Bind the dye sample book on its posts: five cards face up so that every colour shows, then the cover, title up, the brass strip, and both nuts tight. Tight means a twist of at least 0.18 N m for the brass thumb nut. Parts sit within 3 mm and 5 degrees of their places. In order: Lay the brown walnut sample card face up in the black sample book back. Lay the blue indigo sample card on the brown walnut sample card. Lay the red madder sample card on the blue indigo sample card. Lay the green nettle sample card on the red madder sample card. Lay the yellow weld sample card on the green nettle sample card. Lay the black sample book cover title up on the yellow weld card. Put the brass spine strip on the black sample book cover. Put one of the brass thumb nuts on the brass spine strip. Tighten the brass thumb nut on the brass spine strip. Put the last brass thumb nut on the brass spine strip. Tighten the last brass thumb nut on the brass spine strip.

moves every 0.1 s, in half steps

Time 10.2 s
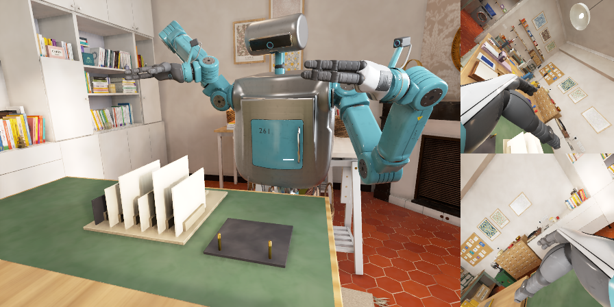C512 R431486455440513421420500560096t515488623i521606624m504606625e445448526 L540494380408486537538498592096t515512623i521394624m504394625e603558431

hold
B501497505
B505491519
B511482537
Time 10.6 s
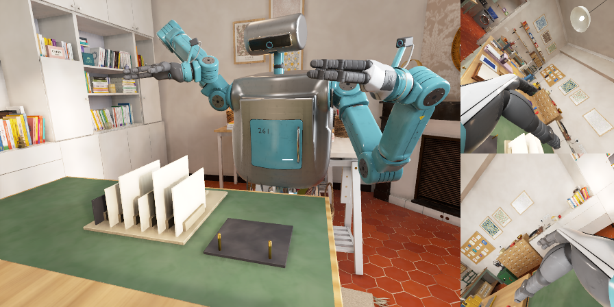C512 R432486451443513419418500557096t515488623i521606624m504606625e443448523 L543494380407486534535498594096t515512623i521394624m504394625e603558432

B515475552
B518471560
B518471562
B517473557
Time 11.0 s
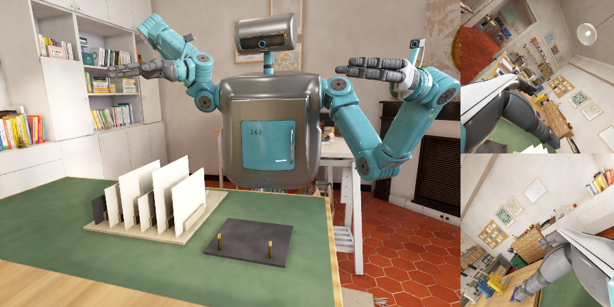C512 R434486427459513410409500541096t515488623i521606624m504606625e433448502 L556494377402486516517498599096t515512623i521394624m504394625e606558439

B513478546
B509486531
B503494513
hold
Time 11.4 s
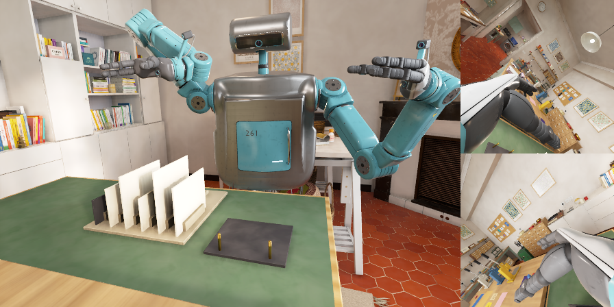C512 R436486416466513407406500534096t515488623i521606624m504606625e428448488 L562494377401486509509498600096t515512623i521394624m504394625e607558444

hold
hold
hold
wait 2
E498499
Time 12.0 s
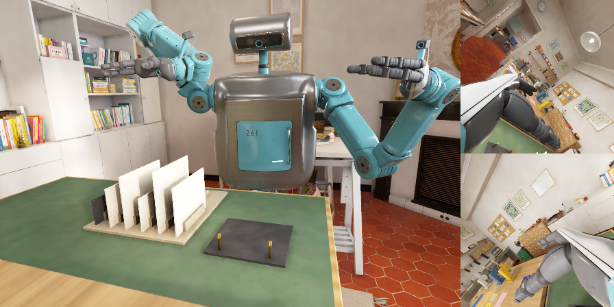C512 R436486417466513407406500534096t515488623i521606624m504606625e428448489 L562494377401486509510498600096t515512623i521394624m504394625e607558444

E482494
E458487
E439481
E441481
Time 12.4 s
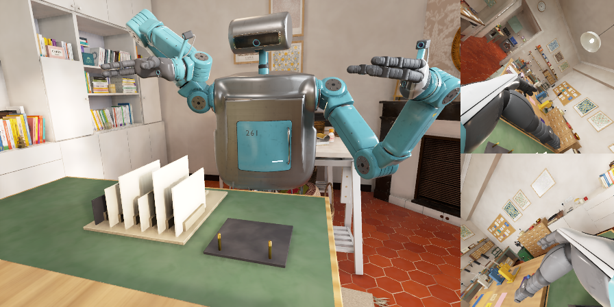C512 R436486417466513407406500534096t515488623i521606624m504606625e428448489 L562494377401486509510498600096t515512623i521394624m504394625e607558444

E461487
hold
hold
hold
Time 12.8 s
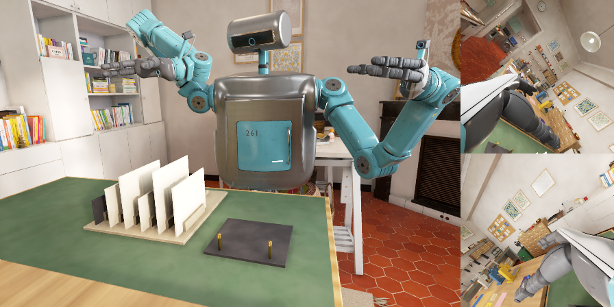C512 R436486417466513407406500534096t515488623i521606624m504606625e428448489 L562494377401486509510498600096t515512623i521394624m504394625e607558444

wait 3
Rt502509502m500490500
Rt503513502i501493502m500482501
Rt504527504i501484504m500482501
Rt503531502i501484504m500484500
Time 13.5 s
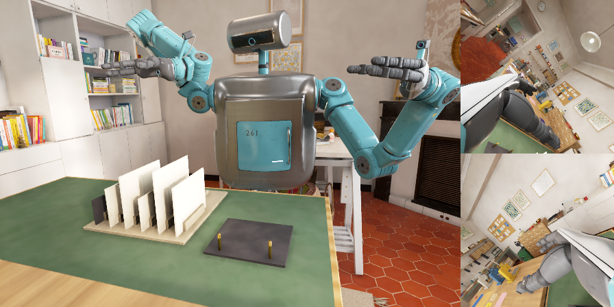C512 R436486417466513407406500534078t518501626i522599626m504591626e428448489 L562494377401486509510498600096t515512623i521394624m504394625e607558444

Rt503529500i500486502m500485499
Rt502525498m500486500
Ri500497500m500489500
Ri500495500
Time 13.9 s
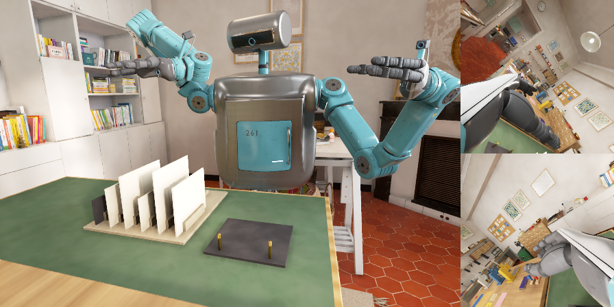C512 R436486417466513407406500534031t520533626i522585628m504574626e428448489 L562494377401486509510498600096t515512623i521394624m504394625e607558444

Ri499495499
hold
Ri500496499
Ri500494499
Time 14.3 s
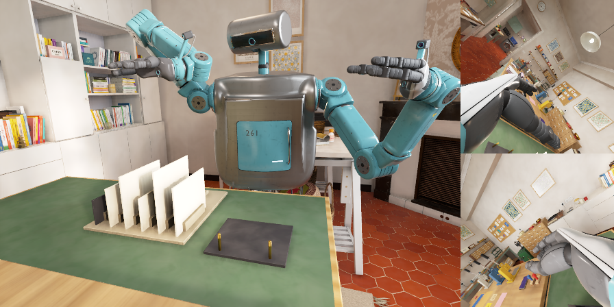C512 R436486417466513407406500534023t521537625i521579627m504572626e428448489 L562494377401486509510498600096t515512623i521394624m504394625e607558444

Ri500494499
Ri500494499
R497504502502500499500i500496499
R492512502506502494500
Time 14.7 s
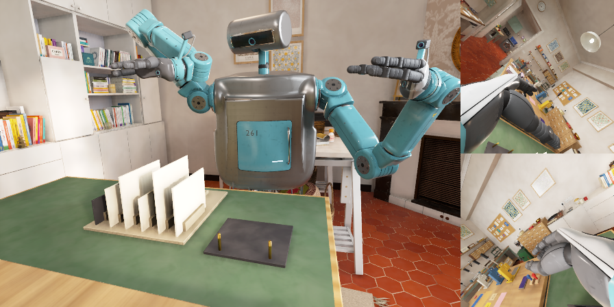C512 R435487417466514407406500534020t521537625i521572626m504571626e428448489 L562494377401486509510498600096t515512623i521394624m504394625e607558444

R487520506510506489500i500499499e494502509
R482528509514506484500e494500513
R479536512516508481500e487502517
R475544517520510476500e483506518
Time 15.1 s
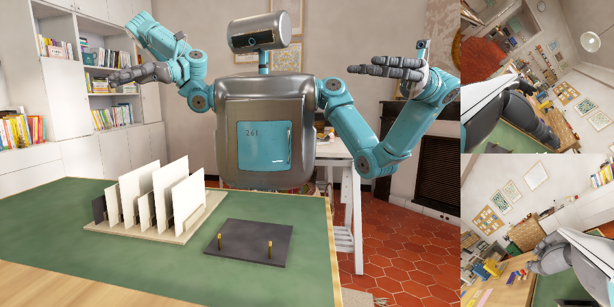C512 R432494420464528411409508540019t521537625i521571625m504571626e426448491 L562494377401486509510498600096t515512623i521394624m504394625e607558444

R477554521523510469500e480510521
R482562525525510464500e478510525
R489568532525510457500e475512529
R497572534527510448500e473514533
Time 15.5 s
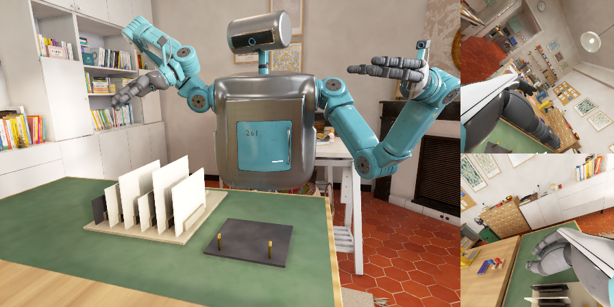C512 R429508426469552420417525549019t521537625i521571625m504571626e422451496 L562494377401486509510498600096t515512623i521394624m504394625e607558444

R511574538526508442500e471518534
R527572537524508436500e470522535
R545566536522508428500e468526536
R562556533518508421500e467530534
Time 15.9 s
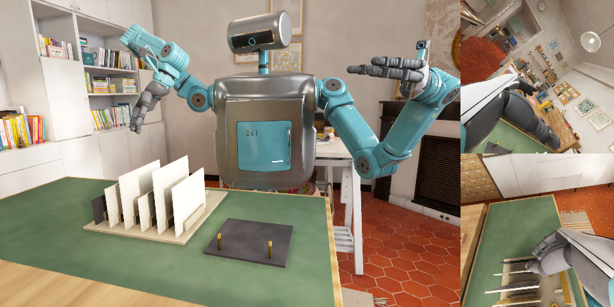C512 R437524434496573431439553559019t521537625i521571625m504571626e416455504 L562494377401486509510498600096t515512623i521394624m504394625e607558444

R578540528512508416500e466534537
R590520518507510411500e465540535
R599496505501512406500e466544532
R599470494496514402500e465548531
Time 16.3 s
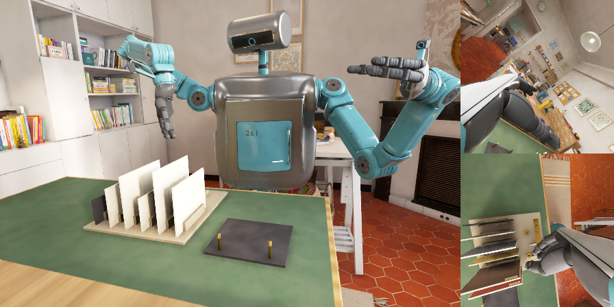C512 R458526436537563431488576564019t521537625i521571625m504571626e409462511 L562494377401486509510498600096t515512623i521394624m504394625e607558444

R592442482491518400500e467552530
R577418469488522400500e468558524
R558400457488528400500e469562521
R530388449488532400500e470564516
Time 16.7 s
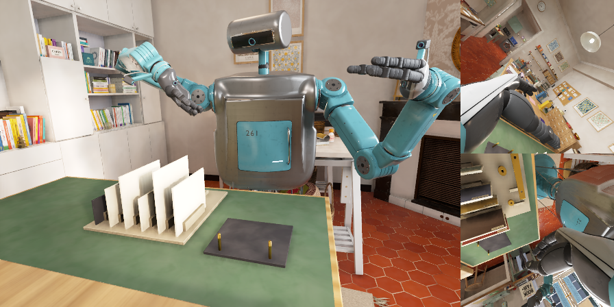C512 R473506428554522418553566553019t521537625i521571625m504571626e403473516 L562494377401486509510498600096t515512623i521394624m504394625e607558444

R500384442489538401500e472566512
R470388436494542405500e474568507
R445404433502546410500e478568502
R426426433508546413500e481570495
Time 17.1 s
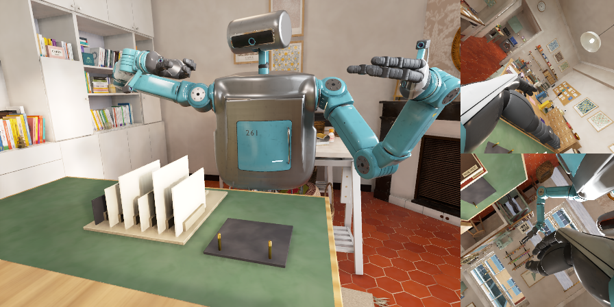C512 R464483415528490405595516526019t521537625i521571625m504571626e398486518 L562494377401486509510498600096t515512623i521394624m504394625e607558444

R415454433516546418500e483568492
R411484435524544424500e486568485
R416514439534538433500e490562480
R429538445541532437500e493558476
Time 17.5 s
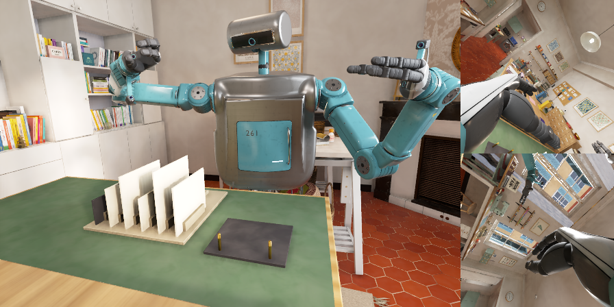C512 R445482402496504400593463495019t521537625i521571625m504571626e395498515 L562494377401486509510498600096t515512623i521394624m504394625e607558444

R449560454547526443500e495558473
R470576462552518450500e496554470
R493584474555508455500
R512586481554500462500
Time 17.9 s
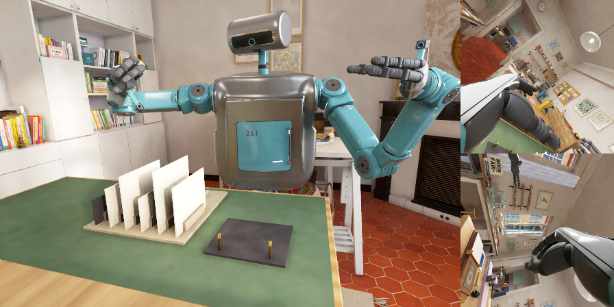C512 R440499395494542410573440467019t521537625i521571625m504571626e394509509 L562494377401486509510498600096t515512623i521394624m504394625e607558444

R512582486552498478500
R512570493546494495500
R517560501543486505500
R528554511538478509500e508516463
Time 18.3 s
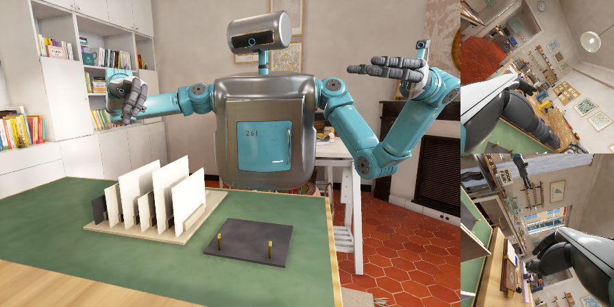C512 R444515395501570428573451453019t521537625i521571625m504571626e395516501 L562494377401486509510498600096t515512623i521394624m504394625e607558444

R535542519534470510500e508508463
R539530526529466508500e509506462
R541522529523466507500e508508467
R539516530518466506500e509504469
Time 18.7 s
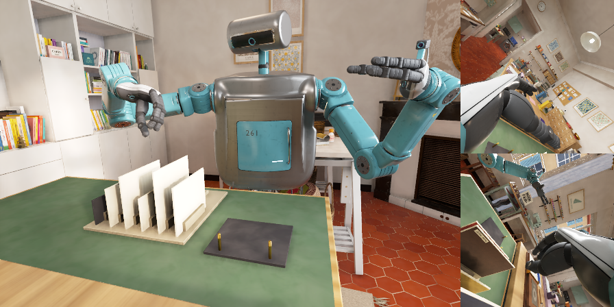C512 R453522401512582444586464464019t521537625i521571625m504571626e397518494 L562494377401486509510498600096t515512623i521394624m504394625e607558444

R535510528515468505500e506502475
R530504526511470503500e508500474
R523500523508476502500e506500480
R518500517505482501500e505500485
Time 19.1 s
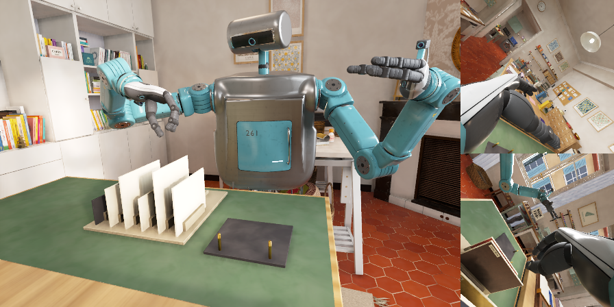C512 R459523406520586454592468480019t521537625i521571625m504571626e398518489 L562494377401486509510498600096t515512623i521394624m504394625e607558444

R512500512504488502500e504500488
R506500506503492501500e504502491
Re501498497
R500500500
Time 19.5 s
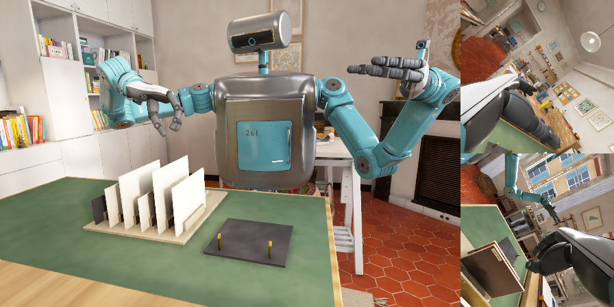C512 R460523407522587456593468484019t521537625i521571625m504571626e399518487 L562494377401486509510498600096t515512623i521394624m504394625e607558444

hold
hold
R500518500
R500536500
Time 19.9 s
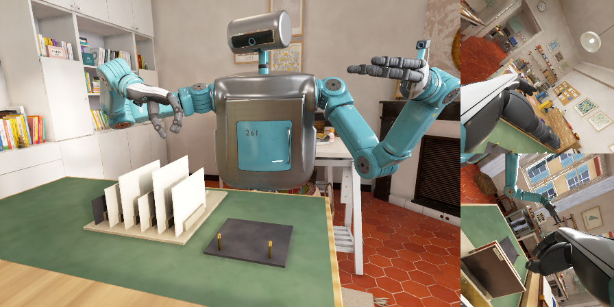C512 R460525407522587456593468484019t521537625i521571625m504571626e399518488 L562494377401486509510498600096t515512623i521394624m504394625e607558444

R501550502
R501552502
R500546500
R500534500
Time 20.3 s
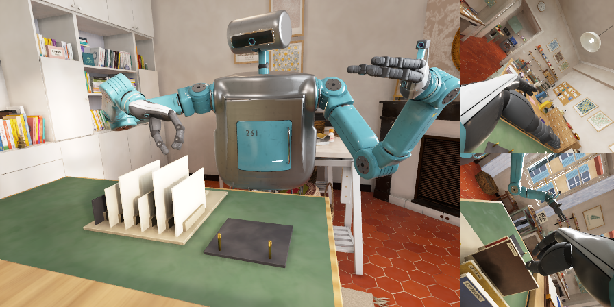C512 R460535408522587456593468484019t521537625i521571625m504571626e398521491 L562494377401486509510498600096t515512623i521394624m504394625e607558444

R500520500
hold
hold
hold
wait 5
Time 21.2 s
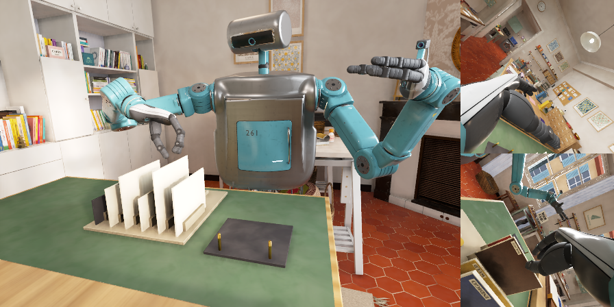C512 R460537408522587456593468484019t521537625i521571625m504571626e398521492 L562494377401486509510498600096t515512623i521394624m504394625e607558444

R498508489500498500500
R497518480500494500500
R497530483
R499536494
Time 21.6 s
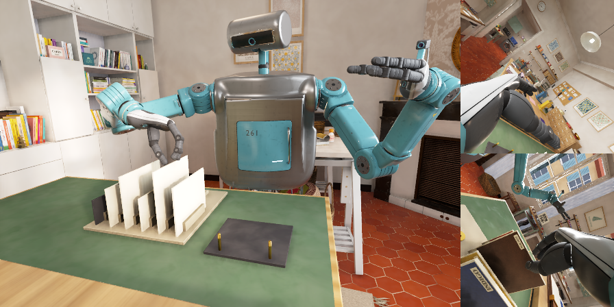C512 R460541405523587457594468486019t521537625i521571625m504571626e399524489 L562494377401486509510498600096t515512623i521394624m504394625e607558444

R500534500
R500530500
R500520500
hold
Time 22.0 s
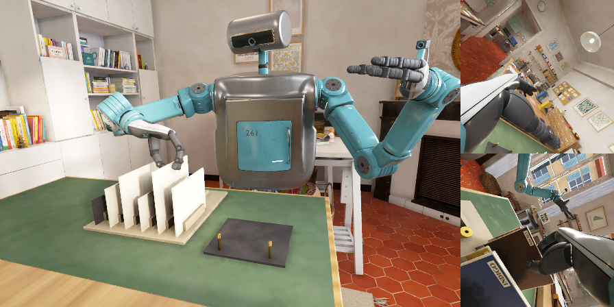C512 R460546405523587457594468486019t521537625i521571625m504571626e400525490 L562494377401486509510498600096t515512623i521394624m504394625e607558444

hold
hold
Rt503519492i500493500m500496499
hold
hold
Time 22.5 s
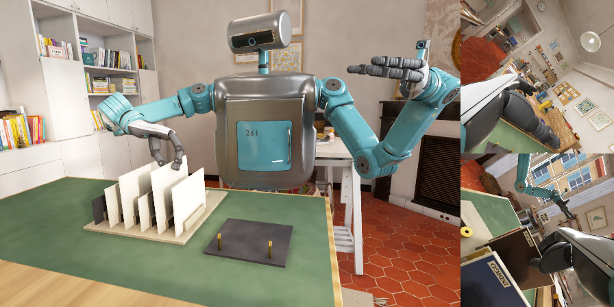C512 R460546405523587456594468486003t523550620i521567625m504569625e400525490 L562494377401486509510498600096t515512623i521394624m504394625e607558444

Rm500499500
Rt499508496i499496499
Rt498510494i499494499
Rt497512493i499491498m500499500
Rt496513492i499489498m500498500
Rt496513492i500487497m500497500
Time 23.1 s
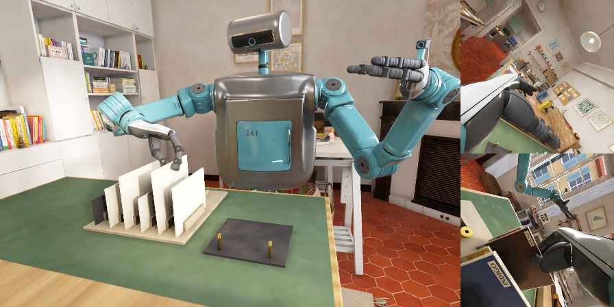C512 R460546405523587456594468486000t520556617i520567626m504569626e400525490 L562494377401486509510498600096t515512623i521394624m504394625e607558444

Rt496514492i500485496m500496500
hold
hold
R500486500t496501500i501497499m500499499
R500472500t496501499i501494498m500498498
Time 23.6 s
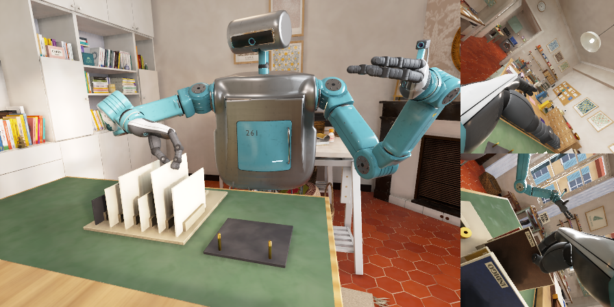C512 R460544405523587456594468486000t518555618i521568626m504568626e400525490 L562494377401486509510498600096t515512623i521394624m504394625e607558444

R500464500t496501499m501498497
R500462500i501491497m501497497
R500466500t498504497i500489496m501497497
R500474500t499506496i499488496m500496498
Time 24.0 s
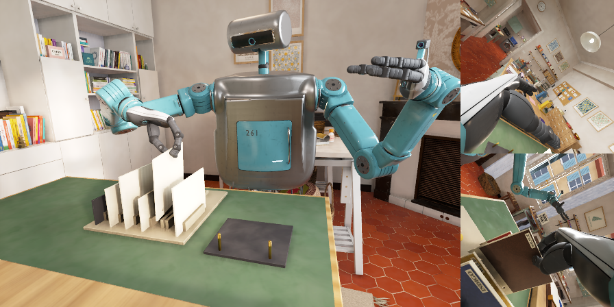C512 R460537405523587456594468486000t516553618i522565625m505568624e400523489 L562494377401486509510498600096t515512623i521394624m504394625e607558444

R500486500
R500494500
hold
hold
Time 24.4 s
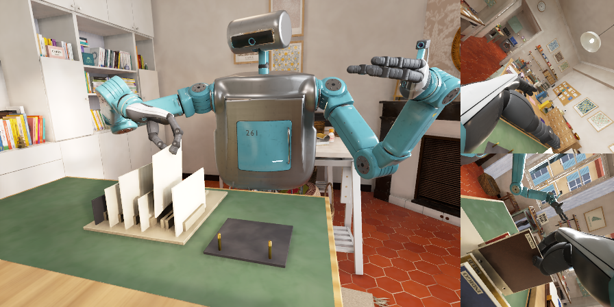C512 R460536405523587457594468486000t515553618i522564625m505568624e400523488 L562494377401486509510498600096t515512623i521394624m504394625e607558444

R500480500
R504456500499498503500e501482486
R517436501495490510500
R529428501488482519500
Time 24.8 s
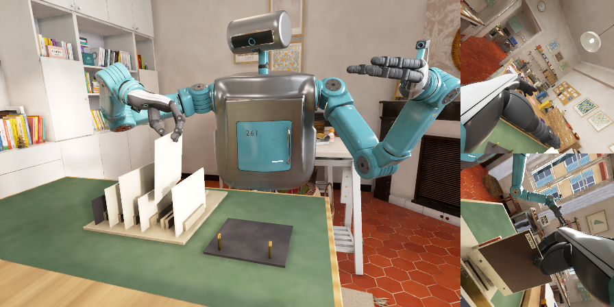C512 R462526405521587455596473491000t515553618i522564625m504568624e400520485 L562494377401486509510498600096t515512623i521394624m504394625e607558444

R536426502486480523500
R537430503485478525500
R537444503485476525500
R539462502485476525500
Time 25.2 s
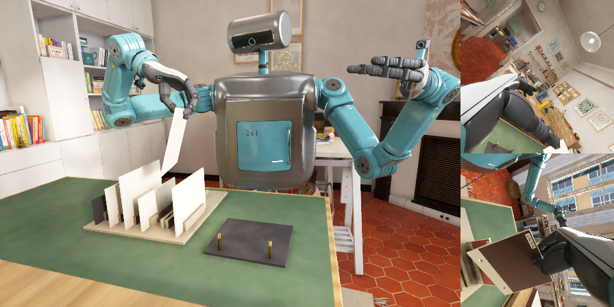C512 R470513405513585449599491510000t515553618i522564625m504568624e405515472 L562494377401486509510498600096t515512623i521394624m504394625e607558444

R539484502482476525500
R538498505482476525500
R537506503485478525500
R539510502485478525500
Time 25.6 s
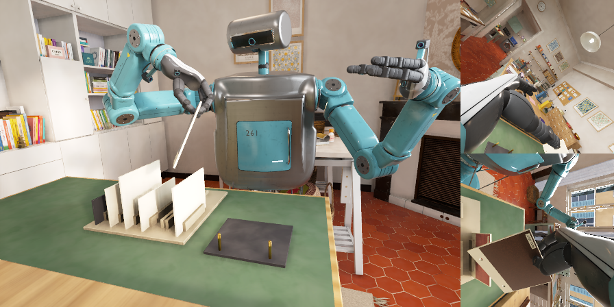C512 R477513405506580441596511526000t515553618i522564625m504568624e410512464 L562494377401486509510498600096t515512623i521394624m504394625e607558444

R539510502485476525500
R538508505485476525500
R537504503484476524500
R537504503482476525500
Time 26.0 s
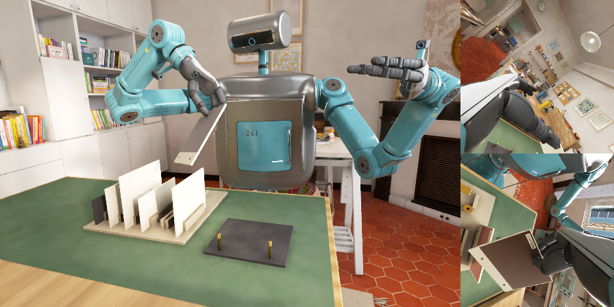C512 R485514405503574433586532540000t515553618i522564625m504568624e416509458 L562494377401486509510498600096t515512623i521394624m504394625e607558444

R537504503483478527500e525478476
R537506503485478525500
R537508503485476525500
R537510503485476525500
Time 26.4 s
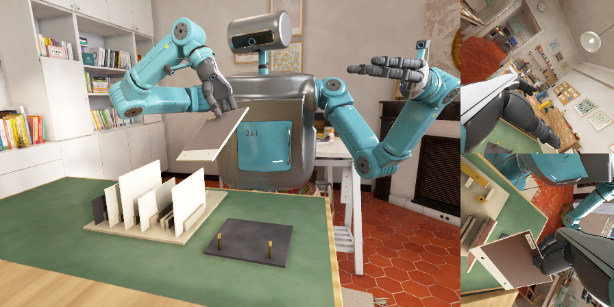C512 R493515405502566425570552548000t515552618i522564625m504568624e422506452 L562494377401486509510498600096t515512623i521394624m504394625e607558444

R537514503484478524500
R535522504484478524500
R535534504483476527500
R537542503483476527500
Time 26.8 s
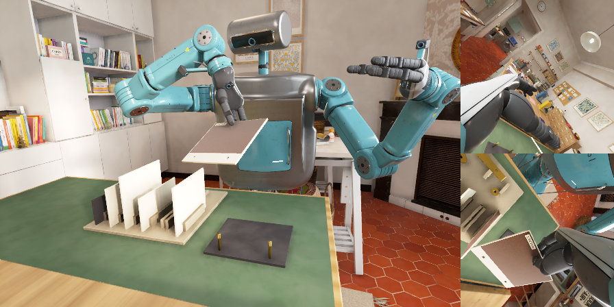C512 R500521406503558418551569551000t515552618i522564625m504568624e428504448 L562494377401486509510498600096t515512623i521394624m504394625e607558444

R537552503485476525500
R534562503485476525500
R534572503485476525500
R535580504484478524500
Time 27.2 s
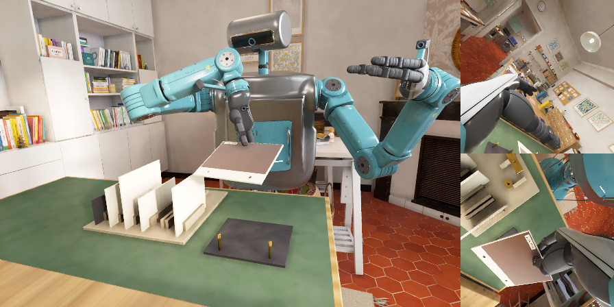C512 R508534406507550414528582550000t515552618i522564625m504568624e434508444 L562494377401486509510498600096t515512623i521394624m504394625e607558444

R535588504484478524500
R534592503484478524500
R530584503487480522500
R523572503490484518500
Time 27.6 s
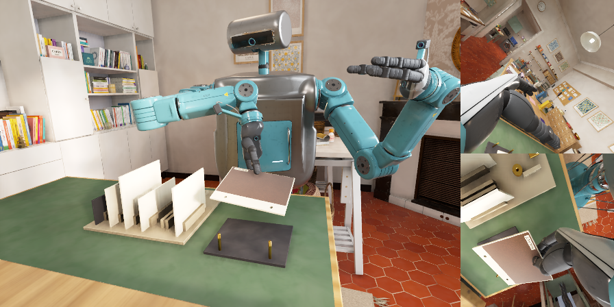C512 R515552406513542410506590543000t515552618i522564625m504568624e441515441 L562494377401486509510498600096t515512623i521394624m504394625e607558444

R513558502495490510500
R505544501498496504500
R501524502498498501500
hold
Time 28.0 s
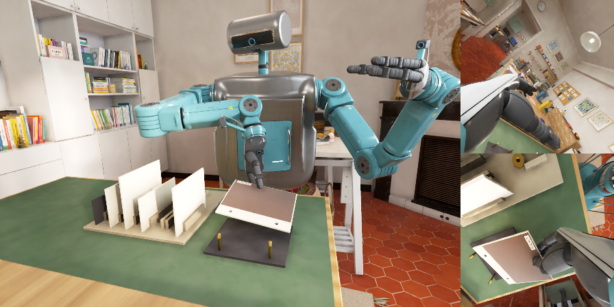C512 R516559406515541410502591541000t515552618i522564625m504568624e443520441 L562494377401486509510498600096t515512623i521394624m504394625e607558444

R500500500
hold
hold
hold
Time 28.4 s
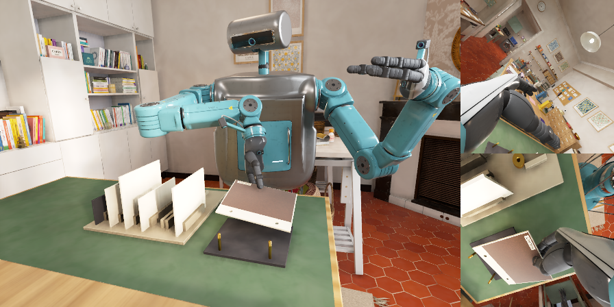C512 R516559406515541410502591541000t515552618i522564625m504568624e443520441 L562494377401486509510498600096t515512623i521394624m504394625e607558444

hold
hold
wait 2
R495500489497502495500
R488502477493502488500
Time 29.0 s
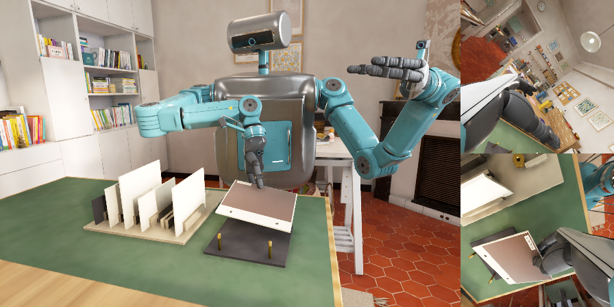C512 R516559405515540409503591541000t515552618i522564625m504568624e442520441 L562494377401486509510498600096t515512623i521394624m504394625e607558444

R482502466491502482500
R480502463491502482500
R482502459493502488500
R486504462496502493500
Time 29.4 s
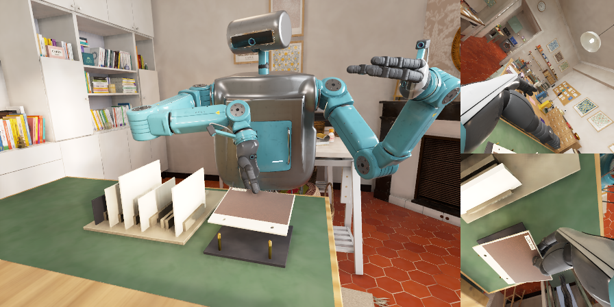C512 R512560398517533407514593535000t515552618i522564625m504568624e435522445 L562494377401486509510498600096t515512623i521394624m504394625e607558444

R488502465
R492500472
R494498483
hold
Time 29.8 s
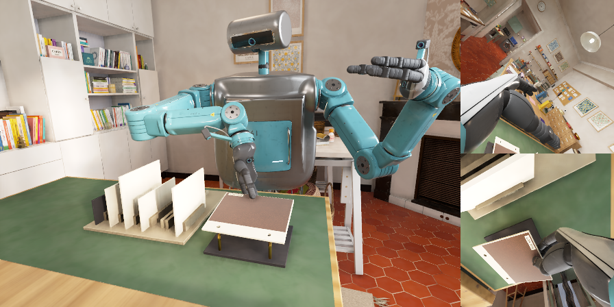C512 R511560392517532407515593535000t515552618i522564625m504568624e434522446 L562494377401486509510498600096t515512623i521394624m504394625e607558444

hold
hold
R501504502497498499500
R501508502
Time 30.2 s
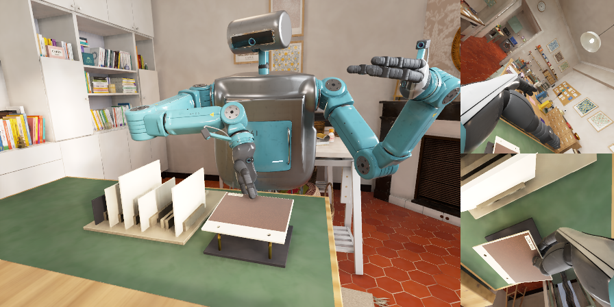C512 R510560392518531407515593534000t515552618i522564625m504568624e434523446 L562494377401486509510498600096t515512623i521394624m504394625e607558444

R500512500498498501500
R500512500
R500512500
R500512500
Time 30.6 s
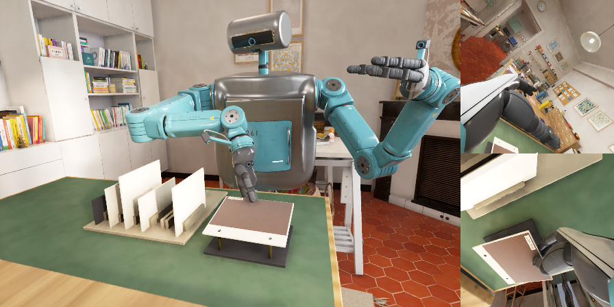C512 R511562392519531407515593534000t515552618i522564625m504568624e434524446 L562494377401486509510498600096t515512623i521394624m504394625e607558444

R500516500503500498500
R499518498508500498500
R498518497510500497500
R500516496510500497500
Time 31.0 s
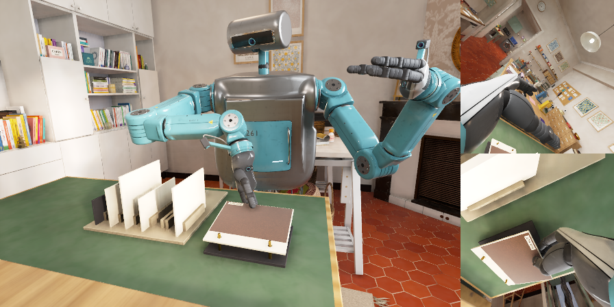C512 R510566391519535408516591538000t515552618i522564625m504568624e433525447 L562494377401486509510498600096t515512623i521394624m504394625e607558444

R499512498
hold
hold
hold
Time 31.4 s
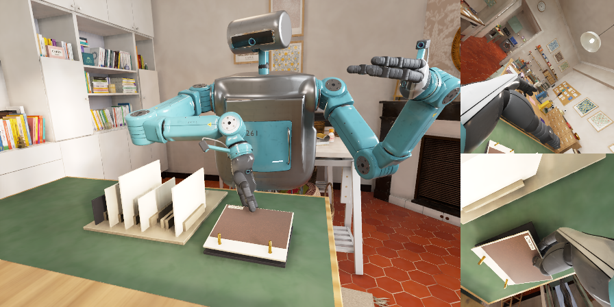C512 R510568391519537409517590540000t515552618i522564625m504568624e433526447 L562494377401486509510498600096t515512623i521394624m504394625e607558444

hold
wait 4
Rt495483506i500509500m500506500
Rt493471508i499508499m500510500
Rt492467507m500510499
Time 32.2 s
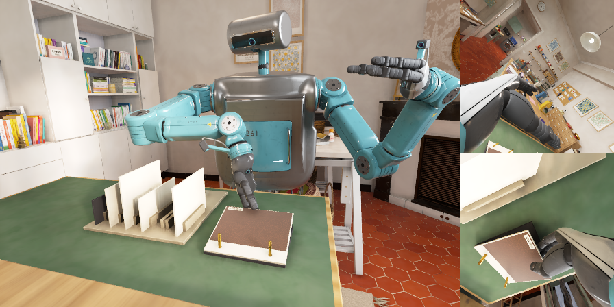C512 R510568391519537409517590540024t510534625i521571624m504574624e433526447 L562494377401486509510498600096t515512623i521394624m504394625e607558444

R500500500502500499500t497488502i500508499m500503500
Rt501507498i501508499m500497500
R500500500t503515497i502506500m500495500
Rt503512498i501499501m500494500
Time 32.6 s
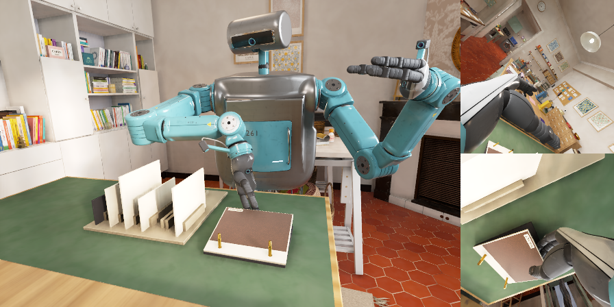C512 R510568391519537409517590541026t510535624i522579623m504574624e433526447 L562494377401486509510498600096t515512623i521394624m504394625e607558444

Ri500495501m500493500
Rt501503499i499494501m500492500
hold
Ri500498500m500498500
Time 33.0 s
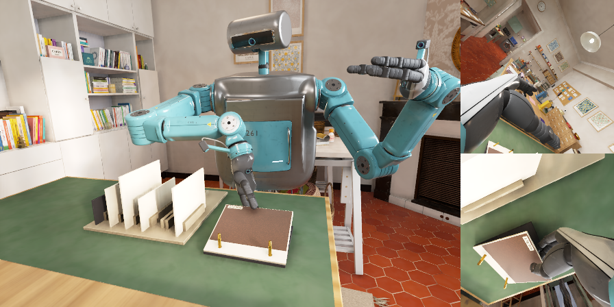C512 R510568391519537409517590541015t511539623i521573625m504566624e433526447 L562494377401486509510498600096t515512623i521394624m504394625e607558444

Rm500504500
Ri500499500m501510500
R500500500504500502500m501510499
R501502497511500503500m501510499
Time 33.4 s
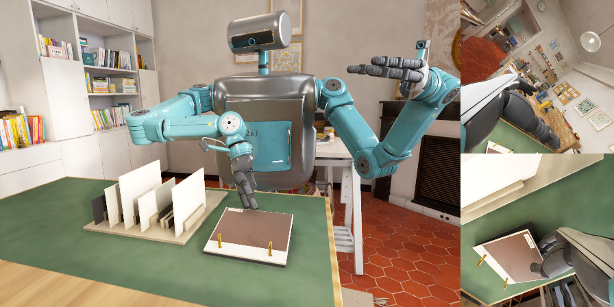C512 R510568391519539410517589542019t511539622i522572625m505576623e434525447 L562494377401486509510498600096t515512623i521394624m504394625e607558444

R502502496519500505500m500504499
R501502495525500506500m499497501
R503502493527500507500m499494501
R501504495529500506500i500499499m499494500
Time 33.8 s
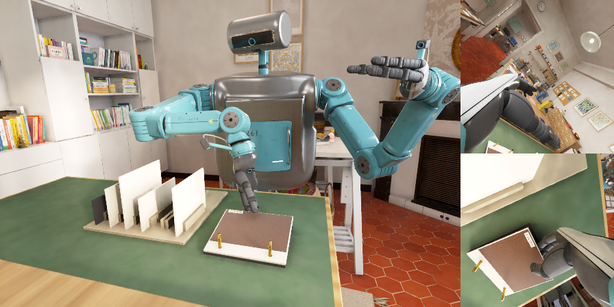C512 R511569390517555419513581558019t511539622i522572625m505574624e438523444 L562494377401486509510498600096t515512623i521394624m504394625e607558444

R503504493529500506500m500496500
R503504493527500507500m500496500
R502504496527500507500i500501500m500496500
R502504496527500507500i500501501m500496500
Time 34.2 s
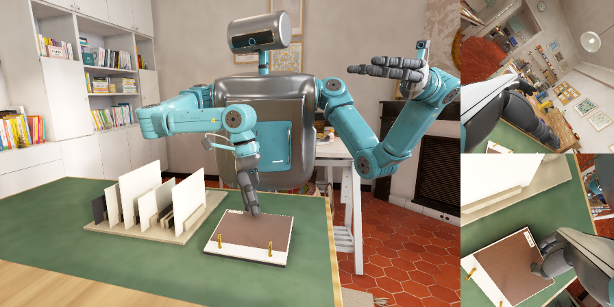C512 R511571390515572432510567573016t511539623i522571624m504570624e444521441 L562494377401486509510498600096t515512623i521394624m504394625e607558444

R506504506519500505500
R509502523511500503500m501500500
R510498536m501503500e496494500
R509494539m500503500
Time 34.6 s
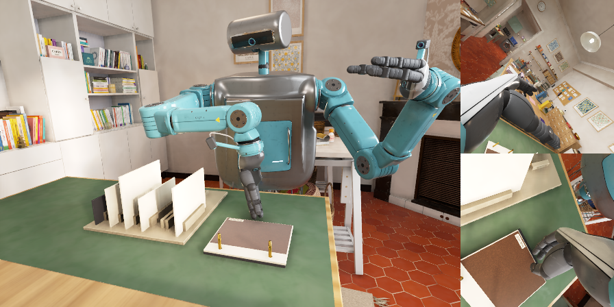C512 R513571395514577437509562578017t511539623i522572625m505570624e447520440 L562494377401486509510498600096t515512623i521394624m504394625e607558444

R497486530502506496500
R475476517507516489500t500500501i500499500m499500501
R457466510508524483500
R449462508509528480500i500499501
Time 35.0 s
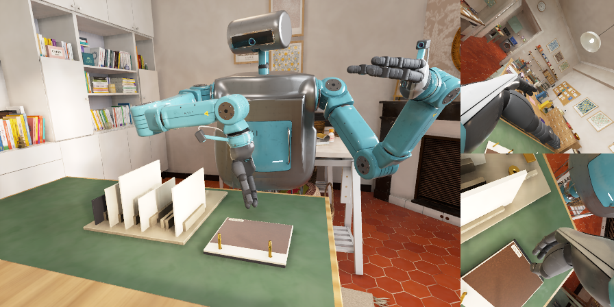C512 R507565399513578439524557578017t511539623i522571625m504571625e440519442 L562494377401486509510498600096t515512623i521394624m504394625e607558444

R446462507511530479500
R446462507513530478500
R448462506511530479500
R448462506511530479500
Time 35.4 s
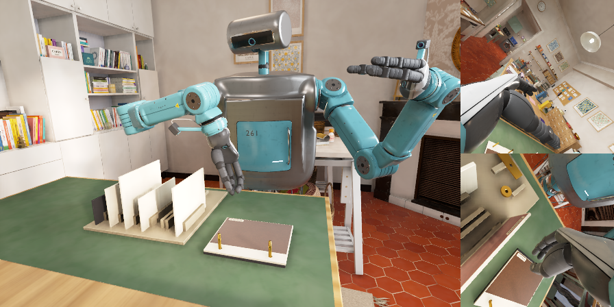C512 R496557401512581442549546574017t511539623i522571626m504571625e427519449 L562494377401486509510498600096t515512623i521394624m504394625e607558444

R447462509511530479500
R444462508511530479500
R446462507511528479500
R448462506511528479500e454488544
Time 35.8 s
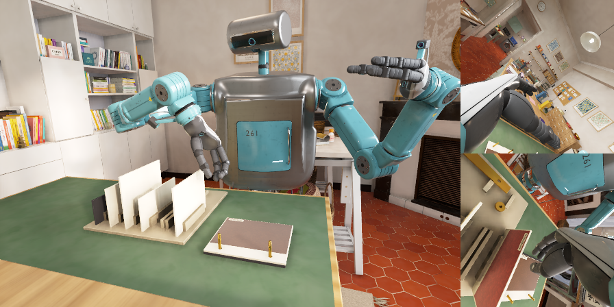C512 R485549403512583446570531564017t511539623i522571626m504571625e417518458 L562494377401486509510498600096t515512623i521394624m504394625e607558444

R446466507511530479500
R446468507511530479500
R446476507511530479500
R446482507511530479500
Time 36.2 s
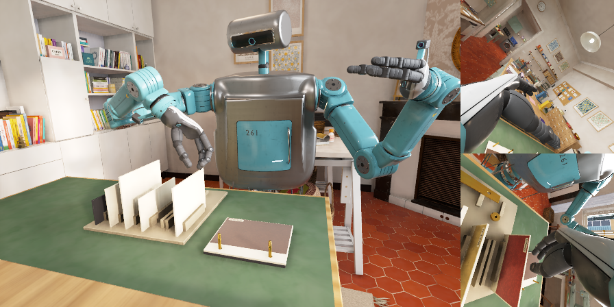C512 R473543405514585449586515549017t511539623i522571626m504571625e409517468 L562494377401486509510498600096t515512623i521394624m504394625e607558444

R446488507509528480500
R446490507509528480500
R446492507511530479500
R444492508511530479500
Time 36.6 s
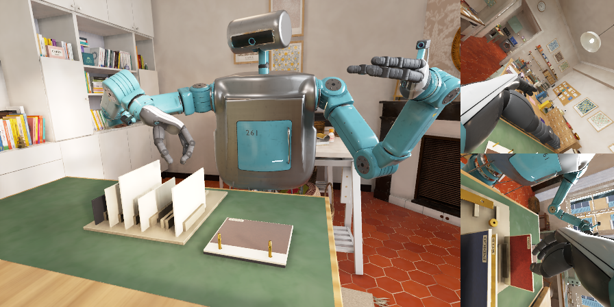C512 R462541407516586452596499530017t511539623i522571626m504571625e402517478 L562494377401486509510498600096t515512623i521394624m504394625e607558444

R444492508511530479500
R446490507511530479500
R446490507511530479500
R446492507511530479500
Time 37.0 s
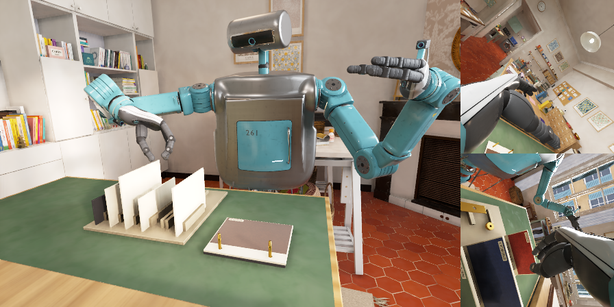C512 R451539409519587455598482507017t511539623i522571626m504571625e398516490 L562494377401486509510498600096t515512623i521394624m504394625e607558444

R449492508509528480500
R451492509507526481500
R459494506507522484500
R470496504505516490500
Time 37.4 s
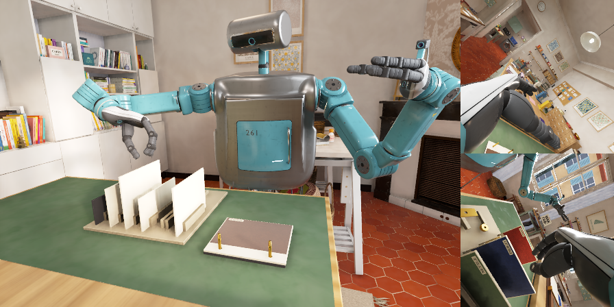C512 R441538410522587456595470489017t511539623i522571626m504571625e396513499 L562494377401486509510498600096t515512623i521394624m504394625e607558444

R482496501503510493500
hold
R498500501
hold
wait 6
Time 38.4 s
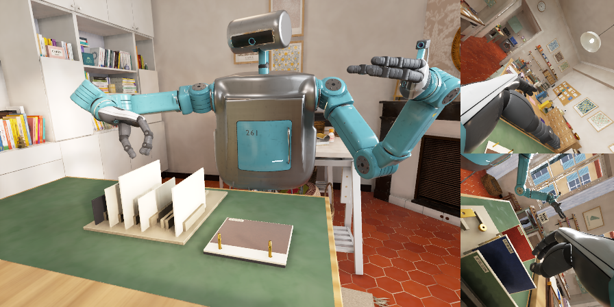C512 R440538410523587456594468486017t511539623i522571626m504571625e395512501 L562494377401486509510498600096t515512623i521394624m504394625e607558444

R500512500
R500526500
R500532500
R500532500
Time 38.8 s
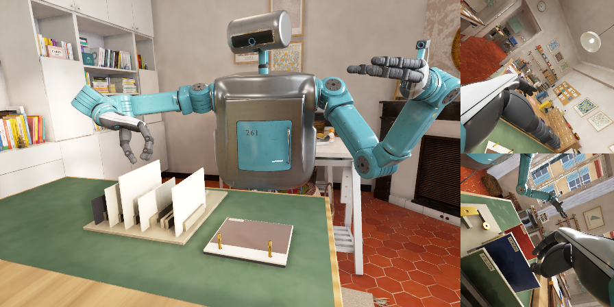C512 R440542410523587456594468486017t511539623i522571626m504571625e395513501 L562494377401486509510498600096t515512623i521394624m504394625e607558444

R500532500
R500532500
R500528500
R500524500
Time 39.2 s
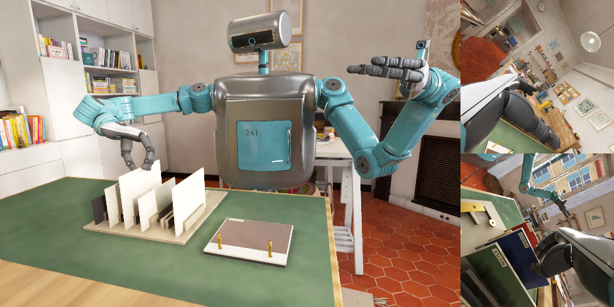C512 R440548410523587456594468486017t511539623i522571626m504571625e395514501 L562494377401486509510498600096t515512623i521394624m504394625e607558444

R500516500
hold
hold
hold
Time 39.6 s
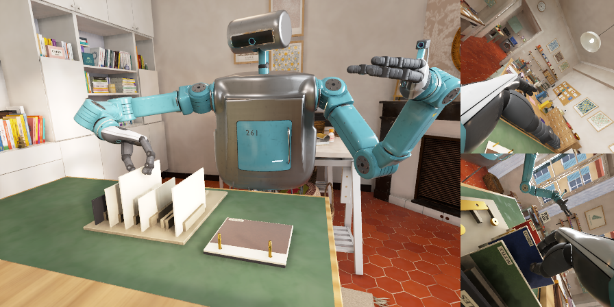C512 R440550410523587456594468486017t511539623i522571626m504571625e395515502 L562494377401486509510498600096t515512623i521394624m504394625e607558444

Rt505518493i500494499m500496500
hold
Rt504515494i500495500
Rt502508496i499497500
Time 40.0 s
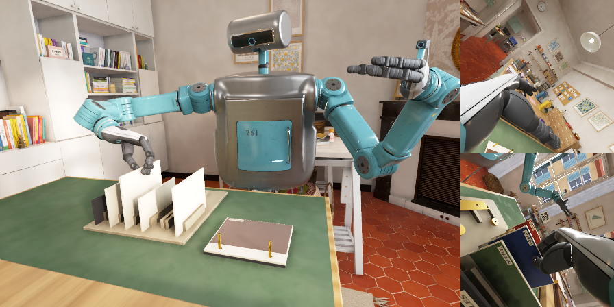C512 R440550410523587456594468486000t515553619i522567626m504568625e395515502 L562494377401486509510498600096t515512623i521394624m504394625e607558444

Rt503509495i499495500
Rt504512493i499492499m500498500
Rt505514492i499490499m499497501
Rt506515491i499487497m499496500
Rt507515491i499485496m499495500
Rt507515490m500494498
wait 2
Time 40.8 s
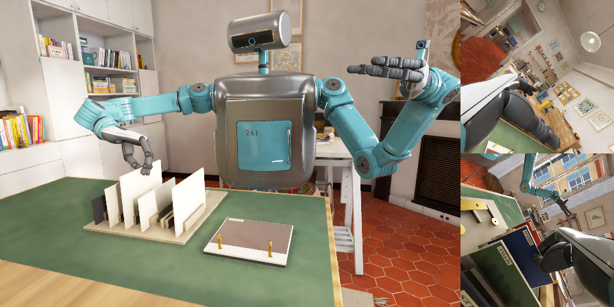C512 R440550410523587456594468486000t517556617i521567627m503567626e395515502 L562494377401486509510498600096t515512623i521394624m504394625e607558444

R500486500
R500474500t502500500i501497498m502500498
R500464500t503500500i501498498m502500497
R500462500t503499501m503500497
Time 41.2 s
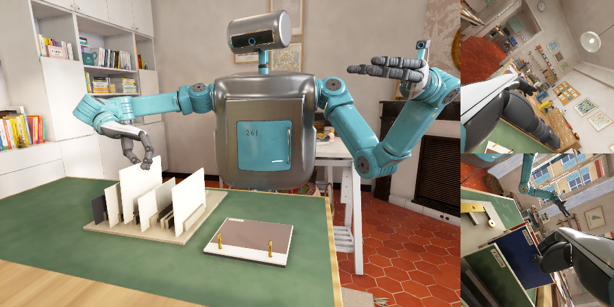C512 R440546410523587457594468486000t518555618i522568626m505569625e395514501 L562494377401486509510498600096t515512623i521394624m504394625e607558444

R500464500i500494498m501498498
R501474502t501502500i499491497m500497499e499488498
R500486500t500504499i499488498m498497501
hold
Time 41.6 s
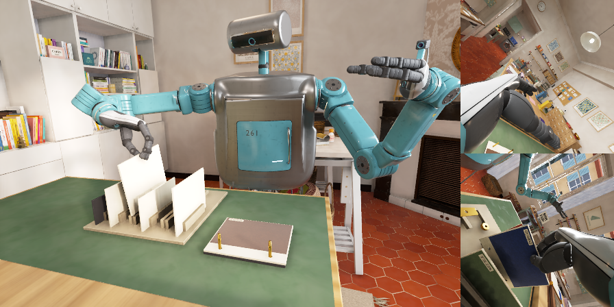C512 R440540410523587456594469486000t520552620i522566625m505567624e395512501 L562494377401486509510498600096t515512623i521394624m504394625e607558444

R500500500502500499500t500506496i499499501m498501502
Rt500510492i499499500m498502502
Rt500512490m499502502
R500490500i499495498
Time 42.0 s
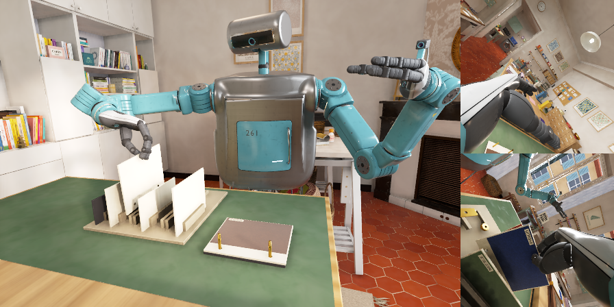C512 R440540411523587457594468486000t519556616i521568626m503569627e395512501 L562494377401486509510498600096t515512623i521394624m504394625e607558444

R500472500t501508493i499492497m501499500
R503450501498498501500t501508494i500490497m502497498
R509432499496496505500
R522426498493490511500
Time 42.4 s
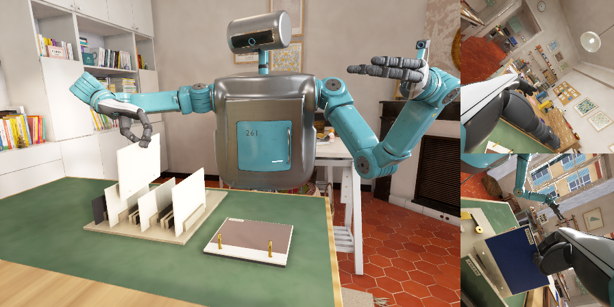C512 R441531410522587456594469487000t519557614i521568625m504569626e395511499 L562494377401486509510498600096t515512623i521394624m504394625e607558444

R537432499491484520500i500496500m500498499
R546442498487480524500i500494500m499497498
R549452496485478525500i500491499m499496498
R549466496485476525500i500487497m499495497
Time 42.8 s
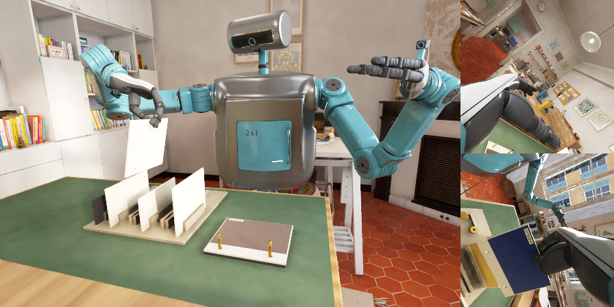C512 R449518410514586451599485502000t519558614i521568627m504568625e398510489 L562494377401486509510498600096t515512623i521394624m504394625e607558444

R549480496485476525500i499485496m499494498e515486456
R548494499485476525500i499483495m500494498
R548506499485478525500
R548516499485478525500
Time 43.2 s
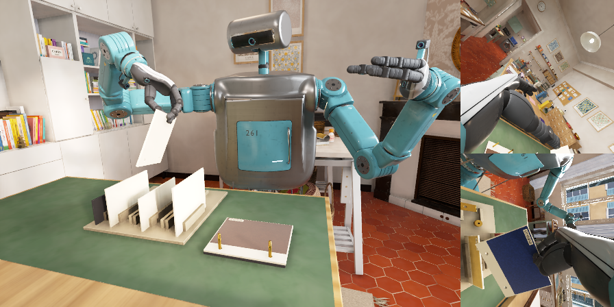C512 R459516409507583444598505520000t518557614i521566626m503567625e401508480 L562494377401486509510498600096t515512623i521394624m504394625e607558444

R547518497485476525500
R547514497485476525500
R548510499485478525500
R548506499483478527500
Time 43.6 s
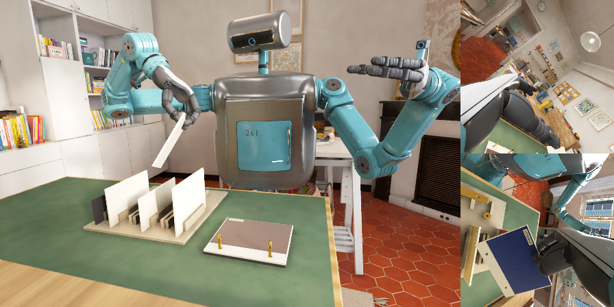C512 R469519408502577436590526534000t518556614i521566626m503567625e405507472 L562494377401486509510498600096t515512623i521394624m504394625e607558444

R547502497483476527500
R547500497485476525500
R548500499486478527500
R547500500485478525500
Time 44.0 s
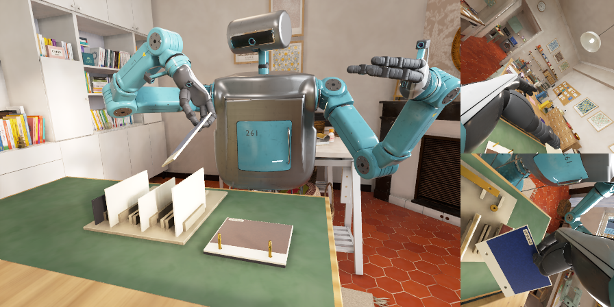C512 R478519407499570428576547544000t519556614i521566626m503567625e411505463 L562494377401486509510498600096t515512623i521394624m504394625e607558444

R546500498485478525500
R546504498485476525500
R547506497485476525500e538480465
R547508497485478525500e539480467
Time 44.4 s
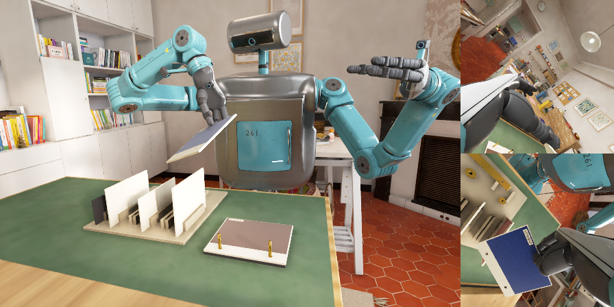C512 R488520406499561421558565550000t519556614i521566626m503567625e419502455 L562494377401486509510498600096t515512623i521394624m504394625e607558444

R546512498485478525500e540484469
R546518498485476525500
R546524498485476525500
R546532498485478525500
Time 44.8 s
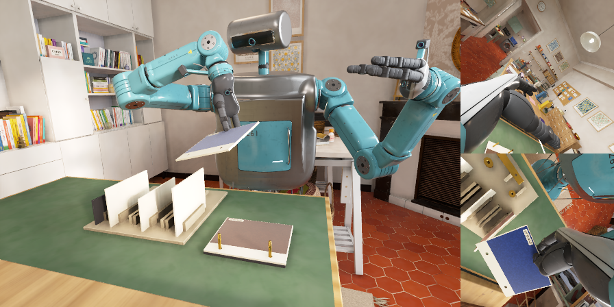C512 R498523405502553415536579550000t519556614i521566626m503567625e427499449 L562494377401486509510498600096t515512623i521394624m504394625e607558444

R546540498486478527500
R546556498486478527500
R546572498485478525500
R543586497484478524500
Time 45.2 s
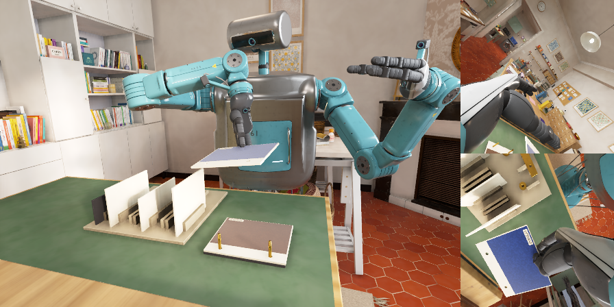C512 R508534404506545411512588545000t519556614i521566626m503567625e437502443 L562494377401486509510498600096t515512623i521394624m504394625e607558444

R543594497487478524500
R538590498487480522500
R532578499490482518500
R522562501492488514500
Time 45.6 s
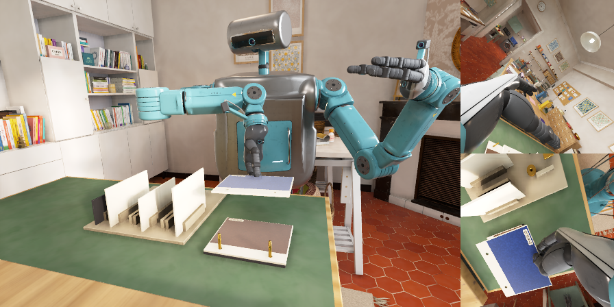C512 R516552403513538408491592537000t519556614i521566626m503567625e446509439 L562494377401486509510498600096t515512623i521394624m504394625e607558444

R512550500495494508500
R504532500
R501516502
hold
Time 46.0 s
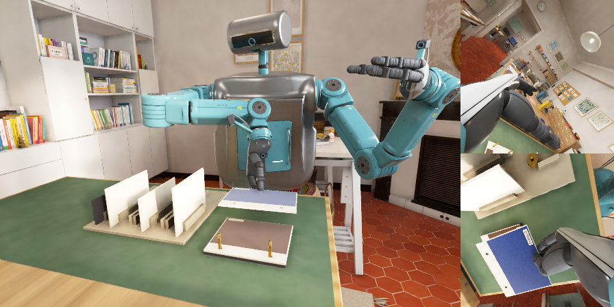C512 R518560403514536408487593535000t519556614i521566626m503567625e448513438 L562494377401486509510498600096t515512623i521394624m504394625e607558444

hold
hold
hold
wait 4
R498500497508502498500
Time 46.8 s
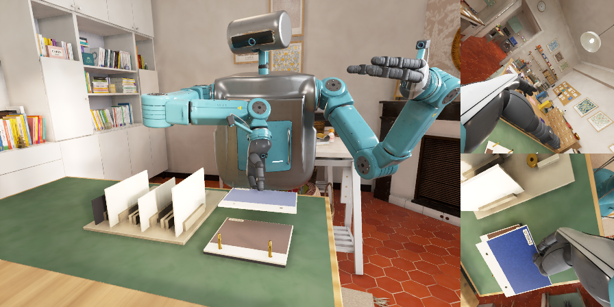C512 R518560403514537408487593535000t519556614i521566626m503567625e448513438 L562494377401486509510498600096t515512623i521394624m504394625e607558444

R496500493516504495500
R494500490521508492500
R494500490523508491500
R494500490519506493500
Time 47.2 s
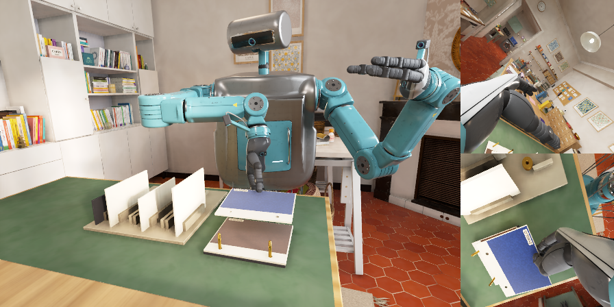C512 R516560401512550414494587549000t519556614i521566626m503567625e446513439 L562494377401486509510498600096t515512623i521394624m504394625e607558444

R496500493514504496500
R496502498508504498500
hold
R500500500500500500500
hold
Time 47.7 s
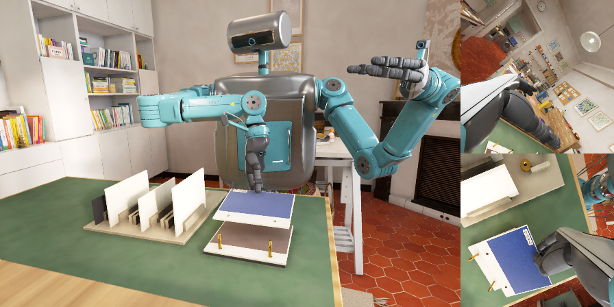C512 R516560401512554416497584554000t519556614i521566626m503567625e446513439 L562494377401486509510498600096t515512623i521394624m504394625e607558444

hold
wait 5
R495500484
R490500469
R486500462
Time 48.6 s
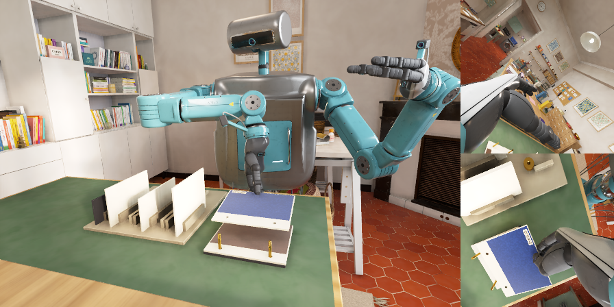C512 R515561398512554416497584554000t519556614i521566626m503567625e445513439 L562494377401486509510498600096t515512623i521394624m504394625e607558444

R486500462
R488500461
R489500462498500501500
R491504473
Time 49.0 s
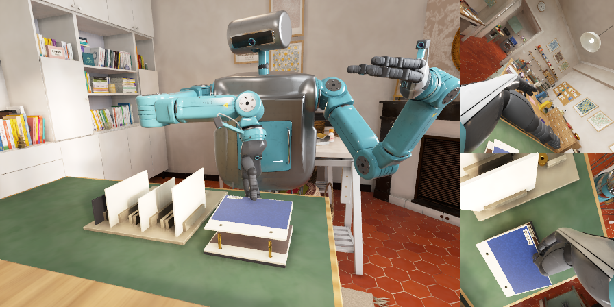C512 R512561389512554416496584554000t519556614i521566626m503567625e445513439 L562494377401486509510498600096t515512623i521394624m504394625e607558444

R495506484
R497510495
R499510498
R500512500
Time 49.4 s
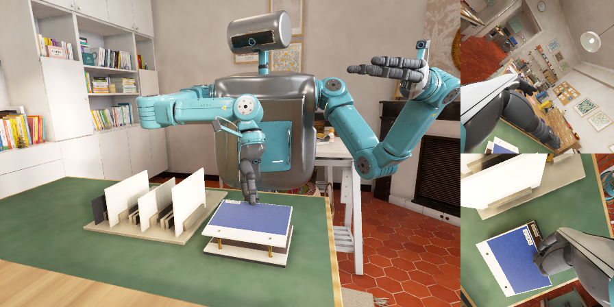C512 R511562387512553416496585553000t519556614i521566626m503567625e445514439 L562494377401486509510498600096t515512623i521394624m504394625e607558444

R500512500
R500512500503500498500
R501514497508500498500
R500516496510500497500
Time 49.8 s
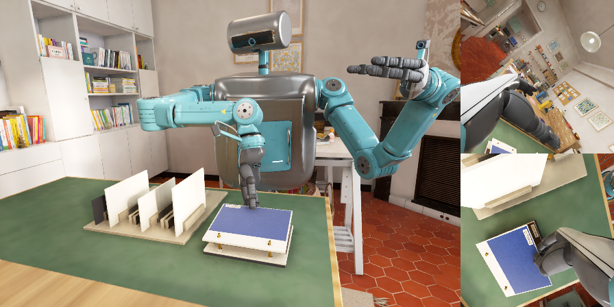C512 R511565387512555418497583555000t518556614i521566626m503567625e445516440 L562494377401486509510498600096t515512623i521394624m504394625e607558444

R498516497510500497500
R499510498
R500504500
hold
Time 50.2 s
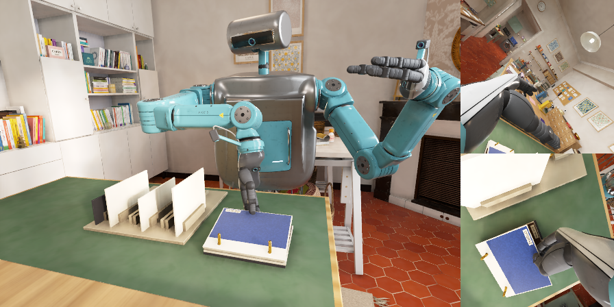C512 R511568387513559420498581559000t518556614i521566626m503567625e445517440 L562494377401486509510498600096t515512623i521394624m504394625e607558444

R500500500
hold
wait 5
Rt496485507i500506500m500506500
Rt494475509i500510500m500510500
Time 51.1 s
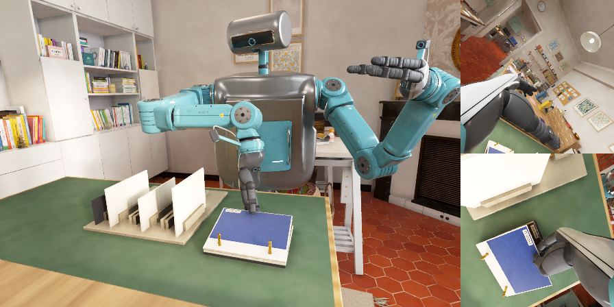C512 R511568387513559420498581559001t517552617i521567626m503569625e445517440 L562494377401486509510498600096t515512623i521394624m504394625e607558444

Rt493469510
R500500500502500499500t497486504m500503500
Rt501506498i500498500m500497500
Rt503515496i500495500m500495500
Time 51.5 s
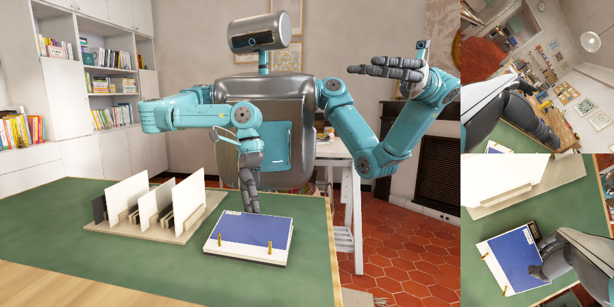C512 R511568387513559420499580560023t513536623i521574626m503574625e445517440 L562494377401486509510498600096t515512623i521394624m504394625e607558444

Rt503513496i500495500
Rt502508497i500497500
hold
Ri500499500
Rt500501500
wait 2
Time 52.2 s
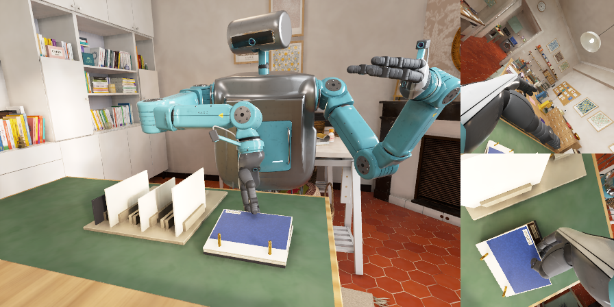C512 R511568387513559420499580559009t516546619i521570626m503571625e445517440 L562494377401486509510498600096t515512623i521394624m504394625e607558444

R502502499508500502500
R501504497516500504500
R501506495524500504500
R502506496526500505500
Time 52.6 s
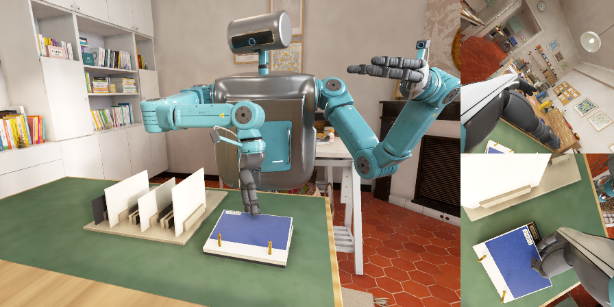C512 R511569387512567427497574567009t516547619i521570626m503571625e449516439 L562494377401486509510498600096t515512623i521394624m504394625e607558444

R504504502524500504500i500499500
R507504512518500503500e522492494
R509502527
R511500538503502501500
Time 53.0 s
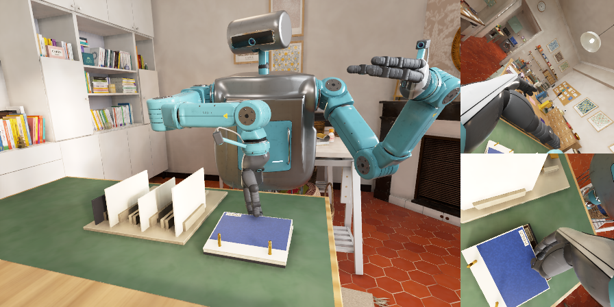C512 R513570389511576436496564576009t516547619i521570626m503571625e453515437 L562494377401486509510498600096t515512623i521394624m504394625e607558444

R502494534504508495500
R491486524505514490500t499497502i500501500
R479478512507522484500t498494503m501500500
R475474506509528480500t498494504i500501499
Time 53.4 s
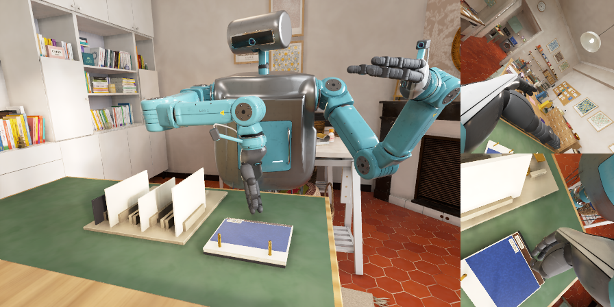C512 R511567395509578438507562578011t515544621i521570626m503571625e448516439 L562494377401486509510498600096t515512623i521394624m504394625e607558444

R472474503511530479500t499495503
R472474503510530478500
R471474502510530478500t500498501i500501500
R469474503510530478500
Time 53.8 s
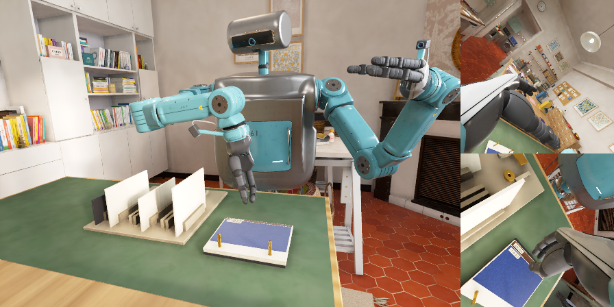C512 R506562396509580441534553578017t514539624i521571625m504571625e439517442 L562494377401486509510498600096t515512623i521394624m504394625e607558444

R469476503511530479500
R472476503511530479500
R472476503510530478500
R470478504508530479500
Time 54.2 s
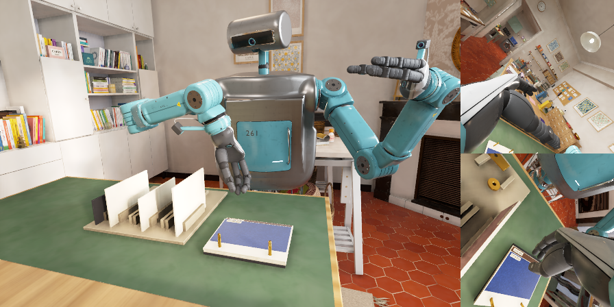C512 R499557397509583445558540571018t514538624i521571625m504571625e430518447 L562494377401486509510498600096t515512623i521394624m504394625e607558444

R470480504508530479500e458500528
R472478503510530478500
R471478502510530478500
R469482503511528479500
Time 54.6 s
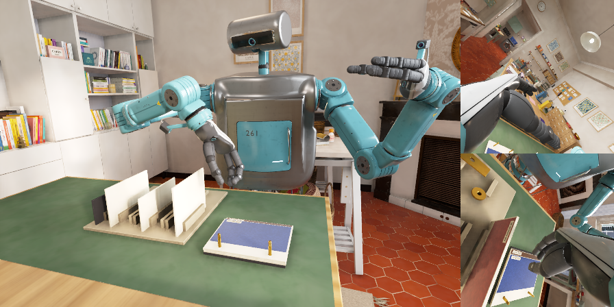C512 R493552398511585448578525558018t514538624i521571625m504571625e422518453 L562494377401486509510498600096t515512623i521394624m504394625e607558444

R469482503511528479500
R472482503510530478500
R470484504508530479500
R470484504508530479500
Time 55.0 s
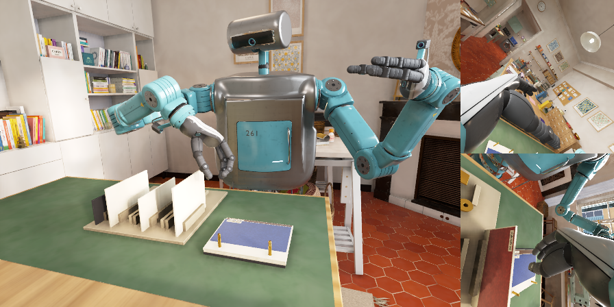C512 R487548399513587452591509541018t514538624i521571625m504571625e415520461 L562494377401486509510498600096t515512623i521394624m504394625e607558444

R470484504510530478500
R472486503510530478500
R469486503511530479500
R469486503511530479500
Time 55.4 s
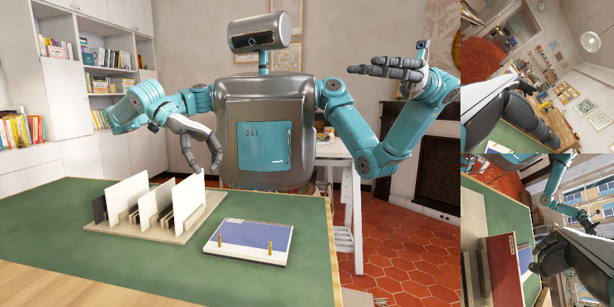C512 R481545400517588455598492520018t514538624i521571625m504571625e409521469 L562494377401486509510498600096t515512623i521394624m504394625e607558444

R470488504508530479500
R472490503508530479500
R472490503508528479500e477492540
R474492504507526481500
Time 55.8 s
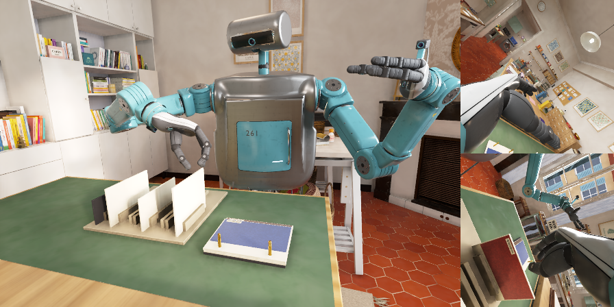C512 R475543400521587456597476497018t514538624i521571625m504571625e403521477 L562494377401486509510498600096t515512623i521394624m504394625e607558444

R479494504507520484500
R485494502505514490500
hold
hold
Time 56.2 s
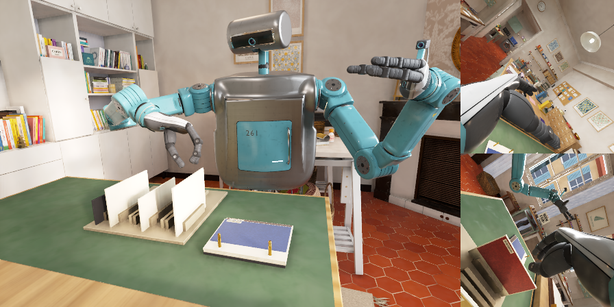C512 R471542401523587457594469486018t514538624i521571625m504571625e401520482 L562494377401486509510498600096t515512623i521394624m504394625e607558444

R500500500500500500500
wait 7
R500514500
R500526500
R500532500
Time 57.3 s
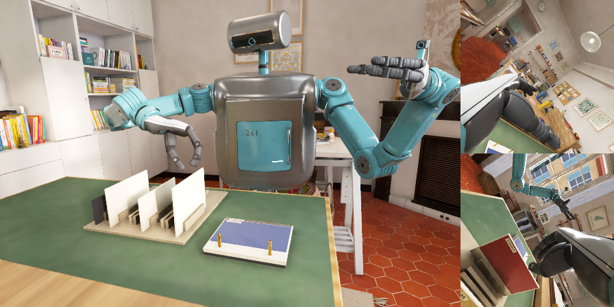C512 R472544401523587457594468486018t514538624i521571625m504571625e401521482 L562494377401486509510498600096t515512623i521394624m504394625e607558444

R500532500
R500532500
R500532500
R500528500
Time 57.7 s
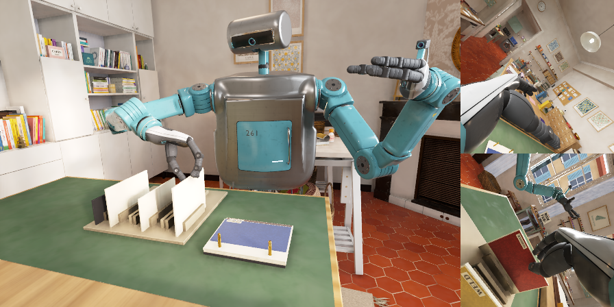C512 R472551401523587457594469486018t514538624i521571625m504571625e401523483 L562494377401486509510498600096t515512623i521394624m504394625e607558444

R500524500
R500514500
R500506500
hold
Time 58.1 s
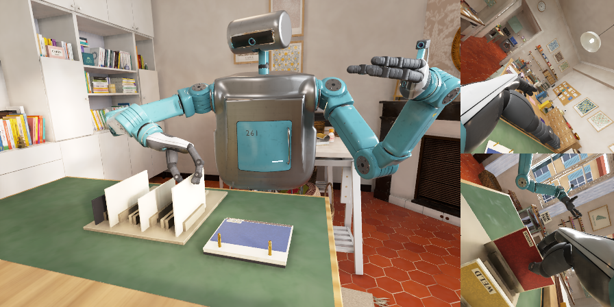C512 R472554401523587457594469486018t514538624i521571625m504571625e401524484 L562494377401486509510498600096t515512623i521394624m504394625e607558444

hold
hold
Rt504518493i500494500m500496500
hold
hold
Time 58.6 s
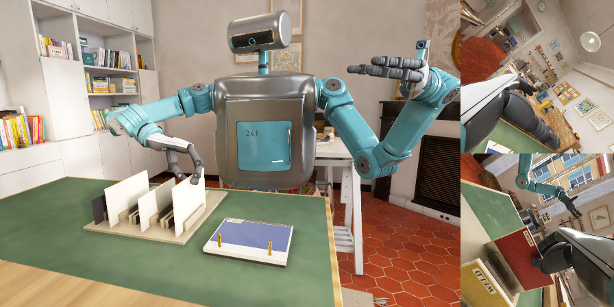C512 R472554401523587457594469486001t517552619i521567626m504568625e401524484 L562494377401486509510498600096t515512623i521394624m504394625e607558444

Rt501507497i500497500
Rt502509495i499495499
Rt502511494i499493499
Rt503514492i499491498m500498500
Rt503515491i499488497m500497500
Rt504515490i499486496m500495500
Rt504516489i500484495
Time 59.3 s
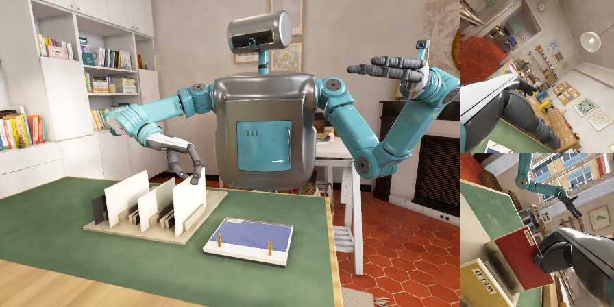C512 R472554401523587457594469486000t518556617i521567626m504568626e401524484 L562494377401486509510498600096t515512623i521394624m504394625e607558444

hold
hold
R500486500t500501499i499497499m500499498
R500472500i498495499m500499497
R500464500t499500500i498493498m500500497
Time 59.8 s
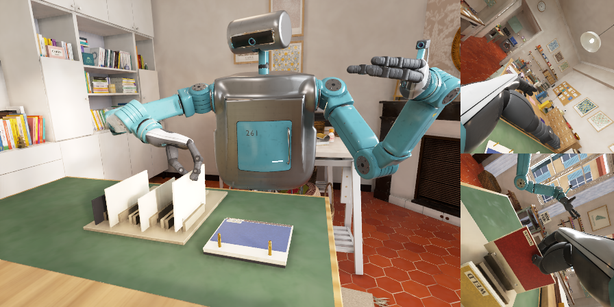C512 R472551401523587457594469486000t518554618i521567626m504568625e401523483 L562494377401486509510498600096t515512623i521394624m504394625e607558444

R500462500t500502500i499491497m500499497
R500466500t501504500i500489497m500498499
R500474500t502506499i500489497m500497501
R500486500
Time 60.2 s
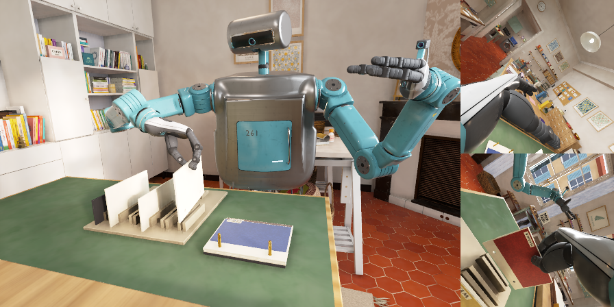C512 R472544401523587457594469486000t517553620i521565626m504568625e401521482 L562494377401486509510498600096t515512623i521394624m504394625e607558444

hold
hold
hold
R507492500496496505500
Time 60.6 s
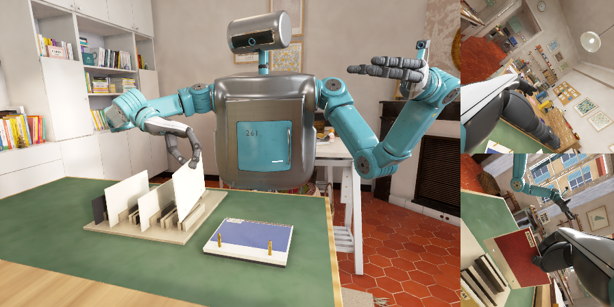C512 R472544401523587457594469486000t517553620i521565626m504567625e401521482 L562494377401486509510498600096t515512623i521394624m504394625e607558444

R514484501493490511500
R523484500488482519500e511486472
R528490499487478524500
R529492498485478525500
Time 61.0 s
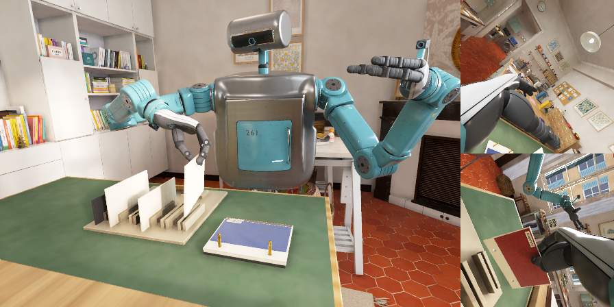C512 R476541401516586452598482501000t517552620i521565626m504567625e403519477 L562494377401486509510498600096t515512623i521394624m504394625e607558444

R531494500485478525500
R531494500485476525500
R531494500483476527500
R528496499483476527500
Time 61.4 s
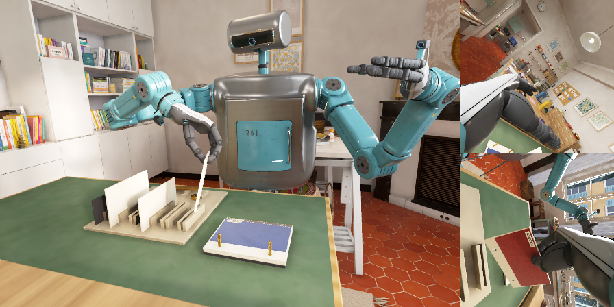C512 R482540400508582444598502519000t517552620i521565626m504567625e407518470 L562494377401486509510498600096t515512623i521394624m504394625e607558444

R529500501483476527500
R531500500485476525500
R531502500485478525500
R529506501483478527500
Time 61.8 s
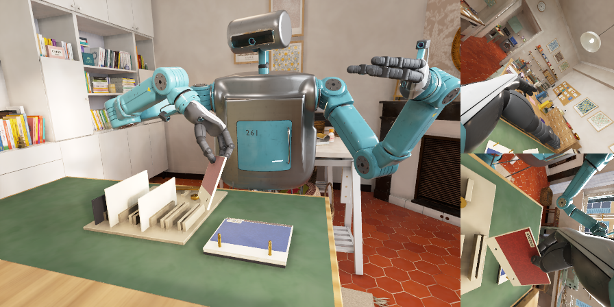C512 R488540400503577436591524533000t517552620i521565626m504567625e412516463 L562494377401486509510498600096t515512623i521394624m504394625e607558444

R529506501483476527500
R529508501486476527500
R531510500485476525500
R529514501483476527500
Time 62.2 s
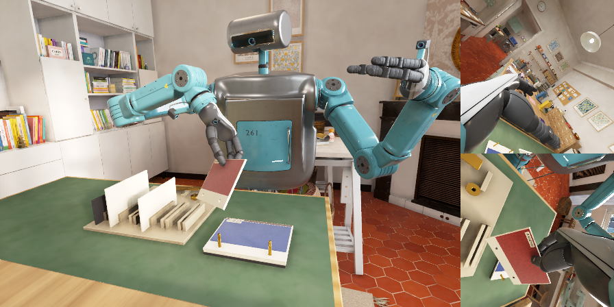C512 R494542400501570428578545545000t517552621i521565626m504567625e418514456 L562494377401486509510498600096t515512623i521394624m504394625e607558444

R528516499483478527500
R528518499485478525500e528486473
R529520501485476525500
R529520501483476527500
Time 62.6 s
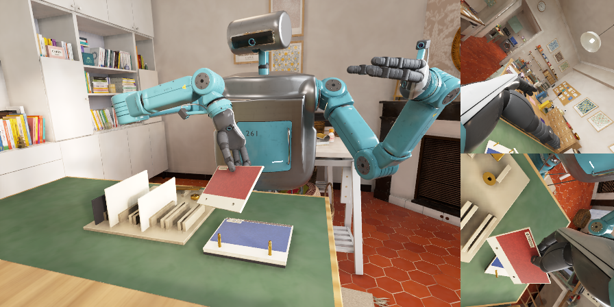C512 R500546399501561421559563550000t517552621i521565626m504567625e423512451 L562494377401486509510498600096t515512623i521394624m504394625e607558443

R529520501483476527500
R526520501485476525500
R526522501485478525500
R526522501483478527500
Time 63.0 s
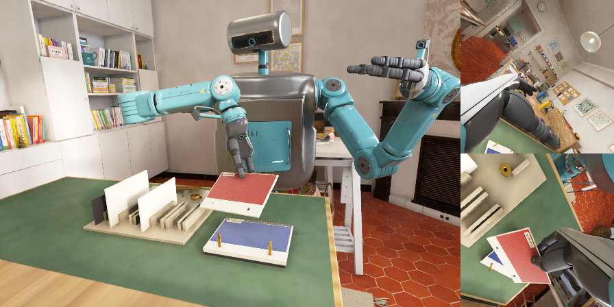C512 R506550399504552415537578550000t517552621i521565626m504567625e430511446 L562494377401486509510498600096t515512623i521394624m504394625e607558443

R528522499483476527500
R528522499486476527500
R528522499485478525500
R525520499485478525500
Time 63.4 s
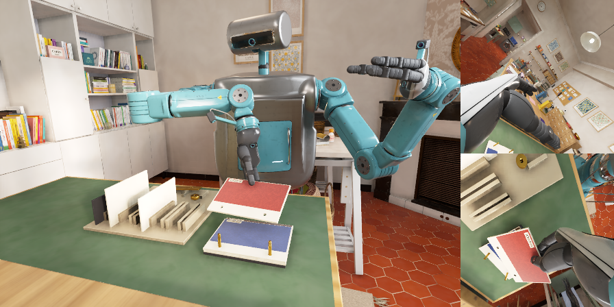C512 R512554398509544411512589545000t517552621i521565626m504567625e438511442 L562494377401486509510498600096t515512623i521394624m504394625e607558443

R522522501486480523500
R514528501490486515500
R508532502495492508500
R503522501
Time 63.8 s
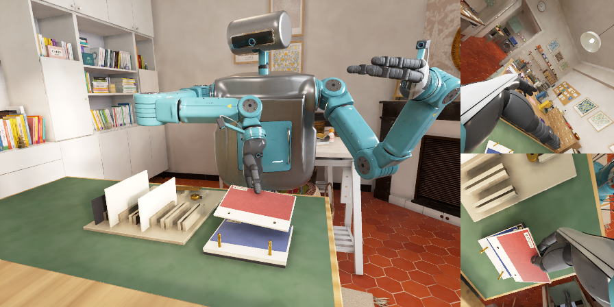C512 R515560398513540409499592540000t517552621i521565626m504567625e442512440 L562494377401486509510498600096t515512623i521394624m504394625e607558443

hold
hold
R500500500
hold
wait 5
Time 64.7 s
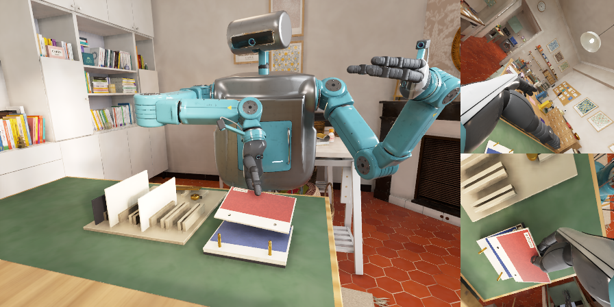C512 R515560398513540409500592540000t517552621i521565626m504567625e443513440 L562494377401486509510498600096t515512623i521394624m504394625e607558443

R494502490493498500500
R489504478486498497500
R484506470481496495500
R484506465481496495500
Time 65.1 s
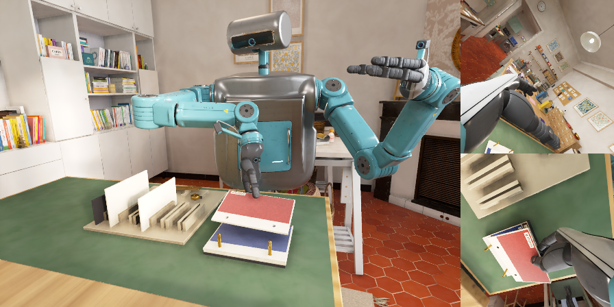C512 R513561394516532406501595532000t517552621i521565626m504567625e440514441 L562494377401486509510498600096t515512623i521394624m504394625e607558443

R483506464486496497500
R484504463
R488502465497500499500
R491500470
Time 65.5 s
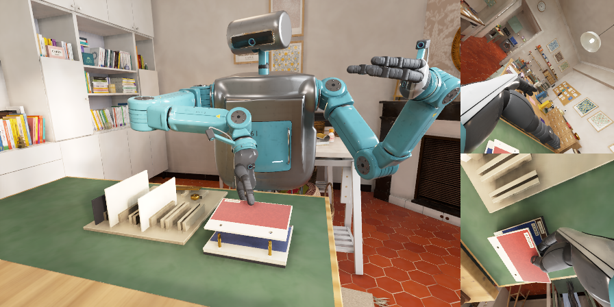C512 R510561387517526405502596526000t517552621i521565626m504567625e437515443 L562494377401486509510498600096t515512623i521394624m504394625e607558443

R495500484
hold
hold
R500500500
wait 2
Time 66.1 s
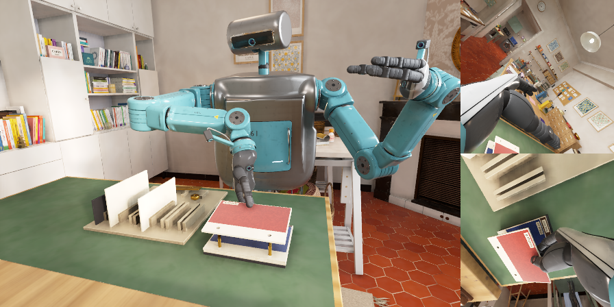C512 R509561384517525405502597526000t517552621i520565626m504567625e437515443 L562494377401486509510498600096t515512623i521394624m504394625e607558443

R502504499498498501500
R502508499
R500510500
R500510500
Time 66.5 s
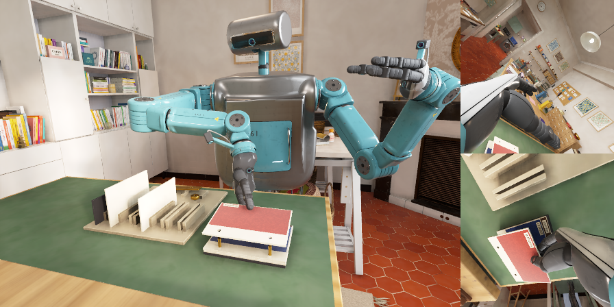C512 R509563384518525405501597525000t517552621i520565626m504567625e437516443 L562494377401486509510498600096t515512623i521394624m504394625e607558443

R500510500
R500510500502500499500
R500510500503500498500
R499508498508500498500
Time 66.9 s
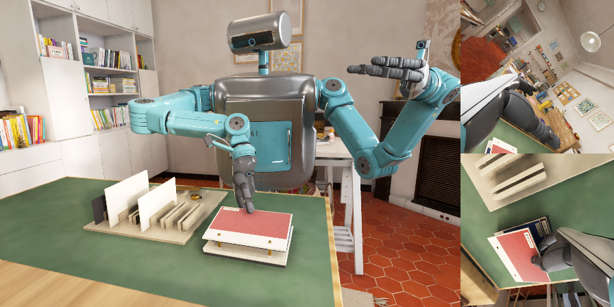C512 R509565384518526405502596527000t517552621i520565626m504567625e437517443 L562494377401486509510498600096t515512623i521394624m504394625e607558443

R498508497511500495500
R500504496510500497500
hold
R500500500
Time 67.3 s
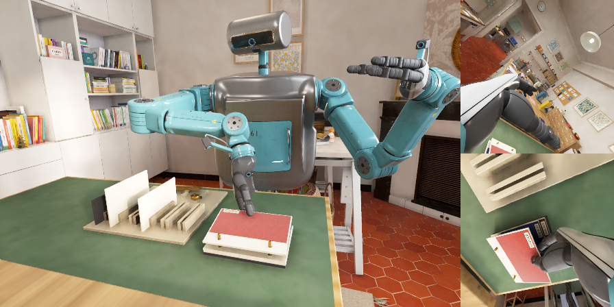C512 R509566384519531407504595532000t517552621i520565626m504567625e437517443 L562494377401486509510498600096t515512623i521394624m504394625e607558443

hold
hold
hold
hold
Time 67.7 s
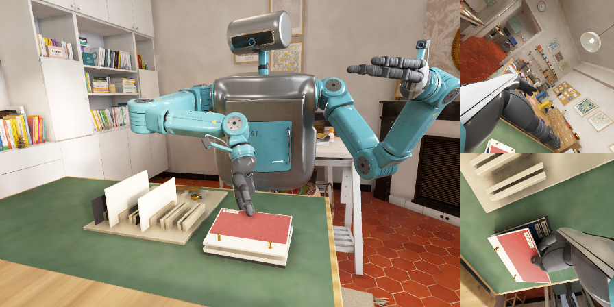C512 R509566384519531407504595532000t517552621i520565626m504567625e437517443 L562494377401486509510498600096t515512623i521394624m504394625e607558443

hold
hold
hold
Rt499492503i500508500m500506500
Rt498487504i500509500m500510500
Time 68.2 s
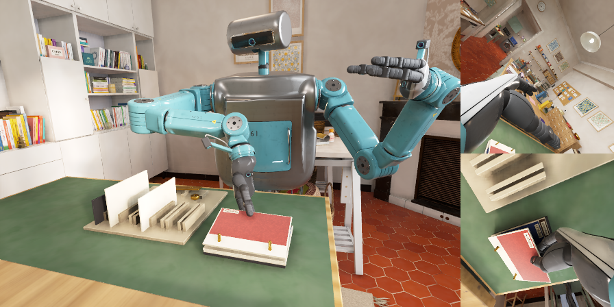C512 R509566384519531407504595532004t517549622i520568625m504569625e437517443 L562494377401486509510498600096t515512623i521394624m504394625e607558443

Rt497483504i499508499m500510499
Rt499494502i500505500m500502500
R500502500t500503499i500499500m500497500
Rt501508498i500497501m500494502
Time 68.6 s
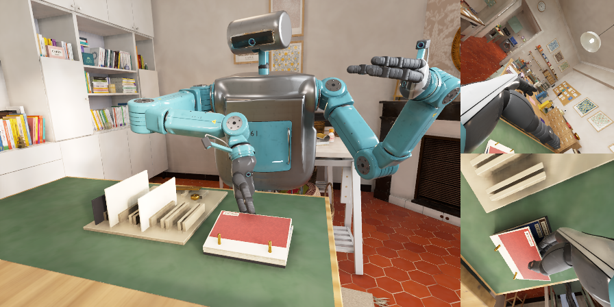C512 R509566384519531407504595532017t515541624i520574625m504572625e437517443 L562494377401486509510498600096t515512623i521394624m504394625e607558443

Rt501507498i500496500m500492501
Rm500495501
Rm500500499
Rm500504499
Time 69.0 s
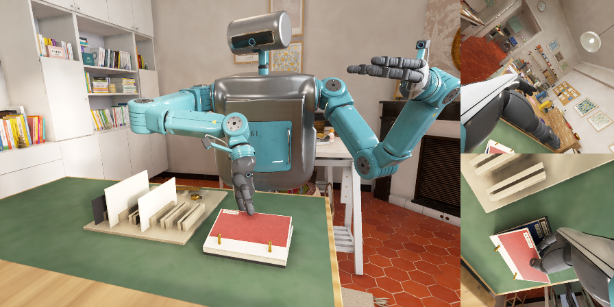C512 R509566384519531407504595532008t516546623i520571625m504568626e437517443 L562494377401486509510498600096t515512623i521394624m504394625e607558443

Rm500507498
Rm500503499
hold
R500500500505500501500m500498501
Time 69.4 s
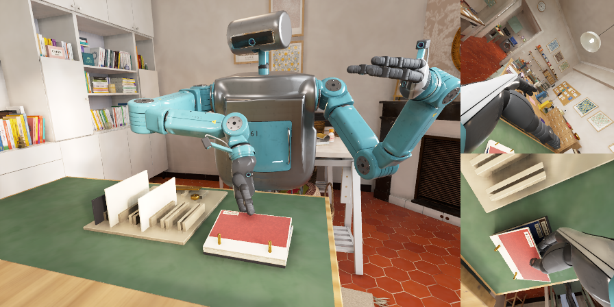C512 R509566384519531407504594533010t516546623i520571625m504572624e437517443 L562494377401486509510498600096t515512623i521394624m504394625e607558443

R501500497514500503500m500498502
R501500495521500504500
R501500495525500506500m500499500
R503500493527500507500m500500499
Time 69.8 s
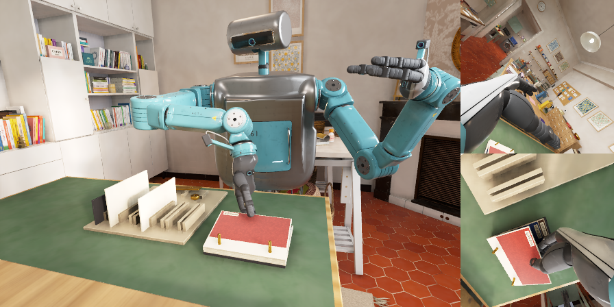C512 R509567383517546413501588547009t516547623i520571625m504570626e439515442 L562494377401486509510498600096t515512623i521394624m504394625e607558443

R503500493529500506500
R502502492529500506500
R502502492529500506500
R503502493529500506500
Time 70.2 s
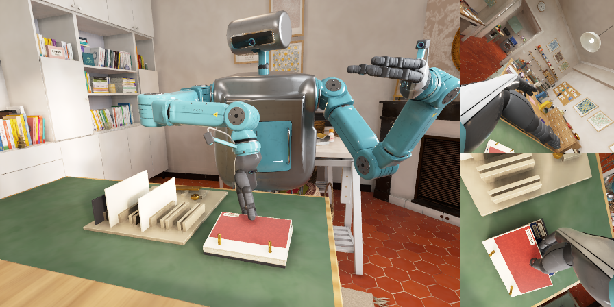C512 R510568382515564425497576565009t516547623i520571625m504571625e446513439 L562494377401486509510498600096t515512623i521394624m504394625e607558443

R503502493527500507500
R504500500525500506500
R506500510519500505500
R507502524511500503500e511492498
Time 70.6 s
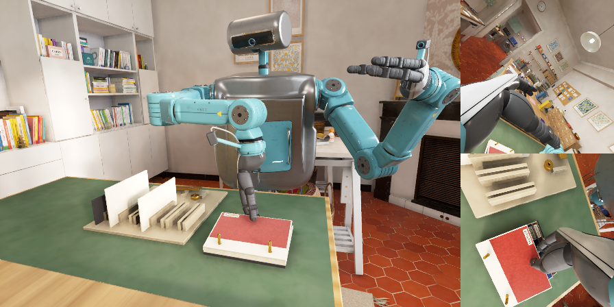C512 R511569383513576436495565576009t516547623i520571625m504571625e453512437 L562494377401486509510498600096t515512623i521394624m504394625e607558443

R510502536
R502496538503504498500
R488492533505512492500t500499500
R470484523506520487500t499495501
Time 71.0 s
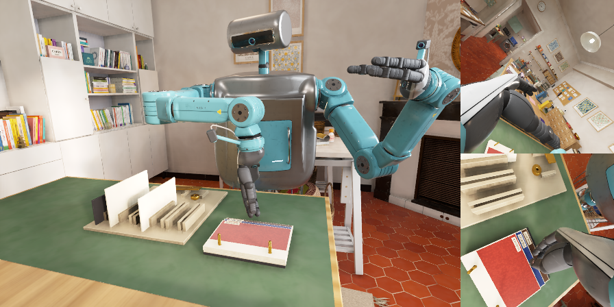C512 R510568391512577438501563578009t516546623i520571625m504571625e449511438 L562494377401486509510498600096t515512623i521394624m504394625e607558444

R455480518508526483500t499494501i501500500m500501500
R446476514511528479500t499494501
R443476514513530478500t499496501
R443478514511530479500t499497501
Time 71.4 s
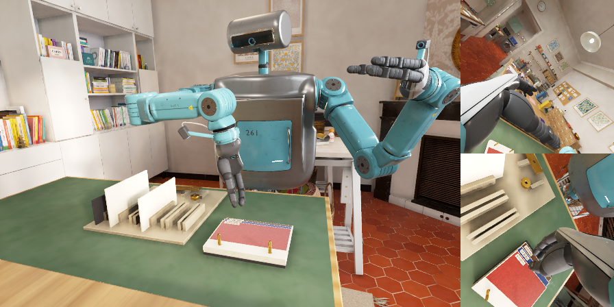C512 R499563394511580441527555579016t515540624i521571625m504572625e436512443 L562494377401486509510498600096t515512623i521394624m504394625e607558444

R443478514511530479500
R441478515511532479500t500499500e437498538
R441480515511532479500e441496541
R443480514511530479500
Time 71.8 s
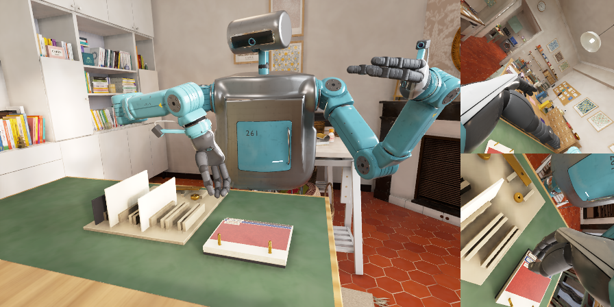C512 R486558398510582444552543574018t515538624i521571625m504572625e423512452 L562494377401486509510498600096t515512623i521394624m504394625e607558444

R443480514513530478500
R443482514513530478500
R443484514511530479500
R443484514511530479500
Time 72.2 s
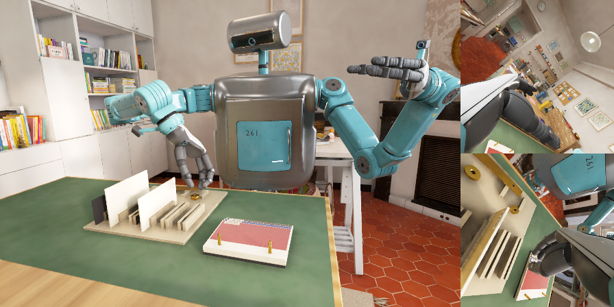C512 R475555401512585449573528563018t515538624i521571625m504572625e413513462 L562494377401486509510498600096t515512623i521394624m504394625e607558444

R443482514511530479500
R441484515511530479500
R440486513511532479500
R441488515511532479500
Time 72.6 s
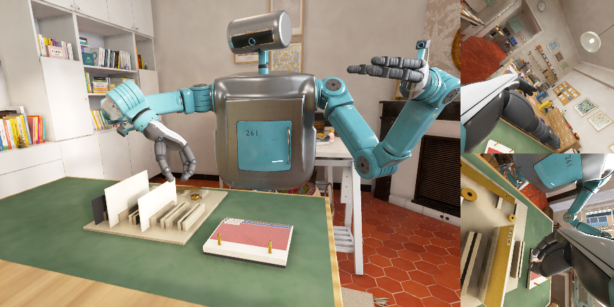C512 R462551404514587453588511546018t515538624i521571625m504572625e405514473 L562494377401486509510498600096t515512623i521394624m504394625e607558444

R443486514511530479500e470492555
R443488514511530479500
R442488512511530479500
R441490515511530479500
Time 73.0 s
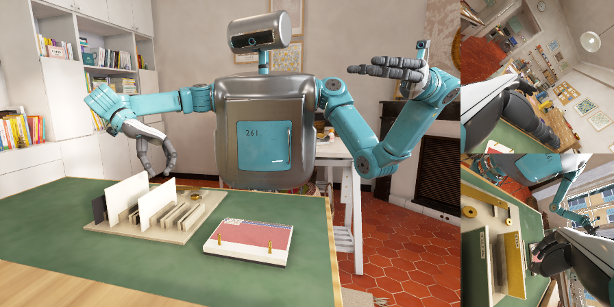C512 R450549408517588456596494526018t515538624i521571625m504572625e399513485 L562494377401486509510498600096t515512623i521394624m504394625e607558444

R441490515511532479500
R441490515511532479500
R443492514511530479500
R443494514509528480500
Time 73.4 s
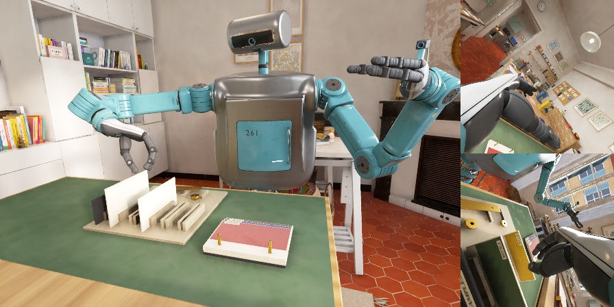C512 R438547411521589459598478503018t515538624i521571625m504572625e396512495 L562494377401486509510498600096t515512623i521394624m504394625e607558444

R447494513510528482500
R455494511510524485500
R466496509507518489500
R480498505503512493500
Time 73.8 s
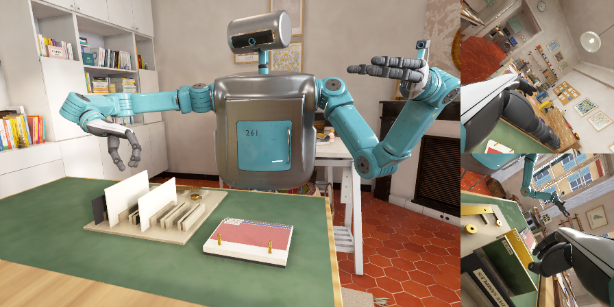C512 R430546413523589460594469486018t515538624i521571625m504572625e395510503 L562494377401486509510498600096t515512623i521394624m504394625e607558444

R492498502
R498500501
hold
hold
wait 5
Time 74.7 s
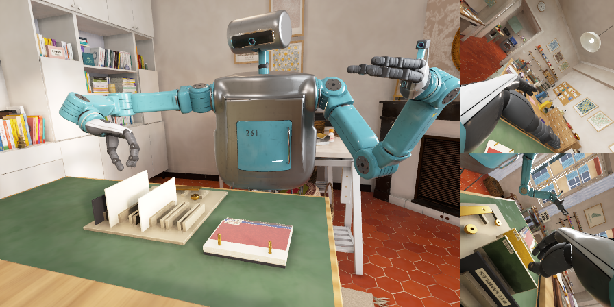C512 R429546414523588460594468485018t515538624i521571625m504572625e395510504 L562494377401486509510498600096t515512623i521394624m504394625e607558444

R500512500
R500526500
R500532500
R502532499
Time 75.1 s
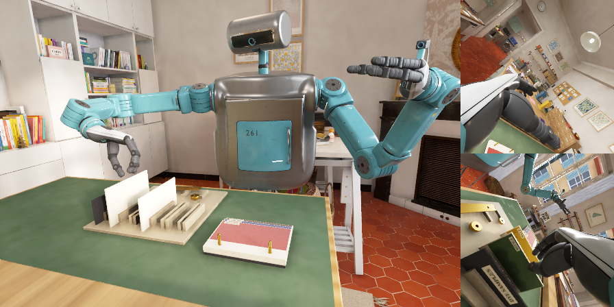C512 R429551413523588460594468485018t515538624i521571625m504572625e395511504 L562494377401486509510498600096t515512623i521394624m504394625e607558444

R502532499
R500532500
R498528501
R500524500
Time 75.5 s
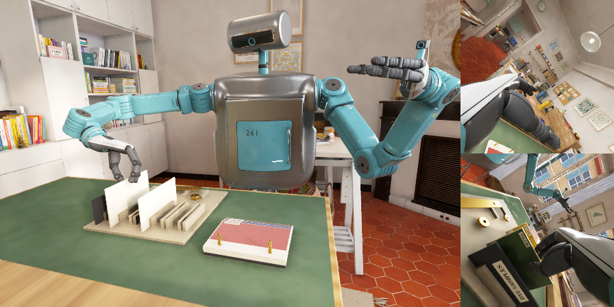C512 R429557413523588460594468485018t515538624i521571625m504572625e395512503 L562494377401486509510498600096t515512623i521394624m504394625e607558444

R500514500
hold
hold
hold
R500500500t504518493i500494500m500496500
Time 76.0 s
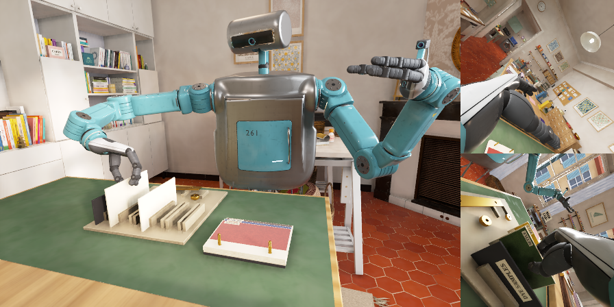C512 R429558413523588460594468485017t515539624i521571625m504572625e395513503 L562494377401486509510498600096t515512623i521394624m504394625e607558444

hold
hold
Rt501507496i500497500
Rt501509495i500495499m500499500
Rt502511494i500493499m500498500
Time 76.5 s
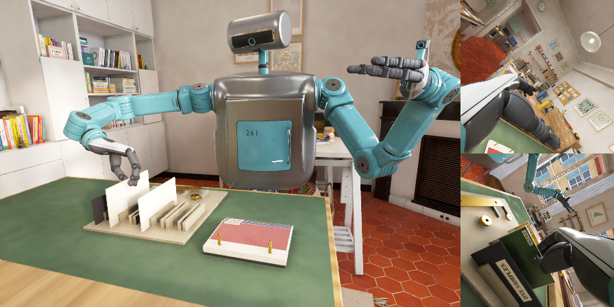C512 R429558413523588460594468485000t518554618i521567626m504569625e395513503 L562494377401486509510498600096t515512623i521394624m504394625e607558444

Rt502513493i499490498m500497500
Rt502514492i499488497m500496500
Rt502515491i499486496m500495499
Rt502515490i499485495m500494498
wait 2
R500486500t499501499i500497499m500500499
R500472500t500502499i501496499
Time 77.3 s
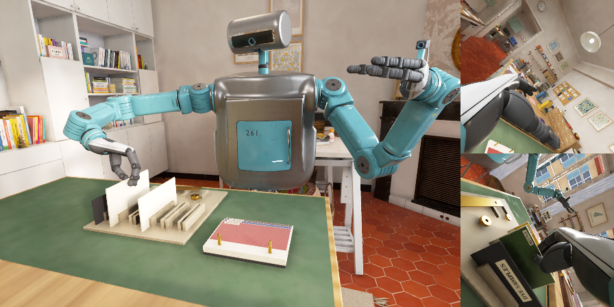C512 R429557413523588460594468485000t518555618i521567626m504568626e395512503 L562494377401486509510498600096t515512623i521394624m504394625e607558444

R500464500t500502499i501494498m501499498
R500462500i501491498m501498498
R500466500t500504498i500489497m501497498
R501474502t500506498i499488497m500496499
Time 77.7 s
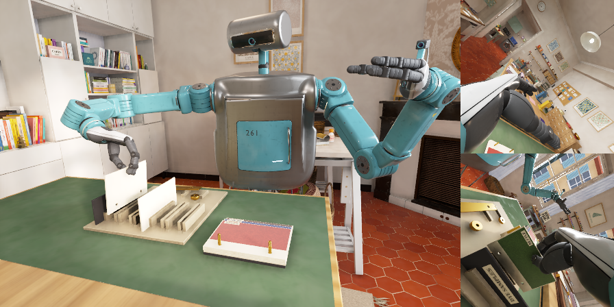C512 R429550413523589460594468485000t518554618i522566626m505568624e395511504 L562494377401486509510498600096t515512623i521394624m504394625e607558444

R500486500
hold
hold
hold
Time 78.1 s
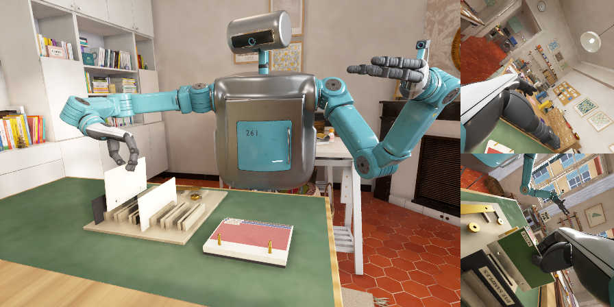C512 R429548413523589460594468485000t518553619i522565626m504568625e395511504 L562494377401486509510498600096t515512623i521394624m504394625e607558444

R515488498498494504500
R529474494493488511500
R544464492490484518500
R550462490487480522500e503490475
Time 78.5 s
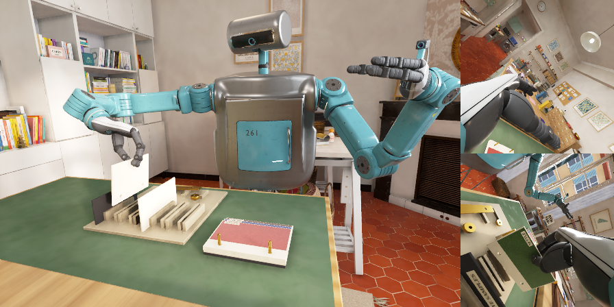C512 R435544412520588458597475493000t518553619i522565626m504568625e395511501 L562494377401486509510498600096t515512623i521394624m504394625e607558444

R557462489487478524500
R558464488485476525500
R559466490487476524500
R557468489487476524500
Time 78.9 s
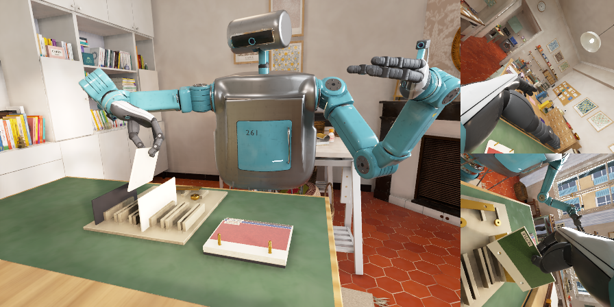C512 R446536410511587452599493511000t518553619i522565626m504568625e397509493 L562494377401486509510498600096t515512623i521394624m504394625e607558444

R557470489487476524500
R557474489485476525500
R558478491485478525500
R558484491487478524500
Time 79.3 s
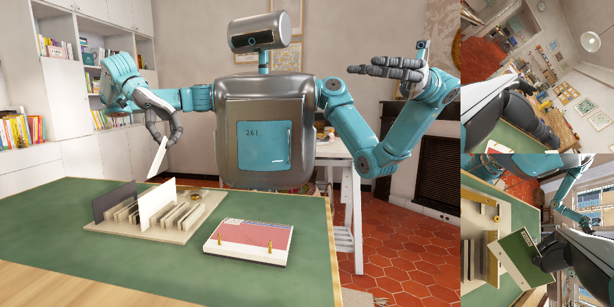C512 R458531407504583444595513527000t518553619i522565626m504568625e400507482 L562494377401486509510498600096t515512623i521394624m504394625e607558444

R557490489487476524500e526480447
R557498489487476524500e529480447
R557504489485476525500
R556512492485478525500
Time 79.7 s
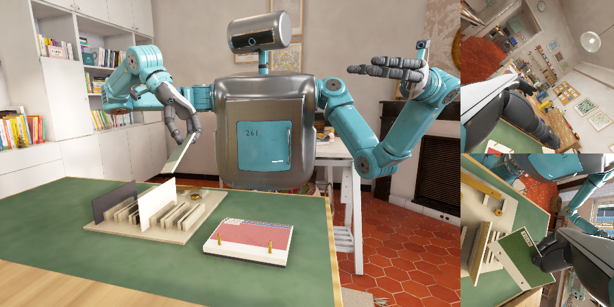C512 R469530404499578437585533541000t518553619i522565626m504568625e406504471 L562494377401486509510498600096t515512623i521394624m504394625e607558444

R556520492487478524500
R557528489487476524500
R557532489485476525500
R555536490485476525500
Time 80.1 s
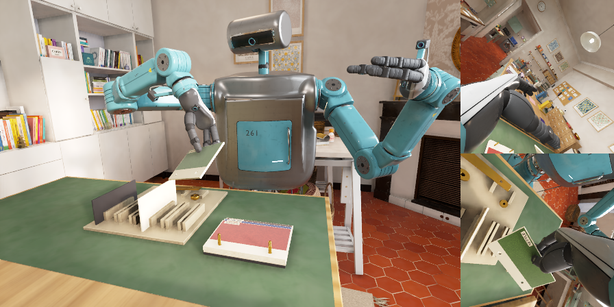C512 R481535401497571429569553549000t518553619i522565626m504568625e413504461 L562494377401486509510498600096t515512623i521394624m504394625e607558444

R555538490487476524500
R555540490487476524500
R555540490487478524500
R556540492485478525500
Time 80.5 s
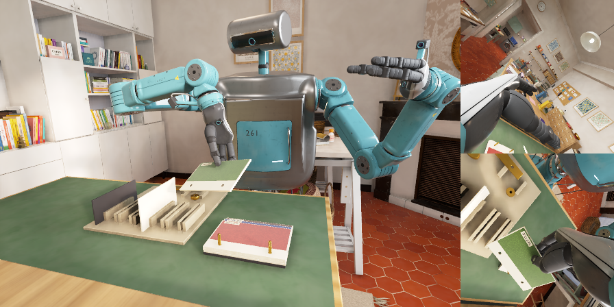C512 R492543399497563422549568554000t518553619i522565626m504568625e422505452 L562494377401486509510498600096t515512623i521394624m504394625e607558444

R555540490485476525500e556498461
R555540490487476524500
R555538490487478524500
R555538490487478524500
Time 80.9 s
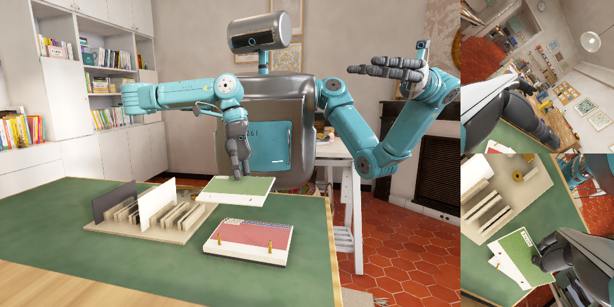C512 R504551396500555416526581553000t518553619i522565626m504568625e434505444 L562494377401486509510498600096t515512623i521394624m504394625e607558444

R550536490487478524500
R544534492489480521500
R529534494492486514500
R515534498
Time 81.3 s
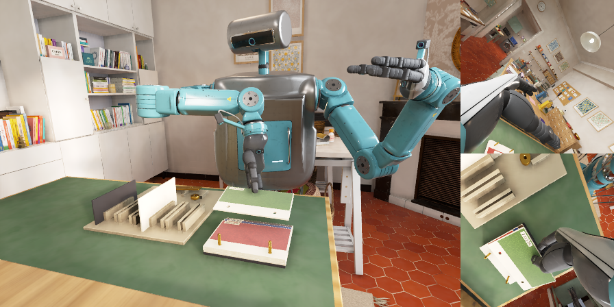C512 R513558394504548413507587548000t518553619i522565626m504568625e445507439 L562494377401486509510498600096t515512623i521394624m504394625e607558444

R504522500498498501500
R500508500
hold
hold
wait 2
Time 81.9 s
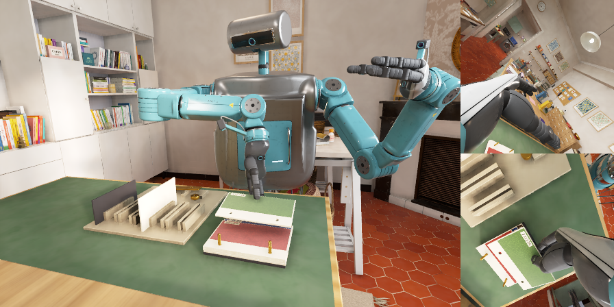C512 R514561394504548412506588548000t518553619i522565626m504568625e446509439 L562494377401486509510498600096t515512623i521394624m504394625e607558444

hold
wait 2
R494502487
R490502471497500499500
R484504463
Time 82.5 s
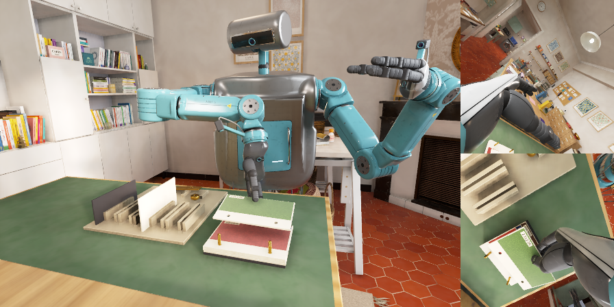C512 R512561390505547412506588547000t518553619i522565626m504568625e445509439 L562494377401486509510498600096t515512623i521394624m504394625e607558444

R483504461496500498500
R486504462
R486502462496500498500
R487504468
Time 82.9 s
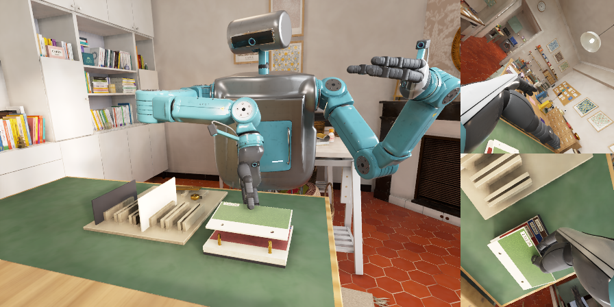C512 R509562382505545411507589545000t518553619i522565626m504568625e444510440 L562494377401486509510498600096t515512623i521394624m504394625e607558444

R488506477
R494508487
R500508496
R502510499
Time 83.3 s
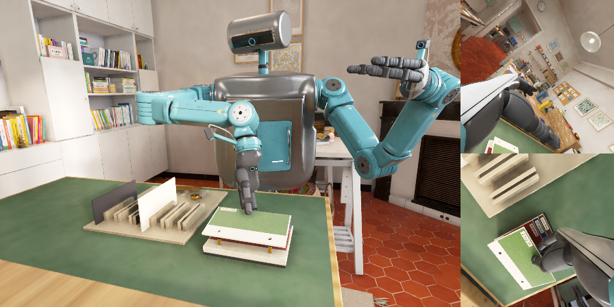C512 R508564380505545411507589545000t518553619i522565626m504568625e444511440 L562494377401486509510498600096t515512623i521394624m504394625e607558444

R500510500
R500510500502500499500
R500510500505500497500
R499508498510500497500
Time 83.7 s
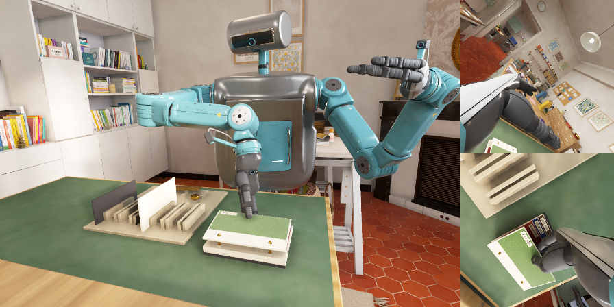C512 R508566379506547412509588547000t518553619i522565626m504568625e444512440 L562494377401486509510498600096t515512623i521394624m504394625e607558444

R498506497511500495500
R499504498508500498500
hold
hold
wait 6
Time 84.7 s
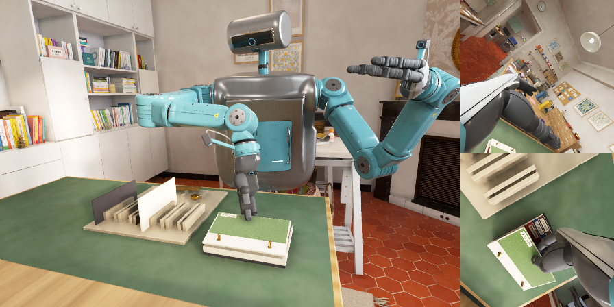C512 R508567379507551414510585551000t517553619i522565626m504568625e444513440 L562494377401486509510498600096t515512623i521394624m504394625e607558444

Rt496483506i500508500m500506500
Rt494470508i500509500m500510500
Rt493466507i500508499m500510499
Rt497486502i500504500m500504500
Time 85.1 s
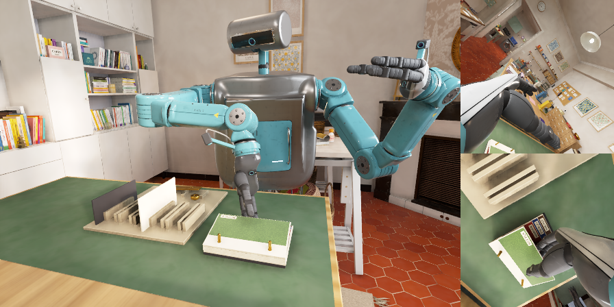C512 R508566379507551414510585551034t512525627i522573625m504574624e444513440 L562494377401486509510498600096t515512623i521394624m504394625e607558444

Rt501507498i500499500m500501501
R500502500t503516497i500497500m500498502
Rt502513497i500497500m500496502
Rt501508499m500495502
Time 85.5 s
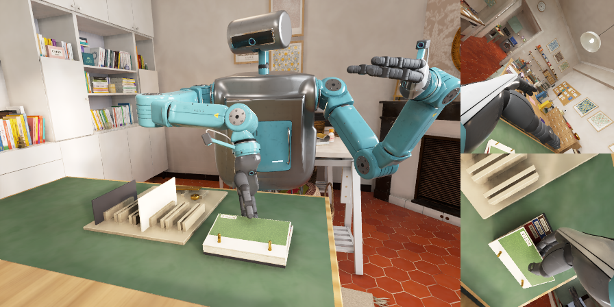C512 R508567379507551414510585551018t514538624i522571625m504572626e444513440 L562494377401486509510498600096t515512623i521394624m504394625e607558444

Rm500496500
Rm500500499
hold
Rm500502499
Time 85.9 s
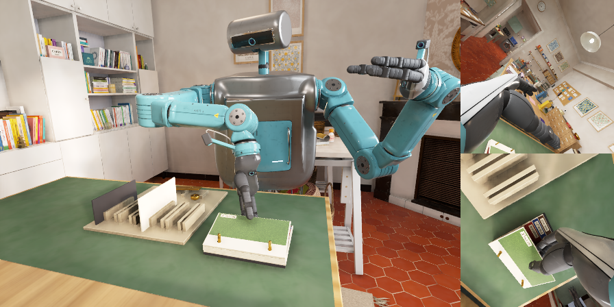C512 R508567379507551414510585551015t514541624i522571625m504571625e444513440 L562494377401486509510498600096t515512623i521394624m504394625e607558444

hold
hold
R502500499510500501500
R501500497517500501500
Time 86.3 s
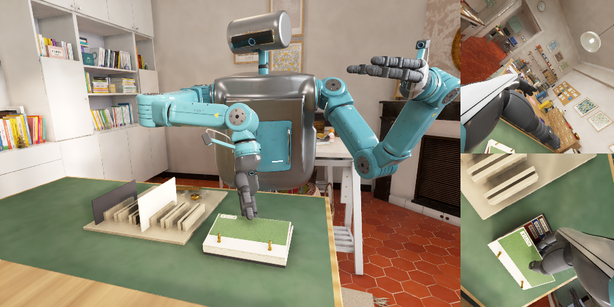C512 R508567379506555416510583555015t514541624i522571625m504571625e445513439 L562494377401486509510498600096t515512623i521394624m504394625e607558444

R501500495524500502500
R501502495528500504500
R500502493530500503500
R501500495527500502500
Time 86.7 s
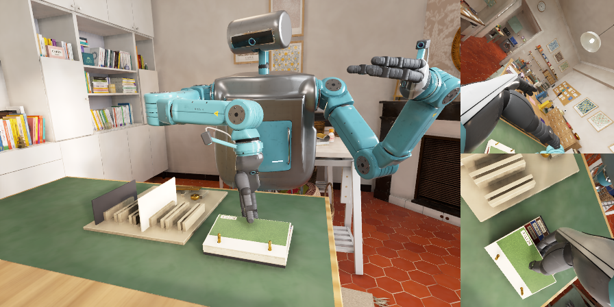C512 R508568378505570429508571570015t514541624i522571625m504571625e451512437 L562494377401486509510498600096t515512623i521394624m504394625e607558444

R506500506522500501500
R509500518515500502500e517492497
R510502531e500492500
R509500539504502500500
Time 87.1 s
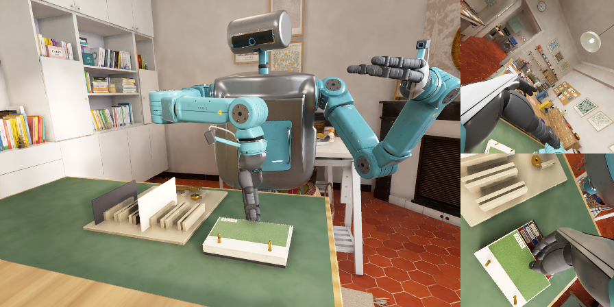C512 R510568383505577436508564577015t514541624i522571625m504571625e454511437 L562494377401486509510498600096t515512623i521394624m504394625e607558444

R496494535505510492500
R478486525506518487500t500499500
R465482519508526483500t500498500
R460478515511530479500i499500500
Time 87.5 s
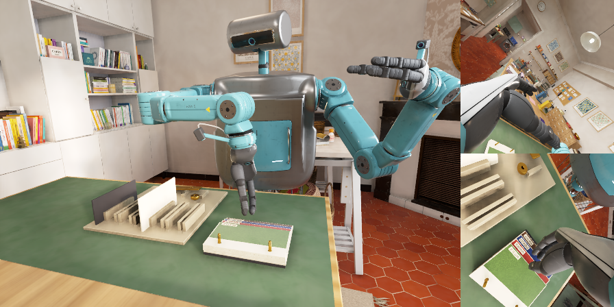C512 R505565389503579439525559577016t514540624i522571625m504571625e446511439 L562494377401486509510498600096t515512623i521394624m504394625e607558444

R456478513513530478500
R453478512512530477500
R454480514512530477500
R454480514513530478500
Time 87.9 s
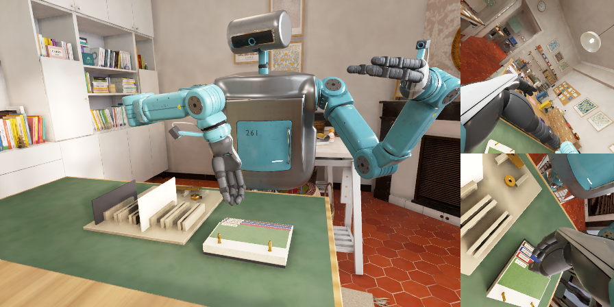C512 R496561392504583445551546573017t514539624i521571625m504571625e434513444 L562494377401486509510498600096t515512623i521394624m504394625e607558444

R456482513511530479500
R456482513511532479500e448500534
R454484514511530479500
R454484514513530478500
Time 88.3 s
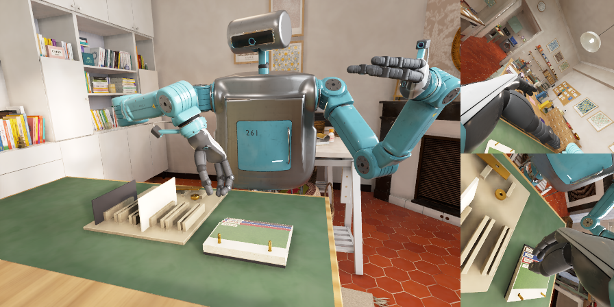C512 R486557395505587450572531562017t514539624i521571625m504571625e423513452 L562494377401486509510498600096t515512623i521394624m504394625e607558444

R454486514513530478500
R453486512510530478500
R454486514510530478500
R454486514513532478500
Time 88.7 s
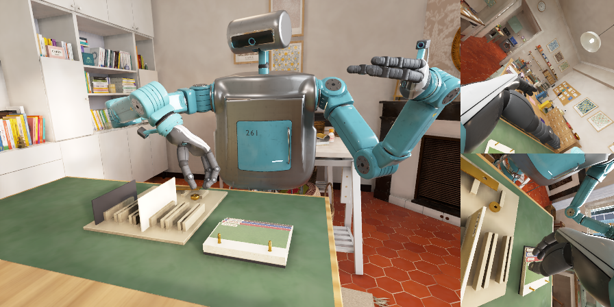C512 R477554398509589456588514546017t514539624i521571625m504571625e414515461 L562494377401486509510498600096t515512623i521394624m504394625e607558444

R456488513513530478500
R455490511511530479500
R454492514511530479500
R453492515510532478500e465496554
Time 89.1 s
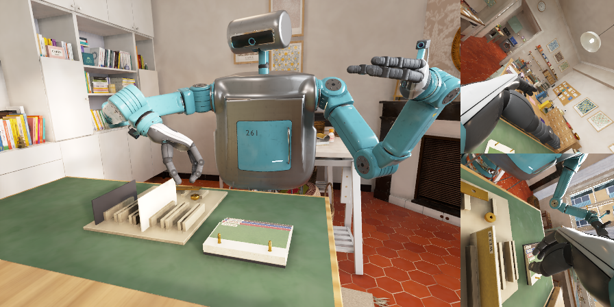C512 R468552401514591461597496525017t514539624i521571625m504571625e406517471 L562494377401486509510498600096t515512623i521394624m504394625e607558444

R453492515510530478500
R454492514511530479500
R454494514513530478500
R454494514513530478500
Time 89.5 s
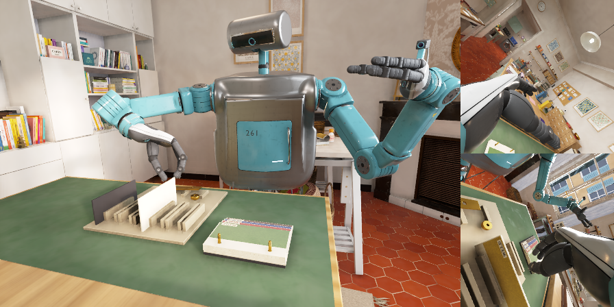C512 R458551405520591464598480502017t514539624i521571625m504571625e400516482 L562494377401486509510498600096t515512623i521394624m504394625e607558444

R456496513511528479500
R462498511507526481500
R470498509506520487500
R478498506505514490500
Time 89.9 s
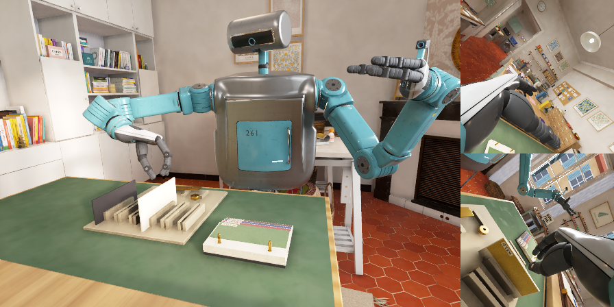C512 R451550407525590465594468485017t514539624i521571625m504571625e397515492 L562494377401486509510498600096t515512623i521394624m504394625e607558444

hold
hold
R500500500
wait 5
R500500500500502500500
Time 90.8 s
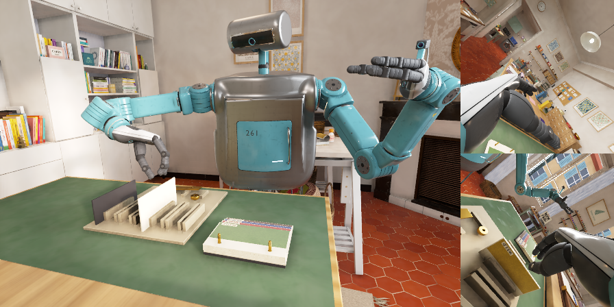C512 R451550407526590466593467483017t514539624i521571625m504571625e397515493 L562494377401486509510498600096t515512623i521394624m504394625e607558444

hold
R500506500
R500518500
R500528500
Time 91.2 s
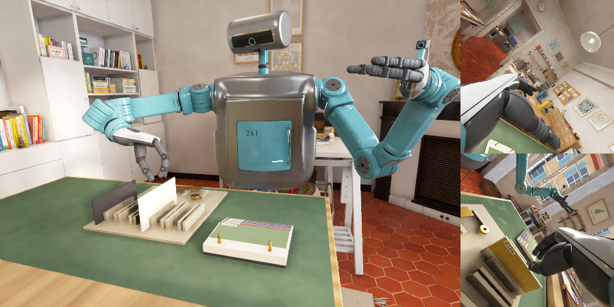C512 R451552407525590465593467482017t514539624i521571625m504571625e397515493 L562494377401486509510498600096t515512623i521394624m504394625e607558444

R500532500
R500532500
R500532500
R500530500
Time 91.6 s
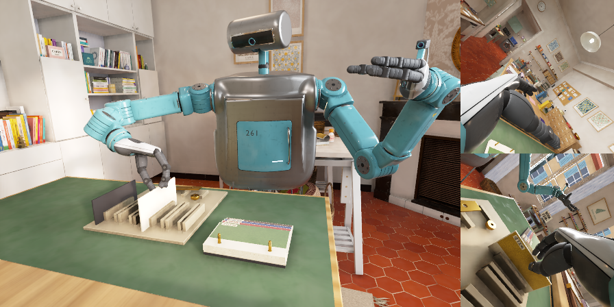C512 R451559407526590465593467482017t514539624i521571625m504571625e397517493 L562494377401486509510498600096t515512623i521394624m504394625e607558444

R500528500
R500522500
hold
hold
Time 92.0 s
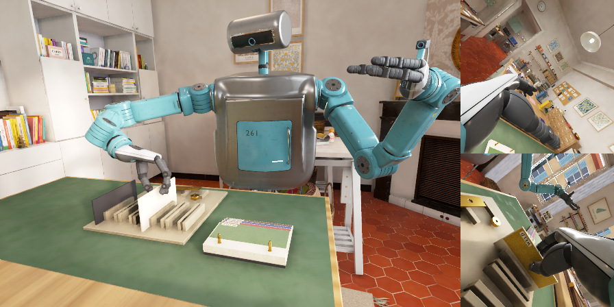C512 R451562407525590465593467482017t514539624i521571625m504571625e397519493 L562494377401486509510498600096t515512623i521394624m504394625e607558444

hold
Rt504518492i500494500m500496500
hold
hold
Rt501507497i500497500
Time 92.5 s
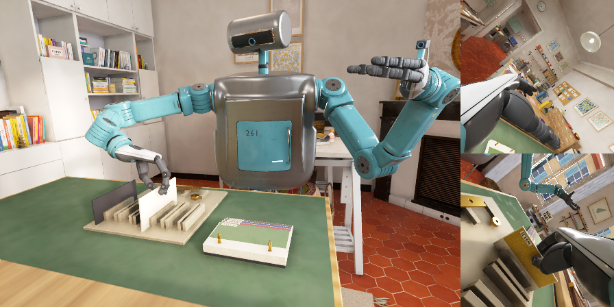C512 R451562407525590465593467482000t517553618i521567626m504568625e397519493 L562494377401486509510498600096t515512623i521394624m504394625e607558444

Rt502508496i500495499
Rt502511494i500493498m499498500
Rt503513493i500491498m499497500
Rt503515491i500489497m499496500
R501500502t504516491i499487497m499495500
Rt504516489i499485496m500495498
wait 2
R500486500
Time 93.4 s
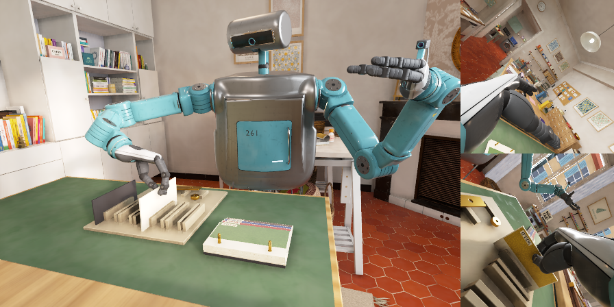C512 R450562407526590465593467482000t518556617i522567626m503568626e397519493 L562494377401486509510498600096t515512623i521394624m504394625e607558444

R500472500
R500462500
R500462500t500501499i499497499m501500499
R500466500t500501500i499496499m502499499
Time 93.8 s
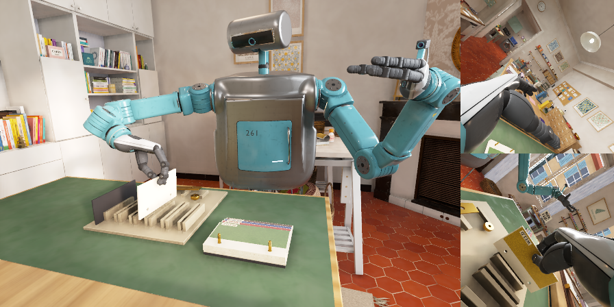C512 R451555407525590465593467482000t518555618i521567626m504568625e397517493 L562494377401486509510498600096t515512623i521394624m504394625e607558444

R500474500t500500501i499494498
Ri499491497m502498499e499490498
Rt501504499i499490496m501497499
Rt501506498i499489497m500497500
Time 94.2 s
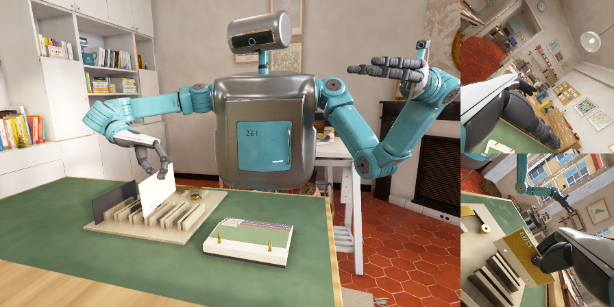C512 R451552407525590465593467482000t517552620i520565625m506567625e397515493 L562494377401486509510498600096t515512623i521394624m504394625e607558444

hold
R500498500
R506494499498496504500
R514488496496490509500
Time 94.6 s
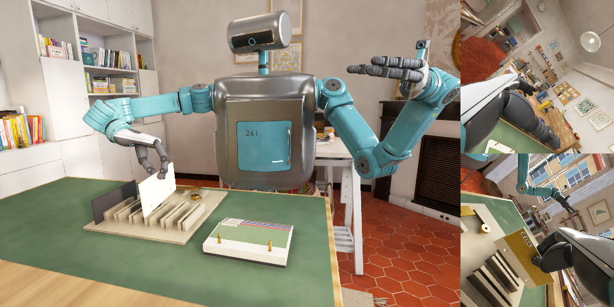C512 R451552407524590465594469484000t517552620i520565625m505567626e397515493 L562494377401486509510498600096t515512623i521394624m504394625e607558444

R526486493492486514500
R535488493489480521500
R541490491485478525500
R543490490485476525500
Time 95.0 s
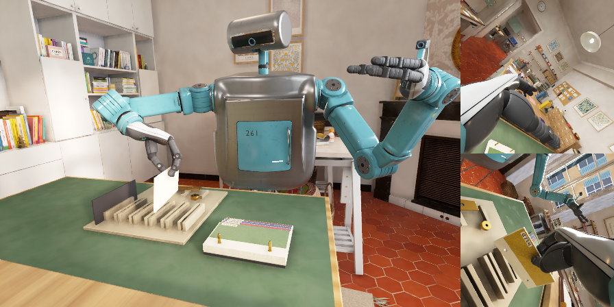C512 R458549405516590460599483500000t517552620i520565625m505567626e399515487 L562494377401486509510498600096t515512623i521394624m504394625e607558444

R544492492485476525500
R544492492485476525500
R544494492485476525500
R541496491487476524500
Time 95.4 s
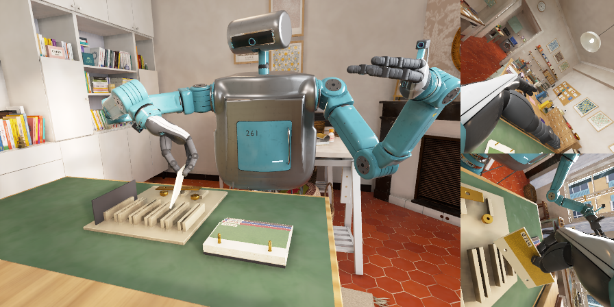C512 R467548403506588453598503518000t517552620i520565625m505567626e402514478 L562494377401486509510498600096t515512623i521394624m504394625e607558444

R541498491487476524500e524484455
R543498490485476525500e525484457
R544500492485476525500
R542502493485476525500
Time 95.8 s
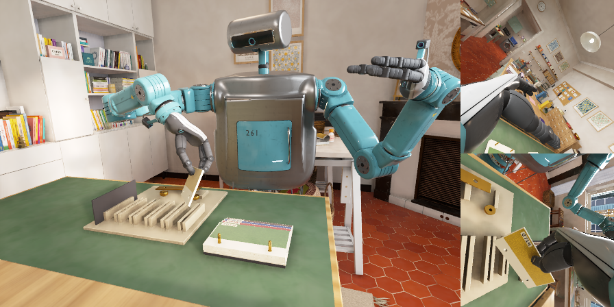C512 R476548400499583445591523534000t517552620i520565625m505567626e407512468 L562494377401486509510498600096t515512623i521394624m504394625e607558444

R541504491485476525500
R541506491485476525500
R541508491485476525500
R541510491487476524500
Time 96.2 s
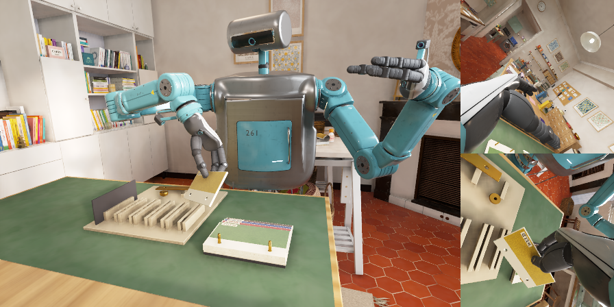C512 R484549398495576436578543545000t517552620i520565625m505567626e414511460 L562494377401486509510498600096t515512623i521394624m504394625e607558444

R541510491487476524500
R541512491485476525500
R540512492485476525500
R540514492485476525500
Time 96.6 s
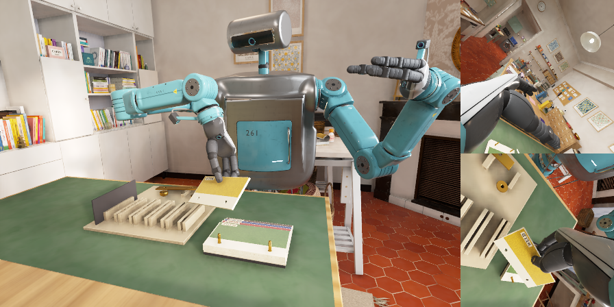C512 R493551396494568427559561552000t517552620i520565625m505567626e422509452 L562494377401486509510498600096t515512623i521394624m504394625e607558444

R540514492485476525500
R541516491485476525500
R541516491485476525500e546486472
R541514491485476525500
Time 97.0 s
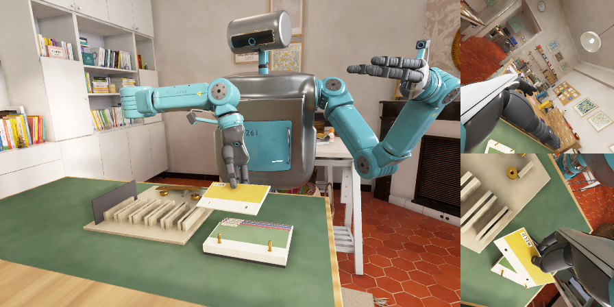C512 R501554393495559420537576553000t517552620i520565625m505567626e432508445 L562494377401486509510498600096t515512623i521394624m504394625e607558444

R540514492485476525500
R540516492485478525500
R539516491487478524500
R537514492487478522500
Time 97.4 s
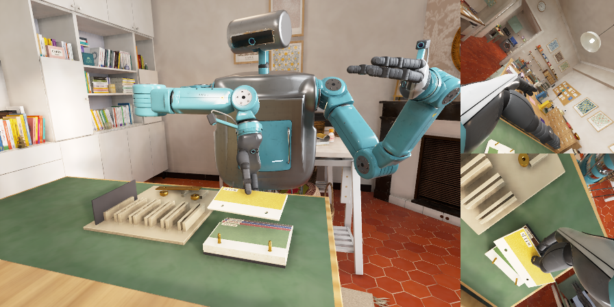C512 R510557391499550414513586550000t517552620i520565625m505567626e442506440 L562494377401486509510498600096t515512623i521394624m504394625e607558444

R527518495490482518500
R517528497493490511500
R506528499
R502516499500498500500
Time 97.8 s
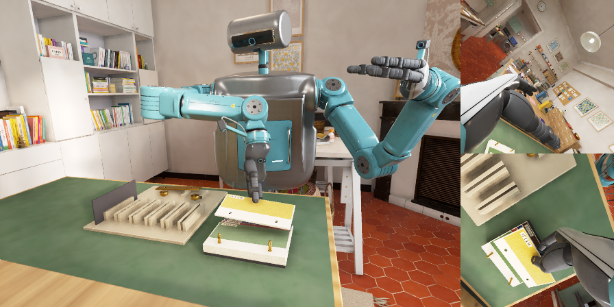C512 R513562390501547412504588547000t517552620i520565625m505567626e448508438 L562494377401486509510498600096t515512623i521394624m504394625e607558444

hold
hold
hold
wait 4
R491498485496498498500
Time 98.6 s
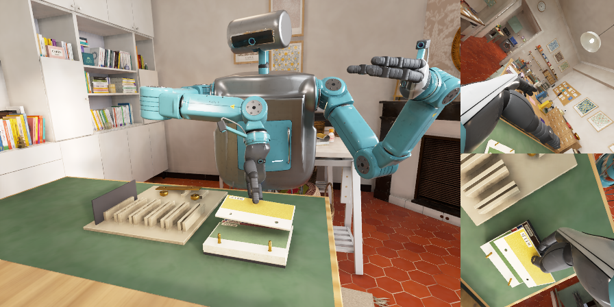C512 R513562390502547412504588547000t517552620i520565625m505567626e447508438 L562494377401486509510498600096t515512623i521394624m504394625e607558444

R483498468494498494500
R480500459496498493500
R481500458496498493500
R483500457
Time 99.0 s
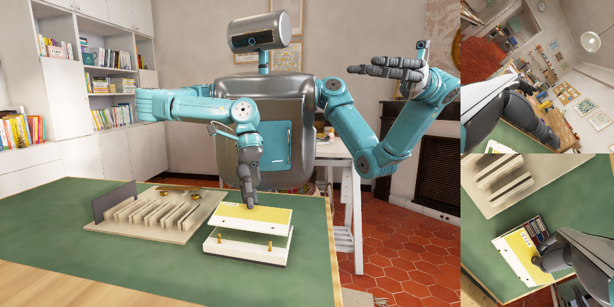C512 R509562381505543410508590544000t517552620i520565625m505567626e444509440 L562494377401486509510498600096t515512623i521394624m504394625e607558444

R486502462
R491506473
R496508486
R499510494
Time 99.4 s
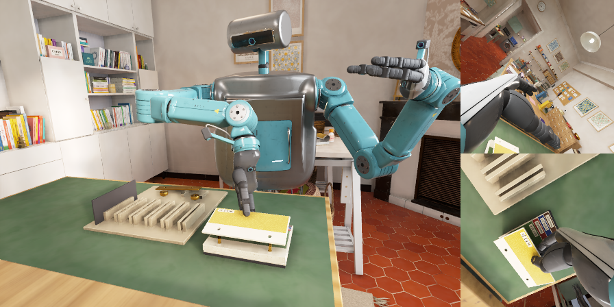C512 R507563376506543410508590544000t517552620i520565625m505567626e444510440 L562494377401486509510498600096t515512623i521394624m504394625e607558444

R499510498
R500512500
R500510500
R499506498506500499500
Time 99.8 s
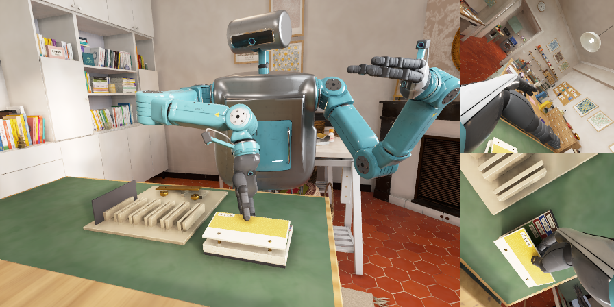C512 R507565376506544410508590544000t517552620i520565625m505567626e444511440 L562494377401486509510498600096t515512623i521394624m504394625e607558444

R499502498510500497500
R499498498
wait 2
R500500500
hold
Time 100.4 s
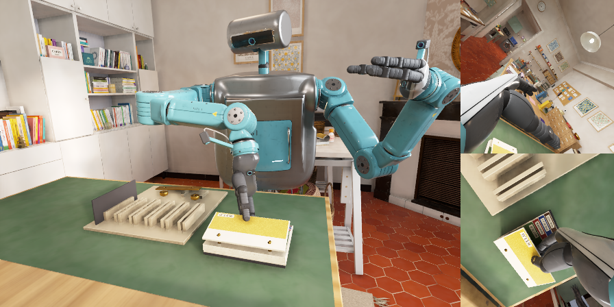C512 R507565376506547412509588547000t517552620i520565625m505567626e444511440 L562494377401486509510498600096t515512623i521394624m504394625e607558444

hold
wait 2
Rt497487504i500508500m500506500
Rt496478506i499509500m500510500
Rt495471506i499508499m500510499
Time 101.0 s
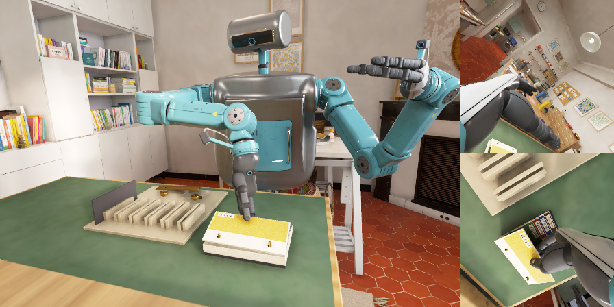C512 R507565376506547412509588547012t515543623i520570625m505572626e444511440 L562494377401486509510498600096t515512623i521394624m504394625e607558444

Rt498490503i500504500m500502500
Rt501506499i500499500m500497500
Rt503514497i501497500m500493501
Rt502511497i500497500
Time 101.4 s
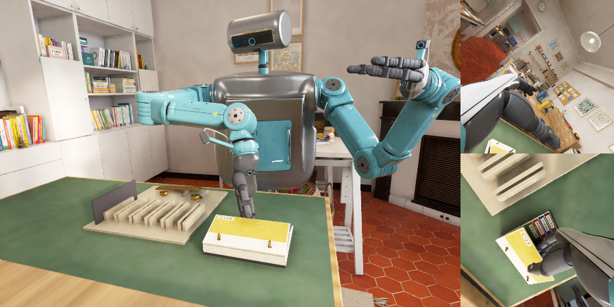C512 R507565376506547412509588547020t514537625i520573625m505572626e444511440 L562494377401486509510498600096t515512623i521394624m504394625e607558444

hold
hold
R501500497510500501500t500501500m500499499
R501500495520500502500t500501500m501500499
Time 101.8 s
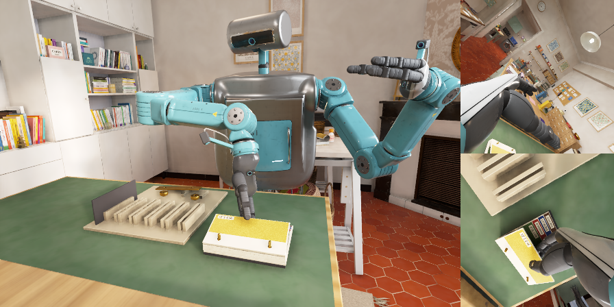C512 R507565376506549413509586550013t515542623i520571625m505569626e445511439 L562494377401486509510498600096t515512623i521394624m504394625e607558444

R501500495525500503500m501502498
R501502495527500502500m501503499
R500502493529500501500m500503499
R503502493530500503500m499502501
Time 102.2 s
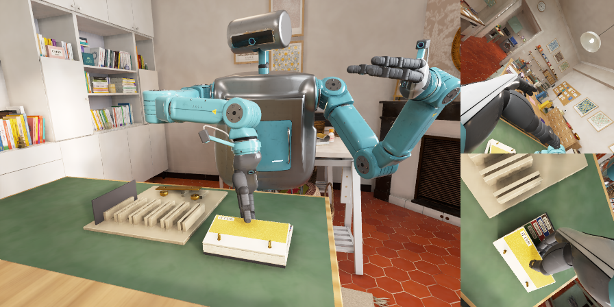C512 R507566375505565424508575565013t515543623i520571625m506572624e451510438 L562494377401486509510498600096t515512623i521394624m504394625e607558444

R504502500527500502500t500498500i501500500m499500501
R506502506522500501500m499499501
R508502521513500502500
R507502535505500501500m500499500e489494502
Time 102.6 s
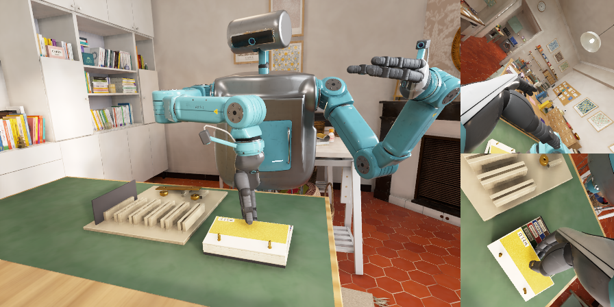C512 R508567377505576436507564577015t515541623i521571625m505572625e457511436 L562494377401486509510498600096t515512623i521394624m504394625e607558444

R499498540503506498500m500499500e470492504
R484492535505512492500t500499501
R464486526509520488500t500498501m499500500
R448482522513526483500m499500500
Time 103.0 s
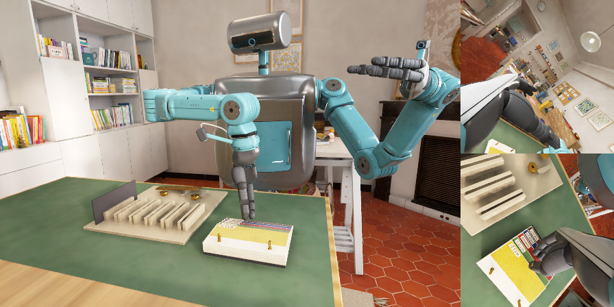C512 R505566384503578438516561578016t515540624i521571625m505571625e449510438 L562494377401486509510498600096t515512623i521394624m504394625e607558443

R438484521515530482500t500498500
R435484521515532482500
R437484520514532480500
R438484521514530480500
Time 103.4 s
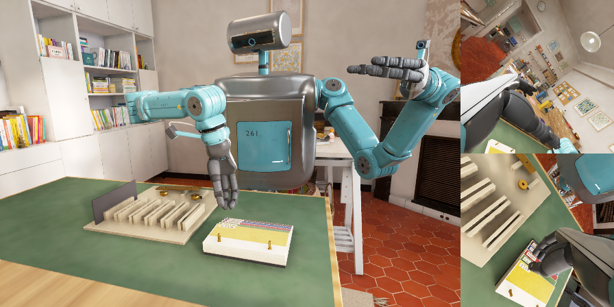C512 R492562389502584445541549577017t515539624i521571625m504571625e434511444 L562494377401486509510498600096t515512623i521394624m504394625e607558444

R436484522515530482500e438500537
R435484521515532482500e442498540
R435486521515532482500e445500540
R435488521514530480500
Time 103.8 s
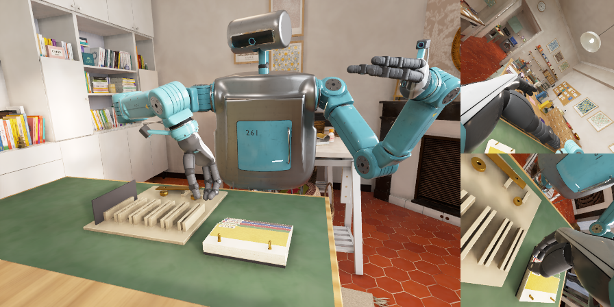C512 R479559394502589454564535569018t515538624i521571625m504571625e422511452 L562494377401486509510498600096t515512623i521394624m504394625e607558444

R437488520514530480500
R435488521515532482500
R435490521515532482500
R435492521515530482500
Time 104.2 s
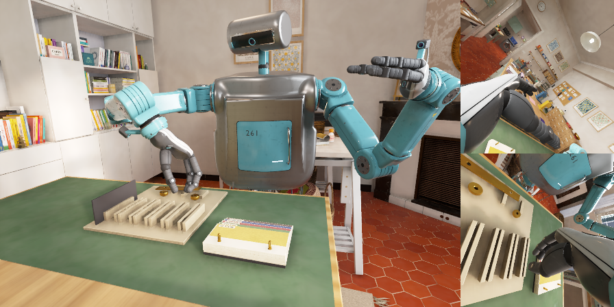C512 R465557399505592462582518555018t515538624i521571625m504571625e412513463 L562494377401486509510498600096t515512623i521394624m504394625e607558444

R435492521515530482500
R435492521514532480500
R435492521512532481500
R435494521513530483500e470492551
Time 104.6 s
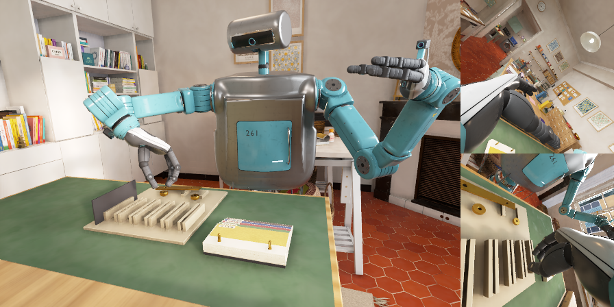C512 R452555404511594469594501535018t515538624i521571625m504571625e404514474 L562494377401486509510498600096t515512623i521394624m504394625e607558444

R435494521515530482500e475494548
R435496521514530480500e477496547
R434496522514532480500e480502547
R435498521515532482500e482500548
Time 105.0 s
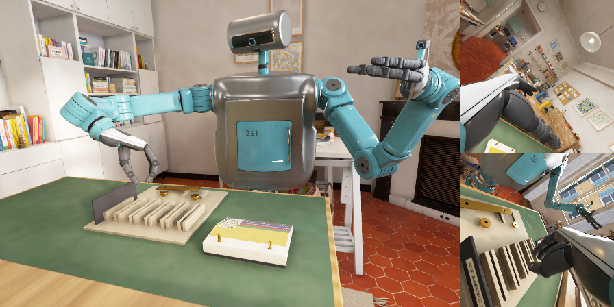C512 R439554409518595475598485513018t515538624i521571625m504571625e399513484 L562494377401486509510498600096t515512623i521394624m504394625e607558444

R436498522515530482500
R436498522513530483500
R438500521513530483500
R443500518511526484500
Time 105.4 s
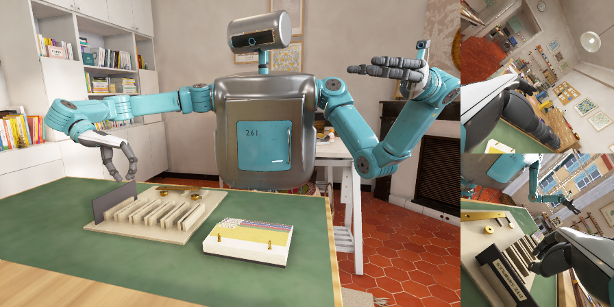C512 R426553414525594479595472489018t515538624i521571625m504571625e397513493 L562494377401486509510498600096t515512623i521394624m504394625e607558444

R455500515509520488500
R469500510506516491500
R484502505504508495500
R494500501
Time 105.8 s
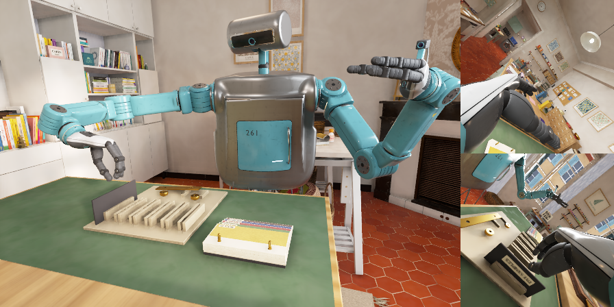C512 R419554416530593481591466477018t515538624i521571625m504571625e396513496 L562494377401486509510498600096t515512623i521394624m504394625e607558444

hold
hold
hold
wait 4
R500514500
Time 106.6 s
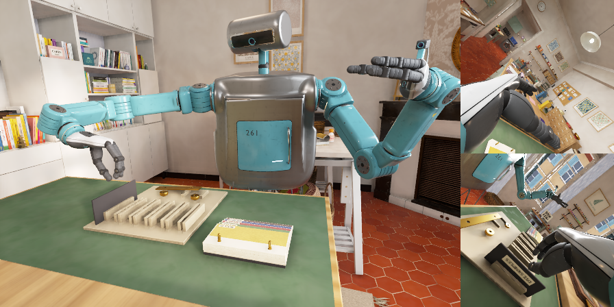C512 R419553416530593481591466477018t515538624i521571625m504571625e396513496 L562494377401486509510498600096t515512623i521394624m504394625e607558444

R500526500
R500532500
R500532500
R500532500
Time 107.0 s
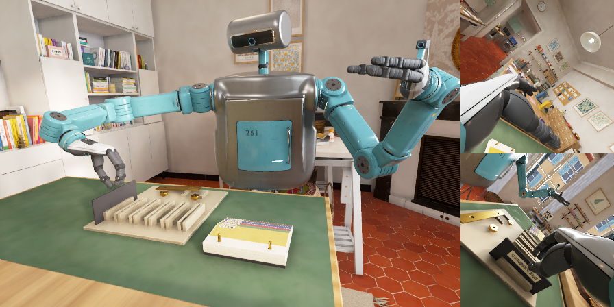C512 R419559416530593481591466477018t515538624i521571625m504571625e396514496 L562494377401486509510498600096t515512623i521394624m504394625e607558444

R500532500
R500528500
R500524500
R500514500
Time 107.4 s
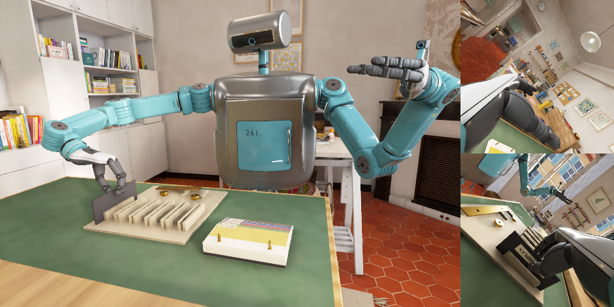C512 R419565416530593481591466477018t515538624i521571625m504571625e397516495 L562494377401486509510498600096t515512623i521394624m504394625e607558444

hold
hold
hold
Rt503518493i501494500m500496500
hold
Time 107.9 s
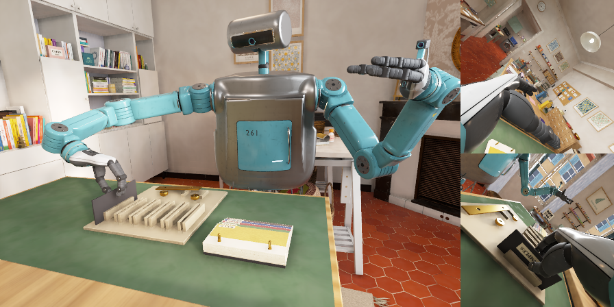C512 R419566416530593481591466477014t515541623i521570625m504571625e397516495 L562494377401486509510498600096t515512623i521394624m504394625e607558444

Rt503515494
Rt502507497i500497500
Rt502508496i499495500
Rt502511493i499493499m500499499
Rt503514491i498491498m500498499
Rt503515490i499489497m500497499
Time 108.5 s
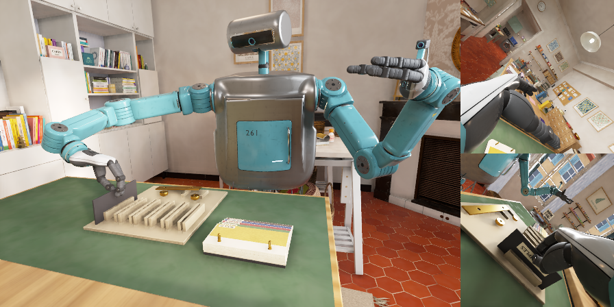C512 R419566416530593481591466477000t518555617i520567626m504568625e397516495 L562494377401486509510498600096t515512623i521394624m504394625e607558444

Rt503516489i499487496
Rt504516489i500486496m500496499
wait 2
R502486499
R502472499
R500462500
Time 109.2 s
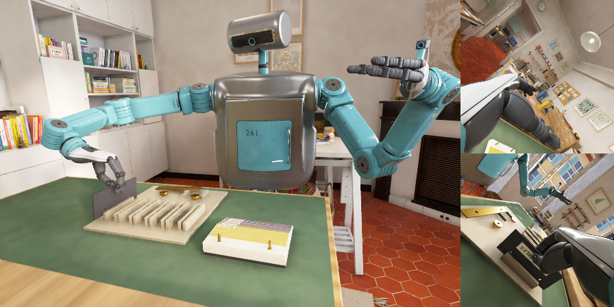C512 R419563416530593481591466477000t518556617i521567626m504568625e397516495 L562494377401486509510498600096t515512623i521394624m504394625e607558444

R500462500t500501500i500498499m500499500
R500466500t500500501i500496498
R498474501t499500501i500494498
R498486501t500502500i500491497m500498499
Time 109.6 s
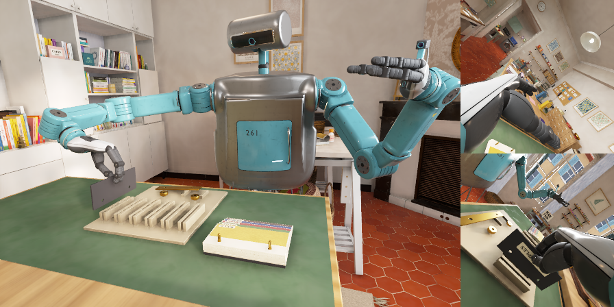C512 R419556416530593481591466477000t518554619i521567625m504568626e396514496 L562494377401486509510498600096t515512623i521394624m504394625e607558444

R500496500t500503500i500489497m500497499
Rt500505499i500487497m500496499
hold
hold
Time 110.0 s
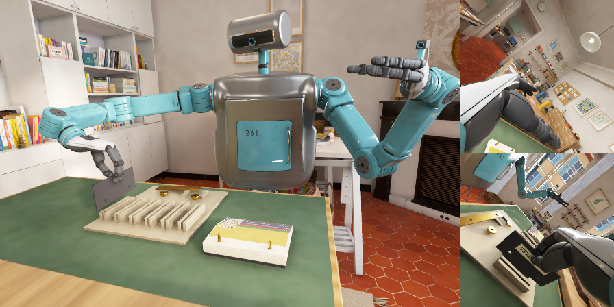C512 R419556416530593481591466477000t518553620i522565626m504567626e396514496 L562494377401486509510498600096t515512623i521394624m504394625e607558444

R516494495497494507500
R531488490494488513500
R550484486490482518500e502488487
R558486484487478522500
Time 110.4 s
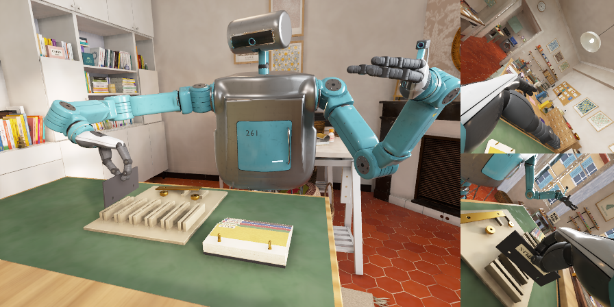C512 R426554414522595479596475488000t518552620i522565626m504567626e396513494 L562494377401486509510498600096t515512623i521394624m504394625e607558444

R564488482487476524500
R564490482485476525500
R564490482485476525500
R562492483487476524500
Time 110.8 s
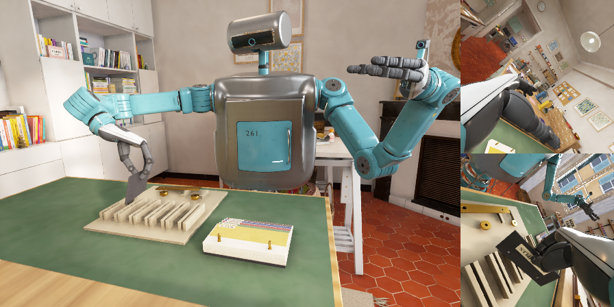C512 R439552410509596472600493507000t518552620i522565626m504567626e398512488 L562494377401486509510498600096t515512623i521394624m504394625e607558443

R562494483487476524500
R562494483486476523500
R564496482486476523500
R564498482487476524500
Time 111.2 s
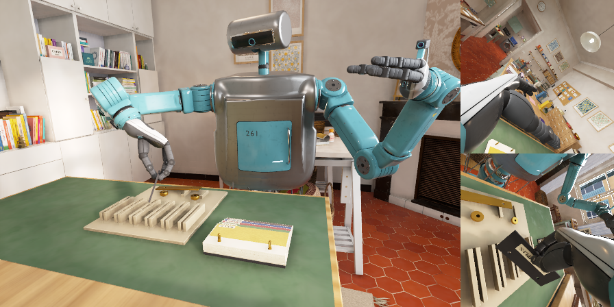C512 R452551406498593463596512524000t518552620i522565626m504567626e401511479 L562494377401486509510498600096t515512623i521394624m504394625e607558444

R563500485487474524500e527488448
R563502485487474524500e528486453
R562502483484476524500
R562504483484476524500
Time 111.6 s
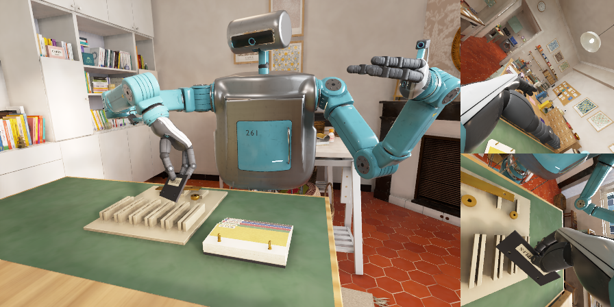C512 R464551401489587453587532538000t518552621i522565626m504567626e407509469 L562494377401486509510498600096t515512623i521394624m504394625e607558444

R562506483487476524500
R562508483487476524500
R562508483487476524500
R561510484485476525500
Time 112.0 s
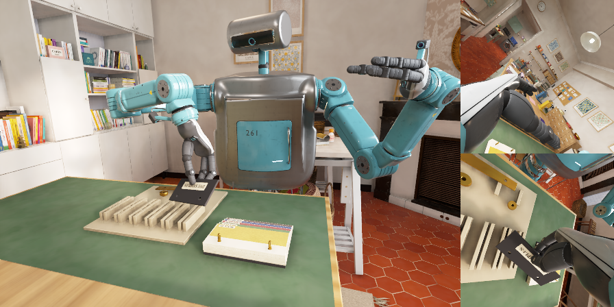C512 R477553397483580442571551548000t518552621i522565626m504567626e416508458 L562494377401486509510498600096t515512623i521394624m504394625e607558444

R561510484485476525500
R561512484487476524500e555486455
R561512484487476524500
R561510484487476524500
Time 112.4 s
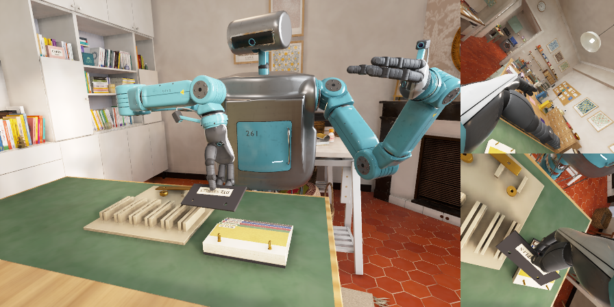C512 R490555393480570432551567553000t518552621i522565626m504567626e428506448 L562494377401486509510498600096t515512623i521394624m504394625e607558443

R561510484486476523500
R561512484484476524500
R561514484485476525500
R561512484487476524500
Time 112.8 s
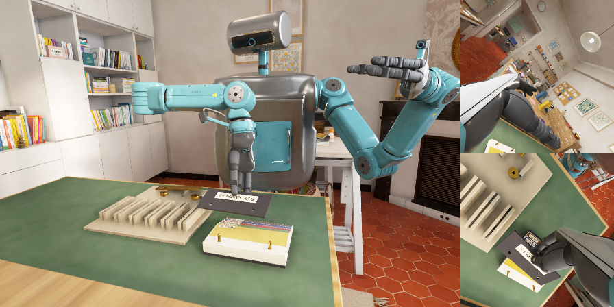C512 R502557389481559422529580553000t518552621i522565626m504567626e441505440 L562494377401486509510498600096t515512623i521394624m504394625e607558443

R556510485487476522500
R550514486487478522500
R534522491492486514500
R518528496497494507500
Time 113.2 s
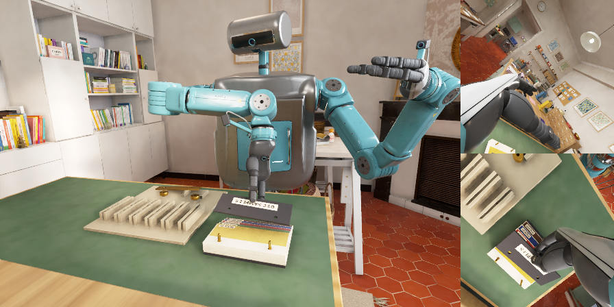C512 R511560386484551416511586550000t518552621i522565626m504567626e453505437 L562494377401486509510498600096t515512623i521394624m504394625e607558443

R504522500498498501500
R500508500
hold
hold
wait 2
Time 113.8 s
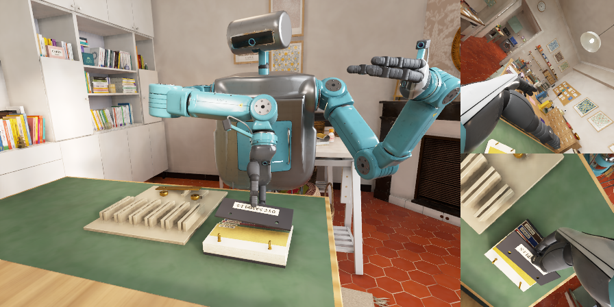C512 R512562386485551415511586550000t518552621i522565626m504567626e454507436 L562494377401486509510498600096t515512623i521394624m504394625e607558443

hold
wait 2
R494498487500502496500
R488498472498502492500
R483498464498502489500e484498505
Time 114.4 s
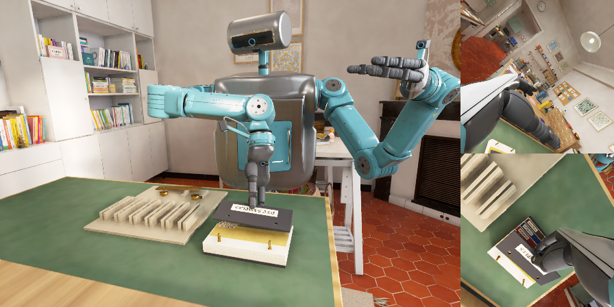C512 R510562383486551415515586549000t518552621i522565626m504567626e453507437 L562494377401486509510498600096t515512623i521394624m504394625e607558443

R482498462498502489500
R484498463499502494500
R487502463
R489502467499500498500
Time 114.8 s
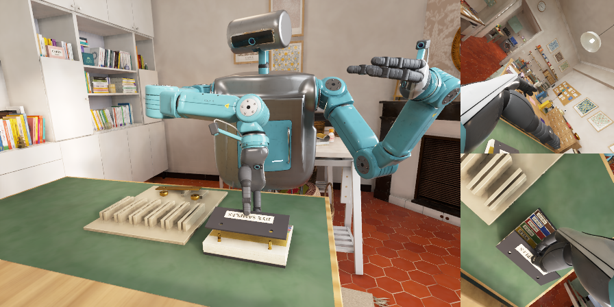C512 R507562375487551415519586548000t518552621i522565626m504567626e451507437 L562494377401486509510498600096t515512623i521394624m504394625e607558444

R492502475
R493500485
R499500494
hold
hold
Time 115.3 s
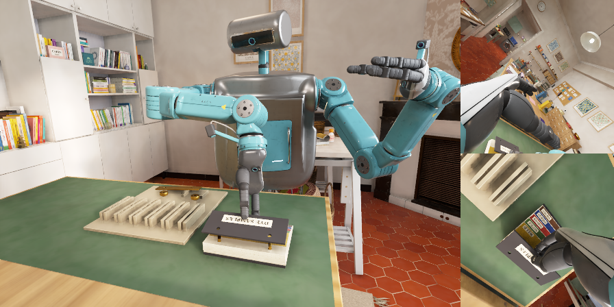C512 R506562372487550415519586548000t518552621i522565626m504567626e452508437 L562494377401486509510498600096t515512623i521394624m504394625e607558444

hold
R501504502
R503508501
R503510501
R500510500
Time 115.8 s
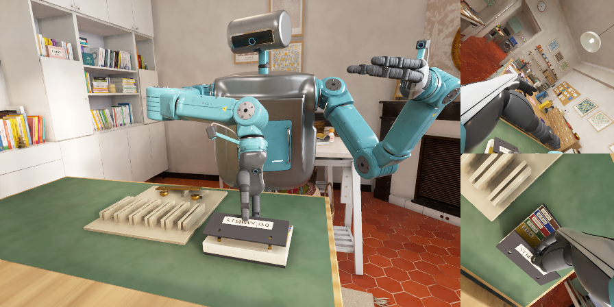C512 R506563372487550415519586548000t518552621i522565626m504567626e452509437 L562494377401486509510498600096t515512623i521394624m504394625e607558444

R500510500502500499500
R500508500503502498500
R500504500
hold
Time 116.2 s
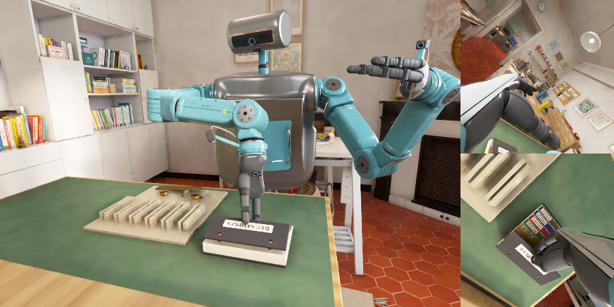C512 R506565372487552415520585549000t518552621i522565626m504567626e452510437 L562494377401486509510498600096t515512623i521394624m504394625e607558444

hold
hold
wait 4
Rt498492503i500503500m500502500
Rt497486504i500506500m500503500
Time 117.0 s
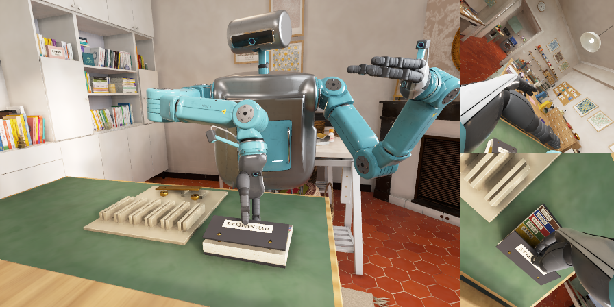C512 R506565372487552415520585549000t517551621i522565626m504568626e452510437 L562494377401486509510498600096t515512623i521394624m504394625e607558444

Rt496480505i500508500m500504500
Rt498489503i500505500m500501500
Rt500502500i500499500m500499500
Rt501509498i500496500m500498500
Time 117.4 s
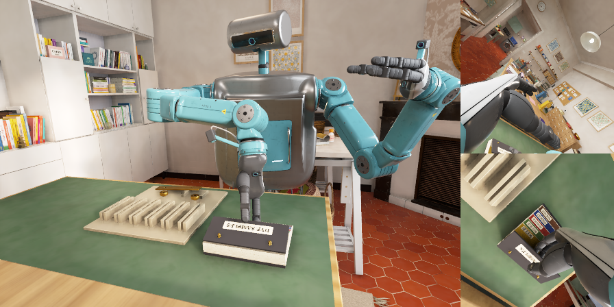C512 R506565372487552415520585549020t514536625i522572626m504570626e452510437 L562494377401486509510498600096t515512623i521394624m504394625e607558444

hold
Rt501505498m500498500
Ri500499500m500497499
Rm500496499
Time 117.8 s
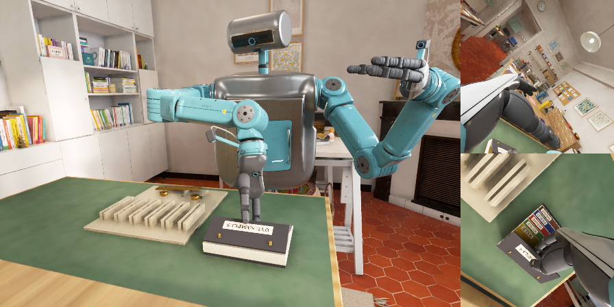C512 R506565372487552415520585549008t516545623i522568626m504569626e452510437 L562494377401486509510498600096t515512623i521394624m504394625e607558444

hold
hold
R499500498507500500500
R500500496516500500500
R500500496521500496500m500499499
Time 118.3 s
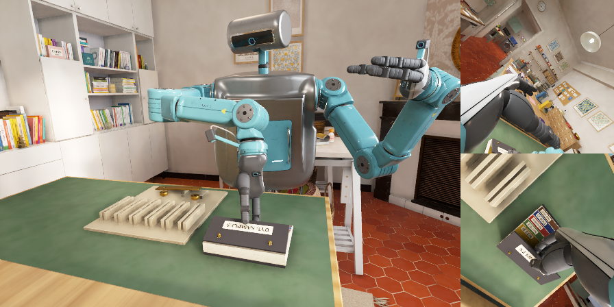C512 R506565372487556418520582553007t516545623i522568626m504568626e454510437 L562494377401486509510498600096t515512623i521394624m504394625e607558444

R500500496526500496500
R500502496526500496500m501501500
R500502496526500496500m501502501
R500502500522500498500
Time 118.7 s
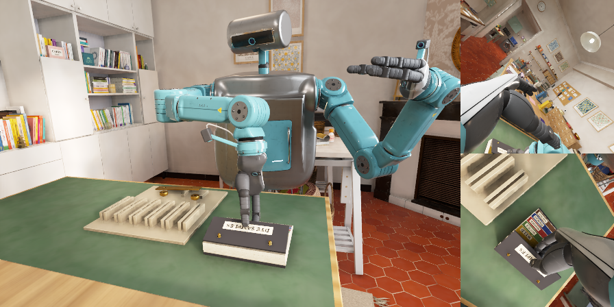C512 R506566371489571430523570567007t516545623i522568626m505568625e459510436 L562494377401486509510498600096t515512623i521394624m504394625e607558444

R504500507520500497500m500501500
R508500521m499500500
R511498533
R509490534500500500500
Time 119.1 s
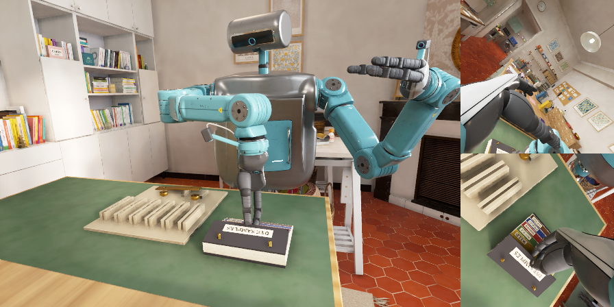C512 R508566375490577436524564573008t516545623i522568626m504569626e460510436 L562494377401486509510498600096t515512623i521394624m504394625e607558444

R507480526t499498501
R504472514t499496501i499500500e491478501
R502470503t499495502i499501500
R500480500t499495501m500501500
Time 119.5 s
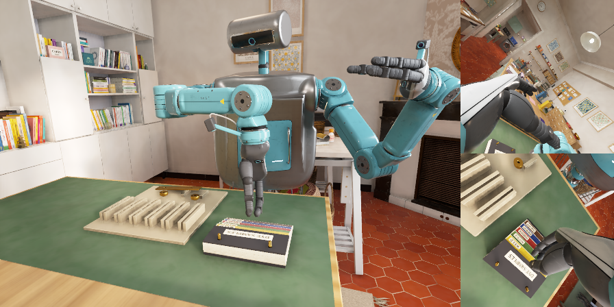C512 R508561379490577436523564573011t515542624i521568626m504569626e458507436 L562494377401486509510498600096t515512623i521394624m504394625e607558444

hold
hold
hold
Rt500499500
R495500503502504499500t501487500i500499499m500497499
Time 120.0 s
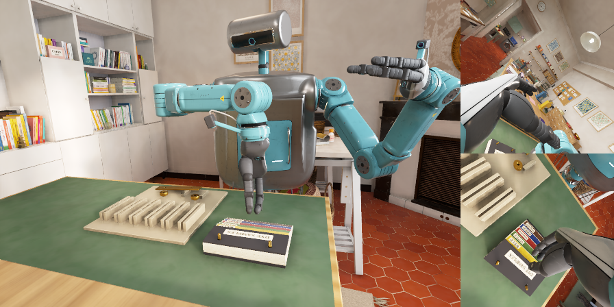C512 R508560379490577437524564573016t514538624i521569626m504570626e458506436 L562494377401486509510498600096t515512623i521394624m504394625e607558444

R486498511503512498500t501482500i500504499m500503499
R475494520504522500500i500505500
R467492527506530499500
R462490530508536498500t500496500
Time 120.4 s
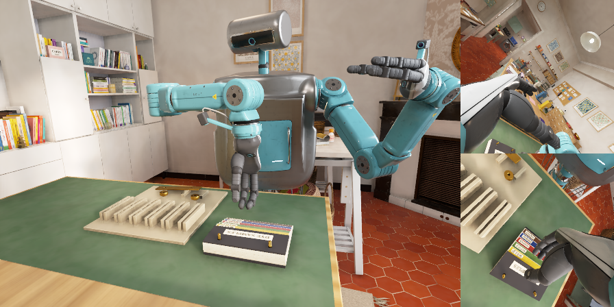C512 R503559384480579442537561570036t515522624i521573626m504573625e453506437 L562494377401486509510498600096t515512623i521394624m504394625e607558444

R460492531510538497500
R459492532510538497500
R459492532508538498500
R459492532508538498500 L494502501496502498500
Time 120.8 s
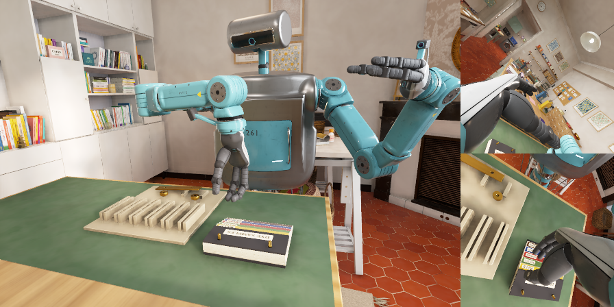C512 R494557391468583454557556560037t515520624i521573626m504573625e444506439 L562494377401486509510498600096t515512623i521394624m504394625e607558444

R458492530510538497500e457492517 L486506504491504494500
R456492531509538495500 L475512506484508489500
R456492531509538495500 L466516509476510484500
R458492530506538494500 L461516512472512482500
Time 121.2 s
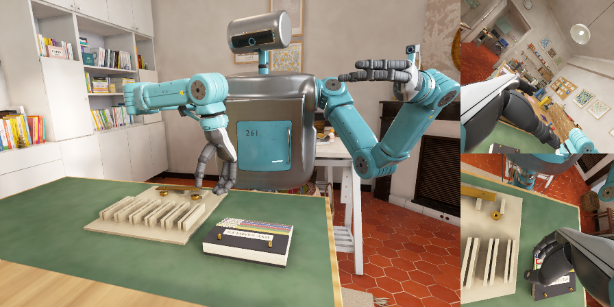C512 R484556398460586469574550545037t515520624i521573626m504573625e435505444 L556497379401496516516510598096t515512623i521394624m504394625e606557443

R458494530506540494500 L458518512471514480500
R456494531508540493500 L460520511471514480500
R456494531508538493500 L458520512470514478500
R456494531505538492500 L458520512470512478500
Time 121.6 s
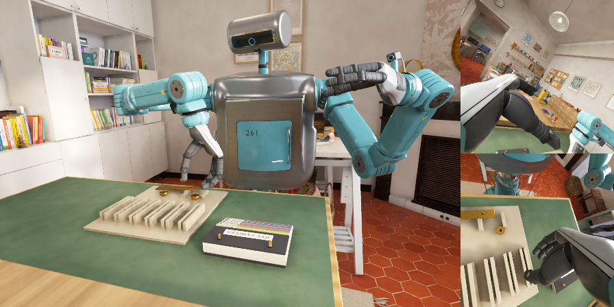C512 R475554406458589484586545524037t515520624i521573626m504573625e425506450 L547502382404515525528528592096t515512623i521394624m504394625e604556441

R456494531505538492500 L456520513471512480500
R453494531505538492500 L456520513473514479500
R453494531503538493500e450496549 L457520514471514480500
R454496533502538492500e451494553 L457520514471514480500
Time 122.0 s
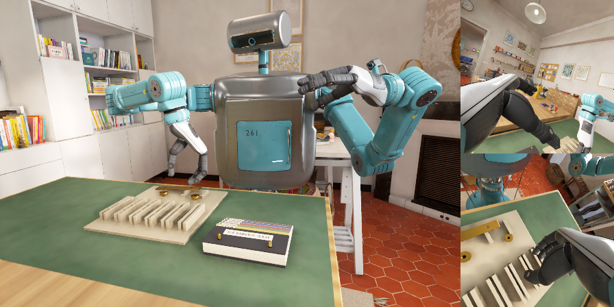C512 R466553413460592498592540500037t515520624i521573626m504573625e414506459 L538507385411534529542541581096t515512623i521394624m504394625e602554439

R454496533502538492500 L457522514471514480500
R454496533502538492500 L456522513471512480500
R454496533502538492500 L456524513471512480500
R454496533501538490500 L457522514470514478500
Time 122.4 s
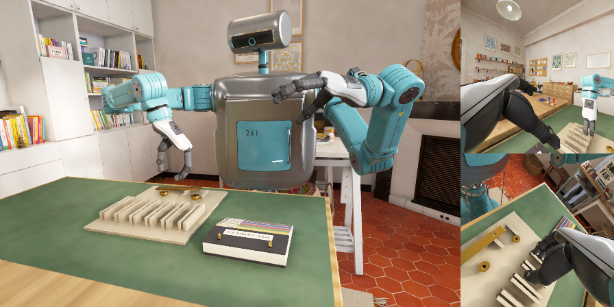C512 R457553421467594509591534475037t515520624i521573626m504573625e405506472 L530513388420553527555550567096t515512623i521394624m504394625e599552437

R454496533499538491500 L455522515470514478500
R454496533499538491500 L455524515471512480500e500486488
R453498534499538491500 L455526515471512480500e504484488
R453498534498538492500 L457526514471514480500
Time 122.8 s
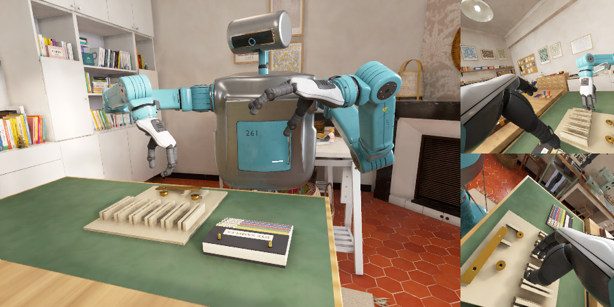C512 R447552428477596515582528450037t515520624i521573626m504573625e398507487 L521519391431569522569553550096t515512623i521394624m504394625e598549435

R453498534498538492500 L455524515471514480500
R453498534498538492500 L455526515471512480500
R453498534498538492500 L455526515471512480500e497480488
R454498535496538493500 L457528517471514480500e502476487
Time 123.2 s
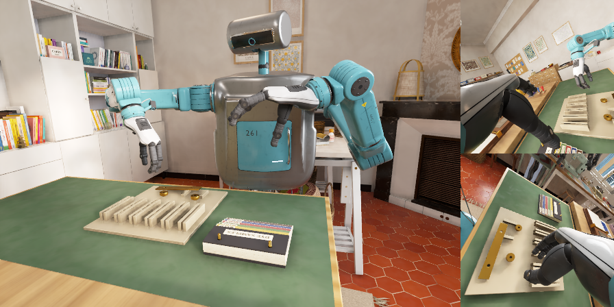C512 R438552435487597518566522429037t515520624i521573626m504573625e395506503 L512525394444582511580550531096t515512623i521394624m504394625e596546432

R454498535494538494500 L457530517471514480500
R454500535494536494500 L454530516471512480500e484484489
R454500535494536494500 L454528516471512480500e489478486
R454500535494538494500 L457530517471514480500e495470484
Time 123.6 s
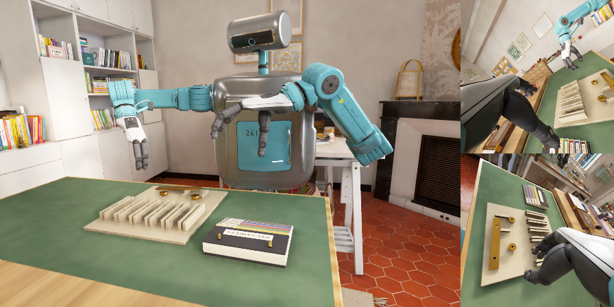C512 R429552443496599516546516412037t515520624i521573626m504573625e395506521 L503531397457590498589543513096t515512623i521394624m504394625e594542430

R454500535494538494500 L457530517471514480500e495466484
R454500535494538494500 L457532517471514480500e487472487
R455500537492538495500 L457532517471514480500e475480490
R455502537493538497500e526506573 L457532517471512480500
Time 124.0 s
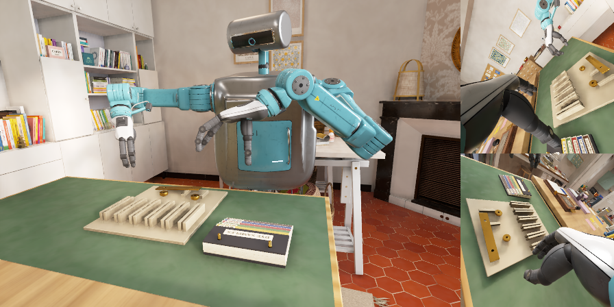C512 R419552450503599511520510403037t515520624i521573626m504573625e399505537 L494538400470594482595530496096t515512623i521394624m504394625e591536427

R455502537492538498500 L455534518471512480500
R454502535492538498500 L455534518471514480500
R455502537492538498500 L455536518471514480500
R456502536492538498500 L457534517472512482500
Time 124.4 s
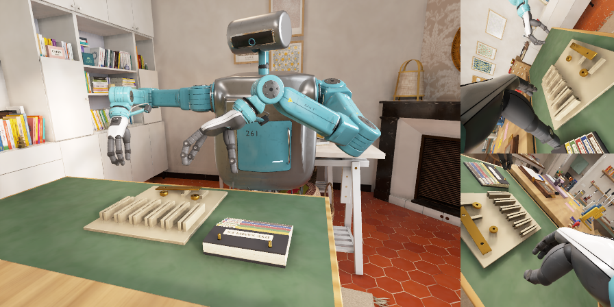C512 R410552458507600503492504400037t515520624i521573626m504573625e406505551 L485546403481592465597514482096t515512623i521394624m504394625e582533426

R460502534492534498500 L461532517473512483500
R466502528495528499500e526506536 L468528513477510486500
R475500520496522500500 L476520510483508487500
R484500512497514499500 L484512508490506492500
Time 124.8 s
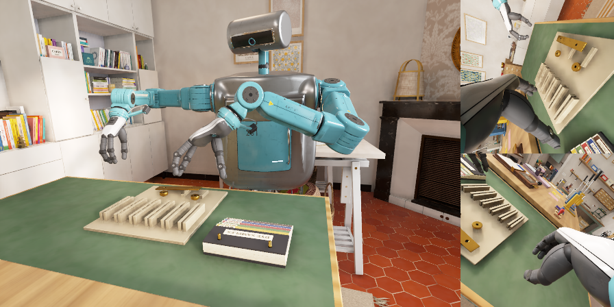C512 R404552463508600497473500404037t515520624i521573626m504573625e412506559 L479550405487587452597500474096t515512623i521394624m504394625e575532427

hold
R498500501500502500500
hold
hold
B500501500
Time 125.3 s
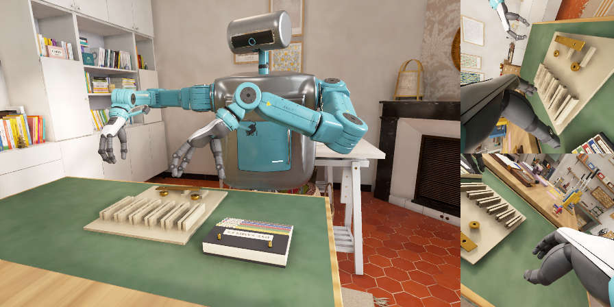C512 R403552463508600497472500404037t515520624i521573626m504573625e413506560 L479551406487587452596500474096t515512623i521394624m504394625e574531427

B501507499
B503519498
B506533496
B508544495
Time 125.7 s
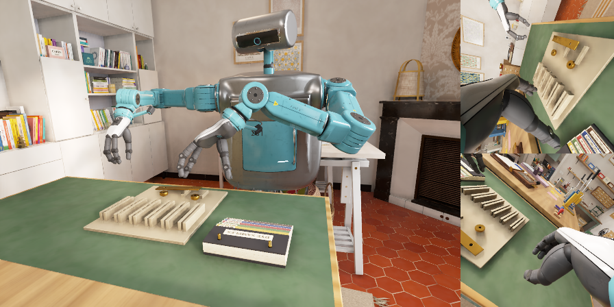C512 R410553462508600497471500404037t515520624i521573626m504573625e421506559 L485551404487587452596500473096t515512623i521394624m504394625e581531425

B510553494
B510558493
B511560493
B511559493
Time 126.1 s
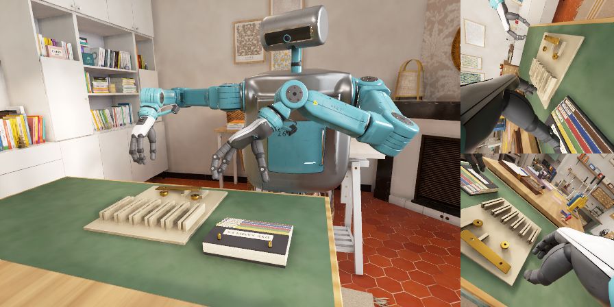C512 R433552457508600497469500405037t515520624i521573626m504573625e445506554 L507551398486587452596500471096t515512623i521394624m504394625e603531416

B510555494
B508547495
B506537496
B505525497
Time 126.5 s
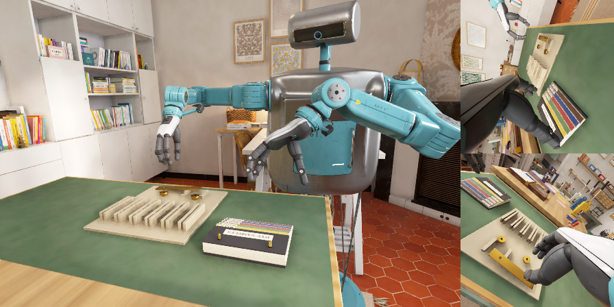C512 R453552452508600497468500405037t515520624i521573626m504573625e467506549 L526551392485587453595500470096t515512623i521394624m504394625e622531409

B502512498
hold
hold
hold
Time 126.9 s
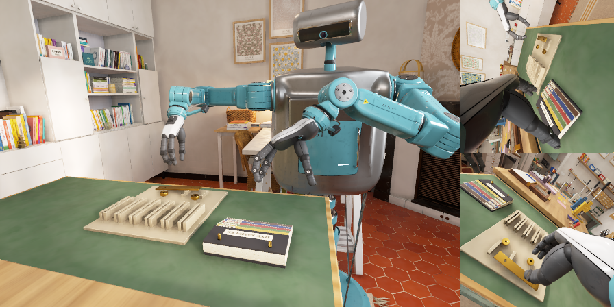C512 R455552452508600497467500405037t515520624i521573626m504573625e470506548 L528551391485587453595500469096t515512623i521394624m504394625e625531408

hold
hold
hold
hold
R500508500e503462498 L500508500e498514501
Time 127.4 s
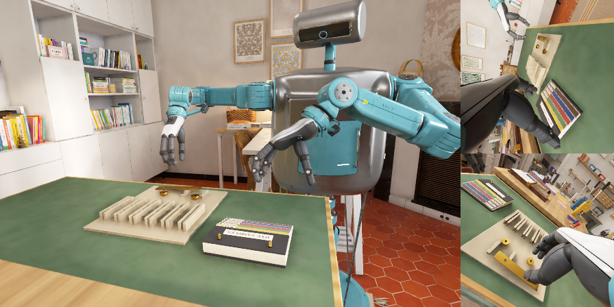C512 R455552452508600497467500405037t515520624i521573626m504573625e470506548 L528551391485587453595500469096t515512623i521394624m504394625e625531408

R499524498e509420489 L499526498e494538499
R501538497e515412476 L501540497e492558496
R501540497e520432469 L501542497e493562493
R500532500e521452471 L500532500e493550493
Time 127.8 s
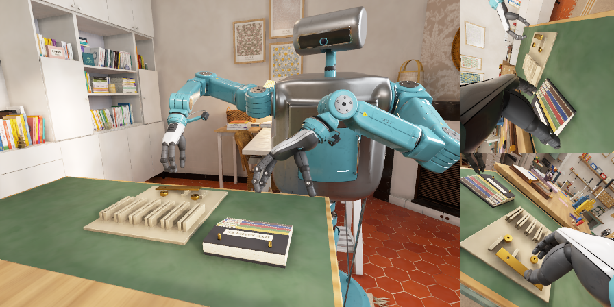C512 R456559452508600497467500405037t515520624i521573626m504573625e472490544 L528558390485587453595500469096t515512623i521394624m504394625e624542407

R499516503e516460477 L499514503e493530497
Re508474487 L499500503
hold
hold
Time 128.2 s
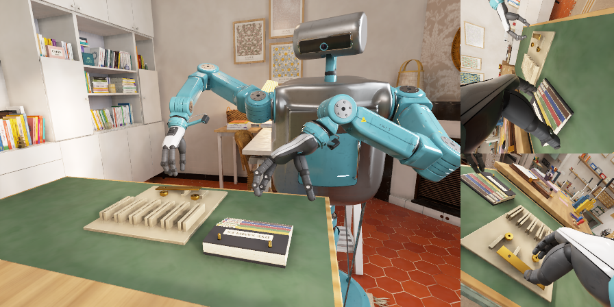C512 R455561452508600497467499405037t515520624i521573626m504573625e474485541 L528559391485587453595500469096t515512623i521394624m504394625e623545407

L500502500
hold
R501500502 E494498
E473487
E445471
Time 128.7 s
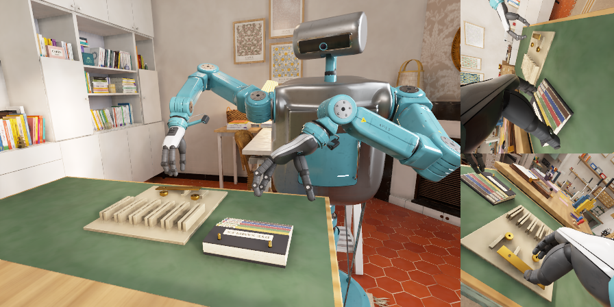C512 R456561452508600497467500405037t515520624i521573626m504573625e475485541 L528560391485587453595500469096t515512623i521394624m504394625e623545407

E423459
E421458
E442469
hold
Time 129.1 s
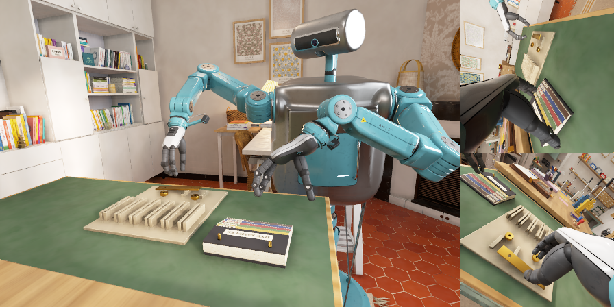C512 R456561452508600497467500405037t515520624i521573626m504573625e475485541 L528560391485587453595500469096t515512623i521394624m504394625e623545407

hold
hold
hold
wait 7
R500502500
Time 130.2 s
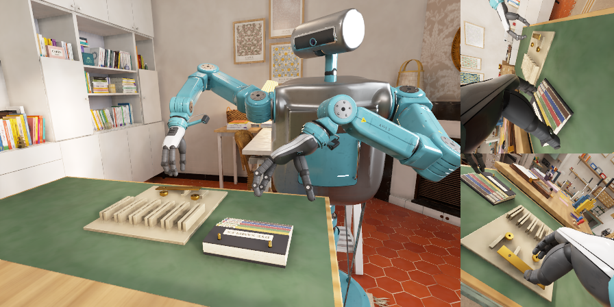C512 R456561452508600497467500405037t515520624i521573626m504573625e475485541 L528560391485587453595500469096t515512623i521394624m504394625e623545407

R499514497
R502526494
R503530492
R503530495
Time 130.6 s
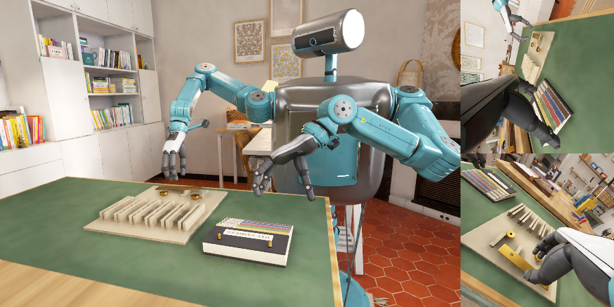C512 R456565451508600497467500405037t515520624i521573626m504573625e472485539 L528560391485587453595500469096t515512623i521394624m504394625e623545407

R502526497
R501522498
R500520500
R500520500
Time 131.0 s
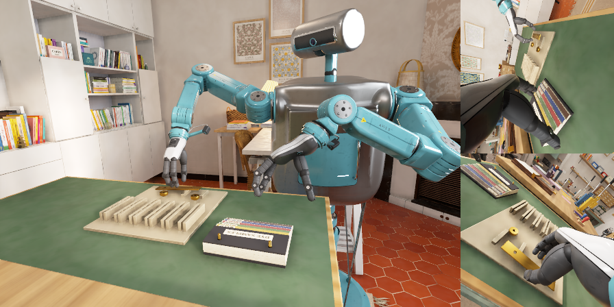C512 R456570451508600497467500405037t515520624i521573626m504573625e470486537 L528560391485587453595500469096t515512623i521394624m504394625e623545407

R500518500
R498516499
R500512500
hold
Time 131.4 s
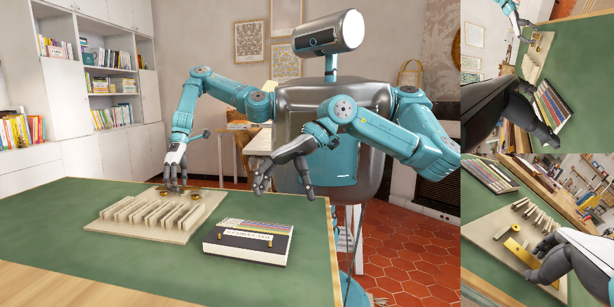C512 R456574451508600497467500405037t515520624i521573626m504573625e468488536 L528560391485587453595500469096t515512623i521394624m504394625e623545407

R500500500
hold
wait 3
R497500501
hold
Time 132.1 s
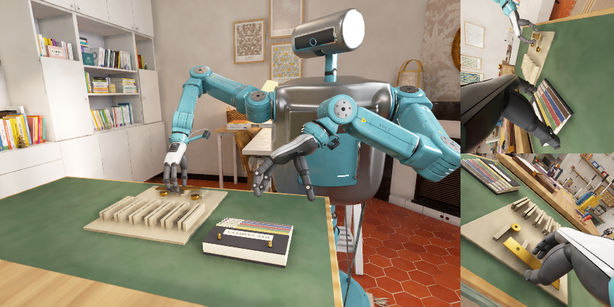C512 R456574451508600497467500405037t515520624i521573626m504573625e468488536 L528560391485587453595500469096t515512623i521394624m504394625e623545407

hold
hold
Rt500506500i500494500m500496500
hold
Rt500506500i500494500m500496501
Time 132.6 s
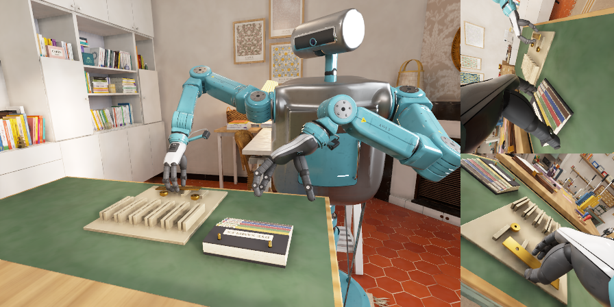C512 R456574451508600497467500405030t515524624i521569626m504570625e468488536 L528560391485587453595500469096t515512623i521394624m504394625e623545407

Rt500505500i500494500m500496501
Rt500504500i500494500m500495500
Rt500504500i500499500m500494500
Rt500502500m500494500
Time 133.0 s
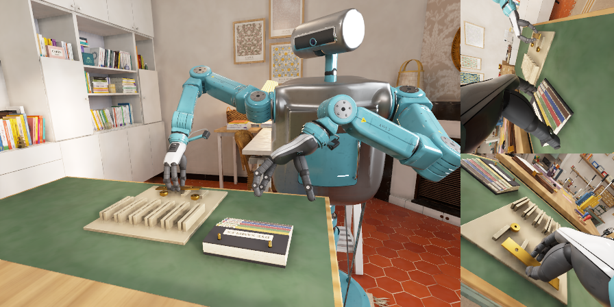C512 R456574451508600497467500405021t515528625i521565626m504565626e468488536 L528560391485587453595500469096t515512623i521394624m504394625e623545407

Rt500501500i500498500m500499500
Rt500506498i500493498m500498498
Rt501513496i499489497m501496497
Rt501517494i499488496m501495497
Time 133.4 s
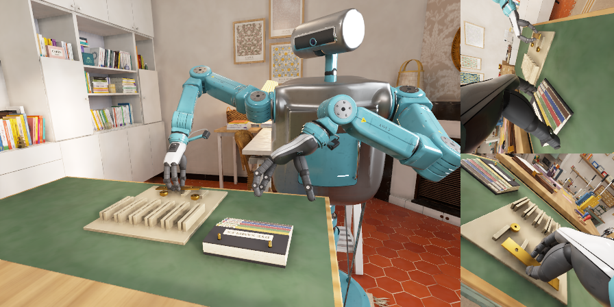C512 R456574451508600497467500405019t515529624i521563625m504564625e468488536 L528560391485587453595500469096t515512623i521394624m504394625e623545407

hold
Rt501512497i500491497m500497499
Rt501504499i500497499m500499500
Rt501505499
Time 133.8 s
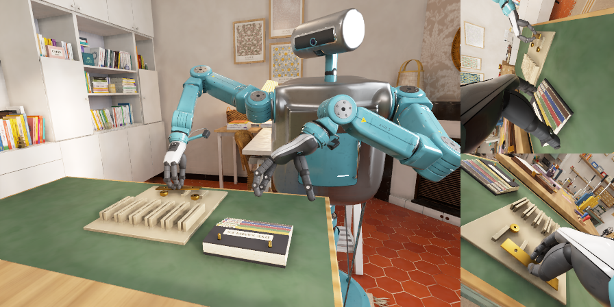C512 R456573451508600497467499406009t515535623i521558624m505562624e469488536 L529560391485587453595500469096t515512623i521394624m504394625e623545407

Rt501506498i500496499
Rt501507498i500495499
R500502500t501508498m500498500
R500490500500498500500t501509497i500494498
R502476501
R503462499
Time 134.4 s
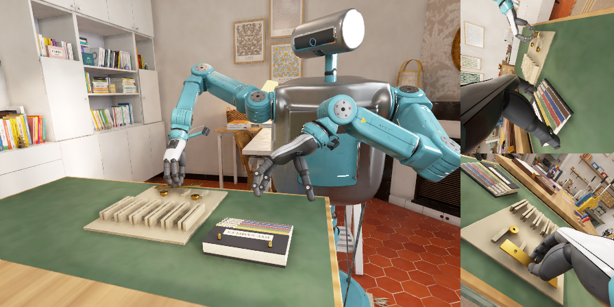C512 R456570451508600497468499405009t515536623i521558624m505562625e470486536 L528560391485587453595500469096t515512623i521394624m504394625e623545407

R500456500
R500462500
R500470500
R501484498
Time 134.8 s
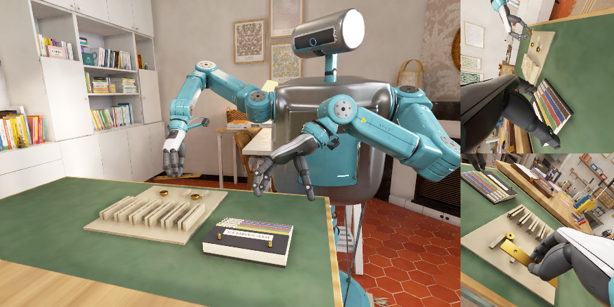C512 R456563451508600497468499405009t515536623i521558624m505562625e473483538 L528560391485587453595500469096t515512623i521394624m504394625e623545407

hold
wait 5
R500498500
hold
R503498492 L493504500
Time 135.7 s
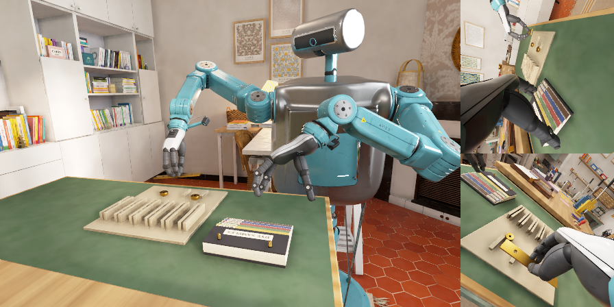C512 R456563450508600497468499405009t515536623i521558624m505562625e473483538 L528560391485587453595500469096t515512623i521394624m504394625e623545407

R511496476 L481512499e492486497
R520494456501502503500e475498466 L468522498e487474494
R531490436 L457528496e480468494
R537488419501502503500 L450532496e472468498
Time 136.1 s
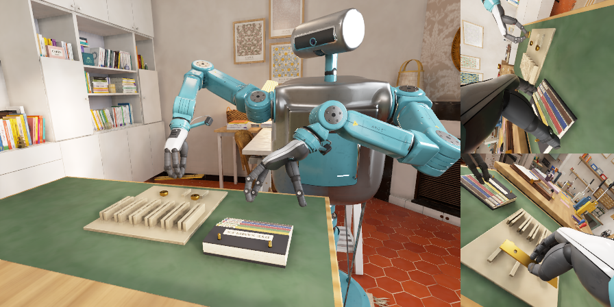C512 R460561442507600497467499406009t515536623i521558624m505562625e468483532 L522564391485587453595500469096t515512623i521394624m504394625e620541406

R543490406501502503500 L452530497e468472501
R545490400498502503500 L462528496e473480504
R547490397498502503500 L475524498e483488503
R547492397499504504500 L486518500e493492500
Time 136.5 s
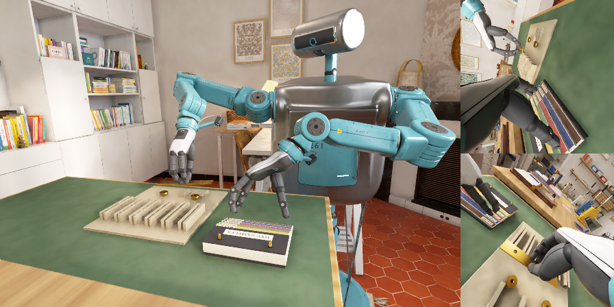C512 R468559422504600497466499406009t515536623i521558624m505562625e454496515 L514569390485587453595500469096t515512623i521394624m504394625e614536407

R549496398 L496518499e499496497
R547500397499502504500 L498516499e504496498
R547502397499502504500e510646355 L500516500e503494499
R549504398499502504500 L500516500e503496499
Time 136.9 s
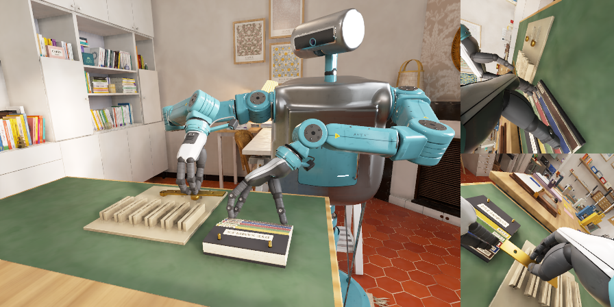C512 R477559400502600497464498407009t515536623i521558624m505562625e449527487 L513573390485587453595500469096t515512623i521394624m504394625e614535406

R550504396499502504500 L500518500e504496498
R551508399499502504500 L500514500e502496497
R548510400499500504500 L503512499
R542512408499500504500
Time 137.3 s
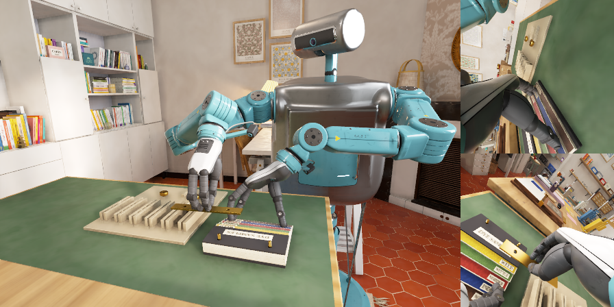C512 R487560379500600498462498407009t515536623i521558624m505562625e460539460 L513575390484587453595501469096t515512623i520394624m504393625e615534406

R535510422499500504500 Li502501500
R528508440
R519508457498500503500 Li503501500
R512504472 Lt502500500i503501501
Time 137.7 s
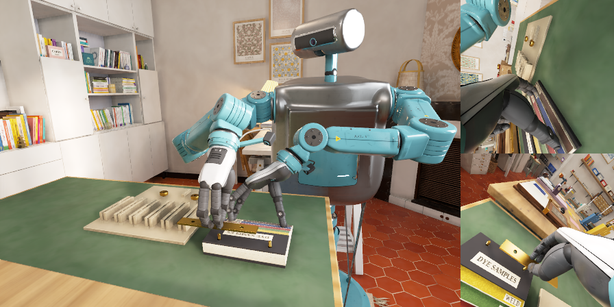C512 R493562365498600498462497408009t515536623i521558624m505562625e468541448 L513575390484587453595501469096t514512623i520393623m504393625e615534406

R504502486499500502500 Li503502501
Li503502501
Lt502500500
Li503502501
Lm501501500
Lt503500500i503503501
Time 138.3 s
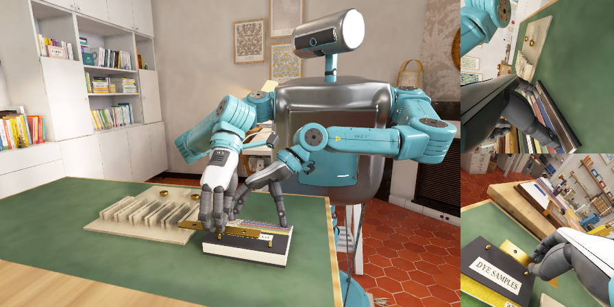C512 R494562364497600497462496408009t515536623i521558624m505562625e469541447 L513575390483587453595501469096t515513623i521393624m504394625e615534406

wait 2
Lm499500500
Lt503499501i503503501
Li503504501
Li503505501
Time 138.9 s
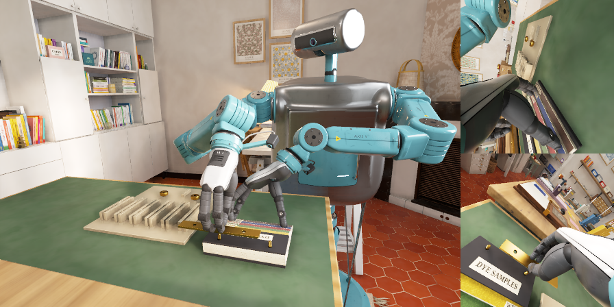C512 R494563364497600497462496408009t515536623i521558624m505562625e469541447 L513575390483587453595501469096t515513623i521394624m504394625e615534406

Li502506502
Lt503498500i501509503
R507500500 Li500511503
R523502498
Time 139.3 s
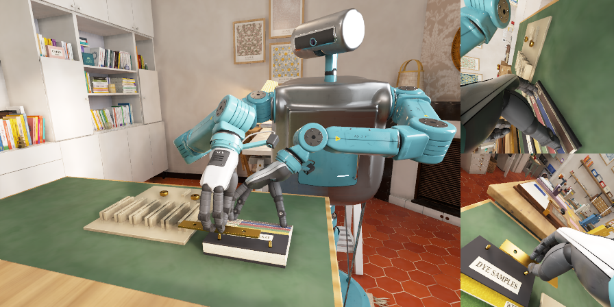C512 R494562364497600497462496408009t515536623i521558624m505562625e470541447 L513575390483587453595501469096t515513622i523396624m504394625e615534406

R536504497
R541504496 L503510495t504497500i499511502
R538506497498500499500 Lt505496501i499511503
R536506497 Lt505495501
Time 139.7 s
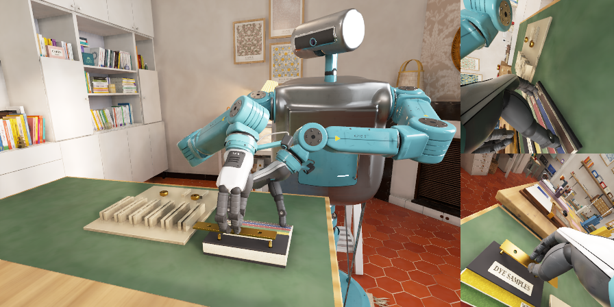C512 R502563363497600497462496408009t515536623i521558624m505562625e473543443 L513574391483587453595501468096t515512622i522398625m504394625e614534406

R527508499e510500492 Lt506495501i499511502
R516508498 Lt505495502i499511502
R506510499
R500512500 Lt504496501i499510502
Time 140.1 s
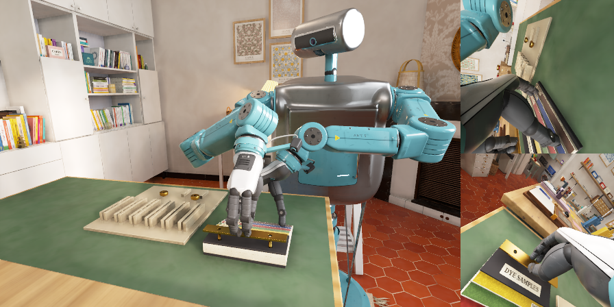C512 R506565363498600496462496408009t515536623i521558624m505562625e475543443 L513574391483587453595501468096t516511623i521401626m504394625e614534406

R498512499
R498510499
R498512499 Li499508501
R498514499 Lt504498500
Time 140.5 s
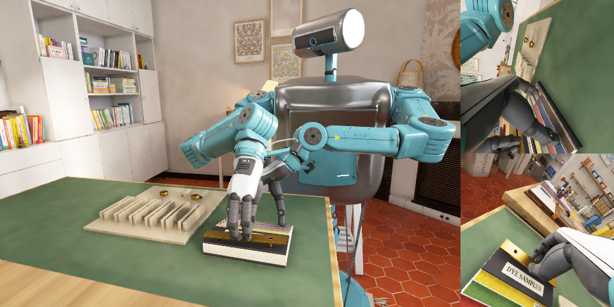C512 R506567363498600496462496408008t515536622i521558624m505561624e474544443 L513574391484587453595501468096t516510623i521402626m504394625e614534406

R499510497
Lt504498500
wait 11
Li500508501
hold
hold
Li500508502
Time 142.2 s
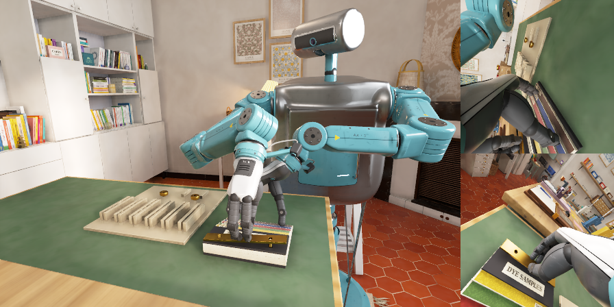C512 R506567363498600496462495408008t514536623i521558624m505560624e475544443 L513574391484587453595501468096t516509623i521402626m504394625e614534406

hold
hold
hold
hold
Li500507501
hold
hold
hold
Li500506501
hold
hold
hold
Li500507501
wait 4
Li500508501
hold
Li500508502
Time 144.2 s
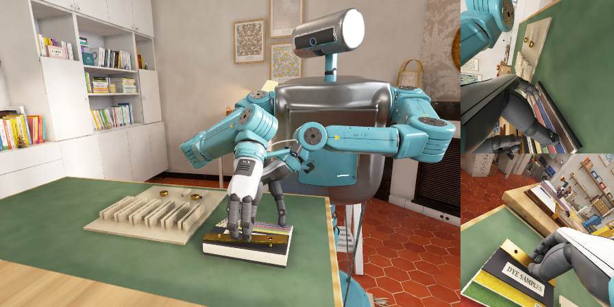C512 R506567363498600496462495408008t514536623i521558624m505560624e475544443 L513574391484587453595501468096t516509623i521402626m504394625e614534406

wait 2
Li500508501
Li500507501
hold
R500510500 Li500508501
hold
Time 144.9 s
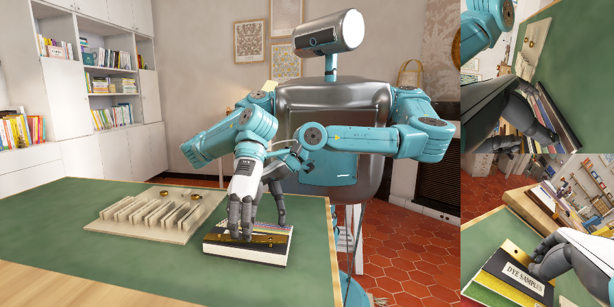C512 R506567363498600496462495408008t514536622i521558624m505560624e475544443 L513574391484587453595501468096t516509623i521403626m504394625e614534406

hold
R498510499503500499500 Li499509502
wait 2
Li500506501
hold
Li500505500
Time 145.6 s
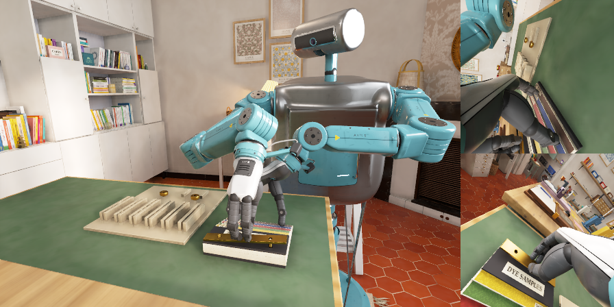C512 R506567363498600496462496408008t514536622i521558624m505560624e475544443 L513574391484587453595501468096t516509623i521403627m504394625e614534406

hold
Li500506501
Li500505501
Li500506501
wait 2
Li500507501
hold
Li499508502
hold
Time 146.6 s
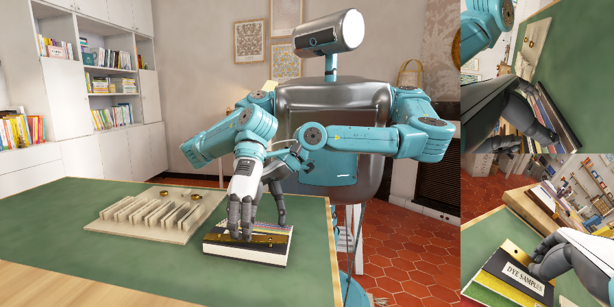C512 R506567363498600496462496408008t514536622i521558624m505560624e475544443 L513574391484587453595500468096t516509623i521402626m504394625e614534406

hold
hold
hold
Li500507501
Li500506501
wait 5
Li500505501
hold
hold
hold
Li500504501
hold
hold
R500508500 Li500503500
R500504500
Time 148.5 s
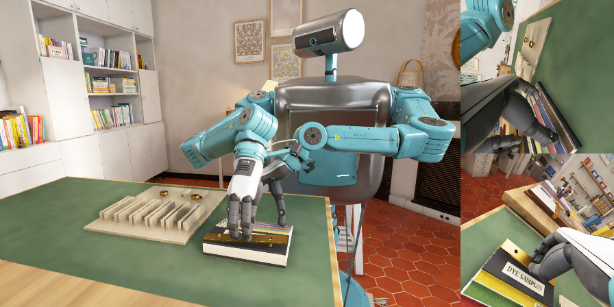C512 R506567363498600496462496408007t515536622i521558624m505560624e475544443 L513574391484587453595500468096t516509623i521402626m504394625e614534406

R498500499 Li500502500
R499498497
R499498497500502500500
Li500503501
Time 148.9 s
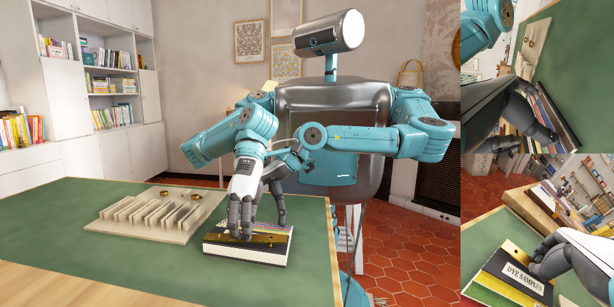C512 R506567363498600497461496408007t515537622i521558624m505560624e475544443 L513574391484587453595500468096t516509623i521402626m504394625e614534406

R499500497500504500500 Li499504501
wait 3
Li500504501
hold
R499502497
Li500505501
hold
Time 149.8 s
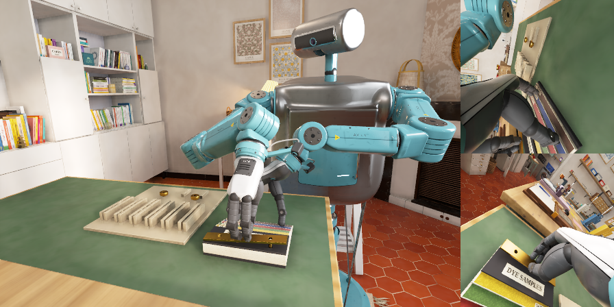C512 R506567363498600497459496409007t515537622i521558624m505560624e475544442 L513574391484587453595500468096t516509623i521402626m504394625e614534406

hold
Li500504500
hold
Li500505501
Li499506502
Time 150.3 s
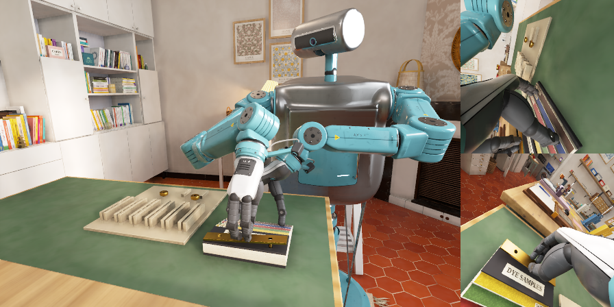C512 R506567363498600497459496409007t515537622i521558624m505560624e475544442 L513574391484587453595500468096t516509623i521402626m504394625e614534406

Li499507502
Li500506501
Li500504500
Li500503500
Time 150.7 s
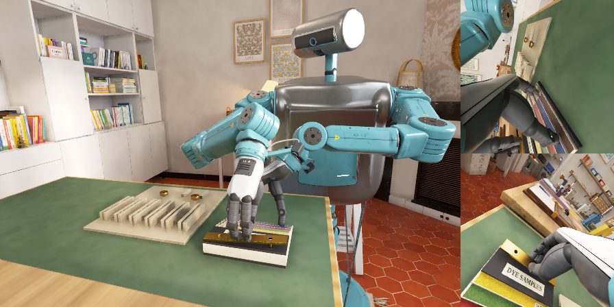C512 R506567363498600497459496409007t515537622i521558624m505560624e475544442 L513574391484587453595500468096t516509623i521402626m504394625e614534406

Lt503498500
hold
Li500504501
Li500505501
hold
Li500506501
hold
Li500507501
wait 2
Li500508502
hold
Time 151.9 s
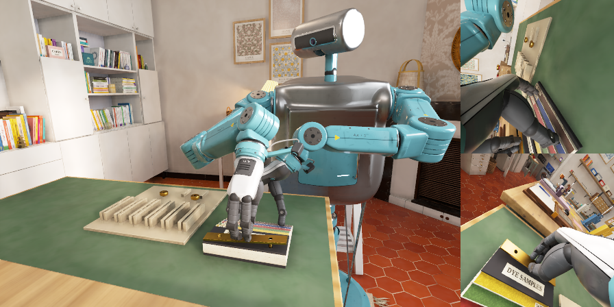C512 R506567363498600497459496409007t515537622i521558624m505560624e475544442 L513574391484587453595501468095t516509622i521403626m504394625e614534406

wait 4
Li500506501
hold
Li500505501
hold
hold
Li500504500
R499502497 Li500503500
R501504498502500504500
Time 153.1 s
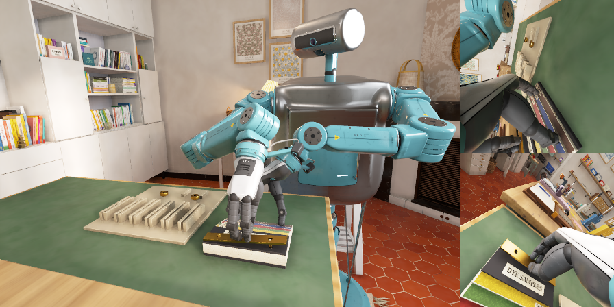C512 R506567363497600497459496409007t515537622i521558624m505560624e475544442 L513574391484587453595500468095t516508622i521403626m504394625e614534406

R501504498502500508500 Li500506501
R502506497503500509500
R501506498503500507500 Li500507502
R501506498502500504500
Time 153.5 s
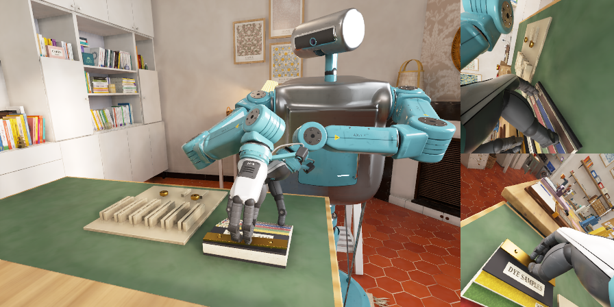C512 R506568363492600499460496409007t515537622i521558624m505560624e477544441 L513574391484587453595500468095t516508622i521403626m504394625e614534406

hold
R499506497 Li500504500
hold
R500504500 Li500503500
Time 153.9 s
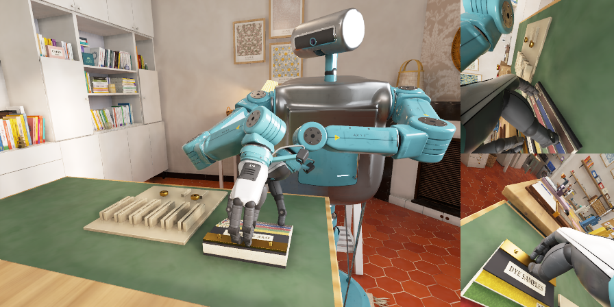C512 R506569363492600499460496409007t515537622i521558624m505560624e477544441 L513574391484587453595500468095t516508622i521403626m504394625e614534406

hold
hold
hold
Li500505501
hold
hold
Li500506501
hold
Li501507501
hold
hold
hold
hold
hold
hold
hold
hold
hold
hold
Li500507501
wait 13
Rt501502500i500501501m500502501
Rt501490503i500515503m500514503
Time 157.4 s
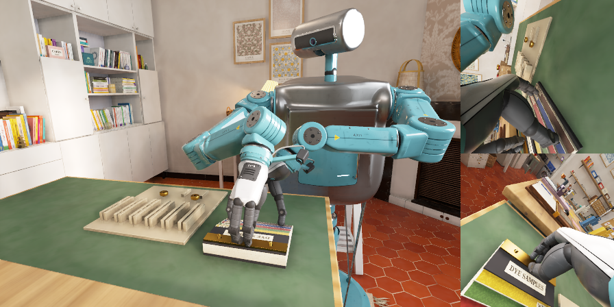C512 R506569363492600499460496409007t515537622i521559625m505561624e477544441 L513574391484587453595501469095t516508622i521403626m504394625e614534406

Rt499466504i502537502m501531504
Rt500456502i502541500m501536502
Rt500464499i502526499m502533499
Ri501513497
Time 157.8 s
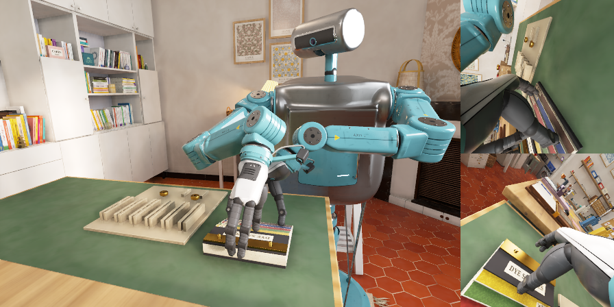C512 R506569363492600499460496409089t515495625i524599626m506601627e477544441 L513574391484587453595501468095t516508622i521403626m504394625e614534406

Rt500489497i500507498m501510498
Rt500494498i500506498
hold
hold
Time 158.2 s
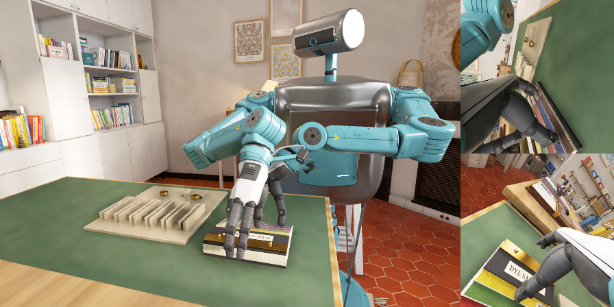C512 R506569363492600499460496409096t515488623i524604625m507607626e477544441 L513574391484587453595501468095t516508622i521403626m504394625e614534406

hold
R498482499t500510502i500495501m500494500
R496464502t500516502i500490501m500489500
R491460518500492500500t500516501i500490500m500488500
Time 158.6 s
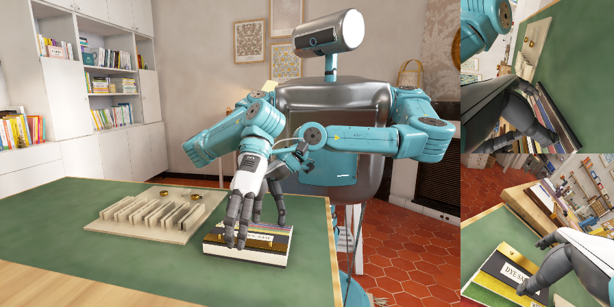C512 R506564364492600499460496408083t515499625i523595627m507599625e477543440 L513574391484587453595501468095t516508622i521403626m504394625e614534406

R480468537501482498500t500512500m500488500
R466478559501474498500t500510500i501494499m500488500
R457488575502468497500t500512500i501491500m500488500
R453494584504462498500t500512500i500490500m500488500e423480598
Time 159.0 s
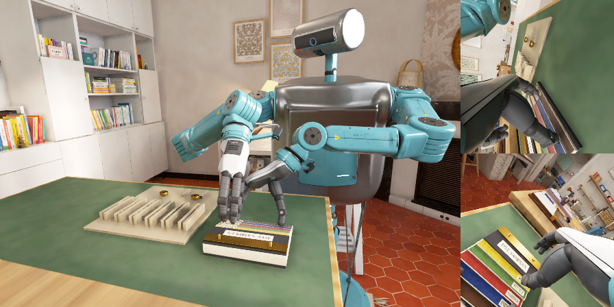C512 R499560377493600498479496402057t515513625i524586626m507584626e466541451 L513574391484587453595501468095t516508622i521403626m504394625e614534406

R454496587504460498500i500490500m500488500
R452498586503462495500t500502500i500490500m500495500
R452502586503462495500t500502500i500495500m500495500
R452504586505462496500t500499500i500499500m500498500
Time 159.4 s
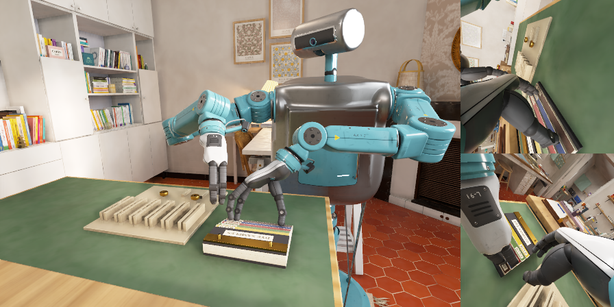C512 R490559395495600498507498400043t515518625i524576626m507576626e452533476 L513574391484587453595501468095t516508622i521403626m504394625e614534406

R455506585504462498500t500506499i499498499m500495499
R455508585502462497500t500501500m500499500
R455510585503460495500i500498500
R453512584505462496500e519378597
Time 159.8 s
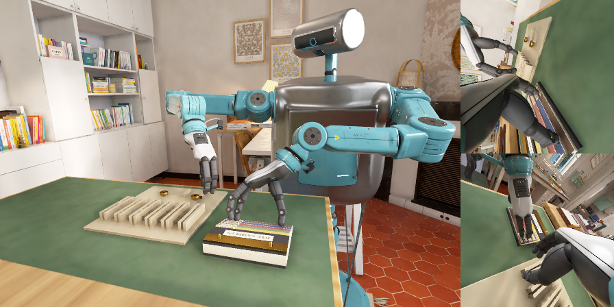C512 R481561414497600499535500406039t515520624i523574625m507574625e449510502 L513574391484587453595501468095t516509622i521403626m504394625e614534406

R451512580502464497500m500501500e526418580
R454514573501468496500e524452564
R461514563502472497500
R472512546504480498500
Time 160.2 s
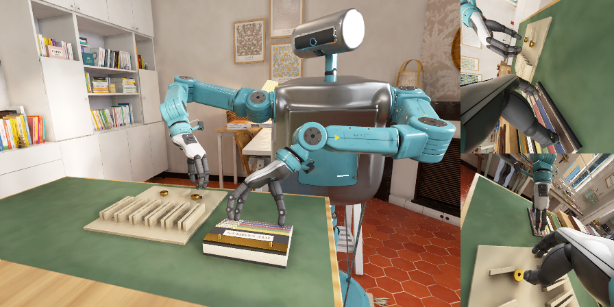C512 R473564429500600499555500416040t515519625i524574626m507574625e454497516 L513574391484587453595501468095t516509622i521403626m504394625e614534406

R482508531503486499500
R489506517501492498500
hold
hold
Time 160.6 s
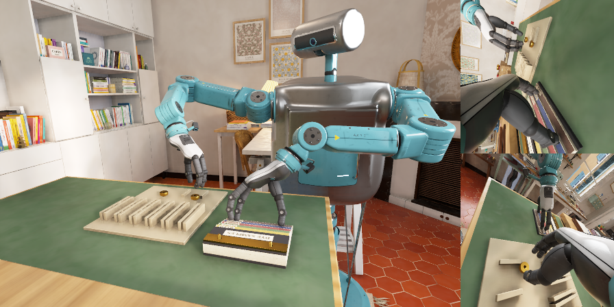C512 R471564432501600500559499419040t515519625i524574626m507574625e455497518 L513574391484587453595501469095t516509622i521403626m504394625e614534406

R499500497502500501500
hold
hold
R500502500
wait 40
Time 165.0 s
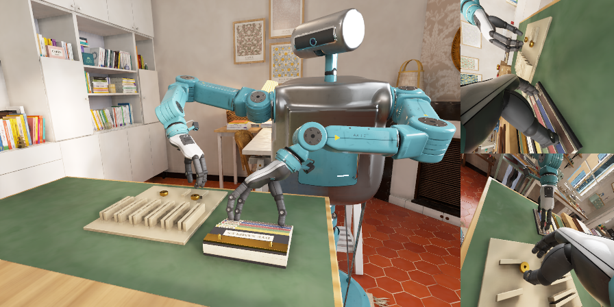C512 R472564432500600500559500419040t515519625i524574626m507574625e455497518 L513574391484587453595501469095t516509622i521403626m504394625e614534406

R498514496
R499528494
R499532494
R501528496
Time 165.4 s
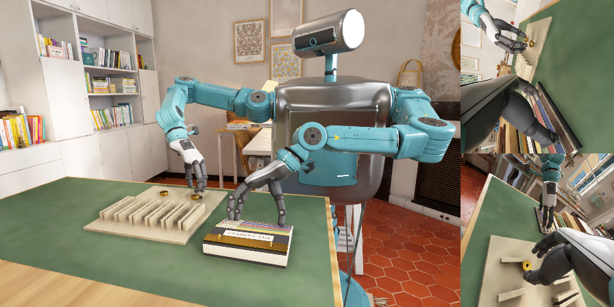C512 R471568431500600500559500419040t515519625i524574626m507574625e454498517 L513574391484587453595501469095t516509622i521403626m504394625e614534406

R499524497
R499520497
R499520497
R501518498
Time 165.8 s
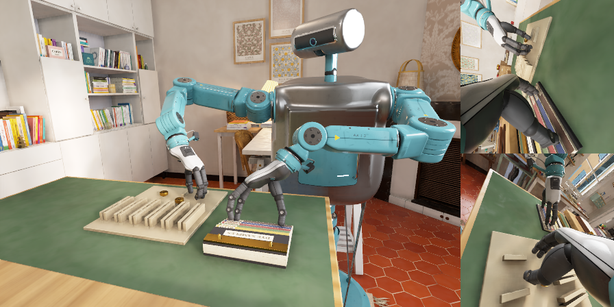C512 R471573431500600500559500419040t515519625i524574626m507574625e454500515 L513574391484587453595501469095t516509622i521403626m504394625e614534406

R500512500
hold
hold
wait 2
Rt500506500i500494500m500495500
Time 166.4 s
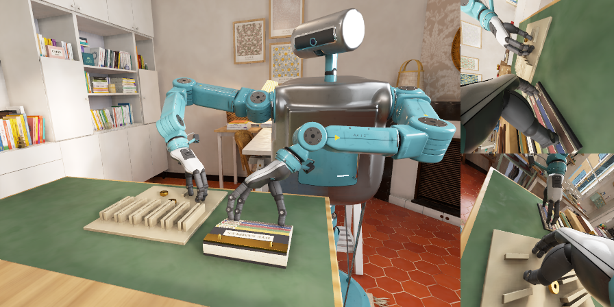C512 R472574431500600500559500419040t515519625i524574626m507574625e453500515 L513574391484587453595501469095t516509622i521403626m504394625e614534406

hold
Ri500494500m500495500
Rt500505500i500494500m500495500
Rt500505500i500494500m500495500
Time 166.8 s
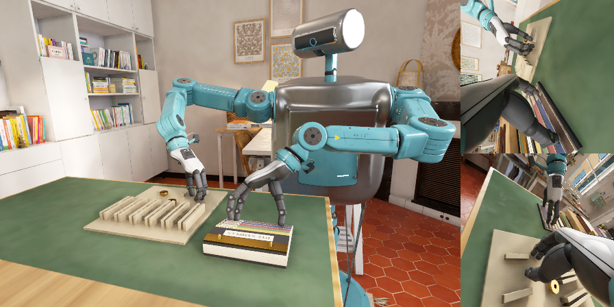C512 R472574431500600500559500419026t515526625i524566626m506568625e453500515 L513574391484587453595501469095t516509622i521403626m504394625e614534406

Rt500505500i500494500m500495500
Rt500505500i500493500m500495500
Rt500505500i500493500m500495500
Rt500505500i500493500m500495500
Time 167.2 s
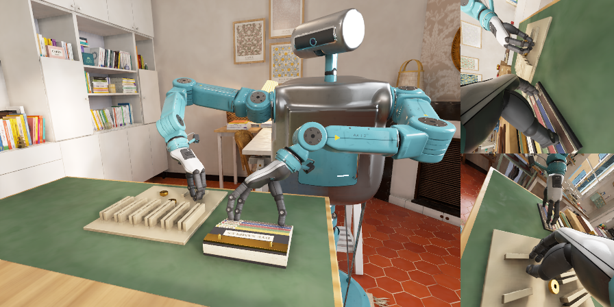C512 R472574431500600500559500419012t516532625i524558626m506561625e453500515 L513574391484587453595501469095t516509622i521403626m504394625e614534406

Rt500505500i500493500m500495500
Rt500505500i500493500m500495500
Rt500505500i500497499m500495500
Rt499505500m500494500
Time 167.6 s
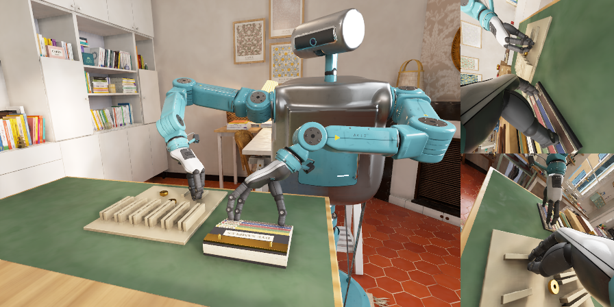C512 R472574431500600500559500419001t516538625i524553626m506556626e453500515 L513574391484587453595501469095t516509622i521403626m504394625e614534406

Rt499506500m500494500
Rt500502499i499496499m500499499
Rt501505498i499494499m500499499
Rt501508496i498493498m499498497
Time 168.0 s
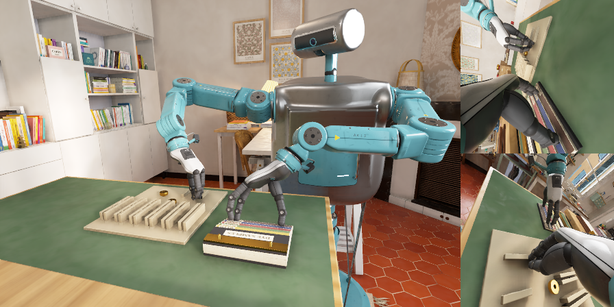C512 R472574431500600500559500419000t515542624i524552626m507553625e453500515 L513574391484587453595501469095t516509622i521403626m504394625e614534406

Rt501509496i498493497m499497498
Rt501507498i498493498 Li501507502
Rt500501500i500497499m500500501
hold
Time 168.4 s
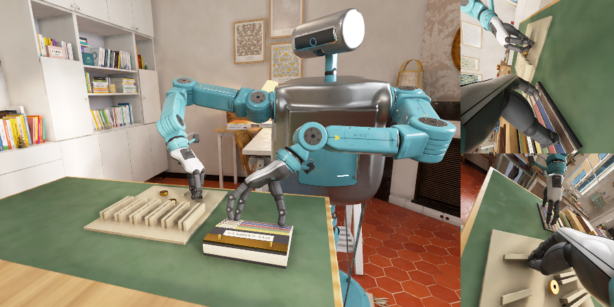C512 R472574431500600500559500419000t515542624i524550626m506552625e453500515 L513574391484587453595501469095t516508622i521404627m504394625e614534406

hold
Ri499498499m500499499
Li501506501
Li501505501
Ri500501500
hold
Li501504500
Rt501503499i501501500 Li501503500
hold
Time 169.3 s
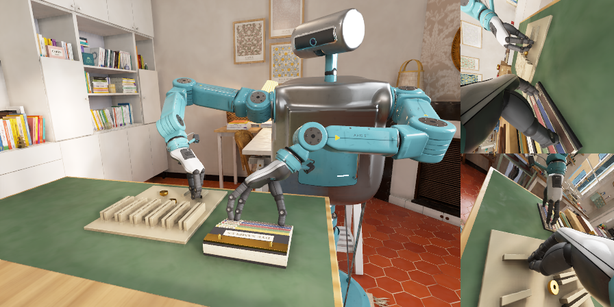C512 R472574431500600500559500419000t514541624i523548625m506552624e453500515 L513574391484587453595501469095t516508622i521403626m504394625e614534406

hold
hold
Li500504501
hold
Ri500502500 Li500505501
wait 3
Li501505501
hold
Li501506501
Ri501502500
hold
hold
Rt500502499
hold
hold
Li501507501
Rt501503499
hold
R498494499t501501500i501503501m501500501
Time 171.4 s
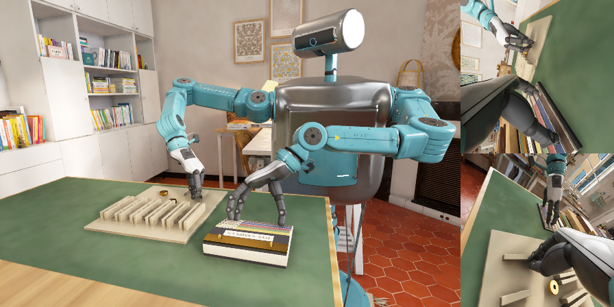C512 R472574431500600500559500419000t514541624i524548625m506552624e453500515 L513574391484587453595501469095t516509622i521404626m504394625e614534406

R498478499t500494500i502510502m501508501
R499460497t500483501i502519502m500513501
R498452496500496500500t500479500i501523500m500517500
R492458494500488500500i500518499m500516500
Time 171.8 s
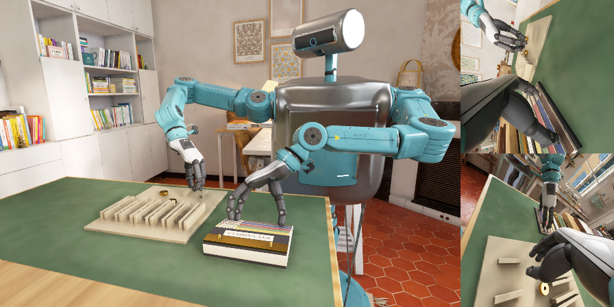C512 R471566431500600500561500420026t514525624i525566627m506566625e454498517 L513574391484587453595501469095t516509622i521404626m504394625e614534406

R484476492500476500500t501492500i499512499m500510500
R482492488500466500500i499505499
R478500486500462500500i499501499 Li500506501
R477502487500462500500
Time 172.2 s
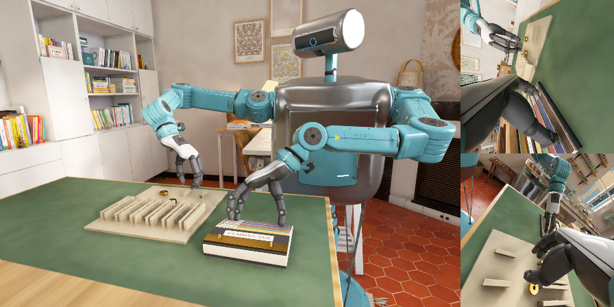C512 R467564429500600500578500437038t515520624i524573625m506573625e452504512 L513574391484587453595501469095t516509622i521404626m504394625e614534406

R477504487500462500500
R477502487500460500500
R477502487502460501500
R477502487502462501500
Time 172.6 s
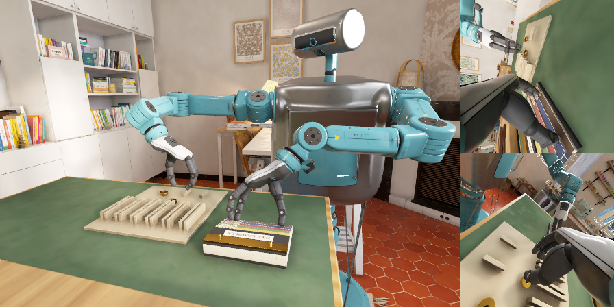C512 R462564427500600500592500462038t515520624i524573625m506573625e449511503 L513574391484587453595501469095t516509622i521404626m504394625e614534406

R477502487502462501500
R477502487502462501500
R480502487500464500500
R483502489500470500500
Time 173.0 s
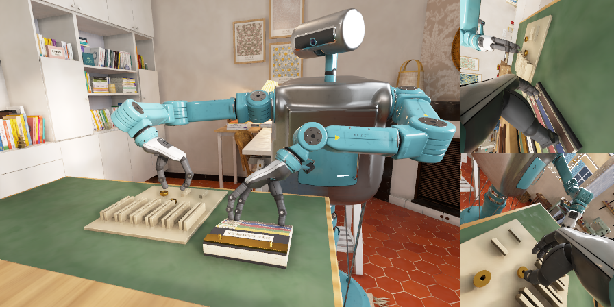C512 R458564424501600499599499488038t515520624i524573625m506573625e448519493 L513574391484587453595501469095t516509622i521404626m504394625e614534406

R487502491502476501500
R490502493502484501500
hold
Li501506501
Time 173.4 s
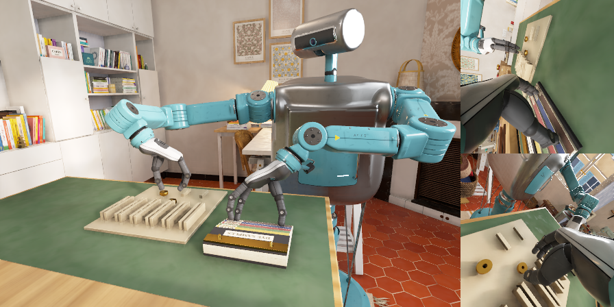C512 R456564424500600500600500497038t515520624i524573625m506573625e449523488 L513574391484587453595501469095t516509622i521404626m504394625e614534406

hold
R498502499
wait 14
R500514500
R500528500
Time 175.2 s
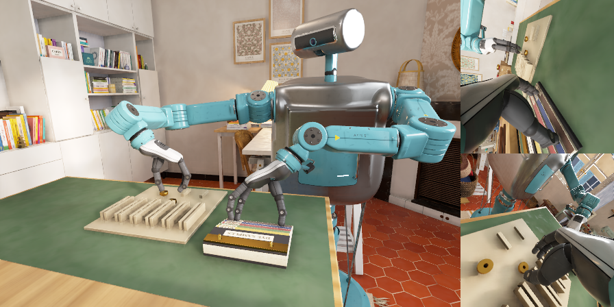C512 R456566424500600500600500497038t515520624i524573625m506573625e449523488 L513574391484587453595501469095t516509622i521404626m504394625e614534406

R498530499500498500500
R499526497
R499524497
R498522499
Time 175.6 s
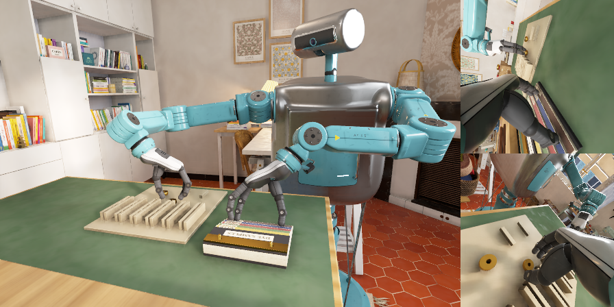C512 R456571424500600500600500498038t515520624i524573625m506573625e449524488 L513574391484587453595501469095t516509622i521404626m504394625e614534406

R500520500
R501518498
R499512497
hold
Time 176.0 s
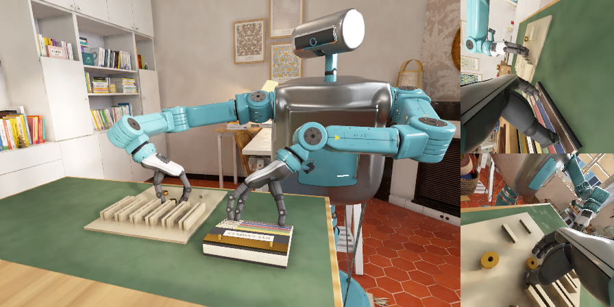C512 R456574424500600500600500498038t515520624i524573625m506573625e449525488 L513574391484587453595501469095t516509622i521404626m504394625e614534406

hold
hold
hold
Li502507501
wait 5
Li501506501
hold
hold
hold
Rt500504500i500497500m500496500
Rt500506500i500496500m500495500 Li500506501
hold
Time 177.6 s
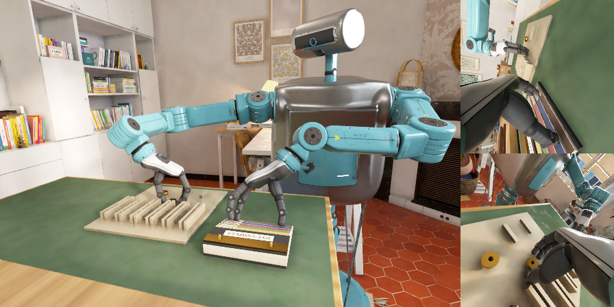C512 R456574424500600500600500498031t515524624i524570625m506569625e449525488 L513574391484587453595501469095t516509622i521404626m504394625e614534406

Rt500505500i500496500m500495500
Rt500504500i500496500m500495500
Rt500504500i500496500m500495500
Rt500504500i500496500m500495500
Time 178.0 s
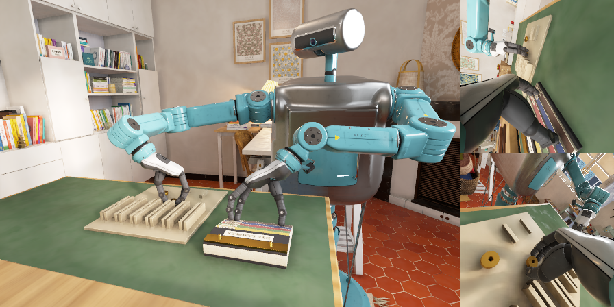C512 R456574424500600500600500498022t515528624i524566625m506564625e449525488 L513574391484587453595501469095t516509622i521404626m504394625e614534406

Rt500505500i500496500m500495500
Rt500499500i500496500m500500499
Rt500503499i500499500m500499499
Rt501508497i499498499m500497498
Rt501511497m500496499
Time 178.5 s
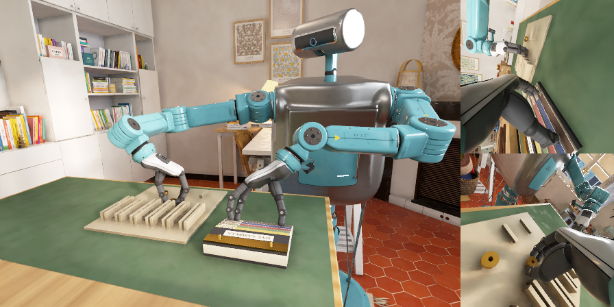C512 R456574424500600500600500498020t515529624i524564625m506563625e449525488 L513574391484587453595501469095t516509622i521404626m504394625e614534406

Rt501509498
Ri500496499
Rt500507499m500495499
hold
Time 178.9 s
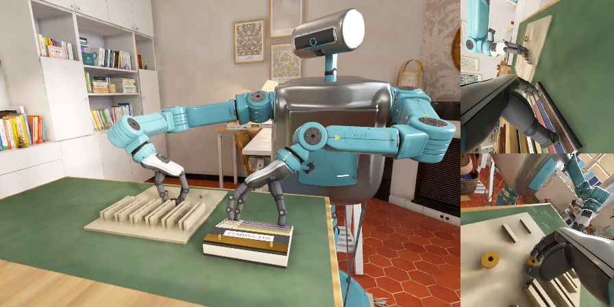C512 R456574424500600500600500498019t515530624i524565625m506563625e449525488 L513574391484587453595501469095t516509622i521404626m504394625e614534406

Rt500507498
hold
hold
R500494500
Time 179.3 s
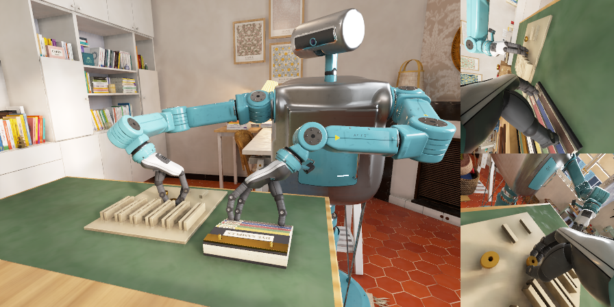C512 R456574424500600500600500498019t515530624i524564625m507563626e449525488 L513574391484587453595501469095t516509622i521404626m504394625e614534406

R500482500
R498472499t501509498m499495498
R499468497i499496499
R499470497
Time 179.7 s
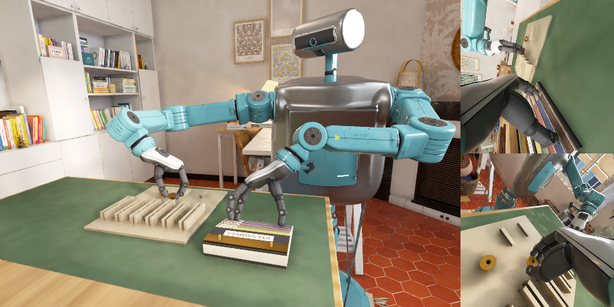C512 R456569424500600500600500498018t515530624i524564625m506562626e449523488 L513574391484587453595501469095t516509622i521404626m504394625e614534406

R498476499m500495498
R498484499
Li501506501
hold
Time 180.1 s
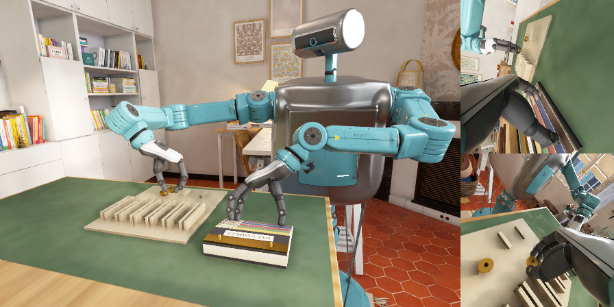C512 R456565424500600500600500498018t516530624i524564625m506562625e449523488 L513574391484587453595501469095t516509622i521404626m504394625e614534406

hold
hold
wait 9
R512498486
R524494471
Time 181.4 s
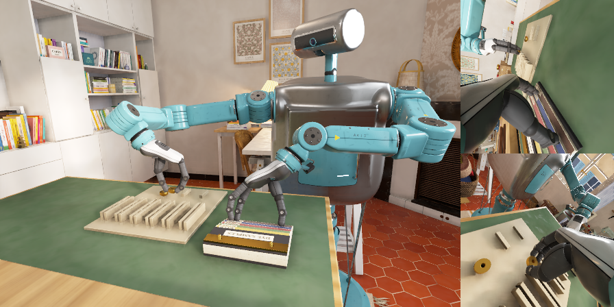C512 R458565422500600500600500498018t516530624i524564625m506562625e449523487 L513574391484587453595501469095t516509622i521404626m504394625e614534406

R540492455500502500500
R549490444t499509498
R560488432e515516438
R568488423500502500500
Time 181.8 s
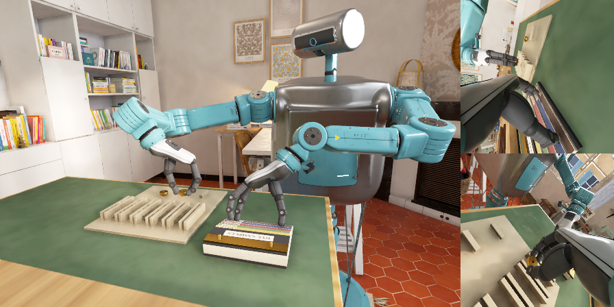C512 R469563410500600500600500497018t515530624i524564625m506562625e451527477 L513574391484587453595501469095t516509622i521404626m504394625e614534406

R572490418 Li502506501
R573492416
R573494416500502500500t501509498
R574496417t501510498i499496499
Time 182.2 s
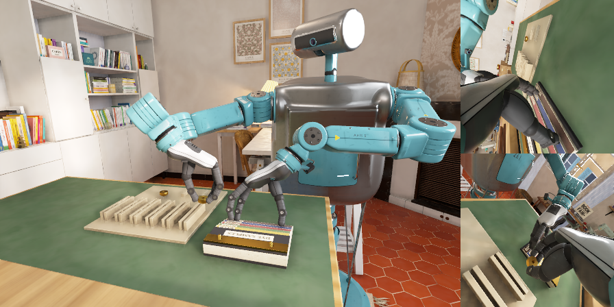C512 R484561392500600501600500495018t515530624i524564625m506562625e458530459 L513574390484587453595501469095t516509622i521404626m504394625e614534406

R573498419t501511497i499495499m500494498
R572500418498502499500
R573504416
R574506417i499495498m500494497e567484429
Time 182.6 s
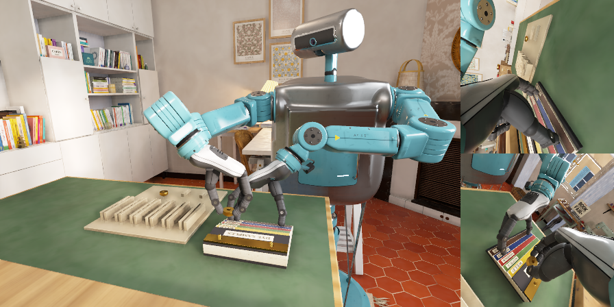C512 R499561375500600501600500494018t515530624i524564625m506563626e470530442 L513574390484587453595501469095t516509622i521404626m504394625e614534406

R572508421497502501500
R566508424 Li501506501
R556508434
R548508446500502500500
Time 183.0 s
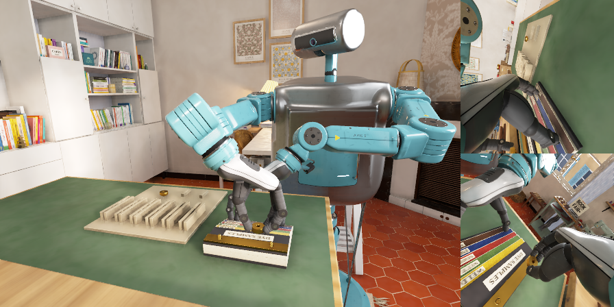C512 R512563360500600500600500493018t515530624i523564625m506562625e486526428 L513574390484587453595501469095t516509622i521404626m504394625e614534406

R534508460
R522506471
R510504485
Li500506501
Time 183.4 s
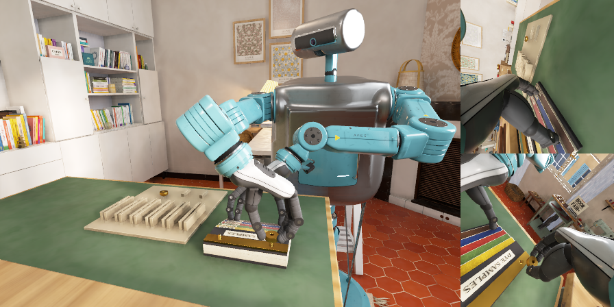C512 R517563355500600500600500493018t515530624i523564625m506562625e496522422 L513574390484587453595501469095t516509622i521404626m504394625e614534406

R498500499499500502500
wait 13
Li501506501
hold
hold
hold
hold
Rt502511497
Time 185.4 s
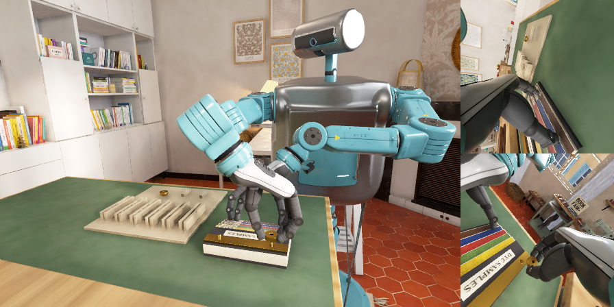C512 R516563355500600500600500493018t515530624i523564625m506562625e496522423 L513574391484587453595501469095t516509622i521404626m504394625e614534406

hold
R500502500
R499504509
R499506516501500498500
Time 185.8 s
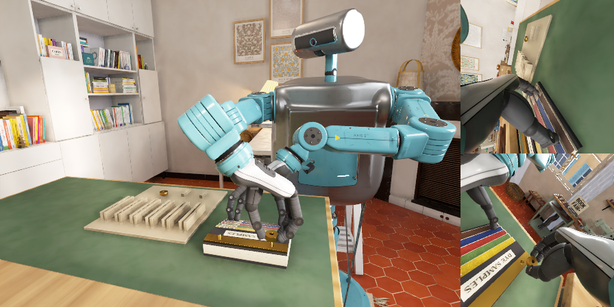C512 R516564356499600500600500493018t516530624i523564625m506562625e494523424 L513574390484587453595501469095t516509622i521404626m504394625e614534406

R499506516
R499506512
R499506504 Li502506501
R500508500
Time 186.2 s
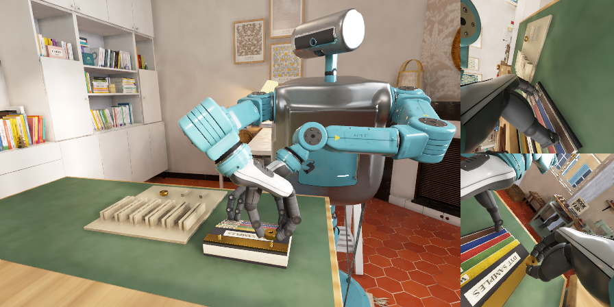C512 R516565359500600500600500493018t516530624i523564625m506562625e490526426 L513574391484587453595501469095t516509622i521404626m504394625e614534406

R498510499
R498510499
R498510499
hold
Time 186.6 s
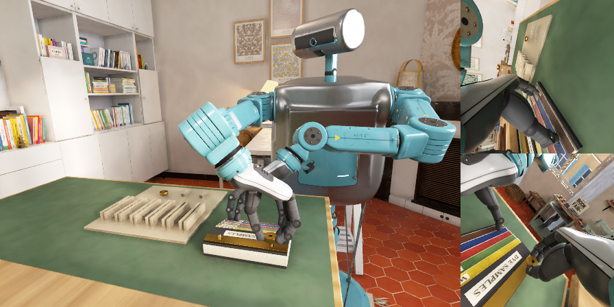C512 R516566359500600500600500493018t516530624i523564625m506562625e490527426 L513574390484587453595501469095t516509622i521404626m504394625e614534406

R498506499
R498502499
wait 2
Li501506501
hold
Rt500511497m500495498
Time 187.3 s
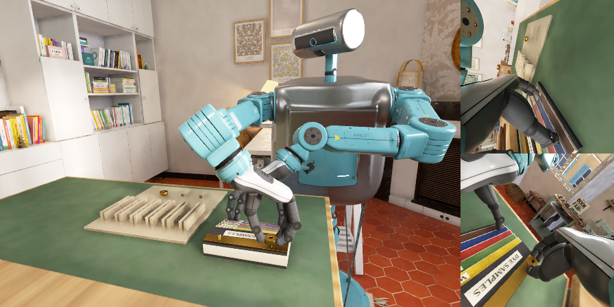C512 R516567359500600500600500493018t515530624i523564625m507563625e490527426 L513574391484587453595501469095t516509622i521404626m504394625e614534406

hold
hold
Li500506501
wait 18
Li501506501
hold
Rt499511497i500495499
hold
hold
hold
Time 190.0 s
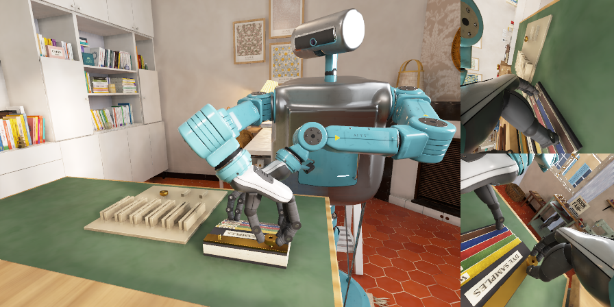C512 R516567359500600500600500493018t515530624i524564625m507563625e490527426 L513574391484587453595501469095t516509622i521404626m504394625e614534406

hold
R498502499500534500500
R498502499500568500500
R497502501500588500500e417530563
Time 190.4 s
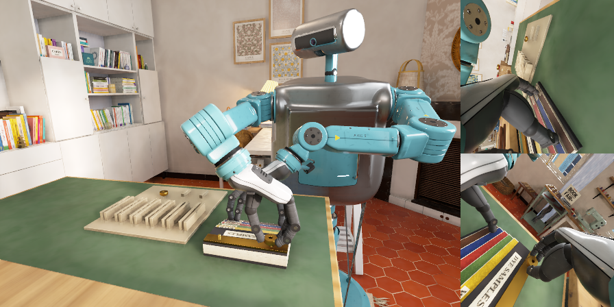C512 R516567359500600500595500470018t514530624i524564625m507563625e483531431 L513574391484587453595501469095t516508622i521404626m504394625e614534406

R498502499500596500500
R499502502500602500500t502510497
R499502502498604499500
R500502500498602499500
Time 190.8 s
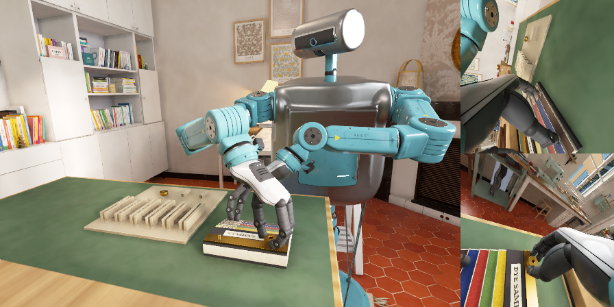C512 R516567359499600501553501415018t514531624i524564625m507563625e471533441 L513574391484587453595501469095t515508622i521404626m504394625e614534406

R500502500498602499500
R500502500500602500500
R500502500500602500500
R501502498500602500500
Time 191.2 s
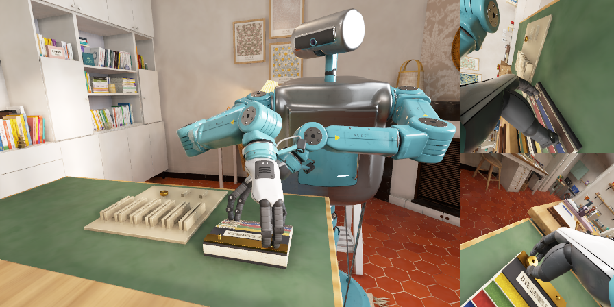C512 R516567359500600500482500402018t514531624i525564625m507563625e474534439 L513574391484587453595501469095t515508622i521404626m504394625e614534406

R501502498500602500500
R501502498500604500500t503510497e574498451 Li502506501
R501502498502604501500
R503502499502602501500e583474452
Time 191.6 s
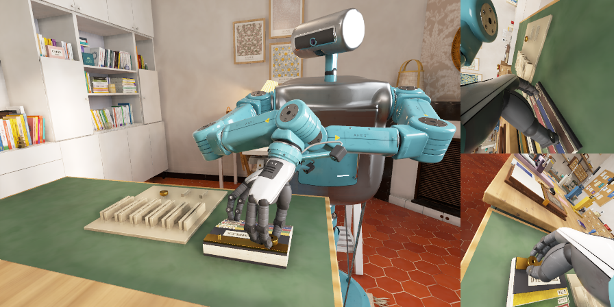C512 R516567359501600500420500439018t515530624i524564625m507562625e489535429 L513574390484587453595501469095t516508622i521404626m504394625e614534406

R504504501502600501500e573430452
R503502499502602501500e575404456
R499500497500602500500e588416465
R499498497500578500500e579450478
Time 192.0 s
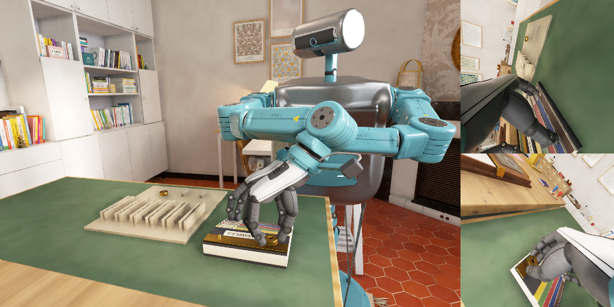C512 R517567360500600500400500508018t516530624i524564625m507563625e505519420 L513574390484587453595501469095t516508622i521404626m504394625e614534406

R499498497498538499500
hold
R498500499500500500500 Li501506501
hold
hold
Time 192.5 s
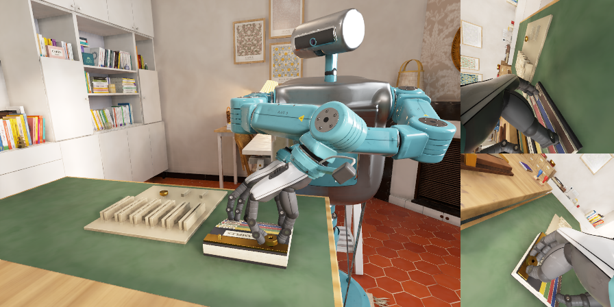C512 R517567359500600500403500525018t516530624i524564625m507563625e510517418 L513574390484587453595501469095t516508622i521404626m504394625e614534406

R498502499500498500500t501508498i499496499m499496499
R498506499500496500500t500503500i500499500m500499500e494492501
R498506499500496500500t500499500i500501500m500501500e494490501
R498504499500496500500t500499500i500502500m501502500e494492501
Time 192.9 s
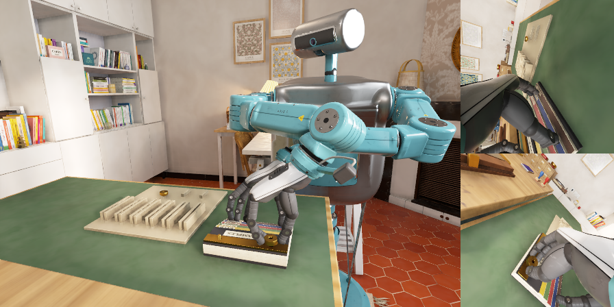C512 R517568359500600500403500522020t515528624i525565625m506563625e510516419 L513574390484586453595501469095t516508622i521404626m504394625e614534406

R499504497501496498500t500499500i500503500m500503500e497494501 Li500506501
R499502497501490498500t500498500i500503500m500503500e492488502
R498500499500456500500t500494500i500506500m500507500
R498500499500420500500e421472522
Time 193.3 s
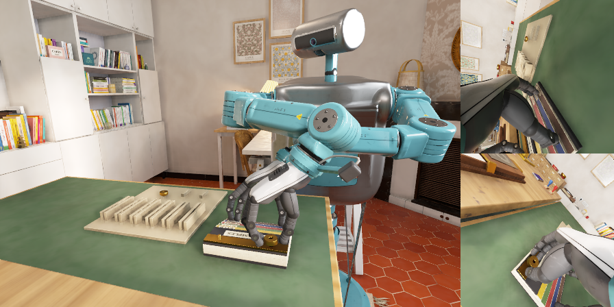C512 R517568359500600500400500501029t515525624i525570625m507569625e506514419 L513574390484587453595501469095t515508622i521404626m504394625e614534406

R497500501500400500500
R498502499501394498500
R500502500501392498500i499500500
R500502500501392498500
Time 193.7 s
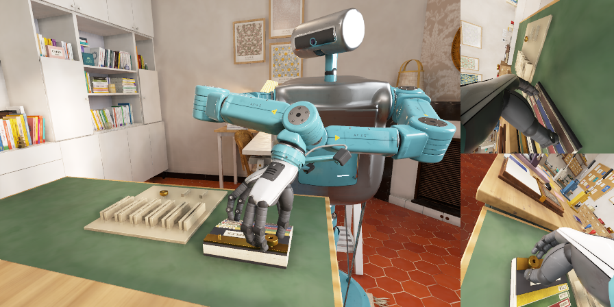C512 R517568360500600501428500431034t515522624i524572625m507571625e486510428 L513574391484587453595501469094t515508622i520404626m504394625e614534406

R498500499500394500500
R498500496498394499500
R499500497499394497500e441506549
R499502497501396498500 Li501506501
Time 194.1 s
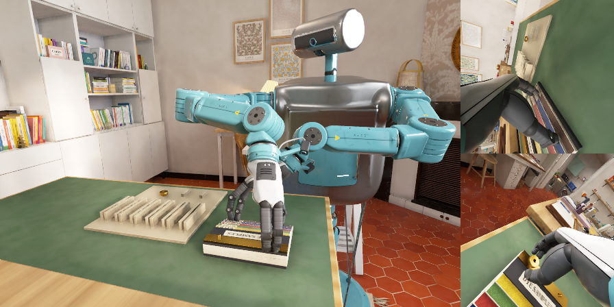C512 R517568360499600501496500400034t515522624i524572625m507571625e472511438 L513574391484587453595501469094t515508622i520404626m504394625e614534406

R498500496501404498500
R498500496499412497500
R498500496499416497500
R499500494501416498500
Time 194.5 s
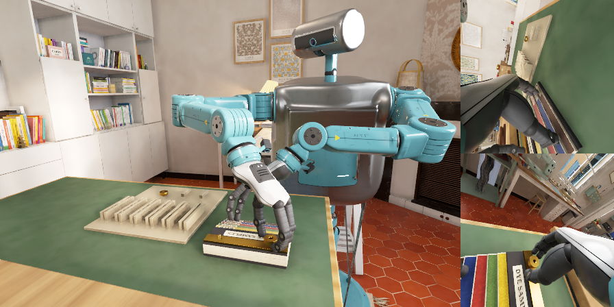C512 R516568359500600500556501417034t515522624i524572625m507571625e468514442 L513574391484587453595501469094t515508622i520404626m504394625e614534406

R499500494500414500500 Li502506501
R499502497500406500500
R499504497500400500500
R501502498500424500500
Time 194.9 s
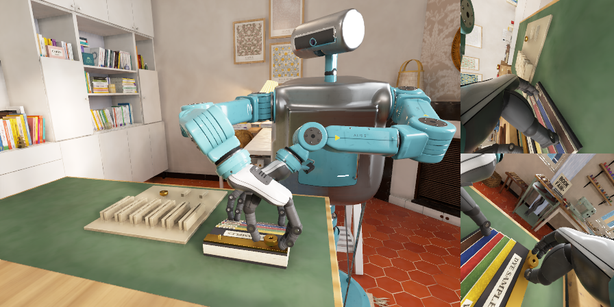C512 R516568359500600500595500470034t515522624i524572625m507571625e477520434 L513574390484587453595501469095t516508622i521404626m504394625e614534406

R503502499500464500500
R500500500500490500500
hold
hold
hold
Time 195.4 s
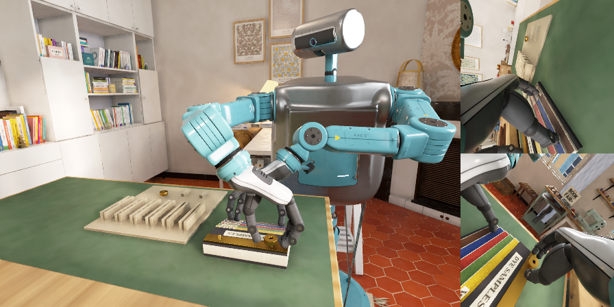C512 R517568359500600500598500478034t515522624i524572625m507571625e482521430 L513574390484587453595501469094t516508622i521404626m504394625e614534406

hold
hold
hold
hold
Li501506501
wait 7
Li500506501
hold
hold
R499502497500502500500t500505500i500496500m500495500
R499502497500504500500
R499502497500504500500i500496500
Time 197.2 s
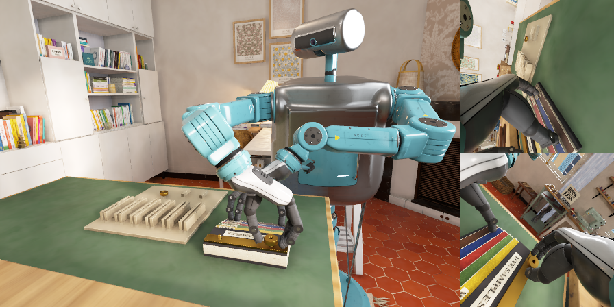C512 R517568359500600500597500476027t515526624i524568625m507567625e481521430 L513574391484587453595501469094t515508622i520404626m504394625e614534406

R499502497500504500500t500504500i500496500m500495500
R500502500500504500500t500504500i500496500
R500502500500510500500i500496500 Li501506501
R498502499500546500500t500503499i500500499m499500499
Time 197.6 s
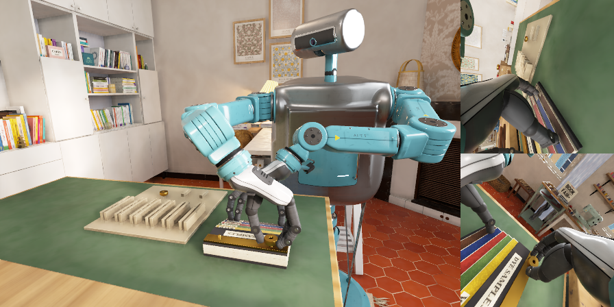C512 R517568359500600500595500469021t515528625i524564625m507564625e480521431 L513574390484587453595501469094t515508622i520404626m504394625e614534406

R497502498500582500500t501510497i500497499m499497498
R497500501500594500500t502517495i499494498m499494497
R502498501498590499500t503516495i499492498m500493497
R503498499498586499500t503516495i498490497m500492497e477466523 Li502506501
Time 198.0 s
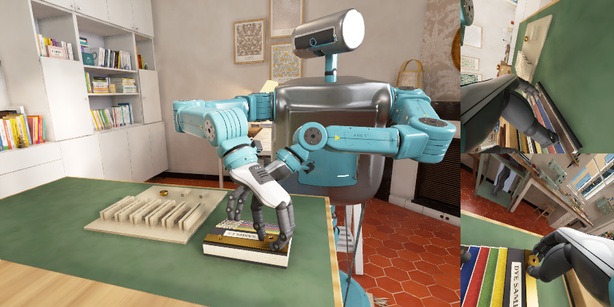C512 R516568359499600500557501418017t514531623i524565625m506562624e469518441 L513574390484587453595501469094t516508622i520404626m504394625e614534406

R503498499499586497500t504516495m500493498
R503498499498588499500
R503498499500596500500
R504498498500602500500
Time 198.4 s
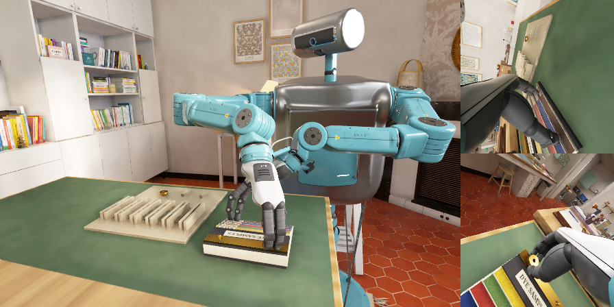C512 R516568359500600501495501400017t514531623i523565625m506562624e470513440 L513574390484587453595501469094t516509622i521404626m504394625e614534406

R502498497499608502500
R502498497499608502500
R502498497499608502500
R502498497499608502500e587500445
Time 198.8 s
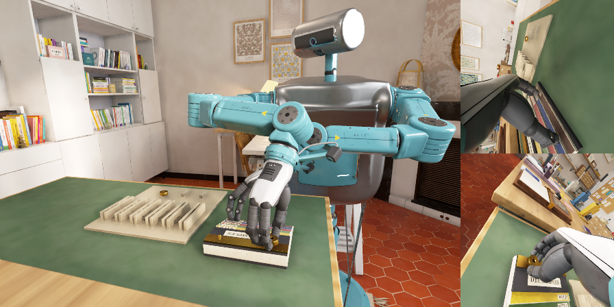C512 R517568360501600500427501432017t514531624i523564625m506562624e481514430 L513574390484586453595501469094t516509622i521404626m504394625e614534406

R501498496501610503500
R501498496502610501500t505515495m500495498e600504454
R501500498502606501500e606492460
R501498498501600503500
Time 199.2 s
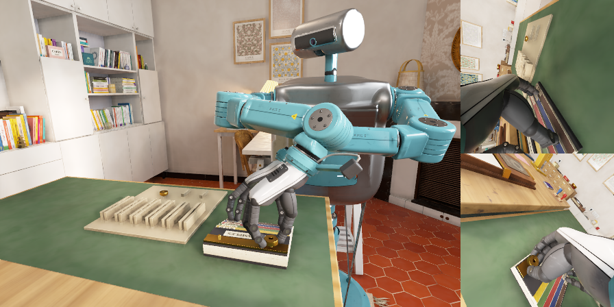C512 R517568359501600500400501502017t514530624i523564625m506562624e501514421 L513574390484586453595501469094t515508622i521404626m504394625e614534406

R501496498501566503500
R501498498500528500500 Li501506501
R498498499500506500500
hold
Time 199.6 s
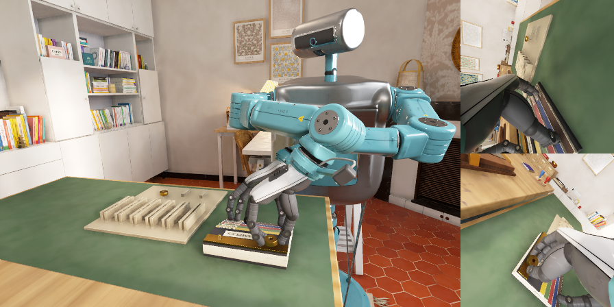C512 R517568359500600500403500523017t515531624i523564625m506561624e510515418 L513574390483587453595501469094t517508622i520405626m504394625e614534406

Rt504513496i499492498m500496498
Rt503510497i499494498m500497499
Rt502506499i499496499m500498500
R499498497500498500500t500501500i500499500m500499500
R499498497500496500500t500499500i500501500m500501500
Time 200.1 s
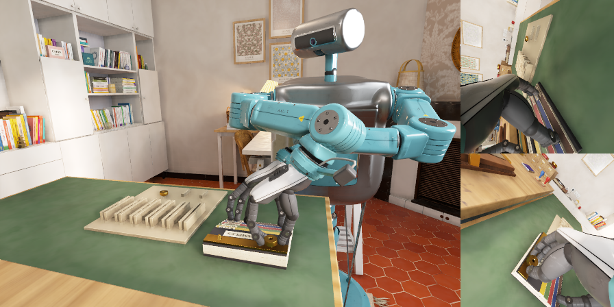C512 R517568359500600500402500522019t515530624i523565625m506562625e510515419 L513574390483587453595501469093t517508623i520405626m504394625e614534406

R498500499500496500500t500499500i500501500
R498500499500496500500t500499499i500502499m500502499
Rt500498500i500503500m500503500
R501502498500482500500t500494500i500506500m500508500 Li502505501
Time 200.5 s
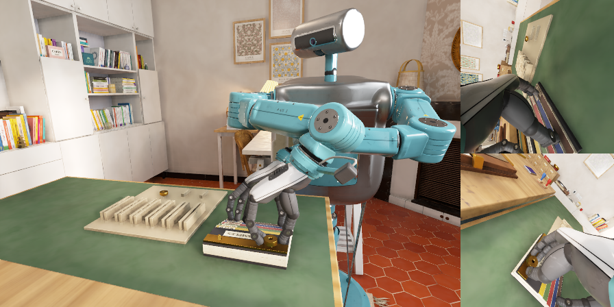C512 R517568359500600500402500520023t515527624i524567625m506564624e509514419 L513574390483587453595501469093t517508623i520405626m504394625e615534406

R499502497500442500500i500504501e443480513
R498502499500408500500
R497500501501394498500
R499502502501394498500m500501501
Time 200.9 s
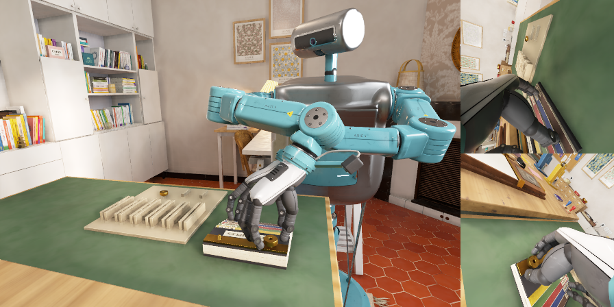C512 R517568359500600500407500464034t514522624i524571625m506571625e494511424 L513574390483587453595501469093t517508623i520405626m504394625e615534406

R498502499500394500500e410488548
R498502499500394500500
R498500499501392498500
R498500499501392498500i500501500e434504552
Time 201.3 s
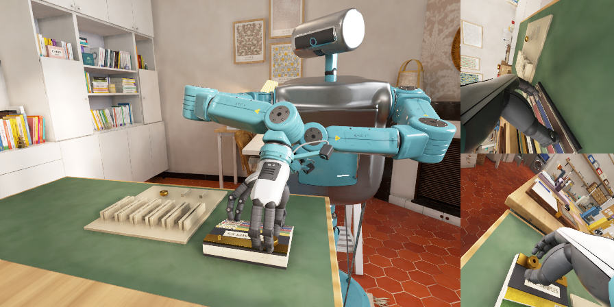C512 R517568359499600500458500409034t514522624i524571626m506572626e476510434 L513574390483587453595501469093t517508623i520405626m504394625e615534406

R498500499501394498500
R499500497501398498500e466500533
R498502496499406497500 Li503505501
R499500494499414497500
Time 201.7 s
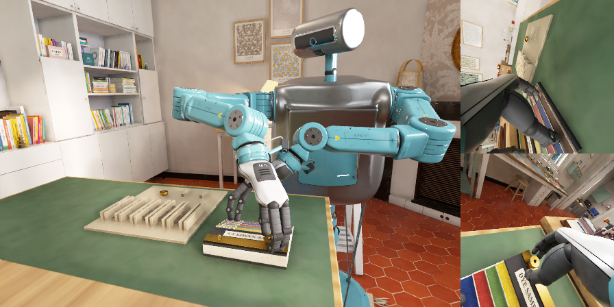C512 R517568359499600500530501405035t514522624i524572626m506572626e469510442 L513574390483587453595501469093t517508623i521405626m504394625e615534406

R498502496501418498500
R501500496500418500500e517546482
R499500497500414500500
R498504499500406500500 Li502505501
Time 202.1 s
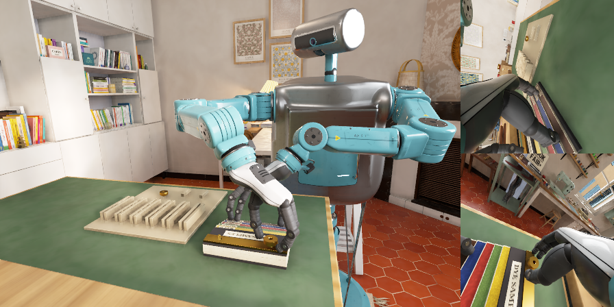C512 R517568359499600500579501438035t514522624i524572626m506572626e472518438 L513574390483587453595501469093t517508623i521405627m504394625e615534406

R499502497500406500500
R501502498501440498500
R501500498500476500500
hold
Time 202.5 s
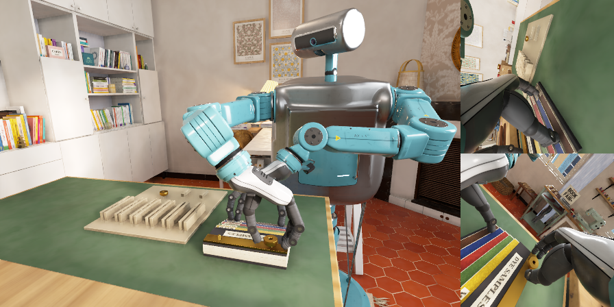C512 R517568359501600500598499478035t514522624i524572626m506572626e482521430 L513574390483587453595501469093t517508623i521405627m504394625e615534406

Li502504501
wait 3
Li502503500
Li502502500
hold
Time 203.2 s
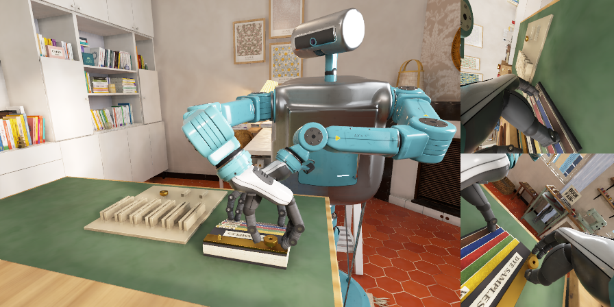C512 R517568359500600500598500478035t514522624i524572626m506572626e482521430 L513574390483587453595501469093t518507623i521405626m504394625e615534406

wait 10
R498502499500502500500t501502501i500497500m500497500 Li502503501
R499502497500504500500t501504501i500495500m500494500
Ri500495500
R499502497500504500500t500506500i500494500m500494500
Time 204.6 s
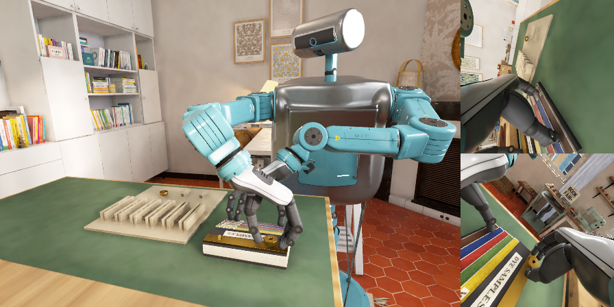C512 R517568359500600500597500476027t515525625i524568626m506567626e482521430 L513574390483587453595501469093t518507623i521405627m504394625e615534406

R498502499500504500500t500503500i500497500m500498500
R498502499500512500500t500507498i500497499m500497499 Li502502500
R498502499500546500500t501512496i499495498m500495497
R498500499500582500500t502518494i499492497m500492496 Li502501500
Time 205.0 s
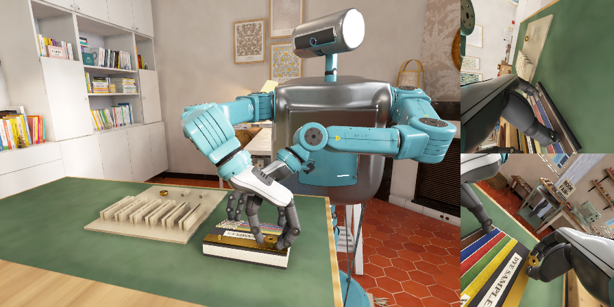C512 R516568358499600500593501462020t515529624i524564625m506563625e478521433 L513574390483587453595501469093t518507623i521405626m504394625e615534406

R500498500499594497500t502518495i499492498e441476549
R501498498499590497500i499491498m500493498 L502512497499500497500
R501498498499586497500t502517495
R500500500498586499500
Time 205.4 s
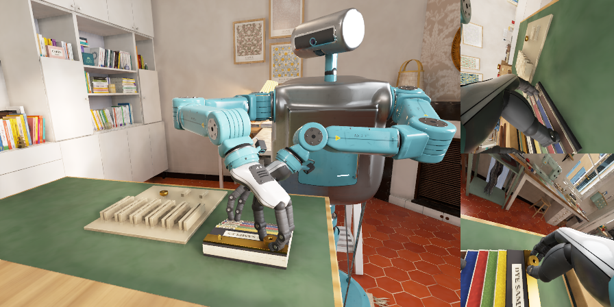C512 R516568359499600500551501414017t514530624i524564625m506563625e469515441 L513574390483586453595501469093t518507623i521405626m504394625e615534406

R501500498500588500500t503516495
R501500498501596498500t503514496i499493498
R501500498500604500500t504512496i499494498m500494497 Li502502500
R501500498500608500500t504511497i499495498m500495498
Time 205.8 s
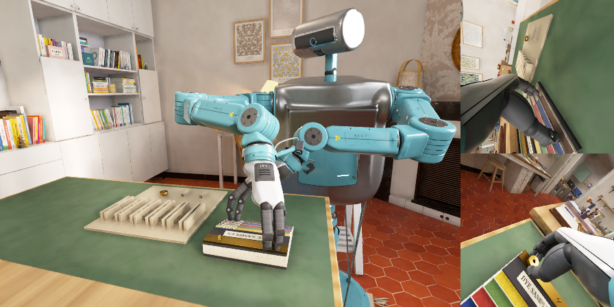C512 R516568359500600501486501401018t514530624i524563625m506563625e472512438 L513574390483586453595501469093t518507623i521405626m504394625e615534406

R501500498500610500500 Li502502501
R501498498500610500500 Li502503501
R501498498502610501500t503513497e587502445
R501500498502610501500
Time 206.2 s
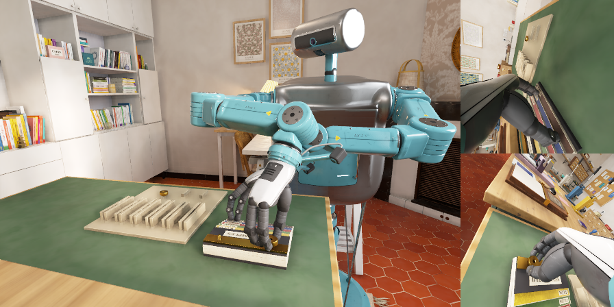C512 R516568359501600500420501440018t514530624i524563625m507563625e486513428 L513574390483586453595501469093t518507623i521405627m504394625e615534406

R501500498501608503500t504515496i499493499m499493498e600506454
R500500500502606501500e606494460
R500498500502602501500t504513496
R500498500502568501500t504512497i499495498m500495498
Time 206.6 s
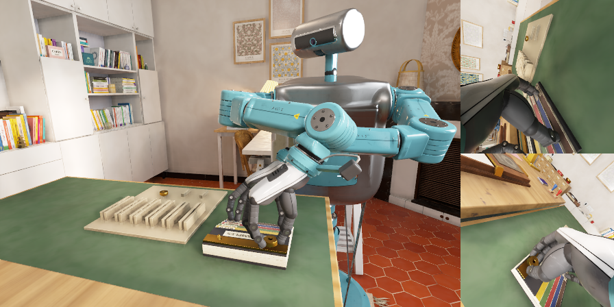C512 R516568359500600499401500510018t515530624i524563626m506563625e506514419 L513574390483586453595502469093t518507623i521405626m504394625e615534406

R502500501503528499500t503509498i499496498m500496498 Lt499501501
Rt503507498m500497498 Lt498502501
R502500501 Lt498501500
Rm500496498
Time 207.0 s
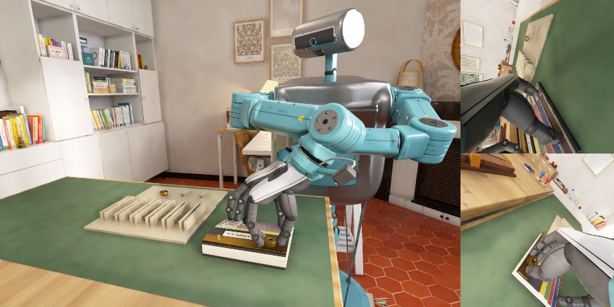C512 R517568359500600500403500522018t516530624i524564625m506563625e511515418 L513574390483586453595502469094t517509624i521405626m504394625e615534406

Rt502510497i498494498m500495498 Lt498499499
Rt502513497i498492498m500493498
R500498500t502514496i498491498 Lt498498500
Rt501514496
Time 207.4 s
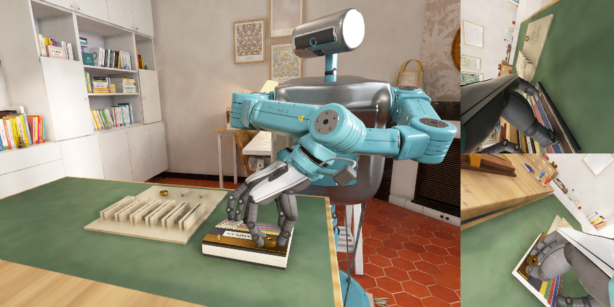C512 R517568359500600500403500522018t517531624i524565625m506562625e511515418 L513574390483586453595502469094t516508623i521405626m504394625e615534406

R500498500t501513496
Rt501511497i499493498m500495498
Rt500509498i499494498
Rt500508498m500496498
Rt500507498i499495498
Rt500504499i499497499m500498499
R500498500500498500500t500501500i500499500m500499500
Rt500499500i500501500m500501500
R500498500500496500500t500499500i500501500m500501500
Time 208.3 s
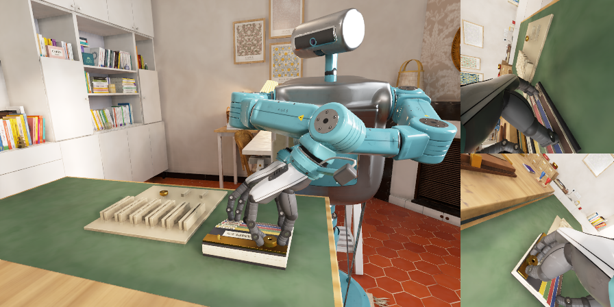C512 R517568359500600500402500522020t516529625i524566626m506563625e510514418 L513574390483587453595502469093t516508623i521405626m504394625e615534406

R500500500500496500500t500498500i500502500m500502500
R498502499500496500500t500497500i500502500m500503500 Lt500499500
R498502499500482500500t500494500i500507500m500507500e481490504
R498502499500446500500t499494500i500505500
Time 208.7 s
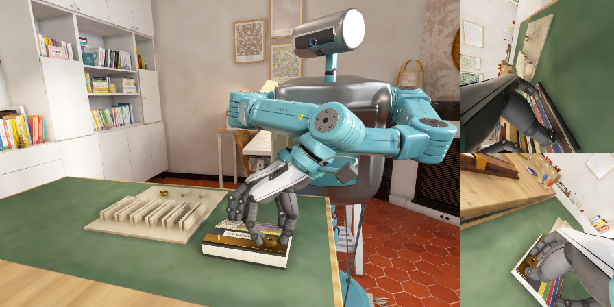C512 R517568359500600500401500515027t516526625i524569626m506567625e508514419 L513574390483586453595502469093t516507623i521404626m504394625e615534406

R497500501500414500500i500503500m500505500
R497500501500398500500e402476535
R498500499501394498500
R498502499501392498500
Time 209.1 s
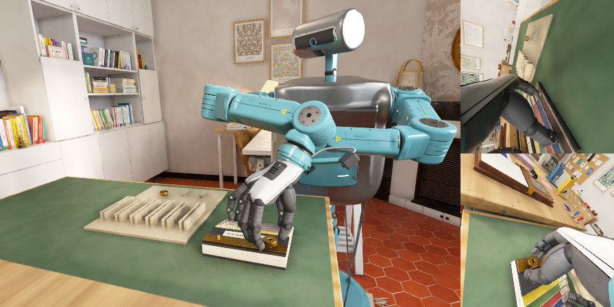C512 R516567359500600500414500449035t516522625i524572626m506572625e490509426 L513574390483586453595502469093t515507623i521404626m504394625e615534406

R498502499501392498500e414494553
R500500500501394498500 Lt501499500
R498500499501394498500
R498502499499392497500e444508547
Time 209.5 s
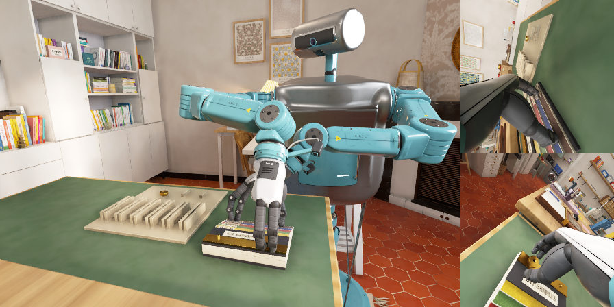C512 R517567359499600501475501403035t515522625i524572626m506572625e474509437 L513574390483586453595502469093t516507622i521404626m504394625e615534406

R498502496499396497500e461500537 Li502504501
R498500496499406497500
R497500493499414497500
R498500496499418497500 Lt501500500
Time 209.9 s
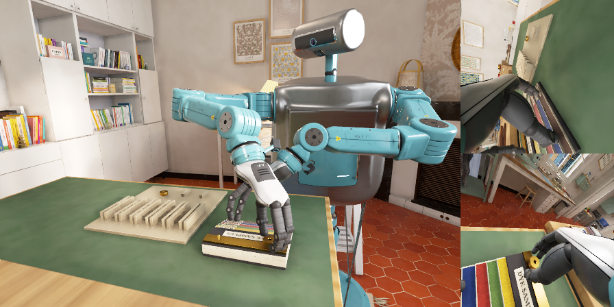C512 R516568359500600501543501410035t515522625i524572626m506572625e468511442 L513574390483586453595502469093t516507622i521405627m504394625e615534406

R499500497500418500500
R499500497500416500500e532548471 Lt502500500i502503500
R499502497500408500500
R498504499500406500500
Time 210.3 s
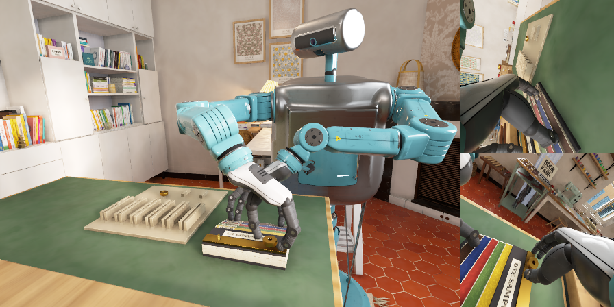C512 R516567359500600501587500451035t515522625i524572626m506572625e474520436 L513574390483586453595502469093t517507622i521405626m504394625e615534406

R501502498500434500500
R503502499500472500500
Li502503501
Li503504501
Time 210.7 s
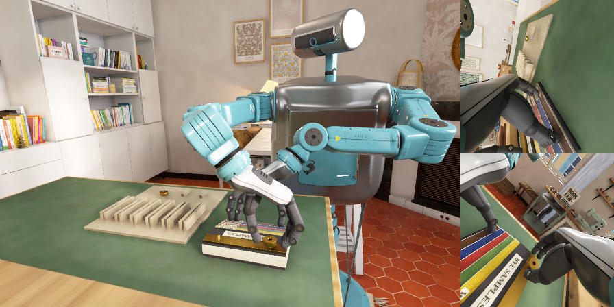C512 R517568359501600500598499478035t515522625i524572626m506572625e482521430 L513574390483586453595502469093t517507622i521405626m504394625e615534406

hold
hold
Li502505501
R497502498
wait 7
Rt500502500i500499500m500499500
Rt500507500i500494500m500495500
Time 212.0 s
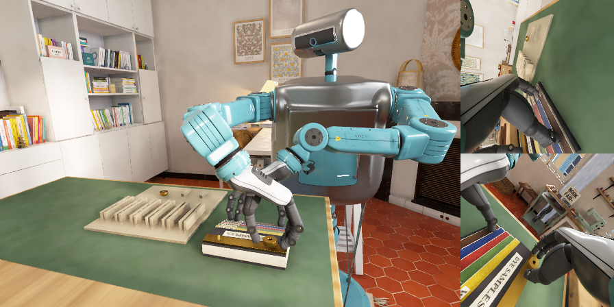C512 R516568359500600500597500478035t515522625i524572626m506572625e482521430 L513574390483586453595502469093t517507622i521405626m504394625e615534406

R498500499500502500500
R498500499500504500500i500494500m500495500
R498502499500504500500t500504500i500495500m500495500
R501502498500504500500t500503499i499498499m500498499 Li502505501
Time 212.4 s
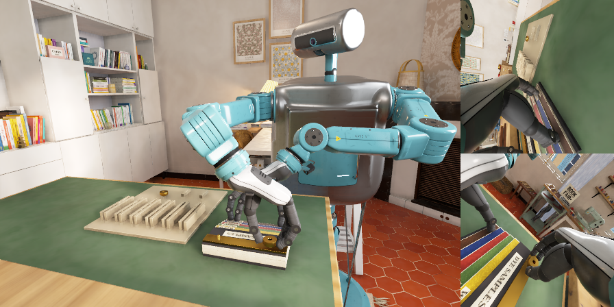C512 R516568359500600500597500476022t516528625i524565626m506566625e481521431 L513574390483586453595502469093t517507622i521405626m504394625e615534406

R501502498500512500500t500509497i499495498m500496498
R498502499500546500500t501516495i499493498m500494497
R498500499500582500500t501519494i499492498m500493497e434484552
R500500500500594500500
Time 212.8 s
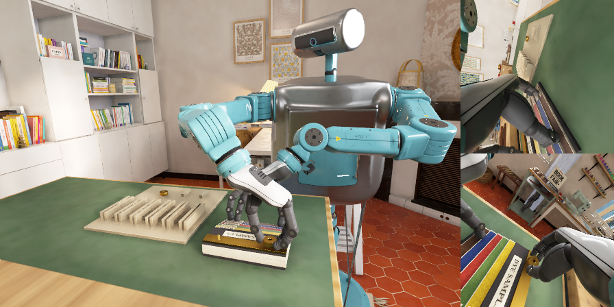C512 R516568359499600500585501447018t515531624i524564625m506564624e474520436 L513574390483586453595502469093t518507622i521405627m504394625e615534406

R500500500498590499500i498491497m500493497 Lt499501501
R500500500499586497500 Lt498503501i502504501
R500500500499586497500t503517495
R500500500501588498500 Lt498503500
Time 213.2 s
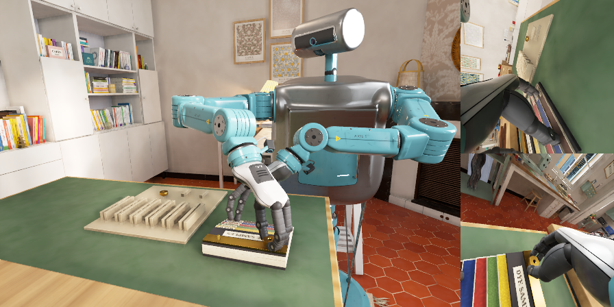C512 R516568359500600500537500407017t514531624i524563625m506564624e468514442 L513574390483586453595502469095t516510623i521406627m504394625e615534406

R500500500500594500500 Lt498502499i503503500
R500500500500600500500 Lt498503498
R500500500500606500500 Li503502500
R499500497500608500500t502515496m500492498 Lt499502499
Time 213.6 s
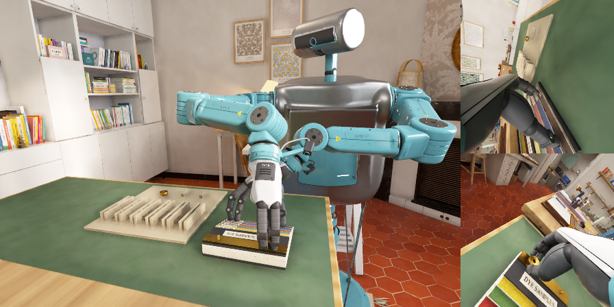C512 R516568359501600500468500405017t515532624i524564625m506564624e474513436 L513574390483586453595502469096t515512622i521405626m504394625e615534406

R498500499500610500500e577496443 Lt501499501
R500500500502610501500t502515495i499492498m500493498 Li502504501
R500500500502608501500t502514495i499493498
R500500500502608501500t502512496i499494499m499495498e598510455 Lt500500501
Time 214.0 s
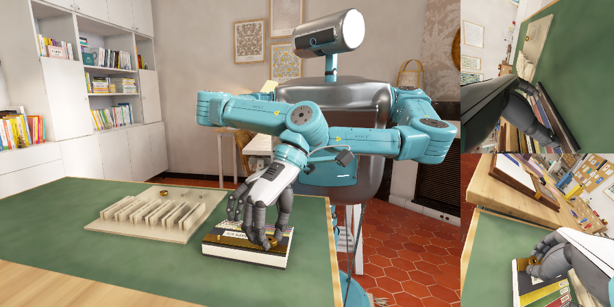C512 R516568359501600500411501455017t515531624i524564625m507564625e490513425 L513574390483586453595502469096t515512623i521404626m504394625e615534406

R499502502502606501500t502511497m499496498e602494462
R500500500502602501500
R501498503501570503500t501511497 Lt501500500i502504501
R501500503i499494498
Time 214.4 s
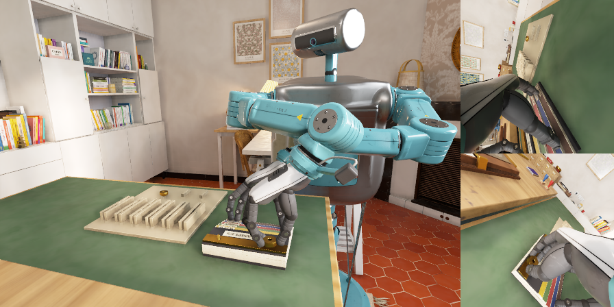C512 R517568359500600500402500521018t517531624i524564626m506563624e510514419 L513574390483587453595502469096t515512623i521405626m504394625e615534406

R499500502500504500500t500510497
hold
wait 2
Rt500508498i499495499m500498499 Li502503501
R497500501500496500500t500502500i500499500m500499500
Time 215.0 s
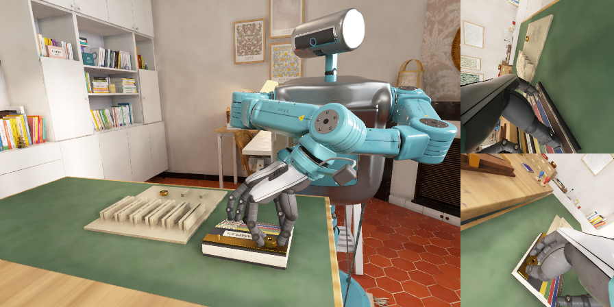C512 R517568359500600500403500523018t517530624i524564625m506563624e511514418 L513574390483586453595502469096t515512623i521405627m504394625e615534406

R497500501500494500500t500499500i500501500m500501500
R497500501500494500500t500499500i500501500m500502500
R498502499501494498500t500498500i500502500m500503500 Li502501500
R499502497501488498500t500498500i500503500m500503500e489490502
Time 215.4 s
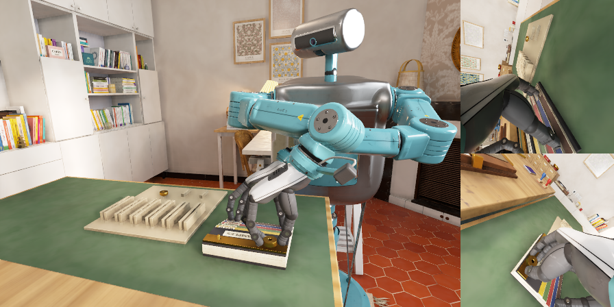C512 R517568359500600500402500519023t517528625i525566626m506565624e509514419 L513574390483586453595502469096t515512623i521405627m504394625e615534406

R497502498500456500500t499494500i500506500m500506501 Lt501500499i502500499
R497500498500420500500 Lt501499499i502501500
R497500501500400500500t499496500i499503500
R500500500501394498500t499498500i499501500m501502501e406478540 Lt502498501i502503501
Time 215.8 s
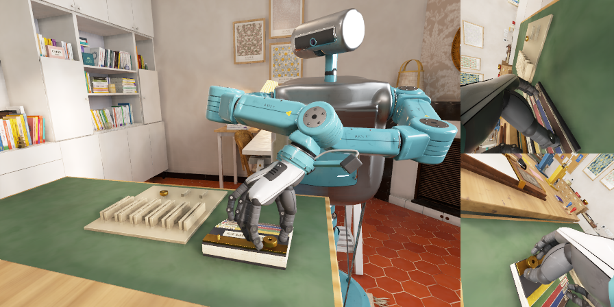C512 R516568359499600500407499463033t516523625i524571626m506570625e496511423 L513574390483586453595502469096t516511622i521404626m504394625e615534406

R498502499501394498500m501501500 Lt500499501
R498500499501394498500
R498502499501392498500m500501500e417500555
R498502499499392497500 Lt499500500
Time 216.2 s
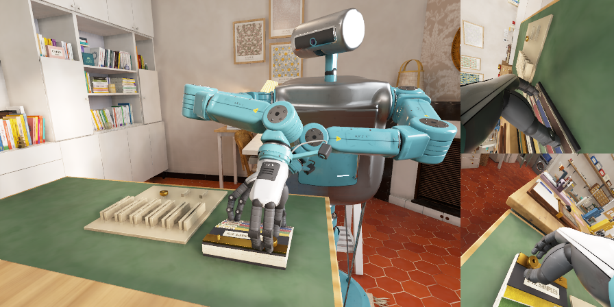C512 R516568359499600501460500408034t516522625i524572626m506572625e478509433 L513574390483586453595502469096t516511623i521404626m504394625e615534406

R498500499499396497500e439506551 Lt499501500
R498500499499398497500e457502539
R498500496499404497500 Li503502501
R497500493498412499500 Lt499499499
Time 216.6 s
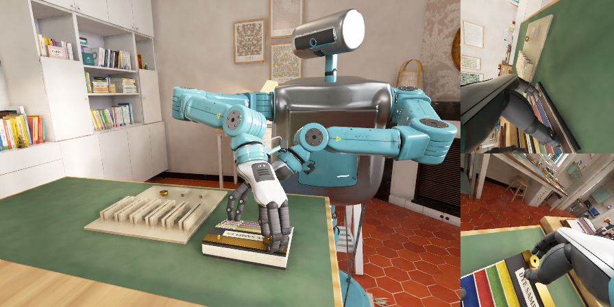C512 R516568359500600500530501405035t516522625i524572626m506572625e469510441 L513574390483586453595502469096t515512623i521405627m504394625e615534406

R497500493498418499500
R498502496501418498500 Li503499499
R499500497501416498500e526546476 Lt500499501i503498499
R499502497500412500500 Lt501500501
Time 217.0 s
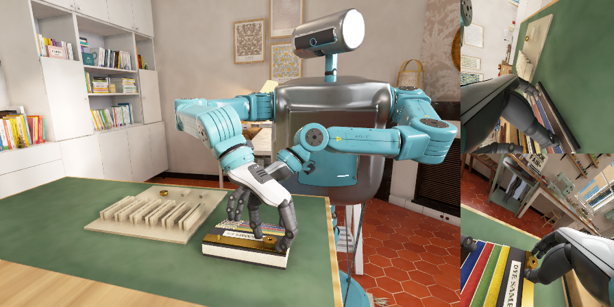C512 R516567359500600500579500438035t516522625i524572626m506572625e471517439 L513574390483586453595502469096t514511623i521404626m504394625e615534406

R498504499500404500500 Lt501501501i502500501
R501502498500420500500 Li502501501
R503502499500458500500 Lt501502499
Li503498499
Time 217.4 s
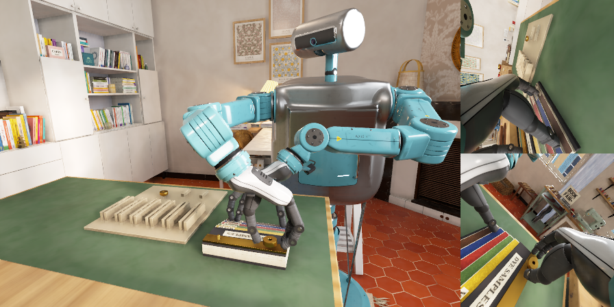C512 R516568359501600500598499478035t516522625i524572626m506572625e482521430 L513574390483586453595502469096t515511623i521404627m504394625e615534406

Li503497498
Li503496499
R498500499 Li502499500
hold
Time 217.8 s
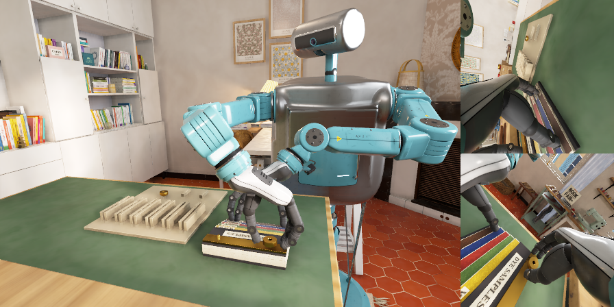C512 R516568359500600500598500478035t516522625i524572626m506572625e482521430 L513574390483586453595502469096t515512622i521403626m504394625e615534406

Lt501500500i502501500
Lt501499500
Lt501498500
Rt499505500i500495500m500496500 Lt501497501i502501501
R498502499500502500500t499506500i500494500m500495500 Lt501496501
Ri500494500m500495500 Lt500496501i502502501
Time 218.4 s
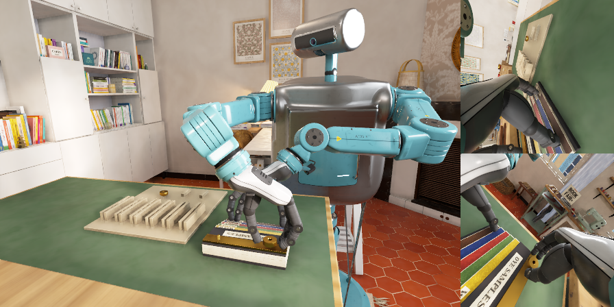C512 R516568359500600500597500477028t515525625i524568626m506569626e482521430 L513574390483586453595502469096t516511623i521403627m504394625e615534406

R498502499500504500500t500505500i500495500m500495500 Lt500495501i502500500
R500500500500504500500t500503499i500498499m500498499 Li502499499
R500500500500504500500t501510497i500495498m500495498 Lt500498500
R499502497500516500500t502516495i499492497m500493497 Lt500499500i502500500
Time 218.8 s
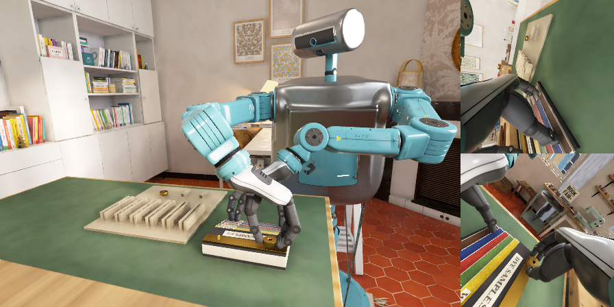C512 R516568359500600500597500475020t515529624i524564625m506565625e481521431 L513574390483587453595502469095t516508623i521403626m504394625e615534406

R499502497500554500500t502519494i499491498m500492497 Li502501501
R498500499500586500500 Li502502501
R498500499498594499500e442472550 Li502502501
R498500499498590499500
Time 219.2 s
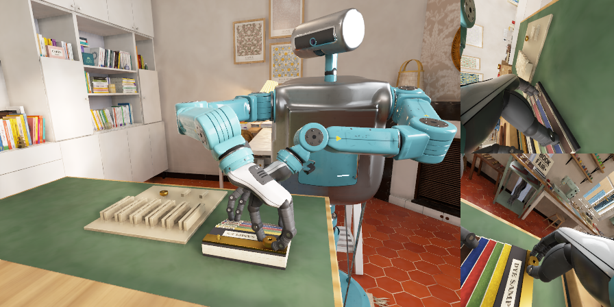C512 R516568359499600500572501431017t515531624i524563625m507564624e471518439 L513574390483586453595502469095t516508623i521404627m504394625e615534406

R500500500499586497500t502516495 Li502501500
R500500500499586497500t502515496m499494498 Li503499499
R498500499501588498500t502514496i498493498
R498500499500596500500t503513496m500495498 Li502500500
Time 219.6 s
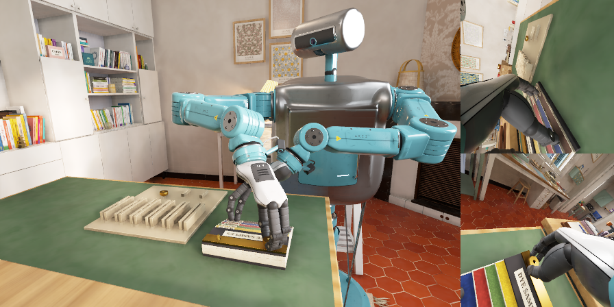C512 R516568359500600500519500402017t514531624i524563625m506564625e469513441 L513574390483587453595502469095t516508623i521403626m504394625e615534406

R498500499500602500500t502512497 Li502501501
R498500499500606500500t502511497i499493498 Li502502501
R498500499500608500500 Li502503501
R500500500500608500500t502510497e578496444
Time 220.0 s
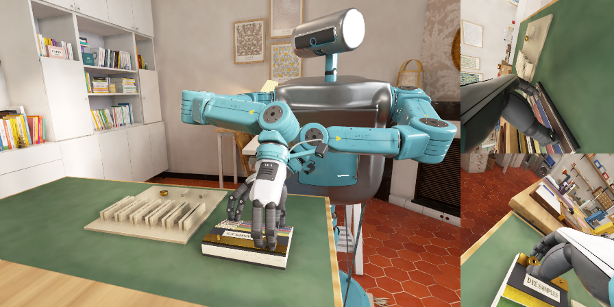C512 R516568359501600500447500415018t515531624i524563625m507564625e478512433 L513574390483586453595502469094t516508623i521403626m504394625e615534406

R500500500500608500500i498494498m499496499
R500500500502608501500 Li502502501
R499500502502608501500
R499500502501606503500e602508462 Li503500500
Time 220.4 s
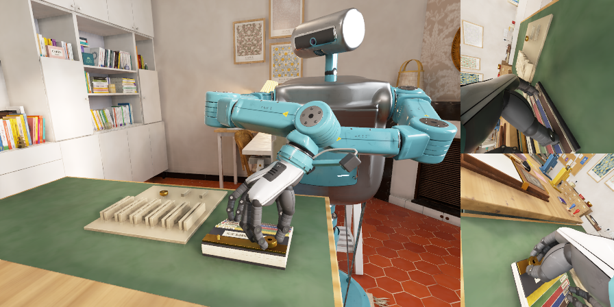C512 R516568359501600500403501477018t516530624i524564625m506564625e496514422 L513574390483587453595502469094t516508623i521404627m504394625e615534406

R499500502501596503500t501511497i499493498 Li503499499
R501500503502560501500t500511497 Li503498499
R501500503500524500500 Li503497499
Li503498500
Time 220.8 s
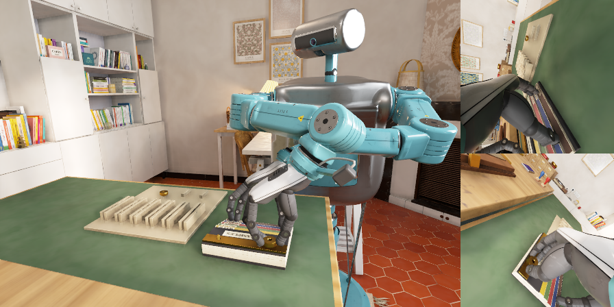C512 R516568359500600500403500523018t516530624i524564625m506563625e510515418 L513574390483587453595501469095t516508623i521403626m504394625e615534406

hold
Li502499500
hold
Rt499506498i499495498m500498499
R497500501501496498500t500501500i500499500m500499500 Lt499500500i502500500
R497500501501494498500t500499500i500501500m500501500
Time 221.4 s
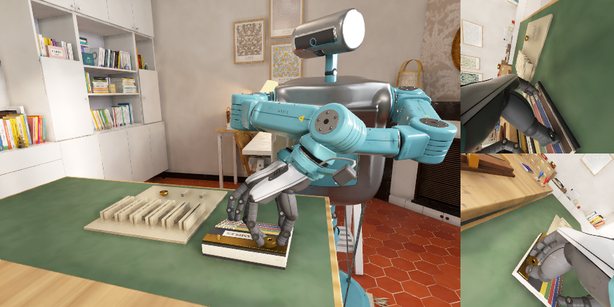C512 R516568359500600500403500523019t516530624i524564625m506564625e510515418 L513574390484587453595501469094t516508623i521403626m504394625e615534406

R498500499501494498500t500499500i500502500m500502500
R498502499500494500500t500498500i500502500m500503500
R498502499500494500500t500498500i500503500m500503500 Li502500500
R498502499500480500500t499494500i500506500m500506500 Li502501500
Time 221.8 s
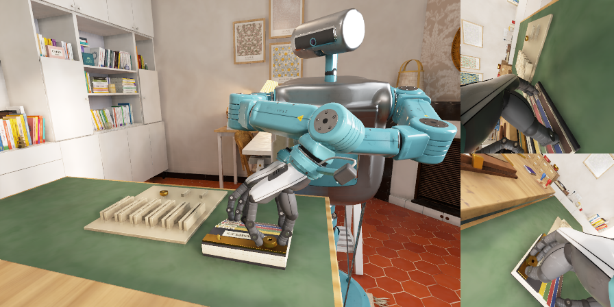C512 R516568359500600500402500519024t517527624i524567625m506566625e509515419 L513574390483587453595502469095t516508623i521403626m504394625e615534406

R498500499500446500500
R498500499500414500500e413478526
R498502499501398498500 Li502502501
R498502499501394498500
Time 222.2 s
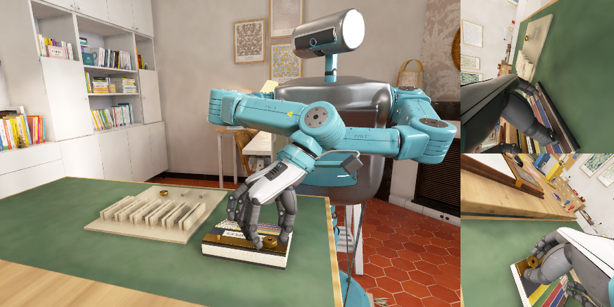C512 R516568359499600500406499467034t516522624i524572625m506571625e494512423 L513574390483586453595502469095t516508623i521403626m504394625e615534406

R498502499501392498500m501501500e406490550 Lt499499499i502503501
R498500499501392498500 Li502503501
R498500499501392498500e422498556
R498502499499394497500
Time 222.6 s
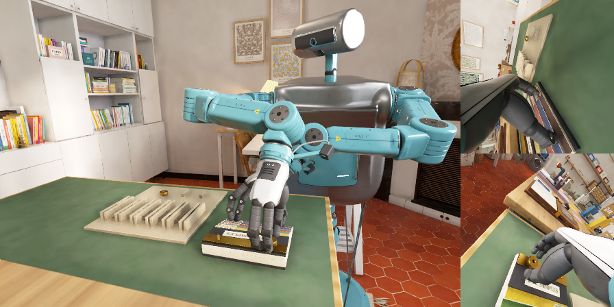C512 R516568359499600501457500410035t516522624i524572625m507572625e477511434 L513574390483586453595502469094t515508622i521404627m504394625e615534406

R498500499499396497500
R497500498499400497500e462506535
R498500496499406497500 Lt501500500
R497500493498414499500
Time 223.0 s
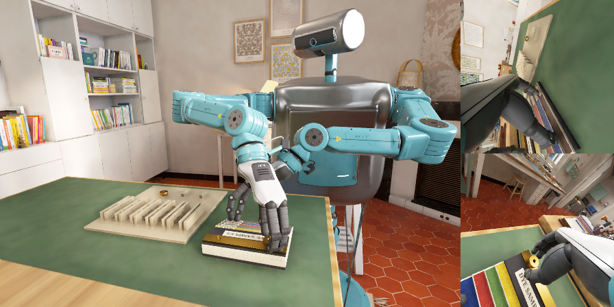C512 R516568359500600500527501404035t516522624i524572625m507572625e468512442 L513574390483586453595502469094t515508622i521404627m504394625e615534406

R498502496500418500500 Li503502500
R498500496500416500500 Li503501500
R499500497501412498500e533542472 Lt501500501i503500500
R499502497501406498500
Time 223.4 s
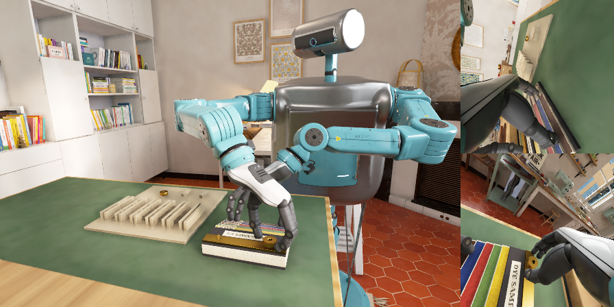C512 R516567359500600500577500437035t516522624i524572625m507572625e471519438 L513574390483586453595502469094t516508622i521404626m504394625e615534406

R499504497500406500500 Lt501500500
R501502498500434500500
R502502501500472500500 Lt502500500
hold
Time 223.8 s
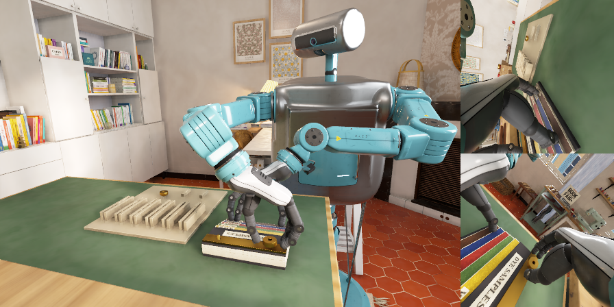C512 R516568359501600500598499478035t516522624i524572625m507572625e482522430 L513574390483586453595502469094t516508622i521403626m504394625e615534406

hold
Li502500500
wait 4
Lt502500500
Li502501500
hold
hold
hold
Li502502501
hold
Li502503501
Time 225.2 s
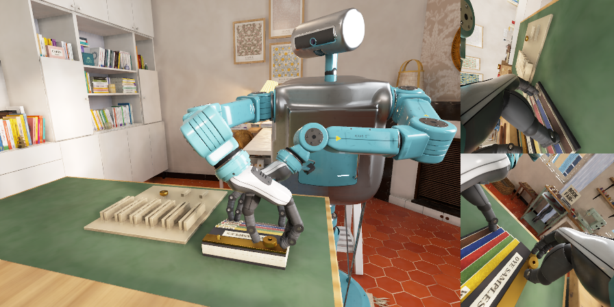C512 R516568359500600500597500478035t516522624i524572625m507572625e482521430 L513574390483586453595502469094t517508622i521404626m504394625e615534406

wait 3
R498500496t499502500i500497500m500498500 Li502502500
R497500498500502500500t499505500i500495500m500496500
R497500498500504500500i500495500
R498502499500504500500t500504500i500495500m500496500
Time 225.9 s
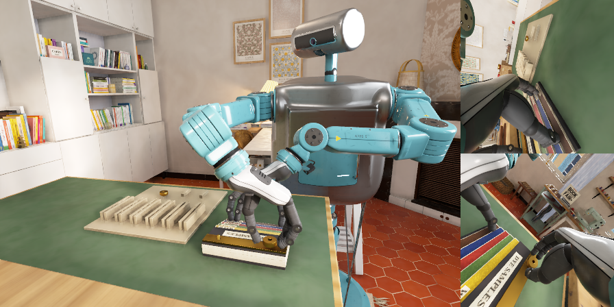C512 R516567358500600500597500476027t515526624i524568625m507569625e482521430 L513574390483586453595502469095t517508622i521403626m504394625e615534406

R500502500500504500500t500504500i500495500m500496500
R500502500500512500500t500504500m500496500 Li502503501
R498502499500546500500t501500500i499499500m499500500
R497502498500582500500t501504499i499497499m499499500e434486548 Li502504501
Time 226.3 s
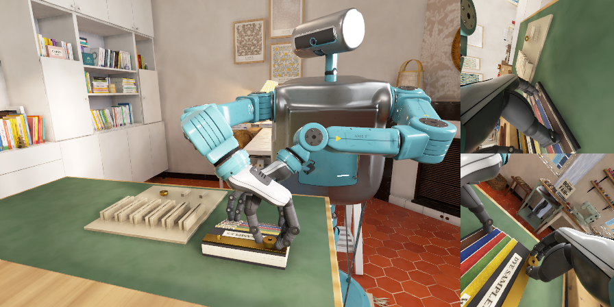C512 R516568358500600500593500462021t515528624i524565626m507565625e478522433 L513574390483586453595502469095t517508622i521403626m504394625e615534406

R497500501500594500500t501511497i499494498m499497498
R499500502498590499500t502518494i498490497m500493497
R498500499498588499500i498490497m500493497
R498498499498586499500t502517495i498489497m500493498
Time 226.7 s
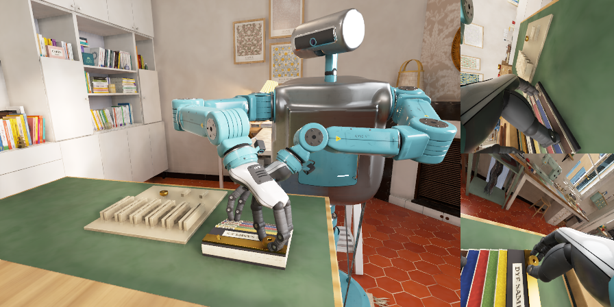C512 R516568359499600500550501414017t515532623i524564625m506564624e468516442 L513574390483586453595502469094t518508622i521404626m504394625e615534406

R499498497498588499500t502516495i498488497 Li502504501
R499500497500596500500m500493498 Lt499501500
R499500497500604500500t502515495i498489497 Lt499500500
R499500497498608499500t502514496i498490497m500494498 Lt498501501
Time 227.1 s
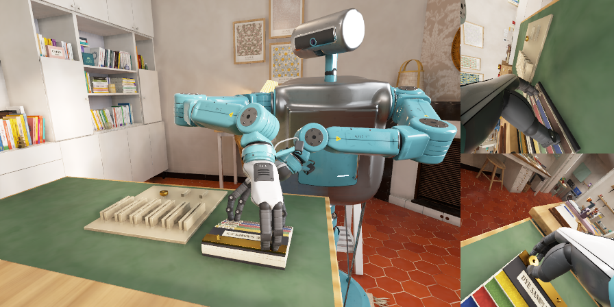C512 R516568359500600501485501401017t515531624i524564626m506563624e472514438 L513574390483586453595502469095t517509622i521404626m504394625e615534406

R498498499498608499500t502513496i498492497m500495498 Lt498503501
R498498499500608500500t502512497m500496499e574498446
R501500498500608500500t502511497m500497499 Li502503501
R500498500501608503500i499493498 Lt499501499
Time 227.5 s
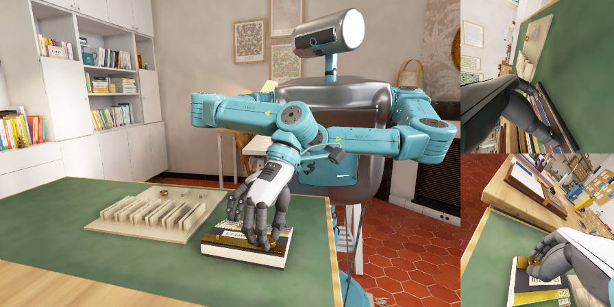C512 R516568358501600500420501440018t514531624i524564625m506564625e486514428 L513574390483586453595502469096t516512623i521404627m504394625e615534406

R502500501502608501500e600504454
R502500501502606501500t503511497e604488463 Lt499501499
R502498501499598502500 Li502502500
R502498501499564502500 Lt500500501i502501500
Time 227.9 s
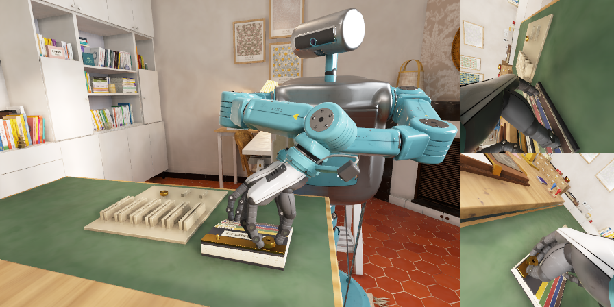C512 R516568359500600500401500512018t515531624i524564626m506564625e506514419 L513574390483587453595502469096t515512622i521404627m504394625e615534406

R499500502500526500500
Li502501500
hold
hold
hold
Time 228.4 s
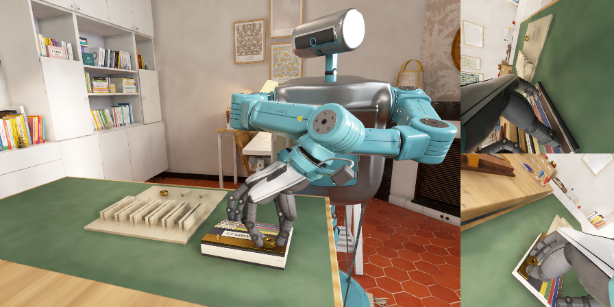C512 R516568359500600500403500523018t516530624i524564626m506563625e510515418 L513574390483587453595502469096t515512623i521403626m504394625e615534406

R500500500500496500500t500507498i499495499m500498499
R498500499t500502500i500499500m500499500 Lt501501500
R497498501500494500500t500499500i500501500m500501500 Li503502501
Rt500498500i500501500m500502500 Li503503501
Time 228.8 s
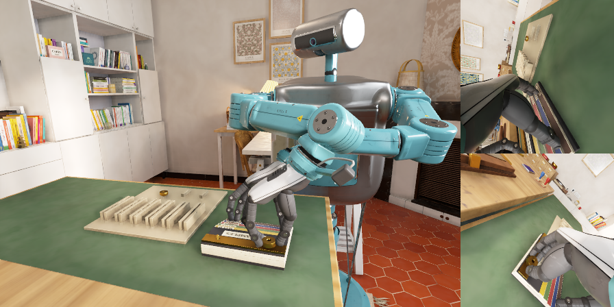C512 R516568359500600500402500521020t516529624i525565626m506564625e509515419 L513574390483586453595502469096t515512623i521403626m504394625e615534406

R498500499501496498500t500498500i500502500m500503500
R498502499501488498500t500498500i500503500m500503500
R498502499500456500500t500494500i500507500m500506500e451486513
R498502499500420500500i499505499
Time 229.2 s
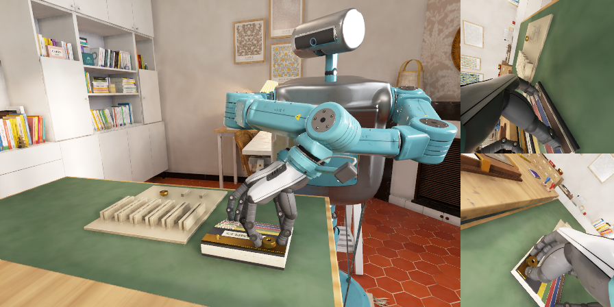C512 R516568359500600500400500507027t516526624i525568626m506568625e505514420 L513574390483586453595502469096t515513623i521403626m504394625e615534406

R498502499500400500500t499496500
R498502499501394498500e406480540 Li502502500
R498500499501394498500
R500500500501394498500
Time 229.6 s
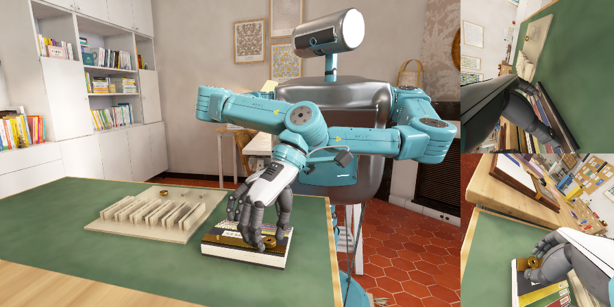C512 R516568359500600500422500438034t515522624i524572625m506571625e486510428 L513574390483586453595502469096t515513623i521403626m504394625e615534406

R500502500500394500500e421498553 Lt500499500
R498502499498392499500
R498500499499392497500 Li503503501
R497500498501394498500e457504539 Li503504501
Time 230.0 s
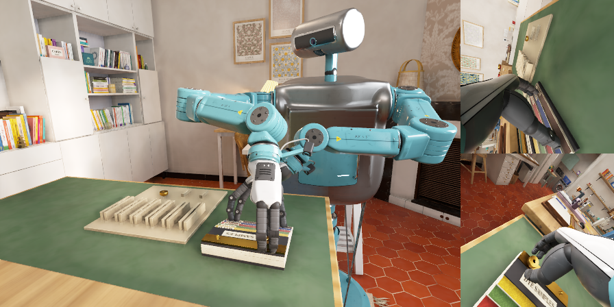C512 R516568359499600500488500401034t515522624i524572625m506571625e471511439 L513574390483586453595502469096t515512623i521403626m504394625e615534406

R498500496501402498500
R496498495499412497500 Li502504501
R498500496499418497500 Li502505501
R498500496499416497500 Lt500499499
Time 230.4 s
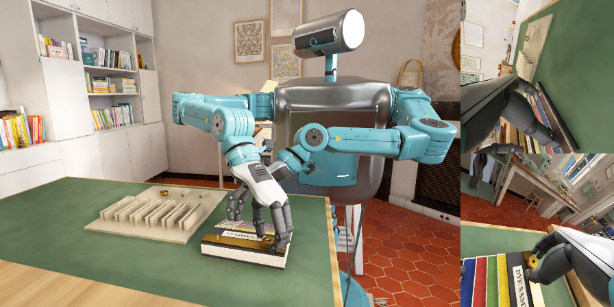C512 R515568359500600500552500414034t515522624i524572625m506571625e468514442 L513574390483586453595502469096t515512623i521404626m504394625e615534406

R501502496500414500500e531546472 Lt500498500
R499502497500408500500 Lt500498500
R500504500500402500500 Lt500499501i502505501
R501502498500426500500 Lt500500501
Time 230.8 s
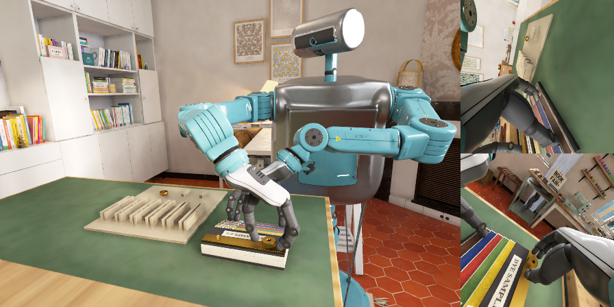C512 R515568358500600500593500464034t515522624i524572625m506571625e478521433 L513574390483586453595502469096t515510623i521404626m504394625e615534406

R503502499500466500500
Lt500502500i503506501
hold
Lt500502499
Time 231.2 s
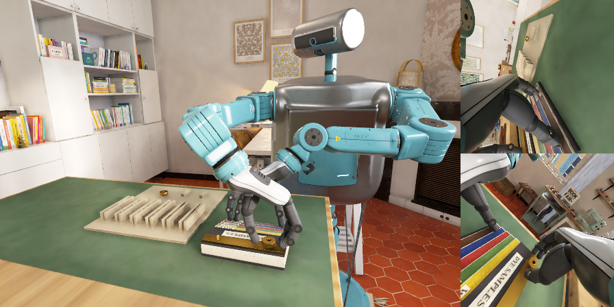C512 R516568359501600500598499478034t515522624i524572625m506571625e482521430 L513574390483586453595502469096t515512623i521405626m504394625e615534406

Rt500505500i500498500m500497500
Rt500506500i500492500m500496500
R498500499500504500500i500491500
Rt500505500i500496500m500496500
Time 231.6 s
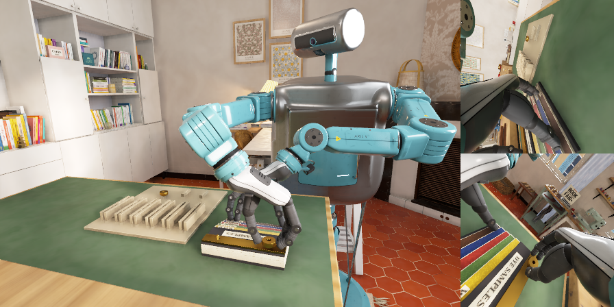C512 R516568358500600500597500477024t515527624i524566625m506568625e482521430 L513574390483586453595502469096t515513622i521404626m504394625e615534406

R498500499500504500500t500504500i500497500m500496500 Li502506501
R501502498500504500500i500501500
R501502498500516500500t500504499i500498500m500499500
R500502500502554501500t501510497i499495499m500498499
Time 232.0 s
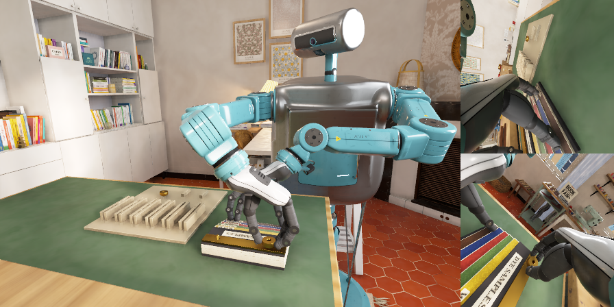C512 R516568358500600500596500471021t515529625i524565625m506565625e480521431 L513574390483586453595502469096t515513622i521405626m504394625e615534406

R497502501502586501500t501516495i499493498m500495498e432484551
R500500500498594499500t502516495i499492498
R500500500498590499500m500494497
R500500500499586497500t503516495i498490497m500493497
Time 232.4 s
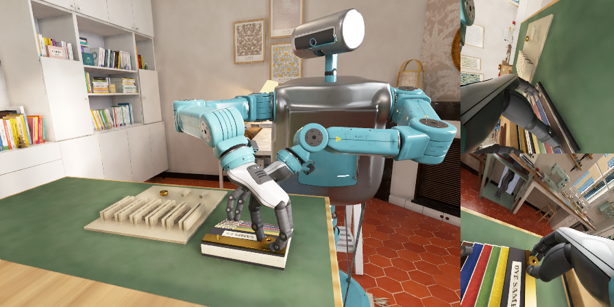C512 R515568359499600500561501421018t514531624i524564625m506564624e469517441 L513574390483586453595502469096t515513622i521405626m504394625e615534406

R500500500499586497500t503515495
R500500500500590500500m499493498
R501500498500598500500
R501500498500604500500 Lt502500500
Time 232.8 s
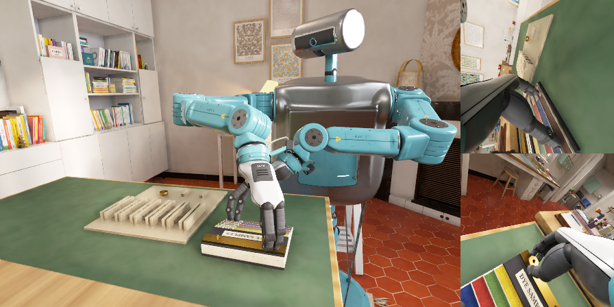C512 R516568359500600501501501400017t514531624i524564625m506564625e470513440 L513574390483586453595502469096t515513623i521405626m504394625e615534406

R500500500500608500500 Lt500500501
R498500499500610500500
R498500499500610500500t503514496i499491497m500494498e578500444 Lt500499500
R500498500502610501500 Lt500499500
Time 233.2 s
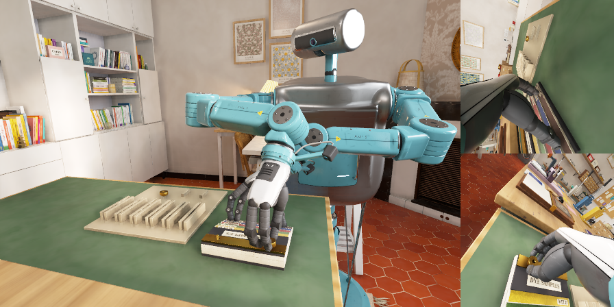C512 R516568359501600500431501428017t515531624i524564625m506563625e482513430 L513574390483586453595502469096t516513623i521405626m504394625e615534406

R500498500502608501500
R500500500502608501500e599504456
R500500500501606503500t502513496i498492498m500496498e607490463
R502498501501594503500
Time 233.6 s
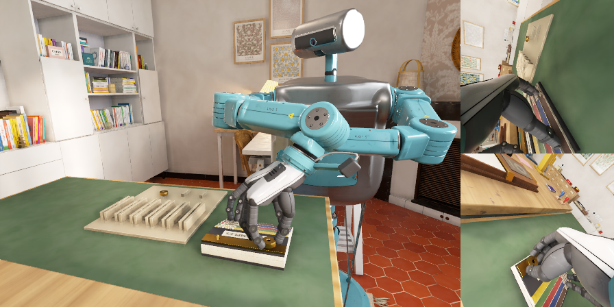C512 R516568359501600500400501498017t516530624i524563625m506563624e502514420 L513574390483586453595502469096t516512623i521404626m504394625e615534406

R502498501499556502500i498493498 Lt501500500
R499500502500520500500 Lt502501500
Rt501512497 Lt501500500
Lt499500500
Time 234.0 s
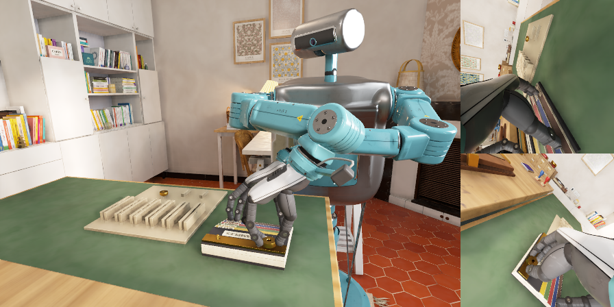C512 R516568359500600500403500523018t516530624i524564625m506563624e510515418 L513574390483587453595502469096t517513623i521404626m504394625e615534406

hold
Lt498499500
Rt500507498i499495499m500498500
R498500499500496500500t500501500i500499500m500499500
R498500499500494500500t500499500i500501500m500501500
Rt500498500i500502500m500502500
R498500499500496500500t500498500i500502500m500503500
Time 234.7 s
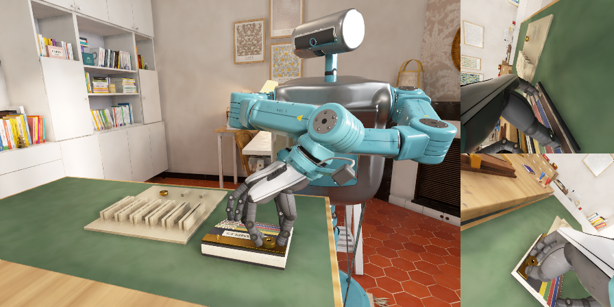C512 R516568359500600500402500521021t516528625i524565626m506564624e510515419 L513574390483586453595502469096t515512623i521405626m504394625e615534406

R498500499500494500500t500498500i500503500m500503500
R498502499500476500500t500494500i500506500m500506500 Lt499499499i503506501
R498502499501440498500t499495500e436482517
R498502499501410498500m500504501 Lt500498499
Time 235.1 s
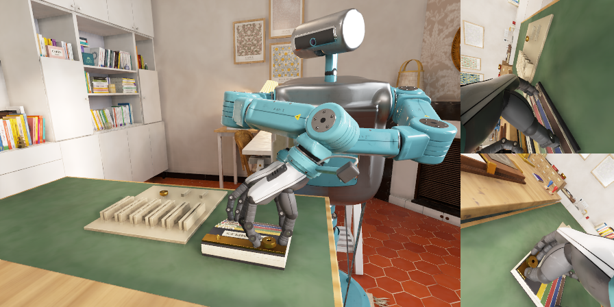C512 R516568359500600500400500501031t516523625i524571626m506570625e503513420 L513574390482586453595502469096t514511622i521404626m504394625e615534406

R497500501500398500500 Lt501501501
R498500499500394500500e406482543
R498500499501394498500m500501500
R500502500501394498500
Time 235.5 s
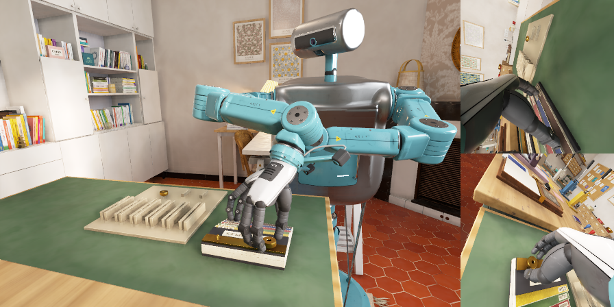C512 R515568359499600500427500432034t515522625i524572626m506571625e484509429 L513574390483586453595502469096t515512623i521405626m504394625e615534406

R500500500501394498500e422502556
R498500499501392498500
R499500497499392497500e447504547 Li502505501
R499500497499396497500e465500534
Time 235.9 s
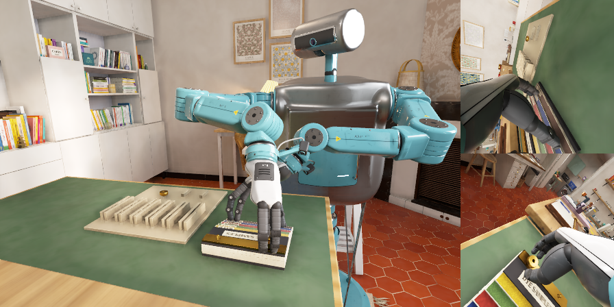C512 R516568359499600501496501400035t515522625i524572626m506572625e471510439 L513574390483586453595502469096t515512623i521405626m504394625e615534406

R498500496499408497500
R496500495499416497500
R498502496501418498500 Lt500501500
R501500496500416500500e519544479
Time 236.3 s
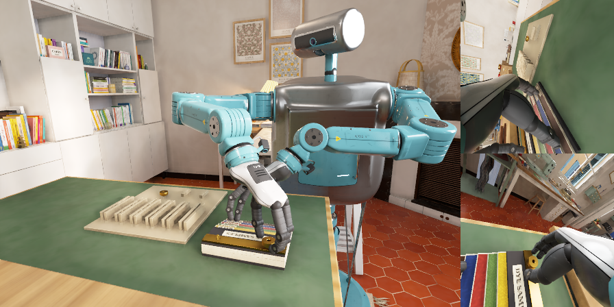C512 R515568359500600501556501417035t515522625i524572626m506572625e469514441 L513574390483586453595502469096t515512623i521405626m504394625e615534406

R499500497500414500500
R498502499500408500500
R499502497500408500500
R503502499500438500500 Lt501500500
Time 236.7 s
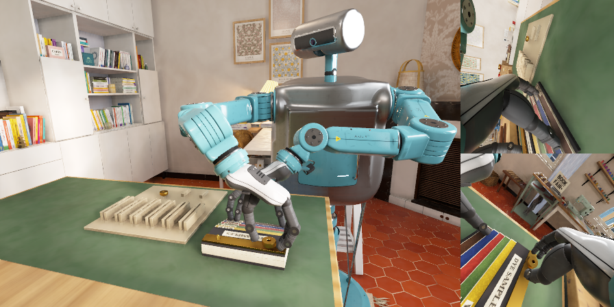C512 R515568358500600500595500468035t515522625i524572626m506572625e479521432 L513574390483586453595502469096t515513623i521405626m504394625e615534406

R503502499500476500500
hold
hold
hold
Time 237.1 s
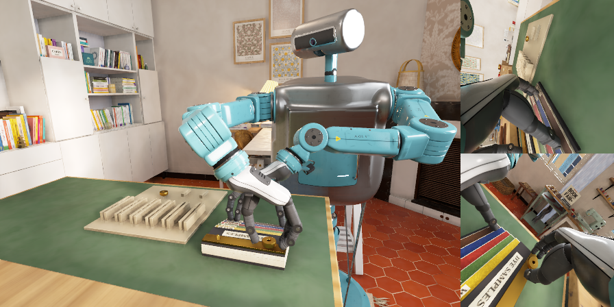C512 R516568359500600500598500478035t515522625i524572626m506572625e482521430 L513574390483586453595502469096t516513623i521405626m504394625e615534406

R498500499
Lt500499500
Li502505501
hold
Rt500501500i500498500 Lt499500500
Rt500505500i500494500m500495500
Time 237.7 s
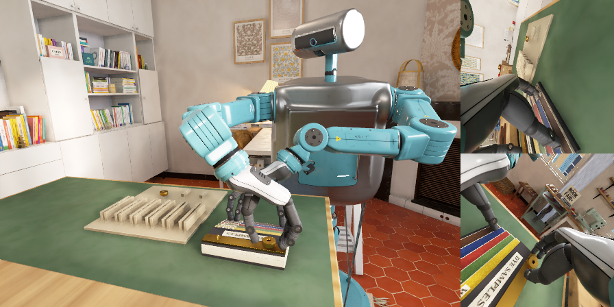C512 R516568358500600500597500478035t515522625i524572626m506572625e482521430 L513574390483586453595502469096t516512623i521404627m504394625e615534406

R498502499500502500500
R498502499500504500500t500505500i500494500m501495500
Rt500505500i500495500m501495500 Lt500499500
R501500498500504500500t500501500i500498500m500499500
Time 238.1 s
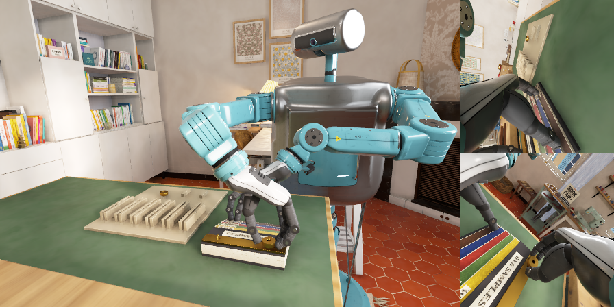C512 R515568358500600500597500476023t516528625i524565626m507566625e481521430 L513574390483586453595502469096t515512623i521405627m504394625e615534406

R501500498500504500500t500506499i499496499m500497499 Li502504501
R498502499500530500500t501511497i499494498m499495498 Lt500499500
R498502499500570500500t500508498i499496499m500497499 Lt500498500
R497500501500592500500t501508498i499496499m500498499
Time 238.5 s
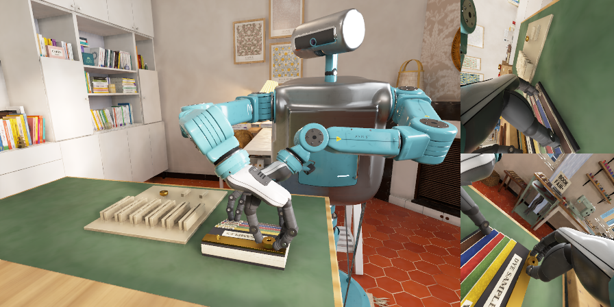C512 R515568358499600500588501453019t515530624i524564625m506564625e475521435 L513574390483586453595502469096t515511623i521404627m504394625e615534406

R500500500498592499500t501509498i499495499m500497499e451472544 Lt500497500
R500500500498588499500t501510497i499494498 Lt500500501i502503500
R500500500499586497500t501511497m500496499 Lt500501501
R498500499499586497500i499493498m500495498
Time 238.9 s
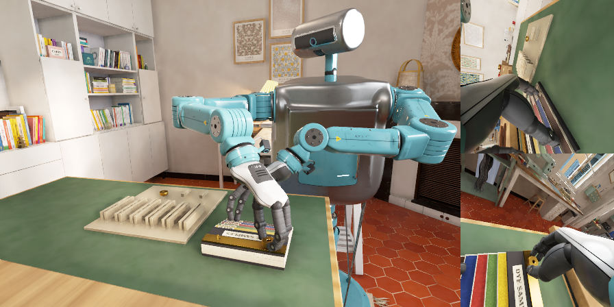C512 R516568359499600500543500410018t515531624i524564625m506565625e468515442 L513574390483586453595502469096t515510623i521404626m504394625e615534406

R498500499500592500500t502510497 Lt500502499i502503501
R500500500500598500500 Lt500503499
R500500500500604500500
R498500499500606500500
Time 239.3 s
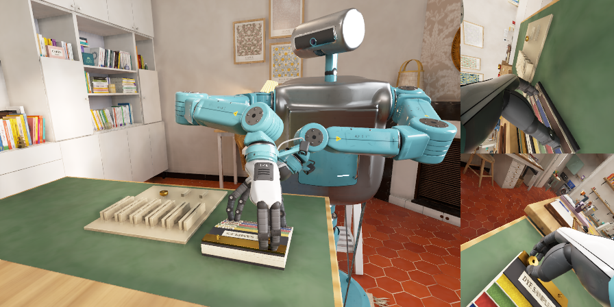C512 R516568359500600500476500403018t515531624i525564626m507564625e473513437 L513574390483587453595502469096t515513623i521404626m504394625e615534406

R498500499500608500500
R498500499500608500500e580500445
R500500500500608500500 Lt500499500
R500500500501608503500
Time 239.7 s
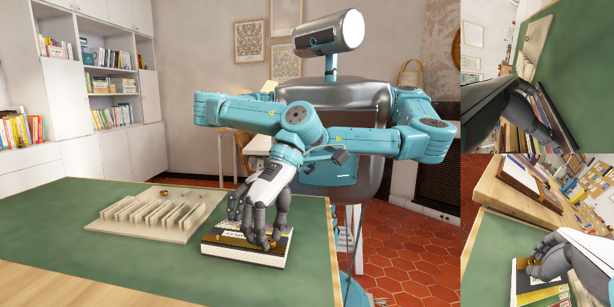C512 R516568359501600500415501448018t516530624i525564626m507564624e488513426 L513574390483586453595502469096t515513623i521404626m504394625e615534406

R502500501502606501500e601500457
R502500501502604501500e607490466 Li503503500
R499500502499584502500
R501498503499544502500 Li503502500
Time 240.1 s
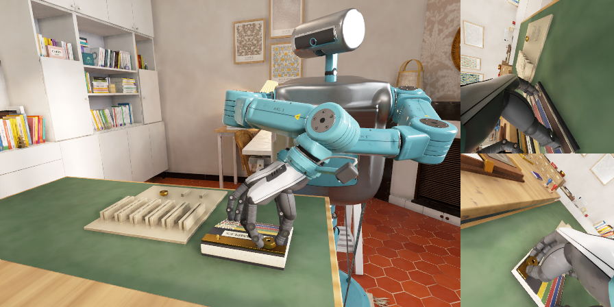C512 R516568359500600500401500517018t516530624i525563626m507564624e508514419 L513574390483587453595502469096t515512623i521403626m504394625e615534406

R499500502500514500500 Li502503501
Li502504501
Ri498494498m500497499
Li502505501
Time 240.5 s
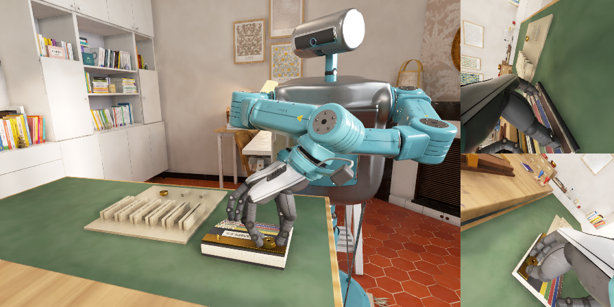C512 R516568359500600500403500524018t516530624i525563626m507563624e510514418 L513574390483587453595502469096t515512623i521403626m504394625e615534406

Rt501509497i498495498m500498499
R500500500500496500500t500504499i500498499m500499499 Lt500499500
Rt500499500i501500500m500501500
R497500501501494498500i501501500 Li502505501
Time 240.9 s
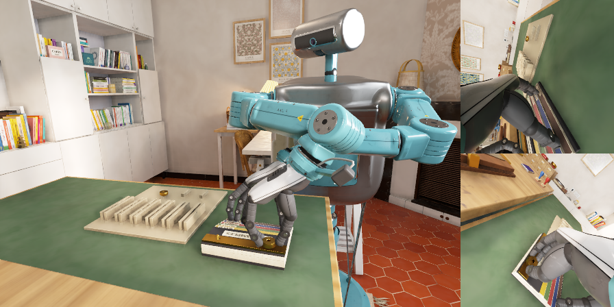C512 R516568359500600500403500523020t516529624i525564625m507564624e510514418 L513574390483587453595502469096t515512622i521404626m504394625e615534406

R497500501501494498500t500498500i500501500m500502500
R498500499500494500500t500498500i500502500m500503500 Li502506501
R499500497500494500500t500497500i500504500m500504500
R498502499500468500500t499495500i499507500m500505501
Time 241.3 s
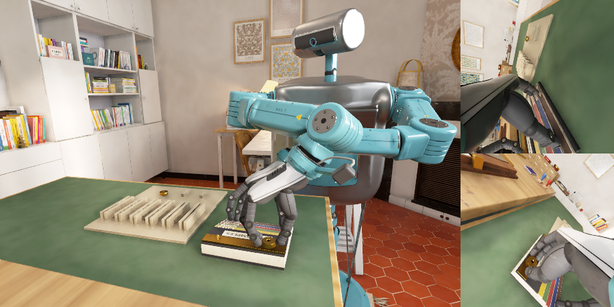C512 R516568359500600500402500519025t516526624i525567625m507567624e509514419 L513574390483586453595502469096t515512622i521404626m504394625e615534406

R498502499500430500500i499505500m500504501 Lt500500501
R498500499500404500500m500503501e408474530
R498500499501396498500m500502500
R498502499501394498500
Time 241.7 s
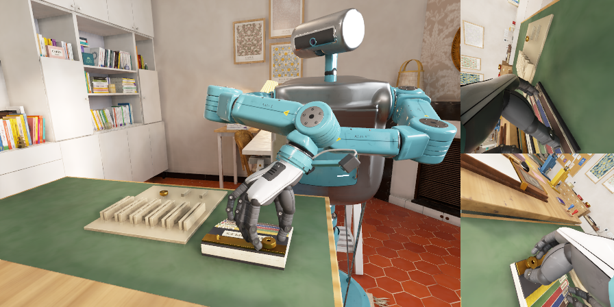C512 R516568359500600500409500459034t515522624i524572625m507571625e492510425 L513574390483586453595502469096t515512623i521404626m504394625e615534406

R498502499501392498500e411490551
R500500500501392498500
R500500500501392498500
R498502499499394497500e437506552 Lt500501499
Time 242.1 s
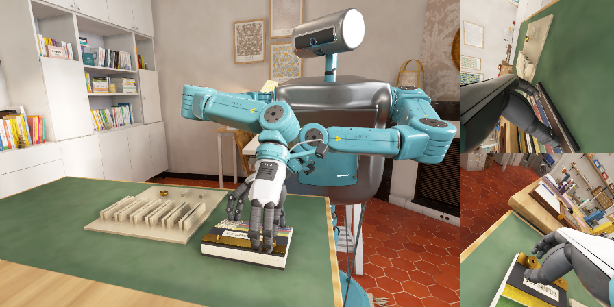C512 R516568359499600501464501407034t515522624i524572625m507572625e475509435 L513574390483586453595502469096t515512623i521404626m504394625e615534406

R497502498499396497500
R498500496499402497500e470500530
R498500496499410497500
R499498494498418499500 Lt500500501
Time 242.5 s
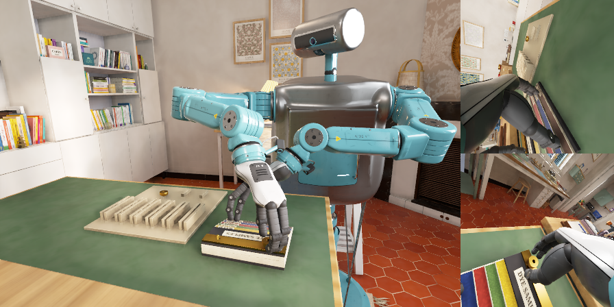C512 R516568359499600501533501406034t515522624i524572625m507572625e468510442 L513574390483586453595502469096t515513622i521404626m504394625e615534406

R498502496500418500500
R499500494500418500500e520552477
R499502497501414498500
R498504499501406498500
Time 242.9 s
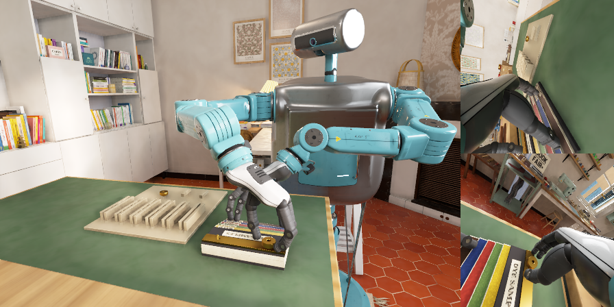C512 R515568359500600501580501441034t515522624i524572625m507572625e472519438 L513574390483586453595502469096t515513623i521404626m504394625e615534406

R501500498498412499500
R503502499500446500500
hold
hold
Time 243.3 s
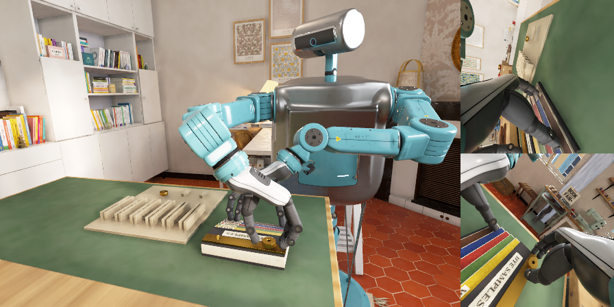C512 R516568358501600500598499478034t515522624i524572625m507572625e482521430 L513574390483586453595502469096t515512623i521404626m504394625e615534406

R498500499499500502500
Lt501499500
hold
hold
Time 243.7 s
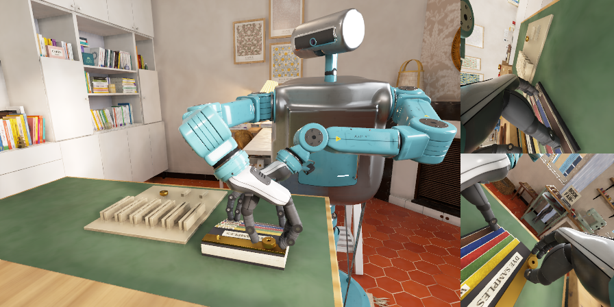C512 R516568358500600500598500478034t515522624i524572625m507572625e482521430 L513574390483586453595502469096t515512623i521404626m504394625e615534406

hold
R498502499500502500500t500502500i500498500m500498500
R498502499500504500500t500505500i500495500m500495500
Ri500495500
R500500500500504500500t500504500i500495500m500495500 Lt500500499
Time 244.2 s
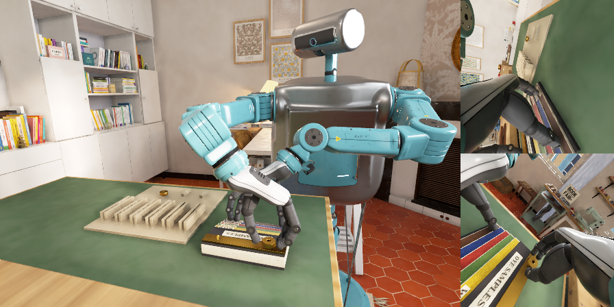C512 R515568358500600500597500476027t515526624i524568625m507568625e481521430 L513574390483586453595502469096t516512623i521404626m504394625e615534406

Rt500503500i500495500m500495500 Lt500499499
R500502500500510500500t500503500
R498502499500546500500t499500500i500499500m499500500 Lt500501501
R497502498502582501500t500507498i499497499m500498499e436486553
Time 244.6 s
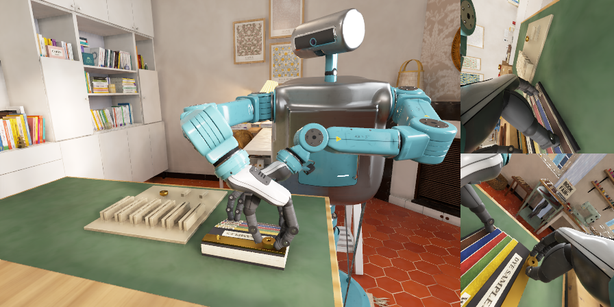C512 R516568358499600500593501462021t515528624i524564626m507565625e477521433 L513574390482587453595502469096t516511622i521404626m504394625e615534406

R497500501500594500500t501514496i499493498m499494498 Lt500501501
R500500500498592499500t502518495i498490497m500491497
R500500500498588499500
R500500500499586497500t503517495i498490497m500491496
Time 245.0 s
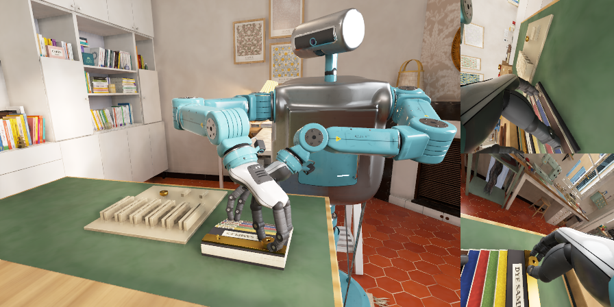C512 R515568359499600501550501414017t514531624i524563625m506564625e468516442 L513574390483586453595502469096t516512623i521404626m504394625e615534406

R500500500499588497500t503515496 Lt499500500
R498500499500594500500t503513496i498491497m499492497
R498500499500600500500t503511497i498492498
R500500500500604500500m500493498
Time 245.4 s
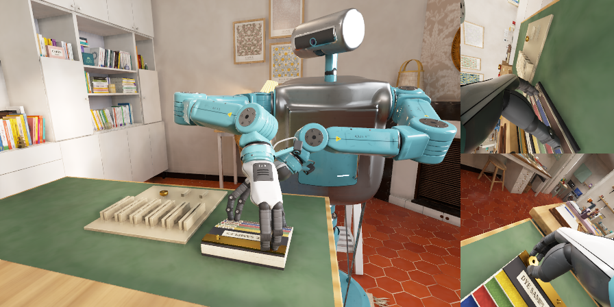C512 R516568359500600501487501401017t514531624i524564625m506564625e471513439 L513574390483586453595502469096t515512623i521404626m504394625e615534406

R500500500500608500500t502510497m500494498
R498500499499608502500i499492498e576496445
R500500500499608502500t502509498i499493498
R500500500500608500500t502508498i499494498m500495498
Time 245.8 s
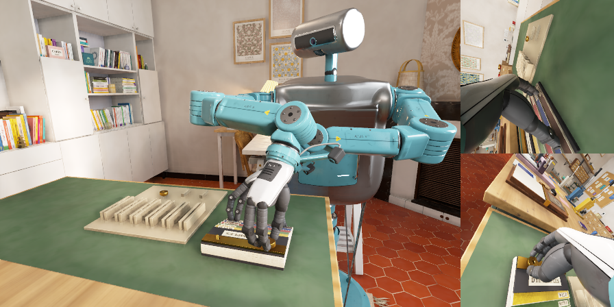C512 R516568359500600500421500438018t514530624i524563626m506564625e485513428 L513574390483586453595502469096t515512623i521404626m504394625e615534406

R500500500502608501500i499495498e598510455
R499500502502606501500t503507498m500496498e600504461
R501500503501602503500
R501500503499570502500t504509498
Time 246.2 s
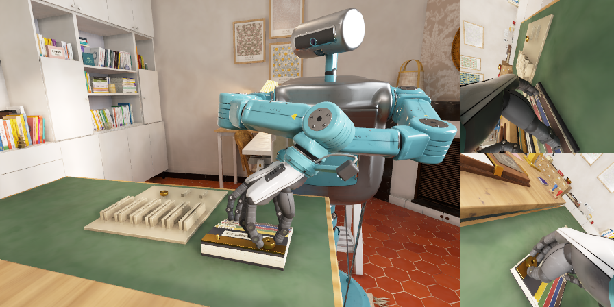C512 R515568359500600500401500510018t513530624i525563625m506562624e505515420 L513574390483586453595502469096t515512623i521404626m504394625e615534406

Rt505511497i498493498
R501500498500506500500t506512497i498492498m500497499
Rt507512497
hold
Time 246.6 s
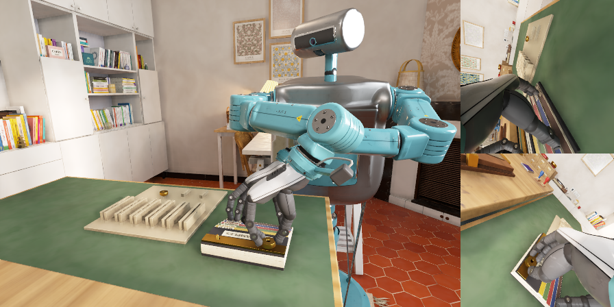C512 R516568359500600500403500523017t512531623i525564626m506562624e510516419 L513574390483586453595502469096t515512623i521405626m504394625e615534406

Rt507510497
hold
Rt507509498
R499500497t508509498m500498500
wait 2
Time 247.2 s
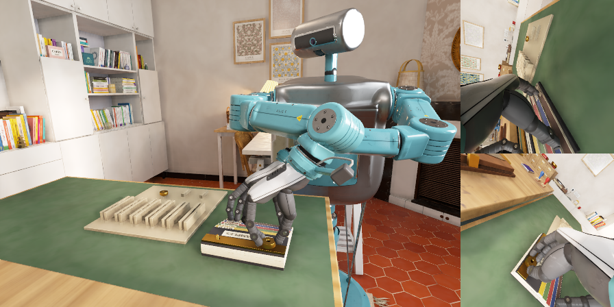C512 R516567359500600500403500523018t515530624i525564626m506562625e510516419 L513574390483586453595502469096t515512623i521405626m504394625e615534406

R499502497t506509498i498492498
Rt503508498
Ri498493498
Rt502505499i499496499m500499500
R501502498500498500500t500501500i500499500
R501502498500496500500t500499500i500501500m500501500
R498502499500496500500t500498500i500501500m500502500
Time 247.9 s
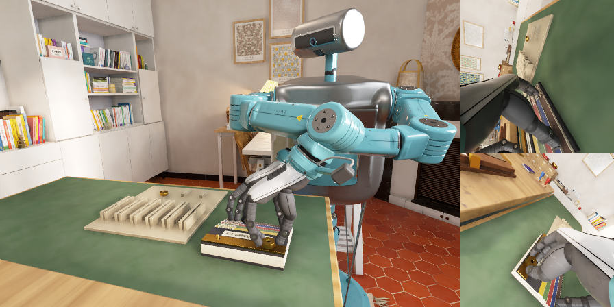C512 R516567359500600500402500521020t516530624i525565626m506563625e510516419 L513574390483586453595502469096t515512623i521405626m504394625e615534406

R498502499500496500500t500498500i500502500m500502500
R498502499500496500500t500497500i500502500m500503500
R498500499500482500500t500494500i500507499m500507500
R499500497500444500500i500505499e442472514
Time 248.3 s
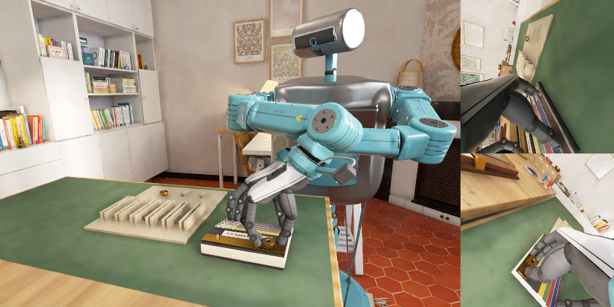C512 R516568359500600500401500515026t516526624i525568626m506567625e507515419 L513574390483586453595502469096t515512623i521404626m504394625e615534406

R498500499500412500500
R498502503503396499500t499498500i499501500e403468537 Lt501500500
R499502502501392498500
R500502500501392498500
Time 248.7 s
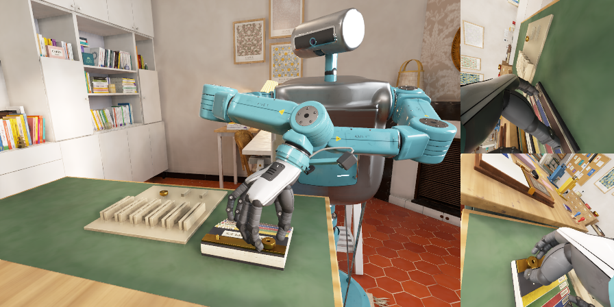C512 R516568359500600500415500448034t515522624i524572625m506572625e489509426 L513574390483586453595502469096t515512623i521404626m504394625e615534406

R498500499501392498500
R498500496501392498500
R499500497498392499500
R499500497499398497500e448506545
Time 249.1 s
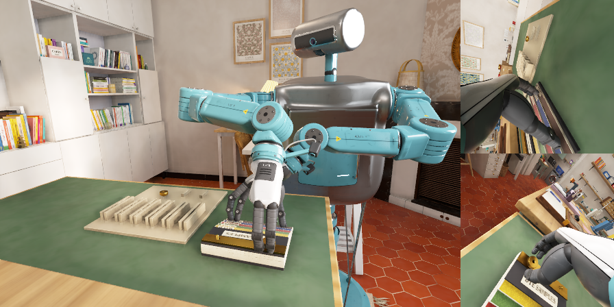C512 R516568359499600501477501403035t515522624i524572625m506572625e473511437 L513574390483586453595502469096t515512623i521404626m504394625e615534406

R497500498499404497500
R496500495499410497500
R498500496499414497500
R501500496499428497500
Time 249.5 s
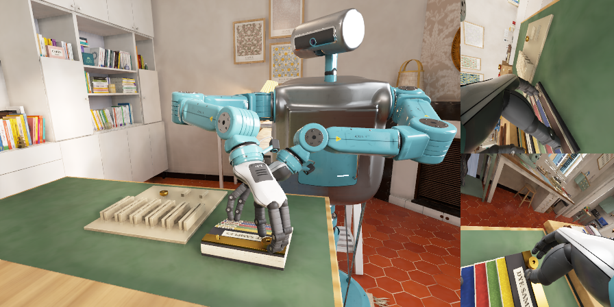C512 R516568359500600501542501409035t515522624i524572625m506572625e468513442 L513574390483586453595502469096t515512623i521404626m504394625e615534406

R499500497498460499500
hold
R498502499500498500500
hold
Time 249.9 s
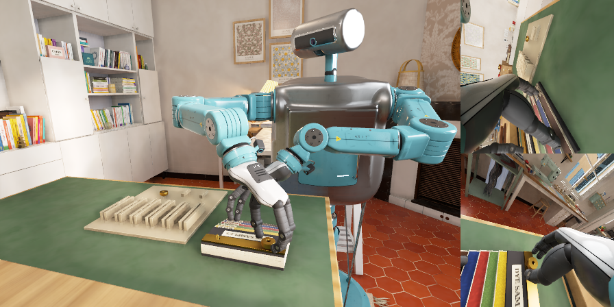C512 R516567358500600500557499418035t515522624i524572625m506572625e468515441 L513574390483586453595502469096t515512623i521404626m504394625e615534406

hold
hold
hold
hold
R499502502
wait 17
R499500502
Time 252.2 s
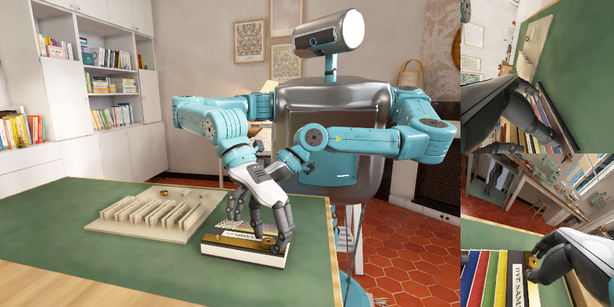C512 R515568359500600500557500418035t515522624i524572625m506572625e468515442 L513574390483586453595502469096t515512623i521404626m504394625e615534406

R498500503
hold
R497502501
hold
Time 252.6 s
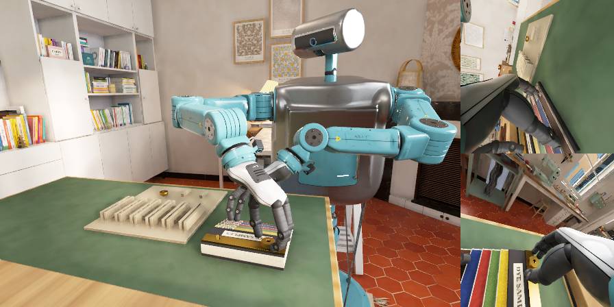C512 R515568359500600500557500418035t515522624i524572625m506572625e468515442 L513574390483586453595502469096t515512623i521404626m504394625e615534406

hold
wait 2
R500500500502502501500t500505500i500495500m500495500
R500500500502504501500t500510500i500490500m500489500
R501500498500504500500t500511500i500488500m500489500
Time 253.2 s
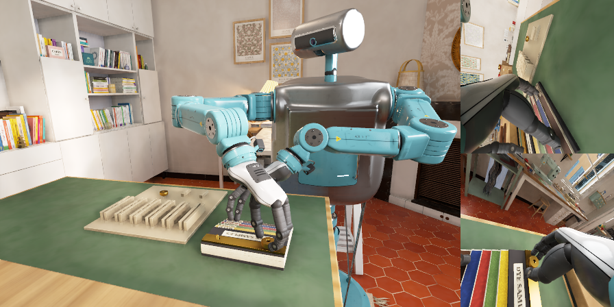C512 R515567359500600500556500417024t515528624i524566626m506567626e468515442 L513574390483586453595502469096t515512623i521404626m504394625e615534406

R498502499t500501500i500501500m500499499
R497504501500504500500t501507497i499499498m500497496
R497504501500506500500t502518493i498494497m500492495
R497500501500514500500t503524490i498489496m499487494
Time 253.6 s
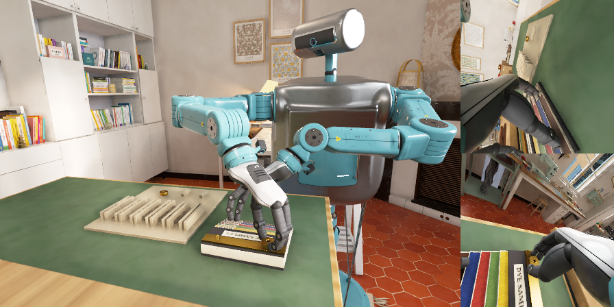C512 R515568359500600500553500415018t516533623i523565625m507567625e468515442 L513574390483586453595502469096t515512623i521404626m504394625e615534406

R497500501500524500500t502518493i499491497m499489496e498482503
R498500499500530500500t501515495i499490497m499487496
R498502499500532500500t501516495i499489497m500485495
R497506501502532501500t501515494
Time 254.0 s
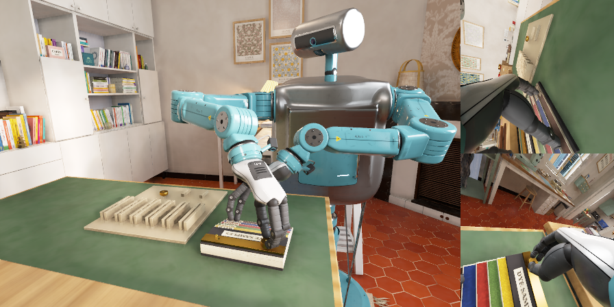C512 R516567359501600499534499406010t516538622i523560623m506565624e468512443 L513574390483586453595502469096t516512623i521404626m504394625e615534406

R496508502502532501500t502517493i499493498
R496508502502532501500t503518492
R494508501502530501500i498493498m499487495
R494508501502520501500t504518492
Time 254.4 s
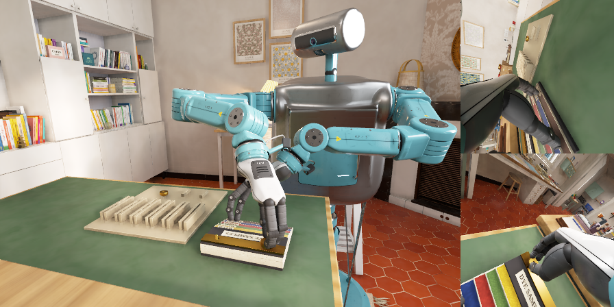C512 R516567359500600499514499401009t513538621i523559623m506565625e468511442 L513574390483586453595502469096t516512623i521404626m504394625e615534406

hold
hold
hold
hold
R493508503502516501500
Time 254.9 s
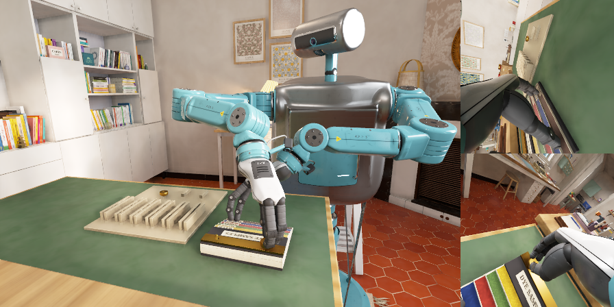C512 R516567359501600499512499401008t513538621i523559623m506565625e468511442 L513574390483586453595502469096t516512623i521404626m504394625e615534406

R493508503502528501500
R493508503504534501500
R493508503504536501500
R493510503503536502500e513494487
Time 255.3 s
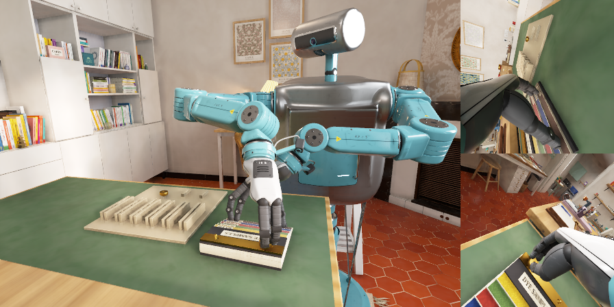C512 R516567359501600499488499401008t512539621i523559624m506566625e470510440 L513574390482587453595502469096t516512623i521404626m504394625e615534406

R495510504502534501500e513492487
R495508504503522502500
hold
R494508506504504501500
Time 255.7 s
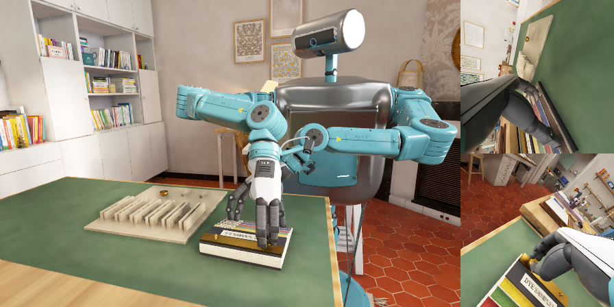C512 R516567359500600499477499403008t512539621i523559624m506566625e472509438 L513574390482587453595502469096t516512623i521404626m504394625e615535406

hold
hold
hold
R495510504503514499500
R495510504503528499500
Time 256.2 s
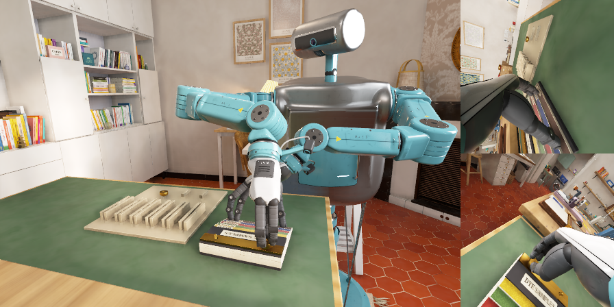C512 R516567359501600498473499404008t512539621i523559624m506566625e473509438 L513574390482587453595502469096t516512623i521404626m504394625e615535406

R495510504504536501500 Li501507501
R496510507504536501500
R496510507504536501500
R496510507504534501500
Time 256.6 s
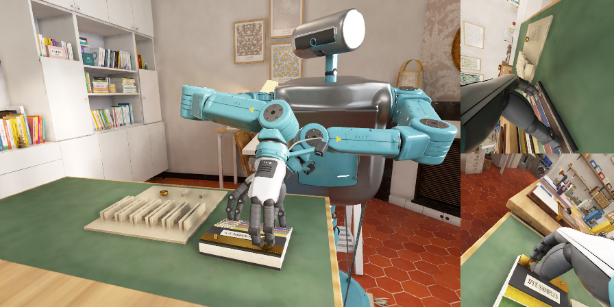C512 R516567359501600498451499413008t512539621i523559624m506566625e477509434 L513574391482587453595502469096t516512623i521403626m504394625e615535406

R496510507504524501500
hold
hold
Li500507502
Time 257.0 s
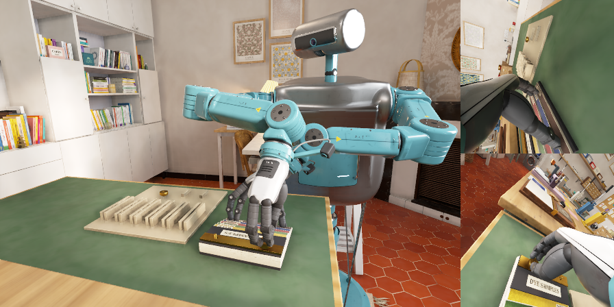C512 R516567359500600498443499418008t512539621i523559624m506566625e479509433 L513574391482587453595502468096t516512623i521403626m504394625e615535406

hold
Rt505510496i499498499m500490496
Rt504495501i500506501m500498499
Rt503484503i501512501m500505500 Li501506501
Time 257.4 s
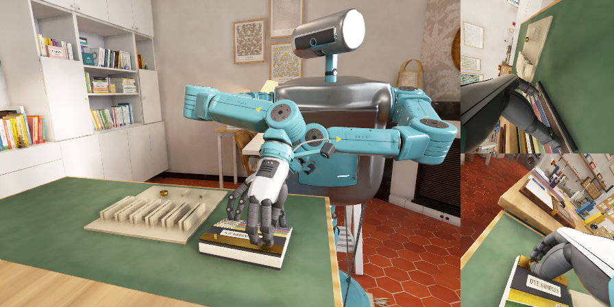C512 R516567359500600498443499418009t513539621i523560624m507567625e479509433 L513574391482587453595502468096t516512623i521404627m504394625e615535406

Rt503481504i501513502m499506501 Li501505500
Rt501481503i501512502m500506501 Li501504500
Rt500492501i500508501m500504501 Li501504501
Rt500499500i500502500m500501500 Li501503501
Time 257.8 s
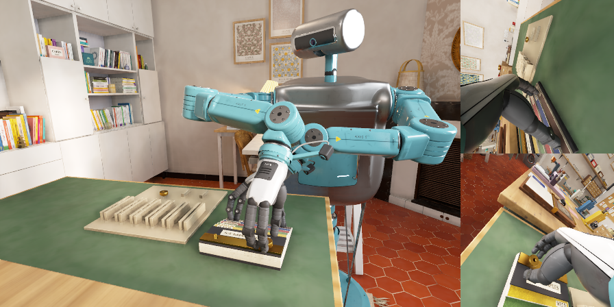C512 R515568360500600500442500418039t516520625i524574626m506573625e478509433 L513574391482587453595502468096t516512623i521403626m504394625e615535406

Ri500498500 Li501504501
Rm500499500 Li501505501
hold
Li501504500
Li501504501
Li501505501
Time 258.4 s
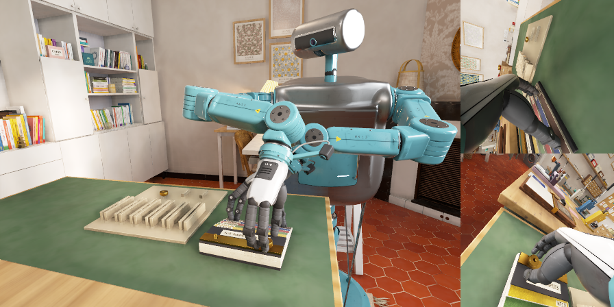C512 R515568360500600500442500418036t516521625i524573626m506573625e479509433 L513574391482587453595502468096t516512623i521403626m504394625e615535406

Li501506502
Li501505501
Li501503500
Li501502500
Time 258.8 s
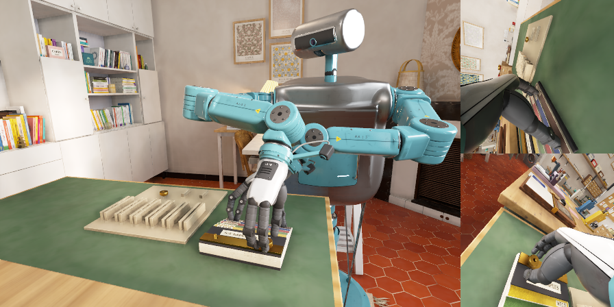C512 R515568360500600500442500418036t516521625i524573626m506572625e479509433 L513574391482587453595502468096t516512623i521403627m504394625e615534406

hold
Li501504501
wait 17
Li502504501
hold
hold
Li501503501
hold
Li501502500
Li501501500
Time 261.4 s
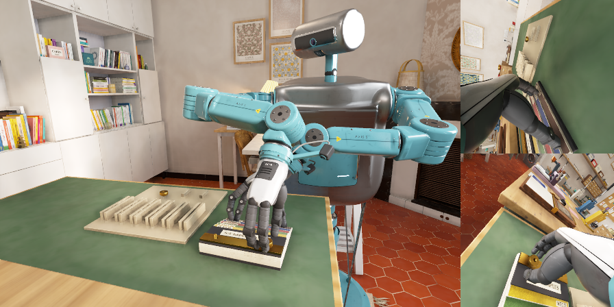C512 R515568360500600500442500418036t516521625i524573626m506572625e479509433 L513574390482587453595502469096t516512623i521402626m504394625e615535406

hold
Li501501500
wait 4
Li501503501
hold
Rt500503500i500496500m500497500
R500500500t500508500i500490500m500492500 Li501504501
R500500500500502500500t500512500i500487500m500488500
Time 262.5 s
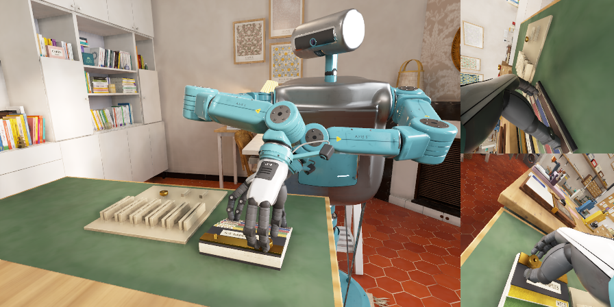C512 R515568360500600500442500418031t516524625i524570626m506571626e479509433 L513574390482587453595502469096t516512623i521402626m504394625e615535406

R500502500500504500500t500502499i499498499m500499499
R501502503500504500500t500508497i498496497m500496497
R501502503500504500500t501516493i497492496m499492495
R499502502500506500500t502524490i498486495m499487494 Li501503500
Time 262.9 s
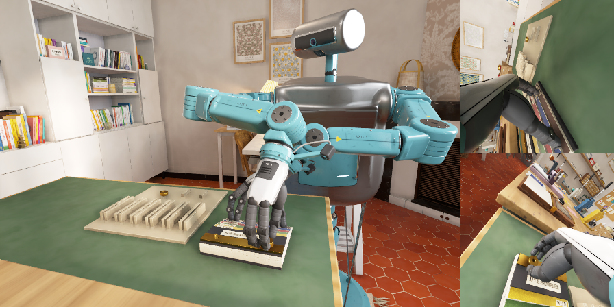C512 R515568360500600500440500420019t516533622i524567625m507568625e479510432 L513574391482587453595502468096t516512623i521402626m504394625e615535406

R501502503502514501500t502520492 Li501504501
R499502502502524501500t502520492i498483495m500485494e519494489
R499506502501528498500t502516494i497485496m500487496 Li500506502
R501506503501530498500 Li500504501
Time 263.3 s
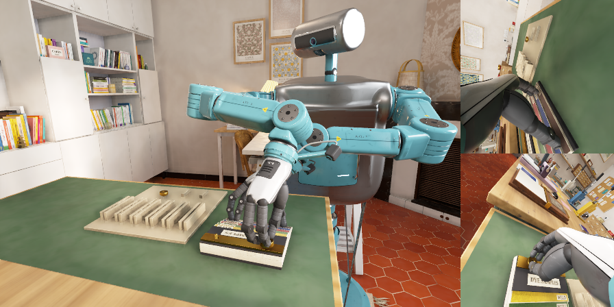C512 R515567359500600499429499429009t515538621i524561624m506565624e482509430 L513574391482587453595502469096t516512623i521402626m504394625e615534406

R501508506503530499500 Li500503500
R501508506504530501500t504517492 Li501502500
R498508506504520501500 Li501501500
Lt499500500i501504501
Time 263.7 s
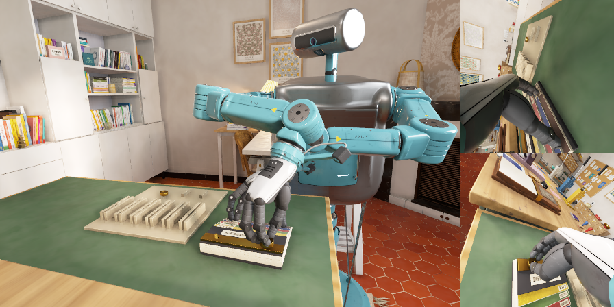C512 R516567359500600499418499443008t512539621i524560624m507566625e487509427 L513574391482587453595502468096t516512623i521402626m504394625e615534406

R498508506503504499500
hold
Li501503501
R497508508503508499500
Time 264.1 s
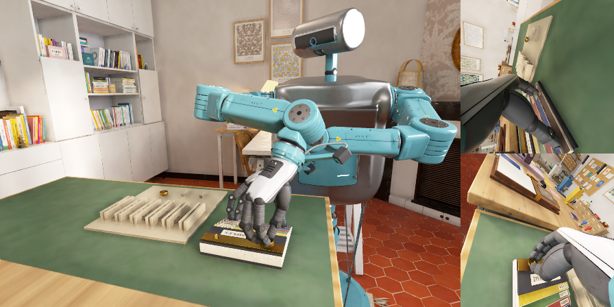C512 R516567359500600499417499444008t512539621i524560624m507566625e487509427 L513574391482587453595502468096t515512623i521402626m504394625e615534406

R497508508503520499500
R498508506504530501500 Li500502500
R498508506504534501500
R498508506503530499500e525502488 Li500502500
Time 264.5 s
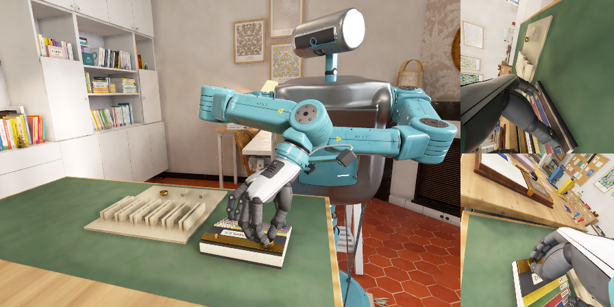C512 R516567359500600499409499459008t512539621i524559624m507565625e491510425 L513575391483587453595502468096t515512623i521401626m504394625e615534406

R498508506503518499500 Li500503501
Li500505501
Lt499499500
Li500503500
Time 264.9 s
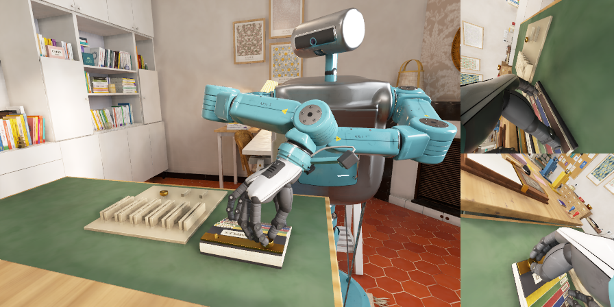C512 R516567359500600498406499465008t511539621i524559624m507565625e493510424 L513574391483587453595502468096t515512623i521401626m504394625e615534406

Li500504501
R497508508504514498500 Li500506501
R497508508504528498500 Li500506502
R500508507504534501500 Li500507502
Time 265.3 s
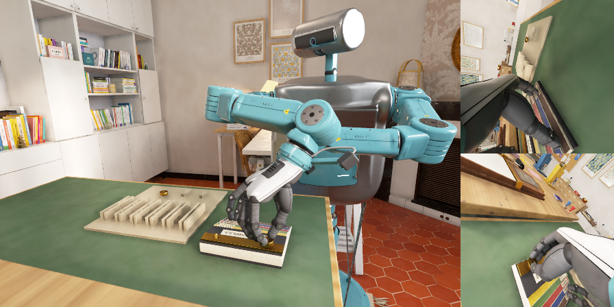C512 R515567359500600498403500476008t511539621i524559624m507565625e495510423 L513575391483587453595502468096t515512623i521401626m504394625e615534406

R500508507504534501500
R500508507503524499500 Li500504500
hold
Lt500499500i501503500
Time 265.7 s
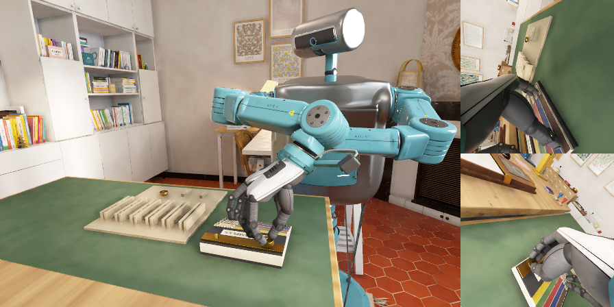C512 R515567359499600498401499489008t511539621i524559624m507565625e499512422 L513575391483587453595502468096t515512623i521401626m504394625e615534406

Li500506501
Lt500498500i500507502
Li500508502
R500508507504508498500 Lt500497500i500509502
R500510507504520498500e520498492 Lt500496500i500507501
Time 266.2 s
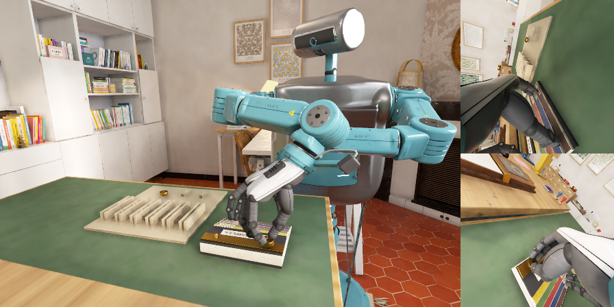C512 R515567359500600498400500492008t511539621i524559624m507565625e499512422 L513574391482587453595502468096t515511622i521402626m504394625e615534406

R500510507506530499500e530496491 Lt500496501
R500508507504534501500e536498490
R500508507503530499500 Li500509502
R502508508503518499500
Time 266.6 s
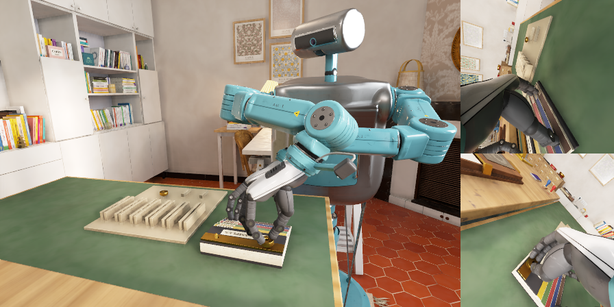C512 R515567359499600499401500512008t511539621i524559624m507564624e505511420 L513574391483587453595502468096t515509623i521401626m504394625e615534406

Li500510502
Li500508501
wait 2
Lt500497500i500507501
Lt500498500
Li499508502
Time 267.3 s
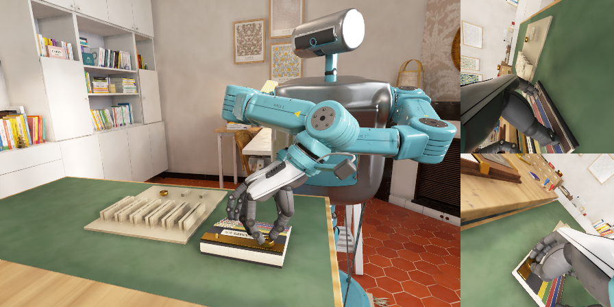C512 R515567359499600499401499513008t511539621i524559624m507564624e506511419 L513574391483587453595501468096t515509623i521401626m504394625e615534406

Lt500498501i499509502
hold
Lt501497501
hold
Lt501498500
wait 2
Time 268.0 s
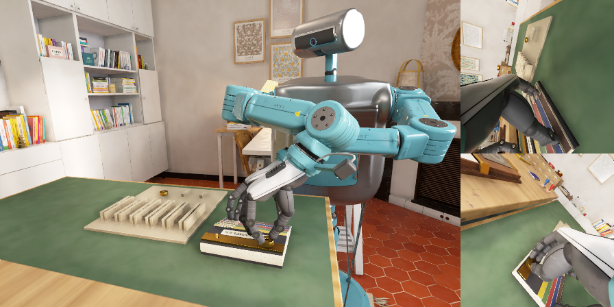C512 R515567359499600499401499513008t511539621i524559624m507564624e506511419 L513574391483587453595501468096t516509623i521402626m504394625e615534406

hold
hold
Li500508501
hold
hold
Li500507501
hold
Li499508502
hold
Lt500499500
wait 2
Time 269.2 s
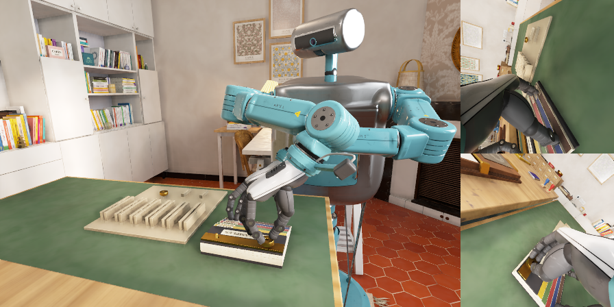C512 R515567359499600499401499513008t511539621i524559624m507564624e506511419 L513574391483587453595501468096t516509623i521402626m504394625e615534406

Li500507501
hold
Li500506501
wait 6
Rt507517494i498492497
Rt506511496i498495498m499492496 Li499506501
Rt505497501i500504500m499500499
Rt504485503i501511502m500507501
R501510503t503482503i501513501m500509501
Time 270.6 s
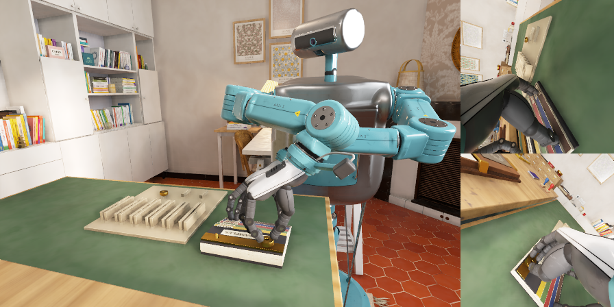C512 R516566360499600499401499513017t515533623i524562624m506567624e506511420 L513574391483587453595501468096t515509623i520402626m504394625e615534406

R500510500501502498500t502480503i500514502 Li500506501
Rt501491501i500514502
Rt500498500i499504500
Ri499499500 Lt501499500i500505501
Ri499497500
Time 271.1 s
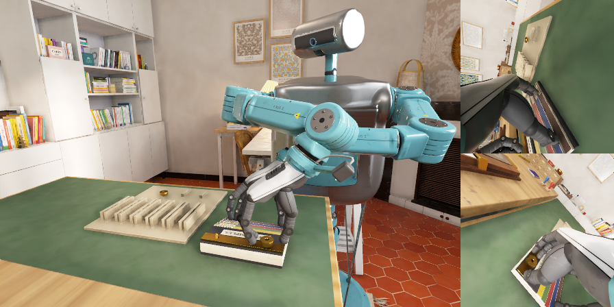C512 R516568360500600500401500514038t515520624i524575625m506573625e506511420 L513574391483587453595501468096t515509623i521402626m504394625e615534406

Rt500501500 Li500506501
hold
Ri500499500
hold
Li500507501
Ri500499500
R498504499500498500500t500504499i500497499m500499500 Lt501499500
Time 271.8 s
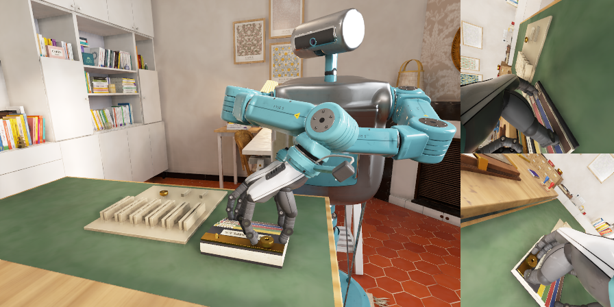C512 R516568360500600500401500514036t515521624i524572626m506573625e506511420 L513574391483587453595501468096t515509623i521402626m504394625e615534406

R498506499500484500500t499500500i501500500 Li500508502
R498506499500444500500i500501500
R499502497500406500500t500499500i500501500e418472529
R498502499501390498500 Li500509502
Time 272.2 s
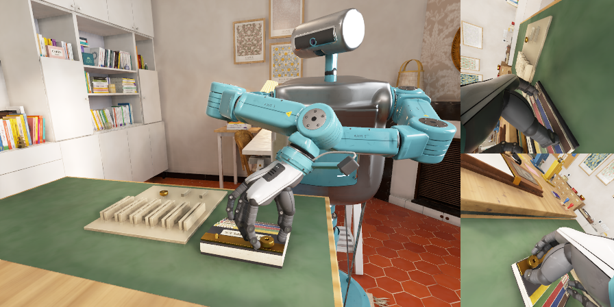C512 R515568360500600500405500468035t515522624i524572625m506572625e496509423 L513574391483587453595501468096t516509622i521402626m504394625e615534406

R498500499501388498500
R498502499500386500500 Li500507501
R498500499500386500500e416496557
R498502499501388498500 Li501506501
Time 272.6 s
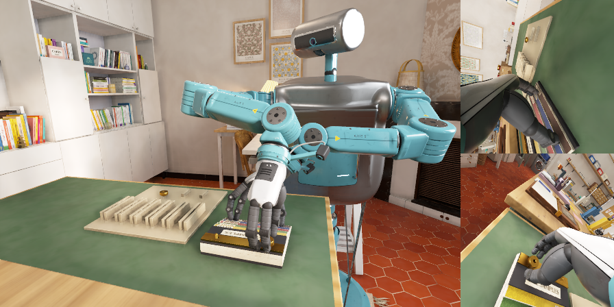C512 R515568360499600500459500409034t515522624i524571625m506572625e478507434 L513574391483587453595502468095t516509622i521402626m504394625e615534406

R499500497501402498500
R498500496498442499500
R498500496498480499500
hold
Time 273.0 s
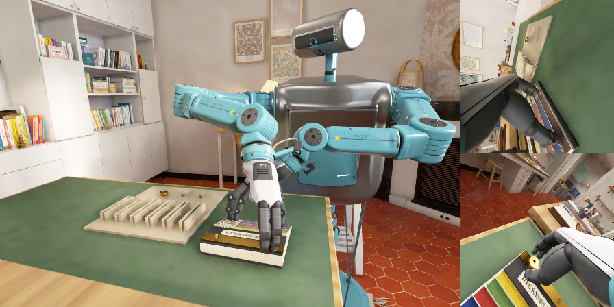C512 R515568360499600500494500400034t515522624i524571625m506572625e470508440 L513574391483587453595502468095t516508622i521402626m504394625e615534406

R499502497501500498500 Li500506501
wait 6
Li500507501
hold
hold
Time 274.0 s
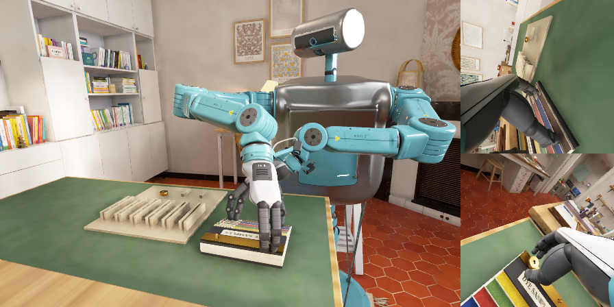C512 R515568360500600500494500400034t515522624i524571625m506572625e470508440 L513574391483587453595502468096t516508622i521402626m504394625e615534406

Li500508502
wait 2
Li500506501
Li500505501
Li500504500
hold
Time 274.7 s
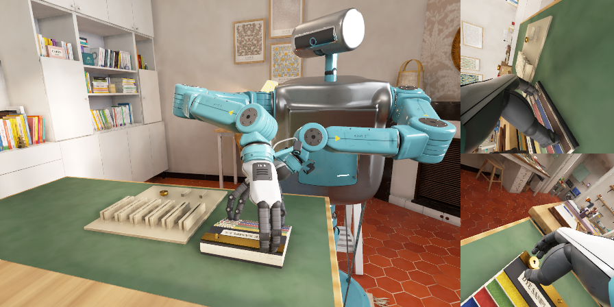C512 R515568360500600500494500400034t515522624i524571625m506572625e470508440 L513574391483587453595502468095t516508622i521402626m504394625e615534406

Lt501499500i500504500
hold
Li500505501
Lt502500500i500506502
Li500507502
R499502502t500506500i500494500m500494500
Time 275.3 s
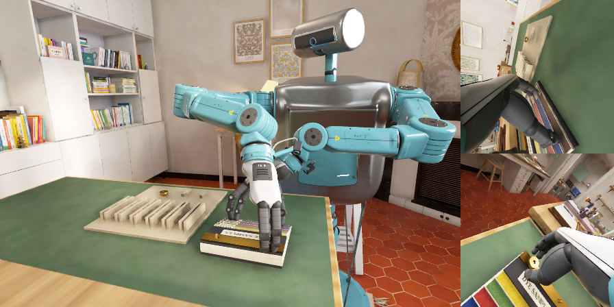C512 R515568360500600500494500400034t515522624i524571625m506572625e470508440 L513574391483587453595501468096t516508622i521402626m504394625e615534406

R498502506500502500500t500511500i500489500m500489500 Li500508501
R498502506500504500500t500508500i500492500m500492500 Li500507501
R499502502500504500500t500504499i500499499m500499499
R499502502501504498500t501509497i499496498m500495497
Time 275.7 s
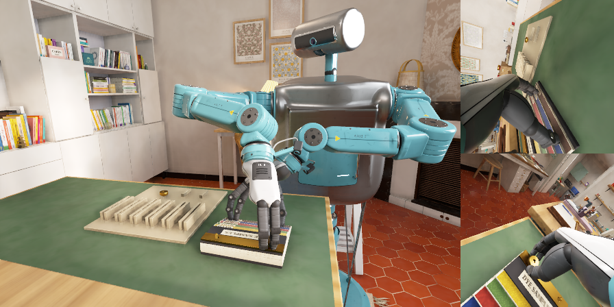C512 R515568360500600499492499400021t515530624i524566626m506567626e470508441 L513574391483587453595502468096t516509622i521402626m504394625e615534406

R499502502503504499500t502518493i498492496m500491495
R499502502502512501500i498491497e506492494
R500502500500522500500t502517494i498488497m499487496
R499500502500528500500m499487496
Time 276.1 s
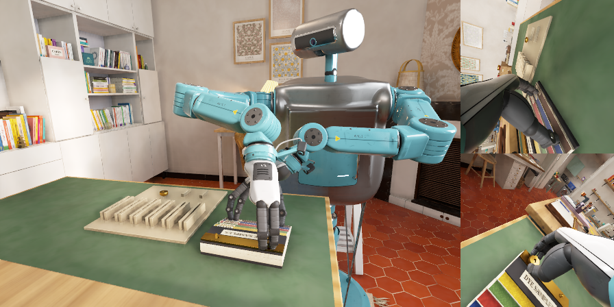C512 R516568361500600500484500401017t516534622i524566624m507568625e471507439 L513574391483587453595502468096t516509622i521402626m504394625e615534406

R497500501500528500500 Li500508501
R496502502502520501500
R496502502502510501500i498490497
Lt502499500i500508502
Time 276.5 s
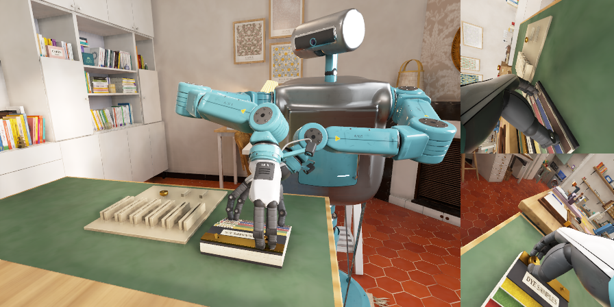C512 R516568360500600500471500404017t515534622i524564625m506568625e473507438 L513574391483587453595502468096t516509622i521402626m504394625e615534406

hold
hold
Li500509501
Li500508501
hold
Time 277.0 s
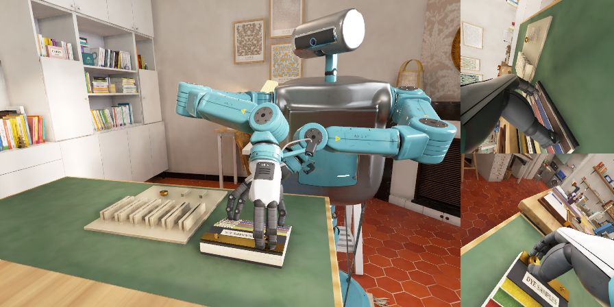C512 R516568360500600500471500404017t515534622i524565625m506568625e473507437 L513574391483587453595502468096t517509622i521402626m504394625e615534406

Li500510502
hold
R496502502500508500500
R496502502500522500500 Li500509501
R496502502502532501500 Li500508501
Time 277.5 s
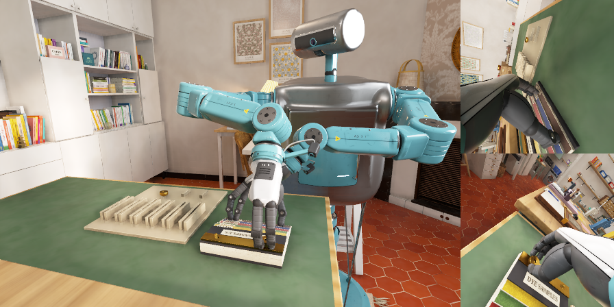C512 R516568360500600499462499407017t514534622i525565625m506567625e474507437 L513574391483587453595502468095t517509622i521402626m504394625e615534406

R496502502502534501500e520494484
R498502503500528500500 Li500510502
R498502503500518500500 Lt500499500
hold
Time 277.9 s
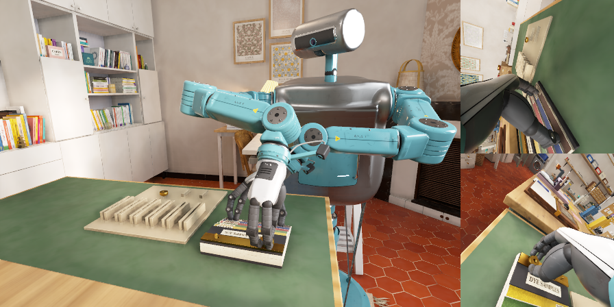C512 R516568360500600499448499414016t513534622i525565625m506567625e477507434 L513574391483587453595502468095t517508622i521403626m504394625e615534406

Rt506516495i497489497m500487495 Li500508501
Li500507501
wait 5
R498502503503514499500
R498502503503528499500t507516494i498488496 Li499507501
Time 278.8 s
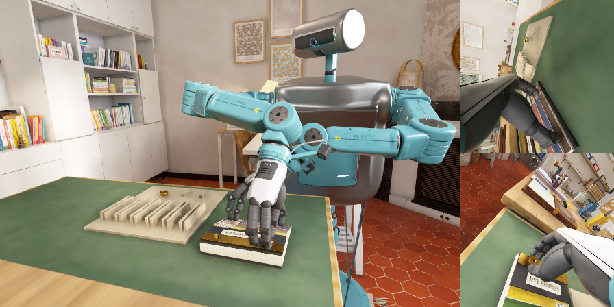C512 R516568361500600500444500417017t514534623i524566625m507567625e478507434 L513574391483587453595502468095t517508622i521402626m504394625e615534406

R498502503502536501500 Lt499499500
R498502503502536501500
R498504503500536500500e529496481
R501504503500534500500 Li500508501
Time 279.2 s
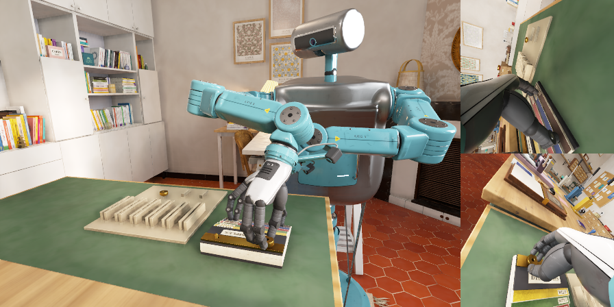C512 R515568361500600499425499434016t514534623i525567625m507564624e483507430 L513574391483587453595502468095t517508622i520403626m504394625e615534406

R502502501500522500500i497486496m499492497
Lt499501501
Lt499500501
Lt499498501
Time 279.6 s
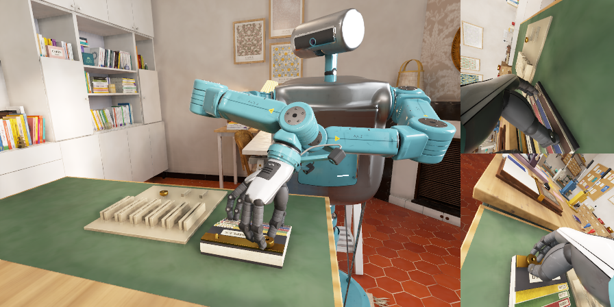C512 R515568361500600499421499438015t514535623i525567626m506562624e485506429 L513574391483587453595502468095t516508623i520403626m504394625e615534406

Rt508518494i496482495m500491497 Lt499497501i501507502
hold
Lt499499500
Li501508501
Rt508519493i496482494m500493497 Li501507501
Lt499500500i501506501
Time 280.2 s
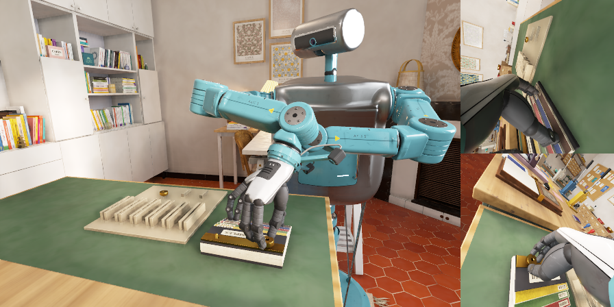C512 R515568361500600499421499439015t514534623i525567626m506561624e485506429 L513574391483587453595502469094t516508623i521403626m504394625e615534406

R503504499503510499500
R503504499503522499500 Lt498500500
R503504499501532498500
R503504499500536500500
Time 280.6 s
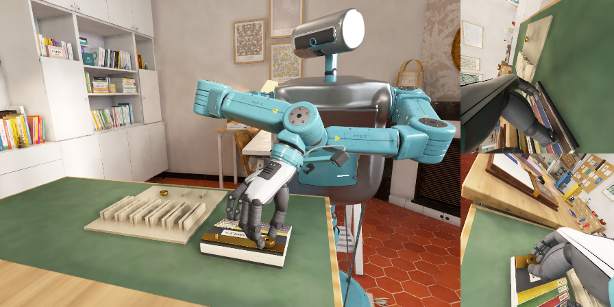C512 R515568361500600500414500449013t514535623i524567626m506558623e488507427 L513574391483587453595502469094t516508623i521403626m504394625e615534406

R504502498500534500500t509519493i497481494m500498500
R504502498500534500500 Li501505501
R502502497500526500500i497480493m500501501
R502504497500514500500
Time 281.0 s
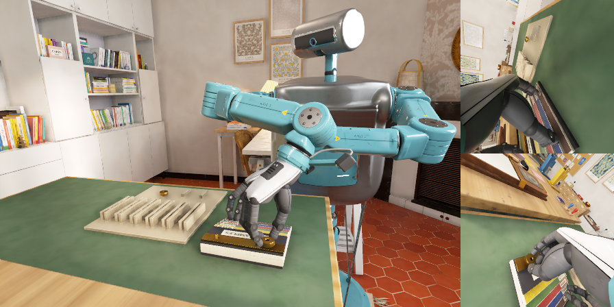C512 R515568361499600500405499470012t514535623i524567626m506557623e493509424 L513574391483587453595502469094t515508623i521403626m504394625e615534406

R501504498 Li501505501
Rt509518493i497482494m501501500
hold
Rt509517494 Li501504501
hold
Rt509518493i497481493 Lt500499500
hold
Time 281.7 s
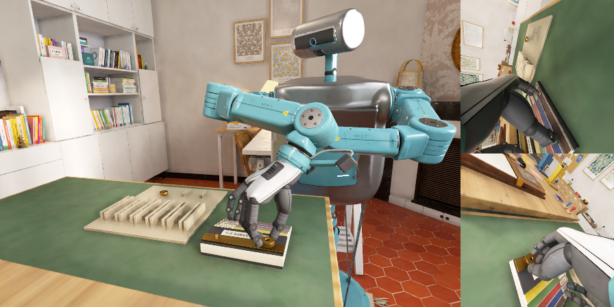C512 R515568361499600500404499471013t515535623i524567626m506558623e493509424 L513574391483587453595502469094t515508623i521403626m504394625e615534406

Li501503500
R502502497501504498500 Li502503500
R501502496501518498500m499495497
R501502496500528500500 Lt501500500i502505502
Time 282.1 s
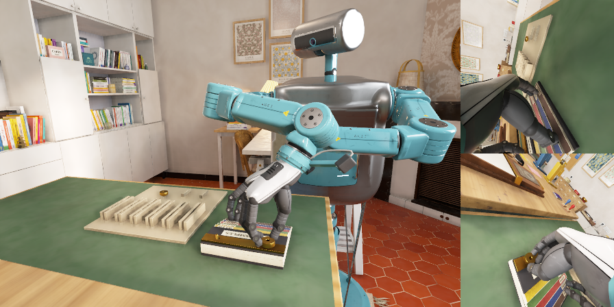C512 R515568362500600500403500477012t516535623i524566625m506558623e495509423 L513574391483586453595502469094t515508623i520402626m504394625e615534406

R502502494500534500500 Li502506502
R501502496500534500500m500499500e534502489
R501502496500534500500 Lt500503501i502502500
R501502496500530500500 Lt499504500
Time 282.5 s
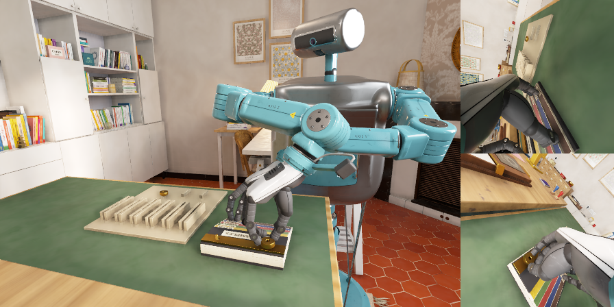C512 R515568361500600501400500500008t516536622i523565625m506554621e501510421 L513574390483586453595502469094t516509623i520405627m504394625e615534406

R501502496t506517494i498482495m500498500 Lt499504500i503499499
Li503500500
Lt500501500
Rt505514495i498484494 Li503501501
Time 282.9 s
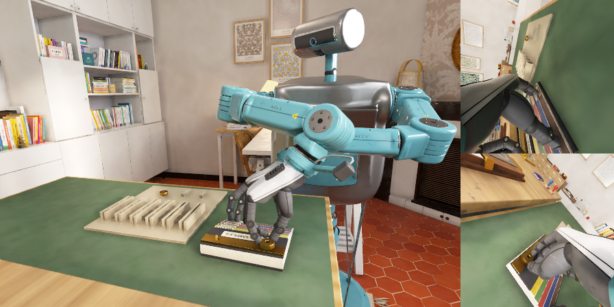C512 R516568362500600501400500507005t517537623i524564626m506552621e503511420 L513574390483586453595502469096t515513623i520404626m504394625e615534406

Rt504511496i498486495m500502501 Li504501501
Rt504508498i498487496m500503502
Rt504506498i498489497m500504502 Li504498499
Rt503506498 Li504497499
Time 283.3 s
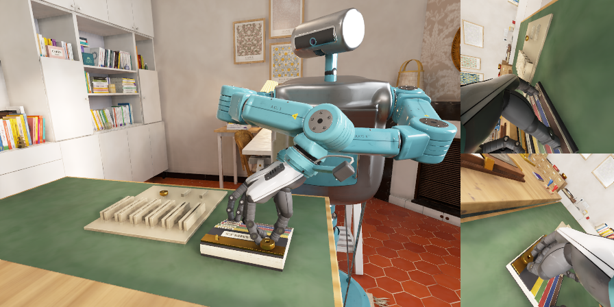C512 R515568361500600501400500507008t517536623i523564626m506555623e503511420 L513574390483586453595502469096t515512623i520404627m504394625e615534406

Rt503506498i499490497 Li504496499
Rt503505499 Li504499500
Rt503507498i499489497
Rt503508498
Rt501505499i499494499
Rt500501500i500499500
Rt500499500i500501500m500501500 Li504500500
Rt501498500i500501500m500502500
Rt501497500i500502499m500503500
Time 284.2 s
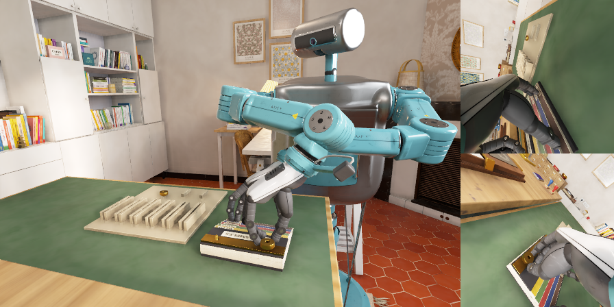C512 R516568361500600501400500507012t516535624i524566626m506557623e503511420 L513574390483586453595502469096t515512623i521403626m504394625e615534406

Rt501497500i500502499m500504500
Rt500490500i500507499m500510501
Rt499490501i500509500m500512502 Li504501501
Rt499491501i500506500
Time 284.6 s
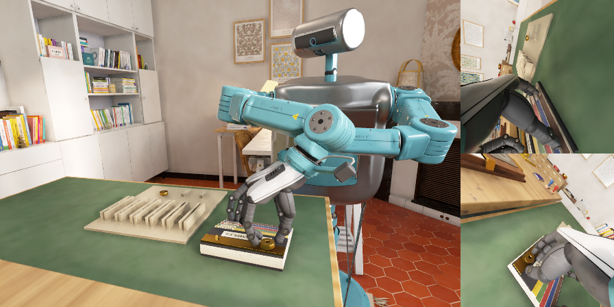C512 R516568361500600501400500507027t516527624i524572625m506566624e503511420 L513574390483586453595502469096t515512623i521403626m504394625e615534406

Ri501500500m501506501
Ri500497500 Li504498499
Rt499499500 Li504497499
hold
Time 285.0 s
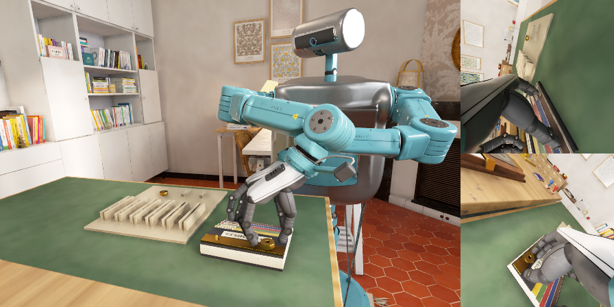C512 R516568361500600501400500507035t516522625i524572625m507572625e503511420 L513574390483586453595502469096t515512623i521403626m504394625e615534406

Li504499500
Rt500499500 Li504500500
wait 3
Li504501501
hold
Li503501501
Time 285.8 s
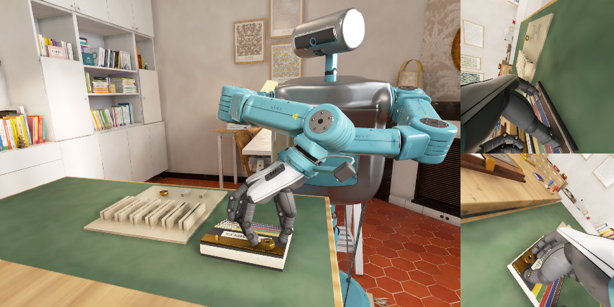C512 R516568361500600501400500507035t515521624i524572625m507572625e503511420 L513574390483586453595502470096t515512623i521403627m504394625e615534406

Li504498499
hold
R500500500 Li504496498
Li503499500
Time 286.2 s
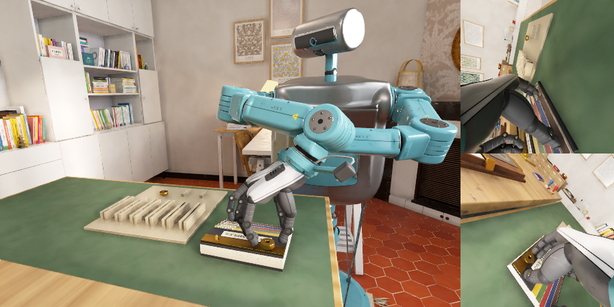C512 R516568361500600501400500507035t515521624i524572625m507572625e503511420 L513574390483586453595502470096t515512623i521403626m504394625e615534406

Li503500501
R498490499t500498500i500502500m500502500 Li503501501
R498472499 Li503501501
R492460504500496500500 Li504498499
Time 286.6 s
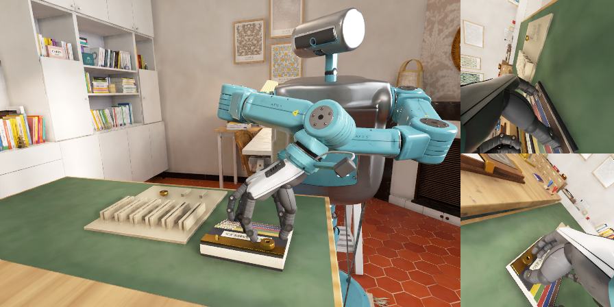C512 R516566361500600501400500507038t515520624i524573625m507573625e503510420 L513574390483586453595502469096t515512623i521403627m504394625e615534406

R483464518500486500500e460464517
R470474530500474500500e432464529 Li504497499
R461486541500466500500e416474540
R457492546500462500500e414482546
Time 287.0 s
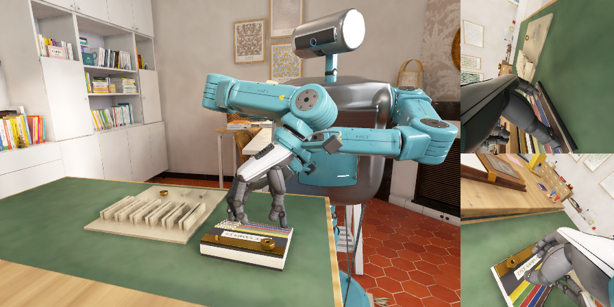C512 R510560367500600500400500491039t515520624i524574625m507574625e491503426 L513574390483586453595502470096t515512623i521402626m504394625e615534406

R458496549501462498500e418484551
R456498548501462498500 Li503498499
R456500548501462498500
R456498548500460500500 Li503499500
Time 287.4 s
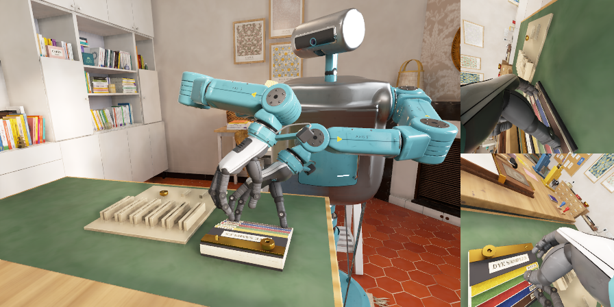C512 R502559377500600500407500463039t515520624i524574625m507574625e474501438 L513574390483586453595502469096t515512623i521402626m504394625e615534406

R456498548502460501500
R457500546502462501500 Li503500500
R456500545501462498500 Li503501500
R454500547501460498500
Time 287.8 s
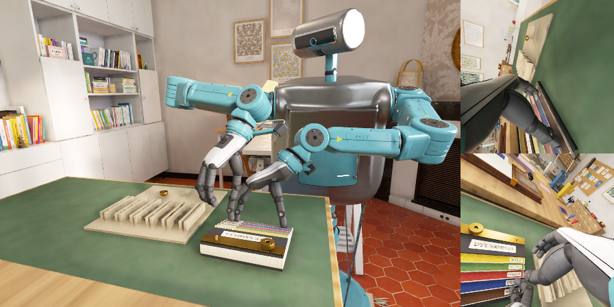C512 R493558387500600500421500438039t515520624i524574625m507574625e460502454 L513574390483586453595502469096t515512623i521402626m504394625e615534406

R456502548500460500500 Li503502501
R456502548500462500500
R457502546500462500500 Li503503501
R457502546500462500500
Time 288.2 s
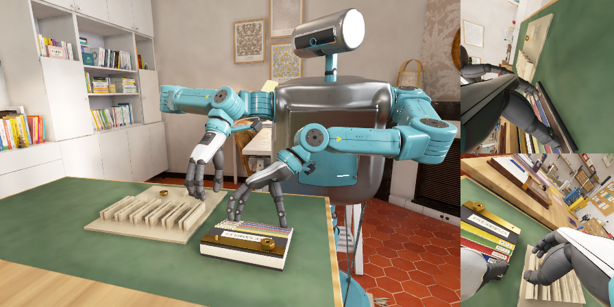C512 R484559397500600500442500419039t515520624i524574625m507574625e451508474 L513574390483586453595502469096t515512623i521403626m504394625e615534406

R457504546500462500500
R456504548501460498500
R456504548503460499500
R456504548502460501500
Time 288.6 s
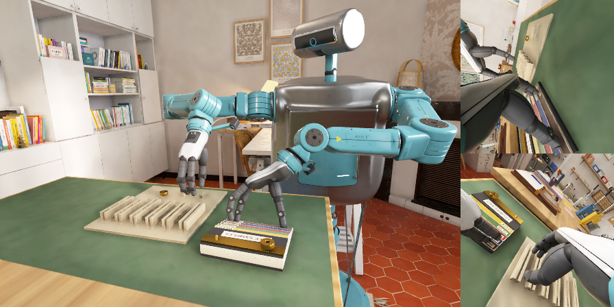C512 R475559408500600500467500405039t515520624i524574625m507574625e448514496 L513574390483586453595502469096t515512623i521404626m504394625e615534406

R456506548500462500500 Li503503501
R456506548500460500500e514536579
R456508548500460500500
R456508545500460500500
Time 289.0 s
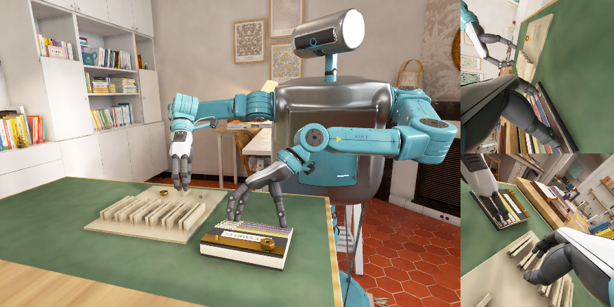C512 R467560418500600500495500400039t515520624i524574625m507574625e451522512 L513574390483586453595502469096t515512623i521404627m504394625e615534406

R456508545502460501500
R456508548502460501500
R456510548502460501500e513520531 Li503502500
R456510548500460500500e512520522
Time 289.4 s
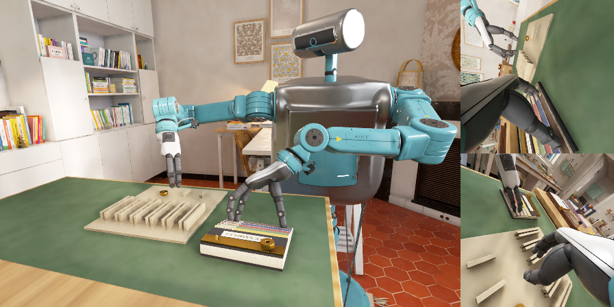C512 R458562428500600500524500403039t515520624i524574625m507574625e454526521 L513574390483586453595502469096t515512623i521404626m504394625e615534406

R457510546500460500500e509516516
R458510544502462501500
R462510542502464501500
R467508535502470501500
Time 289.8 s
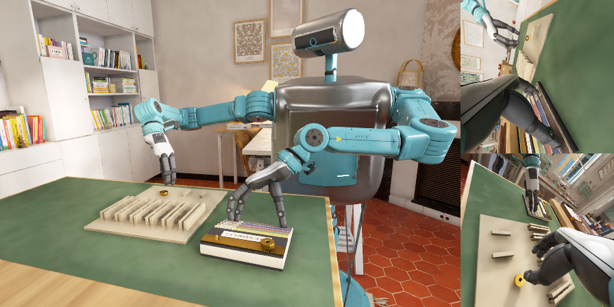C512 R449564437500600499549500413039t515520624i524574625m507574625e456528523 L513574390483586453595502469096t515512623i521403626m504394625e615534406

R475508527500478500500
R484506516500486500500 Li502503501
Li502504501
hold
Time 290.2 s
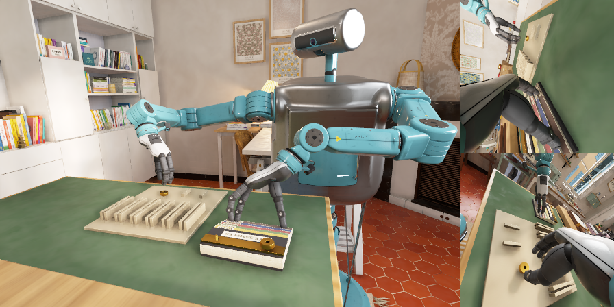C512 R446565442500600499559499419039t515520624i524574625m507574625e456528524 L513574390483586453595502469096t515512623i520404626m504394625e615534406

Li503504501
hold
R498500499 Li503504501
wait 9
Li504503501
hold
hold
Li503504501
Li503503500
R500510500503500499500
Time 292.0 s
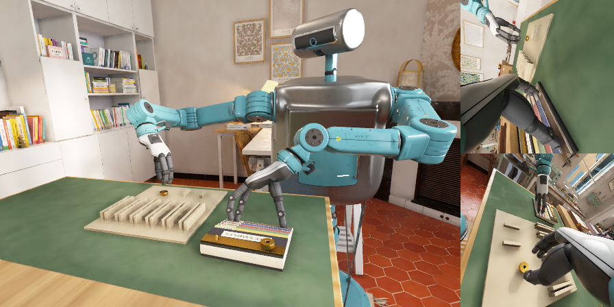C512 R446564441500600499559500419039t515520624i524574625m507574625e456528523 L513574390483586453595502469096t515512623i521404627m504394625e615534406

R500522500 Li504502500
R500528500 Li504501500
R499526502 Li504502501
R499524502
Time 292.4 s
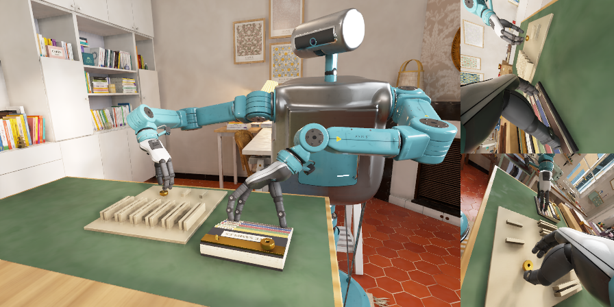C512 R446569442500600501559500419039t515520624i524574625m507574625e456528524 L513574390483586453595502469096t515512623i521403626m504394625e615534406

R498520499 Li503503501
R498520499
R498520499
R500514500e502506501
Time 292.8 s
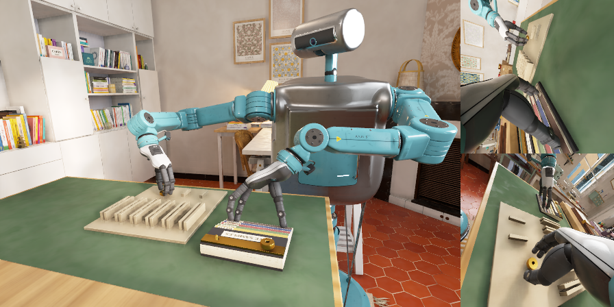C512 R446573442500600501559500419039t515520624i524574625m507574625e456528524 L513574390483586453595502469096t515512623i521404626m504394625e615534406

Re501510498
hold
hold
R498502499
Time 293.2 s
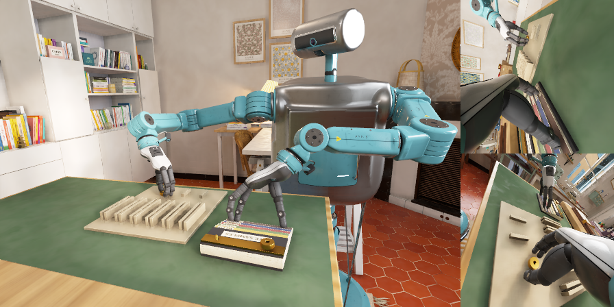C512 R446574442500600501559500419039t515520624i524574625m507574625e456529524 L513574390483586453595502469096t515512623i521404626m504394625e615534406

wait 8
Li503502500
hold
hold
hold
Rt500503500i500499500m500499500 Li503503501
Rt500506500i500495500m500496500 Li503504501
hold
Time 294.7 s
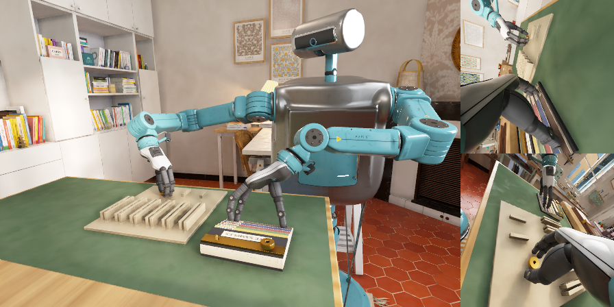C512 R446574442500600501559500419033t515523625i524571625m507572625e456529524 L513574390483586453595502469096t515512623i521403626m504394625e615534406

Rt500505500i500495500m500496500 Li503505501
Rt500505500i500495500m500496500
Rt500504500i500495500m500496500 Li502505501
Rt500504500i500495500m500496500
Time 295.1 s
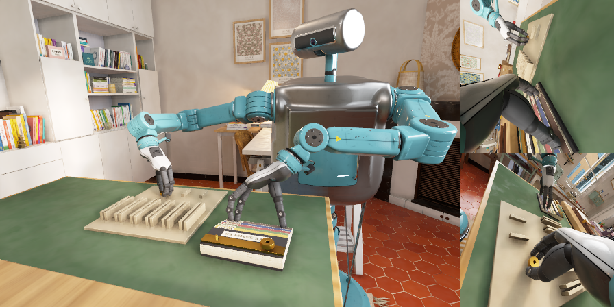C512 R446574442500600501559500419023t515528625i524565625m507567625e456529524 L513574390483586453595502469096t515512623i521404626m504394625e615534406

Rt500504500i500495500m500496500 Li502506501
Rt500502500i500495500m500501500
Ri500499500m499500500
Rt500506498i500498499m500498499
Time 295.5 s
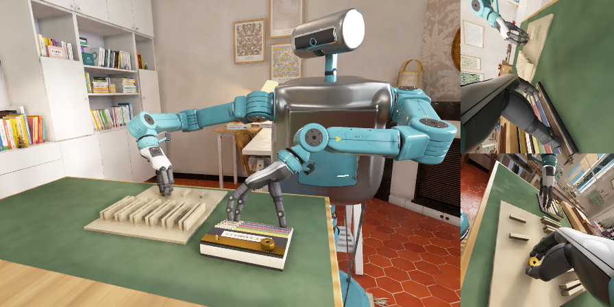C512 R446574442500600501559500419021t515529625i524563626m506567625e456529524 L513574390483586453595502469096t515512623i520404626m504394625e615534406

Rt501509497i499497498m500496499
Rt501507498i499497499
Rt501507498i499496499m500496499
hold
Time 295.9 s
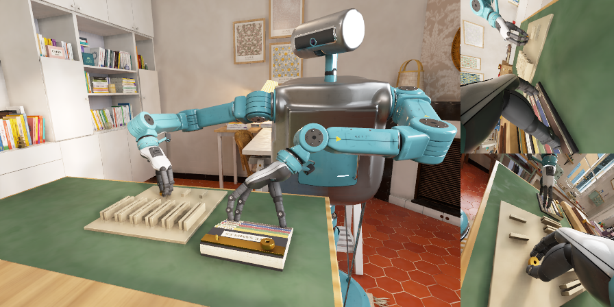C512 R446574442500600501559500419018t515531624i524563625m507566625e456529524 L513574390483586453595502469096t515512623i520404626m504394625e615534406

hold
Li503506501
R500498500
R500488500
R500476500
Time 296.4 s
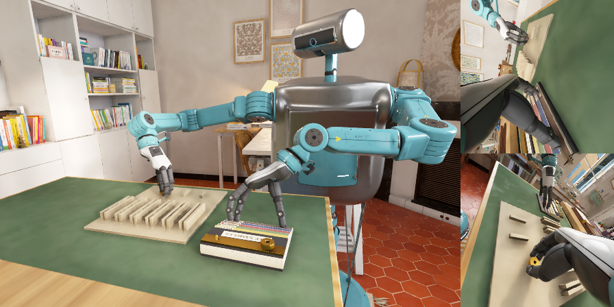C512 R446573442500600501559500419018t515531624i524563625m507566625e456529524 L513574390483586453595502469096t515512623i521404626m504394625e615534406

R501468498
R501468498
R499472497
R498480499
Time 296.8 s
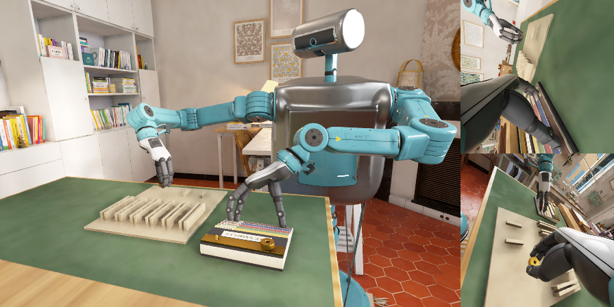C512 R446567442500600501559500419018t515531624i524563625m507566625e456528523 L513574390483586453595502469096t515512623i521404626m504394625e615534406

R500490500
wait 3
Li504506501
hold
R498500499
hold
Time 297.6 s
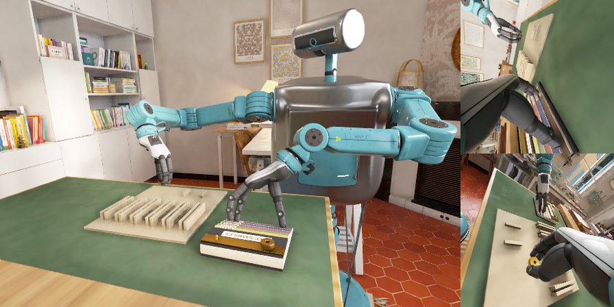C512 R446566442500600501559500419018t515531624i524563625m507566625e456528523 L513574390483586453595502469096t515512623i521405626m504394625e615534406

hold
hold
hold
hold
hold
hold
Li503506501
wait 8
Li502506501
hold
hold
hold
hold
hold
Rt500506499m499495498
hold
hold
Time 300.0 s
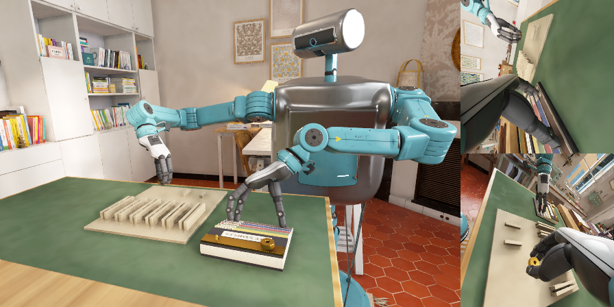C512 R446566442500600501559500419018t515530624i524562625m506565625e456528523 L513574390483586453595502469096t515512623i521405626m504394625e615534406

hold
hold
hold
hold
R508498484500496500500t501509498
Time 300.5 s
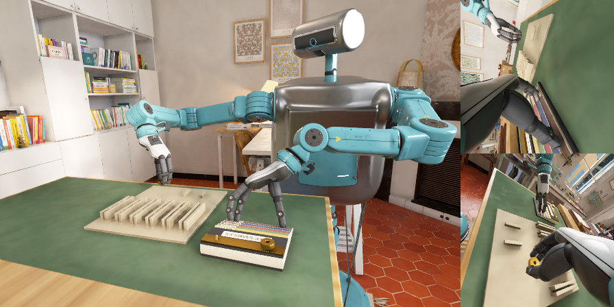C512 R446565442500600501559500419018t515530624i524562625m506565625e456528523 L513574390483586453595502469096t515512623i521405626m504394625e615534406

R519494467500490500500
R530490448500484500500i500496499 Li503506501
R537488433500480500500
R546488420500474500500m500495499
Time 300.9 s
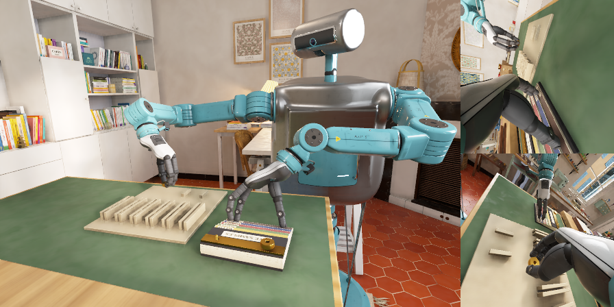C512 R452563430500600501569501427018t516530624i524562625m506565625e452524515 L513574390483586453595502469096t515512623i521405626m504394625e615534406

R552488412500472500500t500509498
R555490407500470500500t500510497i499496499
R556492405497470501500t500511497i499495499m500494498
R556492405497470501500
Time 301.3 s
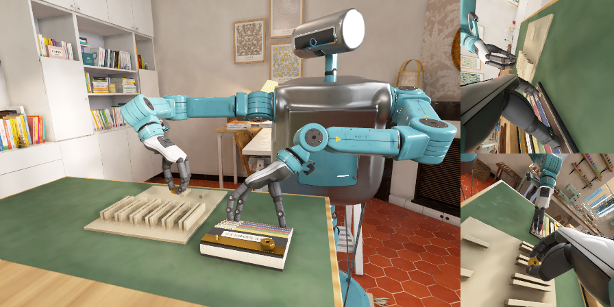C512 R464561410500600500583500444017t515531624i524562625m506565625e448514494 L513574390483586453595502469096t515512623i521405626m504394625e615534406

R556494405500470500500e513458386
R557498404500470500500e526460382
R556500402498470499500e537472380
R554502404498470499500e548486378
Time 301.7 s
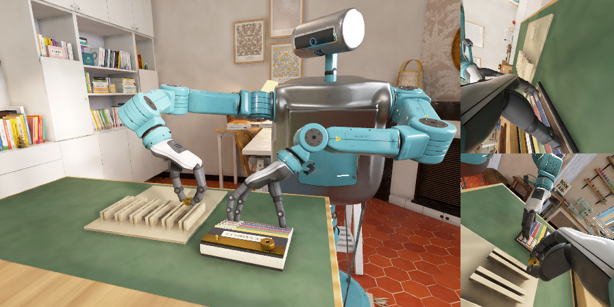C512 R475561390500600501593500463017t515531624i524561625m506565625e453507469 L513574390483586453595502469096t515512623i521405626m504394625e615534406

R553504406499470502500e560492381
R555506407499472502500
R552508412499474502500
R545508422498476499500
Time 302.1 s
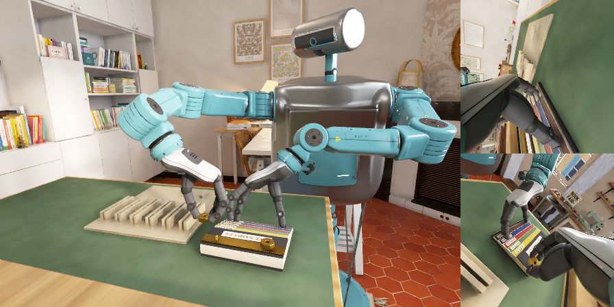C512 R486562371500600501599500483017t515531624i524561625m506565625e467507443 L513574390483586453595502469096t515512623i521405626m504394625e615534406

R535508437498480499500
R526508455499486502500
R517506468499492502500 Li504506501
R508502484
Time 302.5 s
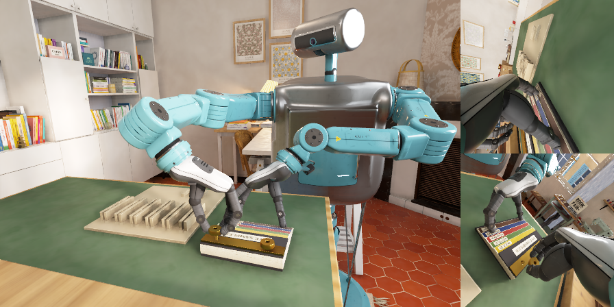C512 R491563363500600500600500493017t515531624i524561625m506565625e486513428 L513574390483586453595502469096t515512623i521405626m504394625e615534406

hold
hold
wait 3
Li503506501
hold
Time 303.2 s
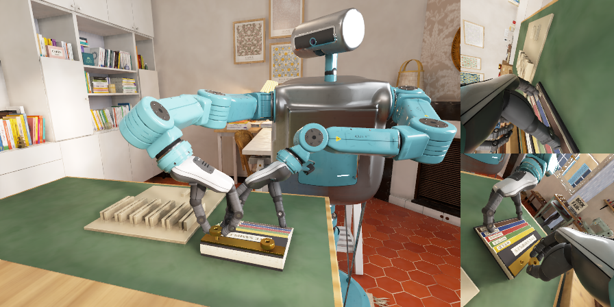C512 R491563362500600500600500492017t515531624i524561625m506565625e487513427 L513574390483586453595502469096t515512623i521405626m504394625e615534406

hold
hold
hold
hold
Li502505501
hold
hold
hold
hold
Rt502510497i499495498m501493497
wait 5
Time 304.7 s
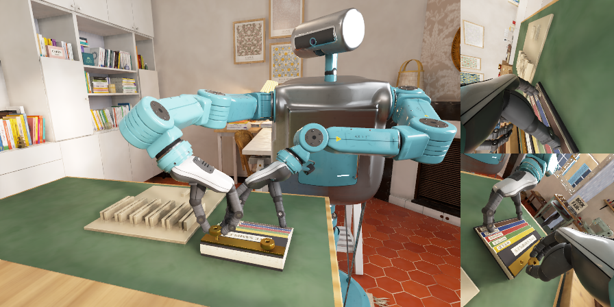C512 R491563362500600500600500492017t516530624i524561625m507565625e487513427 L513574390483586453595502469096t515512623i521405626m504394625e615534406

hold
hold
hold
Li503506501
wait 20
Li504506501
hold
hold
hold
hold
hold
Li503506501
hold
R499502502t500512497i499496499m499494498
R497504508
R498506518
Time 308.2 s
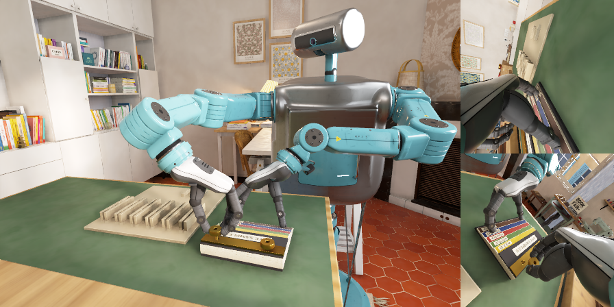C512 R491564364500600500600500492017t516531624i524561625m506565625e485513428 L513574390483586453595503469096t515512623i521405626m504394625e615534406

R499506523
R499506519
R499508509
R499508502501498498500 Li502505501
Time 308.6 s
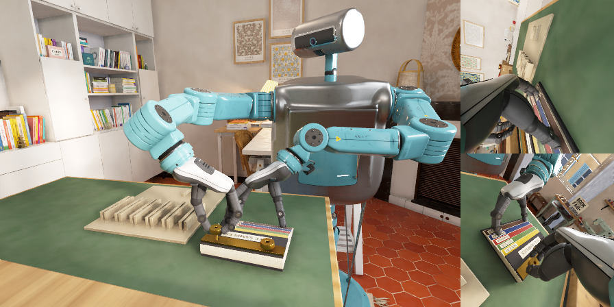C512 R491565367500600500600500493017t515531624i524561625m506565625e477511434 L513574390483586453595502469096t515512623i521405626m504394625e615534406

R500508500
R500510500
R500510500
R500508500
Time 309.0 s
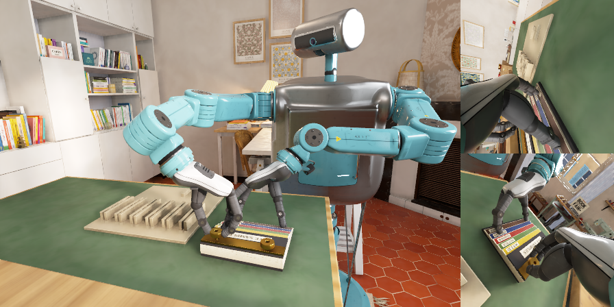C512 R491567367501600500600499493017t515531624i524561625m506565625e478513433 L513574390483586453595502469096t515512623i521405626m504394625e615534406

R500504500
hold
hold
hold
hold
hold
hold
hold
Li503506501
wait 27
R498502499501534503500
R500504500499568502500
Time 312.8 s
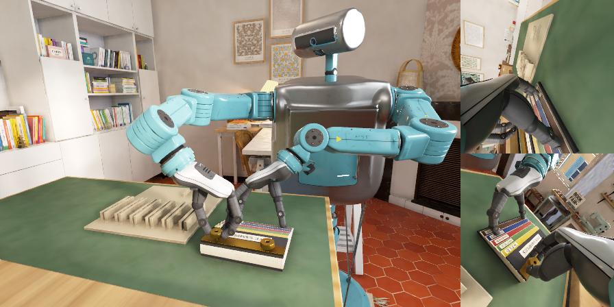C512 R491567367499600501598501478017t515531624i524561625m506565625e475512436 L513574390483586453595502469096t515512623i521404626m504394625e615534406

R500504500498588499500
R500504500498598499500e439464573 Li504506501
R501502498500596500500
R500502500498586499500
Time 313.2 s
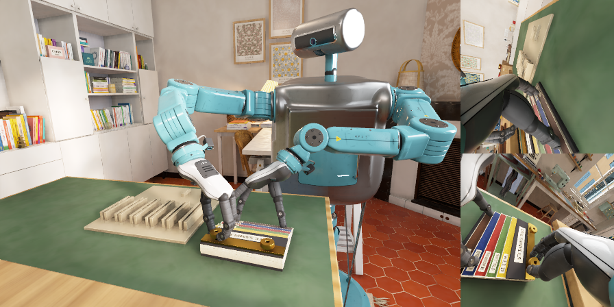C512 R492567367499600501563501423017t515531624i524561625m506565625e462505451 L513574390483586453595502469096t515512623i521405626m504394625e615534406

R498504499498578499500
R498502499498572499500e513434509 Le494500501
R498502499500566500500e520442499
R498504499501562498500e515468496 Li503506501
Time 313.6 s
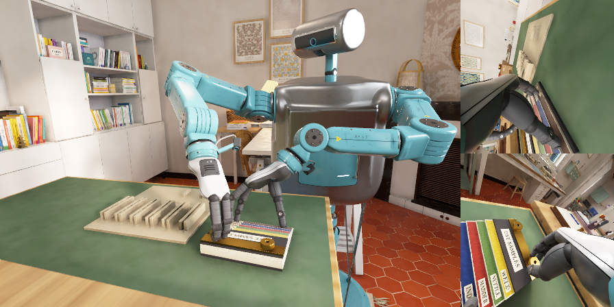C512 R492567367500600500518500402017t515531624i524561625m506566625e464493454 L513574390482586453595503469096t515512623i521404626m504394625e615534406

R500504500501568498500t502510497m500492497e508494491
R498504499500578500500e502518487
R498504499499586502500e504536472
R497502498500594500500e521534458 Le497498501
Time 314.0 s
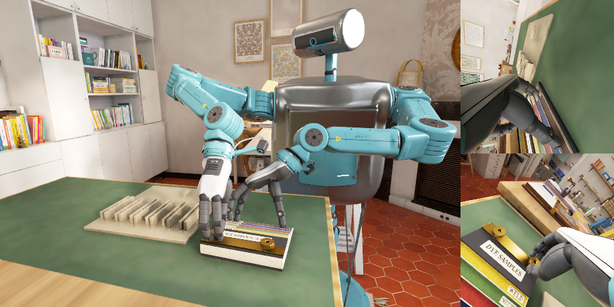C512 R492567366500600500463500407017t516532624i524562625m506566625e465495451 L513574390483586453595502469096t515512623i521405626m504394625e615534406

R498502499502602501500
R498502499502604501500
R498502499500604500500e567500436
R498504499500602500500 Li502506501
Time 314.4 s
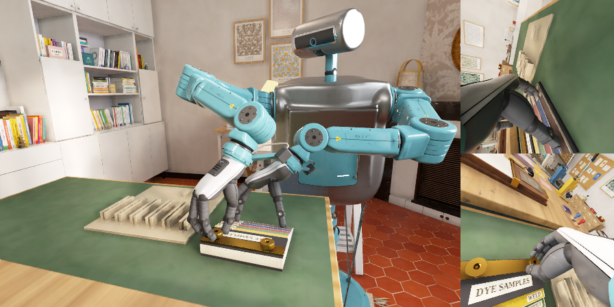C512 R492567366501600499410500457017t517531624i524562625m506565625e475497438 L513574390483586453595502469096t515512623i521405626m504394625e615534406

R498502499502602501500
R497502501502602501500e577526443
R499502502502590501500
R501502503500552500500
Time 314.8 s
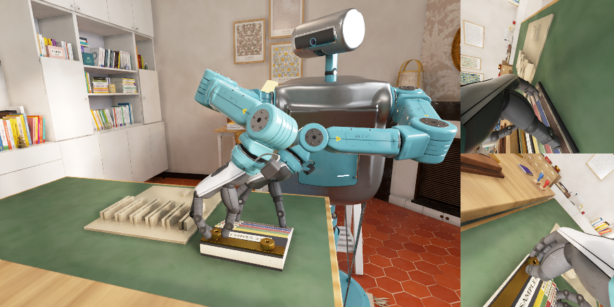C512 R492567366500600500402500522017t517531624i524562625m506565625e490502427 L513574390483587453595502469096t515512623i521405626m504394625e615534406

R502502501500518500500
hold
Rt498511497i498494498m500494498 Li502505501
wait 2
R499504504501496498500t499505499i500497499m500497499
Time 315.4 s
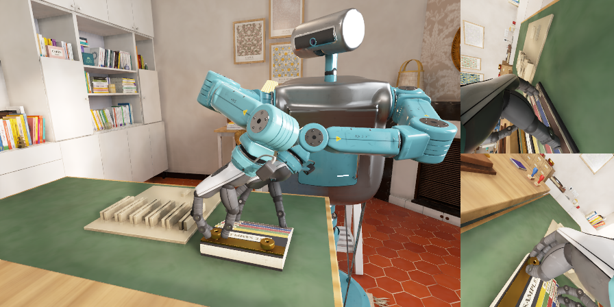C512 R491567366500600500403500525017t517531624i524562625m507565625e492503426 L513574390482586453595502469096t515512623i521405626m504394625e615534406

R498504506501494498500t501500500i501500500m500499500
R499504504t500499500i500501500m500501500
R501504503500494500500t499499500i500502500m500502500
R500504500500494500500t499499500i499502500m500503500
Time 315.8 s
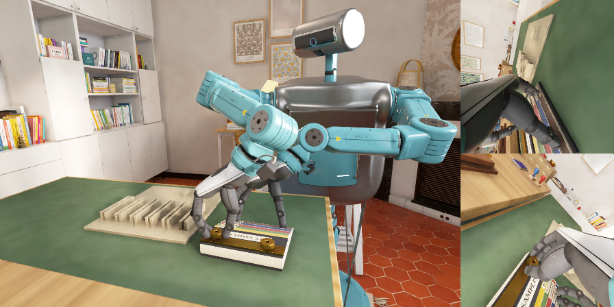C512 R492568366500600500403500523021t518528625i525564626m507565625e491503426 L513574390483586453595502469096t515512623i521405626m504394625e615534406

R500502500500488500500t499498500i500502500m500504500
R498500499500454500500t499493499i499508499m500506500e466482523
R498500499500414500500t498493499i499508499m500504500
R497500501501396498500t498495500i499506500e427470555
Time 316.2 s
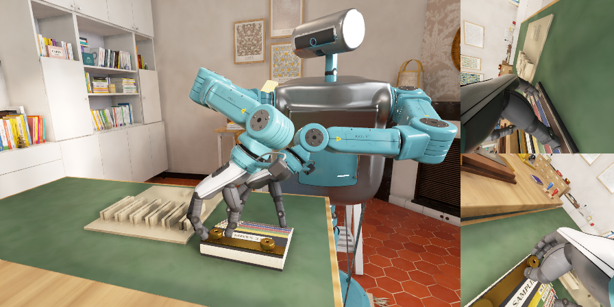C512 R491568366499600500400499491033t517523624i524571625m507571625e484500431 L513574390482586453595502469096t515512623i521405626m504394625e615534406

R500500500501392498500t499499500i500501500
R500500500501392498500
R498502499498392499500i500499500e427506569
R497500498498392499500 Li502505501
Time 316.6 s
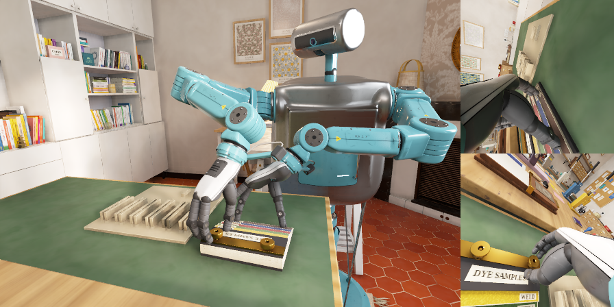C512 R491568367500600500436500423035t516522624i524572625m507571625e469498444 L513574390483586453595502469096t515512623i521405627m504394625e615534406

R498500499501394498500e449514558
R499500497501404498500
R498500496499416497500
R497500498499424497500 Li502504501
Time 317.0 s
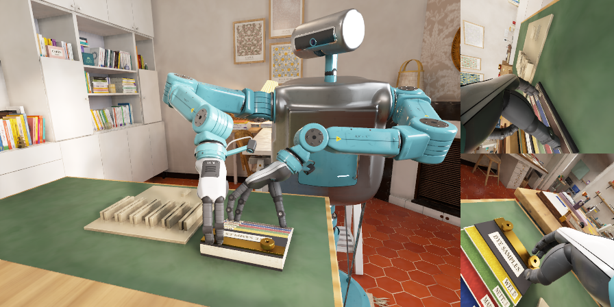C512 R492568367499600501500501400035t516522624i523572625m507571625e461501454 L513574390483586453595502469096t515512623i521405627m504394625e615534406

R498500496498426499500
R498500496498426499500e492550502
R499500497500422500500e500570486 Li503504501
R496502499500414500500e514570468 Li503504500
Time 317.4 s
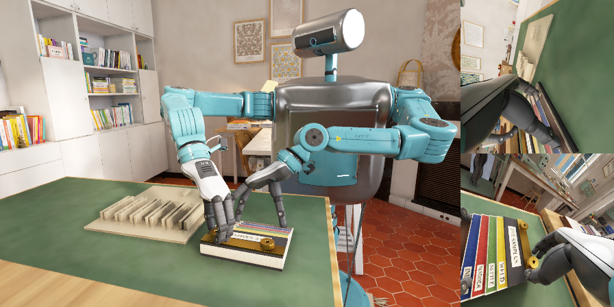C512 R491567366500600500552501414035t516522624i523572625m507571625e459511454 L513574390483586453595502469096t515512623i521405627m504394625e615534406

R498504499500408500500 Li503503500
R501502498500402500500 Li503502500
R502500497500402500500
R501502498500434500500
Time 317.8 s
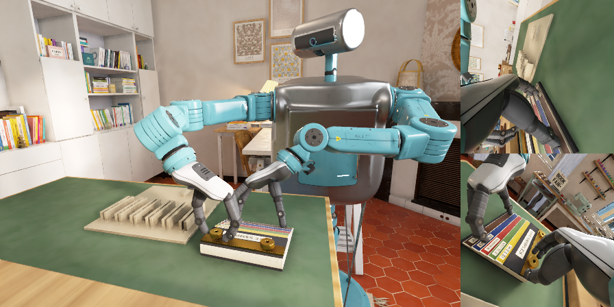C512 R491568366500600500594500466035t516522624i523572625m507571625e469518441 L513574390483586453595502469096t515512623i521404626m504394625e615534406

R501502498500472500500 Li502504501
hold
R500500500
hold
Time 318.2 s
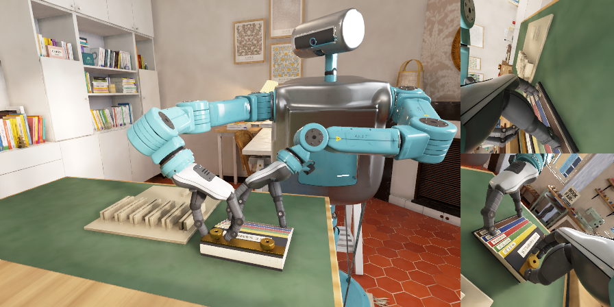C512 R491568366501600500598500478035t516522624i523572625m507571625e472519438 L513574390483586453595502469096t515512623i521404626m504394625e615534406

hold
Li503505501
hold
hold
hold
Li502505501
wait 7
R500500500500502500500t500504500i500495500m500496500
R499500502i500491500
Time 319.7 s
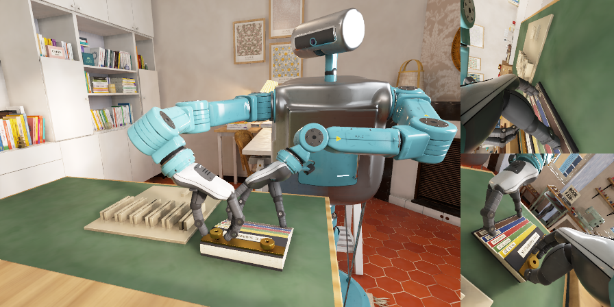C512 R491568366500600500597500477033t516523624i523571625m507571625e472519438 L513574390483586453595502469096t515512623i521405626m504394625e615534406

R499500502500504500500i500496500m500496500
R498502499500504500500t499504500i500496500m500496500 Li502504501
R498502499500504500500i500497500m500496500
R498502499500510500500t500503500m500496500
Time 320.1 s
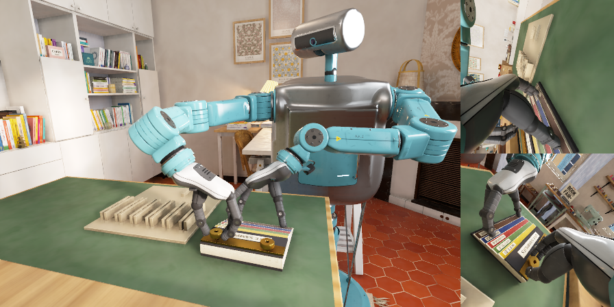C512 R491568367500600500597500475023t515527624i524565625m507566625e471519439 L513574390483586453595502469096t515512623i521405627m504394625e615534406

R498502499500546500500t500499500i501500500m500501500e459492543 Li503504501
R497502501500582500500t501507498i500498499m500498499
R498500503498596499500t501514496i499494498m499494498 Li503504501
R499500502498594499500t502518494i498491497m499491496 Li503503500
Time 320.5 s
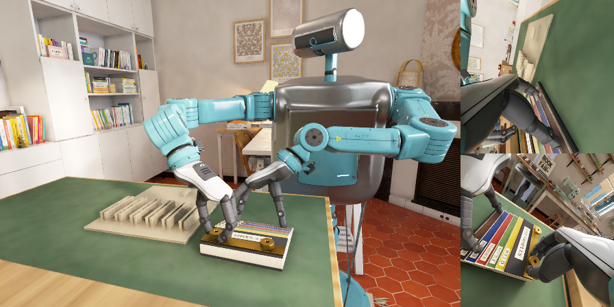C512 R491568367499600501575501433019t515531623i524564625m507566625e461516450 L513574390483586453595502469096t515512623i521405627m504394625e615534406

R500498500498590499500t502515495e473468540 Li503503501
R498498499498586499500i498490497m500490496
R498500499498584499500m500491497 Li502505501
R498500499498588499500t501515496 Li503502500
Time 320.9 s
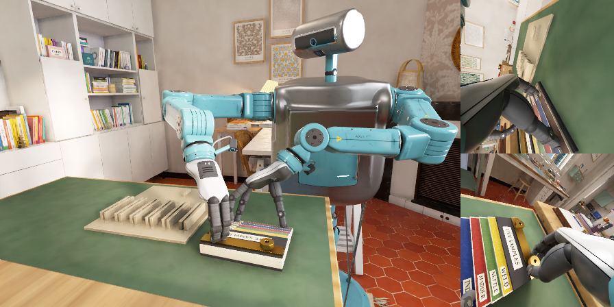C512 R491568367499600500521501402017t516532623i524564625m506565625e458511456 L513574390483587453595502469096t515512623i521404627m504394625e615534406

R500498500500592500500 Li503501500
R500498500500598500500
R498500499500604500500 Li502502501
R497500501500608500500
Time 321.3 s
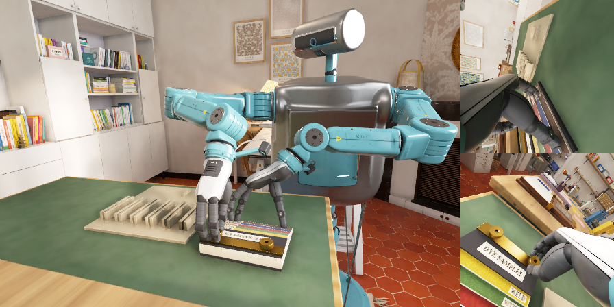C512 R491568367500600500454500411017t515532624i524564625m506565625e462509450 L513574390483587453595502469096t515512623i521403627m504394625e615534406

R499500502500608500500t501514496i499491498 Li502501500
R502500501500608500500e569494429 Li502500499
R502500501502608501500t501513496 Li502499499
R502500501502608501500t501511496i498492497m500492497 Li502501500
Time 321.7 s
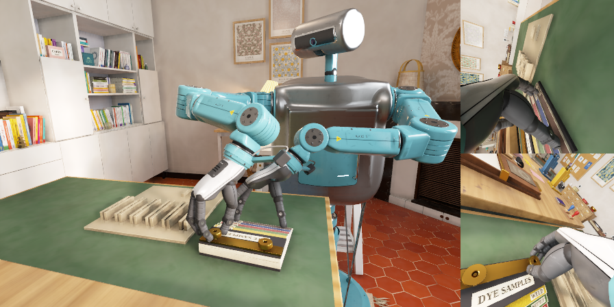C512 R491568367500600500405500469017t515532624i525564626m506565625e475509435 L513574390483587453595502469096t515512623i521402626m504394625e615534406

R502500501502606501500t500510497i498493498e582510442 Li502502501
R503500502502578501500t500509497m500493498e565498460 Li502503501
R503500502500536500500t500510497 Li502504501
hold
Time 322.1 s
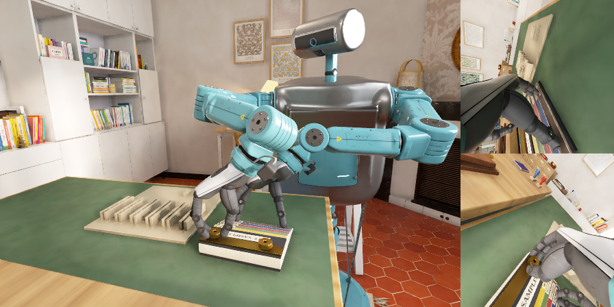C512 R491568367499600500403500523018t516531624i524564626m507565625e487510427 L513574390483587453595502469096t515512623i521403626m504394625e615534406

hold
R503500502m500494498
Rt499509498i499493498 Li501504501
Rt499507498i499495498m500496498
R501500503t500502499i500498499m500498499
R501500503501496498500t500499500i500501500m500501500
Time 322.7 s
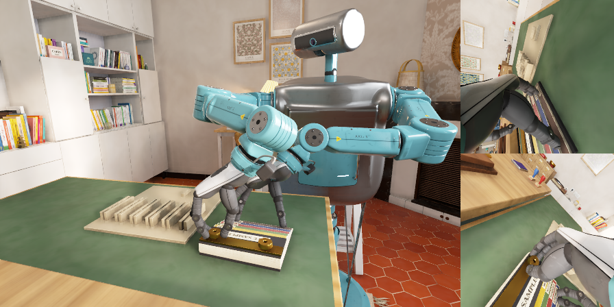C512 R491568367499600499403500523019t516531624i524564625m507565625e487510427 L513574390482587453595502469096t515512623i521403626m504394625e615534406

R499500502501494498500t500499500i500501500m500501500
Rt500499500i499502500m500502500
R500502500501496498500t500498500i499502500m500503500
R500502500501488498500t499494500i499506500m500506500
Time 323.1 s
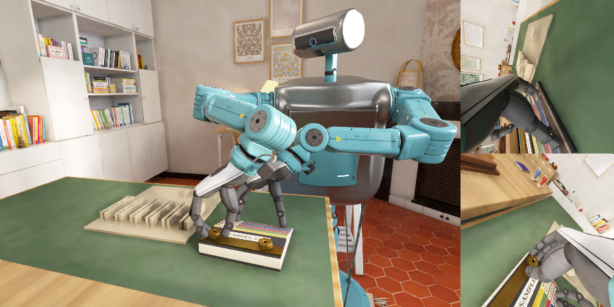C512 R491568367500600500402500520023t516528624i524567626m507567625e486510428 L513574390483587453595502469096t515512623i521403626m504394625e615534406

R498502499500454500500t499493500i500507500
R498500499500418500500t499495500i500505500e442478540 Li502504501
R498500499500398500500i500501500
R500500500501392498500
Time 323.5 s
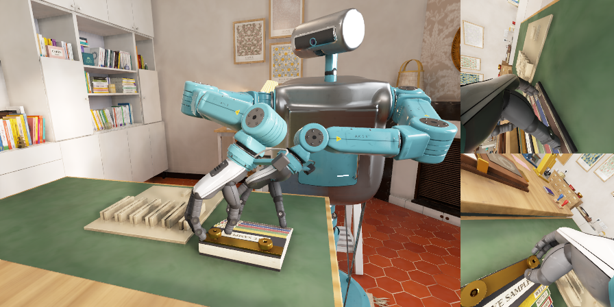C512 R491568367500600500404500471035t515522624i524573626m507572625e476507435 L513574390483587453595502469096t515512623i521403626m504394625e615534406

R500502500501392498500 Li502503501
R498502499501392498500e436498570
R498502499500392500500 Li502502500
R498500499498394499500 Li502500500
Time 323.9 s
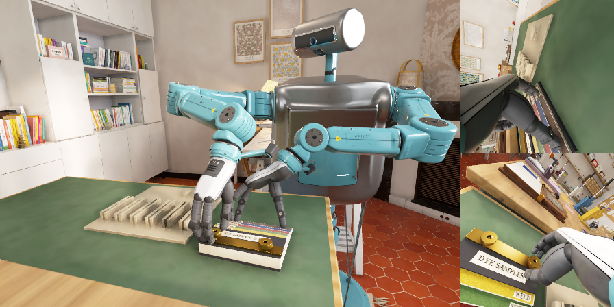C512 R491568367499600501453500412034t515522624i524572626m507572625e463507449 L513574390483587453595502469096t515512623i521403627m504394625e615534406

R498500499499402497500e467510545
R497500498499410497500 Li503500500
R498500496499416497500 Li503501500
R496500495499420497500e498512503 Li503501500
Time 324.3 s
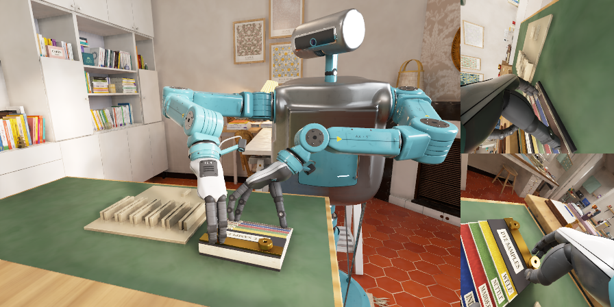C512 R491568367500600501518501402034t515522624i524572626m507572625e458509457 L513574390483587453595502469096t515512623i521402626m504394625e615534406

R496500495500420500500 Li502503501
R499500497500414500500e514546471
R501502498500406500500e526560457 Li502503501
R498504499501402498500 Li502502500
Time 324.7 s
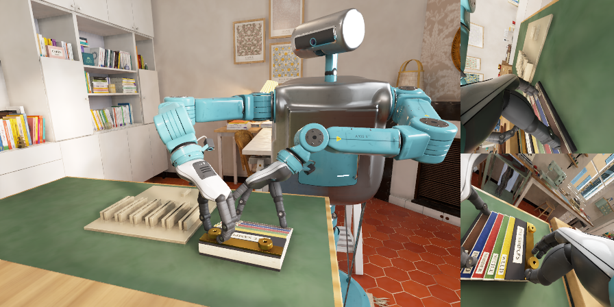C512 R491568367500600500572501430034t515522624i524572626m507572625e461517451 L513574390483586453595502469096t515512623i521403626m504394625e615534406

R499502497500398500500 Li502500500
R501502498500418500500 Li502501500
R502502501500458500500 Li502502501
hold
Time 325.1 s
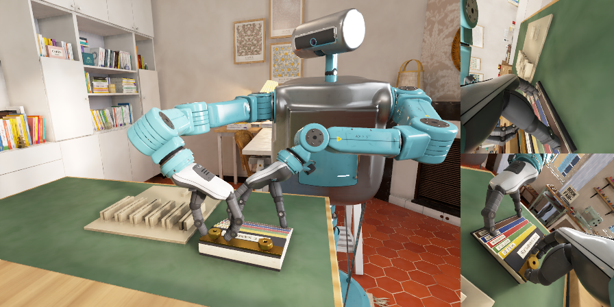C512 R491568367501600500597499478034t515522624i524572626m507572625e471520438 L513574390483587453595502469096t515512623i521402626m504394625e615534406

hold
Li503500500
hold
Li503499499
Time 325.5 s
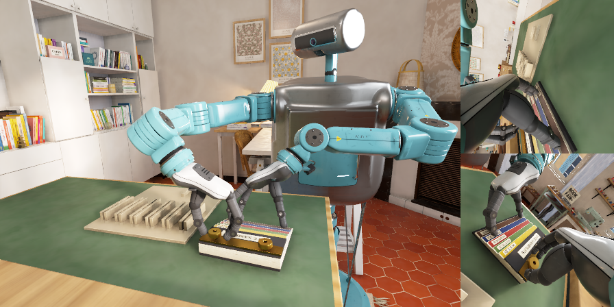C512 R491568367500600500597500478034t515522624i524572626m507572625e472520438 L513574390483587453595502469096t515512623i521402626m504394625e615534406

hold
hold
hold
R497500501t500501501i500497500m499497500
R494500501500502500500t500504501i500494500m499495500 Li502502501
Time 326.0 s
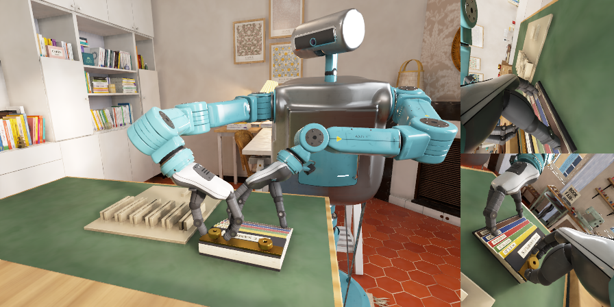C512 R491568367500600500597500478034t515522624i524571626m507571625e471520438 L513574390483587453595502469096t515512623i521402625m504394625e615534406

R496500499500504500500t500504500m500495500 Li502503501
R498502499500504500500t500506500i500494500m500495500
R498502499500504500500t500506500i500496500m500495500 Li502504501
R498502499500512500500i500497500
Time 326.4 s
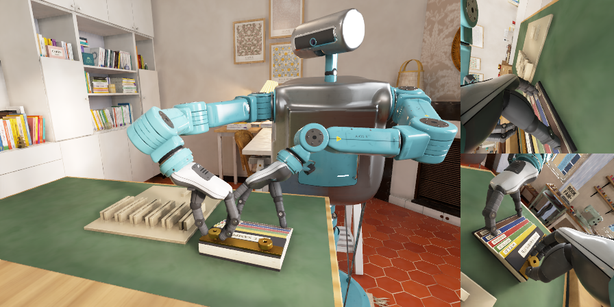C512 R490568367500600500597500475022t515528625i524565626m506565626e471520439 L513574390483587453595502469096t515512623i521402626m504394625e615534406

R497502501500546500500t500503499i500498499m500498499 Li502504501
R497502501500582500500t501508497i499495498m500496498e438488571 Li502505501
R497500501500596500500t501511496i499494498m500495497
R497500501498594499500m500494497
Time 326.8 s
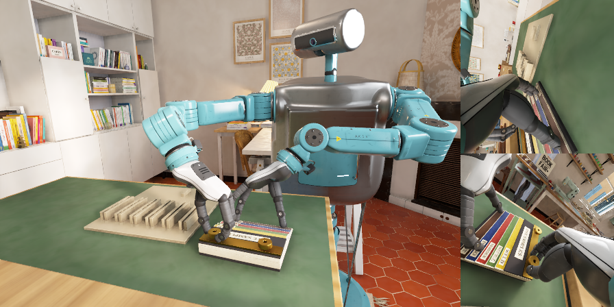C512 R490568367499600501574501433019t515531624i524564625m506565625e461518451 L513574390483586453595502469096t515512623i521403626m504394625e615534406

R497500501498590499500t501513496i498491498m500492497 Li501505501
R499500502498588499500t502514496i498490497m499492497
R499500502498588499500m499491497 Li501506501
R500500500500592500500
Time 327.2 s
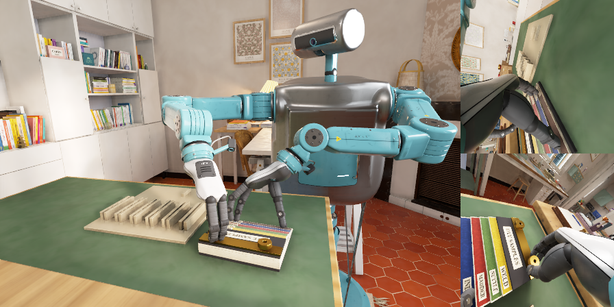C512 R490568367500600500520500402018t515531624i524564625m506565625e457514457 L513574390483587453595502469096t515512623i521403626m504394625e615534406

R497500501500596500500m500492497
R497500501500602500500t501512496i499491497
R497500501500608500500 Li502506501
R500500500499610502500
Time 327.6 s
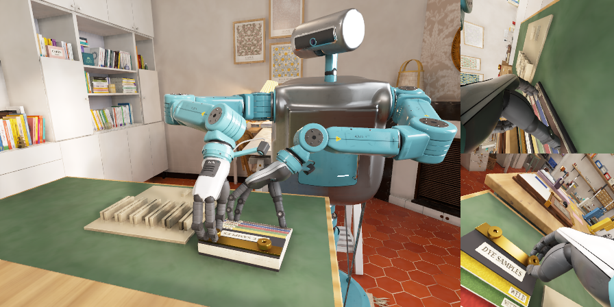C512 R490568367501600500451501413017t516531624i524564625m506564625e461514450 L513574390483587453595502469096t515512623i520404626m504394625e615534406

R500500500501610503500t501511497i498492498m500493498
R500500500501608503500e572492425
R499498502502608501500
R499500502502608501500m500494497e579496435
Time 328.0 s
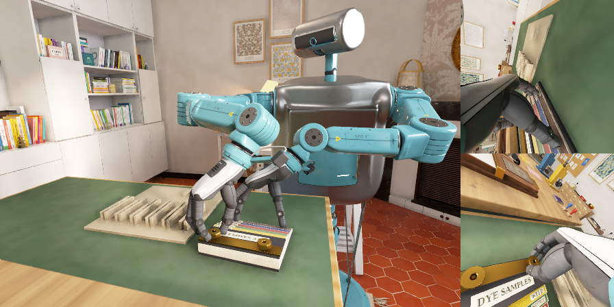C512 R490568367501600500404501473018t516530624i524564625m506564625e475513436 L513574390483587453595502469096t515512623i521404626m504394625e615534406

R501502503502604501500e582484442
R502498501501568503500t500510497i499493498m500496498
R502498501502528501500t499510497i499494498
Li502507502
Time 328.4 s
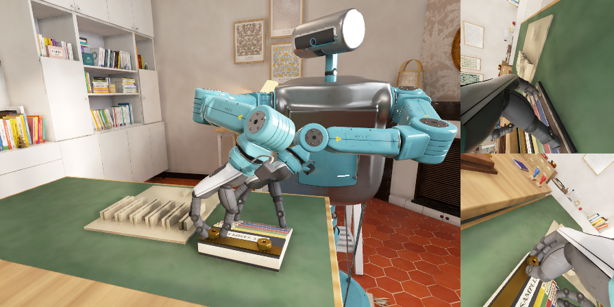C512 R490568367500600500403500523018t516530624i524564625m506563625e486512427 L513574390482587453595502469096t515512623i521404626m504394625e615534406

hold
hold
R499500502t500506498i499496499m500498499e499490502
R499500502500496500500t500501500i500499500m500499500e499484502 Li502505501
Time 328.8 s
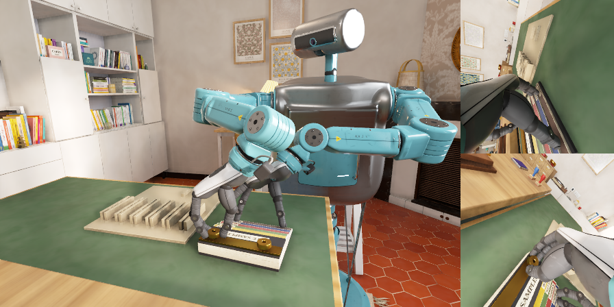C512 R490568367500600500403500523018t516530624i524564625m507564625e486511427 L513574390482587453595502469096t515512623i521404627m504394625e615534406

R499498502500494500500t500499500i500501500m500501500e496488502 Li502504500
R499498502500494500500t500498500i500502500m500502500e496490502 Li502503500
R500500500500494500500t500498500i500502500m500503500e497494501
R498502499500488500500t500498500i500503500m500503500e492494504 Li502505501
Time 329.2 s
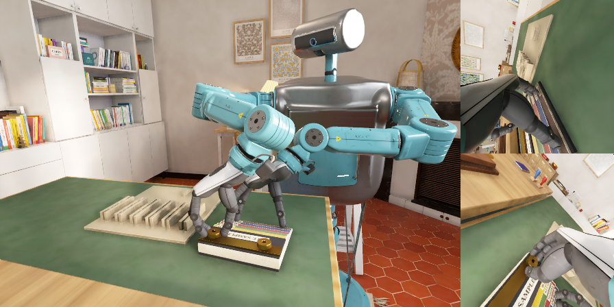C512 R490568367500600500402500520023t517528624i525566626m507565625e486509428 L513574390483587453595502469096t515512623i521403626m504394625e615534406

R498502499501454498500t499495500i500506500m500506500
R498500499501416498500t499495500i499505500 Li501506502
R498500499500398500500
R498502499500394500500
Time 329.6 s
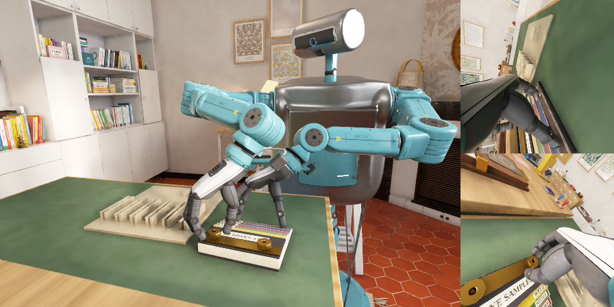C512 R490568367500600500405500470033t516523624i524572626m507571625e475507436 L513574390483587453595502469096t515512623i521404627m504394625e615534406

R498500499500392500500 Li502503500
R498500499499392497500e435500572 Li502501500
R500500500499394497500 Li502500499
R498500499498394499500 Li502500500
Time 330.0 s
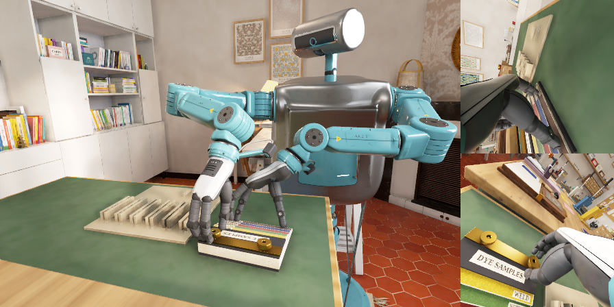C512 R490568367500600501453500412034t516522624i524572626m507571625e462507450 L513574390483587453595502469096t515512623i521403626m504394625e615534406

R498502499500402500500 Li502501500
R497502498501410498500 Li502503501
R498500496499414497500
R495500497499418497500 Li502504501
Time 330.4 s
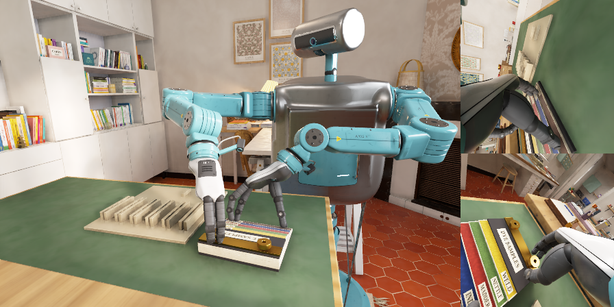C512 R490568368499600501519501402034t516522624i524572626m507571625e458510457 L513574390483587453595502469096t515512623i521402626m504394625e615534406

R498500496498420499500 Li502503501
R501500496500414500500e515540474
R499502497500408500500e528550454
R498504499500402500500 Li502501500
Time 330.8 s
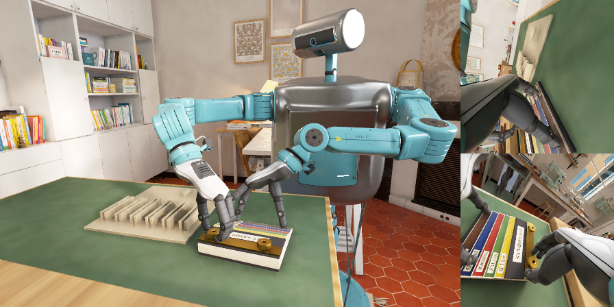C512 R490568367500600500572500430034t516522624i524572626m507571625e460518452 L513574390483587453595502469096t515512623i521403626m504394625e615534406

R498502499500398500500 Li502500500
R501502498500418500500
R503502499500458500500 Li502501500
Li502501500
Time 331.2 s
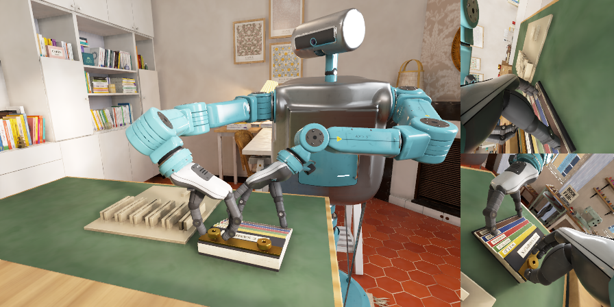C512 R491568367501600500597499478034t516522624i524572626m507571625e471521439 L513575390483587453595502469096t515512623i521402626m504394625e615534406

hold
Li502500500
Rt499502501i500496500m500498501 Li502501500
Rt499504501i500494500m500496501
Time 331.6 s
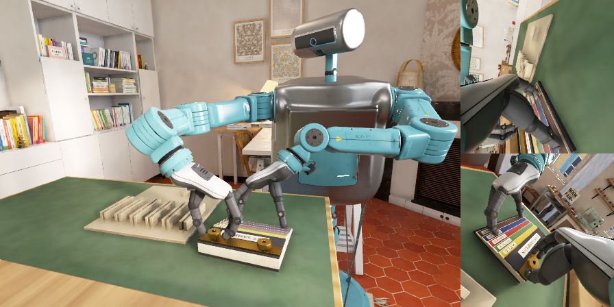C512 R490568367500600500597500478033t516522624i524571626m507571625e471520439 L513574390483587453595502469096t515512623i521402626m504394625e615534406

R498500499502502501500t500505500m500496500
R498500499500504500500t500506500i500494500m500494500 Li502502501
R498502499500504500500t500503499i500498499m500498499 Li502503501
R498502499500504500500t500508498i500496499m500496499 Li502504501
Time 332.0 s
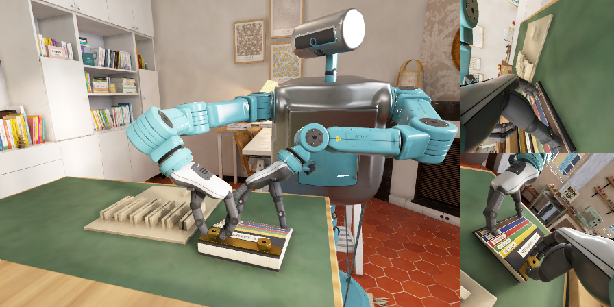C512 R490568367500600500597500476022t515528625i524564626m507566625e471520439 L513574390483587453595502469096t515512623i521402626m504394625e615534406

R501502498500512500500t501514496i499494498m499494498 Li502504501
R498502499500546500500t502519494i499491498m499492497 Li502504501
R498500499500582500500e438490571 Li502504501
R499500502500598500500t502518494i499491497m500493497
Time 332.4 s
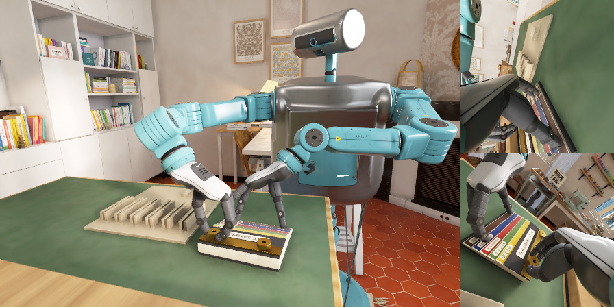C512 R490568367499600501585501447017t515531624i524563625m506564625e464520447 L513574390483587453595502469096t515512623i521403626m504394625e615534406

R500500500498596499500t502517495 Li502504501
R500500500498592499500i498491497m500492497
R500500500498588499500 Li502505501
R500500500498588499500t502516495m500493497
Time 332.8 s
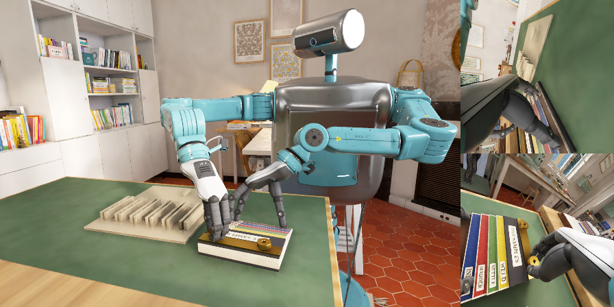C512 R490568367499600500534501406017t515531624i524563625m506564625e457516457 L513574390483587453595502469096t515512623i521403626m504394625e615534406

R498500499500592500500t502515496i498492498
R498500499500598500500t502514496
R498500499500604500500 Li502504501
R498500499500606500500t502513496
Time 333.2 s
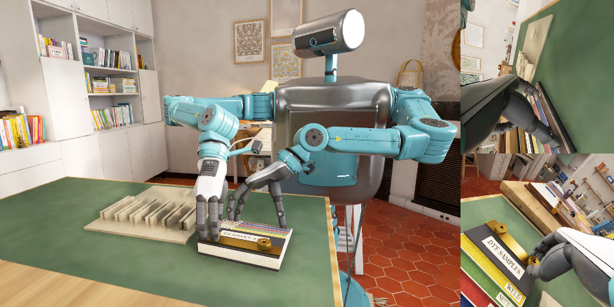C512 R490568367500600500466500406018t515531624i524564625m506564625e460515453 L513574390483587453595502469096t515512623i521403626m504394625e615534406

R498500499500608500500m500493498
R499500502502610501500t501512497i499492498m500494498e559496429
R499500502502610501500
R500500500502608501500t501511497e576500430
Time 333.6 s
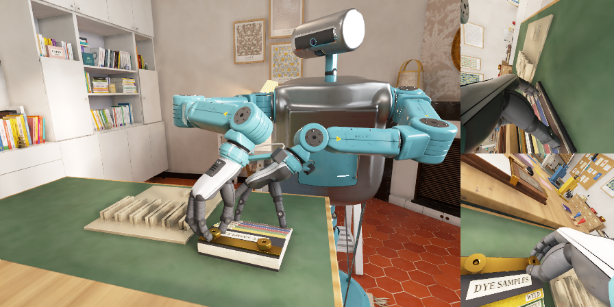C512 R490568367501600499410501457018t515531624i524564626m507564625e471515439 L513574390483587453595502469096t515512623i521403626m504394625e615534406

R500502500502608501500t501511497i499493498m500495498e582494435
R501502503502600501500t501509497i499494498e581480444 Li502504501
R501500503502564501500m500496498
R499500502502526501500t500508498m499496499
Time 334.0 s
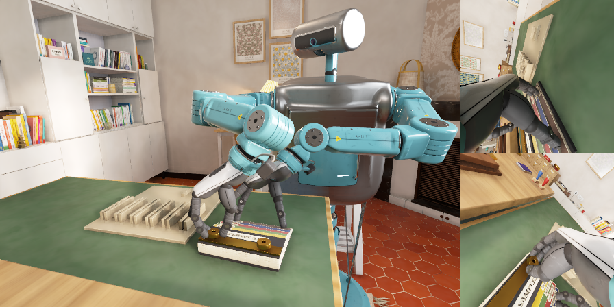C512 R490568367500600500402500521018t516530624i524564625m507564625e485513428 L513574390483587453595502469096t515512623i521403626m504394625e615534406

Rt499509497
Rt499512497i498493498m499495499 Li502503500
Rm500496498
Rt500506499i499496499m500498499
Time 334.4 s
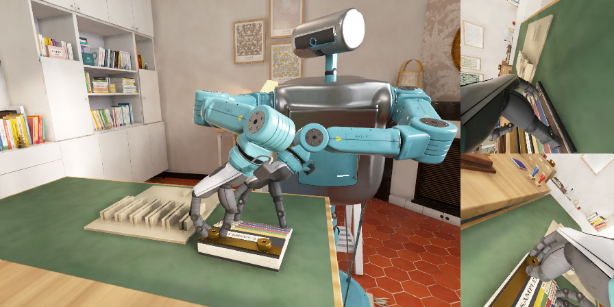C512 R490568367500600500403500524018t516530624i524564625m506563625e486513427 L513574390482587453595502469096t515512623i521403626m504394625e615534406

R499500502500496500500t500499500i501500500m500501500e496488502 Li502502501
R499500502500494500500t500499500i500501500e496484502 Li501503501
R500500500501494498500t500498500i500502500m500502500e498484503
R500502500501494498500t500498500i500502500m500503500
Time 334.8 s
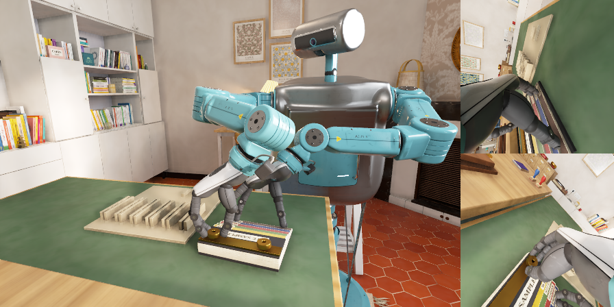C512 R490568367500600500402500521022t516528624i524565626m506564625e486510428 L513574390483587453595502469096t515512623i521403626m504394625e615534406

Rt500497500i500503500m500504500
R498502499500474500500t499495500i500507500m500506501
R497500498500434500500t499495500i499505500
R498500499500404500500e428480553 Li502504501
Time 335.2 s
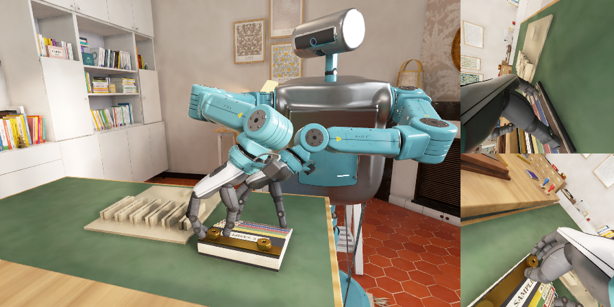C512 R490568367500600500400500499032t516524624i524571626m506570625e481509431 L513574390483587453595502469096t515512623i521402626m504394625e615534406

R499502502501394498500
R500500500501392498500
R498500499499392497500m500501500
R498500499498392499500
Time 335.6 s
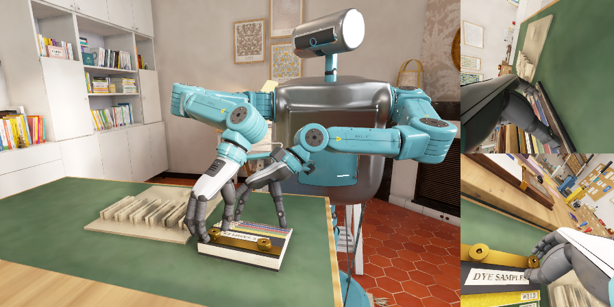C512 R490568367500600501430500429034t516522624i524572626m506571626e466508445 L513574390483587453595502469096t515512623i521403626m504394625e615534406

R498502499498394499500
R497502498499398497500
R498500496499406497500e475502541
R498500496499412497500 Li502503500
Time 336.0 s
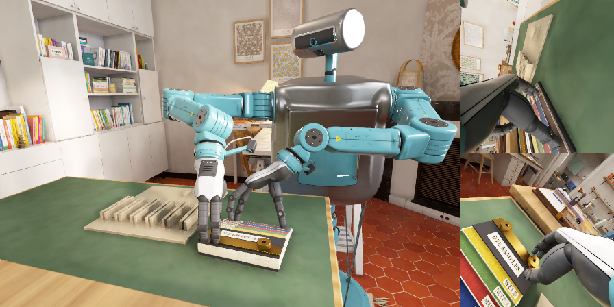C512 R490568368500600501496501400035t515522624i524572626m506572626e458510456 L513574390483587453595502469096t515512623i521403626m504394625e615534406

R498498496498416499500
R495500497500418500500
R498502496500416500500e511538476 Li502503501
R499502497500408500500e523556462 Li502504501
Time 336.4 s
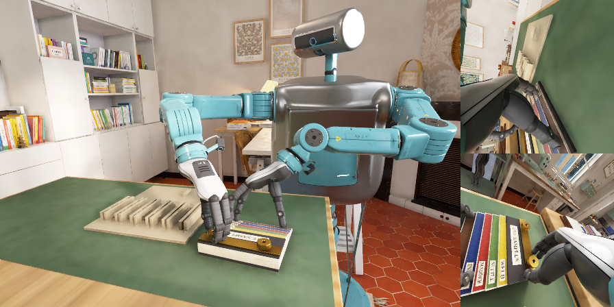C512 R490568367499600500553501415035t515522624i524572626m506572626e458514455 L513574390483587453595502469096t515512623i521403626m504394625e615534406

R498502499500402500500 Li502505501
R500502500501400498500 Li502505501
R501502498500408500500 Li502505501
R501502498500442500500 Li502505501
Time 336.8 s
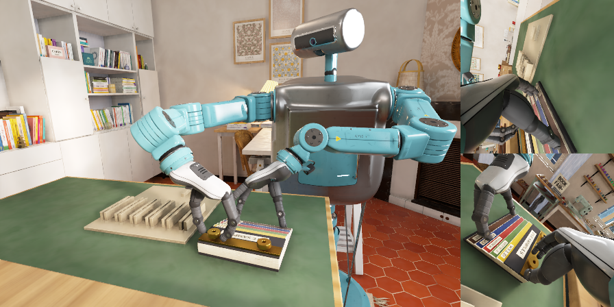C512 R490568367501600500595499468035t515522624i524572626m506572626e469521442 L513574390483587453595502469096t515512623i521403626m504394625e615534406

Li502506501
R498500499501496503500 Li502507502
hold
Rt500501500i500499500m500499500
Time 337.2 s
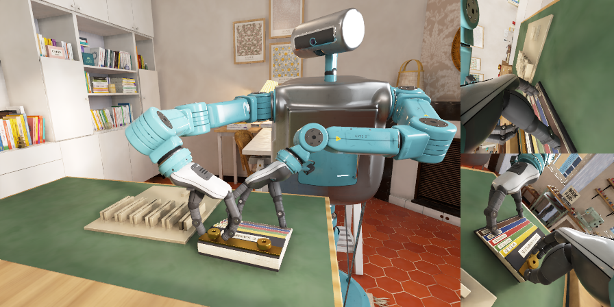C512 R490568367500600500598500478035t515522624i524572626m506572626e472521439 L513574390483587453595502469096t515512623i521404627m504394625e615534406

Rt500505500i500494500m500494500 Li502507501
R500502500500502500500 Li502506501
R500502500500504500500t500505500i500494500m500494500 Li502505501
R498500499500504500500t499504500i500495500m500495500 Li502506501
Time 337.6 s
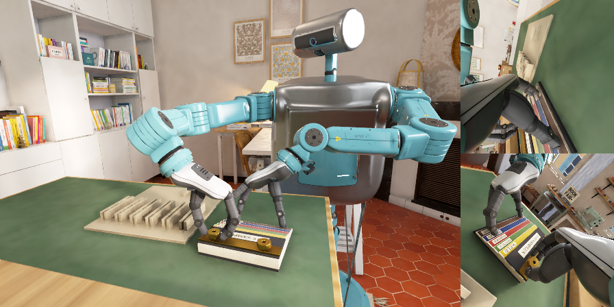C512 R490568367500600500597500477025t516526624i524566626m506566626e471521439 L513574390483587453595502469096t515512623i521404627m504394625e615534406

R498500499500504500500t499504500 Li502505501
R499500497500504500500t500503499i500498499m500498499
R498502499500530500500t501510497i499495498m500495497
R498502499500570500500t502516495i499492497m500492496 Li502504501
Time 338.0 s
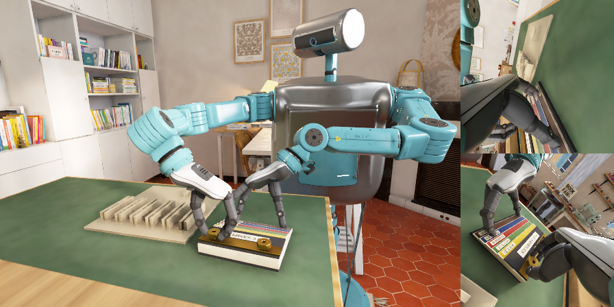C512 R490568367500600500595500468020t515528624i524563625m506563625e469521441 L513574390482587453595502469096t515512623i521403627m504394625e615534406

R497500501500594500500i499493498m500494497e436488578
R499500502500598500500t501516495i499492497m500492497 Li502503500
R500500500498594499500 Li502502500
R500500500498590499500
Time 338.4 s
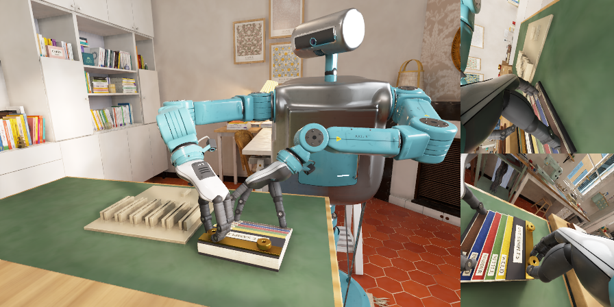C512 R490568367499600501554501416018t515530624i524563625m506563625e458518455 L513574390483587453595502469096t515512623i521403626m504394625e615534406

R500500500498588499500t502515495
R500500500500590500500i498492498
R499500502500596500500
R500500500500600500500 Li502503501
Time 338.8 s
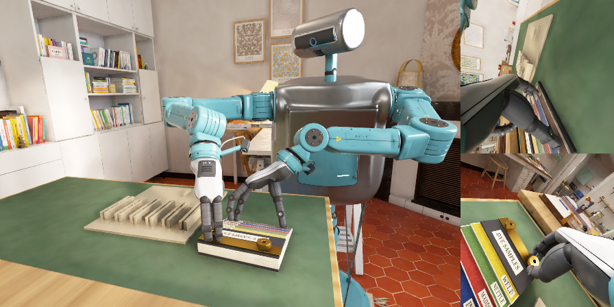C512 R490568367500600501491501400018t515531623i524564625m506564625e458516456 L513574390483587453595502469096t515512623i521403626m504394625e615534406

R500500500499604502500 Li502504501
R500500500499608502500
R500500500502610501500
R500500500502610501500t502513496e567494425 Li502504501
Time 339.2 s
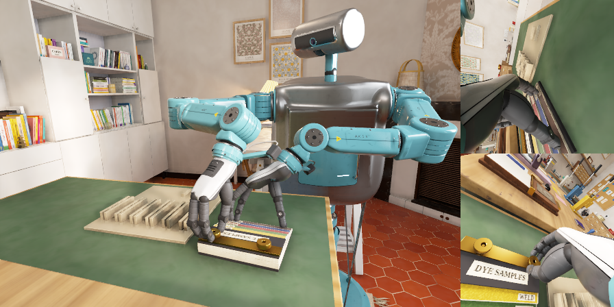C512 R490568367501600500425501434018t516531623i524564625m506564625e466516444 L513574390483587453595502469096t515512623i521403626m504394625e615534406

R500500500502610501500
R500500500503608502500e580494434
R502500501503608502500e587478438
R501498503501582503500m500493497e568472456
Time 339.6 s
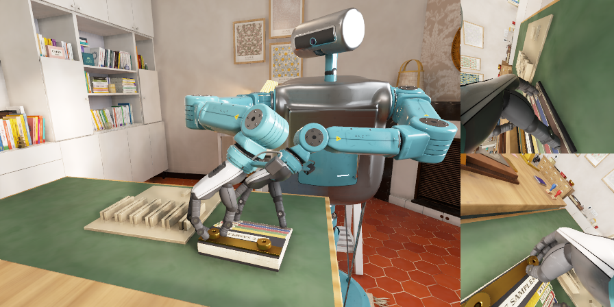C512 R490568367501600500400501506018t517530624i524564625m506563625e482514430 L513574390483587453595502469096t515512623i521403626m504394625e615534406

R501498503501540503500t500513496
hold
hold
Ri499492498m499494498
R500498500501498498500t500506499i500496499m500497499
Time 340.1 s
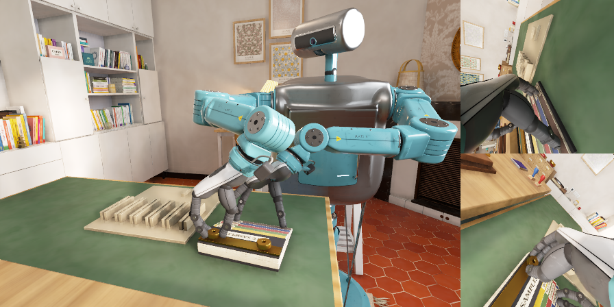C512 R490568367500600500403500523018t517530624i524564625m507563625e486512427 L513574390482587453595502469096t515512623i521403626m504394625e615534406

R500498500501496498500t500499500i499500500m501500500e499486502
R499498502500494500500i500501500m500501500e497484501 Li501503500
Rt500499500i499502500m500502500e497490501
R500500500501496498500t500498500i500502500m500502500
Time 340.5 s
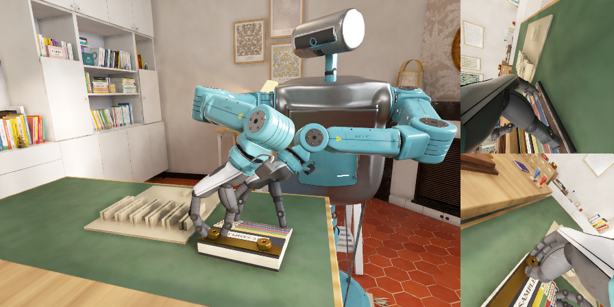C512 R490568367500600500402500521022t517528624i524566626m507564625e486510428 L513574390483587453595502469096t515512623i521403626m504394625e615534406

R498502499501488498500t500497500i500503500m500503500 Li502503501
R498502499500454500500t499494500i500506500m500506500 Li502504501
R498500499500418500500m500506500e441480542 Li502505501
R497500501500398500500t498497500i500503500
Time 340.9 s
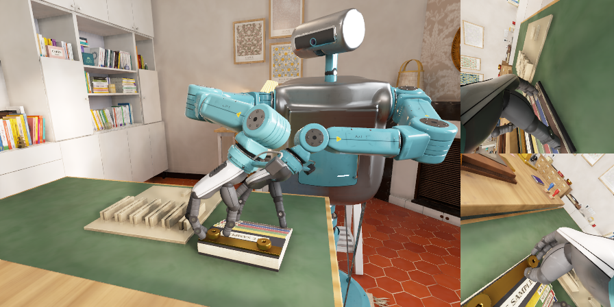C512 R490568367500600500401500489032t517523624i524571626m507570625e479508432 L513574390483587453595502469096t515512623i521403626m504394625e615534406

R497502501500392500500 Li502505501
R500502500500392500500t499499500 Li502506501
R498500499500392500500
R498500499501394498500 Li502506502
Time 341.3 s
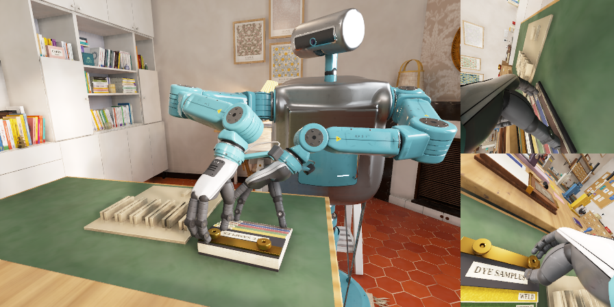C512 R490568367499600500437500422034t515522624i524572626m507572625e465508447 L513574390483587453595502469096t515512623i521403626m504394625e615534406

R498502499501394498500 Li502507502
R499500497499402497500e470508545
R497500498499410497500
R497500498499414497500 Li502506501
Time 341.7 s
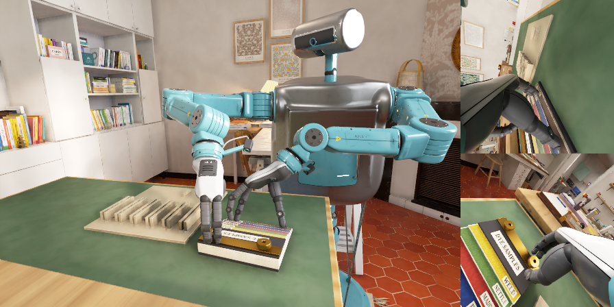C512 R490568368499600501503501400035t515522624i524572626m507572625e458510457 L513574390482587453595502469096t515512623i521404627m504394625e615534406

R496502495498416499500 Li502505501
R499500494498418499500 Li502504500
R501500496500412500500e518542469
R499502497500406500500 Li502504501
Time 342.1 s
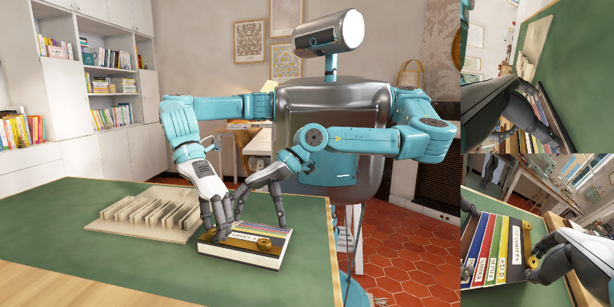C512 R490567367499600500560500420035t515522624i524572626m507572625e459516454 L513574390483587453595502469096t515512623i521403626m504394625e615534406

R498504499500400500500 Li502504501
R498502499500398500500
R503502499500422500500
R503502499500462500500
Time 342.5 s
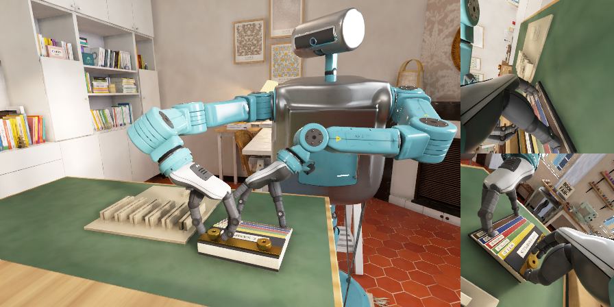C512 R490568367501600500597499474035t515522624i524572626m507572625e470520440 L513574390483587453595502469096t515512623i521403626m504394625e615534406

hold
hold
hold
hold
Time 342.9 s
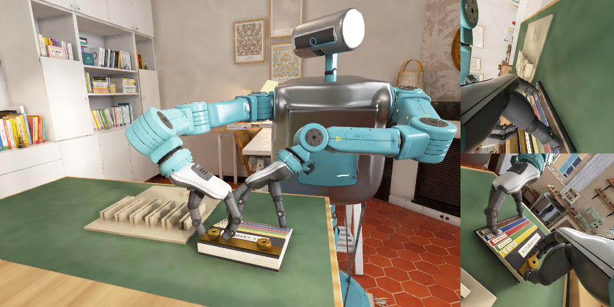C512 R490568367500600500598500478035t515522624i524572626m507572625e471520439 L513574390483587453595502469096t515512623i521403626m504394625e615534406

hold
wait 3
R497500501500502500500t500502500i500496500m499497500 Li502505501
Rt500504500i500494500m499495500
R496500499500504500500i500494500
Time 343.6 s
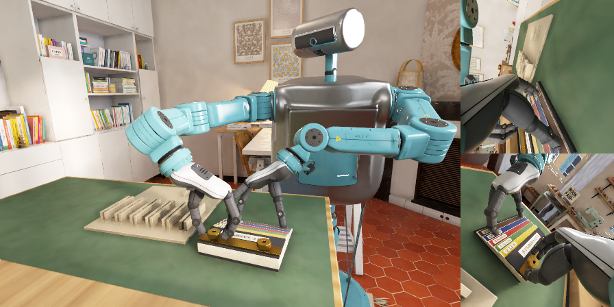C512 R490568367500600500597500477031t515523624i524569626m506569625e471520439 L513574390483587453595502469096t515512623i521403626m504394625e615534406

R498502499500504500500t500504500i500494500m500495500
R498502499500504500500t500503500m500495500
R500502500500510500500t500503500
R497502501502546501500t500503501i500499500m501500500
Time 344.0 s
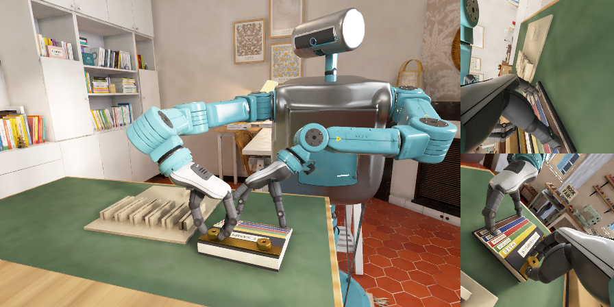C512 R490568367500600500596500473022t515527624i524564626m506565626e470520440 L513574390483587453595502469096t515512623i521403626m504394625e615534406

R496502499502584501500t500503501m500501500
R497500501500598500500t500505499i499495499m500496499
R497500501498596499500t501511496i498491497m499491497
R497502501498592499500t501511496
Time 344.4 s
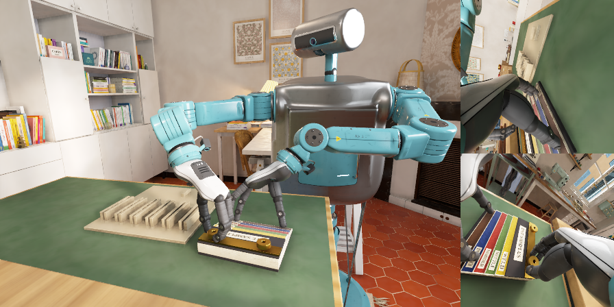C512 R490568367499600501562501421019t515530624i524564626m506565626e459519454 L513574390483587453595502469096t515512623i521403626m504394625e615534406

R497500501498590499500t501508498i499493498m500494498e481476533
R497500501498590499500t500508498m500494498 Li502506501
R497500501498592499500t501510497i499493498m500493497e501500498
R497500501500598500500t501509497
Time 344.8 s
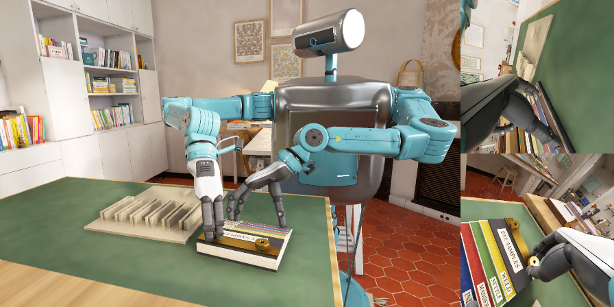C512 R490568367500600501502501400018t515530624i524563626m506565626e457516457 L513574390483587453595502469096t515512623i521403626m504394625e615534406

R499500502500604500500i499494498
R500500500499606502500t500507498m500494498
R500500500499608502500t500508498m500493498e550496432
R500500500502610501500t500510497i498493498m500492497e563488424 Li502506501
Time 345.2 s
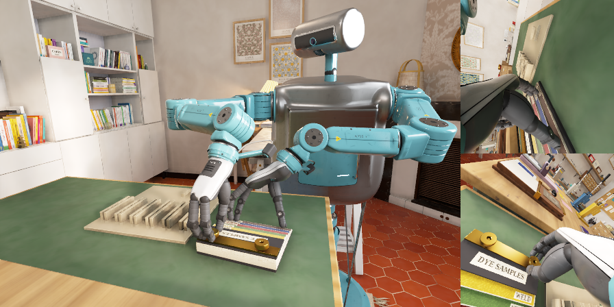C512 R490568367501600500434500425018t515530624i525563625m506565625e464517447 L513574390483587453595502469096t515512623i521403626m504394625e615534406

R499498502502610501500t501511497 Li502507501
R501500503501610503500e574500429
R501500503502608501500e580488434
R503500502503602502500e584470443
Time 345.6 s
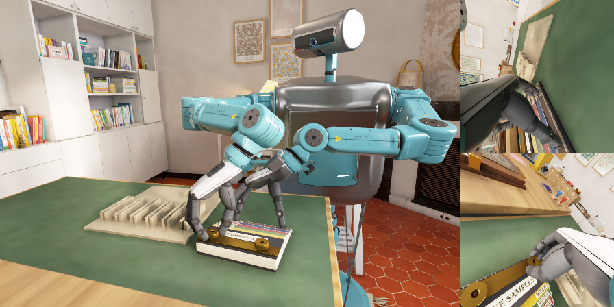C512 R490568367501600499400501494018t516530624i524563625m507564625e478515433 L513574390482587453595502469096t515512623i521403626m504394625e615534406

R503498502502566501500
R503498502502526501500
hold
Li501507501
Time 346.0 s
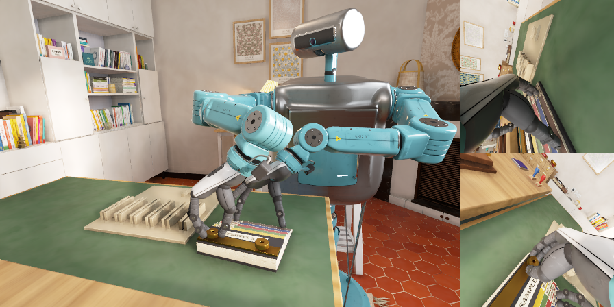C512 R490568367500600500403500523018t517530624i524563626m507564625e485513428 L513574390482587453595502469096t515512623i521404626m504394625e615534406

Rt499511497i499492498m499494498
Rt499505499i499496499m500497499
R501498503500498500500t501500500i499500500m501500500e497492501
R501498503500496500500t500499500i500501500m500501500e497486501
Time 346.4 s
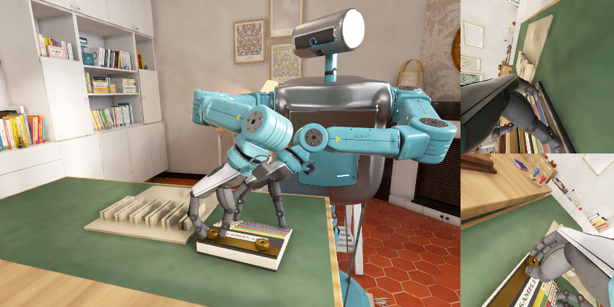C512 R490568367500600499402500522020t517529624i524564626m507564625e485512428 L513574390482587453595502469096t515512623i521404626m504394625e615534406

Rt500499500i500502500m500502500e499484502
R500500500502496501500t499498500i500502500m500502500
R500500500502496501500t500497500i500502500m500503500
R501500498500474500500t499493500i500507500m500506500
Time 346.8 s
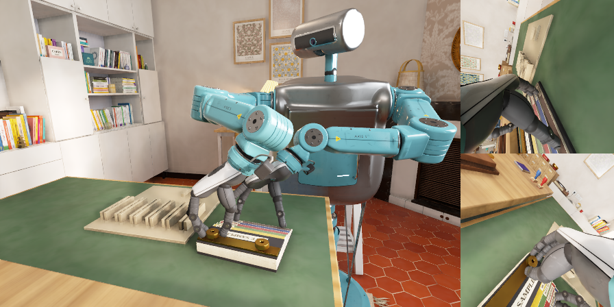C512 R490568368500600500402500518026t517526624i524567626m507567625e485510428 L513574390482587453595502469096t515512623i521404626m504394625e615534406

R498500499501434498500t499495500i500506499
R497500501501404498500i499504499e428482553 Li501507502
R497502501500394500500t499499500
R500502500500394500500
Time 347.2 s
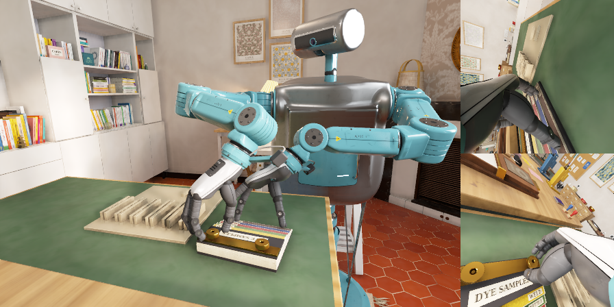C512 R490568368499600500412500452035t516522624i524572625m507572625e473508438 L513574390482587453595502469096t515512623i521404627m504394625e615534406

R498502499501394498500
R498500499499392497500 Li501506501
R498500499499392497500 Li502505501
R499500497498398499500e463506555
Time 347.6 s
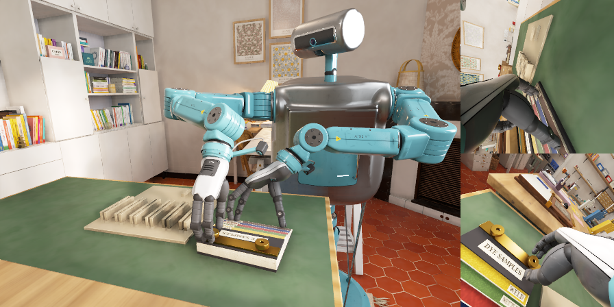C512 R490568368500600501471501404035t515522624i524572625m507572625e460510452 L513574390482587453595502469096t515512623i520404627m504394625e615534406

R498500496498406499500 Li502504500
R497500498499412497500 Li502503500
R497502498501416498500
R498502496501418498500 Li501506502
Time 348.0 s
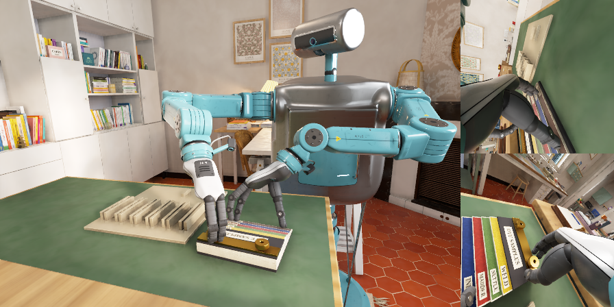C512 R490568368499600501533501406035t515522624i524572625m507572625e457511458 L513574390483587453595502469096t515512623i521403626m504394625e615534406

R499500494500416500500e512534474
R498500496500410500500
R498504499501404498500 Li502503500
R501502498499398497500 Li502502500
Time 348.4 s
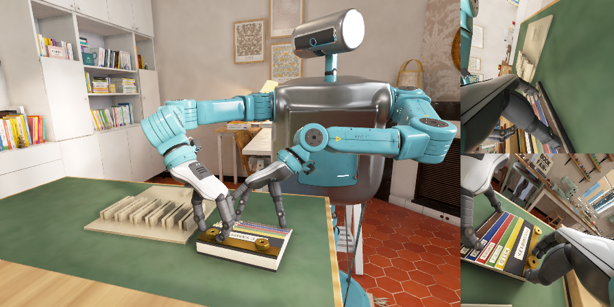C512 R489568367500600501584500445035t515522624i524572625m507572625e462518450 L513574390483587453595502469096t515512623i520403627m504394625e615534406

R501502498498406499500 Li502500499
R501500498500442500500 Li502502500
R500502500501478503500 Li502503501
R498500499501496503500 Li502505502
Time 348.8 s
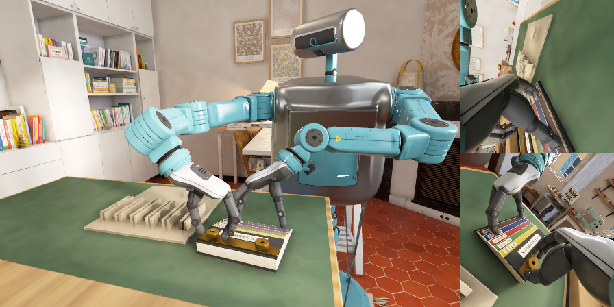C512 R490568367500600500598500478035t515522624i524572625m507572625e471520439 L513574390483587453595502469096t515512623i521402626m504394625e615534406

hold
Li502503500
R500502500i500501500m500499500 Li502501500
Rt500505500i500495500m500495500
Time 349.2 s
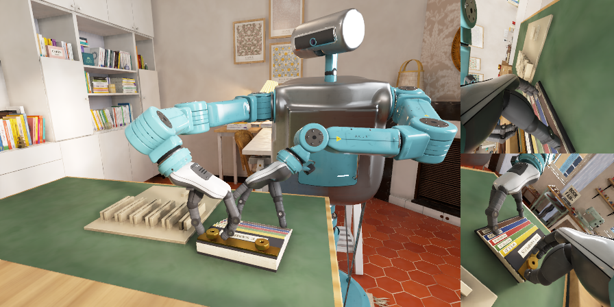C512 R490568367500600500598500478035t515522624i524572625m507571625e471519439 L513574390483587453595502469096t515512623i521402626m504394625e615534406

R498502499500502500500i500491500 Li502503501
R498502499500504500500m500495500 Li502503501
R498502499500504500500t500503500i500496500m500495500 Li502502500
R498502499500504500500t500503500i500498500
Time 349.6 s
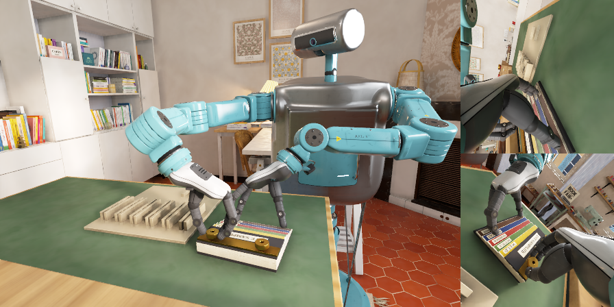C512 R490568367500600500597500476023t516526624i524564625m507565625e471520439 L513574390483587453595502469096t515512623i521402626m504394625e615534406

R500502500500504500500t500503500 Li502501500
R500500500500530500500m500498499
R498502499500570500500t501510498i499496499m499495498
R497502501500594500500t502517495i499493498m499492497e439484577 Li502503501
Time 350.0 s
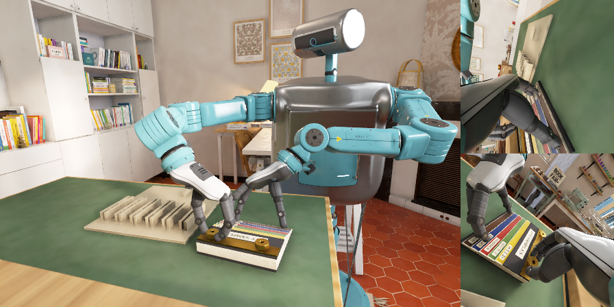C512 R489568367499600501584501446019t515529624i523563625m506563625e465520446 L513574390483587453595502469096t515512623i521402626m504394625e615534406

R499500502498596499500t502518494i499492497m499492496
R500500500498590499500t502516495i499490497m500490496 Li502503501
R500500500499586497500t502515496m500490497
R500498500498584499500 Li502503501
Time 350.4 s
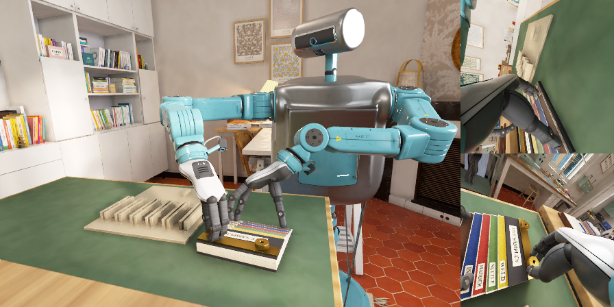C512 R489568367500600501534501406017t515530624i524562625m506563625e458515457 L513574390483587453595502469096t515512623i521402626m504394625e615534406

R500500500498586499500t502514496i498492498
R499500502500590500500t503513496i498493498m500492497 Li501504501
R500500500500596500500t503509497i499495498m500494497 Li502503500
R500500500500602500500t502507498i499495498 Li502502500
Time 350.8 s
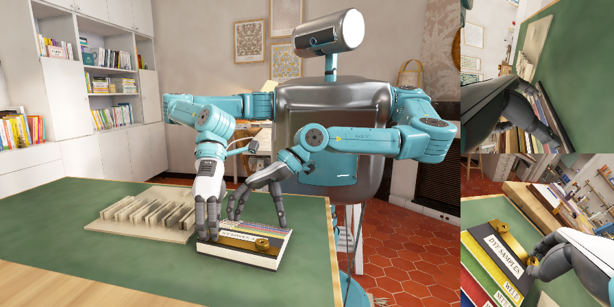C512 R489568367501600500470500405018t515530624i524563625m507563625e458513455 L513574390483587453595502469096t515512623i521402626m504394625e615534406

R500500500500606500500t502506499i499495499m500494498e540494440
R500500500502608501500t501508499i499494499m499493498
R502498501501610503500t502511497i499492498m499492497 Li501502501
R502500501501610503500t501510497i499493498m499493497e574498425 Li501503501
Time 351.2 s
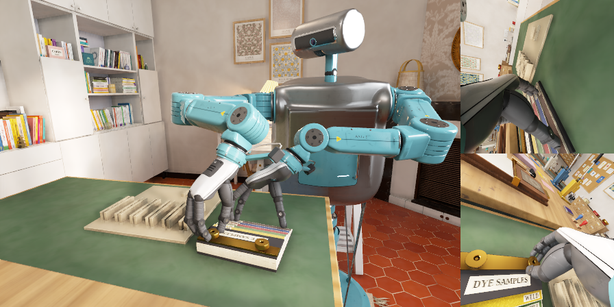C512 R490568367501600499412500453018t516530624i524563625m506563625e468513442 L513574390483587453595502469096t515512623i521402626m504394625e615534406

R502500501502608501500t501507498i499495499m500495498
R502500501502608501500t501506499e585492434 Li501504501
R502500501503594502500t501506499e579482447
R502498501502554501500t501505499i499496499m500496499
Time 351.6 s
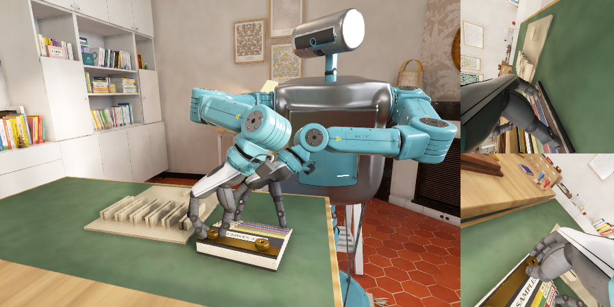C512 R490568367500600500402500520018t516529624i524563626m506563625e484511429 L513574390483587453595502469096t515512623i521403626m504394625e615534406

Rt500504499m500497499 Li502503500
R502500501t500503499i499497499 Li502502500
R502500501502500501500t500503499m500498499 Li502502500
Rt500503499 Li502504501
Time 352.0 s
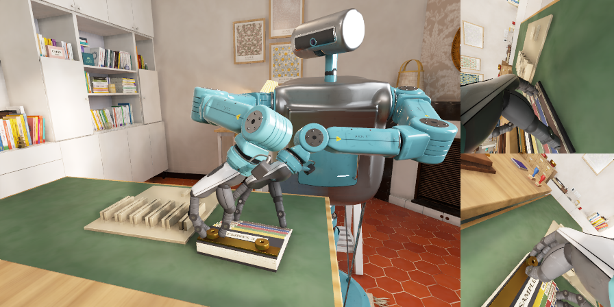C512 R490568368500600499403500523019t516529624i524563626m506563625e485511428 L513574390483587453595502469096t515512623i521402626m504394625e615534406

Rt500501500i500499500m500499500 Li501505502
R502500501503496499500t500499500i501500500m500501500e503488499 Li501506502
Ri500501500e503486499 Li501505501
R501500498500496500500t500498500i500502500m500502500 Li502502500
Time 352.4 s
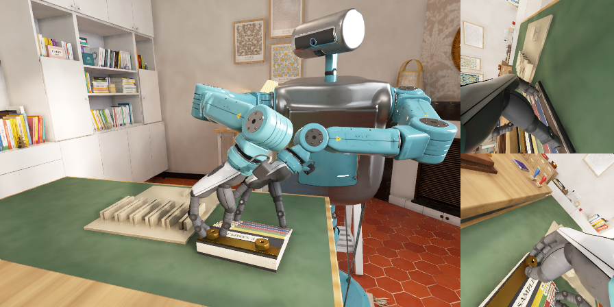C512 R490568368500600500402500521022t516527624i525565626m506564626e486509428 L513574390483587453595502469096t515512623i520403627m504394625e615534406

R501500498500496500500t500497500i499502500m500503500 Li502501500
R498500499500494500500t500495500i499505500m500505500 Li502501500
R498500499500462500500t500495500i499508499m500507500e473484518
R498502499500422500500t499497500i500506499
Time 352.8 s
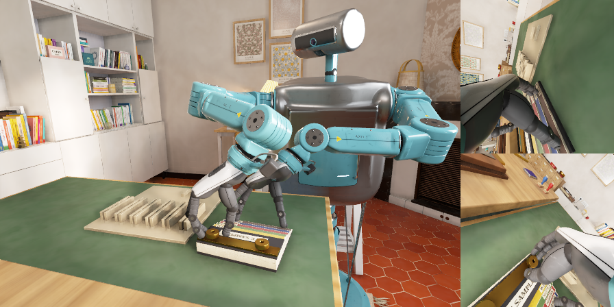C512 R490568367500600500400500502033t516523624i524571626m506570626e483508429 L513574390483587453595502469096t515512623i521402626m504394625e615534406

R497500501500400500500i500503500 Li502503501
R497502501501394498500 Li502504501
R498500499501394498500i500499500
R498500499500394500500 Li502503500
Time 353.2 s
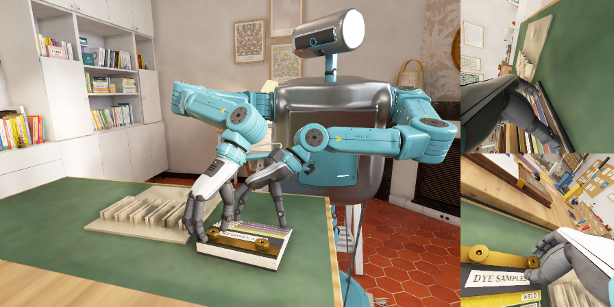C512 R490568368500600501427500432035t515522624i524572626m506572626e468506442 L513574390483587453595502469096t515512623i521402626m504394625e615534406

R498500499498392499500e442504572 Li502503501
R498502499499392497500 Li502504501
R497500498499400497500
R497502498499410497500 Li501503500
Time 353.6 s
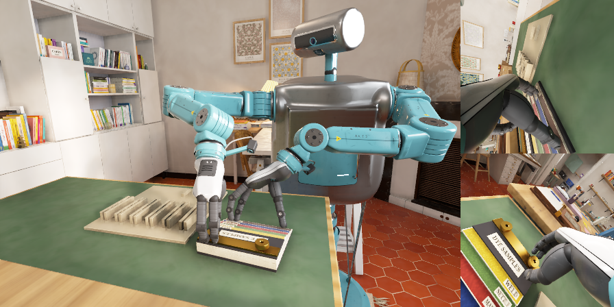C512 R490568368500600501493501400035t515522624i524572625m506572626e459508455 L513574390483587453595502469096t515512623i521403626m504394625e615534406

R497500498498414499500
R497500498500418500500 Li501504501
R498500496500420500500
R499500494500416500500e513538473 Li502505502
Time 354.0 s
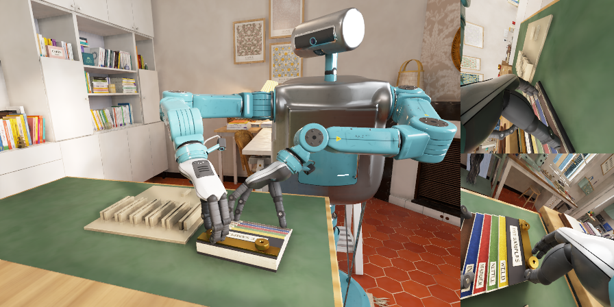C512 R489568368499600500549501413035t515522624i524572625m506572626e458512457 L513574390483587453595502469096t515512623i520402626m504394625e615534406

R499502497500408500500e524552461
R498504499501402498500 Li502503500
R500502500501400498500 Li502502500
R501500498500412500500 Li502501500
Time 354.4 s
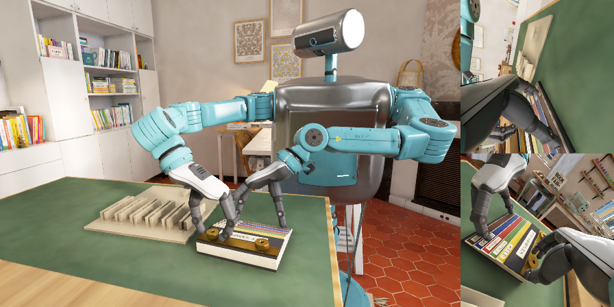C512 R489568367501600500593499464035t515522624i524572625m506572626e465520445 L513574390483587453595502469096t515512623i521402626m504394625e615534406

R501500498500450500500 Li502503501
hold
R498502499501498503500 Li502503501
R498502499 Li502502500
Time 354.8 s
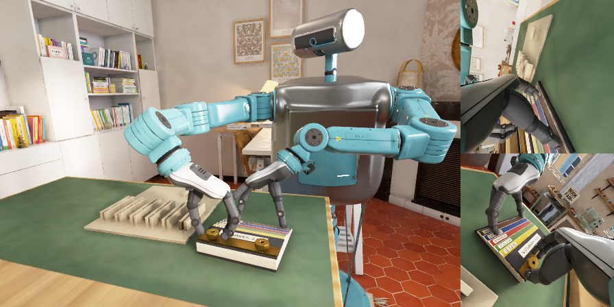C512 R490568367500600500598500478035t515522624i524572625m506572626e471520439 L513574390483587453595502469096t515512623i521402626m504394625e615534406

Rt500502500i500499500m500498500 Li502501500
Rt500505500i500495500m500494500 Li502501500
R498500499500502500500t500505500 Li502504501
R500500500500504500500t500505500i500495500m500494500
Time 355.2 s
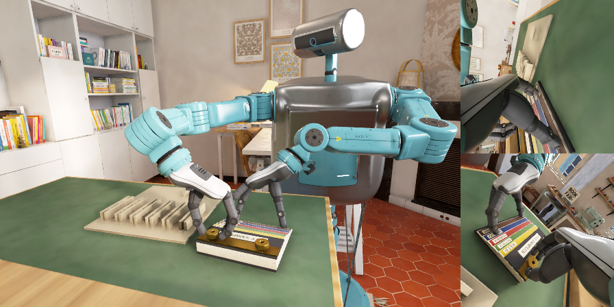C512 R490568367500600500597500477026t515526624i524568625m506567626e471520439 L513574390483587453595502469096t515512623i521402626m504394625e615534406

R500502500500504500500t500504500i500495500m500495500
R498502499500504500500t500502500i500498500m500499500
R499502497500508500500t500504499m500498499 Li502504501
R498502499500538500500t501510497i499497499m500495497
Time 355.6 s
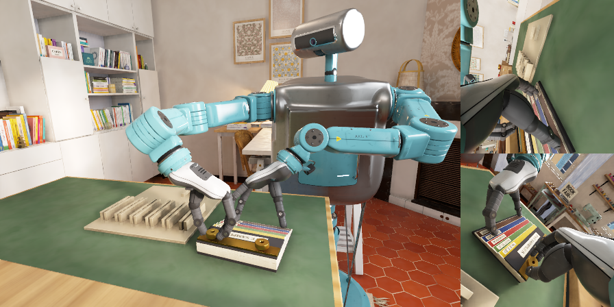C512 R490568367500600500596500471021t515528624i524565625m506564625e470520440 L513574390483587453595502469096t515512623i521402626m504394625e615534406

R498502499500576500500t501508498i499498499m500496498e440492568
R499500502500596500500
R499500502498598499500t501508498i500497499m500496499
R500500500498594499500t501510497i500495499m500494498
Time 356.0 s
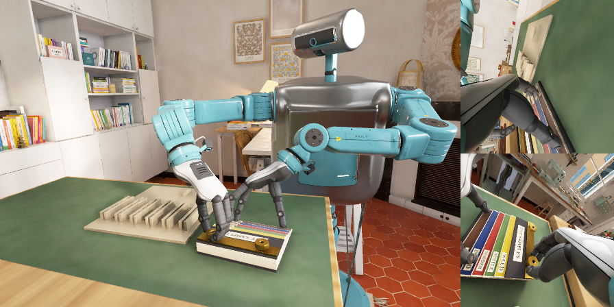C512 R489568367499600501557501418019t515530624i524565625m507564625e459518454 L513574390483587453595502469096t515512623i521402626m504394625e615534406

R500500500498588499500t501512496i499494498
R502500501498586499500t502514496i499494498m499492497 Li502503501
R502500501500592500500t502515495i499493498m499491496
R500500500500596500500
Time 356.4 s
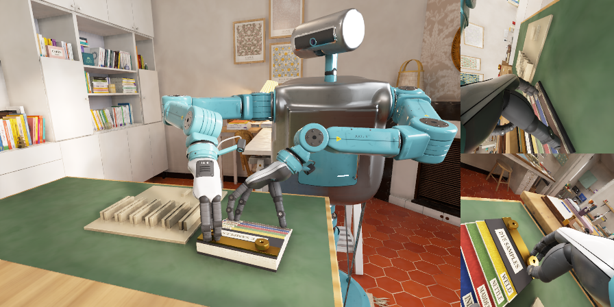C512 R489568368500600501497501400018t514531623i524564625m506564625e457515457 L513574390483587453595502469096t515512623i521403627m504394625e615534406

R501500498500602500500t503514496 Li502501500
R501500498499606502500
R501500498499608502500 Li502500500
R500500500501608503500e558496428 Li502502500
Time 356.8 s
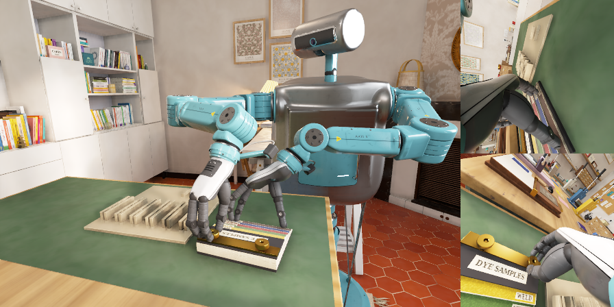C512 R490568368501600500429500429018t515531623i524564625m506564625e463515448 L513574390483587453595502469096t515512623i521402626m504394625e615534406

R500498500502608501500
R500498500502610501500e575498427
R500500500502610501500t501516495i498490497m500490496e582498432 Li501504501
R500500500502606504500e586482440
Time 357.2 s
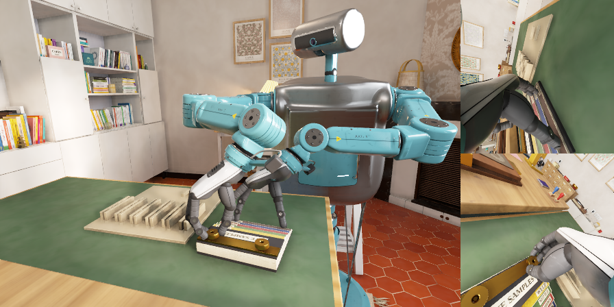C512 R490568368501600500400501500017t516531624i524564625m506563624e478514433 L513574390483587453595502469096t515512623i521402626m504394625e615534406

R502498501501572503500 Li501505502
R500498500501532503500 Li501505502
hold
Rt501516495i499492498m499491497 Li502502500
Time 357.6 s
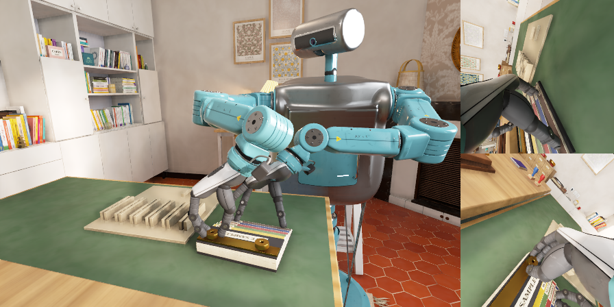C512 R490568368500600500403500524017t516531624i524564625m506563624e486513428 L513575390483587453595502469096t515512623i521403627m504394625e615534406

R500498500500498500500 Li502500499
Rt500509498i499495499m500495499e499490502 Li502498499
R499500502500496500500t500502500i499499500m501499500 Li502496498
R500500500500496500500t500499500i500501500m501501500e498486503 Li502494498
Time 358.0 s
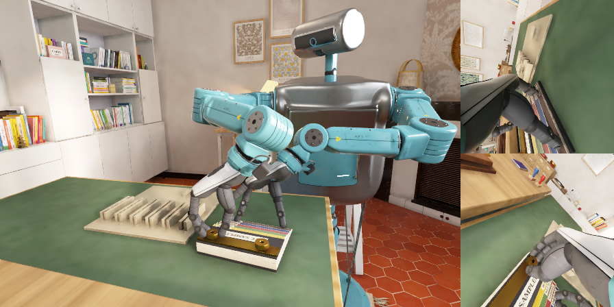C512 R490568368500600500402500522019t516529624i524565625m507563625e485511428 L513575390483587453595502469096t515512623i521403627m504394625e615534406

R500500500501496498500t500499499i500501499m500502499e499486502 Li502492497
R500500500500496500500t500498499i500502499m500502499e499490502 Li503491497
R498500499500494500500t500498500i500502500m500502500 Li503490497
R498500499500480500500t499494500i500506500m500506500 Li503490496
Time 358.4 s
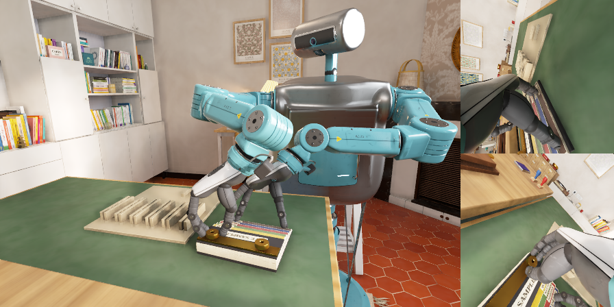C512 R490568368500600500402500518024t516527624i524567625m507566625e485509428 L513575390483587453595502469096t515512623i521398625m504394625e615534406

R498502499500442500500t499495501 Li502490496
R497500501500410500500i500503500m500505500 Li502493497
R497500501501396498500t500498500
R498500499501392498500t500499500 Li502493497
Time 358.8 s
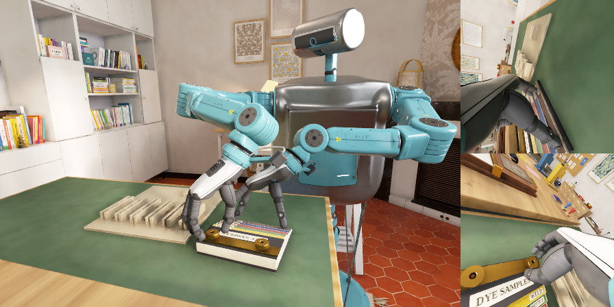C512 R489568368500600501410500456033t515523624i524571625m507571625e474508437 L513575390484587453595501469096t515512623i521395624m504394625e615534406

R500502500500392500500
R499500502498394499500e438504571
R497500501499394497500
R498500499501396498500
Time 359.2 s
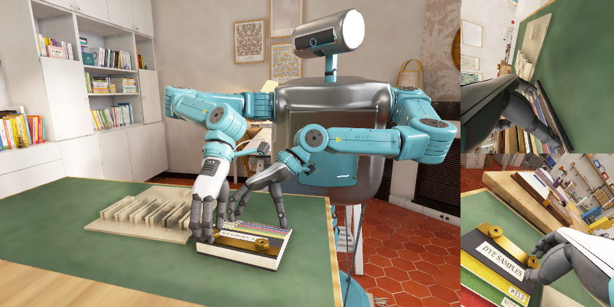C512 R490568368499600501467501406034t515522624i524571625m507572625e461509452 L513575390484587453595501469096t515512623i522394624m504394625e615534406

R497500498499404497500e473506544
R497500498499412497500
R498500496499416497500 Lm501499501
R498502496498420499500 Li501495498
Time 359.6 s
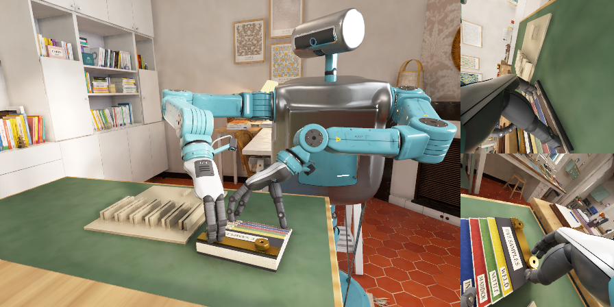C512 R490568368500600501530501404034t515522624i524571625m507572625e457511458 L513575390484587453595501469096t515512623i522394624m504394625e615534406

R498500496498420499500
R498500499500412500500e518540469 Lm501499500
R500502500500404500500 Li500497499
R500504500500400500500 Li500498499
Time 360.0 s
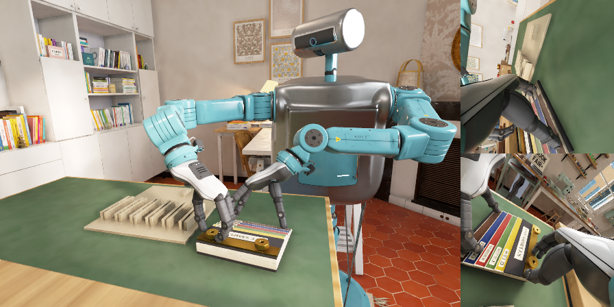C512 R489568368500600500581500441034t515522624i524571625m507572625e461518451 L513575390483586453595501469096t515512623i522390623m504394626e615534406

R501502498500400500500 Li500499500
R501500498500430500500 Li500501501
R501500498502470501500 Li499504502m501498500
R498500499501494503500
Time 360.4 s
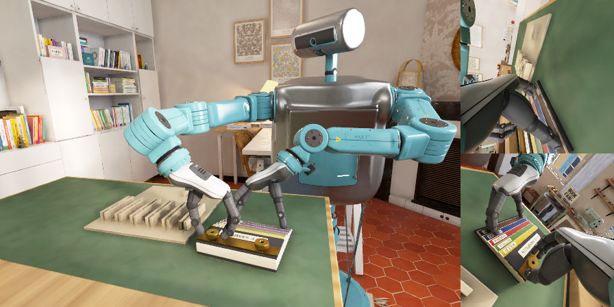C512 R490568367501600500597499478034t515522624i524571625m507572625e471520439 L513575390483586453595501469096t515512623i522391623m504394625e615534406

Li499504502
hold
Rt500504500i500497500m500496500 Li500502501
R498500499500502500500t500505500 Lm501499499
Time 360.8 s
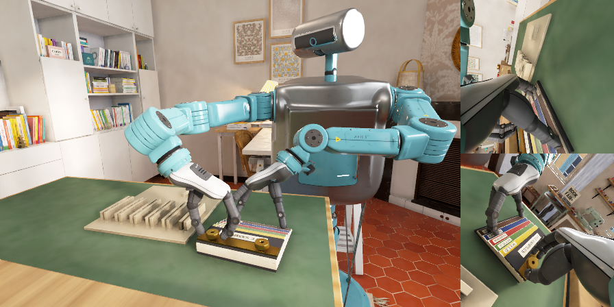C512 R489568367500600500597500478031t515524624i524570625m507570625e471520439 L513575390483587453595501469096t515512623i521393624m504393626e615534406

R500500500500504500500i500497500m500496500
R500500500500504500500t500504500i500496500m500496500
R500502500500504500500t500504500m500496500 Li501502501
R500502500i500496500m500496500 Lm499501501
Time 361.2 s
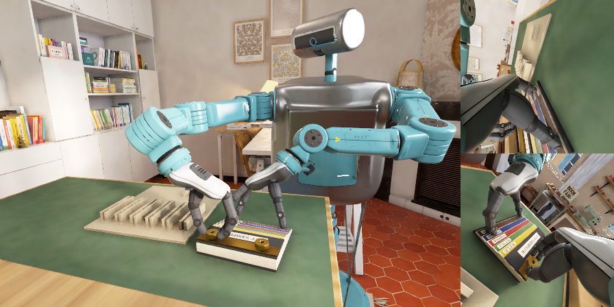C512 R489568367500600500597500475022t515528624i524566625m507565625e470520440 L513575390484587453595501469096t515512623i521394624m505393625e615534406

R500502500500518500500t499500500i500501500m499500500
R498500499502558501500t500506498i499499499m500498499e453492553
R497500501500590500500t501512497i499496499m499496498
R499500502498596499500t502518494i499492498m500492497
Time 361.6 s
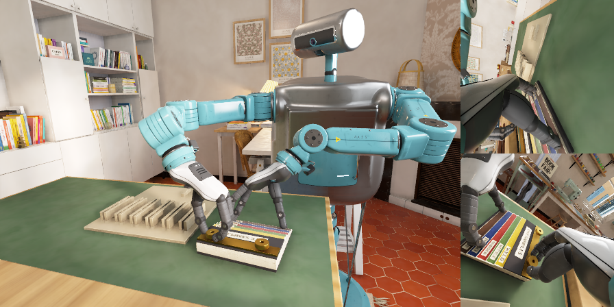C512 R489568367499600501576501435019t514530624i524565625m506564625e463518449 L513575390483587453595501469096t515512623i521394624m504393625e615534406

R502498501498592499500 Lm500501500
R502498501498588499500t503516495i499491498m500491497e476472539
R502498501498584499500
R502500501498584499500 Li502502501
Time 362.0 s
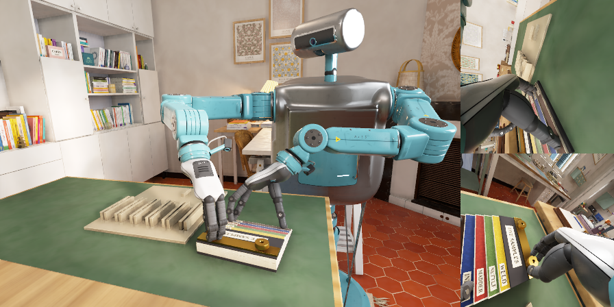C512 R489568368499600500524501403017t514531623i524564625m506564625e457514458 L513575390483587453595501469096t515512623i521394624m504394625e615534406

R501500498499588497500
R501500498500594500500
R500500500500600500500
R500500500500606500500
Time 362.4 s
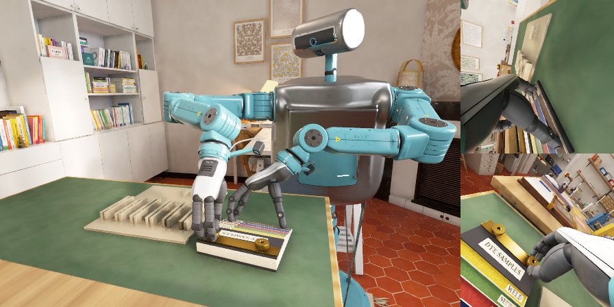C512 R489568368501600500458500409017t514531623i524564625m506563625e459512454 L513575390483587453595501469096t515512623i521394624m504394625e615534406

R500500500500610500500
R501498498502610501500t504515496i498493498m499492497e563496424
R500498500502610501500
R500498500502610501500
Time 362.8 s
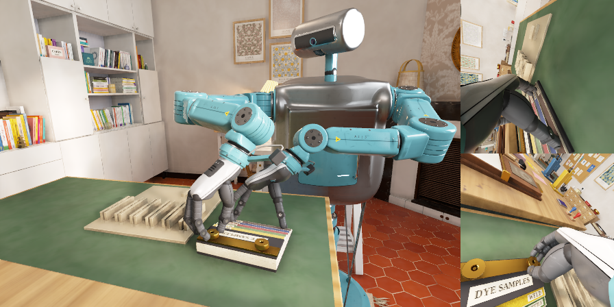C512 R490568367501600499406501465017t513531624i524564625m506563625e471512439 L513575390484587453595501469096t515512623i521394624m504394625e615534406

R500500500503610502500t505514496i499494498m500493497e582502435
R502500501503600502500t505509498i499497499m500496499e582488442
R502498501502564501500t505508498
R501500503500526500500
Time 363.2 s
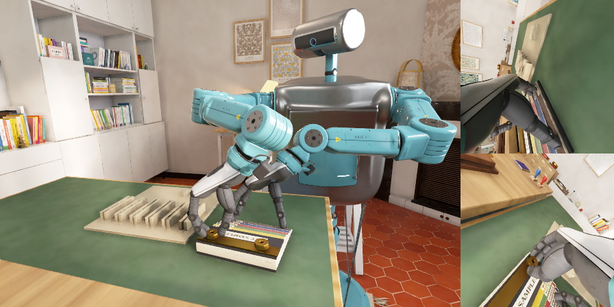C512 R490568367500600500403500522018t514531624i524565625m506564625e485512428 L513575390483587453595501469096t515512623i521394624m504394625e615534406

Ri499495499m500495498
R500500500t505510497i499494498
Rt504512497i499493498m500496498
Rt502506499i499496499m500498499e503492499
R499502497500498500500t499500500i500501500m500500501 Li501502501
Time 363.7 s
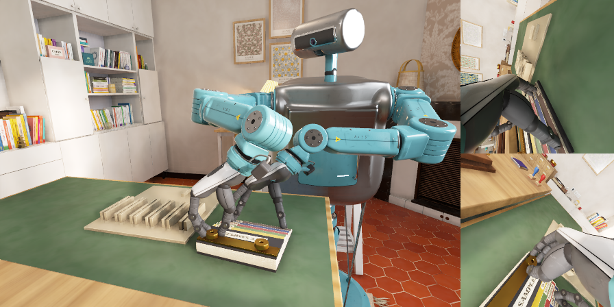C512 R490568368500600500403500523018t515530624i524565625m506562624e485511428 L513575390484587453595501469096t515512623i521394624m504394625e615534406

R499502497500496500500t500499500m500501500e500490500
R498502499500496500500t500498500i500502500m500502500e500488500
R498502499500496500500t501498500i500502500m500503500e499488502
R500502500500496500500t501497500i500503500m500504500
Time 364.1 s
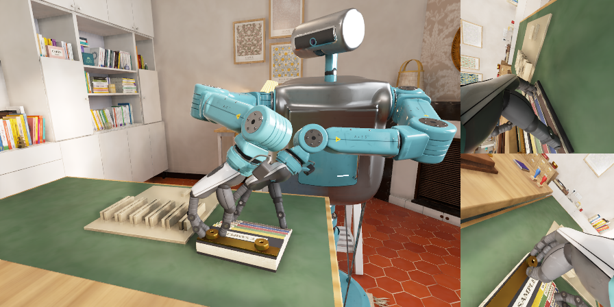C512 R489568368500600500402500520022t514528624i524567625m506564625e485509428 L513575390484587453595501469096t515512623i521394624m504394625e615534406

R500502500500472500500t501494500i500505500m500508500
R498500499500432500500
R497500501500404500500
R499500502500394500500
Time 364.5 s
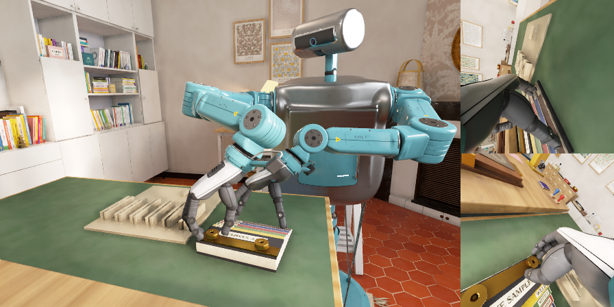C512 R489568368500600500402500479034t515523624i524572625m506572625e477507434 L513575390483587453595501469096t515512623i521394624m504394625e615534406

R500500500500392500500
R498500499501392498500
R498500499501392498500e439504573
R498500499499390497500
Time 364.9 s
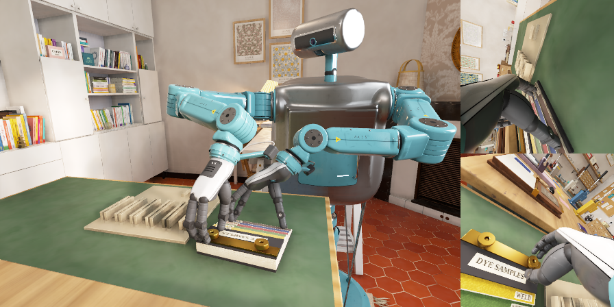C512 R489568368499600501446501416035t515522624i524572625m506572625e463508449 L513575390483587453595501469096t515512623i521394624m504394625e615534406

R498500499499396497500
R497500498498408499500e476504539
R499500497498418499500 Lm500499500
R498498496499420497500
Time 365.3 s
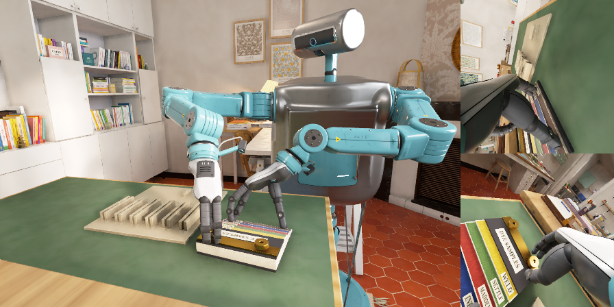C512 R489568368499600500511501401035t515522624i524572625m506572625e458509457 L513575390484587453595501469096t515512623i521394624m504394625e615534406

R497500498501420498500
R498500499498426499500
R501500498498454499500
hold
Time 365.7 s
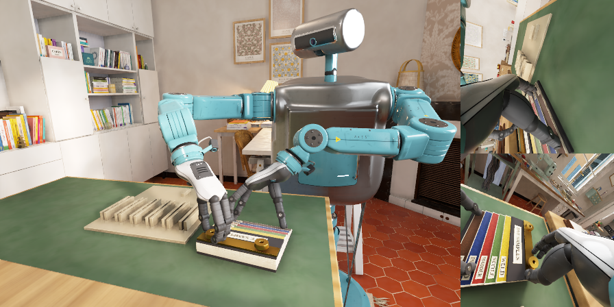C512 R489568367500600500556500417035t515522624i524572625m506572625e458513455 L513575390483587453595501469096t515512623i521394624m504393625e615534406

hold
Li501503501m499500500
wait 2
Lm501500500
Lm501500500
hold
R499502502
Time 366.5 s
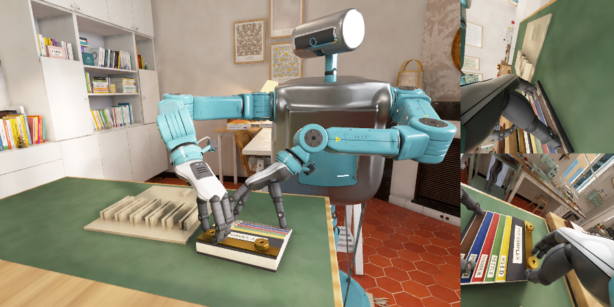C512 R489568367500600500557500418035t515522624i524572625m506572625e458513455 L513575390483587453595501469096t515512623i521394624m504393625e615534406

R498502506
R500502507
R499500504
hold
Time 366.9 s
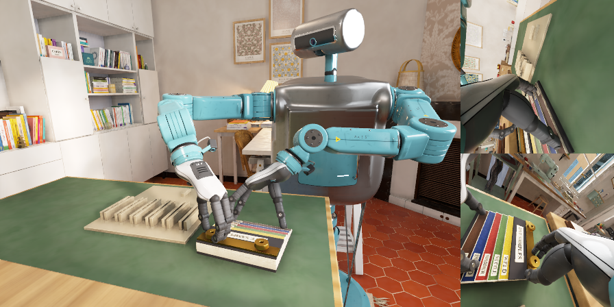C512 R489568369500600500557500418035t515522624i524572625m506572625e458513456 L513575390483587453595501469096t515512623i521394624m504393625e615534406

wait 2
Rt500506500i500495500m500495500
R501500498500502500500t500512500i500490500m500490500
R501500498500504500500i500489500m501489500
R500502500500504500500t501501500i500502500m500501500
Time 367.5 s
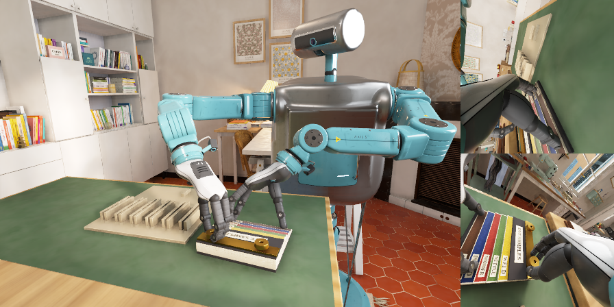C512 R489568368500600500556500417020t515531624i524565625m506567626e458513456 L513575390483587453595501469096t515512623i521394624m504393625e615534406

R499502502502504501500t501506497i499500498m500498497
R498502503502506501500t502516493i498496497m499494495 Li501504501
R500500500500514500500t502521491i498491497m500490495
R500500500498524499500t502517493m500490496
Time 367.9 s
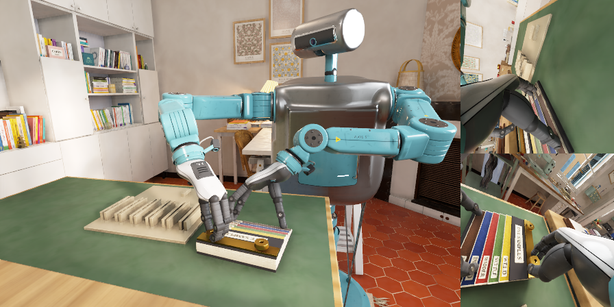C512 R489568369500600500551500414018t515534622i523566624m506568624e457513457 L513575390483587453595501469096t515512623i521394624m504393625e615534406

R500498500498530499500t501512497i499492499m500491498
R498498499500530500500t502511497i499493499
R498500499500530500500t503513496m499490497
R498500499500528500500t504516494i499493497m499489496 Li501505501
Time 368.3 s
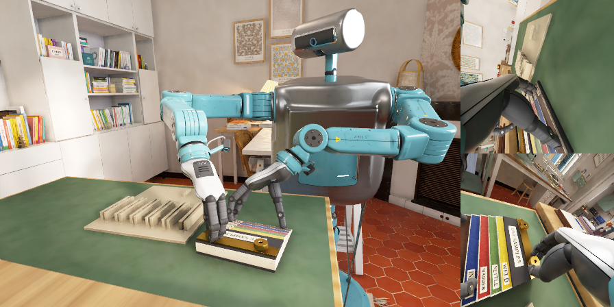C512 R490568368500600500532500405018t513533623i523564625m506568625e457511458 L513575390483587453595501469096t515512623i521394624m504393625e615534406

R497500501500518500500t505519493i499492498m499488496 Li501507502
Rt504520492 Li501509503
Rt503521492i499492498m500486495 Li501509503
Ri499491497 Li501511503
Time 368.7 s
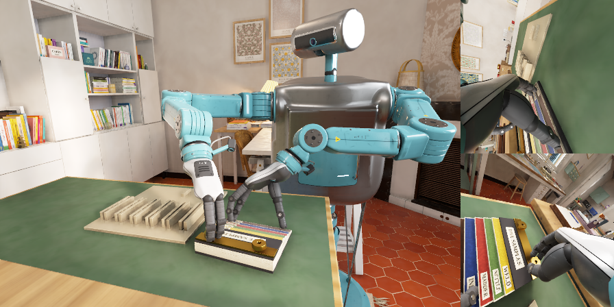C512 R489568369500600500524500403015t516535622i524562624m506568625e457511459 L513575390483587453595502469096t515512623i521396624m504393625e615534406

R498500499t501520493m500485495
R498500499500508500500 Li502511502
R498500499500522500500 Li502510502
R498500499502530501500 Li502511503
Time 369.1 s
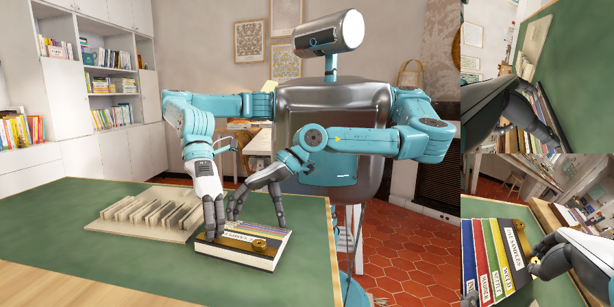C512 R489568369500600499517499401015t516534623i524561624m506567625e457511459 L513575390483587453595502469096t515512623i521400625m504393625e615534406

R498500499502534501500 Li502512503
R498500499500528500500
Rt504522491i498494498m499484493 Li502509502
Li502508501
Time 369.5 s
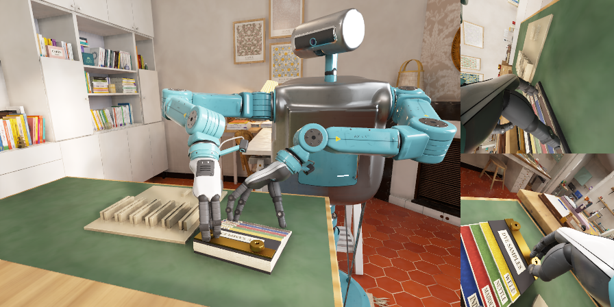C512 R489568369500600500500500400015t513534623i524560624m506568626e457510458 L513575390483587453595502469096t515512623i521402626m504393625e615534406

Li502507501
Li502506501
R500500500500504500500 Li502507502
R500500500500514500500
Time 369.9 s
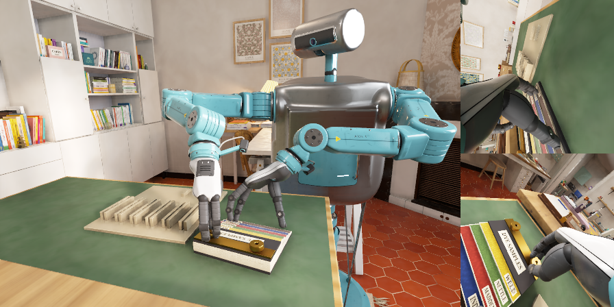C512 R489568369500600500499500400015t513534623i523560624m506568625e457510458 L513575390483587453595502469096t515512623i521401626m504393625e615534406

R500500500500526500500 Li502507501
R497500501500532500500 Li502506501
R497502501500532500500t500518493i500496499m500481492e509490487 Li502505501
R499504502503522499500i500496499m500485495
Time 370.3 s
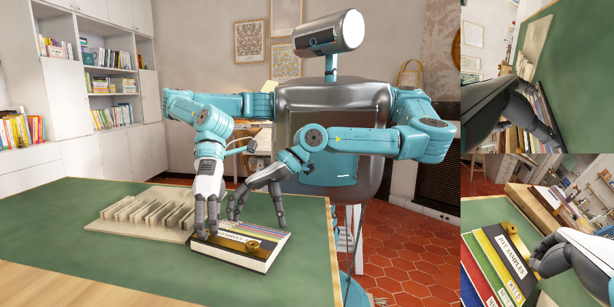C512 R489568368500600499479499402001t520545620i522556623m505567625e458509456 L513575390483587453595502469096t515512623i521401626m504393625e615534406

hold
Rt499510496i499493498m500488496 Li501506501
Rt499508497
Rt499507497
R502496504t498504498i499496498m500490496 L503504495i501507501
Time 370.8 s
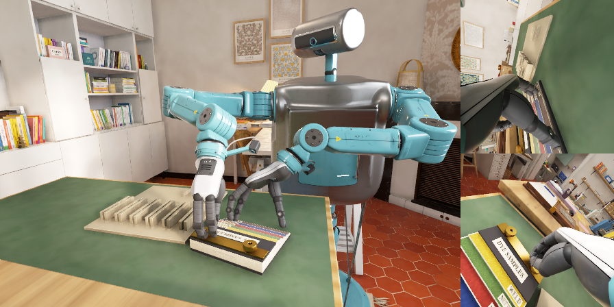C512 R489568368500600500475500403000t519548619i523557624m506563625e459508455 L513575390482587453595502469096t515512623i522400626m504393625e615534406

R502480504t497492502i500504500m500498498 L503494495i501508502
R502468504t497478505i501513502m500508501 L503482495i500508502e497470493
R501464503t498473505i501516502m500513501 L501472498i499507502e496462492
R502474501t499479503m500512502 L500470500i499492498e496470495
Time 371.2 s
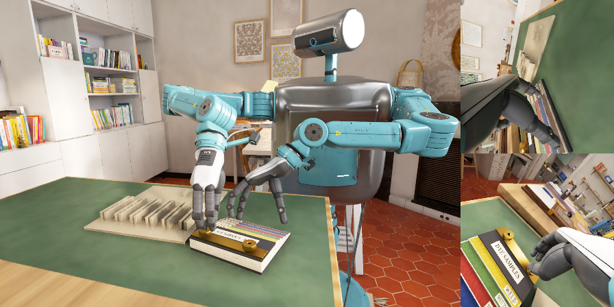C512 R489562369500600500475500403021t516531624i524567625m506567625e459507456 L513571390484587453595500469096t515512623i522408628m504393625e615529405

L499474502i499487497
L499482502i499487497
hold
hold
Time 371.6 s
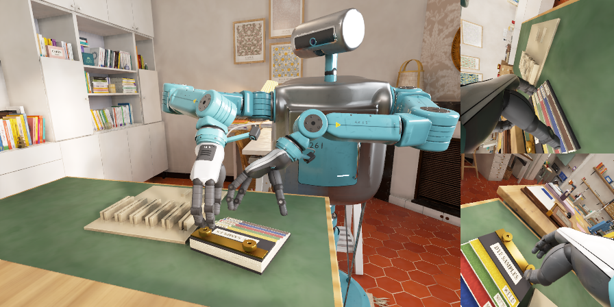C512 R489561369500600500475500403037t515521624i524573625m506573625e459506456 L513567390485587452595500469096t515512623i521396625m504393625e614527405

R500500500
hold
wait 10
R499500502500492500500 L499502494501508503500e505490496
R496500502500484500500 L498502489502518504500e506484494
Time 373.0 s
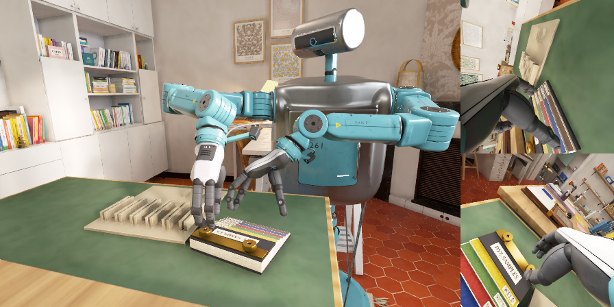C512 R489561369500600501477500403038t515520624i524574625m506573625e458506456 L513568390483587453594501467096t515512623i521396625m504393625e615526404

R494500501498476499500 L496502485502524504500e504494498
R492502502500472500500 L494504484502528504500
R492504504500468500500 L494508487501524506500
R492502504500466500500 L495512489501516506500
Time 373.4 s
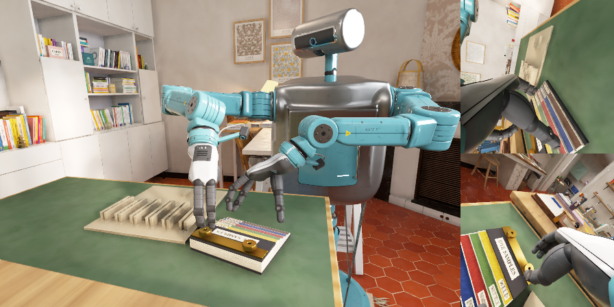C512 R488561369500600500496500400038t515520624i524574625m506573625e457507459 L512568387472587458587504451096t515512623i521396625m504393625e615527404

R492502504500468500500 L498518496
R493502503500474500500 L498520499500502500500
R494502501500480500500 L500522500
R494502501500484500500 L500522500
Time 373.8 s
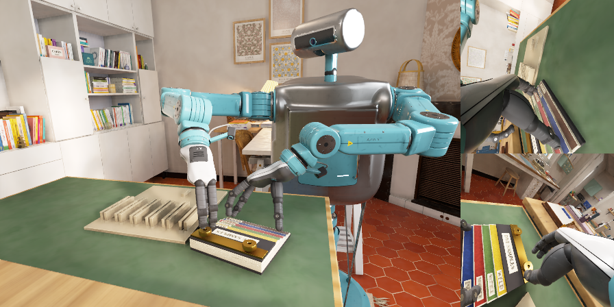C512 R486561370500600500516500401038t515520624i524574625m506573625e456509461 L511572386470586459585505448096t515512623i521396625m504393625e615530405

L500522500
R500500500 L500520500
L501516498
L502514497t503498501i501497499
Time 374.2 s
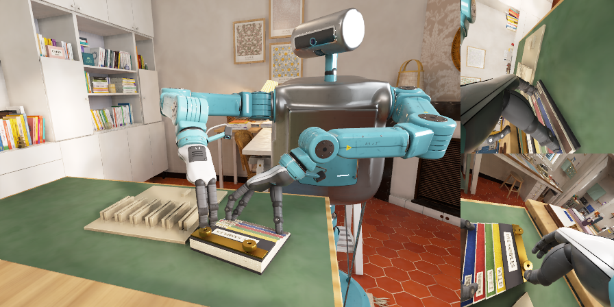C512 R486561370500600500520500402038t515520624i524574625m506573625e456509461 L511575387470586459586505448096t512514622i520396625m504393625e614532406

Lt504497501
Lt505497502
Li502497499
Lt506496502
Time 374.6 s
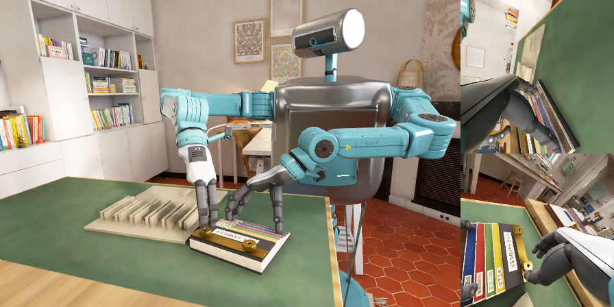C512 R486561370500600500520500402038t515520624i524574625m506573625e456509461 L511575387471586458586504449096t512514622i520395624m504393625e614531405

hold
Lt507496502
hold
Lt508496502
R498506499
R496516502 Lt508495502
R495524504 Lt509495502
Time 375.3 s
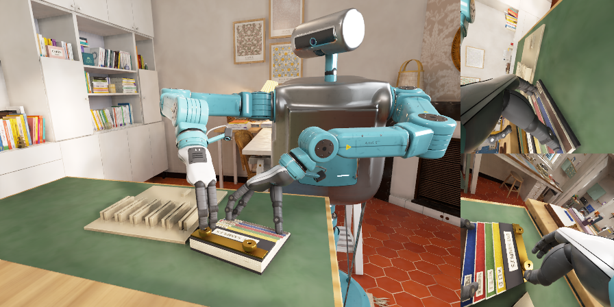C512 R486563370500600500520500402038t515520624i524574625m506573625e455510461 L511575387471586458586504448096t513513623i521393624m504393625e614531405

R498524503
R499520502 Lt509495502i501500500
R498518499
R498516499 Lt510495502
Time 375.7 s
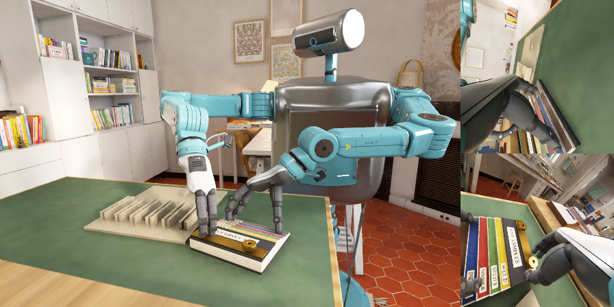C512 R486567371500600500520500402038t515520624i524574625m506573625e455511462 L511574387471586458585504448096t514513623i521394624m504393625e614531405

hold
Lt510494502
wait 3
Lt510493502
hold
Lt511493502
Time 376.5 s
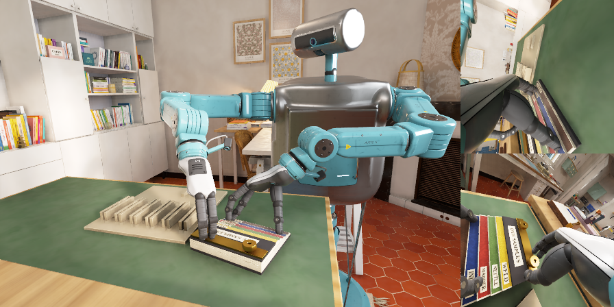C512 R486568371500600500520500402038t515520624i524574625m506573625e455512462 L511574386471586458585503448096t514513623i522394624m504393625e614531405

Li500501500
Rt500502500i500499500m500498500
R501502496t500508500i500493500m500493500
R503502492500502500500t500512500i500488500m500488500 Lt511492503i500499500
R502502494500504500500t500511500i500488500 Li500498499
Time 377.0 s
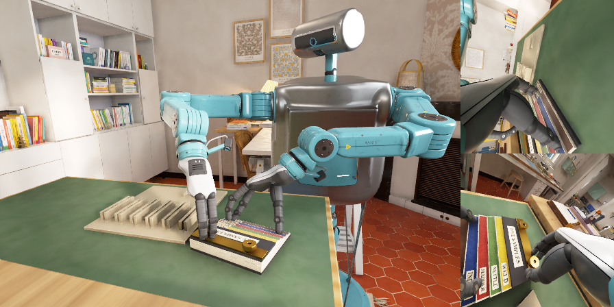C512 R486568370500600500519500402026t515527624i524568625m506567626e455512461 L511574386471586458585504448096t515513623i521396625m504393625e614531405

R499502497500504500500t500503499i499500499m500499499
R498502499500504500500t501507497i499500499m500497497 Li501498499
R498502499500504500500t501512495i499499498m500495496
R499500497500504500500t500506498i500499499m500497498 Lt512492503i501497499
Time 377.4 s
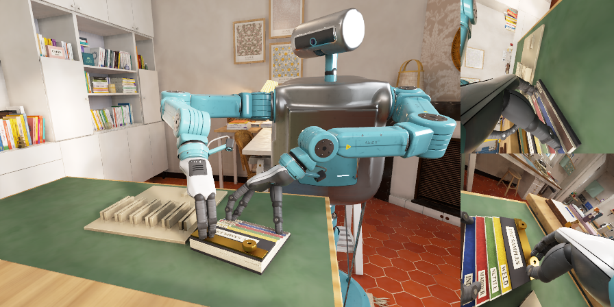C512 R486568370500600500516500401019t516531623i523564625m506566625e455512461 L511574386471586458585504448096t515513623i521396625m504393625e614531405

R499500497500504500500t500507499i500497500m500494499
R499498497500510500500t500509498i500496499m500493498e502490497 Li501497499
R498500499500518500500t501513497i499495499m499492498 Li501497499
R500500500500522500500
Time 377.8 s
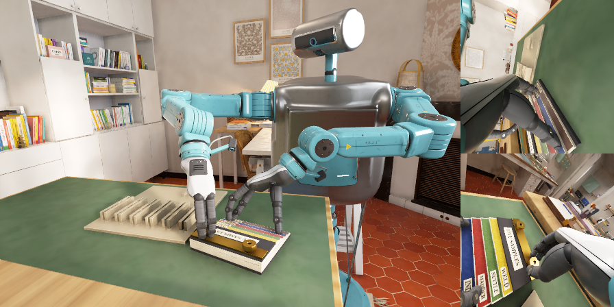C512 R486568370500600500509500400018t515531624i524563624m507565625e456510461 L511574386471586458585503448096t515512623i521394624m504393625e614531405

R498500499500522500500t501514496i499496499m499491497
R498500499500516500500t502516495i499494499m500489496
Rt503518494i499493498m500488495
Rt503520493i499492498m500487495 Li500501500
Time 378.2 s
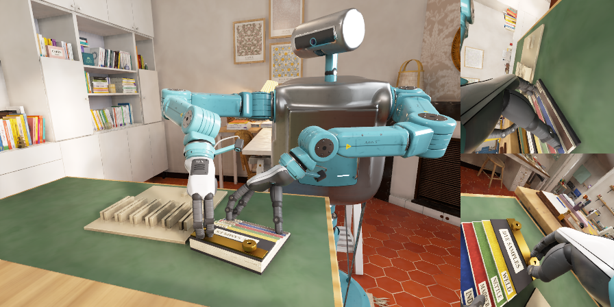C512 R486568370500600500498500400017t514531624i523562624m507566625e456510460 L511574386471586458585503448096t515512623i521392623m504393625e614531405

Rm499487495
Li500501500
R497500498500506500500 Li500501500
R497500498500516500500 Li500502501
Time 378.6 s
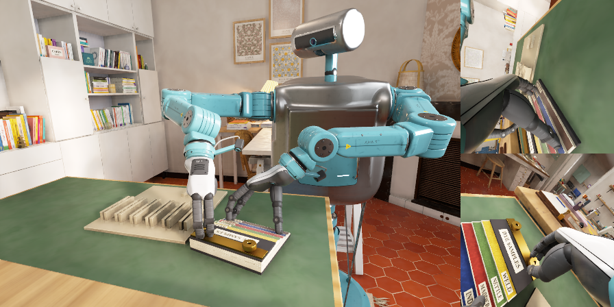C512 R486568370500600500497500400017t514532624i524561624m506565625e456510460 L511574386471586458585503448096t515512623i521393623m504393625e614531405

R498500499500524500500
R497502501500528500500 Lt512493502i500503501
R497502501500526500500
hold
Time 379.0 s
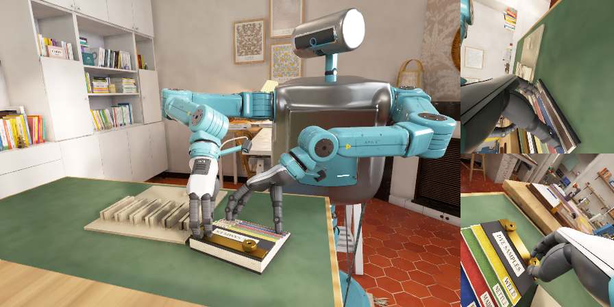C512 R486568370500600499479499402017t514532623i524561624m506566625e457510459 L511574386471586458585503448096t515512623i521394624m504393625e614531405

R496500499502506501500t505520493
Li500502501
hold
Li500501501
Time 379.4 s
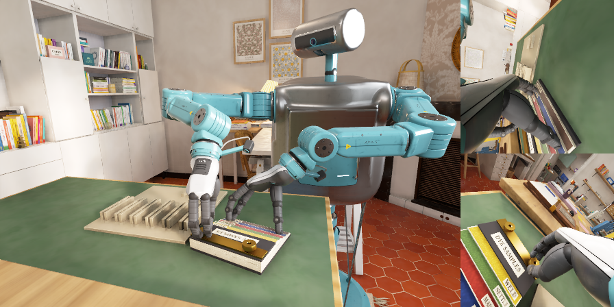C512 R486568370500600500477500403017t515532624i524561624m506566625e457510458 L511574386471586458585503448096t515512623i521395624m504393625e614531405

R497502501500510500500
R497502501500522500500 Li501501500
R497502501500528500500
R497500501500530500500e509488487
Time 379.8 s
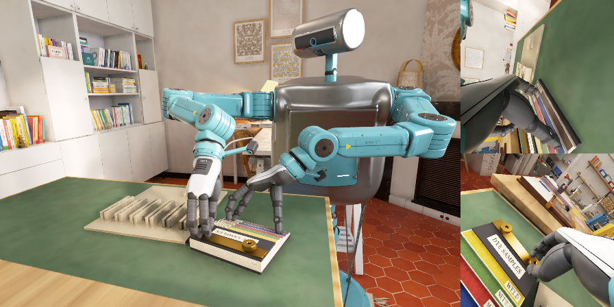C512 R486568370500600499466499406016t515532623i524561625m506566625e458510457 L511574386471586458585503448096t515512623i521397625m504393625e614531405

R497500501502522501500 Li501498499
hold
hold
R497502501501514498500 Li500496499
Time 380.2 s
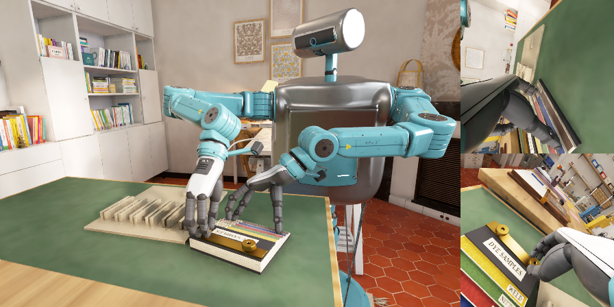C512 R486568370500600500457500410016t515532623i524561624m506566626e459508455 L511574386471586458585504448096t515513623i521397625m504393625e614531406

R497502501501528498500
R497502501500534500500 Li500496499
R497502501500532500500 Li501497499
R497502501502522501500
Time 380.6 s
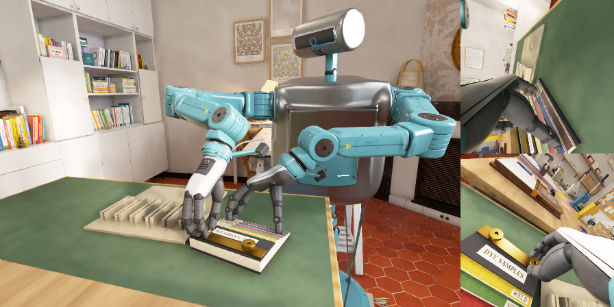C512 R486568370500600499440500420016t514532623i524561624m506566626e461508451 L511574386471586458585503448096t515512623i521394624m504393625e614531406

hold
Rt506520493m499486494 Li500499500
hold
hold
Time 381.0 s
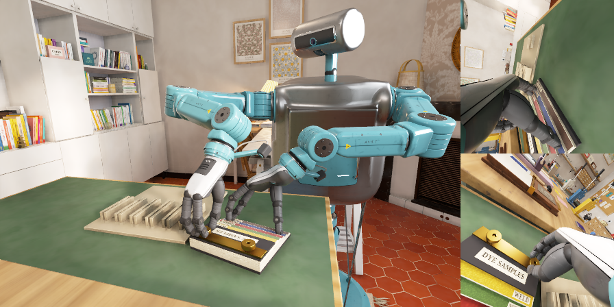C512 R486568370500600500437500423016t515532624i524561624m506566626e462508450 L511574386471586458585503448096t515512623i521393624m504393625e614531406

R497502501500514500500 Li500500499
R497502501500528500500
R498502499500534500500
R499502502500532500500t505521493i498492497m499485494 Li500499500
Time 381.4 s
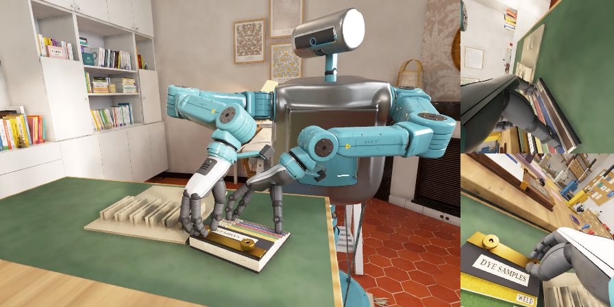C512 R486568370500600499426500433012t519534623i523558624m506565625e464508447 L511574386471586458585503448096t515512623i521395625m504393625e614531406

R499500502502522501500t500518494i499495498m499484494
R499502502503508499500t496510497i500496499m500484494 Lt512494502i500498499
Rt496508497m500489496
Rt496507497
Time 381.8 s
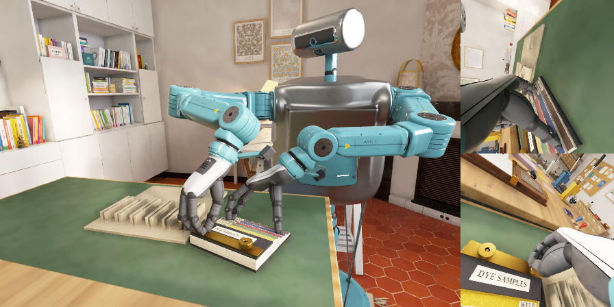C512 R485567370500600500419500441000t521545620i523556623m506559624e465508446 L511574387471586458585503448096t516512623i521394624m504393625e614531406

Rt496506498i499496499m500492497
R503498502t496503499i499498500m500494498
R503484502t495492502i500505501m500502500 L502516497505500503500
R504476501501494498500t494480504i501513502m500511501
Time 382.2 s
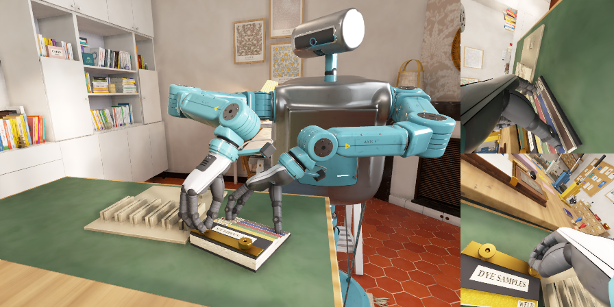C512 R486565370500600500420500440001t518543621i523558624m506559624e465508446 L511574387471586458585503448096t516512623i521393624m504393625e614531406

R503482499500486500500t496476503i501514501m500514501e492488512
R501492498500476500500t498482502i501512501m500512501e490488515 Lt511495501i500501500
R499498497500468500500
R499498497500460500500 Lt510495501i500502500
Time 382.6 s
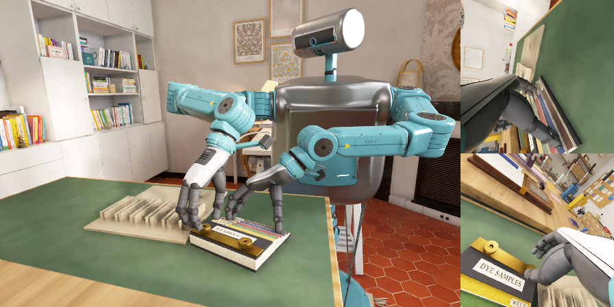C512 R486563370500600500432500426036t515522624i524572625m506573625e463506449 L511574387471586458585503448096t516512623i521394624m504393625e614531406

R498502499500452500500 Li500500501
R500500500501446498500 Li500500501
R498500499501442498500 Li500503502
R499500497500444500500 Li500501500
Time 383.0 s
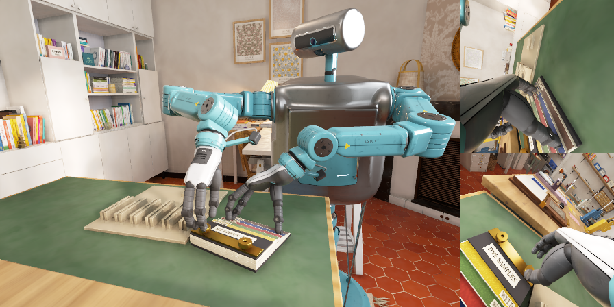C512 R486563370500600500466500406037t515521624i524573625m506573625e458508456 L511574387471586458585503448096t516512623i521395624m504393625e614531406

R499500497500450500500
R498498499500456500500
R497500498500464500500
R499502497500472500500e495494511
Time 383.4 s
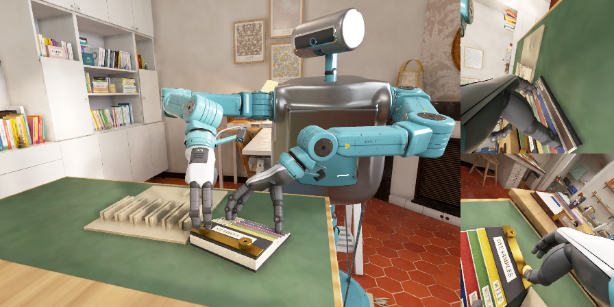C512 R486562370500600500495500400037t515521624i524573625m506573625e456509460 L511574387471586458585503448096t516512623i521394624m504393625e614531406

R499502497501480498500 Li500501501
R498500499501488498500
R498500499 Li500501500
hold
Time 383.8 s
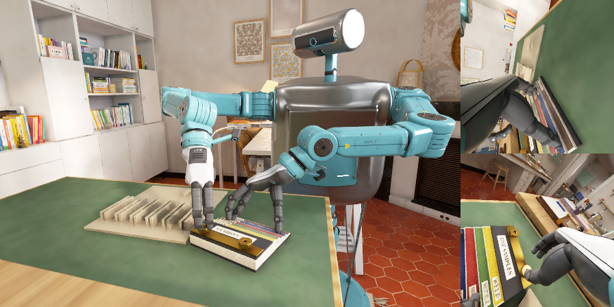C512 R486562370500600500503500400037t515521624i524573625m506573625e456508461 L511574387471586458585503448096t516512623i521396625m504393625e614531405

R499502497500500500500
Li501499499
Li501498499
hold
Li501497499
Lt510494501i501496498
Lt510495500
Lt510496500i500496498
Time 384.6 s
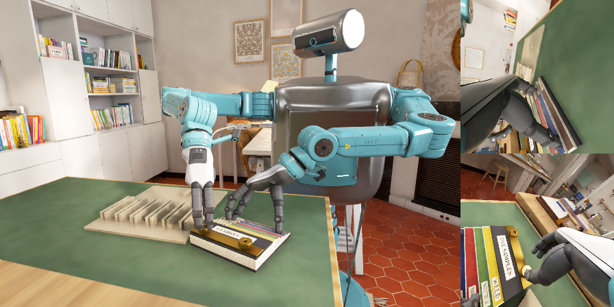C512 R486562370500600500503500400037t515521624i524573625m506573625e456508461 L511574386471586458585503448096t516512622i521396625m504393625e614531405

hold
Lt508496501i500496498
Lt505496501
Lt508496501i501495498
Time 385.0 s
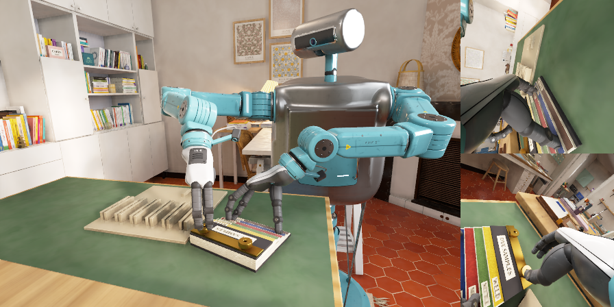C512 R486562370500600500503500400037t515521624i524573625m506573625e456508461 L511574387471586459585504448096t515512622i521396625m504393625e614531405

Lt502495501i501495498
Lt506496501i501495498
Lt501496501i501495498
L501514498t505496501
Lt504496501
Lt502496501
R498504506
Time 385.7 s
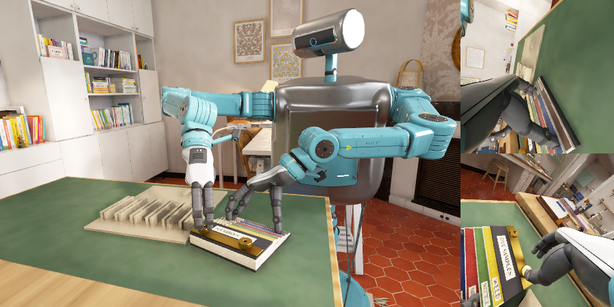C512 R486562370500600500503500400037t515521624i524573625m506573625e456508461 L511575387471586459585504448096t513511622i521394624m504393625e614532405

R495510518 Lt506497501
R493516522
R496520514
R498522503
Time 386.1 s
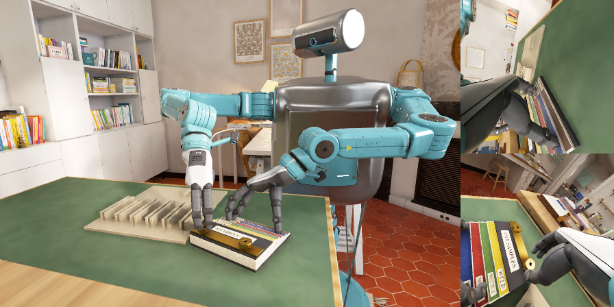C512 R485565374500600500502500400037t515521624i524573625m506573625e454510464 L511575387470586459585504448096t513512621i521394624m504393625e614532405

R498522499
R498516499
hold
hold
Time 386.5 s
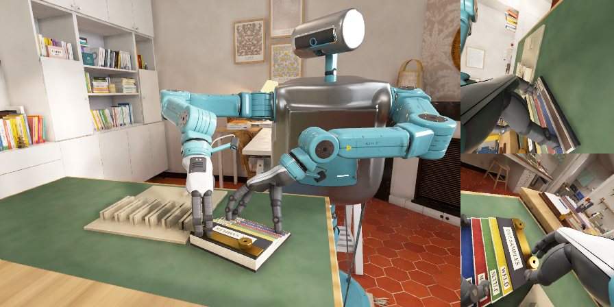C512 R485568374500600500503500400037t515521624i524573625m506573625e454511464 L511575387470586459585504448096t513512621i521394624m504393625e614532405

Li502497499
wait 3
R499502497 Li501500500
hold
Li500501500
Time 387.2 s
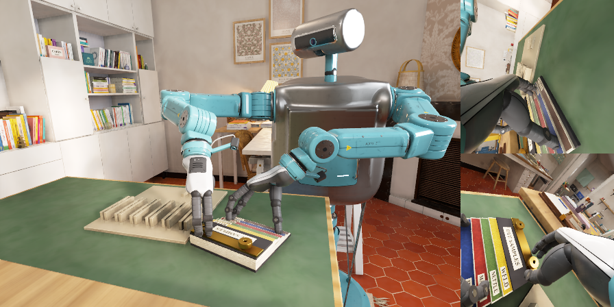C512 R485568374500600500503500400037t515521624i524573625m506573625e454511464 L511575387470586459585504448096t513512621i522392623m504393625e614532405

R498502499 Lt506496501i500502501
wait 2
Li500503501
Lt504496502
Li500503501m499501500
Lt506496502
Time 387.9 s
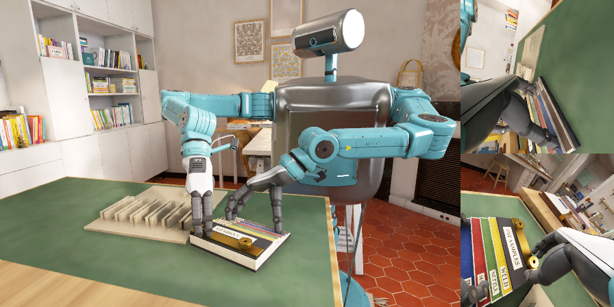C512 R485568374500600500503500400037t515521624i524573625m506573625e454511464 L511575387470586459585504448096t513513621i521393624m504394625e614532405

Li500503501m500501500
Lm501500500
Li500504501
Lt502495501
Lt505495501i501504501
Lt506495501
Lm500499500
Lt505495502i501505502
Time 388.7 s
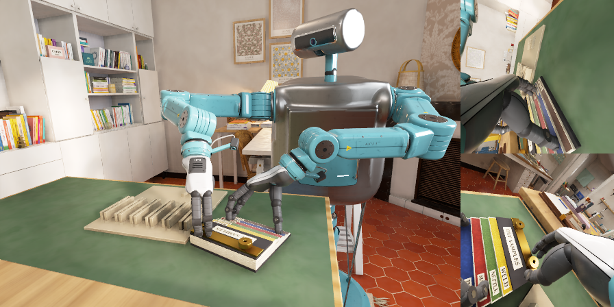C512 R485568374500600500503500400037t515521624i524573625m506573625e454511464 L511575387470586459585505448096t513513621i521394623m504394625e614532405

Lt502495502i501506502
hold
Rt500504500i500496500m500496500 Lt507495501i501507502
R499502497500502500500t500509500i500490500m500491500 Li501508502
Rt500512500i500488500m500488500 Li501509502
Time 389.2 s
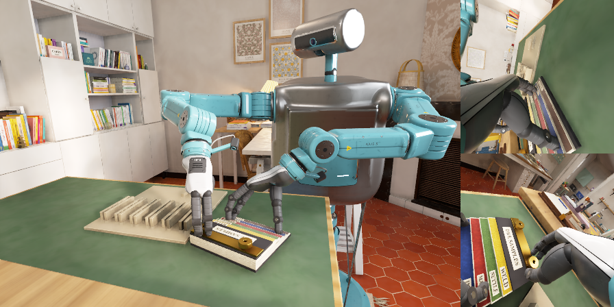C512 R485568374500600500502500400026t515526624i524567626m506567625e454511464 L511575387470586459585505448096t513513621i521395624m504393625e614532405

R501502498500504500500t500511500i500488500m500488500 Li501510503
R500502500500504500500t500506501i500497500m500499500 Lt506495502i501510503
R500502500500504500500t501507497i499496498m500496497 Li501511503
R500502500500504500500t502520492i497491496m500490494 Lt504495502
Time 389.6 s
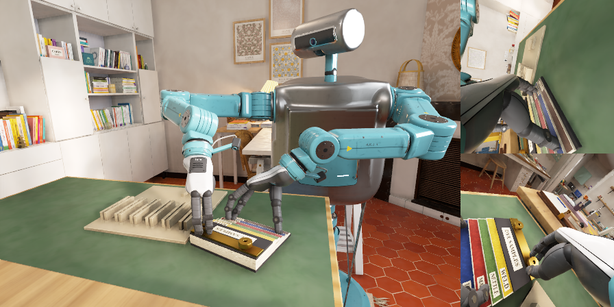C512 R485568374500600500499500400019t515530625i525563626m506565626e454511464 L511574387469586460585506448096t513513621i521397625m504393625e614532405

R498502499500504500500t504530486i497484493m499484492 Li501511502
R498502499500506500500i497485494 Lt506495502i501511502
R498500499500516500500t502520492i498489496m499488495 Li501511502
R498500499500520500500t502521492m500487495 Lt505495502i502511503
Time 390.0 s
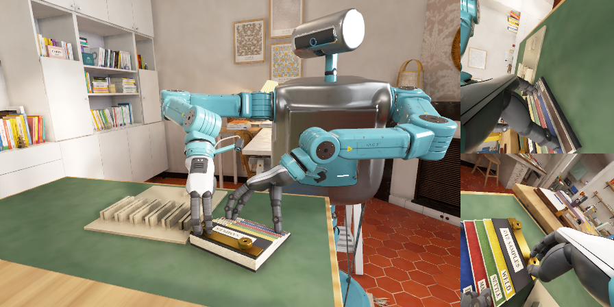C512 R485568374500600500491500400016t515532623i524561625m506565625e455511463 L511574387469586460585506448096t513513621i520399625m504393625e615532405

R497500498500514500500t502524491i497488496m500485494 Lt504495501i502511502
Rt503527489i497487495m499484493 Lt506495501
Rt504528488m499483492
R496500499 Li502511503
Ri498487495 Lt502495502i502512503
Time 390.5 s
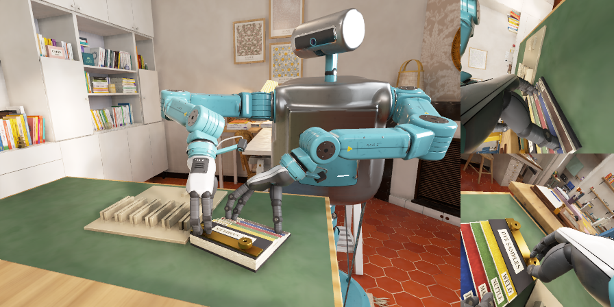C512 R486568374500600500488500401016t515532623i523561625m506565625e455511463 L511574387469586460585506448096t514513621i521400626m504393625e615532405

Li502510502
Lt506495501i502509501
Lt504495501i502507501
Lt506496501
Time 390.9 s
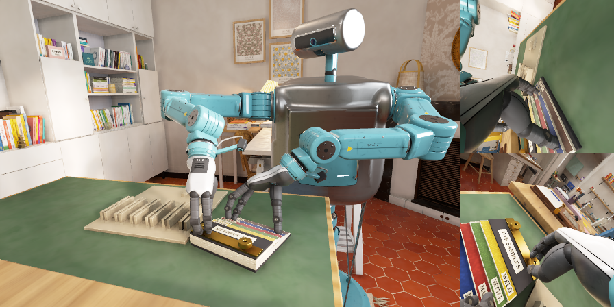C512 R485568374500600500488500401016t515532623i524561625m506565625e455511463 L511574387469586460585507448096t513512621i521401626m504393625e615532405

R496500499500502500500 Li502509502
R496500499500508500500 Lt504496502
R496500499502516501500
R496500499502522501500 Lt506496502
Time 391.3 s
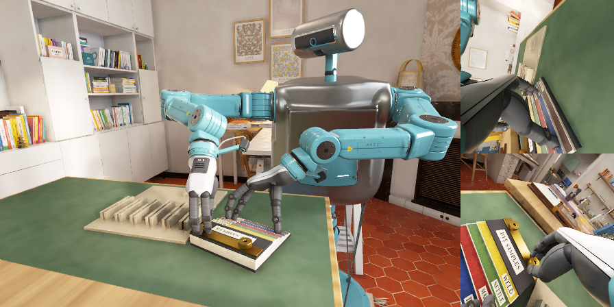C512 R486568374500600500481500402016t514532623i524560625m506565625e455511462 L511574387469586460585507448096t513512622i521401626m504393625e615532405

R496500499500522500500 Lt506496501
R496500499500514500500 Li501508502
Lt505496501
Lt504496501
Lt505496501
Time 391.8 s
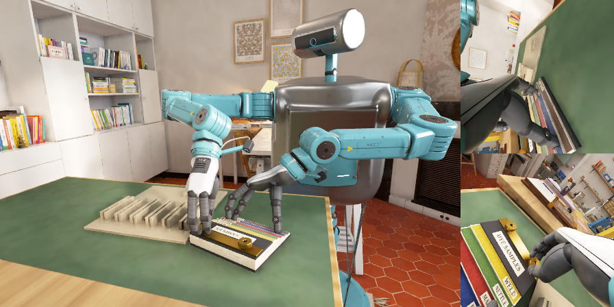C512 R486568374500600500473500404016t513532623i524560625m506565625e456511461 L511574387469586460585506448096t513512621i521401626m504393625e615532405

Lt506496501i502507501
hold
Li502506501
hold
Rt507528489m499482492 Lt504496501i502508502
hold
R496500499500508500500
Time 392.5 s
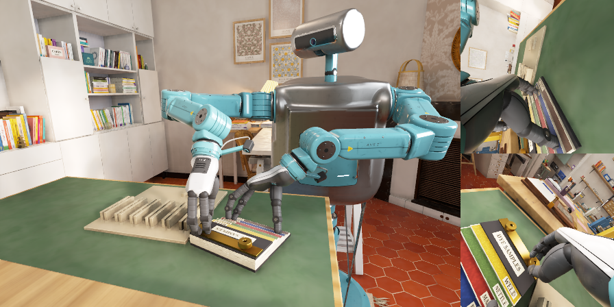C512 R486568374500600500473500404016t513532623i524560625m506565625e456511461 L511574387469586460585506448096t513511621i521400626m504393625e615532405

R496500499500516500500
R496500499500520500500t508528488
R496500499501522498500
R496500499500518500500
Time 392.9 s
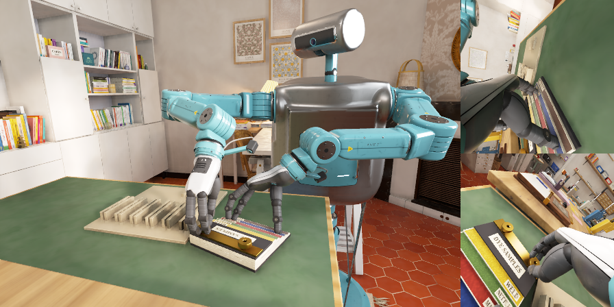C512 R486568373500600500462500407016t513532623i524560625m506565625e457511459 L511574387469586460585507448096t513512621i521400626m504393625e615532405

Li501507501
hold
hold
Li501509502
Rt510528488 Li501511503
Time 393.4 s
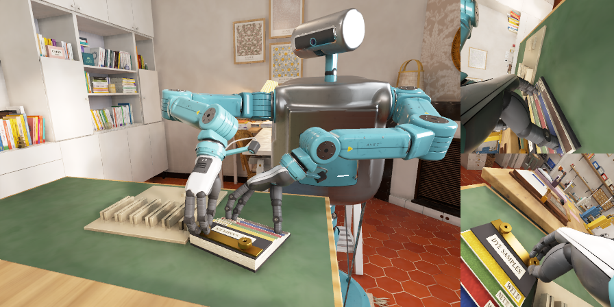C512 R486568373500600499459499409016t513532623i525560625m506565625e457511458 L511574387469586460585506448096t513512621i521400625m504393625e615532405

hold
Li502509502
Li502508501
R497500501501506498500 Li502507501
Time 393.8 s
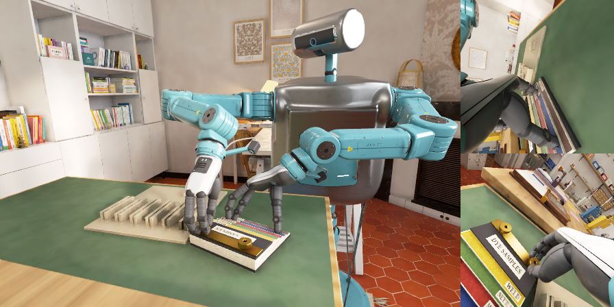C512 R485568373500600499459499409016t513532623i525560625m506565625e457511458 L511574387469586460585507448096t513512621i521401626m504393625e615532405

R497500501501514498500e506490492 Li502506501
R497500501500520500500 Li502507502
R494500501502522501500m499481491 Li501508502
R496502502502518501500t495521491i498488496m499482493
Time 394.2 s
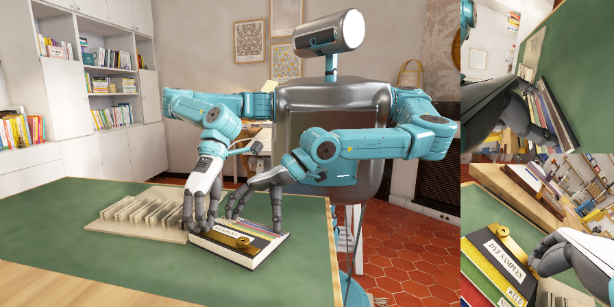C512 R485568373500600499449500414000t525547618i523556623m506562625e458509456 L511574387468586460585507447096t512510621i522399626m504393625e615532405

Rt494513494
Rt494514494i498488496
Rt494515493i497487495m500482492 Li500508501
hold
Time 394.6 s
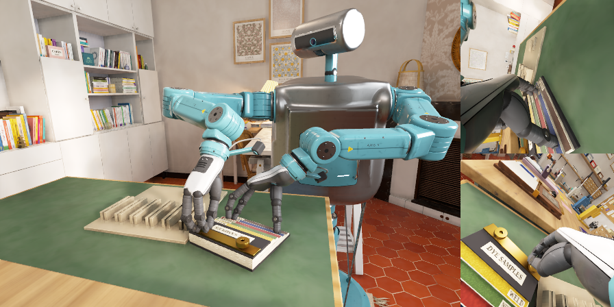C512 R485568373500600499446499416000t525547619i523555624m506562625e459509455 L511574387468586460585507447096t512510621i522399625m504393625e615532405

Rt494513494i498488495m500483493
Rt494512495i498488496m499484493 Lt503497501i500510502
Rt493510496i498490496m499485493 Li499512503
Rt493509497i498490497m499486494 Li499513503
Rt492506498i499492497m499487495 Lt507498501i500512503
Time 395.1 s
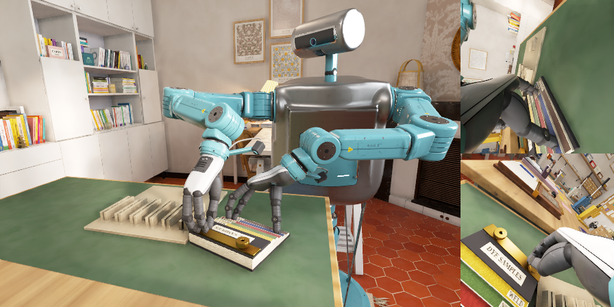C512 R485567373500600499446499416000t525546620i523555625m507561626e459509455 L511574387468586461584507447096t512511621i521400626m504393625e615532405

Rt494503499i499494497m499489495 Lt506497501i500510502
Rt492493502i500502499m499497497 Lt507497501
Rt490480504i501511500m500507499
Rt490475504i501512500m500511499 Lt505497501i500509501
Rt489471505i500514501m500512500 Lt503497501
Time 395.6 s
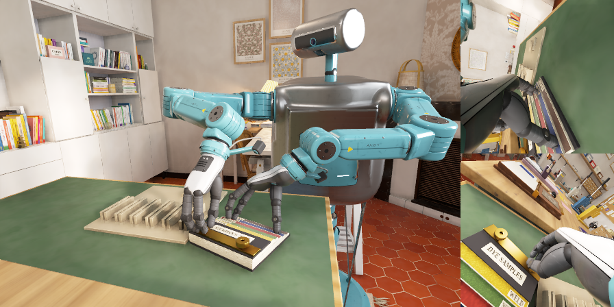C512 R486567373500600499446499416014t521536622i524564625m507567625e459509455 L511574387468586460584507447096t512510621i521400626m504393625e615532405

Rt490476502m500507500 Li500509502
Rt496491500m500502500 Lt507497501
Rt500501500 Li500509502
Rt502505500 Lt506497501
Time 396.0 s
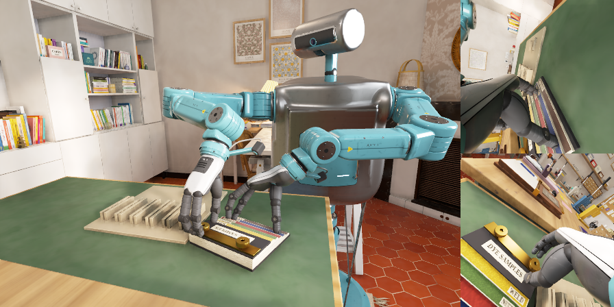C512 R485568374500600500446500416041t513516624i524572625m507573625e458509456 L511574387468586460585507447096t512510622i521400626m504393625e615532405

Lt505497501
hold
hold
hold
Lt507498501i501510502
hold
hold
Lt506497501
hold
Li500510502
hold
hold
Lt507497501
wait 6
Li500509502
hold
hold
hold
hold
Li500508501
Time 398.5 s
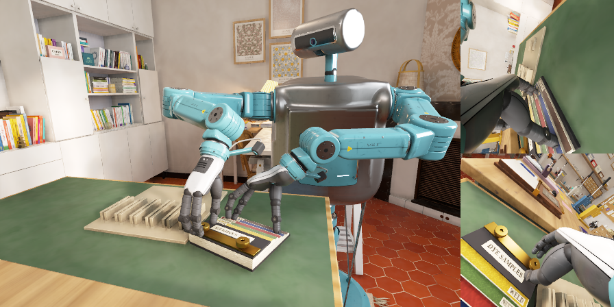C512 R485568374500600500446500416037t515520624i524572625m507573625e458509456 L511574387468586460584506447096t513510622i521400626m504393625e615532405

hold
R498498499t501497500i500504500m500503500 L503512492
R498482499t501491500i500510500m500509500 L503498492i500509502
R498466499t500486500i500515500m500514500 L504480493t506498501
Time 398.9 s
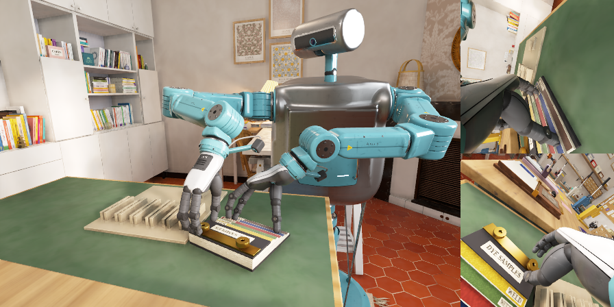C512 R485566374500600500446500416048t515516624i524579625m507579625e458509456 L511573387469586460585506447095t517509622i521404627m504393625e614532405

R499456502500498500500t500487500i500513500m500513500 L505462496e506470492
R494452506497496501500t500491500 L508452503t499502501i500498500e511454488
R483456518492488502500 L523454513t498504501i500489498e526450483
R470462530489480502500 L539460521t497504500i500487497e546464482
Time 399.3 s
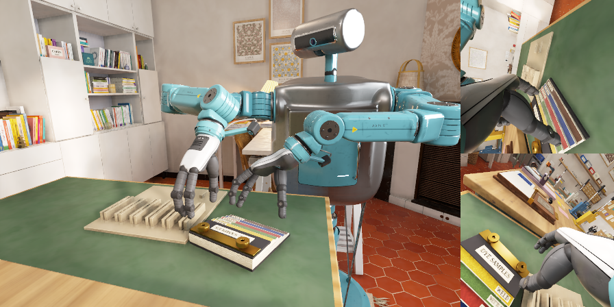C512 R483556376499600496451496413069t515505624i524589625m507589625e456506460 L515564388470586459585505448096t517510623i521401626m504393625e618524403

R462468539483476503500 L556464528i500490497e561482481
R457472543481472504500 L565468532t498501500
R456476545481470504500 L572470533
R453476545481470504500 L570466535
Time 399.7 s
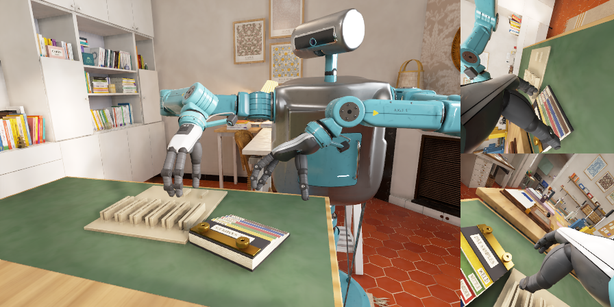C512 R474550385498598482470482406070t515504624i524589625m507589625e450510480 L528557395470586459585505448096t515512623i521397625m504393625e632520399

R454476547481470504500 L570466535
R453476545481472504500 L569470534
R454478544482472505500 L562474529
R454478544482470505500 L553478526
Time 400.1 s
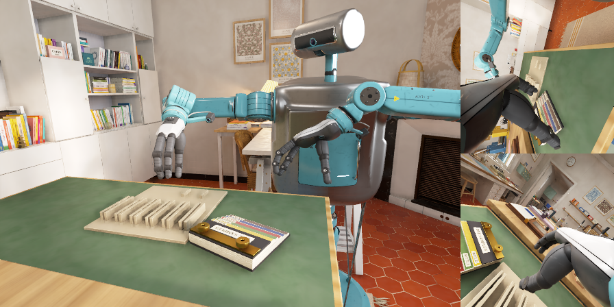C512 R464545394500595469491469406070t515504624i524589625m507589625e449516500 L542551401470586459585505448096t515512623i521397625m504393625e645517398

R458480542483472503500 L538482518
R461482537486476503500 L527488513
R469486528488482504500 L514494507
R478490519491488503500
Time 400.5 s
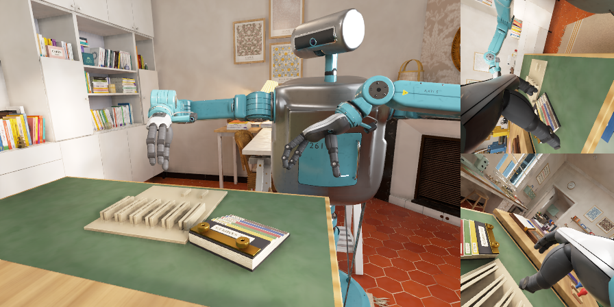C512 R457541400503591459506459409070t515504624i524589625m507589625e451520512 L547549404470586459585505448096t515512623i521397625m504393625e651515398

R489496509
R496498502500498500500
R500500500500498500500
hold
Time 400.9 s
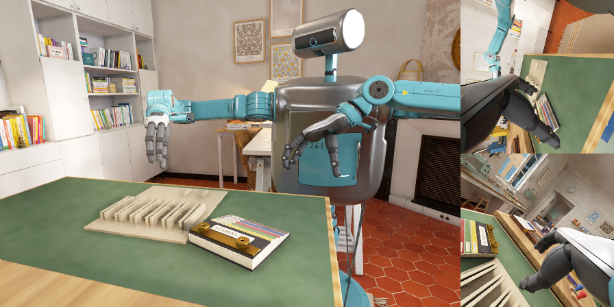C512 R456541401504591458508458410070t515504624i524589625m507589625e451520514 L547549403470586460585505448096t515512623i521397625m504393625e651515398

hold
hold
hold
hold
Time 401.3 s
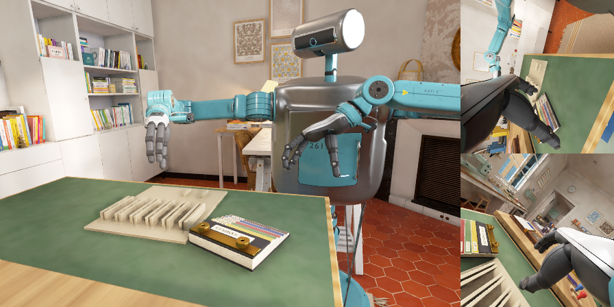C512 R456541401504591458508458410070t515504624i524589625m507589625e451520514 L547549403470586460585505448096t515512623i521397625m504393625e651515398

R502500501
hold
hold
hold
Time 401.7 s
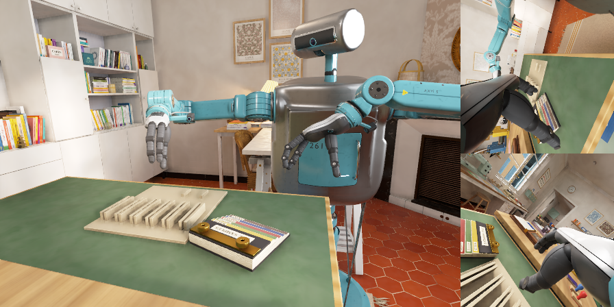C512 R457541401504591458508458410070t515504624i524589625m507589625e451520514 L547549403470586460585505448096t515512623i521397625m504393625e651515398

done
